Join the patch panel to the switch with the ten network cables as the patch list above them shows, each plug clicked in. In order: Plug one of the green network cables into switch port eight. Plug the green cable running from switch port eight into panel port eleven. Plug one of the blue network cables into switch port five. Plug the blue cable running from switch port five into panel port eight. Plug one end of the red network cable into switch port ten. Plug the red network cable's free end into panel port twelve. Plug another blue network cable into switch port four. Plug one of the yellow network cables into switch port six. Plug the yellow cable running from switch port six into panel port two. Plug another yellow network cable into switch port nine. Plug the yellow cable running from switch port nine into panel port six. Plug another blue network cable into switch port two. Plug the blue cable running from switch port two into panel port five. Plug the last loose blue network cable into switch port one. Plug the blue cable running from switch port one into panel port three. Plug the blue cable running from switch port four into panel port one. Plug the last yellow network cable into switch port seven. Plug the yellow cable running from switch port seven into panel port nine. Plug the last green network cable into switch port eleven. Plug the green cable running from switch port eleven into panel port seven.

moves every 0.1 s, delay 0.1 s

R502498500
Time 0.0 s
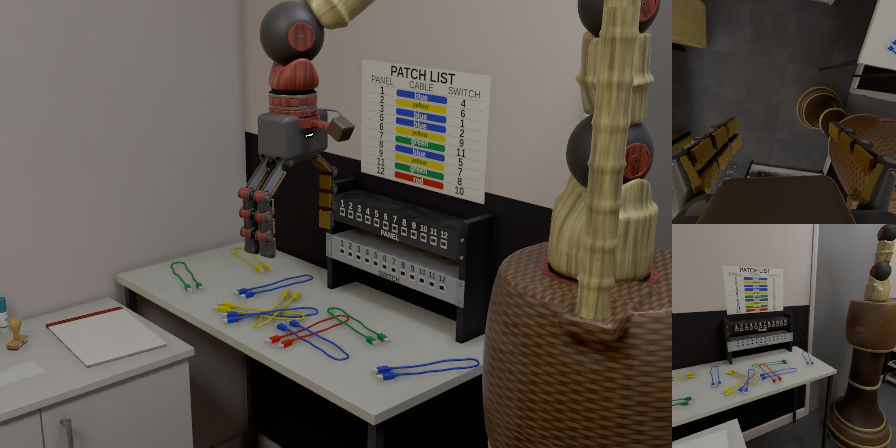C517 R490590530500600500557500582132e576467562

B500501499
B501503496
B501506493
B501509489
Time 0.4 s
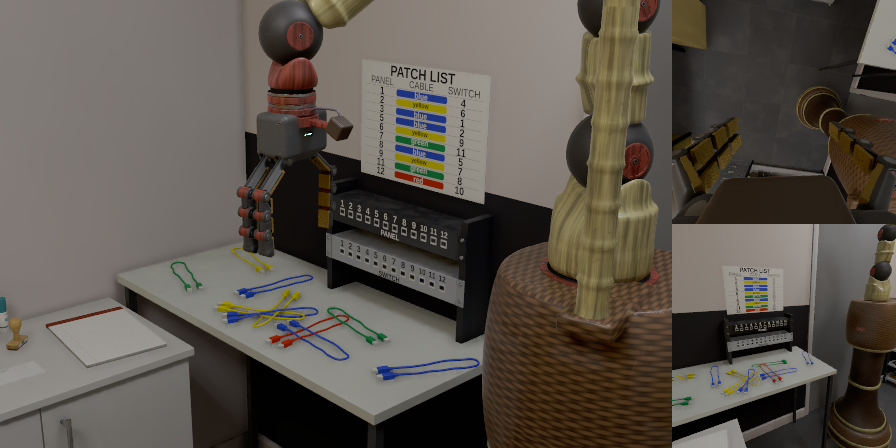C517 R489590530500600500558500581132e575467561

R501499500 B502512485
B503516482
B504519479
B504521475
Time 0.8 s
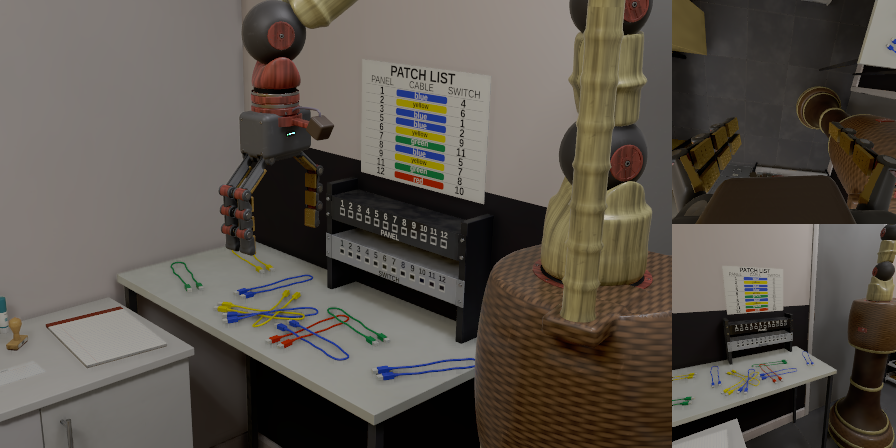C517 R482590532500600500562500578132e569468559

B505524471
B505527468
B506529465
B507532462
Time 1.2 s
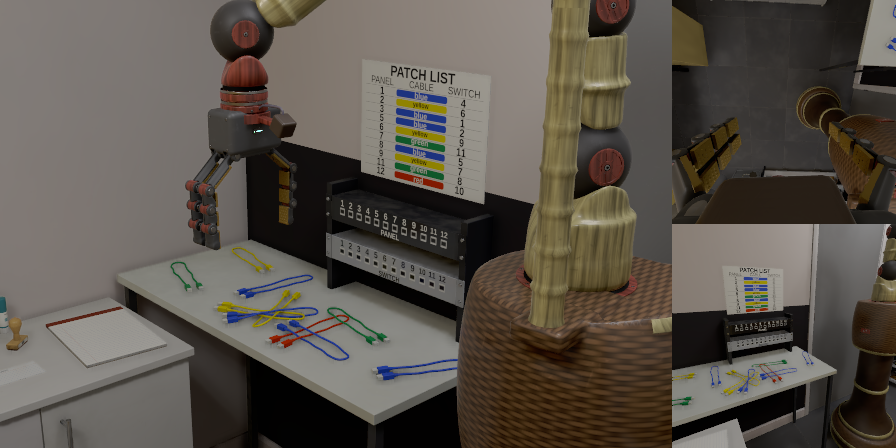C517 R472590537500600500569500573132e563468556

B508535459
B508537456
B508540453
B509542450
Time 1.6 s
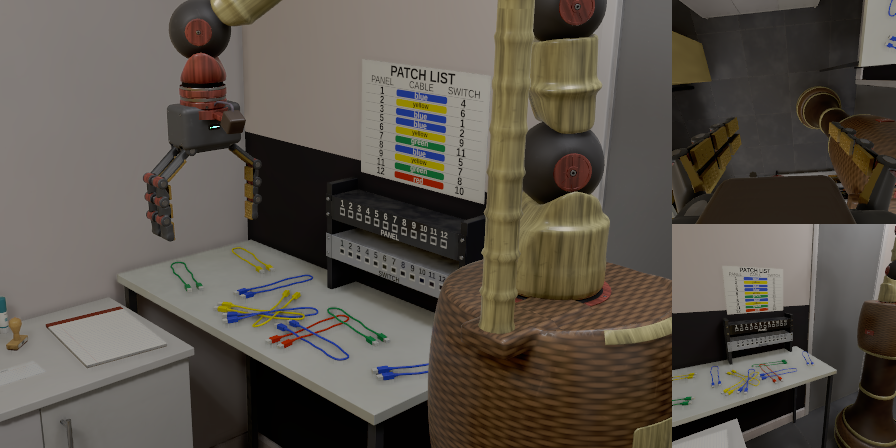C517 R457590545500600500577500563132e550468553

B510544447
B510546445
B510548443
B511550441
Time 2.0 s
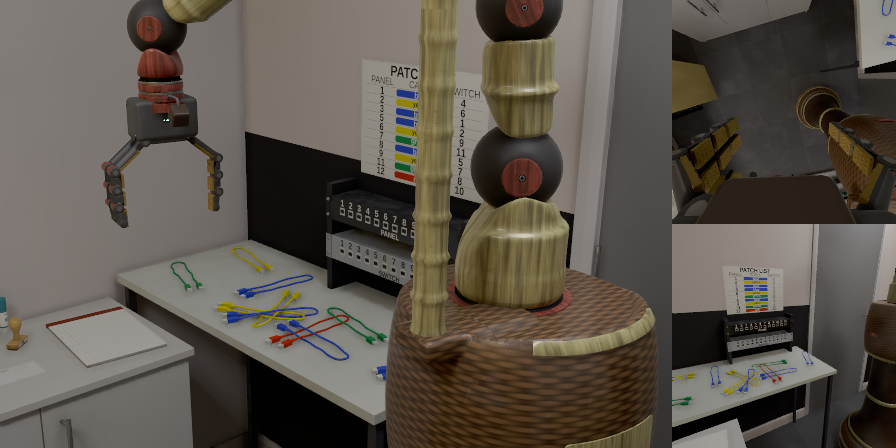C517 R438590560500600500588500548132e528468551

B512551438
B513553436
B513554435
B513556434
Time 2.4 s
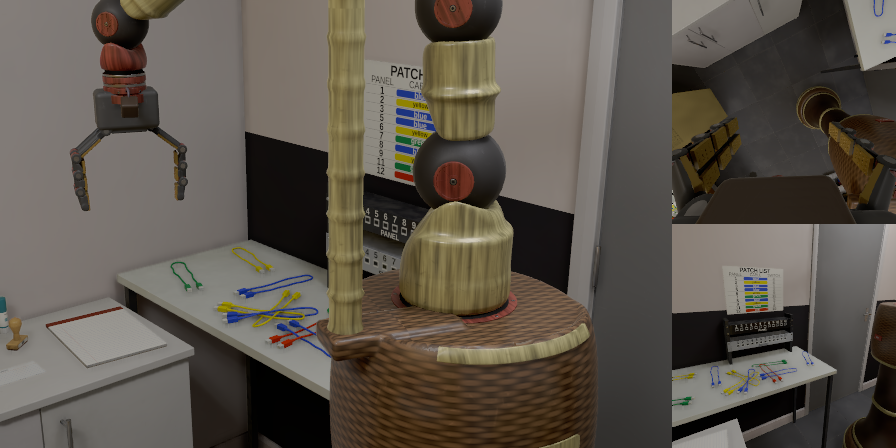C517 R421590580500600500595500530132e508468554

B513557432
B513558431
B514558430
B514559429
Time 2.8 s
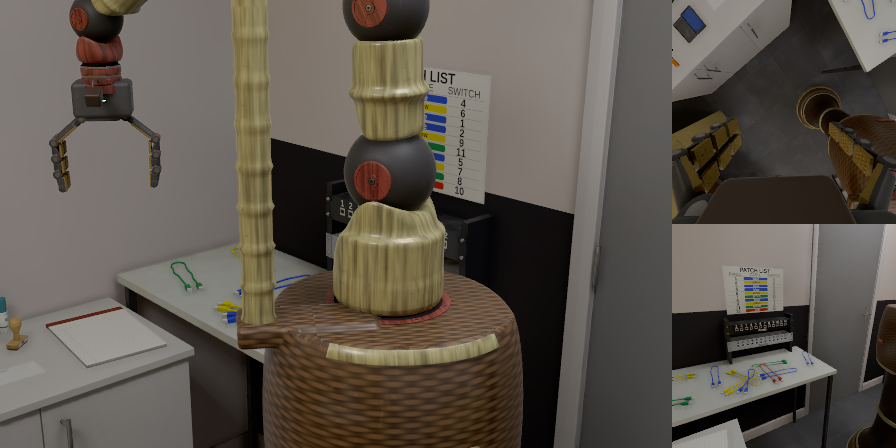C517 R407590604500600500600500509132e487467560

B514560429
B515560428
B515560428
B514560428
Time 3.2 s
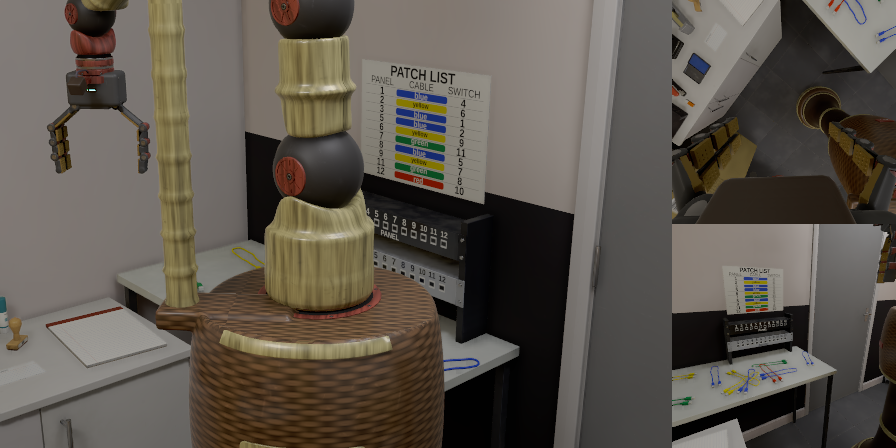C517 R399590629500600500600500490132e471467569

B514560428
B515560428
B514560429
B514559429
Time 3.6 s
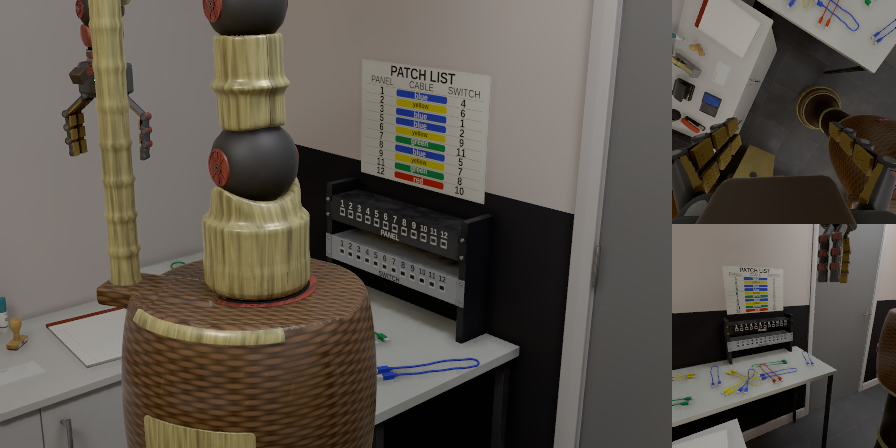C517 R396590662500600500594500466132e449467588

B514558430
B514558431
B513557432
B513555434
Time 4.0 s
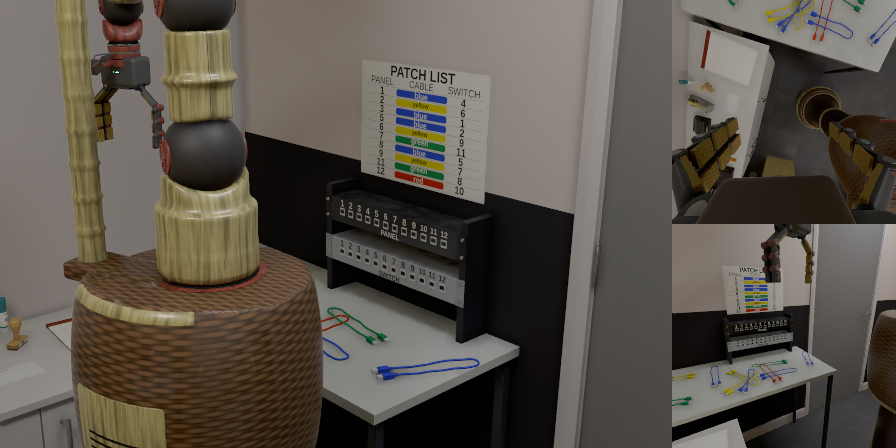C517 R400590690500600500585500447132e436467606

B513554436
B512553437
B511551438
B511549441
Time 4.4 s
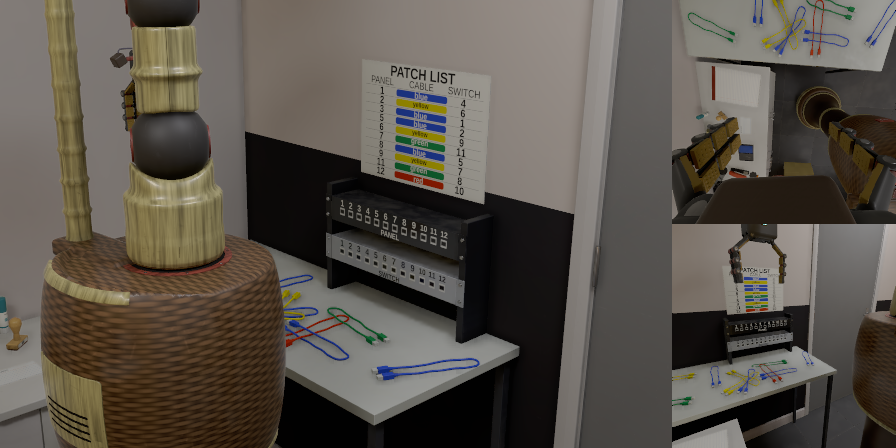C517 R408590714500600500573500432132e428467625

B511548443
B511546445
B510544448
B509541451
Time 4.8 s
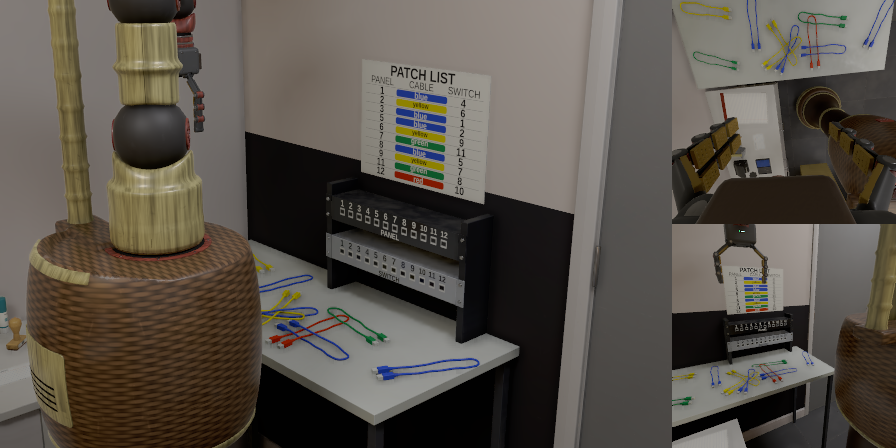C517 R420590734500600500560500420132e424467642

B508539453
B508537456
B507535459
B507532462
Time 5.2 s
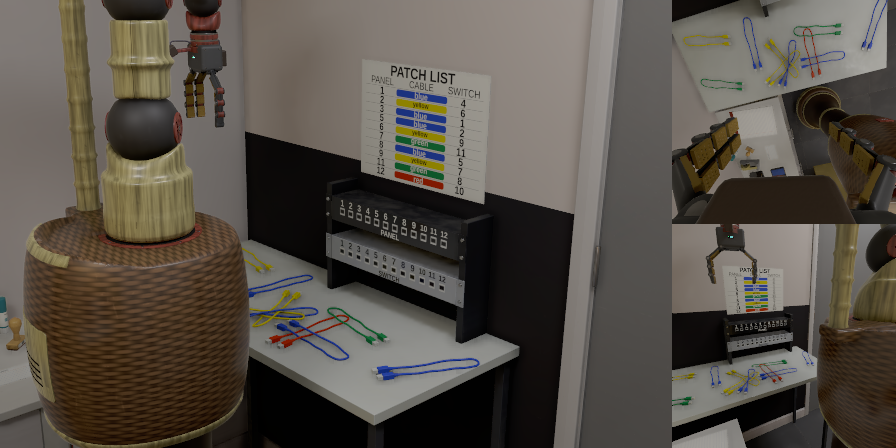C517 R430590746500600500550500414132e423467653

B506529465
B505526469
B505524472
B504521475
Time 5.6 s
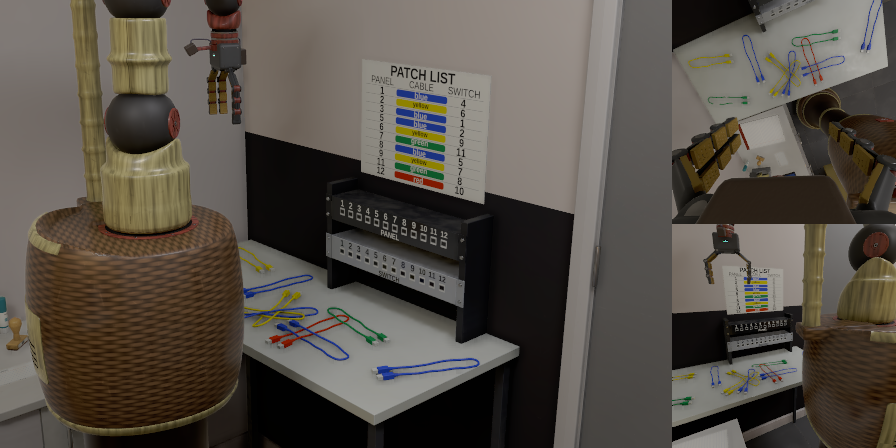C517 R440590757500600500540500408132e424467667

B503518479
B503515482
B503512486
B502509489
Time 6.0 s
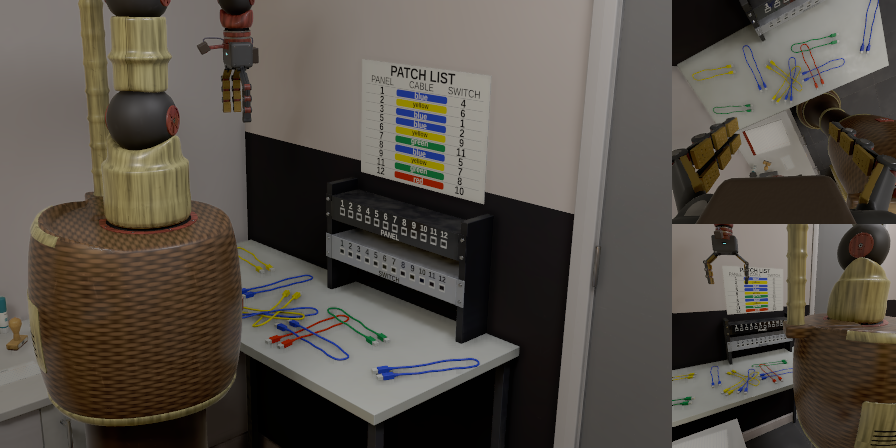C517 R446590762500600500535500406132e424467673

B501506493
hold
hold
hold
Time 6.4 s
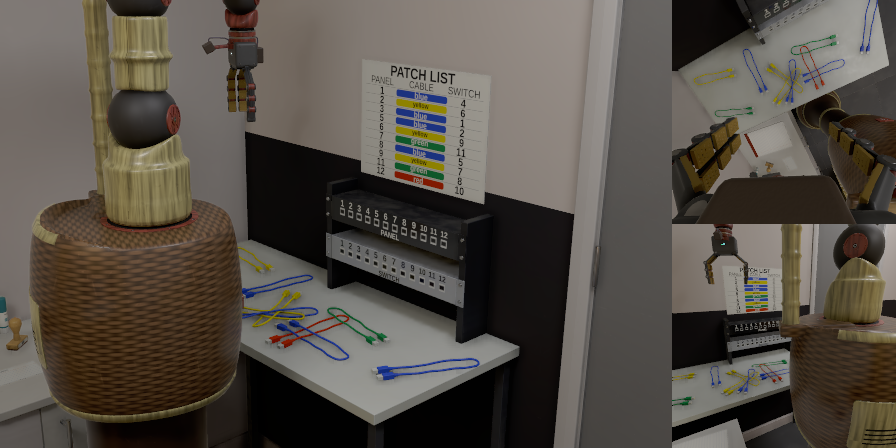C517 R448590763500600500534500406132e424467674

hold
hold
hold
R499500499
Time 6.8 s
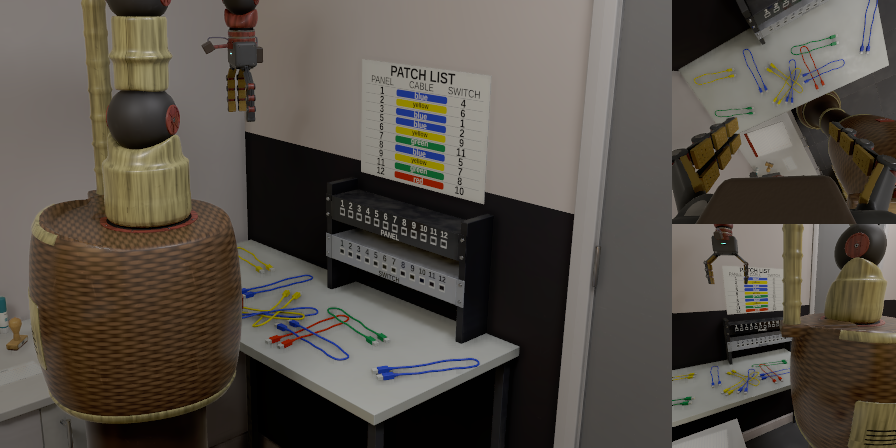C517 R448590763500600500534500406132e425467675

R499504498e501507504
R499510497e501514503
R499516497e501520504
R499519498e501522505
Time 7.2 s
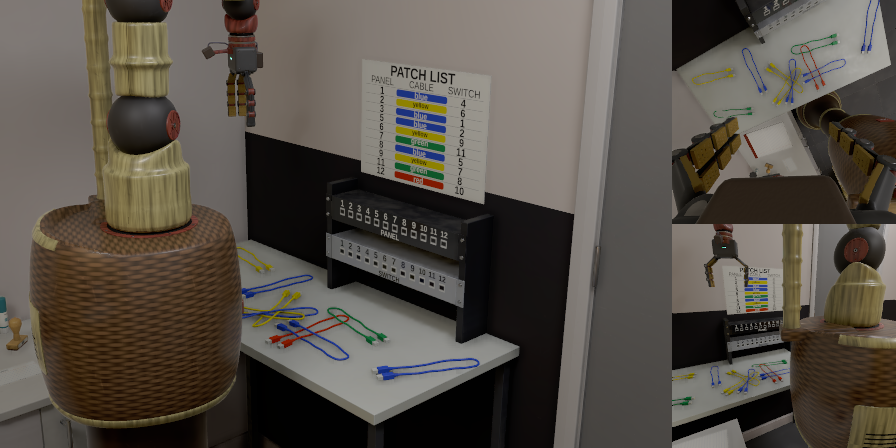C517 R447594763500600500534500406132e425470675

R499523499e502523507
R499523499e502523506
R500520499e501522504
R500518498e501522503
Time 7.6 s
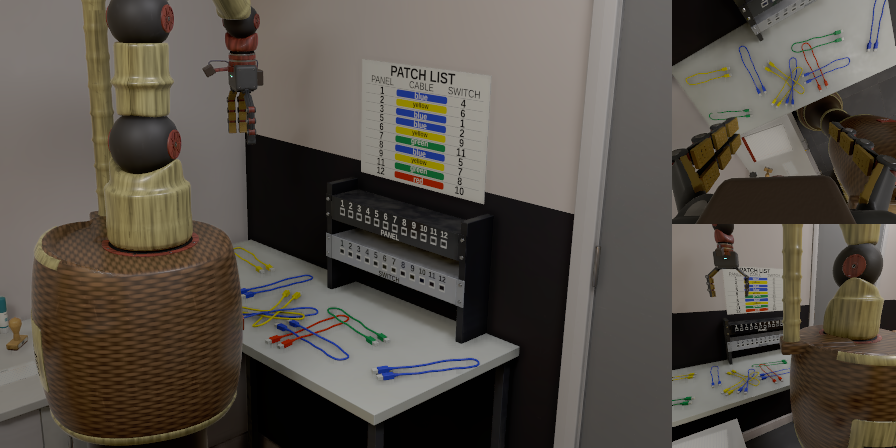C517 R447605763500600500534500406132e425482676

R499518498e501522503
R499519498e501522504
R499519499e501522505
R499518499e501522504
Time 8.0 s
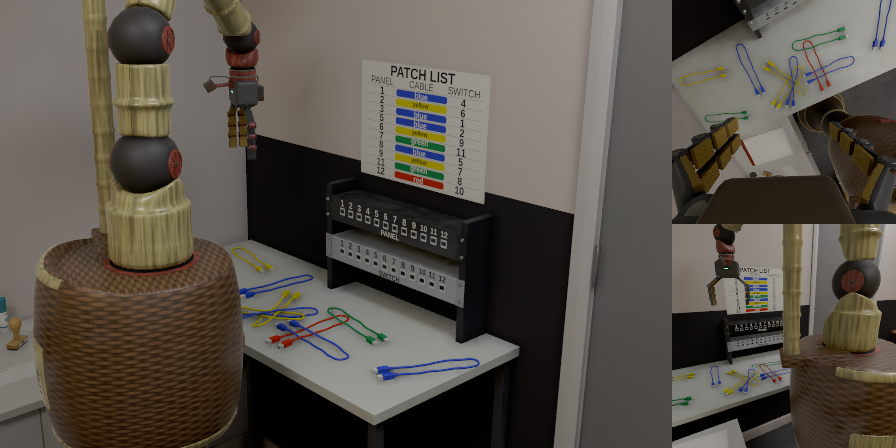C517 R447613763500600500534500406132e425488675

R499518498e501522504
R499518498e501521504
R499517498e501521504
R500517498e501521504
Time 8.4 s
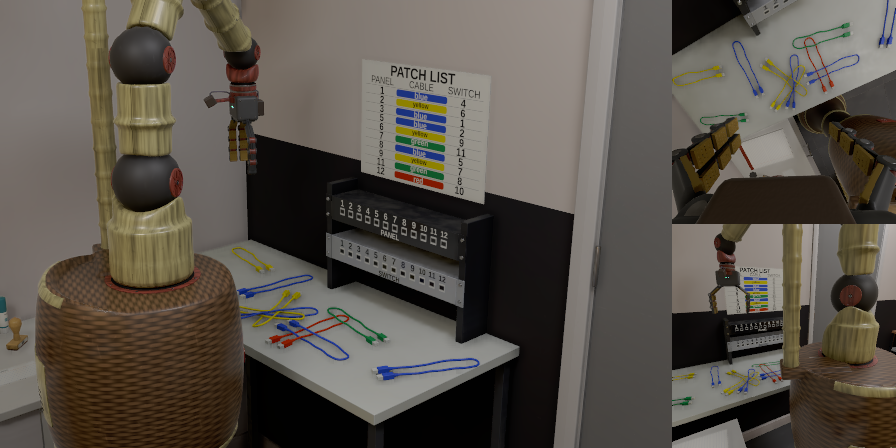C517 R447622763500600500534500406132e425497676

R500517499e501521504
R499518499e501521505
R499518499e501521505
R499517498e501521504
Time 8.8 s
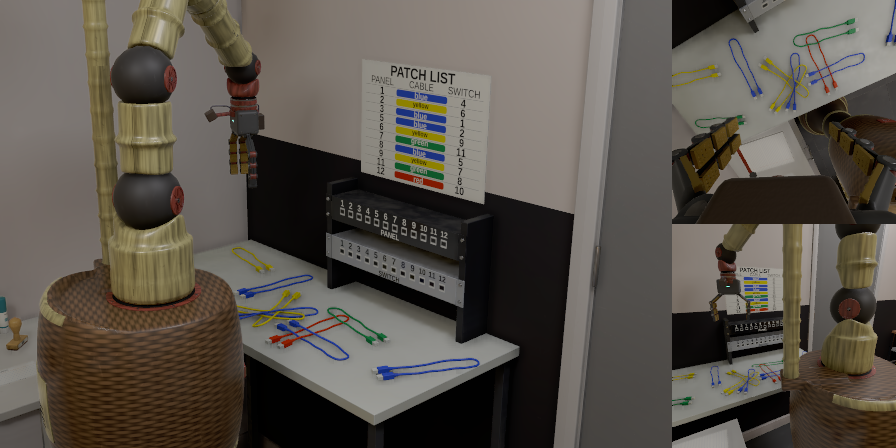C517 R447632763500600500534500406132e425508676

R499517498e501521503
R499516498e501521503
R499512498e500520502
R500506499e500514502
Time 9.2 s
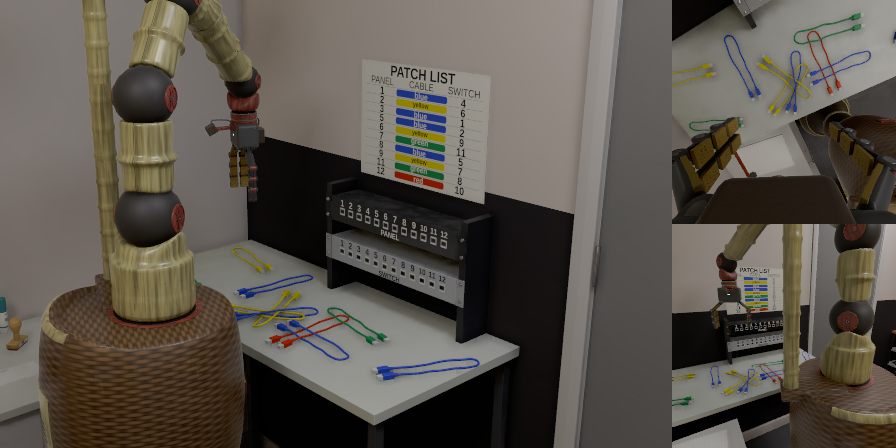C517 R447639763500600500534500406132e425516675

hold
hold
R499499498
hold
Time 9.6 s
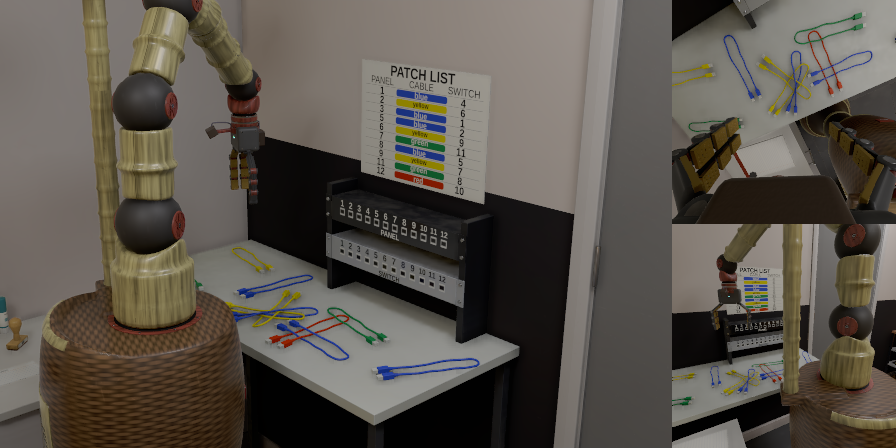C517 R448639763500600500534500406132e425517675

hold
R505502496500503500460
R512506493500506499460
R523513487501511498460
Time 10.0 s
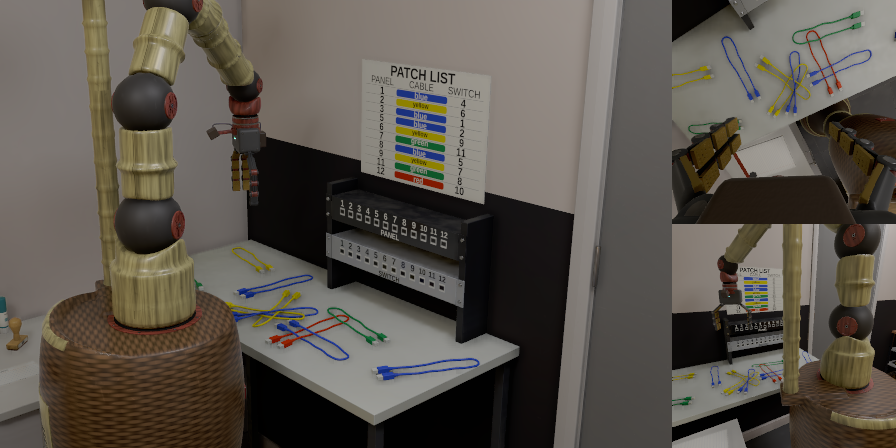C517 R449641762500600500531500405132e425518675

R534518483501516498500
R543523479500520497460
R549527476500523496460
R550528475500524496460
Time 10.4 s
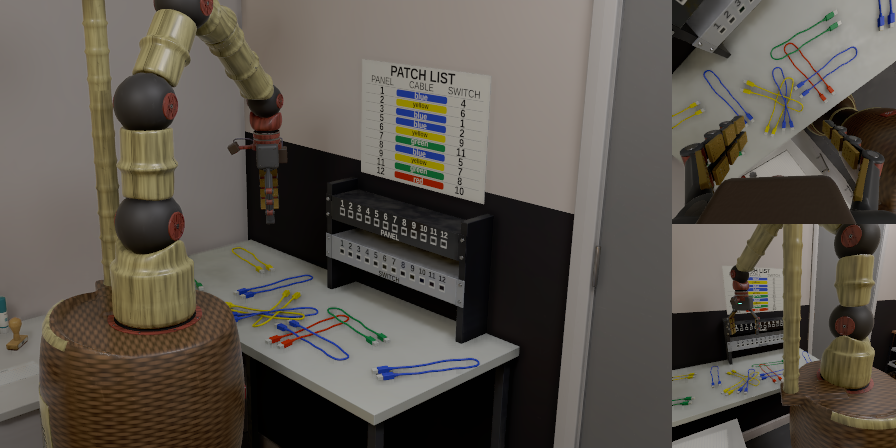C517 R468651754504600500501500400109e432520676

R550528475500524496460
R551528476500524496460
R551528475499524496460
R551528475498524496460
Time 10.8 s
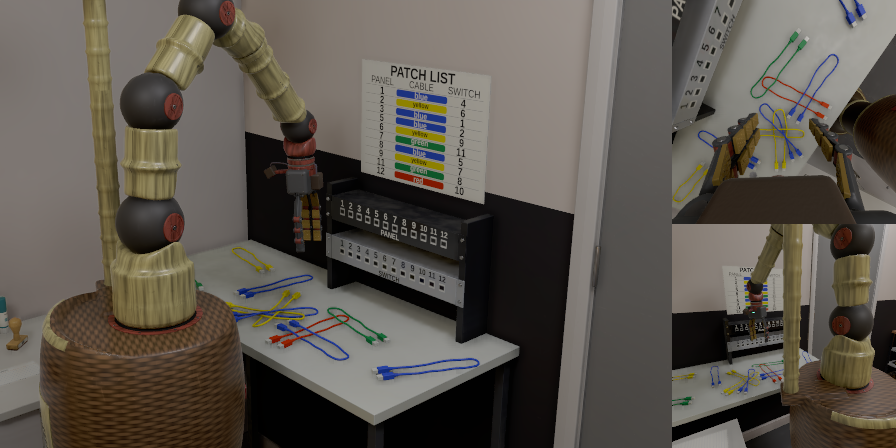C517 R491665744507600497465500406072e443525681

R550527475498524495460
R550528475498524496460
R550528476498524496500
R547529477498522496500
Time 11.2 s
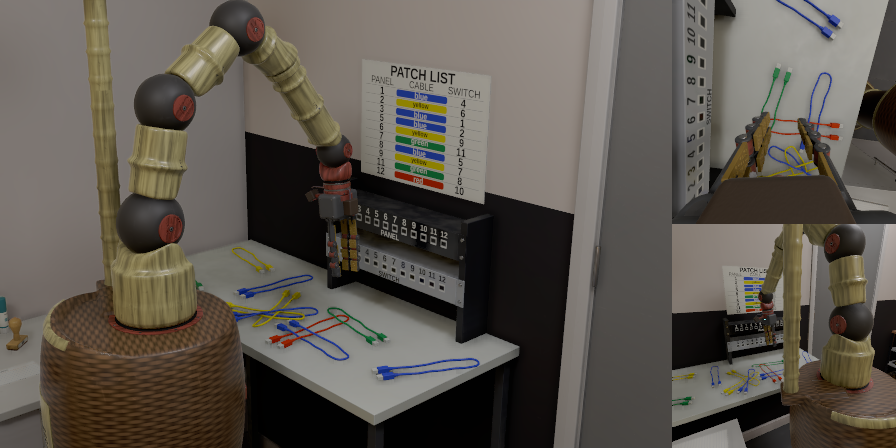C517 R514677734509599491433499425035e457534685

R540530480498519497500
R529532485498514497500
R519534490499509497500
R509532495500505498500
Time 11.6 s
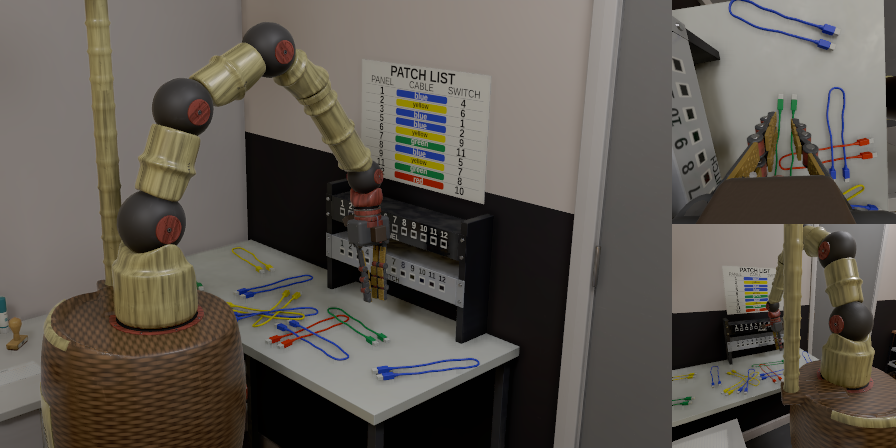C517 R528692728509599486418499442023e470545690

R502527498
R499518499
R499510499
R500503500
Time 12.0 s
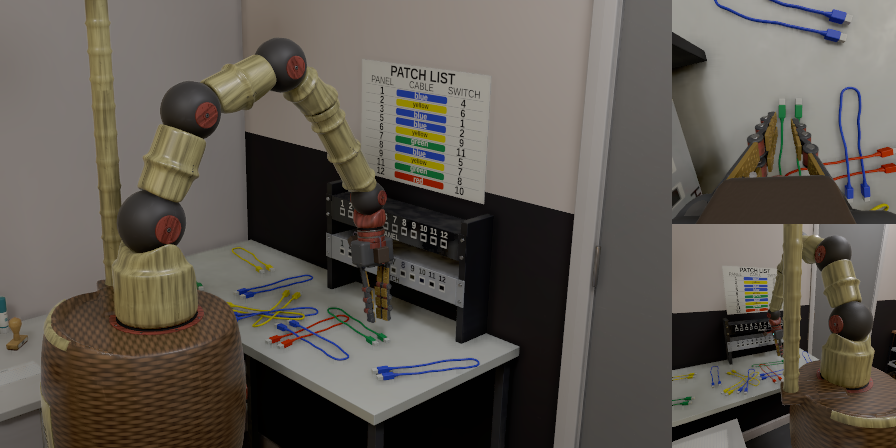C517 R528701728509599486418500443023e473551692

R499500499
hold
hold
hold
hold
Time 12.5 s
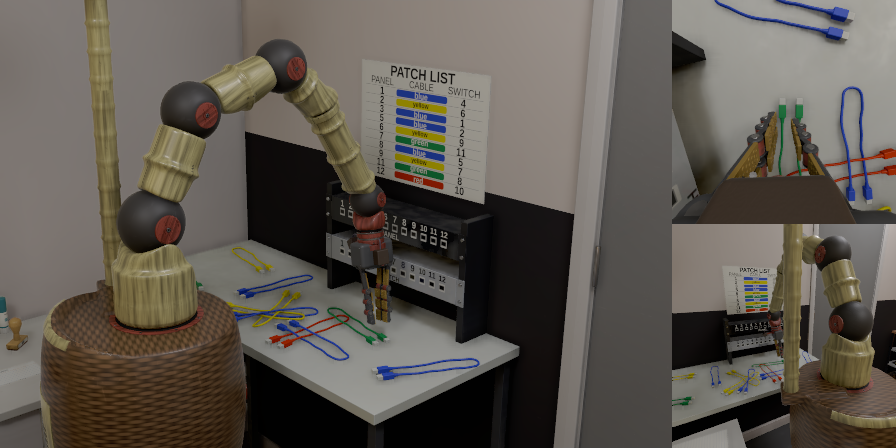C517 R528702728510599486418500443023e473551692

R500497499
R499497498
R499497498
hold
hold
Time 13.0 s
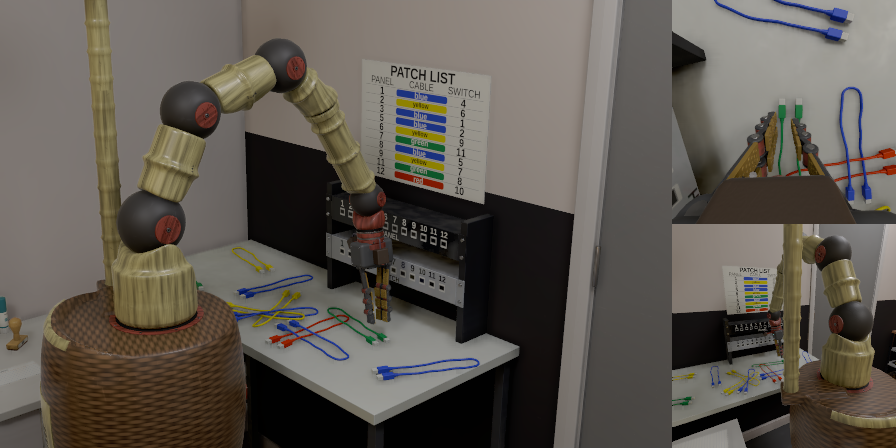C517 R528701727510599486418500443023e473551692

hold
R501502499500502500500
R502506499500503500500
R503510499500504500500
R503513499500504500500
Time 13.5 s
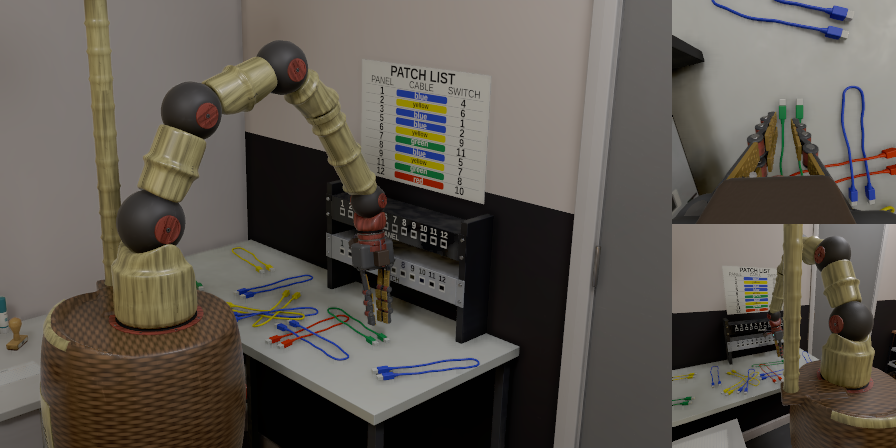C517 R529704727509599486416500446023e475553693

R501514499
R499513499
R499508499
R498506498
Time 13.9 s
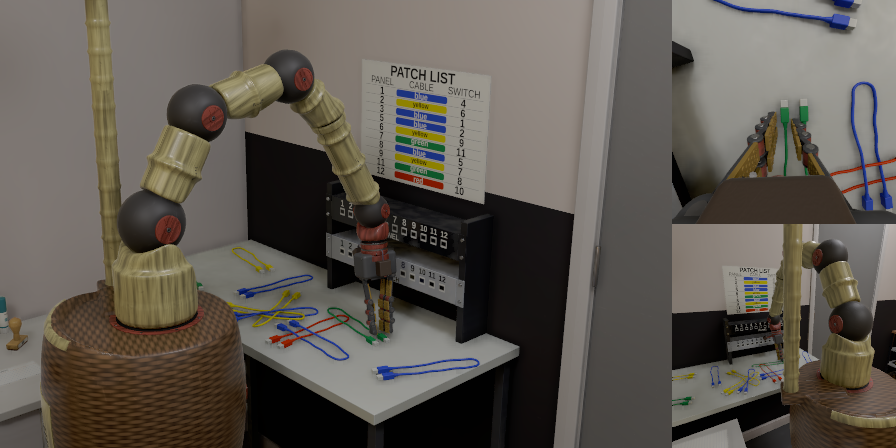C517 R530710728508599485414500448023e477558695

R499503498
R499502498
hold
hold
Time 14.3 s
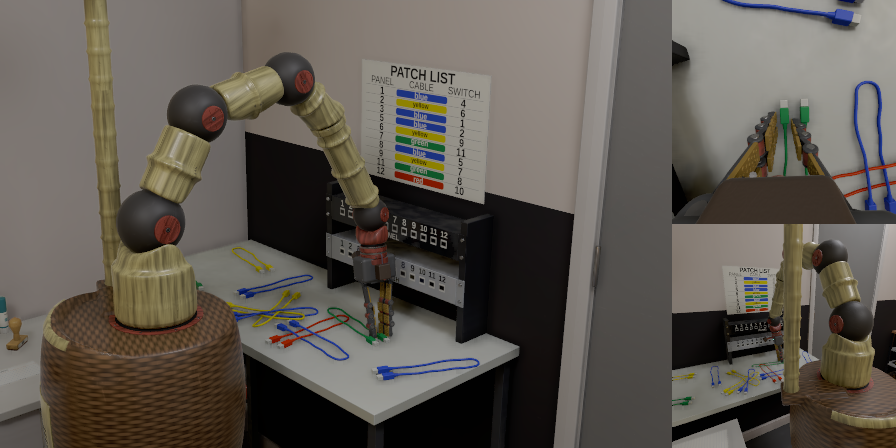C517 R530711728509599486414500448022e477558695

hold
R498501498499501500477
hold
hold
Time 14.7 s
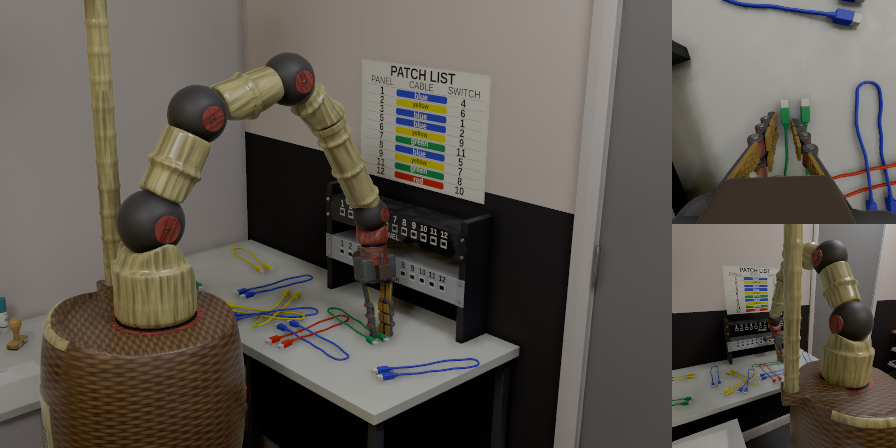C517 R530711728509599486414501449022e477558695

hold
R498500497
hold
hold
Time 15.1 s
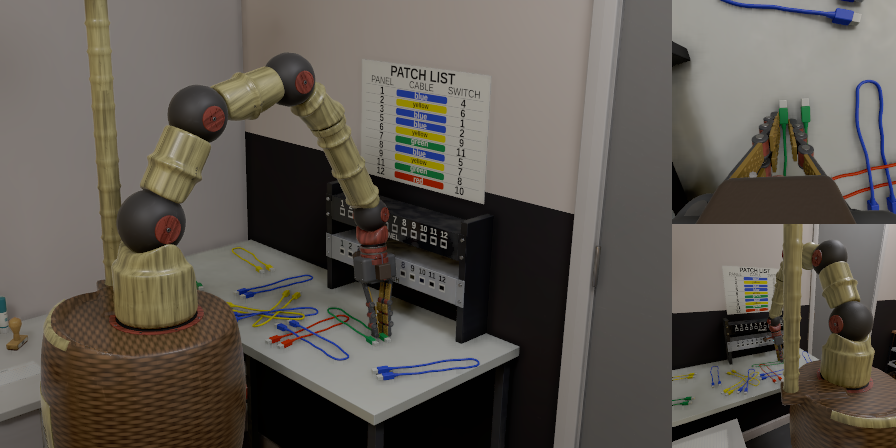C517 R530711728509598485414500449013e477558695

hold
hold
R498500498
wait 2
R498495498
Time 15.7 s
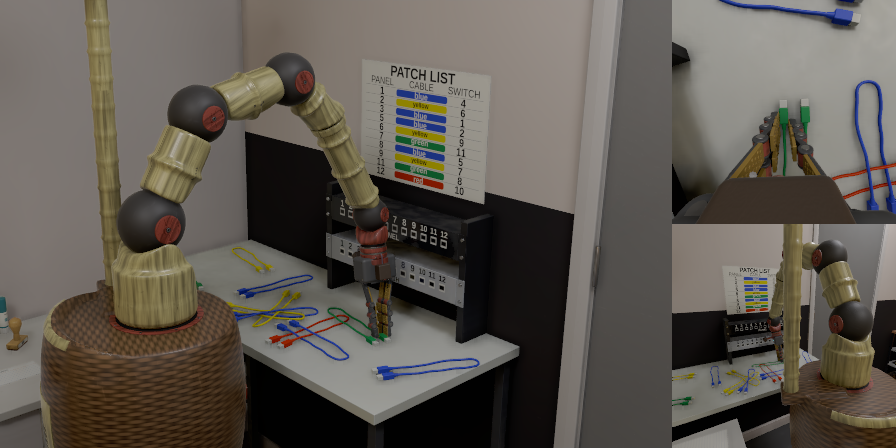C517 R530711728509598485414500449013e477558695

R498489498500499501500
R500475499500497500500
R501462497500494500500
R503447497500490500500
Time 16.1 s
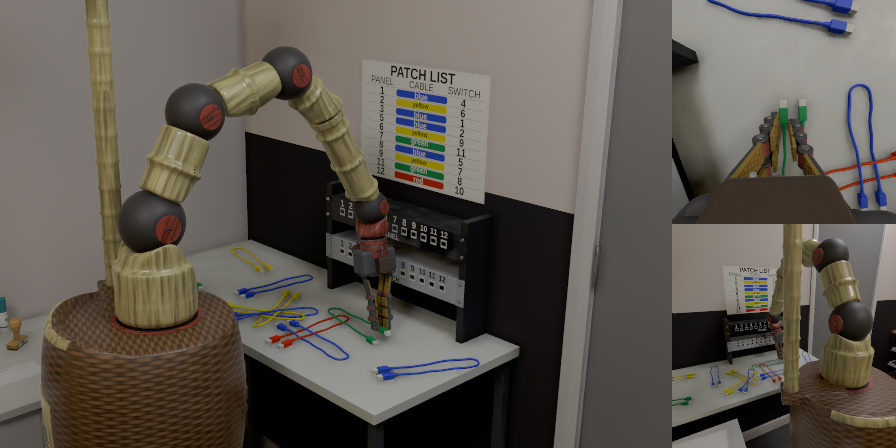C517 R530704727510598485416500446013e476555694

R505437496500485500500
R506429495500481501500
R506426495500479501500
R507425495499478501500
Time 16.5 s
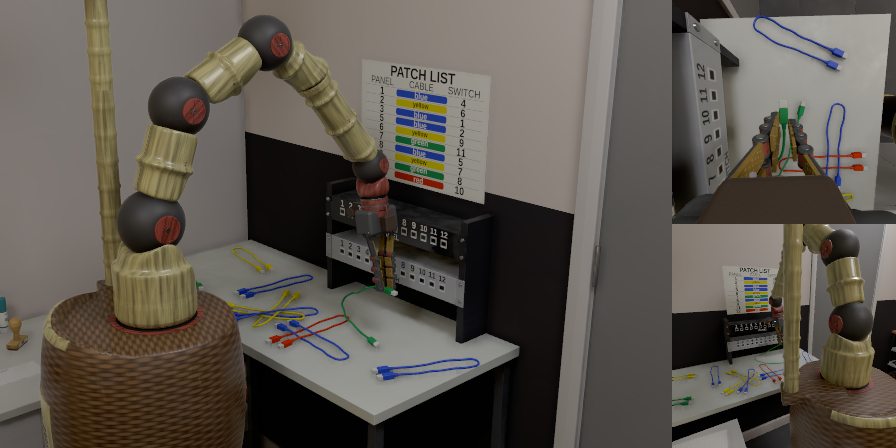C517 R532673726513599490434501425013e463535681

R507425495499478501500
R508424495500478500500
R508423495500478500500
R507423495499478500500
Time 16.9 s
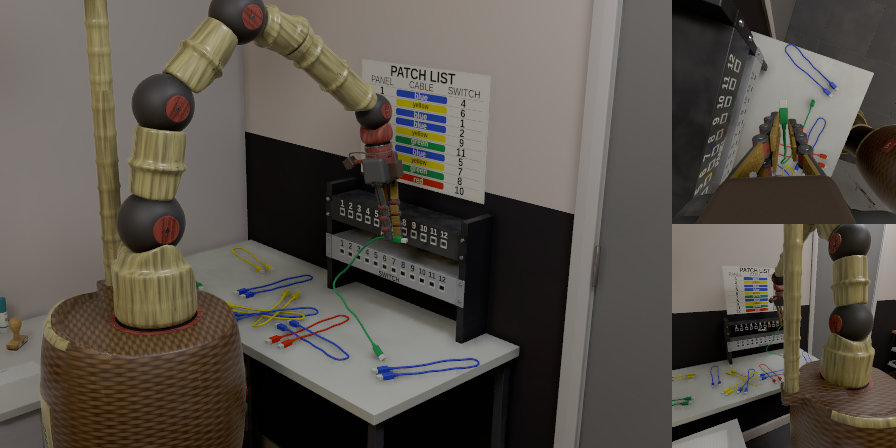C517 R535640724516598494463501407013e452522669

R507424496499478501500
R506426496500481501500
R506430496500485500500
R508441496500488500500
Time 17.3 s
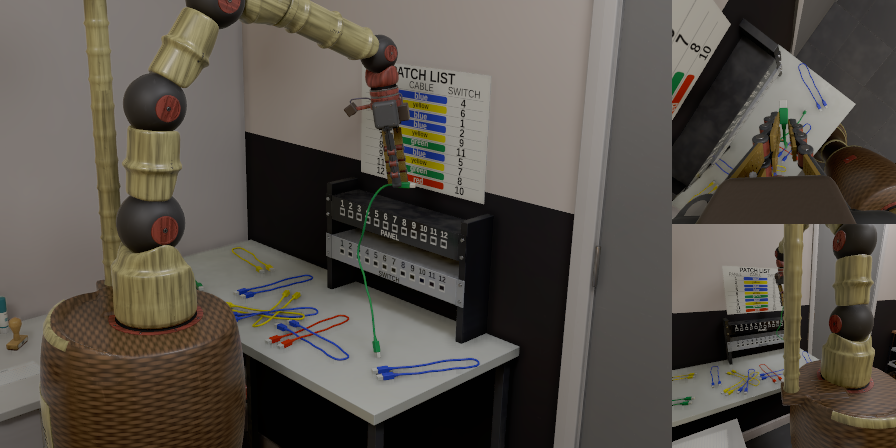C517 R538609722517598499490500400013e445516661

R511454496500491500500
R515472495500491500500
R519486494500490500500
R520495493500490500500
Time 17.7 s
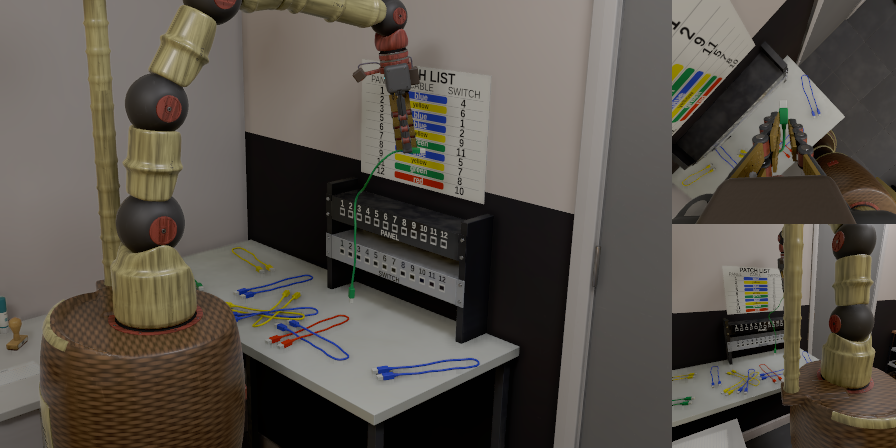C517 R544596721517599501505500400013e447515661

R521497492500490500500
R520498492500490499500
R520498492500490499500
R520499493500490500500
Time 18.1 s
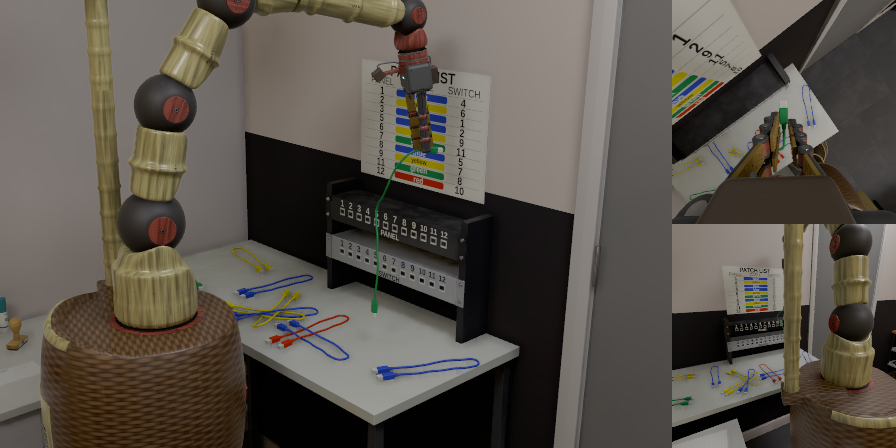C517 R554596718516599503520500402013e452517661

R521499493500490500500
R520501493500489499500
R518503493500490499500
R514513494500491500500
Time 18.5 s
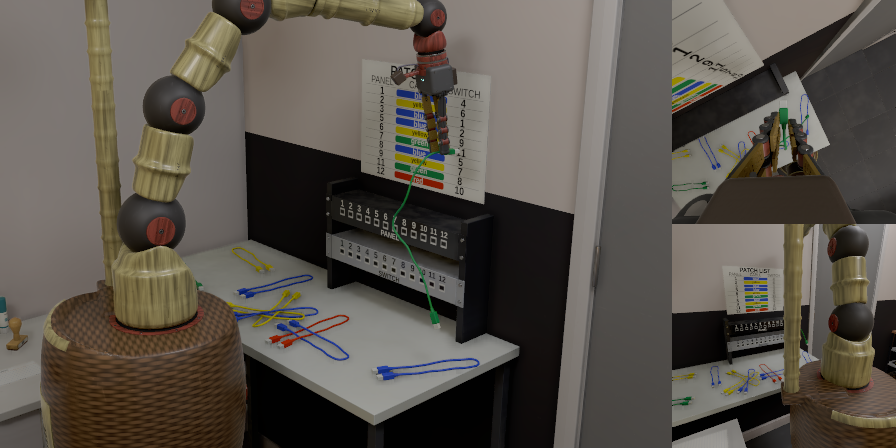C517 R563597716516599506535500407013e459520662

R509526496500491500500
R499541499500491499500
R488549504501492499500
R475552510501493500500
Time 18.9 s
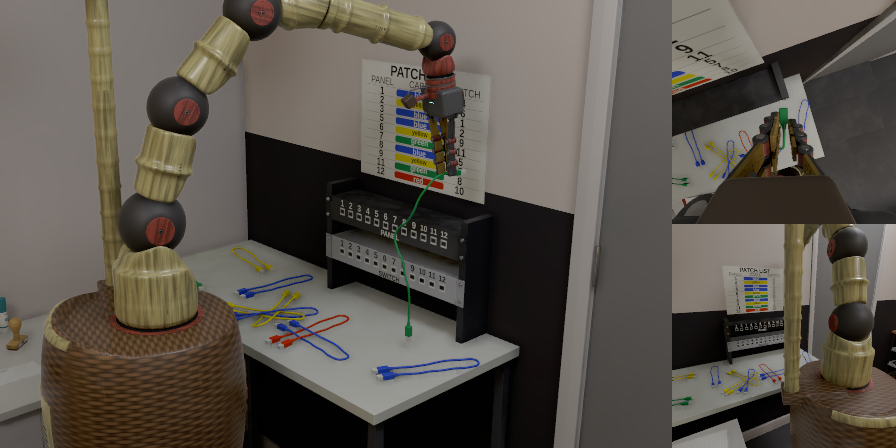C517 R564614717515599508548500412013e462522663

R467553514500494500500
R464552516500494500500
R462551516500493501500
R462550517500493501500
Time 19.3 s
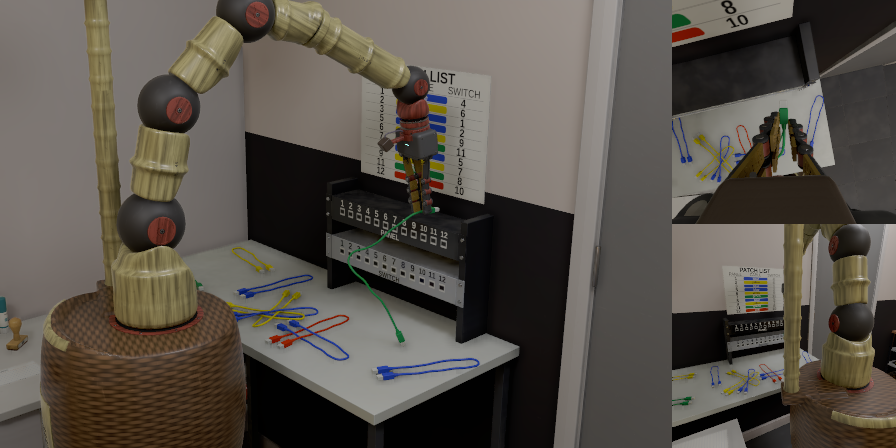C517 R549638724514599509556500417013e459524667

R462551517500494501500
R463551517500494501500
R465550517500494500500
R473546518501494500500
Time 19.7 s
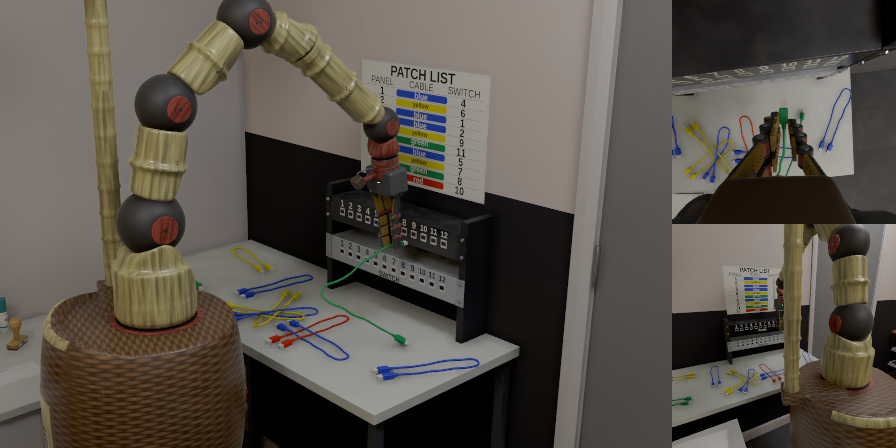C517 R533661732512599509564499423013e459528674

R483541519501495501500
R498534519
R509527518
R513517515
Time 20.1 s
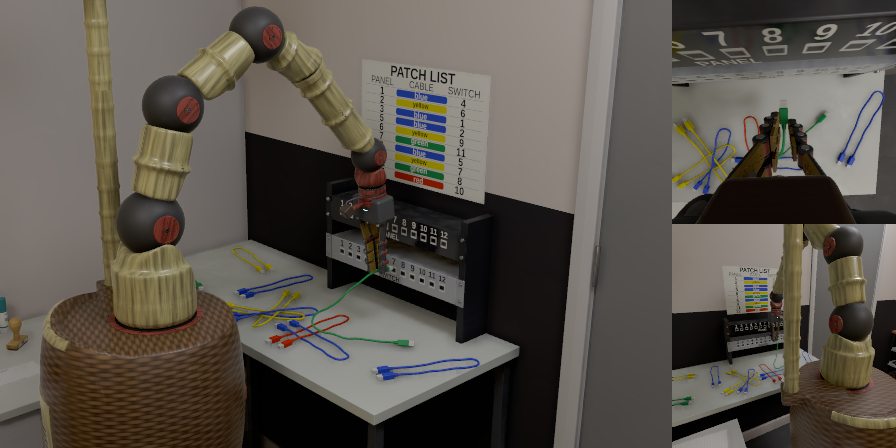C517 R530676740511599509567500426013e463535681

R512509511
R508502506501499499500
R504498502
R501497500
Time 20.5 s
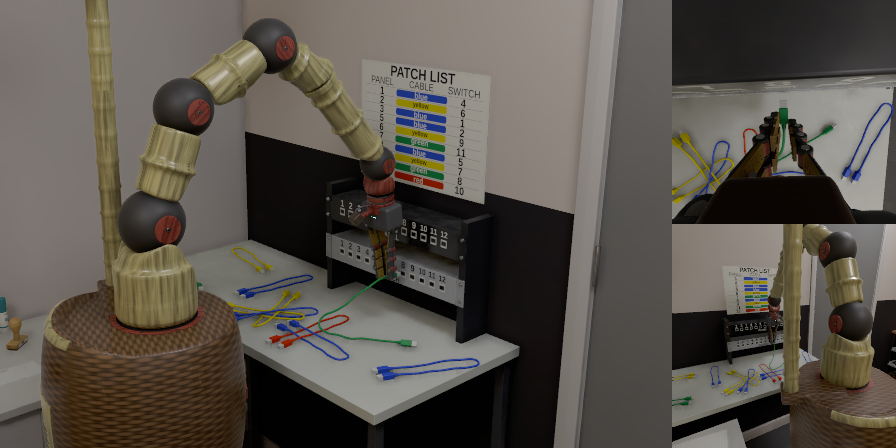C517 R535680745511599510568500426013e468540686

R500498499
hold
hold
hold
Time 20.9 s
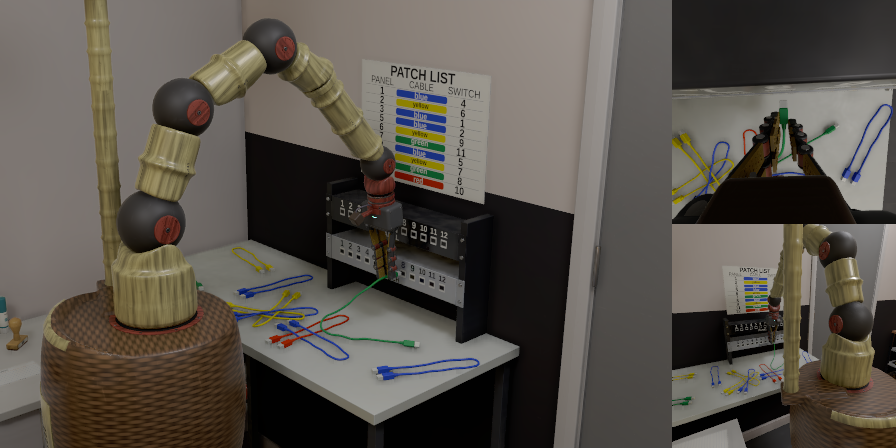C517 R535680745511599510568500426013e469540686

hold
hold
hold
hold
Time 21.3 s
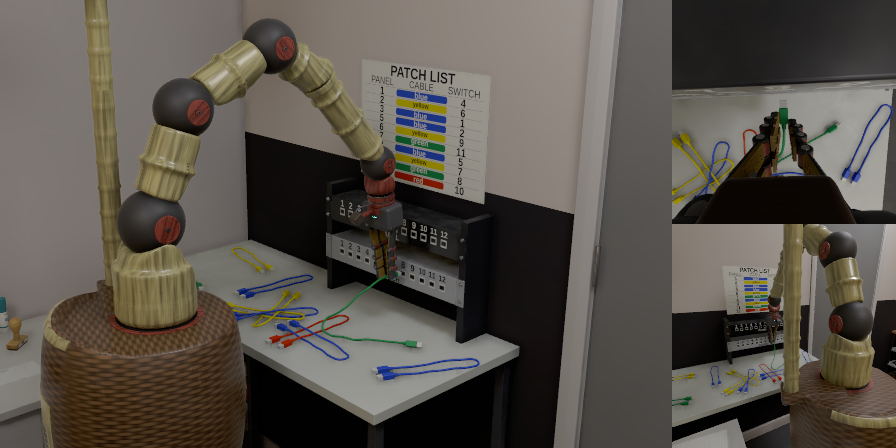C517 R535680745511599510568500426013e469540686

hold
R501499499
R502499500499500500500
R503499501
R503498502
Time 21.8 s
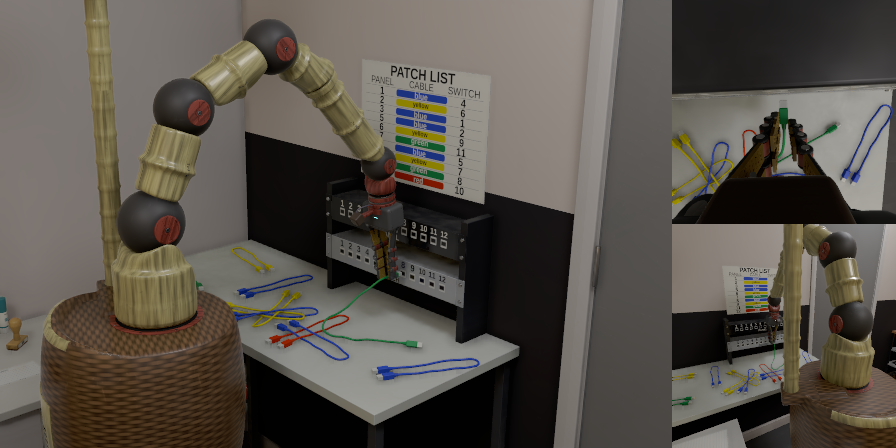C517 R536680745511599509568500426013e469541687

R502498502
R502498502
R502498501
R502498501
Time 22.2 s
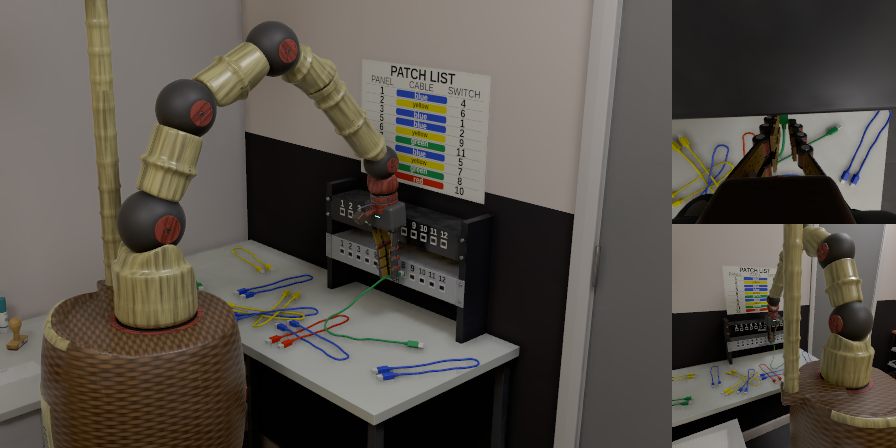C517 R537681746511599509568499426013e470542687

R502497501
hold
hold
hold
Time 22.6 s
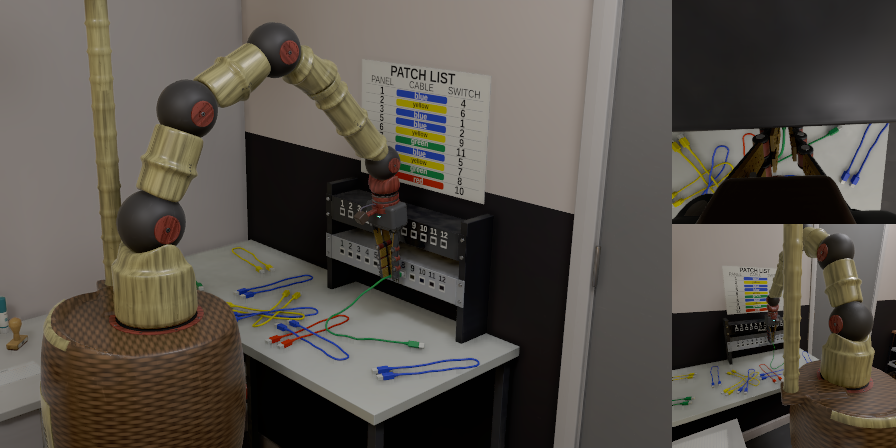C517 R537681747510599509568499426013e471543688

R503496501
R505496503
R506496504
R506496504
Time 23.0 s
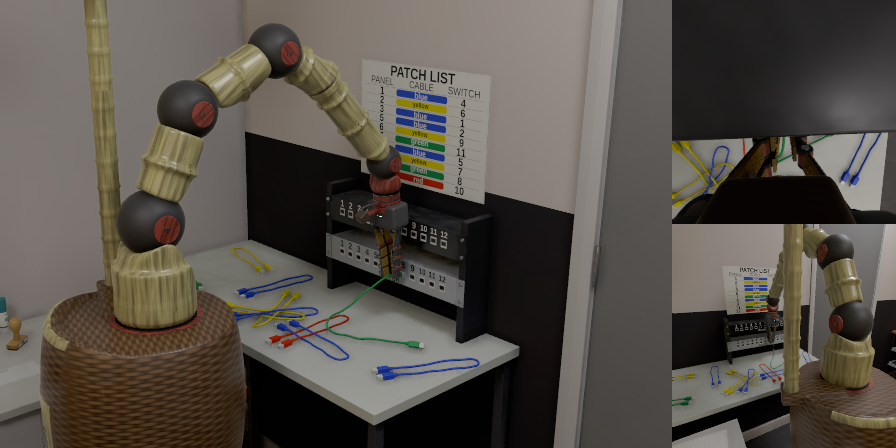C517 R538681747510599508568499426013e471543688

hold
hold
R505497504
R506497504
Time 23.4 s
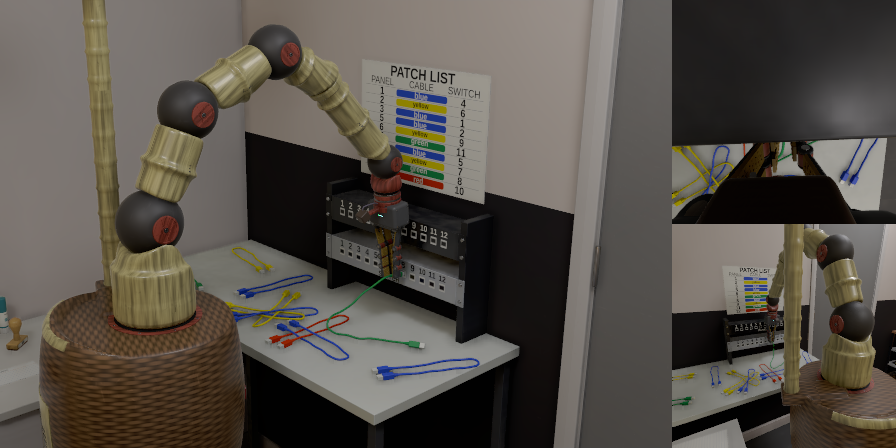C517 R538681747510599508568499426013e472544689

R506496505
R507496505
R507495505
hold
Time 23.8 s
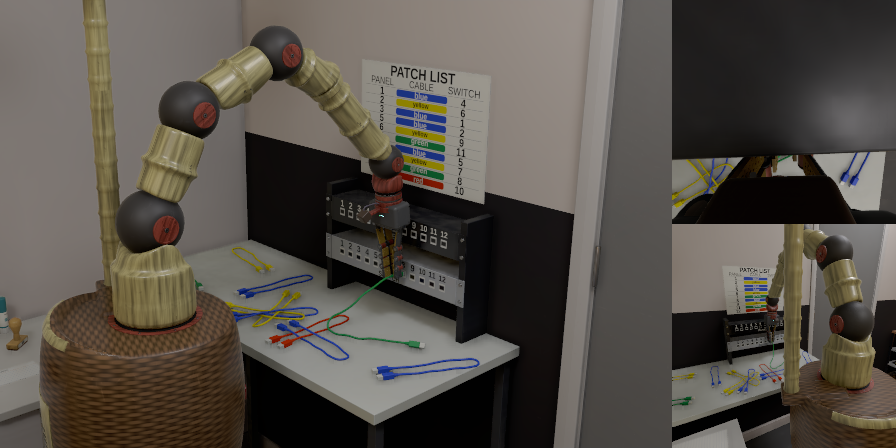C517 R539681748509599508568499426013e472545689

hold
hold
hold
hold
R505495503
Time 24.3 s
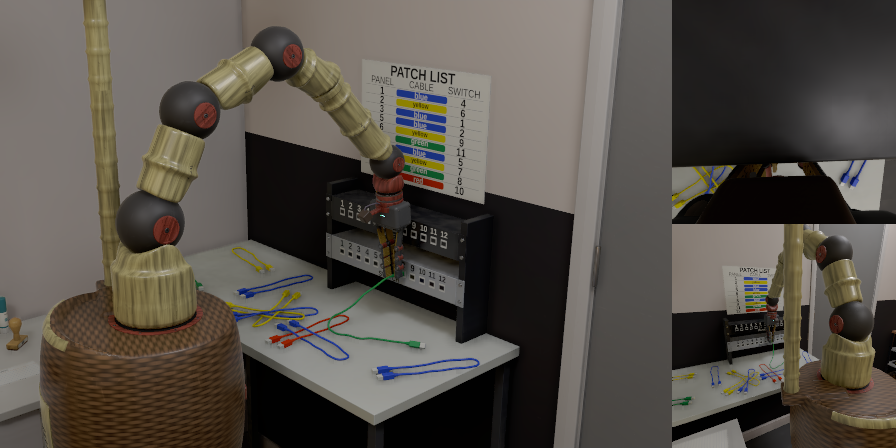C517 R539681748509599508568499426013e472545689

R506495504
R506494505
R507494505
hold
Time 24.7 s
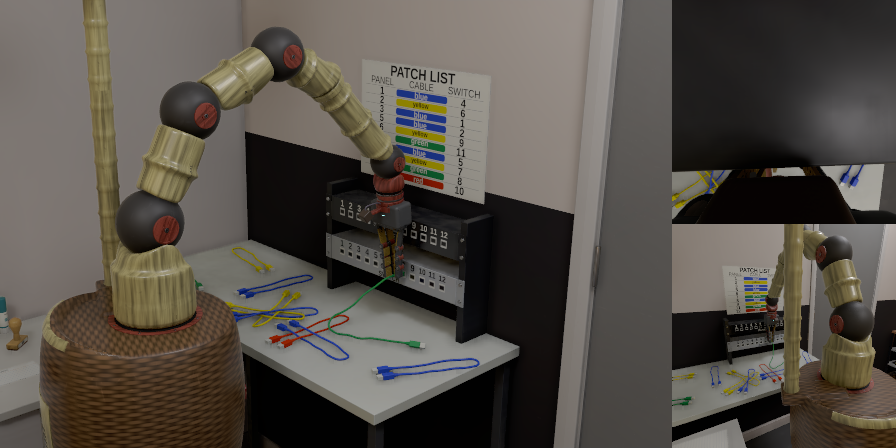C517 R539681749509599508568499426013e473545690

R506495504
R501495500
R496496496
R495496495
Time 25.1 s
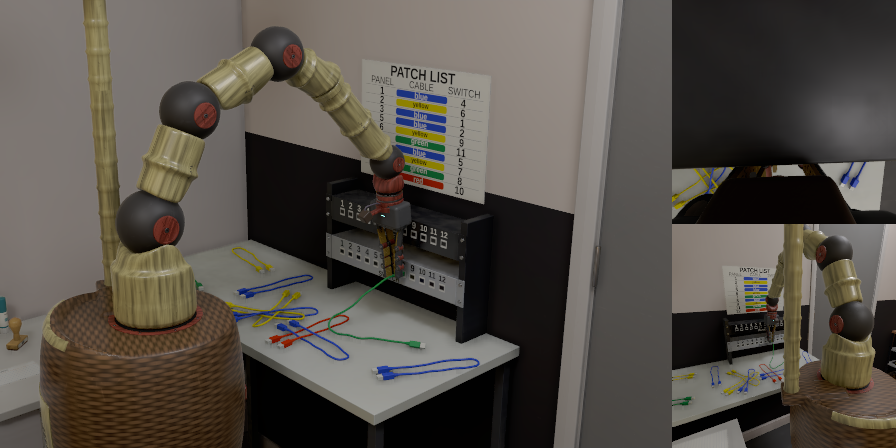C517 R539681749511599509568499426013e472544689

hold
hold
R496495495500500500510
R496496495500500500505
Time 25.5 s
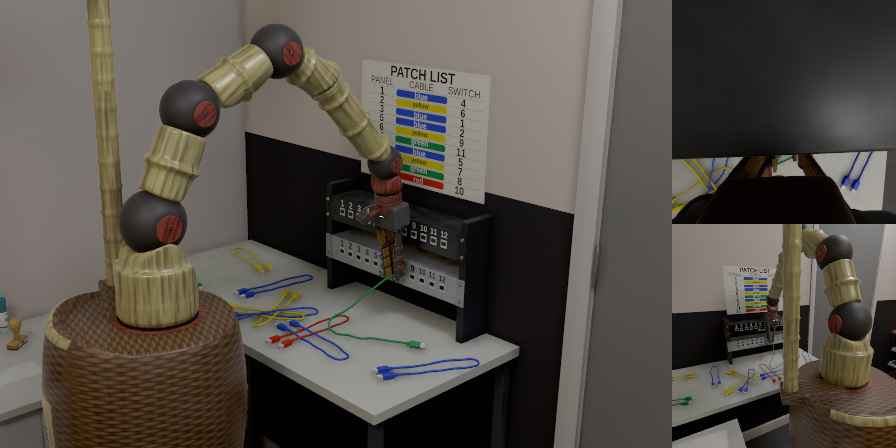C517 R539681749512599510568499426013e471543688

hold
hold
hold
hold
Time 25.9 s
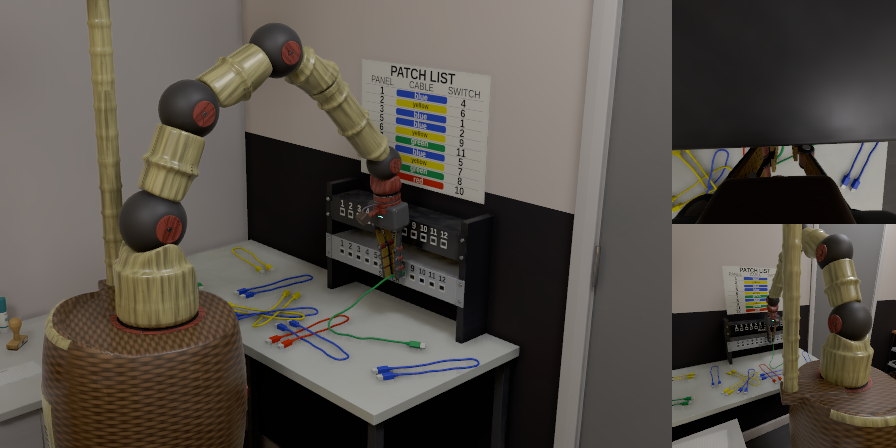C517 R538681748512599510568499426017e471543688

R499497499
R499497499
R495493493500501500500
R488488485500503500500
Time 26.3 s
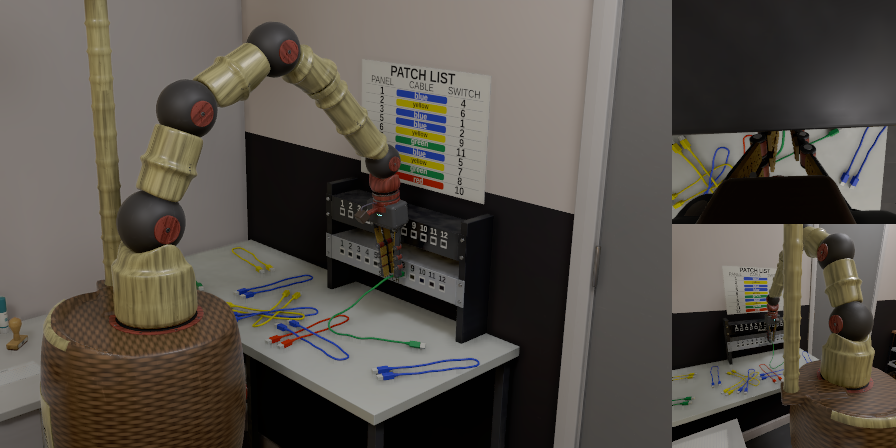C517 R537679746511599509567499426018e470541687

R485485475500507500500
R485488467500513501500
R491495463500520501507
R502503463499526501500
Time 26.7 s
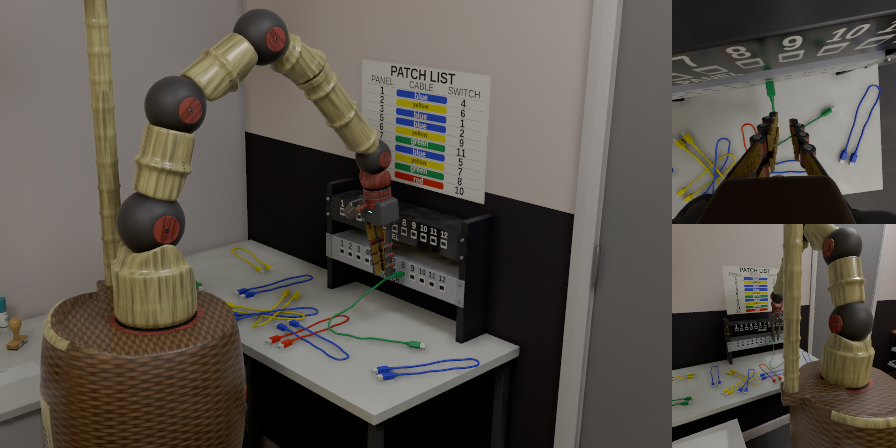C517 R532675736512599508556500417018e465536681

R513510466499532501500
R520516470499536501500
R523519473499536501500
R523520475500534500500
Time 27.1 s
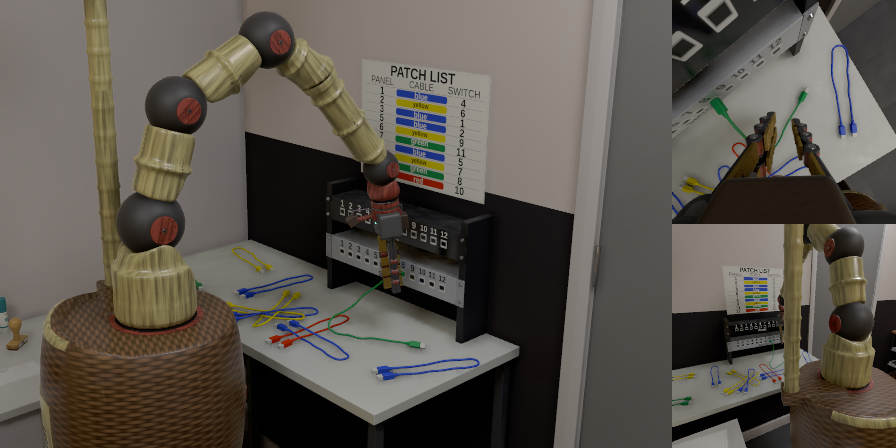C517 R539681722513599501510500400025e468537677

R518524479500528500500
R512528485500520500500
R507530491500512500500
R503529496500505499500
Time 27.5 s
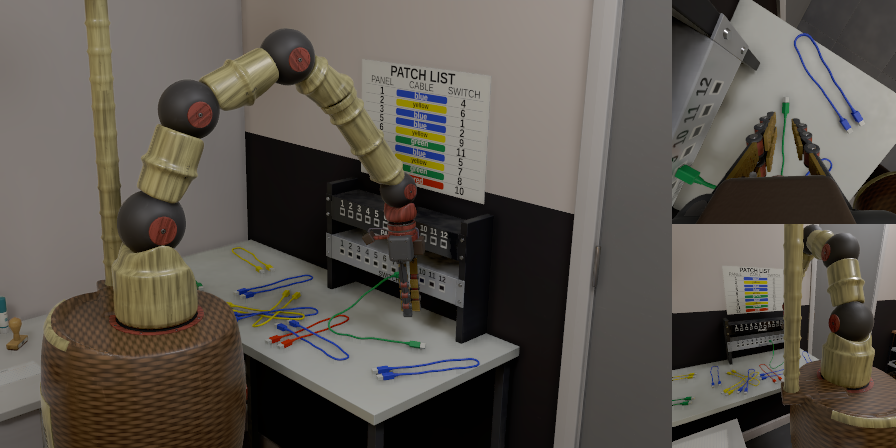C517 R547693714511599497472500404025e478545678

R500524498
R499515499500500499500
R499506499
hold
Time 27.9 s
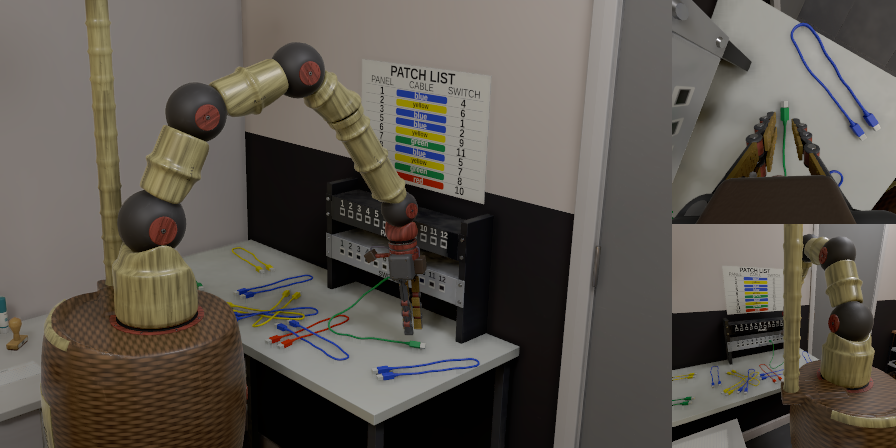C517 R547702714512599496469500405025e482551681

hold
hold
hold
R499502498505501501493
R499507496509501503500
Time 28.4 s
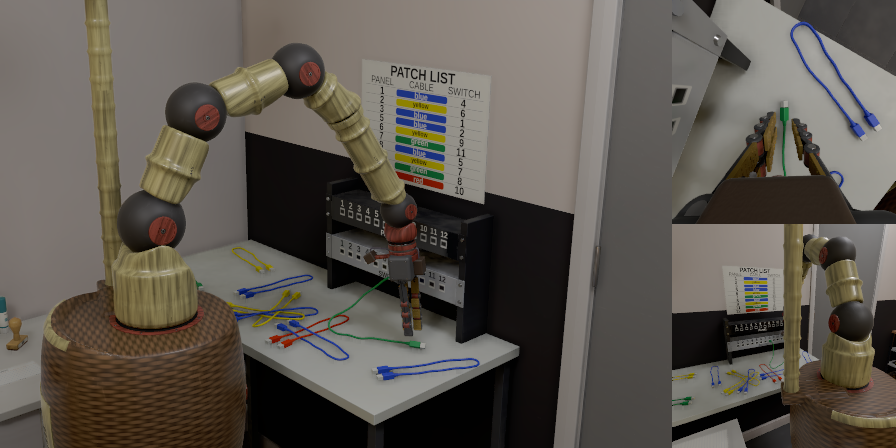C517 R547702714512599496470500405025e482552681

R499511493511502503500
R500512494511502502500
R500509496508501501500
R500504498
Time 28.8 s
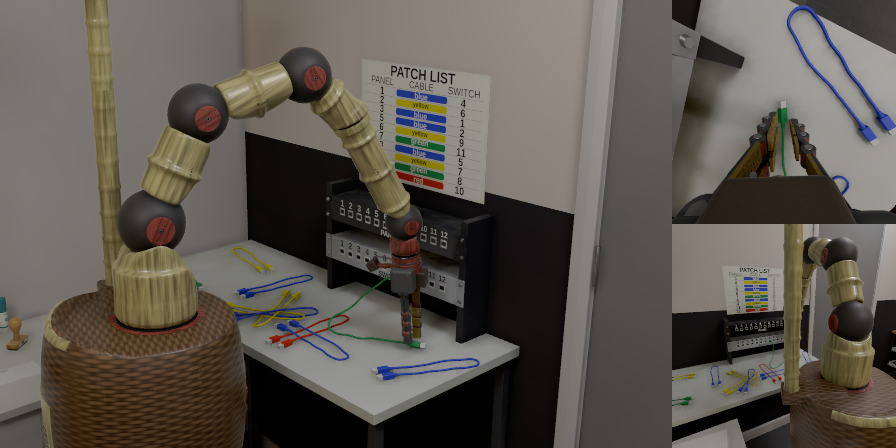C517 R547708712508599510467512406018e486554676

R499502500
R499502500
R499502500
R500501500500500500495
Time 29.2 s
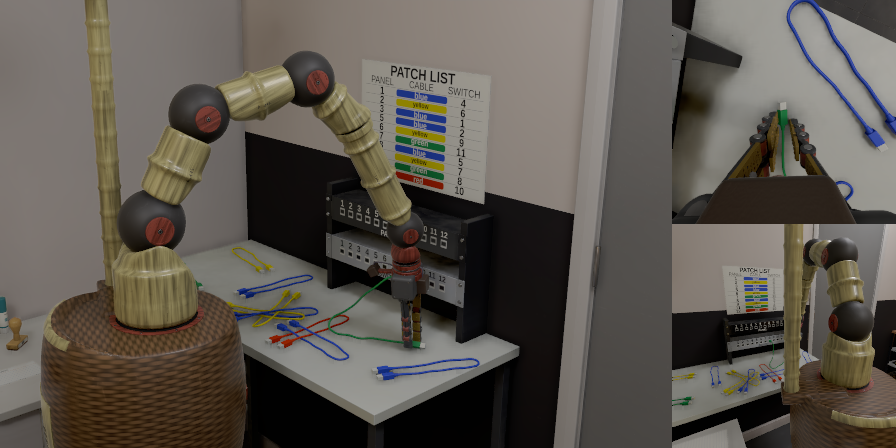C517 R547710712508599513467515407018e488556676

R500500500
hold
hold
R499498499500500500504
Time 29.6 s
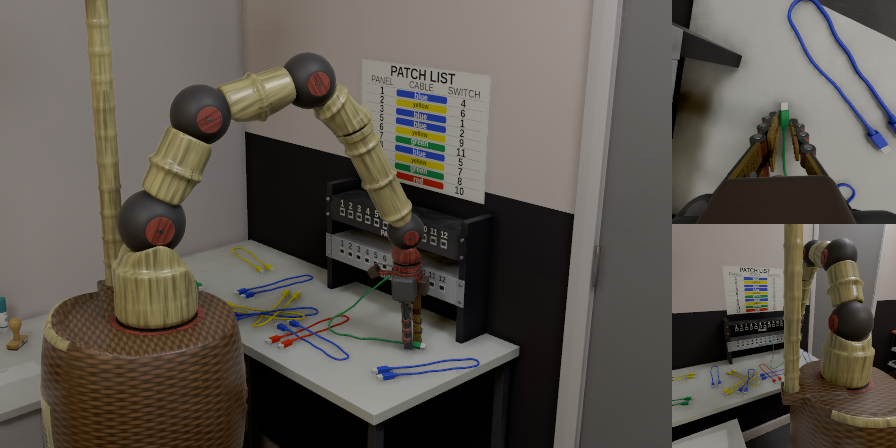C517 R547711713508599513467515407016e488556676

hold
R499499499499500500508
R499498501492500501500
R500498503485501502500
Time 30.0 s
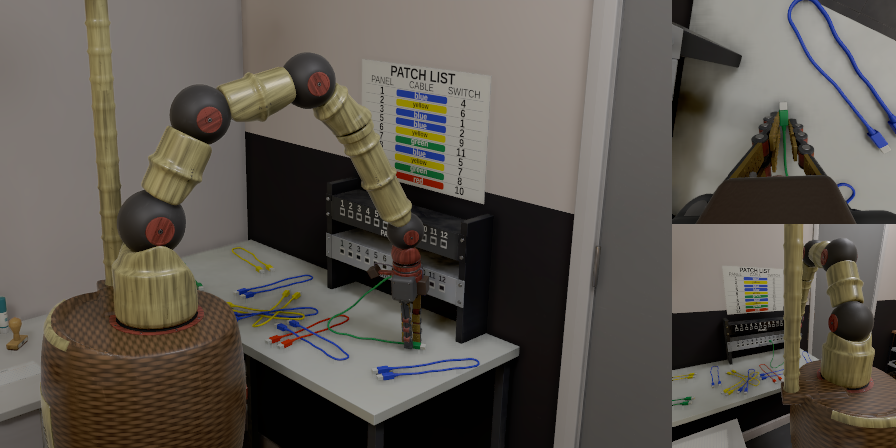C517 R547711713508599512467514407014e488556676

R501500502488501501500
R501504500
R499505498
R499505497
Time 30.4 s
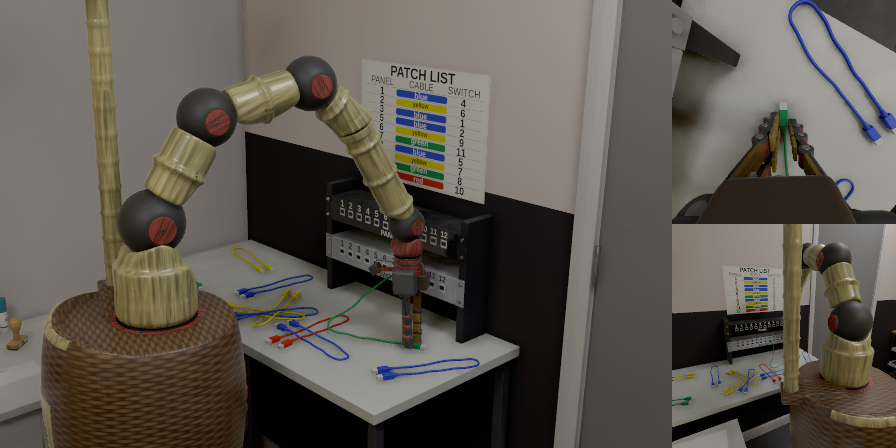C517 R547712714506600497466500406014e489558683

hold
R499505498499500500490
hold
hold
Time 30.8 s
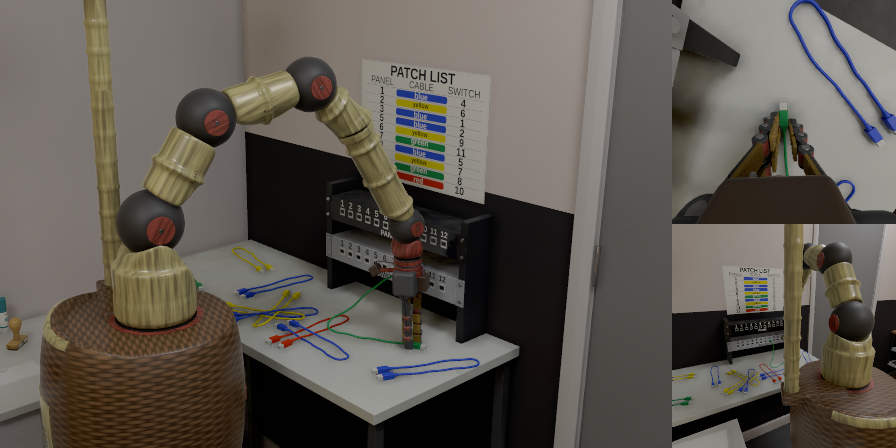C517 R547712714506600498466500406014e489559683

hold
hold
hold
hold
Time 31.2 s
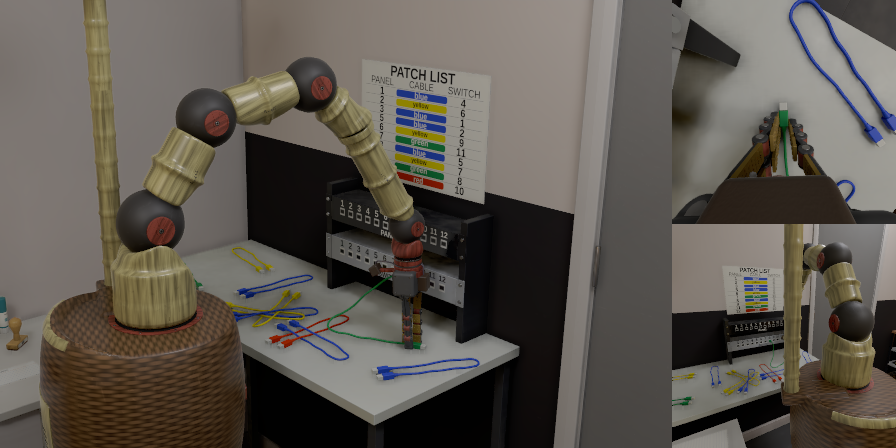C517 R547712714506600498466500406013e489559683

hold
hold
hold
R498500497
R498494497
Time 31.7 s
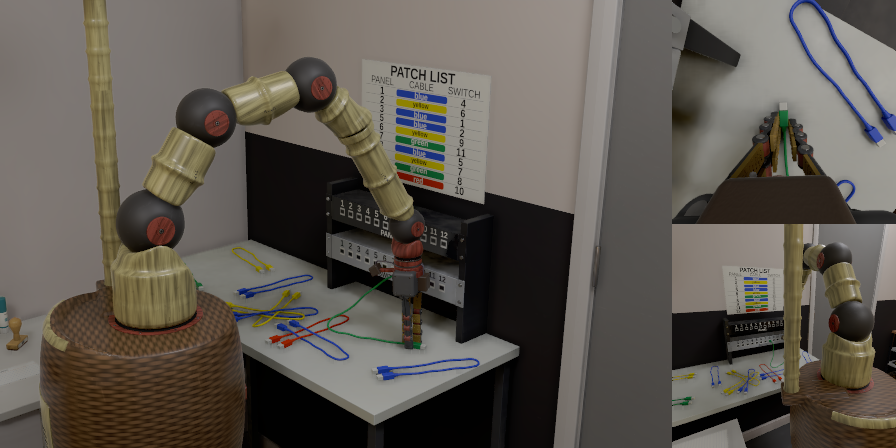C517 R547712714506600498466500406013e489559683

R497480497499496500500
R497463498500490500500
R495448497501483500500
R493440496500476501500
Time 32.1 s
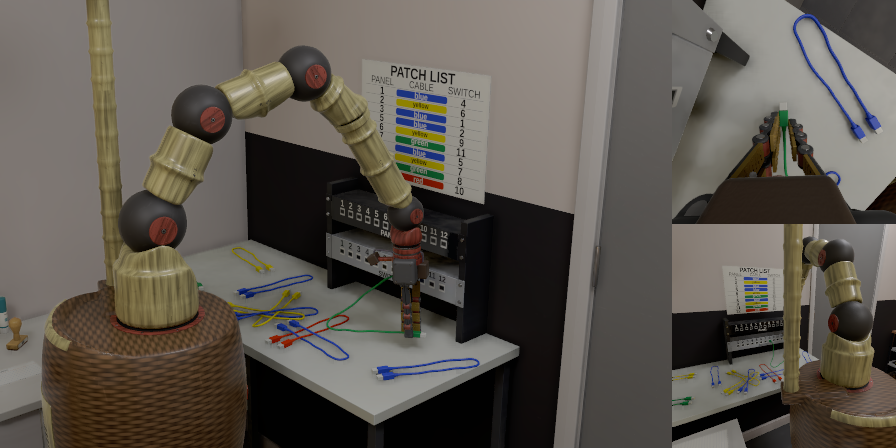C517 R546698713507600499480500402013e482549679

R492434496500470502500
R492432497500465502500
R493432501500464502500
R495435507499464502500
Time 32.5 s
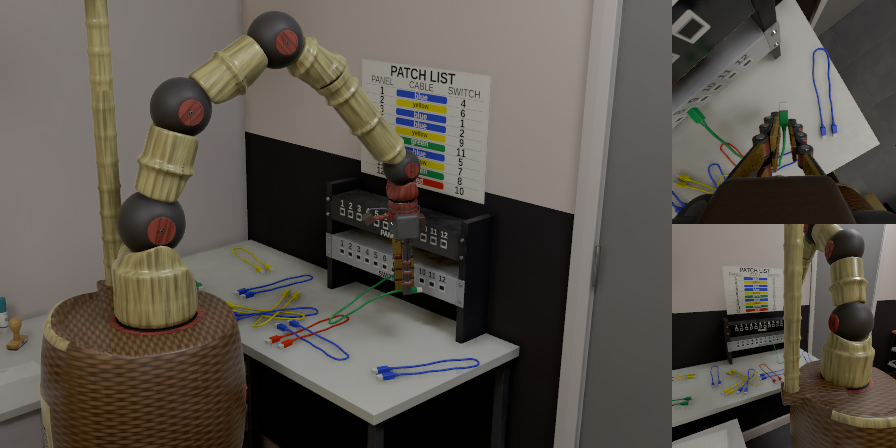C517 R543673712506600502523500403013e472536672

R501445514499468501500
R507459520499473501500
R513478523500481501500
R518492523500489501500
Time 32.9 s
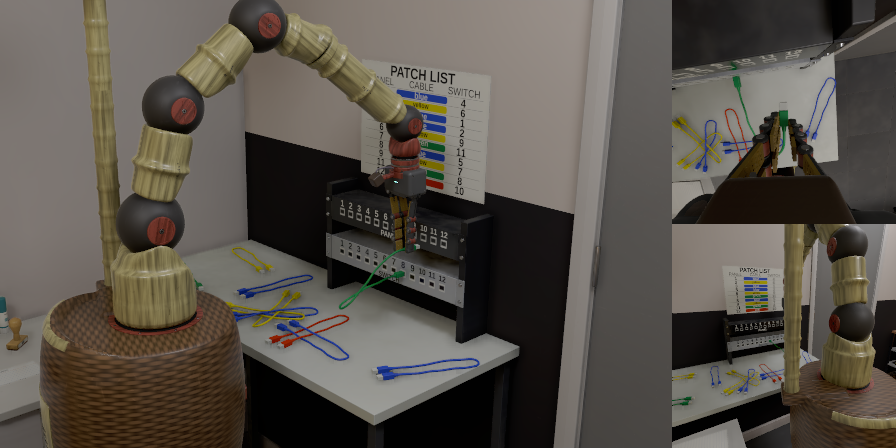C517 R545652720504600502564499423013e466529671

R518502519500495501500
R514505513
R508502507501500499500
R503498502
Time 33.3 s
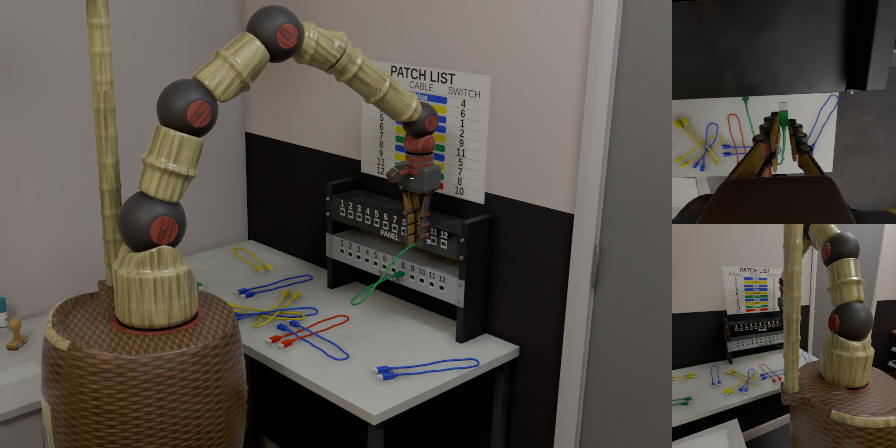C517 R552654727502600502568500426013e472534675

R501497500
hold
hold
hold
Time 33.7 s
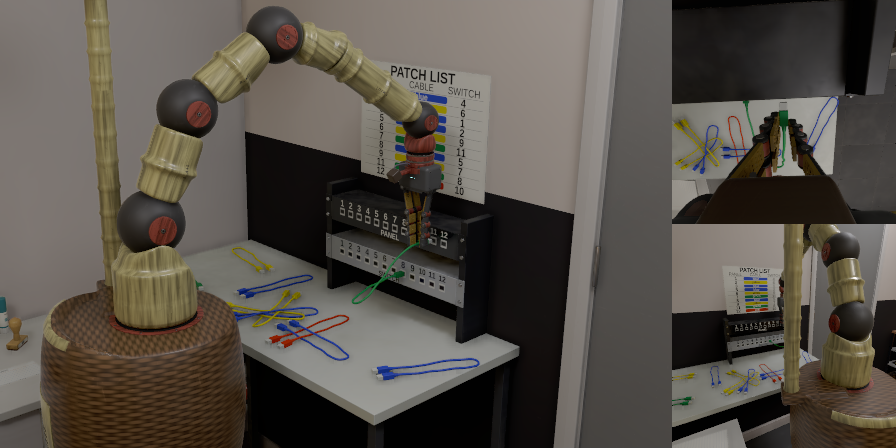C517 R552654728503600502567500426013e472534676

hold
hold
R500498499
R502498500
R503498501
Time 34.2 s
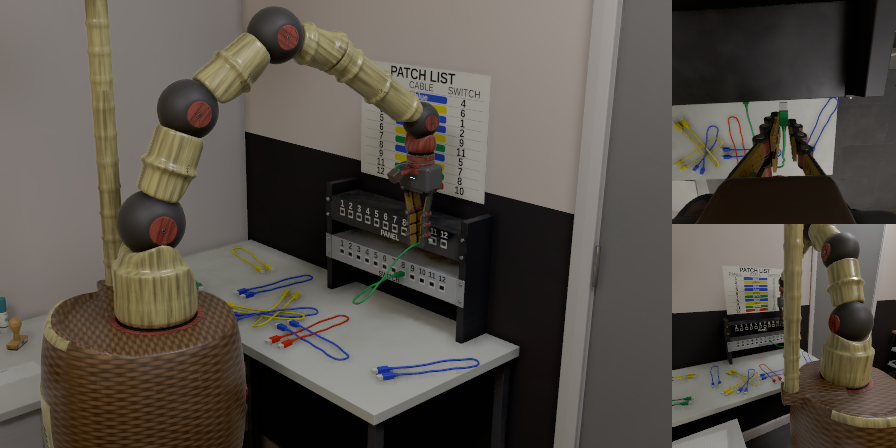C517 R553654728503600502567499426013e472534676

R503499501
R502499502
R502498502
R502498501
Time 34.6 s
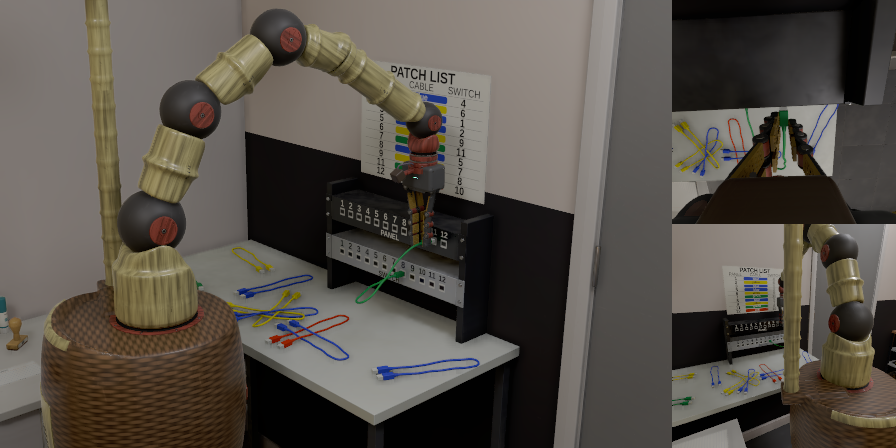C517 R554654729503600502567500426013e474535677

R503498501
hold
hold
hold
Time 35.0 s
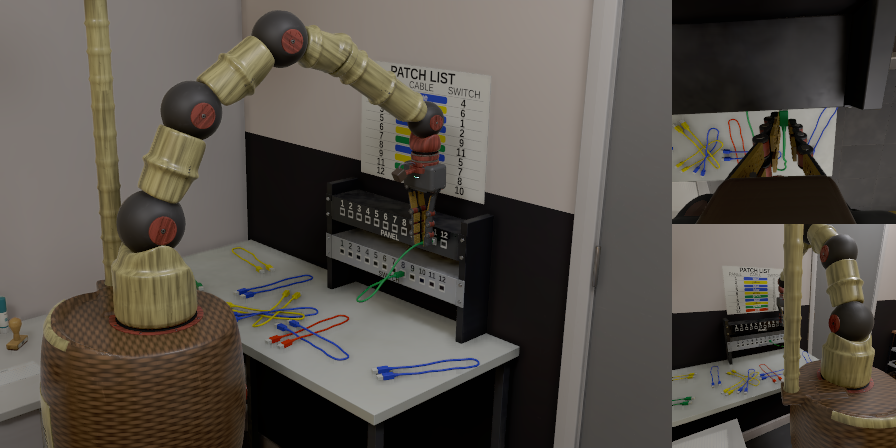C517 R555654730503600502568500426013e474536677

hold
R503498502
R505497503
R506497504
R508497506
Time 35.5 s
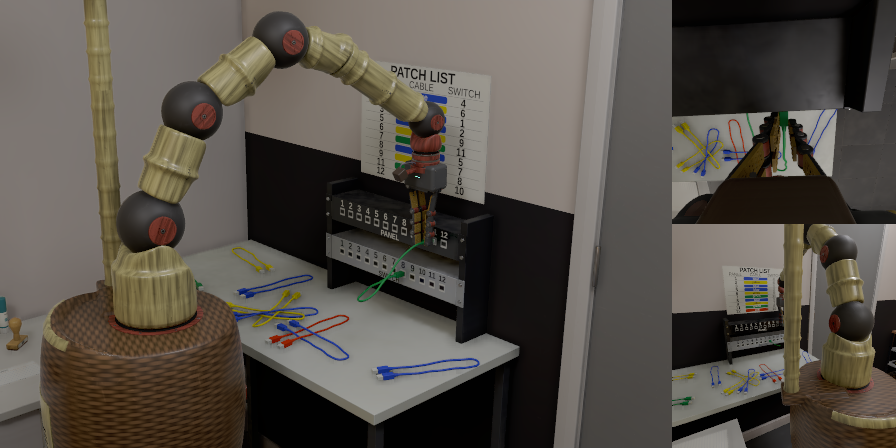C517 R555654730502600501568500426013e476537678

R509497507
R510496508502500498500
hold
hold
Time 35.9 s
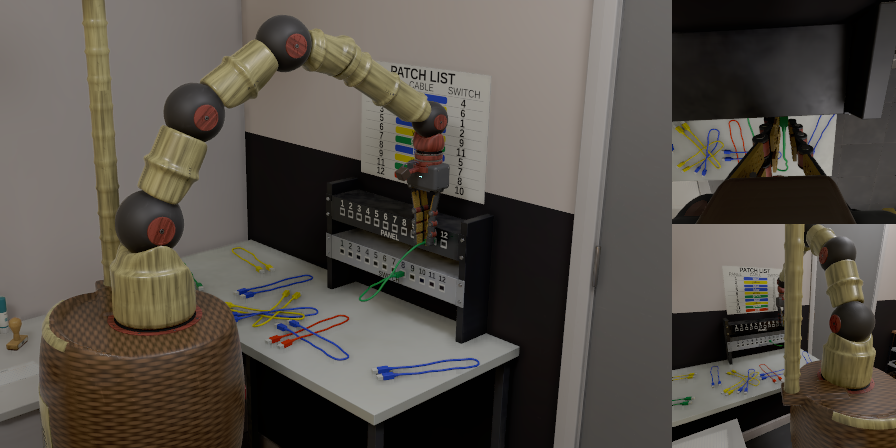C517 R556654731501600501568500426013e477539680

R502496501
R498496498
R497496497
hold
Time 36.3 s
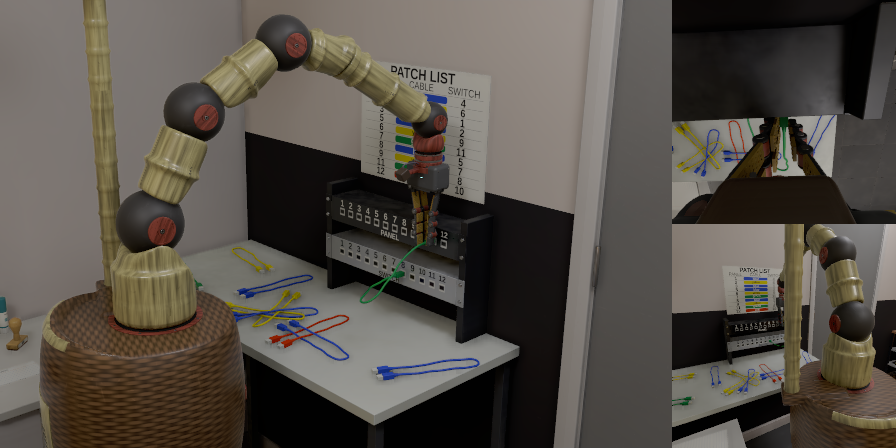C517 R556654731502600502568500426013e475537678

R498496497
hold
R498496498501500500510
R498496498500500500505
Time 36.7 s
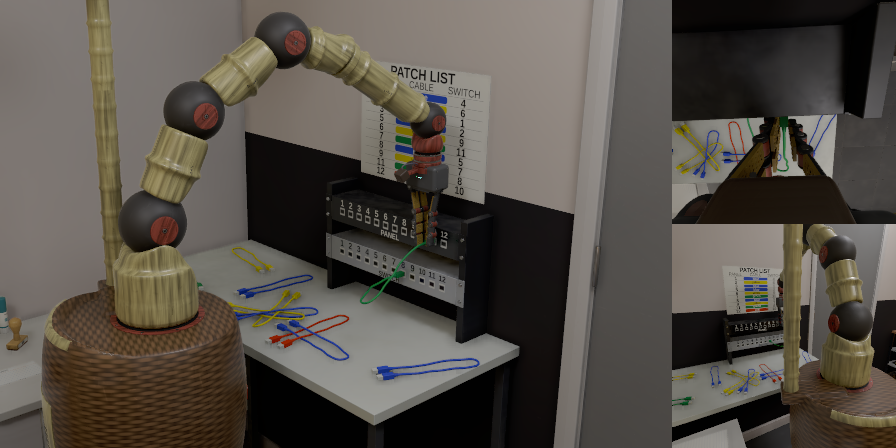C517 R556654731503600502568500426013e475537678

hold
hold
hold
hold
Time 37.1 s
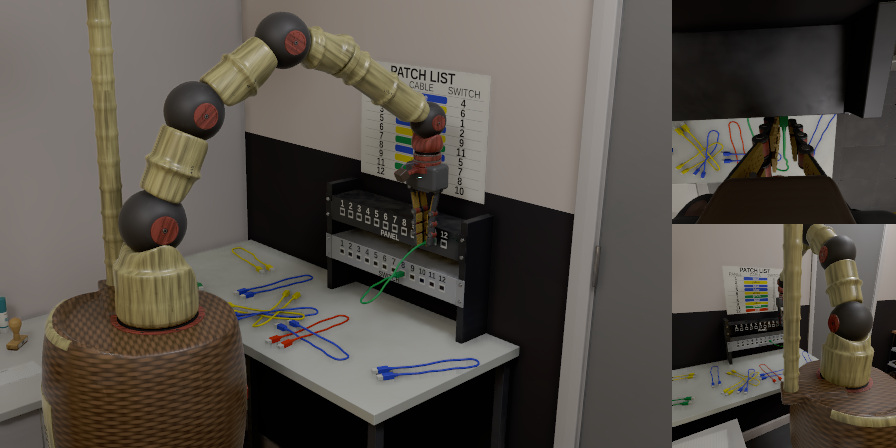C517 R556654731503600502568500426018e475536678

R500499498
R500497498
R497494497
R490489494501499500500
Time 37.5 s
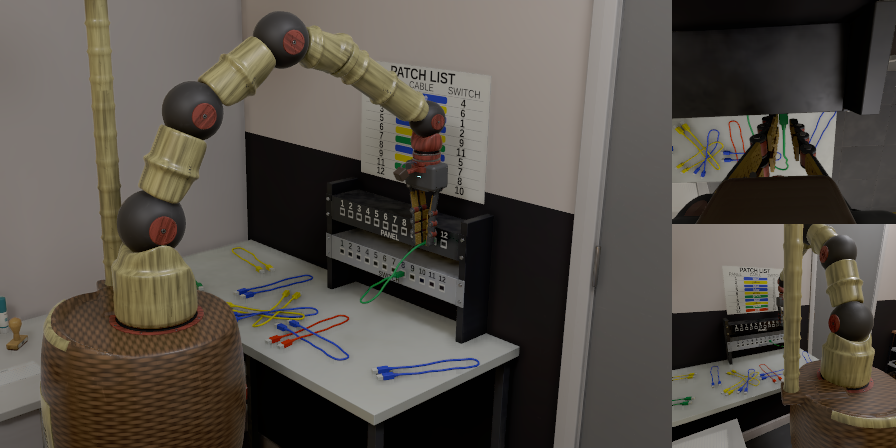C517 R556654731503600502568500426018e475536677

R483485492501497500500
R471485490501492499500
R460491490501487499504
R450502494501480499500
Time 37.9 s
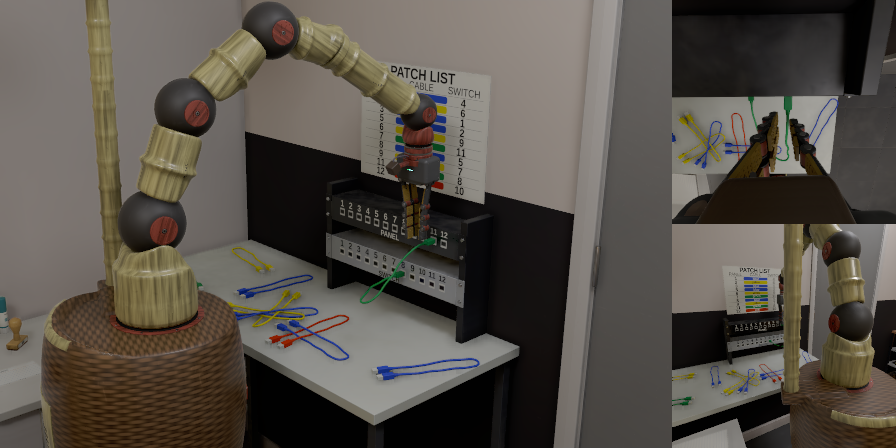C517 R549649728503600504572500431018e468531674

R445512499502473499500
R445524505503468499500
R447531510503465499500
R447535512504463500500
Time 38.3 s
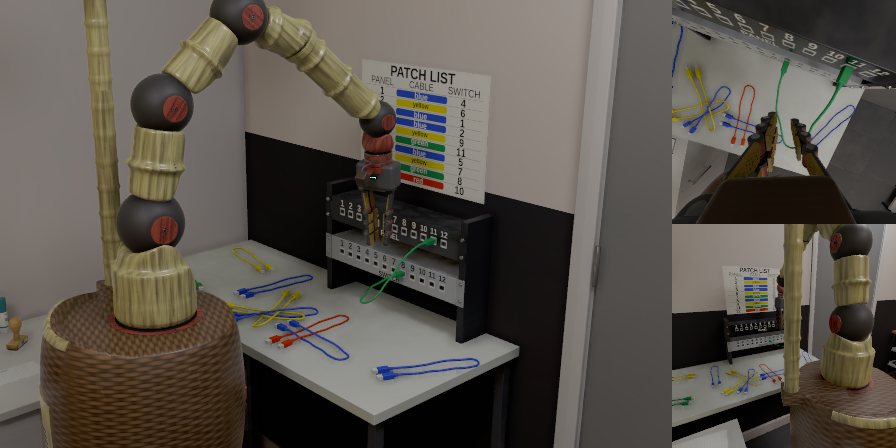C517 R526654728504600508593499463022e455525670

R447536513504462501500e497505512
R447536513504462501500e499508516
R448536513505463501500e501512518
R450537512504465502500e504516520
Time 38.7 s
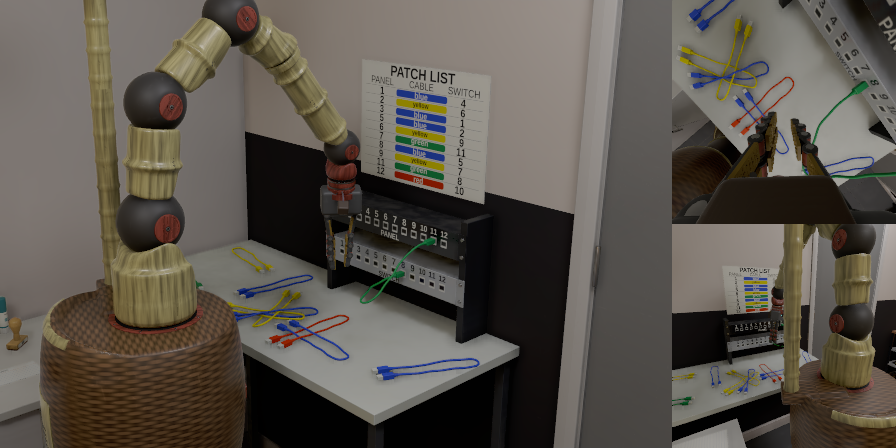C517 R500673734497599514597500526022e451527675

R456536511504469502500
R466538508503476502500
R477538505502484502500
R489535502501492502500
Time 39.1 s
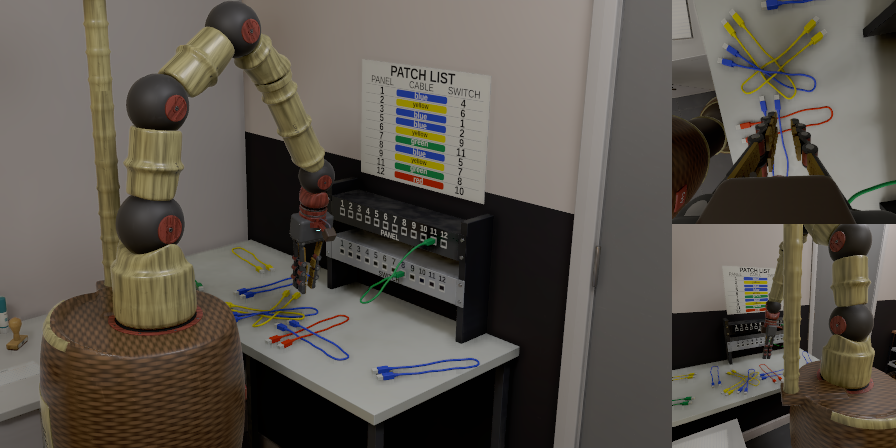C517 R483690738488598514578500563022e454536685

R497529500
R499519499501500500500
R499510498
R499503499
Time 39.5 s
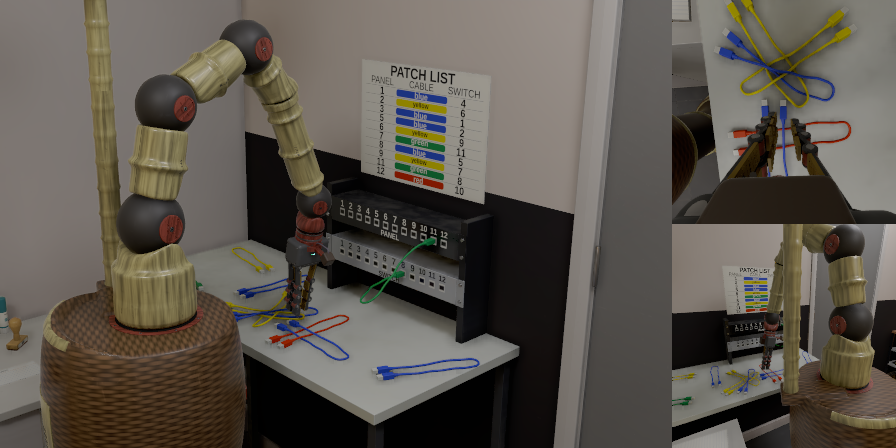C517 R481701739487598514575501566022e457542689

hold
hold
hold
R499502499500501500500
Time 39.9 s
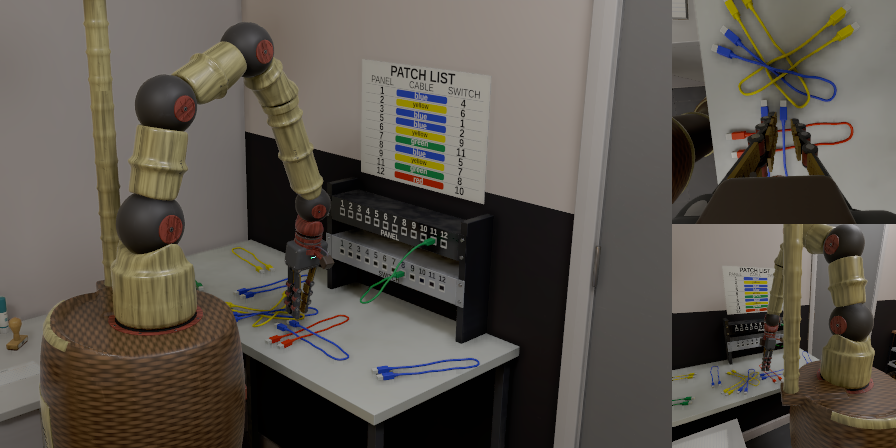C517 R481702739487598514575500566022e457543689

R498506499501502500500
R498510499501503500500
R498512499
R498513499500501500500
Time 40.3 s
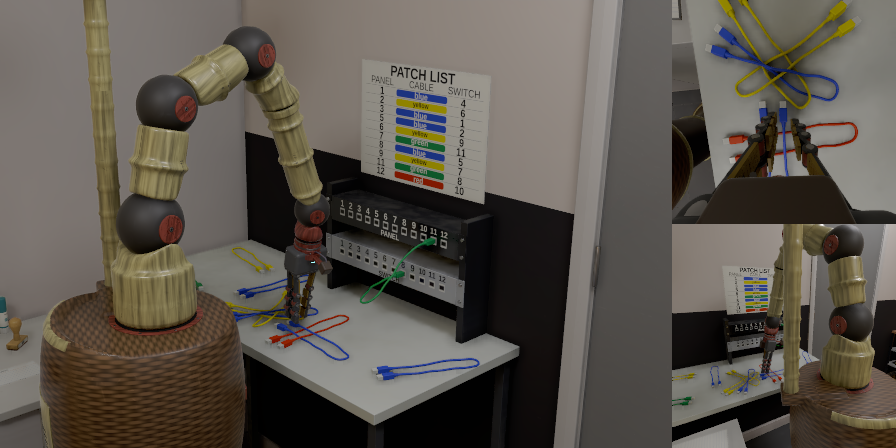C517 R480707739487598515577500564022e459546691

R499512499
R500508499
R499504499
R499502498
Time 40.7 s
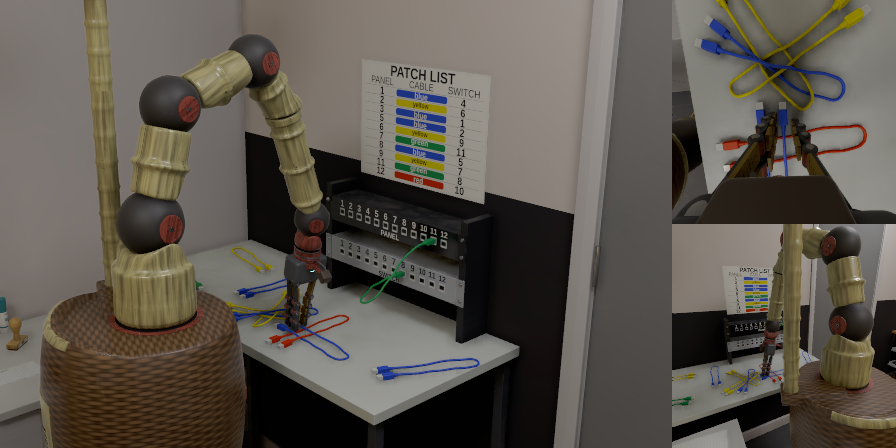C517 R480711739487598515577500563022e460549693

hold
R499501499500500500478
hold
hold
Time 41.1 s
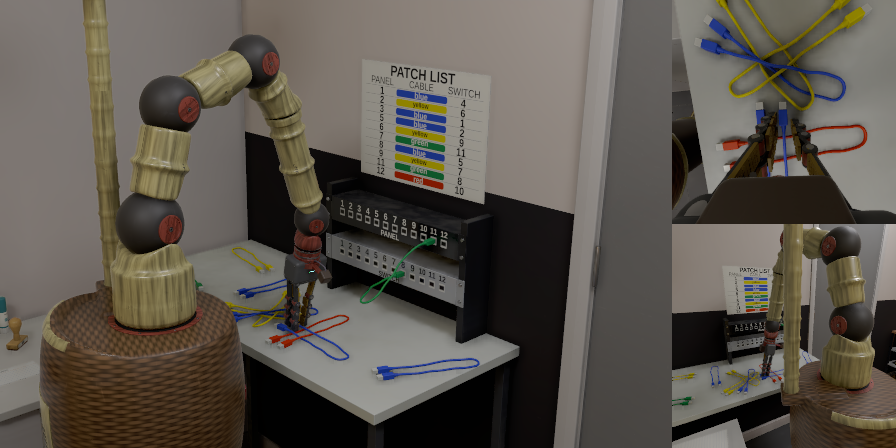C517 R480711739487598515577501563022e460549693

hold
hold
hold
hold
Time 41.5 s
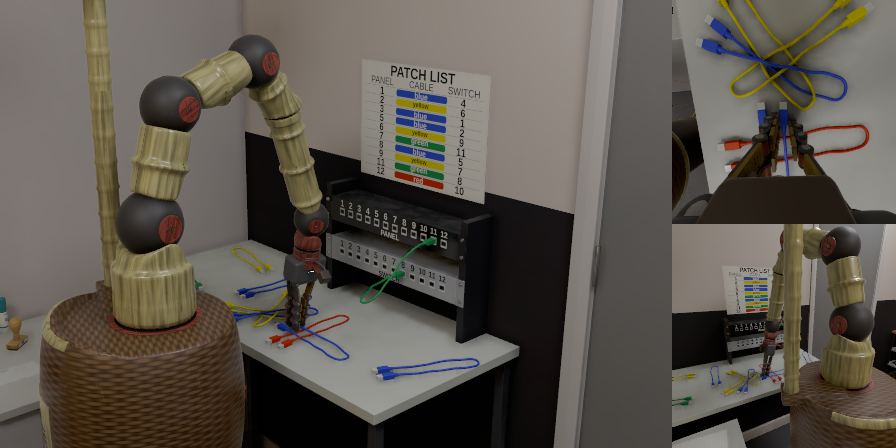C517 R480711739487598515577501563014e460549693

hold
hold
hold
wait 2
R501495500501500499500
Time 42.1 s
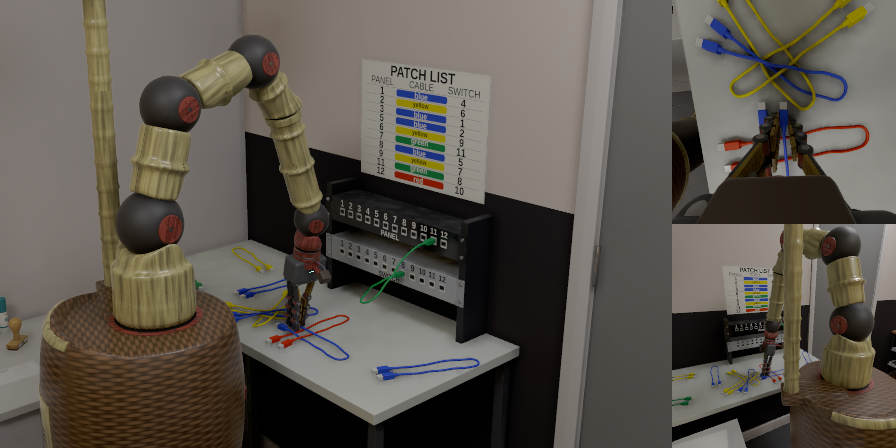C517 R480711739487598515577501563013e460549693

R501489500
R500477498501502500500
R500466498500504500500
R501454499500507500500
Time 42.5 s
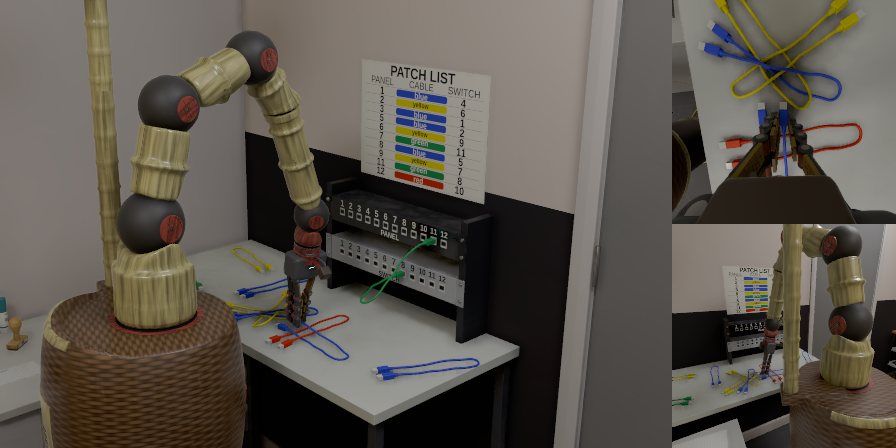C517 R480707739487598516578500562013e458546691

R501446499500510500500
R503441500500513501500
R504439500499515501500
R504438500499516501500
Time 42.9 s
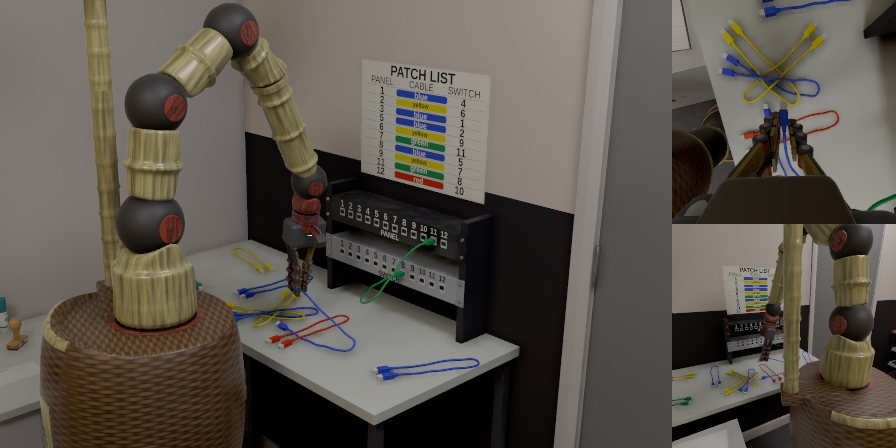C517 R482681739491598519588499548013e447528677

R504438500499516500500
R503438500499515500500
R503437500500515501500
R504437500500516501500
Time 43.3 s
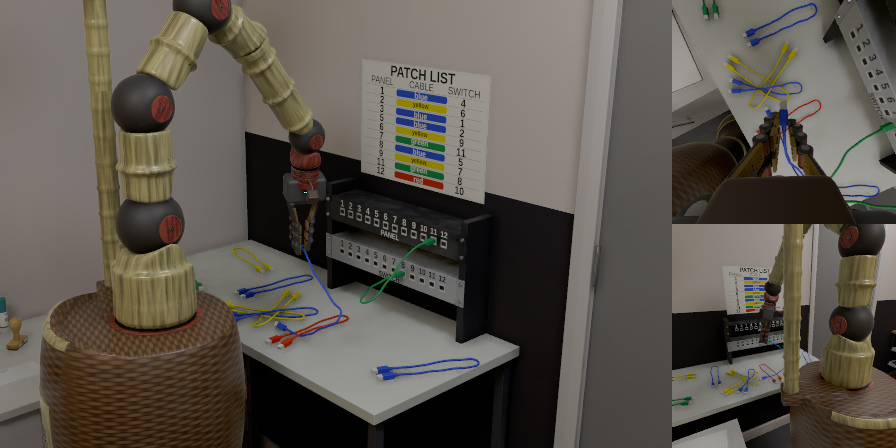C517 R483655740495598520597499526013e435517663

R504438499499516500500
R504438500499516500500
R504438500500515501500
R504440500500514501500
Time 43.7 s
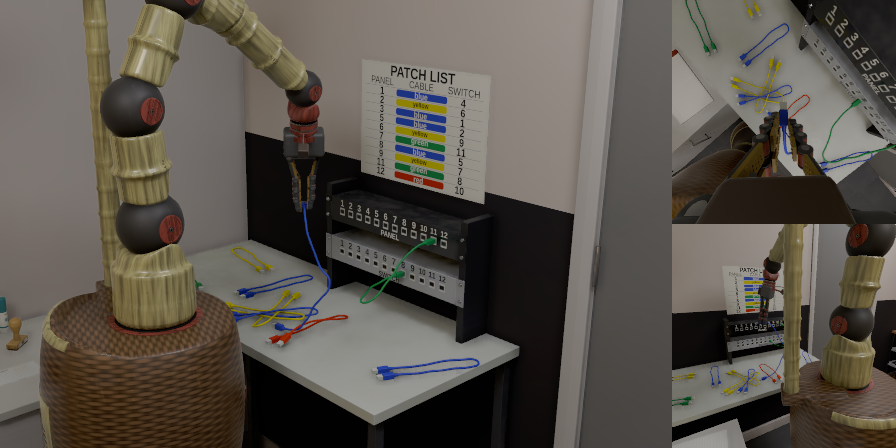C517 R485628740500598520600499502013e426512652

R503444499499512500500
R502450500499508500500
R501456500500505500500
R500464499
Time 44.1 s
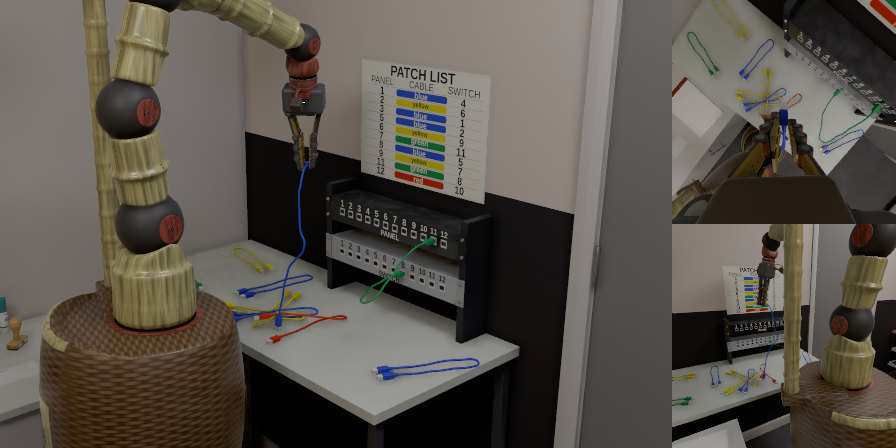C517 R486606740503598520599500487013e421509646

R500472498
R500481499
R499487499
R499493499
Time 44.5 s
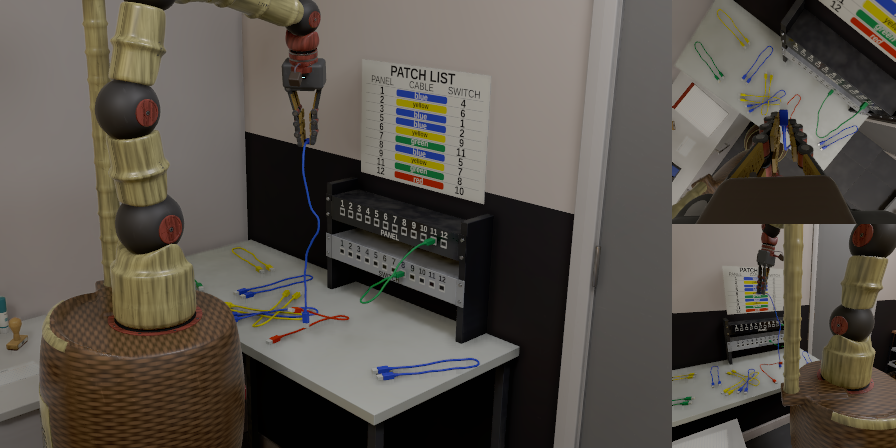C517 R486595740503598520599500485013e420509645

hold
hold
hold
hold
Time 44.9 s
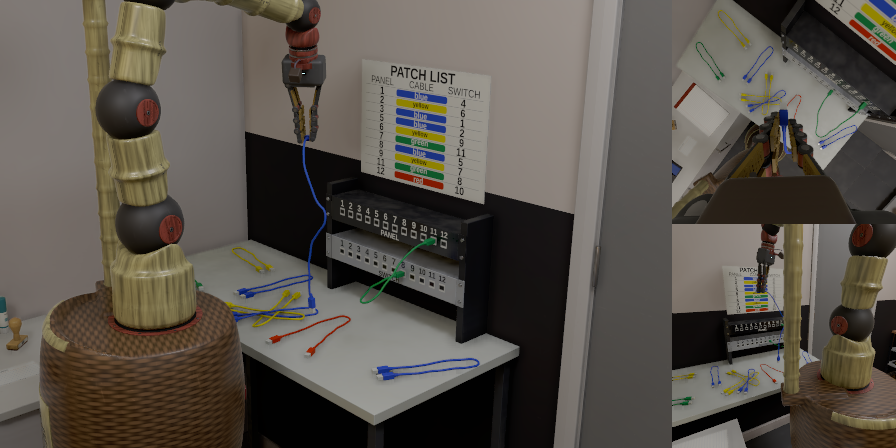C517 R486595740503598520599500486013e420509645

hold
hold
R499499498
hold
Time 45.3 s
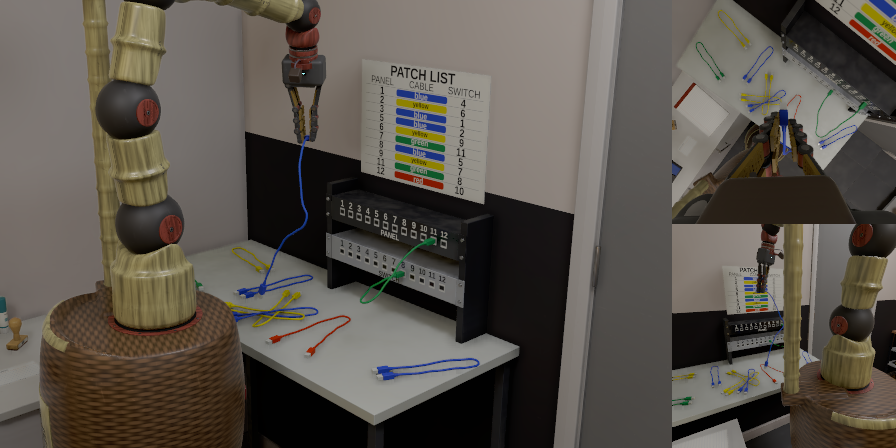C517 R486595740503598520599500486013e420509645

R499498498
hold
hold
hold
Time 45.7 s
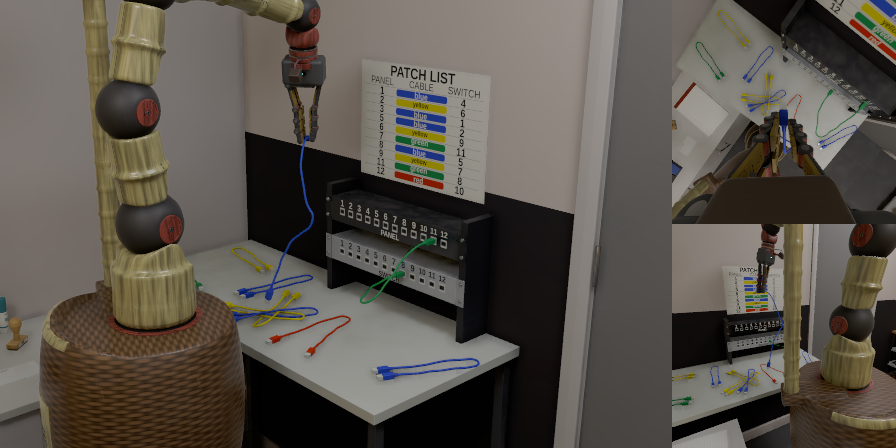C517 R486595740503598520599500486013e420509645

hold
hold
hold
hold
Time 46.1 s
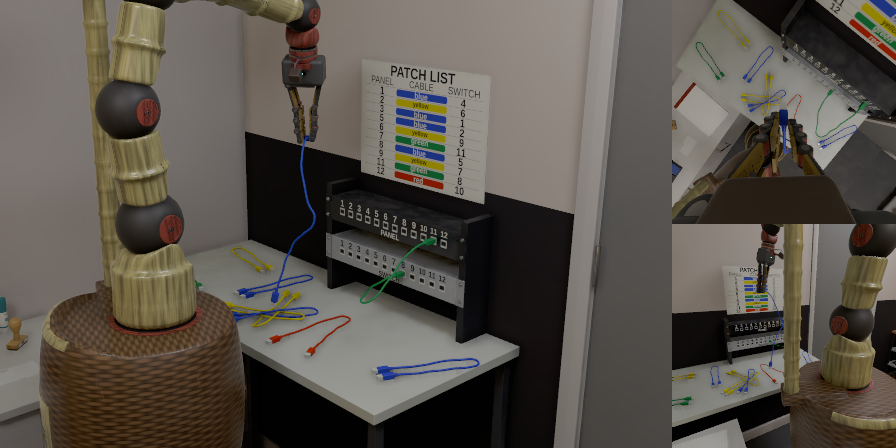C517 R486595740503598520599500486013e420509645

hold
hold
hold
hold
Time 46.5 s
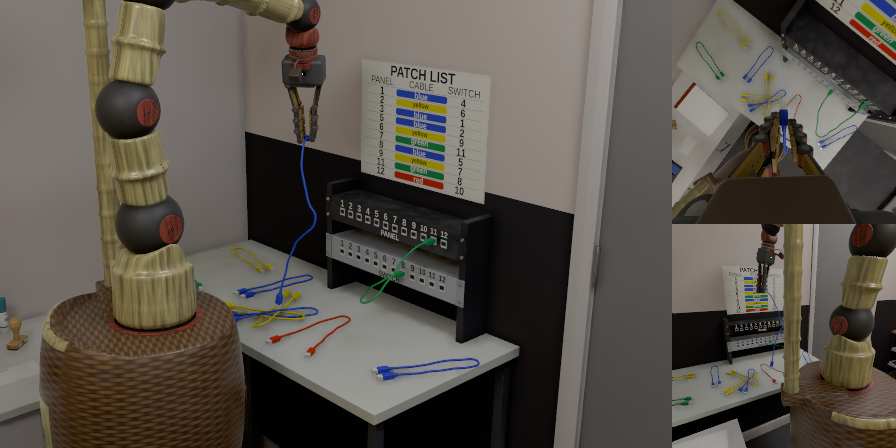C517 R486595740503598520599500486013e420509645

hold
hold
hold
hold
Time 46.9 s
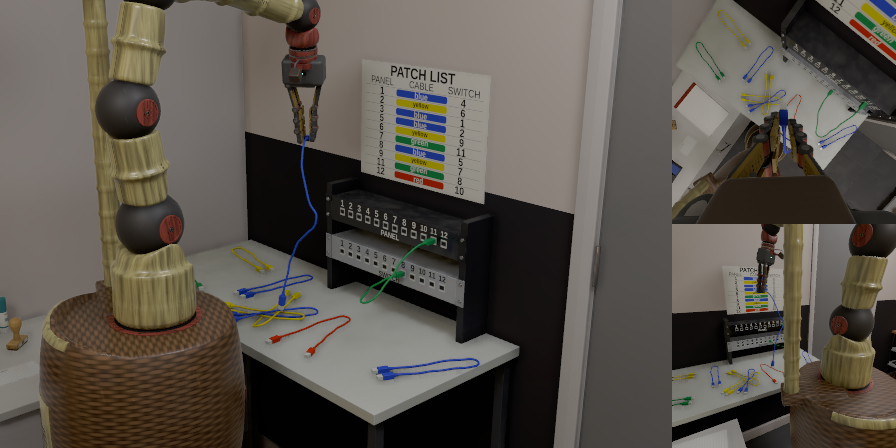C517 R486595740503598520599500486013e420509645

hold
hold
hold
hold
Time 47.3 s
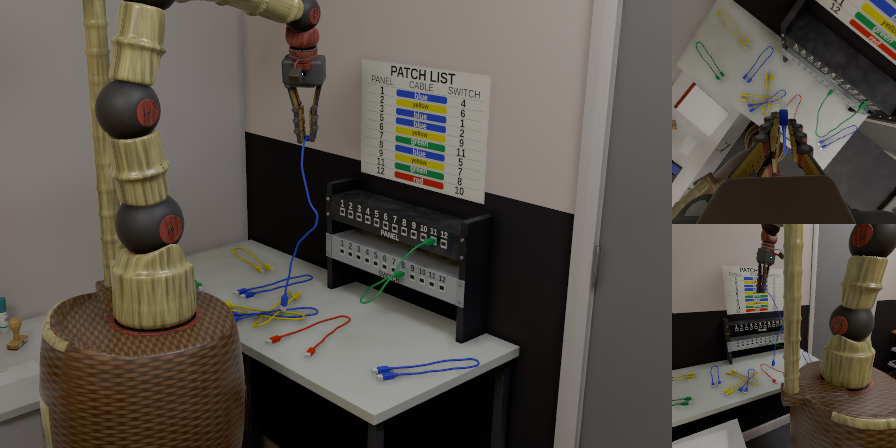C517 R486595740503598520599500486013e420509645

hold
hold
hold
hold
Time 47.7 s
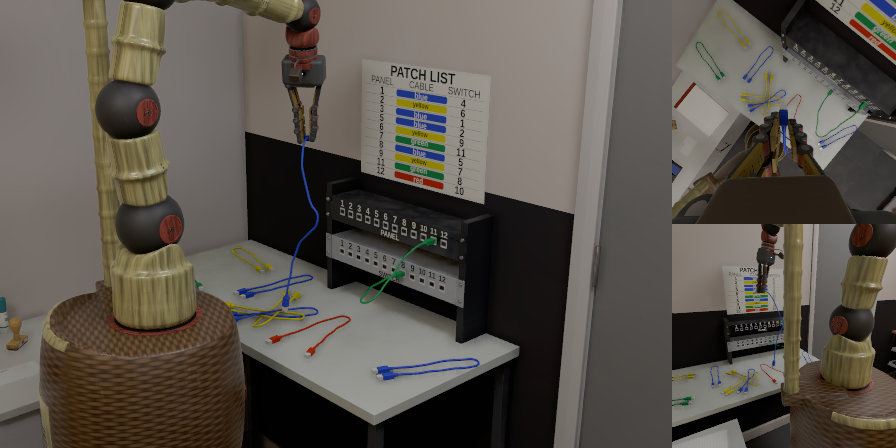C517 R486595740503598520599500486013e420509645

hold
hold
hold
hold
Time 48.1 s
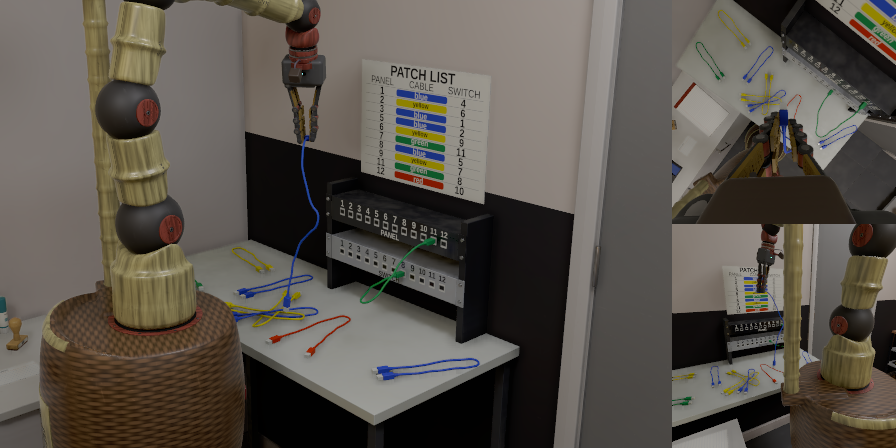C517 R486595740503598520599500486013e420509645

hold
hold
hold
hold
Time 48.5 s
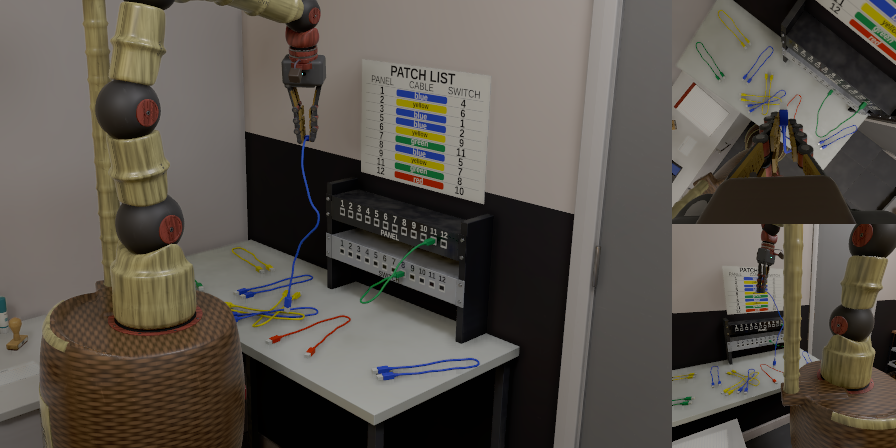C517 R486595740503598520599500486013e420509645

hold
hold
hold
R498499502500501500500
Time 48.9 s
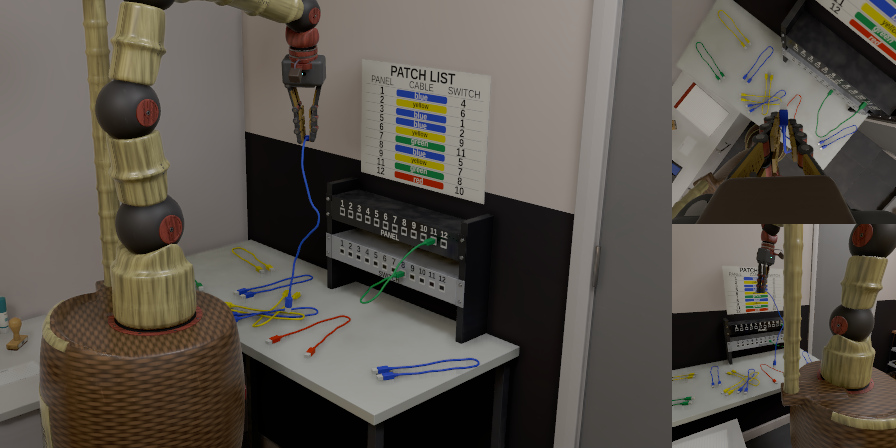C517 R486595740503598520599500486013e420509645

R495499507500502500500
R492499514500504500500
R489499521500506500500
R486500527500507500500
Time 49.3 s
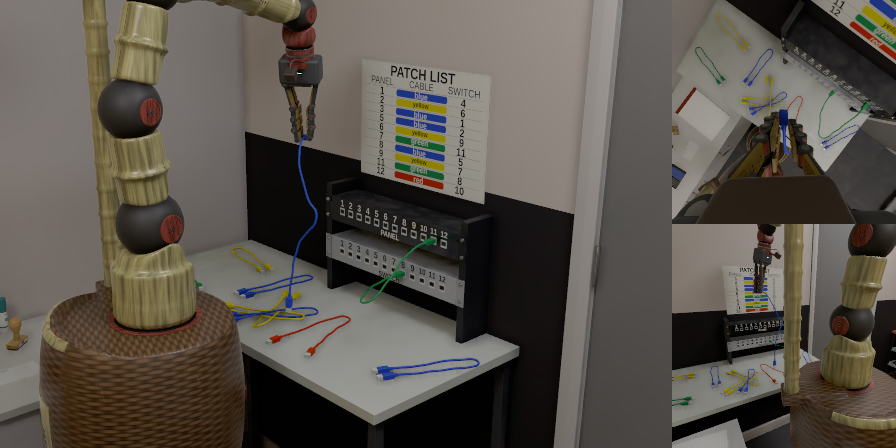C517 R483595746504598519598500480013e421509648

R484500531501507500500
R483500536501507501500
R481499539501508501500
R480499542501508500500
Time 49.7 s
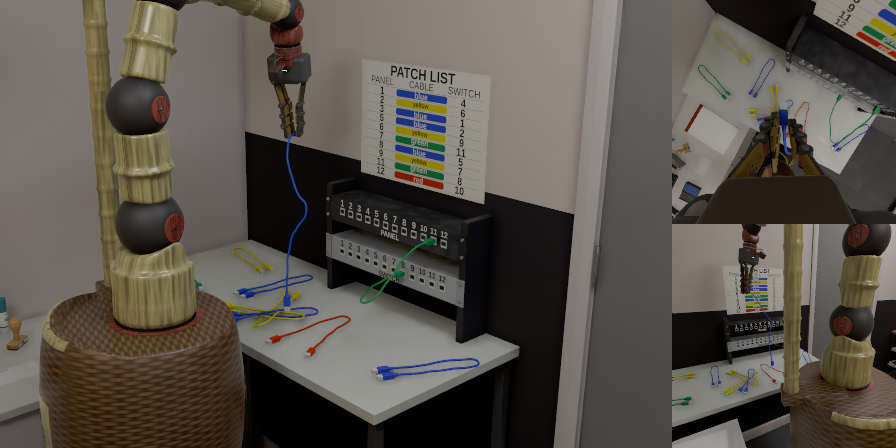C517 R476596763506598518595500468013e425510657

R479499544501508500500
R480499542501508500500
R481499538501508500500
R483498533501507500500
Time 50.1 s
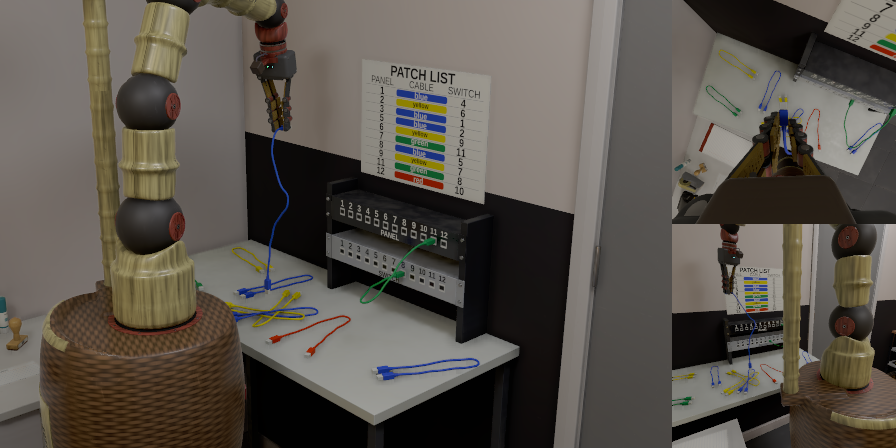C517 R467596782509598517590499457013e426513671

R485500530501507500500
R487510525501508501500
R491522519501508501500
R499535507501507500500
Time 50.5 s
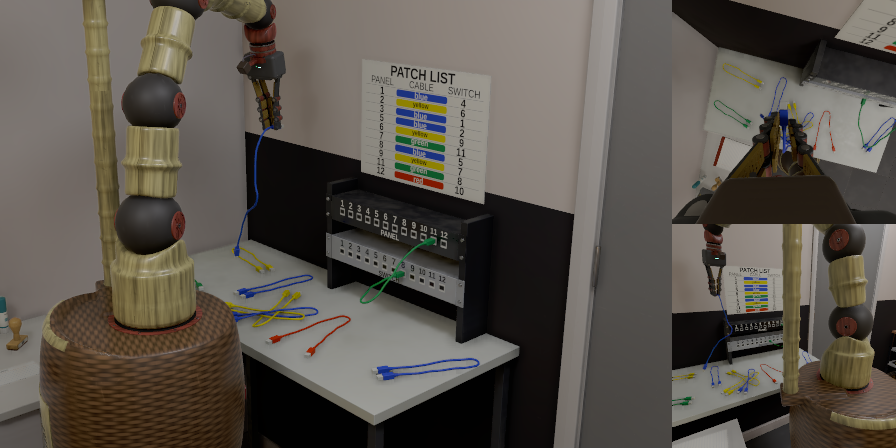C517 R462601794510598516584500446013e427517681

R508544495501506500500
R518548481500505500500
R527547473500505500500
R533546468500505500500
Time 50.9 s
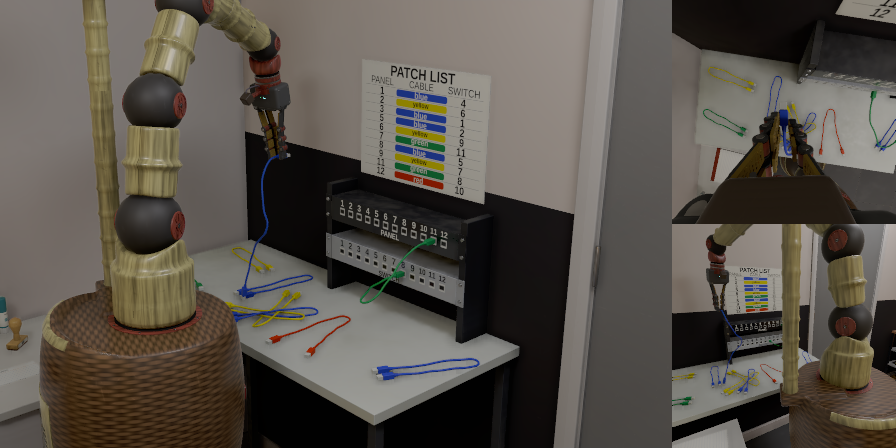C517 R469622788511598516580500440013e430519683

R536545466500505500500
R536544465499505500500
R536544465499505500500
R536544465499505499500
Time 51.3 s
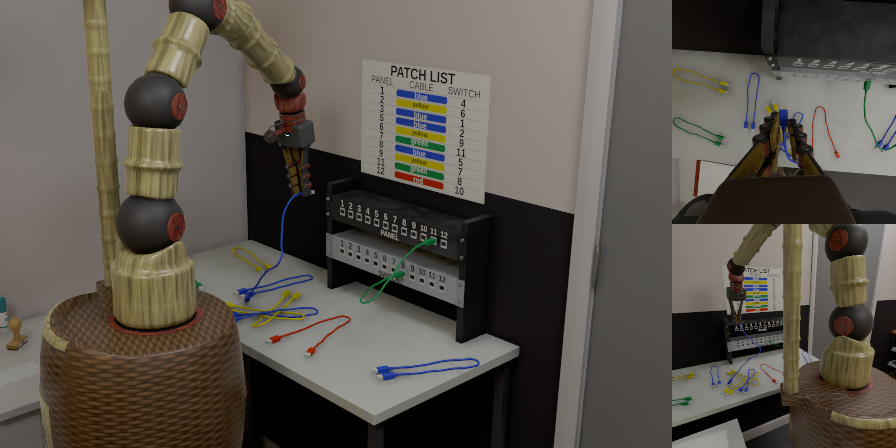C517 R486643774511598514575501434013e437522682

R536544465499505499500
R536544465499504499500
R536543468500504500500
R534541475500504500500
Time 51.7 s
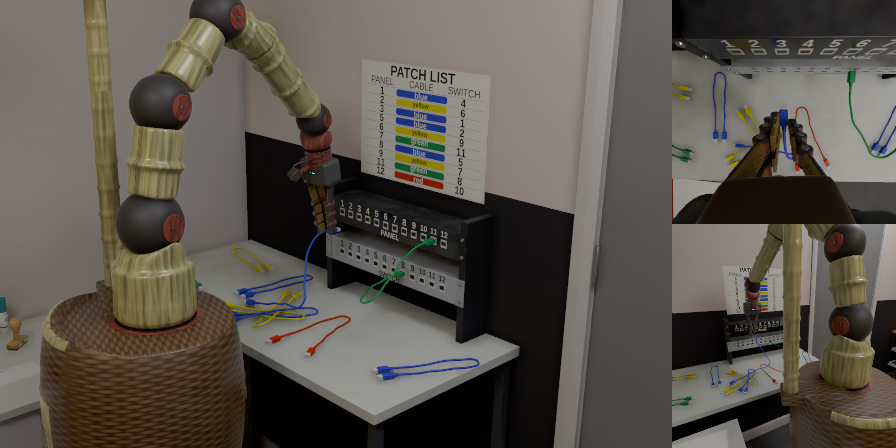C517 R502663761512598513570501429013e447528685

R532538485499503499500
R528532497499502499500
R525524507
R520516512
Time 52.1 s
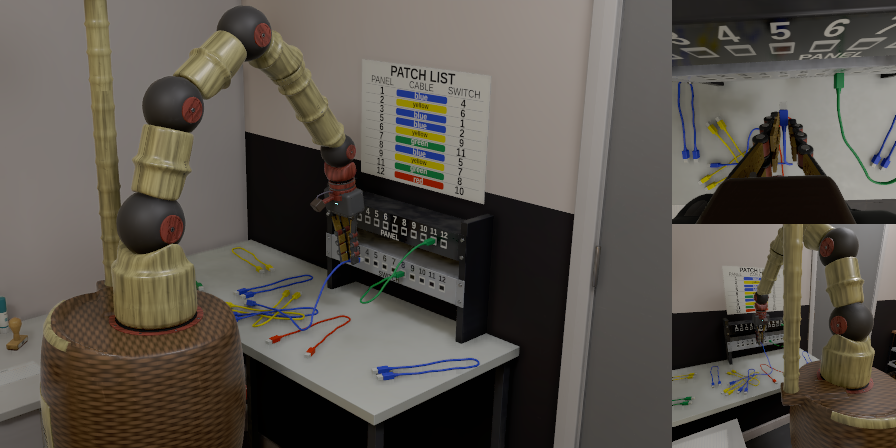C517 R515678759512599511568500426013e458537691

R514509511
R508503507
R504499503
hold
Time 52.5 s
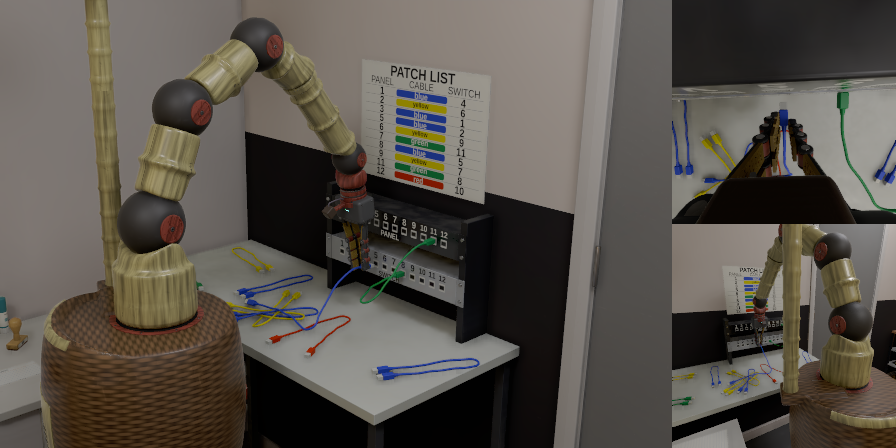C517 R519681762513599511568500426013e461541695

hold
hold
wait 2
R500497499
hold
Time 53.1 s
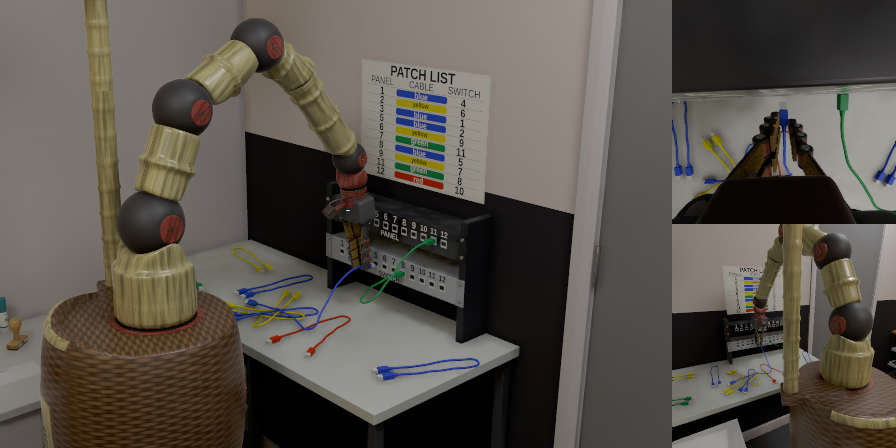C517 R520681763513599511568500426013e462541695

R499497499
R499498499
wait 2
R500498501
R502498502
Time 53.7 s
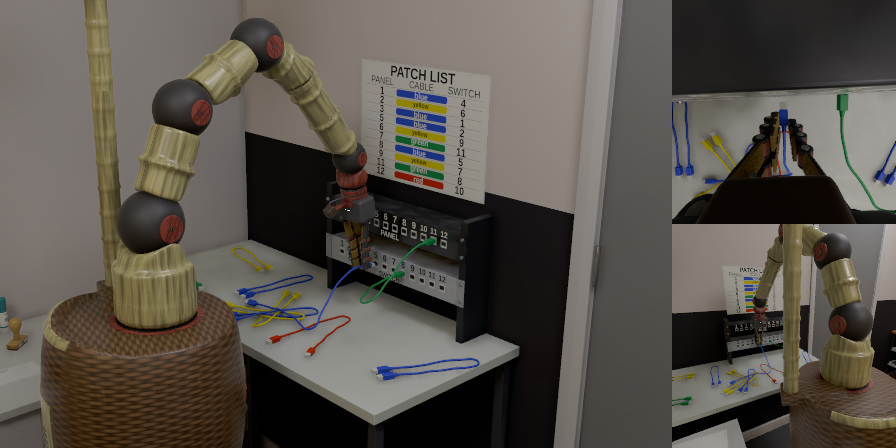C517 R520681763513599511568500426013e462541695

R502498502
R502499502501501500500
R502499502
R503498501
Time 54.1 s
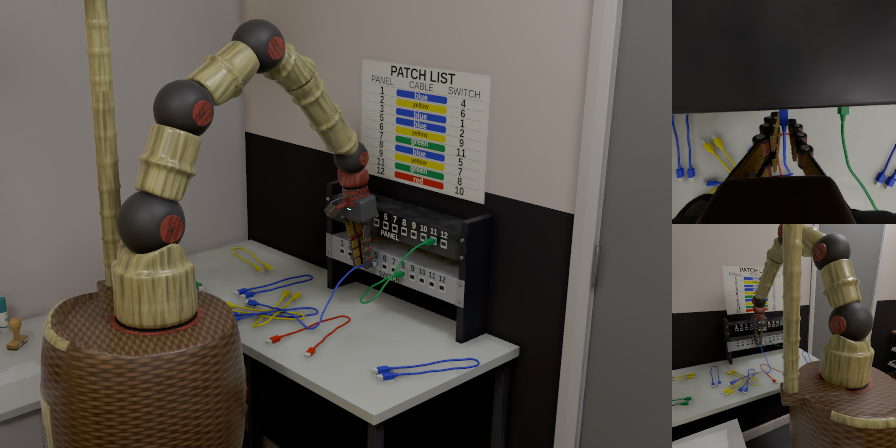C517 R521681765513598512567500426013e462542696

R503498501
R503498502
hold
hold
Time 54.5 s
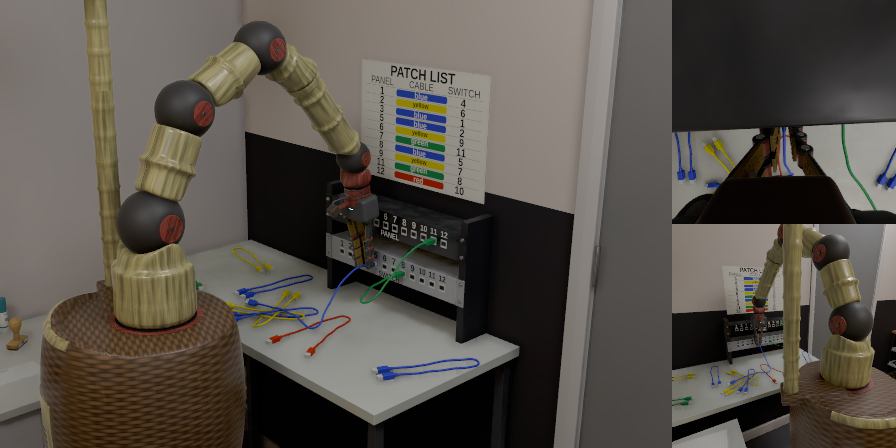C517 R522681765512599512567500426013e463543696

hold
R503497502
R505497504
R507497506
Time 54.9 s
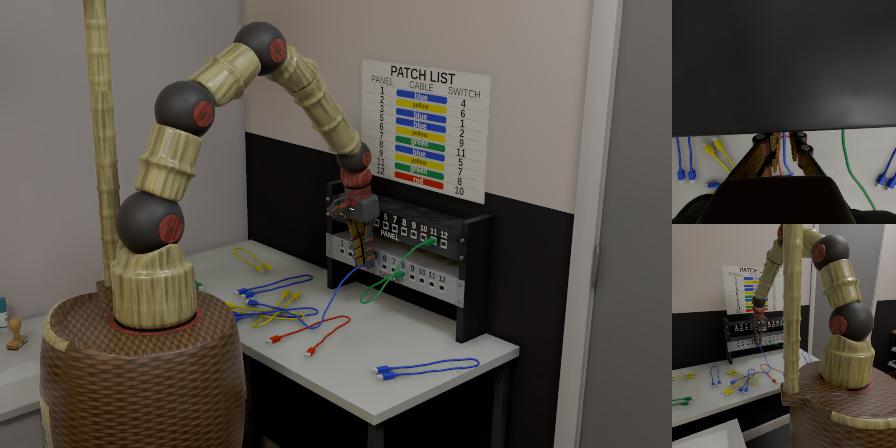C517 R522681766512599511567500426013e464543697

R508496507
R509496507
R508495507
R508495506
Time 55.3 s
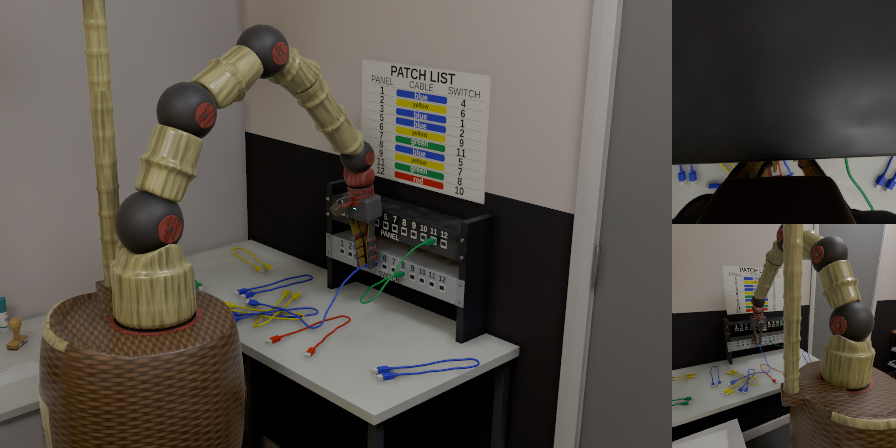C517 R523681767511599510567500426013e465545698

R507495506
R503496502
R499496499502500497500
R498496498
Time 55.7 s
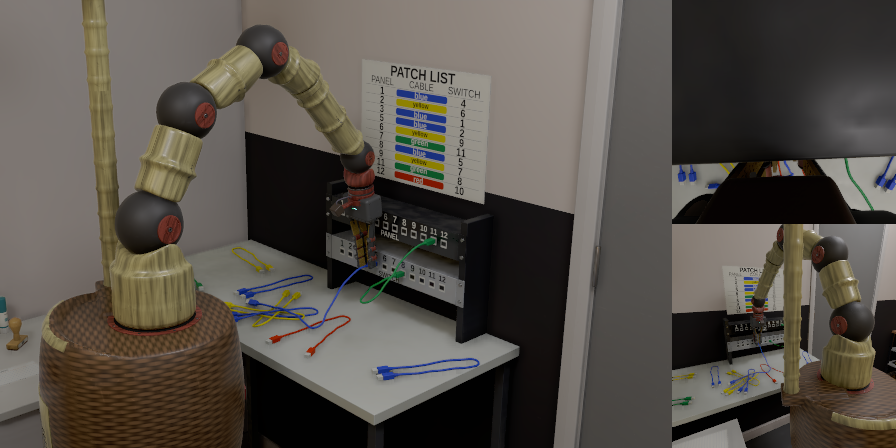C517 R523681767512599511567500426013e464544698

hold
hold
R499496498501500500510
R499496498501500500505
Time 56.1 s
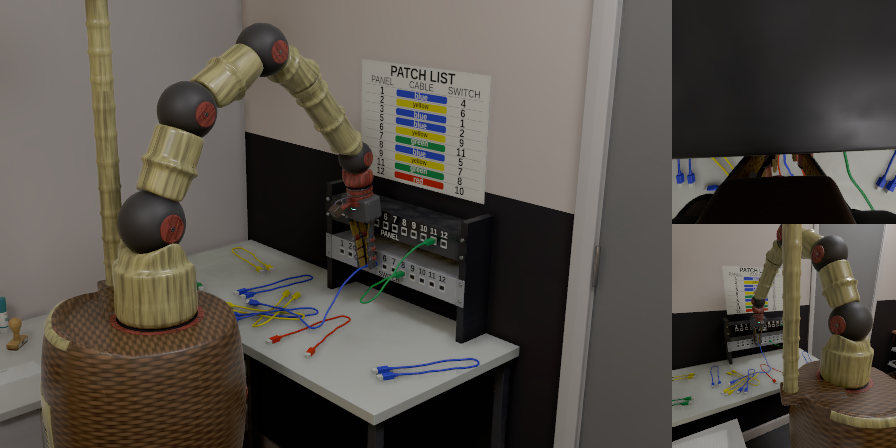C517 R523682767513599511567500426013e464543697

hold
R499496498500500499500
hold
hold
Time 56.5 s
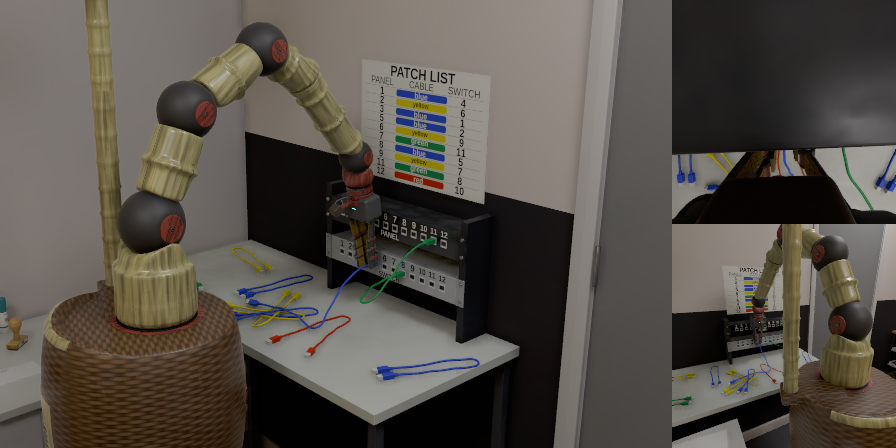C517 R523681766513598512567500426018e463543697

R498498498
R497496497
R492492495500499500500
R484488492500496500500
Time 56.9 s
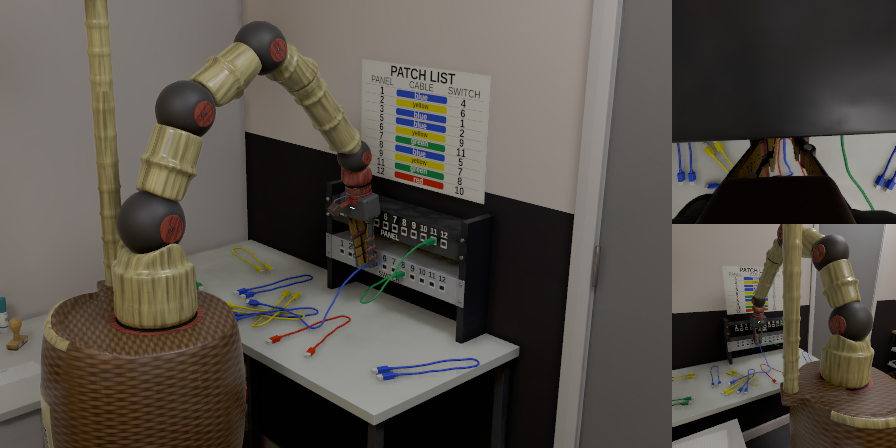C517 R522680766513598512568500426018e462541696

R474486489500491500500
R463486488500486500500
R456490491500480501507
R452496496499473501500
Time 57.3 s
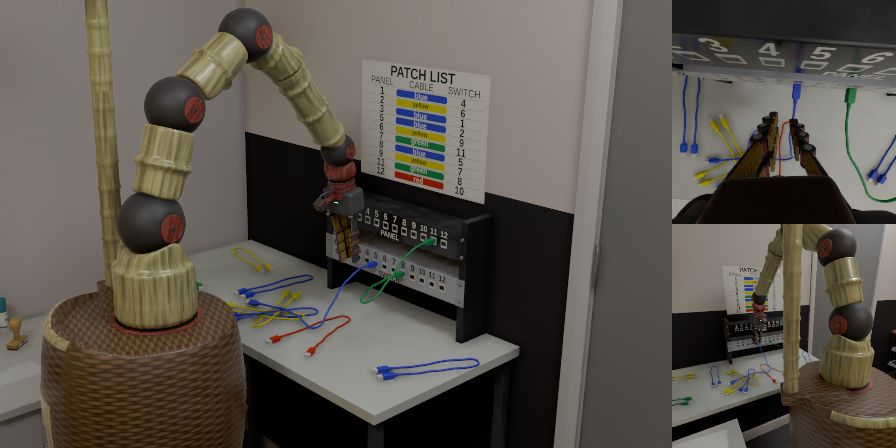C517 R509675762511598514579500438018e456536691

R453502501499468501500
R457506507499465501500
R459508510499463501500
R460509512499463501500
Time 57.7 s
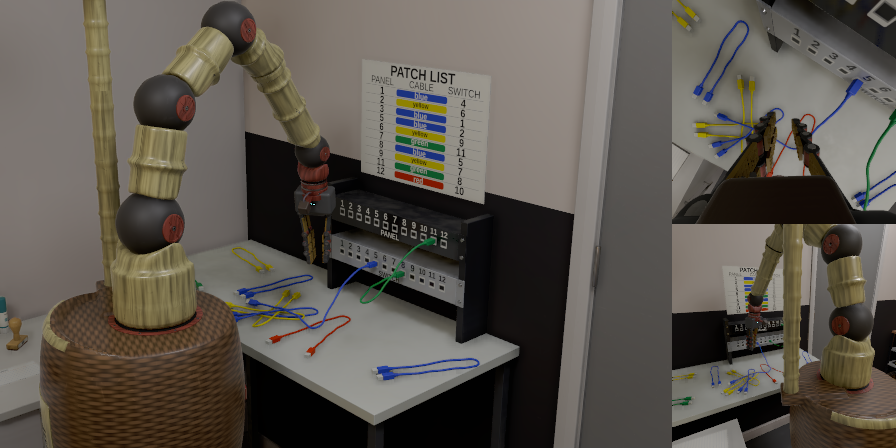C517 R488677764502599515599499490025e448533691

R459508511499463501500
R459508511500462501500
R459508511500462501500
R460508510500463500500
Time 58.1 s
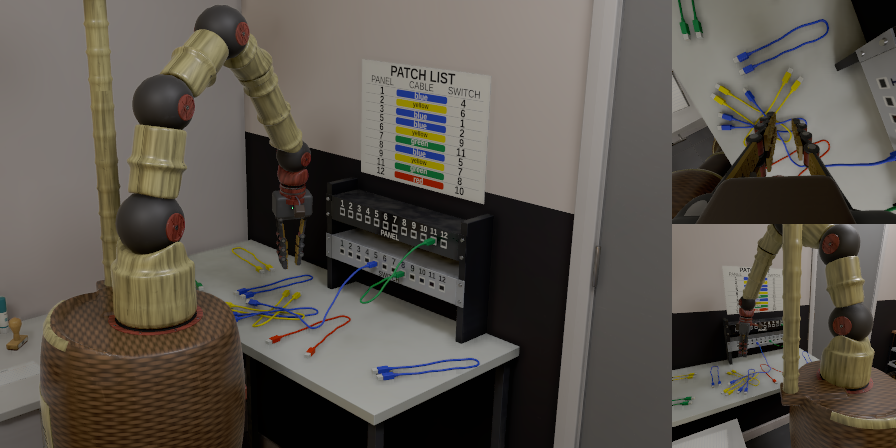C517 R470682769494599513589500545025e443535696

R462510510500465500500
R464513509500468500500
R471518507500474500500
R480524504500481500500
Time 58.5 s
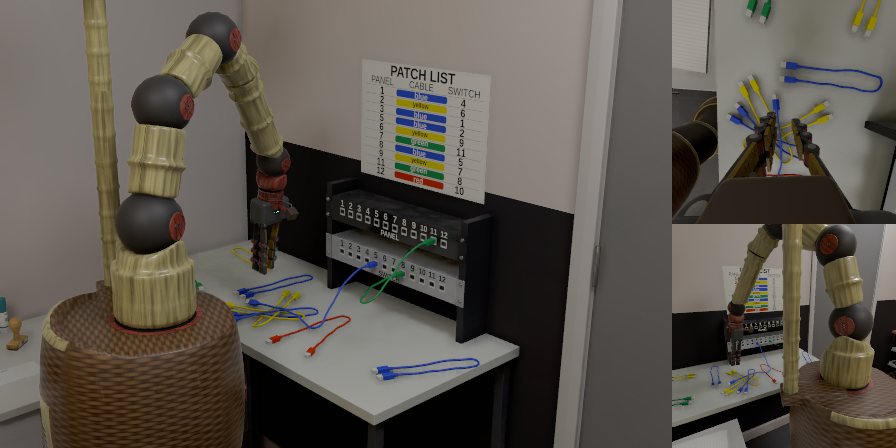C517 R454688773490599507558500581025e438540703

R489527502500489501500
R496527500
R499522499501499500500
R499514498
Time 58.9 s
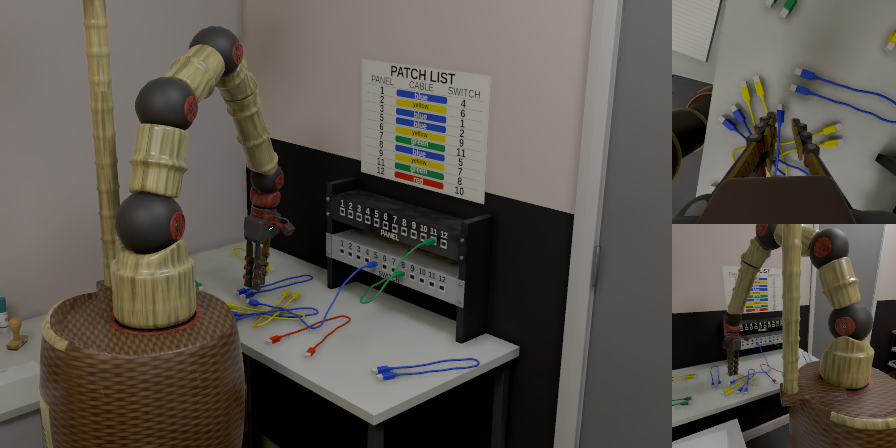C517 R452701774488599506550501587025e439548710

R499506498
hold
hold
hold
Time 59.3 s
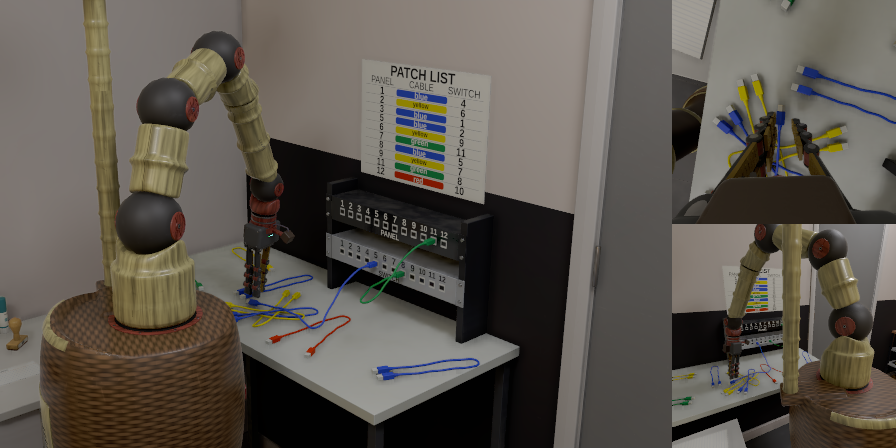C517 R452703774489599506549500587025e440549711

R499501497501503497493
R498503495502506494500
R496506491504508491500
R496507490505509489500
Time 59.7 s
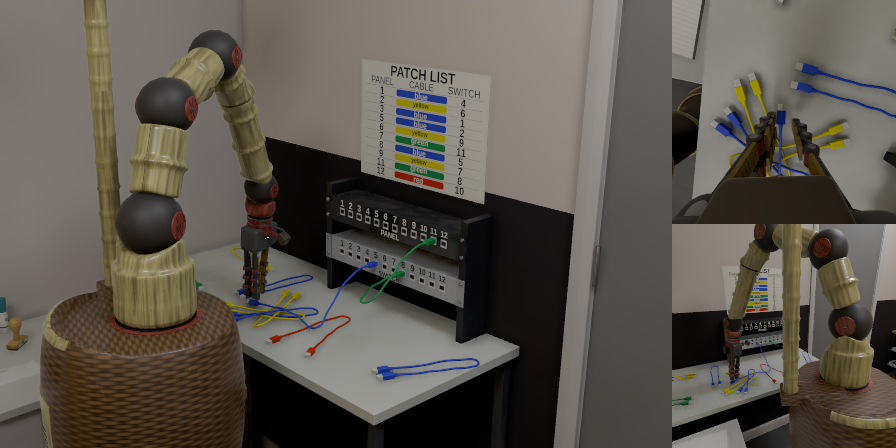C517 R451705772497599510556493583024e437548710

R497508492504507491500
R498507497502504495500
R499506498
R500503499
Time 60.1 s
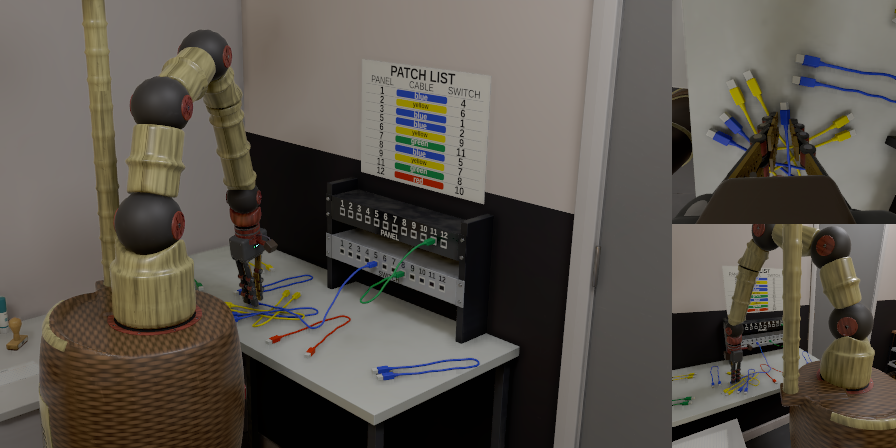C517 R450708771506599514560485578018e433548710

R500501498
R500501498
R500502499
R500502500500500500495
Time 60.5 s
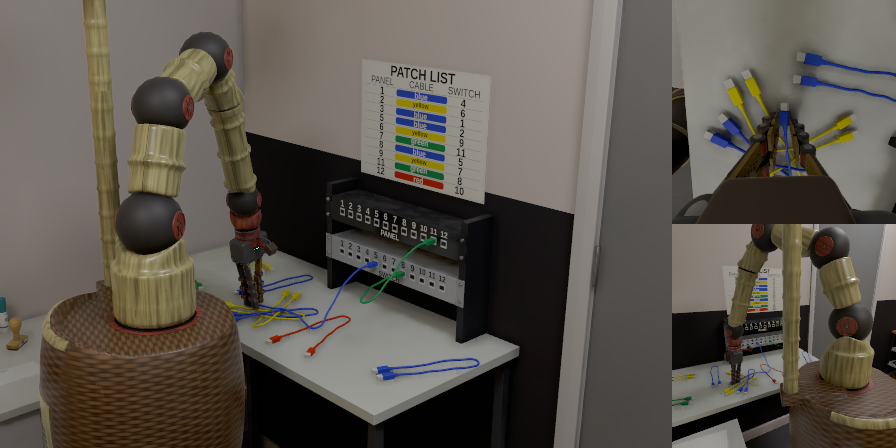C517 R450710770506599514560485578018e434549711

R500500500
R500499500
hold
hold
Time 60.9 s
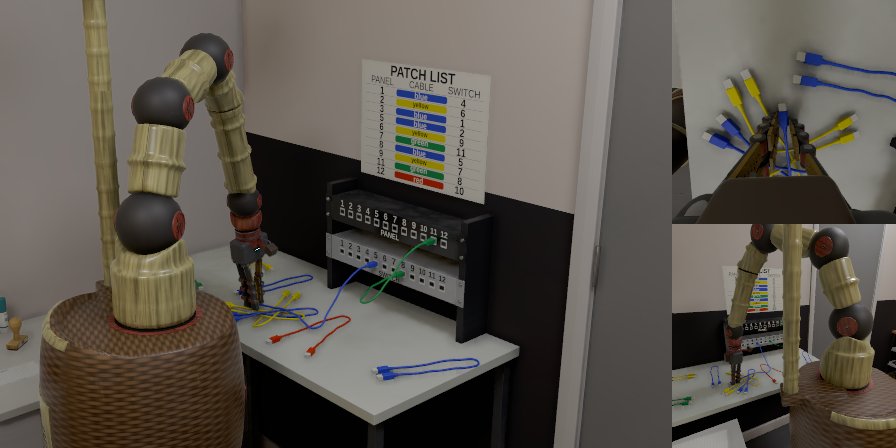C517 R451710771506599513561486578018e434550712

hold
R500499500
R503499503
R506498507
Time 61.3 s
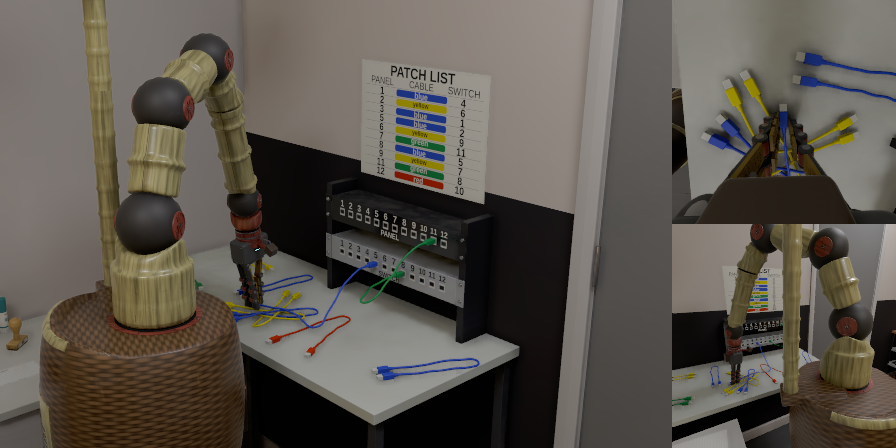C517 R451710771506599513561486578014e434550712

R507499509
R506499507
R503498503
hold
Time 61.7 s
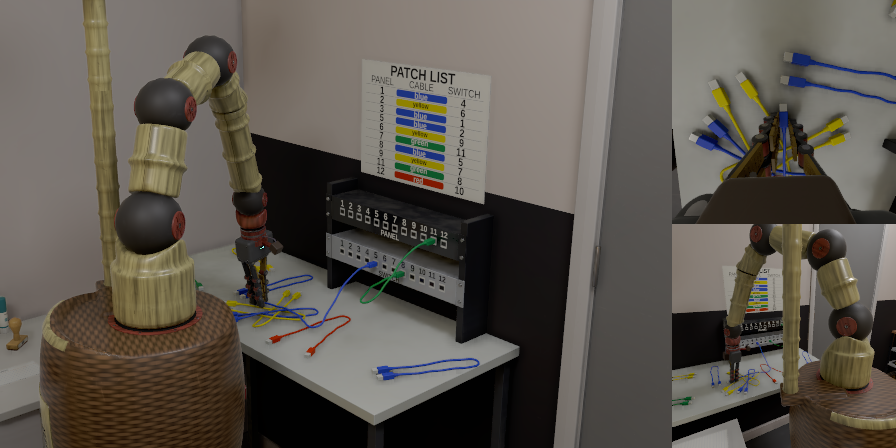C517 R454710775506599513561486578014e435551713

hold
R500499500500500500500
R502499501495500506500
R502499502491499512500
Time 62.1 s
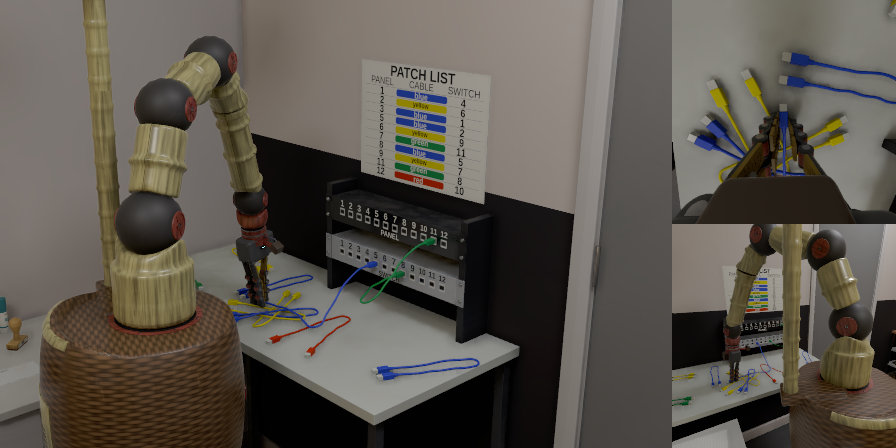C517 R454710775503599510561490579014e437552715

R501501502494499510500
R500503500
R499506498
R498508498
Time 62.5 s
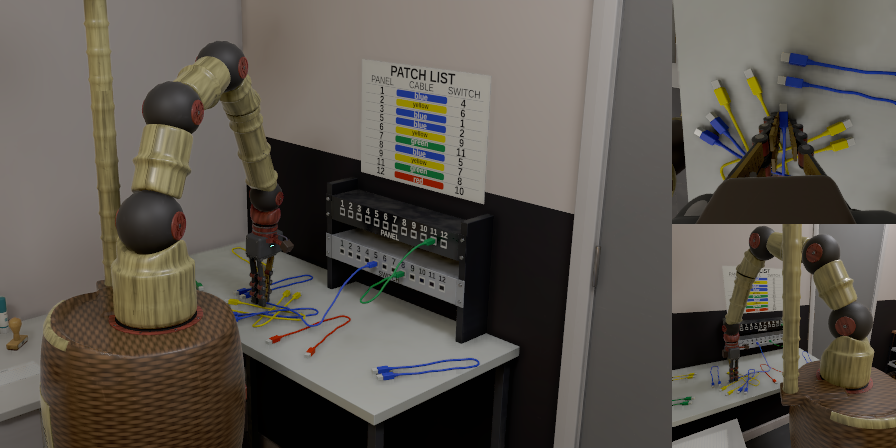C517 R455711776495600504561500579014e441555717

R499509499
R499509499500500500493
R499509499501500500493
R499508498502500501493
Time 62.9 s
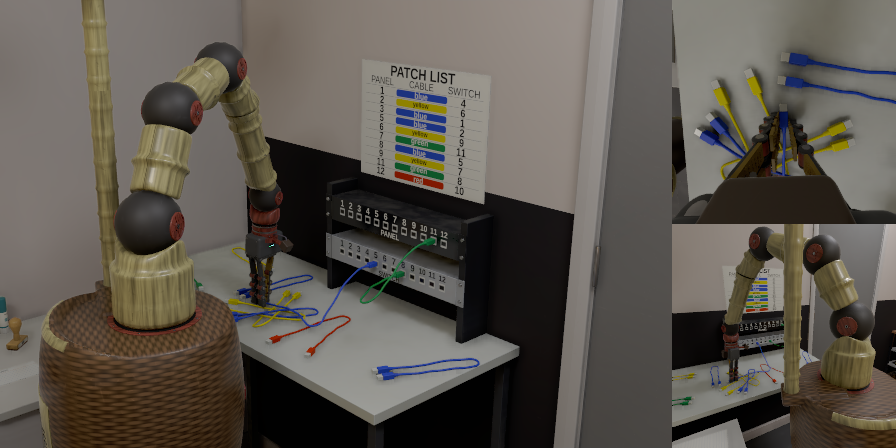C517 R455711776495600503561501579014e440555718

Re503504508
R499508498502500500500
hold
hold
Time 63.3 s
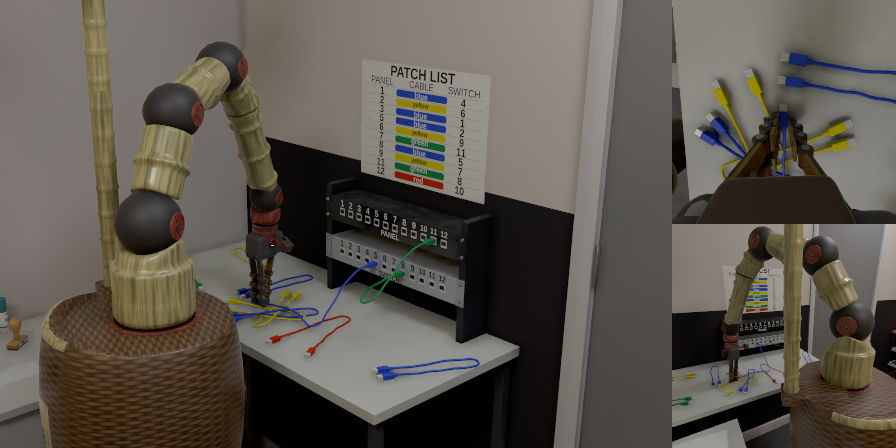C517 R455711776495600503561501579013e441555718

hold
hold
hold
R499508498502500500510
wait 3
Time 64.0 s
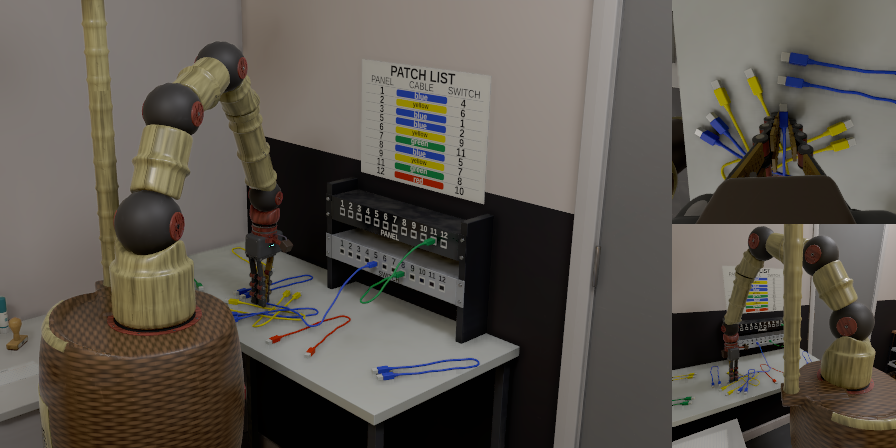C517 R455711776495600503561501579014e441555718

R498508497502500501483
hold
hold
hold
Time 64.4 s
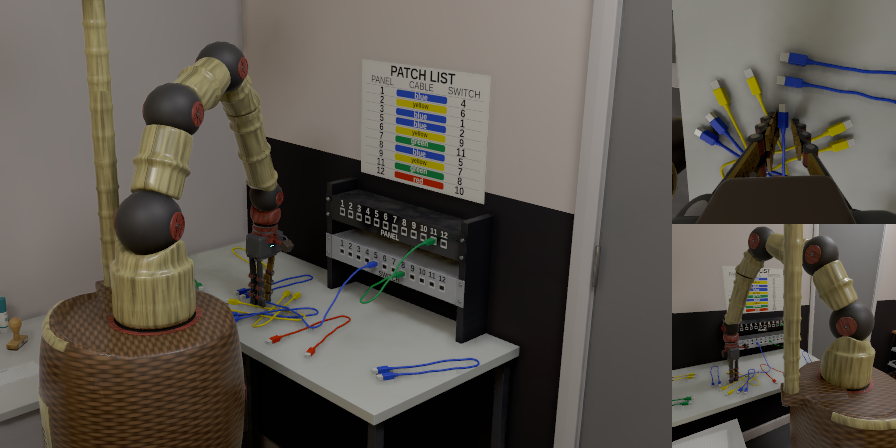C517 R455711776494600503561501579021e441555718

R499508499
hold
hold
hold
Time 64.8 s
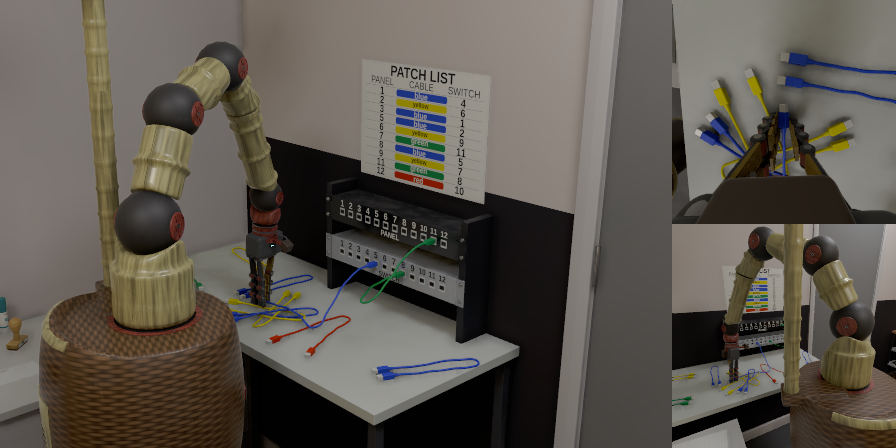C517 R455711776494600503561501579017e441555718

hold
hold
R498508497502500500510
R498508497502500500508
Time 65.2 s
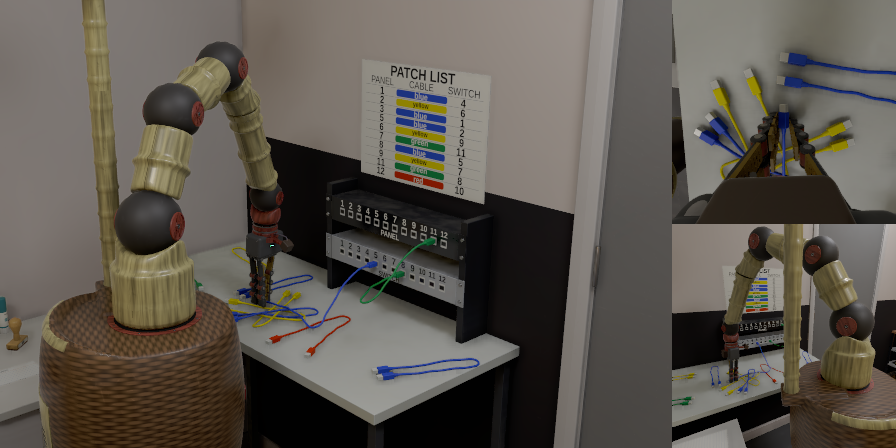C517 R455711776495600503561501579016e441555718

hold
hold
hold
hold
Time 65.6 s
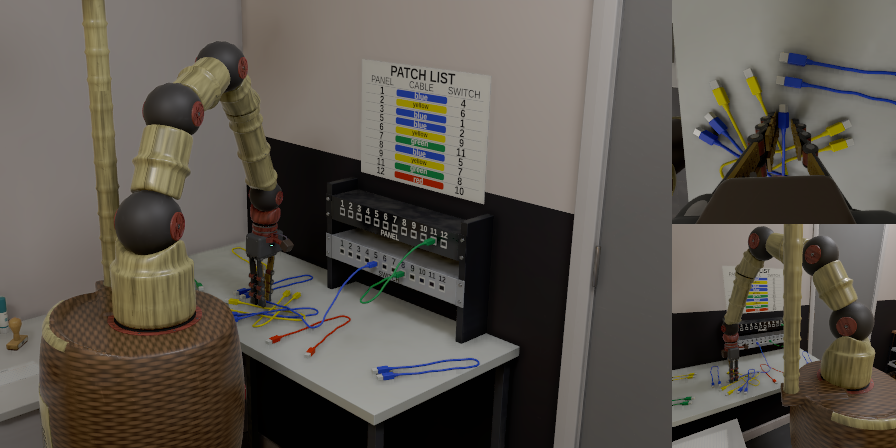C517 R455711776495600503561501579026e441555718

R498506498
R499501498
R499493499
R500483498
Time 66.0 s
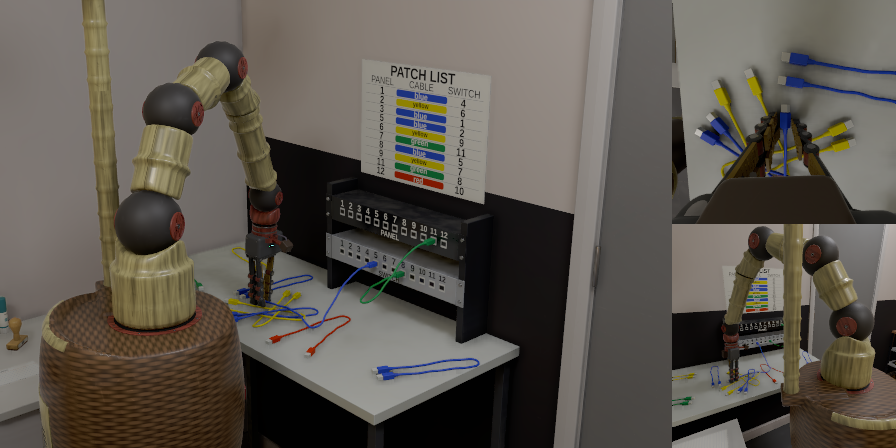C517 R455711776495600503561501579024e440554717

R500477497
R500479496
R500488497
hold
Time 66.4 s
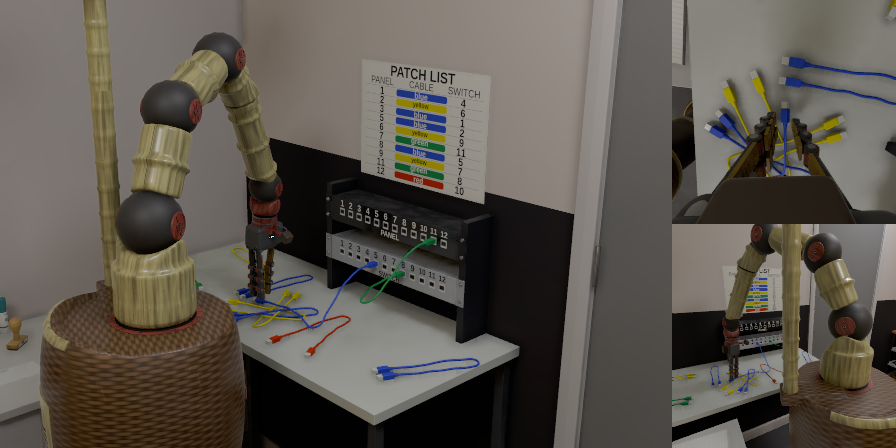C517 R455703775495600505561500579025e440549713

hold
R499499499
hold
hold
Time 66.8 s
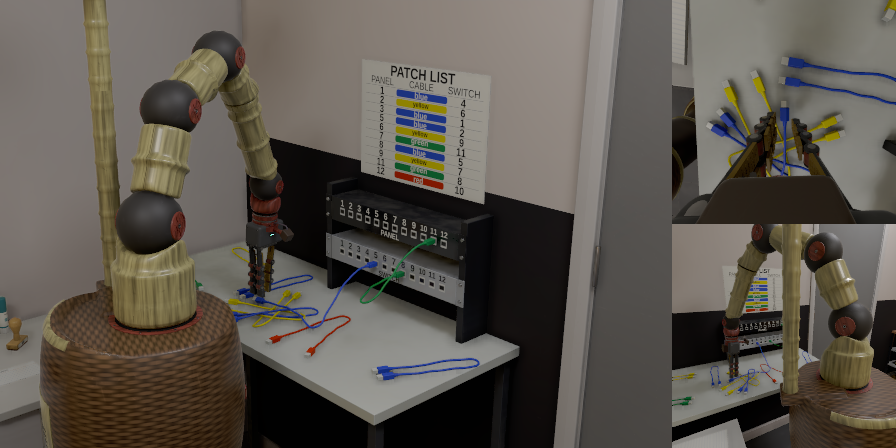C517 R455703775494600504561500579025e440549713

hold
R500498498
hold
hold
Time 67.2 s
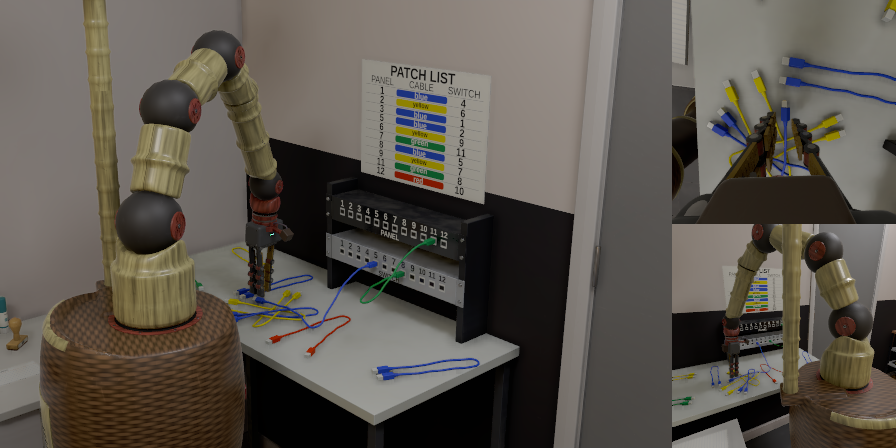C517 R455703775495600504561500579025e440548713

hold
R498502498503501496493
R498506498505503493500
R497510497506504492500
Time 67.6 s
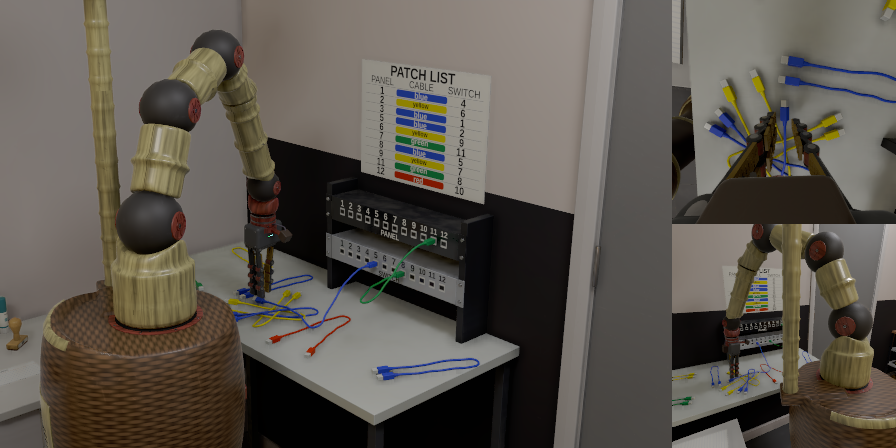C517 R455705775500600508562494578025e438548713

R498510498506503492500
R497509498503502495500
R499505499
R500503499
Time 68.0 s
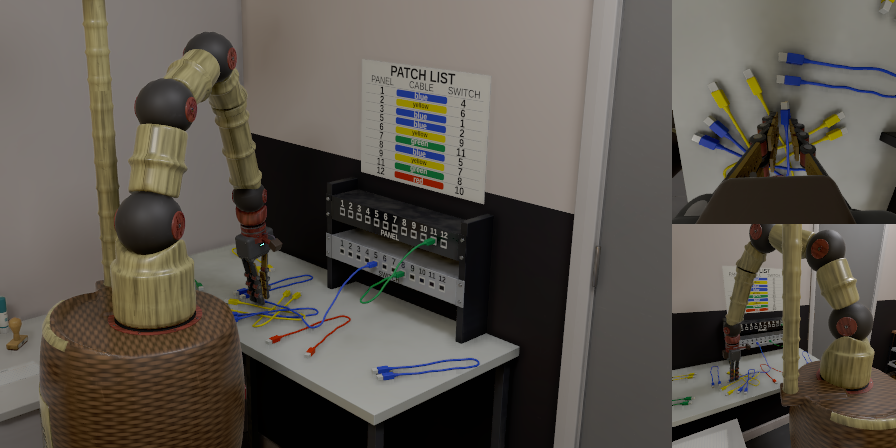C517 R454709775507599513564485575018e435550714

R500502499
R500501499
R500501500501500500495
hold
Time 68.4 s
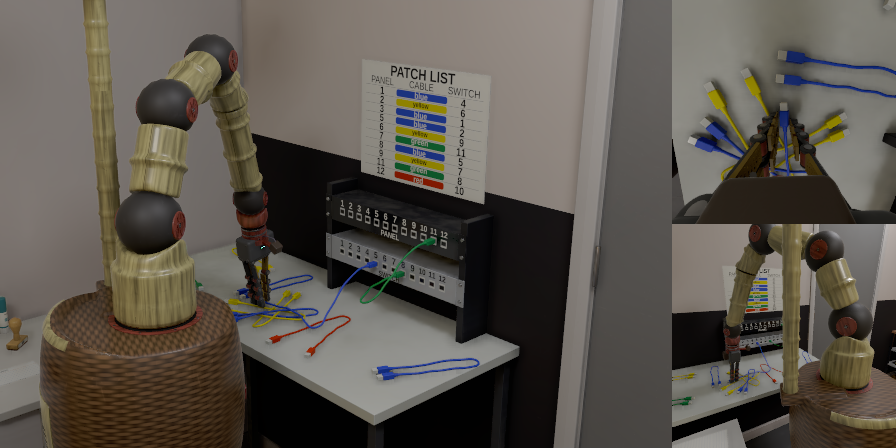C517 R454710775507599513564485575018e436551714

hold
hold
hold
hold
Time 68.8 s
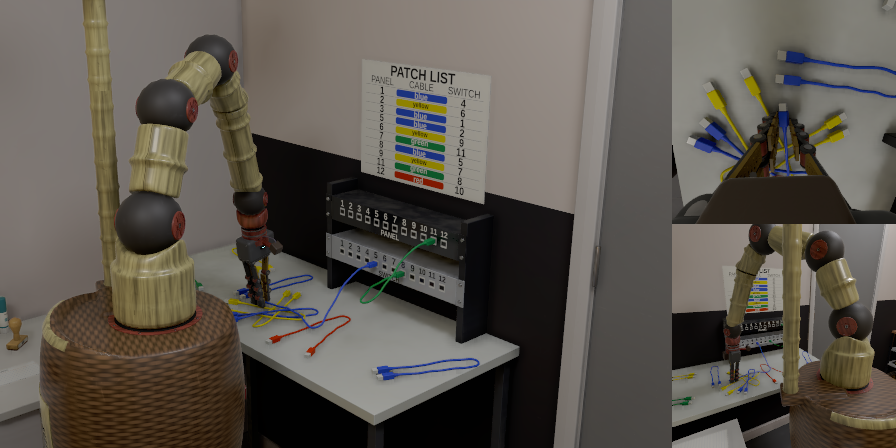C517 R454710775507599513564485575018e436551714

hold
hold
R500499499
R503499502
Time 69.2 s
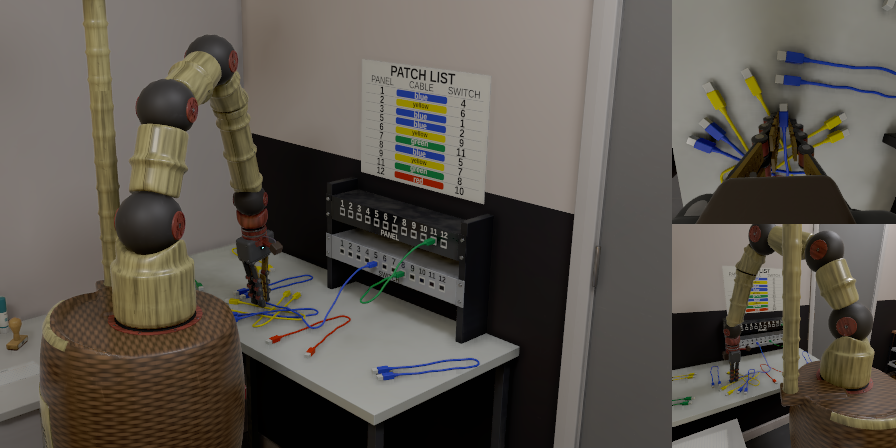C517 R454710775507599513564485575014e436551714

R506499506
R507499508
R507499507
R504499504
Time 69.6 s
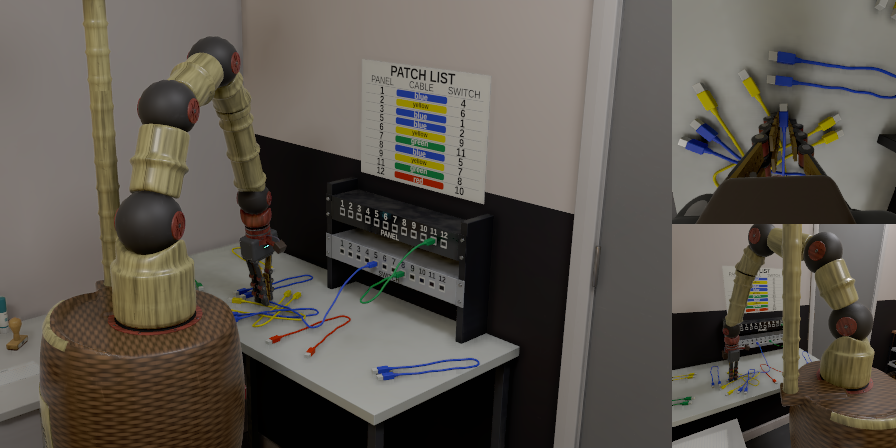C517 R457710778507599513564485575014e437552716

hold
R500499500
R501499500499500500500
R502499501495499506500
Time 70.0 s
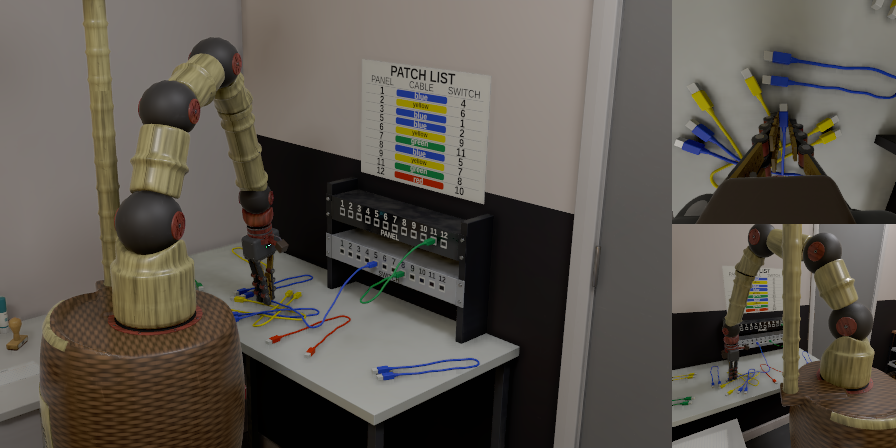C517 R458710779507599512564486575014e438553716

R503499502492499512500
R502501501495499510500
R500503500
R498506498500500501500
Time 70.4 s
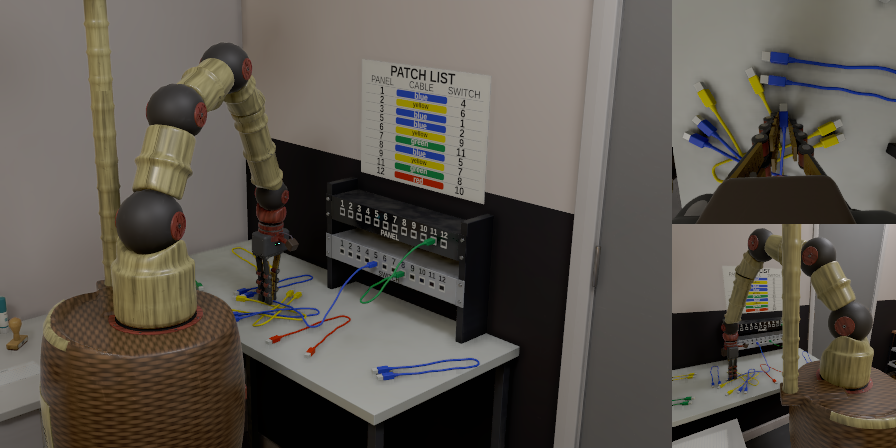C517 R459711780495600504564500577014e443556719

R498508498
R499509499
R499509499501500500493
R499509499501500500493
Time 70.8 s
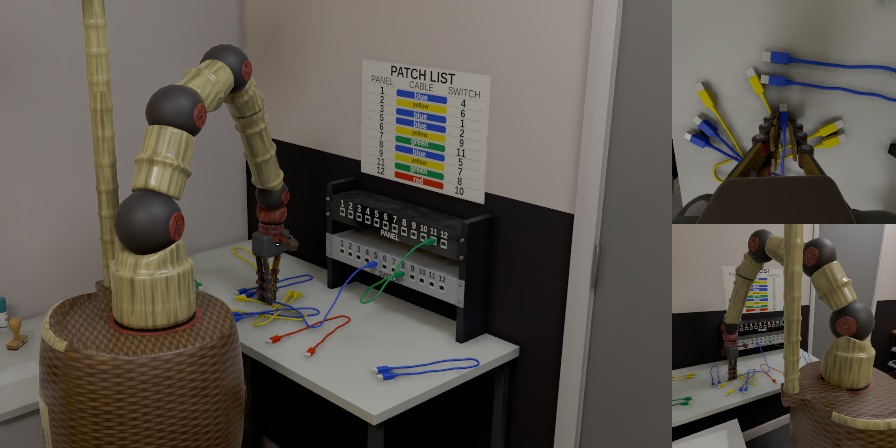C517 R459711780495600504565500576014e443557719

R498509498501500500493
hold
R498508498
hold
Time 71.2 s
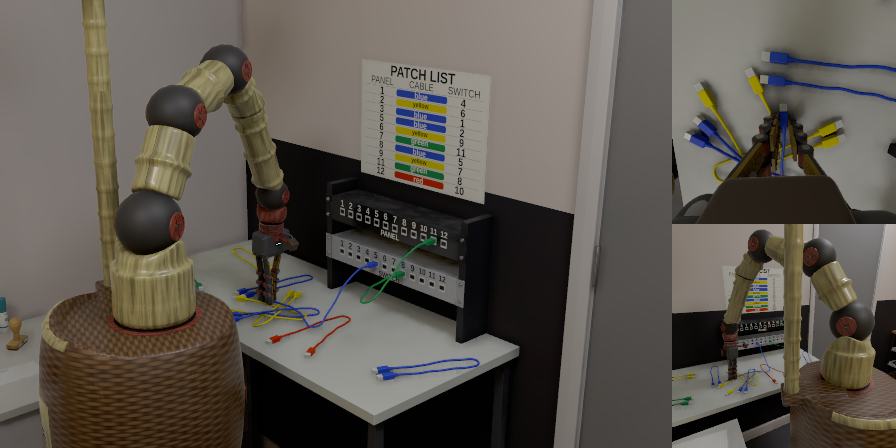C517 R459711780495600503565501576013e443557720

hold
hold
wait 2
R498508498502500500510
hold
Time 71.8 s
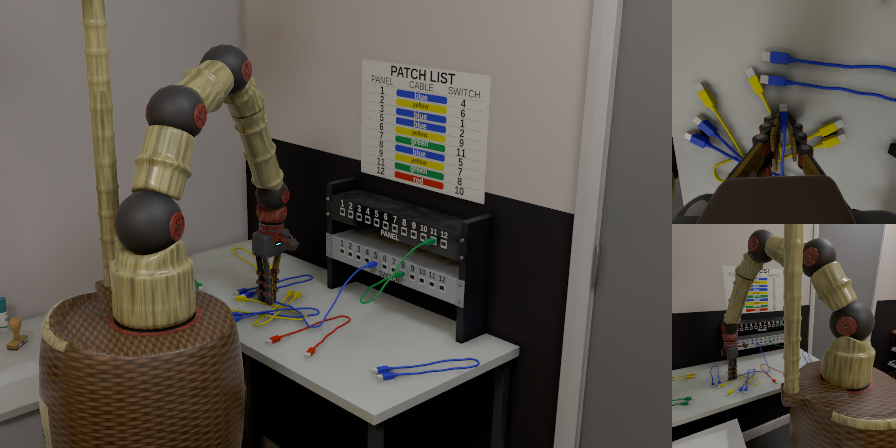C517 R459711780495600503565501576013e443557720

hold
hold
R498509498501500501493
R498509497501500501482
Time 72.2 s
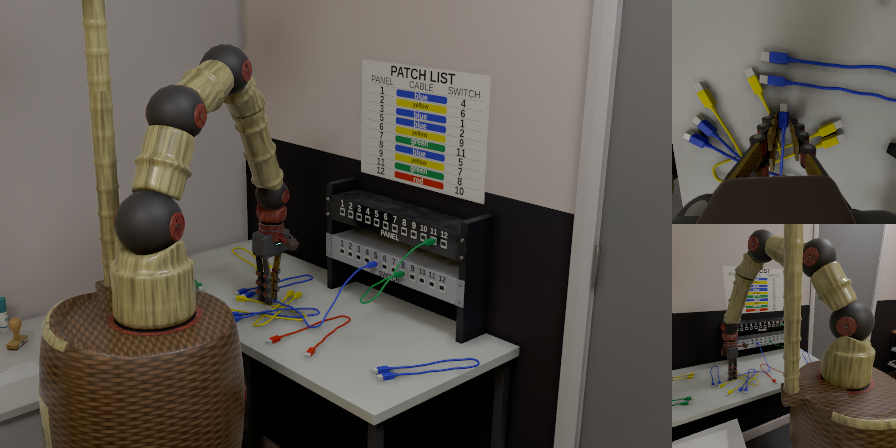C517 R459711780495600503565501576023e443557720

hold
R498508498
hold
hold
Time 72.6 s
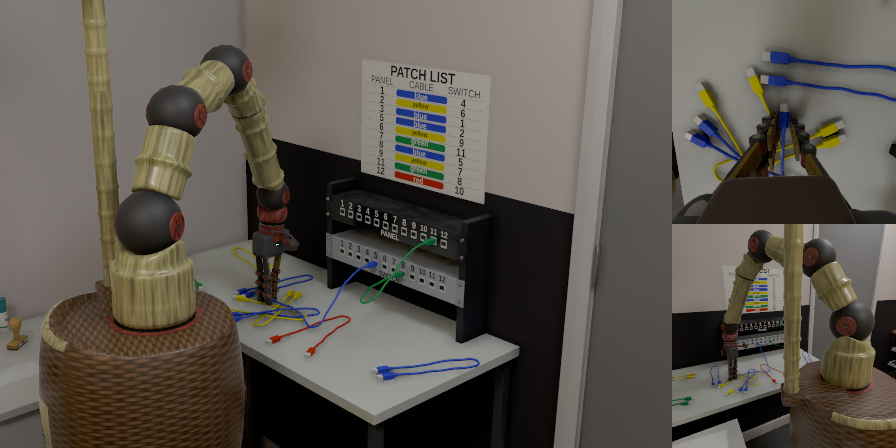C517 R459711780494600503565501576018e443557720

hold
hold
hold
hold
R499503498
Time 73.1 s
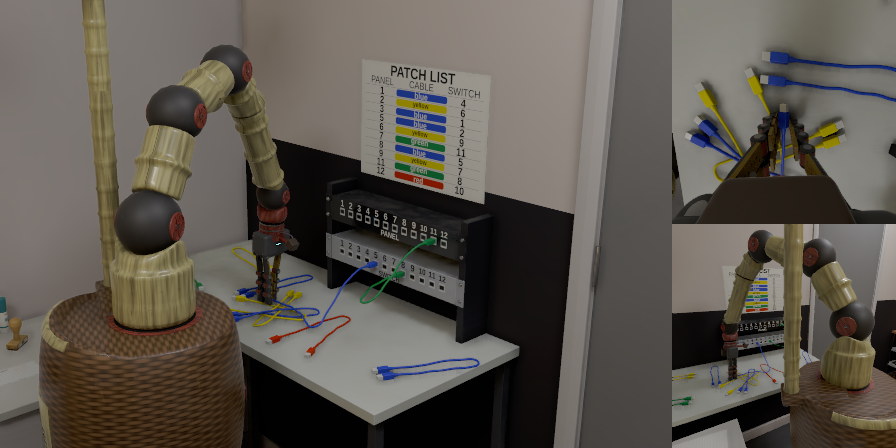C517 R459711780494600503565501576016e443557720

R500497498502501500500
R505485497502507500500
R513473496501514500500
R527471497500524500500
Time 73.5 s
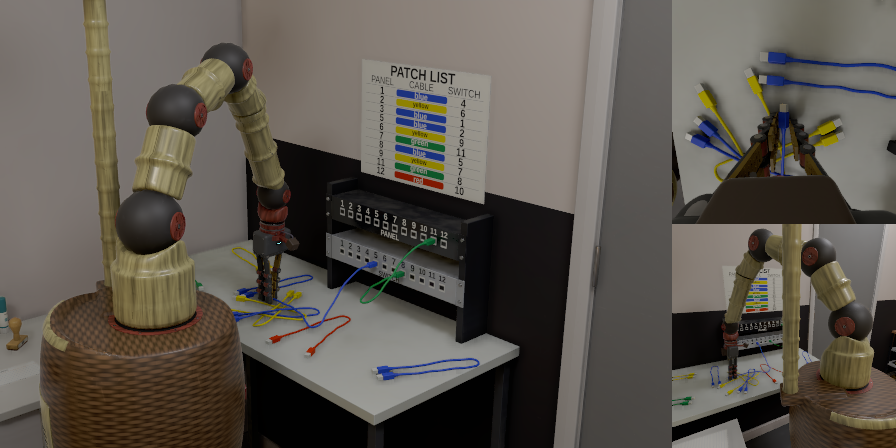C517 R461708780495600505570500571016e444552716

R539479499500532500500
R548492502499535499500
R551503504499535499500
R544513503499530499500
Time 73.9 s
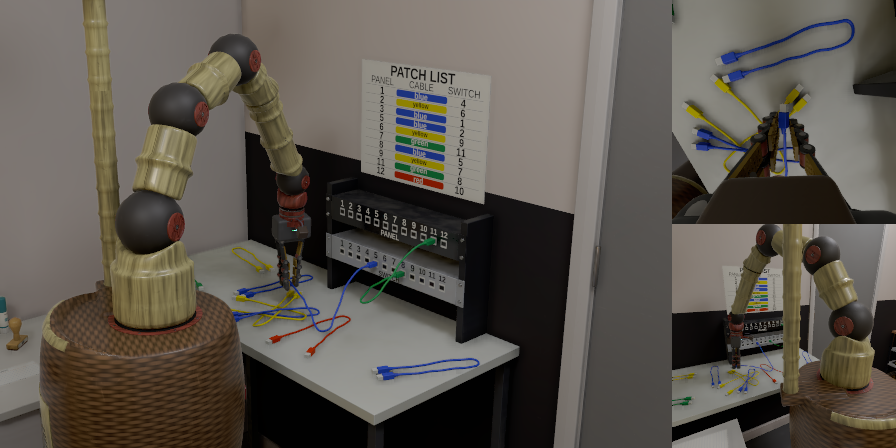C517 R479701780497600506595501531016e453553714

R535517502500524499500
R520517500500515499500
R508514499500506499500
R501510499
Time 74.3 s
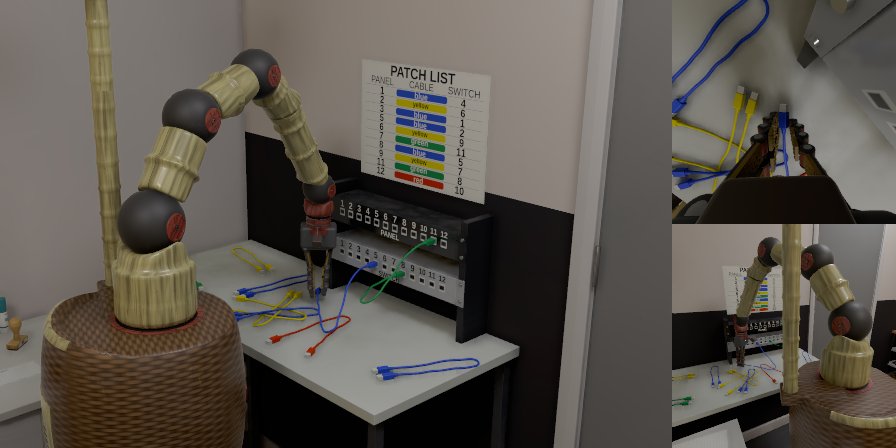C517 R492709781499600506600501501016e459560717

R499506499501500499510
R499502499501500500508
R499499499500500500500
hold
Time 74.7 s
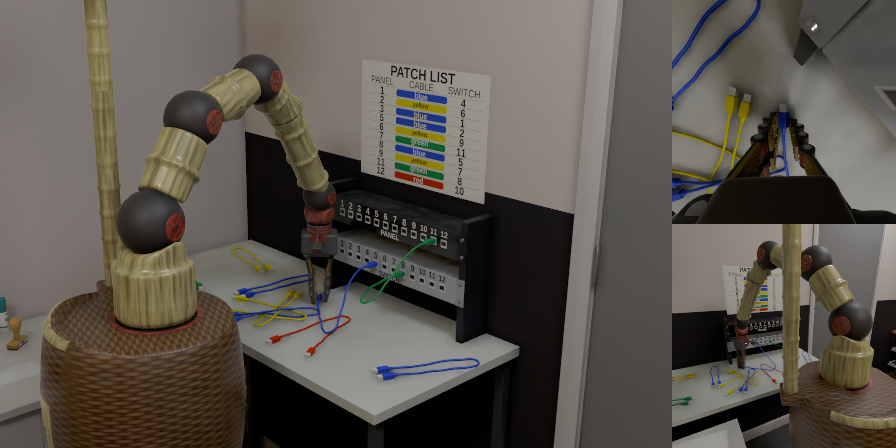C517 R492711781500600506600500500016e459561717

hold
hold
hold
hold
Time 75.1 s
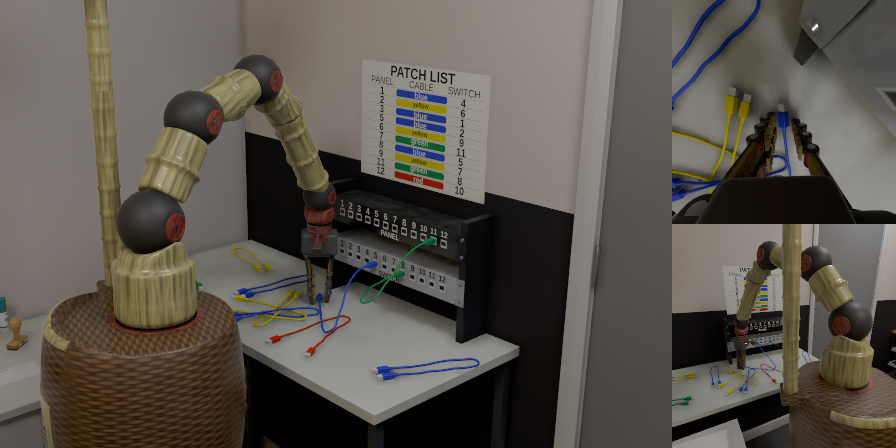C517 R492711781500600506600500501025e459561717

hold
R499490498501500500500
R499482498
R500477498502500500500
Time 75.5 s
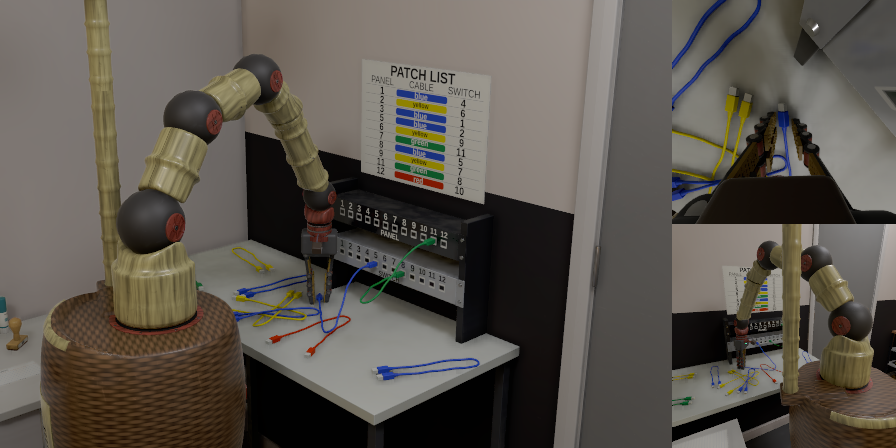C517 R492709781500600507600500501025e458559716

R499480496502500500500
R500487497502500500500
hold
hold
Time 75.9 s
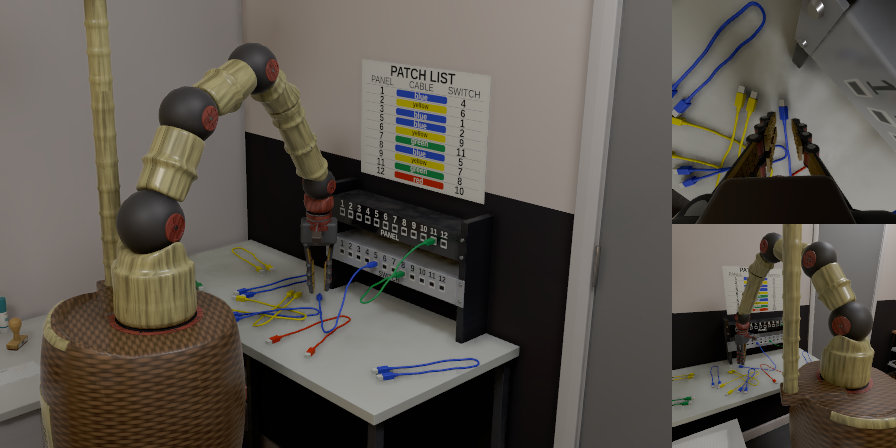C517 R492703781500600509600500501025e457555713

hold
R499498499
hold
R498499499499500498493
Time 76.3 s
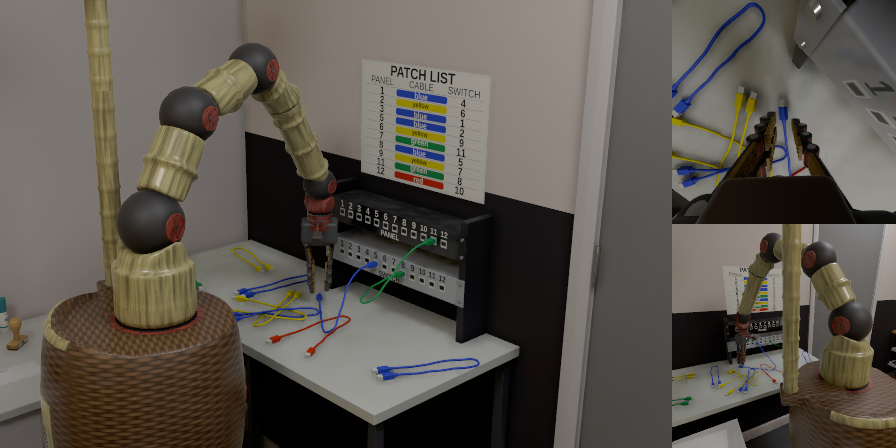C517 R492703781500600509600500501025e458555713

R497503499497499494500
R495508500496499490500
R495511500496499489500
R496510501497499492500
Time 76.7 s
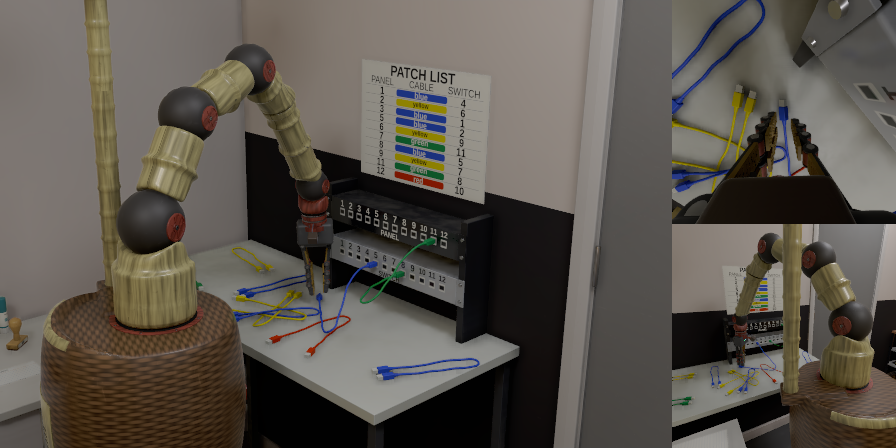C517 R491706781510599505599490502018e453557717

R498506500499499496500
R500503498
R500502497
R500502498
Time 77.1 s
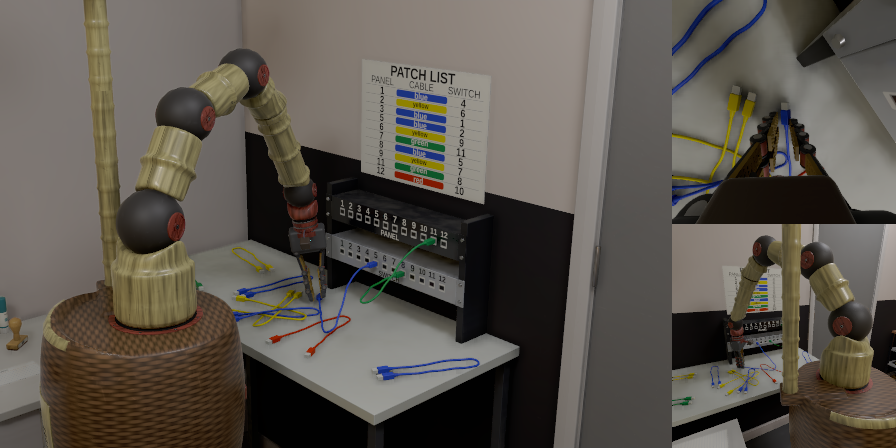C517 R490709781515599503599485503018e452559718

R500502499
R501501500500500500496
hold
hold
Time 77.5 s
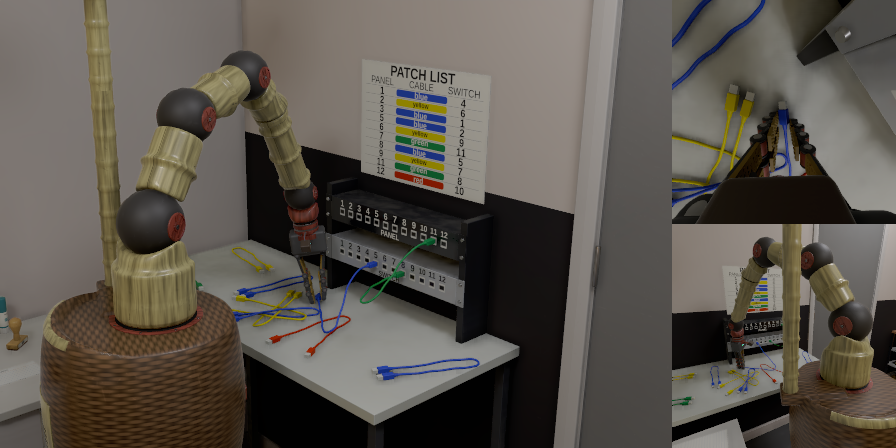C517 R491711781515599503599485503018e452560719

hold
R499497499500500500496
R499498499
hold
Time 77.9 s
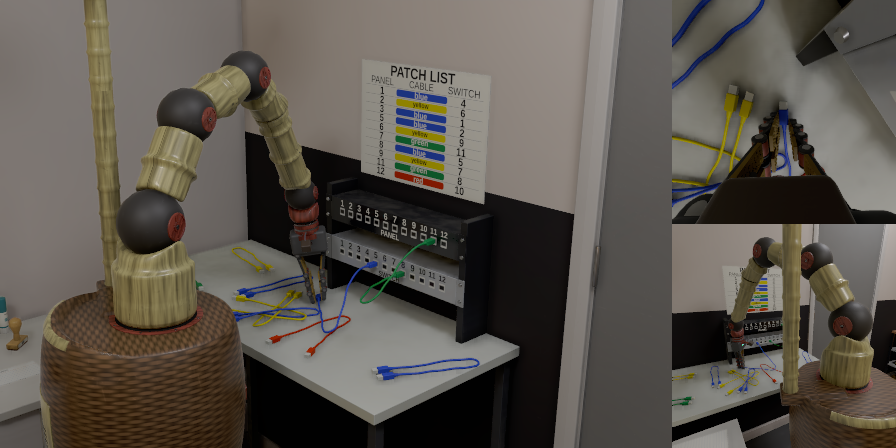C517 R491710781515599503599485503014e452560719

R500498498500500500496
R500498499501500500509
R499498499
R499498499500500500500
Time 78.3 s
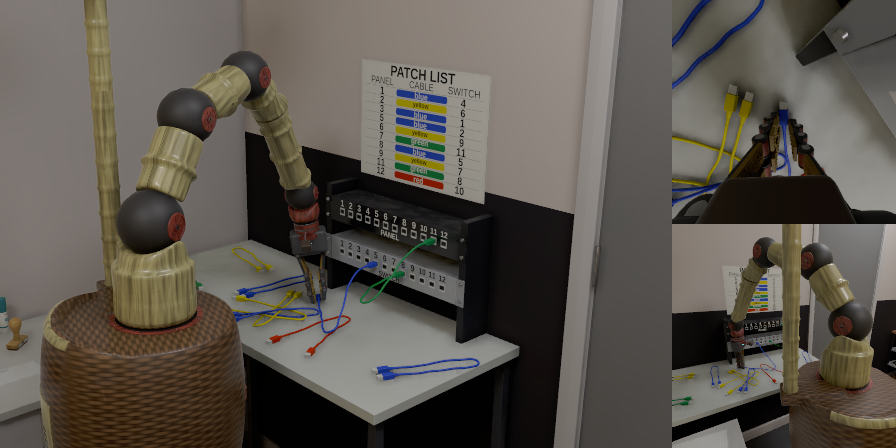C517 R491710781515599504599485503014e453560719

hold
R500498498502500504500
R502497497505500512500
R504498498506499514500
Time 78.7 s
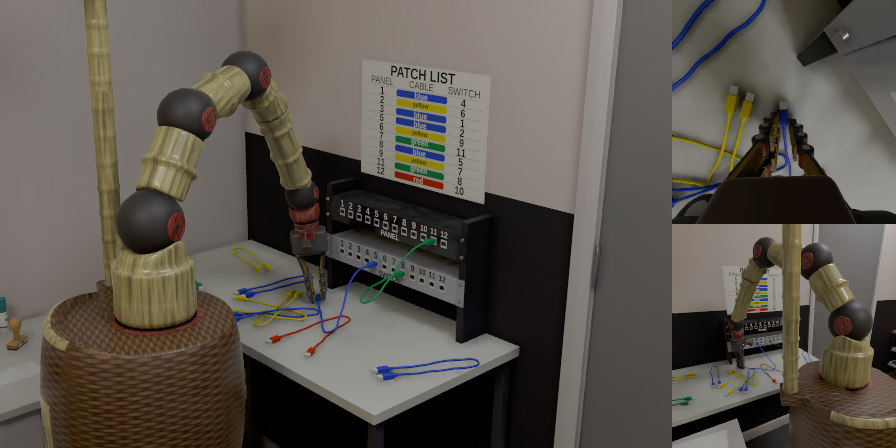C517 R491710781510599505599489503014e456559717

R503502499
R500505499501500502500
R497505499
R498504499
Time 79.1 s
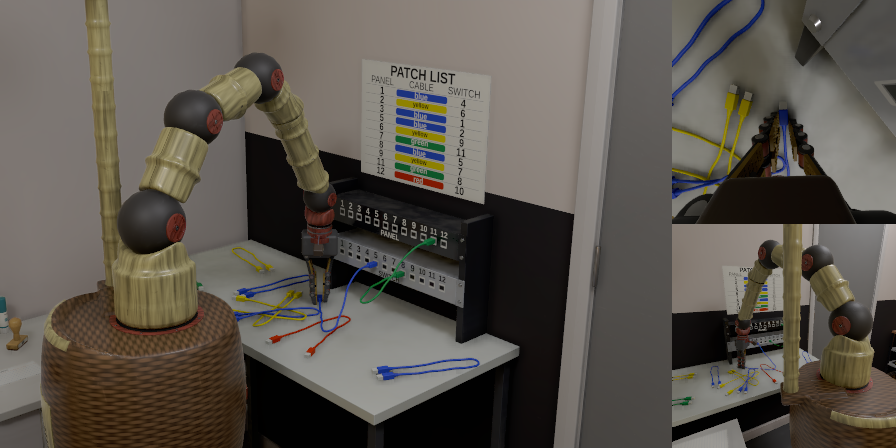C517 R492712781500600509600500503014e459561717

R499505499
R499505499501500500490
R499504499
hold
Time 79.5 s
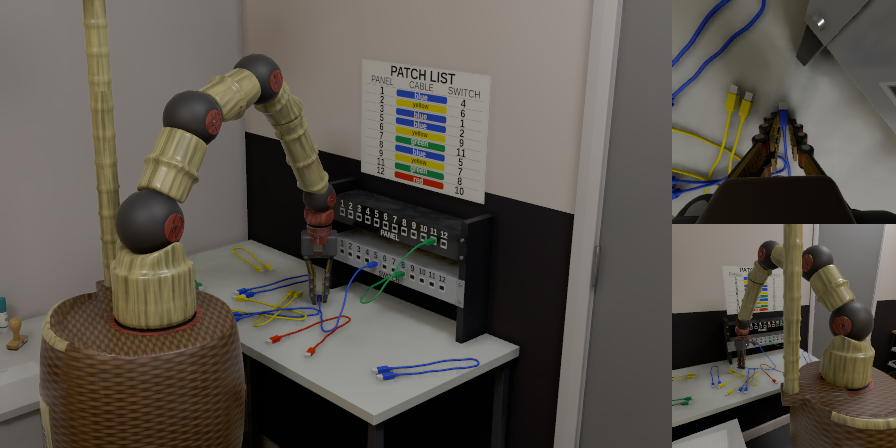C517 R492712781500600509600500504014e460561717

hold
hold
hold
hold
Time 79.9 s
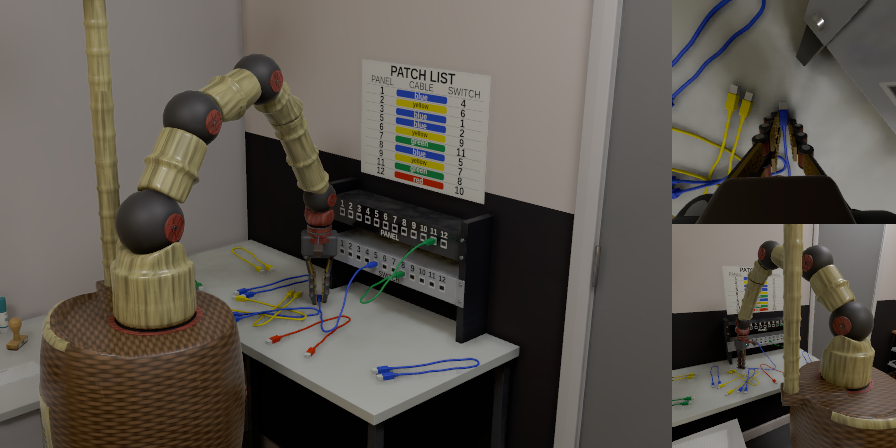C517 R492712781499600509600500504013e460561717

hold
hold
hold
R499499499
R499493498
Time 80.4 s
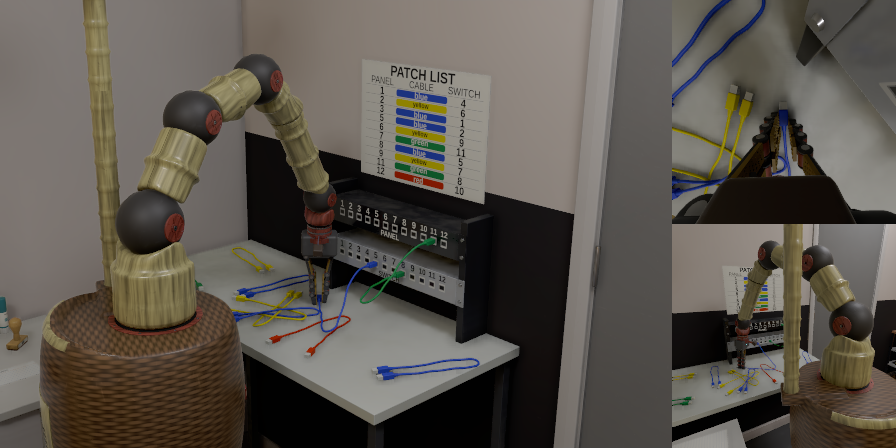C517 R492712781499600509600500504013e460561717

R500480495500502500500
R501466490500505500500
R504453483500509500500
R505447476500513500500
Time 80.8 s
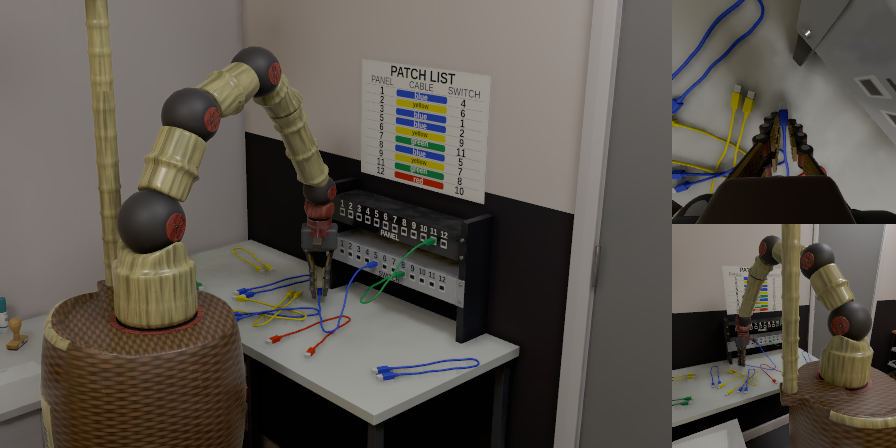C517 R492702779500600510600500498013e457551710

R507443472500516500500
R508442468499518500500
R511442467498519500500
R514445466499519501500
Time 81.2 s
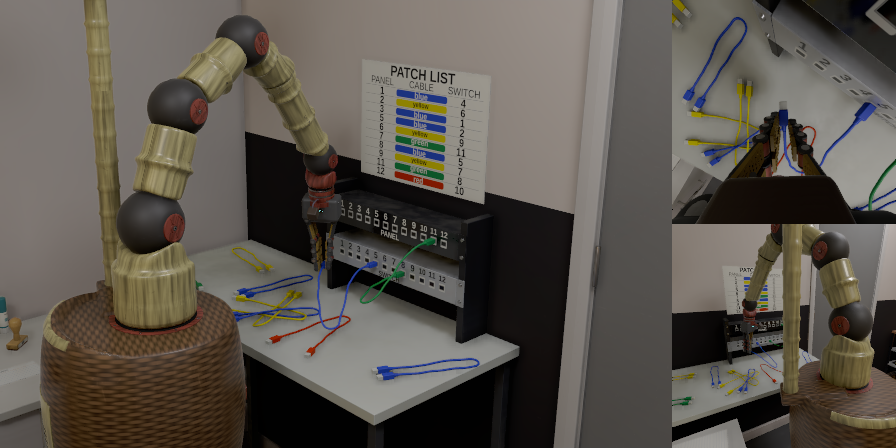C517 R496678766503599510597499474013e452534693

R522451465499520501500
R529458463499520500500
R538465461499519500500
R544471462499519500500
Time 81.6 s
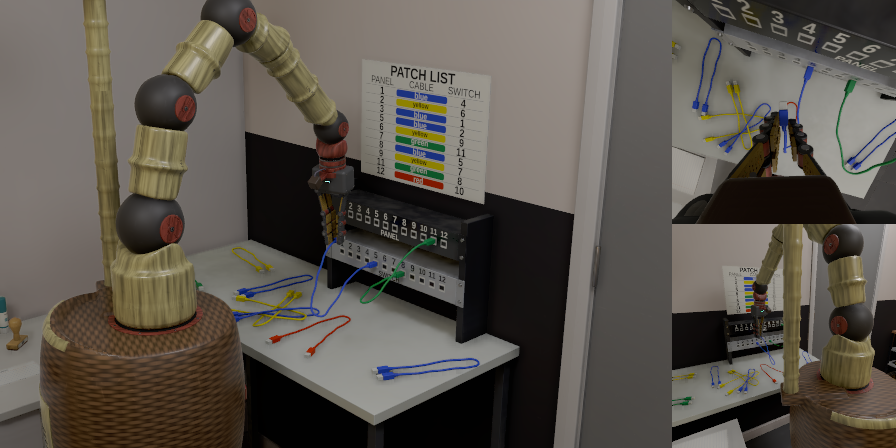C517 R507658751505599509585500447013e450525679

R545480469499517500500
R542488479499514500500
R536497492499510499500
R531504504499506499500
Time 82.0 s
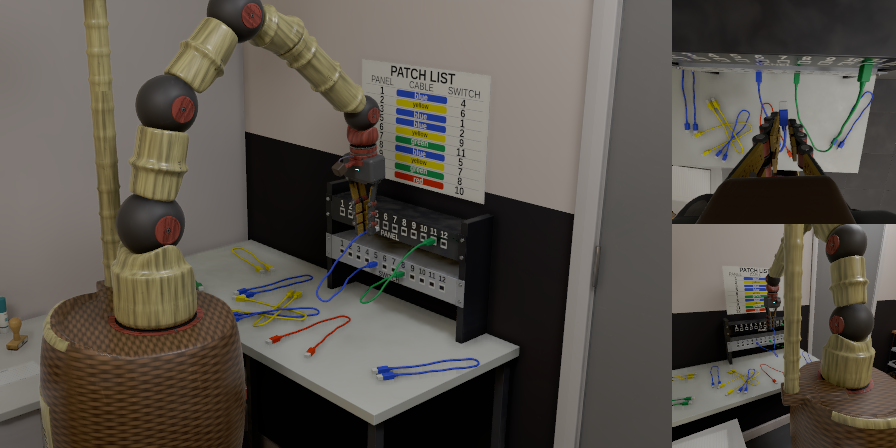C517 R526651740506600507570501429013e457526676

R523507510
R516505510
R509501506
R503499502
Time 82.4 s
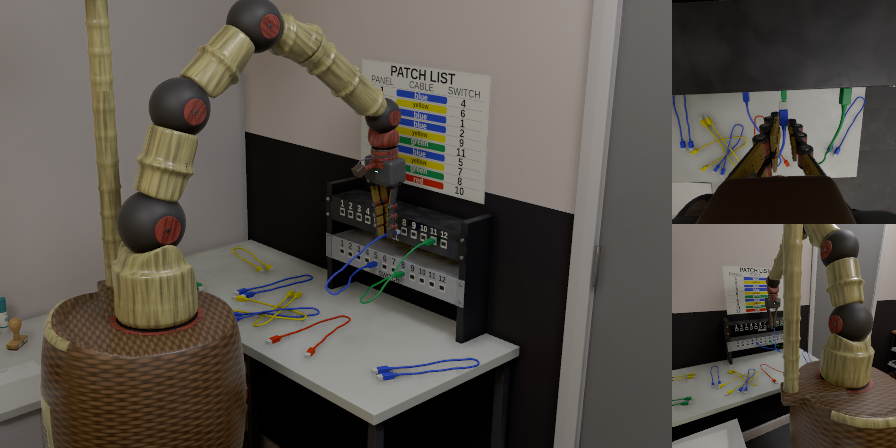C517 R535654745507600506568500427013e463530681

R500498500
hold
hold
hold
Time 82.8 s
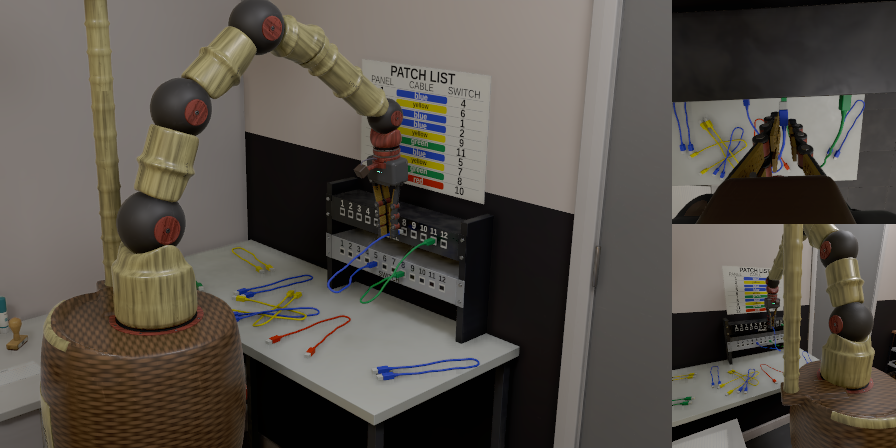C517 R536654745507600506568500427013e463531681

hold
R501498499
R502498500
R503499501500501500500
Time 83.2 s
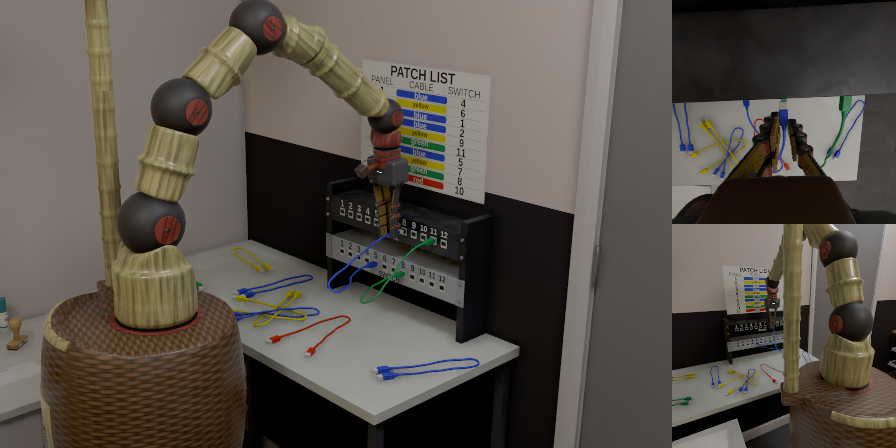C517 R536654746507600506568500427013e463531681

R503499502
R503498502
R502498501
R502498501
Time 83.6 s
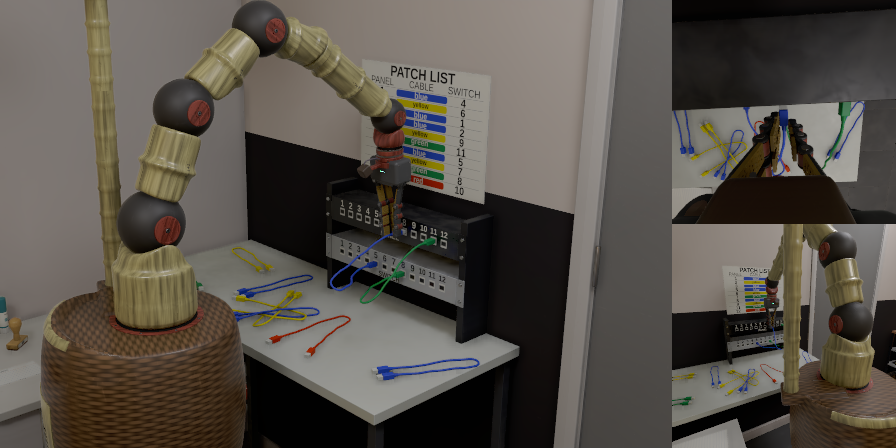C517 R538654747507600506567500426013e465532682

R503498502
hold
hold
hold
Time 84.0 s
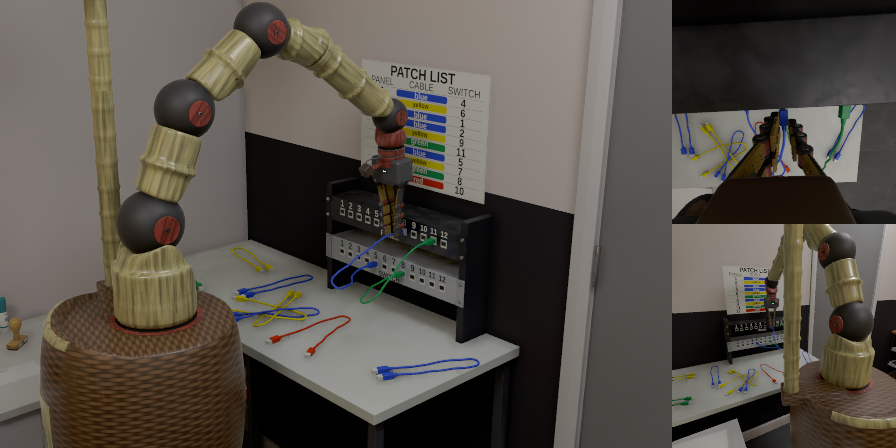C517 R538654748507600506567500426013e465533683

R503498502
R505497503
R506497505
R508497506
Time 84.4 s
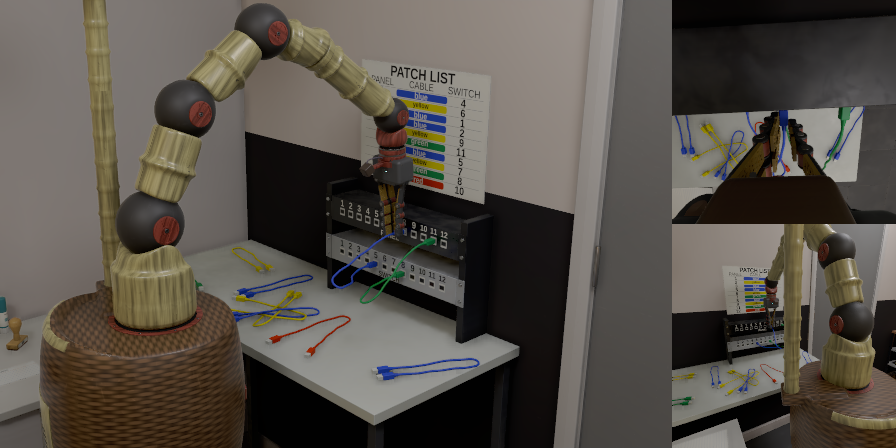C517 R539654748506600505567500426013e466534684

R509497507
R509497507
hold
R507496505
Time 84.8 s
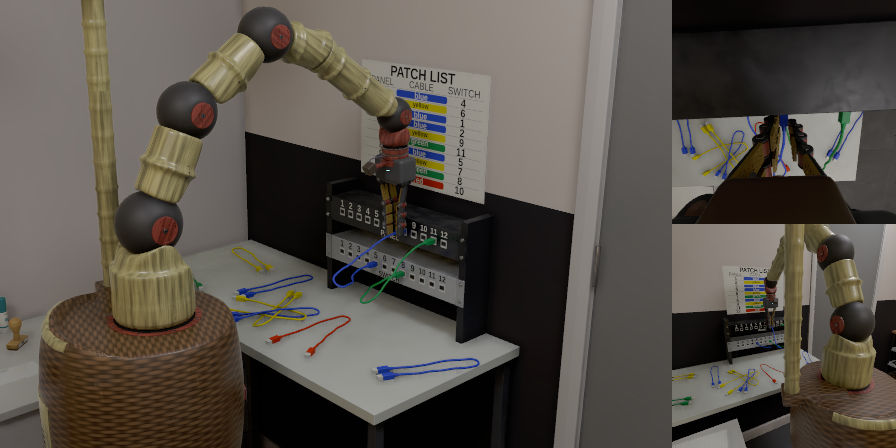C517 R540654749505600504567500426013e468535686

R503497502
R499497498
R498497497
hold
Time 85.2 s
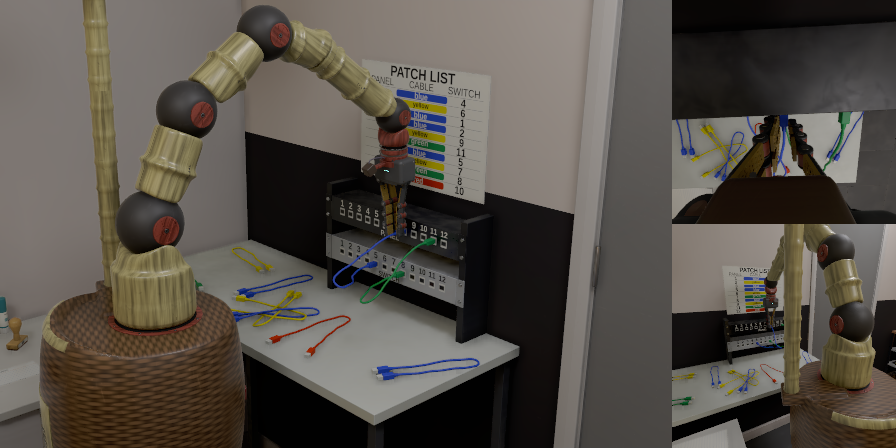C517 R540654749506600505568500426013e467534684

hold
hold
R499497498501500499510
R499497498501500499505
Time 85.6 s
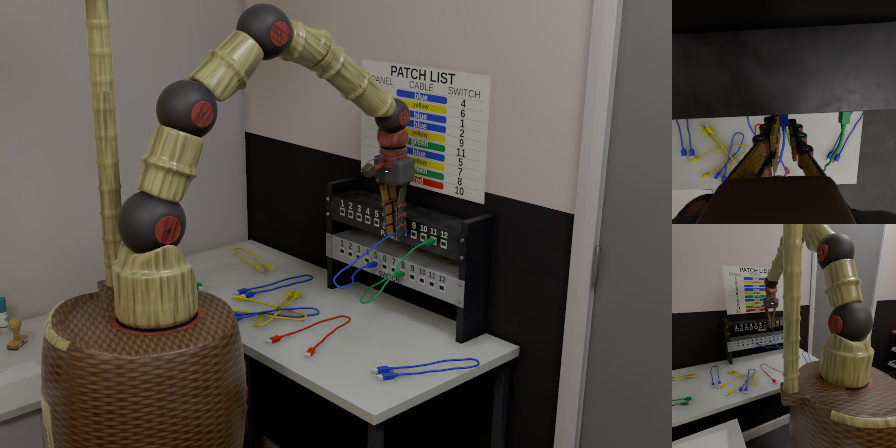C517 R540655749507600506568500426013e466533683

hold
hold
hold
hold
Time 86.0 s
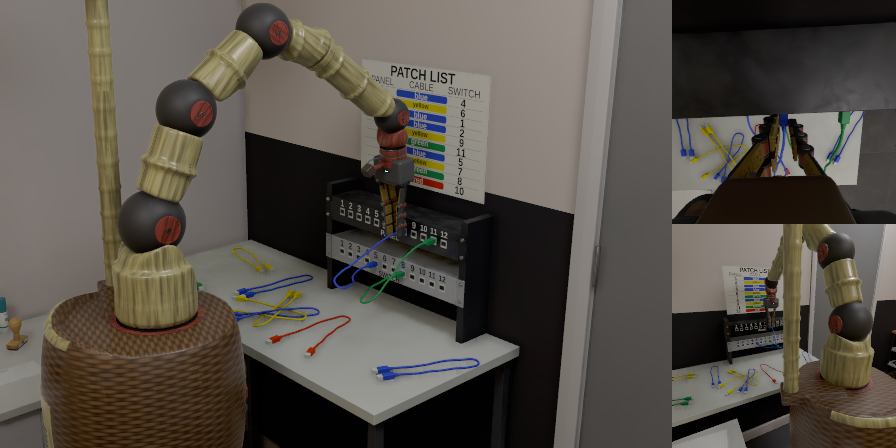C517 R540654749507600506568500426018e465533683

R498497498
R497495498
R494491495500499500500
R489487491500496500500
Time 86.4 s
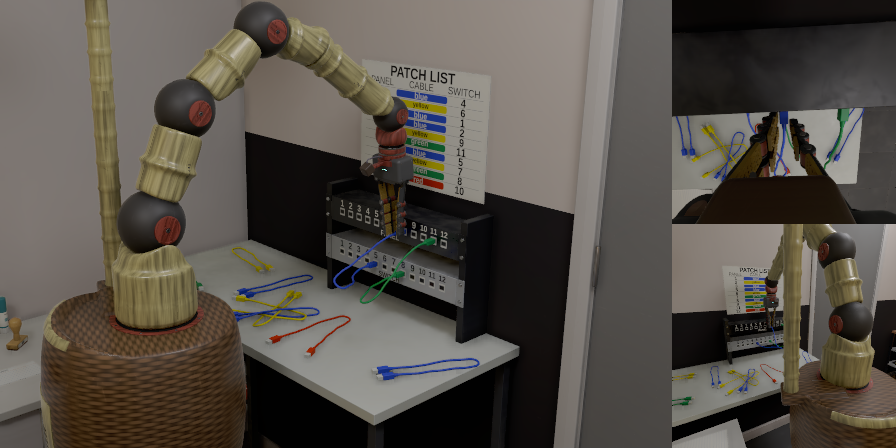C517 R538653748507600506568500427018e464531682

R482485486500489500500
R472487481500482500500
R466491479501474500504
R463498479501466500500e484485486
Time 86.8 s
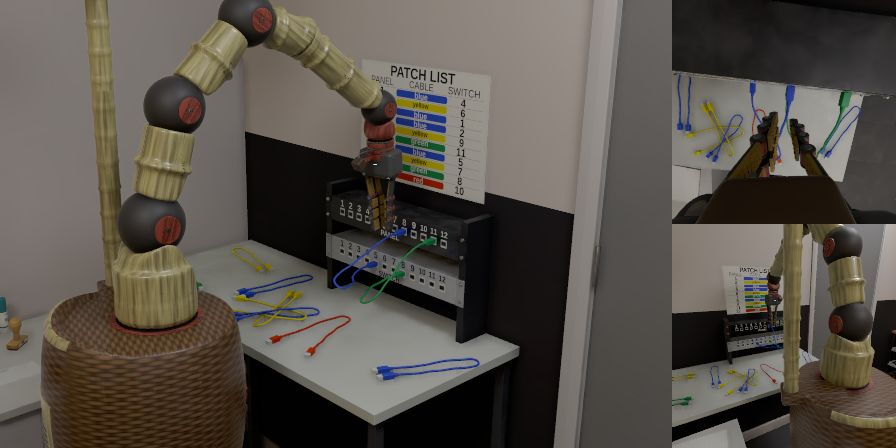C517 R528648741506599509585500447018e456524674

R466504482501462500500
R470509486501461500500
R472512488500461500500
R473511489501461500500
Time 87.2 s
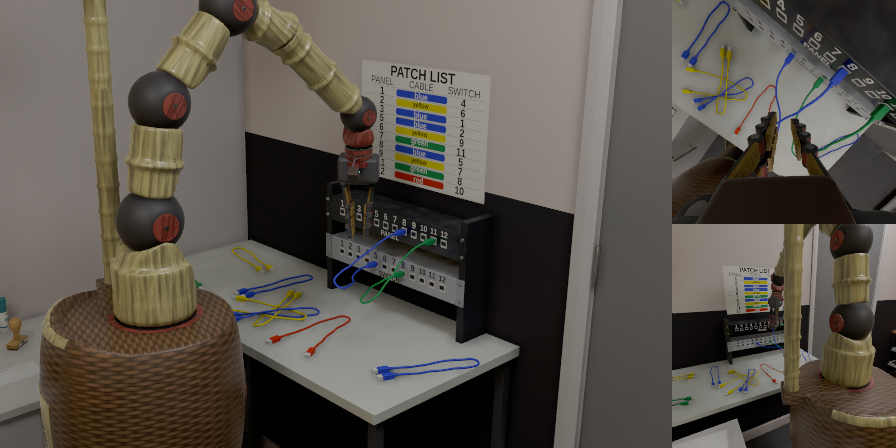C517 R514652734501599512600499503022e450521670

R472512488501461501500
R472511488501461501500
R473512489501460501500
R473514489501460501500
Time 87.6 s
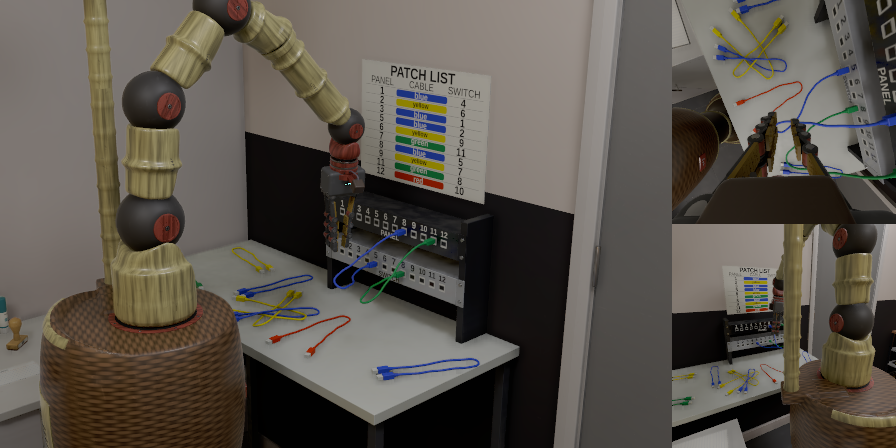C517 R502658730493599511581500558022e448521668

R472517490501461501500
R472519491501461501500
R472522493500461501500
R472524494500461501500
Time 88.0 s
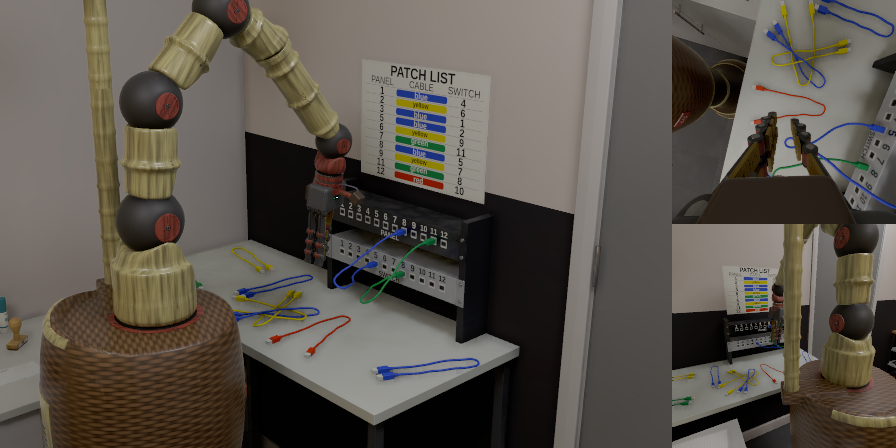C517 R490667726486599505535500594022e448523671

R471526494500461501500
R472526493501461501500
R473527493501462501500
R475527494500465501500
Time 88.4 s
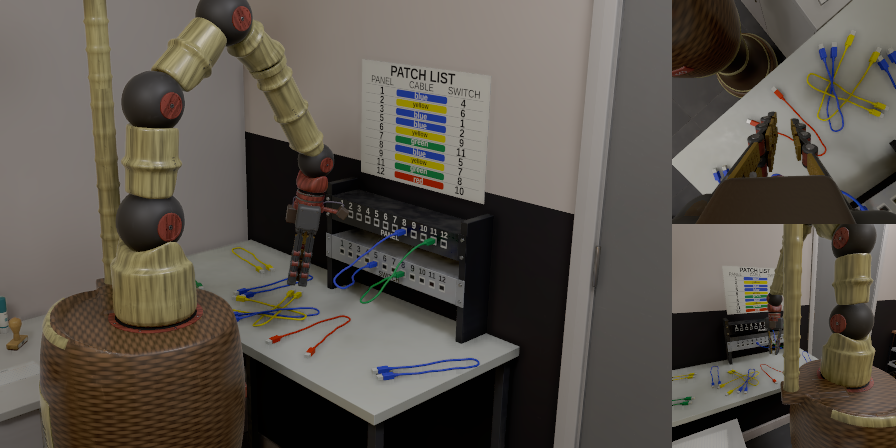C517 R478679724485599496476500597022e448527678

R478530495500471501500
R484533496500479501500
R491534498500487501500
R496531498501494500500
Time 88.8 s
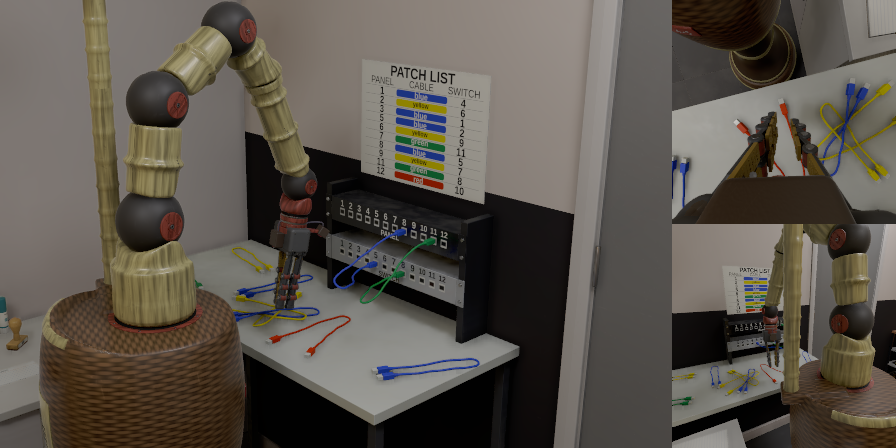C517 R471694723485598490445500584022e451535688

R499524498
R499515498
R499506499
R499501499
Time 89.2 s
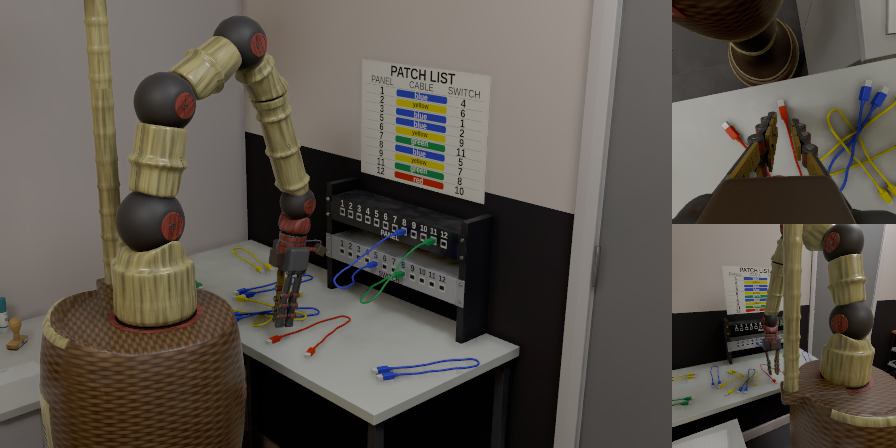C517 R471702723486599491444500583022e454540691

R499499499500500500500
hold
hold
hold
R499502498500499500500
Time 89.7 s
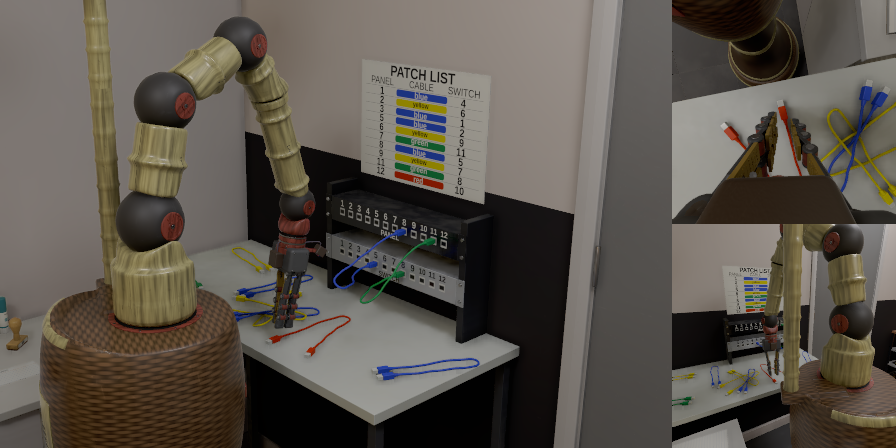C517 R471702723486599490444500583022e454540692

R498505498500497500500
R497510498500496500500
R497512499500497499500
R498513499
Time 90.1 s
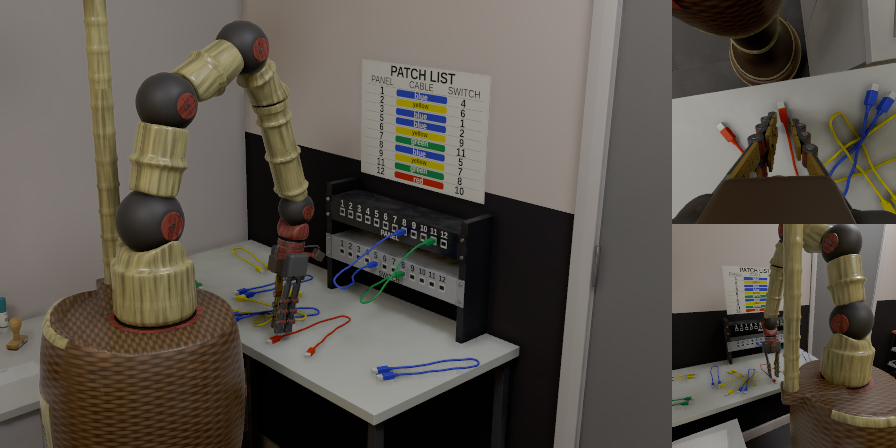C517 R470707722486598489440500580022e455543694

R500512499501499500500
R500509498
R500505498
R499502499
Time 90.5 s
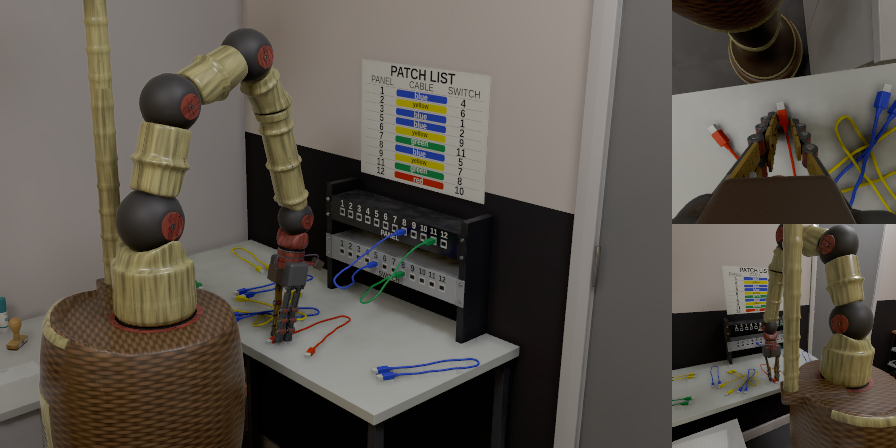C517 R470711722486599490439500579022e456546696

R499502499500500500478
R499501499
hold
hold
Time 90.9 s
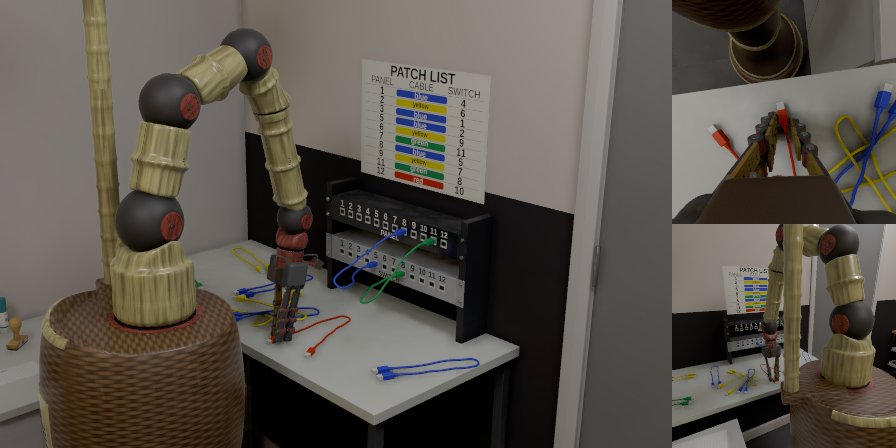C517 R470711722487599489439501580020e456546697

hold
hold
hold
hold
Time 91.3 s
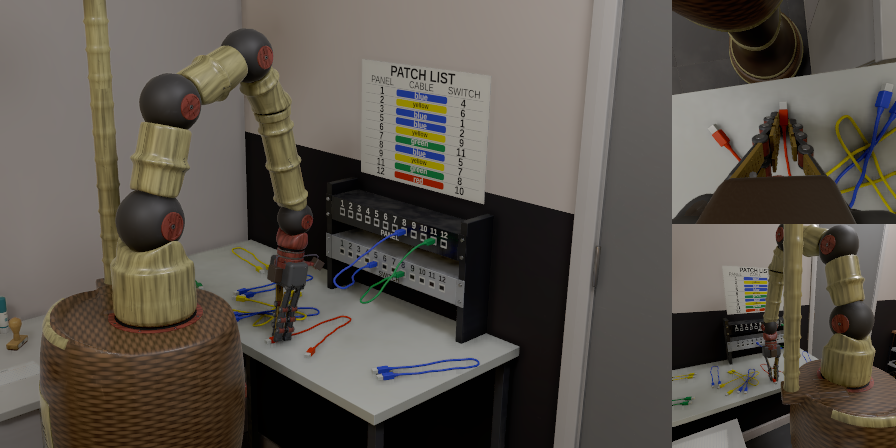C517 R470711722487599489439500580013e456546697

hold
hold
R499496499
R498489499500501500500
R499475500500505500500
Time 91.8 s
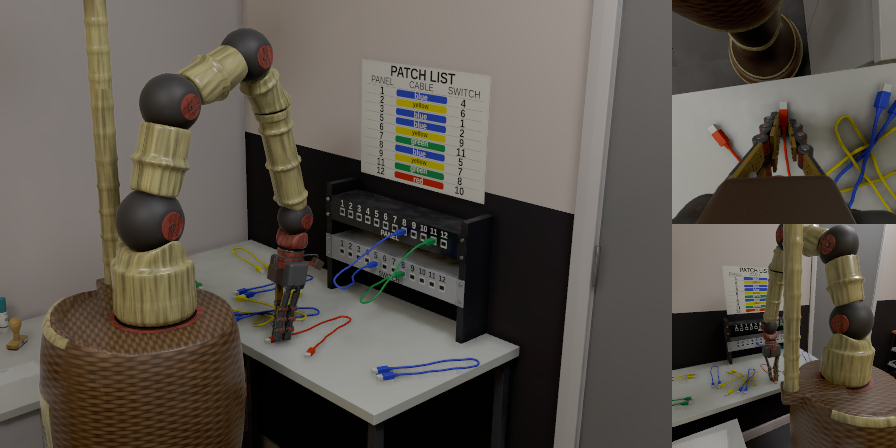C517 R470710723487599490439500580013e456546696

R499462501500510500500
R500447503500519500500
R500437505500527501500
R500429507500533501500
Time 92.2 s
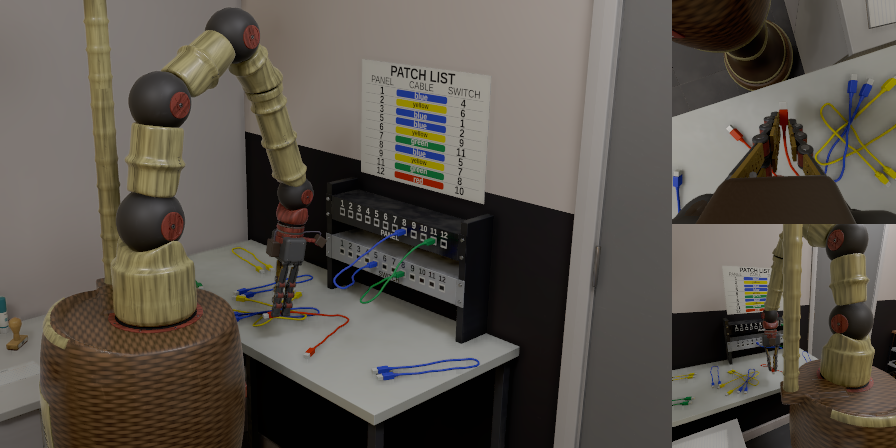C517 R470689724485599494463500593013e448531683

R500426508499538501500
R500424509499540501500
R500424509499540501500
R500424509500540501500
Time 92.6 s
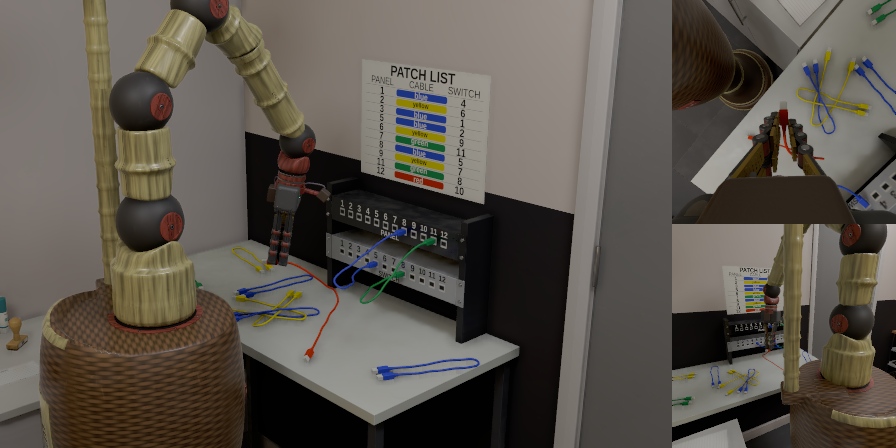C517 R470657728484599504521500598013e435517664

R500424508500540501500
R500424508499540501500
R500424508499538501500
R501426507499533501500
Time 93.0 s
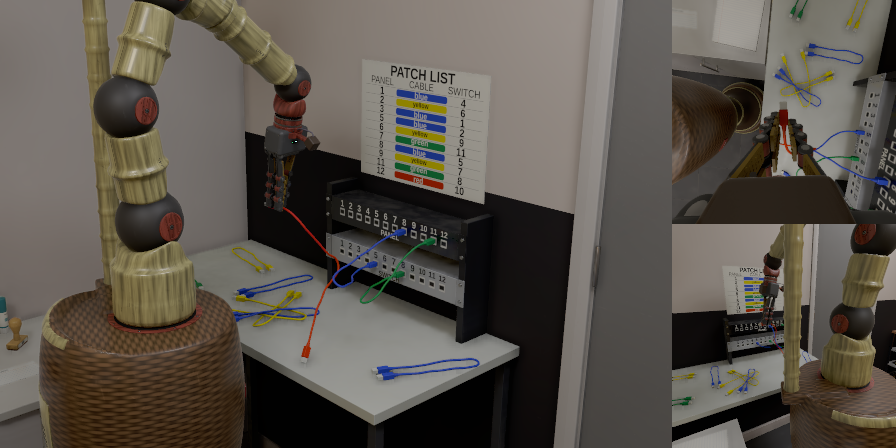C517 R470624732489599512572500569013e422510648

R502429505500528500500
R504440504500523500500
R507454503500519501500
R511472503499520501500
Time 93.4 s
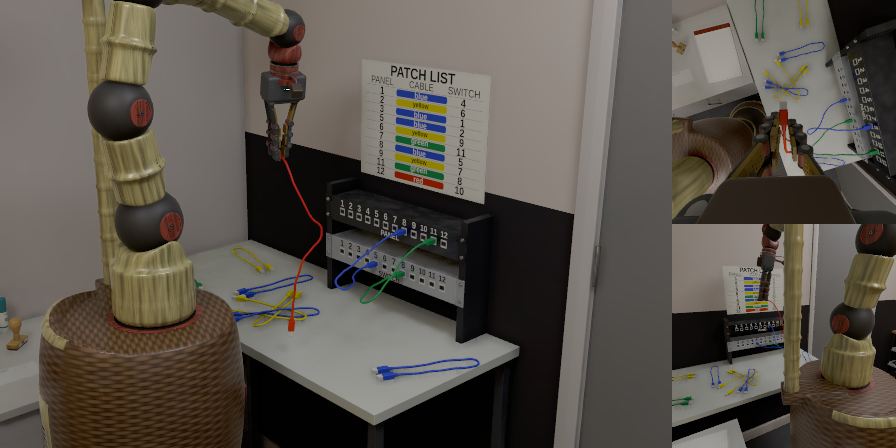C517 R472599734493598516592500539013e416508640

R514486503499522500500
R515495503500523500500
R515497503500523499500
R515498502500524499500
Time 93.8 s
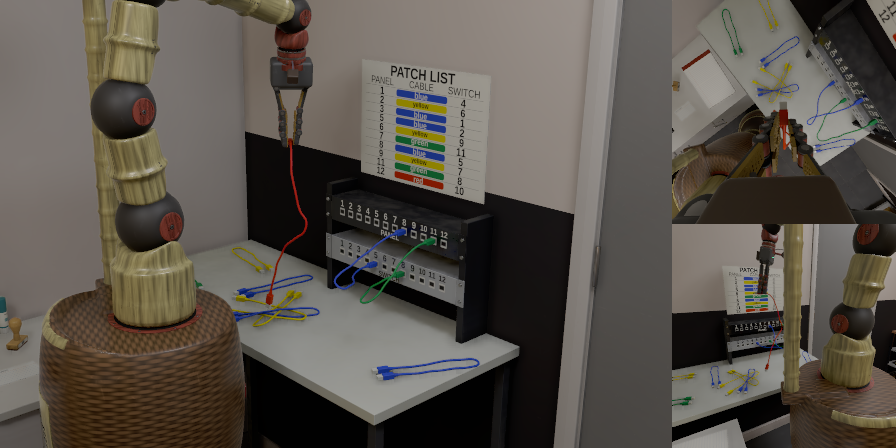C517 R478596736498599517599501510013e417508642

R515499503500524500500
R515502503500523500500
R514508503500522499500
R511520501500519499500
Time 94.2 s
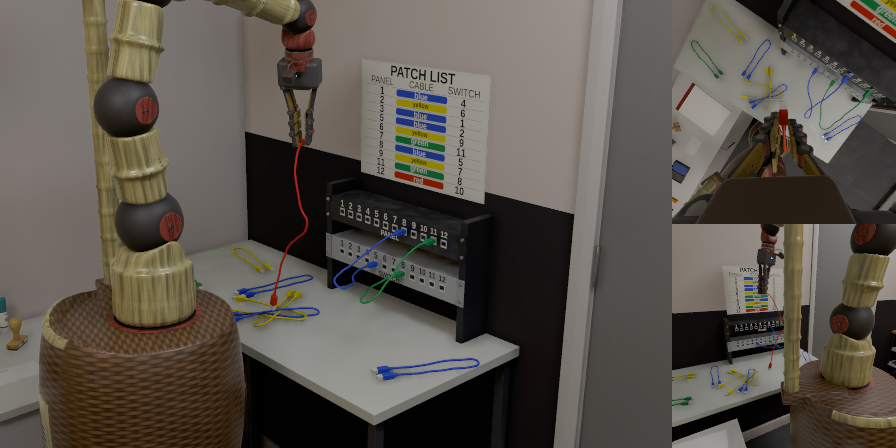C517 R486598738504599516596500471013e420508645

R510532497500517499500
R515542491501515500500
R523547485501513500500
R532547478500512499500
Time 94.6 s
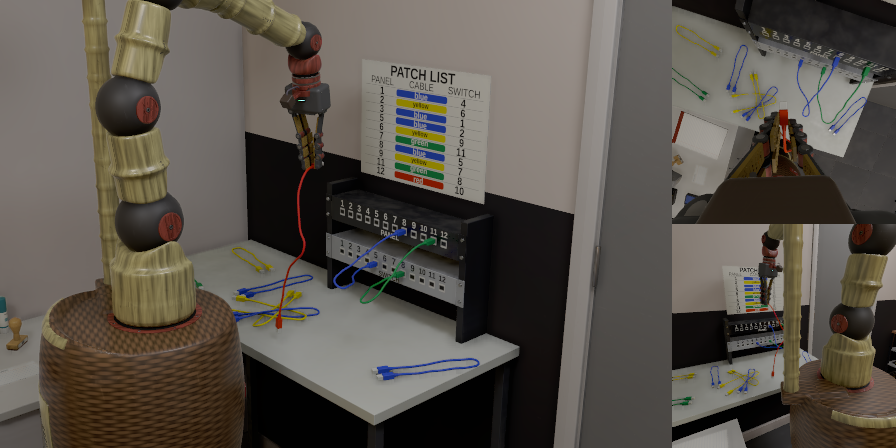C517 R493615736508599515586501450013e425510650

R539545473500512499500
R543543470500512499500
R544543470500512499500
R540545473499511499500
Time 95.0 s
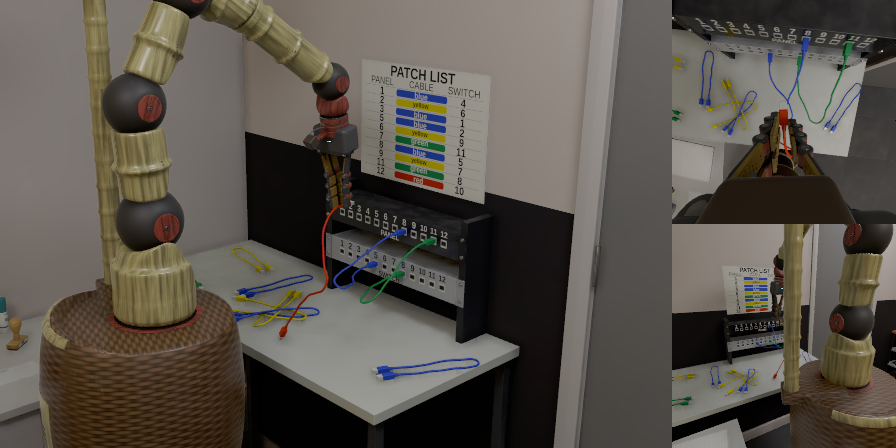C517 R512635724510599513576501435013e436513657

R535547477499510499500
R528552485499507499500
R521556493499504499500
R517553502499502499500
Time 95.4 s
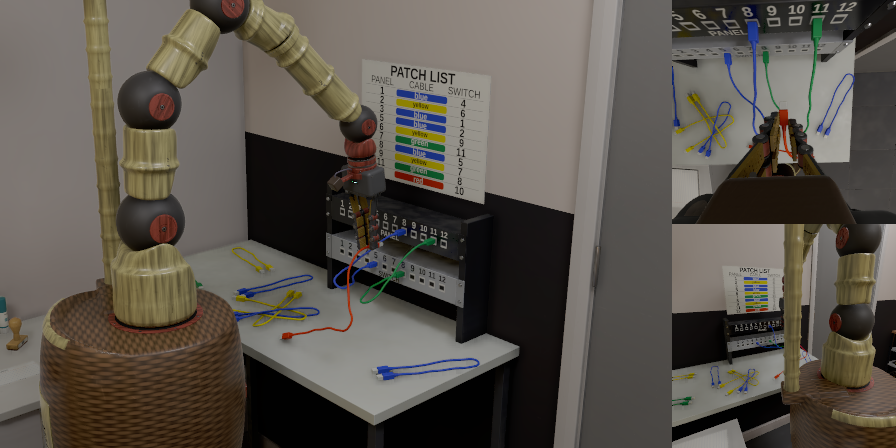C517 R525659718511599510568500426013e452522665

R516547510499500500500
R521536517
R526526521
R529517521
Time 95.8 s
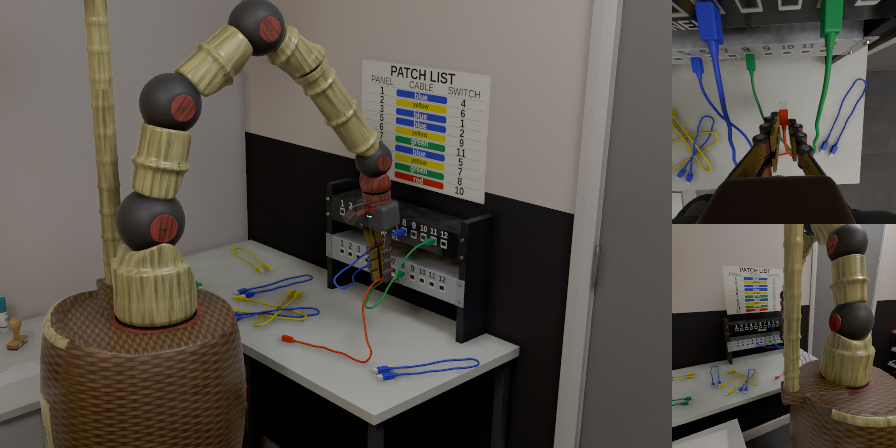C517 R534676725510599509567500426013e467533676

R529512518
R525507514
R519504509
R511501505
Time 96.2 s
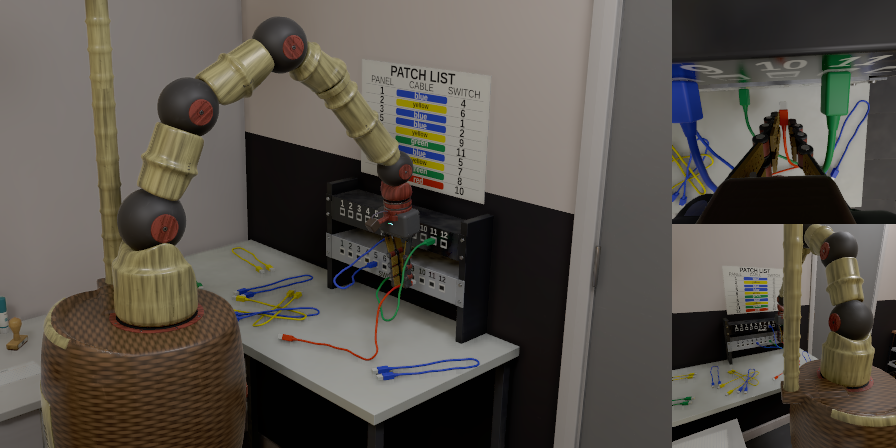C517 R545681732510599509567500426013e475540681

R505499503
hold
hold
R500498499
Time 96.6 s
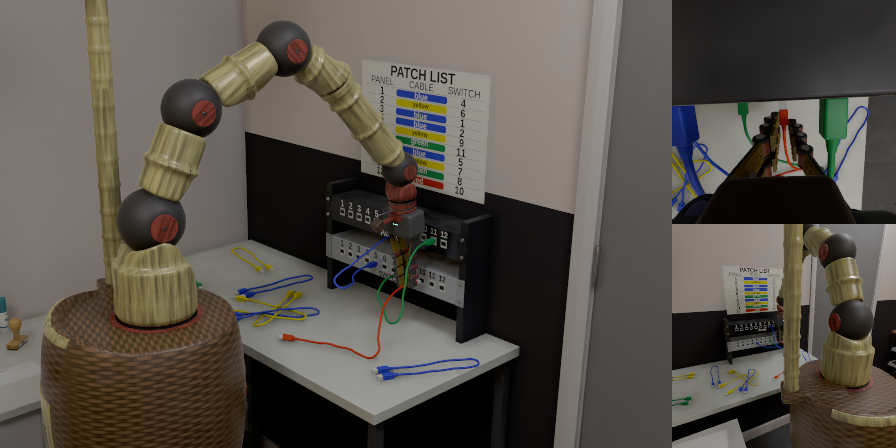C517 R547681733511599509568500426013e476541682

hold
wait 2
R500498500
R502497502
R503497502
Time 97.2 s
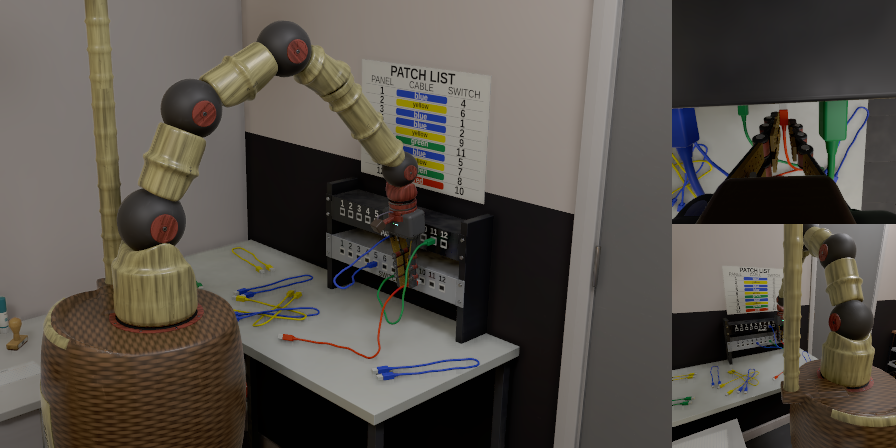C517 R547681734511599509568500426013e476541682

R503498502
R502499502
R502498502
R503498501
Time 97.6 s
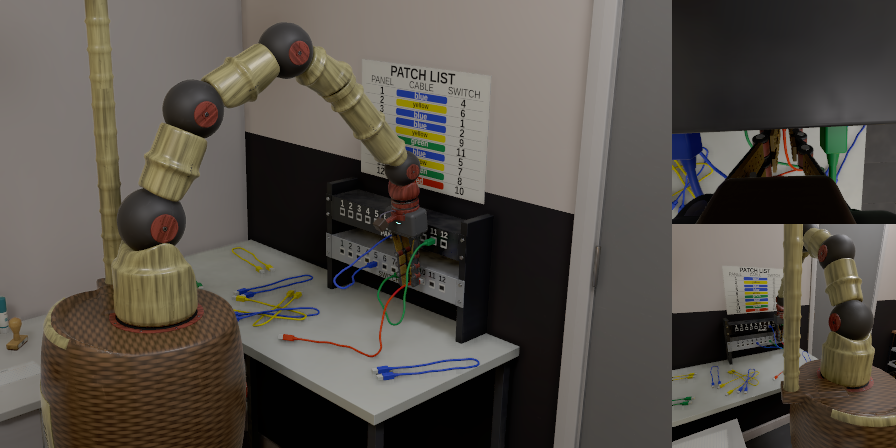C517 R548681735511599509568499426013e477542683

R504498502501500500500
hold
R502498501
hold
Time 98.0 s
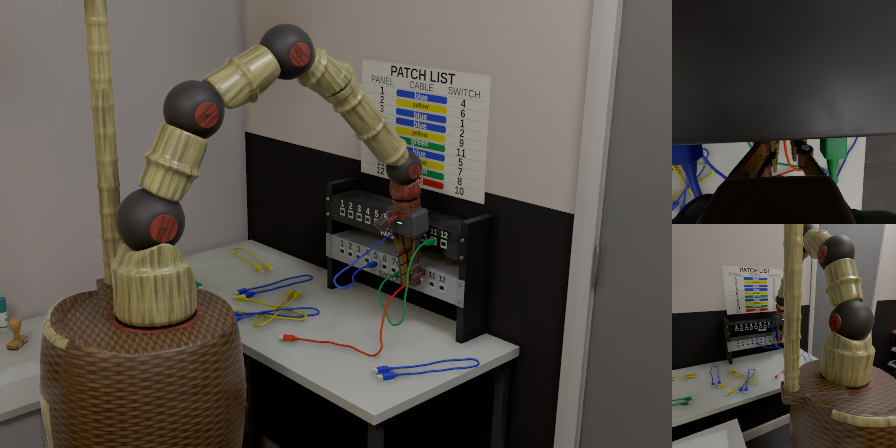C517 R549681736511599509567500426013e477543683

hold
R503498502
R505497504
R507497505
R508497506
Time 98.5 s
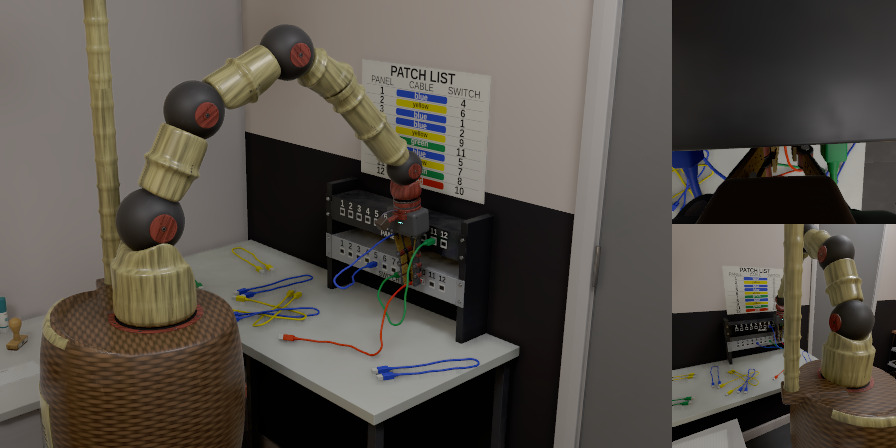C517 R549681736510599509567500426013e478544684

R510497508
R511497509
hold
hold
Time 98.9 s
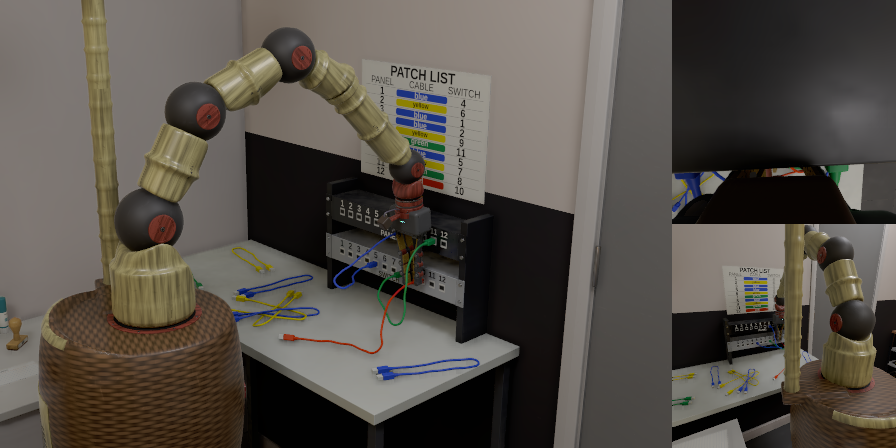C517 R550681737510599507567499426013e479545685

R504496502
R500497498
R499497498
R499497498
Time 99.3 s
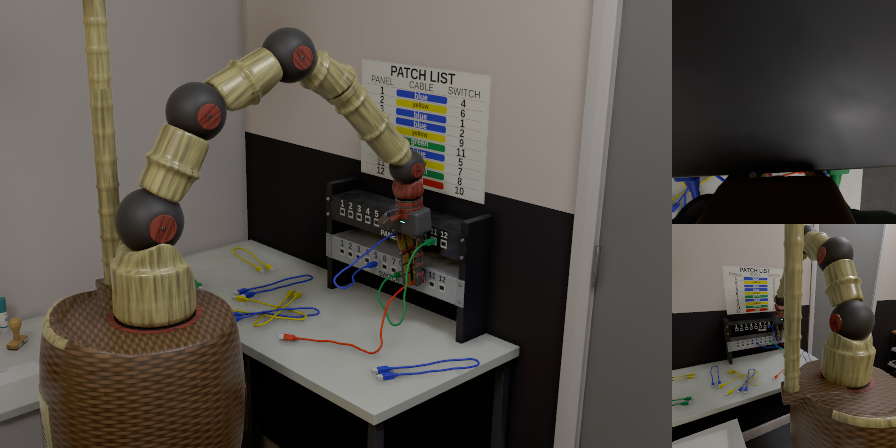C517 R550681737510599508567499426013e479544685

hold
hold
R499497498502500500510
R499497498502500500505
hold
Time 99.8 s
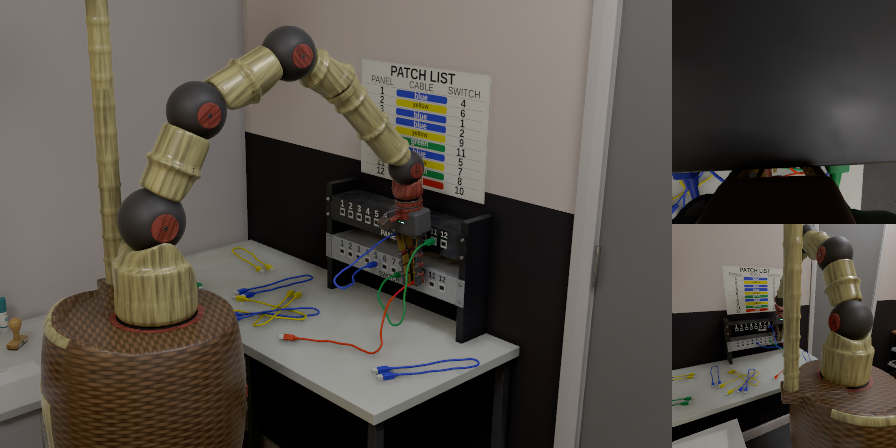C517 R550681737511599508567499426013e478544684

hold
R499497498
hold
R499497497
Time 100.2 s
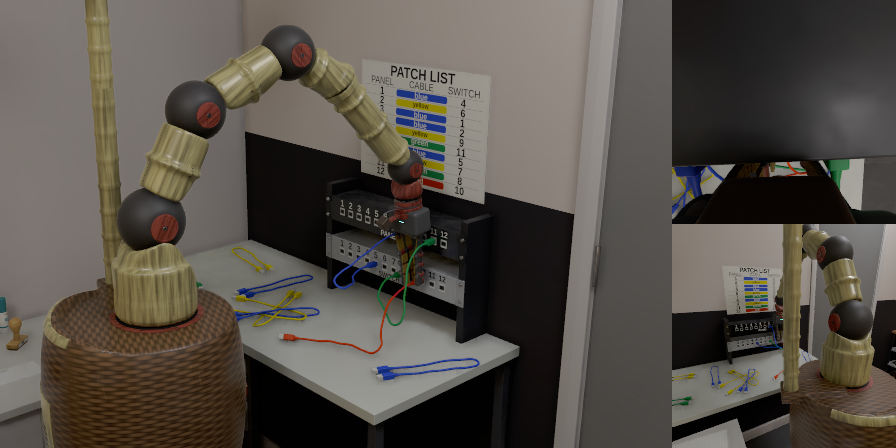C517 R550681737511599509568499426017e478543684

R497495496
R492491492501499500500
R486486486501497500500
R477482478501493500500
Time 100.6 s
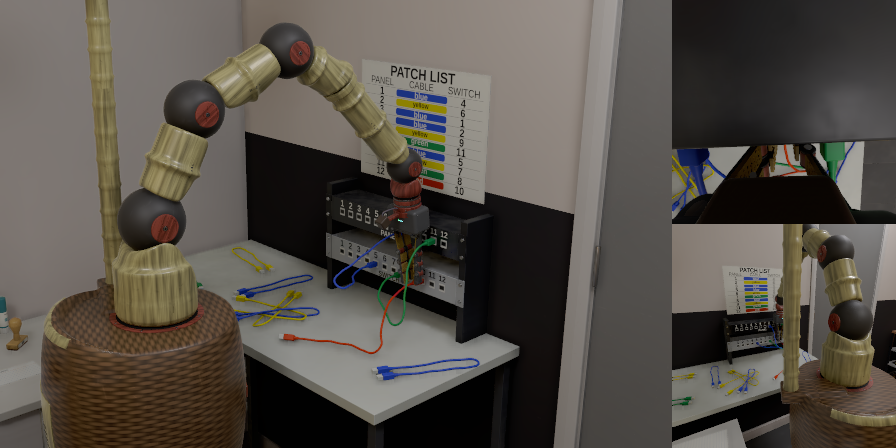C517 R549679736511599509568499427018e476541682

R468479469500489501500
R461478462500486501507
R456478458500484501500
R454480458499482501500
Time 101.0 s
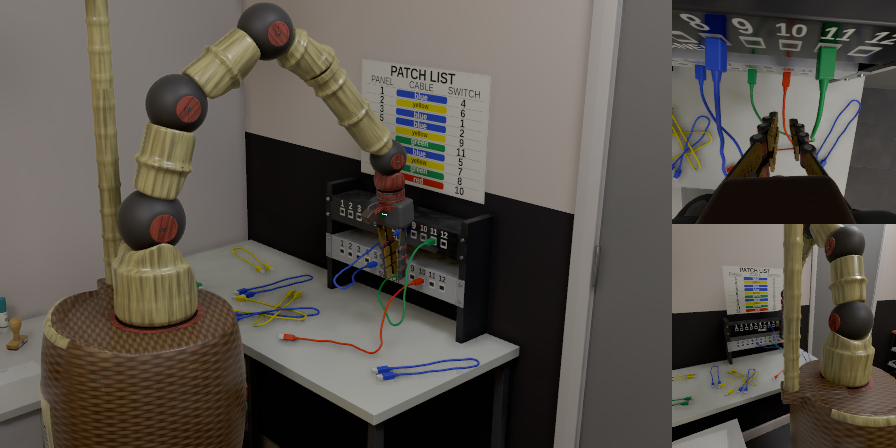C517 R534670721509599512580500440018e462527669

R455482461499479501500
R458489470499476501500
R462497483499472501500
R466506496499467501500
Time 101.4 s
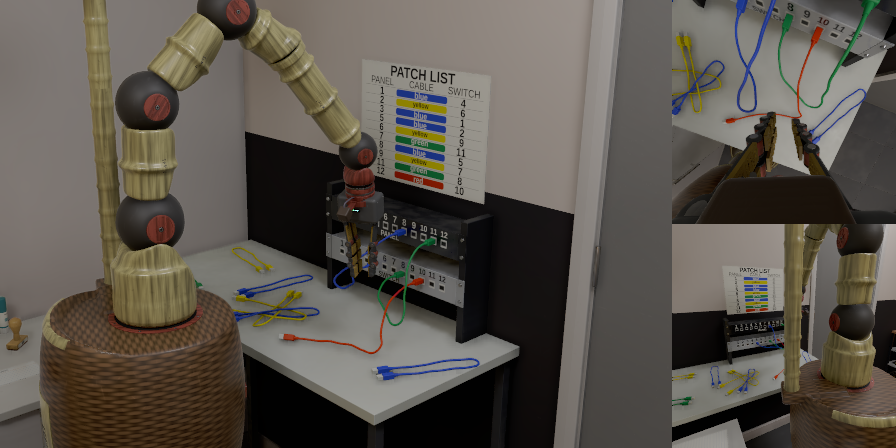C517 R515664706505599514595499470025e448520659

R470513506499464501500
R472516511499462501500
R472517513500461501500
R472517512500461500500
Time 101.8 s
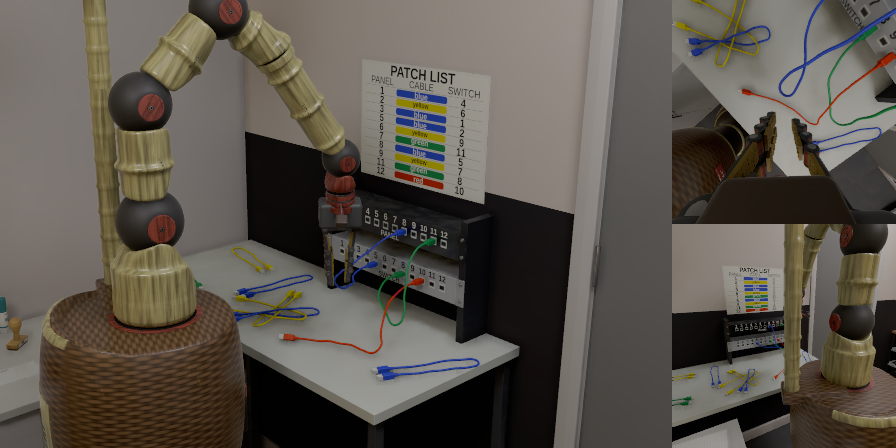C517 R503670709497599513597500524025e449523662

R472517511500461500500
R473516512501461500500
R473516513501461500500
R474517513501463500500
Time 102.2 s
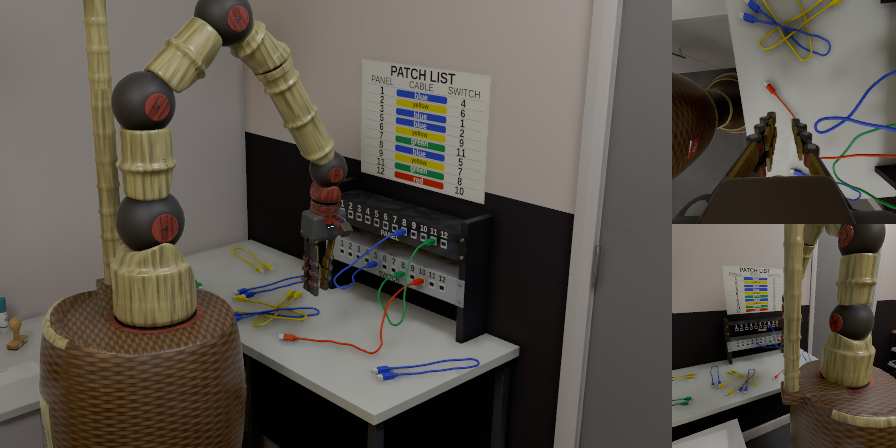C517 R490679715490599508567500575025e449527669

R475520511500466501500
R480523509500471500500
R486528506501479500500
R491530502501488500500
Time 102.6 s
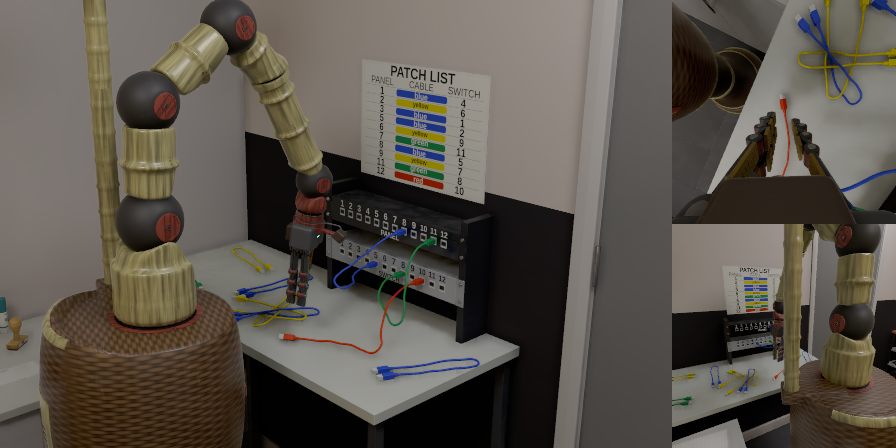C517 R481689720488599502524501597025e452533678

R495530500501495500500
R499523499
R499515498
R500506499
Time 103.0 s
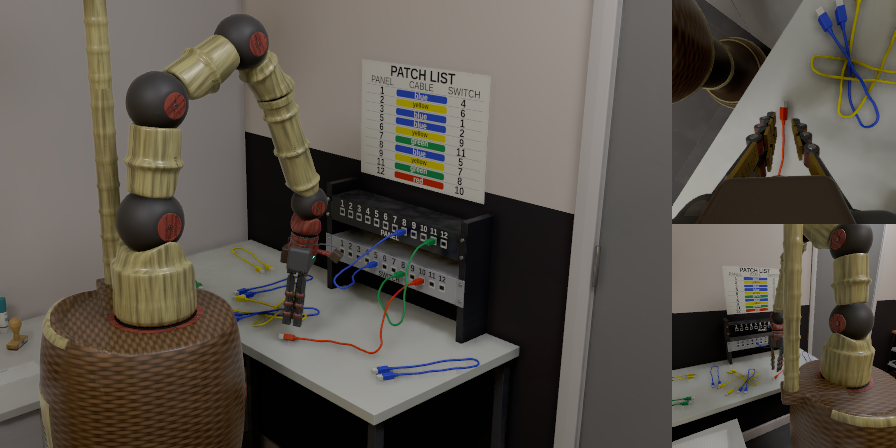C517 R479701721487599502516501599025e456539683

R499501499
R499499499500500500500
hold
hold
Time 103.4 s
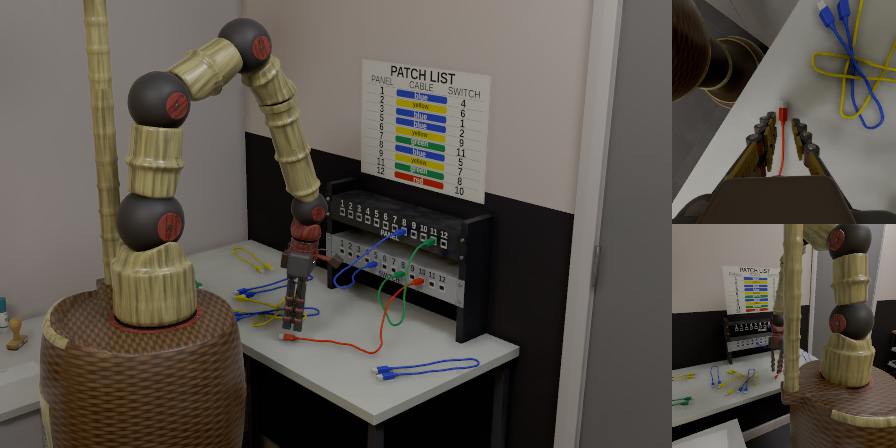C517 R479703721487599502517500599025e457540685

hold
R499502497504502497493
R497506495507505493500
R496509493508506491500
R497511493508506491500
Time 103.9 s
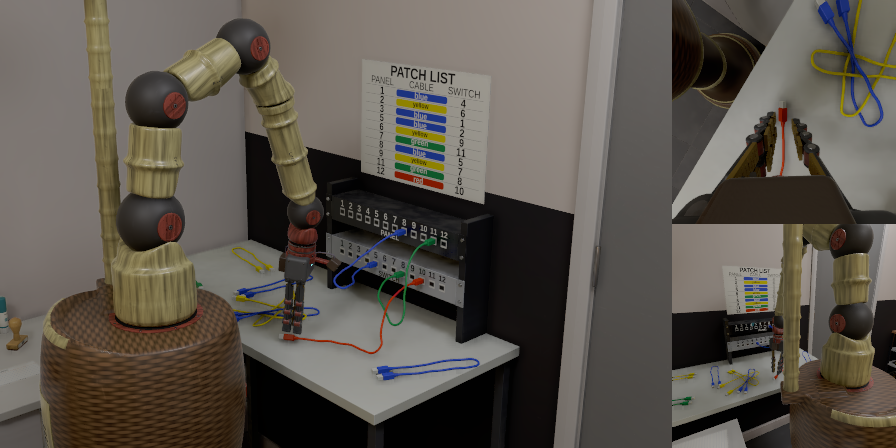C517 R479705720494599509521493597025e454541681

R499510495505503494500
R500506497502501498500
R500503500
R500503500
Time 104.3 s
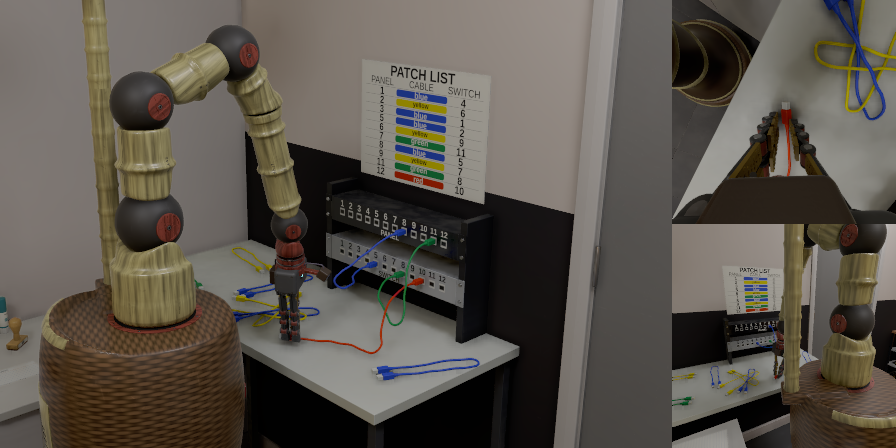C517 R478709719501599515524485596018e451544679

R499503499
R498503498500500500495
R499500500
hold
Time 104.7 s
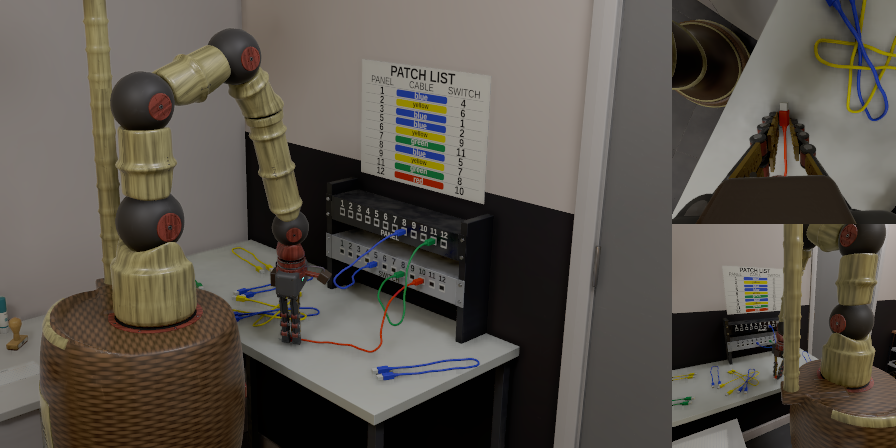C517 R478711719501599515524485596018e452545679

hold
hold
hold
R500499499499500501500
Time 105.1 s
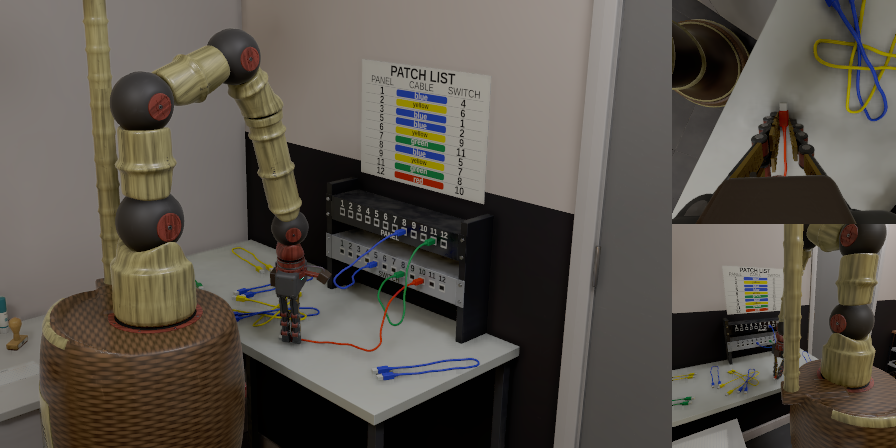C517 R478710719501599516524485596015e452545679

R500499500495500503500
R500498502491499505500
R501499503489499506500e517501526
R501501501493500504500
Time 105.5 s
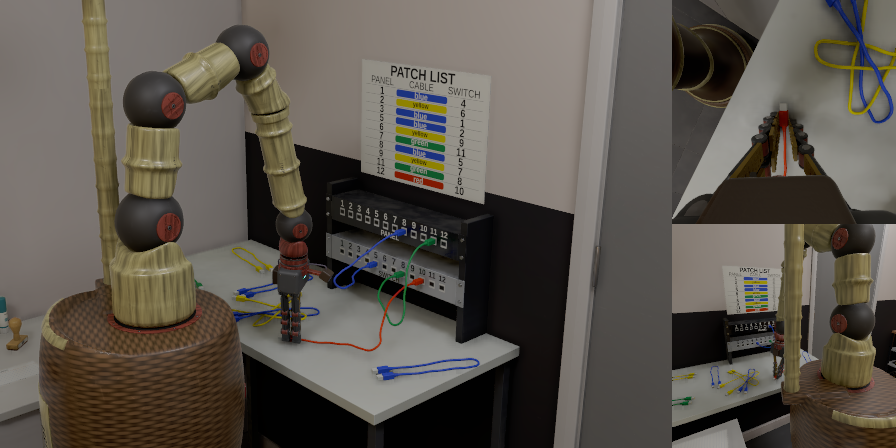C517 R479710720495600506524495597014e458544689

R500503498
R498504497500500500500
R499506497
hold
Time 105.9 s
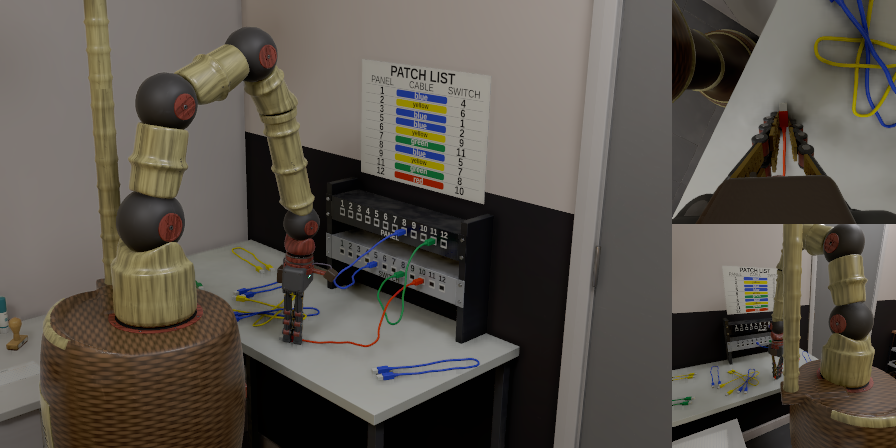C517 R479712720493600502524500597014e459545690

R499505499500500500493
R500505499500500500493
R500505499501500501493
hold
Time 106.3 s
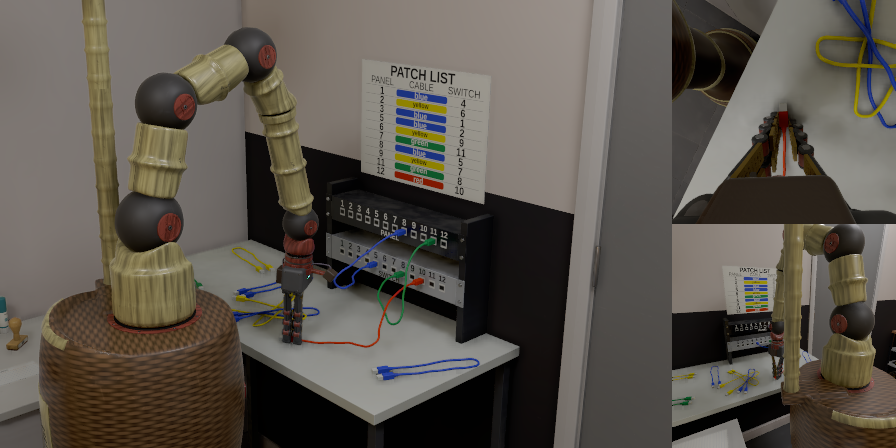C517 R479712720494600501524501597014e459545691

R500504499501500500500
hold
hold
hold
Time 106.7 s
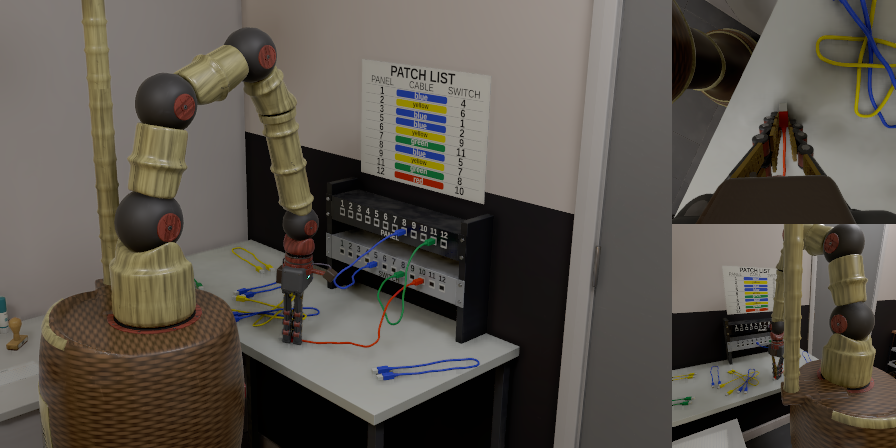C517 R479712720494600501525501597013e459545691

hold
hold
R500500500
R500493499
R503480496501505500500
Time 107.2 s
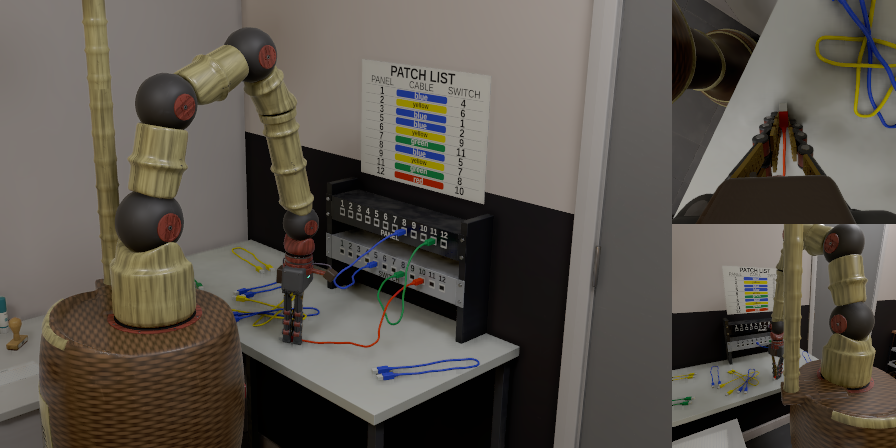C517 R479711720493600501524500597013e459545690

R505466492501511500500
R510453487500519500500
R516446482499527500500
R521441479499534500500
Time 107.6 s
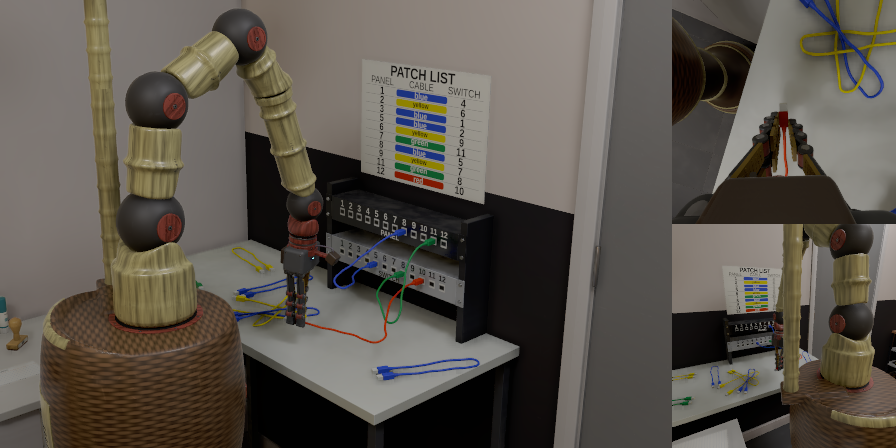C517 R483696716494600504545499589013e455536681

R524440478499539500500
R527442478498541500500
R531446481498541500500
R539455488498541500500
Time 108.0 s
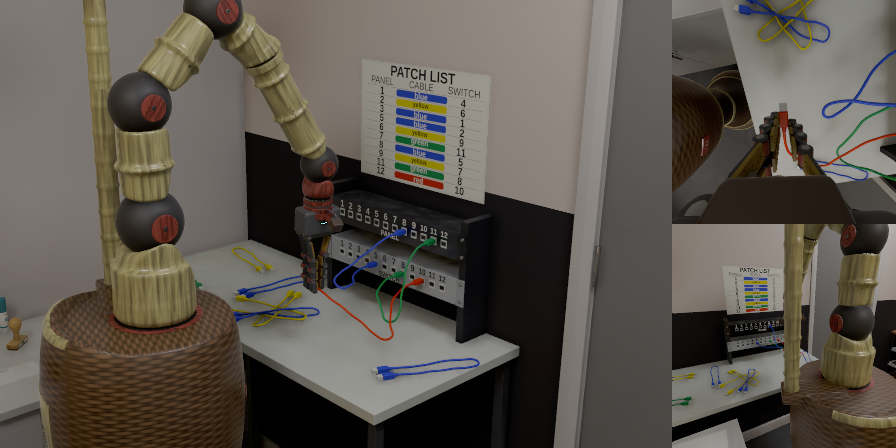C517 R496668706498600506590500543013e443520660

R547464495499541500500
R555473502499540500500
R560478507498540500500
R562482509498541500500
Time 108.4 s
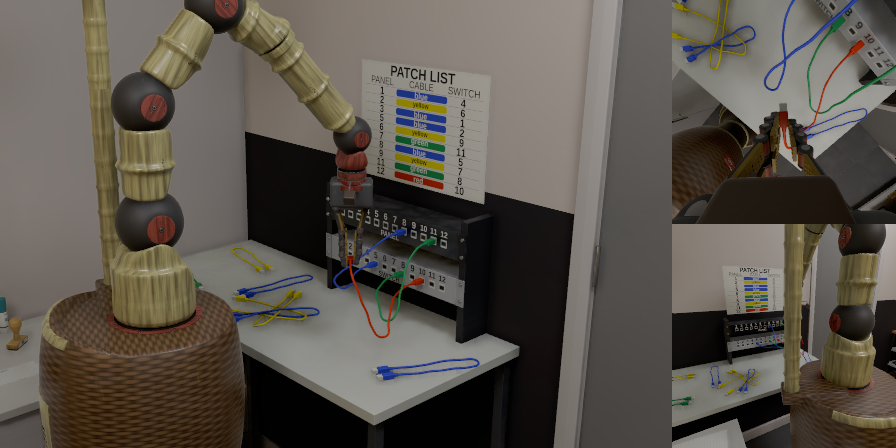C517 R515656707500600506600500491013e447519659

R561483510499540499500
R557486511500535499500
R552491513500530499500
R544500516500521499500
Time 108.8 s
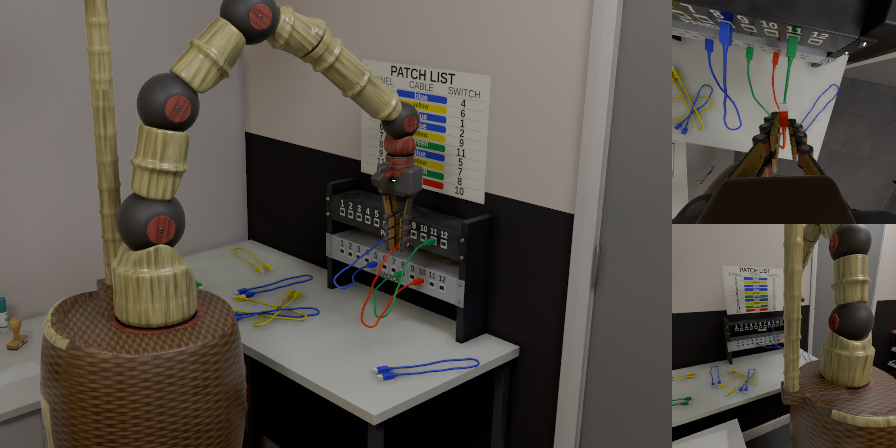C517 R544650713502600503576501435013e465526667

R535506517500513499500
R525508516
R516506513
R509502507501500498500
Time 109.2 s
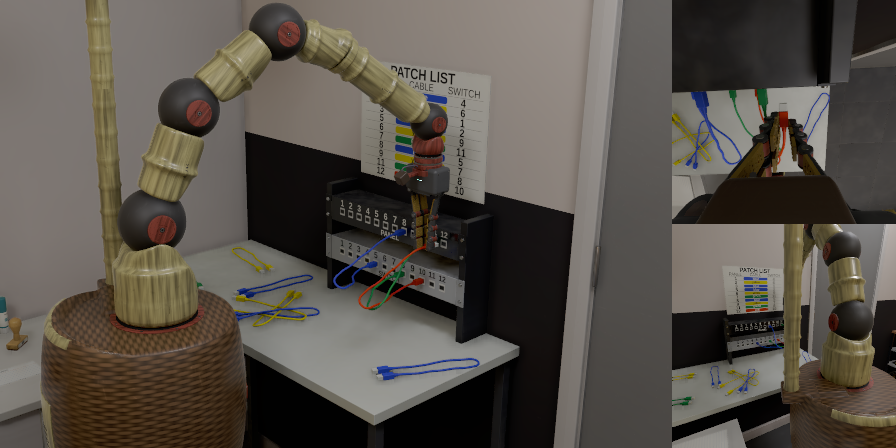C517 R557654721502600502568500426013e474533673

R504499503
hold
hold
hold
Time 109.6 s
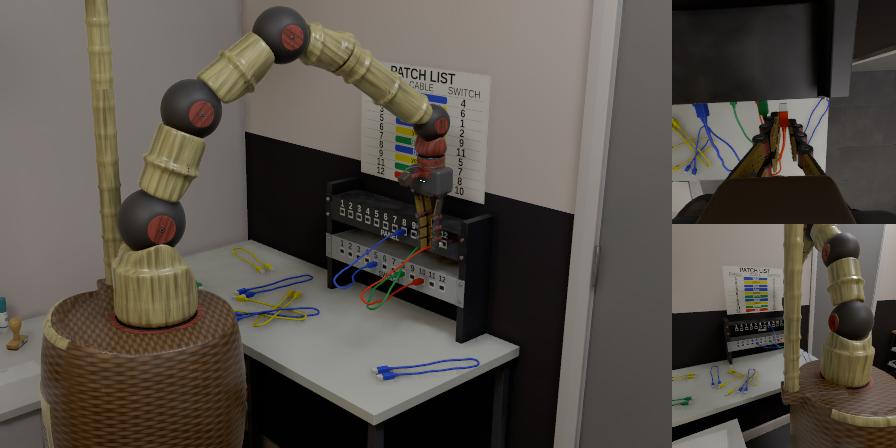C517 R558654722504600503568500426013e475534673

hold
R502499501
R503499502500500501500
R503498503
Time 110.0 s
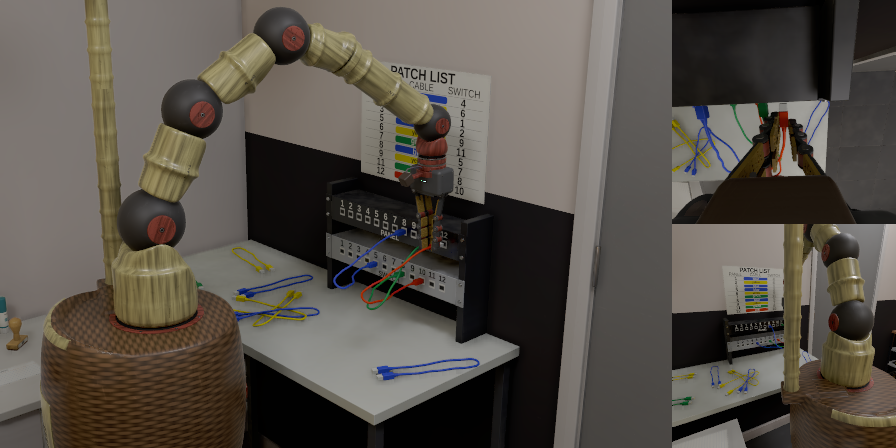C517 R559654723503600503568500426013e476535674

R503498502
R503498501
R502498501
R502498502500500499500
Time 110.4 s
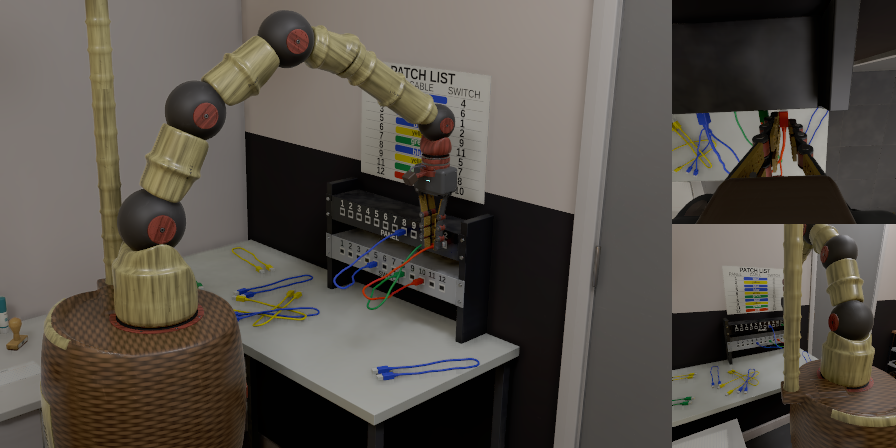C517 R560654724502600502568500426013e477536675

R503498502
hold
hold
hold
R503498502
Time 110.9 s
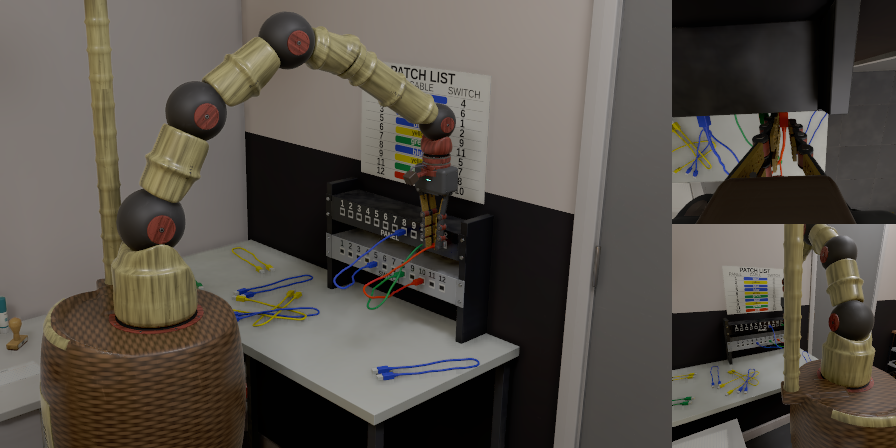C517 R561654724503600502568500426013e478537675

R505498504
R506498505
R508497506
R509497507
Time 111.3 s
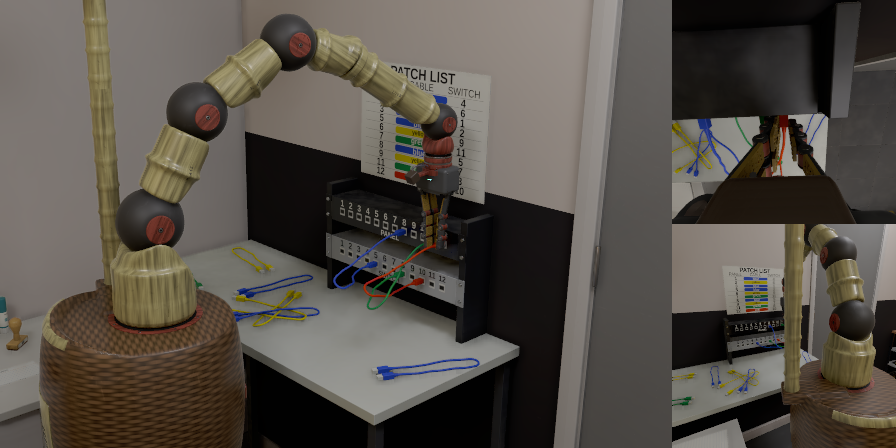C517 R561654725502600501568500426013e479538676

R509497507
hold
hold
R503497502
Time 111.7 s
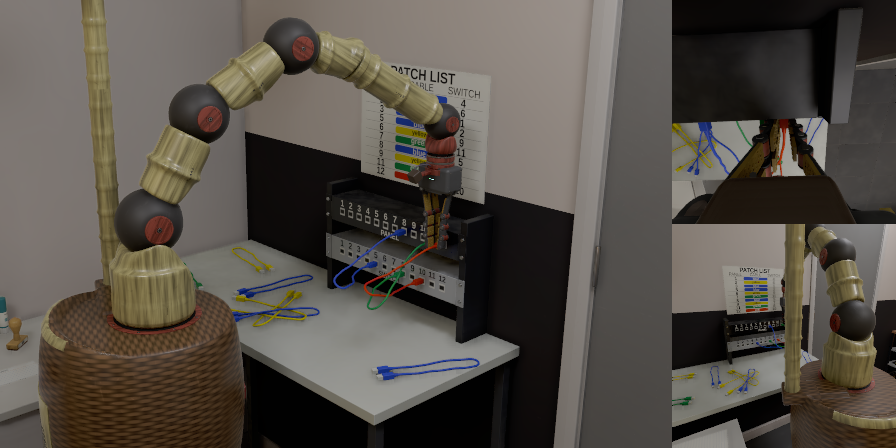C517 R562654726501600500568500426013e481540678

R499497498
R498497498
R498497498
hold
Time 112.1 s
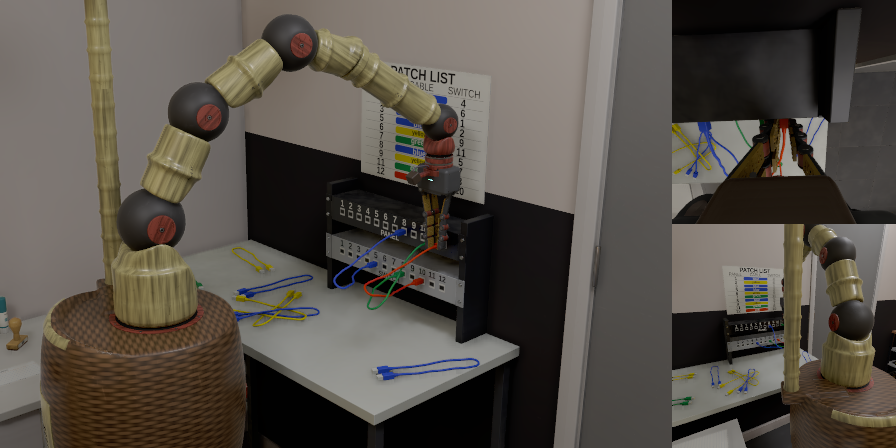C517 R562655726503600502568500426013e479538676

hold
R499497498501500500510
R499497498501500500505
hold
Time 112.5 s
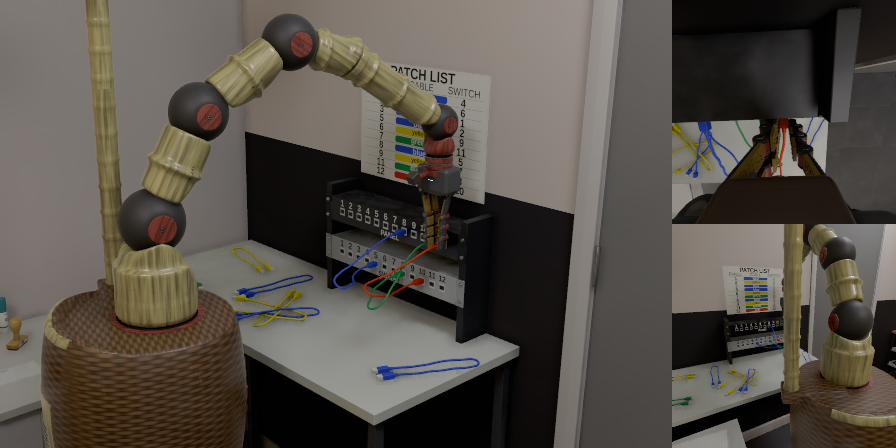C517 R562655726502600502568500427013e479537676

hold
hold
hold
R498497498
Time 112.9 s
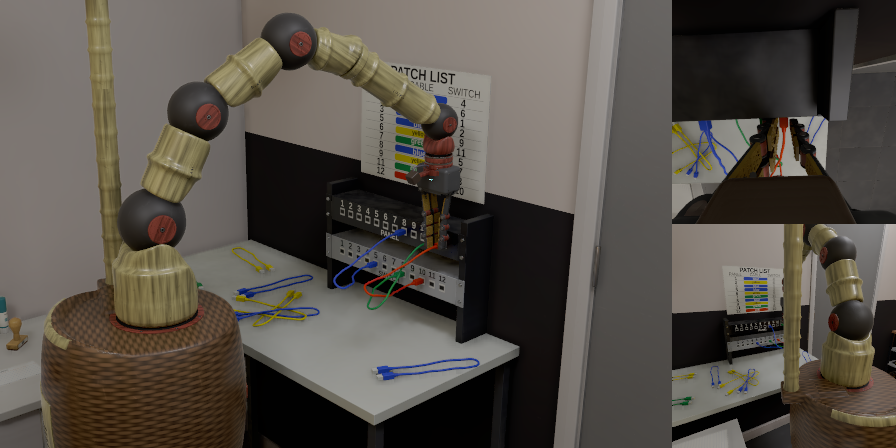C517 R562654725503600503568500426018e478537676

R498495498
R493491496500499500500
R486487493500496500500
R475485492500490499500
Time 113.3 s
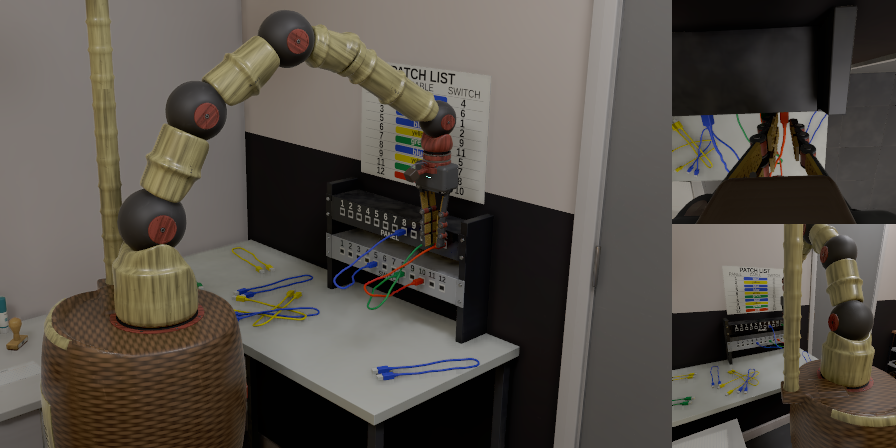C517 R559651724503600503570500428018e475534674

R462486491501483499500
R451492493501475499504
R444498498501468500500
R441505504501464500500
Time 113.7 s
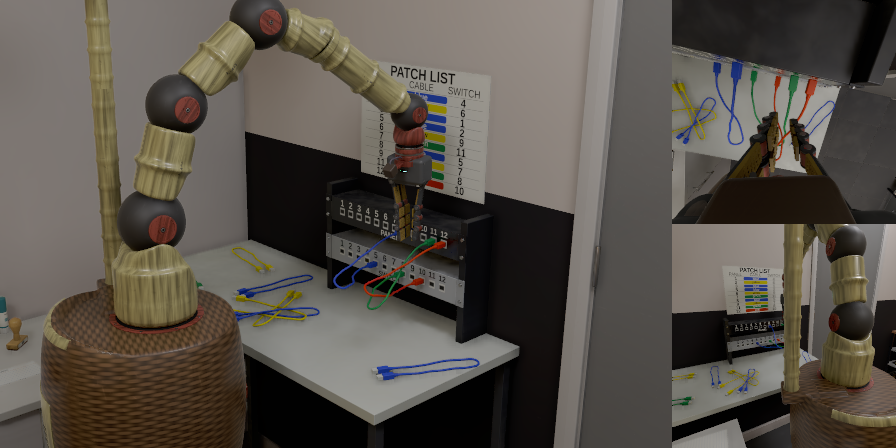C517 R539648722503600505591499458018e461525669

R442510509502462500500
R443512512502461501500
R444513514502460501500
R444513515502460501500
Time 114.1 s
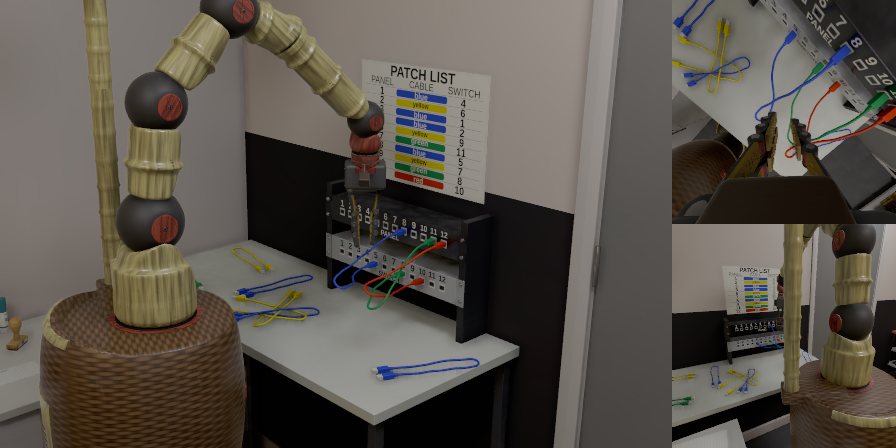C517 R514654727500600508599499515022e450521667

R443515515502460502500
R443517516502460502500
R443521517502460502500
R443524518502460503500
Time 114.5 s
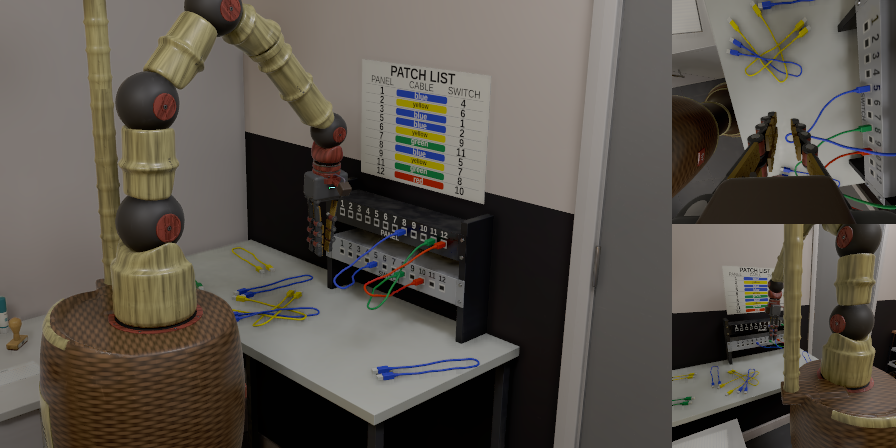C517 R489662734493599508572499569022e443521671

R442527519501460503500
R442528519501460503500
R442529519502460503500
R444530519502461503500
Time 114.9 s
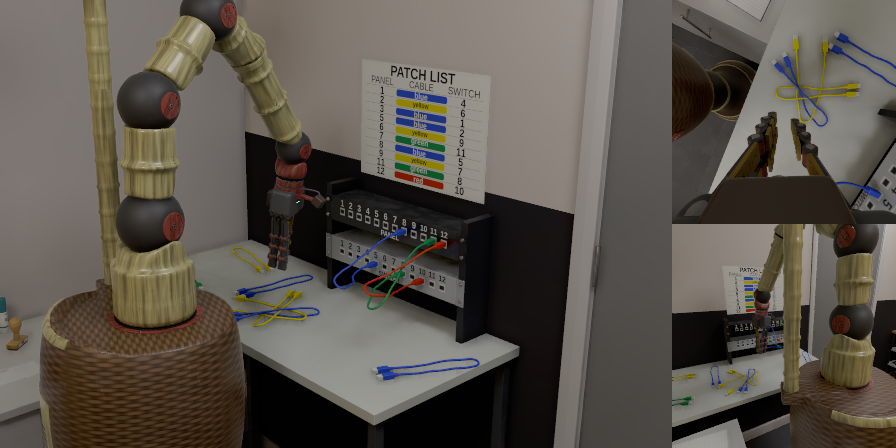C517 R464675742487599502520501598022e439526681

R447531518501463503500
R456533515501470502500
R468536511501478502500
R479536505500486502500
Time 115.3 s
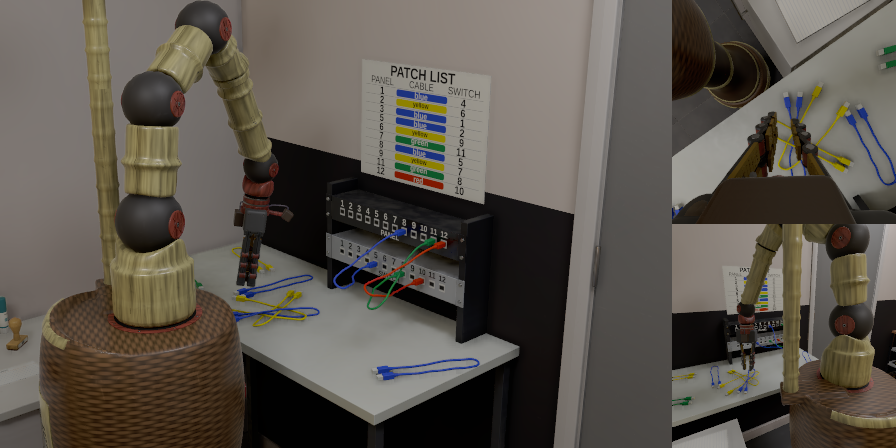C517 R445690748485599495474501596022e435535696

R491532503501494501500
R497525500
R500516499
R500508499
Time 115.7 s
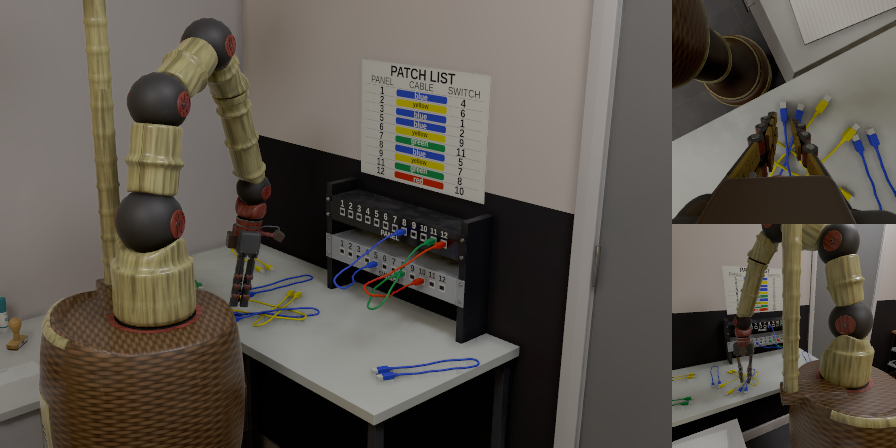C517 R442702749484599494468500595022e437543703

hold
hold
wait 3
R500499500
hold
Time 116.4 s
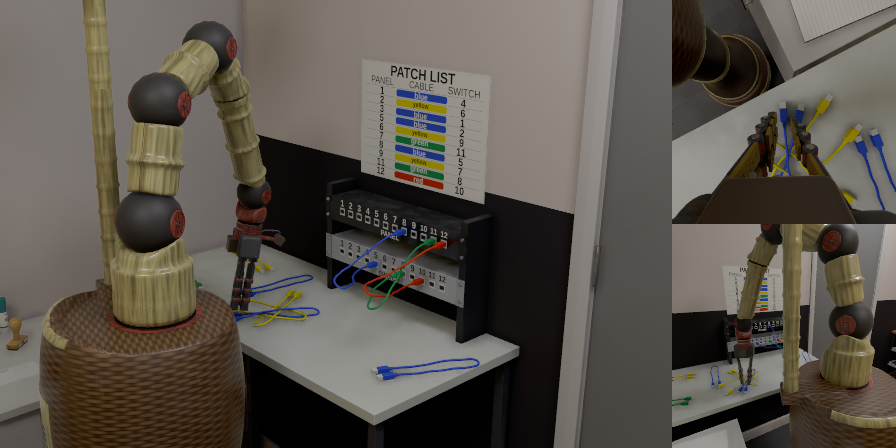C517 R442703750484599495469500595022e437543704

hold
hold
R494501497500499500500
R488504494500498500500
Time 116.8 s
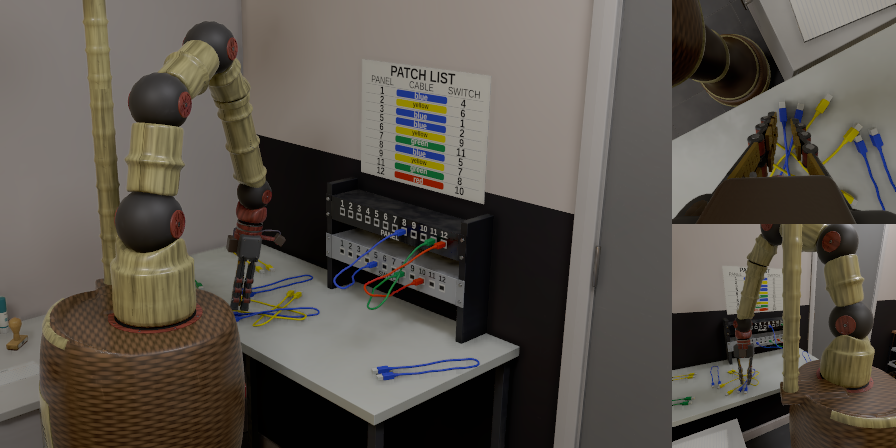C517 R442703749484599495468500595022e437543704

R483508492500497500500
R483510492500497500500
R489512494
R498511498
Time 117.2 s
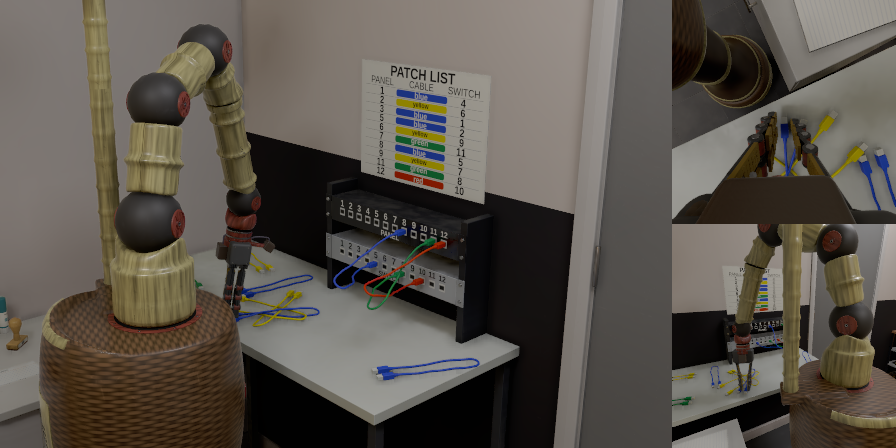C517 R435708747485599494465501594022e434546706

R505507501
R510502503
R512499504
R512498504
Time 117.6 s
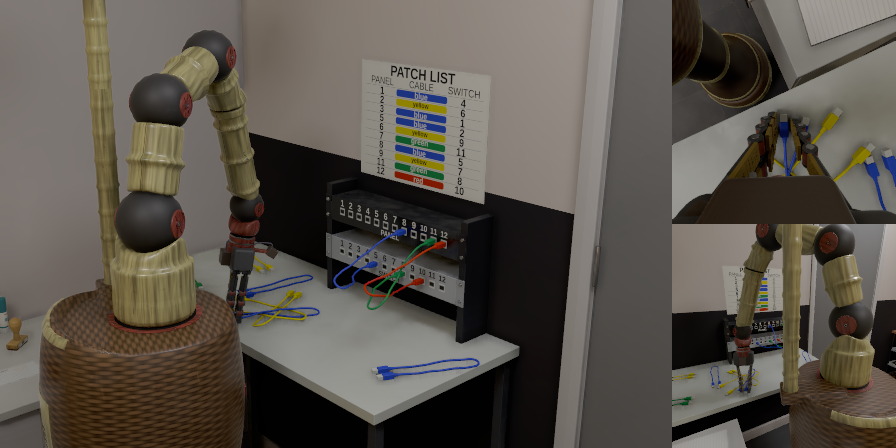C517 R439711748484599494465500594022e437548708

R510498503
R507498502
R503498501
hold
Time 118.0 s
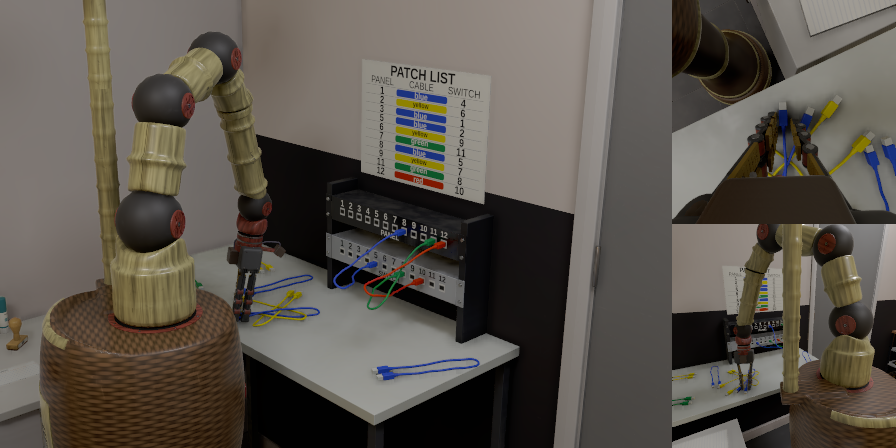C517 R443710750484599494465500594022e438549708

hold
R499498498500500500491
hold
hold
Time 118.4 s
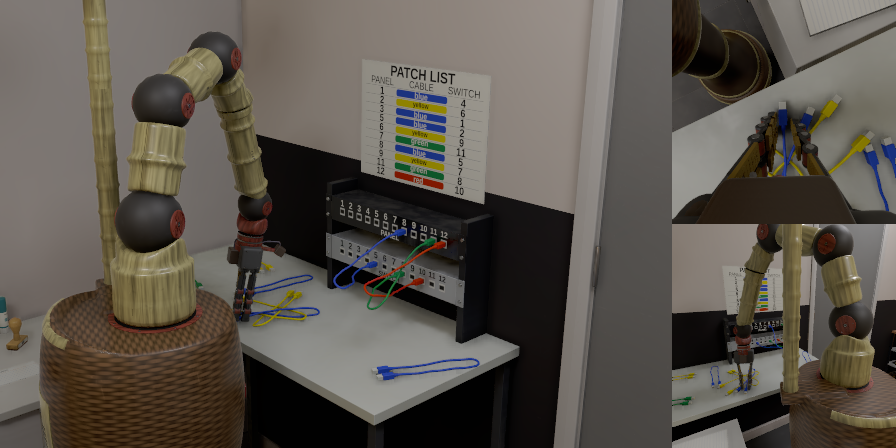C517 R443710750484599494465500594022e438549708

hold
hold
hold
R499499499
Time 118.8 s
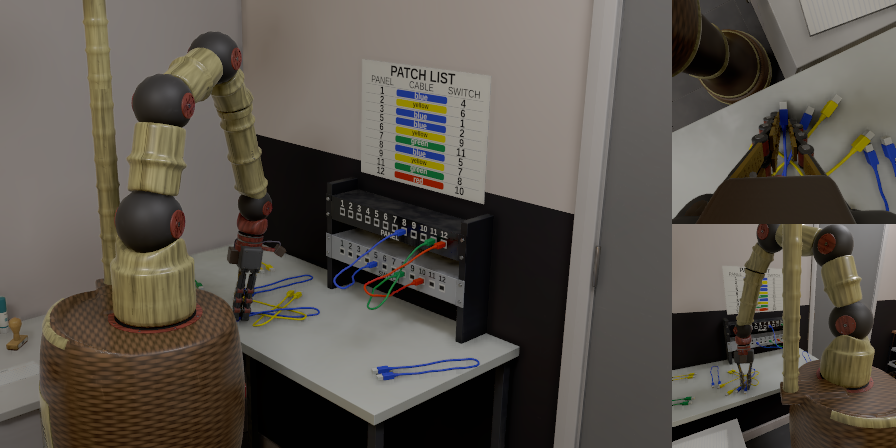C517 R443710750484599494465500594014e438549708

R499501499500500500497
R500504499
R500506499
R499507498
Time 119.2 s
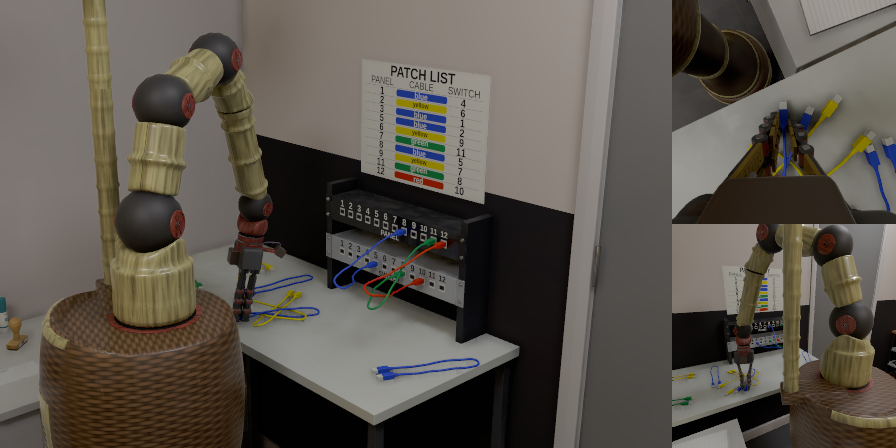C517 R443711750484598493465501594014e439550709

R499506498
R499506498501499500493
R499506499501499500493
R499506499500500501493
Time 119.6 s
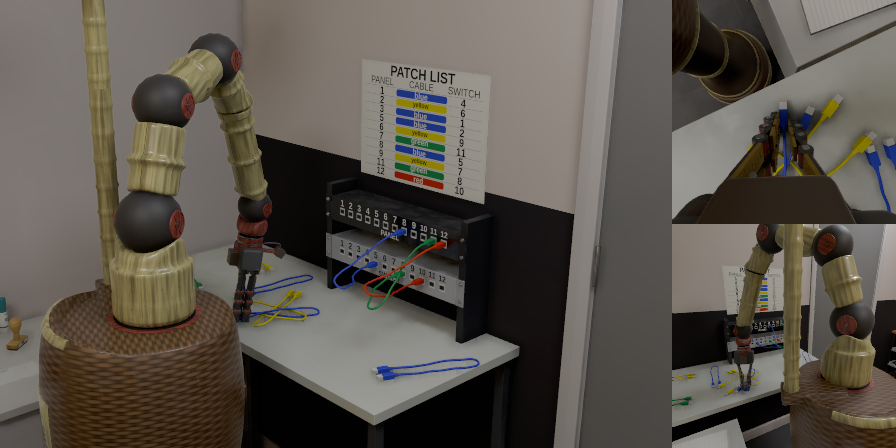C517 R443711750485599494465500594013e439550709

hold
hold
R499505499501499500500
hold
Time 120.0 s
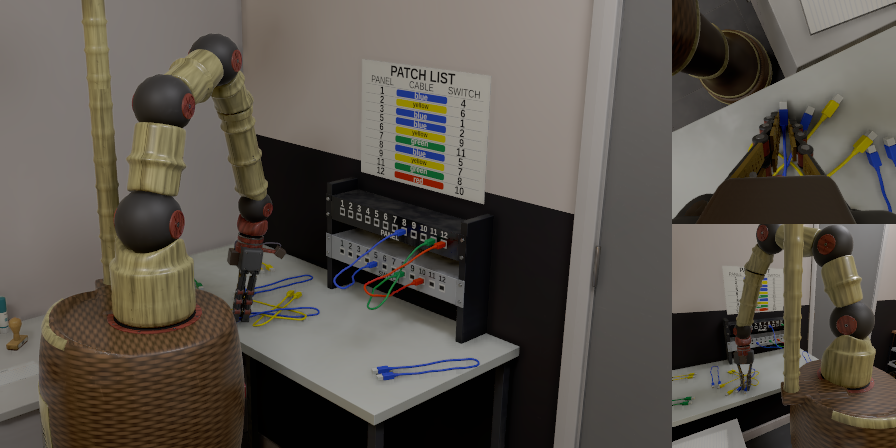C517 R443711750485599493465501594013e439550709

hold
R499501499
R499495499501500501500
R500483500501503501500
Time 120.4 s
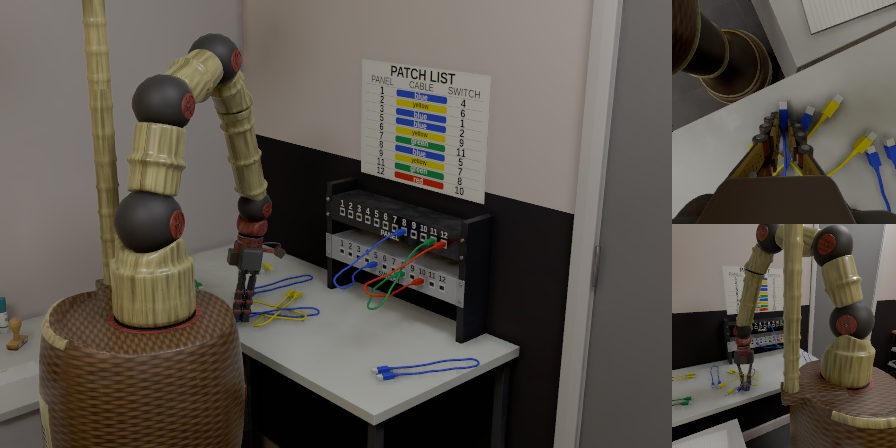C517 R443711750484599494464500593013e439550708

R503469501500506500500
R505457504500511500500
R508450507500516500500
R511446510500521500500
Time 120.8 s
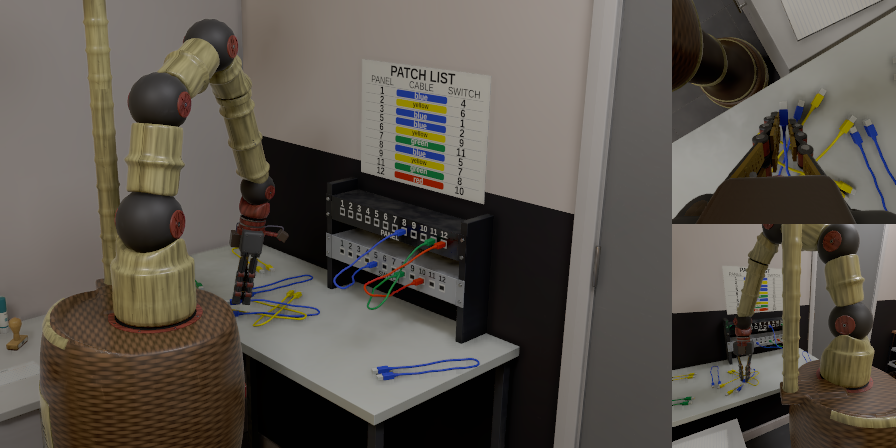C517 R445694752483599497480499598013e437539699

R512445512499524500500
R512444513499525500500
R513444513499525500500
R513443512500525500500
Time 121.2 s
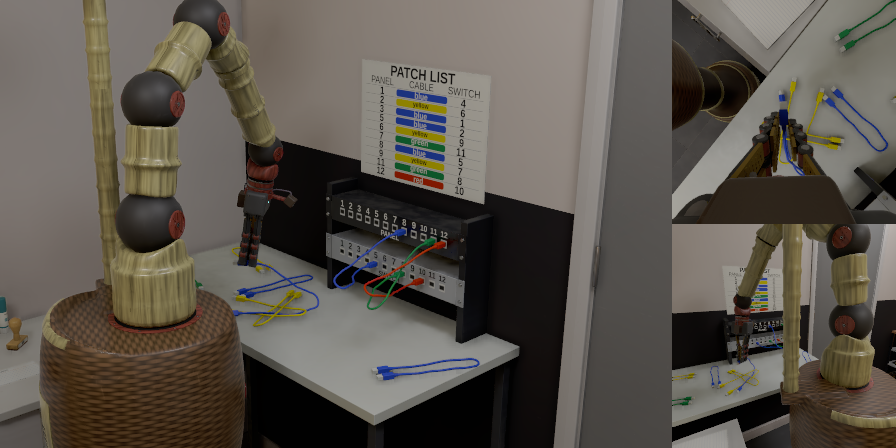C517 R451670758484599503517500598013e435527687

R513443512500525500500
R513444512500525500500
R513444513499526500500
R513444513499526500500
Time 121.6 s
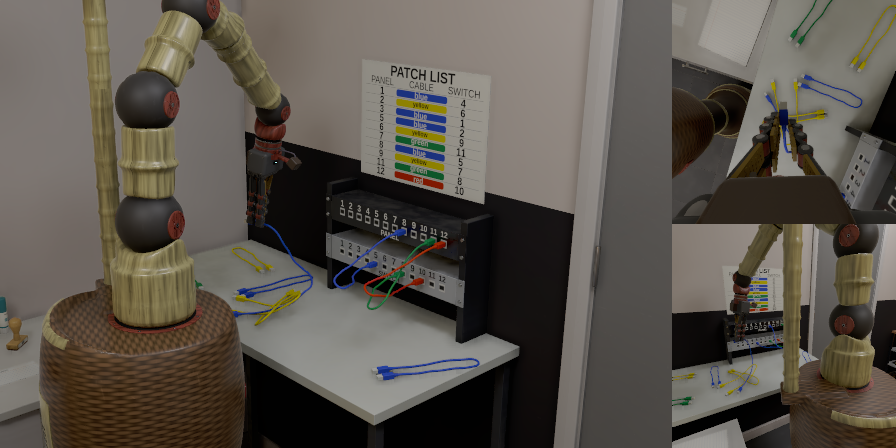C517 R456649763485599509549500587013e432521679

R512444512500525500500
R512444511500525500500
R512444511500524500500
R511447510500521500500
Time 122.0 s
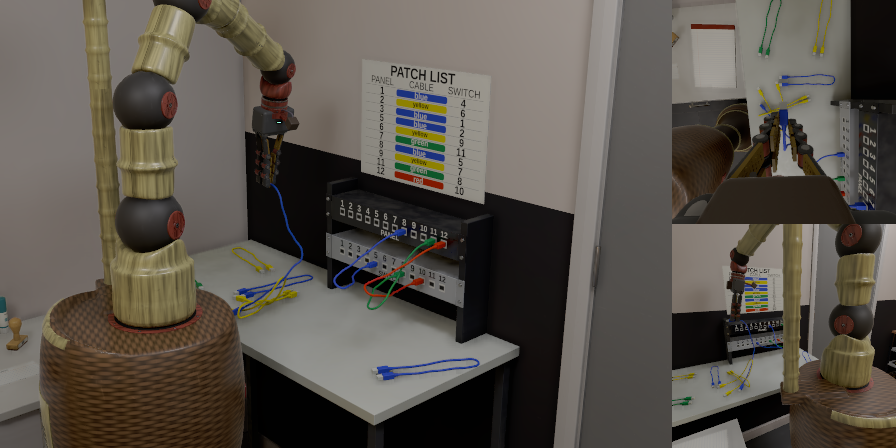C517 R462622769490599514581500558013e429515670

R509451508500518500500
R506456506500513500500
R503461503500507500500
R500468500
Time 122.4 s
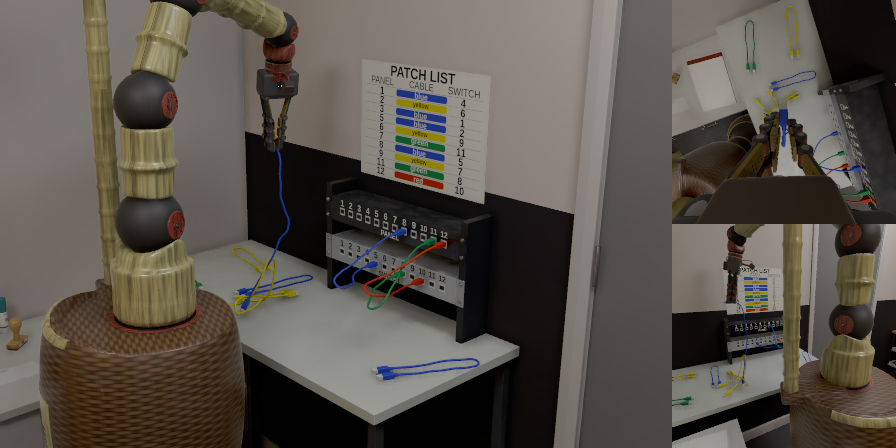C517 R465603773493599516591500541013e428513667

R499474499
R499481499500500500500
R499488499
R500494499
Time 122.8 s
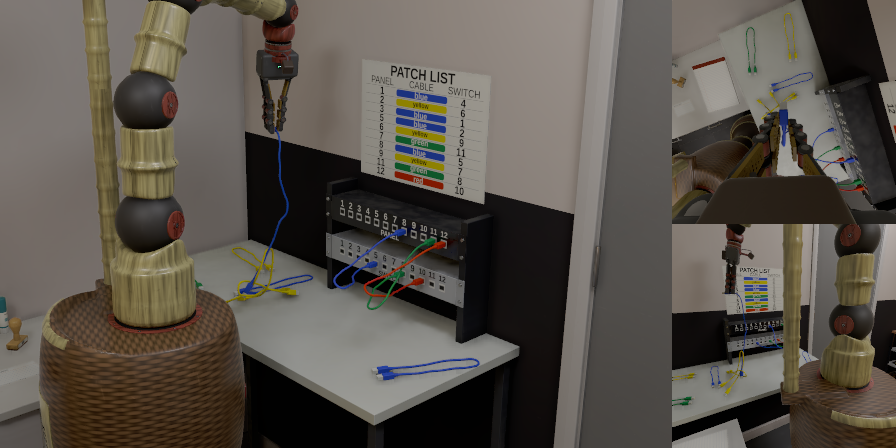C517 R465595773493599516591500540013e427512666

hold
hold
hold
hold
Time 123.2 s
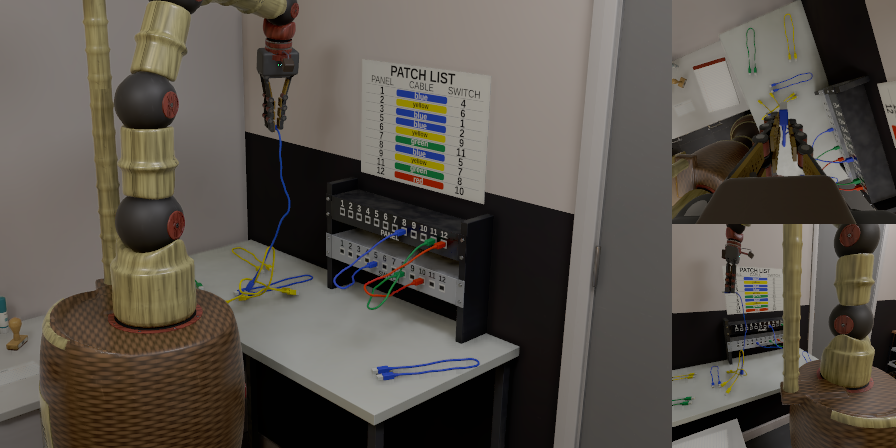C517 R465595773493599516591500541013e427512666

hold
R498498497
hold
hold
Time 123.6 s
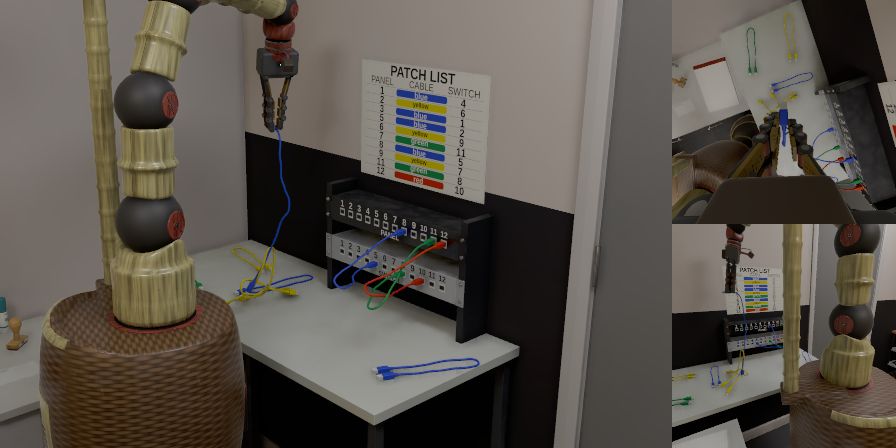C517 R465595772493599516591500541013e427512666

hold
hold
R500496498500503500500
R501493496500507500500
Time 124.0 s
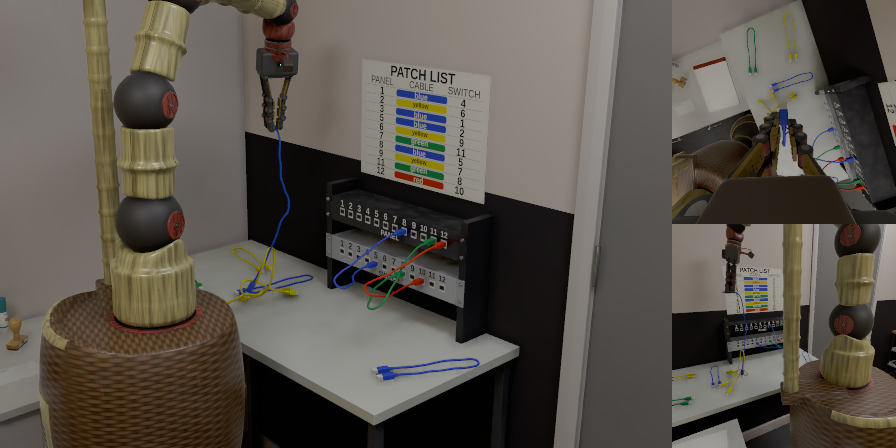C517 R465594772493599516592500539013e427512666

R503488494500512500500
R505483493500517500500
R508479491500524500500
R511477487500529500500
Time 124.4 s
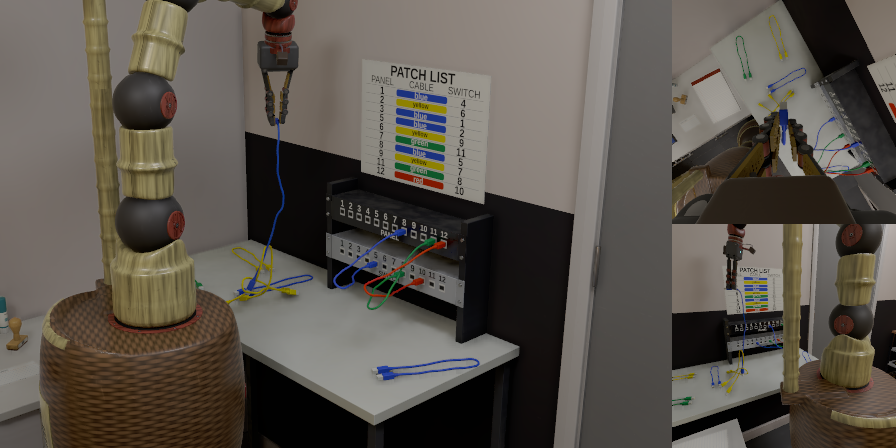C517 R468588770497599517599500514013e426511663

R515477482499534500500
R519478478499536500500
R522482477500535499500
R523486476499532499500
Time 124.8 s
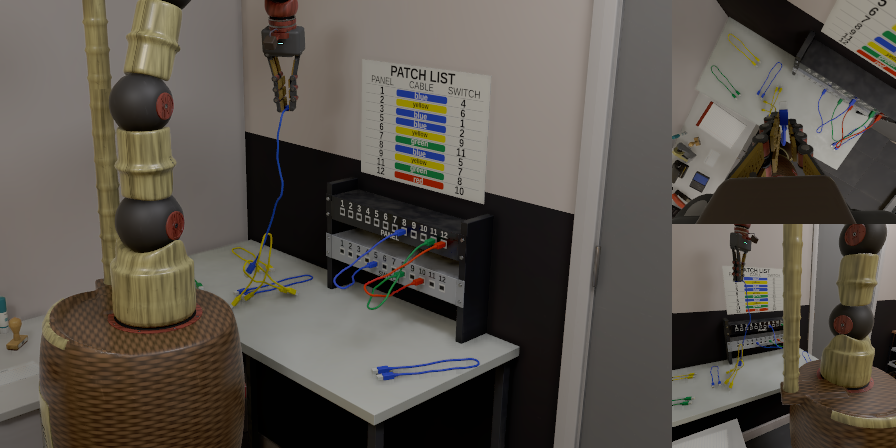C517 R476580762506598516593500463013e424509657

R520491478499526500500
R517494481500520500500
R512496486500514499500
R507496490500509499500
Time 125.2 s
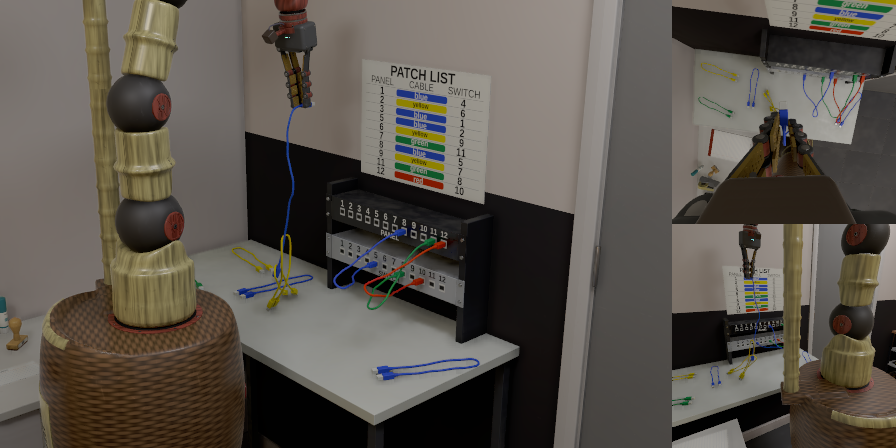C517 R484577754511599513576500435013e424509654

hold
R500498497
R500498498499500500500
hold
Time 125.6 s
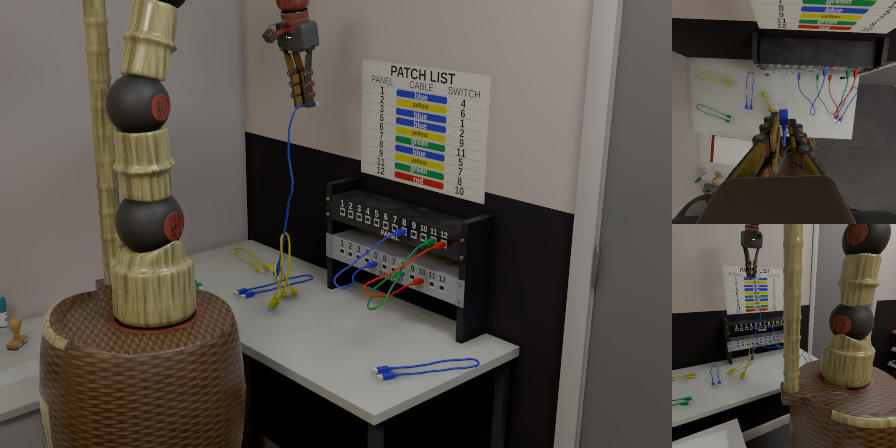C517 R485577753512599512574500432013e424509654

R499499499
hold
R499498498501500500500
hold
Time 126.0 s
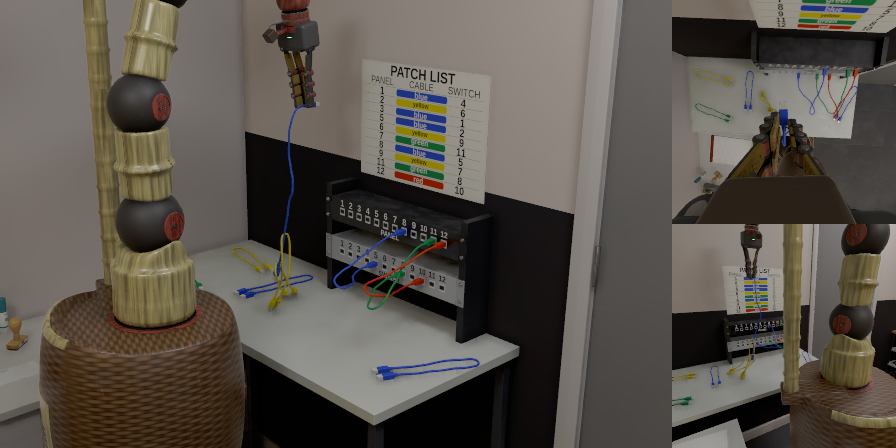C517 R485577753512599512574500432013e424509654

hold
R501499493500503500500
R504500486500507500500
R508502474500512500500
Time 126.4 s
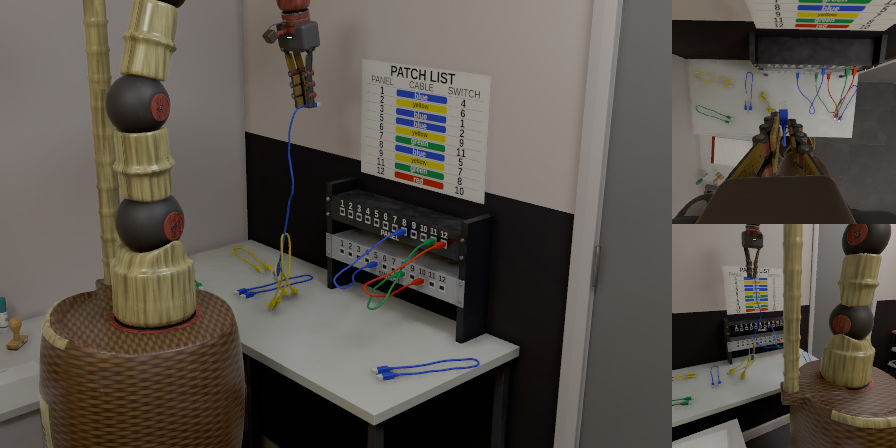C517 R486578751512599512570500429013e423508652

R512504463500516500500
R516505453500521500500
R518507449499524500500
R517512450499525500500
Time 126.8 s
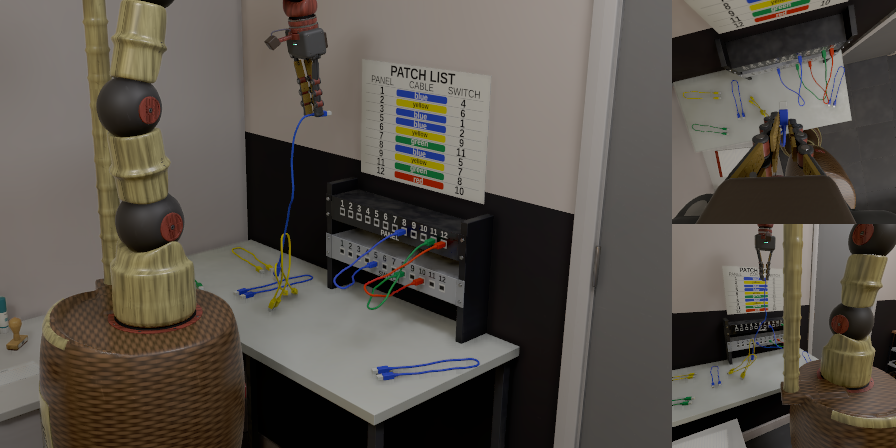C517 R492580735514598510550501413013e420508646

R515517452499525500500
R513524454499525500500
R510529455499524500500
R508533457499523499500
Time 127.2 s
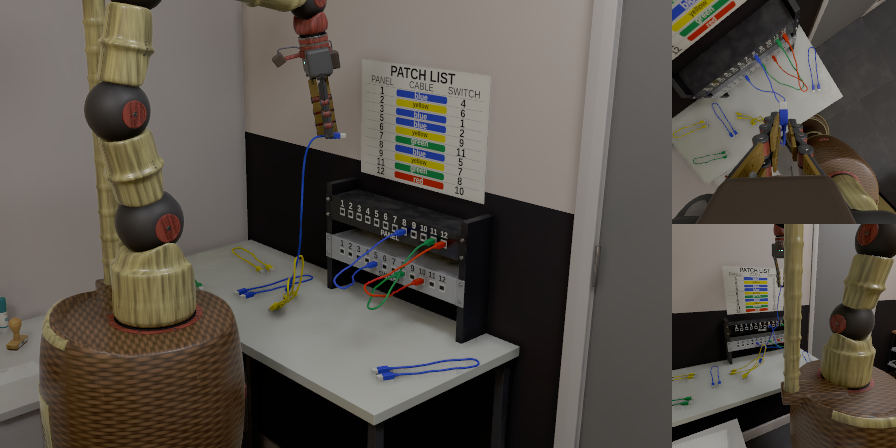C517 R500591713516599503510501401013e414508638

R506534459499523499500
R506531461499523500500
R508525463499521500500
R511516465499517500500
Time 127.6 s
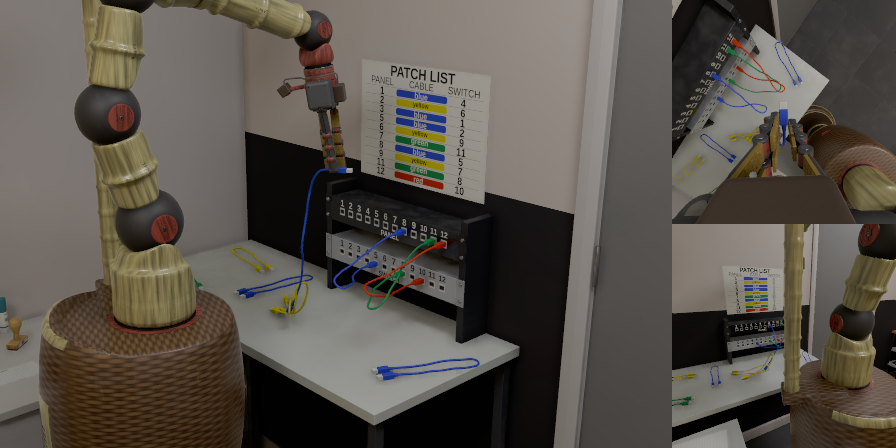C517 R503604698516599497480501402013e412509637

R513506467500513499500
R514492473500507499500
R513479481
R510471490499498500500
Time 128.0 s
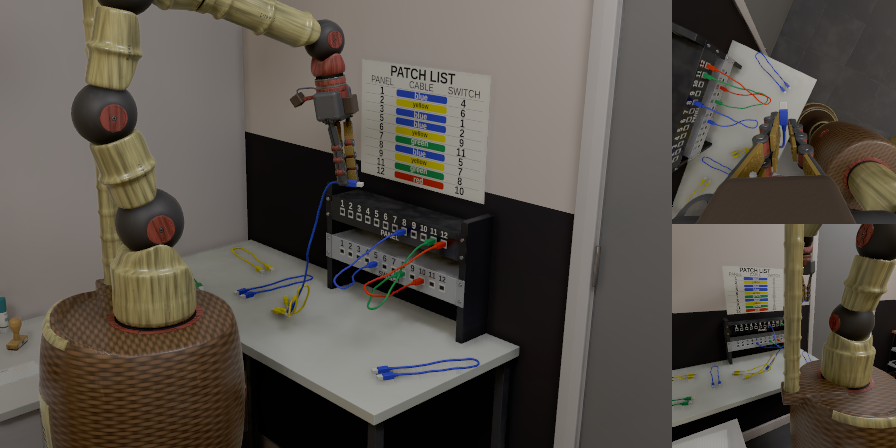C517 R510603685516599495465501406013e411509637

R506470496499496500500
R503476499
R501484499500498500500
R500492498
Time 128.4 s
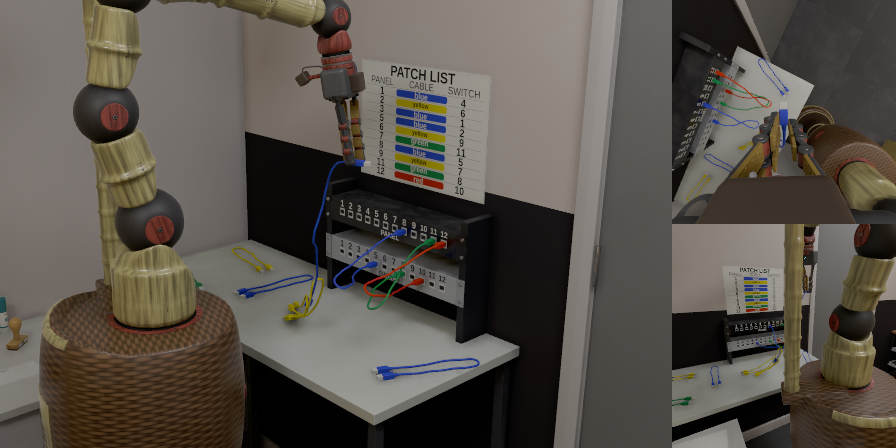C517 R512594684516599495469500405013e411509637

hold
hold
hold
hold
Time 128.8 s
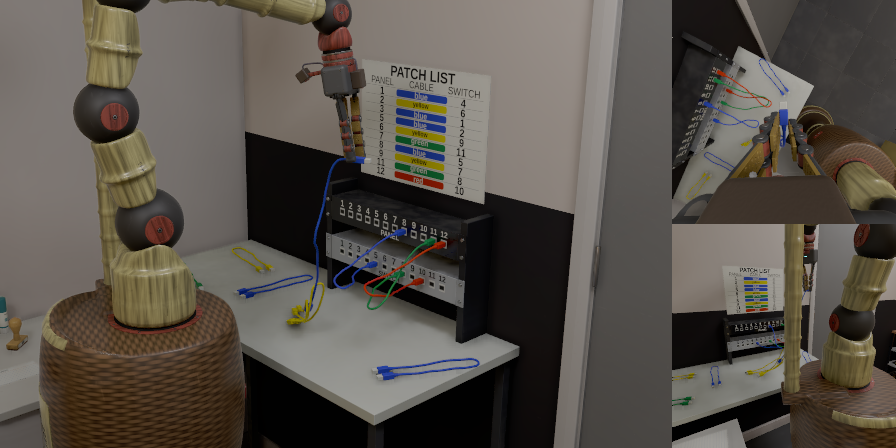C517 R512593684516599495470500405013e411509637

R496502498500502500500
R492507498500506500500
R487515497500512500500
R481521496500516500500
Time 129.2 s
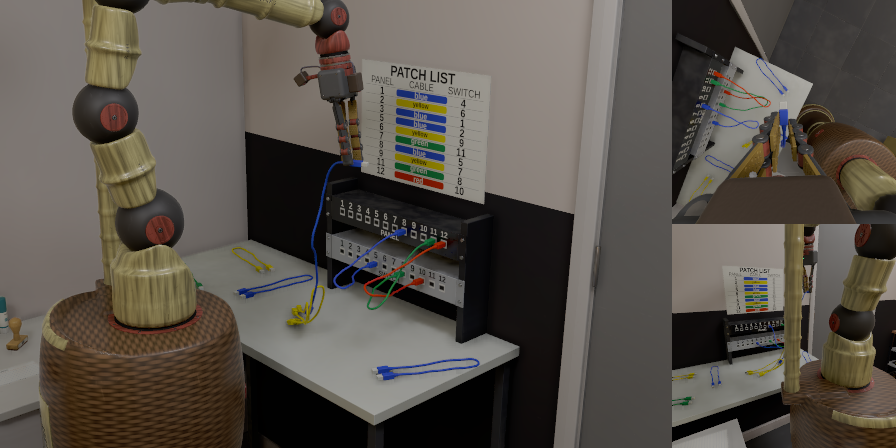C517 R509597684516599493460500408013e410509636

R477524498500518500500
R474524502500519500500
R473520506500517501500
R473515509501514501500
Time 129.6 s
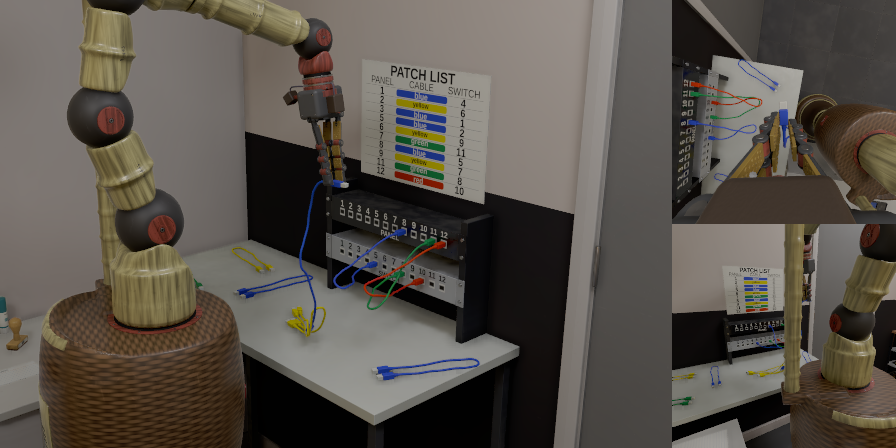C517 R498608685514598489437500422013e408510634

R476510511501511501500
R479507510501509500500
R485504507500506500500
R490502504500503501500
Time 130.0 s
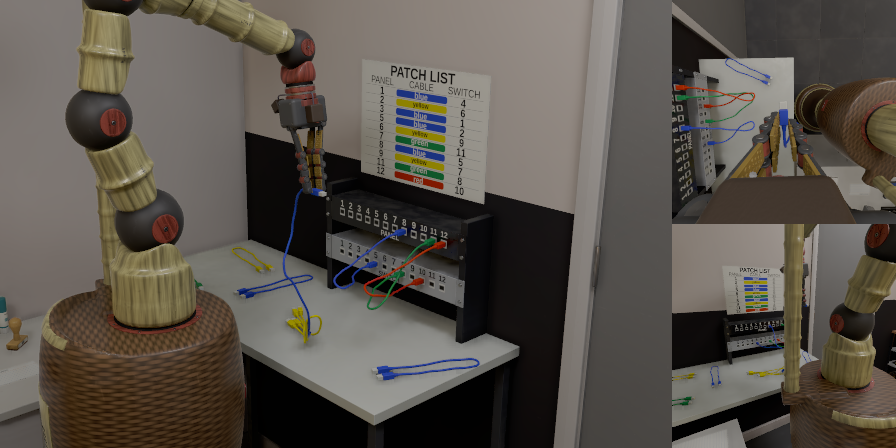C517 R490612689513598487428501431013e407510632

hold
hold
R499498498501500500500
hold
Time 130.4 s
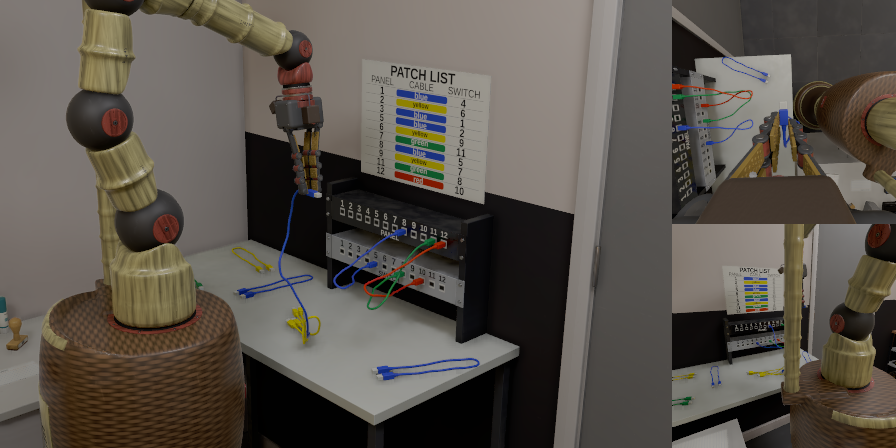C517 R489612690511599488426500432013e407510632

R499499499
R498502502500496500500
R496507506500490500500e504498503
R493514513500481500500e505498503
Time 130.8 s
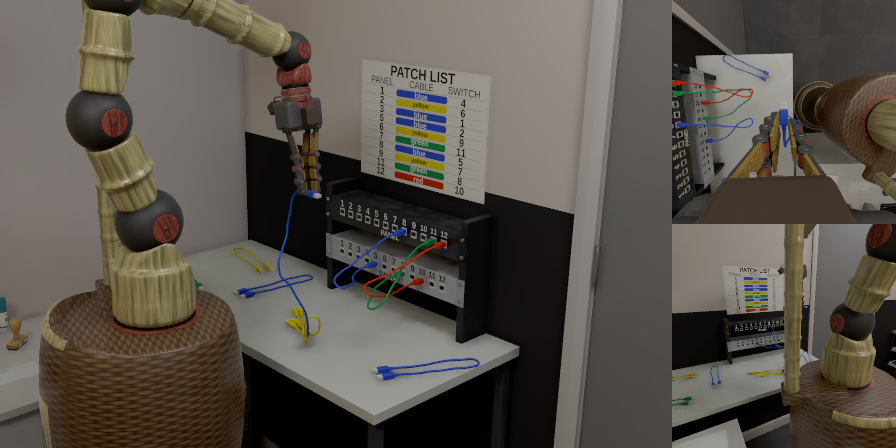C517 R488614692512599488431500427013e408510632

R490520519501473500500e507500504
R487527524501467500500e508502504
R486530528501462500500e510502507
R486532530501460500500e513502512
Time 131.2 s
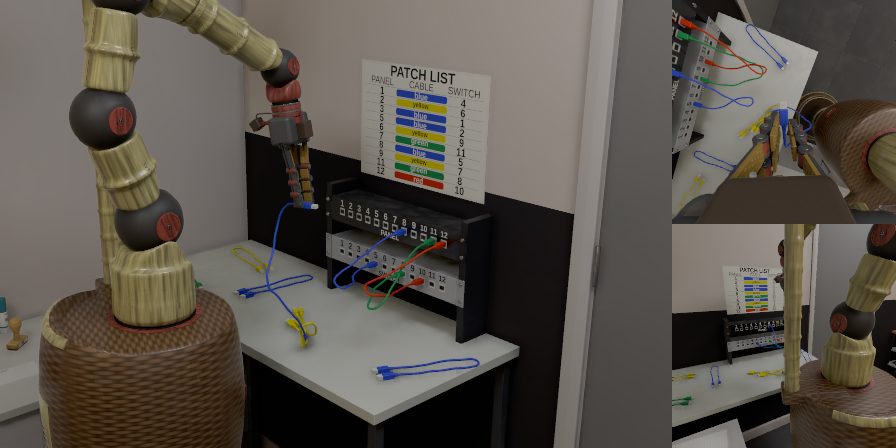C517 R483626703517598494473499404013e412510635

R489533532502461500500e516502518
R493537535501465501500
R498539539501469501500
R504542543502472500500
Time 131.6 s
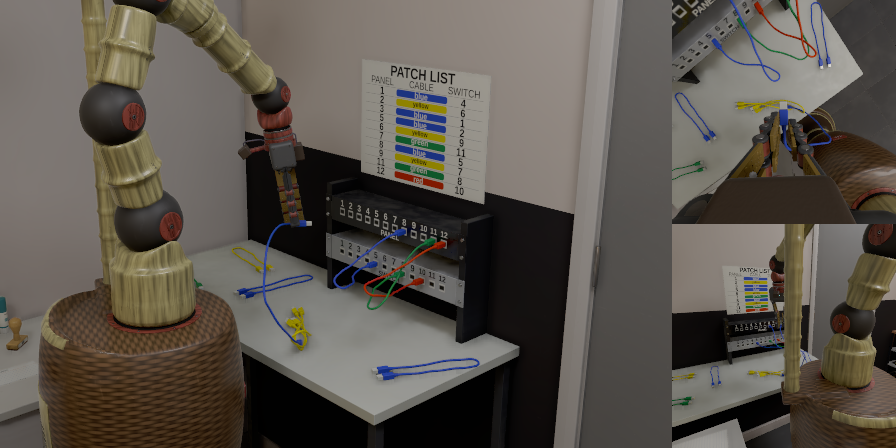C517 R480642719516599503525499403013e421512647

R510543546502476500500
R515542547501479500500
R520540547501481500500
R528534545502485500500
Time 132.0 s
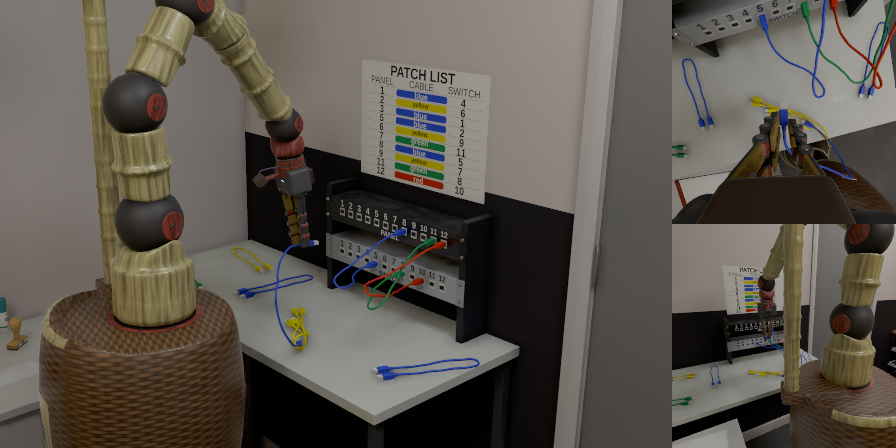C517 R486661740513599508556499417013e436520671

R536528543502488501500
R541524540501491501500
R541523536500495500500
R536521530501497499500
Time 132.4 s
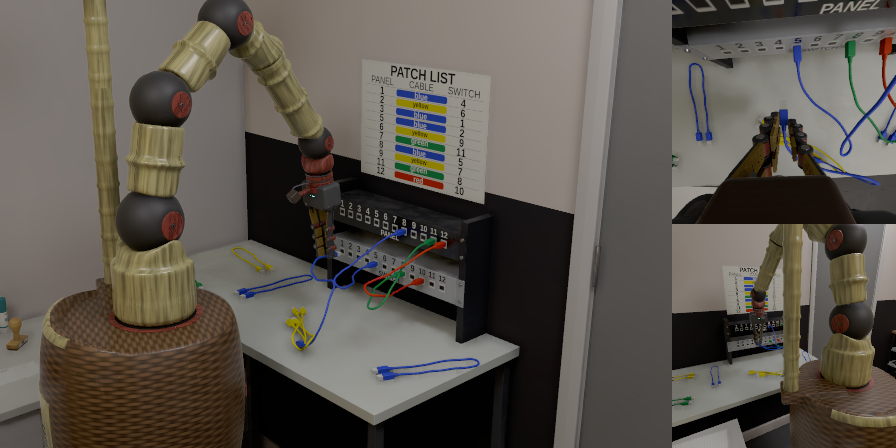C517 R502673758510599509566500425013e451532690

R530519524
R523514518501500499500
R516509513
R510503507
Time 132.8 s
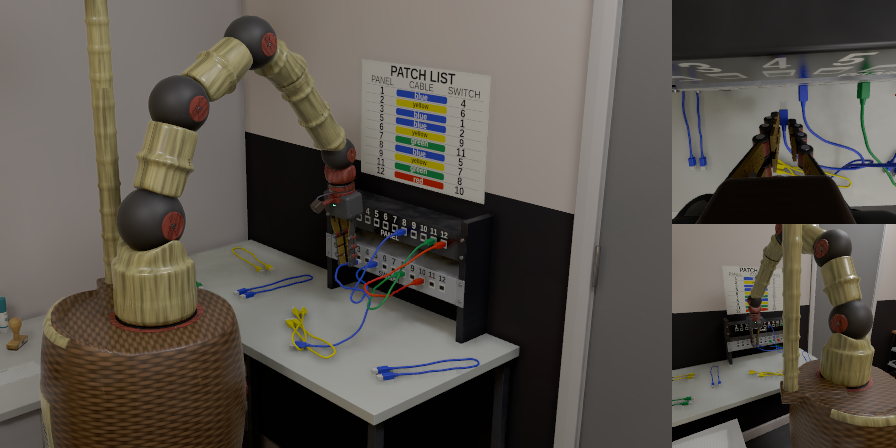C517 R513681768510599509567500426013e459541698

R505500503
hold
R500498499
hold
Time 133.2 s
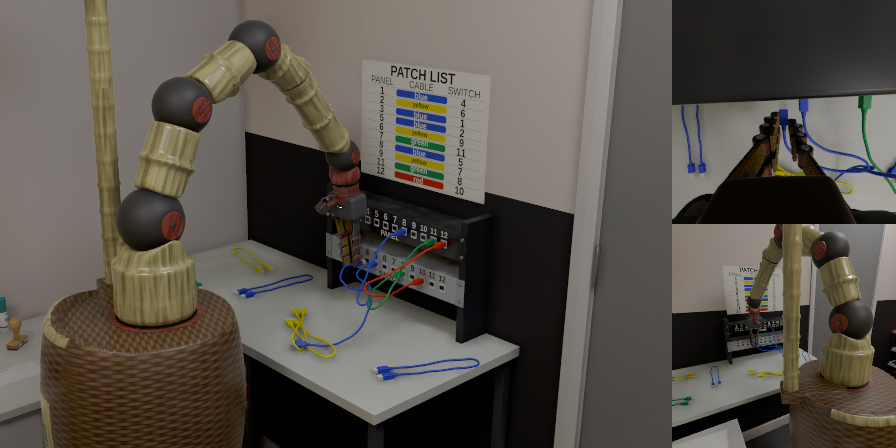C517 R514681769511599510567500426013e460542699

hold
hold
hold
hold
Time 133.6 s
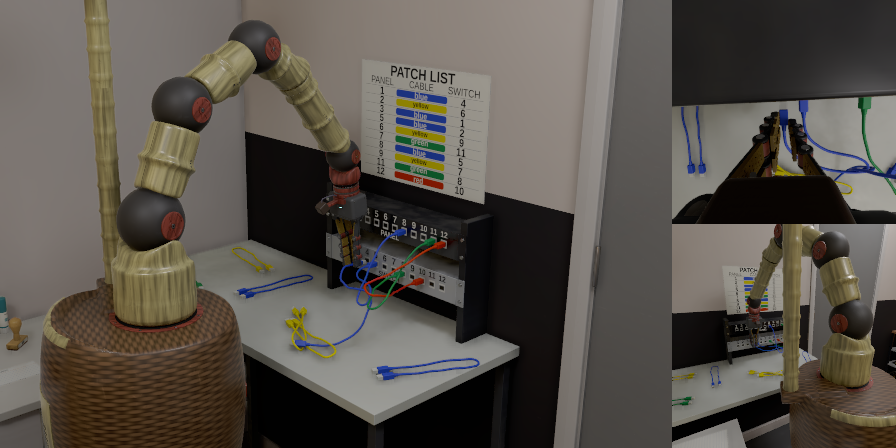C517 R514681769510599510567500426013e460542699

hold
hold
hold
hold
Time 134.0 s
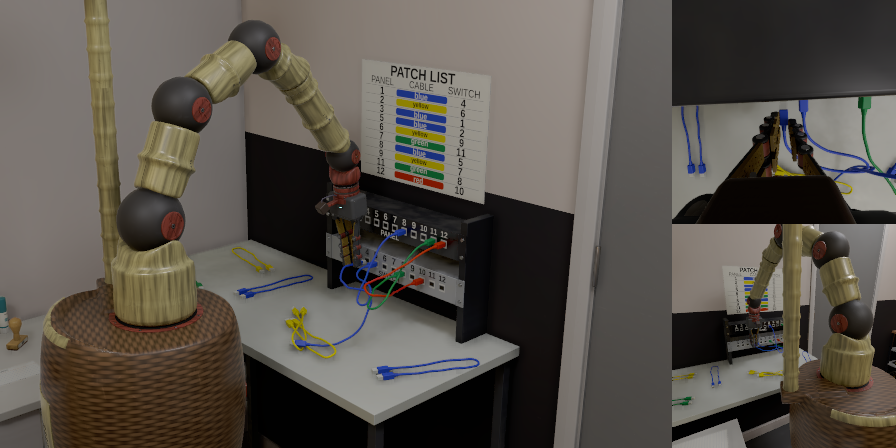C517 R514681769511599510567500426013e460542699

R501497500
R502497502
R503498503
R503498502
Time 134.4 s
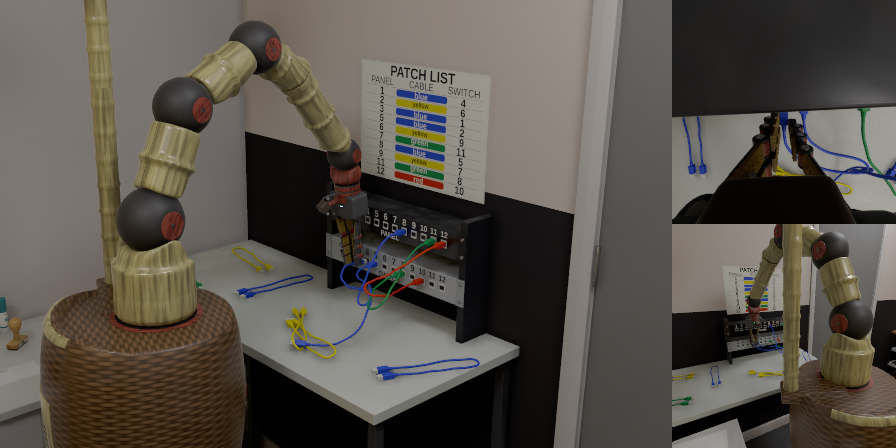C517 R515681770510599509567500426013e460543699

R503498501
R502498501
R502498502
R503498502
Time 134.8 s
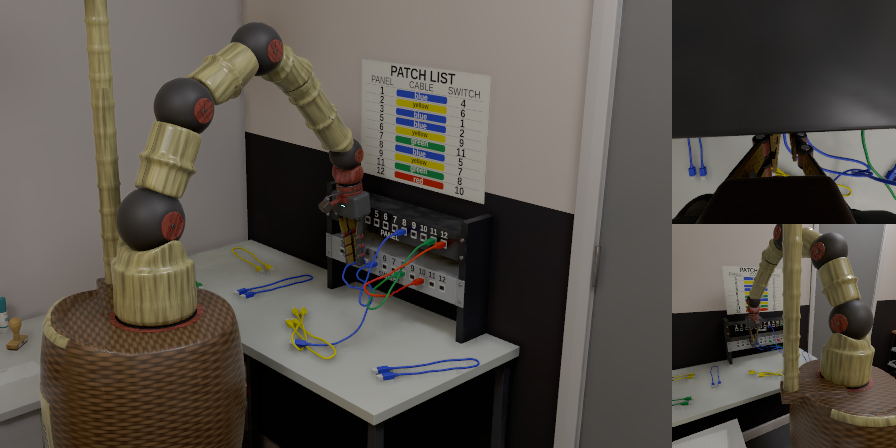C517 R516681771510599509567500426013e461543700

hold
R501498500
hold
hold
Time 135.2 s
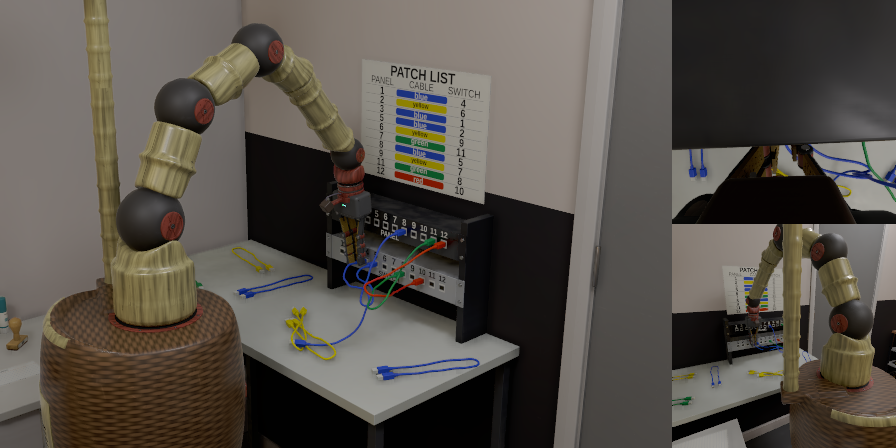C517 R517681771510599509567500426013e461544700

hold
R503498502
R505498504
R506497505
R507497506
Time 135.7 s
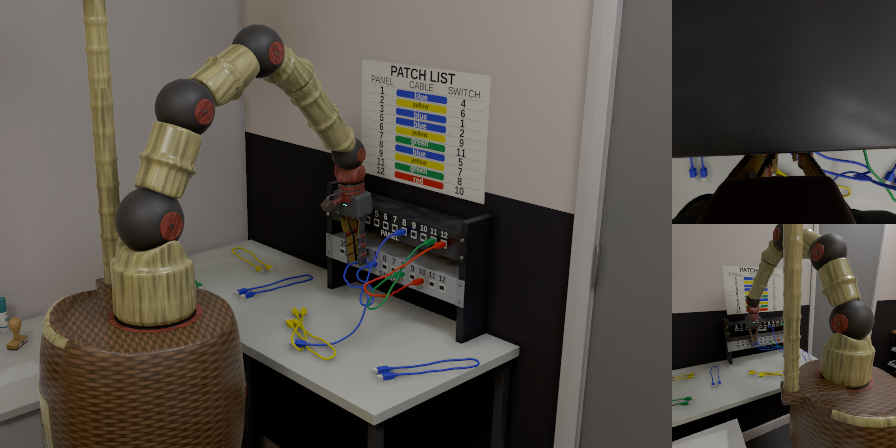C517 R517681772510599508567500426013e462545701

R509497507
R509497507
R508496507502500498500
R507496506
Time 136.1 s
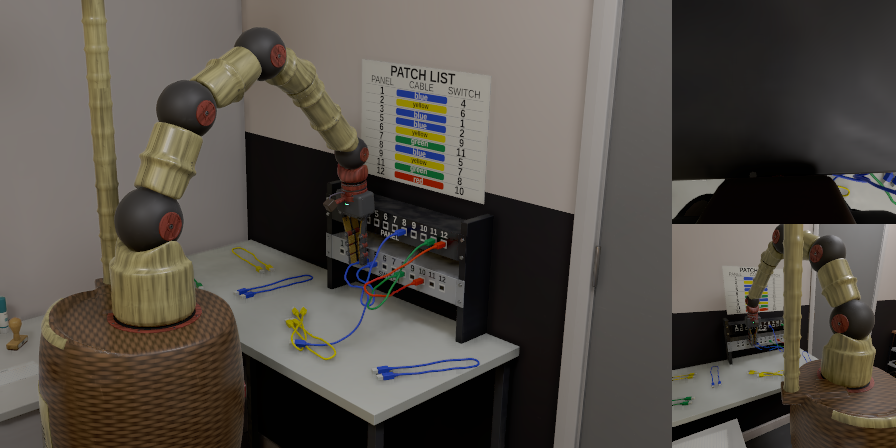C517 R518681773509599507568500426013e463547702

R503496502
R499497498
R498497498
hold
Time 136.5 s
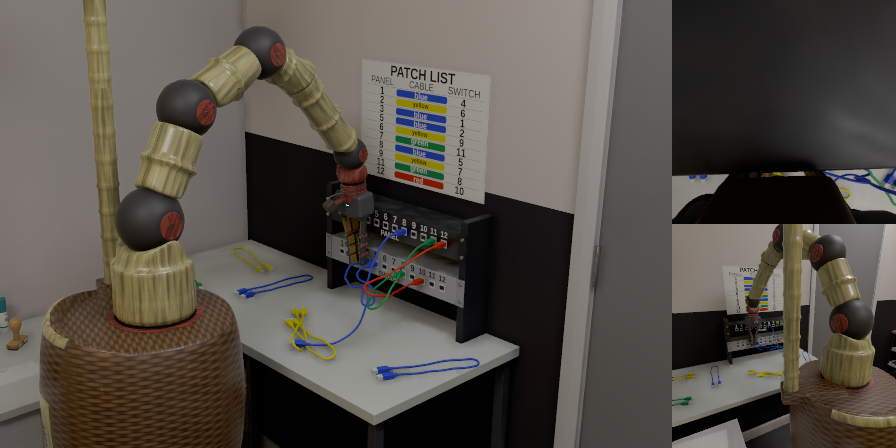C517 R518681773510599509568500426013e462545701

R498496498
hold
R498496498501500500510
R498496498501500500505
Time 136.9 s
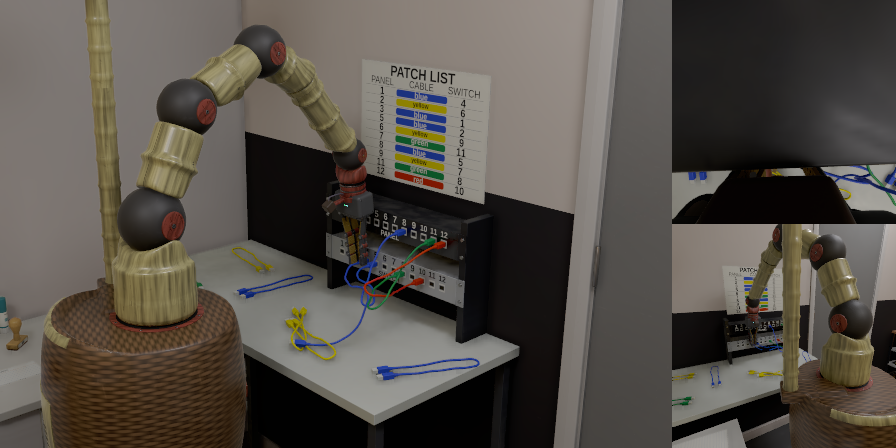C517 R518681773510599510568500426013e462545701

hold
hold
hold
R499498498
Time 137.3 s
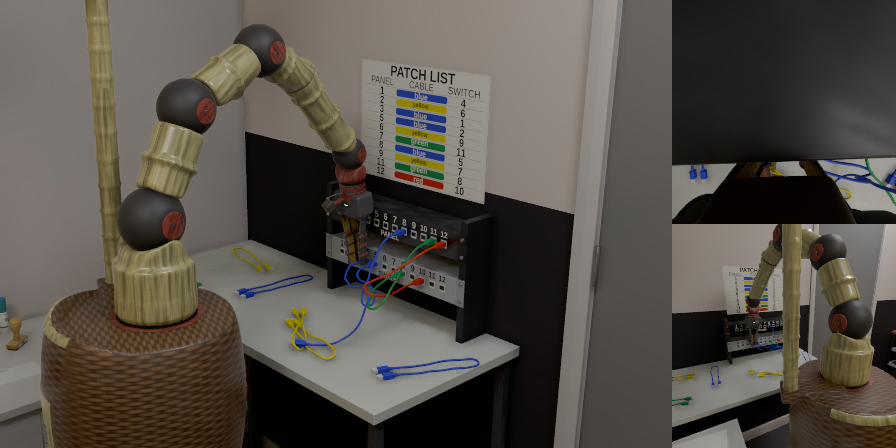C517 R517681772511599510568500426018e462544700

hold
R499497498
R496493496
R488488490500498500500
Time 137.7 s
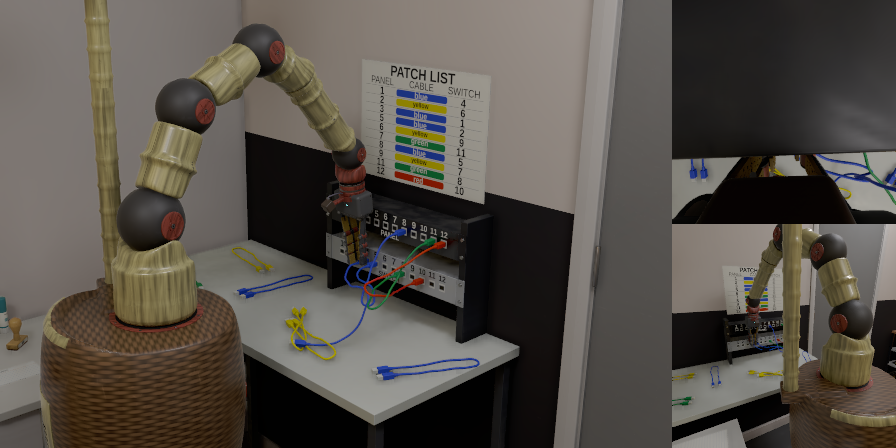C517 R517680772510599510568500426018e461543700

R478487483500496500500
R469488479500491499500
R461493476500485499508
R457502478501478500500
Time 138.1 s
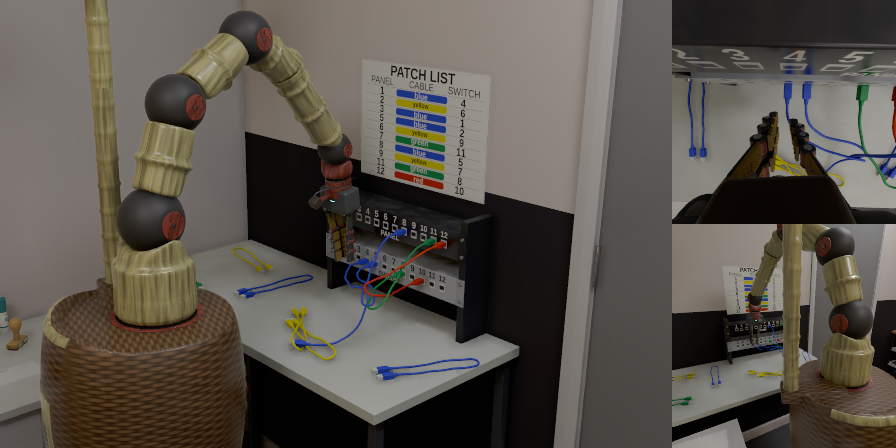C517 R505676764510599512577500436018e453535693

R457511481501471500500
R461520486500467500500
R466525490500467500500
R474531492501474501500
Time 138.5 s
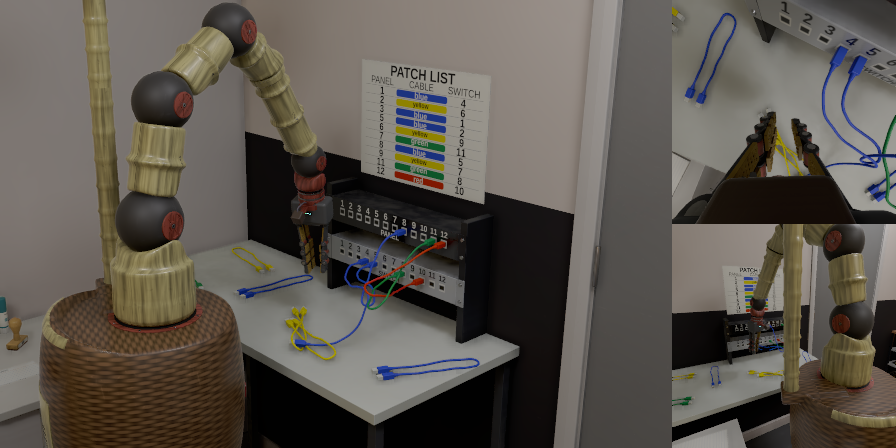C517 R487684757504599516598499478026e449534691

R481533494501482501500
R490532496500490500500
R496528498500496500500
R498520498
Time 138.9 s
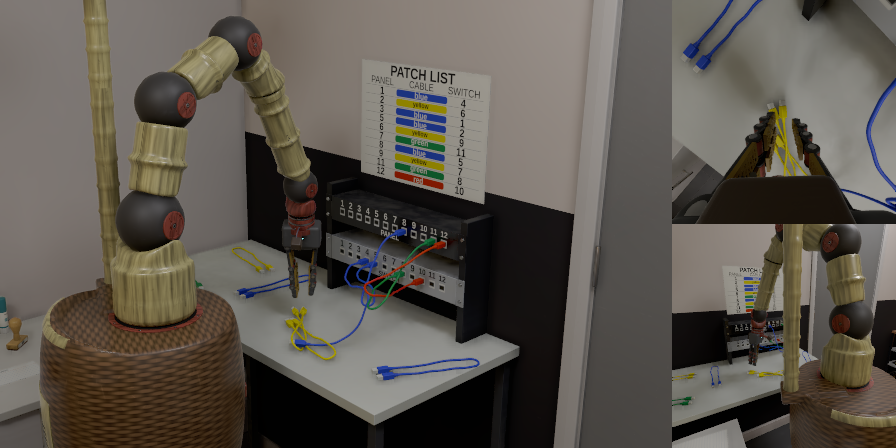C517 R482699756501599516600500496026e452542697

R500511499
R500503499
hold
R499498498
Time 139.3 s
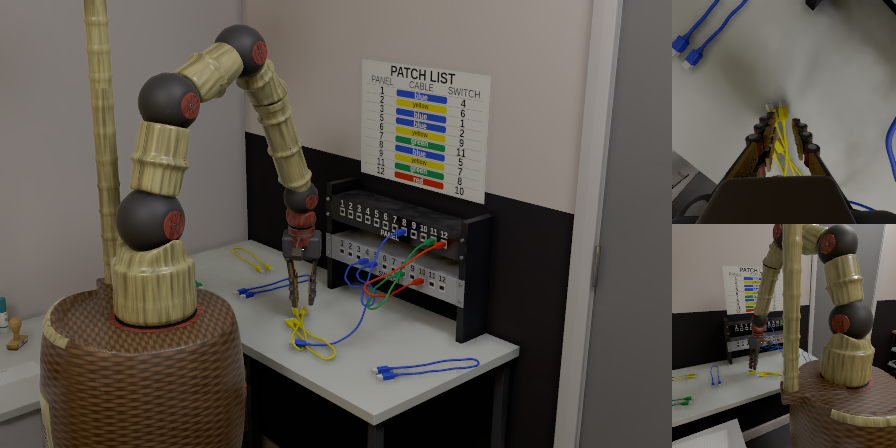C517 R482703756501599517600500495026e453544698

hold
R499498498500500500497
R499497495499499500500
R499496490497499500500
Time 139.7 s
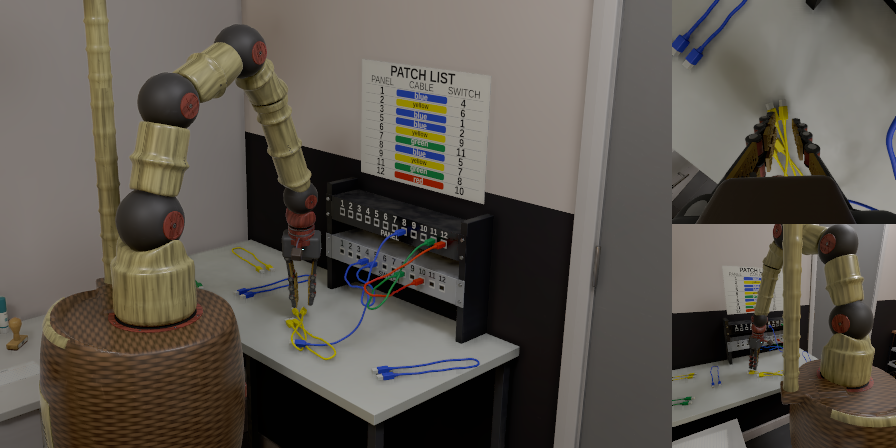C517 R482702755501599516600500496026e453544698

R499494483494499501500
R498493477491498501500
R499496477491498500500
R499501480492499500500
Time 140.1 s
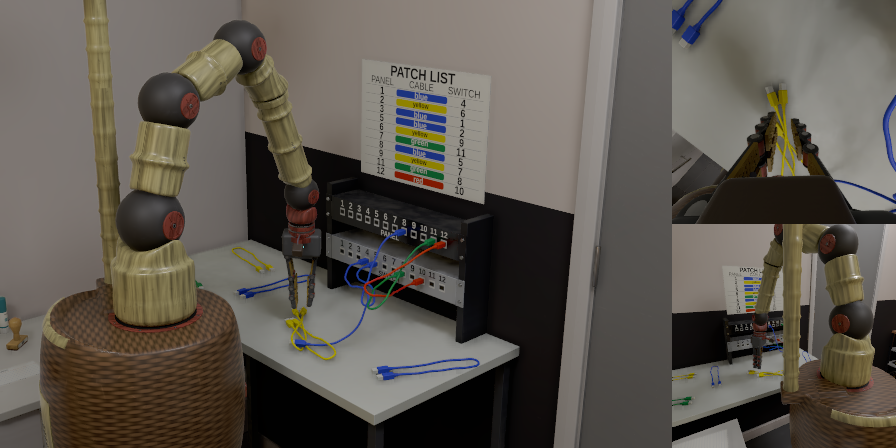C517 R482701747500600505600500498023e453542697

R499506488495499500500
R499510495
R499511498
R499510498
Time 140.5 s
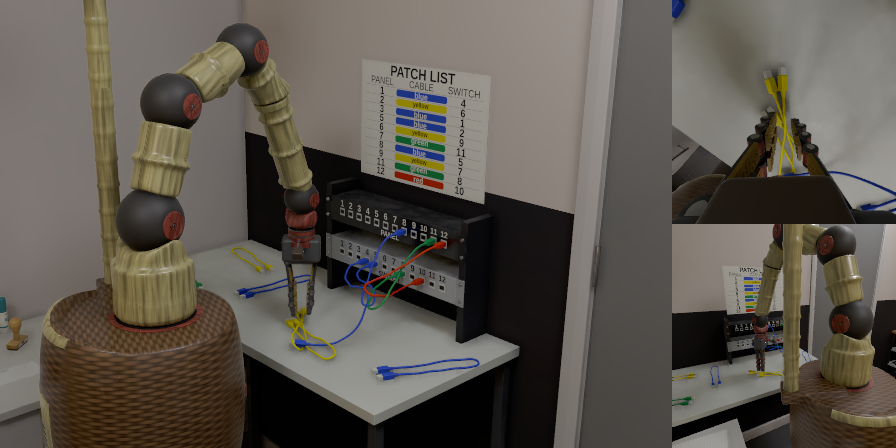C517 R482705744500600501600500499023e454545699

R499507498
R499504499
hold
hold
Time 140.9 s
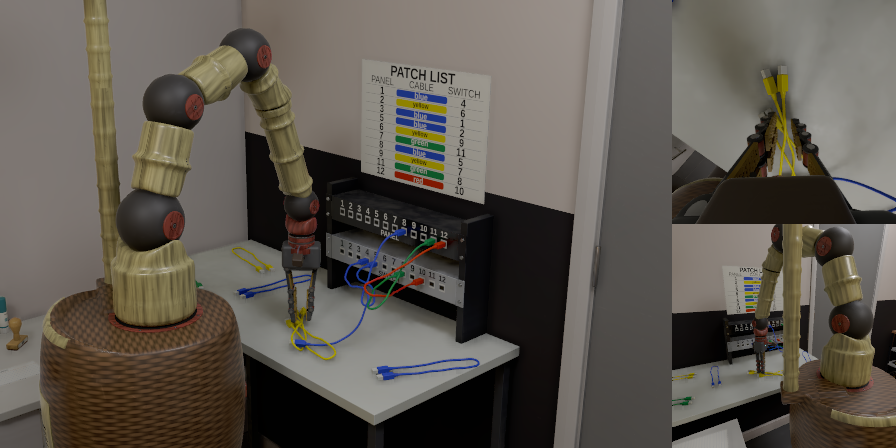C517 R482708744500600501600500499023e455547701

hold
hold
hold
R500498499
hold
hold
hold
R500498499500500500477
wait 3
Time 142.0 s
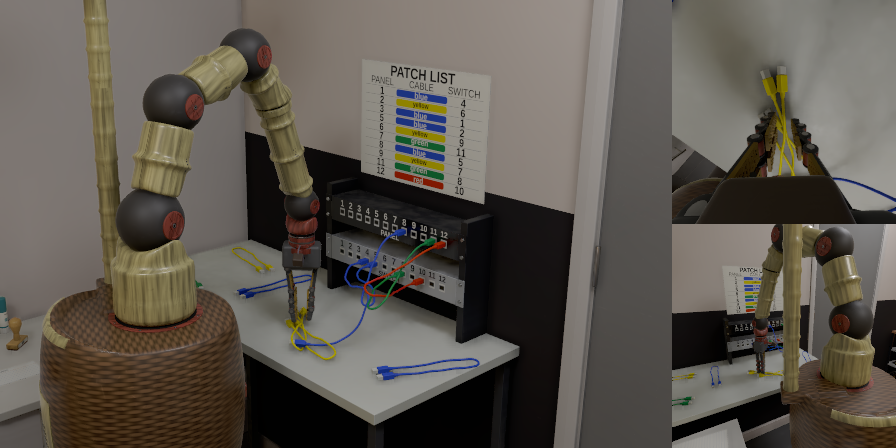C517 R482708744500600500600500499022e455547701

hold
hold
hold
hold
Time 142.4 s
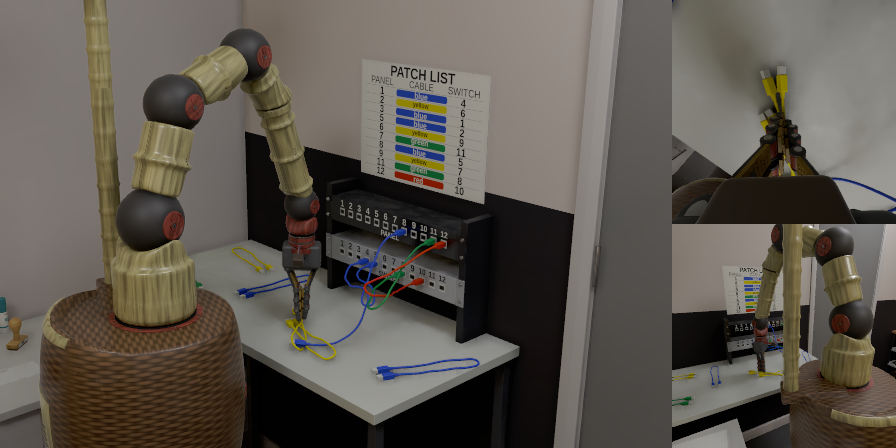C517 R482708744500600500600500499000e455547701

hold
hold
R499498497500501500518
R499498495
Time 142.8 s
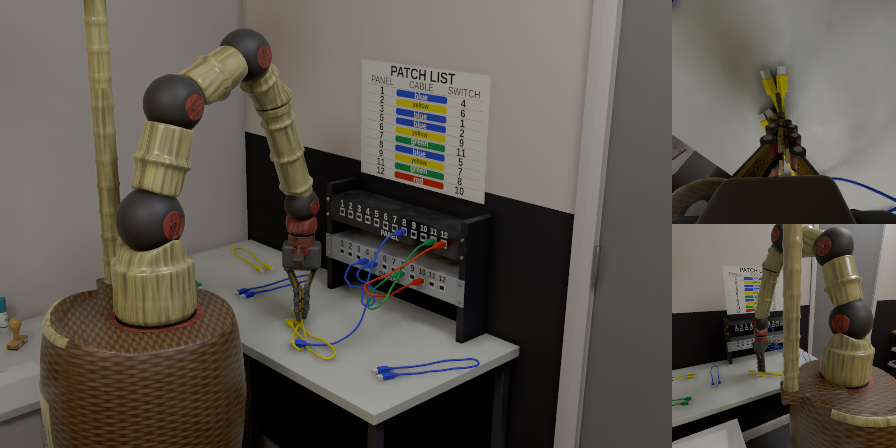C517 R482708744500600500600500499000e455547701

hold
R499499498
hold
hold
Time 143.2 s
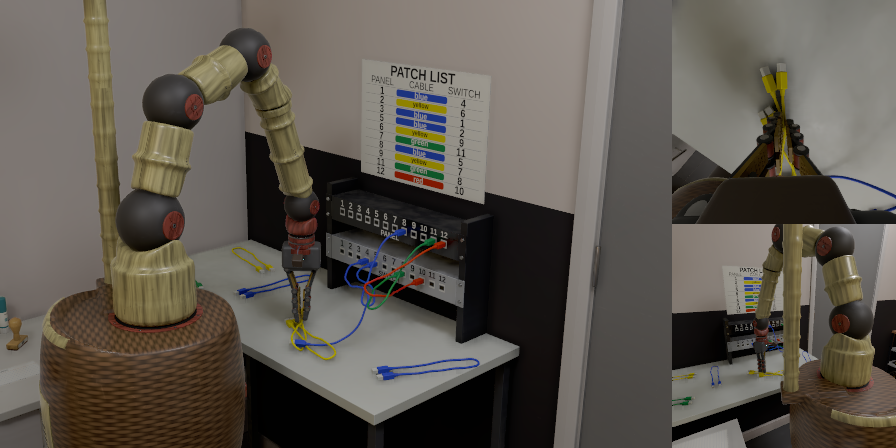C517 R482708743499600500600501498008e455546700

R499500497500501499500
R499502495500501499482
R499501495
hold
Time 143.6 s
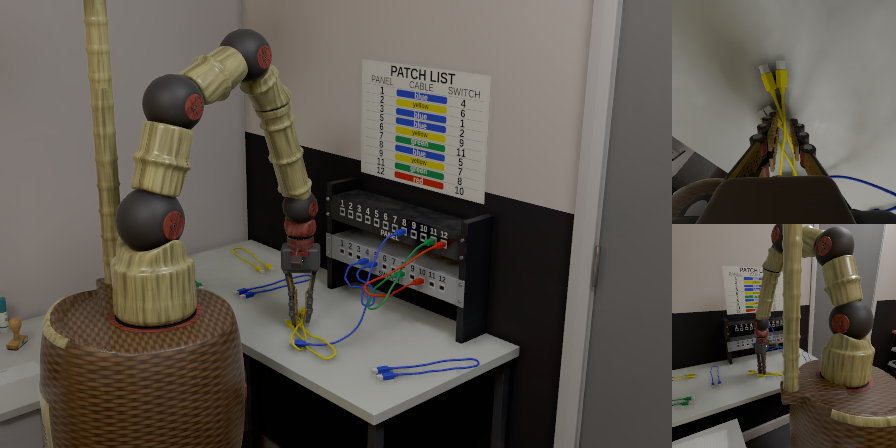C517 R482709742500600500600500498018e455547700

hold
hold
hold
hold
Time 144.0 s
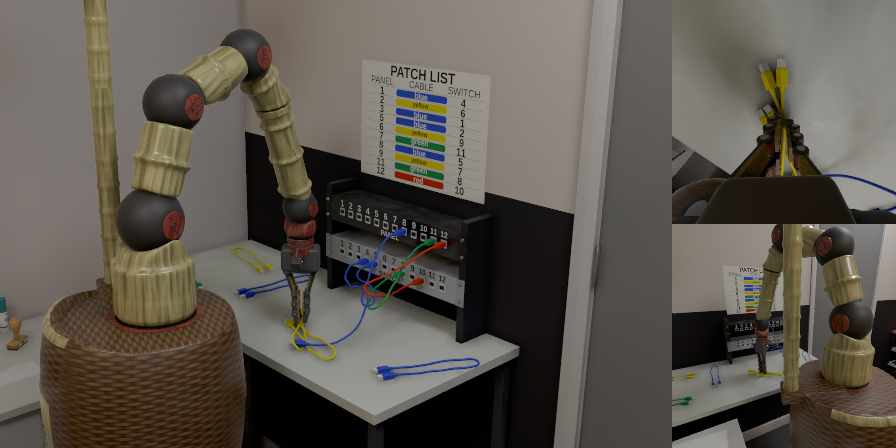C517 R482709742500600500600500498004e455547700

hold
hold
hold
hold
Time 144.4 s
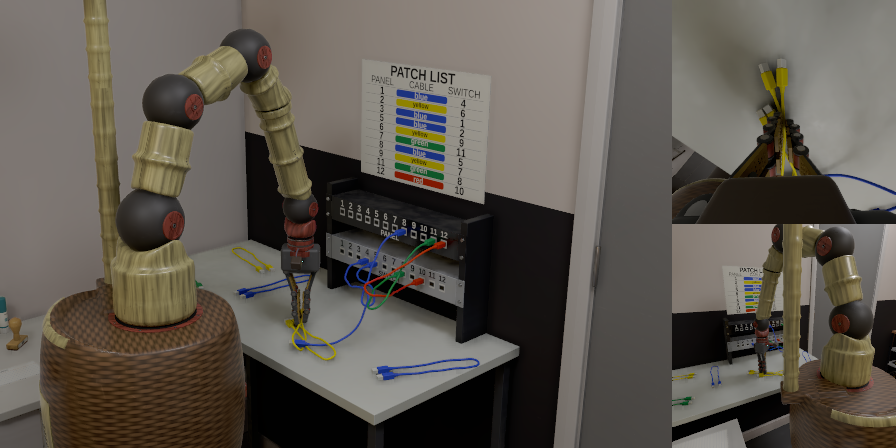C517 R482709742500600500600500498004e455547700

R500495499500501500500
R502492499500502500500
R505490499500505500500
R508492498500507500500
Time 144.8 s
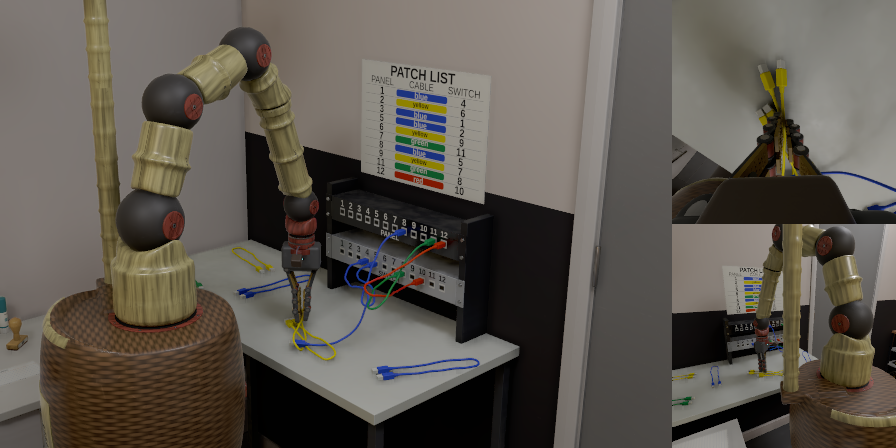C517 R483707742500600500600500495004e455546700

R509497498500509500500
R508503498500509500500
R505505498500506500500
R502505499500502500520
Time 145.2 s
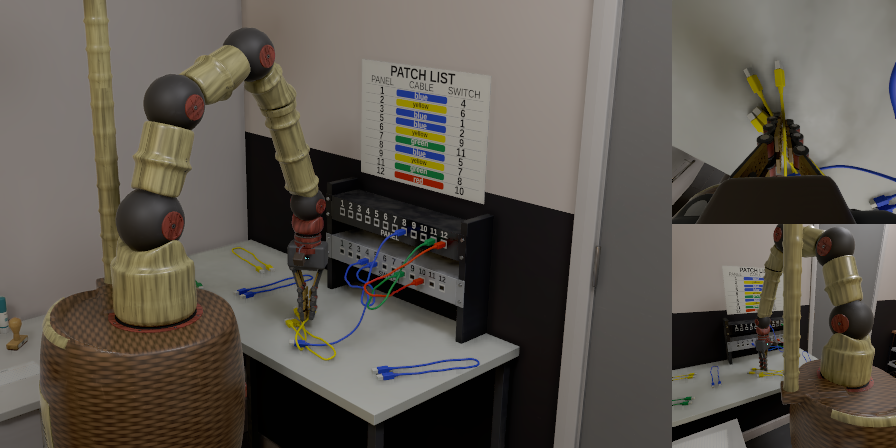C517 R487708741500600500598500482004e457547699

hold
R500500498
hold
hold
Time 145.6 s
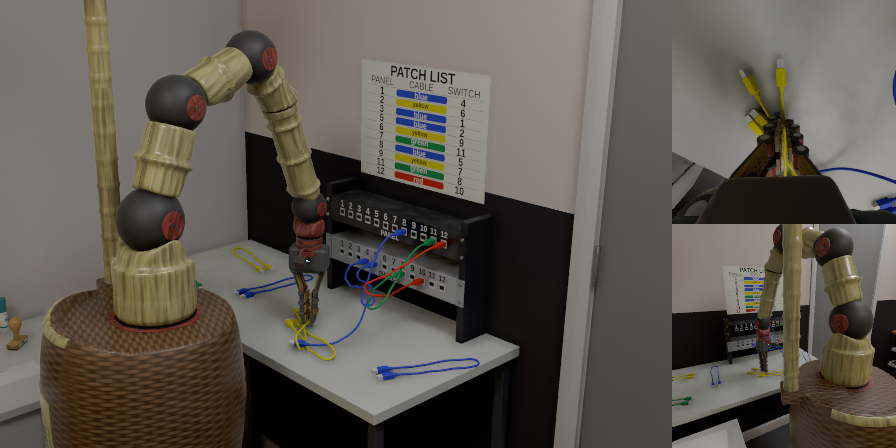C517 R487709741500600500598500482008e458547700

hold
hold
hold
R499496499
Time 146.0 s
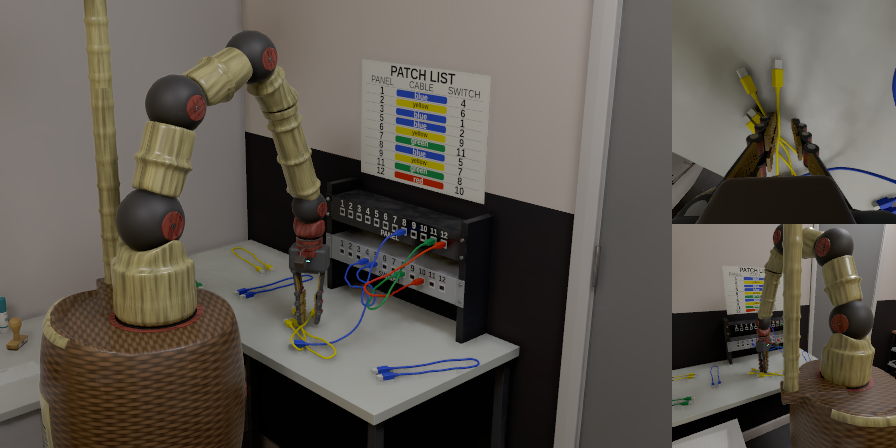C517 R487709741500600500598500482024e458547700

R499488499
R499482499
R499485499
hold
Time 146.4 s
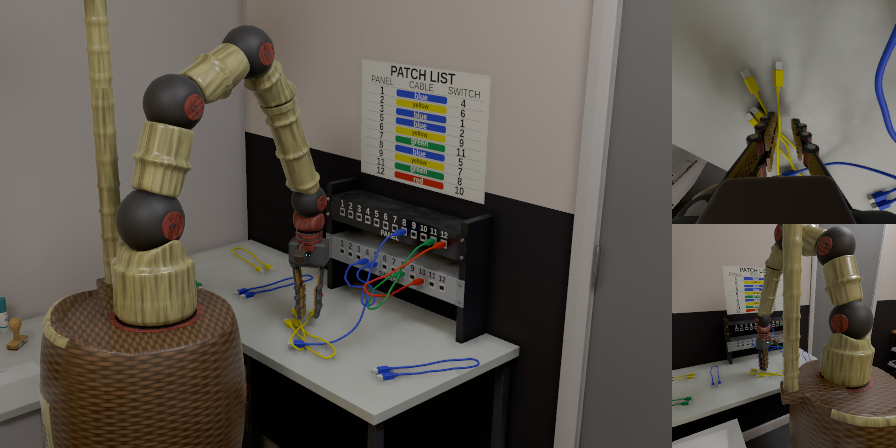C517 R487703741500600500598500482024e456544697

hold
hold
R501498503501501499500
R502498507503501499500
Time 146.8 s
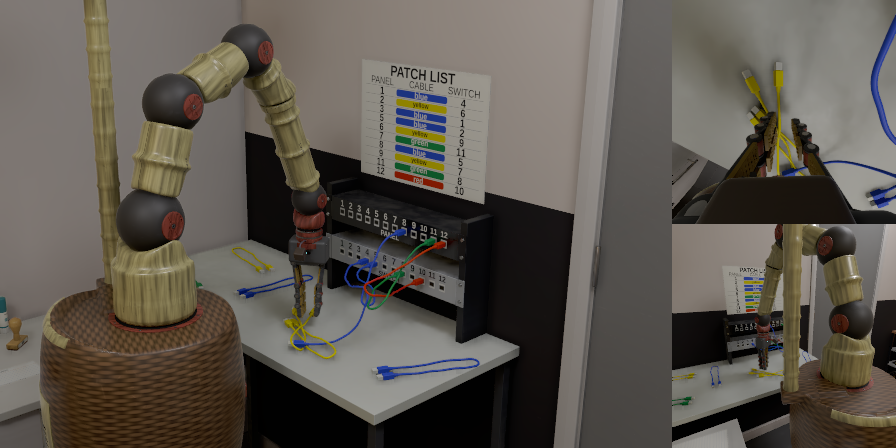C517 R487704742500600500598500481024e456544697

R503497514505500499500
R504497520507500499500
R504496524508500498500
R504497523508500498500
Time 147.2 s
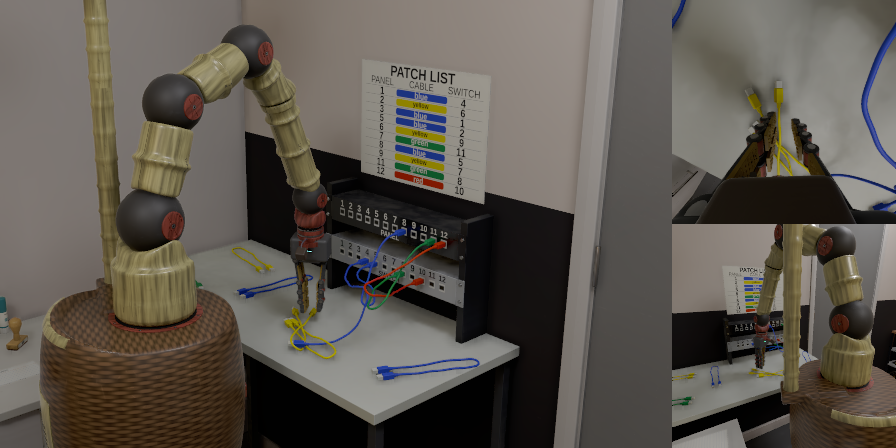C517 R489703749502600508598500481024e456545698

R503497516507500499500
R502497509505500499500
R501497504
hold
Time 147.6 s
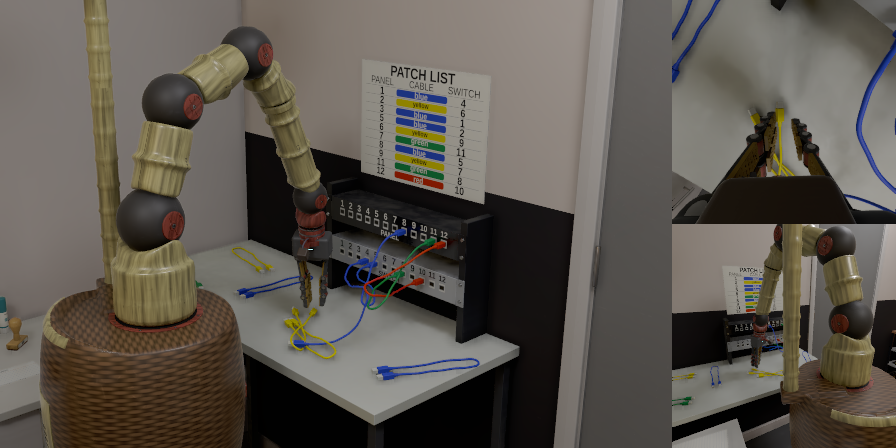C517 R490703756503599516598500481024e456545698

hold
hold
R499502498501500504493
R498507498502501508500
R498511498502501510500
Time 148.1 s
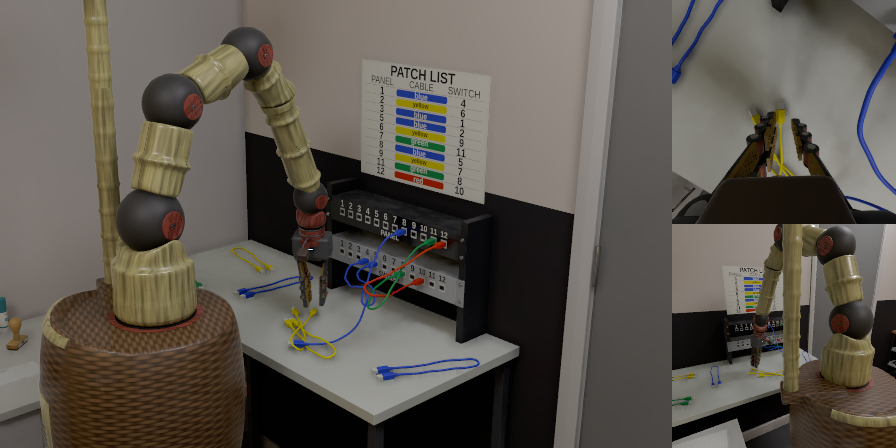C517 R490704756500599517598504481024e458547698

R499513498503501509500
R499509499502501506500
R498505498501500502500
R498502499
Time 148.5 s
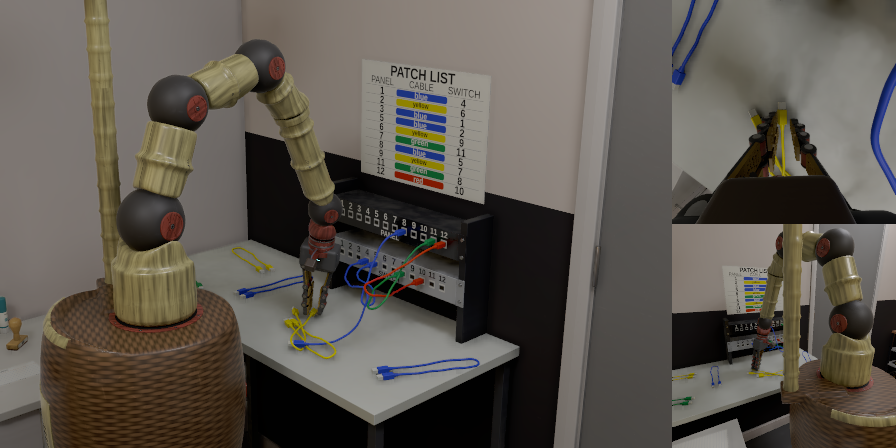C517 R489709756489597519597515480017e462552698

R498502499
R499501499
R499501499500500500496
hold
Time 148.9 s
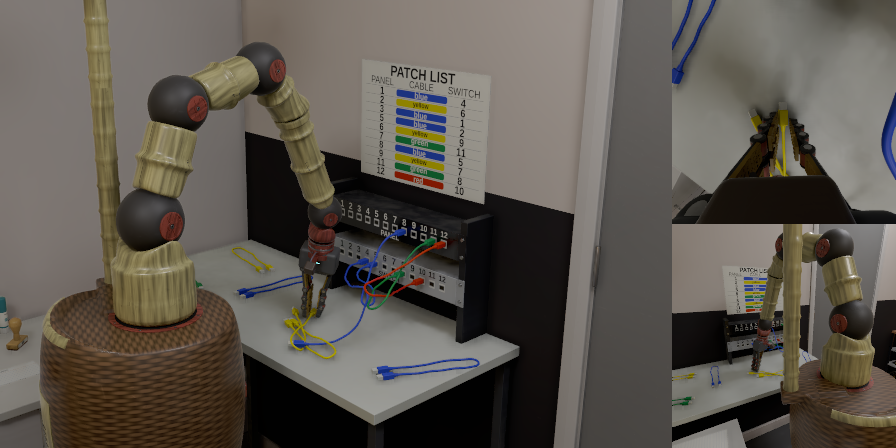C517 R489711756489597520597515480017e463554699

R499499499
hold
hold
hold
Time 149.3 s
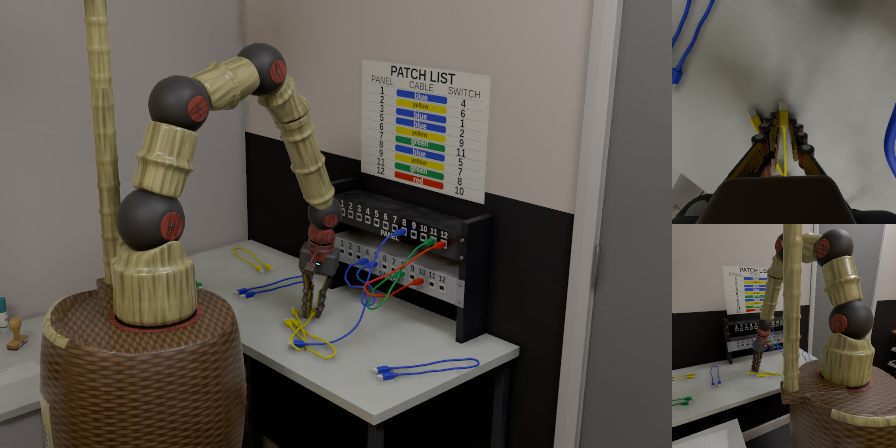C517 R489711756489597520597515480014e463554699

hold
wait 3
R499498499500500499500
R497499499498502492500
R496499499496503486500
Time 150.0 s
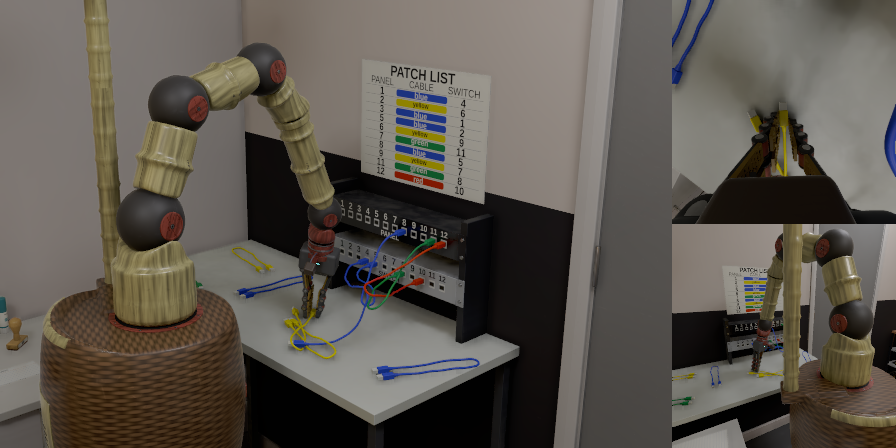C517 R489711756491598519597513480014e461553700

R496499500498502489500
R498501501
R500504498
R501505498
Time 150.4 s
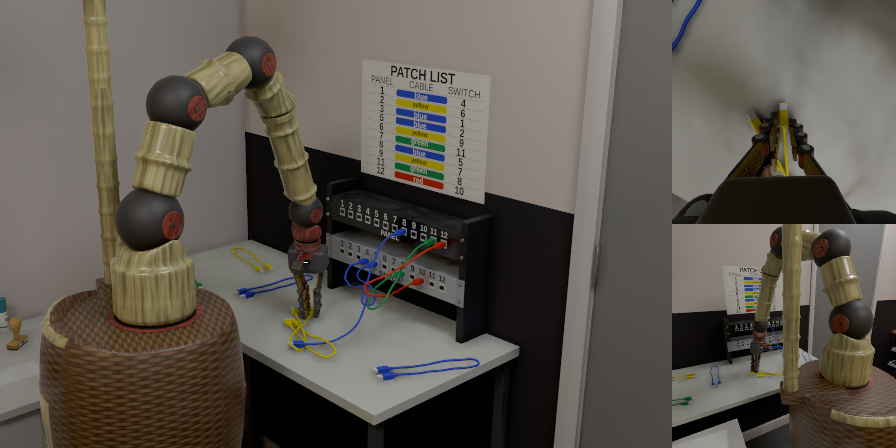C517 R488711756504599517597500477014e458551703

R500506498
R500506498500500499493
R500506498500500499493
R500506498500500499493
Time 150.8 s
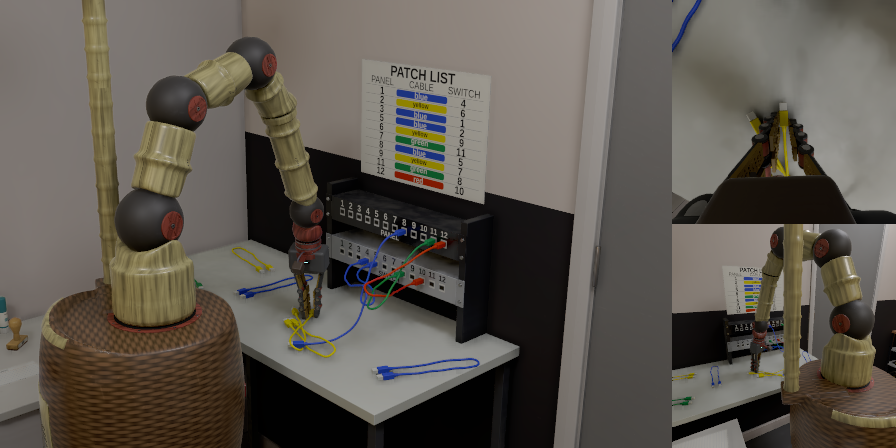C517 R488711756503599516597501477014e458551703

hold
hold
hold
hold
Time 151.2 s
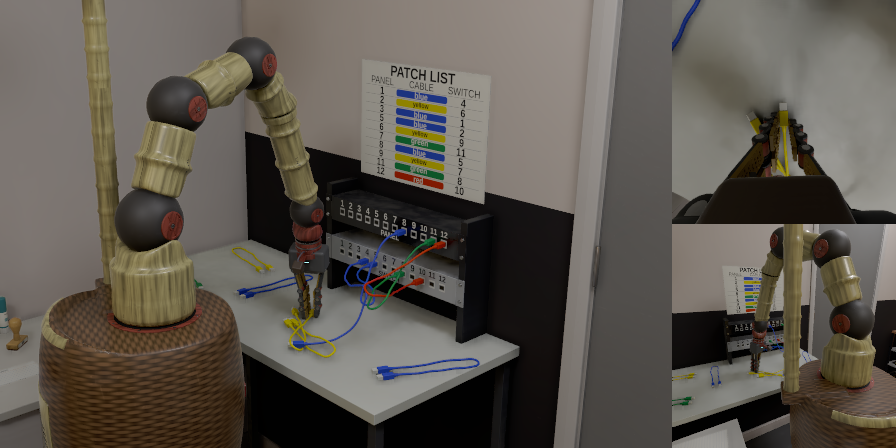C517 R488711756503599516597501477013e458551703

hold
hold
hold
R500501497
R499495497501499499500
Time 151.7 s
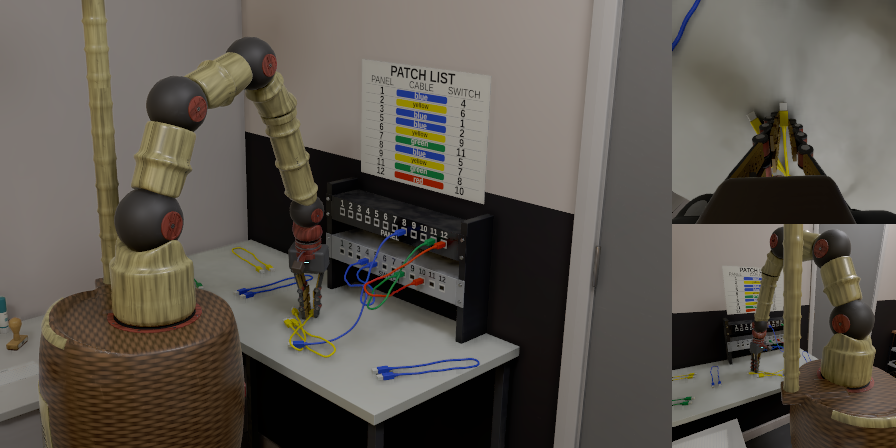C517 R487711756503599516597501477013e458551703

R493483497500496499500
R484471498500492500500
R470463498500486500500
R458460497500480500500
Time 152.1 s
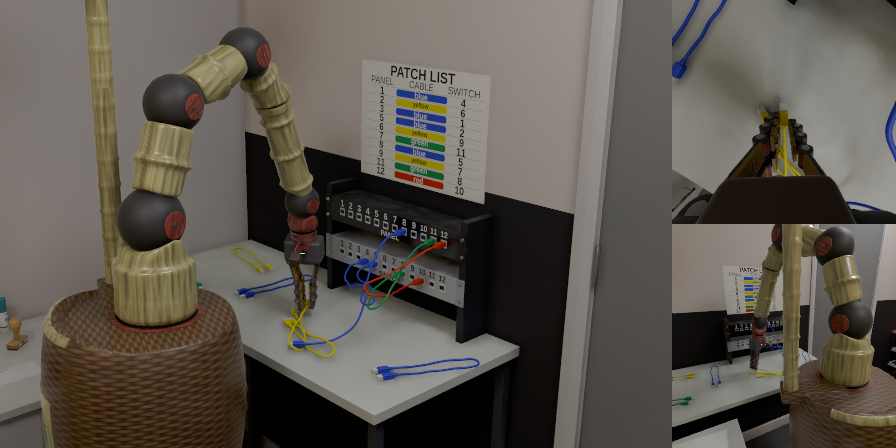C517 R483703756502599517599500486013e454546700

R451459498500477500500
R450458500500477501500
R458454504499484502500
R469450509499493502500
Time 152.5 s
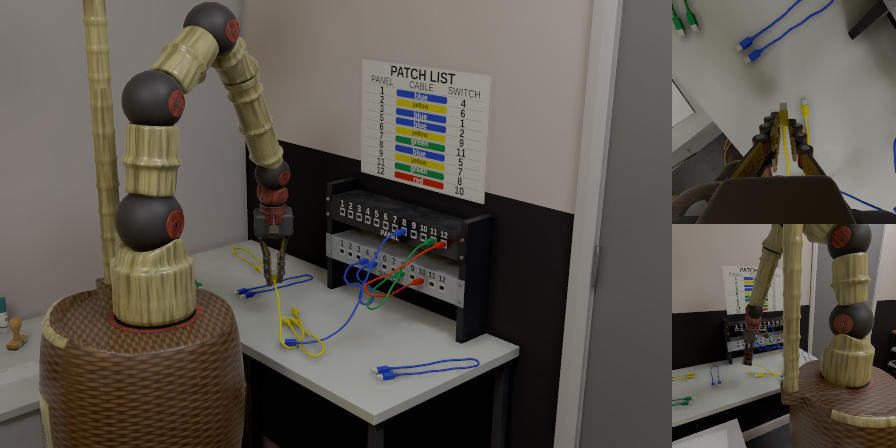C517 R460683756498599517598499519013e437530687

R481445513500502501500
R489441517500509501500
R493438519500513501500
R495438520500515501500
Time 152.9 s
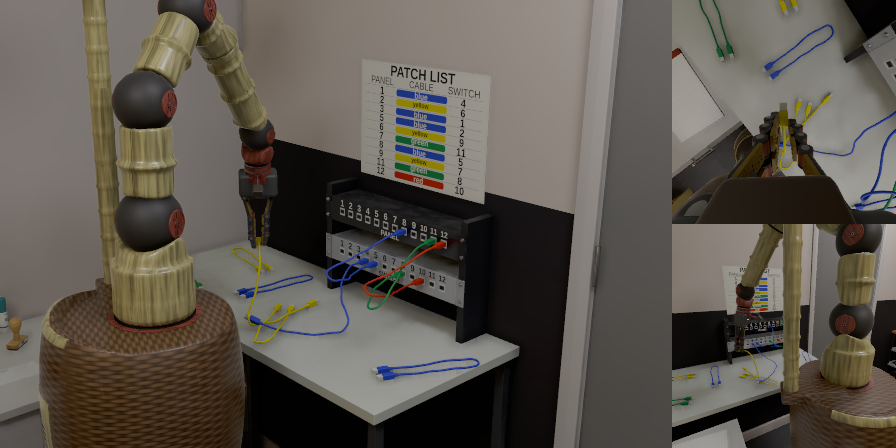C517 R455662762498599517599500512013e430522679

R495438519499515500500
R496438519499514500500
R495438519500514500500
R495439519500514501500
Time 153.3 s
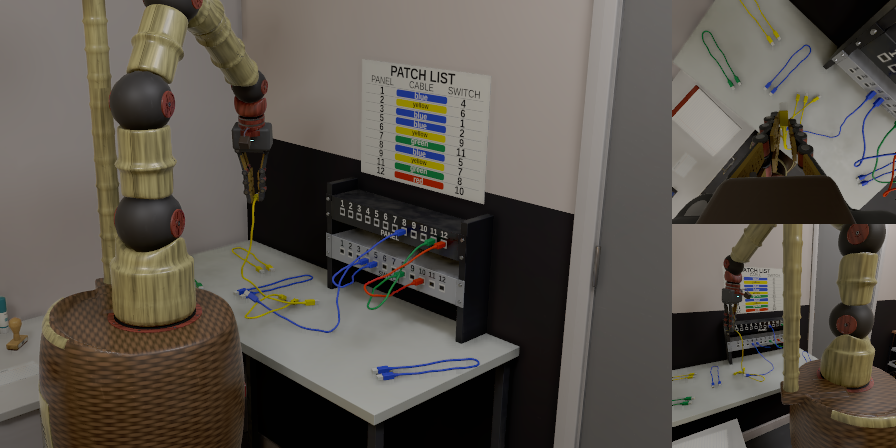C517 R453635770502599517599500490013e425516671

R495441517500513501500
R496445514500511500500
R497450509500508500500
R498456505500505500500
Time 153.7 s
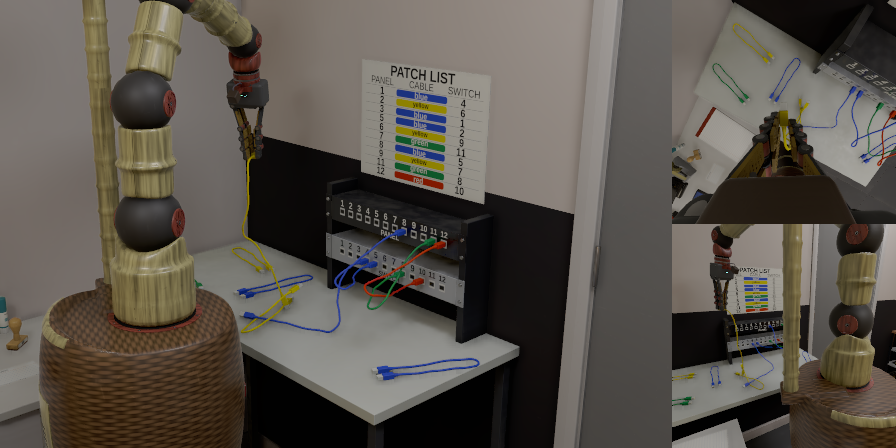C517 R451611777505599516596500472013e423513668

R499464502
R499471500500501500500
R499480499
R500487499
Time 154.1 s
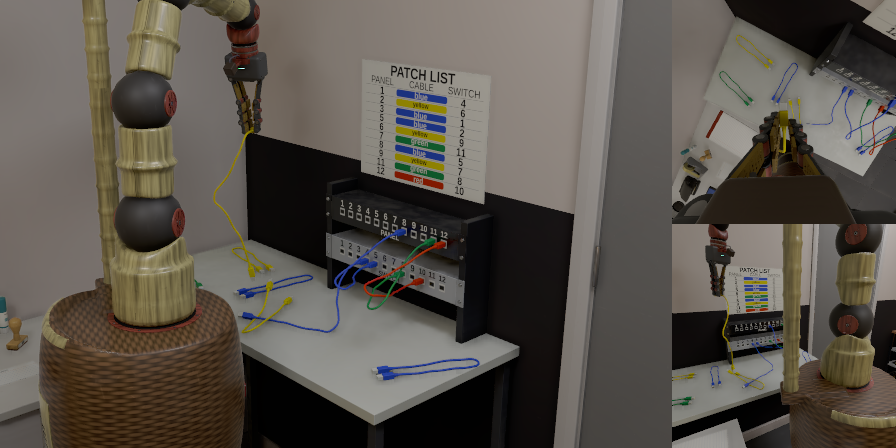C517 R450596779505599516595500468013e422511666

R500493499
hold
hold
hold
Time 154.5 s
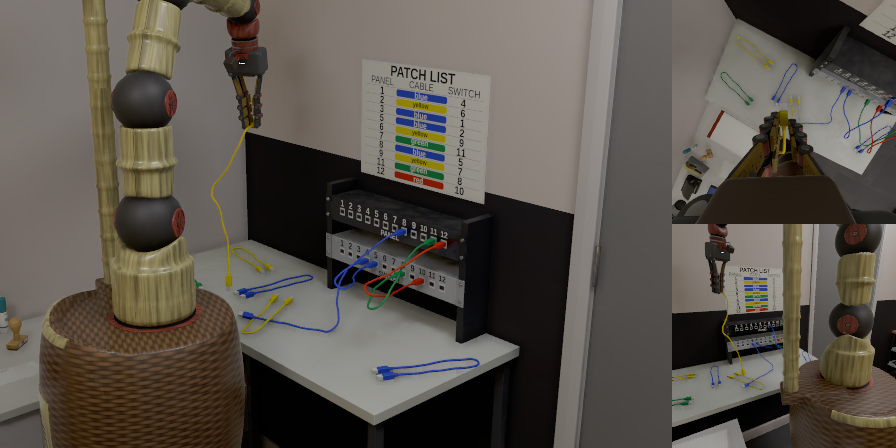C517 R451595779505599516595500468013e422511666

hold
R499498497
hold
hold
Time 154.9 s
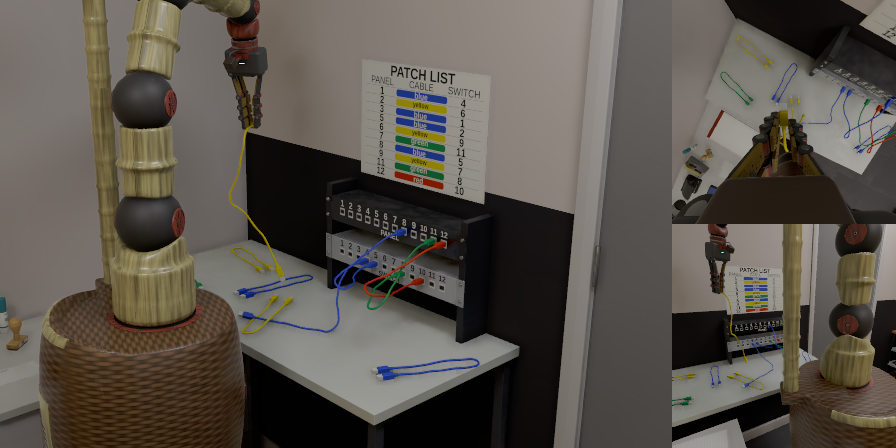C517 R451594779505599516595500468013e422511666

hold
hold
hold
hold
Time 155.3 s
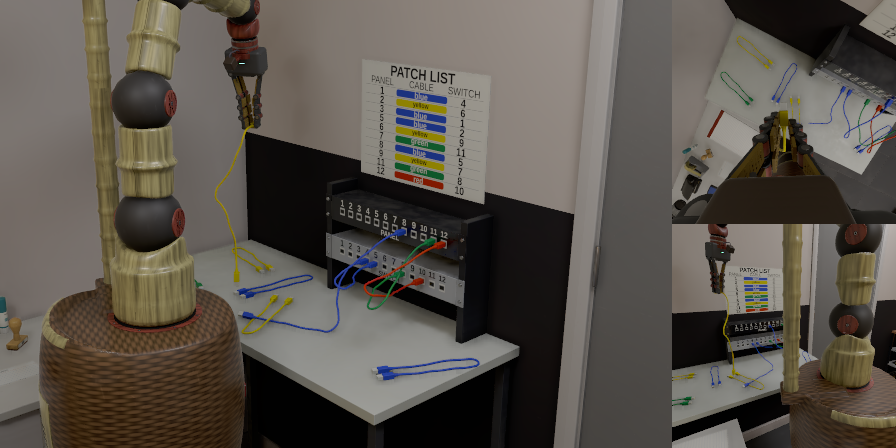C517 R451595779505599516595500468013e422511666

hold
hold
hold
hold
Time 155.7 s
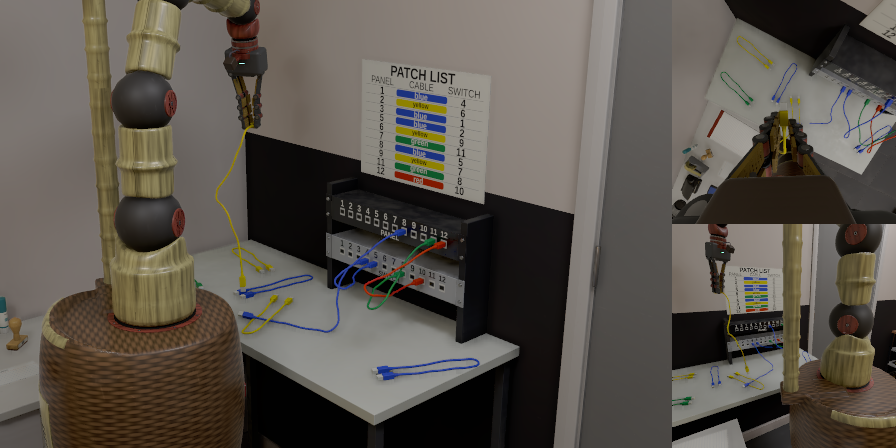C517 R451595779505599516595500468013e422511666

hold
hold
hold
hold
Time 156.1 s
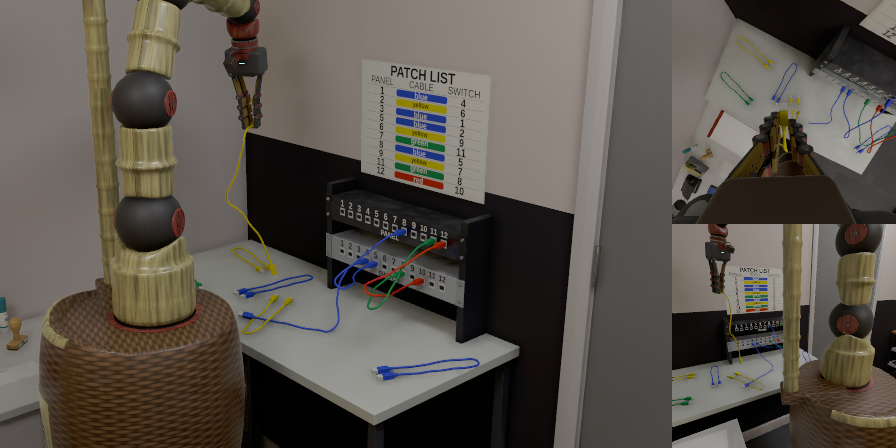C517 R451595779505599516595500468013e422511666

hold
hold
hold
hold
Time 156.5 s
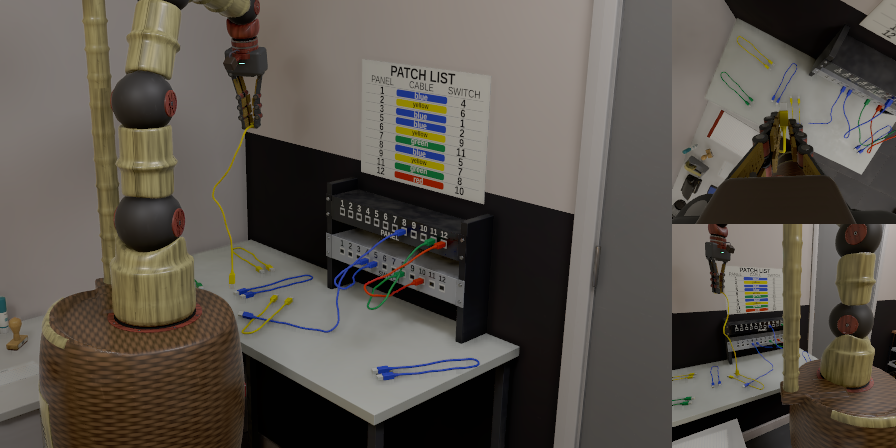C517 R451595779505599516595500468013e422511666

hold
hold
hold
hold
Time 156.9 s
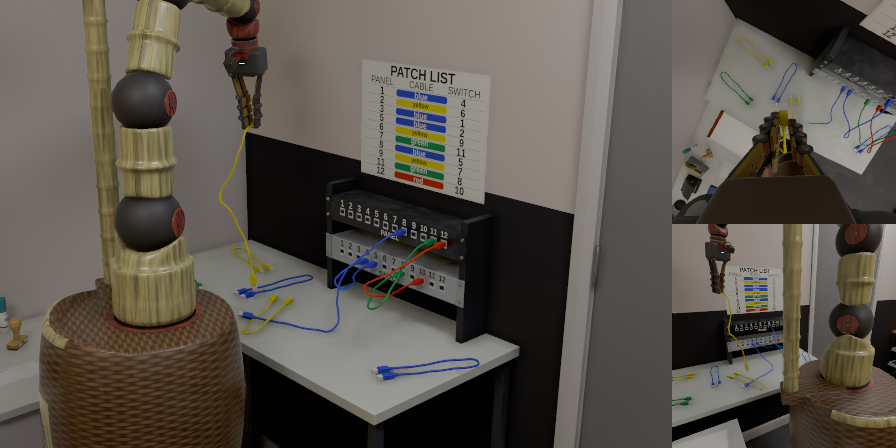C517 R451595779505599516595500468013e422511666

hold
hold
hold
hold
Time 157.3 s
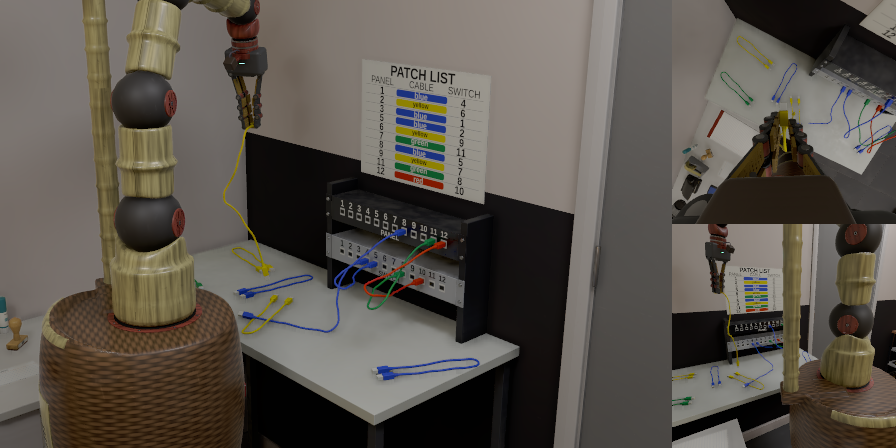C517 R451595779505599516595500468013e422511666

hold
hold
hold
hold
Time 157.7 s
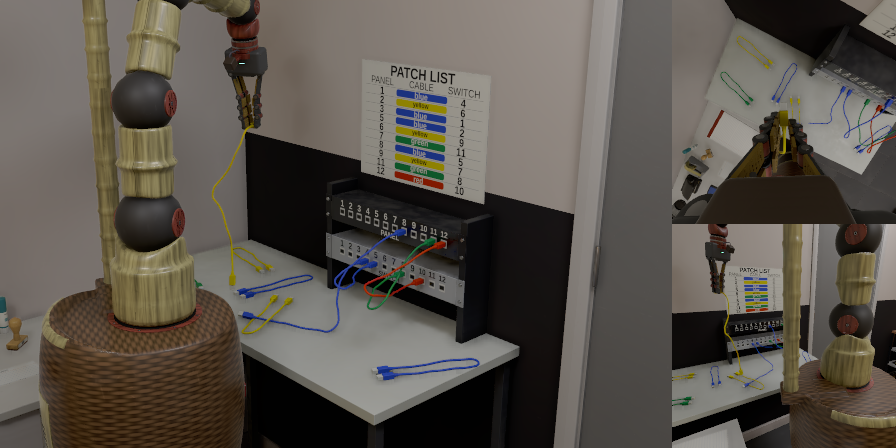C517 R451595779505599516595500468013e422511666

hold
hold
hold
hold
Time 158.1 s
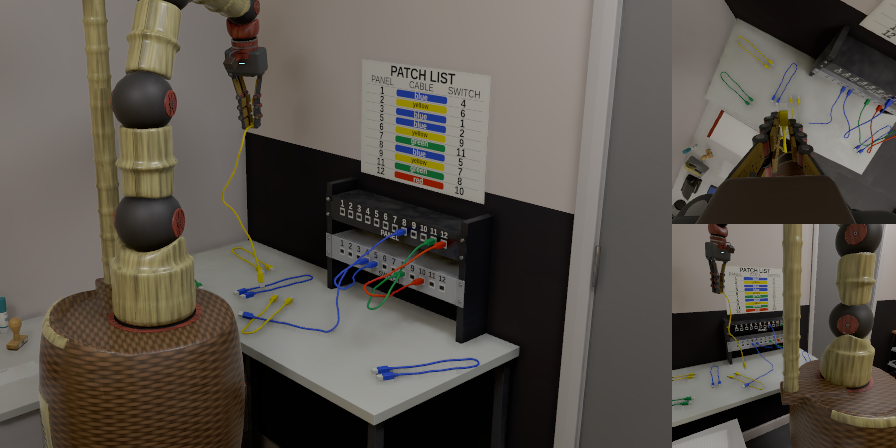C517 R451595779505599516595500468013e422511666

hold
hold
hold
hold
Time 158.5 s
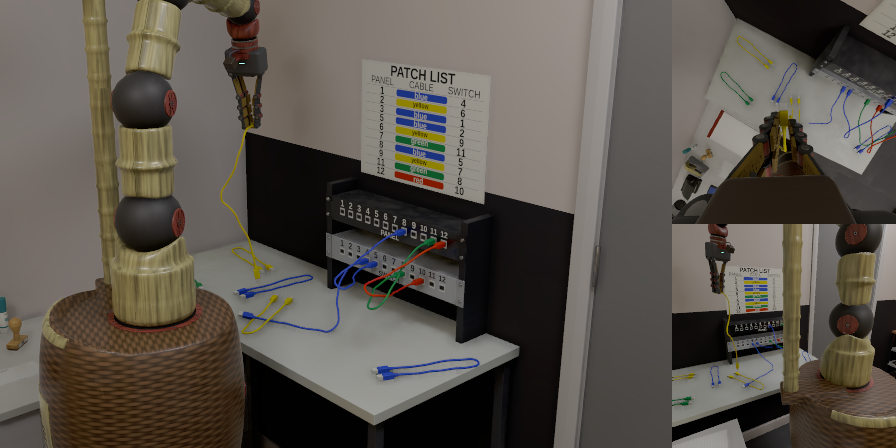C517 R451595779505599516595500468013e422511666

hold
hold
hold
hold
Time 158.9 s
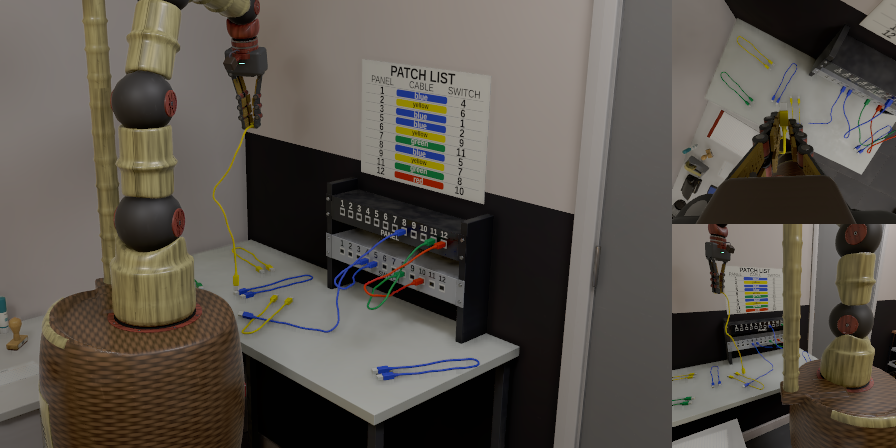C517 R451595779505599516595500468013e422511666

hold
hold
hold
hold
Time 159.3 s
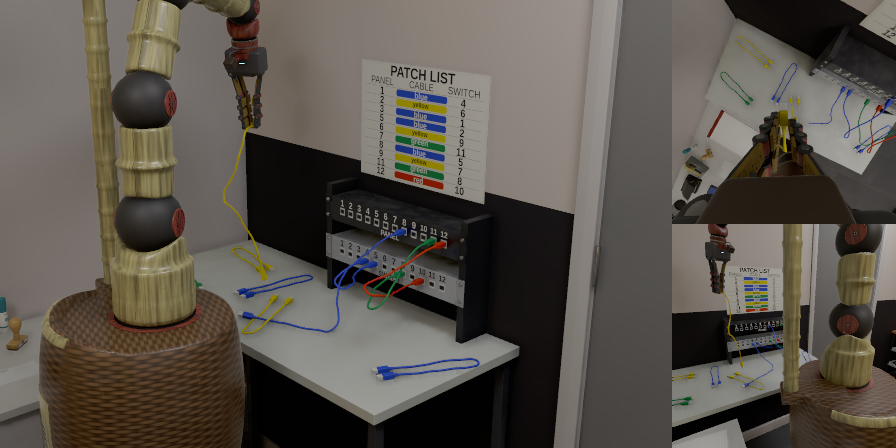C517 R451595779505599516595500468013e422511666

hold
hold
hold
hold
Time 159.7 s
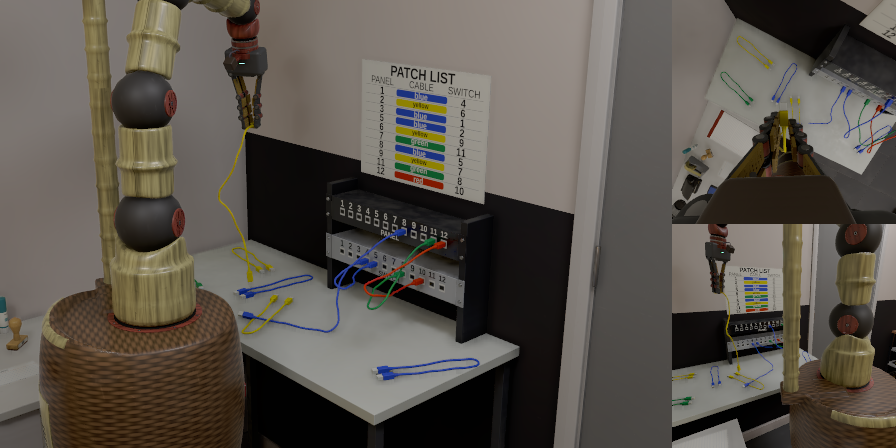C517 R451595779505599516595500468013e422511666

hold
hold
hold
hold
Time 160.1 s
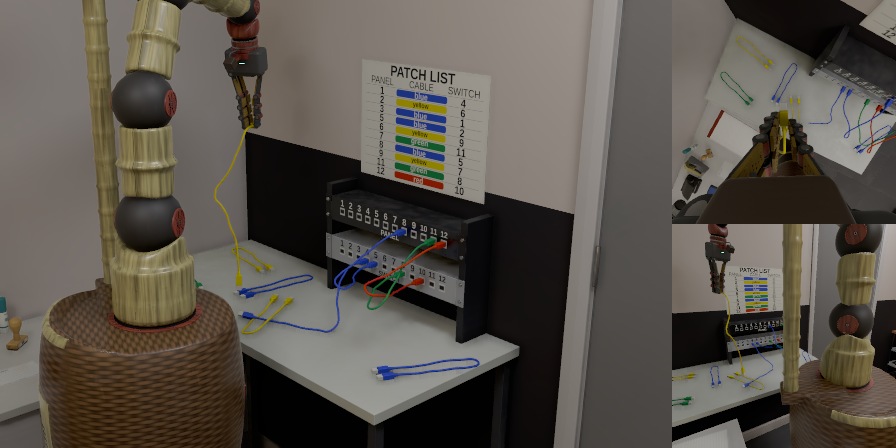C517 R451595779505599516595500468013e422511666

R501499495
R505499491500501500500
R510499485500502500500
R515499479500503500500
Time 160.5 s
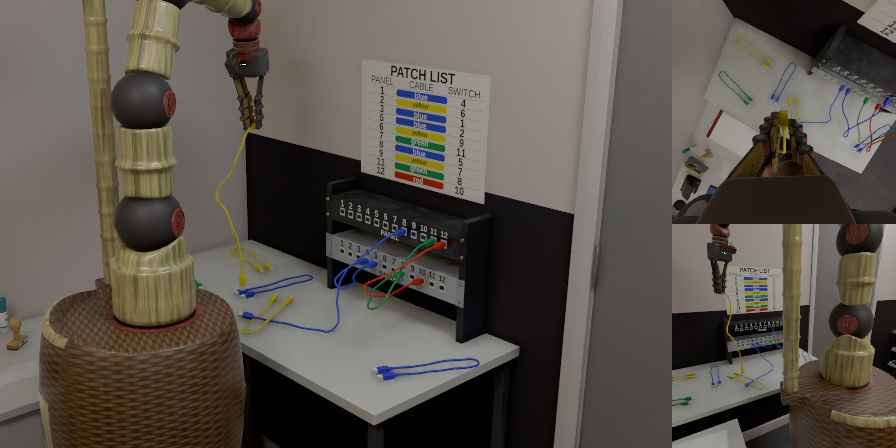C517 R453595776505599516594500467013e422511664

R519500474500504500500
R522499471500504500500
R525500467500504499500
R529500463500505499500
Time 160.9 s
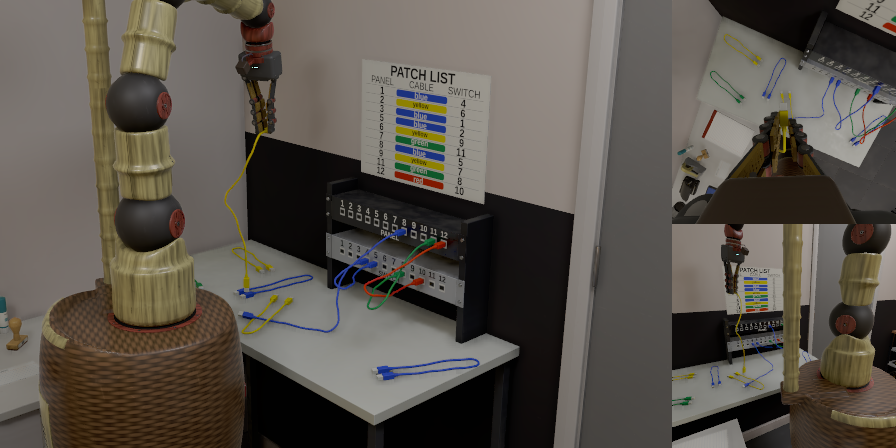C517 R463596764506598516592501462013e422509655

R534499457499505500500
R539498451499504500500
R543499447499504499500
R545499444499505499500
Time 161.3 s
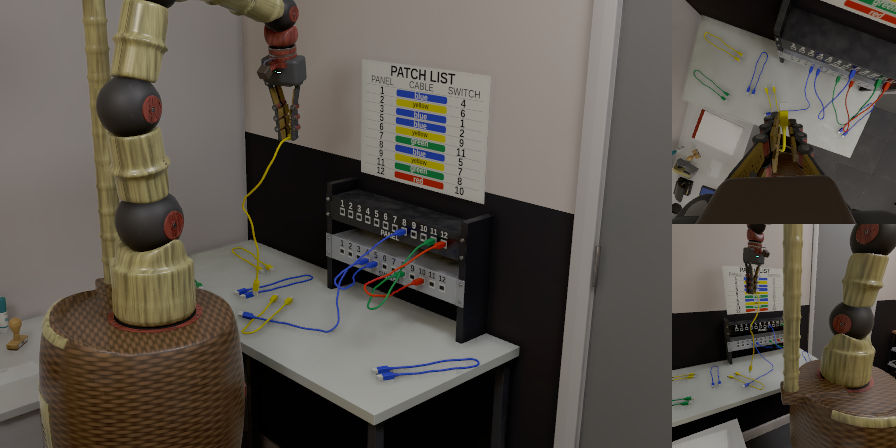C517 R480596744506598516590501456013e420508646

R544498445499505499500
R542498448499505499500
R537498454499505499500
R532498460499504499500
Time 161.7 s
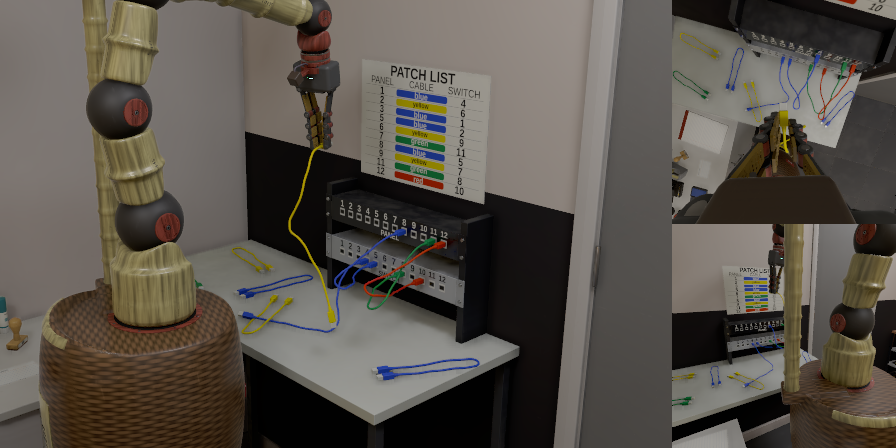C517 R499596722507598516586502449013e418508642

R528498465498504499500
R524499469498505499500
R521505473499505499500
R518513477500505499500
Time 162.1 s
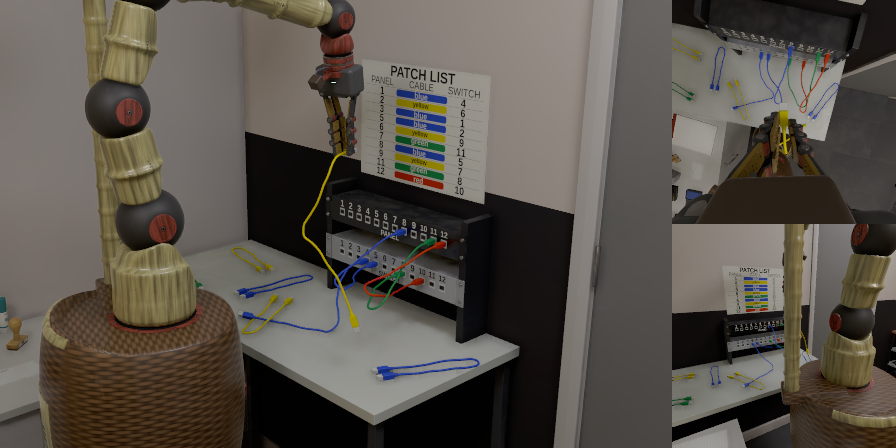C517 R511597709509599514583501444013e419508642

R512525487500505499500
R507536498499505499500
R502545514499505499500
R498548528500505500500
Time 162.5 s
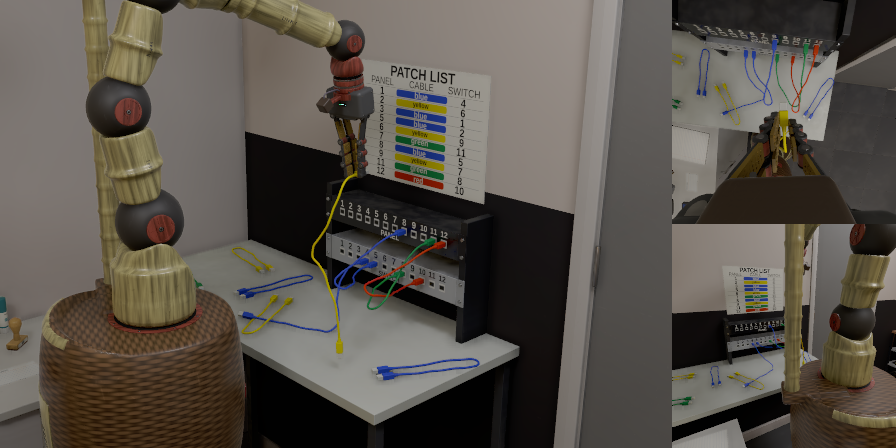C517 R515612708510599513578500437013e425510645

R497545540500505500500
R496542546501505500500
R496541549501506499500
R496542549501506499500
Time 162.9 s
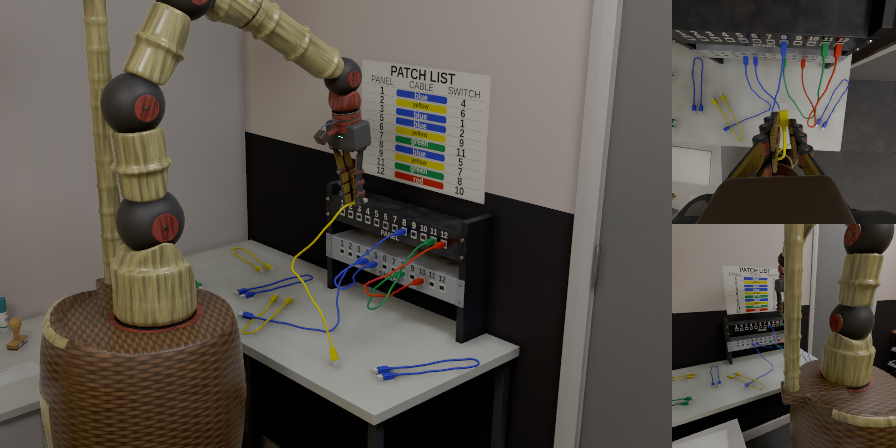C517 R514632727511599511572499431013e437514658

R497543545501505500500
R499547538502504500500
R502552528501502500500
R504555519500501501500
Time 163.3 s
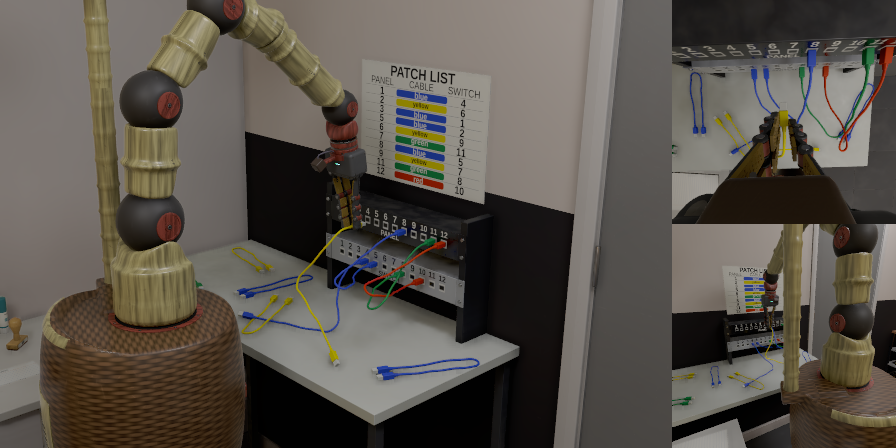C517 R513654744512599510568499427013e448523675

R508553515
R512549513
R516539514500500500500
R518528516
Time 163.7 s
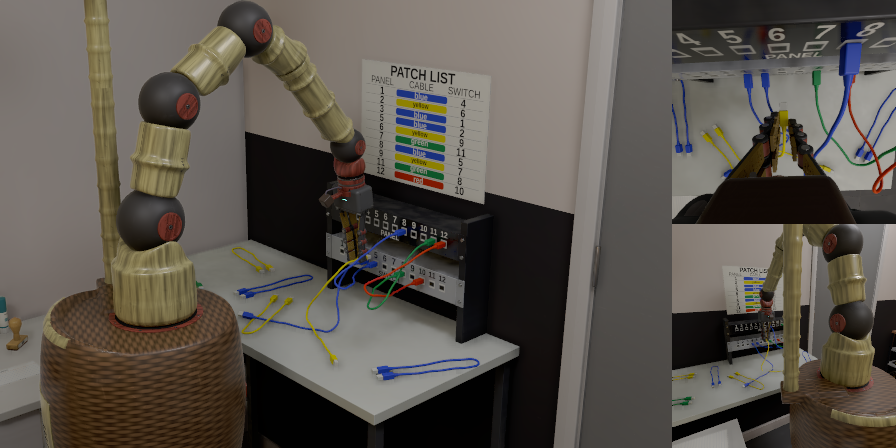C517 R519675751510599509568500426013e460535688

R516517515
R512510511
R508503506
R504499503
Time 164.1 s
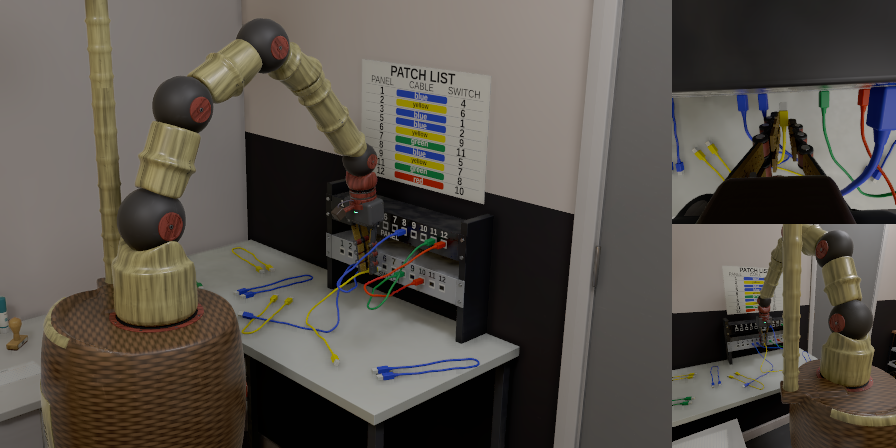C517 R525681757510599509568500426013e465541693

R501498501
hold
hold
hold
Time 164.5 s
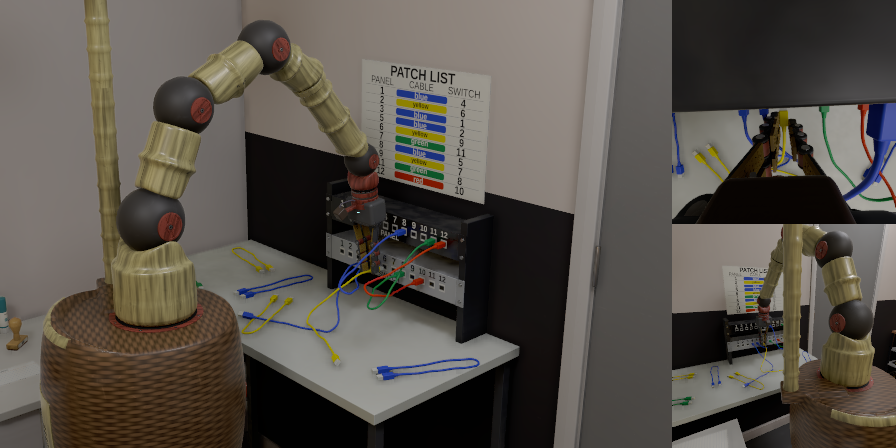C517 R525681757510599509568500426013e465542693

hold
hold
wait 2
R501497500
R502496501
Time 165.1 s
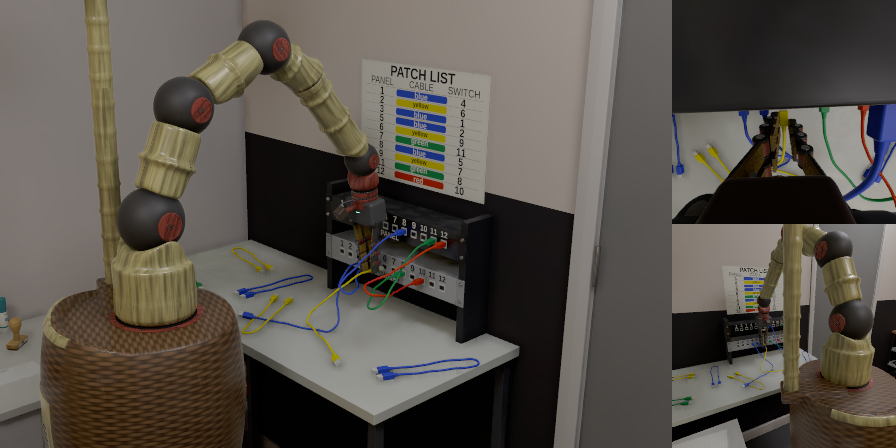C517 R525681757510599509568500426013e465542693

R503497502
R503498502
R503498501
R502498501
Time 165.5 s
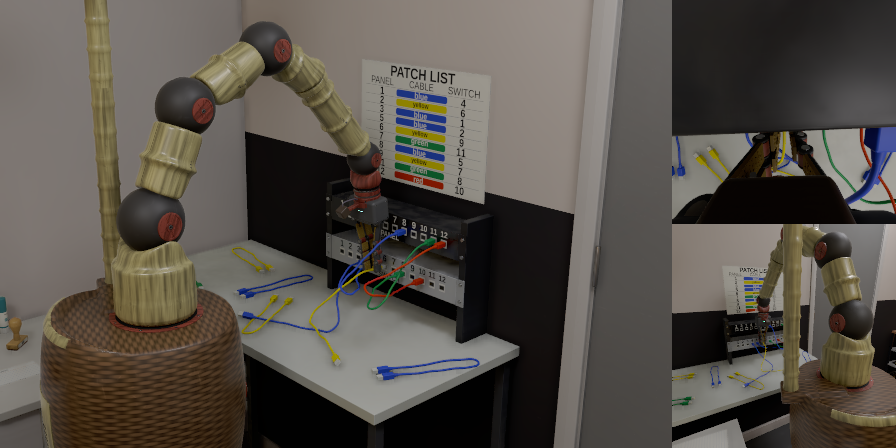C517 R527681759510599509568500426013e466543694

R503498502501500500500
R503497502
hold
hold
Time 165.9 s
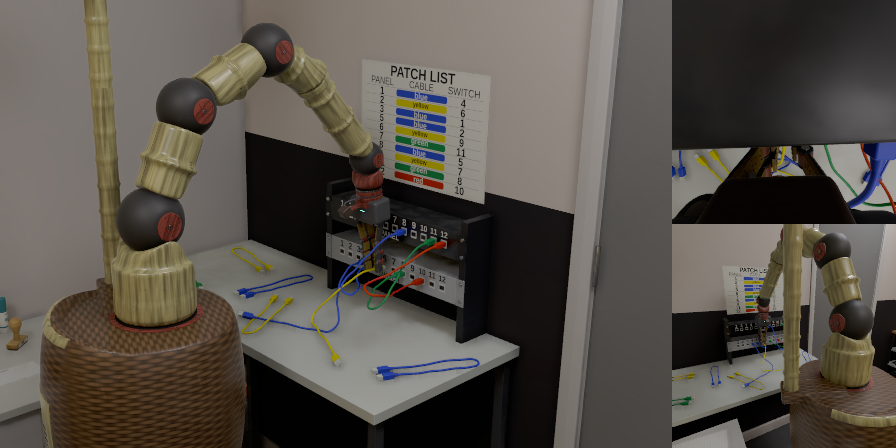C517 R527681759510599509568500426013e467543694

R504497503
R506497505
R507497506
R508496506
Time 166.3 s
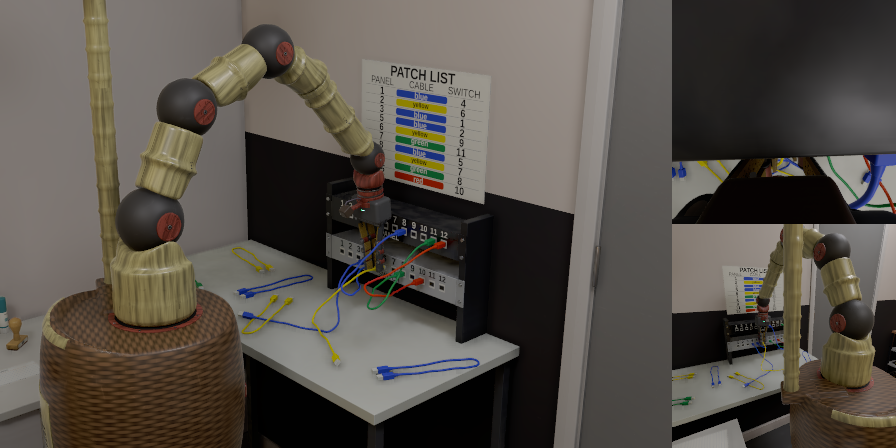C517 R528681760509599508568500426013e467544695

R509496507
R509495508
R507495506e506500506
hold
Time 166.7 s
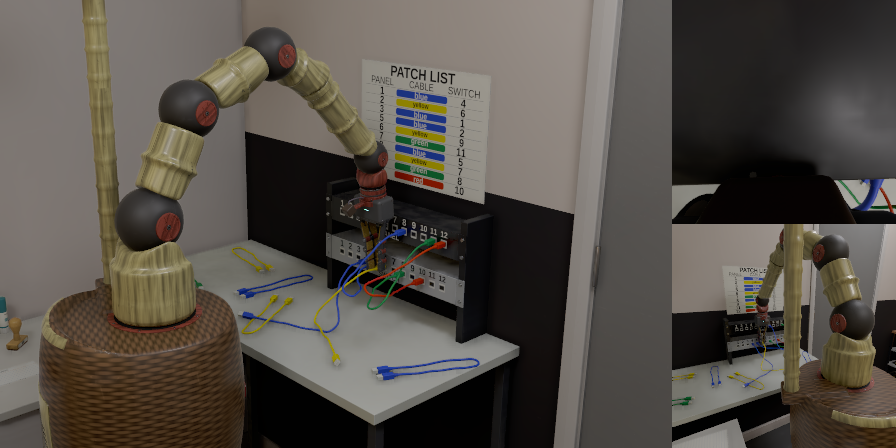C517 R529681761508599507568500427013e469545697

R503496502
R499496498
R498496498
R498496498
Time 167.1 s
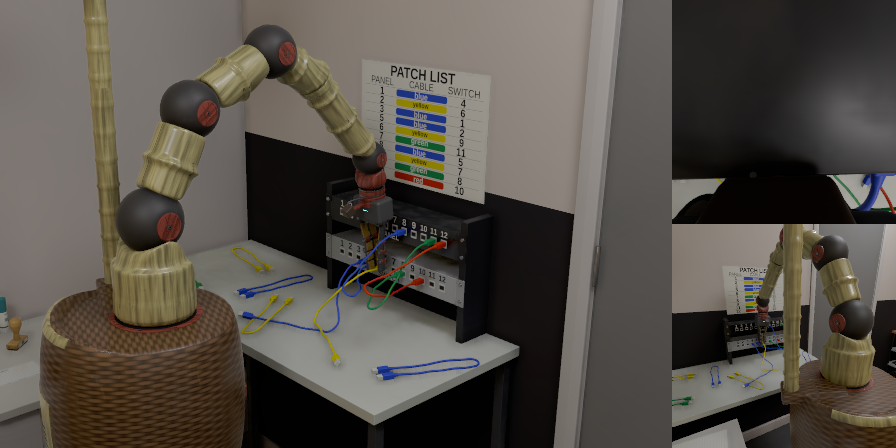C517 R529681761510599509568500427013e468544696

R498496498
hold
R498496498500500500510
R498496498500500500505
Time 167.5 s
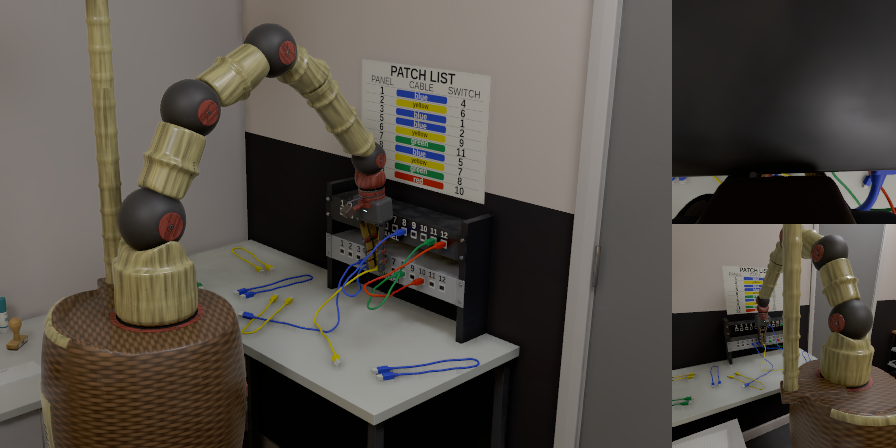C517 R529681761510599509568500426013e468543695

hold
hold
hold
hold
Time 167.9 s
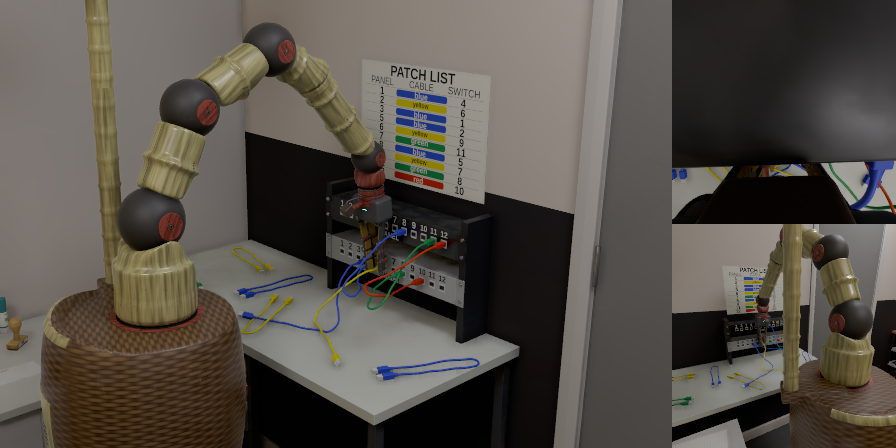C517 R529680761510599509568500426018e467543695

hold
R499497498
R496493495
R489488490500502500500
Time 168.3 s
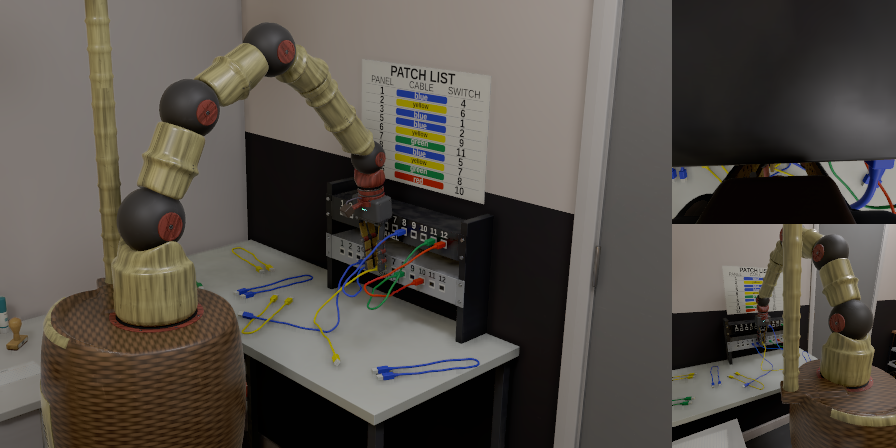C517 R528680760510599509568500426018e467542694

R481484483500504500500
R472480476500508500500
R464479469500511500507
R457478464500514500500
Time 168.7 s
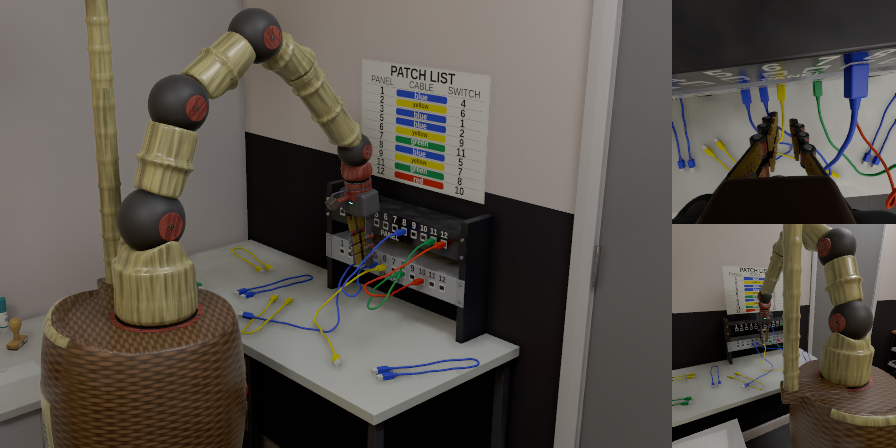C517 R517673750511599509559500419018e457532686

R453479461500516500500
R454480460499518501500
R459484461499520501500
R471492465499524501500
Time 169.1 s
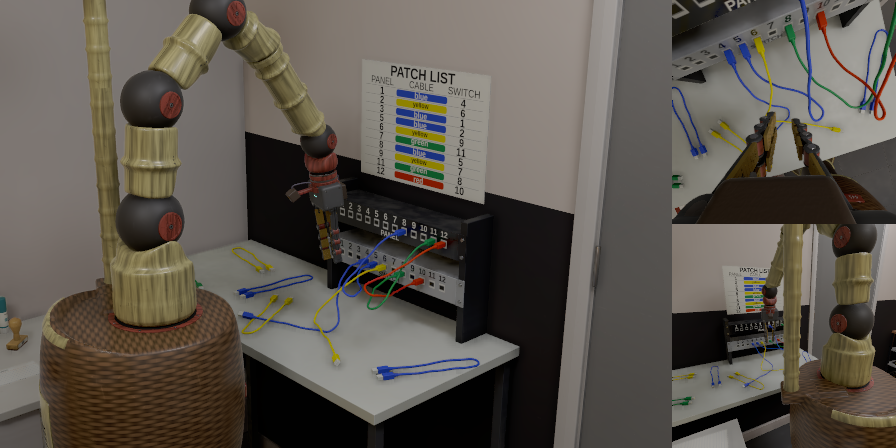C517 R498665733514599506536501407025e442521672

R482500468499528501500
R494509472499533502500
R503514475499536501500
R507517476499537500500
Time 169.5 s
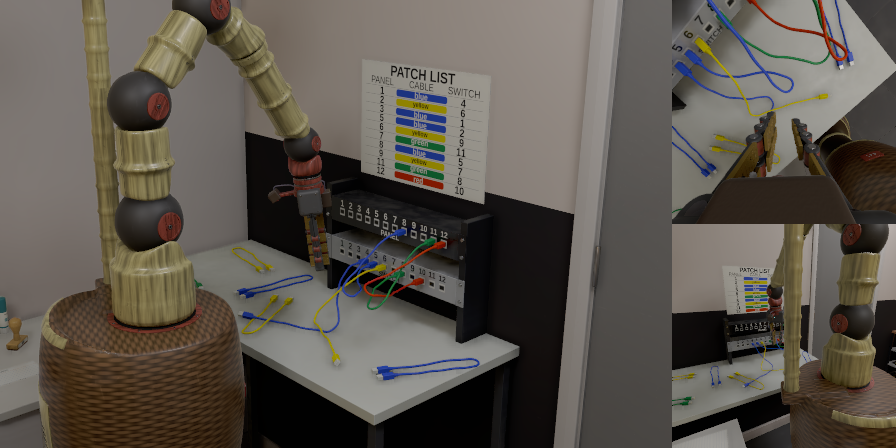C517 R495668721513599499488500401025e441521669

R507517475500537500500
R507517475500538500500
R507517476500538500500
R508517477500538500500
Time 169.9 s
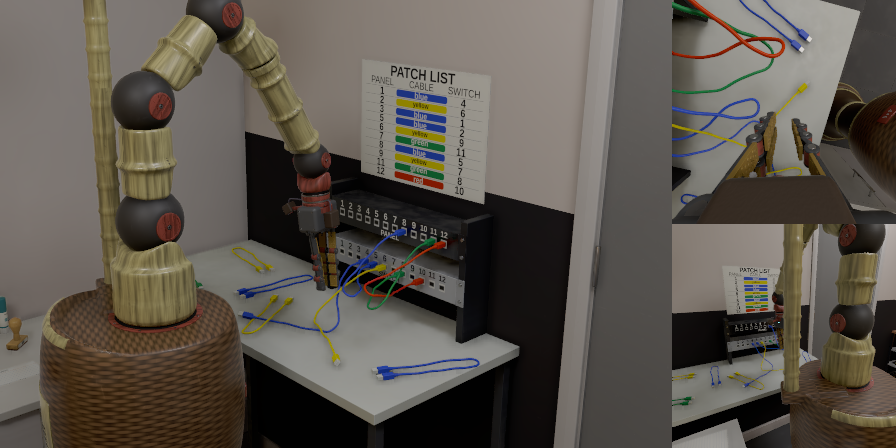C517 R498677711510599492436500423025e446525671

R508517477500537500500
R507519478500535499500
R505521480499531499500
R504526485499523499500
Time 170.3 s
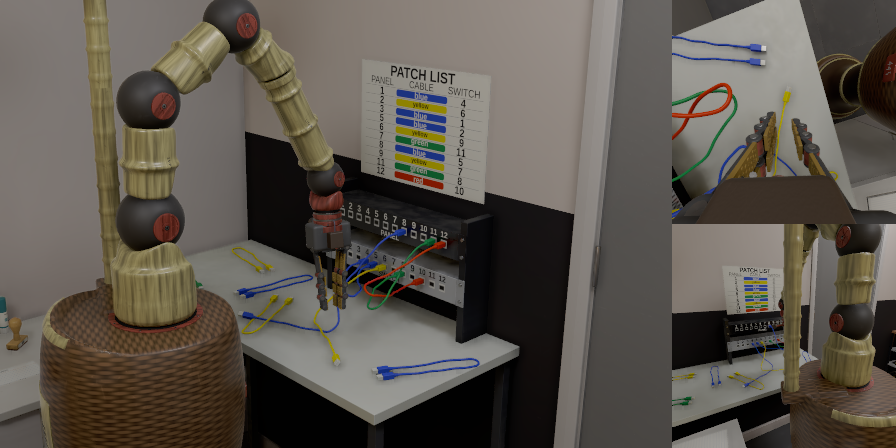C517 R502686702504599488406500466025e454530672

R502530490500515499500
R501530494500508500500
R500527497
R499518499501500499500
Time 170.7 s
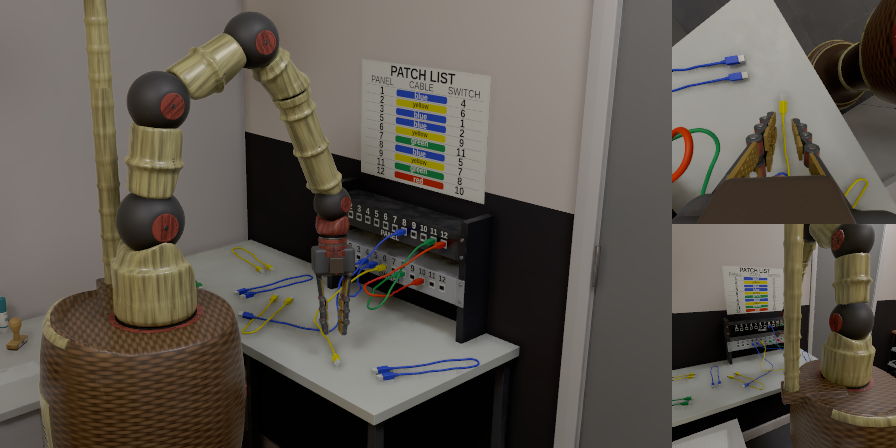C517 R503699700502599487402499480025e463539677

R498510498
R499503499
hold
R500498499500500500500
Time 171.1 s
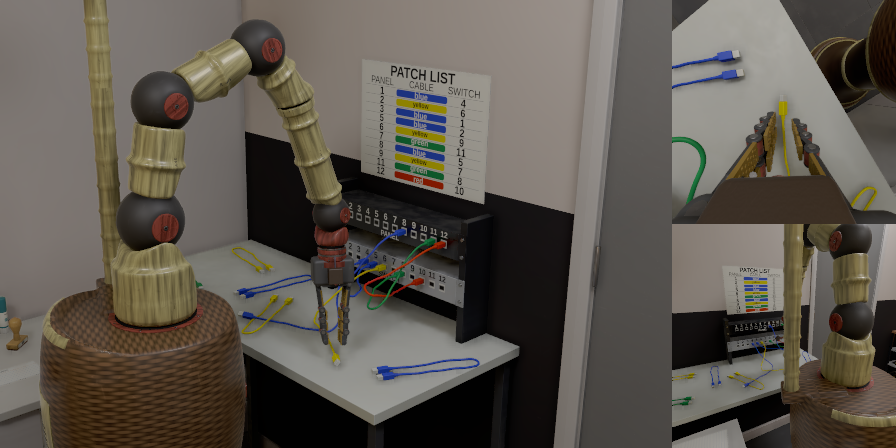C517 R503702699503599487402500480025e464541678

hold
R499499498500500500493
R499501497502501498500
R498503495504501495500
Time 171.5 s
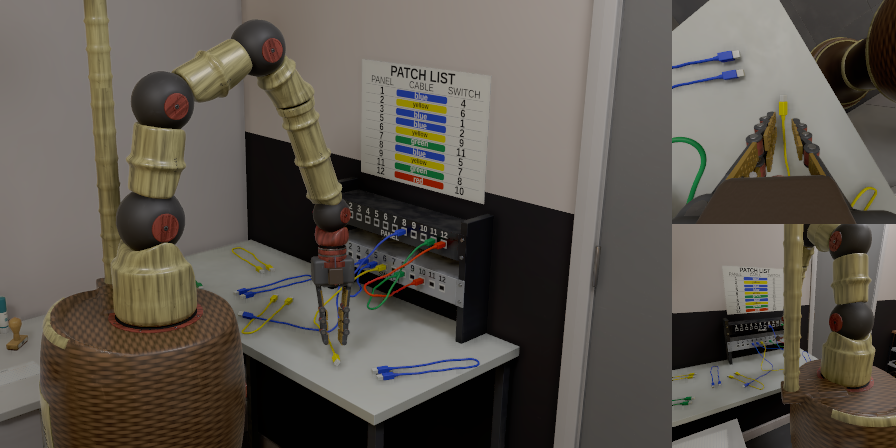C517 R503703699504599488402501481025e464541678

R498506491507502493500
R497508490508502491500e497503490
R497509492506502493500
R497508497504501496500
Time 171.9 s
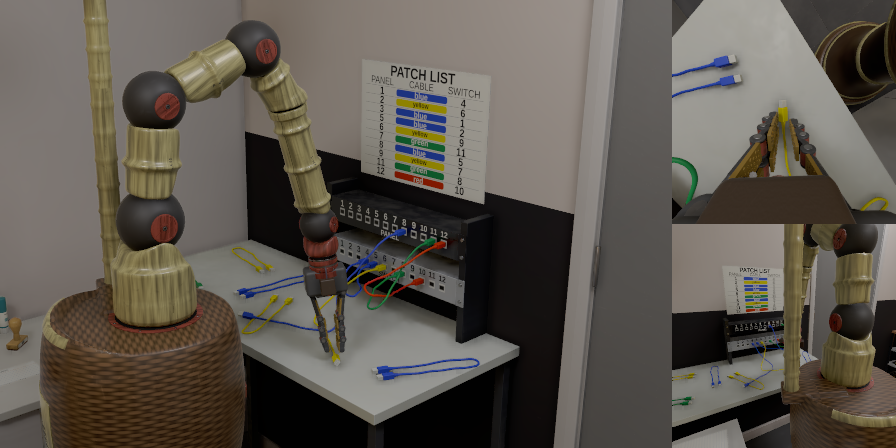C517 R502707696514599498402513484018e461541674

R499506499
R500503499
R500502499
R500502498
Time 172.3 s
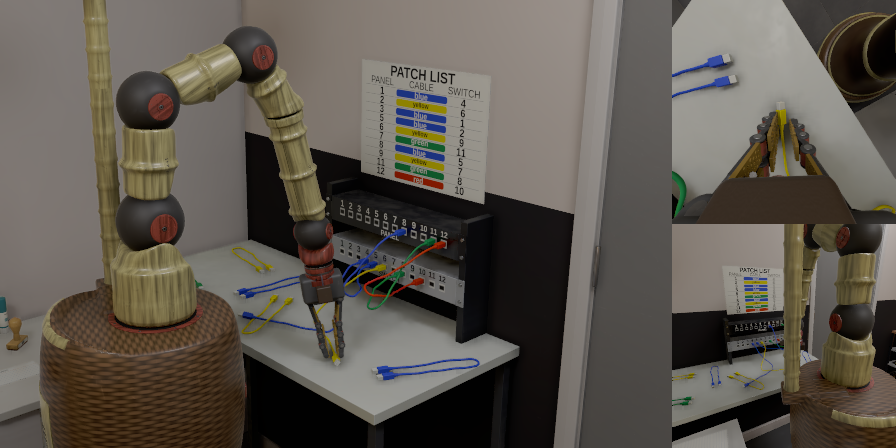C517 R502709696515599499402515484018e460544673

R500503498
R500504498500500500495
R499503498
hold
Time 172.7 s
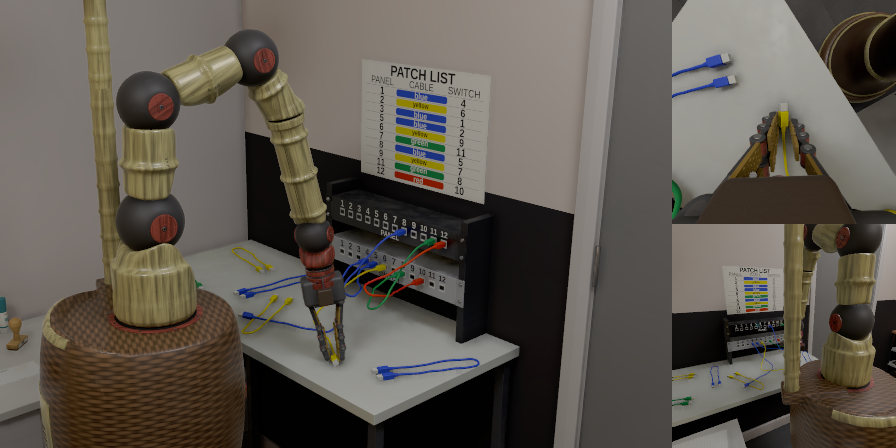C517 R503711696516599499402515484018e461545673

hold
hold
hold
R500498499500500501500
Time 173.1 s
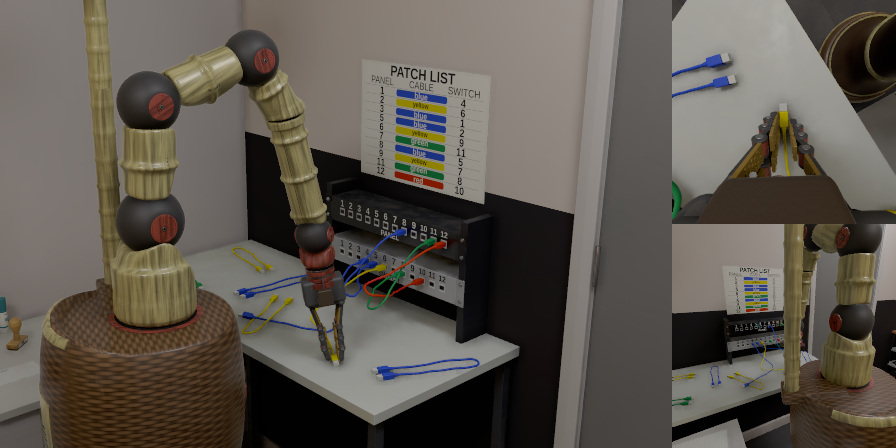C517 R503711696515599499402515484014e461545673

R501498499498501505500
R503498500496501510500
R503499501495500512500e528502515
R501502500497500508500
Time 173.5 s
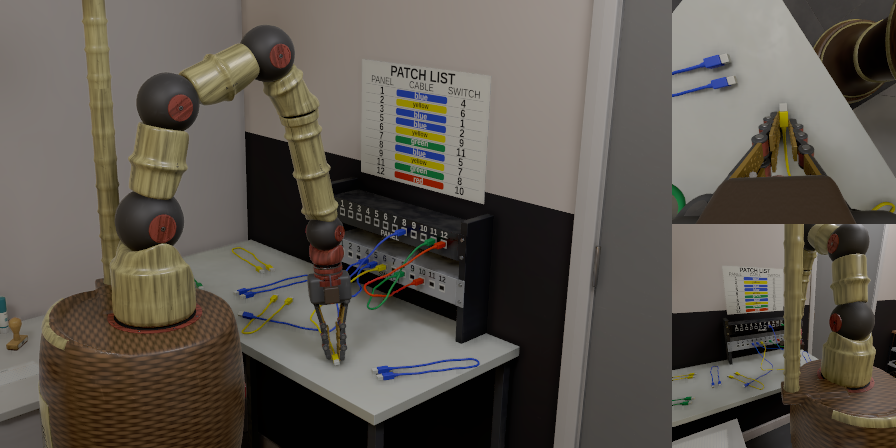C517 R504711696503600494401502485014e471544679

R498503499
R497504498
R499505498
R499505499
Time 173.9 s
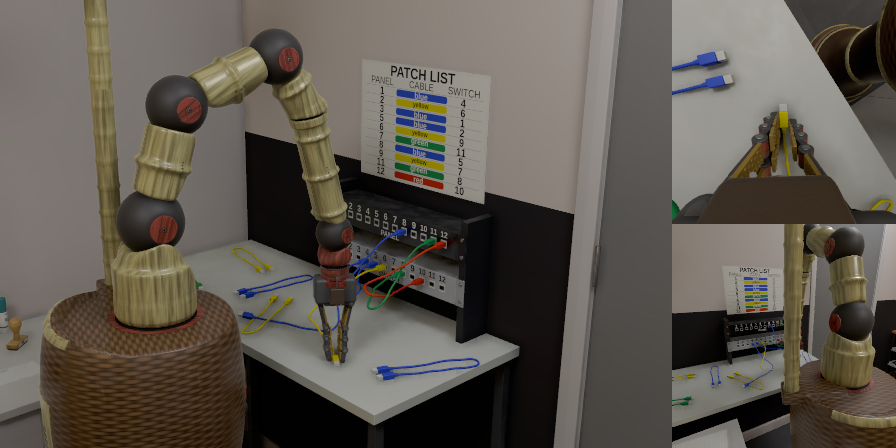C517 R504712696502600493401501485014e472545679

R499506499499500500493
R499505499499500501493
R498505499499500501493
hold
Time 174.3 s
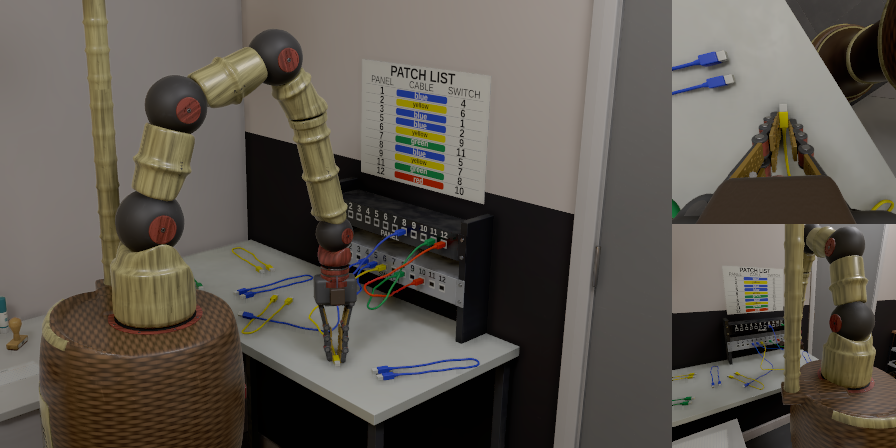C517 R504712696502600493401501485014e472545679

hold
hold
hold
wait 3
R498500499
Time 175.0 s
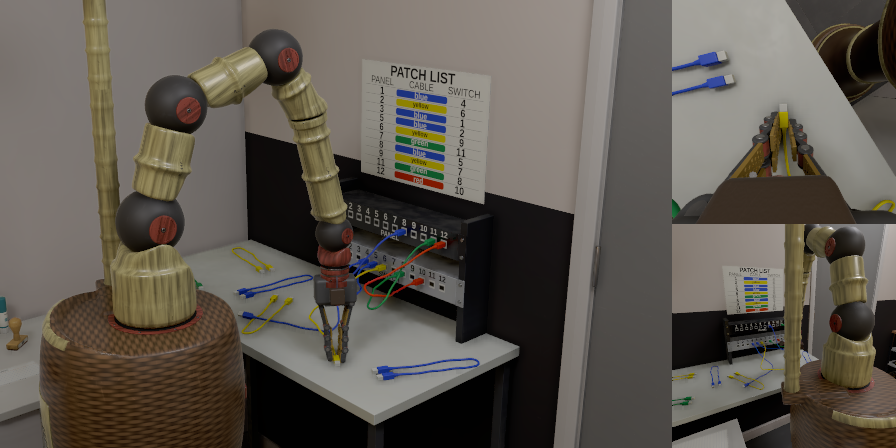C517 R504712696502600493401501485013e472545679

R497495499500499501500
R496483502500496501500
R494469505500492500500
R488458510500484500500
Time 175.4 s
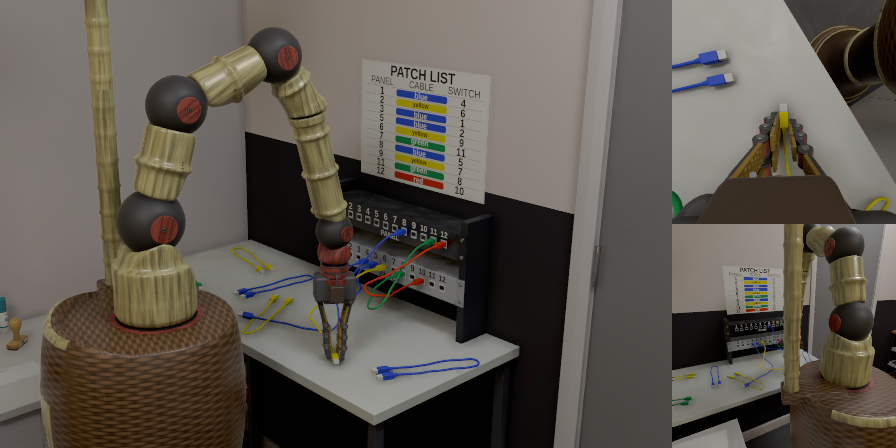C517 R503707698501600493402500481013e468540678

R483452516501477500500
R480448522501470501500
R477446525500466501500
R476446527500464501500
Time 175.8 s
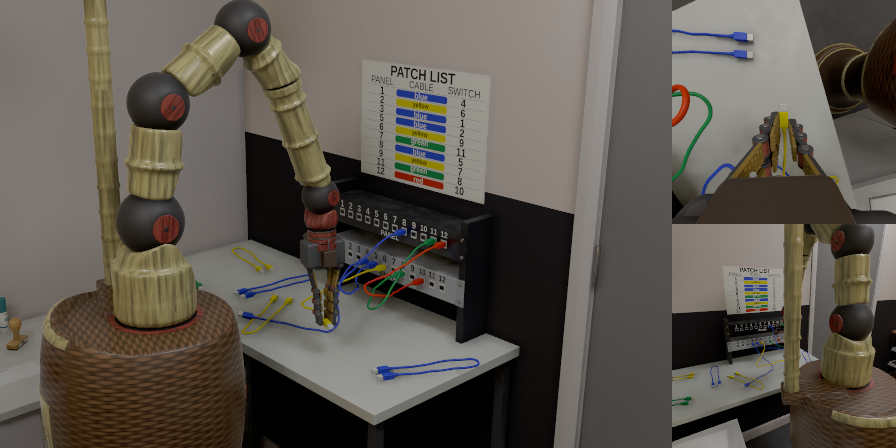C517 R495686705505600495416501446013e450526672

R477447529500464502500
R482453533500464502500
R489459538500463502500
R498468546501463502500
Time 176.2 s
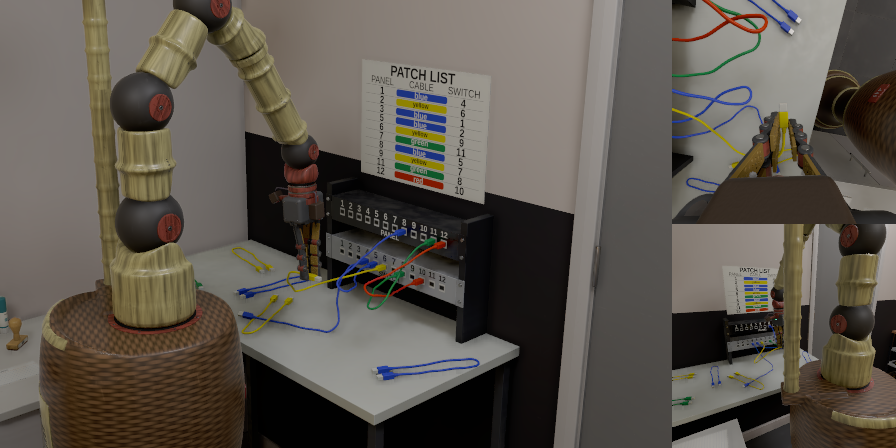C517 R487667717506600496450500413013e439519667

R505475553501463502500
R510481558501462501500
R512483559501462500500
R511484559501463500500
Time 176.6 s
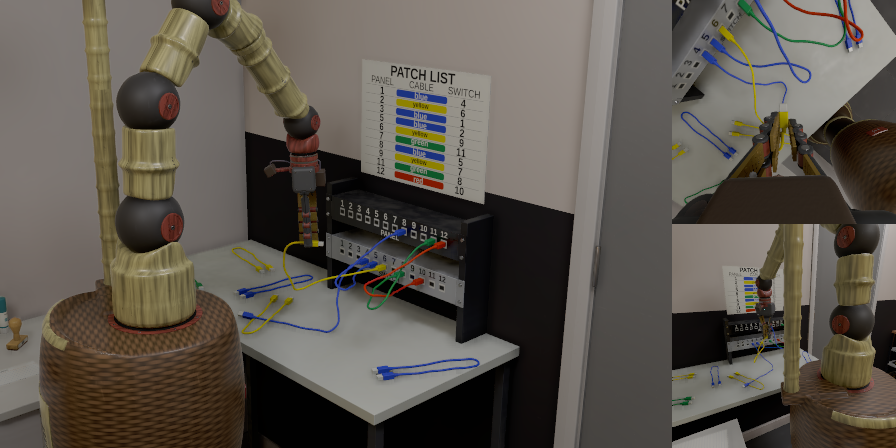C517 R488655743505600500512499401013e440520677

R512484557501465501500
R514489552501469501500
R517495546501475500500
R519502537502483500500
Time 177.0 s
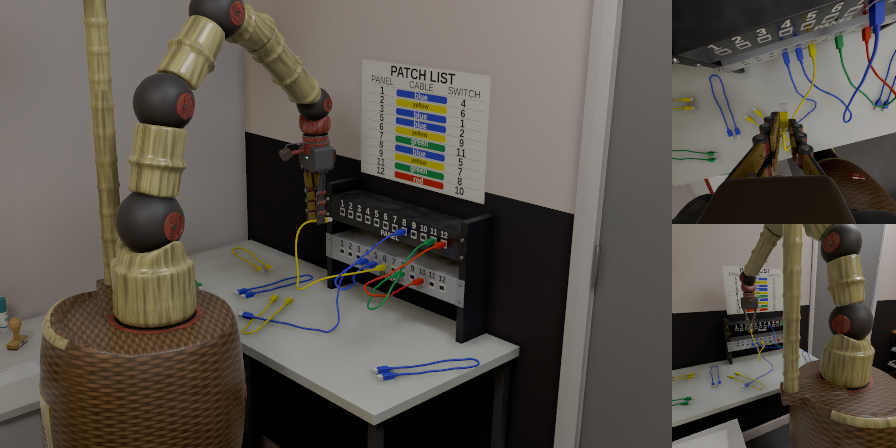C517 R494650767503600501558499418013e446527691

R520507528502491500500
R518507519501497499500
R514505512
R508502506501500499500
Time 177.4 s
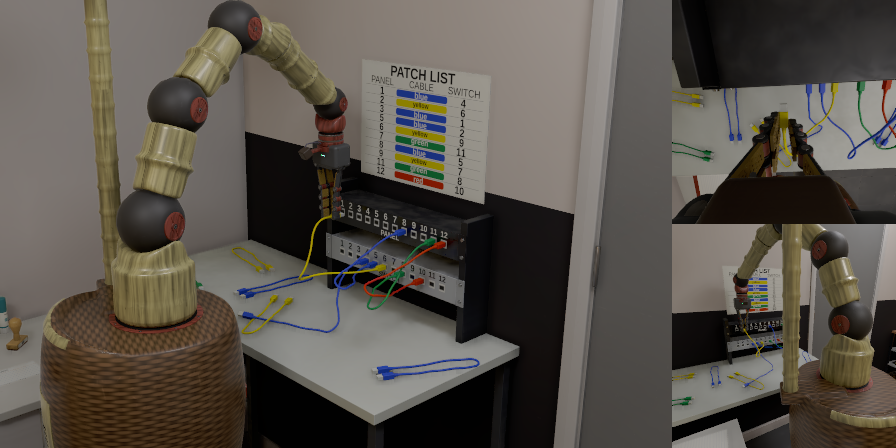C517 R502654780503600502567500426013e452534699

R503499502
R501497500
hold
hold
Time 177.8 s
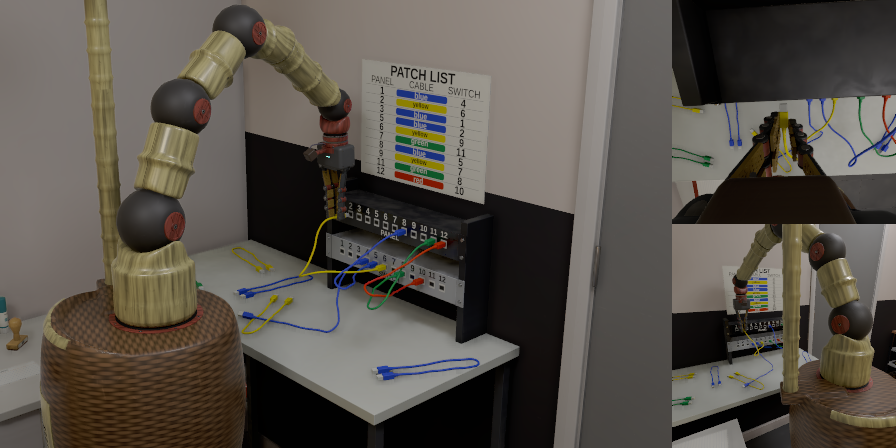C517 R504654781504600503567500426013e452535699

hold
hold
R501498500
R503498501
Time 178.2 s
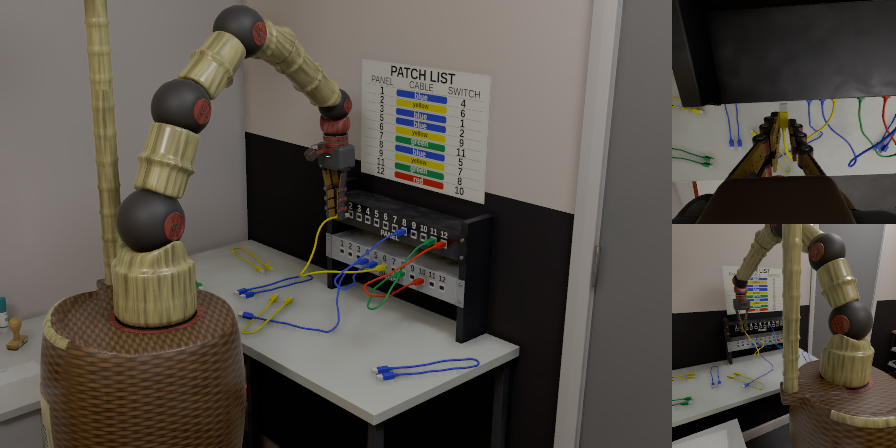C517 R504654781504600503567500426013e453535700

R503498501
R503498501
R503498502
R502498502
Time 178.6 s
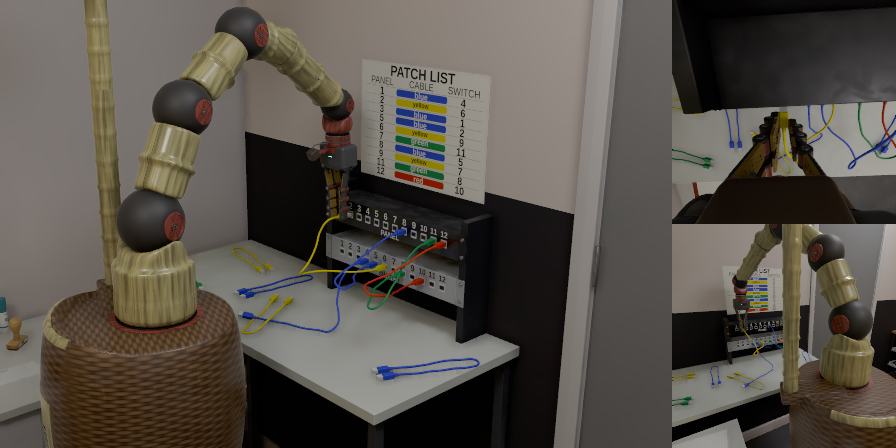C517 R506654783504600503567500426013e454536701

R502498501
R503498502
hold
hold
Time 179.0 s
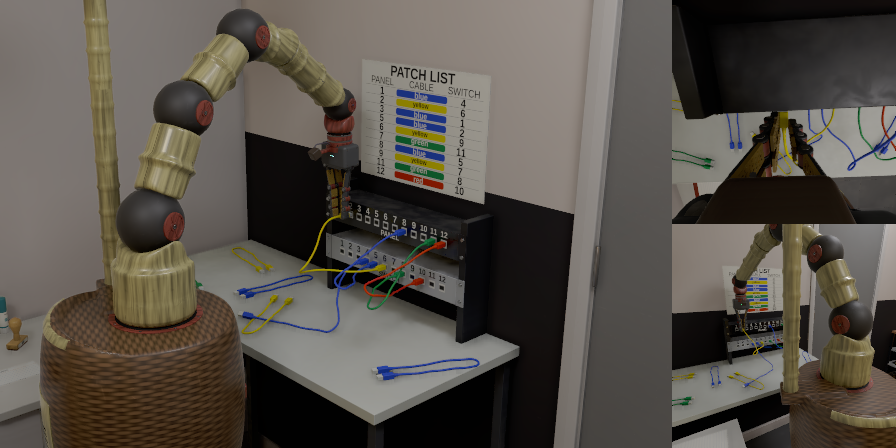C517 R506654784503600503567500426013e455537702

hold
hold
R503498501
R505497503
R506497505
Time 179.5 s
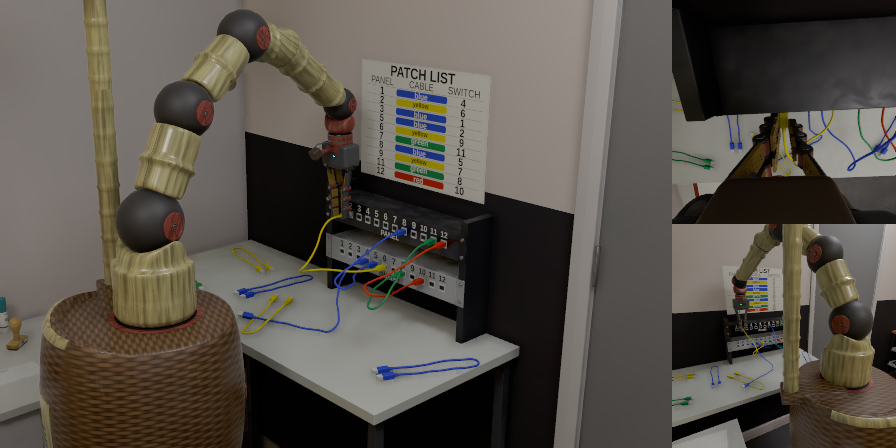C517 R507654784503600502568500426013e455538702

R508497506
R509497507
R510497508
hold
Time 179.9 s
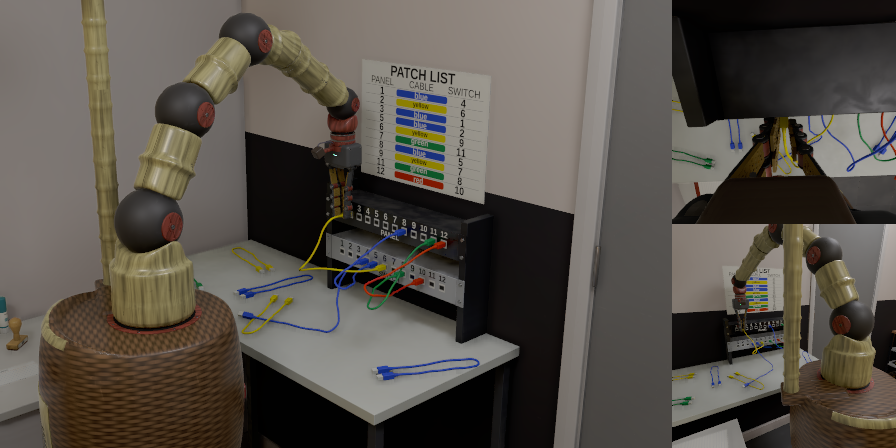C517 R508654785502600501568500426013e457540704

R507496505
R502496501
R499497498
R498497497
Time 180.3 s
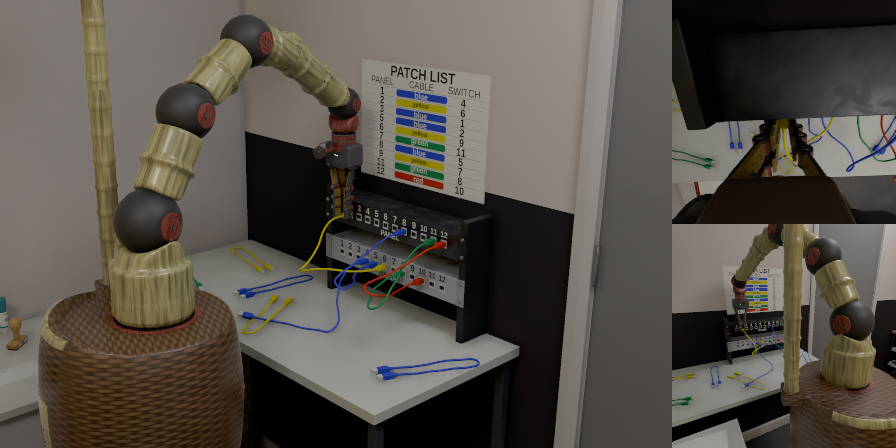C517 R508654785502600502568500427013e456539703

hold
hold
R498497497500500500510
R498497498500500500505
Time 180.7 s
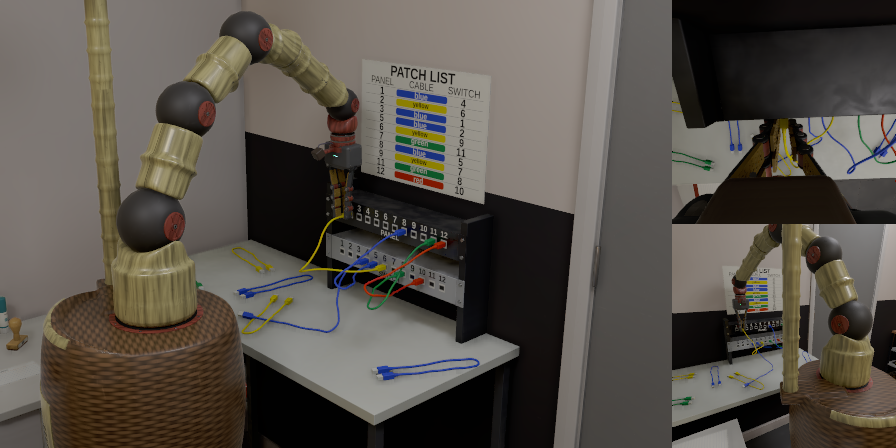C517 R508655785503600503568500427013e455538702

hold
hold
R499498498
hold
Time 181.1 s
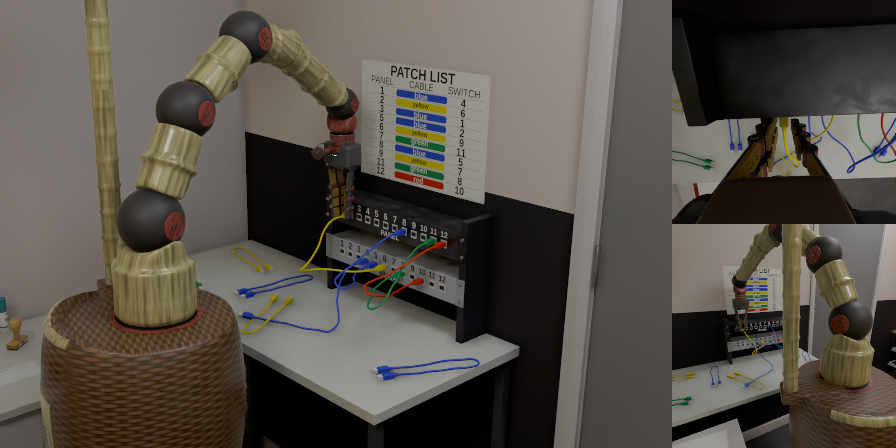C517 R507654785503600503568500427019e455538702

R500497498
R498494497
R494490495
R490487492
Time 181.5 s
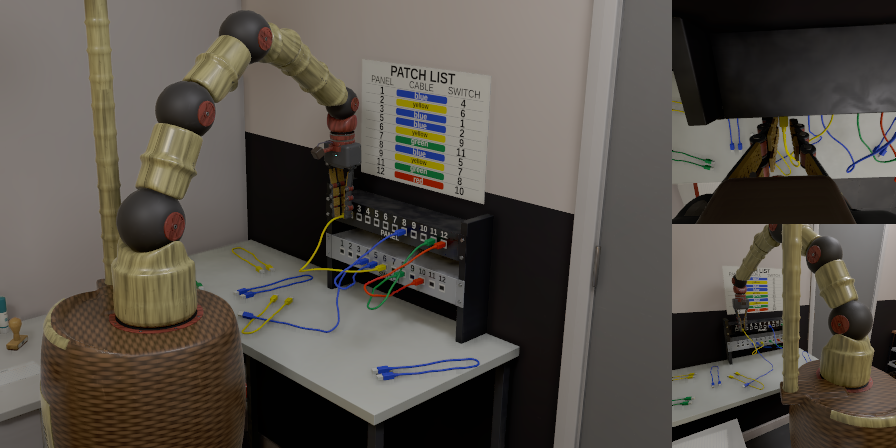C517 R508654784503600502568500427018e455537702

R482485487501498499500
R471486481501496499500
R461491480502493498504
R454500483502489498500
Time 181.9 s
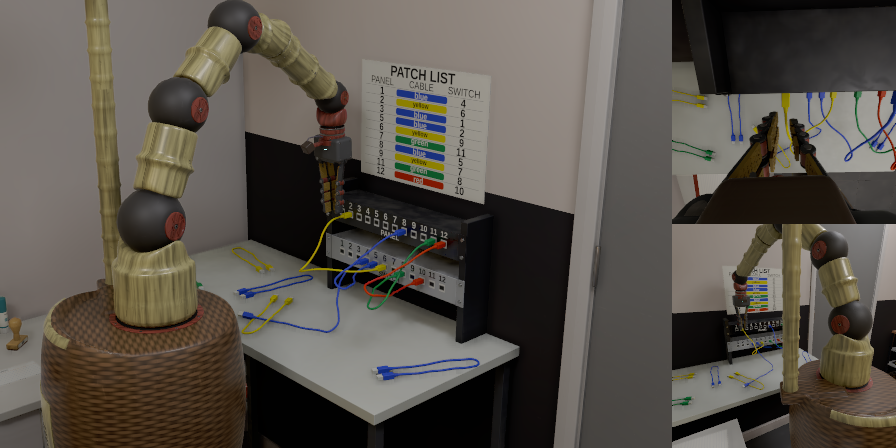C517 R498648778504600504571500429018e446528693

R455514488503486498500
R462528494504485497500
R470542498504484497500
R477551499504485498500
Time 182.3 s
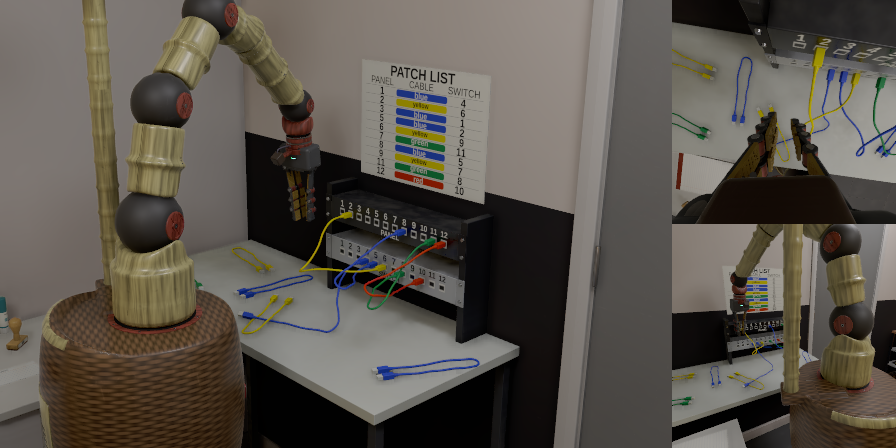C517 R480657774508599511584499446022e439527690

R482556499504487499500
R485556498504488499500
R488552498503490499500
R491548498502494499500
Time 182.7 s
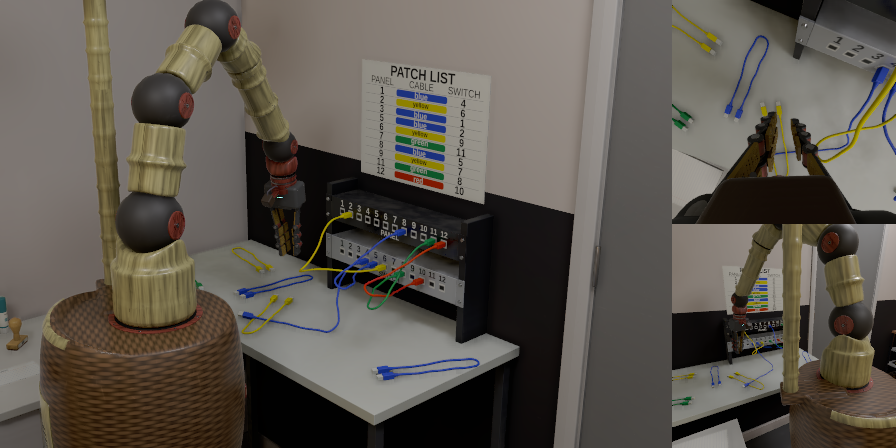C517 R472682774507598517593500464022e441536700

R495542498502497500500
R498534498
R500523499501499500500
R500513499
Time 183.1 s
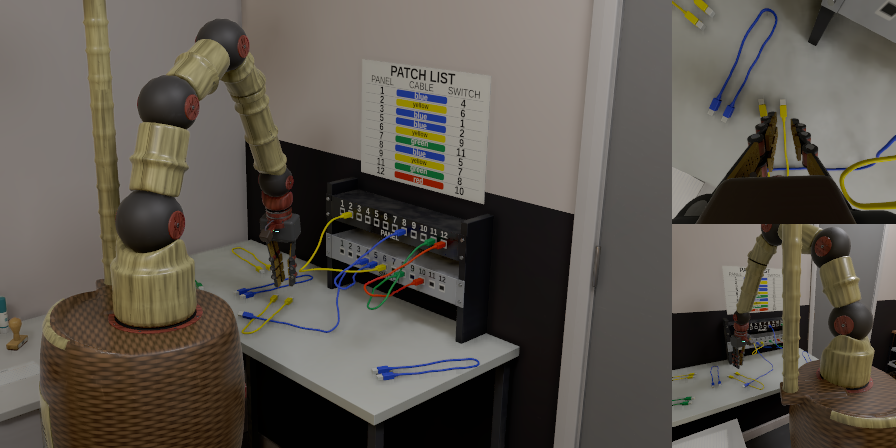C517 R470699774506598519595500468022e444545707

R499506498
hold
R500498499
hold
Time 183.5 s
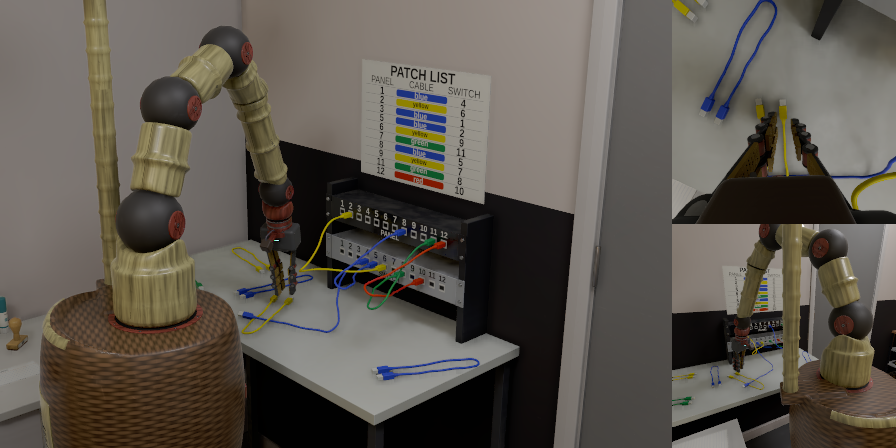C517 R470702774506598519595500469022e444546708

hold
R500502500
R500505501
R499510502
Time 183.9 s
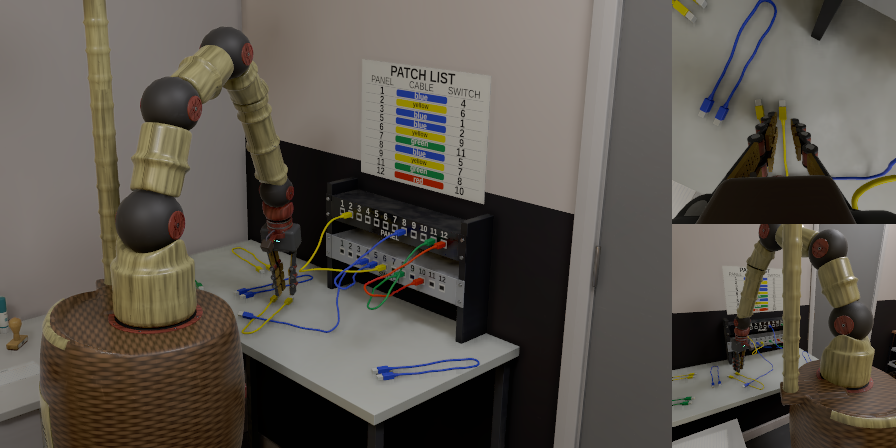C517 R471704774506598519595500469022e445547709

R499512502
R499513500
R500511500
R500508499
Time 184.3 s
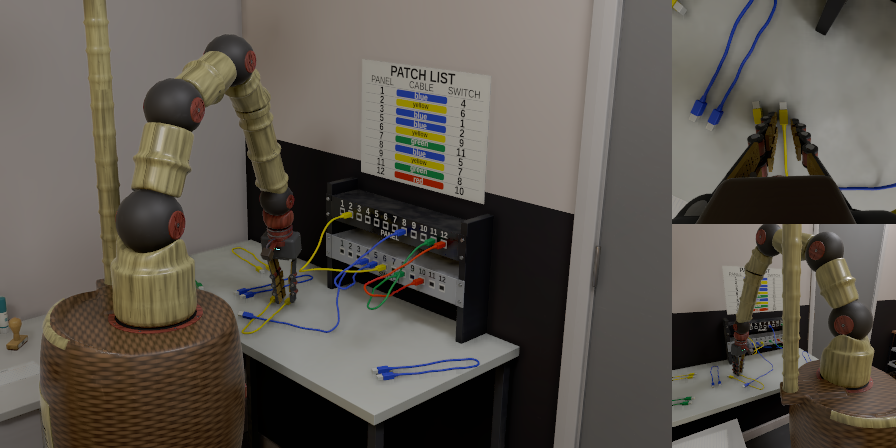C517 R470709775506598519595500468022e446551712

R499505498
hold
hold
R500502499500500499478
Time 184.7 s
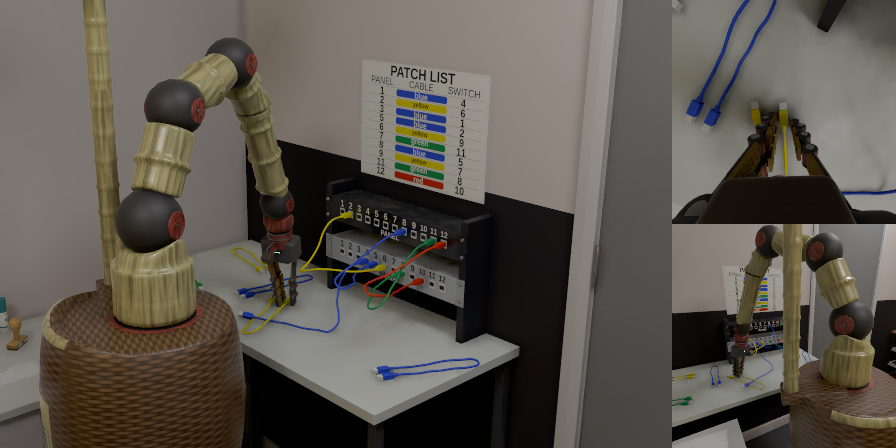C517 R470711776506598519595500469022e446552713

hold
hold
hold
R500501498
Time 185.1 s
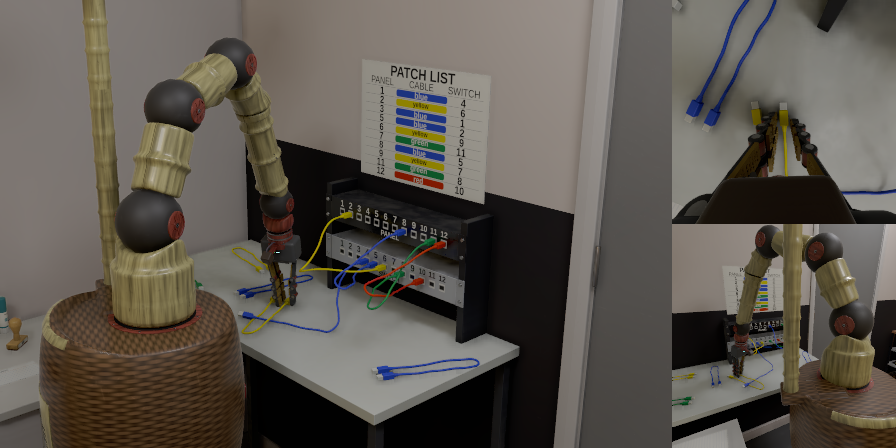C517 R470711776506598519595500469017e446553713

hold
hold
hold
hold
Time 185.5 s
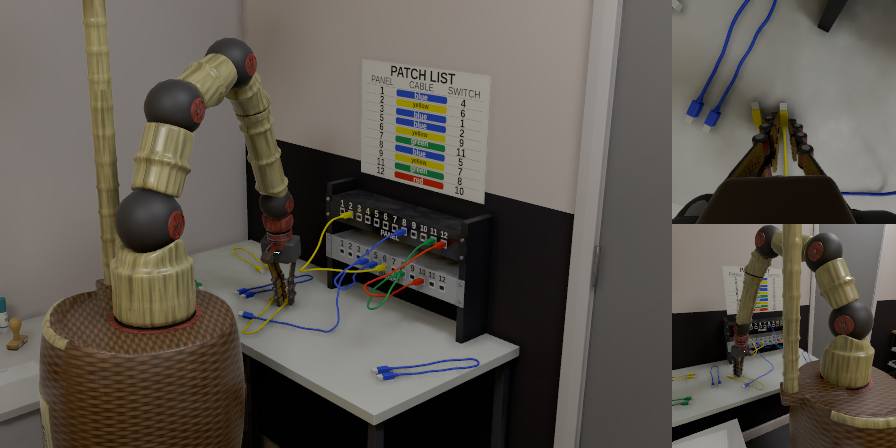C517 R470711776506598519595500468013e446552713

R500501498
hold
hold
R500496498
R500490498
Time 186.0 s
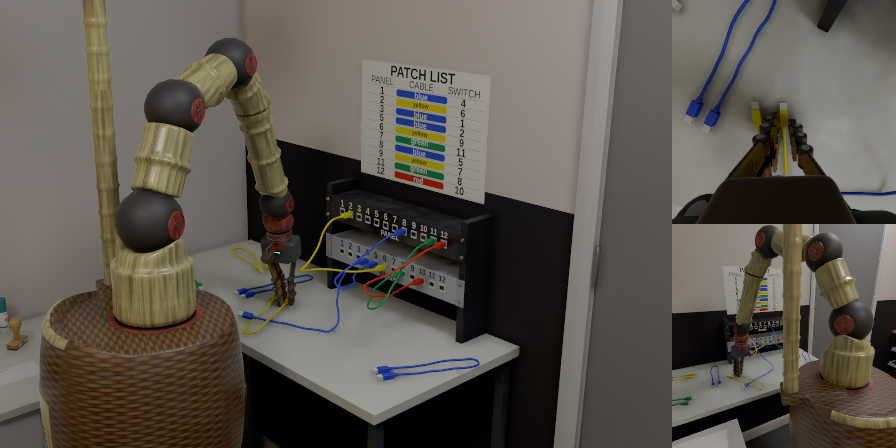C517 R470711776506598519595500468013e446552713

R498477499500500500500
R495465500500501500500
R493453501500503500500
R491445502500504500500
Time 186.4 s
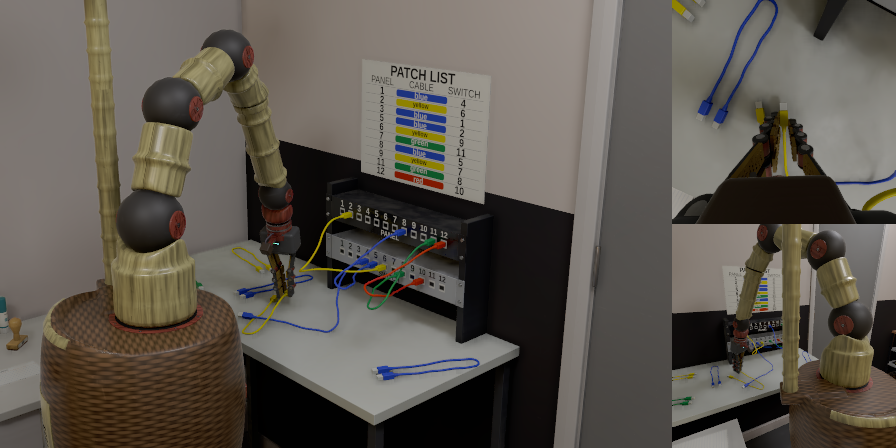C517 R469700776507598520595500467013e442543706

R488441503499504501500
R487439505499505501500
R487438505499505500500
R487438505500505500500
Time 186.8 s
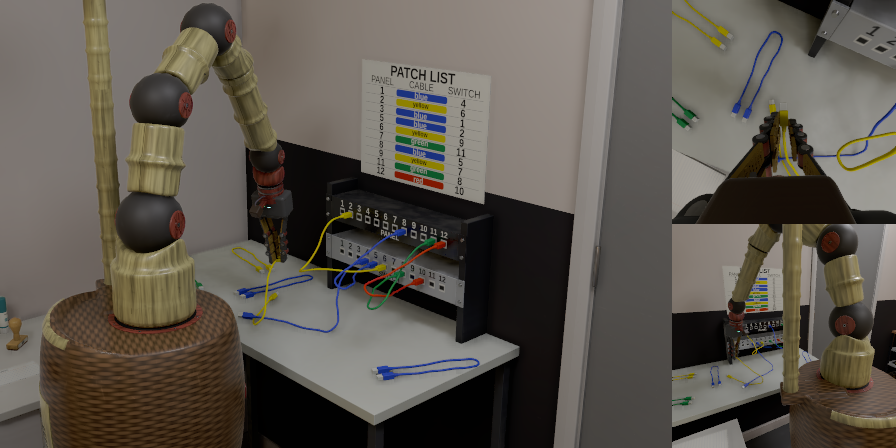C517 R464675778508598519592500461013e434529694

R487438505500506501500
R487438504499506501500
R487438504499505500500
R486437505500505500500
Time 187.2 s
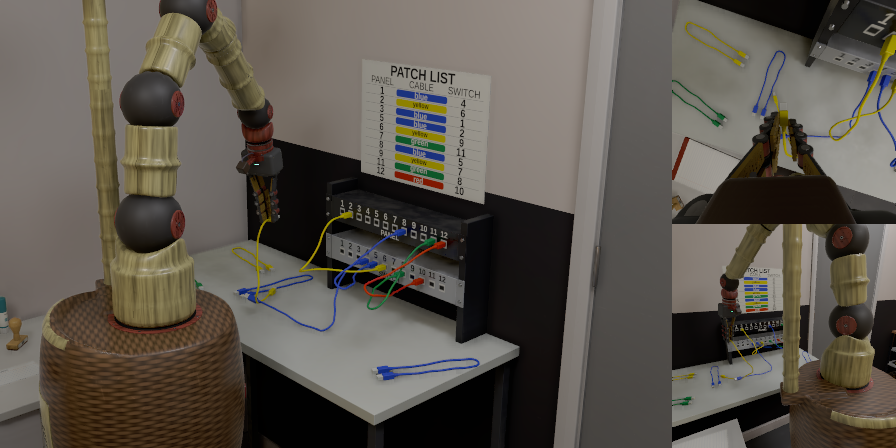C517 R460652779510598518589500454013e429522685

R486437505500505501500
R487438504499505501500
R488440504499505500500
R490444503500504500500
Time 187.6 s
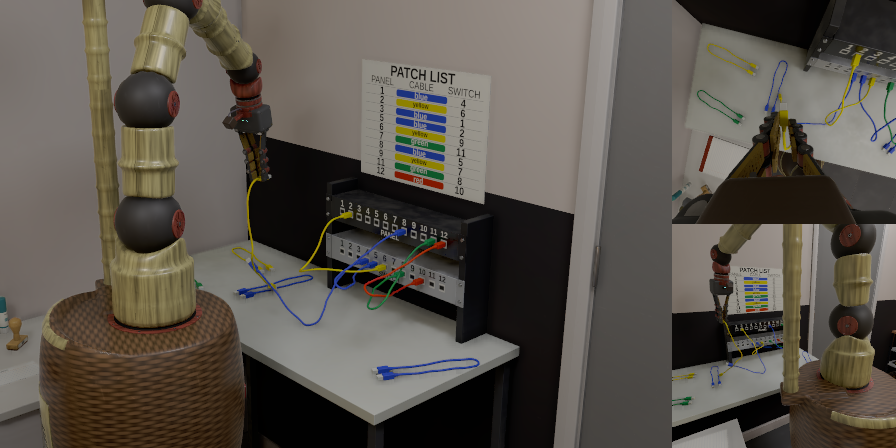C517 R453622782511598517585500447013e423515674

R492450502500503501500
R495455501500502501500
R498464500
R499472499
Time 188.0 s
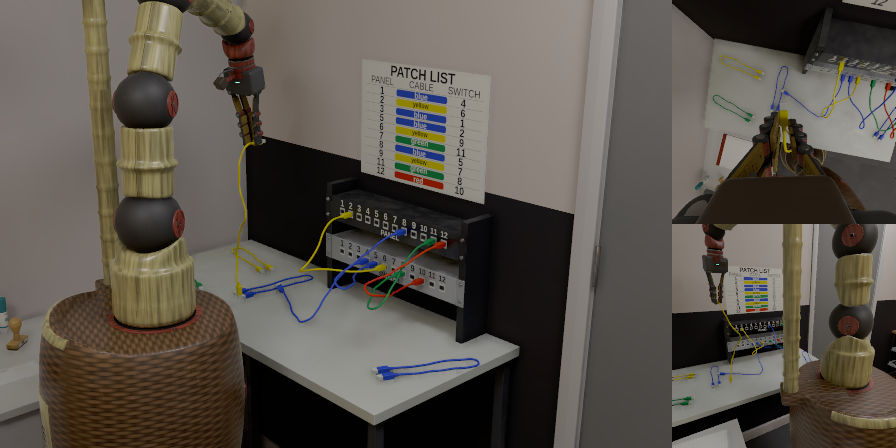C517 R451602783511598517582500443013e422512670

R499480499
R499487499
R499493498
hold
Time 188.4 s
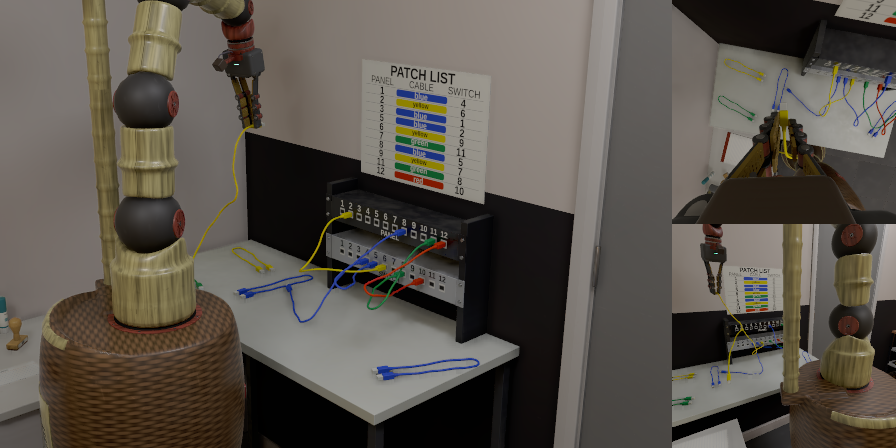C517 R451595783511598517582500443013e422512669

hold
hold
hold
hold
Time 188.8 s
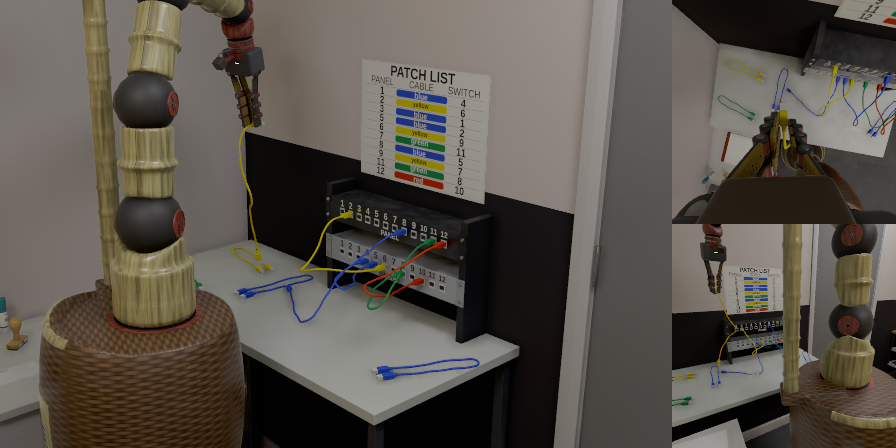C517 R451595783511598517582500443013e422512669

hold
hold
hold
hold
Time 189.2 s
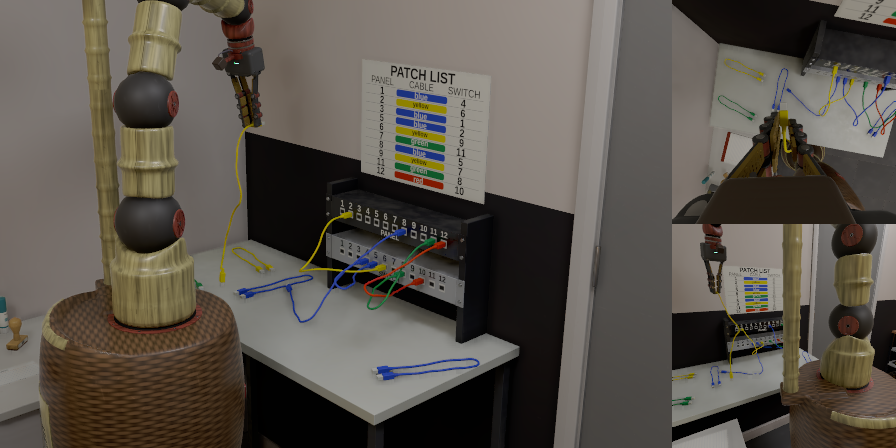C517 R451595783511598517582500443013e422512669

hold
hold
hold
hold
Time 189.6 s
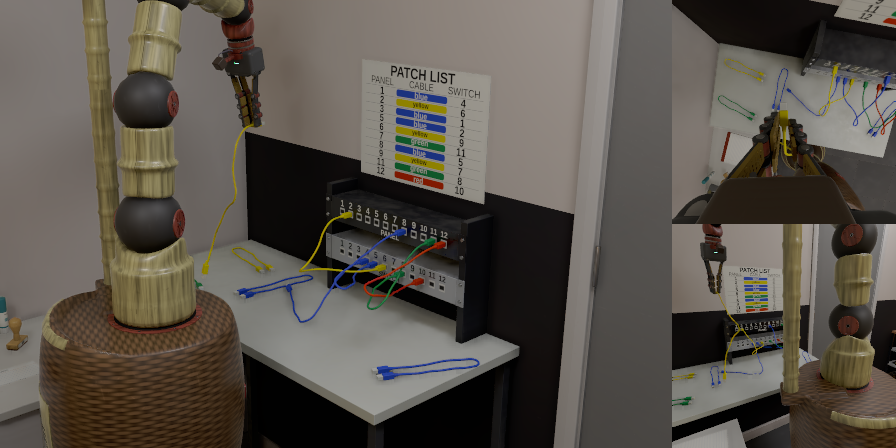C517 R451595783511598517582500443013e422512669

hold
hold
hold
hold
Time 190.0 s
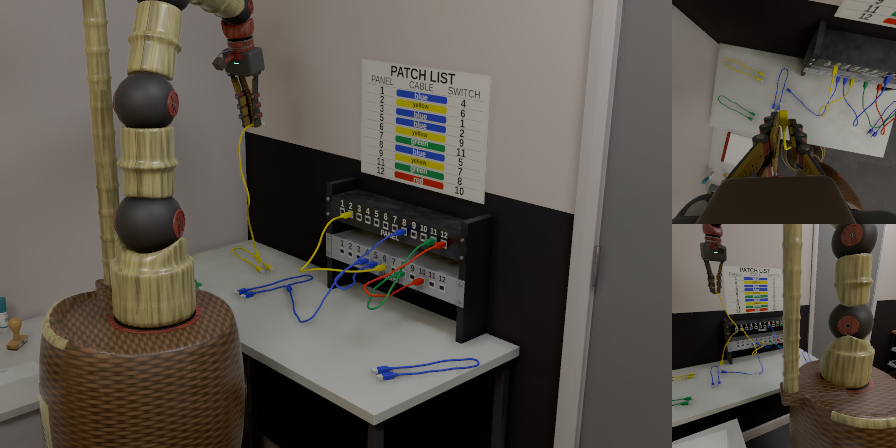C517 R451595783511598517582500443013e422512669

hold
hold
hold
hold
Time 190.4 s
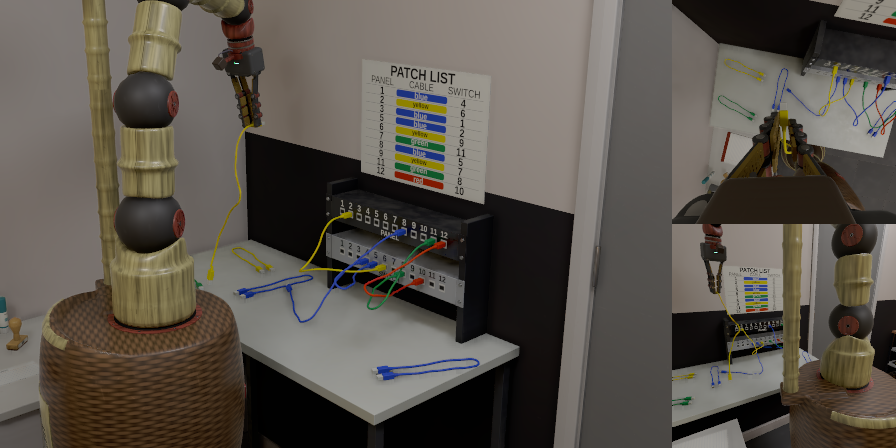C517 R451595783511598517582500443013e422512669

hold
hold
hold
hold
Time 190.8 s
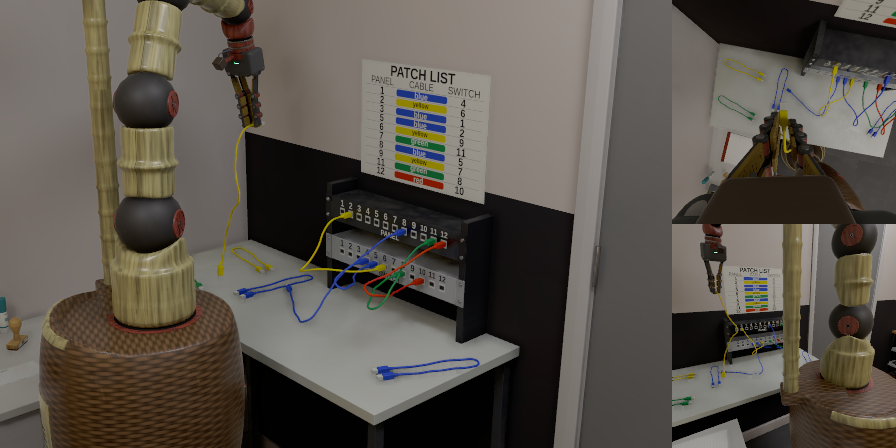C517 R451595783511598517582500443013e422512669

hold
hold
hold
hold
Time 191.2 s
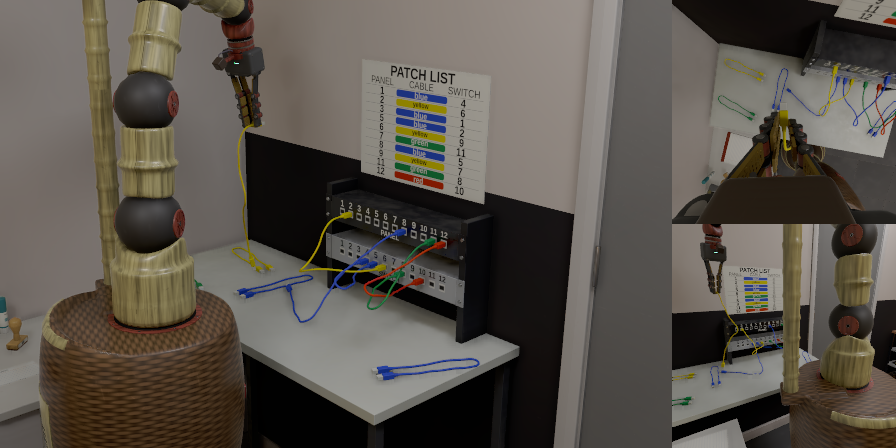C517 R451595783511598517582500443013e422512669

hold
hold
hold
hold
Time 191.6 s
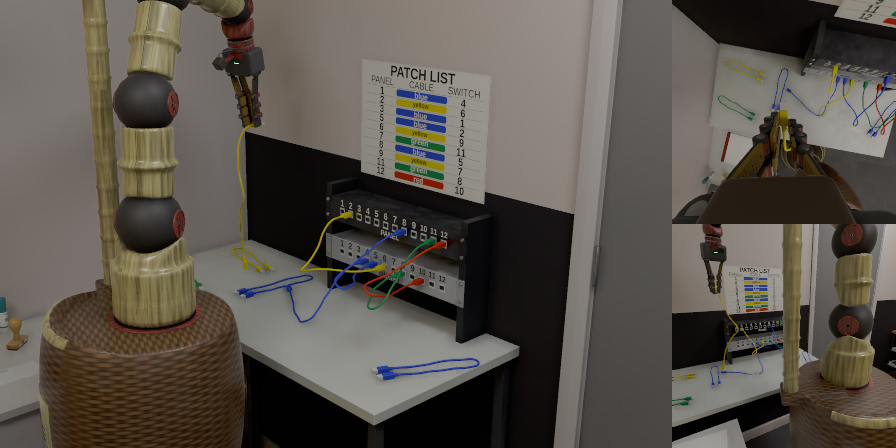C517 R451595783511598517582500443013e422512669

hold
hold
hold
hold
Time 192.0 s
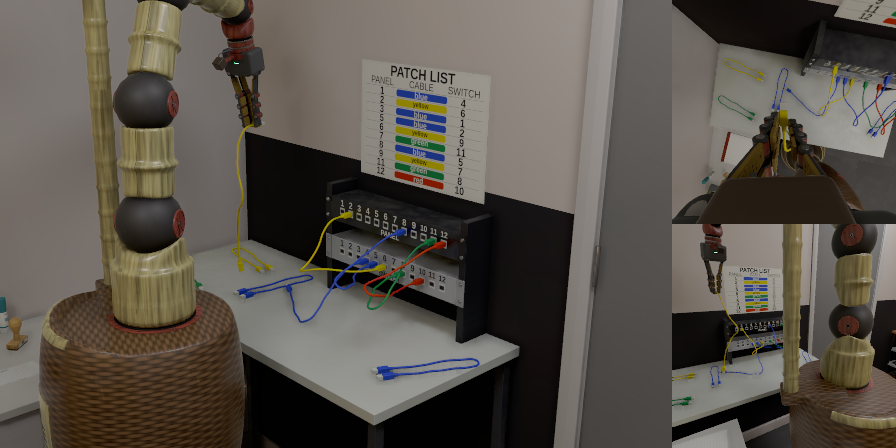C517 R451595783511598517582500443013e422512669

hold
hold
hold
hold
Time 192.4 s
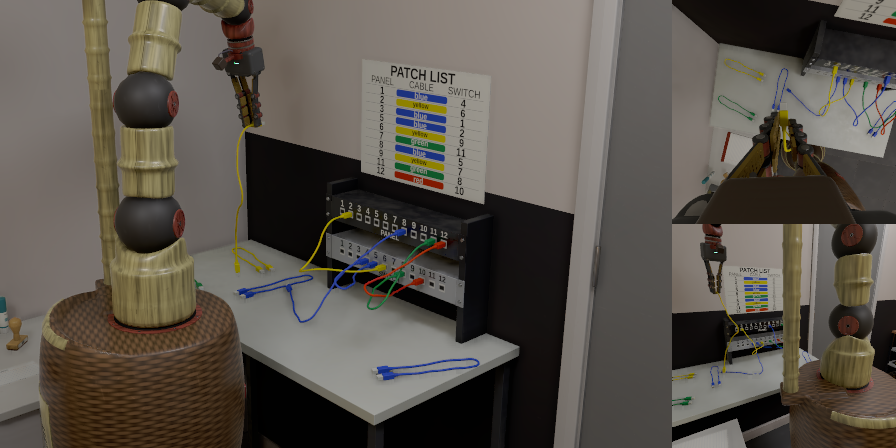C517 R451595783511598517582500443013e422512669

hold
hold
hold
hold
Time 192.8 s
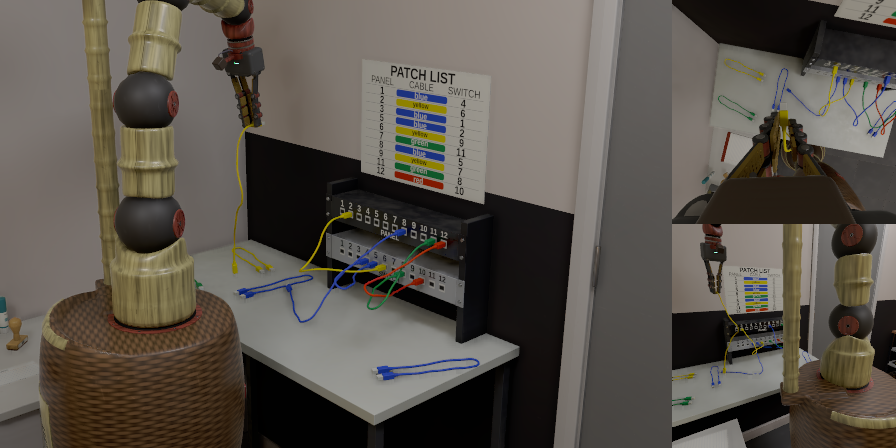C517 R451595783511598517582500443013e422512669

hold
hold
hold
hold
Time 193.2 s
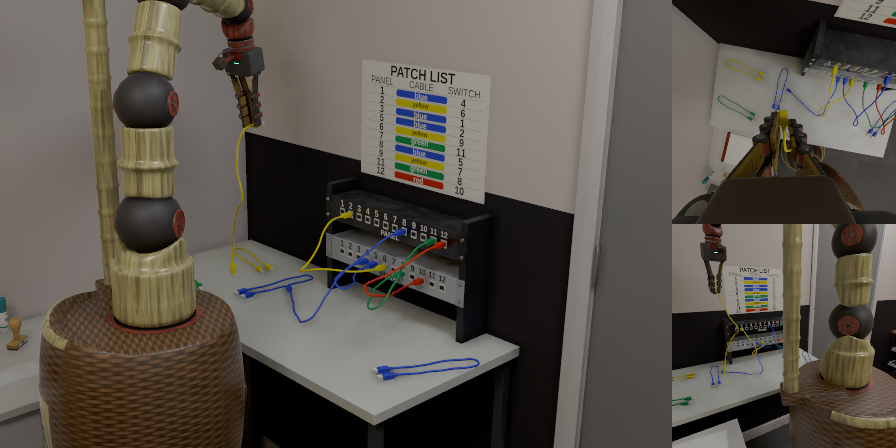C517 R451595783511598517582500443013e422512669

hold
hold
hold
hold
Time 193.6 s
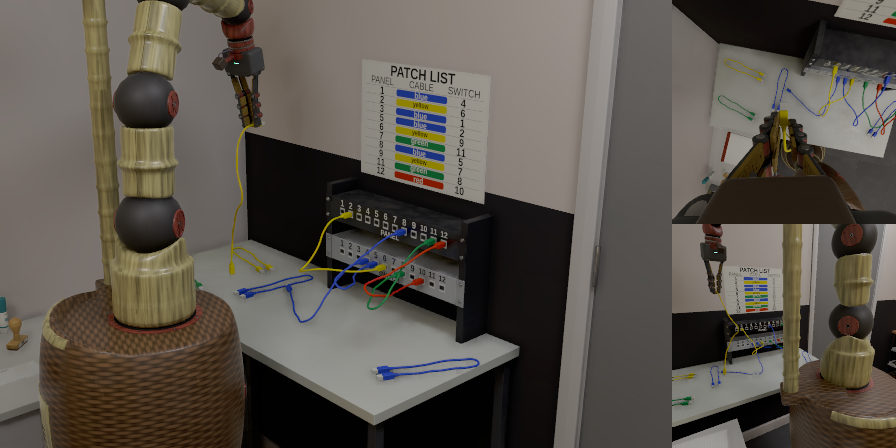C517 R451595783511598517582500443013e422512669

hold
R502499495
R505499491500501500500
R510499485500502500500
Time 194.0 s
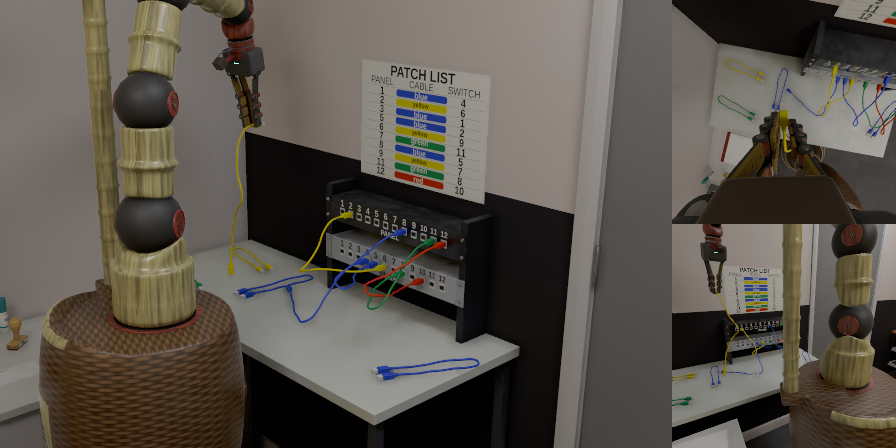C517 R451595782511598517582500443013e422512668

R515499479500502499500
R519500473500502499500
R522500469500503500500
R525499466500503500500
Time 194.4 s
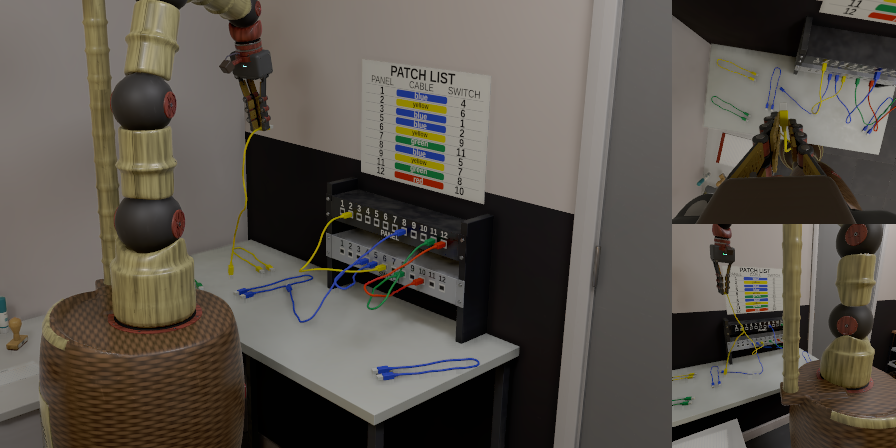C517 R459596773512598517580500441013e422510660

R527499464499503500500
R528499463499503500500
R528499463499503499500
R526499464499503499500
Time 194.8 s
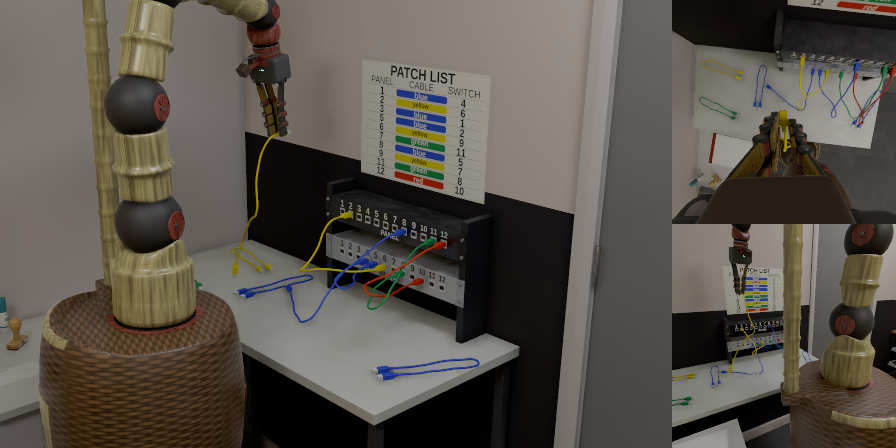C517 R472596758512598516578501437013e421509651

R524499467499503499500
R521502470499503499500
R519508474500503500500
R517521479500503500500
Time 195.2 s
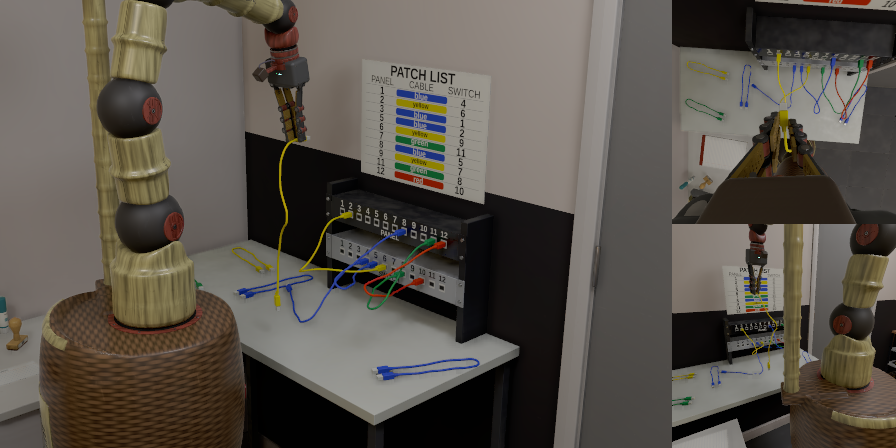C517 R482597744513598515575500434013e419508646

R515533482499503499500
R518543483499503499500e510501510
R524548482e515502514
R532548478501502500500e519505516
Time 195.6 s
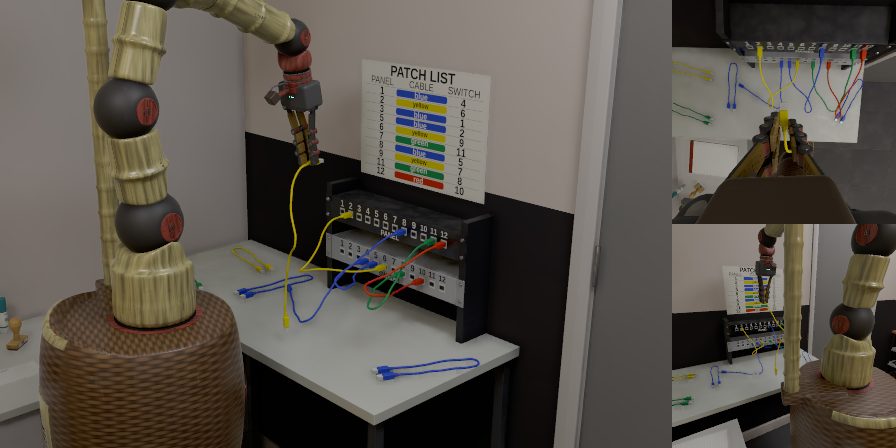C517 R491613737514598514572500431013e423509649

R539545474501503499500e523507515
R542542471500503499500e527508517
R543542471500503499500e532509518
R539545474
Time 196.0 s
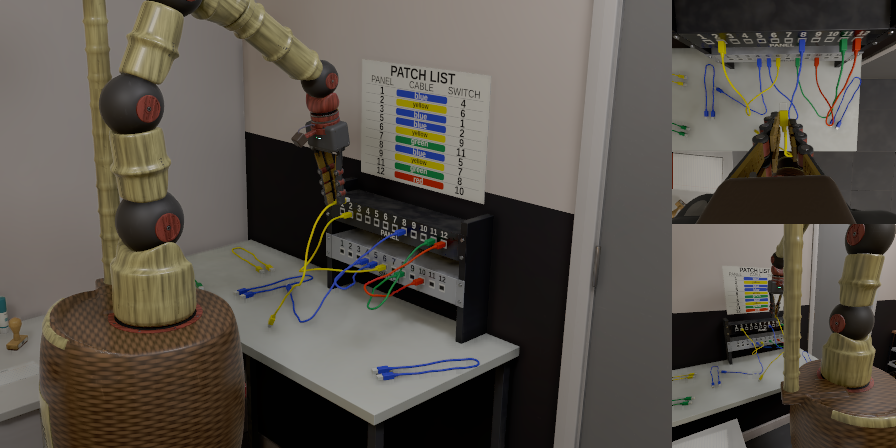C517 R508634726514598514570501428013e435513656

R534548479500502498500
R527553487500501498500
R520555494501499499500
R517552503502498499500
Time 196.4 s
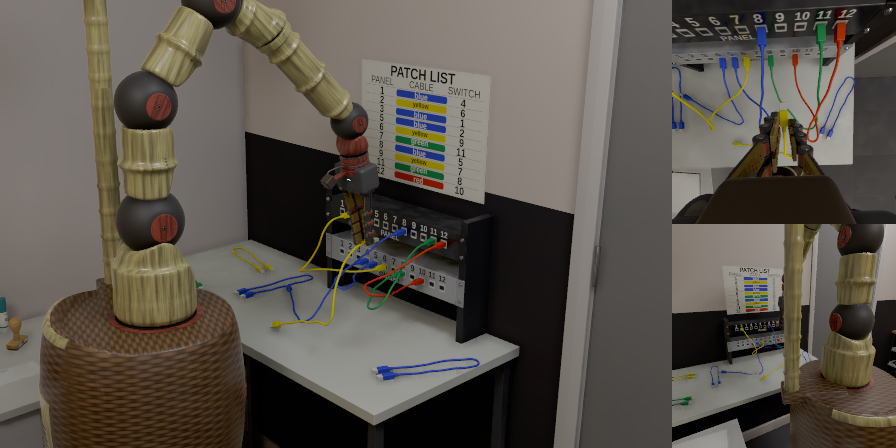C517 R522656720514598514569501427013e451520664

R517546510502498499500
R521535518
R525525524
R524517527
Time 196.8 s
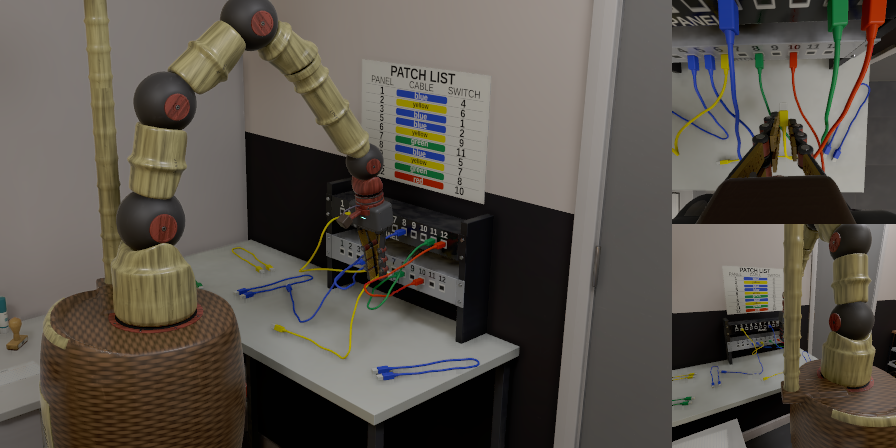C517 R531675726514598516570502429013e465531674

R521512527
R516507523
R512504518
R507501510
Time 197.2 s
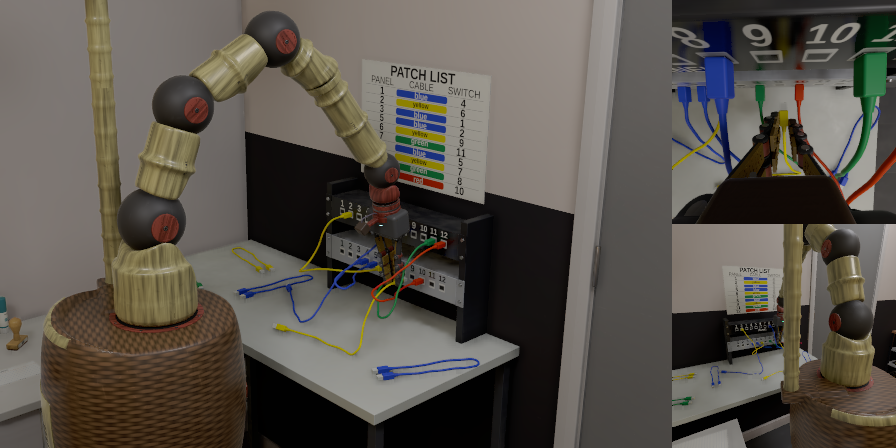C517 R540681737514598516570502429013e472538681

R504499504
hold
hold
hold
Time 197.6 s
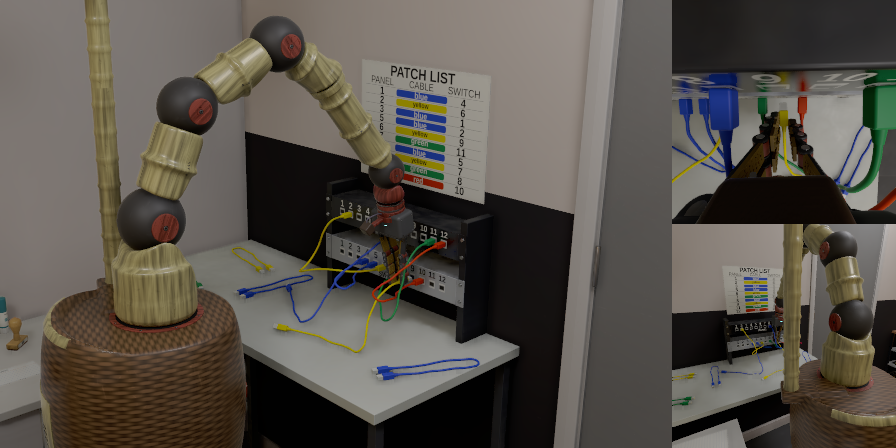C517 R542681739514598517570502429013e472539682

R500498501501499500500
R502497503
R503497502
R503498502
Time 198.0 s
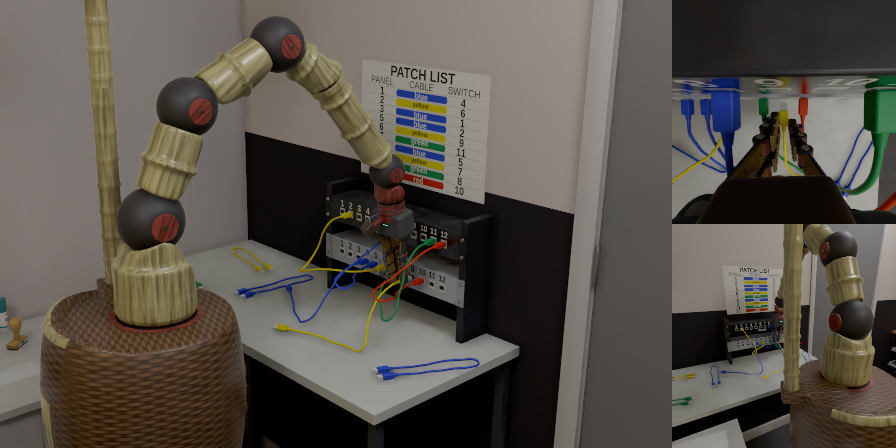C517 R542681740514597517571502429013e473539682

R502498502
R502497502
R502497502
R503497502
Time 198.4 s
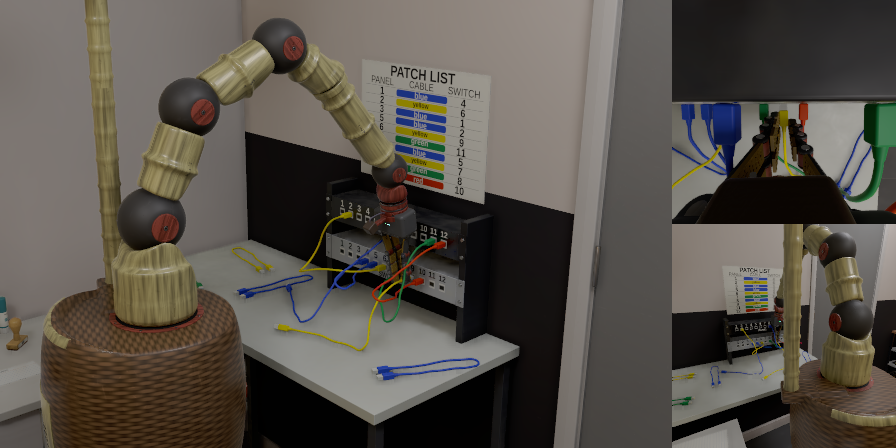C517 R543681741514598517571502429013e474540683

hold
hold
hold
hold
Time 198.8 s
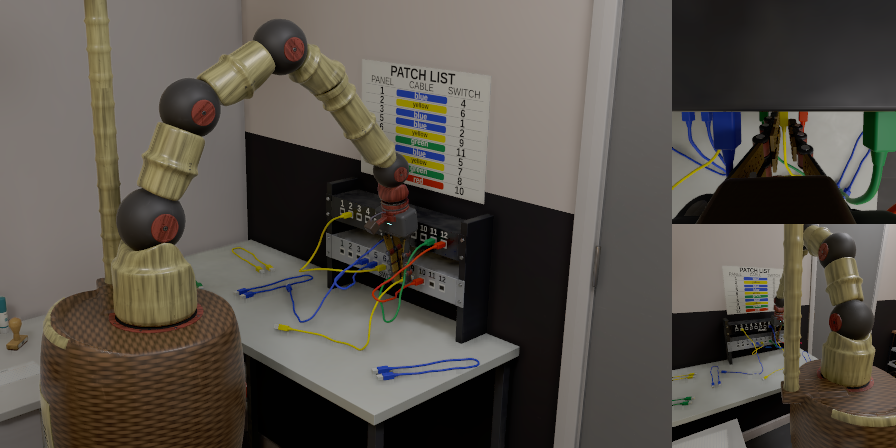C517 R544681741514598517571502429013e474541683

R503497502
R505497504
R507497505
R508497506
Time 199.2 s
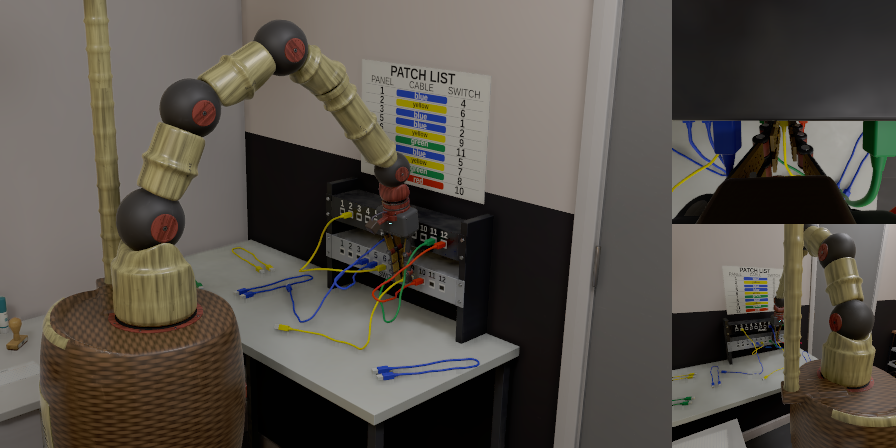C517 R544681742513598517571503429013e475541684

R509497508
R510497508
R508497507
R507496505
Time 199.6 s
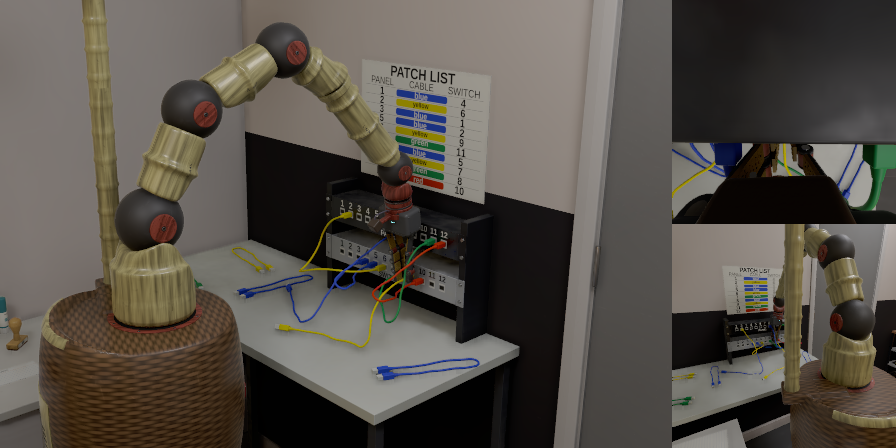C517 R545681743512598516571503429013e476543685

R502497501
R498497498
R498497497
R498497497
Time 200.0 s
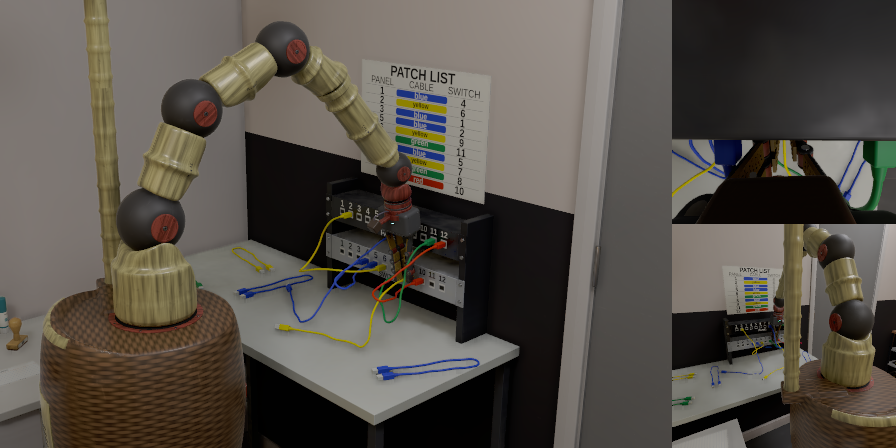C517 R545681743514598517571503429013e475541684

hold
hold
R498497497500500500510
R498497497500500500505
hold
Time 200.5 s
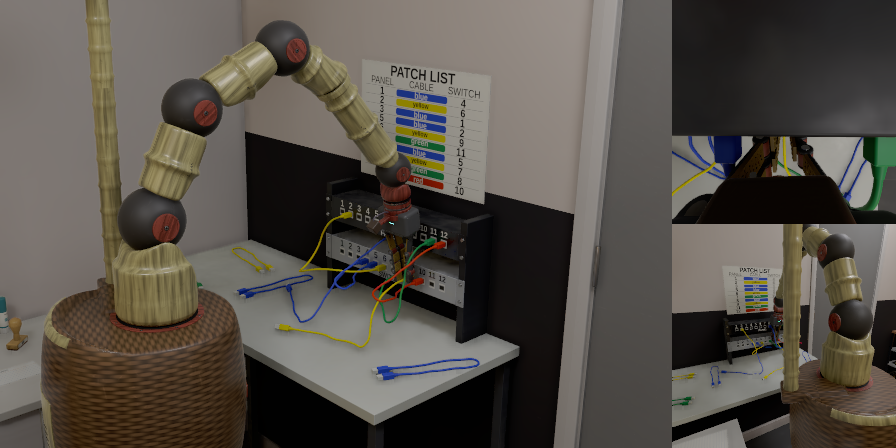C517 R545681743514597517571503429013e475541684

hold
hold
hold
R499498499
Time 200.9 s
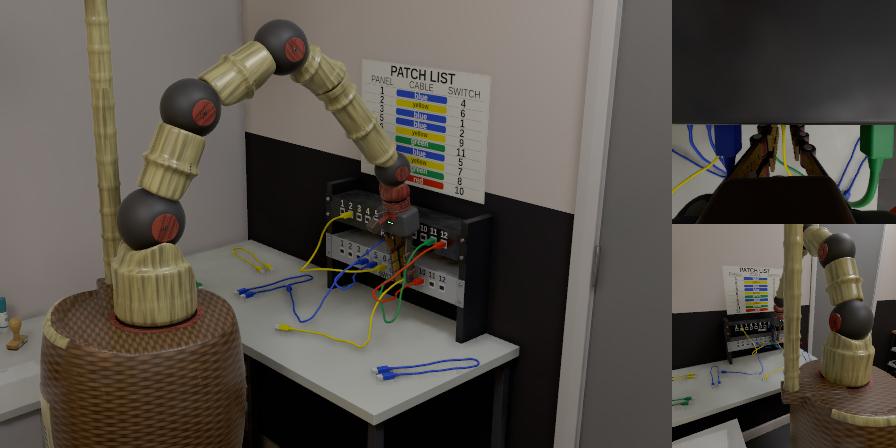C517 R545681742514597517571502429018e474541684

R497495497
R492490492500499500500
R485486485500497500500
R476481477500493500500
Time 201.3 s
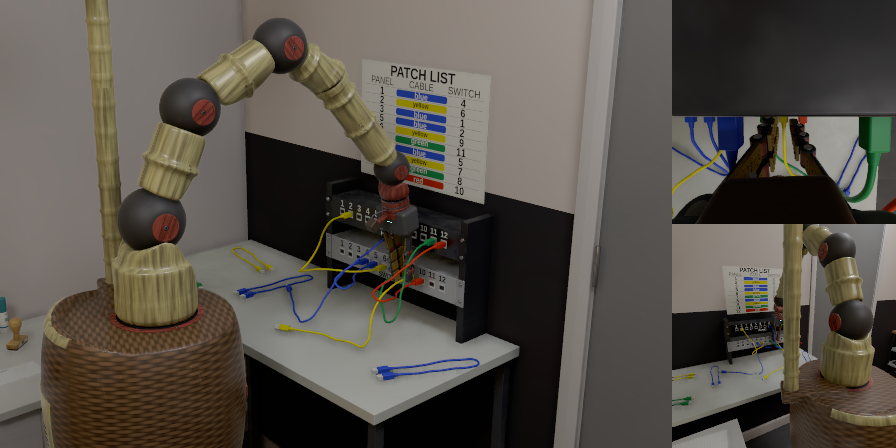C517 R543679740514598517571502430018e471537681

R467478468500490500500
R459477460499487500507
R453477455499484501500
R453479457499482501500
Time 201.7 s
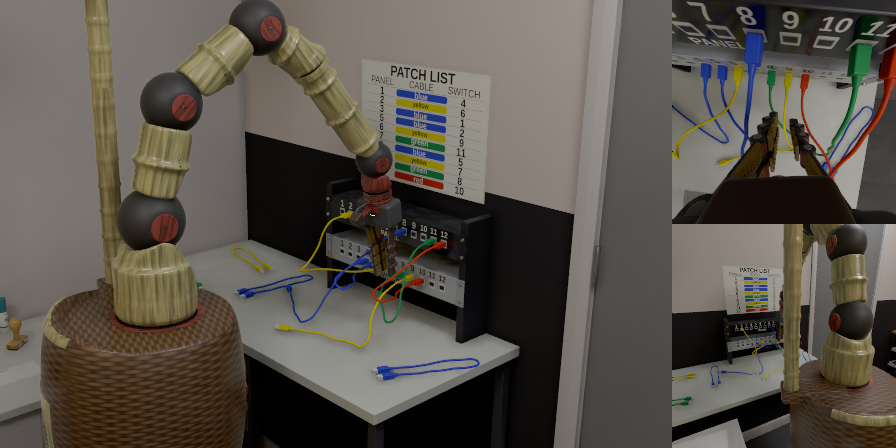C517 R528670726512597519582502443018e457525668

R455482463498479501500
R460486475498474501500
R466491488498470501500
R472496500497465501500
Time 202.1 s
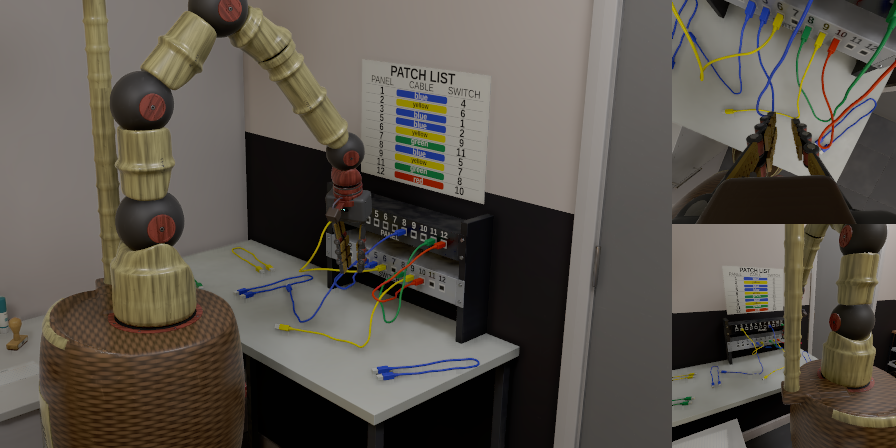C517 R509663712505598521597501474025e445519658

R476500510497461501500
R477504515498460501500
R476508517498460500500
R472514519499460499500
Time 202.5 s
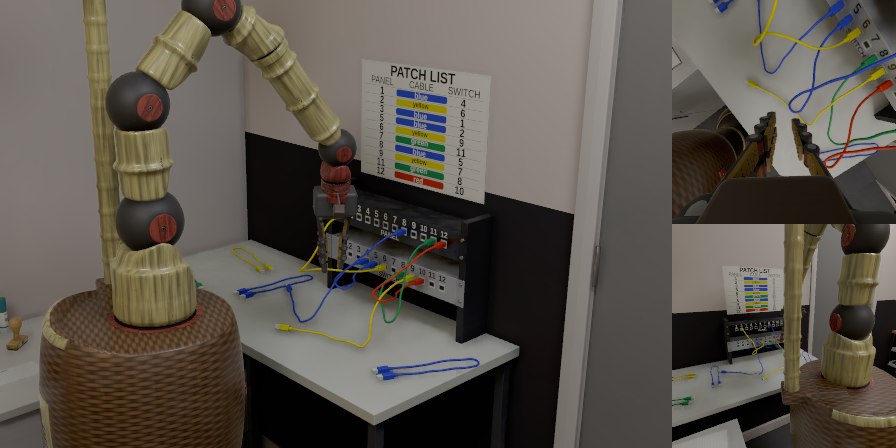C517 R500664716495598517597501524025e445520661

R468522522500460499500
R464532524500461499500
R464540525500463499500
R468544522500469499500
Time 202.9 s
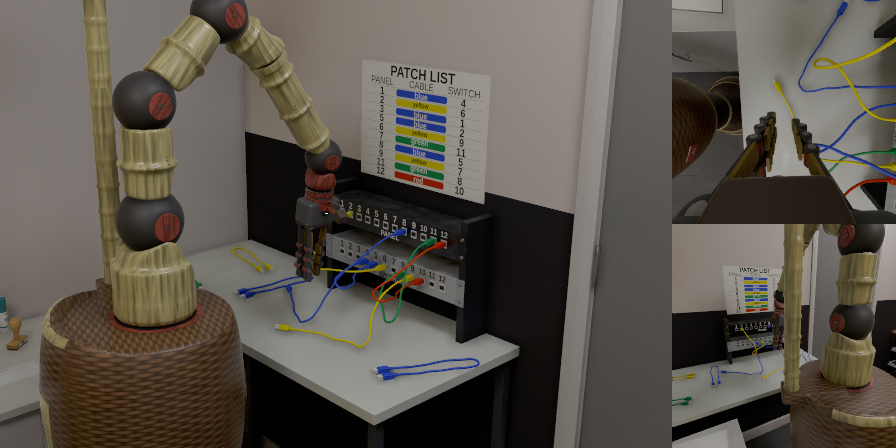C517 R487674726489599509566501575025e447525671

R476545516501477499500
R484541509501486499500
R493535503
R498526500501499500500
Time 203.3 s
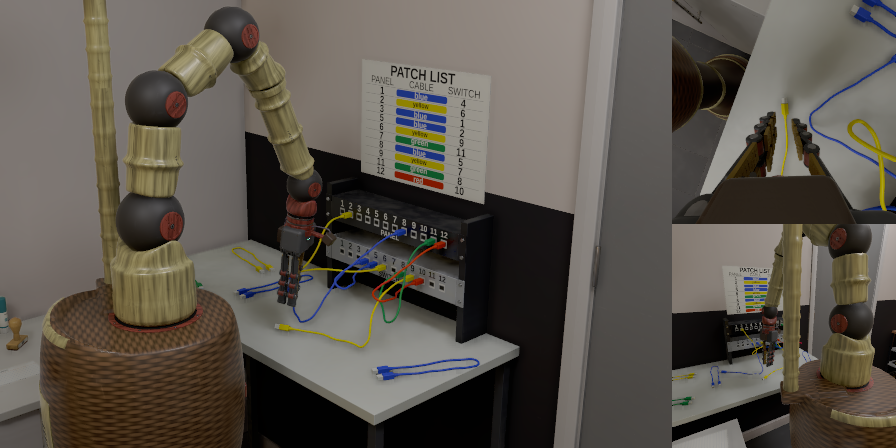C517 R476694733488599503534501594025e451536686

R499516498
R500507499
hold
hold
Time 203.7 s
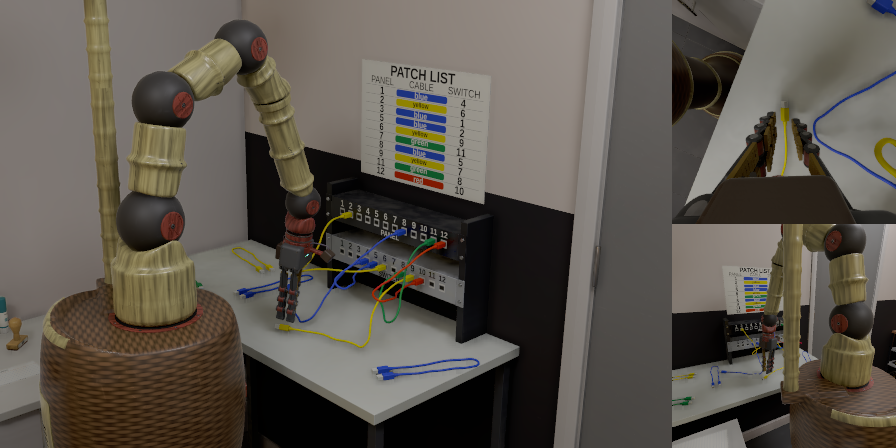C517 R475703734487599504533501594025e454542691

hold
R498502497503501496493
R497507496506502492500e493499498
R496510495508503490500e492503500
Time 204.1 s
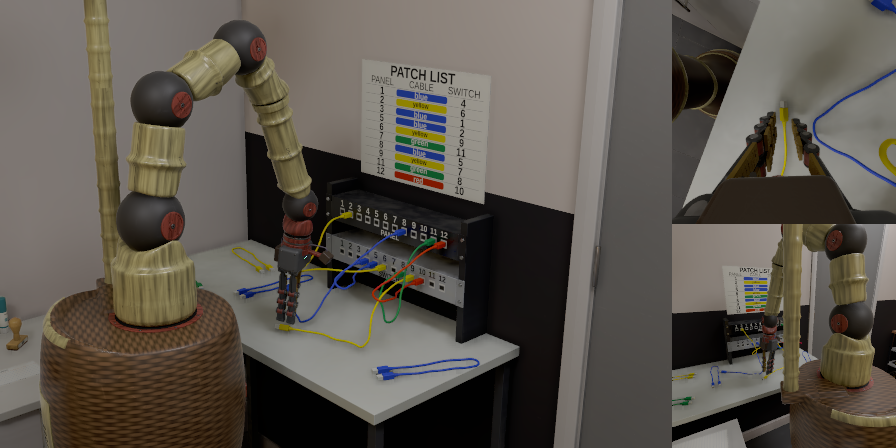C517 R475704733491599507534497594025e453542690

R497512496507502490500
R498510496504501494500
R499505498
R500502499
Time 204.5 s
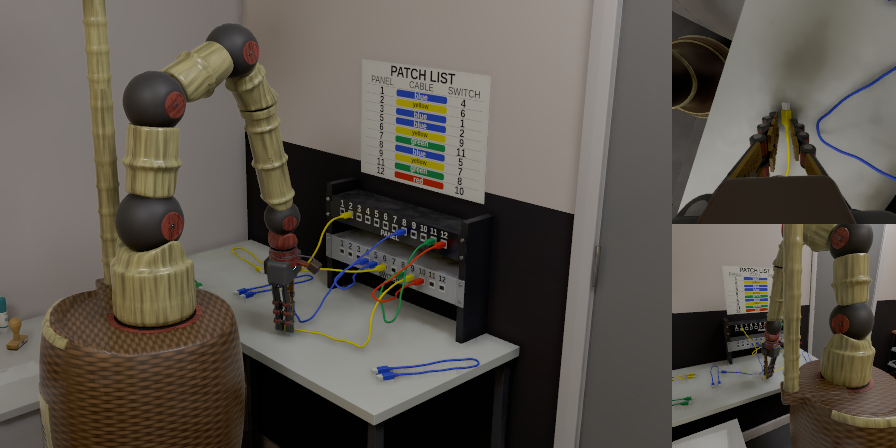C517 R474709732502599515535485592018e450544689

R500503499500500500500
R499504500
R499504499500500500495
hold
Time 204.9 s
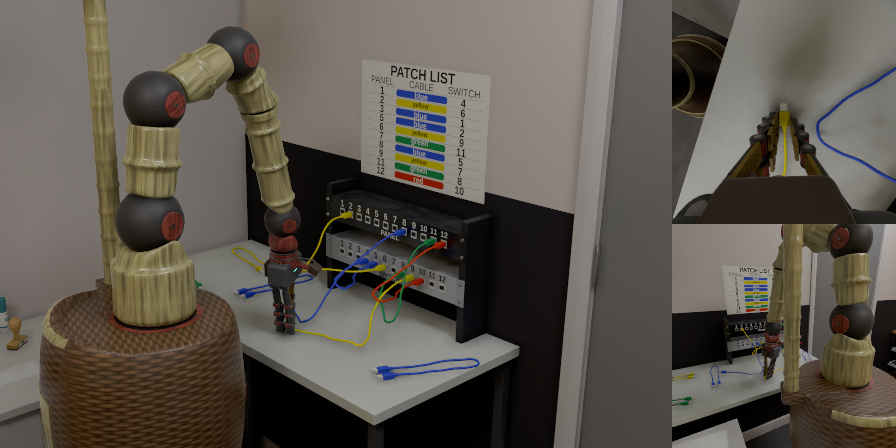C517 R474711733503599515535485592018e450545690

hold
R499498499
hold
hold
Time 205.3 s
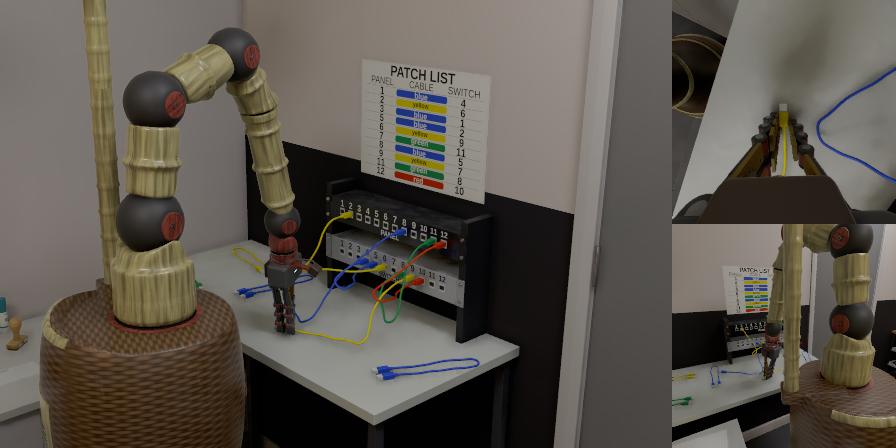C517 R474711733503599515535485592014e450545690

R500498500499500501500
R500497501494500505500
R501498502489500509500e517502525
R502502502490499507500
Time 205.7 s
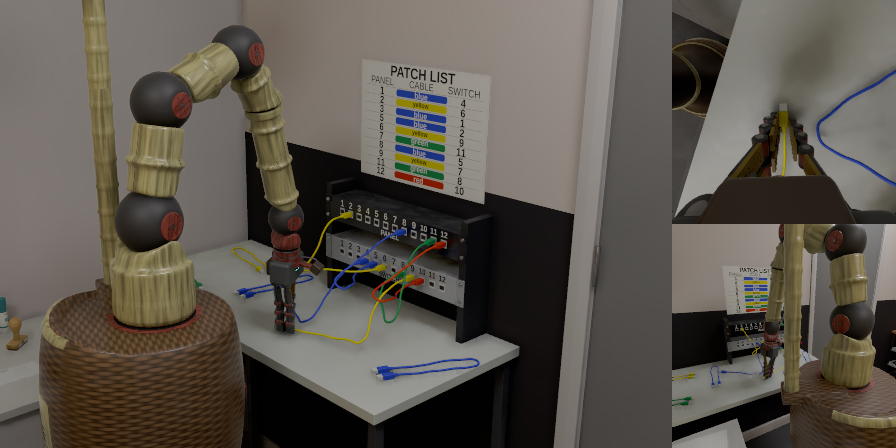C517 R474710734496600507536495593014e454545695

R501504499
R498504497
R498505497
hold
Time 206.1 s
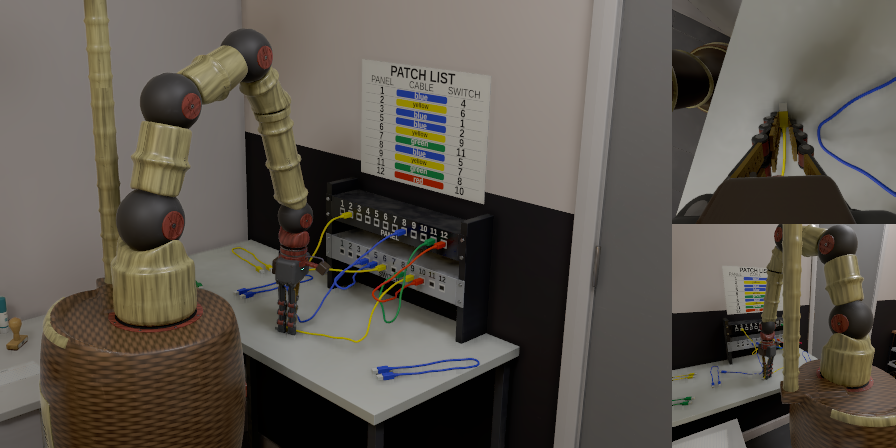C517 R475712734494600503535499594014e456546697

R498506498500500500493
R499505499500501501493
R499505499500500501493
hold
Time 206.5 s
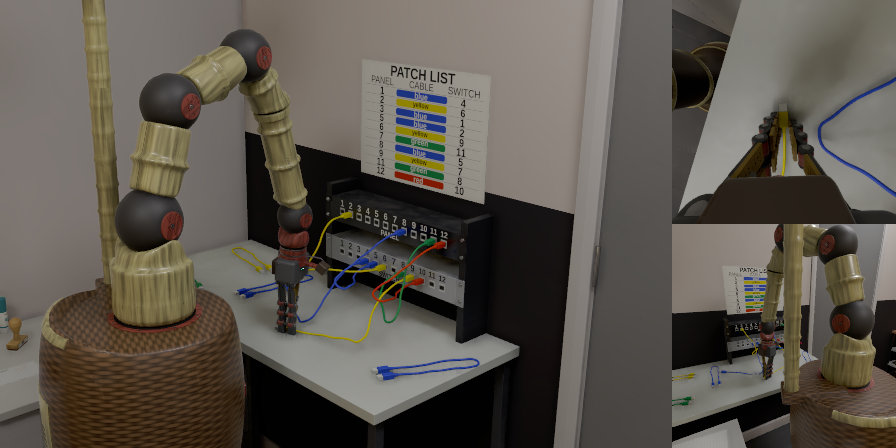C517 R475712734494600501535501594014e456547698

hold
hold
hold
hold
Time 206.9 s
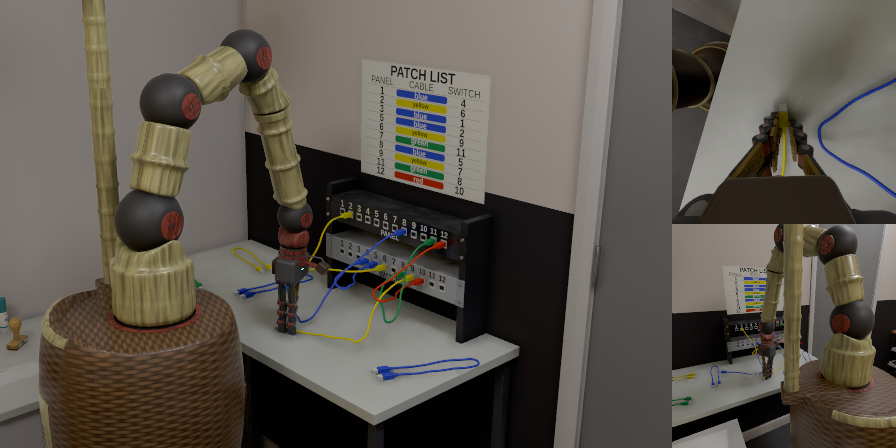C517 R475712734494600501535501594013e456547699

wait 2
R499500498
R499494498502501500500
R499481497501505500500
R499466495501510500500
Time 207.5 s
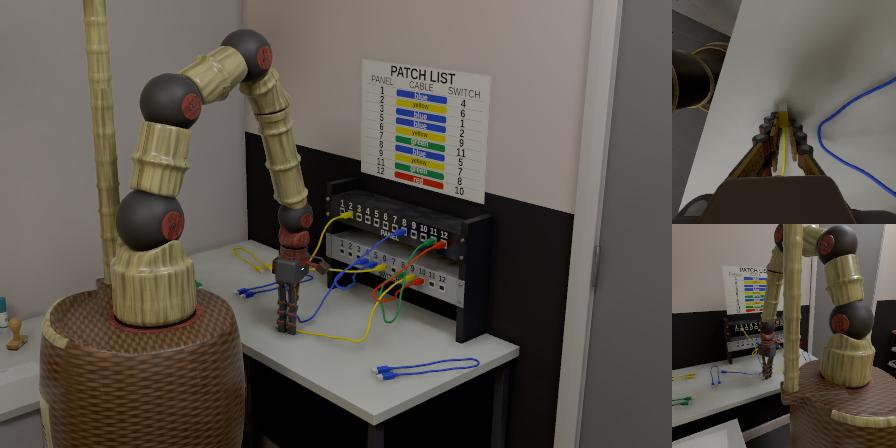C517 R475711734494600503537500593013e455544696

R500454492500518500500
R501446490499525500500
R503441488499532500500
R504440487499537500500
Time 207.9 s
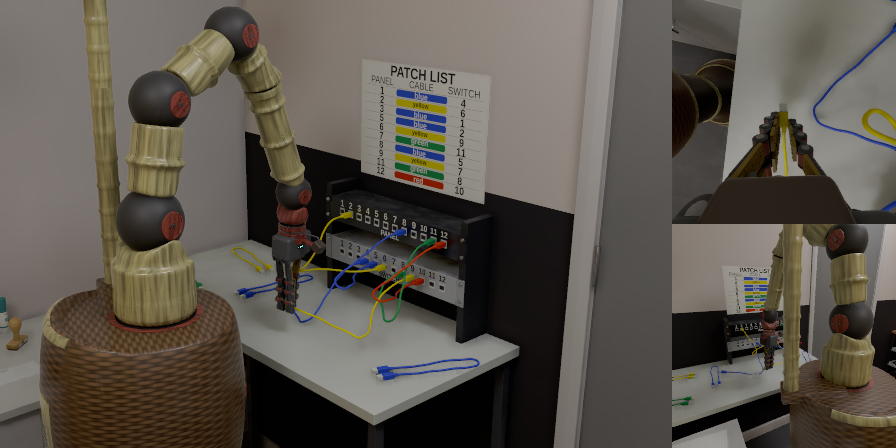C517 R475693731495600505558499581013e449533686

R506442489499539500500
R510446493498539500500
R518454501498540501500
R528462510498540501500
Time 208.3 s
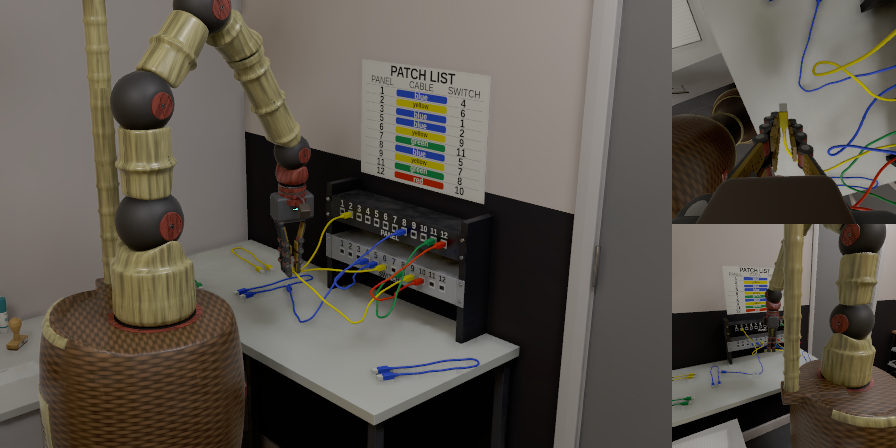C517 R479666727499600506595499530013e437518667

R538472519498539500500
R545478525499539499500
R548481527499539500500
R547482527500538500500
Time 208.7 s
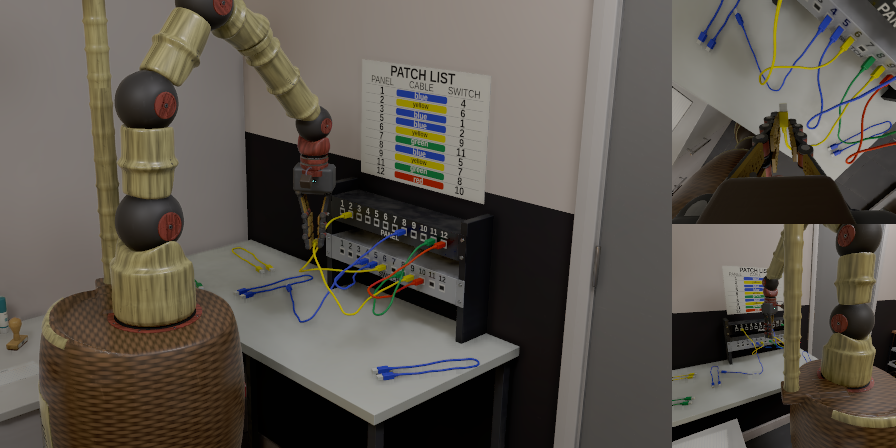C517 R496655736501600503596500471013e444520673

R544487527500533499500
R541492526500527499500
R535500525500519499500
R530506523501511499500
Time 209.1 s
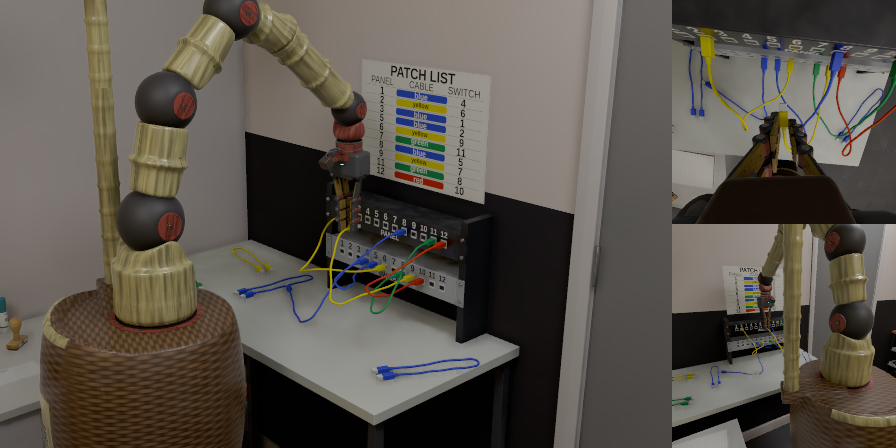C517 R516650749502600502573500431013e455527683

R522508517501505499500
R515505512
R508502506
R503499502
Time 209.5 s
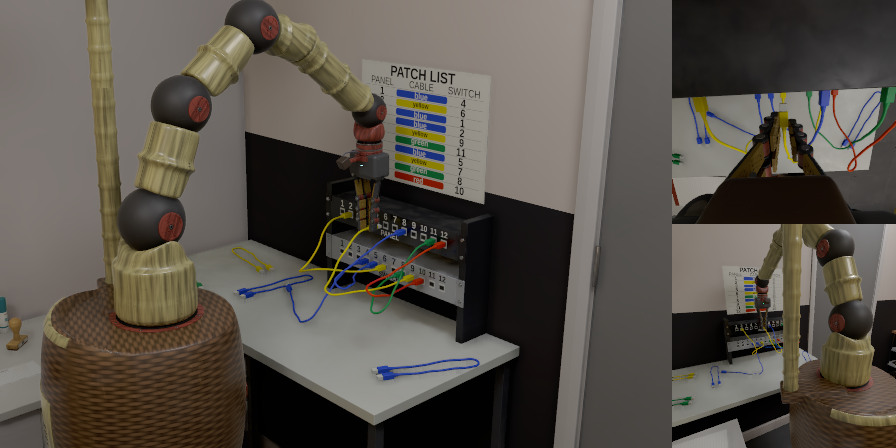C517 R525654757503600502567499426013e461532688

R500498500
hold
hold
hold
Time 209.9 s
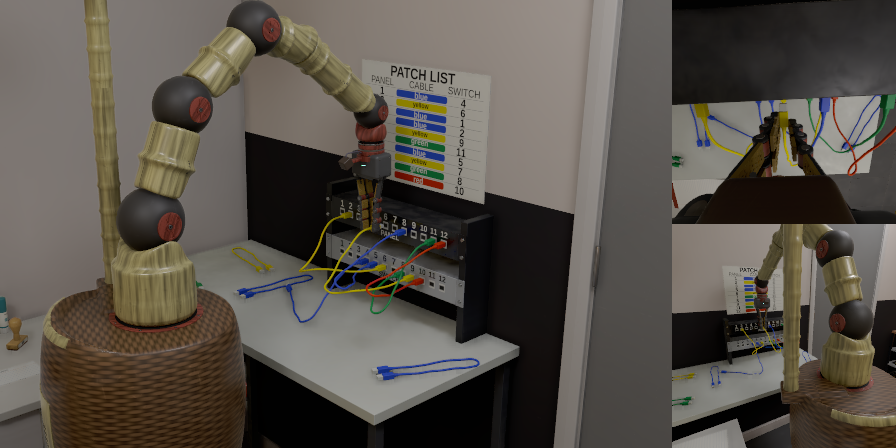C517 R525654757503600502568499426013e461532688

R502499501
R504498502
R504498502
R504498502
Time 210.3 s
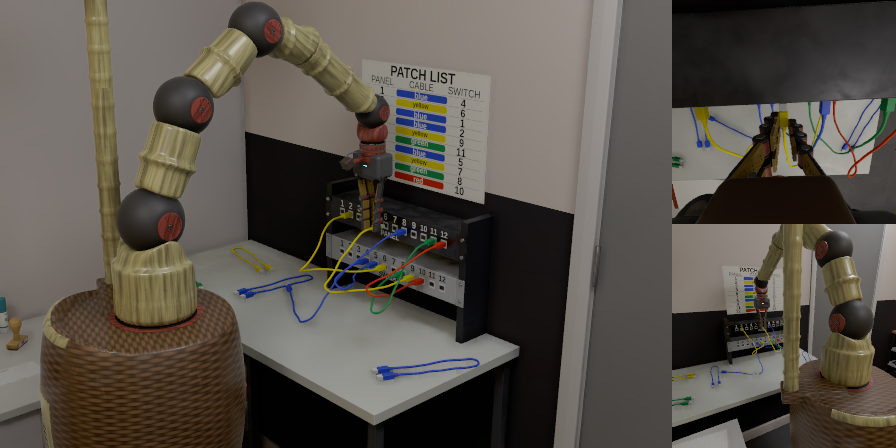C517 R526654758503600502568499426013e462533689

R503498502
R502498502
R502498502
R503498502
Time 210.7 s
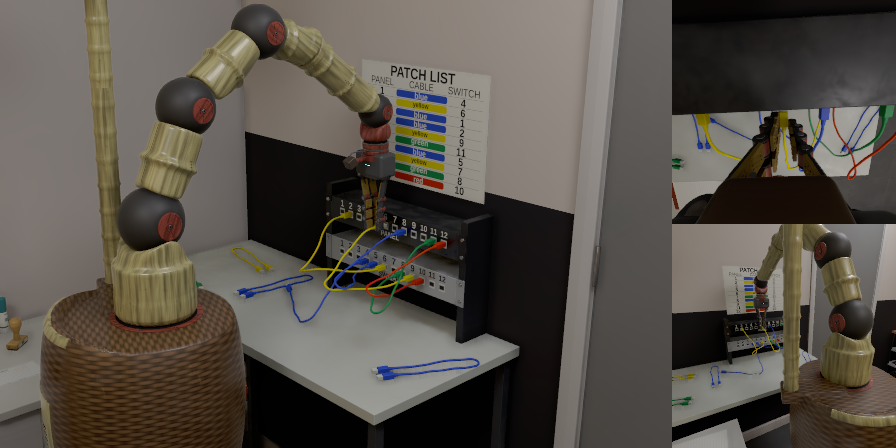C517 R528654760503600502568499426013e463534690

hold
hold
hold
R503498502
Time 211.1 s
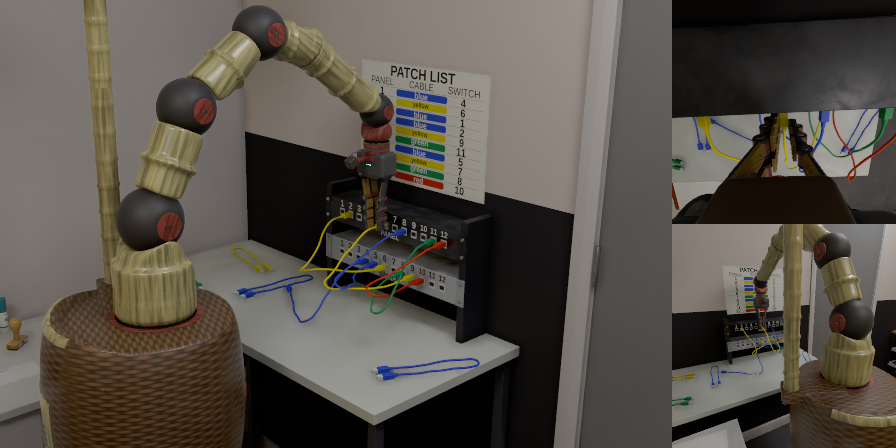C517 R528654760503600502568499426013e464535691

R505498504
R507498505
R508497506
R508497506
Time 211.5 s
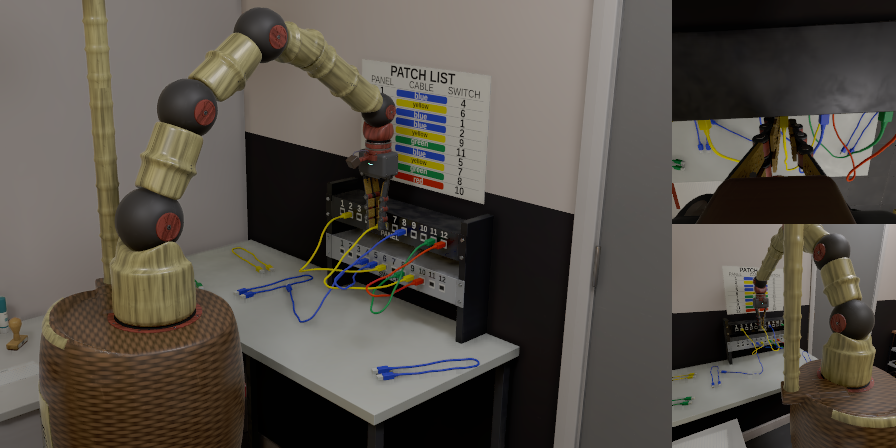C517 R529654761502600501568499426013e465536692

R509497507
R509496507
R507496506
R503497502
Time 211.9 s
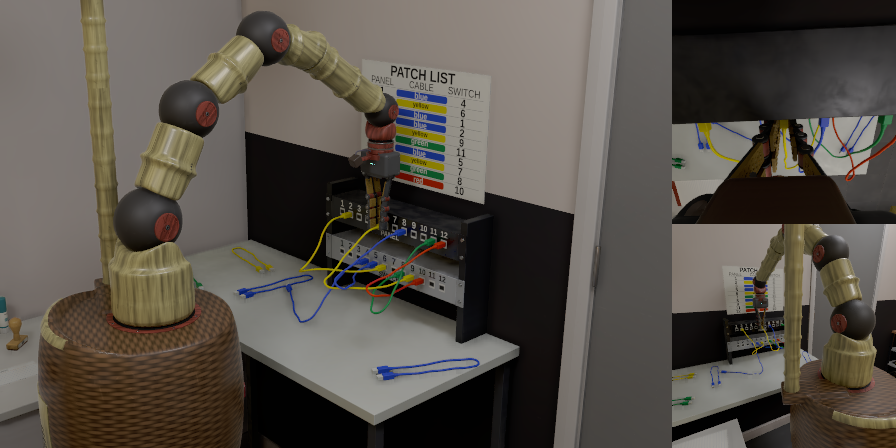C517 R530654761501600500568499427013e466538694

R499497498
R498497498
hold
hold
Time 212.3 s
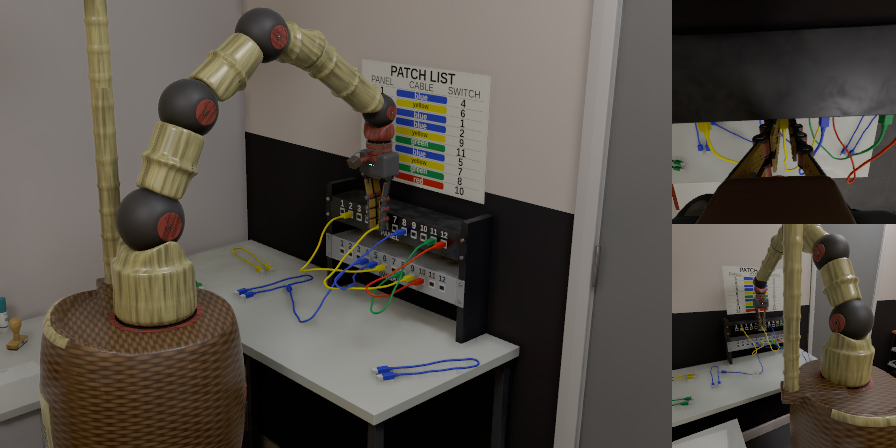C517 R530655761502600501568499426013e465536692

R499497498501500499510
R499497498500500500505
hold
hold
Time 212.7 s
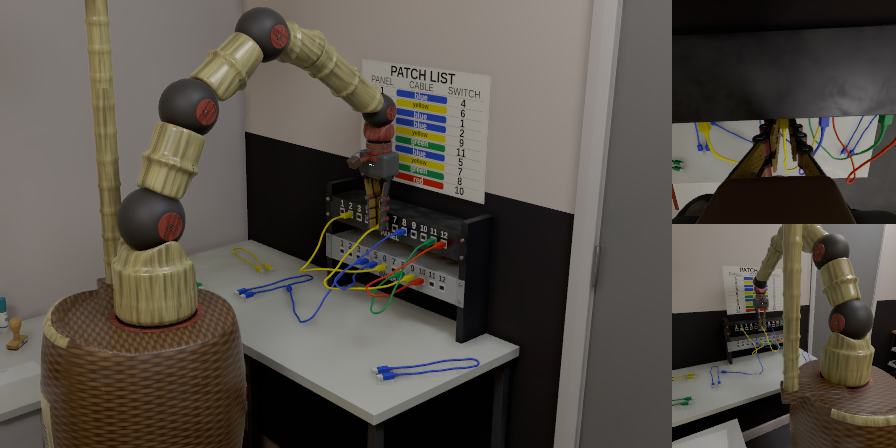C517 R530654761502600501568499427016e464535692

hold
hold
R499497498
R498495498
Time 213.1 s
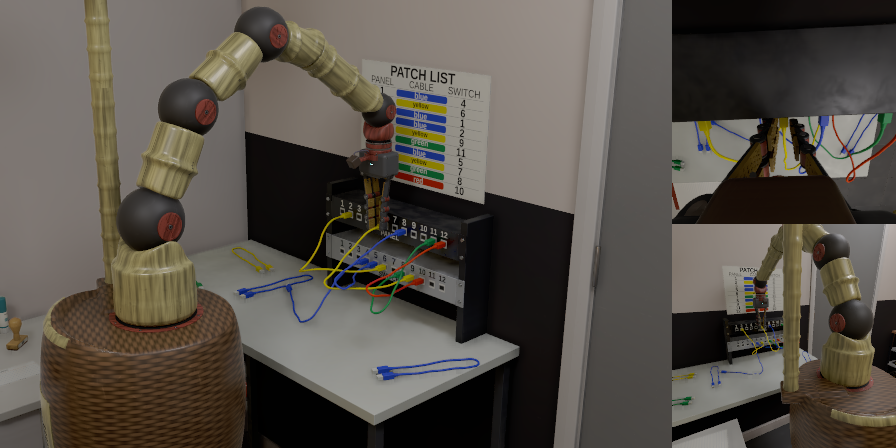C517 R529654761502600501568499426018e464535691

R494491496501499499500
R488486494501497499500
R478484491501491500500
R466486490501483500500
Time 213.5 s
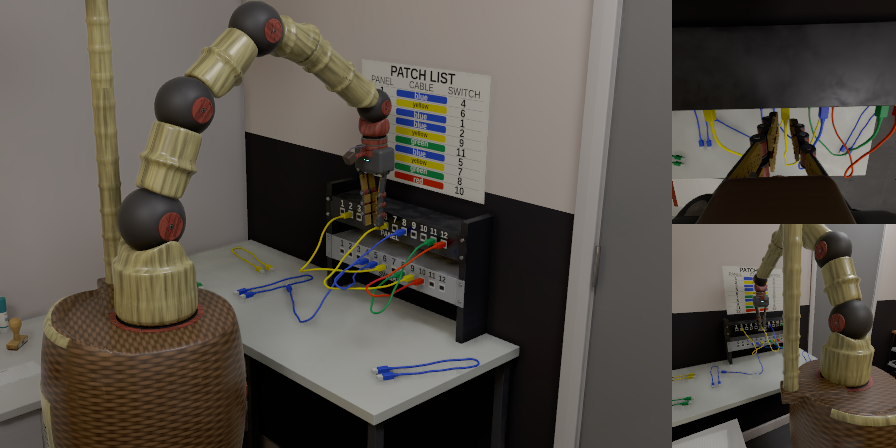C517 R524650759503600503572500431018e459530688

R458490493501475499504
R454494498501468499500
R456497504501465500500
R462500510501463500500
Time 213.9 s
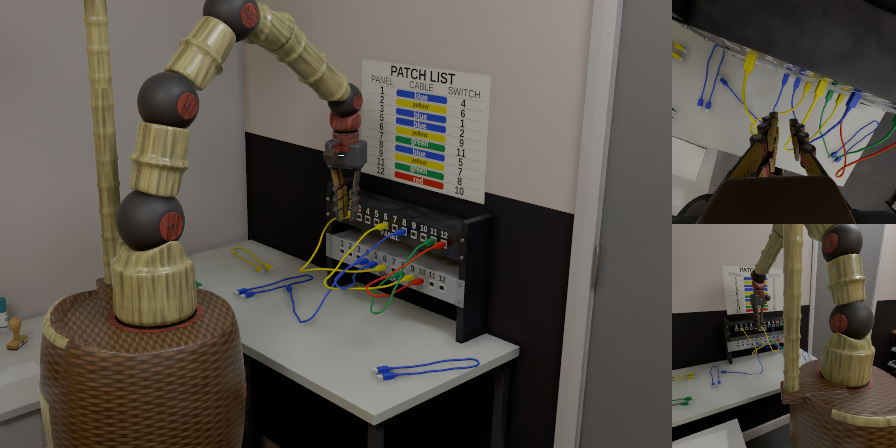C517 R505647758503600506595499469018e449524682

R468502514502463500500
R470502517502463501500
R470501517502462501500
R469502517503462501500
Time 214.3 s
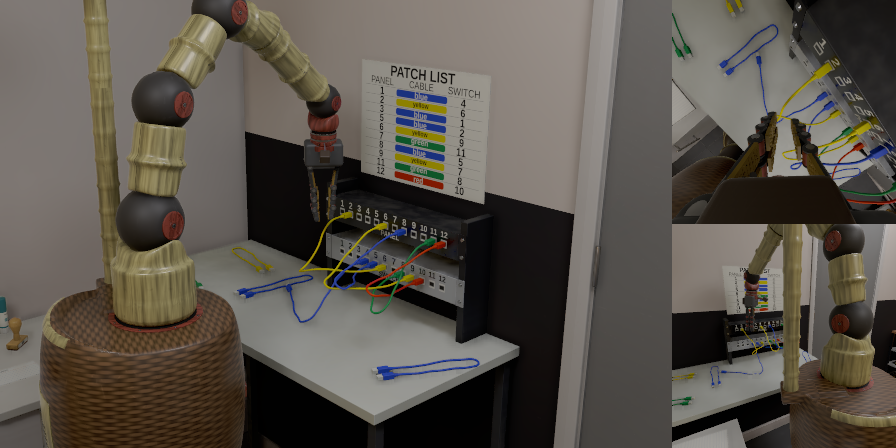C517 R493649765499600508598499519022e445524683

R469506517503462502500
R470511518502463502500
R470517520502463502500
R469523521502462502500
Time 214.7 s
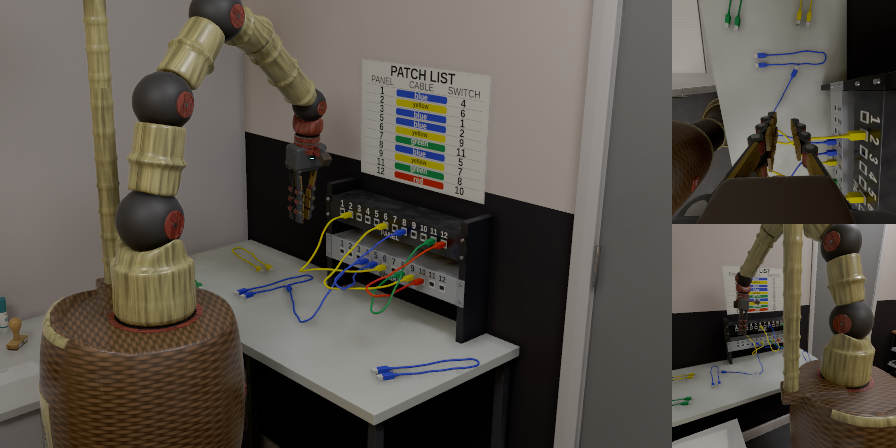C517 R478654774491599508567500574022e443527691

R468526521502462502500
R468526521502463502500
R468526521502463502500
R468527520501463503500
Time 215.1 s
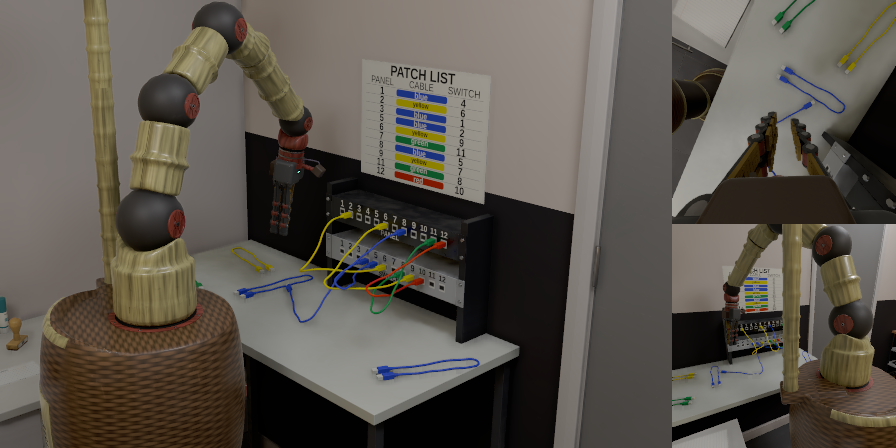C517 R464666784485599502516500599022e442536703

R469527520501462503500
R469527521501462502500
R470528519500464502500
R472529518500467502500
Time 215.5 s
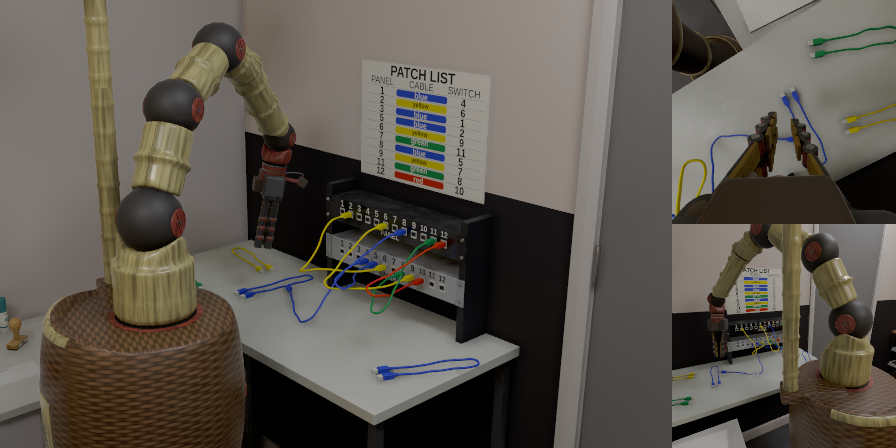C517 R451679793483598492461501592022e439548718

R477530514501474502500
R484533509501481501500
R491533504501489501500
R496530501
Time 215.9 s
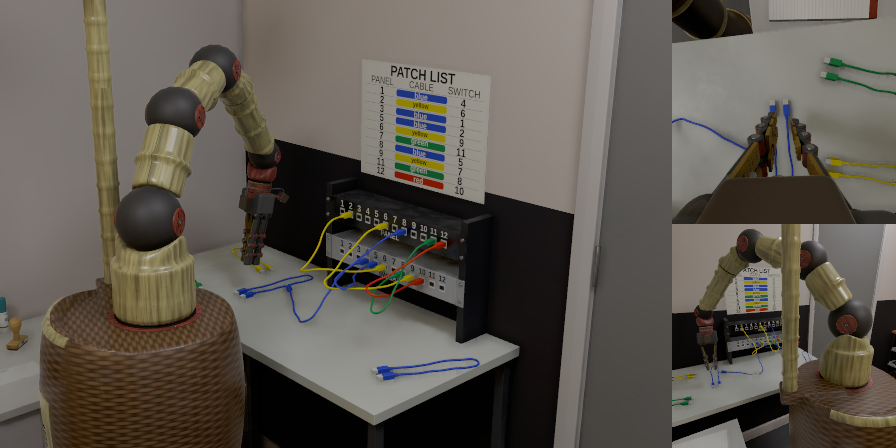C517 R444693798485598486435500576022e436557726

R499522500501499500500
R499514498
R499506499
hold
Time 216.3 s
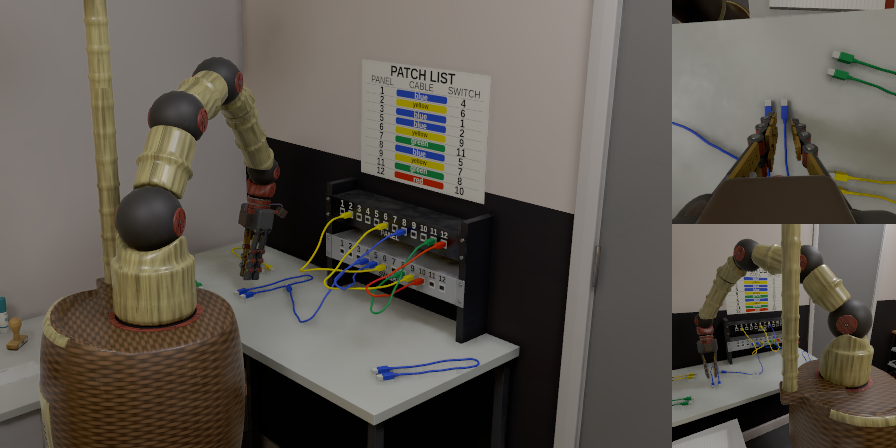C517 R443702799485598486433500575022e436564730

hold
R500498498
hold
hold
R498501499500501500500
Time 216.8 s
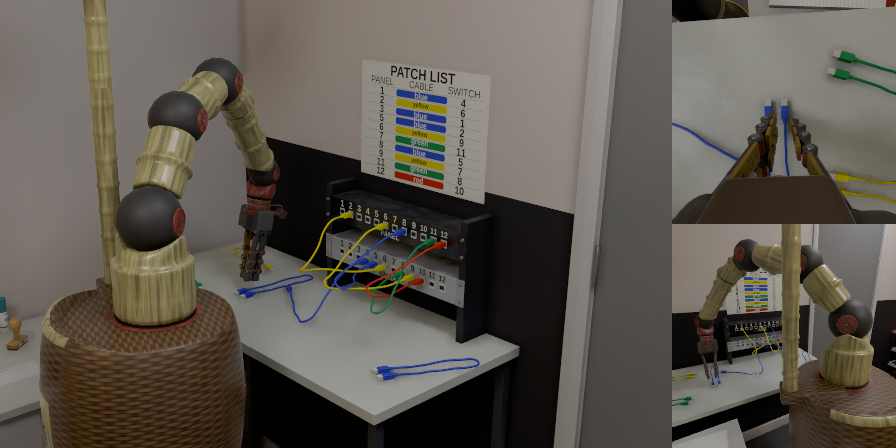C517 R443702799485598487434500575022e436565730

R497505498500502500500
R496510498500503500500
R496512498
R498513499500501500500
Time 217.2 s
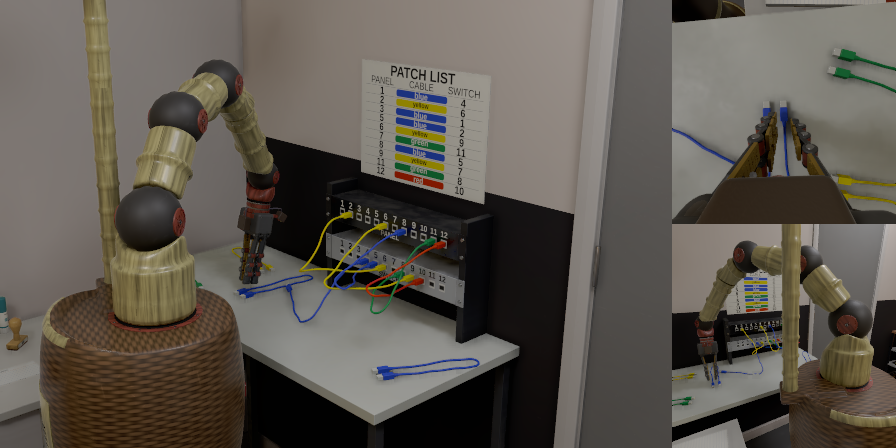C517 R442706798484598487436500577022e436567731

R499511499
R500508498
R500505498
hold
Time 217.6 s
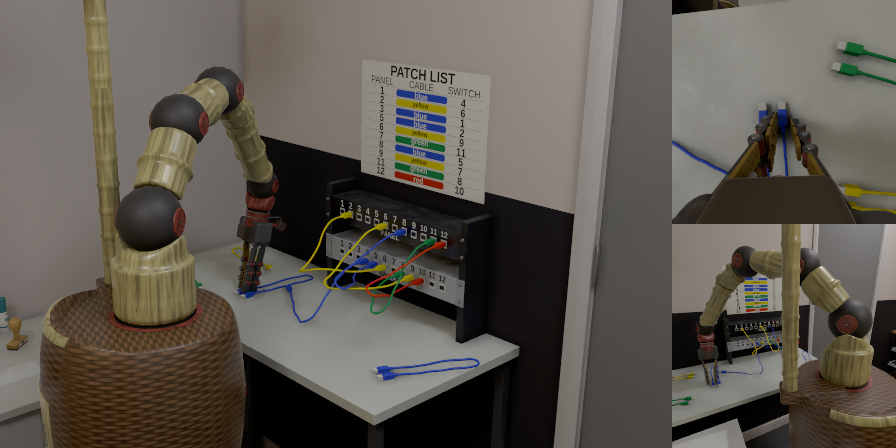C517 R442711798484598487437500577022e436570732

hold
R499502499500500500478
hold
hold
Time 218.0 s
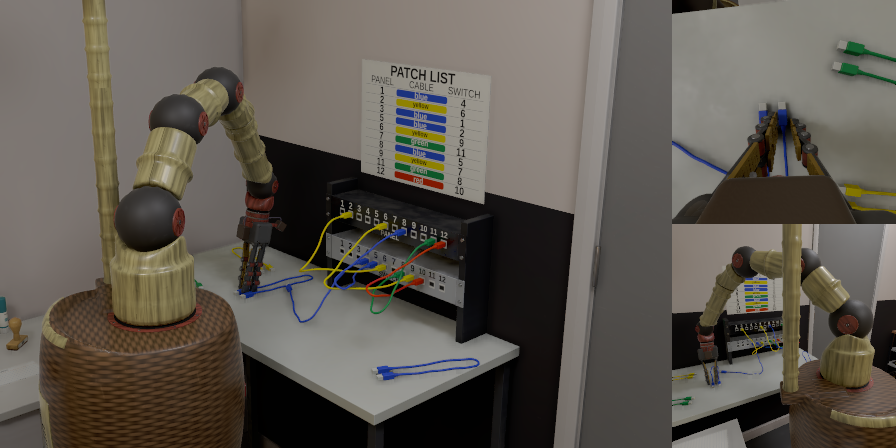C517 R442711798485598487437500577022e436570733

hold
hold
hold
hold
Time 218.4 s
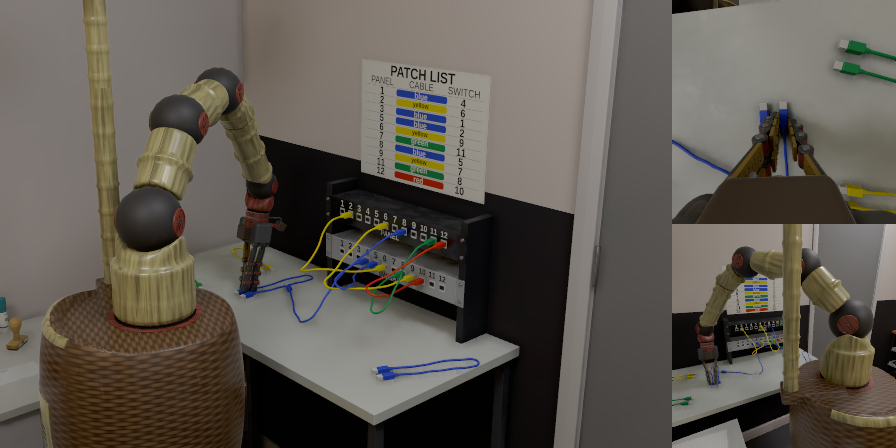C517 R442711798485598486437501577013e436570733

hold
hold
hold
R499496499
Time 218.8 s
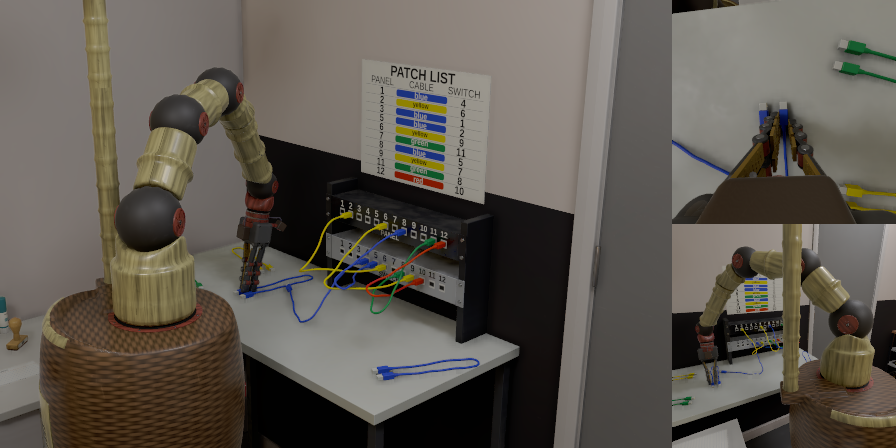C517 R442711798485598487437501577013e436570733

R499489499501501500500
R499474499500505500500
R498459500500511500500
R497445501500520500500
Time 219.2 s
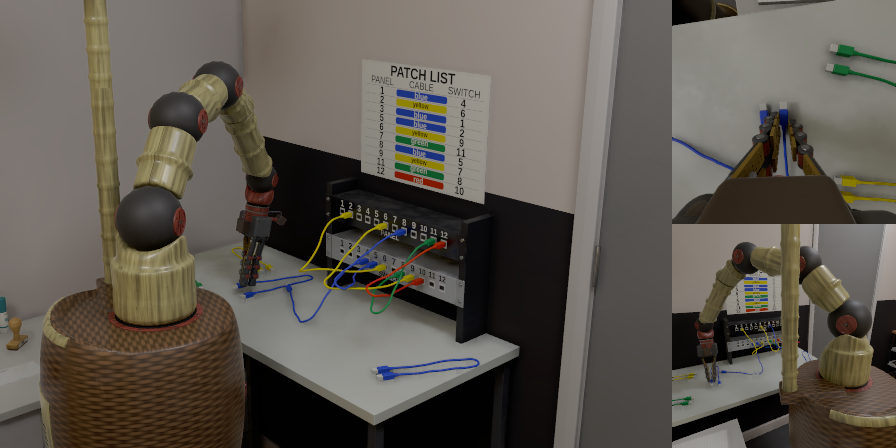C517 R442704799484598488441500581013e436567731

R496435502500528500500
R495428504499535500500
R494425505499539501500
R494424506499540501500
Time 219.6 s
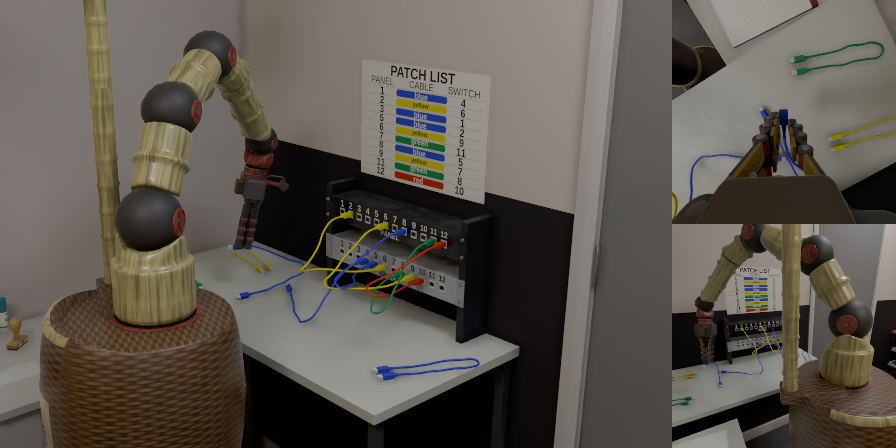C517 R440672801480598499490499600013e434544716

R494423505499541500500
R494424505499541500500
R494424505499541500500
R495424505499540501500
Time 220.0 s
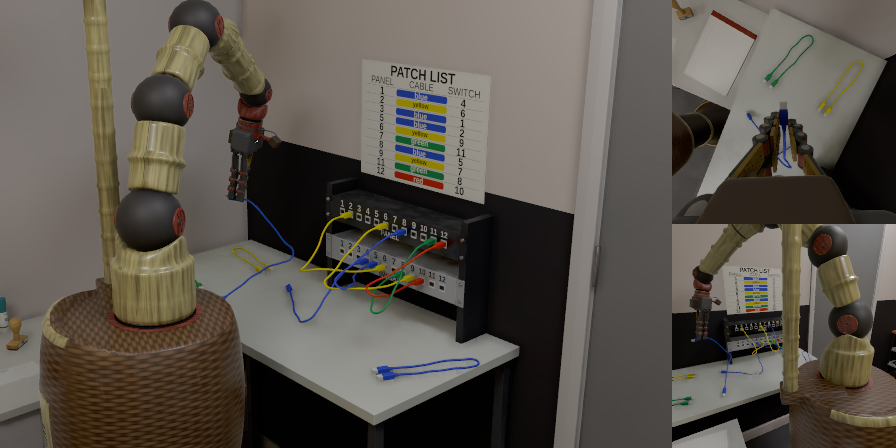C517 R438643803482598509543500590013e430532705

R495424505500538500500
R496426503500533500500
R497430501500528500500
R500444497499522500500
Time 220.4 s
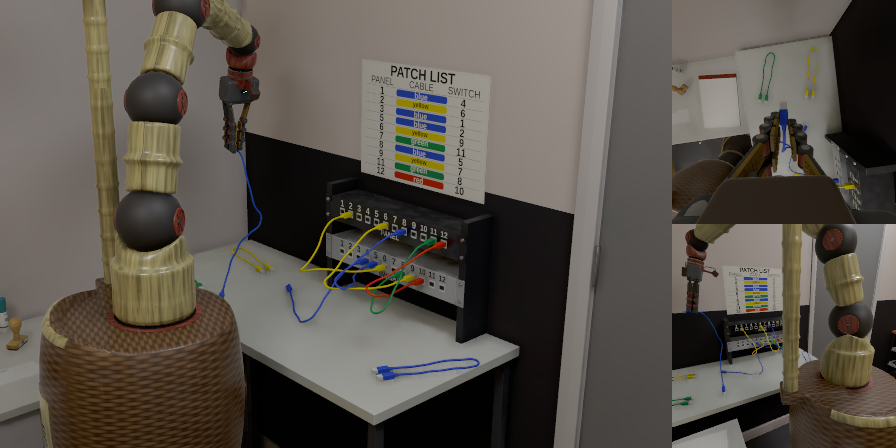C517 R436608805490598518586499551013e425520690

R502459492499518500500
R504476488500518501500
R506488485500519500500
R507496482500521500500
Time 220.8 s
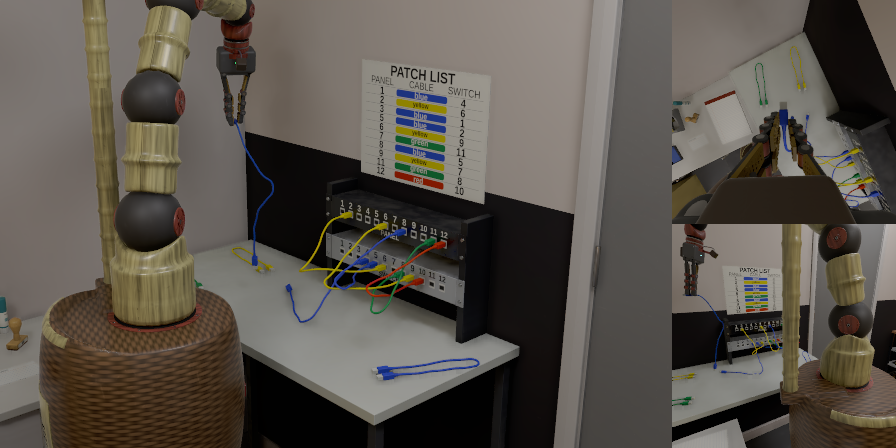C517 R438596802494598520596500528013e423517685

R506498482500522500500
R506499482499522500500
R507499483499522500500
R507500483500523499500
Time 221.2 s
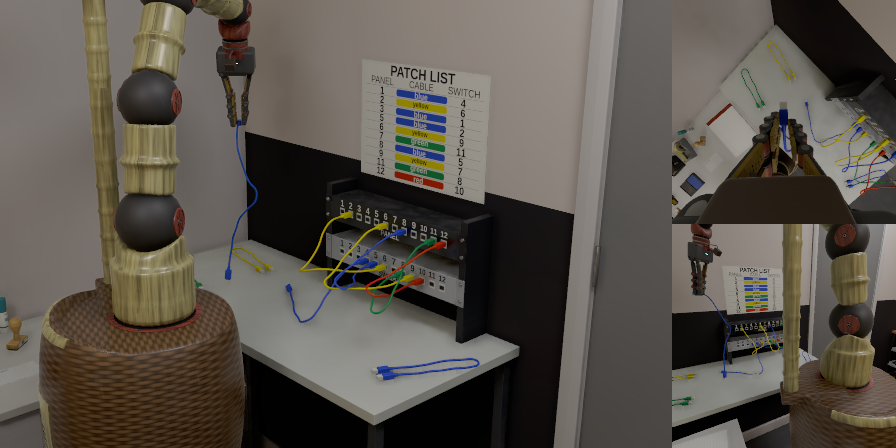C517 R441596794501598520600501491013e422514676

R506504483500522499500
R505514485500520500500
R506527487499518500500
R512540487499516500500
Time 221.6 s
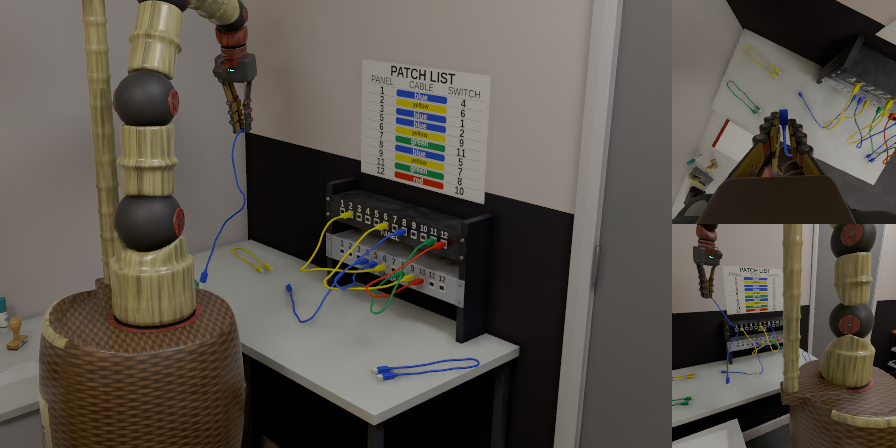C517 R444601788507598519593500464013e421513673

R519548485500514500500
R528551479500513500500
R536548474500513500500
R541546471501514499500
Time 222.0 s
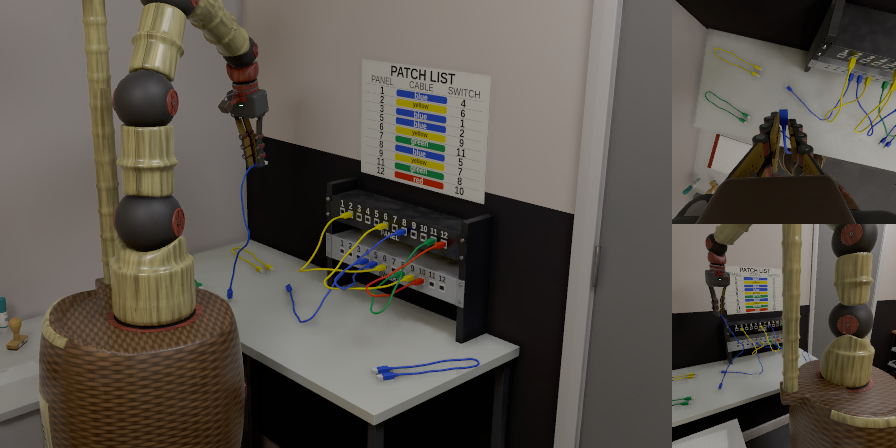C517 R454623782511598516583500445013e423515675

R542545471501514499500
R539548474500512499500
R534551480499510499500
R526556488499506500500
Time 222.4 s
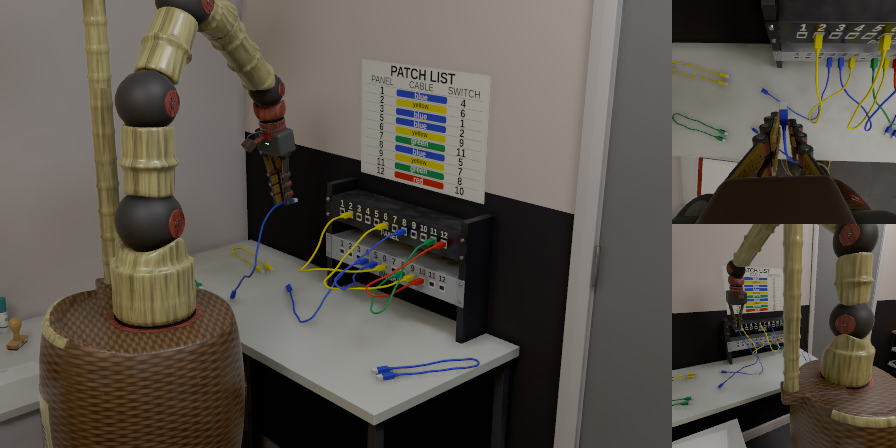C517 R474647770514598514570500428013e432520680

R519557496499504500500
R517553505
R518545513500500500500
R524533518
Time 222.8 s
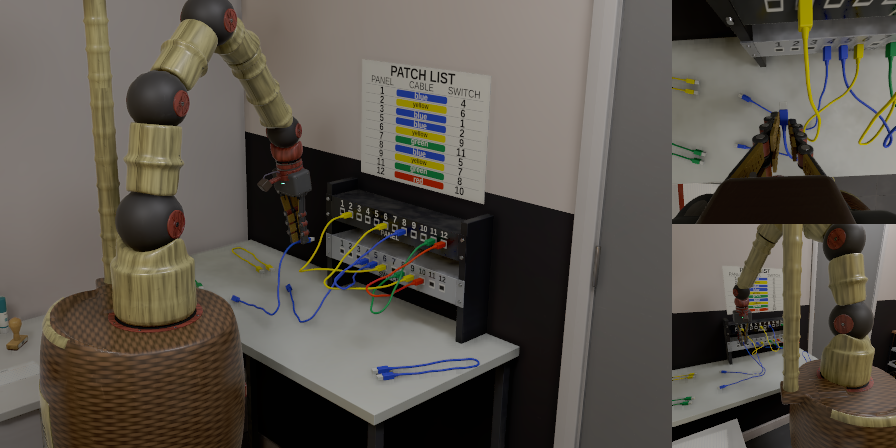C517 R483671772513598512567500426013e441531694

R530523519
R533514515
R533509510
R528505506
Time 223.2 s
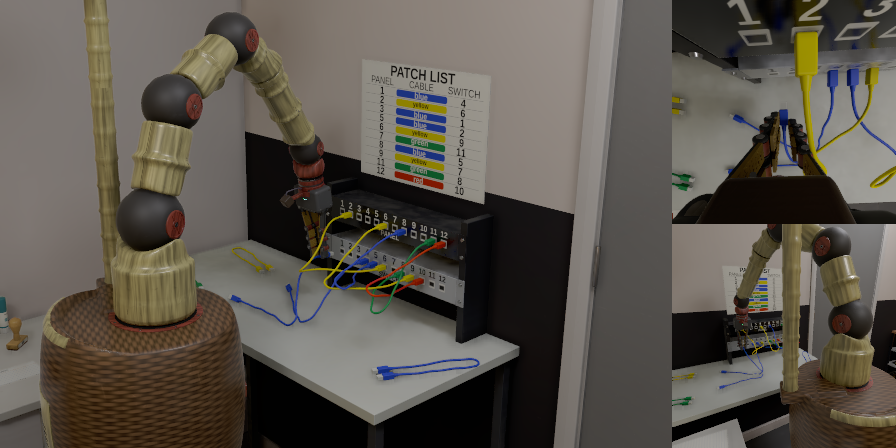C517 R497680779513599512567500426013e450540702

R521502503
R512500502
R506498502
hold
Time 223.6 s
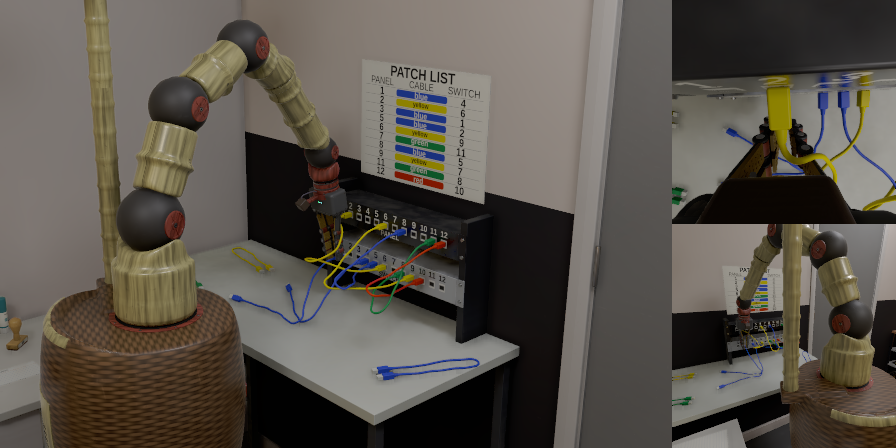C517 R503681780513598512567500426013e454543704

hold
Re505502508
hold
hold
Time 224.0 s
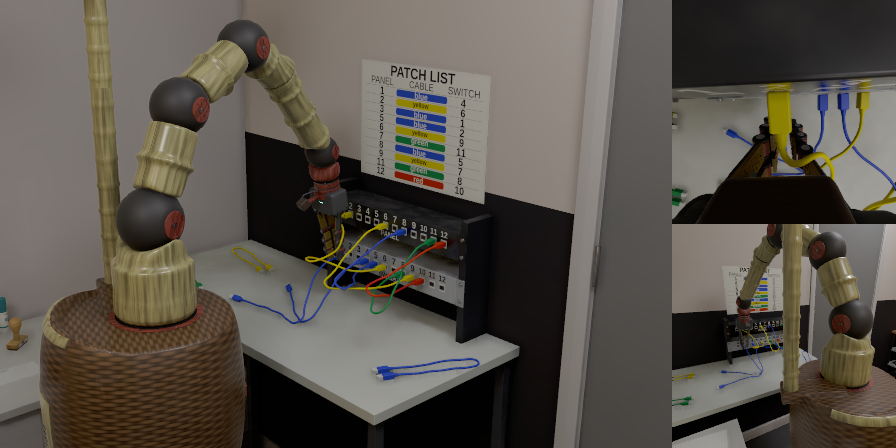C517 R503681781514598513567500426013e454542704

hold
R501498500
R502498502499499500500
R503498503
R503498503
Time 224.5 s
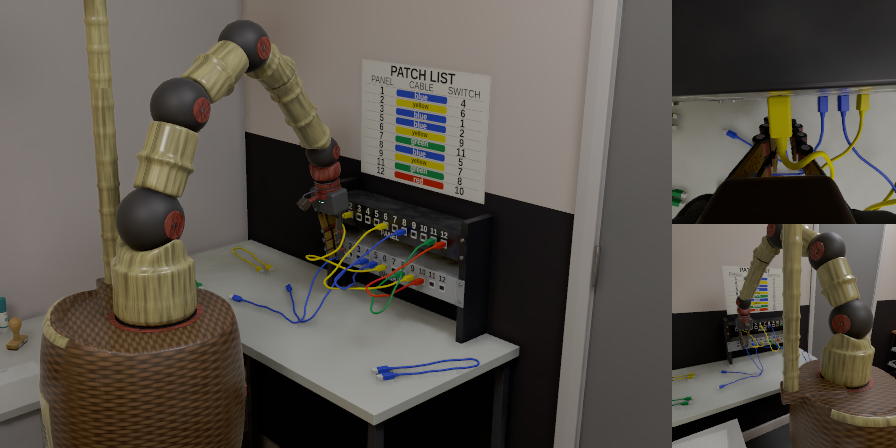C517 R504681781513598512568500426013e454543705

R503497503
R503497502
R503497502
R504497503
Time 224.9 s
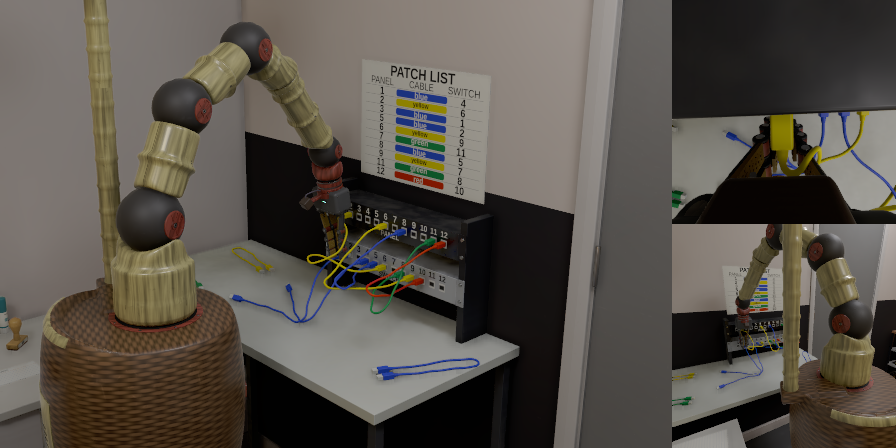C517 R505681782513598512568500427013e455544706

R503498503
hold
hold
hold
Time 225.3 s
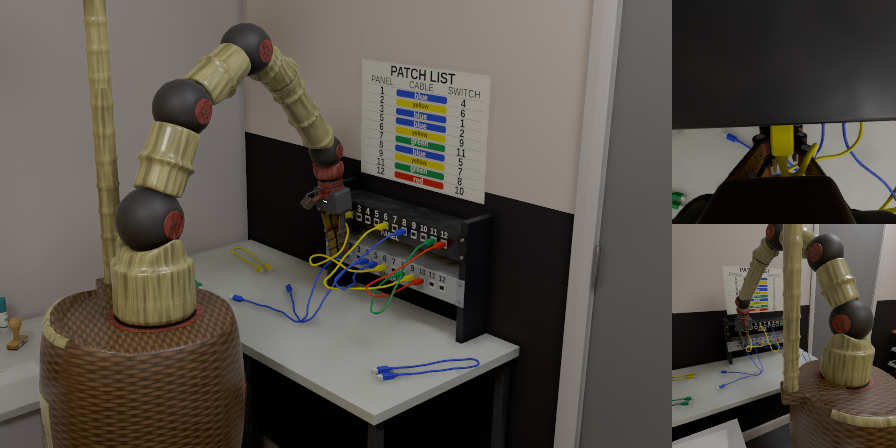C517 R506681783513598512568500427013e455544706

R503497502
R505497504
R507497506
R508497507
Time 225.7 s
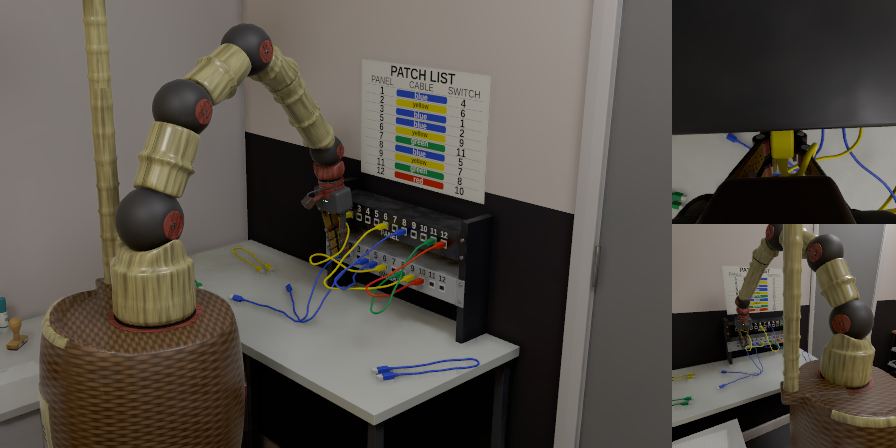C517 R506681783513599511568499426013e456545707

R509497508
R510497509
hold
R506496506
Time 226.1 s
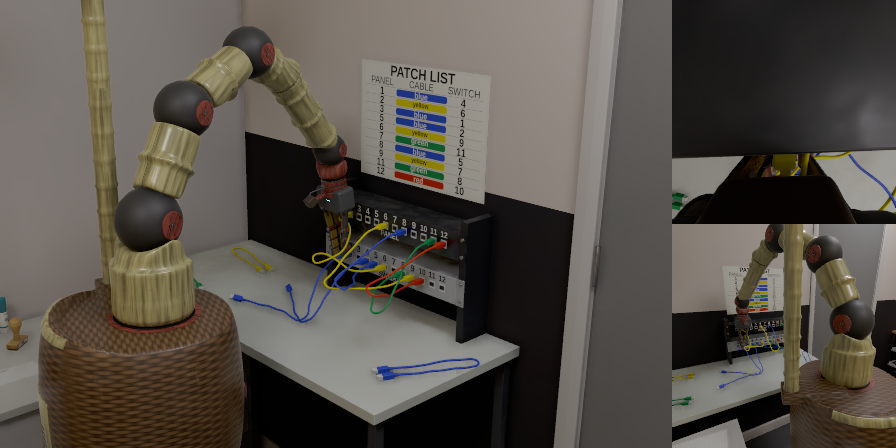C517 R507681784512599510568499427013e457546708

R502497502
R498497499
R497497498
hold
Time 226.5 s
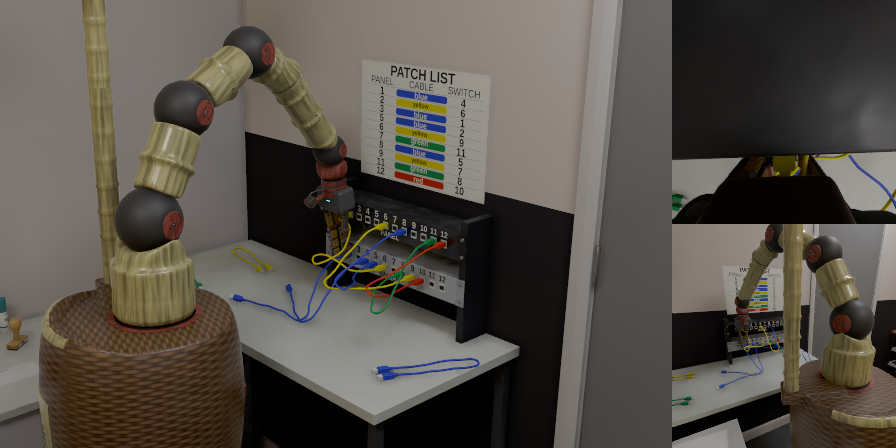C517 R507681784513598512568499427013e456545707

hold
R498497498500500500510
R498497498500500501505
hold
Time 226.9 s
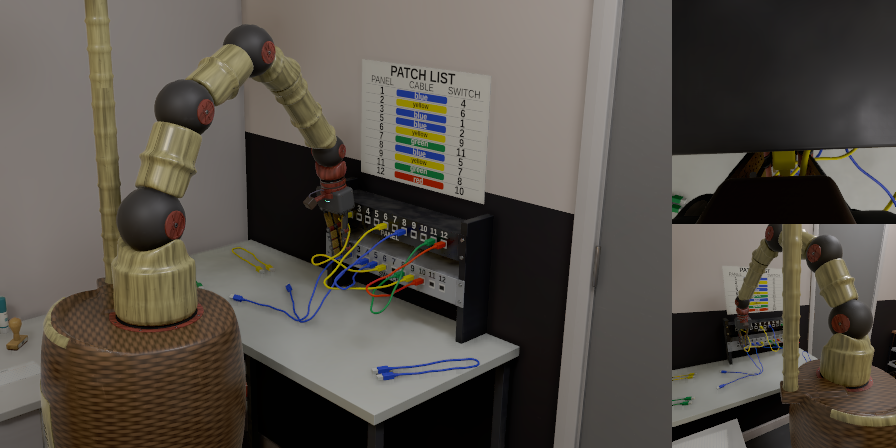C517 R507681784514598512568499427013e456545707

hold
hold
hold
R500498498
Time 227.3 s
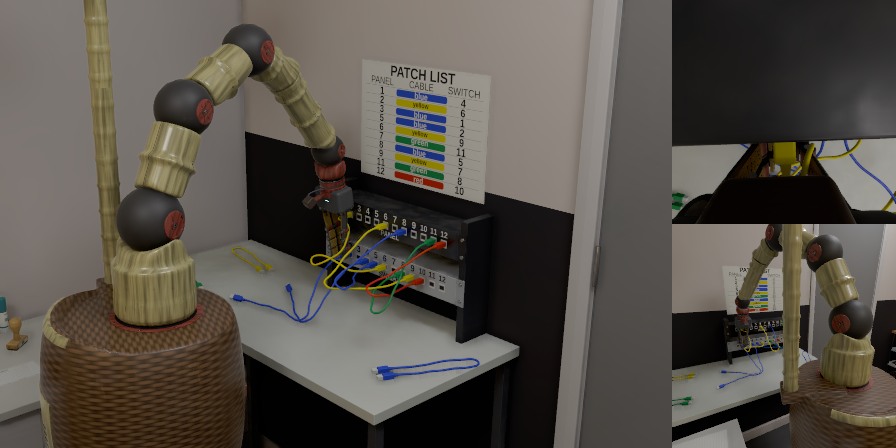C517 R506681784513598512568500427018e456545706

R497497497
R494495494
R490492491
R485486489
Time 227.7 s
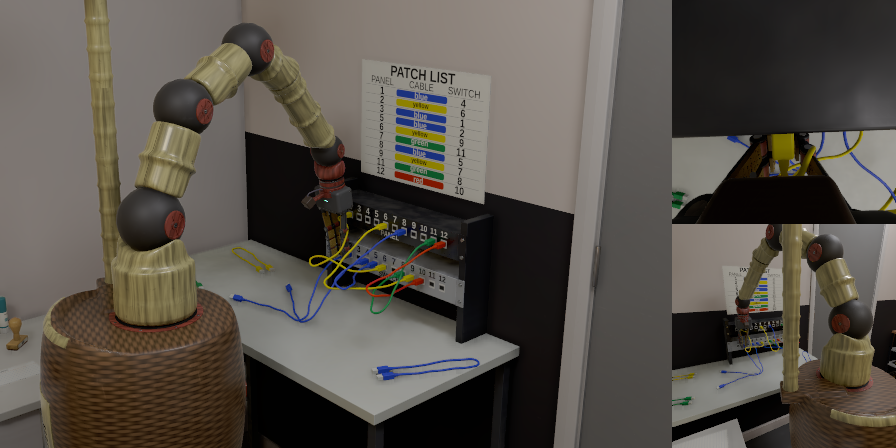C517 R505680783513598512568500427018e455543705

R478479488499498500500
R470476491499494500507
R462477497500490500500
R457484504499483500500
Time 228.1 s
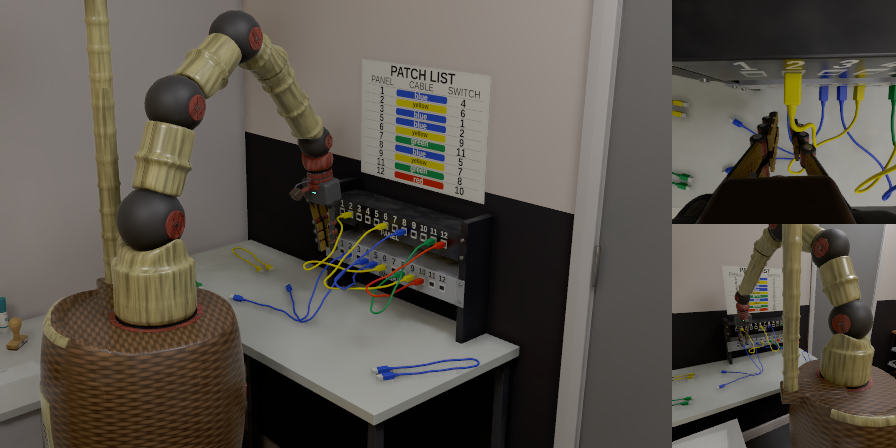C517 R494672779512598513572500431018e446534698

R456493507499475501500
R459502506499469501500
R463508503499466501500
R465512500499463501500
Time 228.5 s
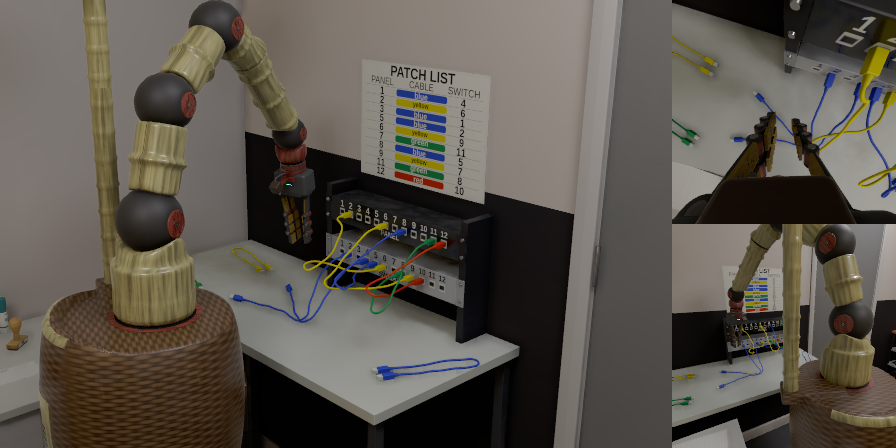C517 R478670781508599515591499458025e441532698

R467513497499462501500
R467513497499462501500
R467514498499462501500
R467514498499462501500
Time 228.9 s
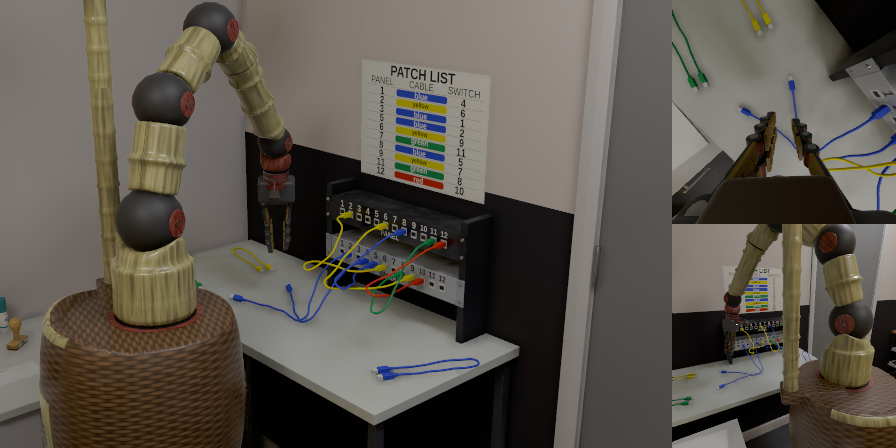C517 R462677781498599514598499520025e437535701

R467513497500463500500
R468514497500464500500
R471517497500466500500
R477521498500473500500
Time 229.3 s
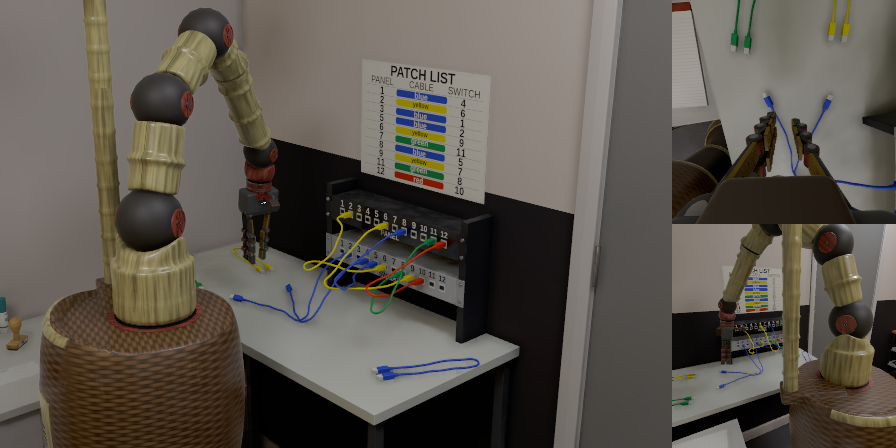C517 R447684780491599510573500569025e434538706

R483527497500481500500
R490529498500488500500
R496528498
R499523498
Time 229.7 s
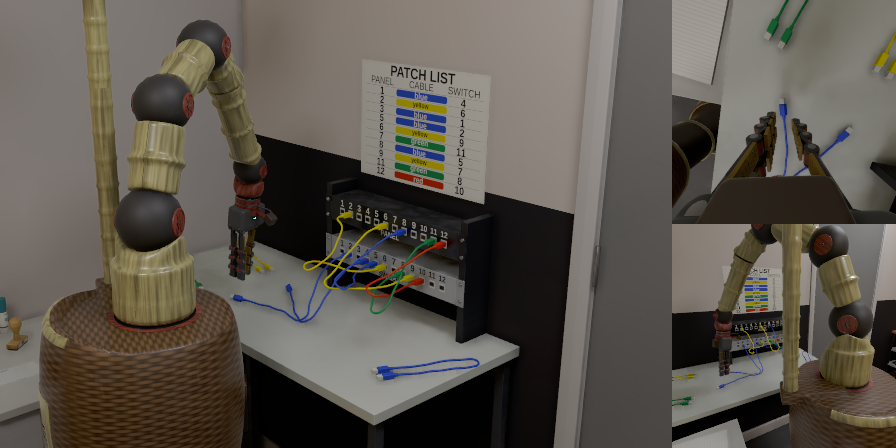C517 R441696780490599506552500585025e433546713

R499514498
R500506499
hold
hold
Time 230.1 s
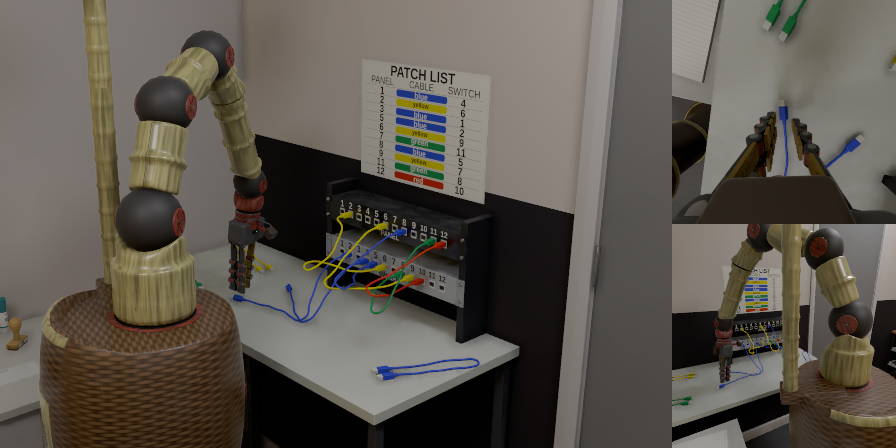C517 R441703780489599507552500585025e434549715

hold
R498502498502500496493
R496506498504499491500
R495510497505499489500
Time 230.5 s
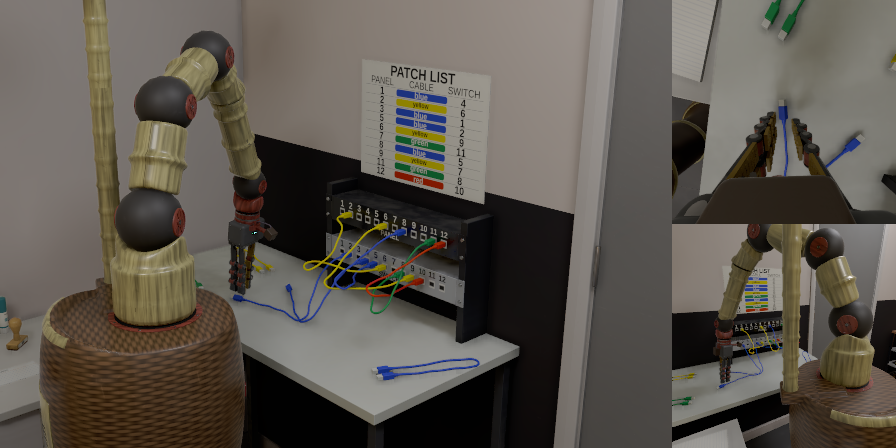C517 R441704780493599509552496585025e431549715

R495511498505499490500
R496509499503499494500
R499505499501500498500
R500503499
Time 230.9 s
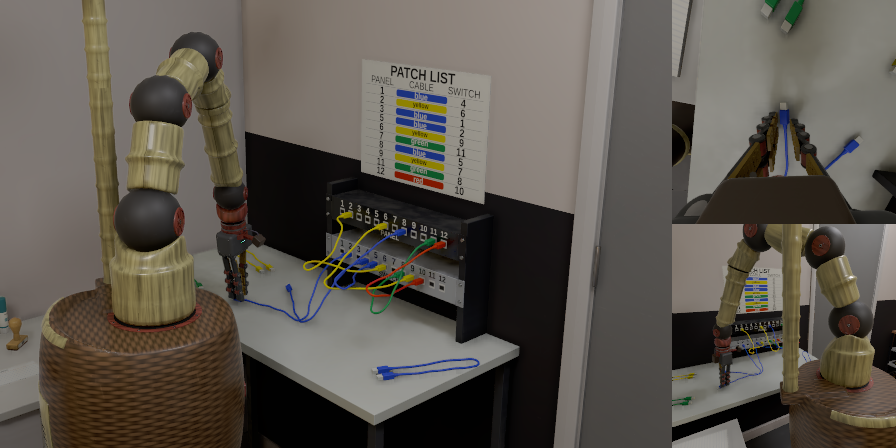C517 R439709780505599514550485585018e428550716

R500502499
R500501499
R500501500500500499495
hold
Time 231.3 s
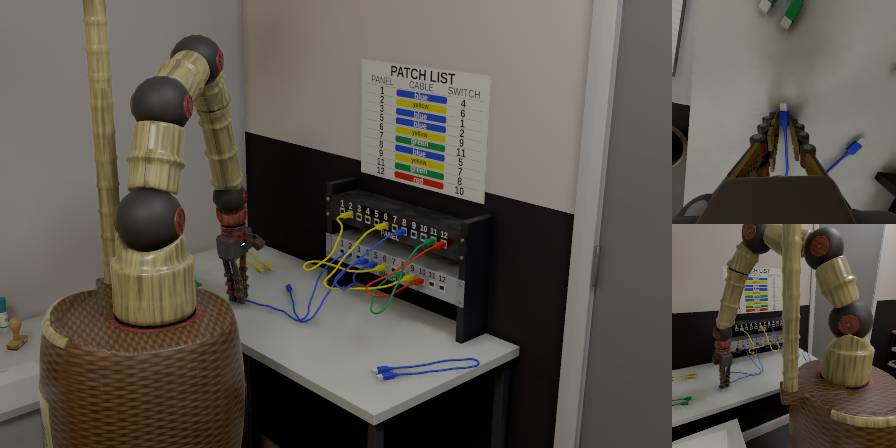C517 R440710780505599514550485585018e428552717

hold
hold
R500498499499500501500
R502498500494500506500
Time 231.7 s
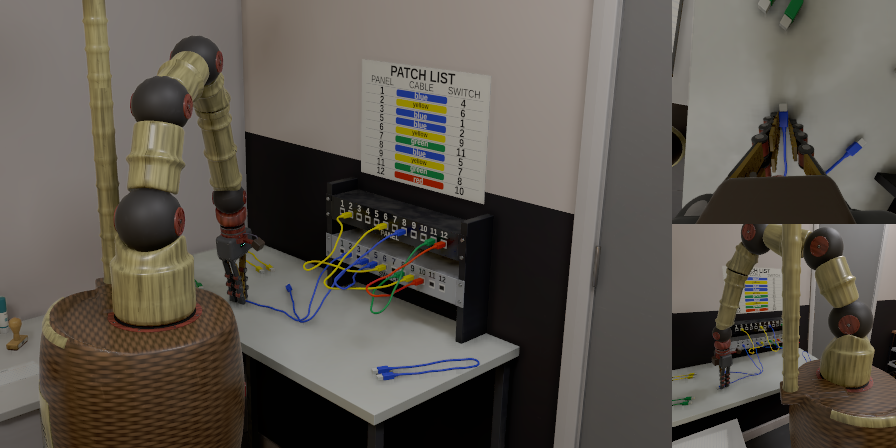C517 R440711780505599514550485585014e428552717

R502498502490499511500
R501500502493499509500
R500503500
R498505498
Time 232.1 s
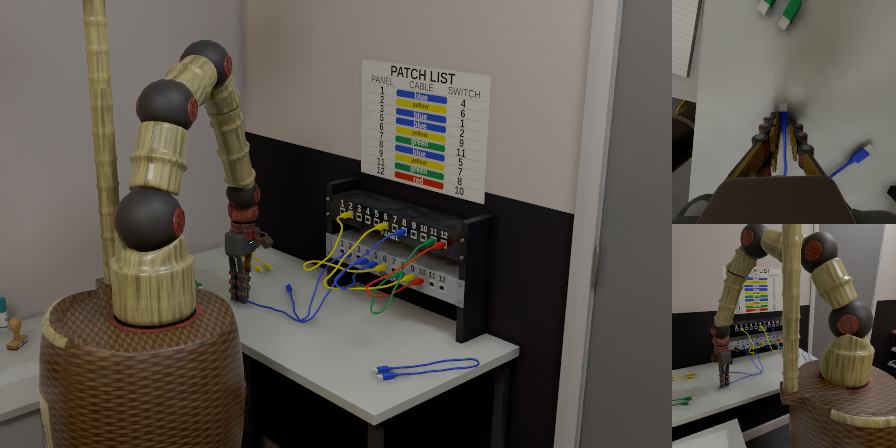C517 R441711781495600504550500586014e432554720

R498505498500500500500
R499505498
R499505498500500500493
R499505498500500500493
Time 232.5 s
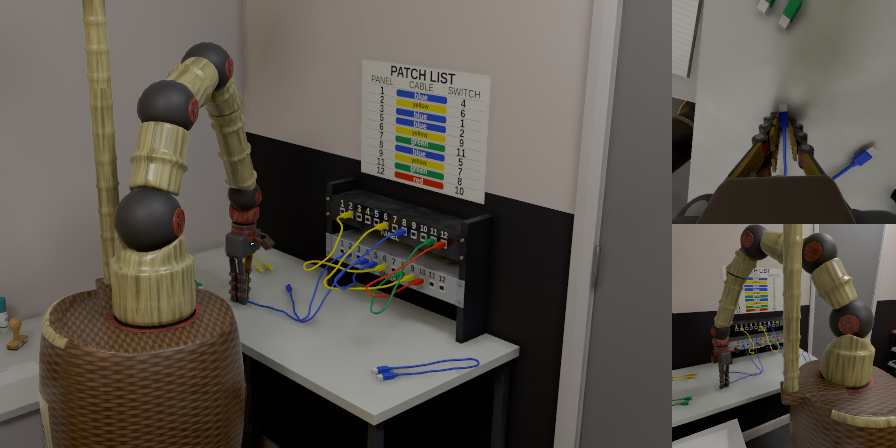C517 R441712781494600503550500586014e433556721

R499505498500500500493
hold
hold
Re503502506
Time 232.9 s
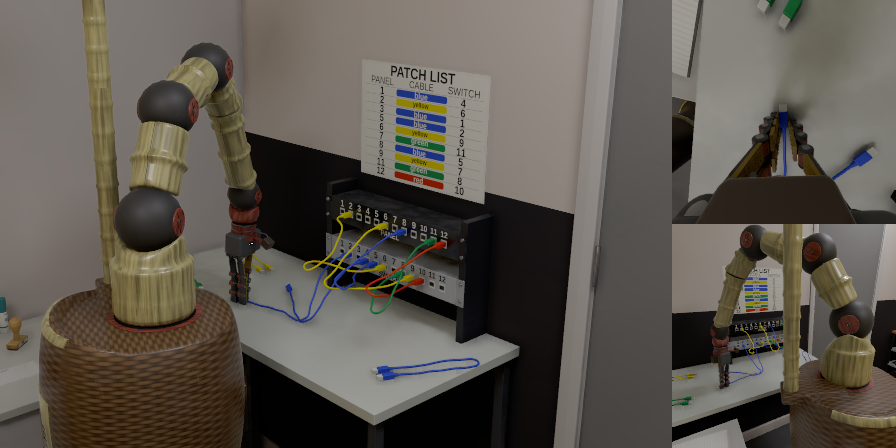C517 R441712781495600502550501586013e432556721

hold
R499505498501500501500
hold
hold
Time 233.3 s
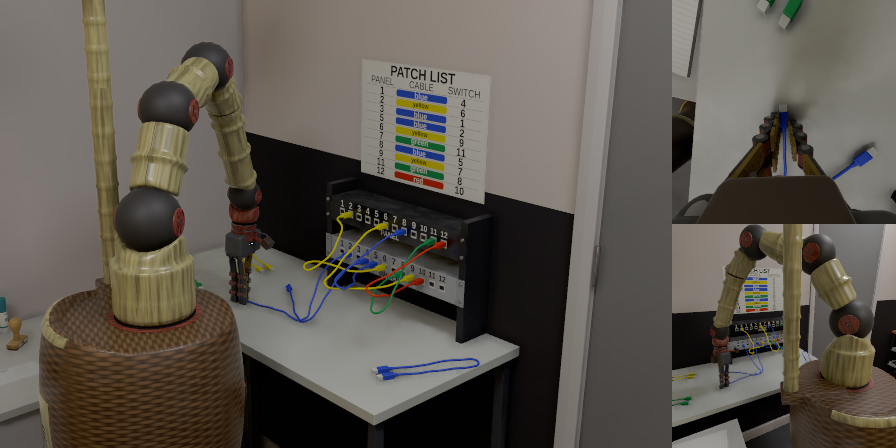C517 R441712781494600502550501586013e433556722

R499500498
R500494498501501500500
R503481497501504500500
R508467495501509500500
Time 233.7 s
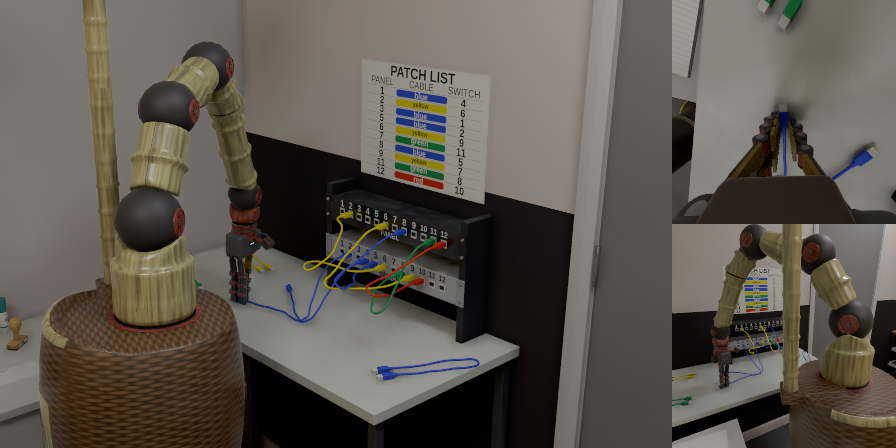C517 R441711781494600503551501586013e433553720

R517455491500516500500
R525449489499523500500
R531446488499530499500
R535445487499534499500
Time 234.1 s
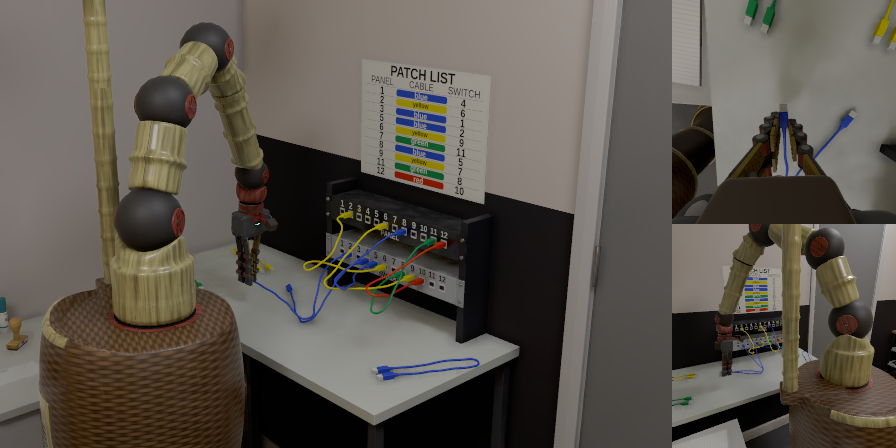C517 R449691777495600505573500568013e435539707

R536444486498535499500
R537443487498535500500
R537445485498536500500
R539449483498536499500
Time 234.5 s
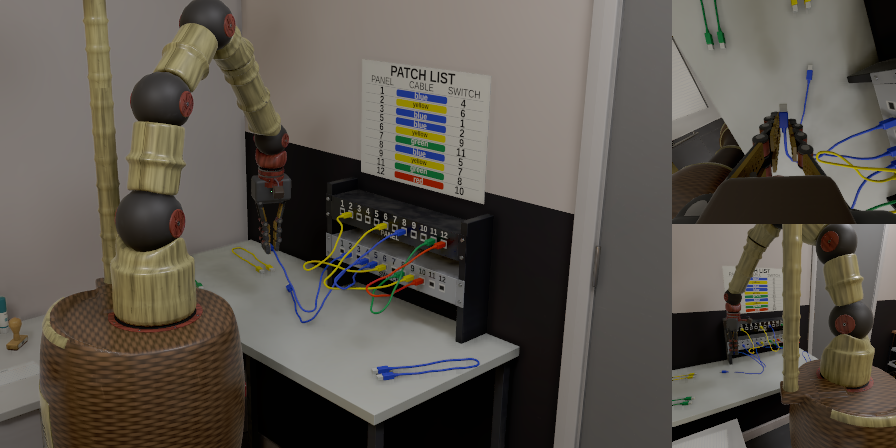C517 R466667772498600506598500522013e438527693

R543457481498536499500
R548467479499536500500
R555478477499536500500
R558487476498536500500
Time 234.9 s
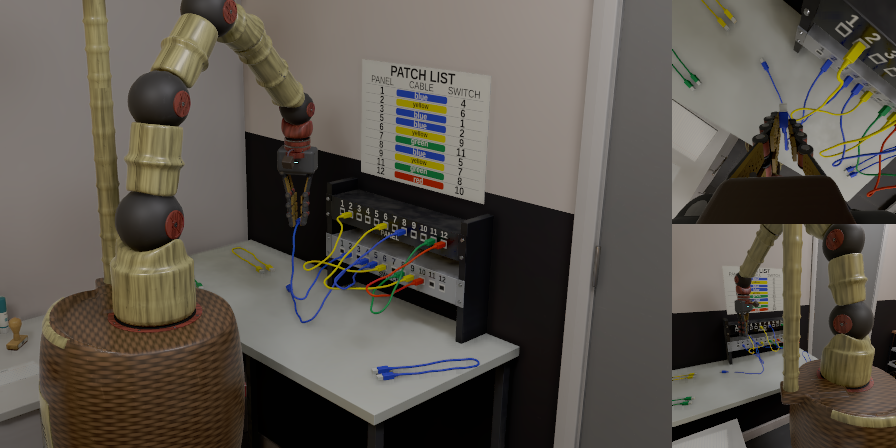C517 R485651764501600505595501468013e443523684

R557495481498532499500
R552500488499526499500
R543506498499518499500
R534509507500510499500
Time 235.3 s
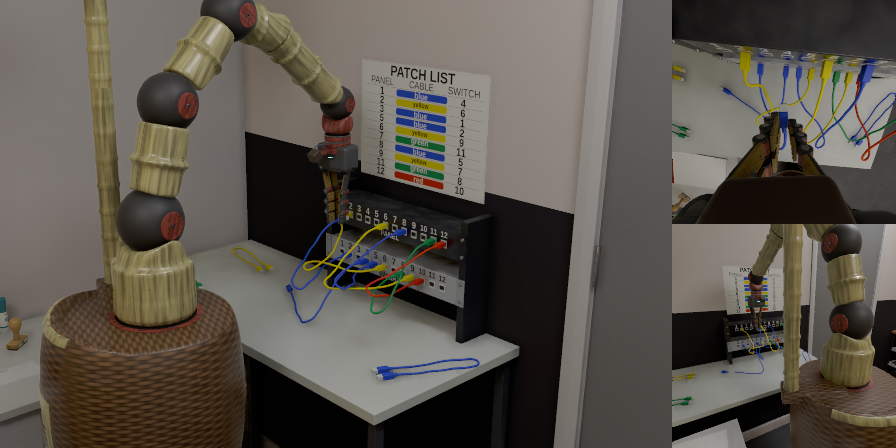C517 R509650758502600503572501431013e453527686

R524509511500504499500
R516506511
R508502507
R503500503
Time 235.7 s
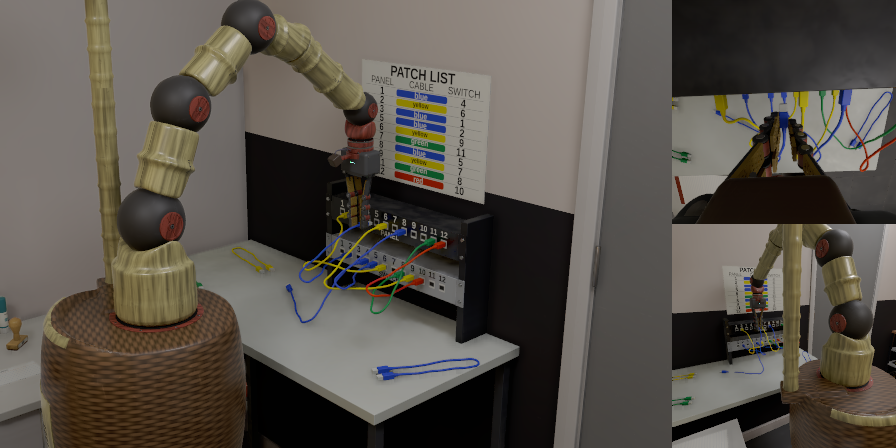C517 R519654763502600502568500427013e459532691

R501499500
R500498499
hold
hold
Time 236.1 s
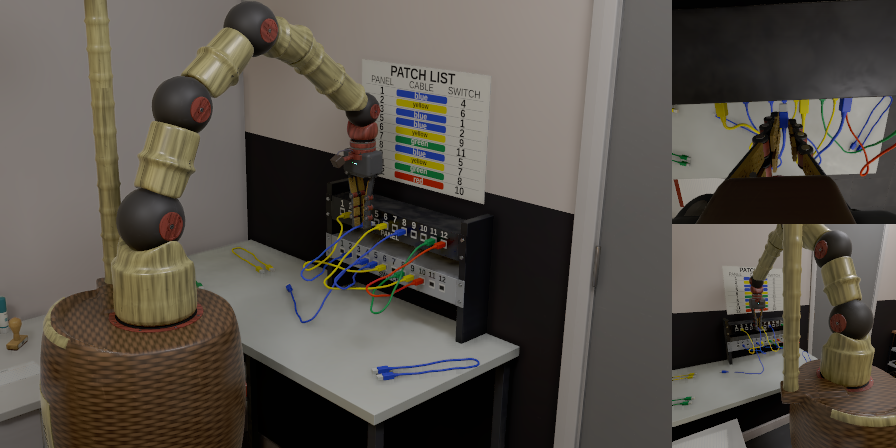C517 R520654763503600502568500427013e459533691

R501498501500501499500
R503498503
R504498503
R503498502
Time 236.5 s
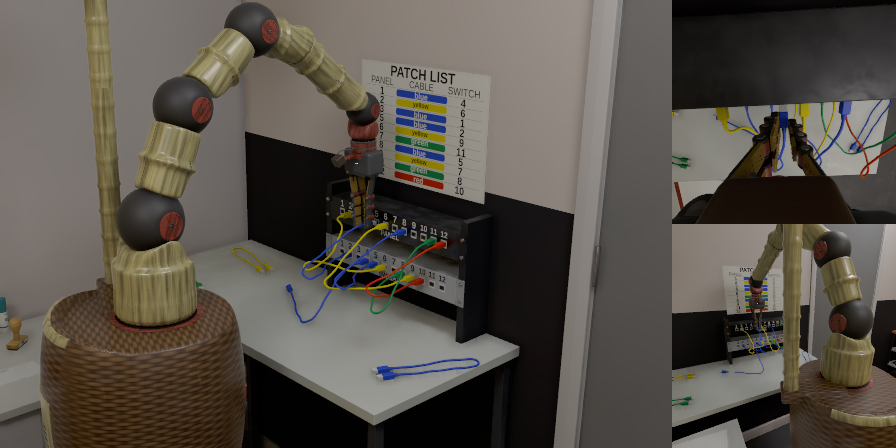C517 R521654765503600502567499426013e460533692

R503498501
R503498501
R503498502
R503498502
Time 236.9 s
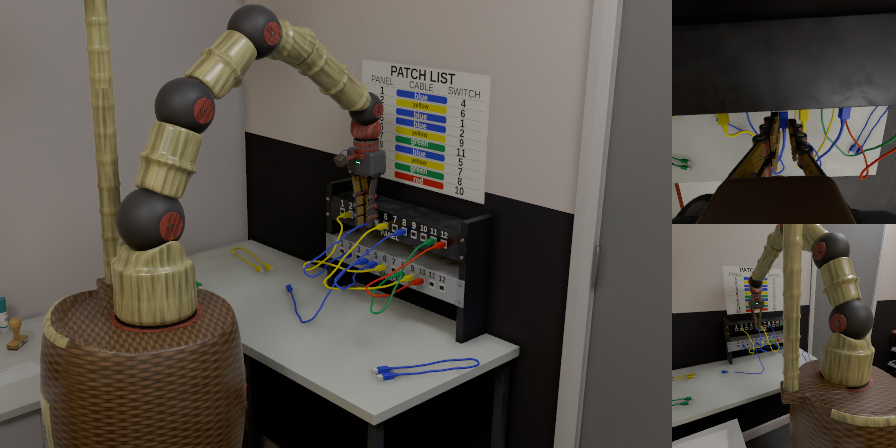C517 R522654766503600502567499426013e461534693

hold
hold
hold
R503498502
R505497504
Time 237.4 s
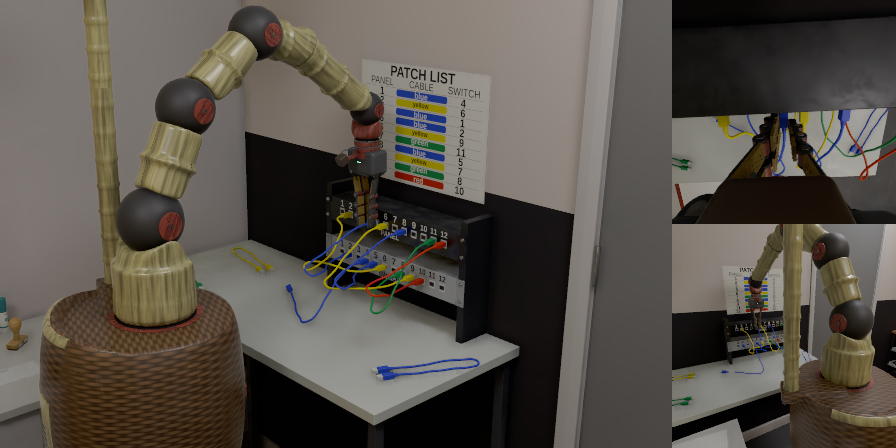C517 R523654766503600502567499426013e461535694

R507497505
R508497507
R509497508
R509497508
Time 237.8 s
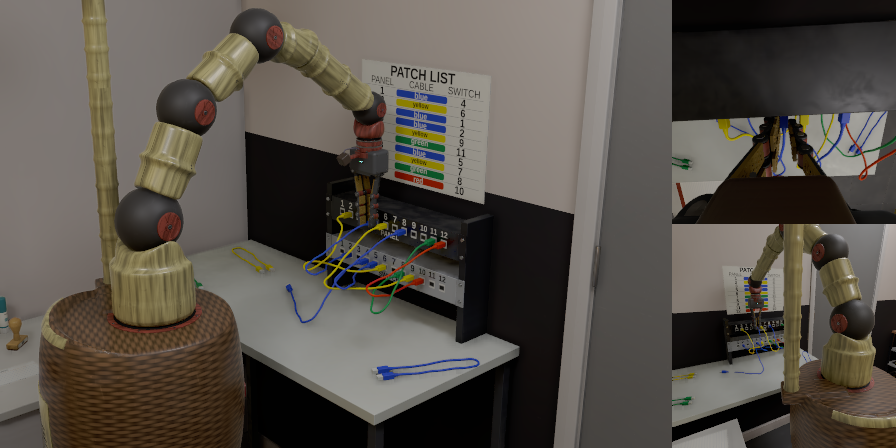C517 R524654767502600501567499426013e463537695

R509496507
R507496506
R503496502
R499497499
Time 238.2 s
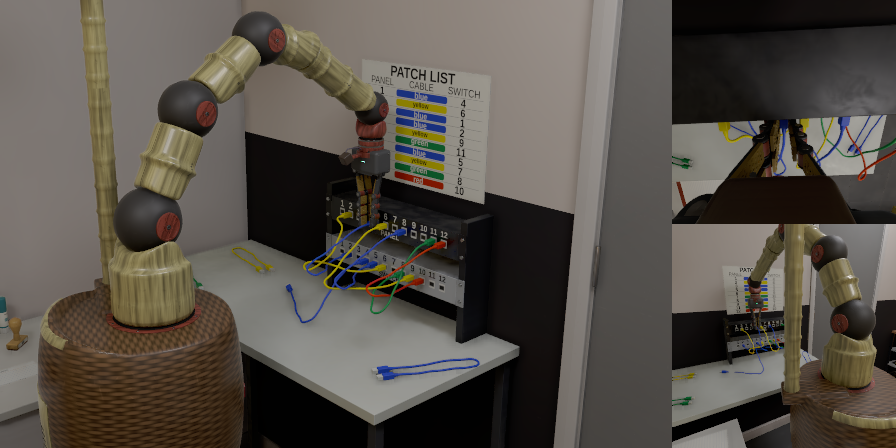C517 R524654767501600500568499426013e464538696

R498497498
hold
hold
R499496498501500499510
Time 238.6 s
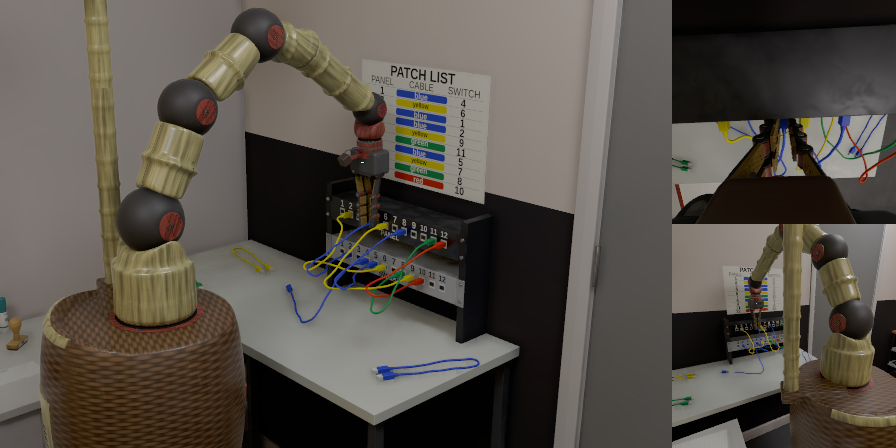C517 R524655767503600502568499426013e462536694

R499496498501500499505
hold
hold
R499498499
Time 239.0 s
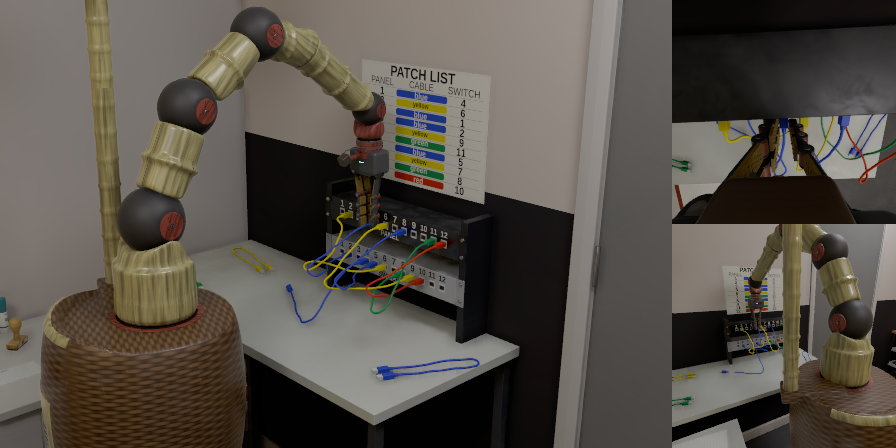C517 R524654767503600502568499426021e461535694

hold
R499498498
R497494497
R495490493500499500500
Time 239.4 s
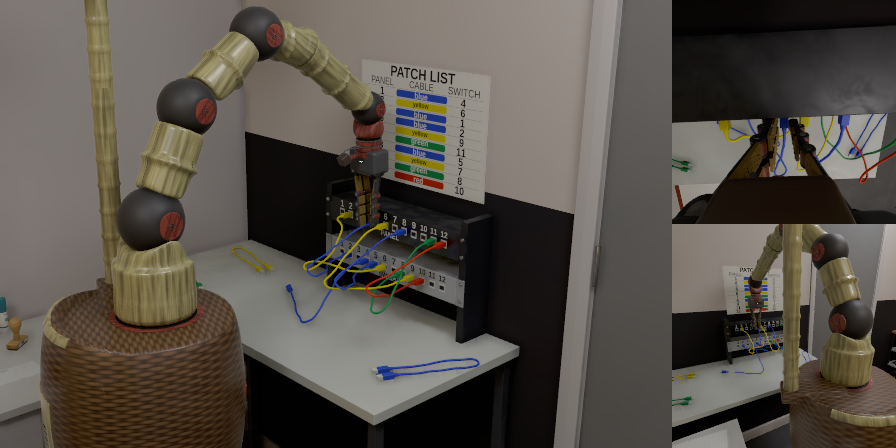C517 R524654767503600502568499426018e461535693

R493486486500497500500
R491485475501492500500
R489487462501486500500
R491491450501479499504
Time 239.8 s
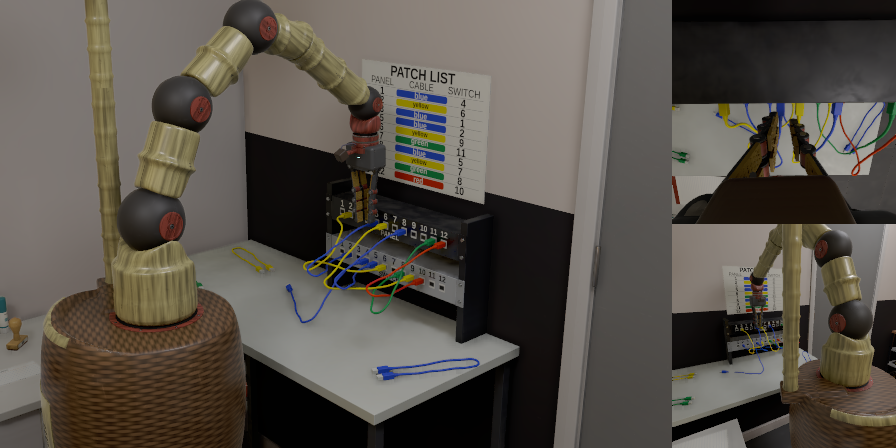C517 R521649759503600503574500433018e456528685

R495498442501472499500
R502504439501467500500
R508510440501463500500
R512512442502461499500
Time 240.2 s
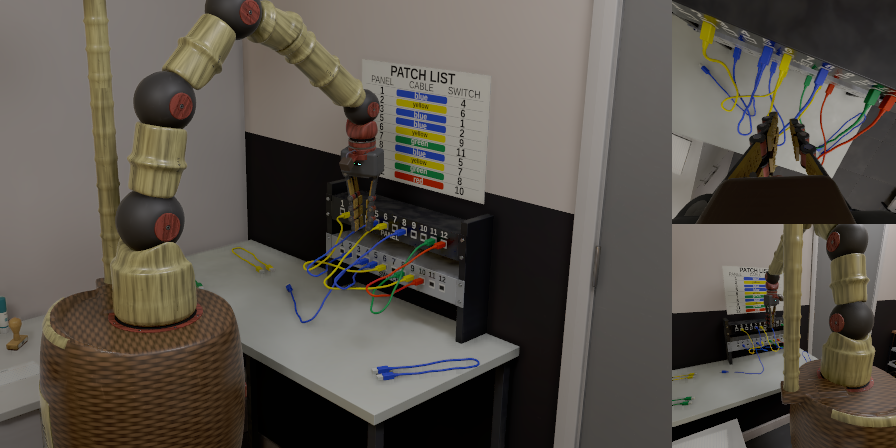C517 R521649734502600507596500471022e453522670

R512514442502460500500
R512513442502460500500
R512513442501460500500
R513513443501460500500
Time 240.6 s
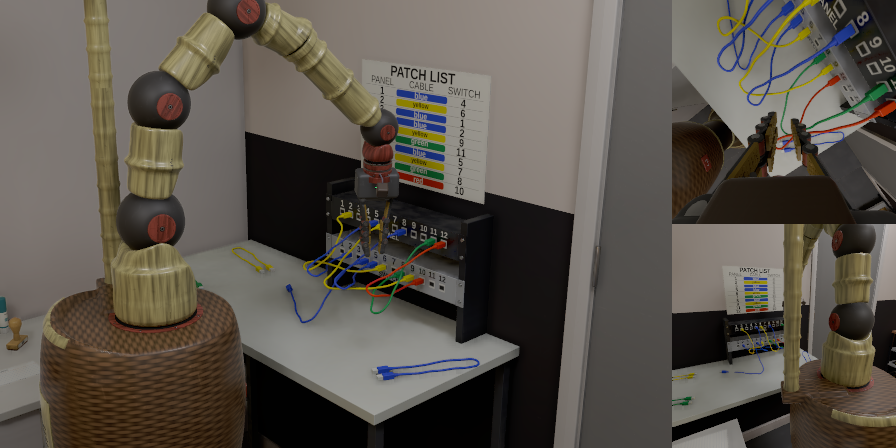C517 R527656709497599511595500530022e458522661

R513515444501459501500
R512520448501459501500
R511528454501460501500
R509538462501461501500
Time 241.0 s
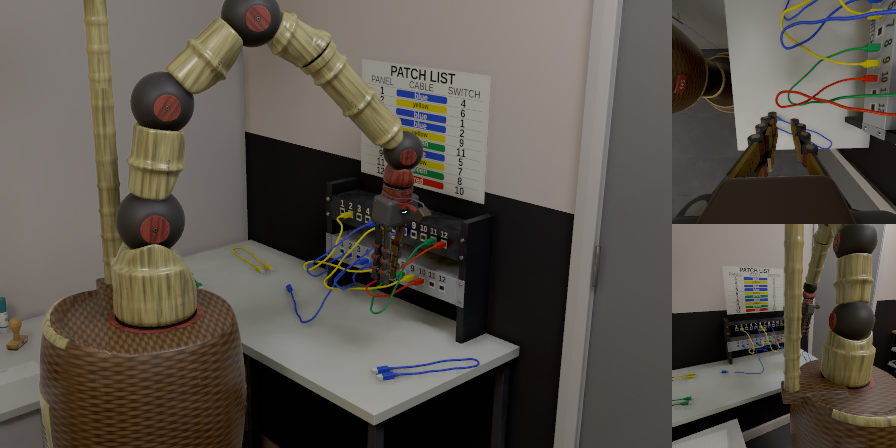C517 R533664686489599509561500579022e468527655

R508548471500463501500
R506552480500469501500
R504552487499477500500
R502546493499485499500
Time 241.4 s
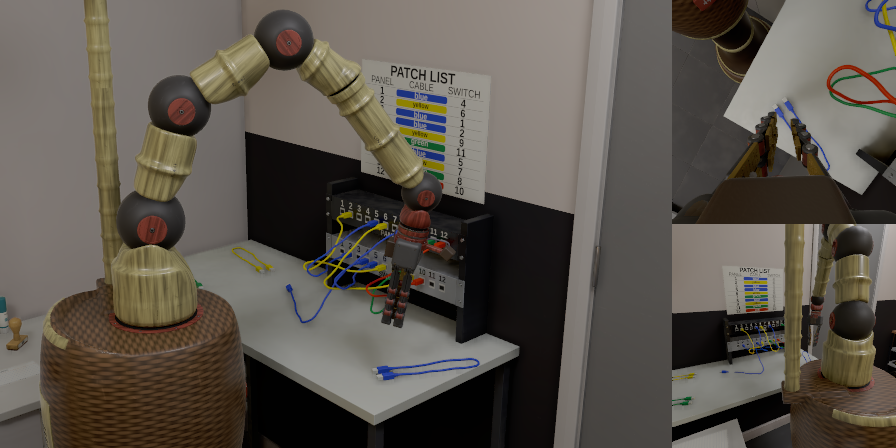C517 R536683675483598504519499598022e480536655

R499538498500493499500
R499527500500498499500
R499517500
R500507500
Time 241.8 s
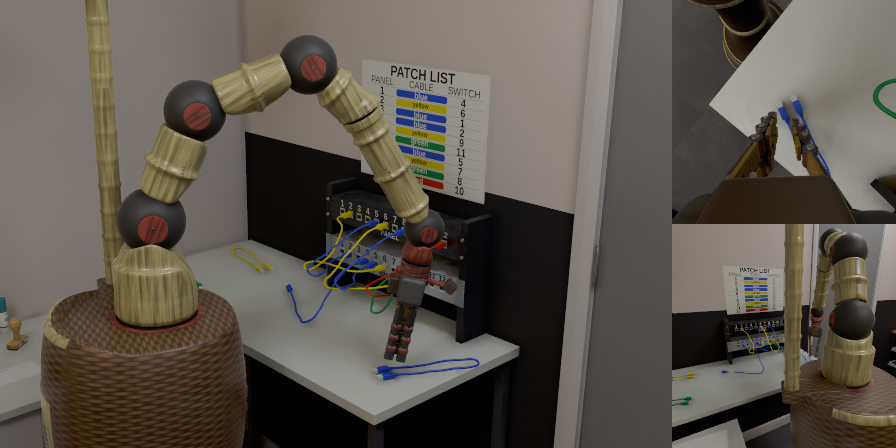C517 R537701674482598501506500600022e490548658

hold
hold
hold
hold
hold
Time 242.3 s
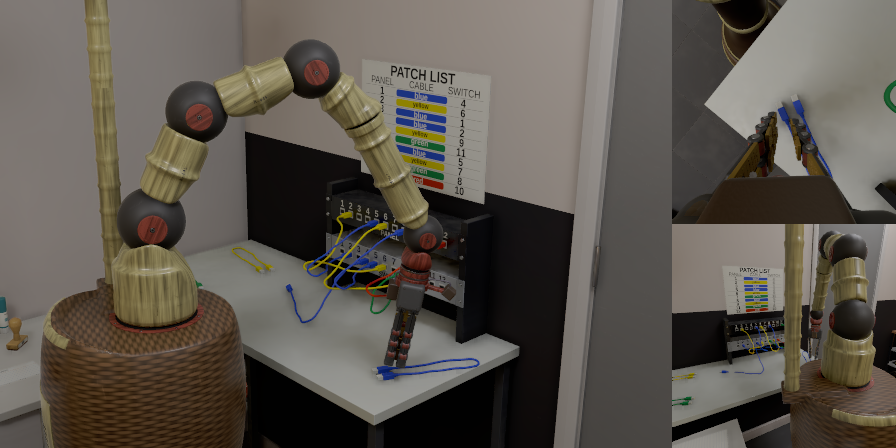C517 R537702674483599501506500600022e490548658

R500500500
hold
hold
hold
R498501500500498500500
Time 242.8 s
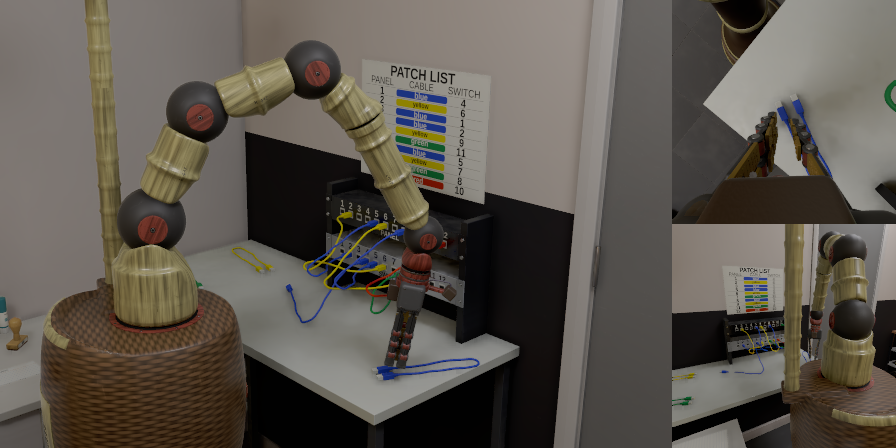C517 R537703674483599501506500600022e490548658

R498505500500497500500
R498510500500497500500
R498513499500497499500
R498513499
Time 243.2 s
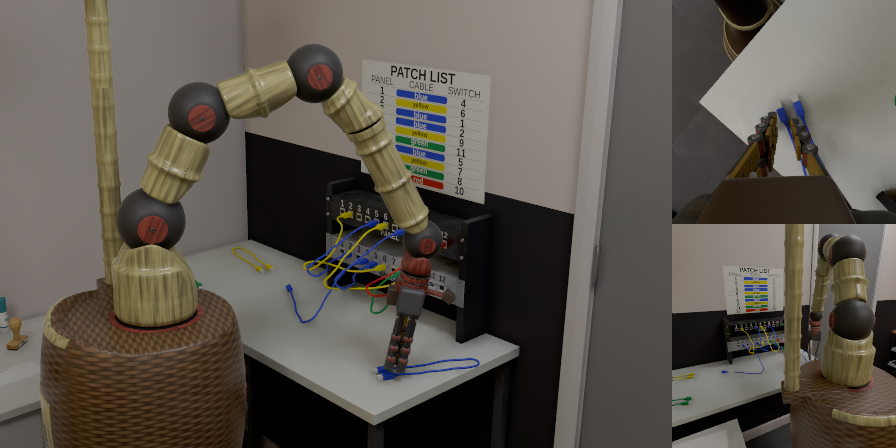C517 R537707674483599500501500600022e492551659

R498511499500499500500
R499508499
R499506499
R500505500501500499478
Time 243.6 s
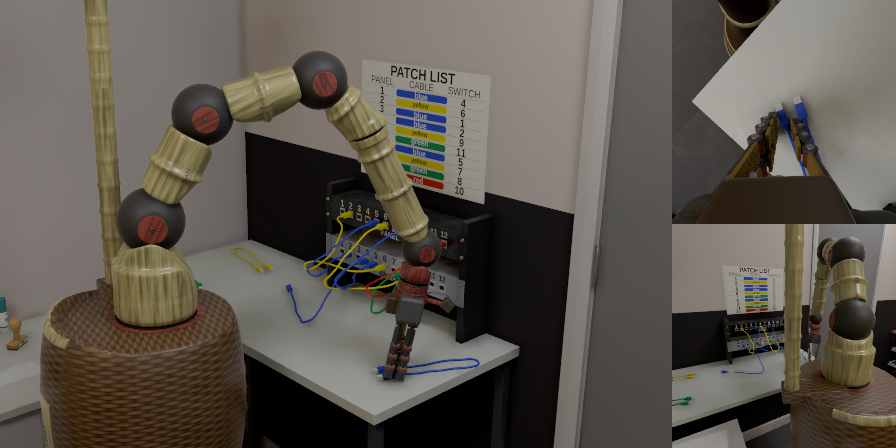C517 R536710674482598500500500600022e494554660

hold
hold
hold
R499504501
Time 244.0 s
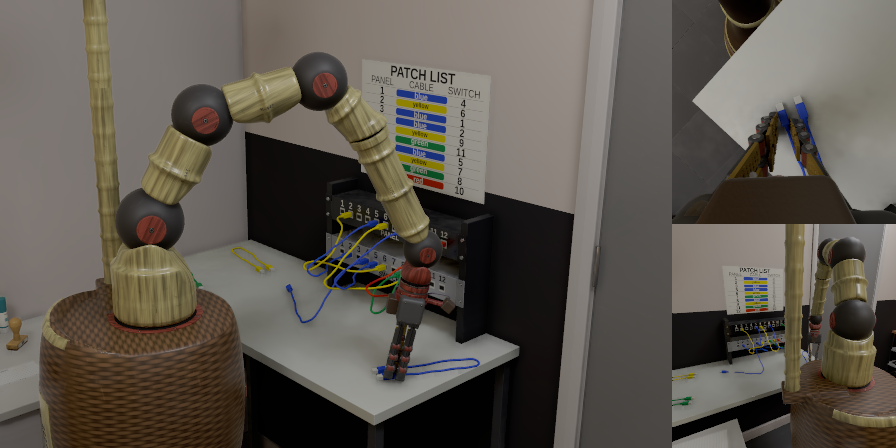C517 R537710674482598500500500600016e494554660

hold
hold
hold
hold
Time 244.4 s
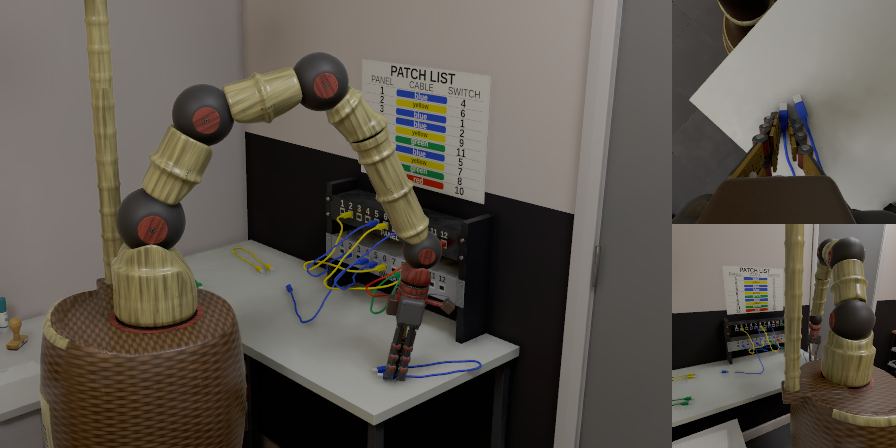C517 R537711674483599500500500600013e494554660

R497501499500501500500
hold
hold
R498497500
R497490500
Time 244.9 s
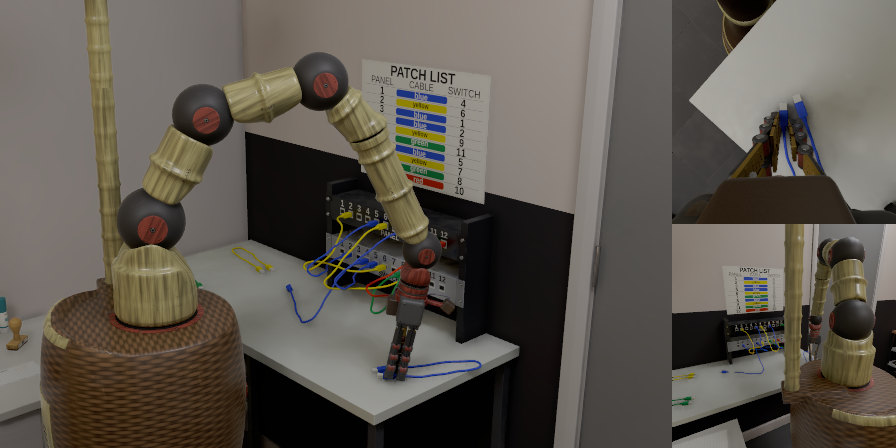C517 R537711674483599500500500600013e494554660

R498477501500503500500
R498464503500507500500
R497451508500513500500
R496441512500518500500
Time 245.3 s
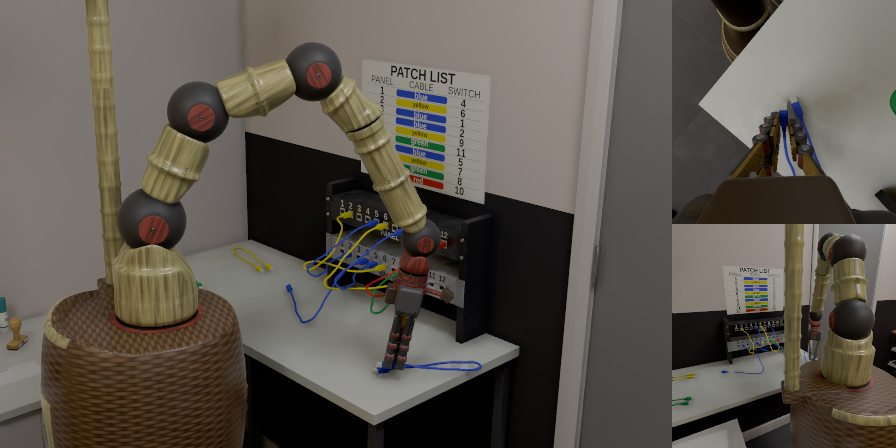C517 R536700676484599501508500600013e486544658

R495433515500523501500
R494430517500527501500
R494429518500528501500
R494429518500528501500
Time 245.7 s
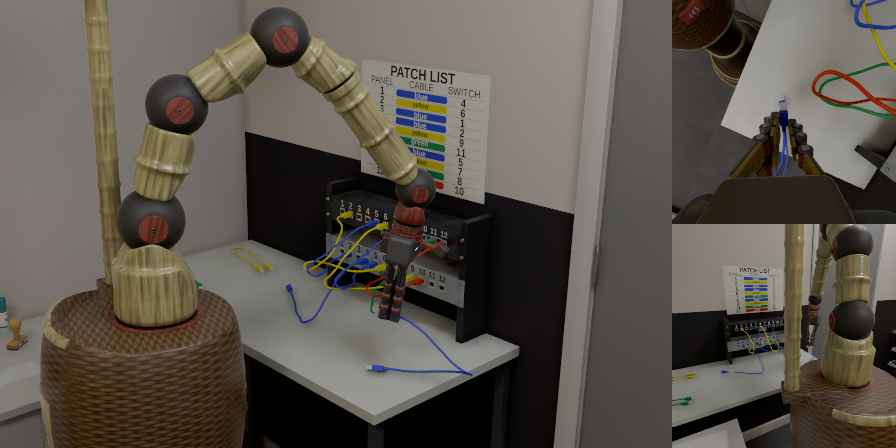C517 R533671682486599507543500590013e469528655

R495428518501529501500
R494428518501529501500
R494428518501528502500
R494428518500528502500
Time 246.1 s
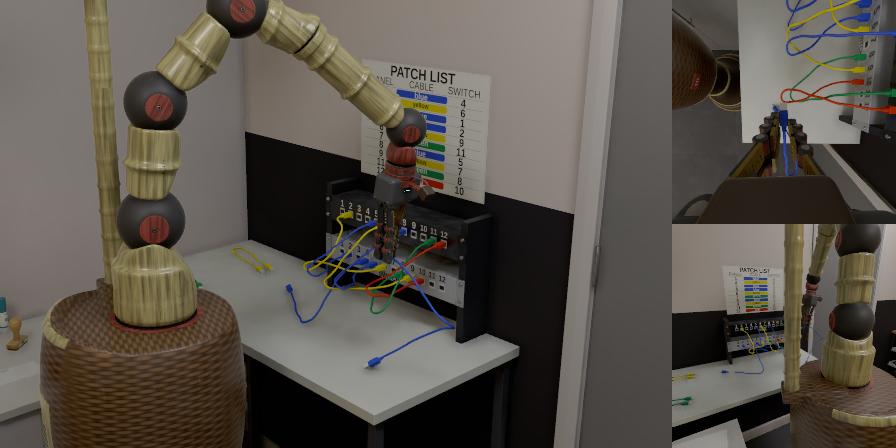C517 R531641691491599513577499564013e451517651

R496428516500526501500
R496429514500523501500
R496436510501517501500
R498445506500511500500
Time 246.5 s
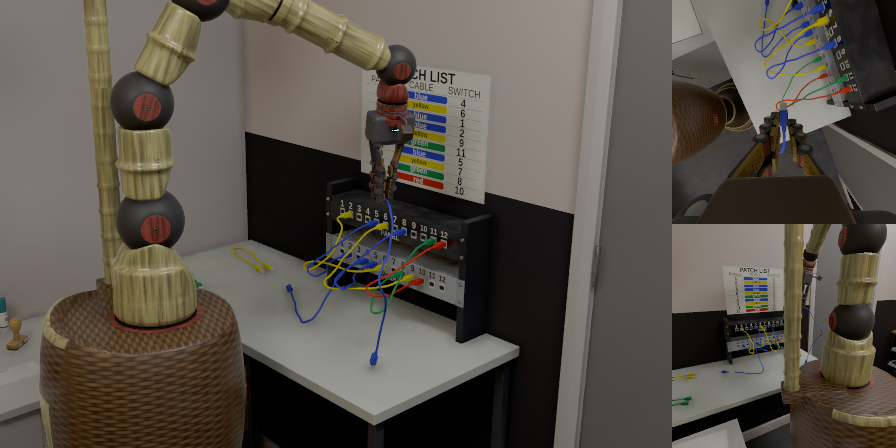C517 R528611697495599516595500532013e438511648

R499460502500506500500
R500474500
R500487499
hold
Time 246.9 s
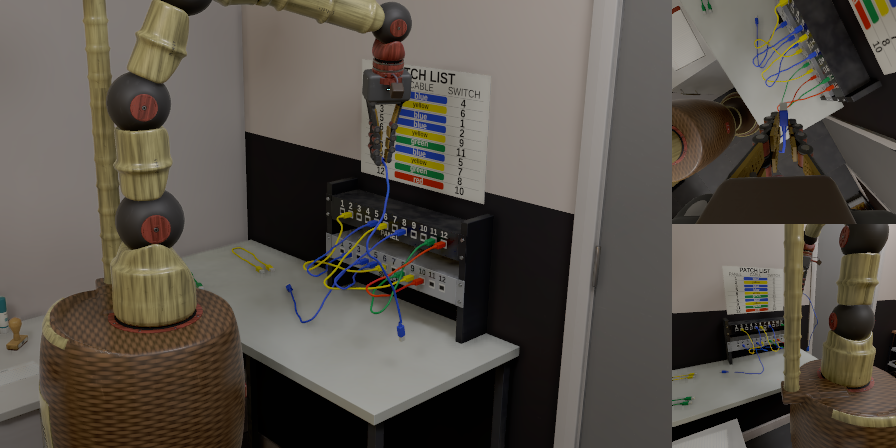C517 R528596699497599516597499525013e435510647

hold
hold
hold
hold
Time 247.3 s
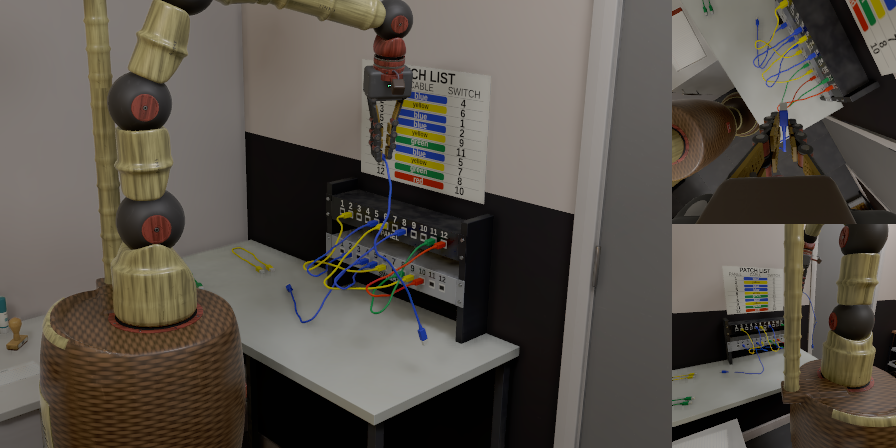C517 R528596699496599516597500525013e435510647

hold
R499499498
hold
hold
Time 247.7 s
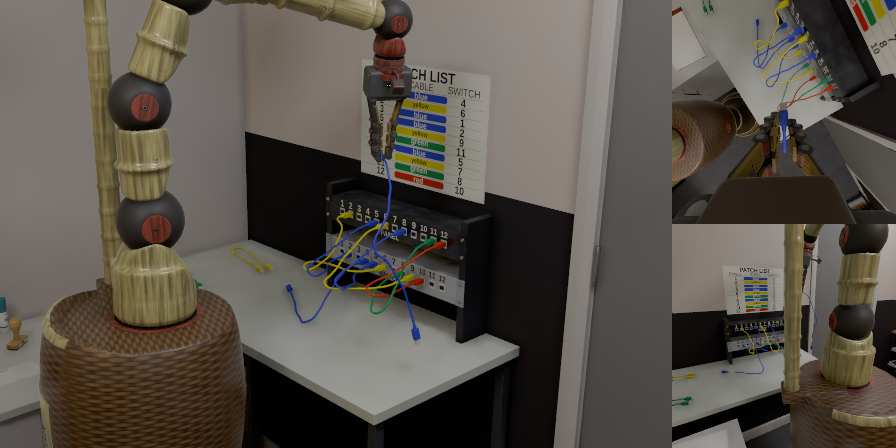C517 R528596699496599516597500525013e435510647

R499498498
hold
hold
hold
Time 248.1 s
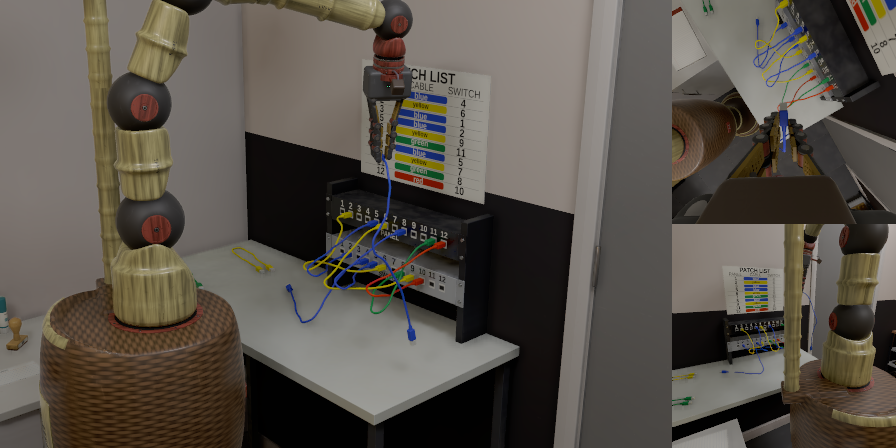C517 R528596699496599516597500525013e435510647

hold
hold
R499498498500501500500
R498498498500503500500
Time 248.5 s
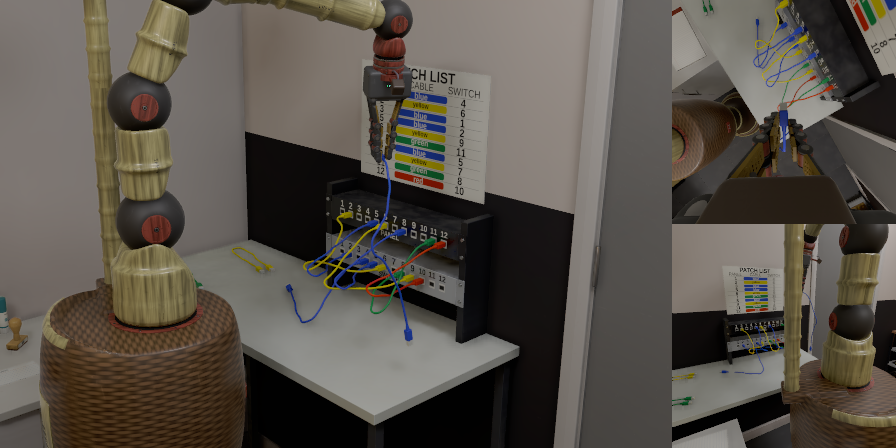C517 R528596699496599516597500525013e435510647

R496499498500505501500
R493499500500506501500
R488498505501508500500
R483498510501510500500
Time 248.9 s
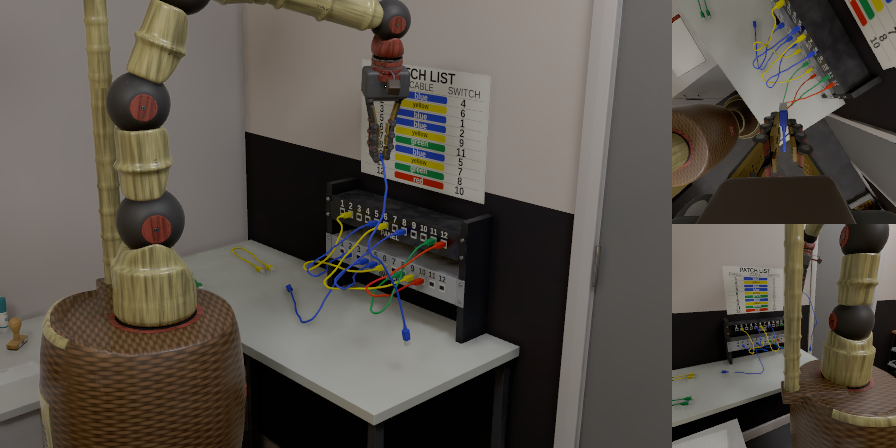C517 R527596699496599516598501518013e434509647

R476498515500511500500
R473498519500511500500
R470498522500511500500
R469499524500511501500
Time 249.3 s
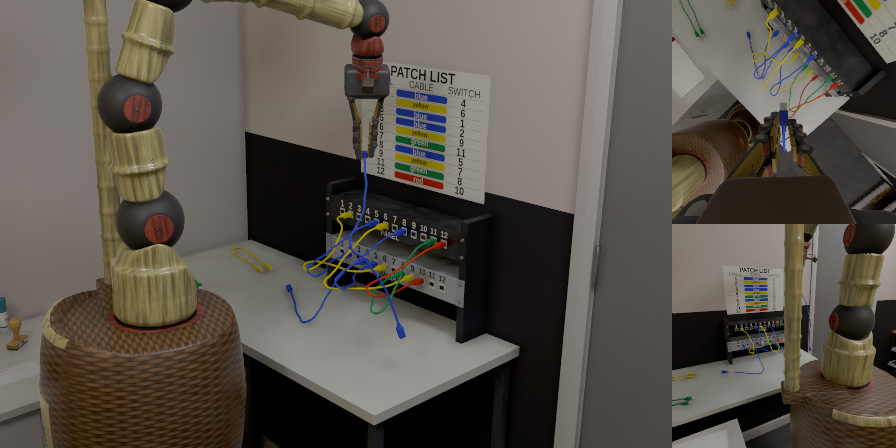C517 R516596707500599517600500500013e424508644

R467498526501511501500
R466498528501511501500
R467498527501511500500
R469499526500511500500
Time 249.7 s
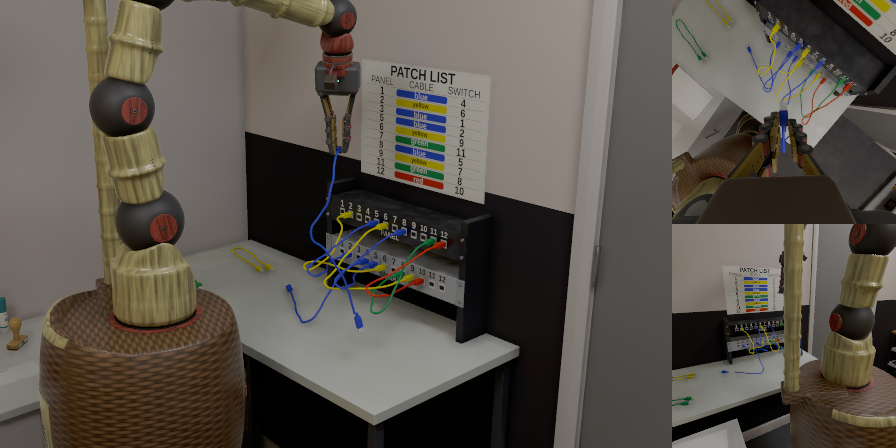C517 R501596719503599516599500483013e419508642

R472499524500511501500
R475502523501511501500
R479512519501511501500
R483523516501511501500
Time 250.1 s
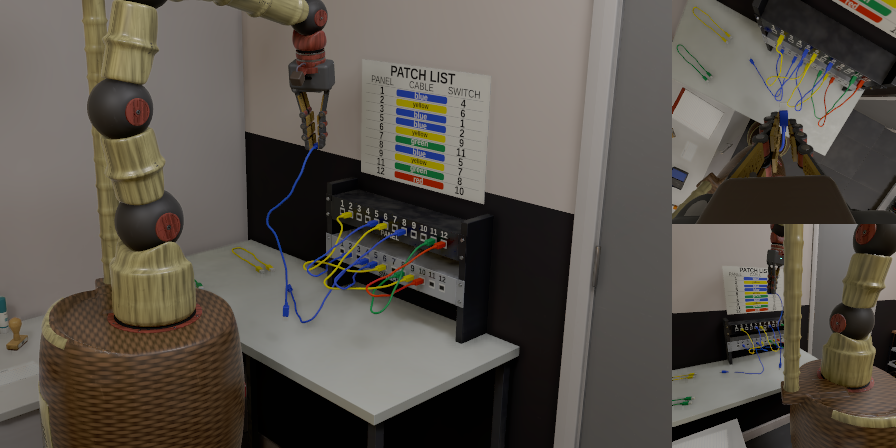C517 R489597730506599516594499466013e418508642

R487537517501512501500
R489546520500512500500
R489550528500512500500
R488550537501513500500
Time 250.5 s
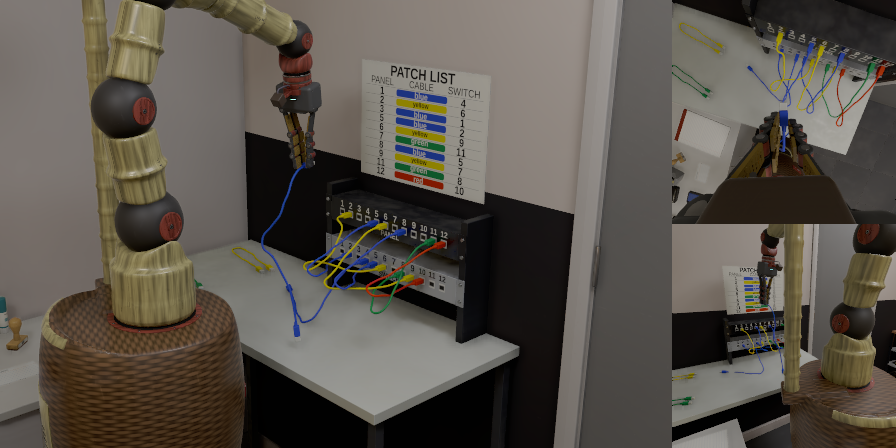C517 R484615739508599514587500450013e423510651

R487548543501513500500
R487547545501513499500
R488548542501512499500
R490550537501510500500
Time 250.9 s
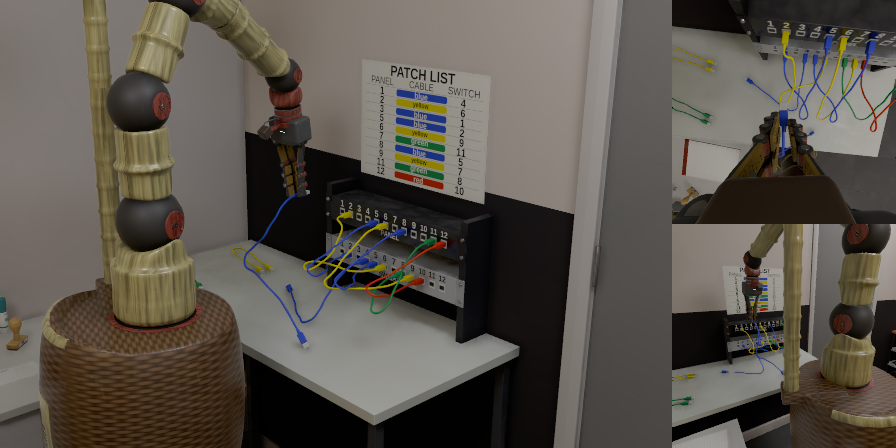C517 R478637759512599511575499434013e431516672

R495554529501507501500
R500557521501505501500
R507555515
R515548514501501500500
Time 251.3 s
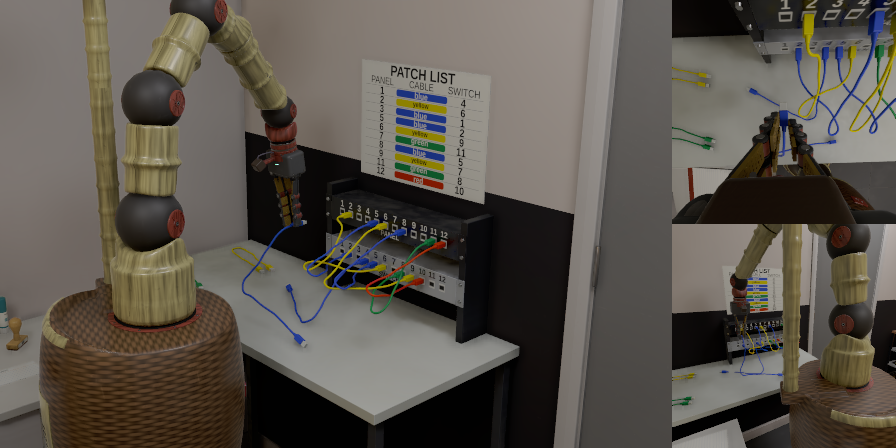C517 R476658770511599510568499427013e436525687

R523537516
R528527520500499500500
R530518520
R531513518501500500500
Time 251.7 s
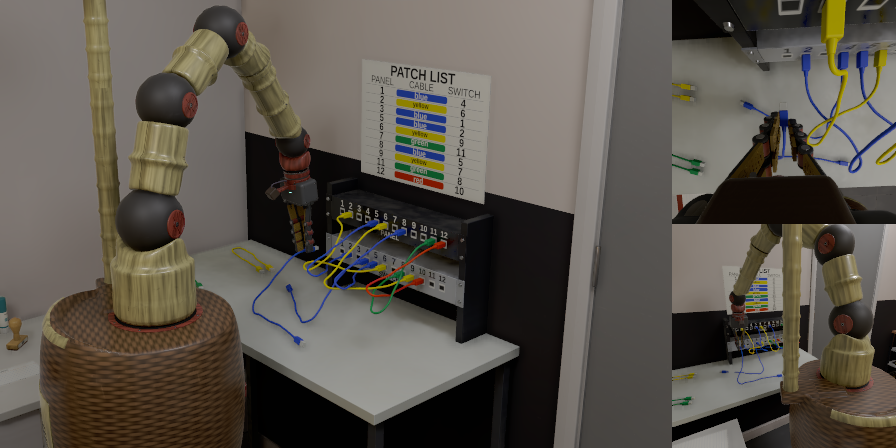C517 R485676779511599509567500426013e444537701

R526508514
R520504509
R512500505
R506498502
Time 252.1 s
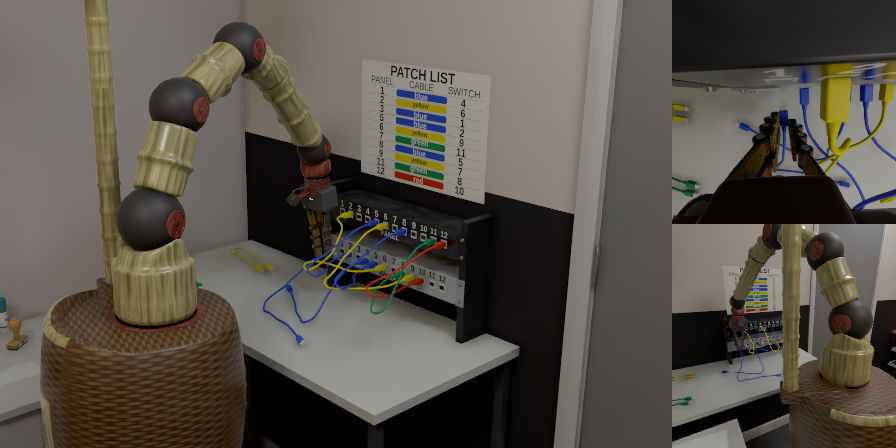C517 R497681786510599510567500426013e452545708

hold
hold
hold
R502498501
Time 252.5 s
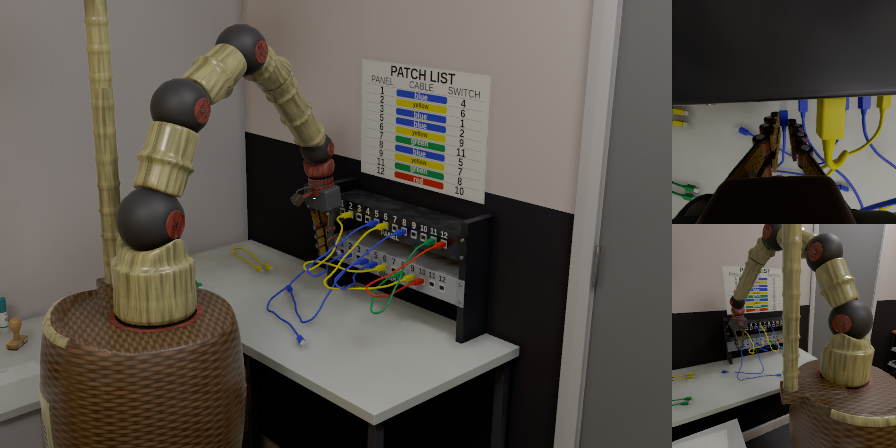C517 R498681787511599510567500426013e452545708

R503498503
R503498503
R503499502
R503498502
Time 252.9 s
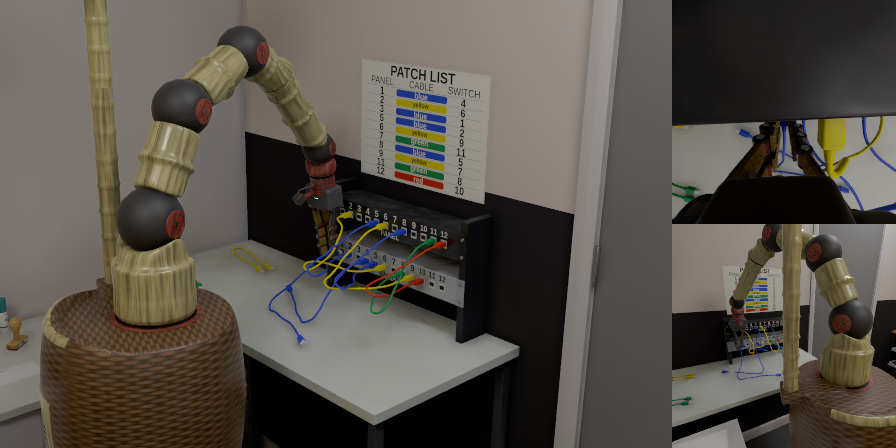C517 R499681788511599510567500426013e453546709

R503497502
R504497503
R505497504
hold
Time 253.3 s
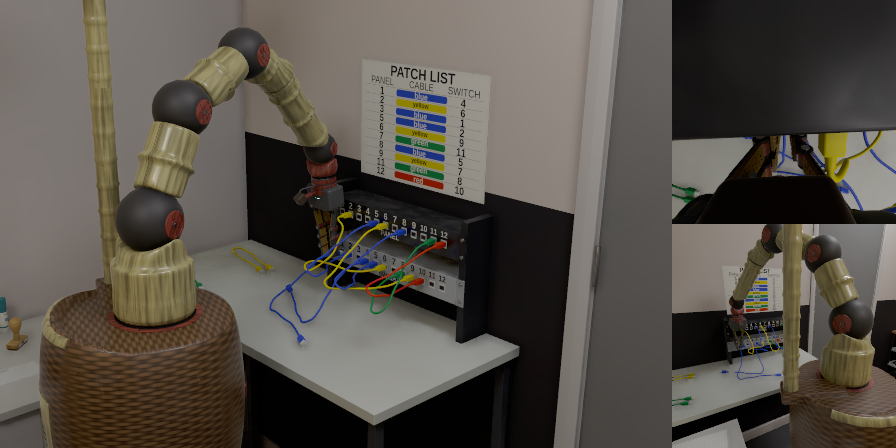C517 R500681788510599509567500426013e454547710

hold
hold
R500496500
R497494497
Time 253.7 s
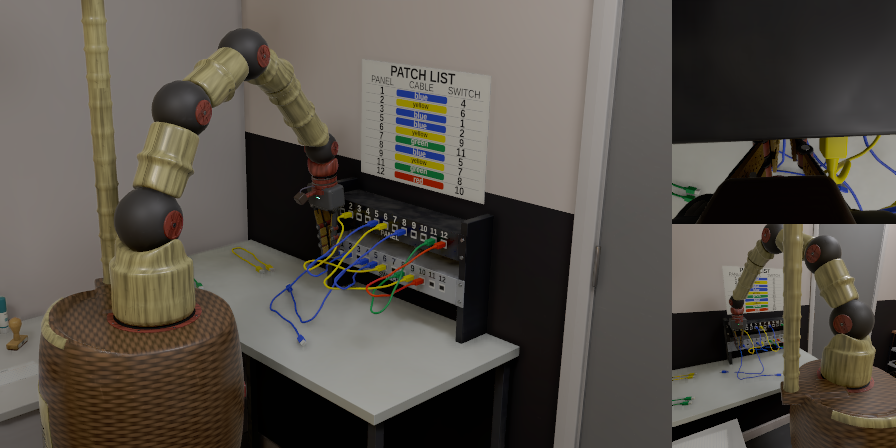C517 R500681788510599509567500426013e454547710

R496494496
hold
R499497498
R501498500
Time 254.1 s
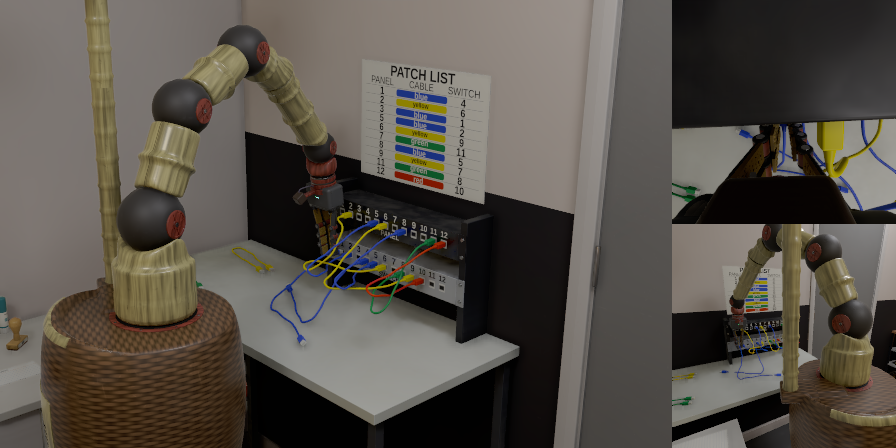C517 R499680788511599510567500426013e453545708

R502498501
R503498502
R503498502
R503497502
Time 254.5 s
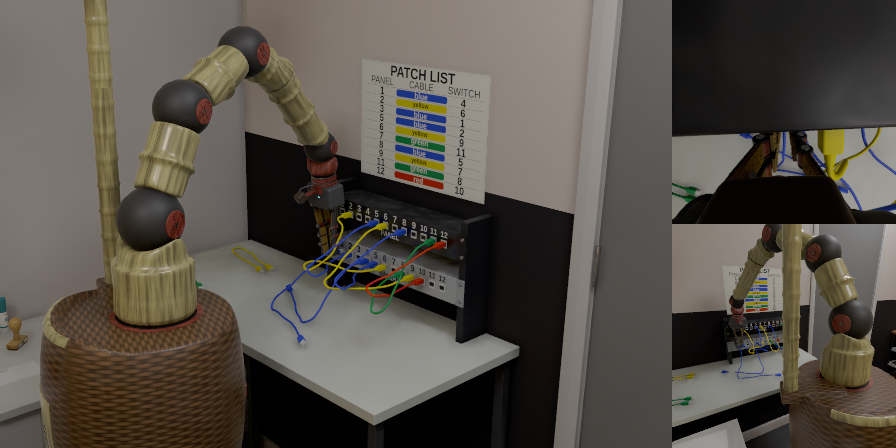C517 R500681789510599509567500426013e453546709

hold
hold
R504497502
R506497504
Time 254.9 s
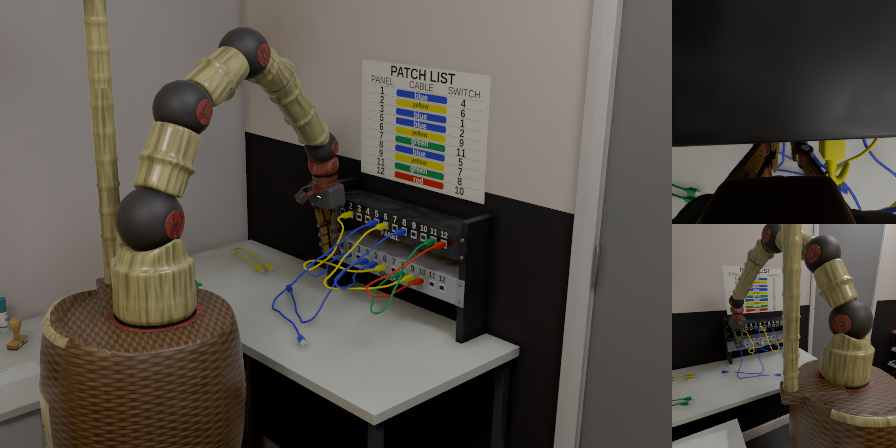C517 R500681789510599509567500426013e454547710

R507496505
R508496506
R509496507
R510495508
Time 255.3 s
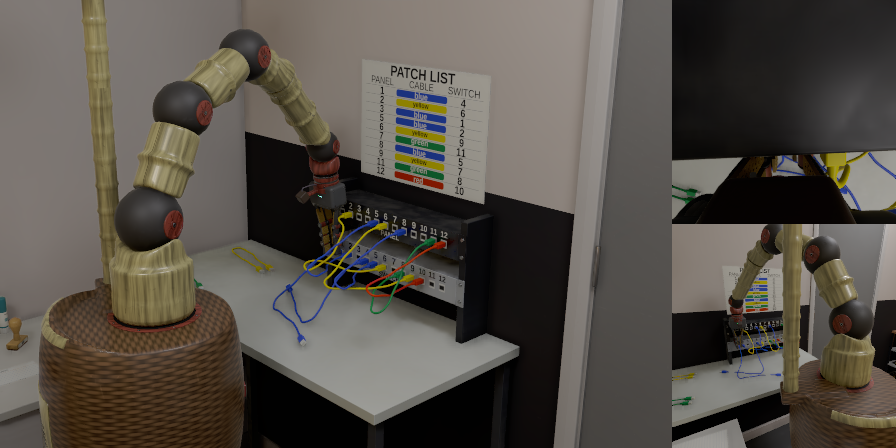C517 R501681790510599508567499426013e455548711

R509495507502499499500
hold
R502496501
R498496497
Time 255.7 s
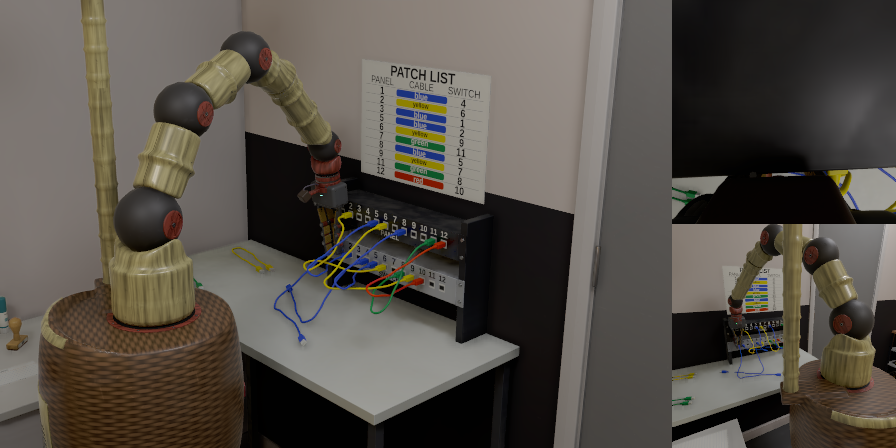C517 R502681791510599508568499426013e455549711

hold
R498496497
hold
hold
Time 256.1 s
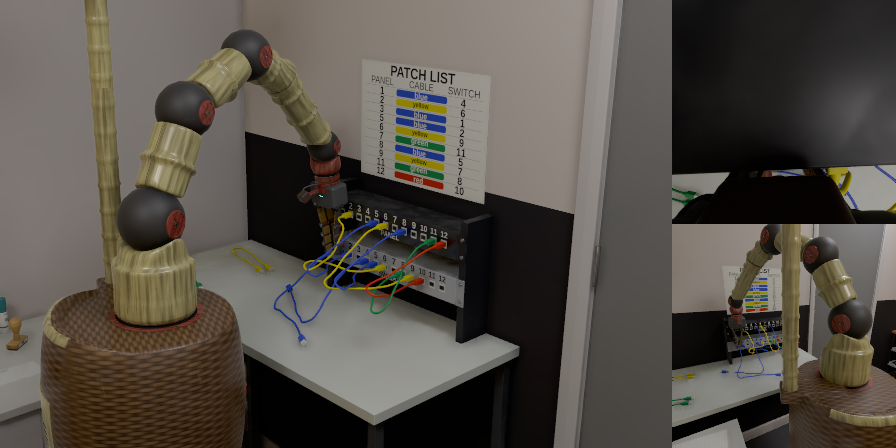C517 R502681791511599508568499426013e454548710

R498496497502500500510
R498496497502500500505
Re505500505
hold
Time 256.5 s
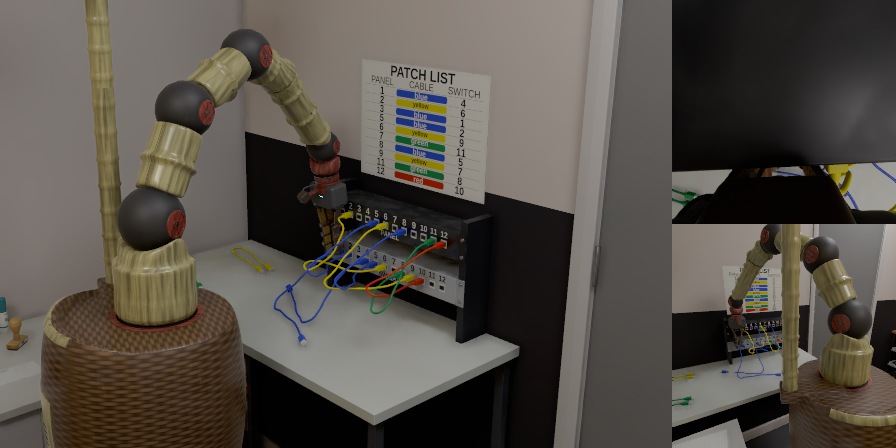C517 R502681791512599509568499426013e454547710

hold
R499497497
R500497498
R498496497
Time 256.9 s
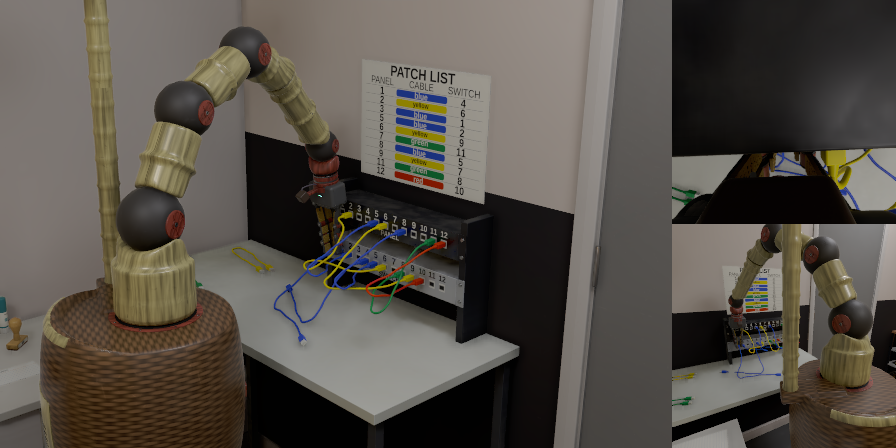C517 R501680790511599510568499426018e454546710

R493492493500501500500
R487486487500503500500
R477482480501506500500
R467480473501509501500
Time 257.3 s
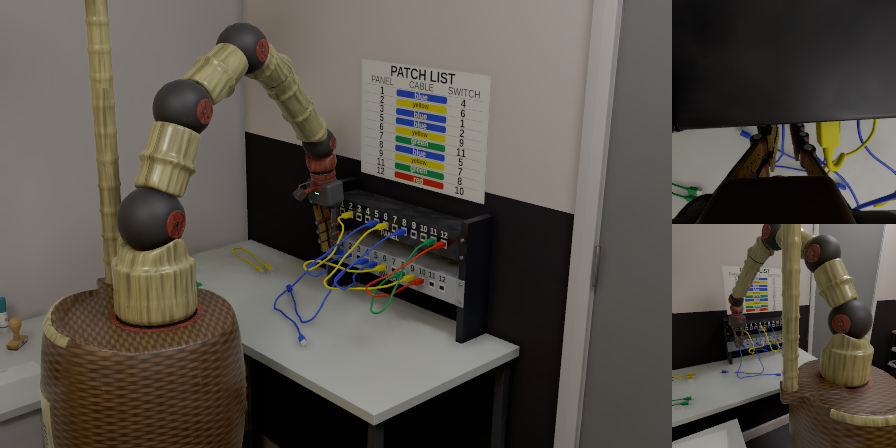C517 R498676787512599509565499424018e450540705

R459479466500512501507
R455479462499515500500
R454481460499517500500
R456482461499518501500
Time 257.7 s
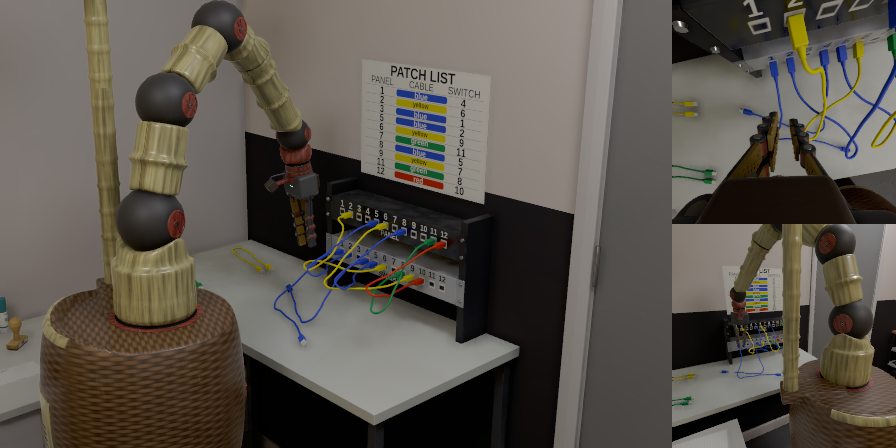C517 R480668771514599508549500413018e438528692

R464485464499521501500
R475489469499525501500
R488494474499530501500
R499498478499534501500
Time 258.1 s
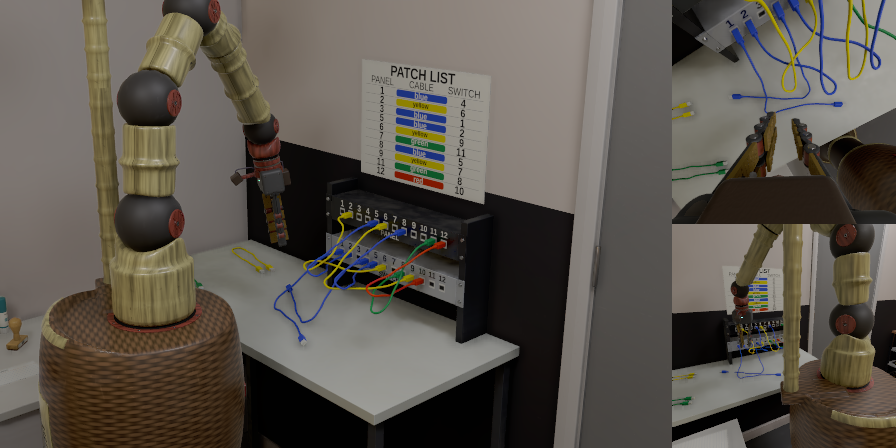C517 R467663757515599503517501401025e431522682

R506501480499536501500
R508503481499537501500
R509506478500538501500
R511512474500538500500
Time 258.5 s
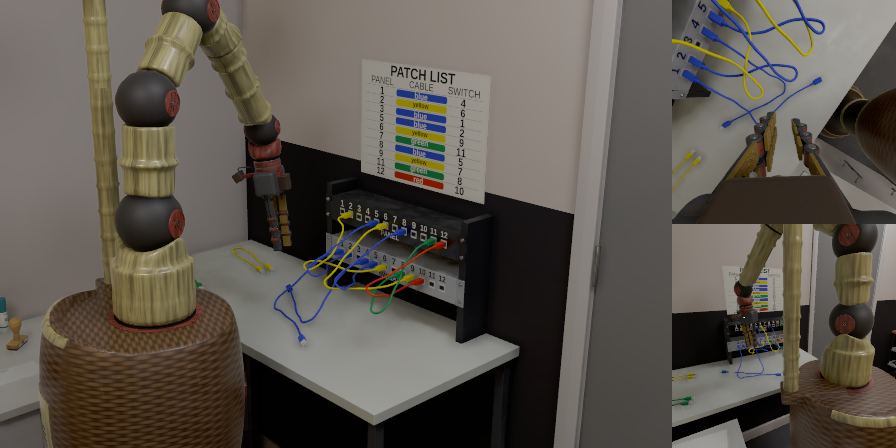C517 R470664749513599495463500407025e433523681

R514520468500537500500
R517528463500537500500
R518534461500536500500
R516538462500533499500
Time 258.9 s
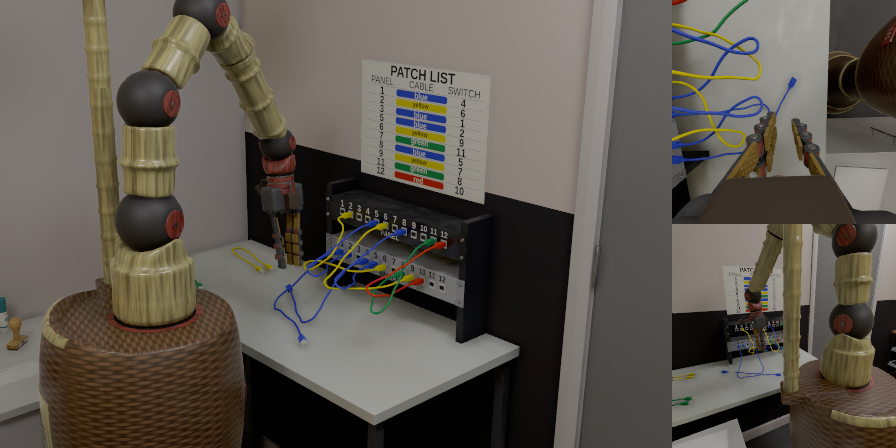C517 R477675735507599489418499442025e441527683

R513538469500526499500
R509538477500518499500
R505536486500511499500
R501532494
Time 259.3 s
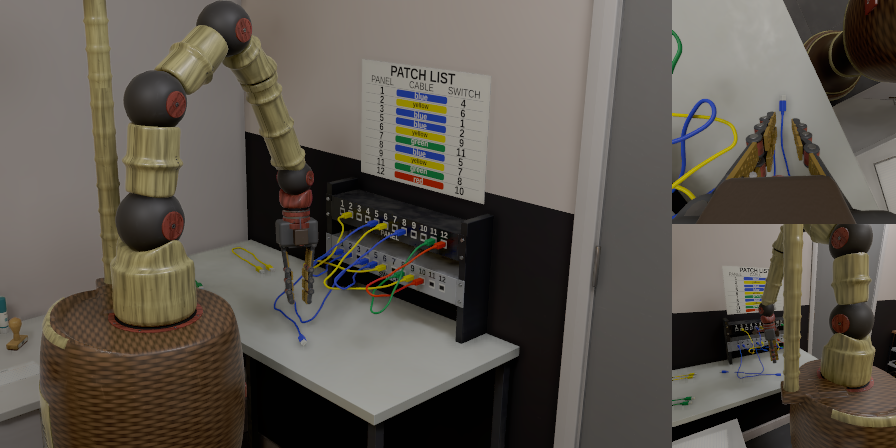C517 R482693723503599487403499475025e450536688

R500524498500501499500
R499514499
R499506499
hold
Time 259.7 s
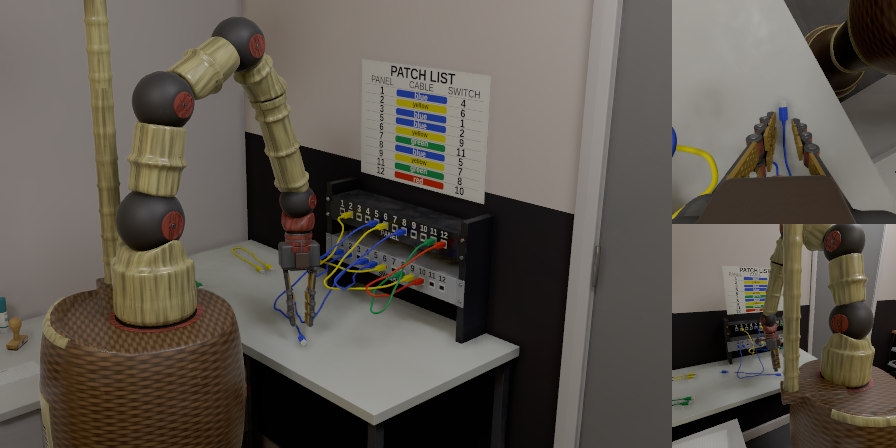C517 R483702722503599487403500477025e453541692

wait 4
R500498499
hold
hold
hold
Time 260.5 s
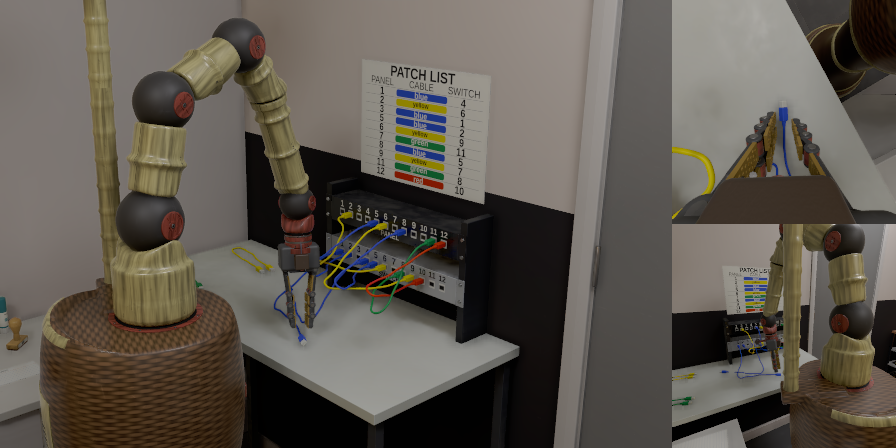C517 R483703722503599487403500477025e453541692

R499502498504499497493
R497507497507499493500
R496510496508499491500e494503498
R495512497509499492500
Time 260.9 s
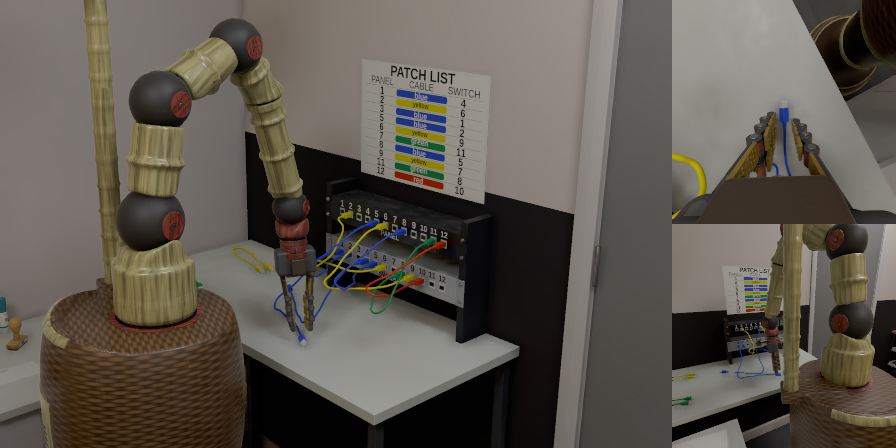C517 R482706722511599495403510476020e451541690

R496510498
R498506499502500499500
R501503500
R501502499
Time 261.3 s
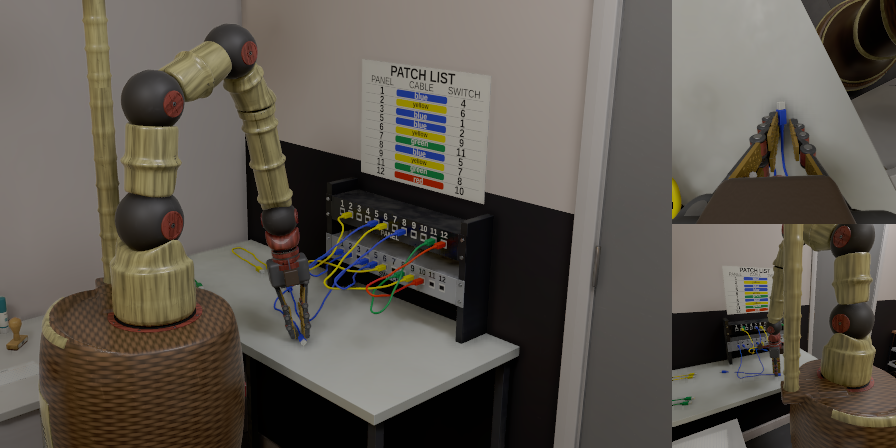C517 R482709722515599501404515476018e449544689

R500502498
R500502498500500499495
hold
hold
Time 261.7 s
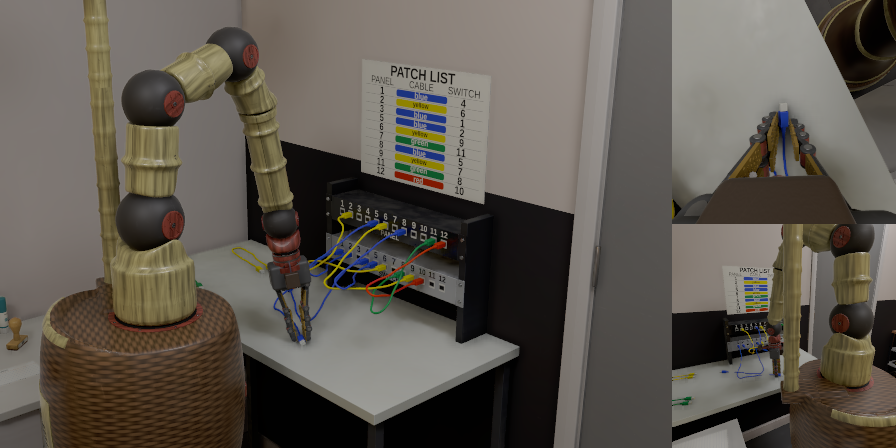C517 R482711721515599500404515476018e449545689

R500498500
R500498500500500501500
R502498499497500507500e511504505
R503498499493501513500
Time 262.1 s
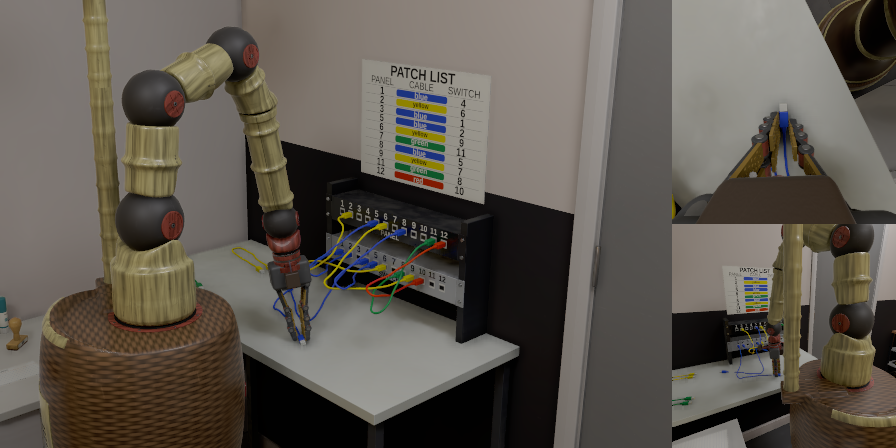C517 R482711721512599498404511476014e451545690

R502499502495501511500
R500503501498500505500
R498505498
R498505498
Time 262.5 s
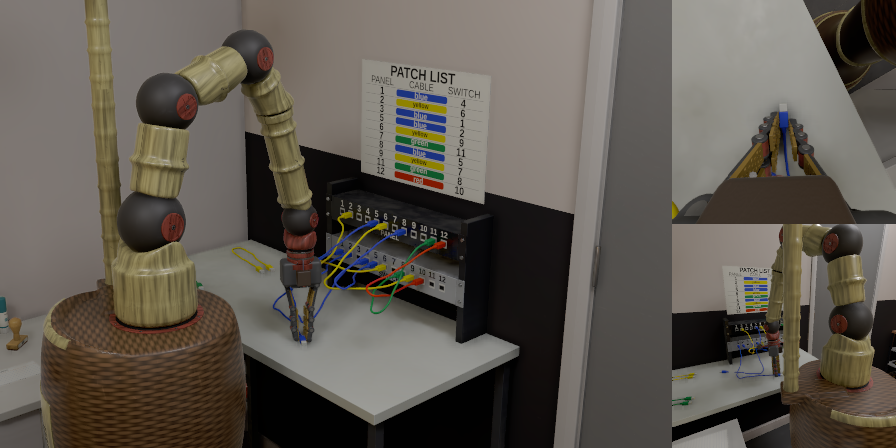C517 R483712722502600493403500476014e456547693

R499506498
R499506498500500500493
R499506498500500501493
R498506498499500501493
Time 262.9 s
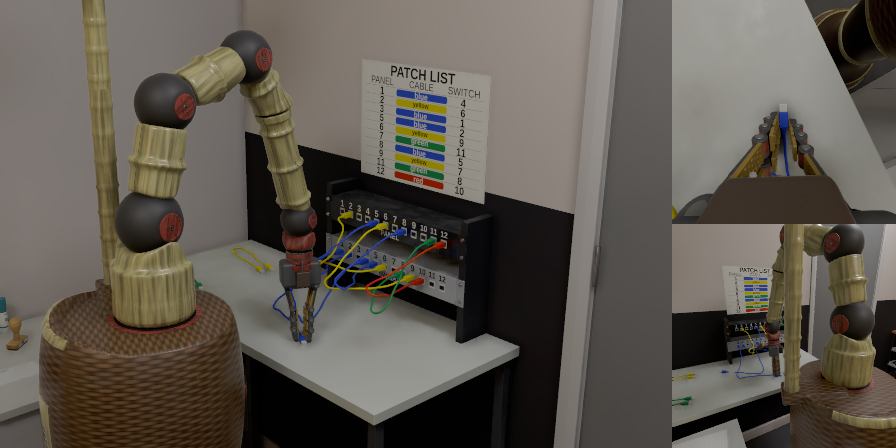C517 R483712722502600494403501476014e457547693

hold
R498505498
hold
hold
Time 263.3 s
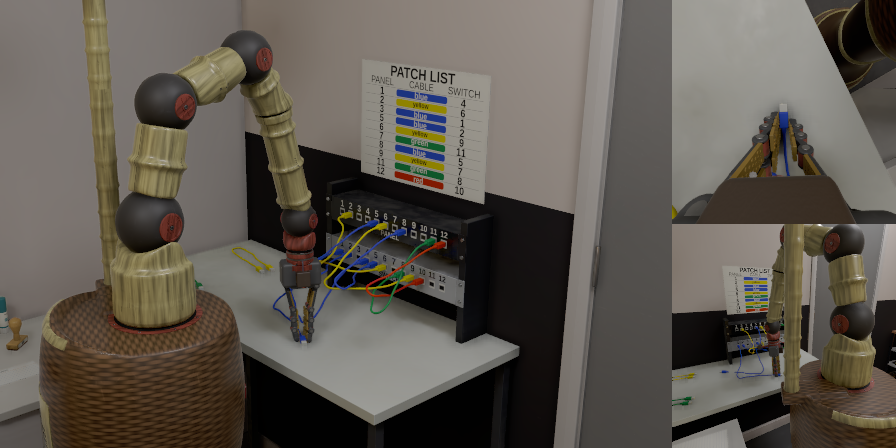C517 R483712722502600494403501477013e457547693

hold
R498501498
R497494498499499501500
R497481499499495500500
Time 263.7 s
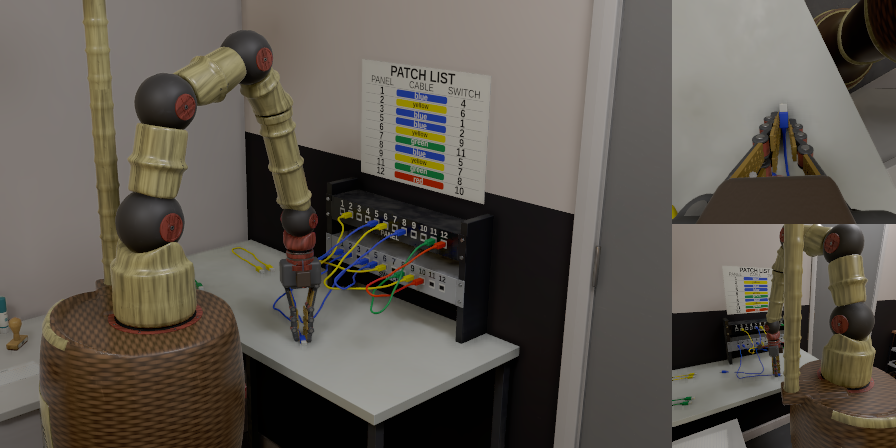C517 R483711722501600493403500476013e456547693

R497466501500490500500
R493454502501482500500
R490447505501474500500
R489442507500467501500
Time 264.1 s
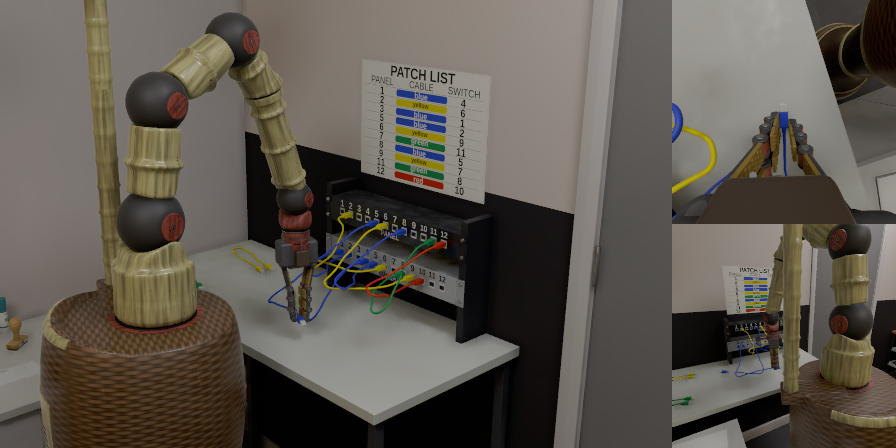C517 R480693724504600495413501452013e447534684

R489440509499462501500
R490442512500460501500
R494445515500460502500
R503453521500461502500
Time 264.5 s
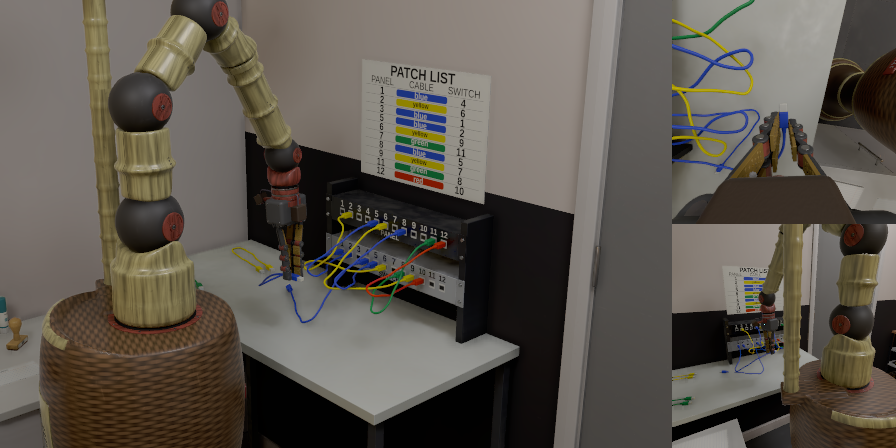C517 R476669729506600498454500411013e435522671

R512462529500461501500
R522472537500460501500
R529479543500460501500
R531482545500461500500
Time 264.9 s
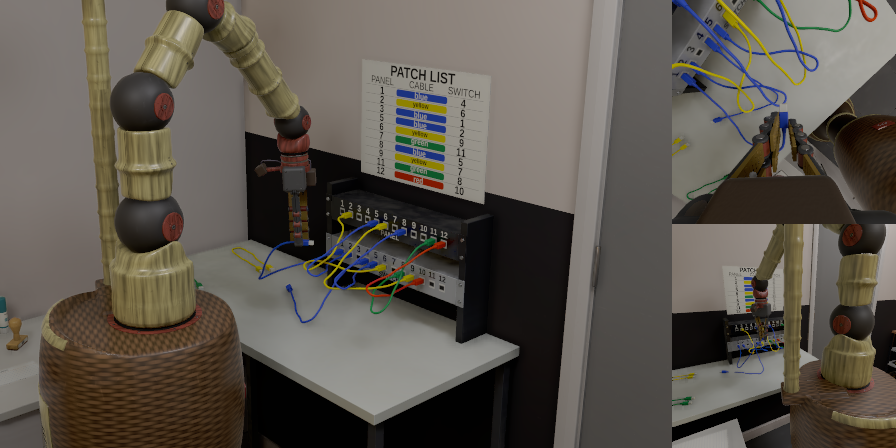C517 R483657742504600500504500400013e436520672

R531482544501461500500
R530485541501465500500
R530492538501472500500
R529500533501481500500
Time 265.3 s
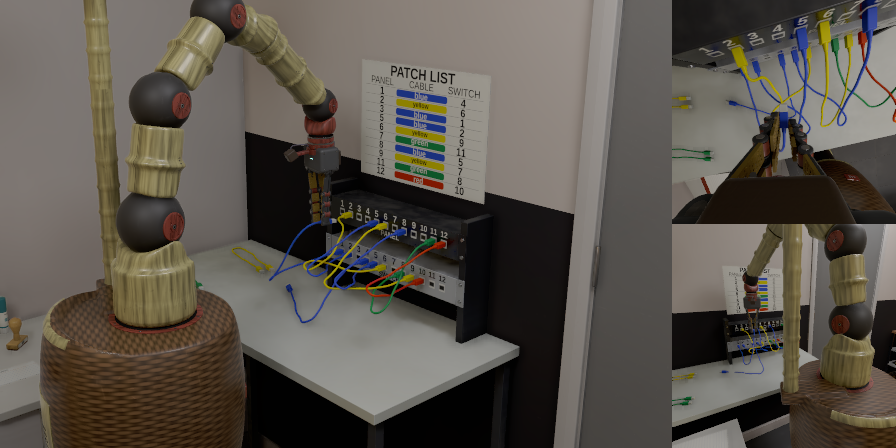C517 R498651764503600501559499419013e447527687

R526506527501488499500
R521508519
R515505513501499499500
R508501506
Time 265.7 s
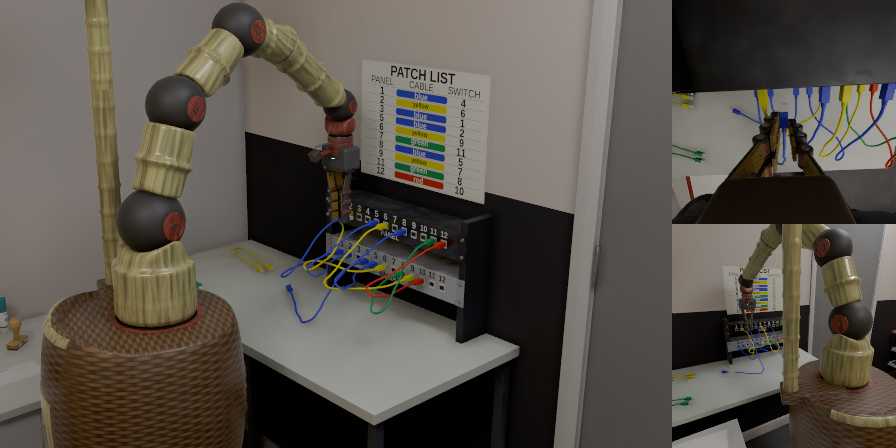C517 R508654774503600502568499426013e454534695

R503499502
R501499500
R500499499
hold
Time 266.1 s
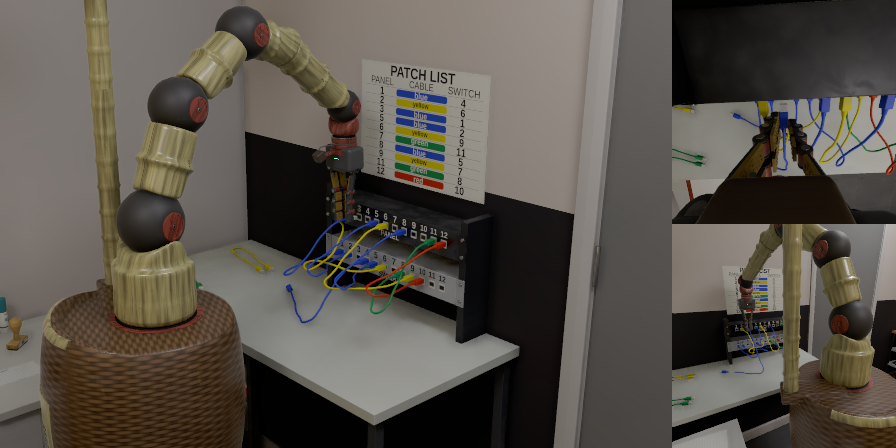C517 R509654775503600502568500426013e454535696

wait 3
R499498498
hold
R499498498
hold
hold
R501498500
R503498503
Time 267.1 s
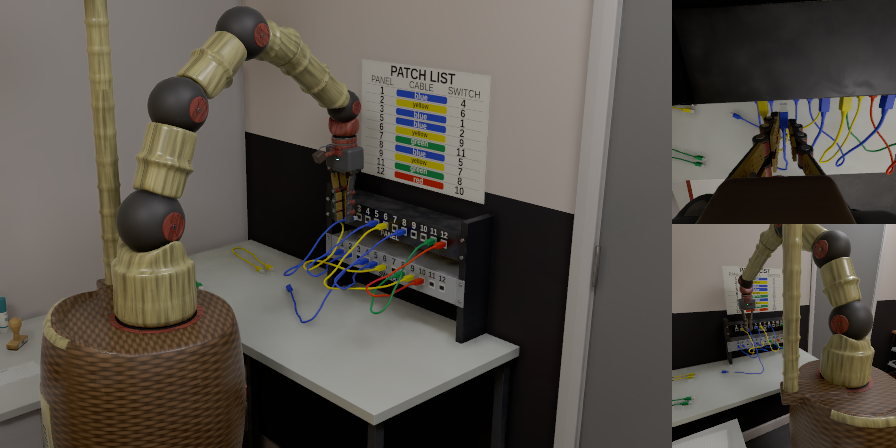C517 R509654775503600502567499426013e454535696

R504498503501499500500
R504497503
R503497502
R502497501
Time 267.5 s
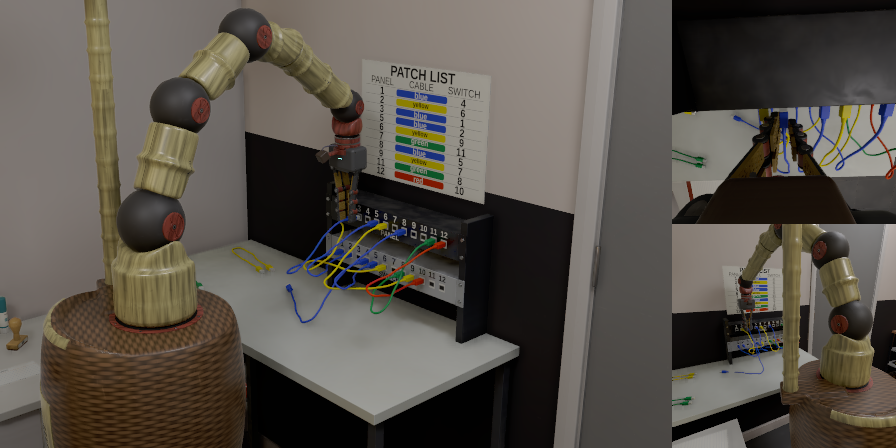C517 R511654777503600503568500427013e456536697

R502498501
R503498502
hold
hold
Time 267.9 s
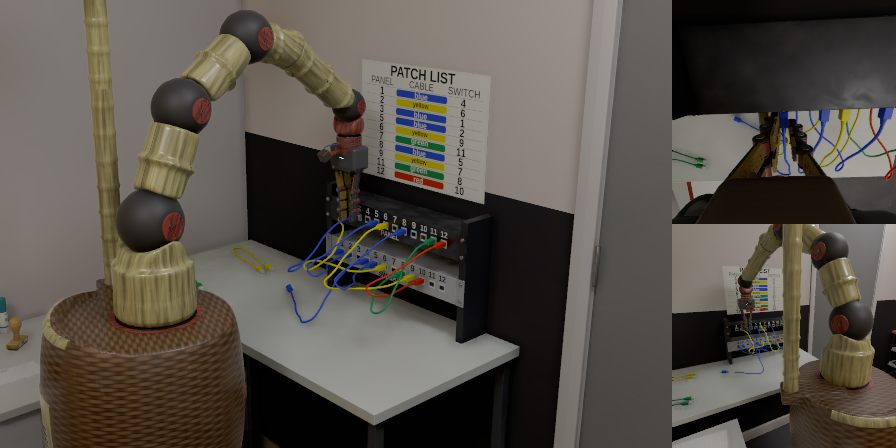C517 R512654778503600503568500427013e456537698

hold
hold
R502498501
R504498503
R506497505
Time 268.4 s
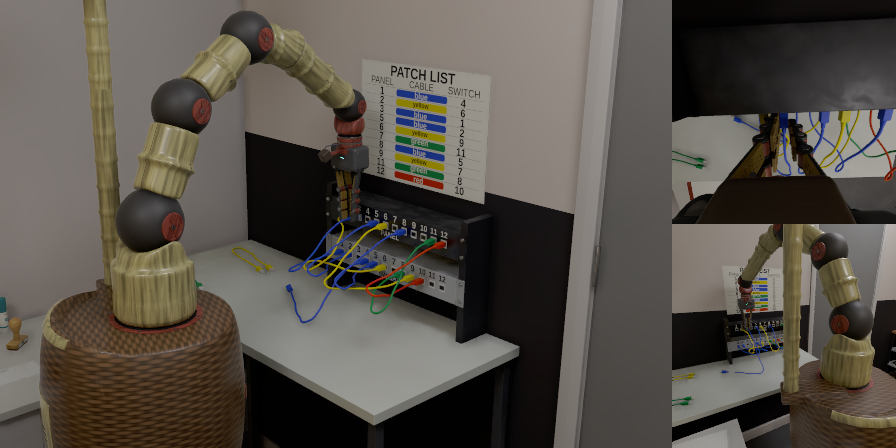C517 R512654778503600502568500427013e457538698

R507497506
R509497507
R509497507
R508496506
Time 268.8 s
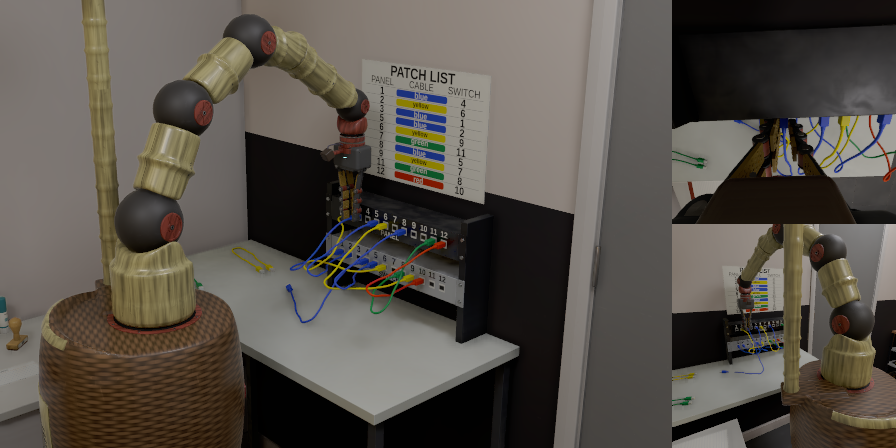C517 R513654779501600501568500427013e459540701

R506496505
R502496502
R498497498
R498497498502501498500
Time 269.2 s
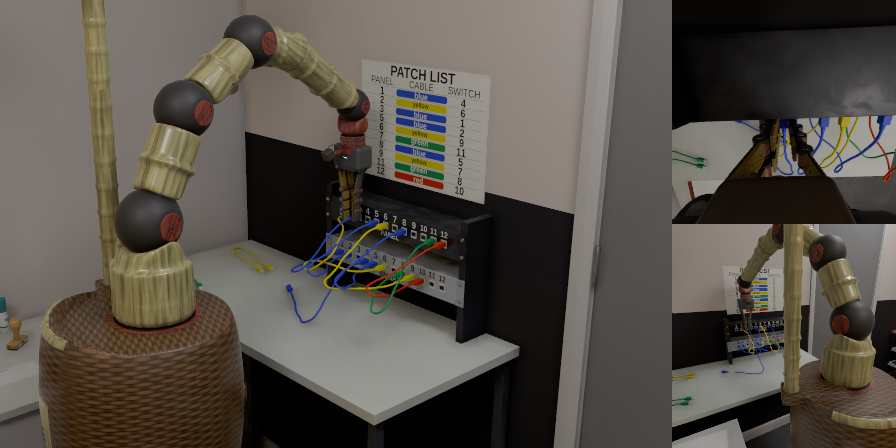C517 R513654779502600502568500427013e458539700

R498497498
hold
hold
R498497498501500500510
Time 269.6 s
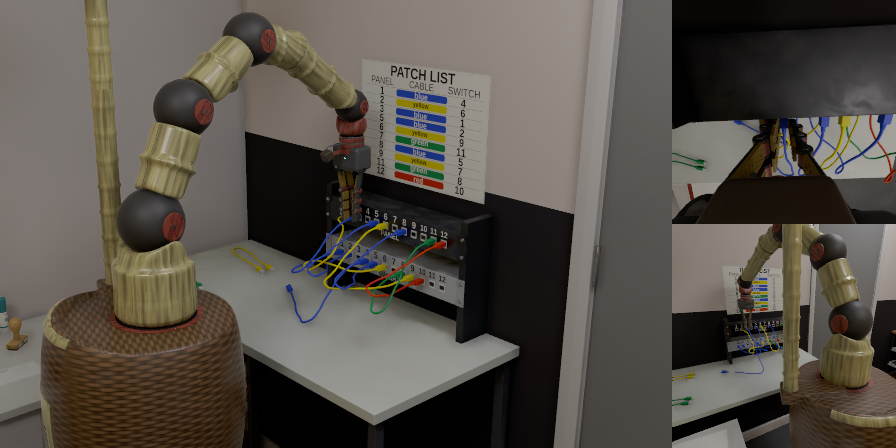C517 R513654779503600502568500427013e457538699

R498497498501500500505
hold
hold
hold
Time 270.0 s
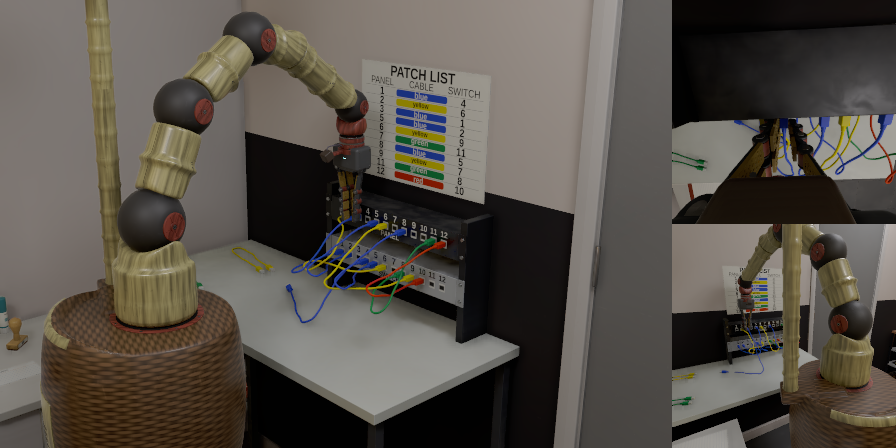C517 R513654779502600503568500427014e457538699

hold
R500497498
R499494497
R494490495
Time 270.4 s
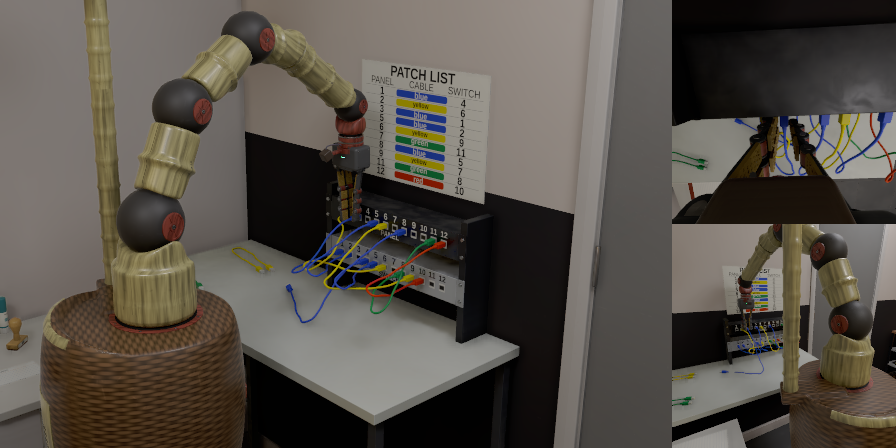C517 R513653779503600503568501427018e457537698

R486486491500498499500
R476484489500495499500
R465485488500491499500
R459490493501485499507
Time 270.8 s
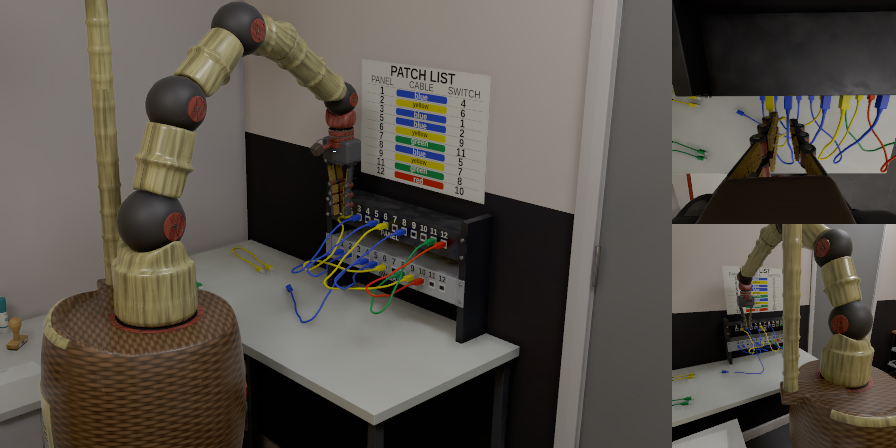C517 R505649775504600503572500430018e452533694

R456498502501478500500
R460511513502473500500
R467525523502471499500
R473539528502470499500
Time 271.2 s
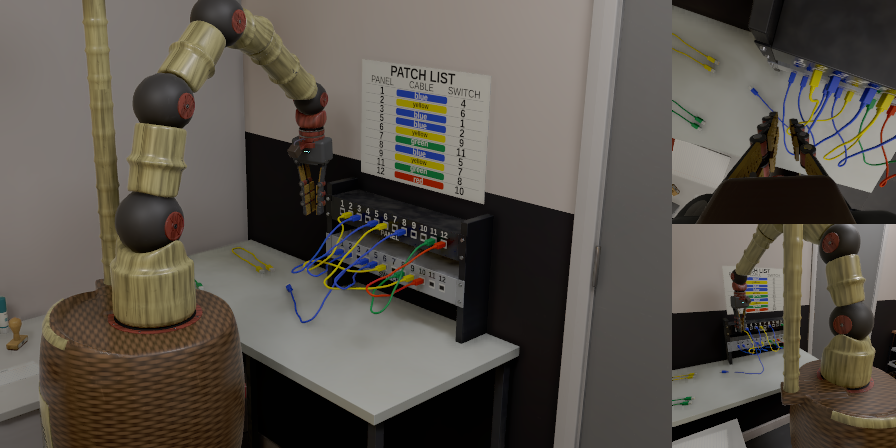C517 R486653780503600507593499464020e443530694

R476550528503471500500
R478556525503473501500
R479557522503475501500
R483554519503479500500
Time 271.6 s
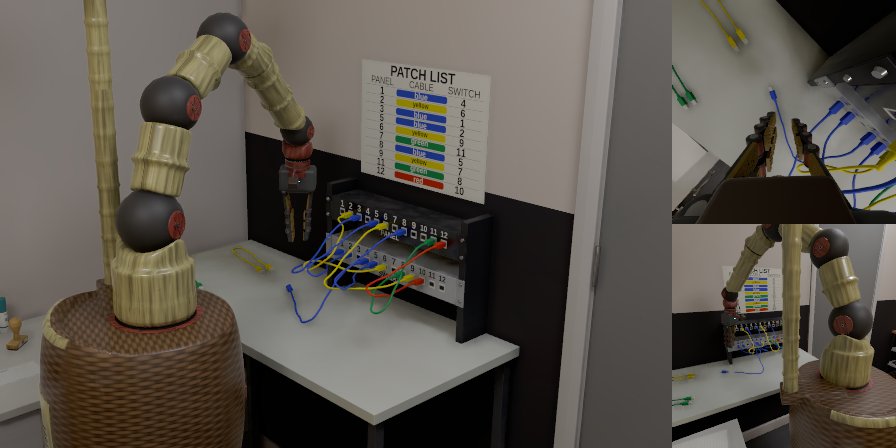C517 R476677792499599510600501505025e444542708

R487552513503484500500
R492546507503490500500
R497537503502496500500
R499526500501499500500
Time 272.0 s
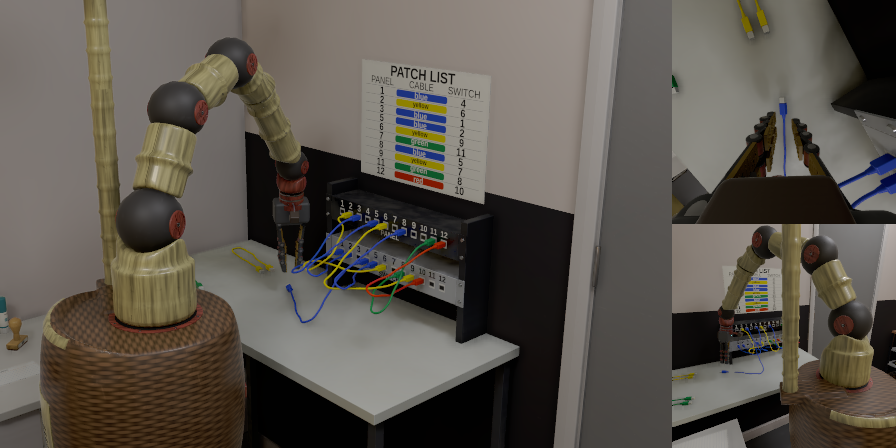C517 R472698796497599512598500522025e446555717

R500516499
R500507499
R500501498
R500499498
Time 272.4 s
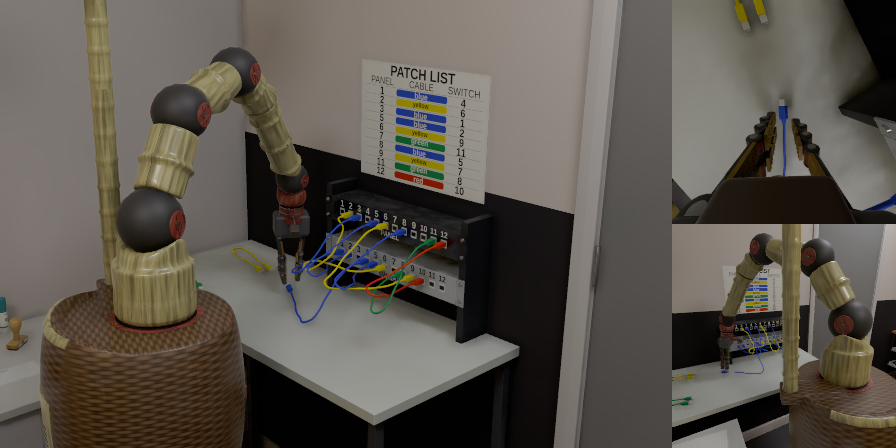C517 R472703796497599512598500522025e447558719

hold
hold
hold
R498502500498500496493
R495506501497500491500
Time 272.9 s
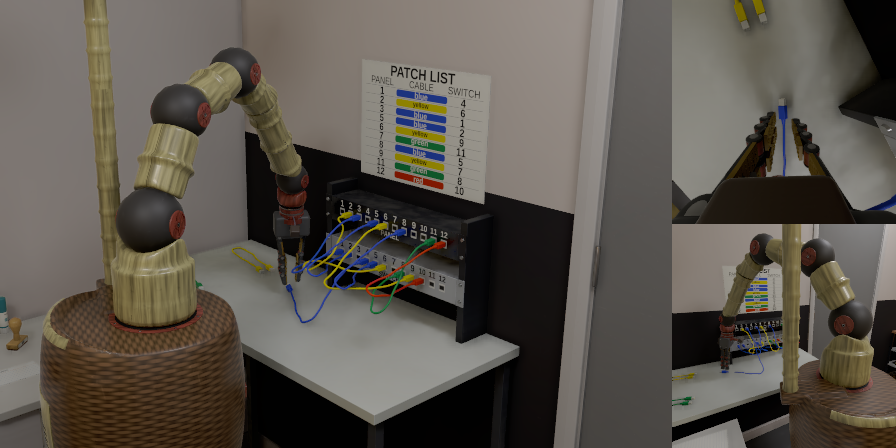C517 R472703796499599511598498522025e446558720

R494510502496500489500
R494511502496500489500
R497509501498500493500
R499505499
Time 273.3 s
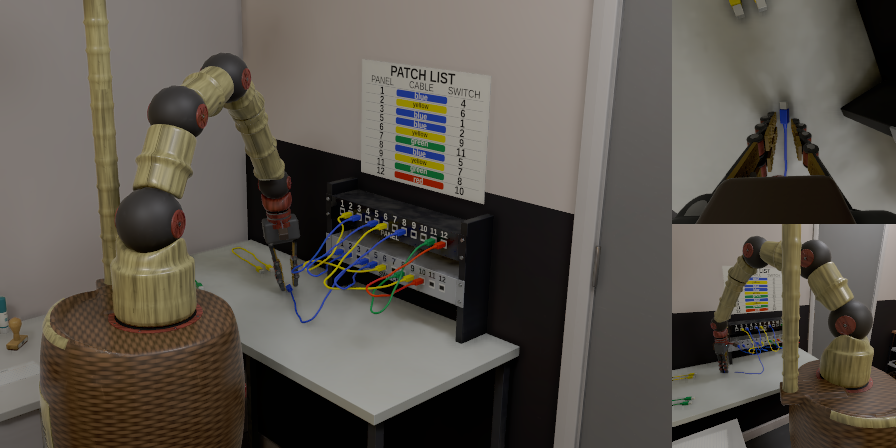C517 R470709798513599506596486522018e441562724

R500501498
R500501498
R500501499
R500501500500500499495
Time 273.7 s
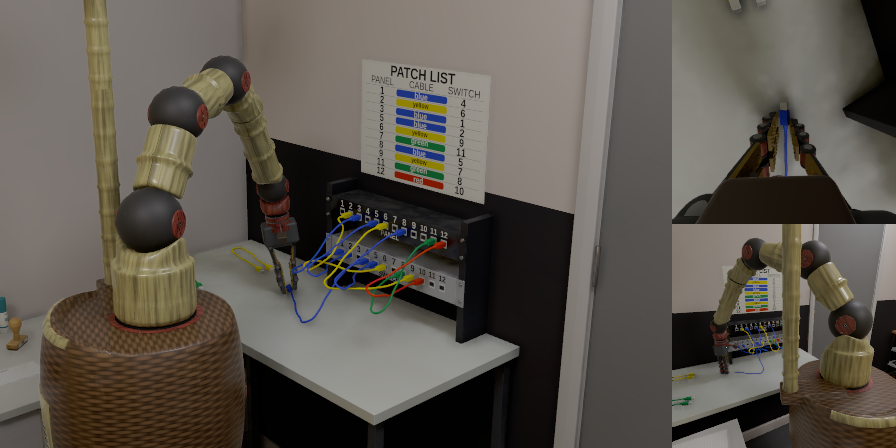C517 R470710797513599507596485522018e441563725

R500500500
hold
hold
hold
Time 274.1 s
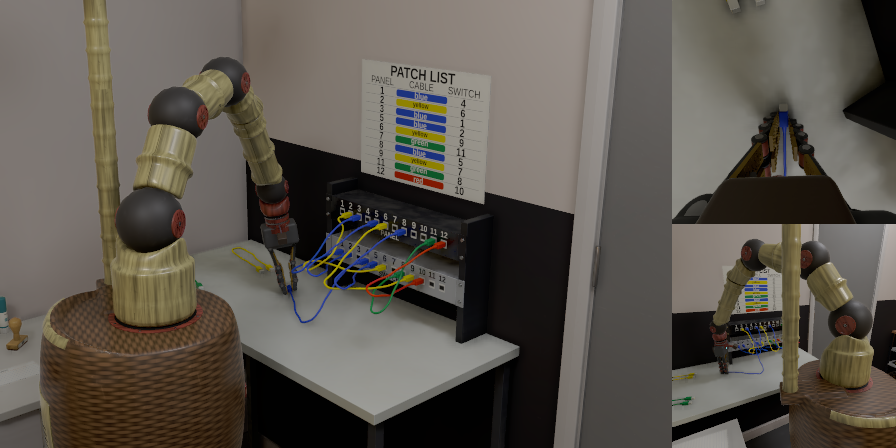C517 R470711798514599507596485522014e441564725

hold
R500498498500500502500
R502498498500500509500
R503498499501500515500
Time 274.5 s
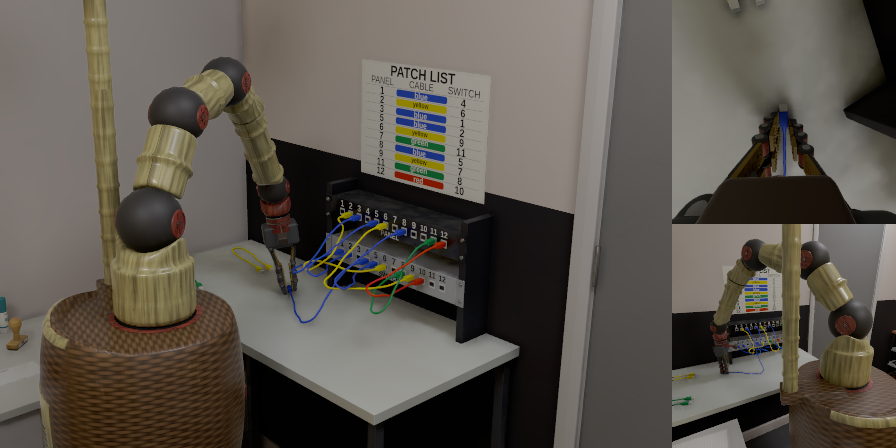C517 R471711797509599506597490522014e443564725

R503500500501500512500
R501502500
R498505499
R498506498
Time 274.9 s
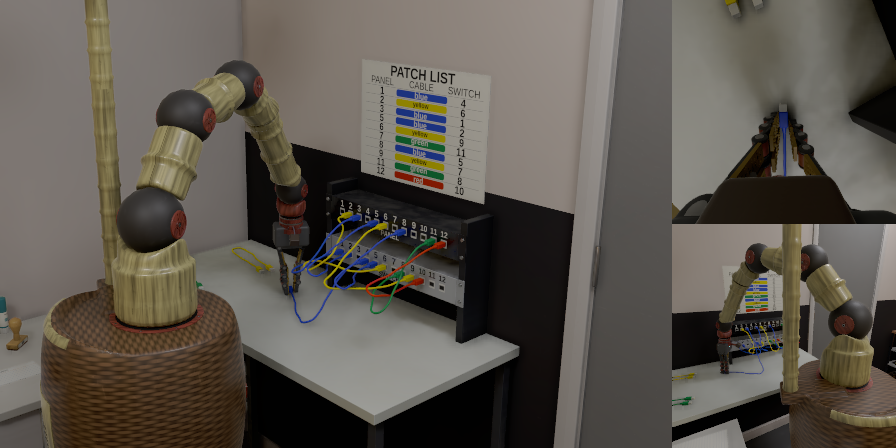C517 R472712798498600507597500522014e447565725

R499505498
R499505498500500500493
R499505498500500500493
R499505498501500500493
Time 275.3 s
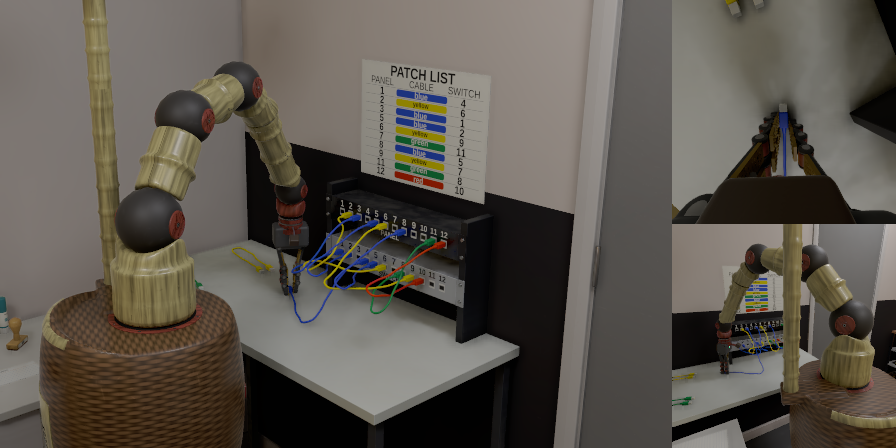C517 R472712798498600506597501522014e448566725

hold
hold
hold
hold
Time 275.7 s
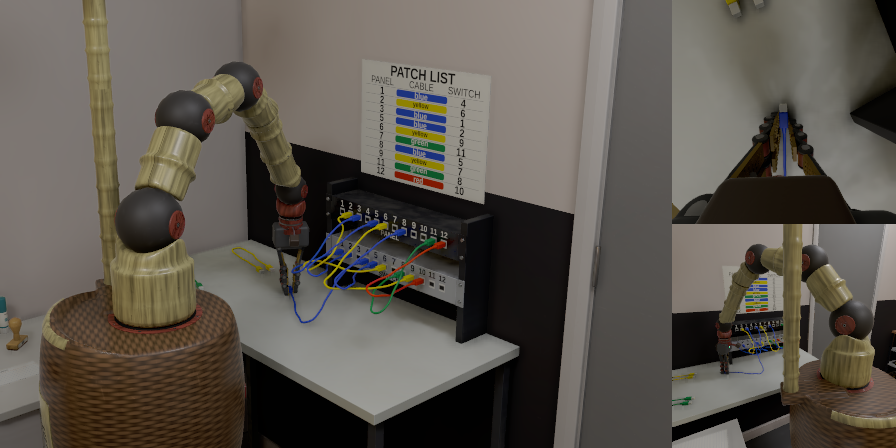C517 R471712798498600506597501522013e448566725

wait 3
R500500498
R499494498
R496481494500502499500
R493465489500505499500
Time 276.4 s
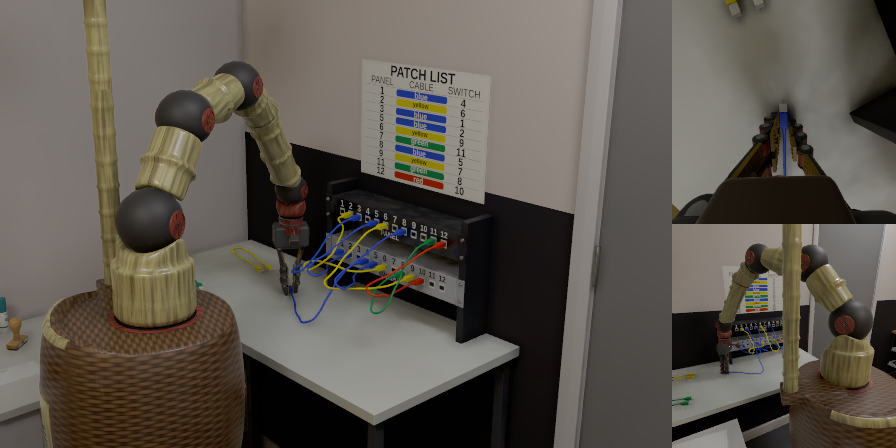C517 R471711798498600507598501522013e447563723

R488452483500509500500
R484446477500514500500
R486443474499518500500
R492441474499522501500
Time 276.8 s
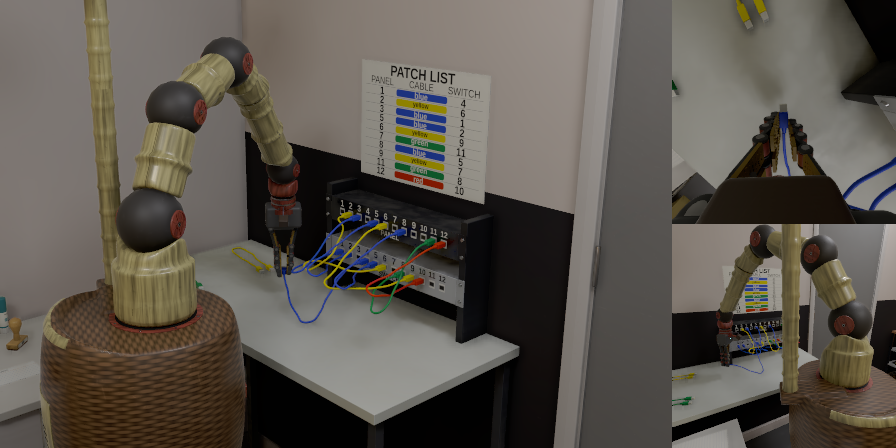C517 R466690790500600508600499505013e440545710

R504438477499526501500
R515438481498529501500
R525441485498531501500
R534448489498532500500
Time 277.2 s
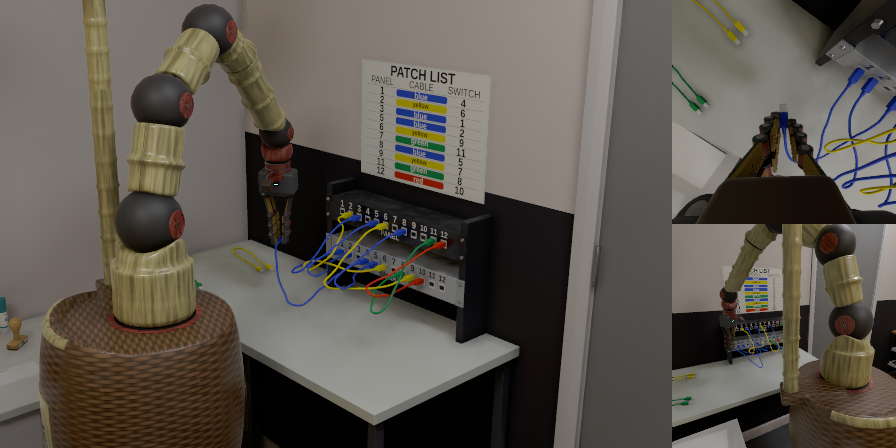C517 R469664780502600507594500466013e438531695

R541462495498530500500
R544477502498526501500
R542492509498518501500
R537503514499511500500
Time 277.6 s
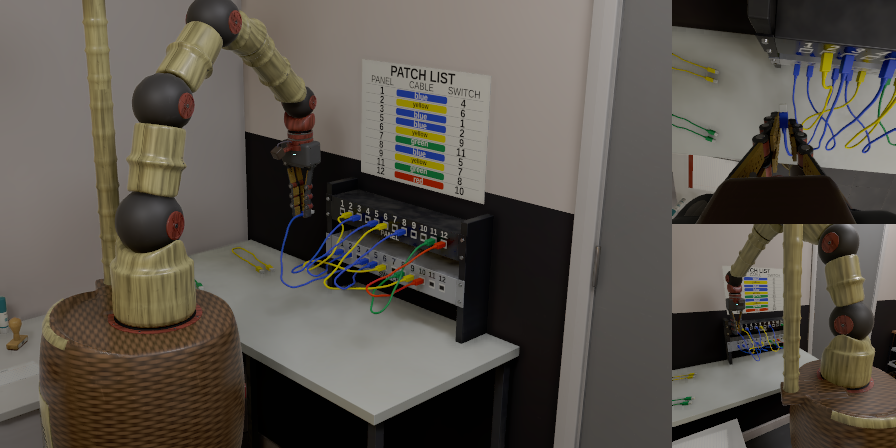C517 R487651780503600504573500431013e445531696

R527507515
R517506512
R509501507501501499500
R504498502
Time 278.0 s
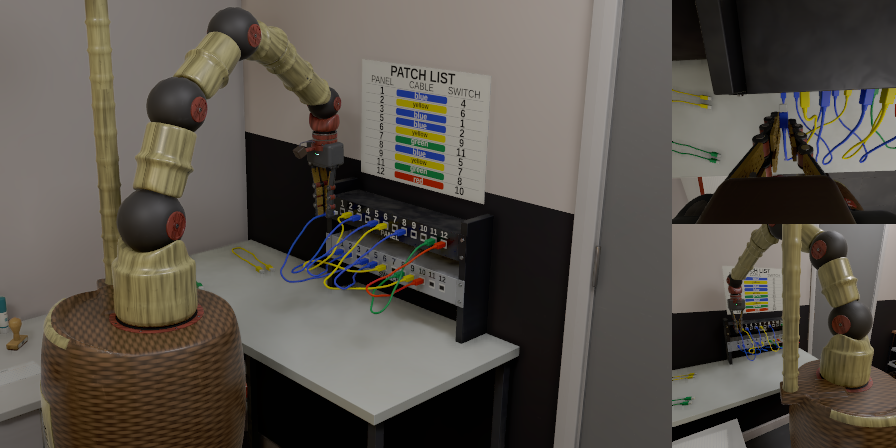C517 R498654787503600502568500427013e450537702

hold
hold
hold
hold
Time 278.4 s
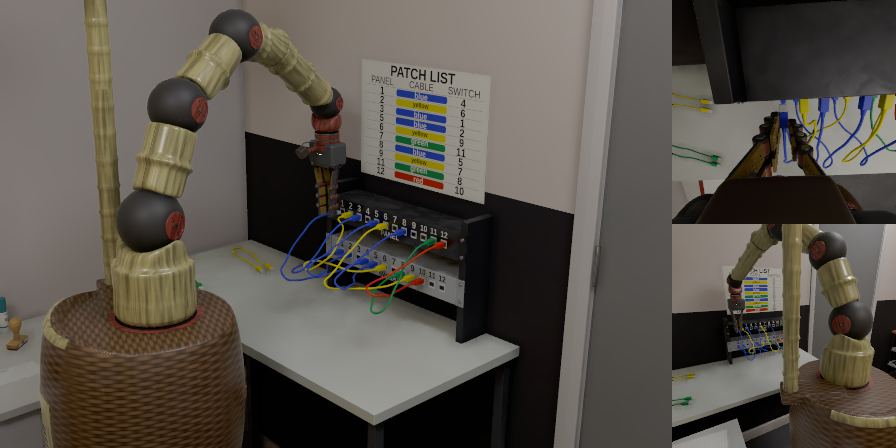C517 R498654787503600503567500426013e450537702

hold
R499498499
hold
R501498501
R503498503500499500500
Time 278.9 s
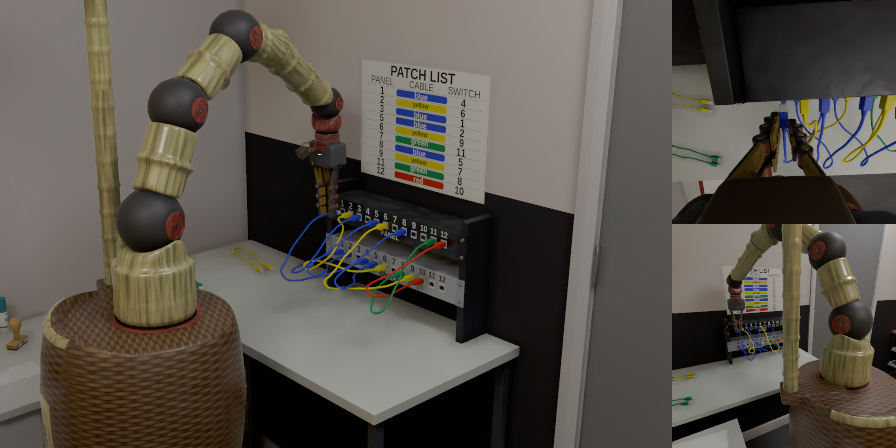C517 R499654787503600503567500426013e450537702

R504498503
R503499501
R502498501
R502497501
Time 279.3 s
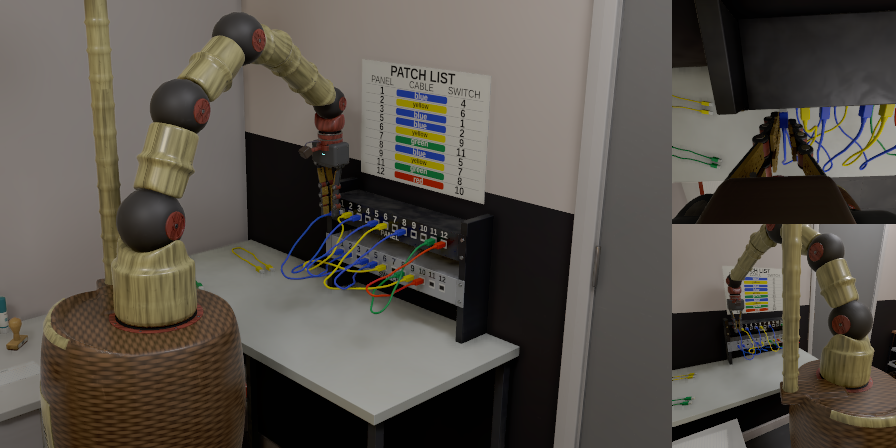C517 R500654789503600503568500427013e451539703

R503498501
R503498502
R502498502
hold
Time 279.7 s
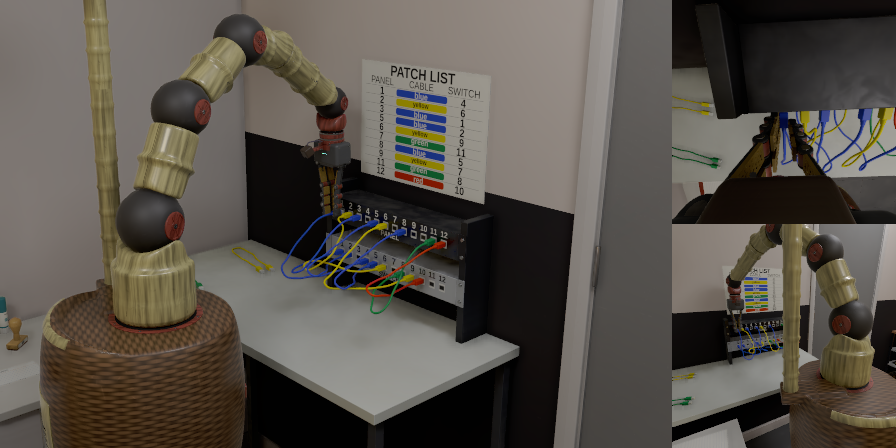C517 R501654790503600502568500427013e452540705

hold
hold
R503497502
R505497504
R506497505
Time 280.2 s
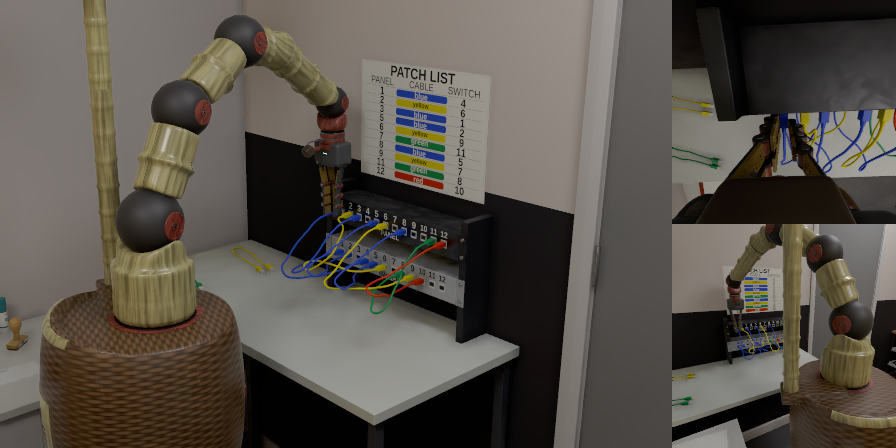C517 R502654790503600502568500427013e453541705

R507497506
R509497508
R509497508
R508496507
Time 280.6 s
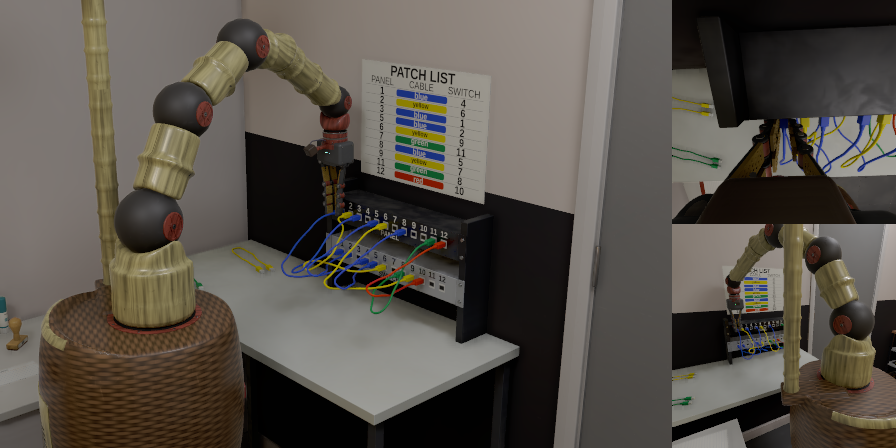C517 R503654791501600500568499427013e455543707

R507496506
R503497503
R499497499
R498497498
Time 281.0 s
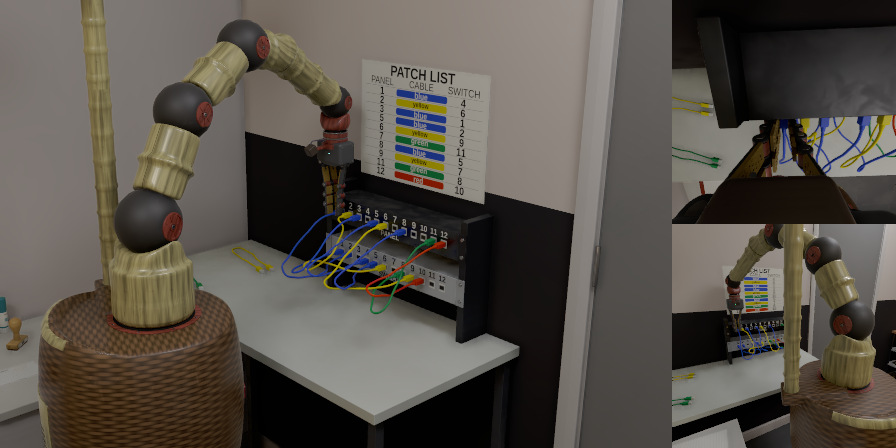C517 R503654791502600502568500427013e454542706

hold
hold
R499497499501501499510
R499497499501501499505
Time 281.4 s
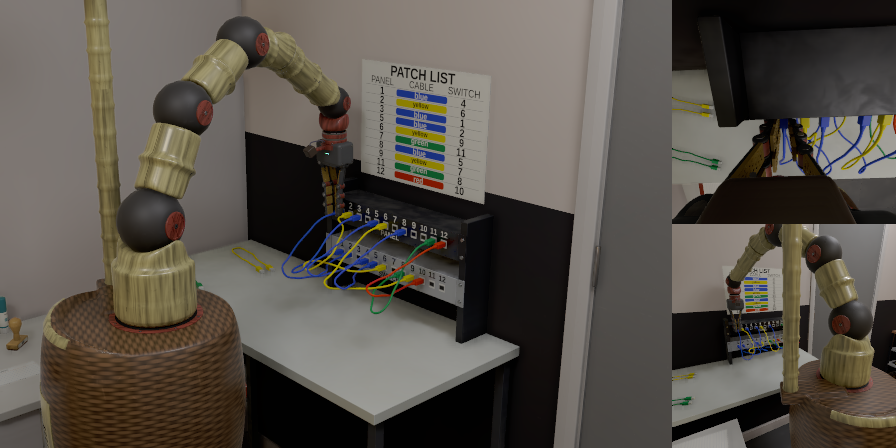C517 R503654791503600502568500427013e453541705

hold
hold
hold
hold
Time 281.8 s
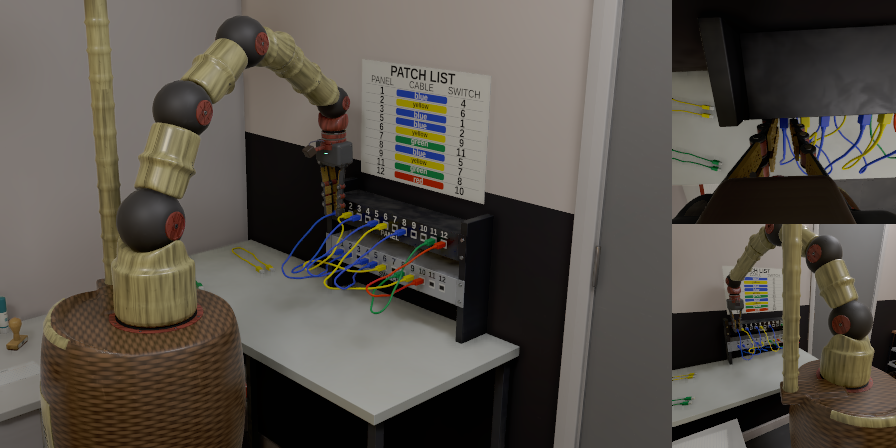C517 R502654791503600503568500426021e453540705

R499496498
R498494497
R494491495
R488487493500501500500
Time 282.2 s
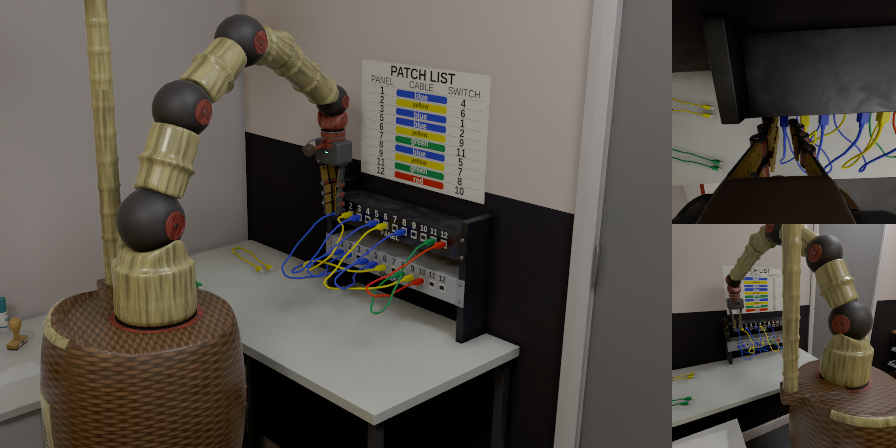C517 R501653790504600503568500426018e452539704

R478485493500505500500
R467486493501510499500
R457493497501515499504
R451502505501521499500
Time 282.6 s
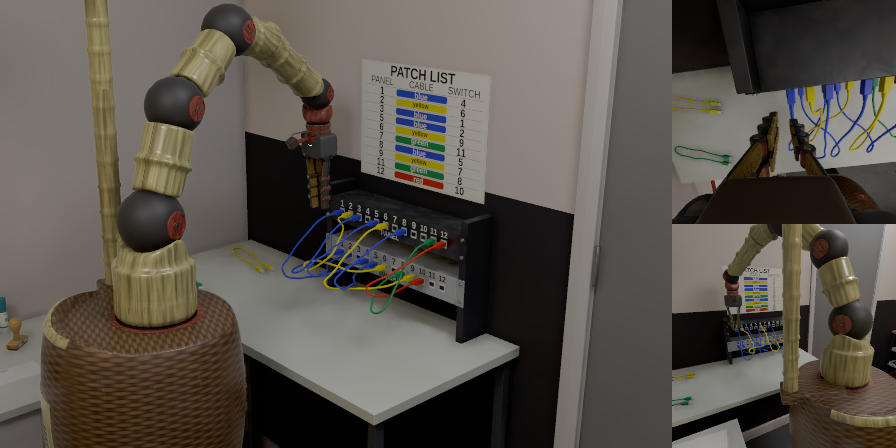C517 R488648788505600504557500417018e444533699

R453513517500527498500
R459521528500532498500
R463528536500535498500
R466530540501537497500
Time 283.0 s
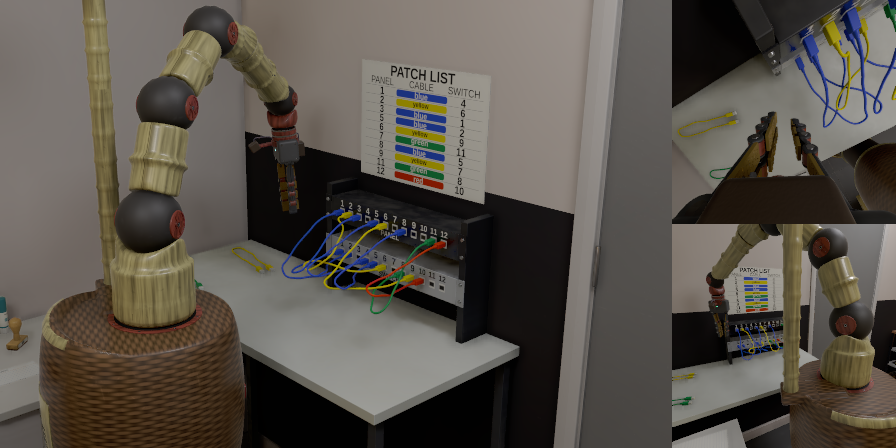C517 R469657800510600500514499401022e436539710

R467530541501537496500
R466529540500537496500
R466529540500536497500
R468529539500535497500
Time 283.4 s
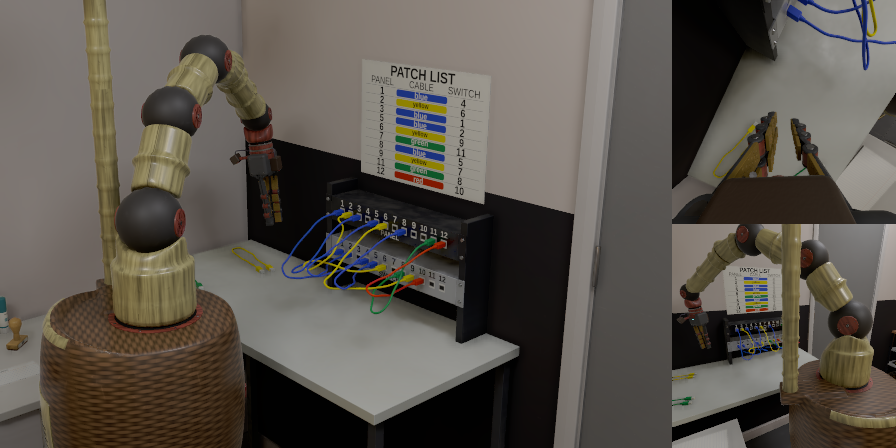C517 R454671818514599492459499409022e430557728

R470529537500534497500
R472530534499531498500
R475532529499527499500
R482535521500520499500
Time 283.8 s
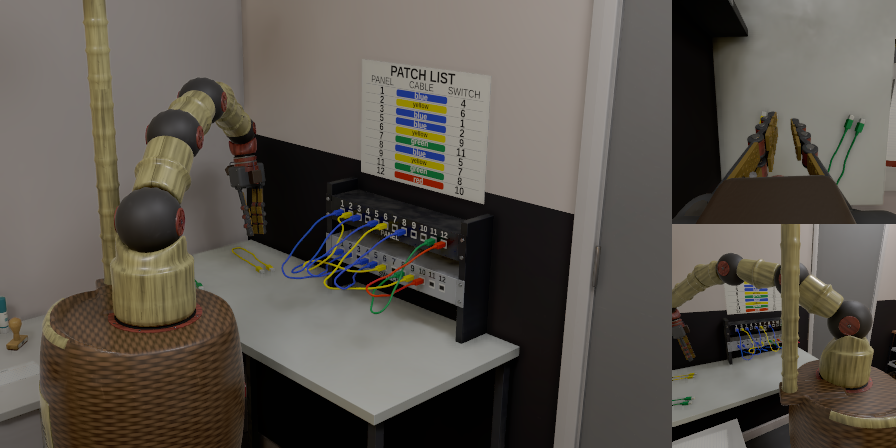C517 R442685834512598483422499437022e425584744

R489534513501513499500
R495530504501507500500
R498525499
R500516498
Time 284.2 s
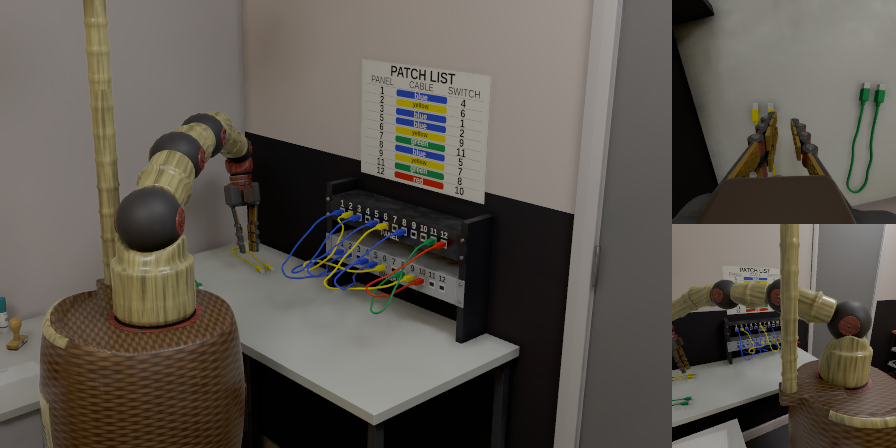C517 R439699838511598482415499448022e424601749

R500509498
hold
hold
hold
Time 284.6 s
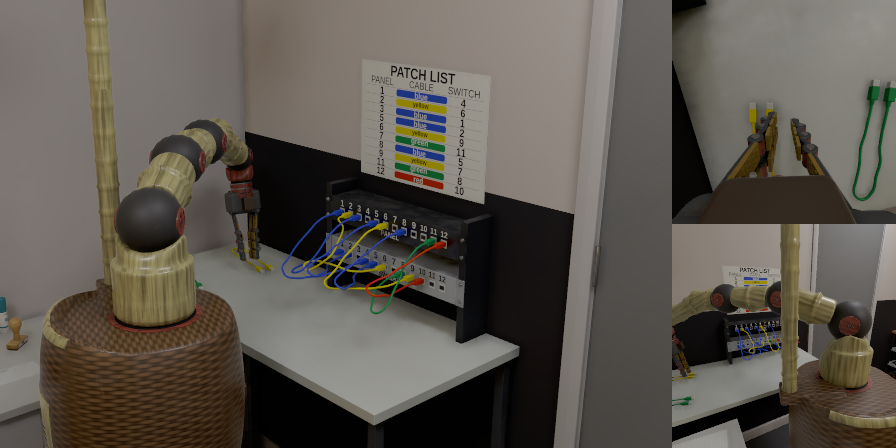C517 R439702838510598482415500448022e424603749

R499498497
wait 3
R500497497
hold
hold
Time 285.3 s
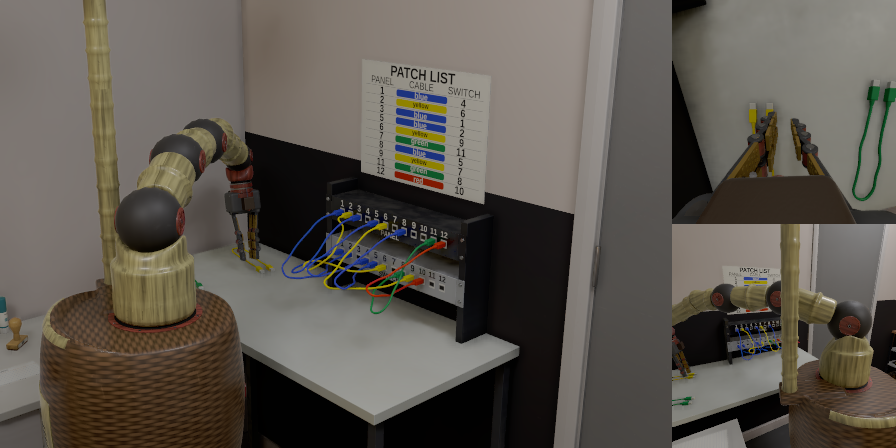C517 R439702838510598482415500447022e424602749

R499498497
B504502500
B511505500
B517507500
Re499518500 B518507500
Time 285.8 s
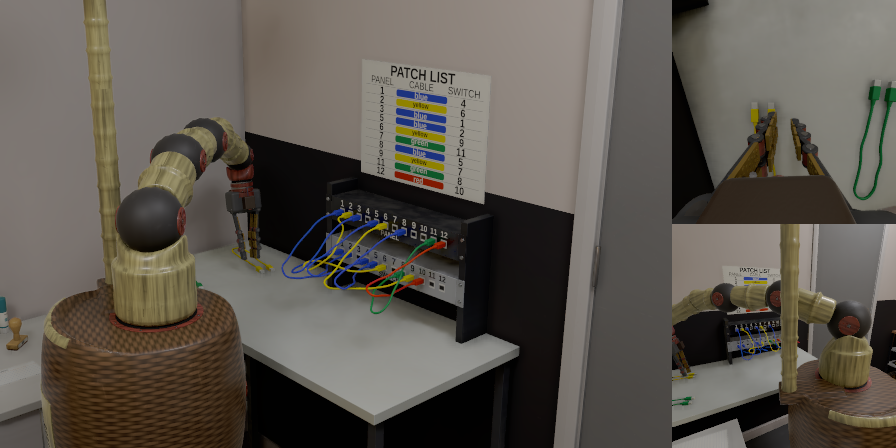C517 R441702840511598483415500447022e427603752

B511504500
hold
hold
Re499522501
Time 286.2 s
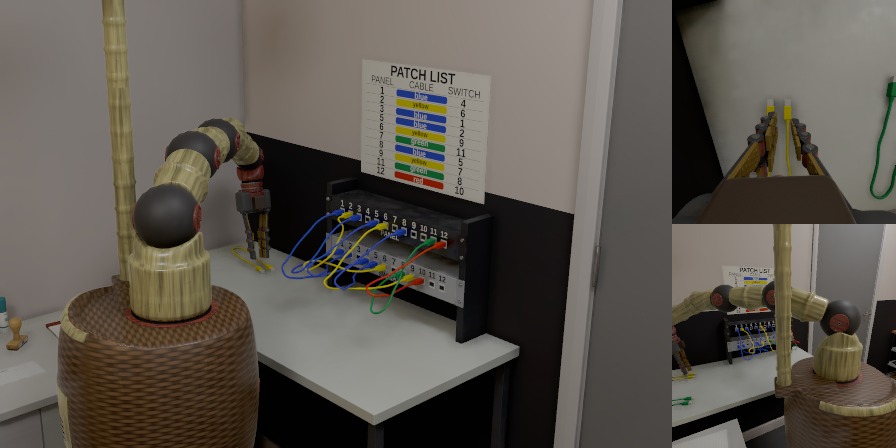C517 R445703843510598482415499448022e429601753

R501499497
R502501498
hold
hold
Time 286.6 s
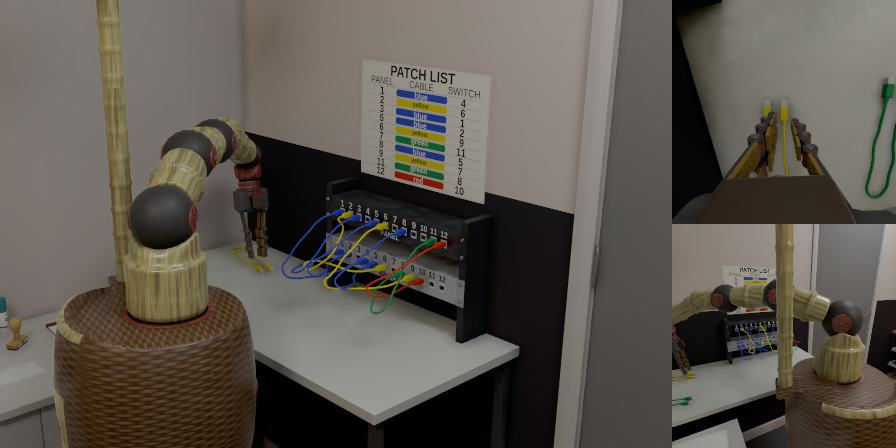C517 R445702843510598482415500447022e430603753

hold
R499501496500501500500
R499505495501502500500
R499509494501503500500
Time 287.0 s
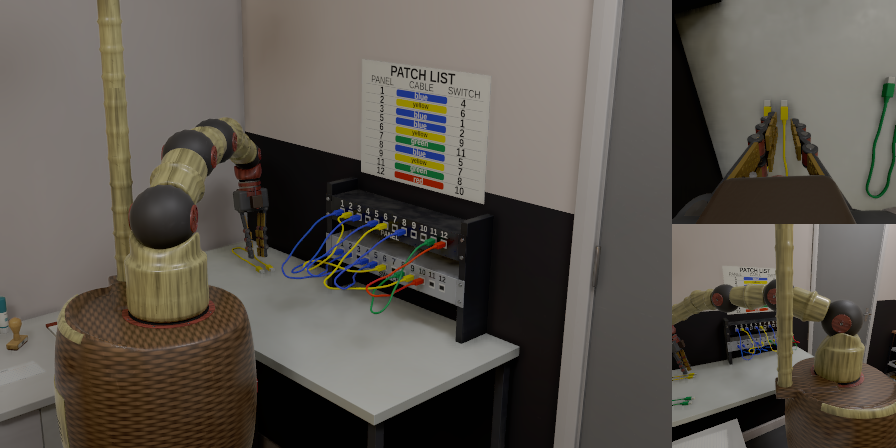C517 R444703842510598482414500448022e430603753

R498511495
R498512496500501499500
R499511497
R499508498
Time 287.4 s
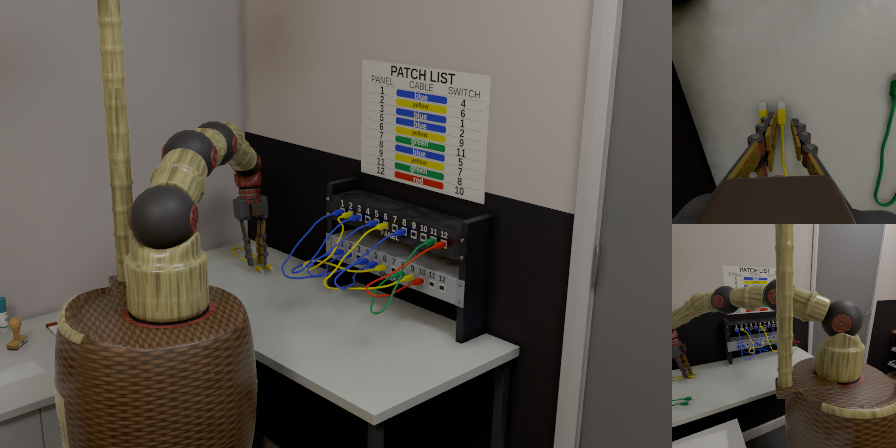C517 R444709841510598482413500451022e429606753

R500505498
R499501498
hold
R499501497500500501478
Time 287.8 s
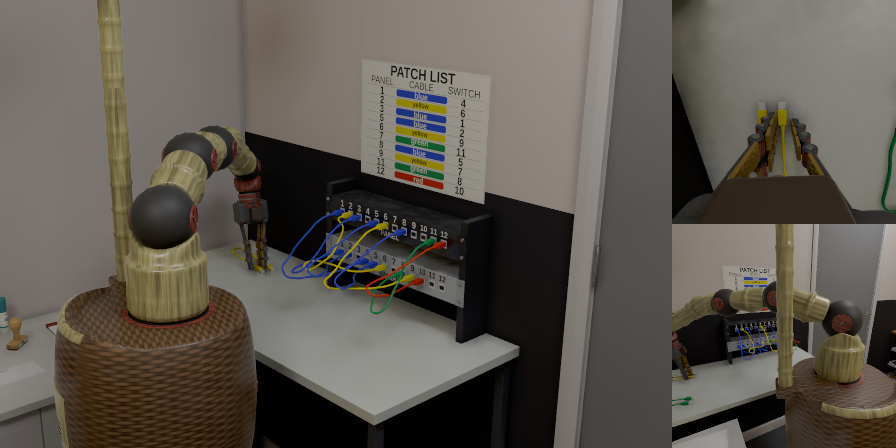C517 R444711841511598483413501451022e429607754

hold
hold
hold
hold
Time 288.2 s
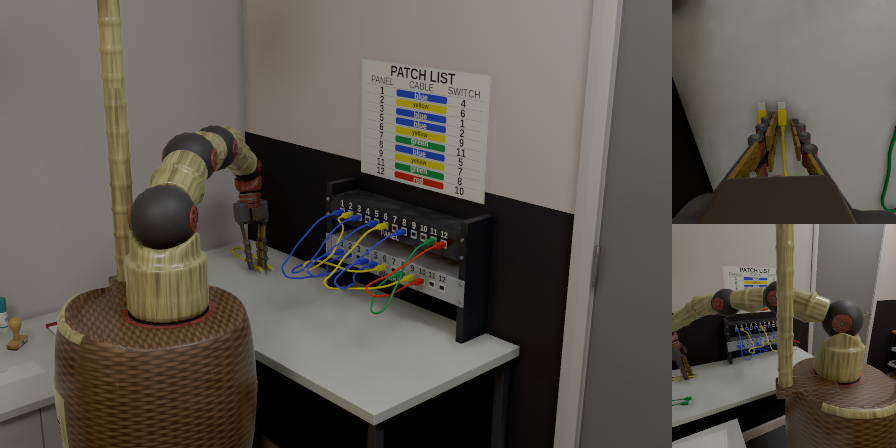C517 R444711841510598483413500451020e430607754

R498500496
hold
hold
hold
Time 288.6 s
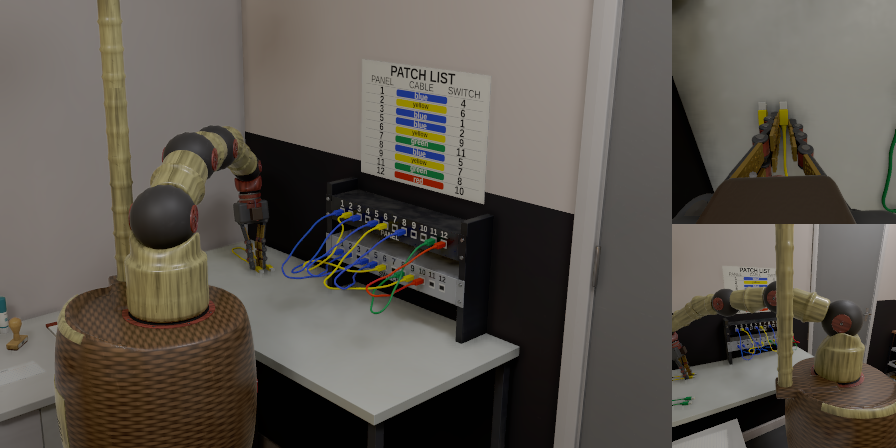C517 R444711841510598483413500451013e430607754

hold
R499495497
R499489496
R500476495500498500500
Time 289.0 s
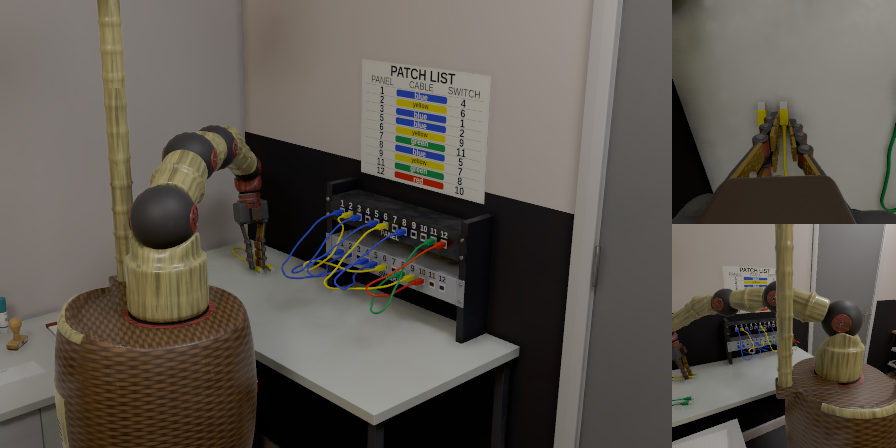C517 R444710841510598482413500451013e430606753

R501462493500495500500
R502448488500490500500
R503440483500486500500
R504432480500483500500
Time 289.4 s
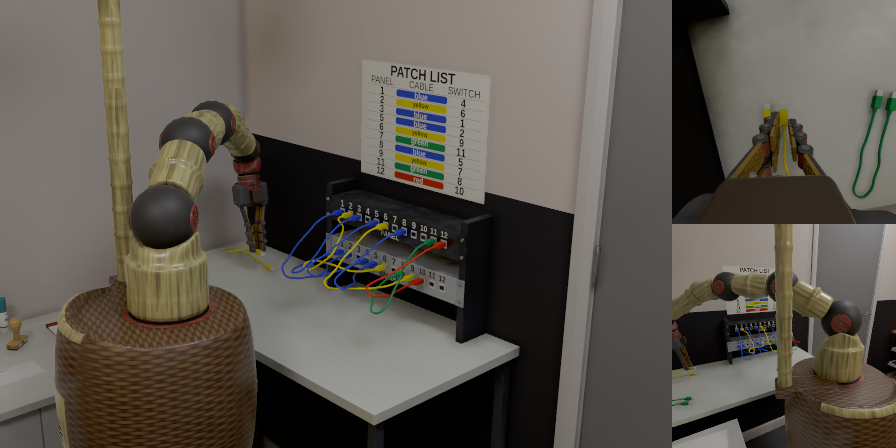C517 R445690837512598485421500439013e429584748

R505429478499480499500
R505428477499479499500
R504429477499479500500
R505429478499479500500
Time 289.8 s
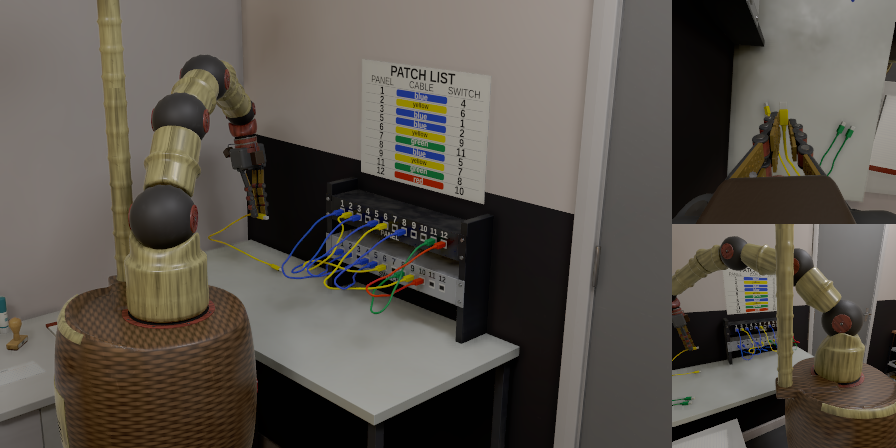C517 R448660828517598490443501418013e428558734

R505428478499479500500
R505428477499479500500
R505428477499479500500
R505428479499480500500
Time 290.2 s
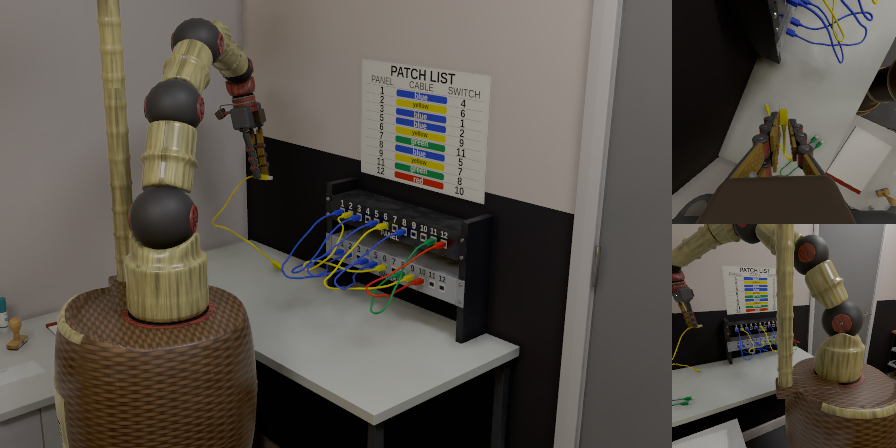C517 R450630818519598496472501404013e428539718

R504429482499483500500
R503435487499487500500
R502444492499491500500
R501460496
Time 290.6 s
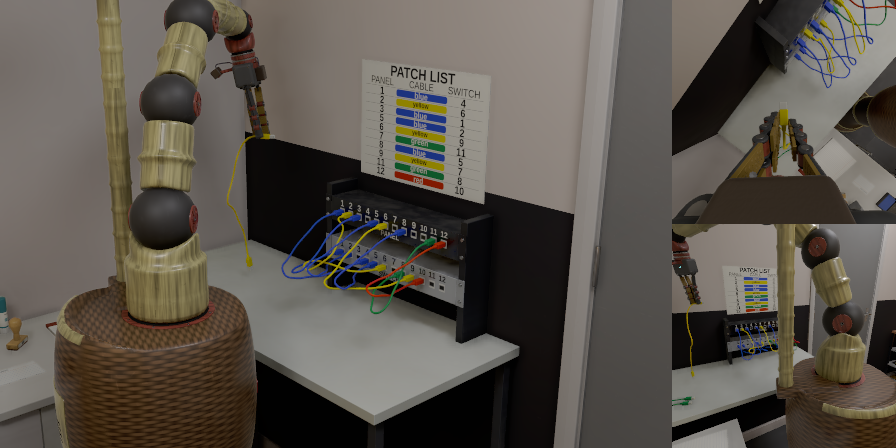C517 R452605813520598499491501400013e427530709

R500474498
R499487499
hold
hold
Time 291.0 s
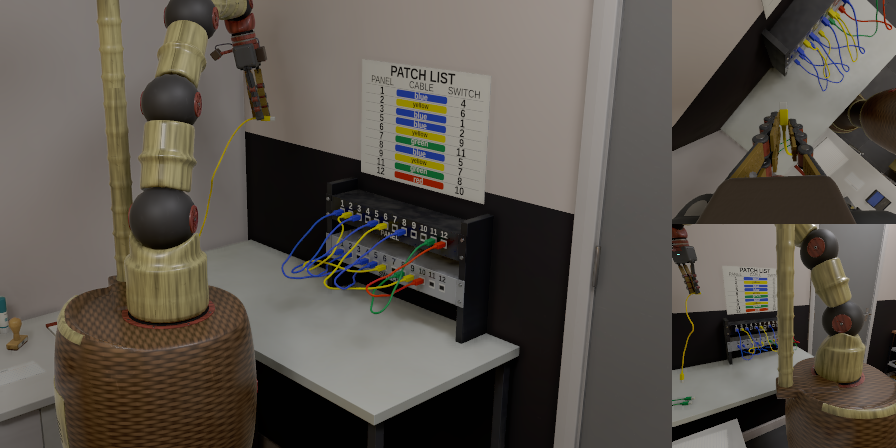C517 R452596813520598499493500400013e427528708

hold
hold
hold
hold
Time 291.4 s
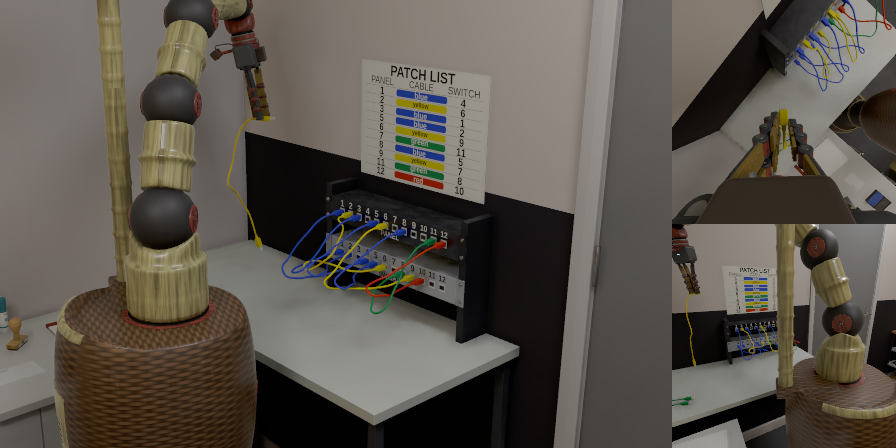C517 R452596812520598499493500400013e427528708

hold
R499498497500499500500
R500498494
R502498489500498500500
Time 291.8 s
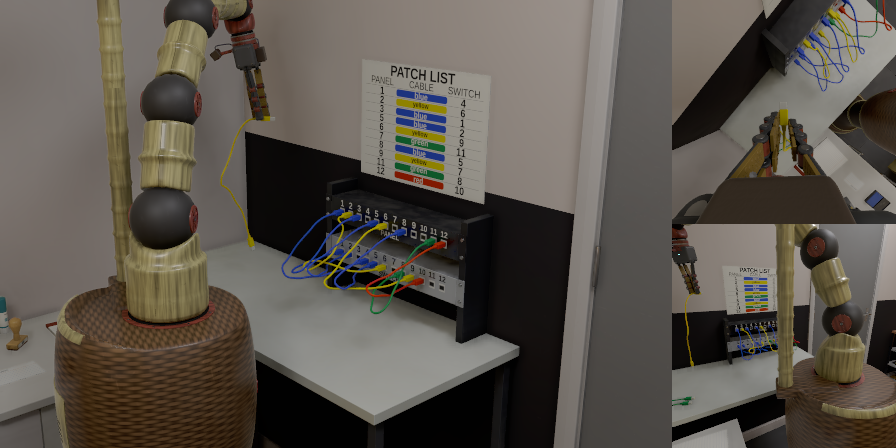C517 R452596812520598499494500400013e427528707

R505498481500496500500
R508497475500494500500
R510497468500493500500
R511498464500492500500
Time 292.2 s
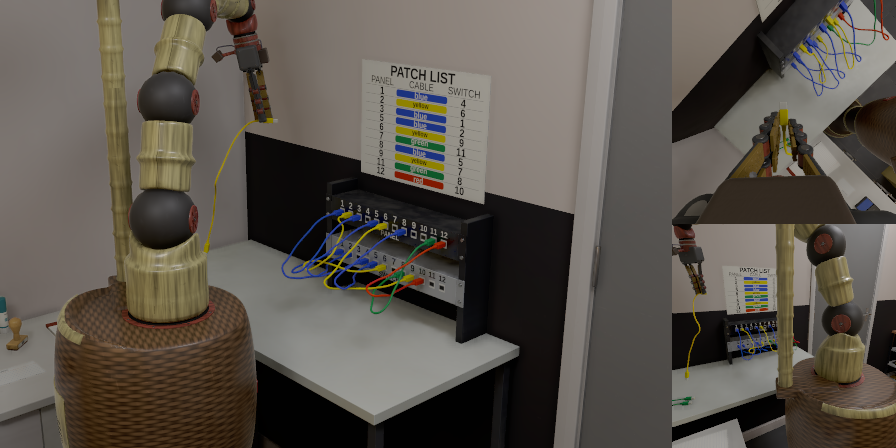C517 R456596802520598500502500400013e428522697

R512498460500492500500
R513498455500492500500
R516498448500492500500
R518498442499492500500
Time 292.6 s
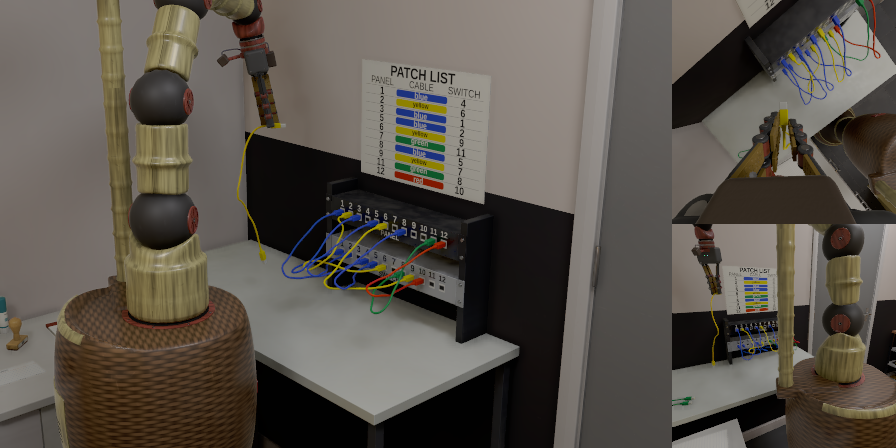C517 R462596783520598504515501401013e428515677

R519497441499492500500
R518498444499492500500
R515498451499492499500
R513499458499492499500
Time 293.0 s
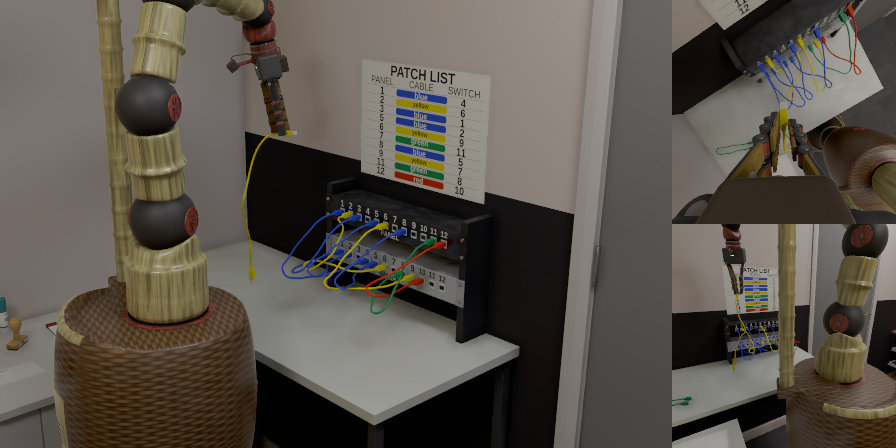C517 R471596759519598507527501404013e425511656

R512499462499492500500
R511501465499492500500
R510511470500492500500
R509523476500492500500
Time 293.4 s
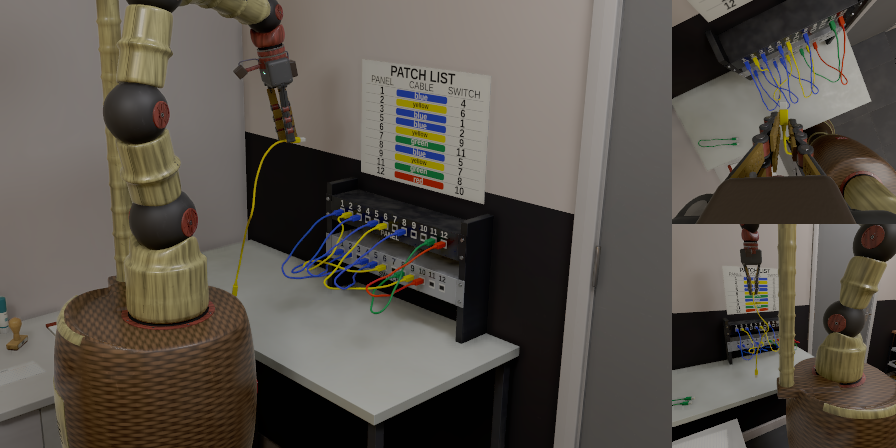C517 R476597746518598508538501407013e422511647

R511536483499492499500
R516545488499492499500
R526550489500491500500
R534550488501490500500
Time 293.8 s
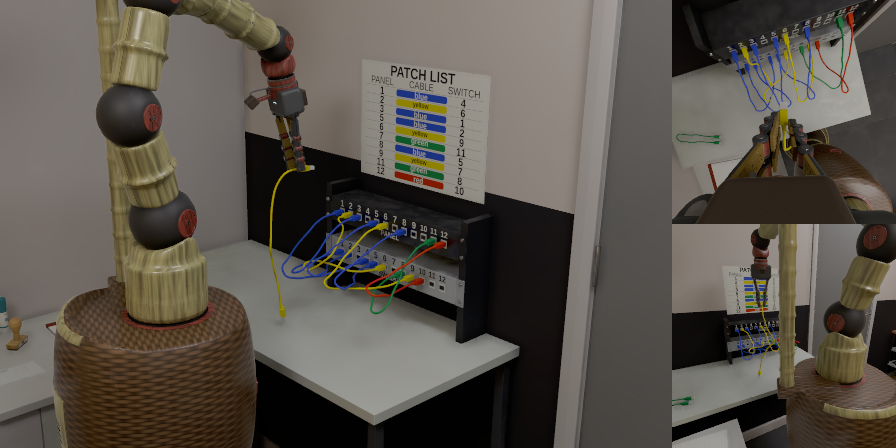C517 R482615739517598510549500413013e422512646

R539549486501490499500
R541548485501490499500
R539549487500491499500
R535551490501492498500
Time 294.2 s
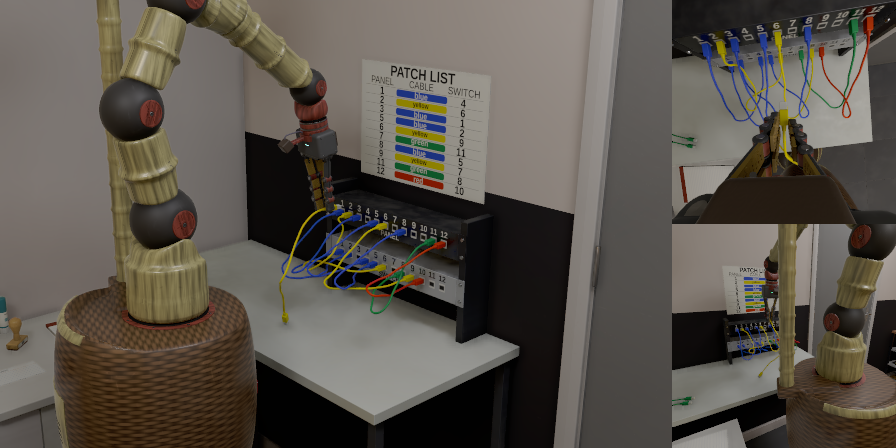C517 R502640734514598513563501423013e434516658

R527555494501493498500
R520557498501494499500
R516553504502496499500
R517546511502498499500
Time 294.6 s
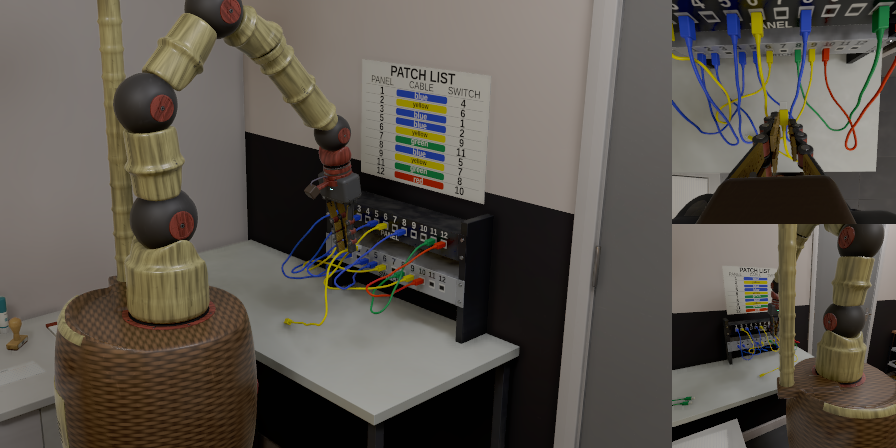C517 R512665734513598516570502429013e448524670

R520535517
R525526521
R527518524501500500500
R526513523
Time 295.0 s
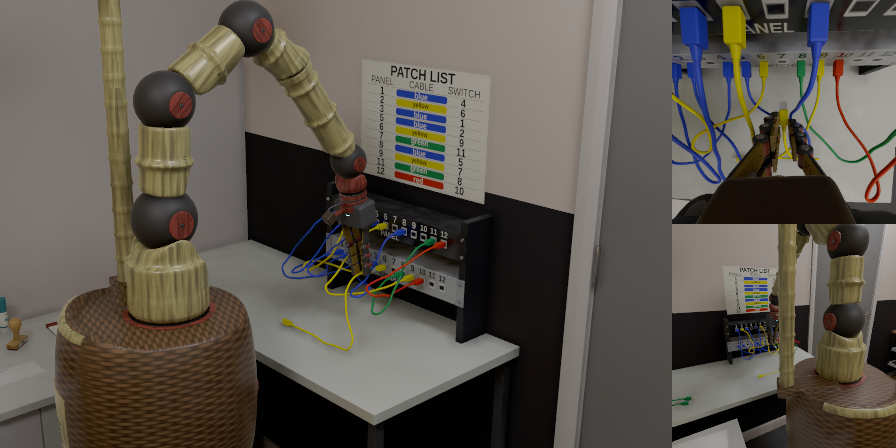C517 R521677741513598516571502429013e458532679

R521508519
R516504514
R509501508
R504500504
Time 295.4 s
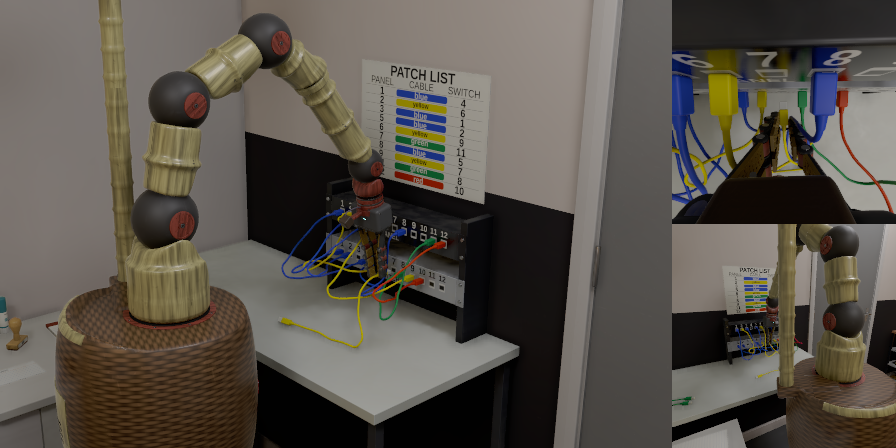C517 R530681750513598516571502429013e467538687

hold
hold
hold
hold
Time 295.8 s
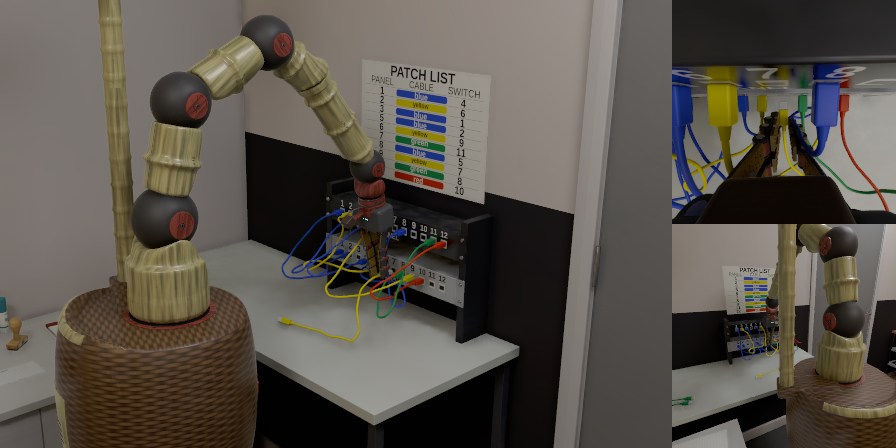C517 R530681750513598517571502429013e467539688

hold
hold
R500498500
hold
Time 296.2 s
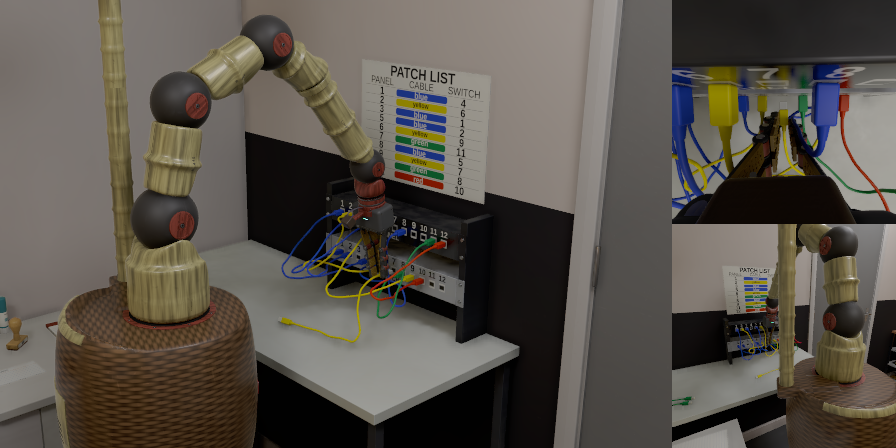C517 R530681750513598517571502429013e467539688

hold
R499498499
hold
hold
R501498501
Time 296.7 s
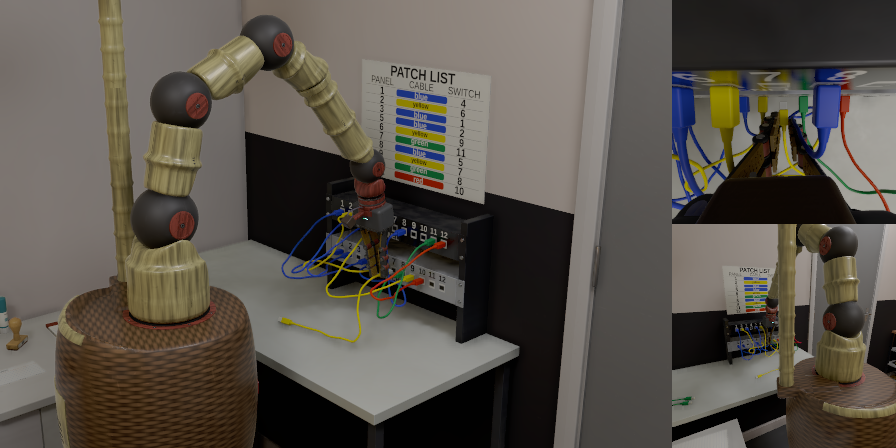C517 R530681750513598517571502429013e467539688

R502498502
R503498503
R503498502
R503498502
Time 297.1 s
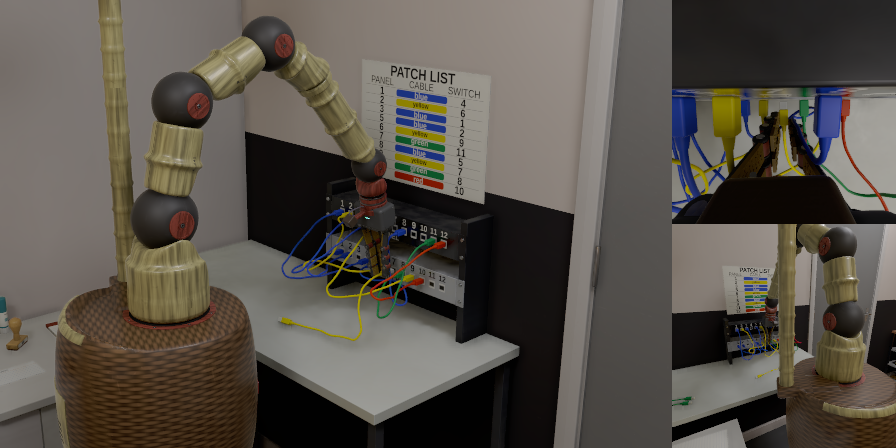C517 R532681752513598517570502429013e468540689

R503498502
R503498502
R503497502
R503497502500499500500
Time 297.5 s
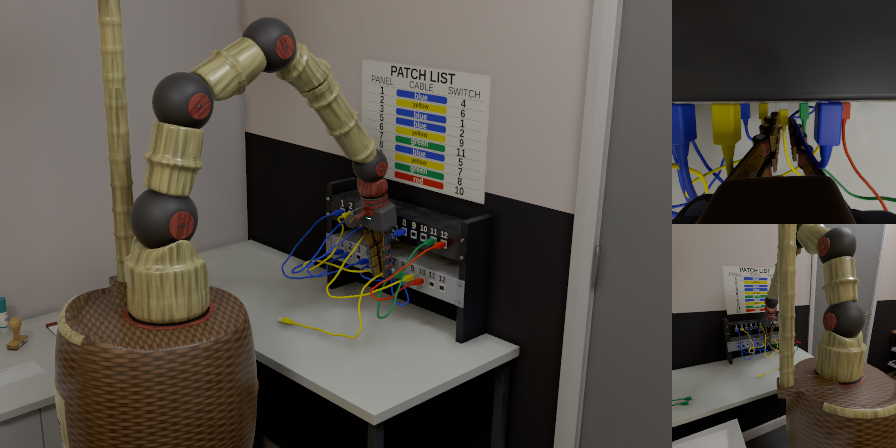C517 R532681752513598517570502429013e469540689

hold
hold
hold
R504497504499500498500
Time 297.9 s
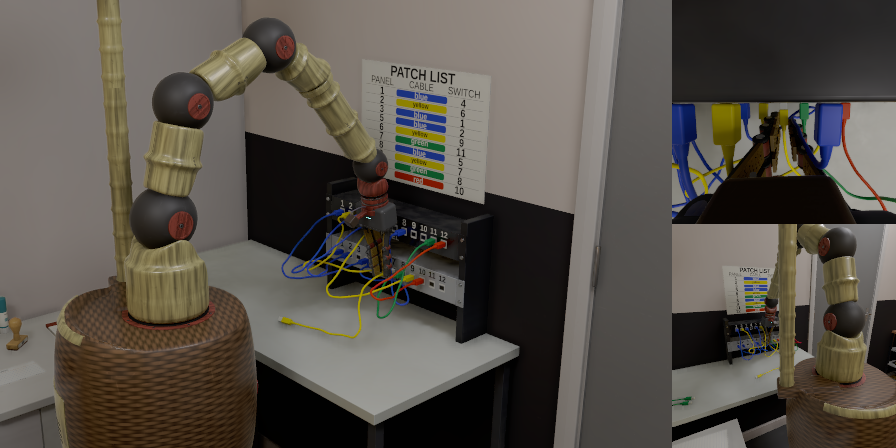C517 R532681752513598517571502429013e469541689

R506497505498500497500
hold
hold
hold
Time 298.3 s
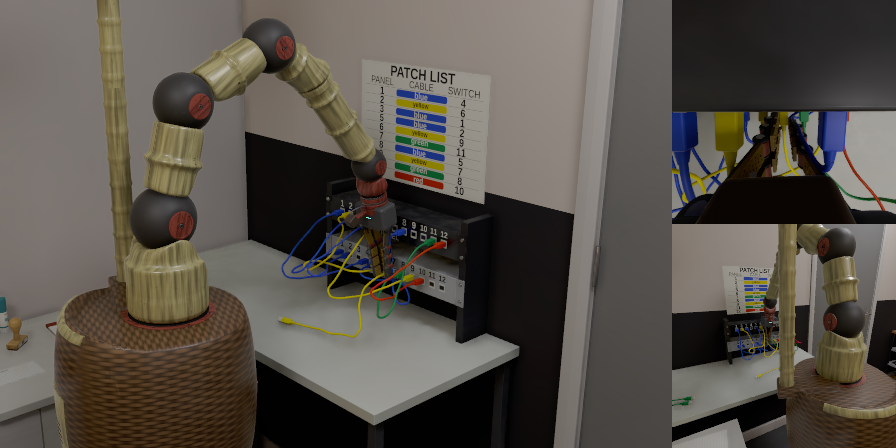C517 R533682753515598515571500429013e469541690

hold
R506496505500500500500
R508496507501500501500
R510495508
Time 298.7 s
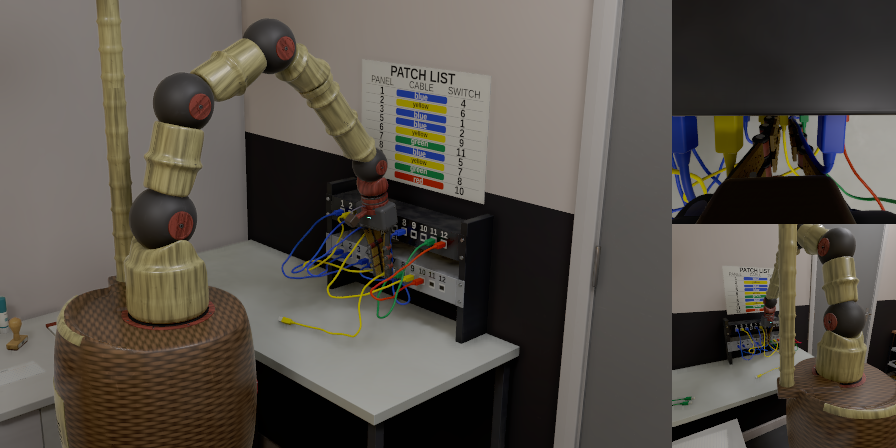C517 R533682753514598515570501429013e469541691

R512495509
R511495509501499499500
R509495507
R504496503
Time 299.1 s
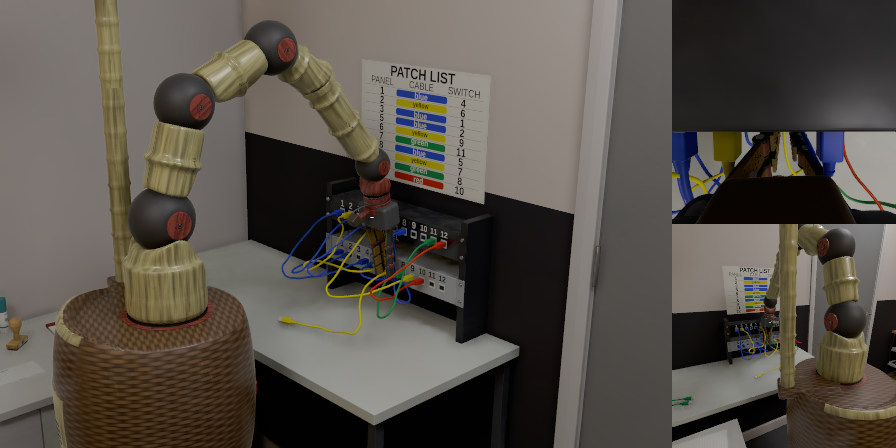C517 R534682754514598516570502429013e470542691

R500497499
R499497498
hold
hold
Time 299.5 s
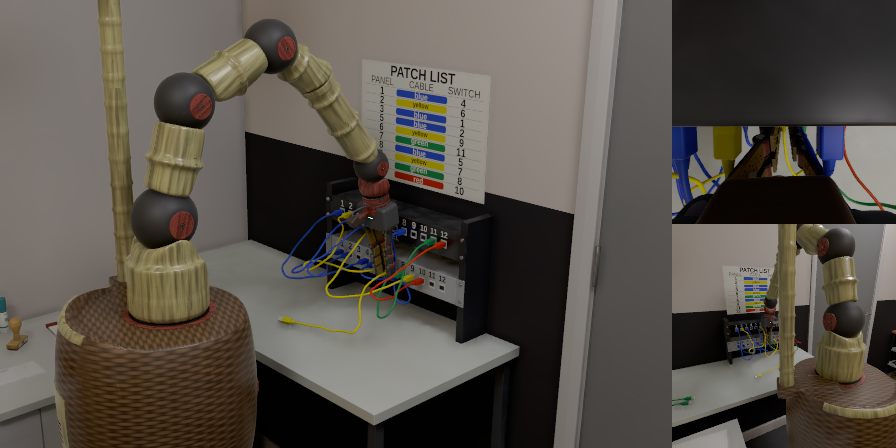C517 R534682754515597517570501429013e469541690

hold
R499497499499499501510
R499498499499499501505
hold
R499498499
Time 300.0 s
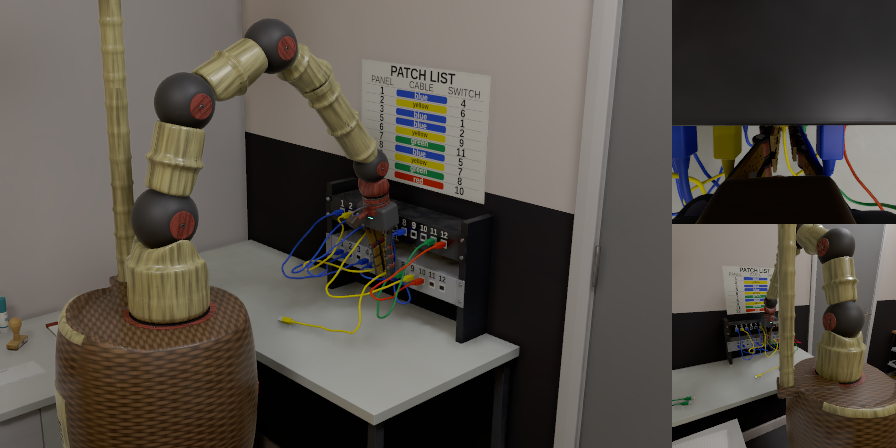C517 R534682754515597517570501429014e469541690

R496498496
R491498492
R488500488
R488501487500500500500
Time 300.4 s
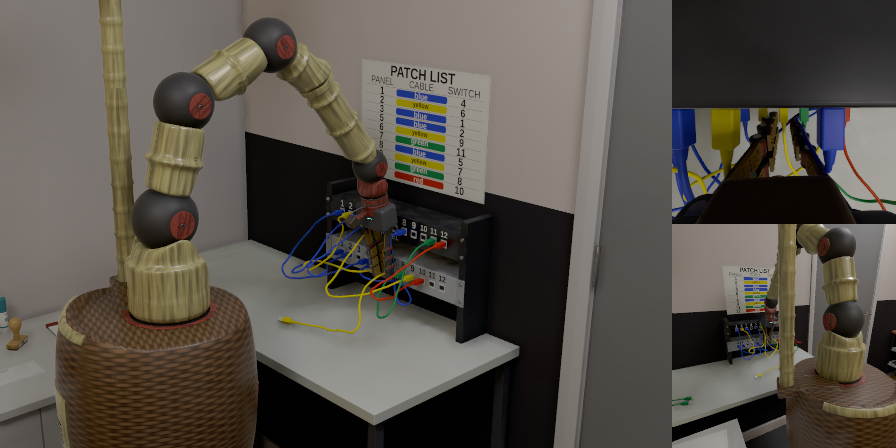C517 R532682752515598517571501429018e467539688

R493501489
R499499494
R503499498500500501500
R504499501
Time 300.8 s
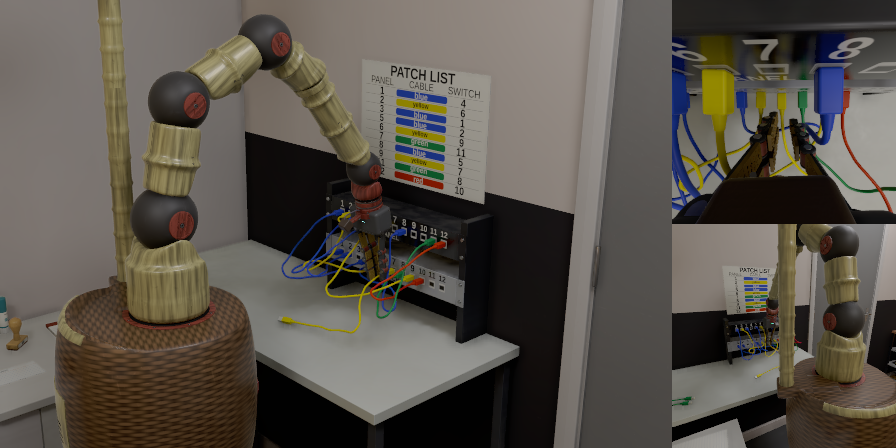C517 R530682749515597517571502429018e467539687

R504498501
R504497501
R506497502
R507496503501500499500
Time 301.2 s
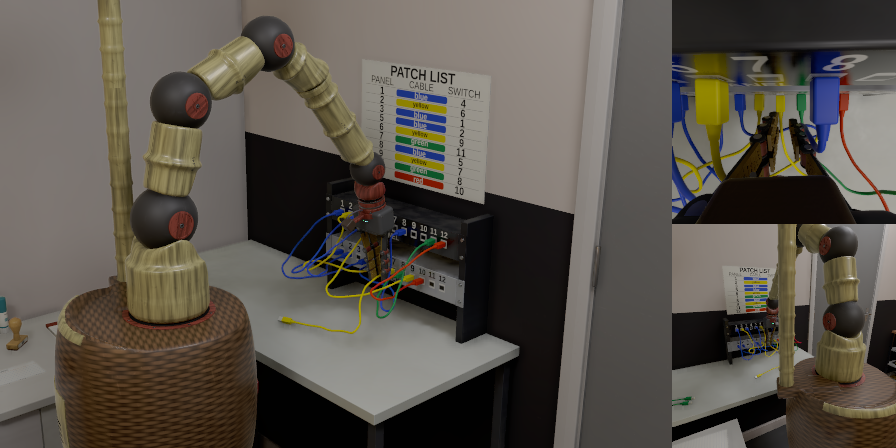C517 R531683749513598516571502429018e468540688

R508496505
R510496506
R511496506
R512496507
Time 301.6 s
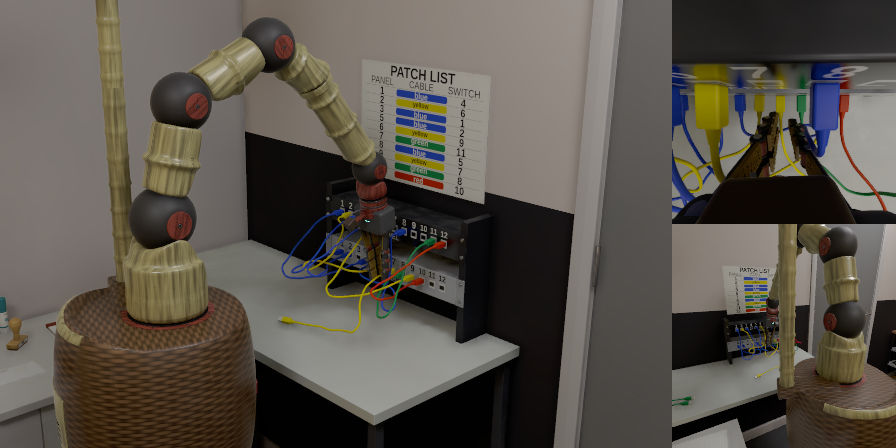C517 R531683749512598516571503430018e469541689

R512495507
R511494507
R510494507
R509495508
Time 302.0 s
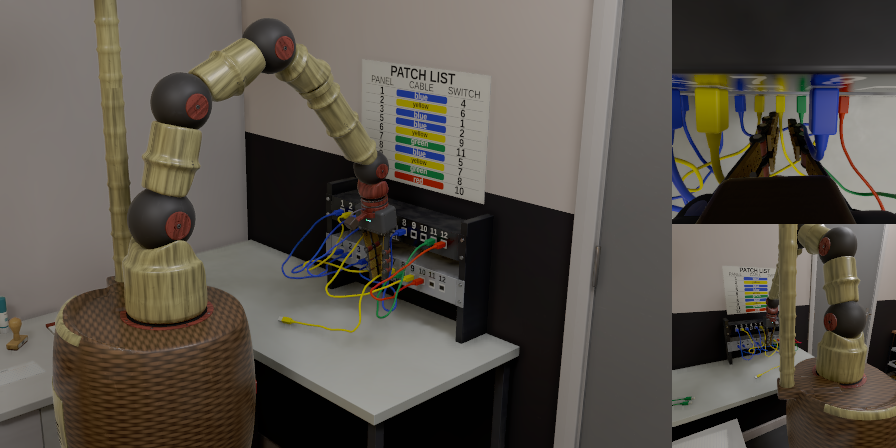C517 R531682750511598515572503430018e470541689

R506497506
R503499503
R499499501
R496499499
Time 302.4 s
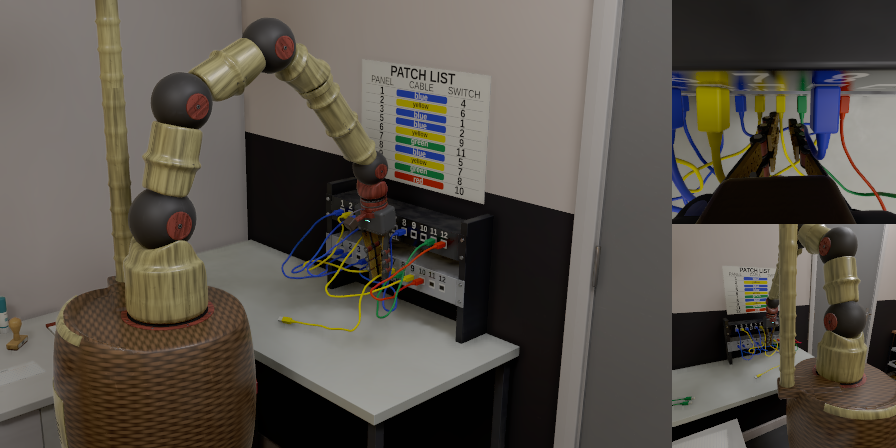C517 R531683750512598516571503430017e469540688

R496498498
hold
hold
hold
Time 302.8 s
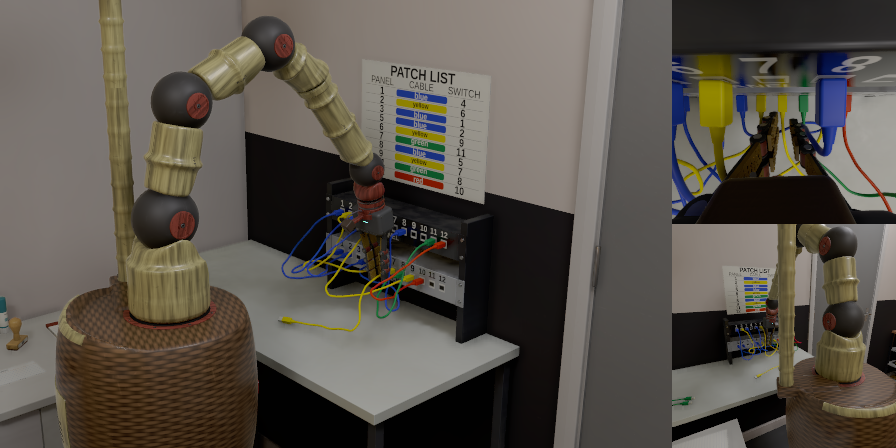C517 R530683750514598517571502429018e467539688

hold
hold
R498496498
R496493495
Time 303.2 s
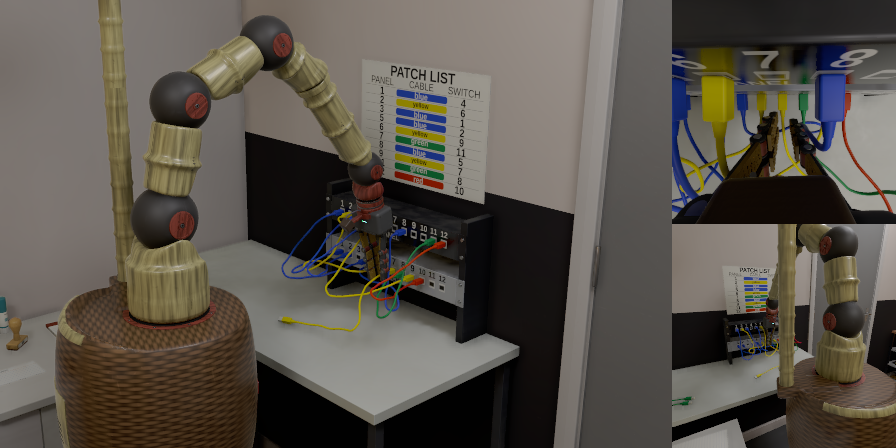C517 R530683750514598517571502429018e467539687

R490488490500498500500
R483484483500496500500
R474479475500492500500
R466476467500489500500
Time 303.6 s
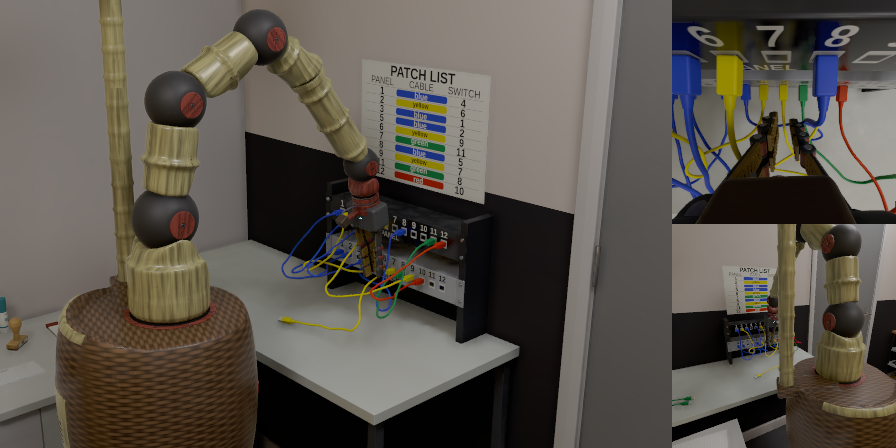C517 R525678744514597518574502433018e460533680

R460473462499486501500
R457474460499483501507
R458478465499480501500
R461483473498477501500
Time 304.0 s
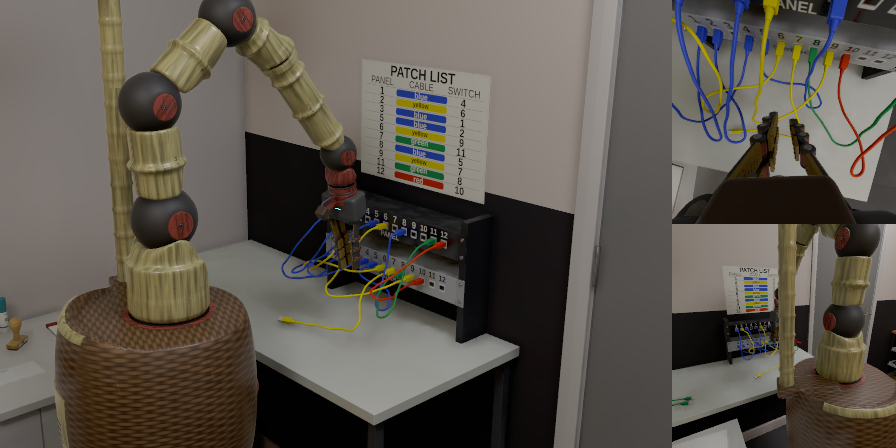C517 R507667728509598520587502451018e444523665

R466490486497473501500
R470496498497468501500
R472501507498464501500
R474504512498462501500
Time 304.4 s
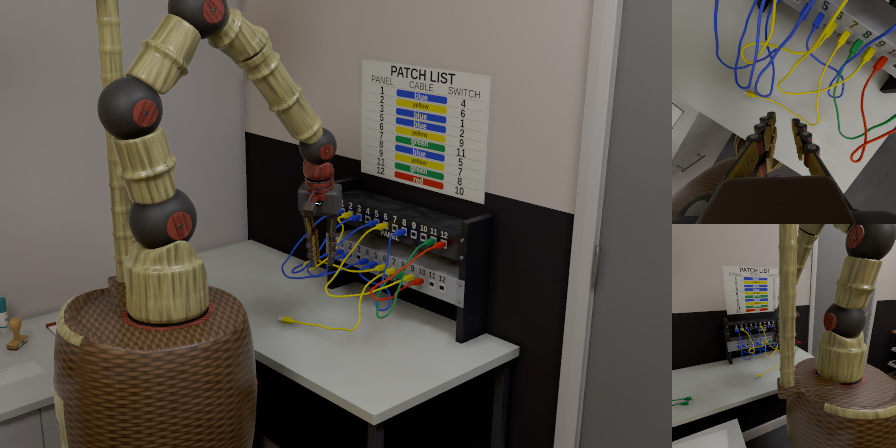C517 R493664723501598519600501493025e439521661

R474507514498462500500
R474510514499462499500
R473518515499462499500
R472526516499463499500
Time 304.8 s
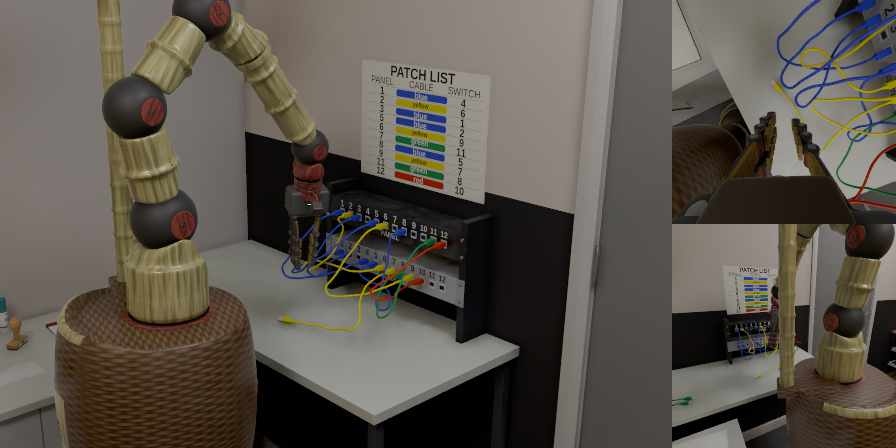C517 R482668730492599513587500548025e441524668

R472536516500466499500
R475543514500470499500
R481544510500478500500
R490541508501486500500
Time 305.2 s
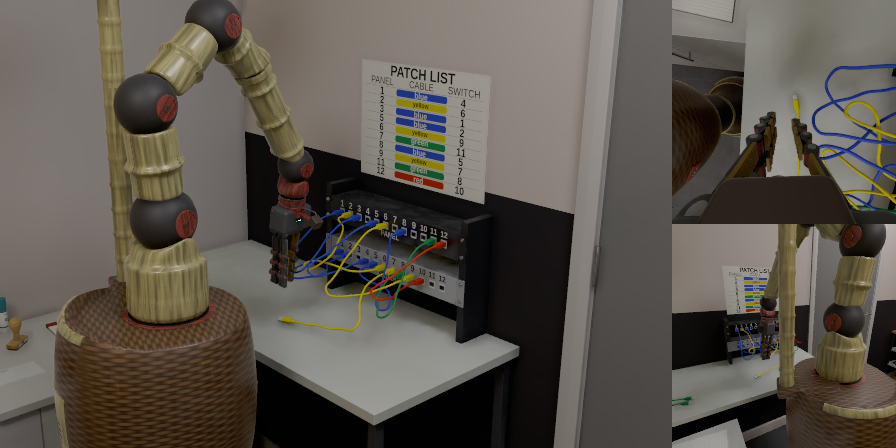C517 R470686737489599506554501584025e445534682

R501534508502493500500
R509526509
R514517511
R515511512
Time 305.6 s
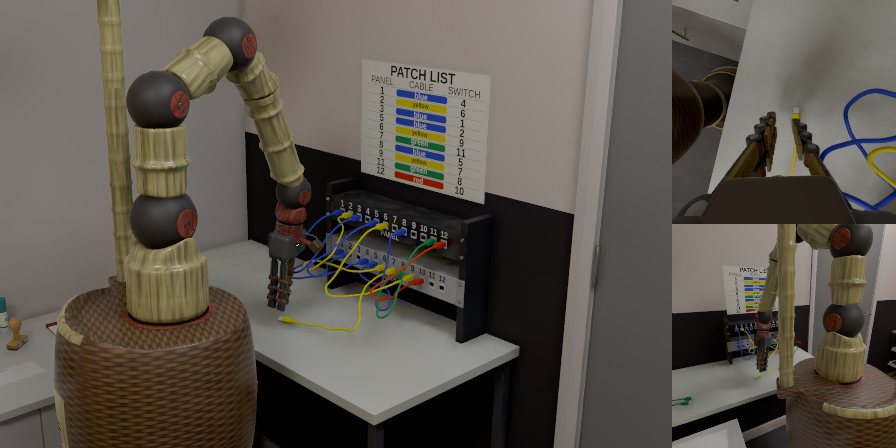C517 R471700741488599506546501589025e451543692

R512505510
R507501506
R503499502
hold
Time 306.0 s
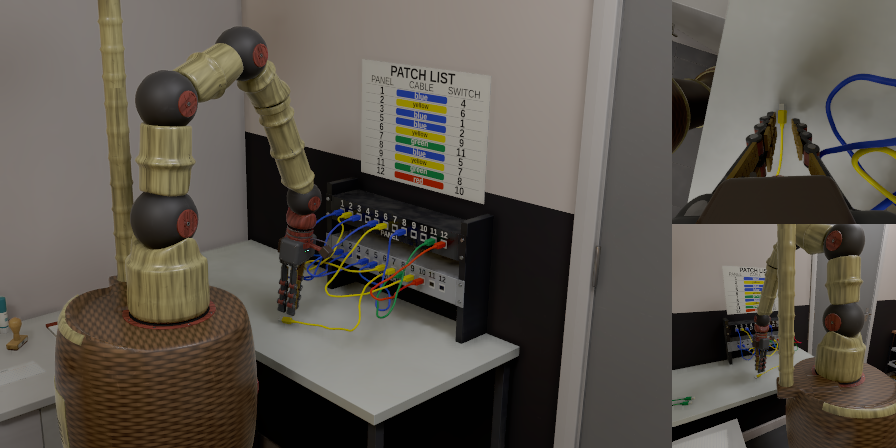C517 R476703746488599506546500589025e454545694

hold
hold
hold
R500498497500502499500
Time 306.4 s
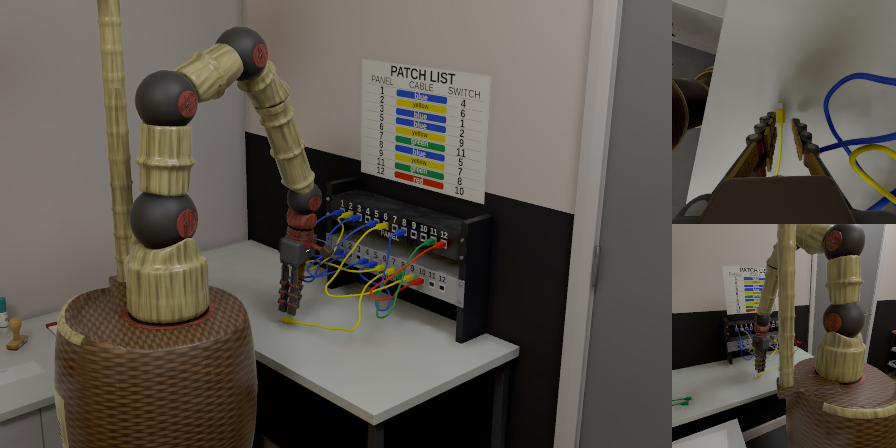C517 R476703746488599506546500589025e454545694

R500498495500505499500
R499498494500506500500
R499499494500506500500e500502498
R500499496500504500500e500502499
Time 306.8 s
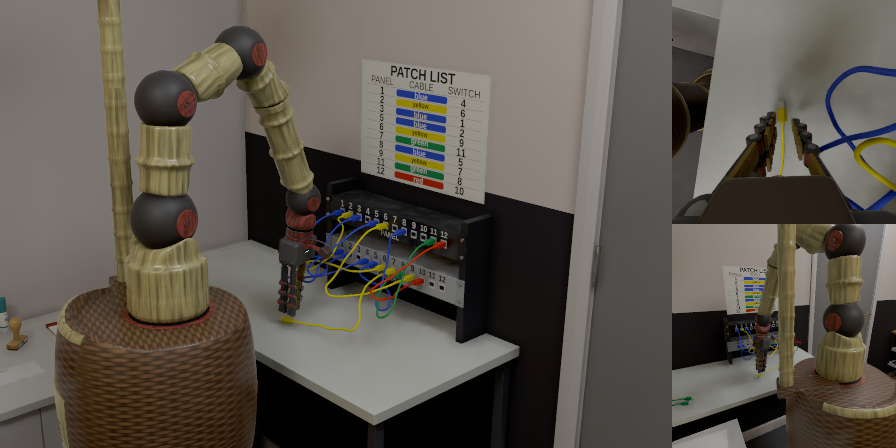C517 R476703744489599507551500586025e454545693

hold
hold
hold
hold
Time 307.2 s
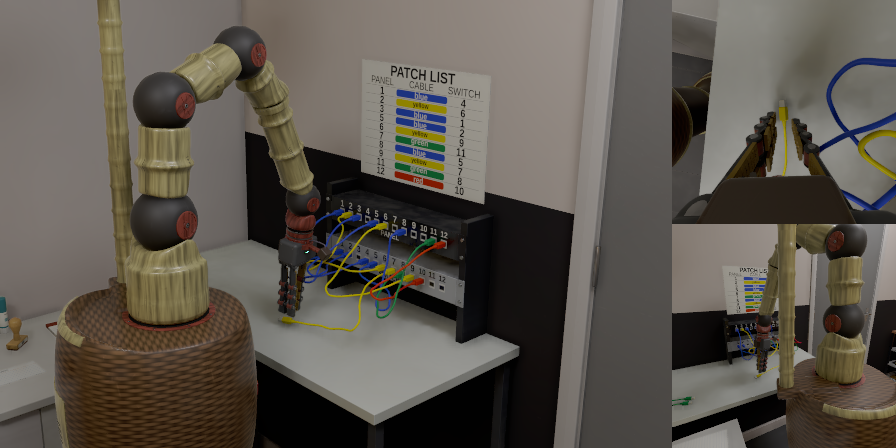C517 R476703744489599507554500584025e453545693

hold
R498502498502500495493
R496506497503500490500
R495509496504499489500
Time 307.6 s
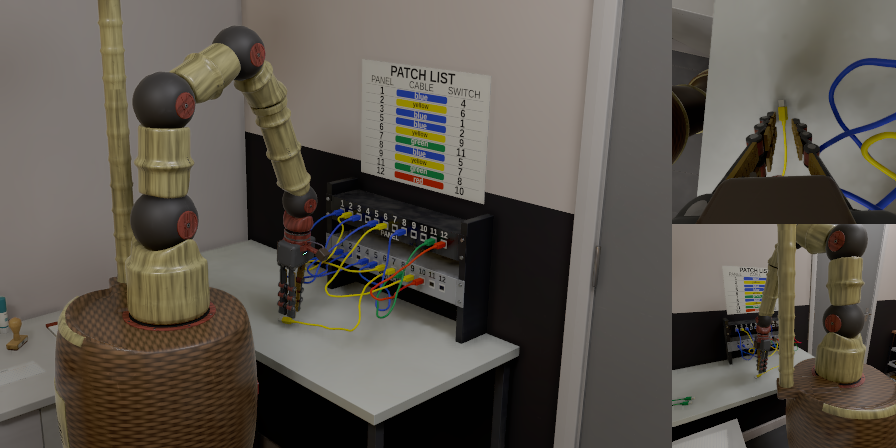C517 R476705743496599509554494584025e451545692

R496510498505499490500
R497509498503500494500
R499506499
R500503500
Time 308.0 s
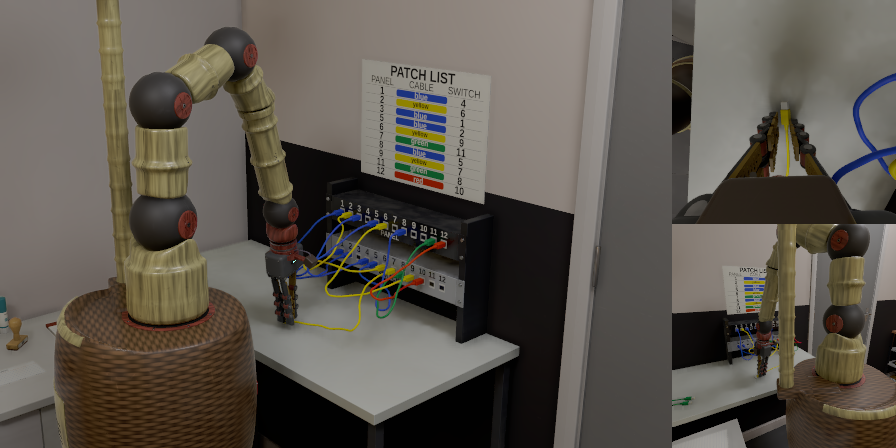C517 R475709743506599514552485584018e449545694

R500502499
R500501499
R500501500500500500495
hold
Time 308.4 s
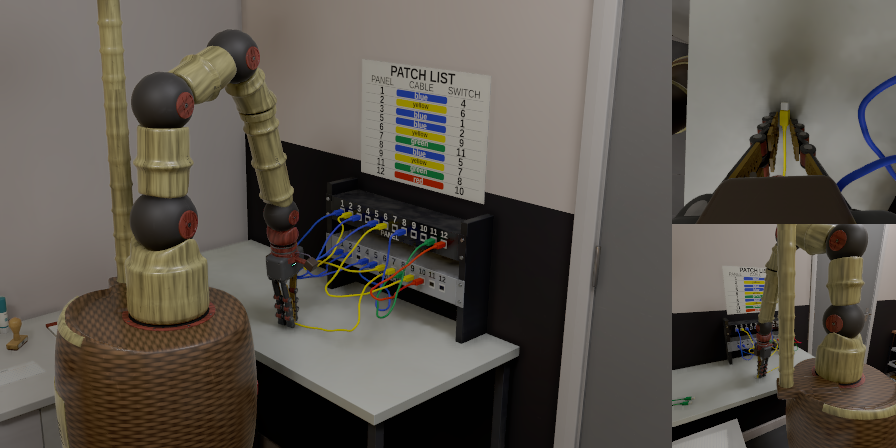C517 R475710743505599514553486584018e450547695

hold
hold
hold
hold
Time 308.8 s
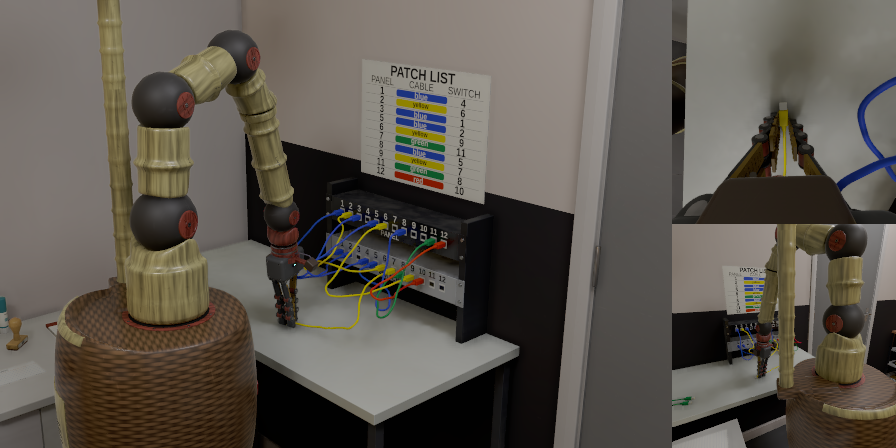C517 R475710743505599514553486584014e450547695

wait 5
R501498500495499506500
R502498502490499511500
R502501502492499509500
R500505500
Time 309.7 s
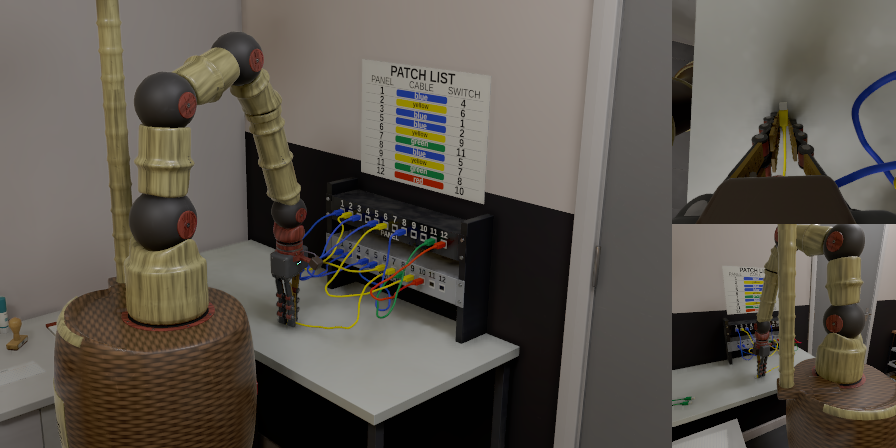C517 R475710744497600506553496585014e453549698

R499505498
R498505498
R499506498
R499506498500500500493
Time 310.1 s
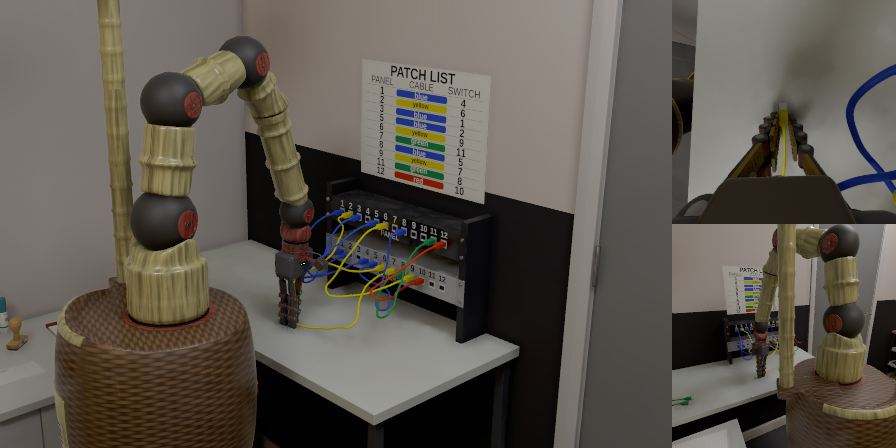C517 R476712744495600503552500585014e454551700

R499506498500500500493
R499505498501500500493
hold
hold
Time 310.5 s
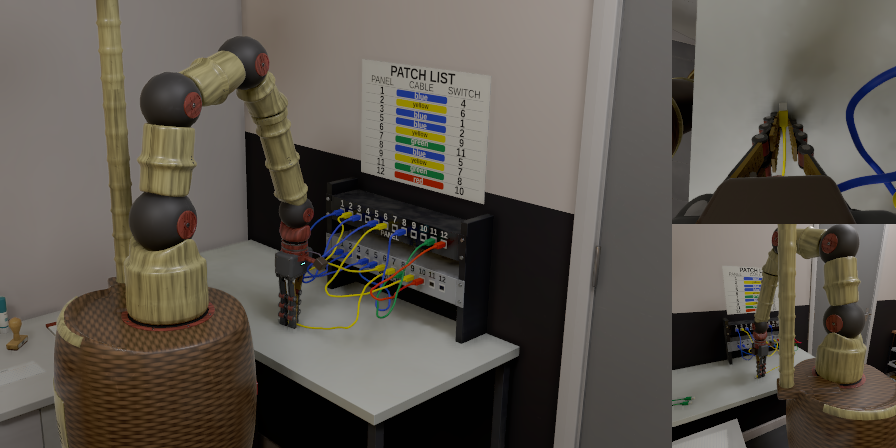C517 R476712744495600502552501585014e454551700

hold
R499505498
hold
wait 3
R499501498
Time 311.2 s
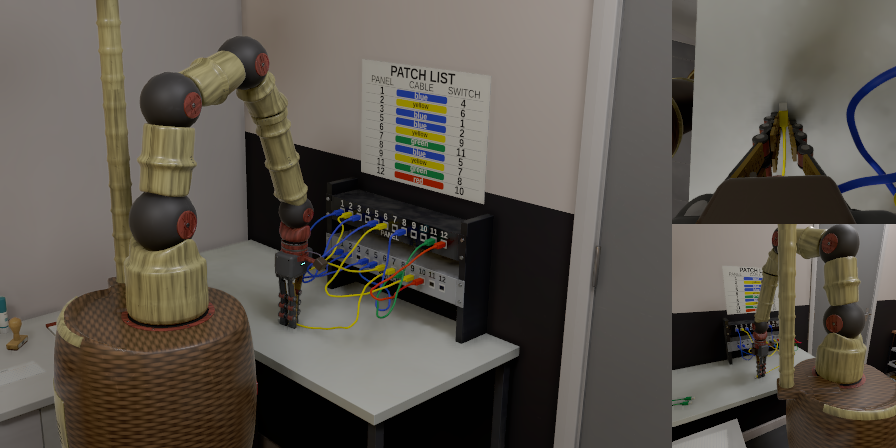C517 R476712744495600502552501585013e454551700

R499495497501501500500
R497486494501504500500
R494477488501509500500
R491470480500516500500
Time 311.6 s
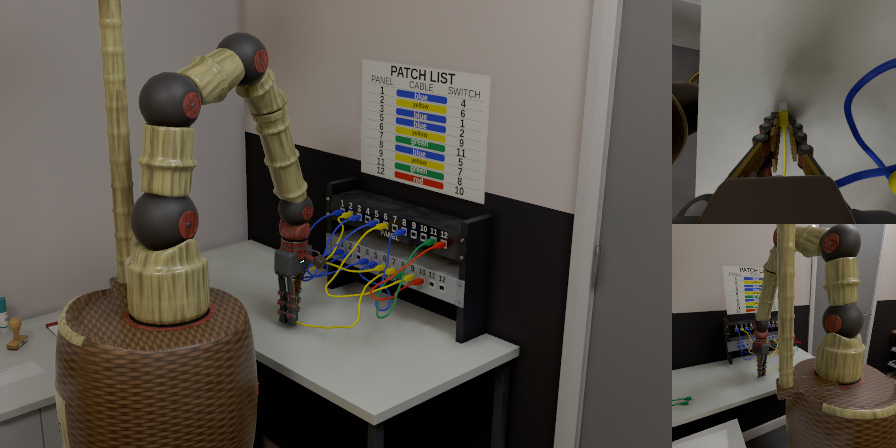C517 R475707742495600504558500581013e452546695

R491467474500523500500
R496462471500527500500
R501457471499529501500
R508450473499528501500
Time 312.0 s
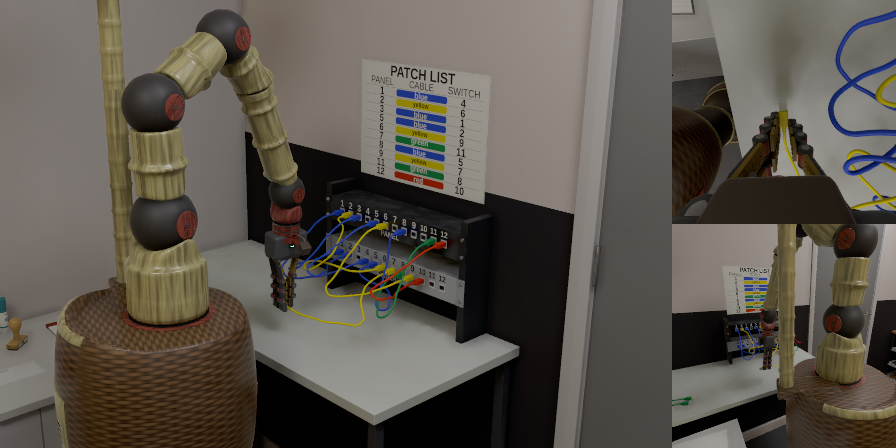C517 R473691730497600507585499553013e445533680

R515444477499527501500
R521443481499527501500
R526447485499527500500
R535456492498528500500
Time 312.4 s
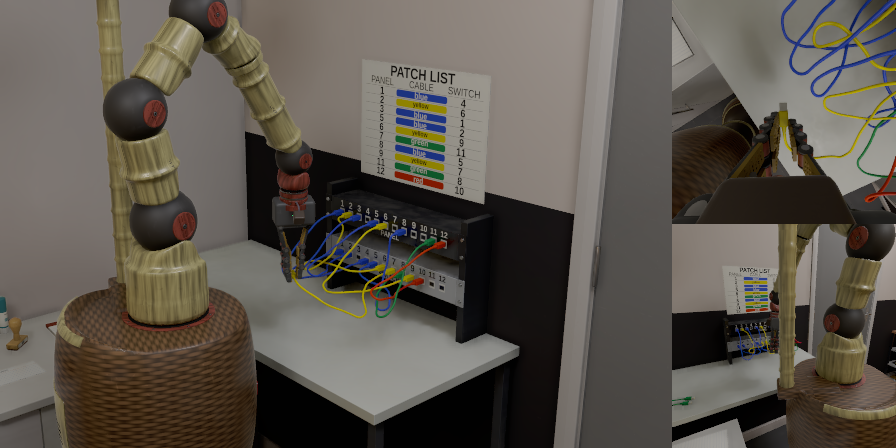C517 R480670722498600508598500520013e438524665

R545464499499530500500
R555473506499532500500
R560480510499533500500
R562482512499533499500
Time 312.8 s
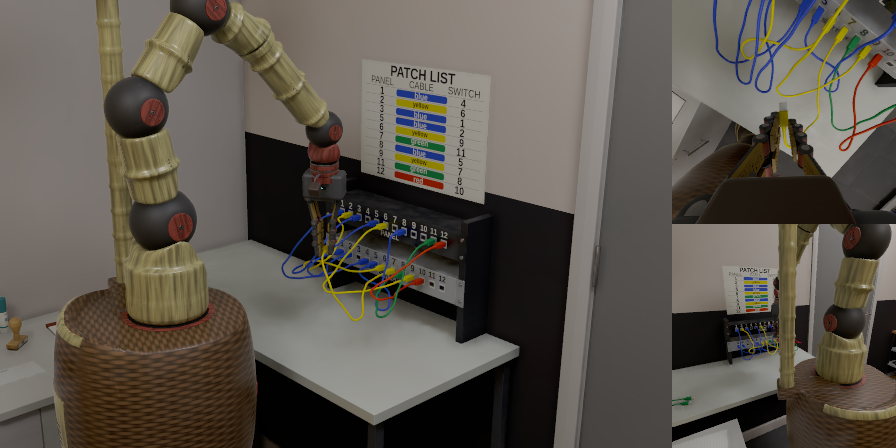C517 R504656724501600507595501468013e443521664

R561483513500532498500
R556487513500528498500
R551493515500523499500
R542501517500516499500
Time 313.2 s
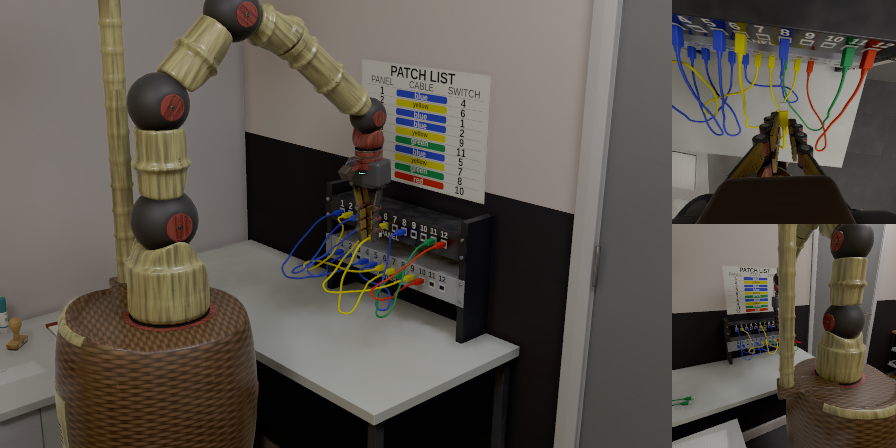C517 R529651731504600505573500432013e456525672

R534507518501509499500
R524508515
R515505512
R508502507
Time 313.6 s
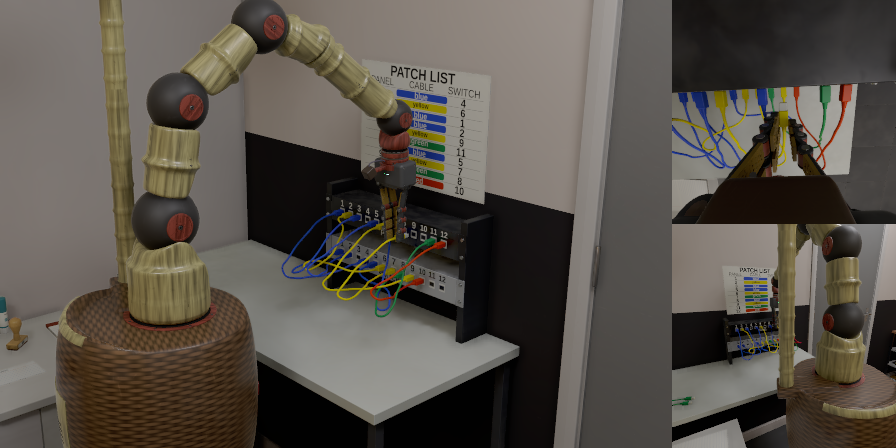C517 R540654738505600505568500426013e465531679

R504499503500500499500
hold
hold
hold
hold
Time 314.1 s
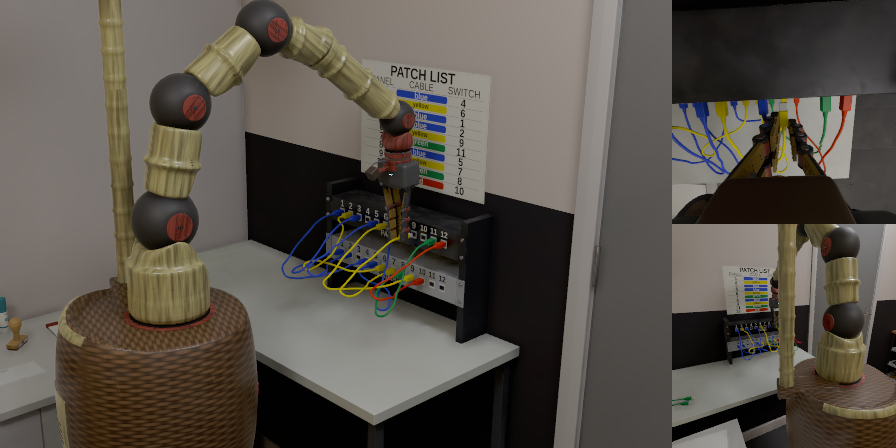C517 R541654739506600505568500426013e466531680

hold
R500499499
hold
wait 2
R501498500
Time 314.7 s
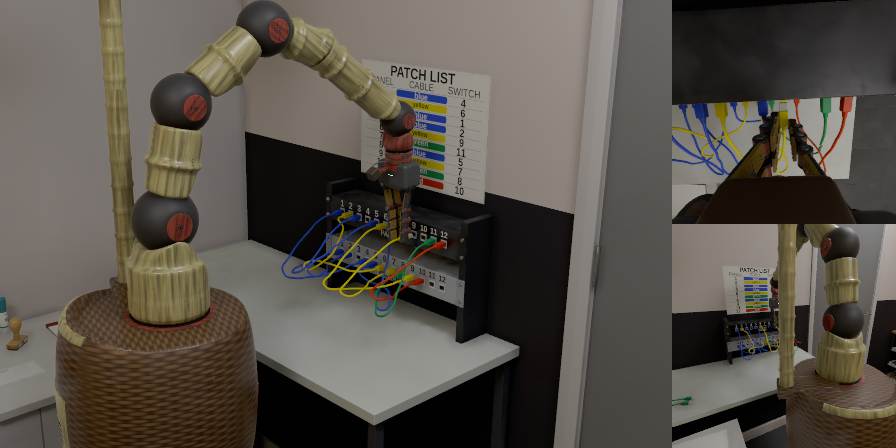C517 R542655740506600505568500426013e467531680

R502498501
R503498502
R503498502
R503498502
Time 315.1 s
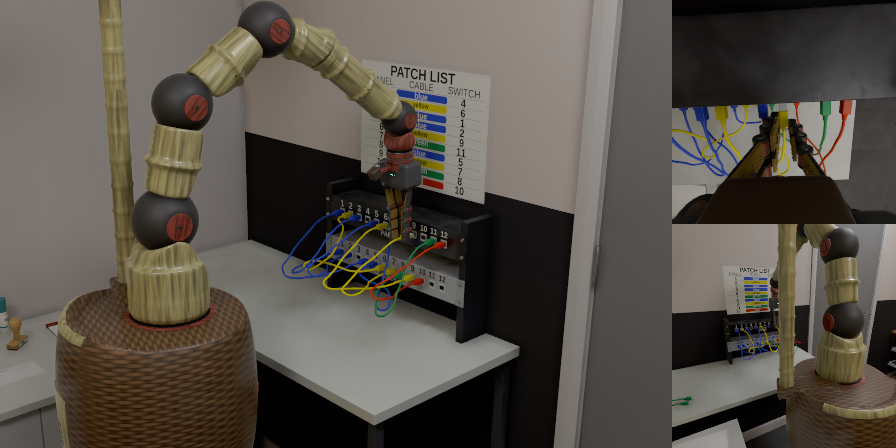C517 R543655741505600505568500426013e468532681

R503498501
R503497501501500499500
R503497502
hold
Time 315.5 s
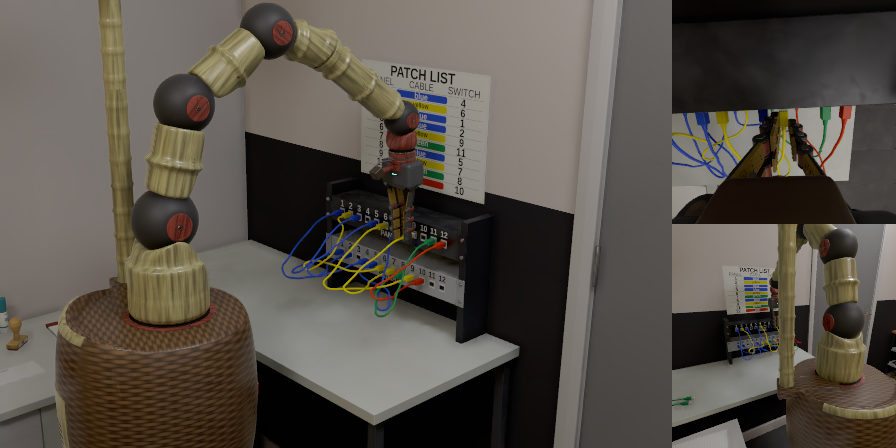C517 R544655742505600505568500426013e469533682

hold
hold
R503497502
R506497504
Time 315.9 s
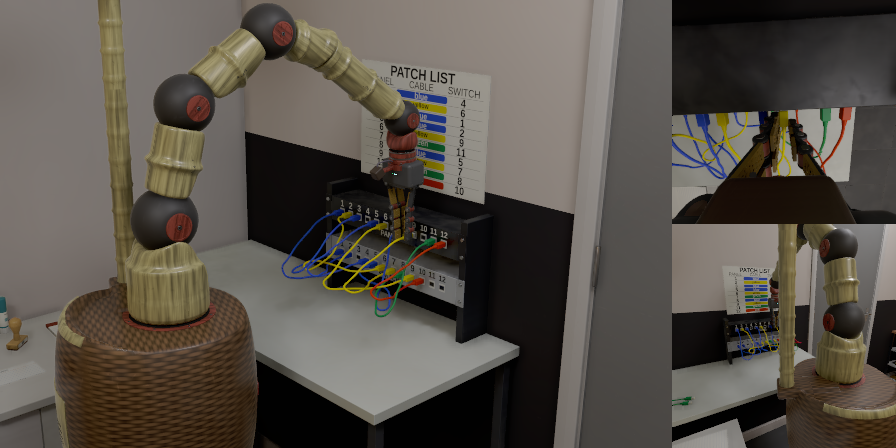C517 R544655742505600505568500426013e469533682

R507497505
R508497506
R510496508
R511496508
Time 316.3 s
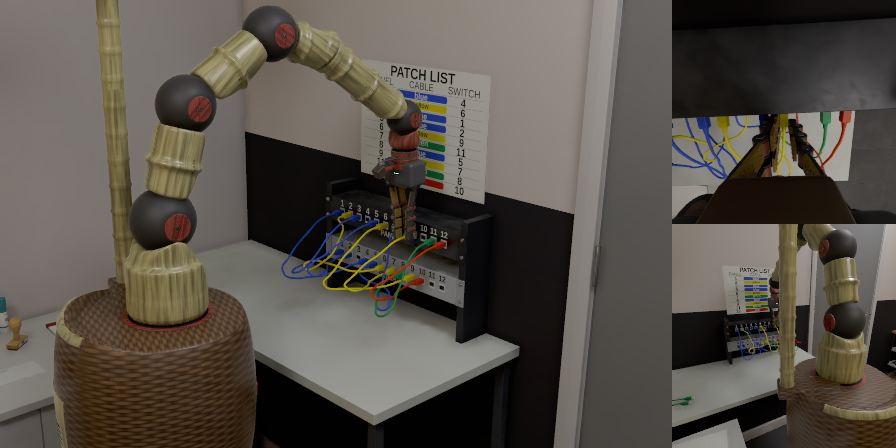C517 R545655743504600504568500426013e470534683

hold
hold
R503497502
R499498498
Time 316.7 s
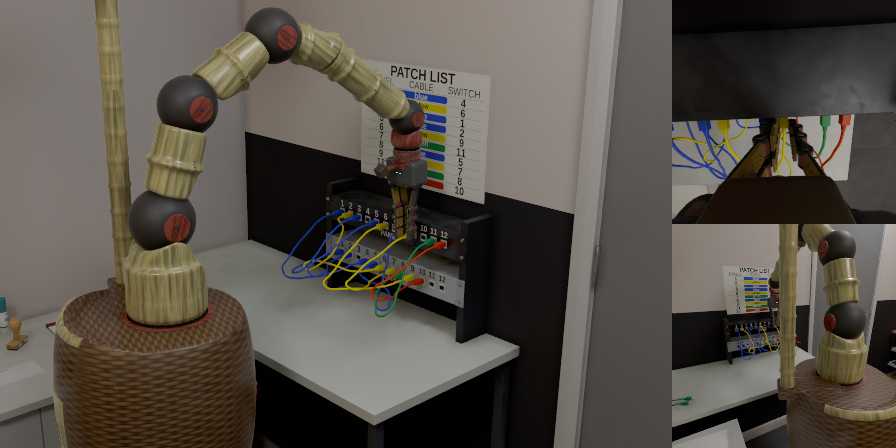C517 R546655743504600504568500426013e471535684

R498498498
hold
hold
R499498498501500499510
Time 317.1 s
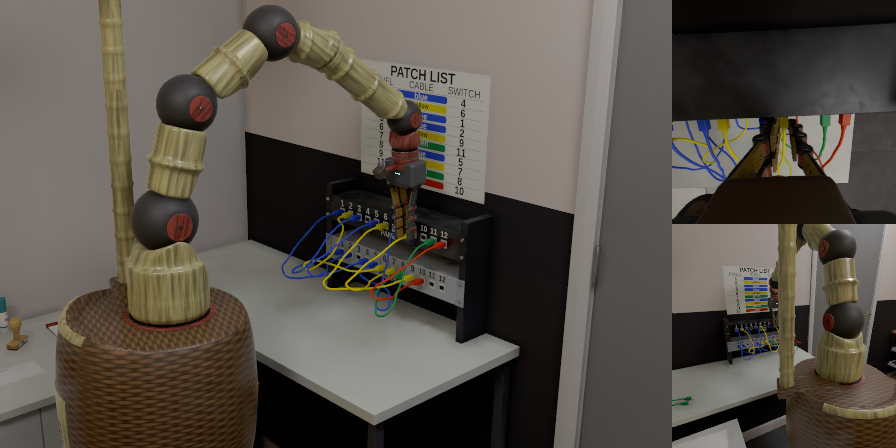C517 R546655743506600505568500426013e470534683

R499498498500500499505
hold
hold
R499497498501500500500
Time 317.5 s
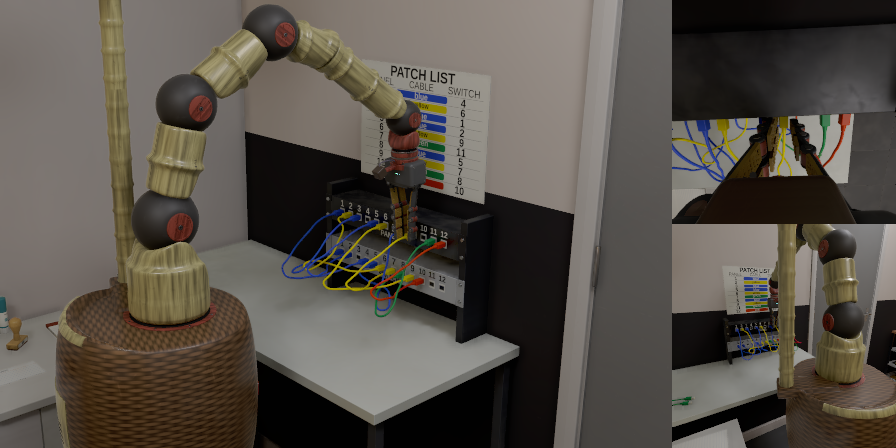C517 R546655743506600505568499426023e469533682

hold
hold
hold
R498497498
R497495497
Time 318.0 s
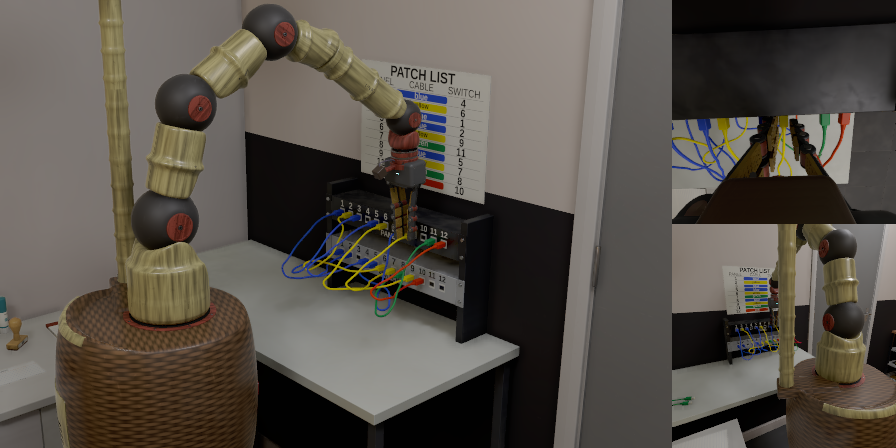C517 R545654743506600505568500427018e469533682

R493491496500501500500
R487487494500503500500
R476485493500506500500
R462486493500510499500
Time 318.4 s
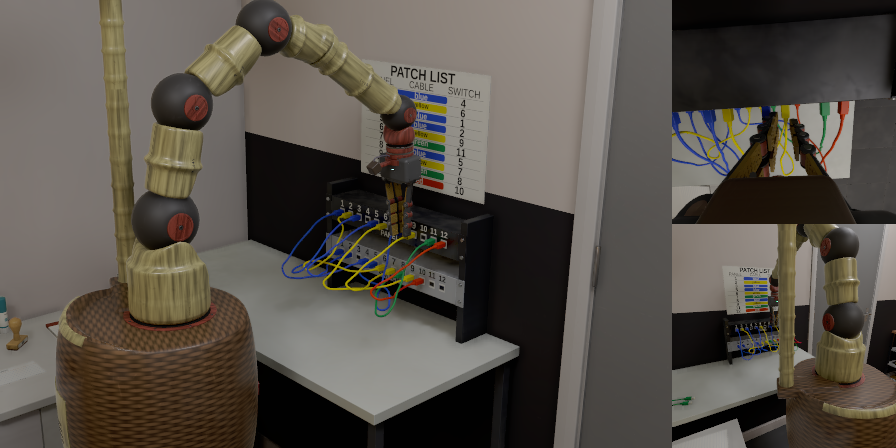C517 R540650741506600505564500423018e464529679

R450490498501515499504
R441496506501519499500
R438501514500521500500
R439505523500522500500
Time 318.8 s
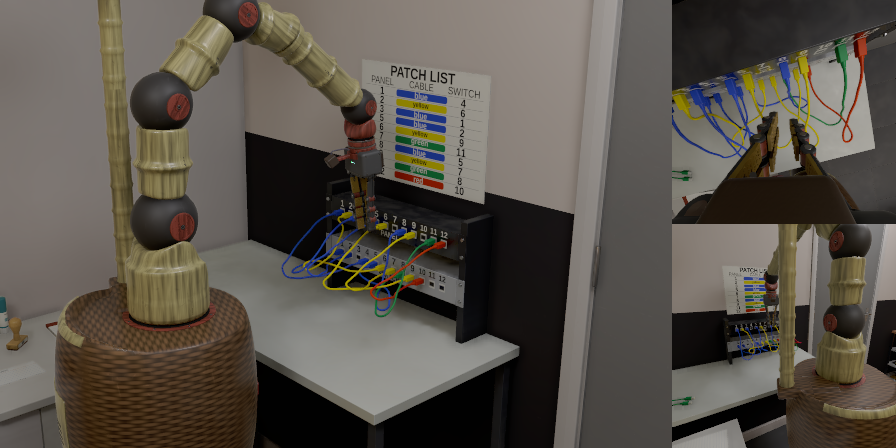C517 R519648742510599504545499411020e452524675

R441508528500522500500
R441508531501522500500
R440507532501522499500
R439507531500522499500
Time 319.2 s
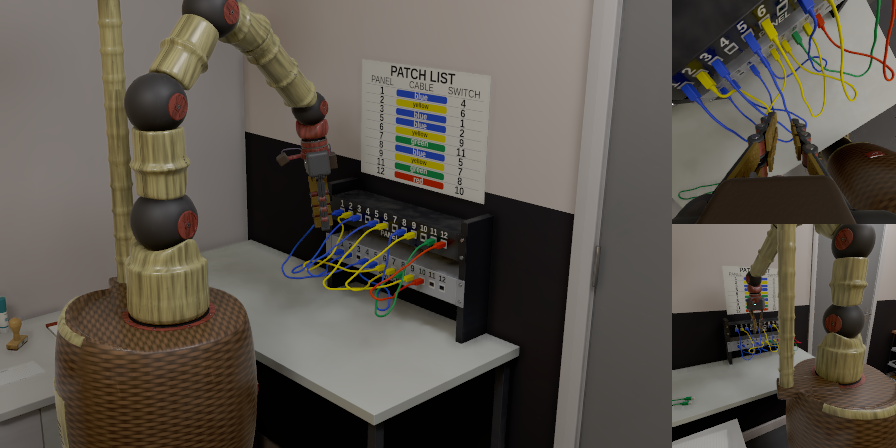C517 R489652757513599501509499400022e440523679

R440509531500522500500
R441511532501522500500
R442513532501522500500
R442516531500522500500
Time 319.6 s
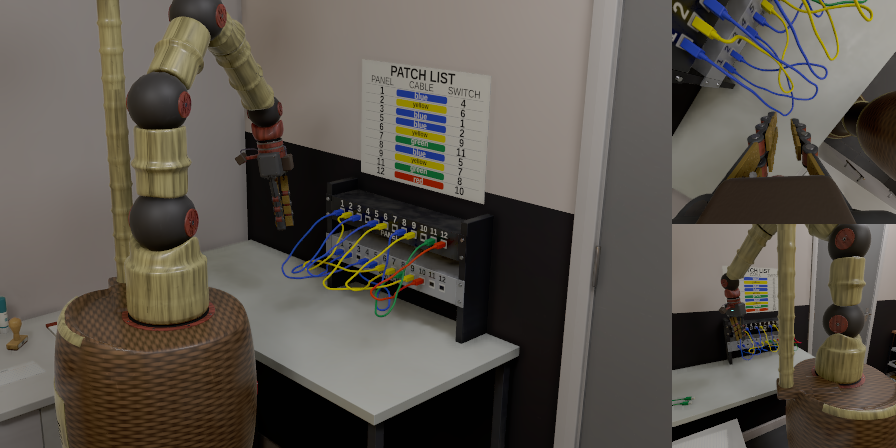C517 R463657770515599496476500403022e432527690

R443520531500522499500
R444524531500522499500
R444525531500523500500
R445525531500523500500
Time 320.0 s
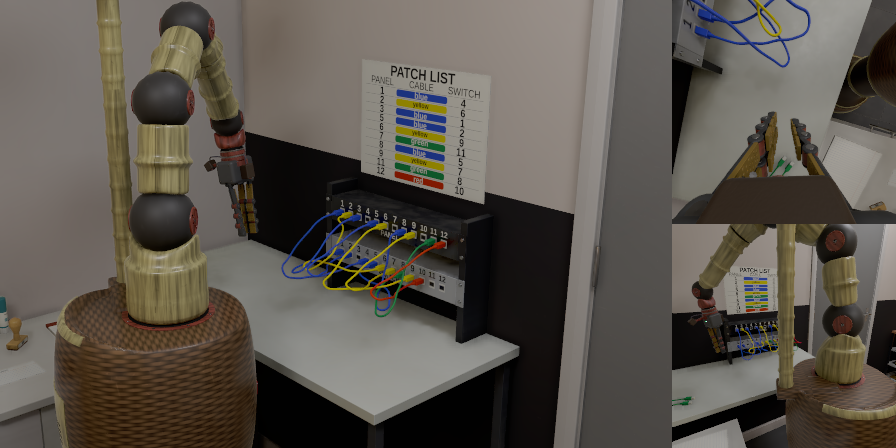C517 R438667784515598490445500417022e424536706

R445525532500523500500
R445526531500522500500
R446527530500522500500
R449528528500521500500
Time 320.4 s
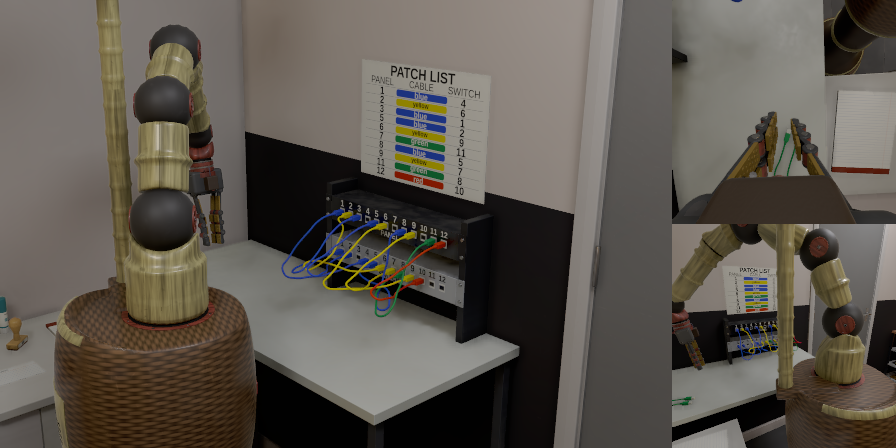C517 R414679797512598484420500440022e414550722

R457530523500517500500
R469533517500512500500
R482535510500508501500
R492533504501504501500
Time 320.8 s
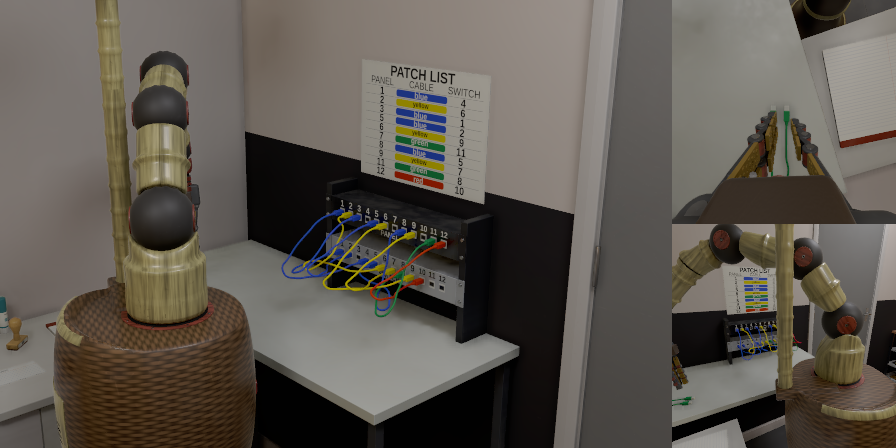C517 R400694805510598480410500457022e407564733

R498525501
R500516499
R500508499
hold
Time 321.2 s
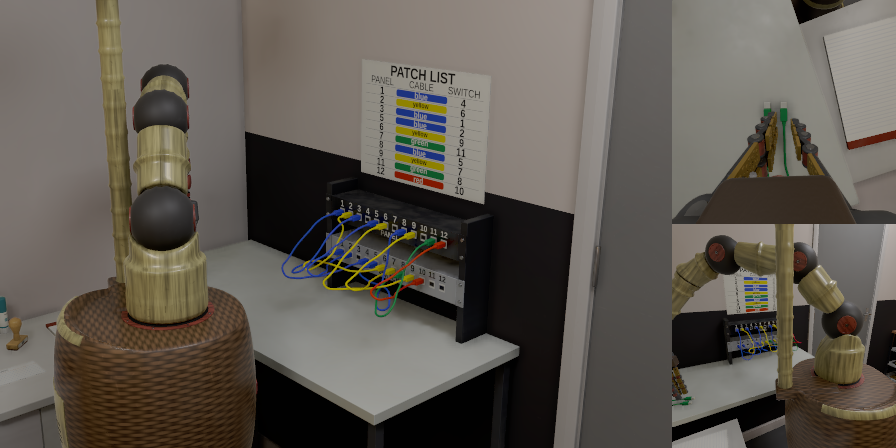C517 R399702805509598481409500458022e407569736

hold
hold
R499502499
R499506499500501500500
R499510498
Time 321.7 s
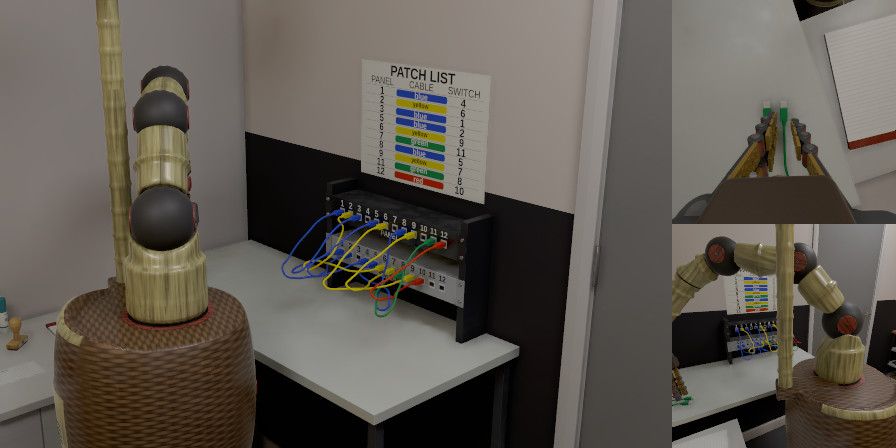C517 R399704806508598481409500458022e406571736

R499512498500501500500
R499513498
R499512499
R500509499
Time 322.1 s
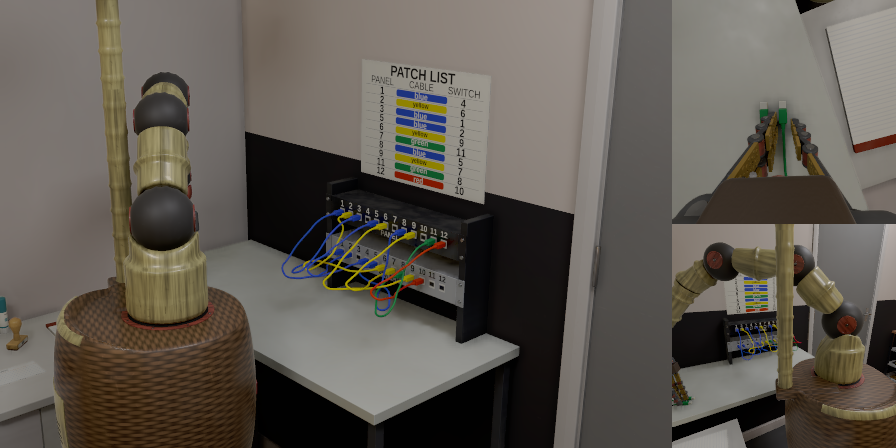C517 R399710806508598481409500459022e406575738

R500504499
R499502498501500500478
R499502498
hold
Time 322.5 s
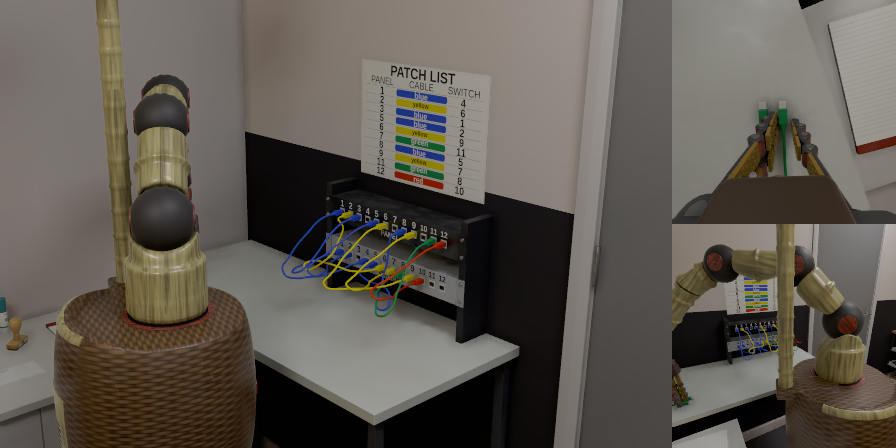C517 R399711806509598482409501459021e406575738

hold
hold
hold
hold
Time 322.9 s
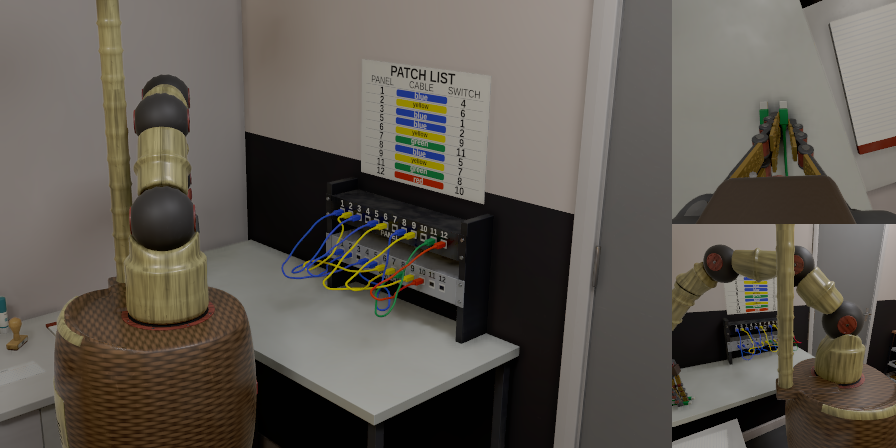C517 R399711806509598482409501459013e406575738

hold
hold
hold
R499496498
R499490498
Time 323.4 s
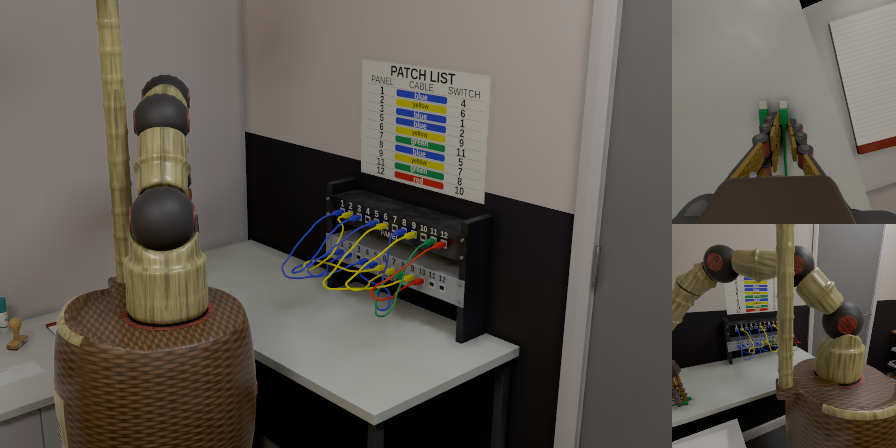C517 R399711806509598482409500459013e406575738

R502477498500497500500
R505464498500494500500
R508450497500490500500
R512440497499486500500
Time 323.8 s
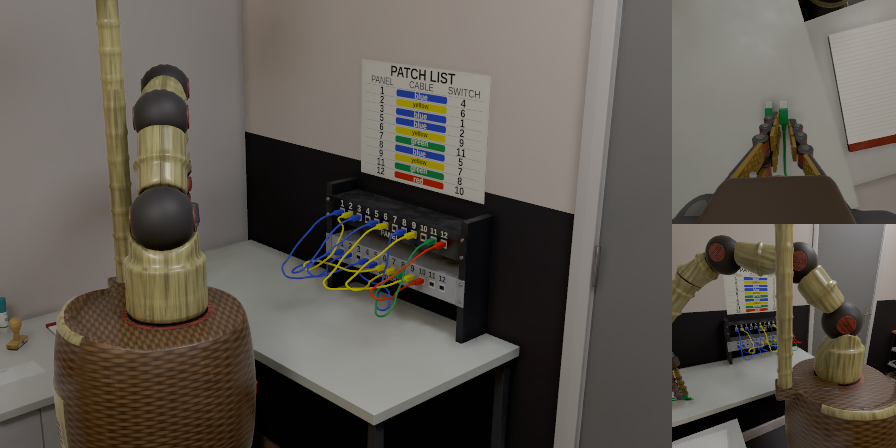C517 R401697805510598483413500451013e407565733

R516433497499482500500
R518430497499479500500
R518428498500477500500
R518428498500477499500
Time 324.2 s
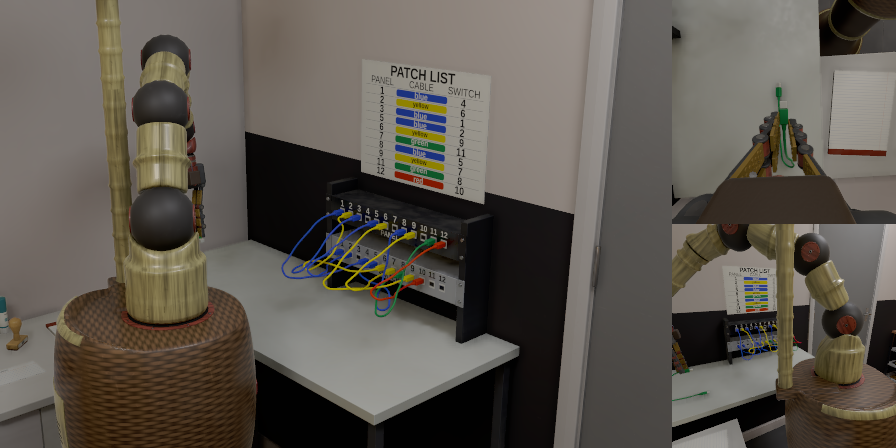C517 R409668805514598487431500427013e411548722

R519429497499478499500
R519428497499478499500
R518428497499477500500
R518428497499477500500
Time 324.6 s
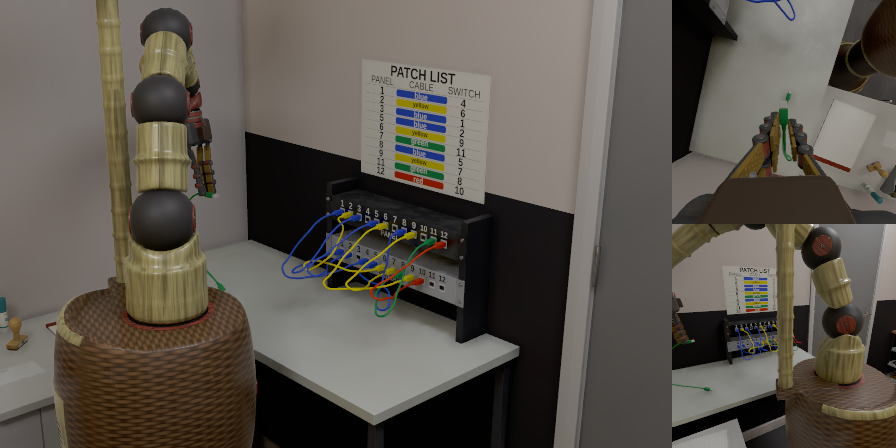C517 R417637804518598492460500409013e415534709

R517428498499480499500
R515429498500482499500
R510435498500486500500
R507445498500491500500
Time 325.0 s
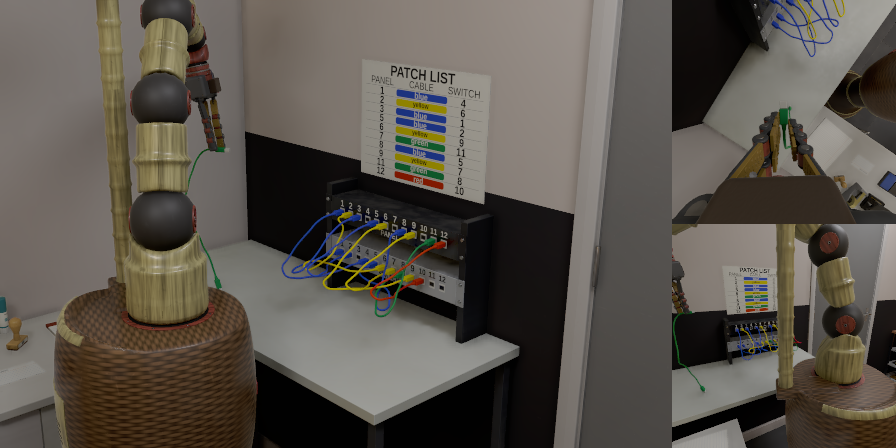C517 R424608803519598497486500401013e417526700

R503460499
R500475499499499499500
R499489499
R499496499
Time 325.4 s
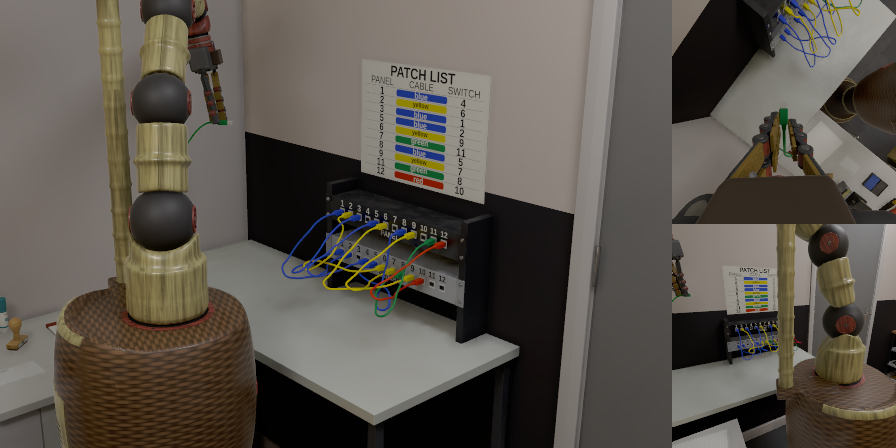C517 R425596803520598497489500401013e417524699

hold
hold
hold
hold
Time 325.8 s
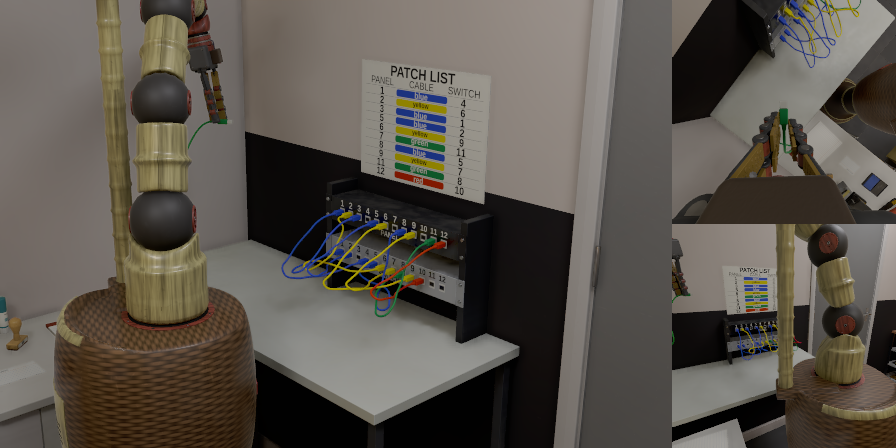C517 R425596803520598497489500401013e417524699

hold
hold
hold
hold
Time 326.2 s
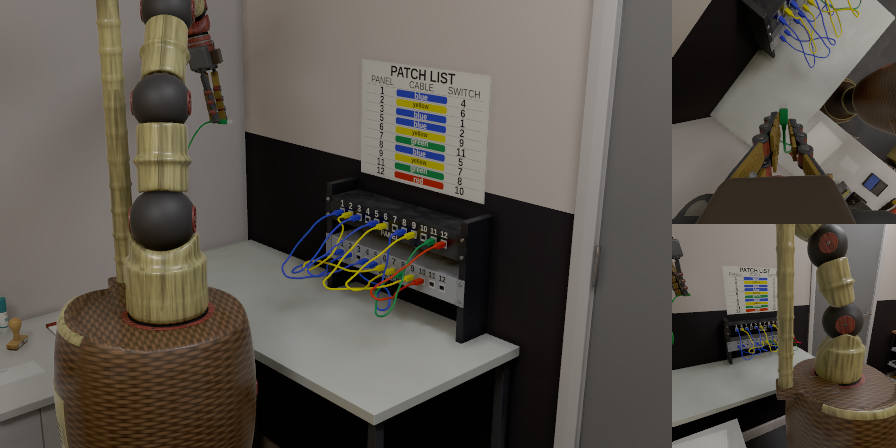C517 R425596803520598497489500401013e417524699

R502498495501499500500
R505498491500498500500
R510497483500497500500
R515498478500496500500
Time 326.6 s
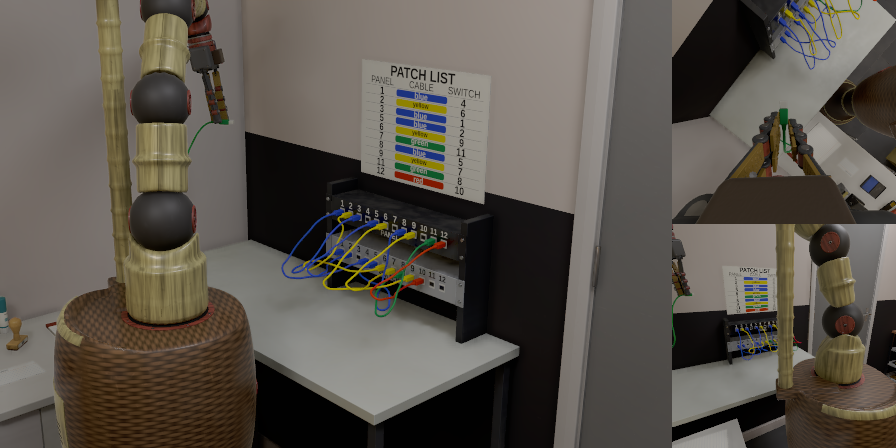C517 R427596800520598498492500400013e418522695

R519497473501494500500
R522498469500493500500
R525498465500493500500
R529499461500494500500
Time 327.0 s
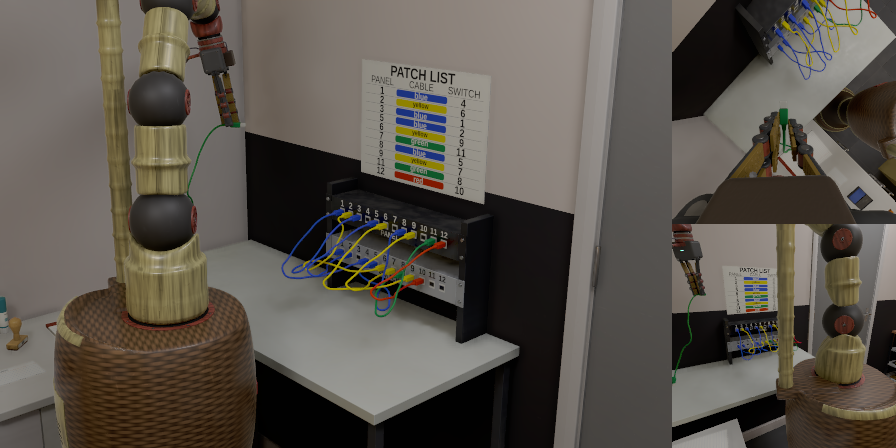C517 R438596787520598501502501400013e422517682

R534498455500494500500
R539497449499493500500
R543497443499493500500
R546498441500493499500
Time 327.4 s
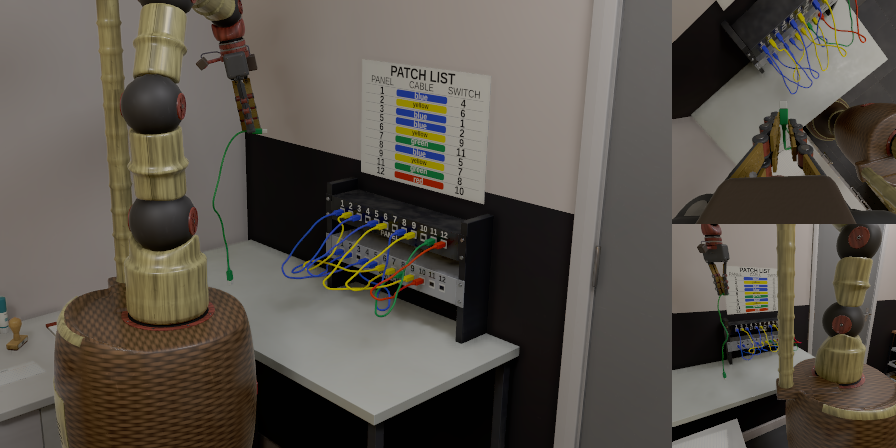C517 R455596766519598503512501401013e424512661

R546498441500493499500
R545498442499493499500
R542498446499494499500
R538498451499494499500
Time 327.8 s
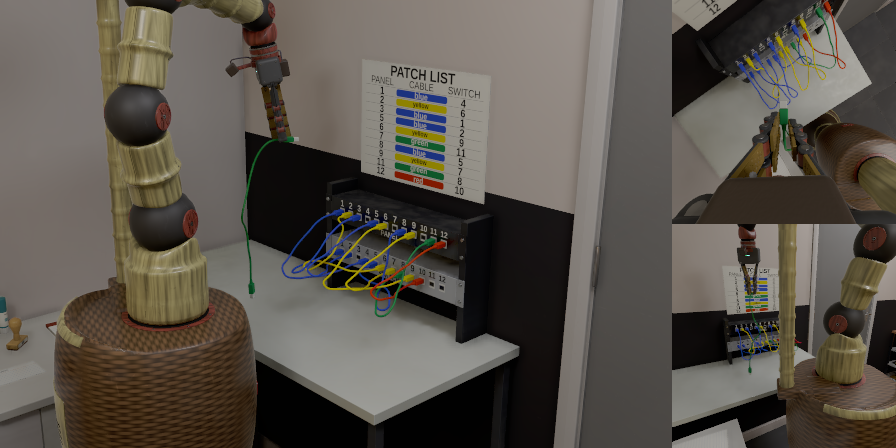C517 R475596742519598506523502403013e420511643

R533498457499493499500
R529498463499493499500
R525499467499494499500
R523501471499494499500
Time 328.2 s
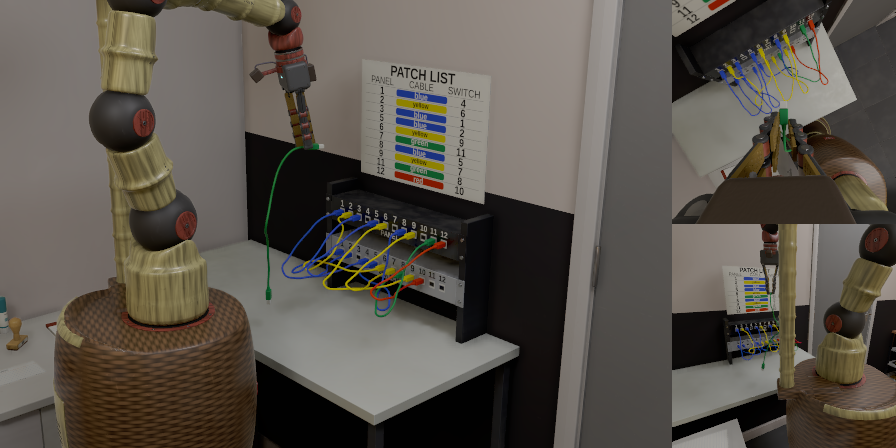C517 R489596725518598508533501405013e415512637

R519511475499493499500
R516523480499492499500
R517537486500492499500
R520547491500491499500
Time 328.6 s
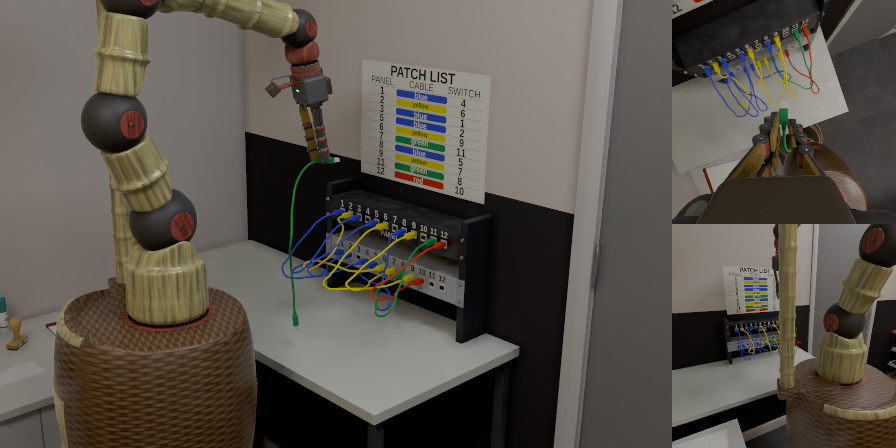C517 R496604717518598509542501409013e414512637

R527553494500490500500
R534553495500489499500
R539553495500489499500
R541552495501489499500
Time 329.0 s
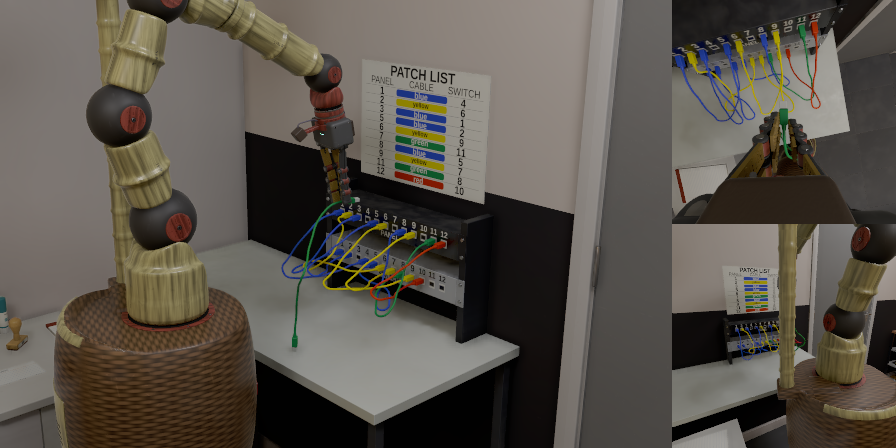C517 R512630715515598511558500418013e428515650

R537553496501491499500
R531555497500493499500
R523557500499495499500
R517558504499497500500
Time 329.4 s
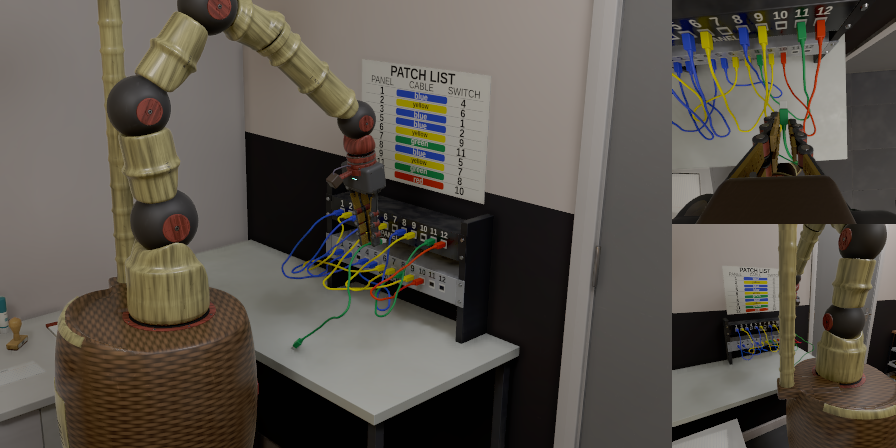C517 R526655715513598513567501425013e448521661

R516552510
R519542515
R525530518500500499500
R530521519
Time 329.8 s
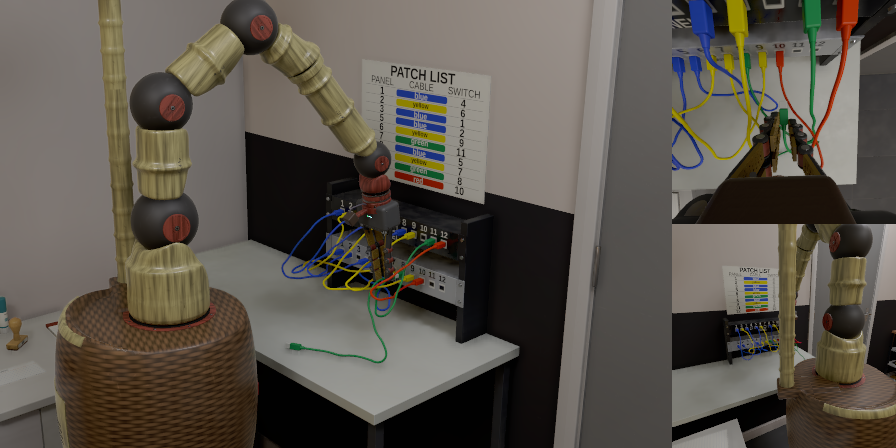C517 R535675721513599511568500426013e464532672

R532514515
R532510510
R527506505
R520503502
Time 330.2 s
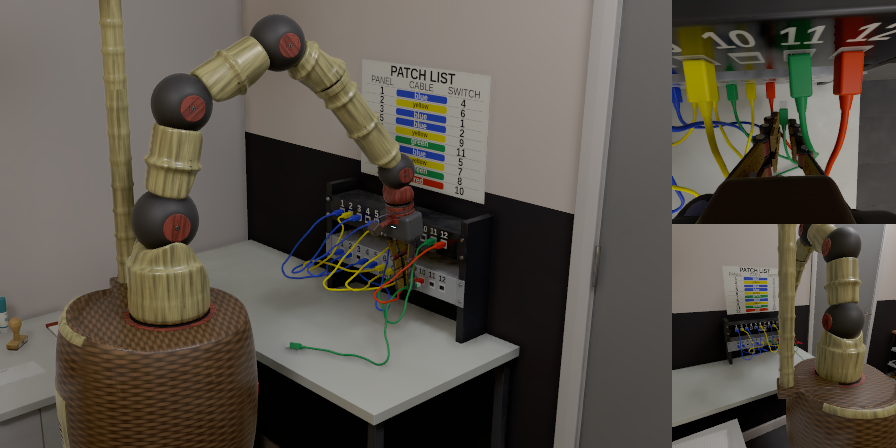C517 R547680726512599511568500426013e473538677

R512500502
R506498502
hold
R500498500
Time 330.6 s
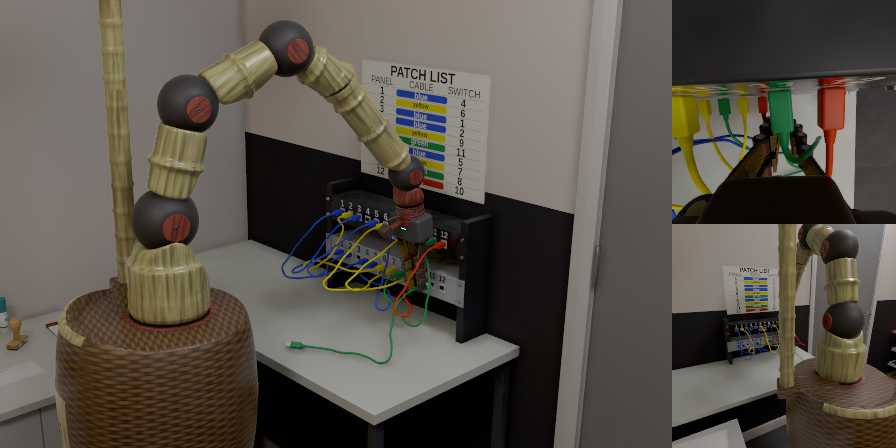C517 R552681727513598512567500426013e477541678

hold
hold
hold
hold
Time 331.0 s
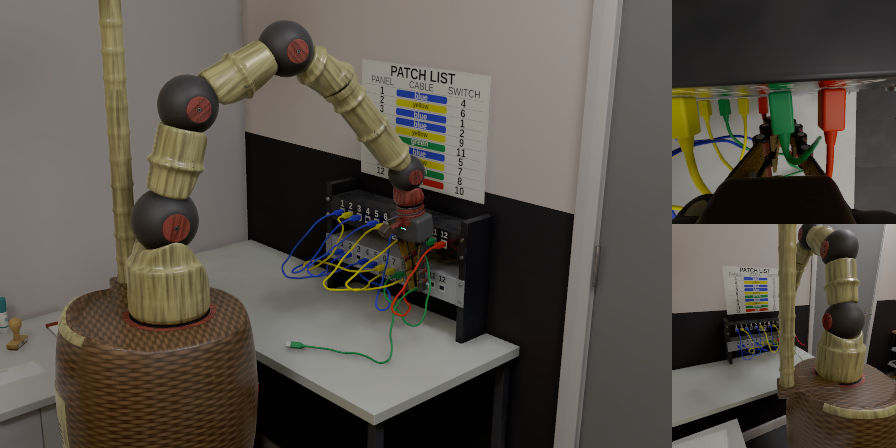C517 R552681727513598512567500426013e477541678

R501498500
R502497501
R503497502
R503498502
R503498503
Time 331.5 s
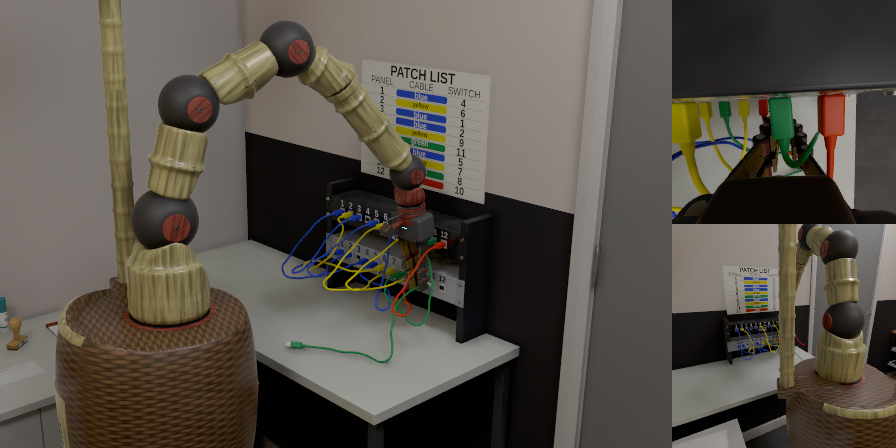C517 R553681728513598512567500426013e478541679

R503497503
R504497502
R504497502
Re503510501
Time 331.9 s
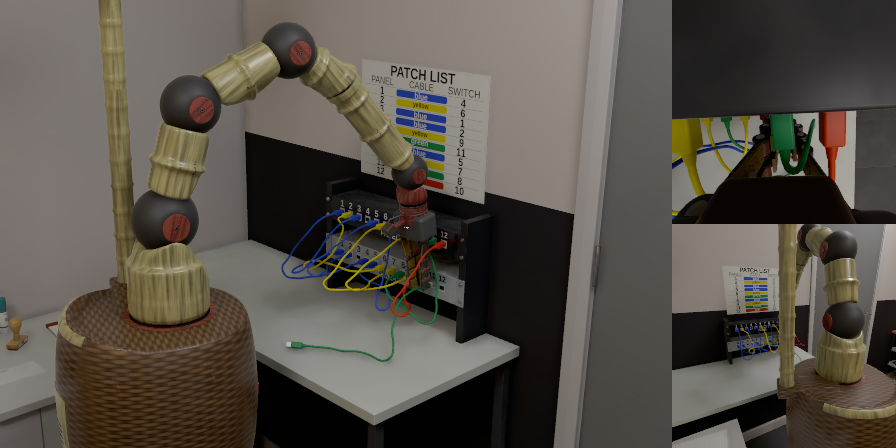C517 R554681729513598512567500426013e479542680

hold
R502498501
hold
hold
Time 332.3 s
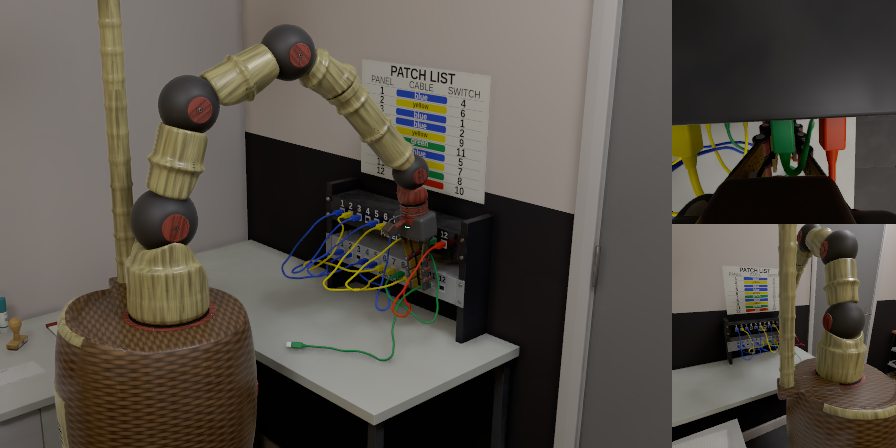C517 R554681729513598512567500426013e478543680

R504497502
R506497504
R507497505
R508497507
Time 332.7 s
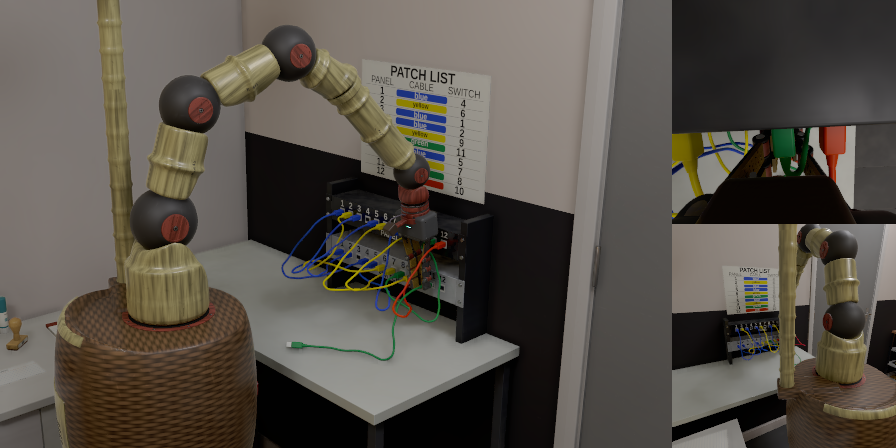C517 R555681730513599511567500426013e479544680

R510497508
R511497508
R509496507
R508496505502499499500
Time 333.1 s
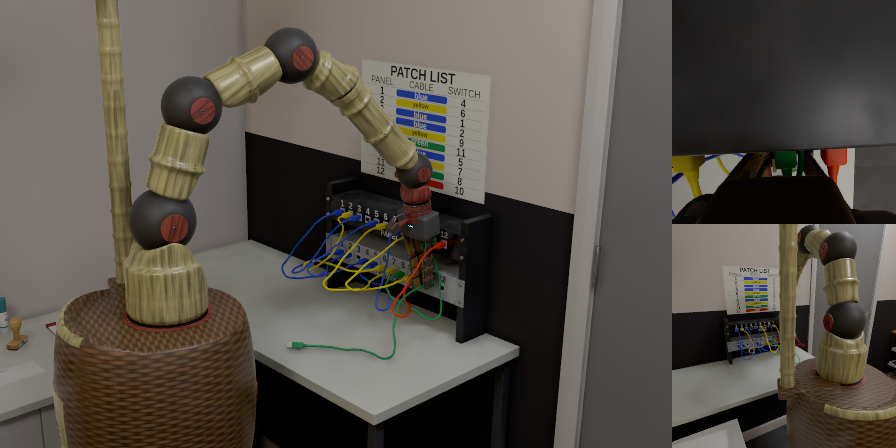C517 R556681731512599510567499426013e480545682

R504496502
R500497498
R499497498
hold
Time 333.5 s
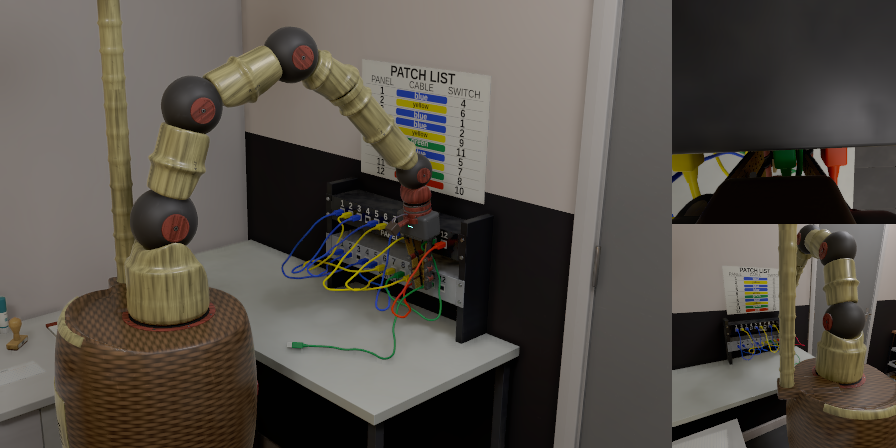C517 R556681731513599511568500426013e480544681

R499497498
hold
R499497498501500500510
R499497498501500500505
hold
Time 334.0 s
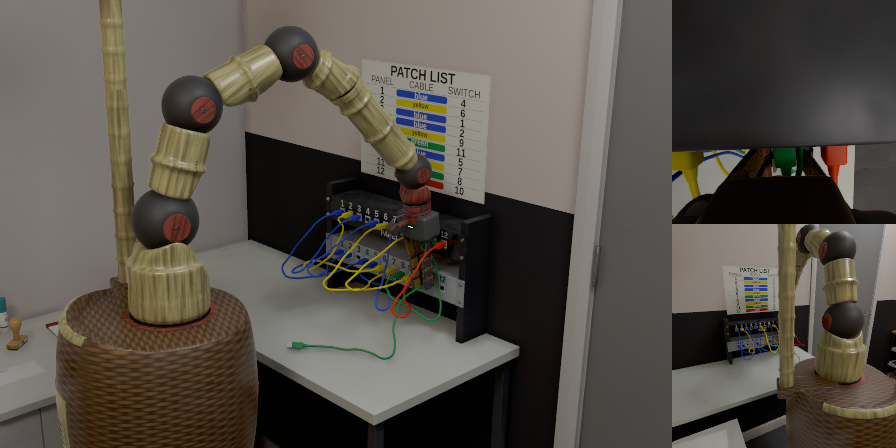C517 R556681731513598511568500427013e479544680

hold
hold
hold
hold
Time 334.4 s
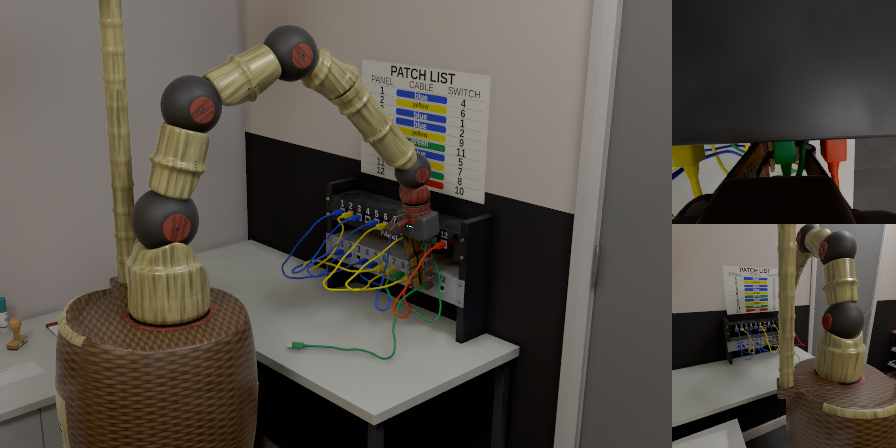C517 R555681731513598512568500427018e479543680

R498498497
R496497495
R492494492
R487490488500499500500
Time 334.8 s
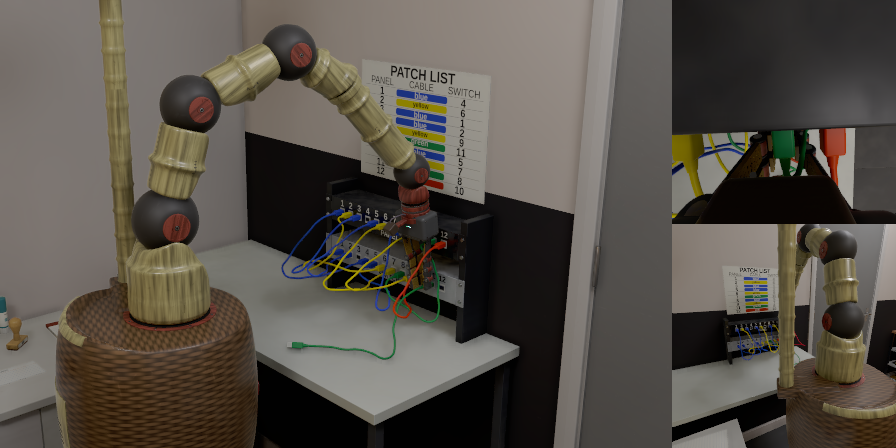C517 R554680729513598512568500426018e477542679

R480485481500496501500
R474481475500492501507
R467479468500488500500
R460478462500484501500
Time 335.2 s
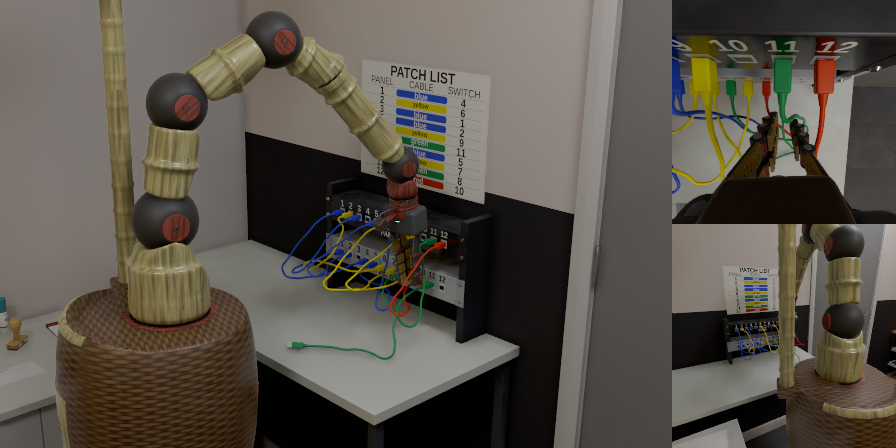C517 R543673719512598513576500435018e468534671

R457478459500481501500
R457479459499479501500
R458485466499476501500
R462492475499473501500
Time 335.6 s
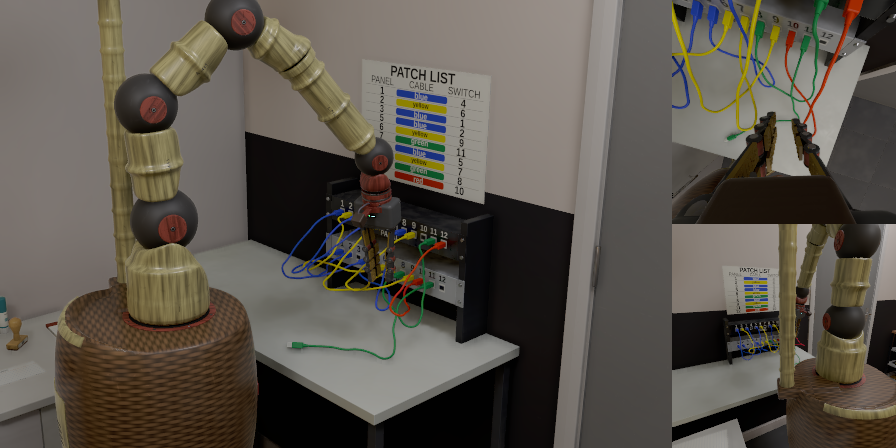C517 R525665702507598516592500461025e451525658

R467501487498469501500
R471509498498465501500
R474514505499463501500
R474515508499462501500
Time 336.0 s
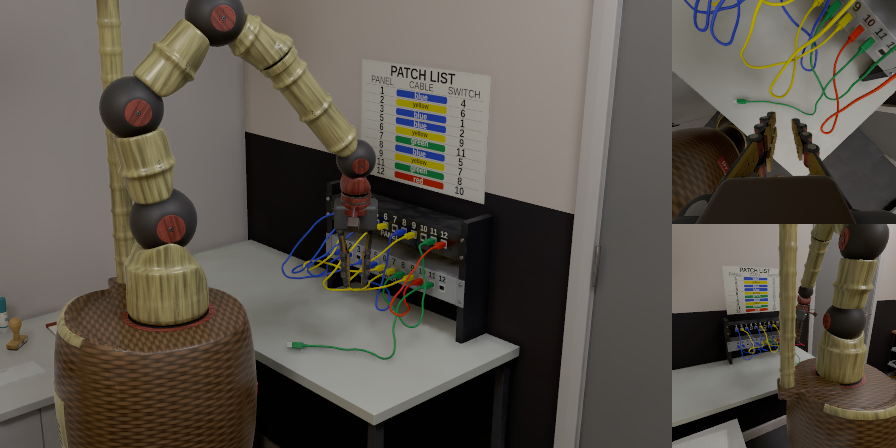C517 R513667700500599516600500504025e447524656

R474515508499462500500
R474515508499462500500
R474516508500462500500
R475515508500462500500
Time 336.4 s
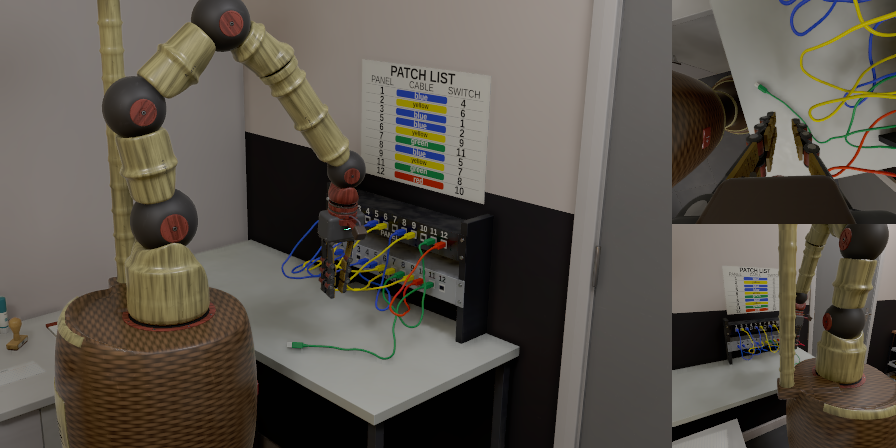C517 R501676704491599510577501564025e449528661

R475515508500462500500
R476515508500462499500
R477517507501465499500
R479520506501469500500
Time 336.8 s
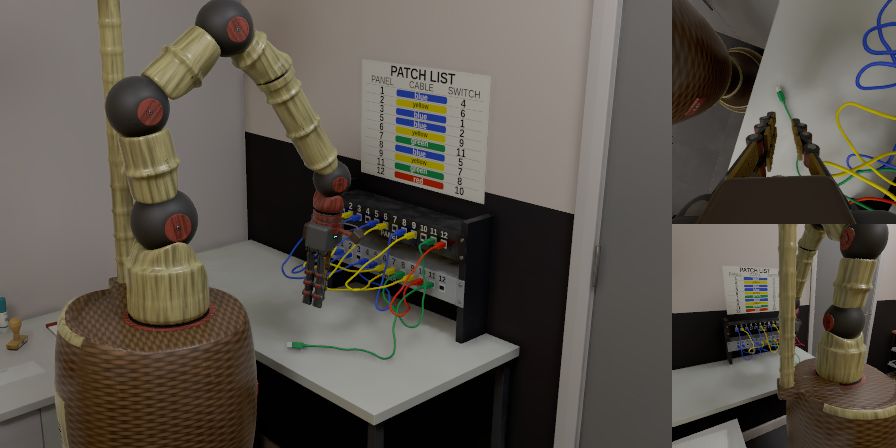C517 R490683708488599503530501595025e450531667

R484525504500477500500
R490530502500484500500
R495530500501492500500
R498527499
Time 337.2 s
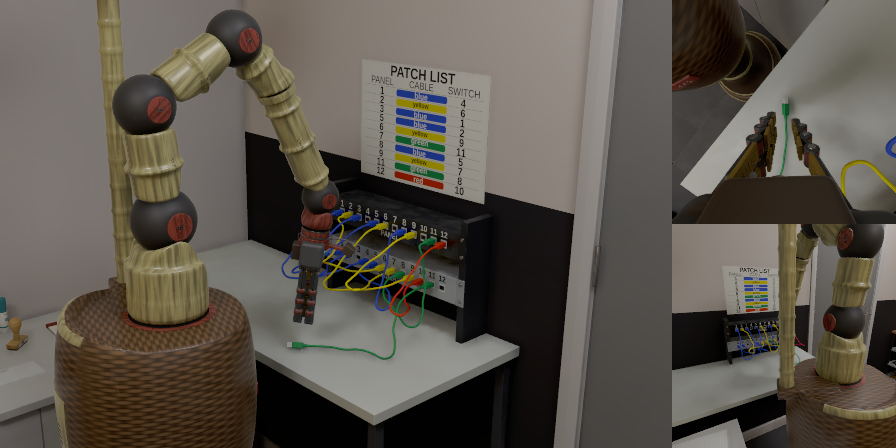C517 R486695710487599499505501600025e453536673

R498519498
R499510499
R499503499
hold
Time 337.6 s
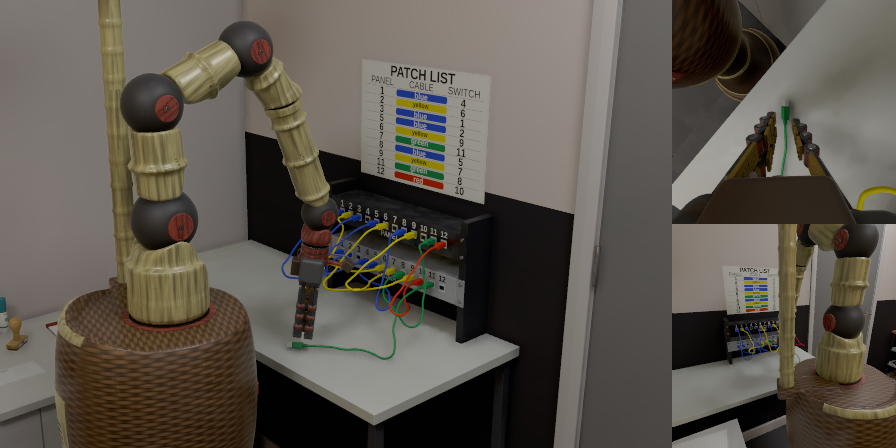C517 R485703710487599500505500600025e458541677

hold
R500498499
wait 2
R498502498504502497493
R497506497508504494500
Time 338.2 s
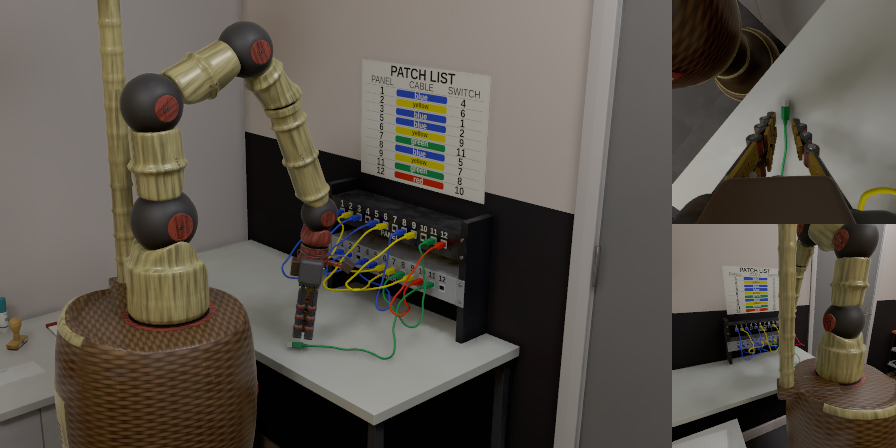C517 R486703710488599501505499600025e457541676

R496510496509505492500
R496512495509505493500
R498510496506503495500
R500505498
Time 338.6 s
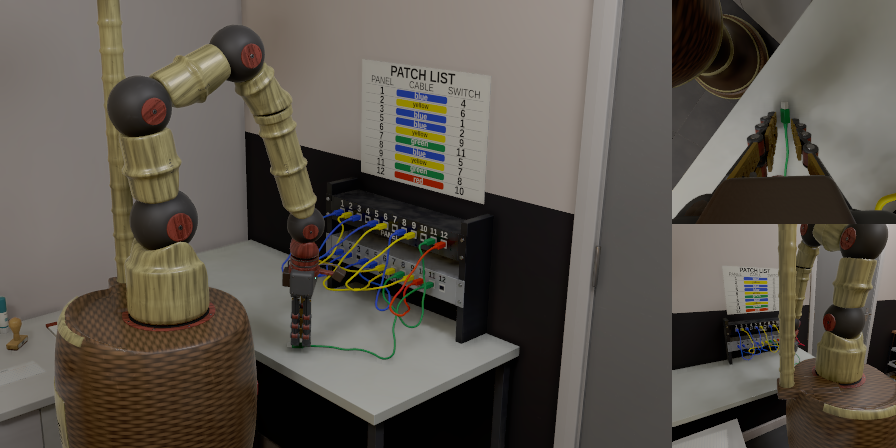C517 R484707709497599513511487599020e453544672

R500503500
R500503501
R499504500
R499504499500501500495
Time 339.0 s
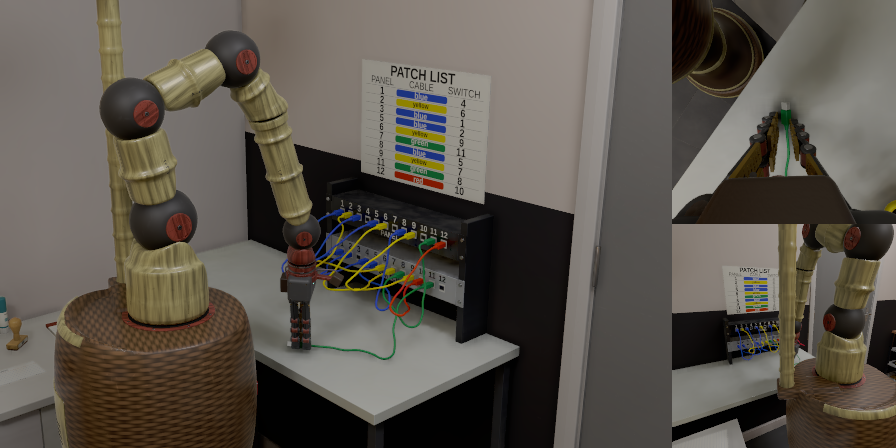C517 R485709709499599515511485598018e453546671

R499503498
R499499499500500500500
hold
hold
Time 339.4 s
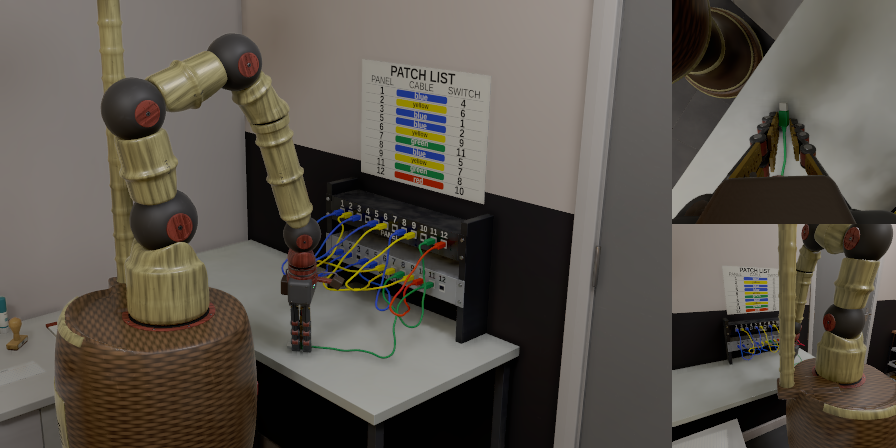C517 R484711709499599515512485598018e453547671

hold
R500499499499500501500
R500498501493500503497e510499514
R500497503488499505500
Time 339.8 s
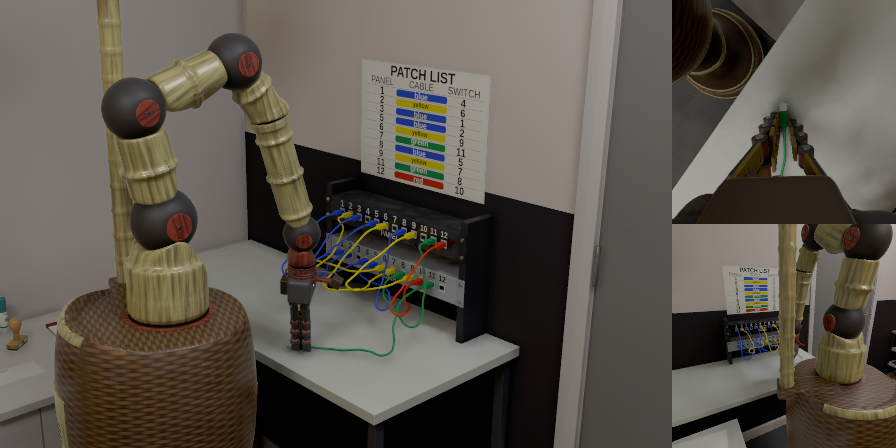C517 R484711709498599513512487598014e455546674

R501499503489499504496
R500504500494500502509
R500505498
R499506497
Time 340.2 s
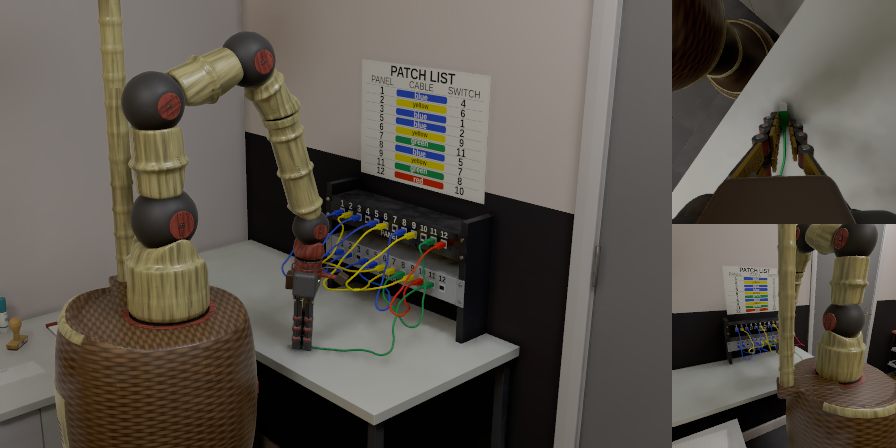C517 R485711711493600500512501599014e459547680

R499507497
R500506499500499500490
hold
R500505499501500501500
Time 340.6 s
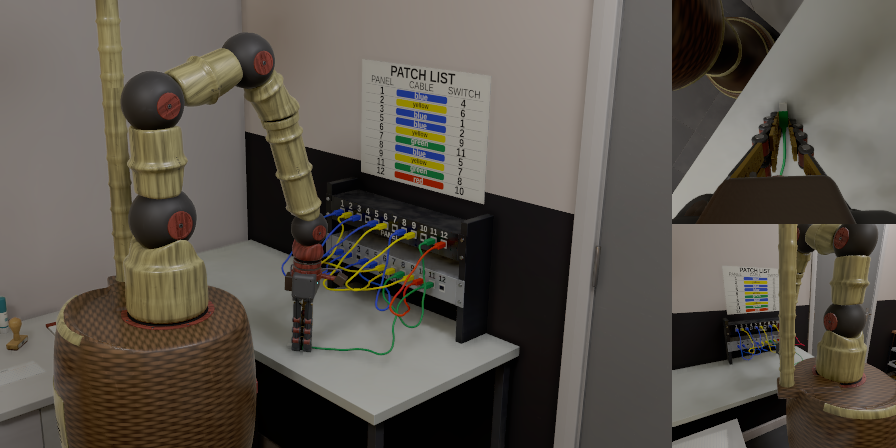C517 R485712710494600499512501599014e459547681

hold
hold
hold
hold
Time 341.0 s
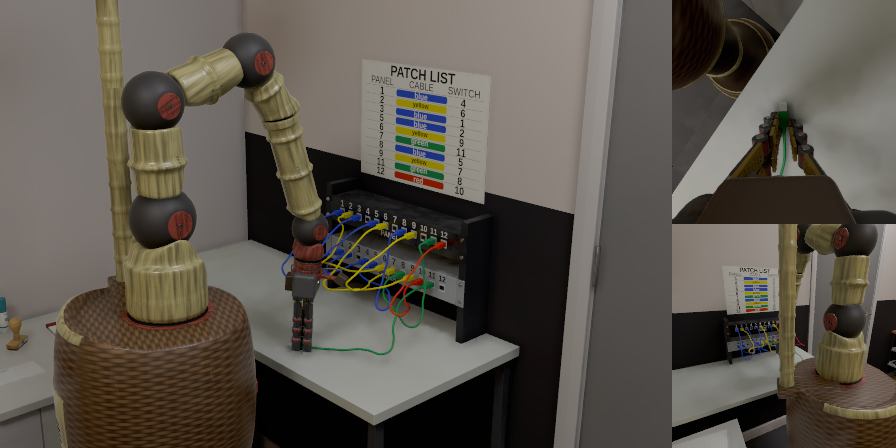C517 R485712710494600500512501599013e459547681

hold
hold
hold
R500500499
R500494499
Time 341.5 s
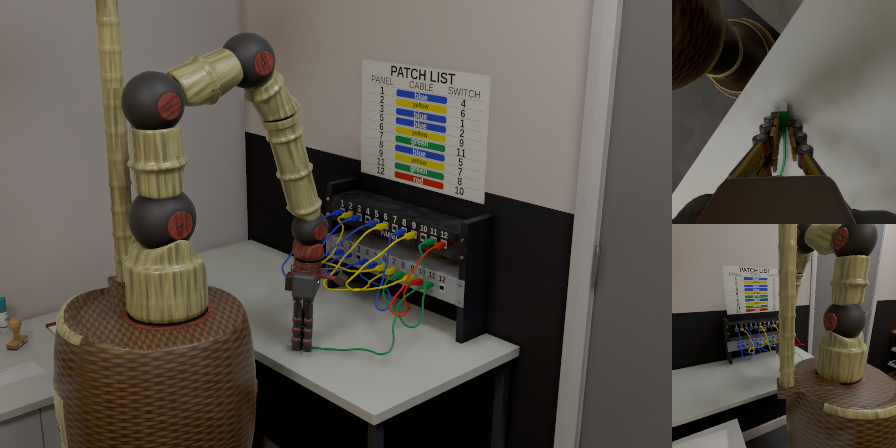C517 R485712710494600499512501599013e459547681

R500482499501504500500
R500469500501509500500
R501458499500517500500
R503452500500525500500
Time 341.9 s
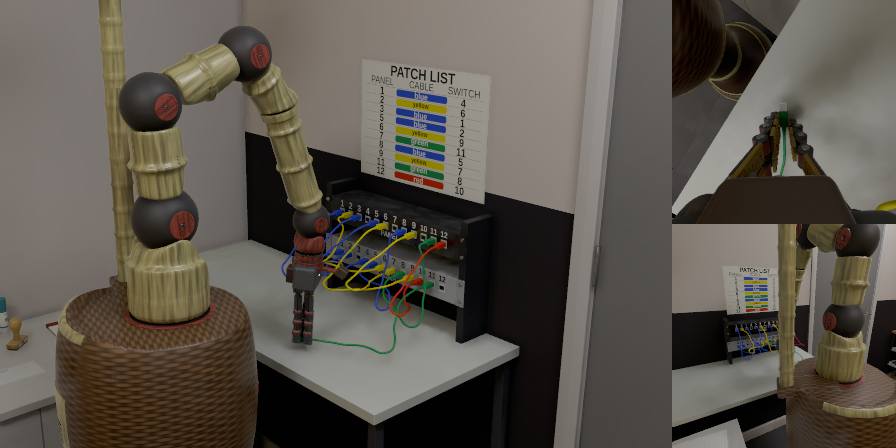C517 R485705710493600501518500598013e456542677

R504449501499532500500
R505448502499537500500
R506447503499538500500
R507448503499538500500
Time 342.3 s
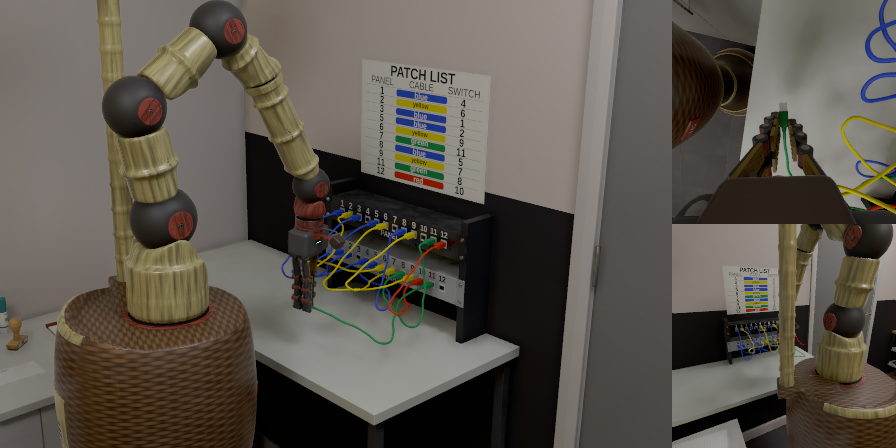C517 R487681711496600504566500575013e442527664

R511452506499539500500
R516459512500539501500
R523467520500538501500
R529475526499538500500
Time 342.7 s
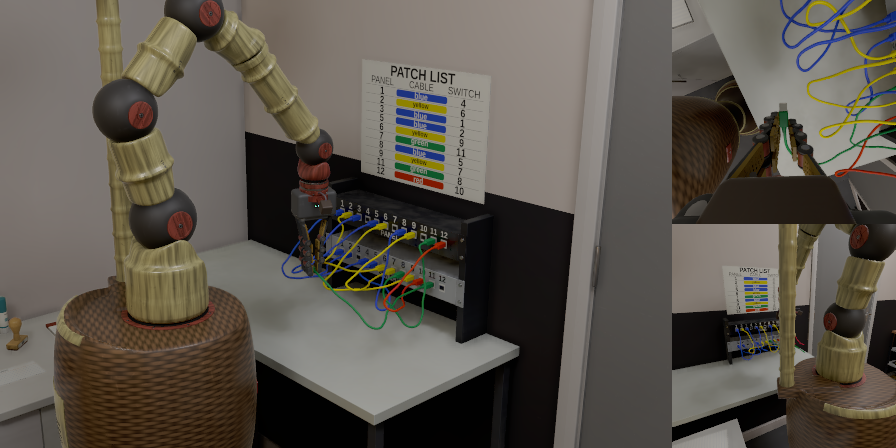C517 R493662715499600505596500527013e438522660

R533480530499539500500
R534483532499539500500
R534483532500538499500
R534484531500537499500
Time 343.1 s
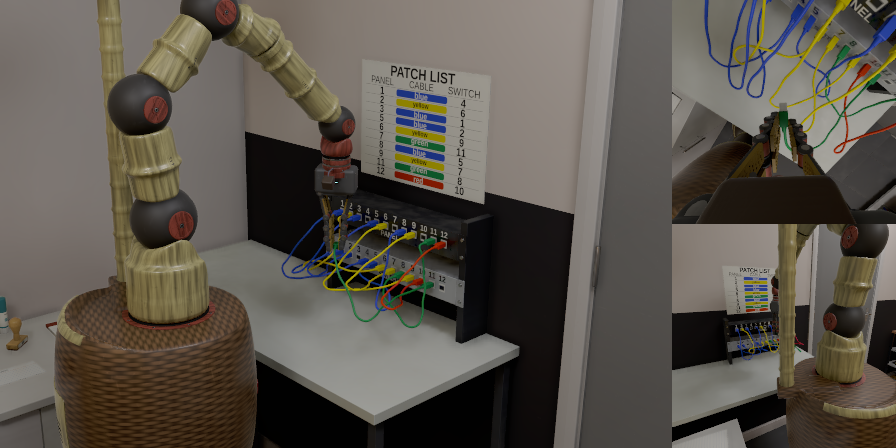C517 R505655728500600503597501476013e445523667

R533489530500533500500
R532495529500527500500
R529502526501518499500
R526506522501510499500
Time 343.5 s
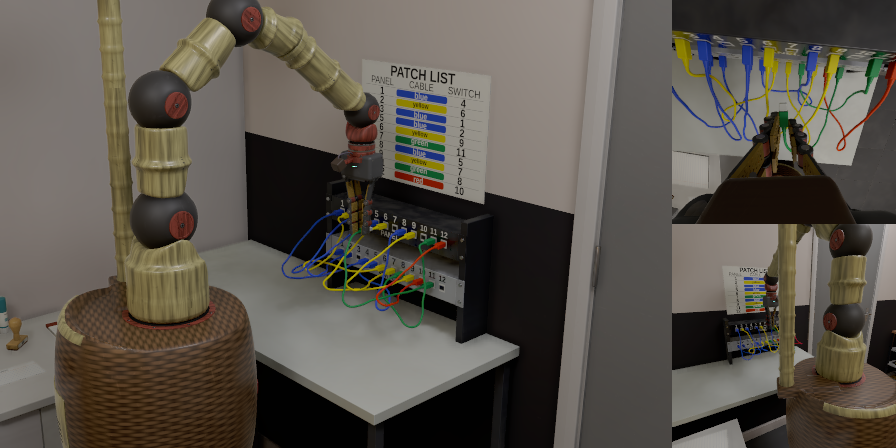C517 R522651743502600502572500431013e457528680

R520507516
R514505512501501499500
R508502507
R503500503
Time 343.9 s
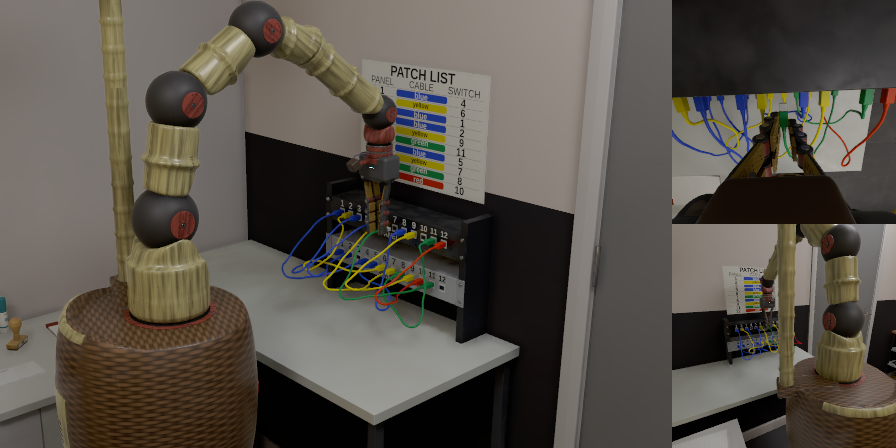C517 R530654751502600502568500426013e463533685

R501498500
hold
hold
hold
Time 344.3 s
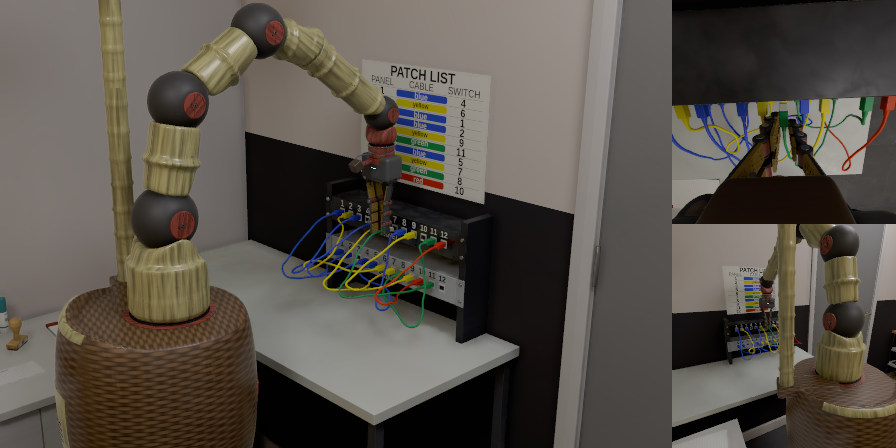C517 R531654752503600502568500426013e463533685

hold
R500498500
R502498501
R503498502
R503498502
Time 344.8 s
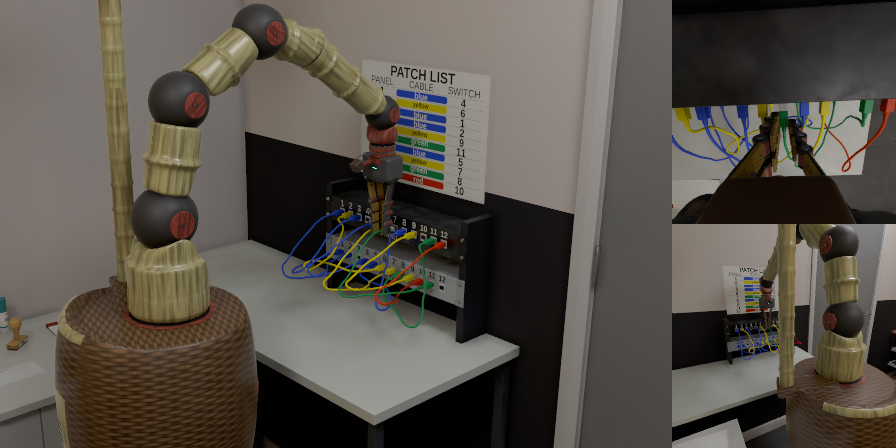C517 R532654752503600502568500426013e464534686

R503498502
R503498502
R502498501
R502498502
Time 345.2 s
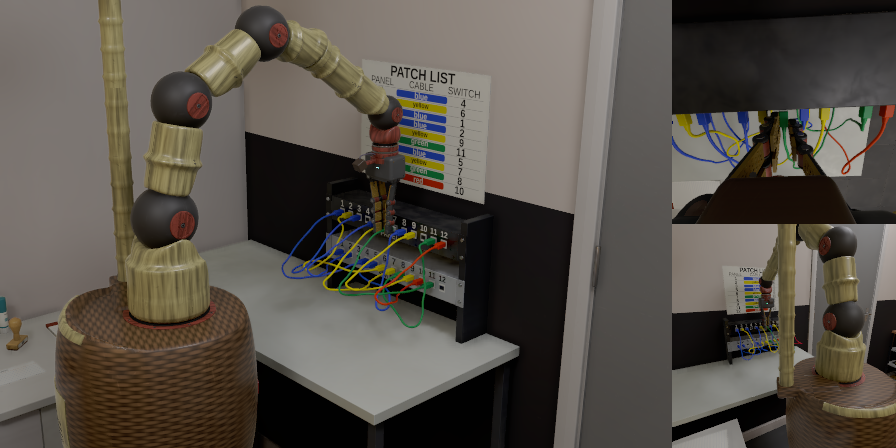C517 R533654754502600502568500426013e465535687

hold
R502498501
hold
hold
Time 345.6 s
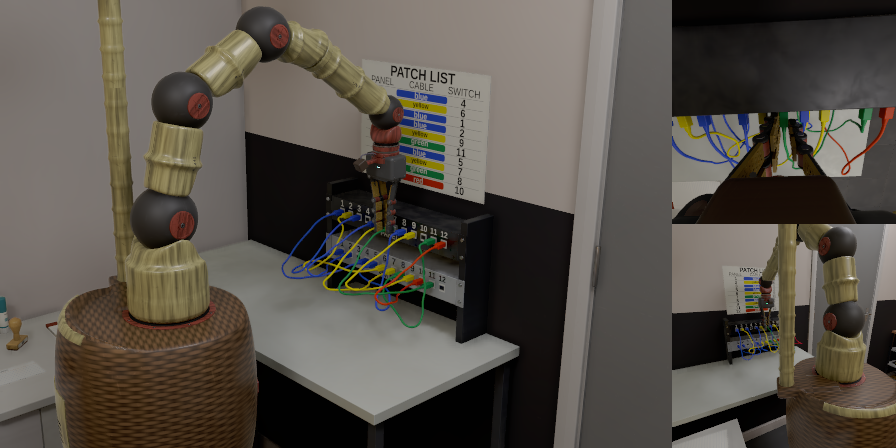C517 R534654754502600502568500426013e466535688

R502498502
R505498504
R506497505
R507497506
R509497507
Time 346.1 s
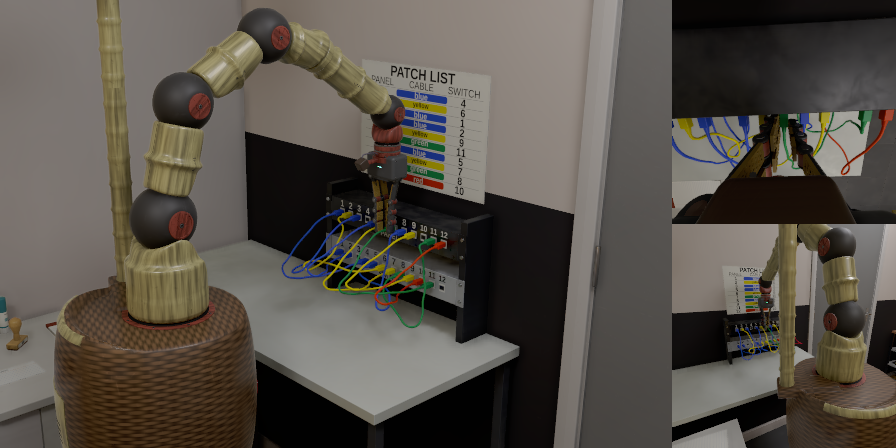C517 R534654755501600501568500426013e467536689

R509497507
R508496507
R507496506
R503497502
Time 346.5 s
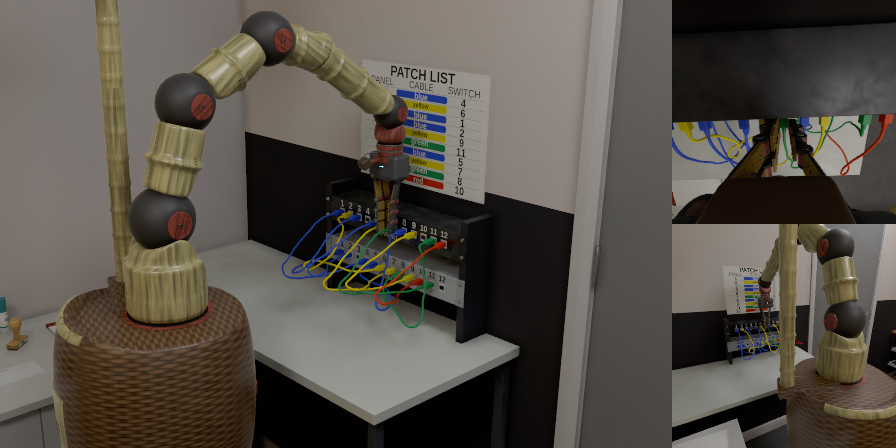C517 R535654755500600500568500427013e469538690

R499497499
R498497498
hold
hold
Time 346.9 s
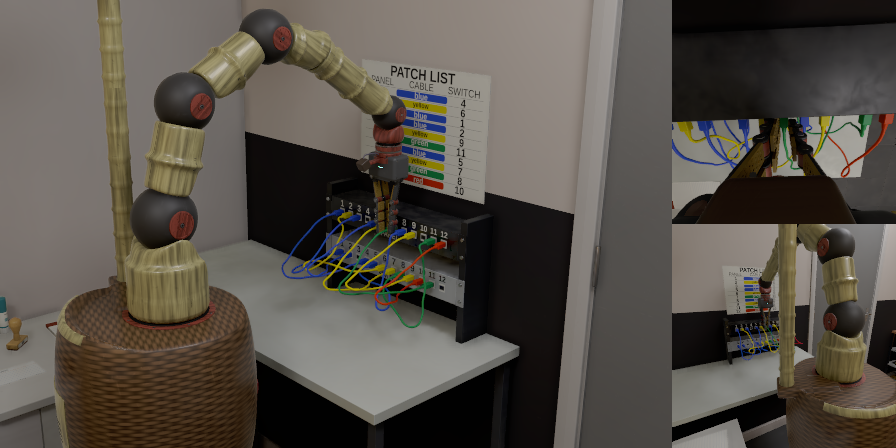C517 R535655755502600502568500427013e467536689

R499497498501500499510
R499497498501500499505
hold
hold
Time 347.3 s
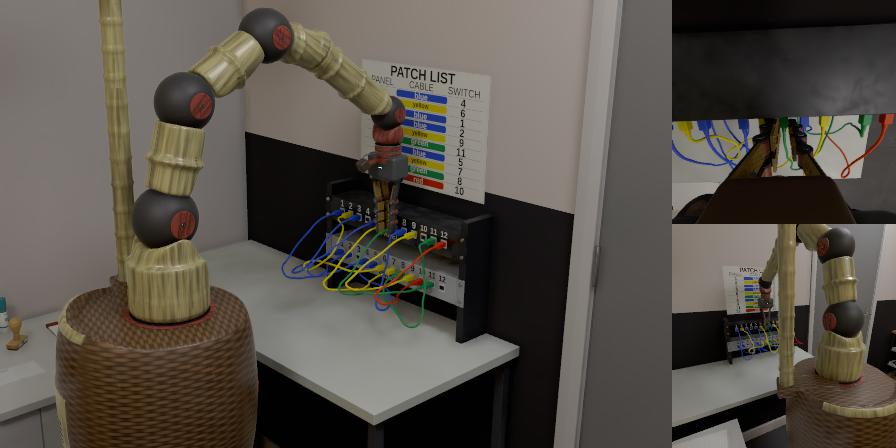C517 R535654755503600502568500427015e466535688

hold
R499498499
R499497499
R498494498
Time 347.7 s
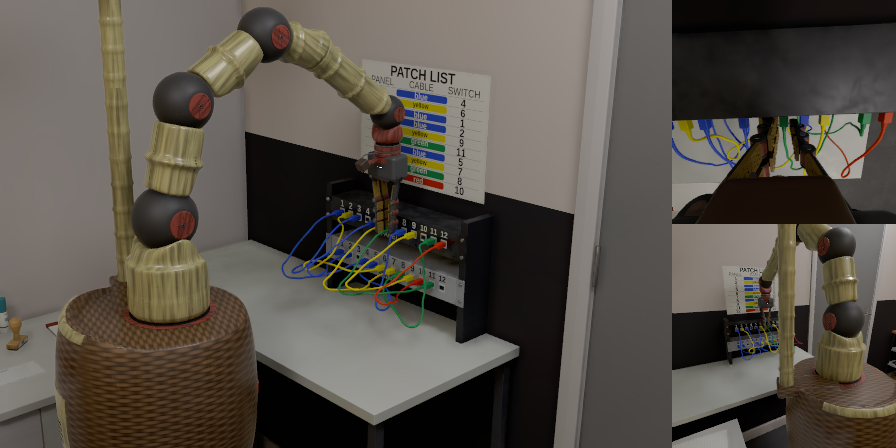C517 R535654755503600502568500427018e466535688

R495488495
R492481492
R489471490502500497500
R486460490506500494500
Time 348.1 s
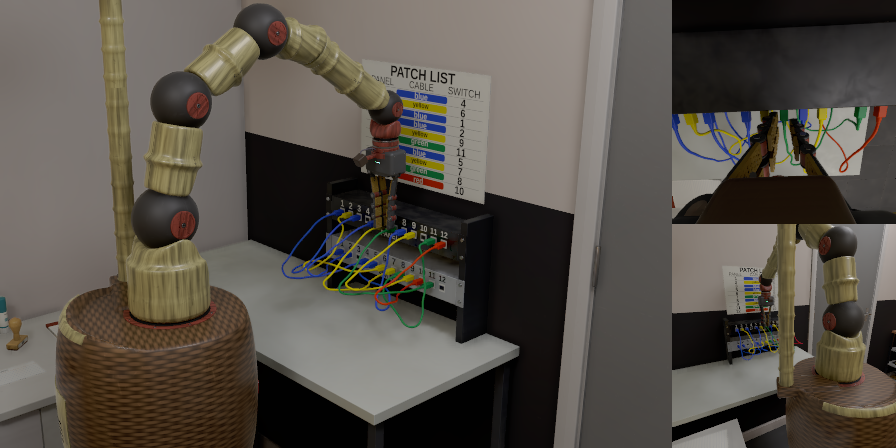C517 R532649753504600503568500427018e461530683

R485453492509500491500
R488452495510500488500
R493460499510500489500
R497472503508501491500
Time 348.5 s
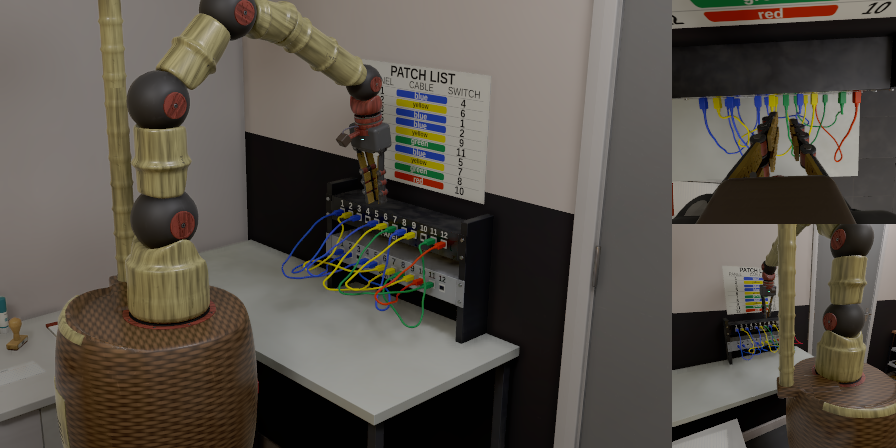C517 R527629750519597517568500427018e445520668

R500485503505501495500
R500493501502500498500
hold
R499498498
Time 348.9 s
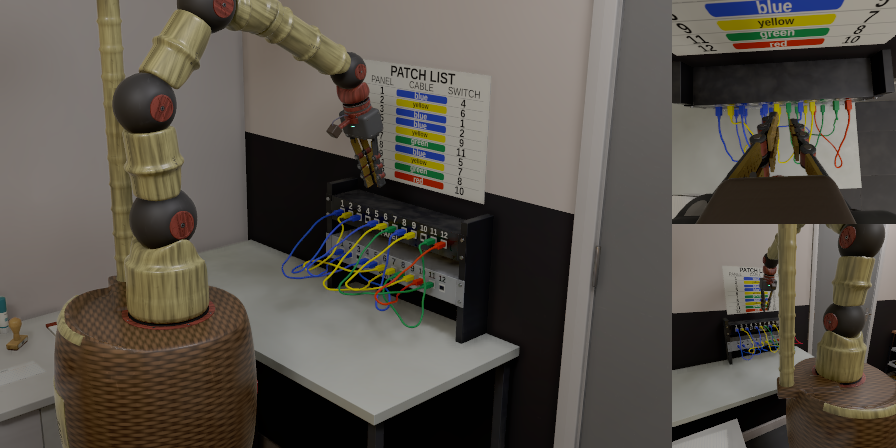C517 R527624752525594523567500426018e442519666

hold
hold
hold
hold
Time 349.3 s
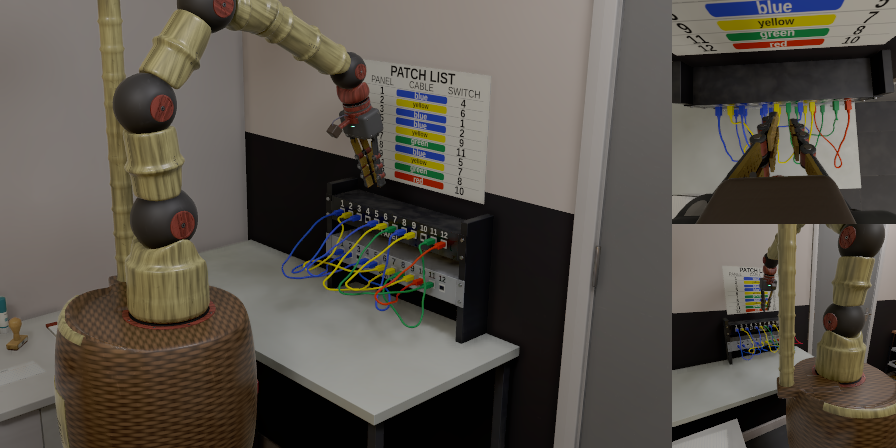C517 R527624752525594523567500426018e442519666

R499498498
hold
hold
hold
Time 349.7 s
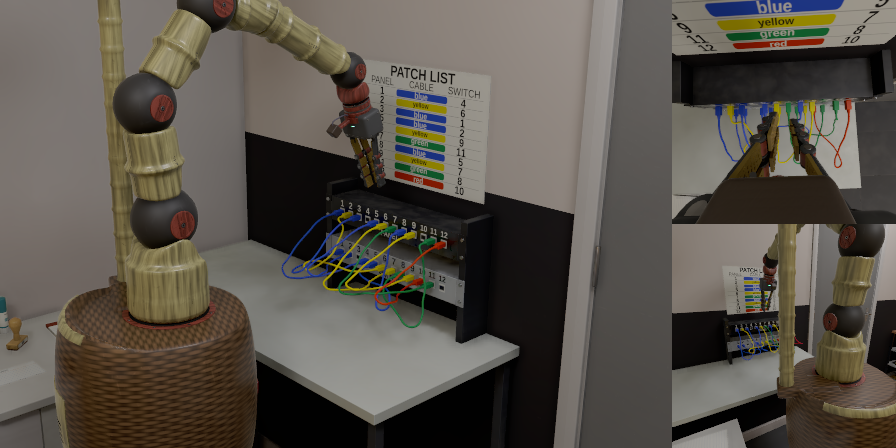C517 R527624752525594523568500426018e442519665

hold
hold
hold
hold
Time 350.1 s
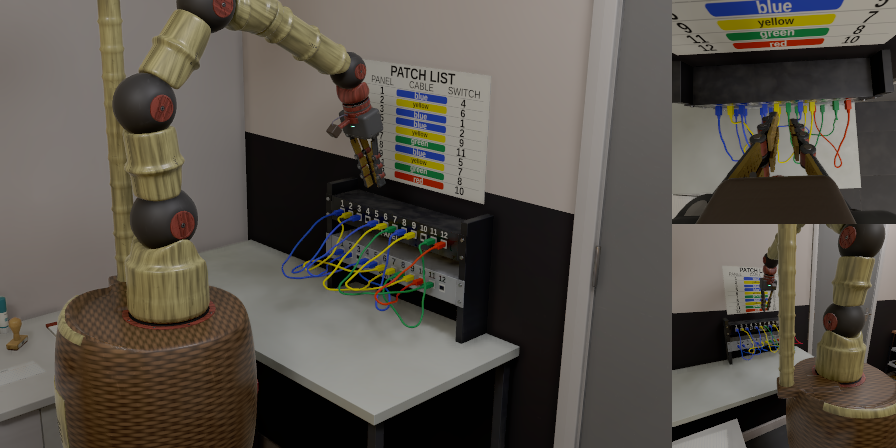C517 R527624752525594523567500426018e442519665

done
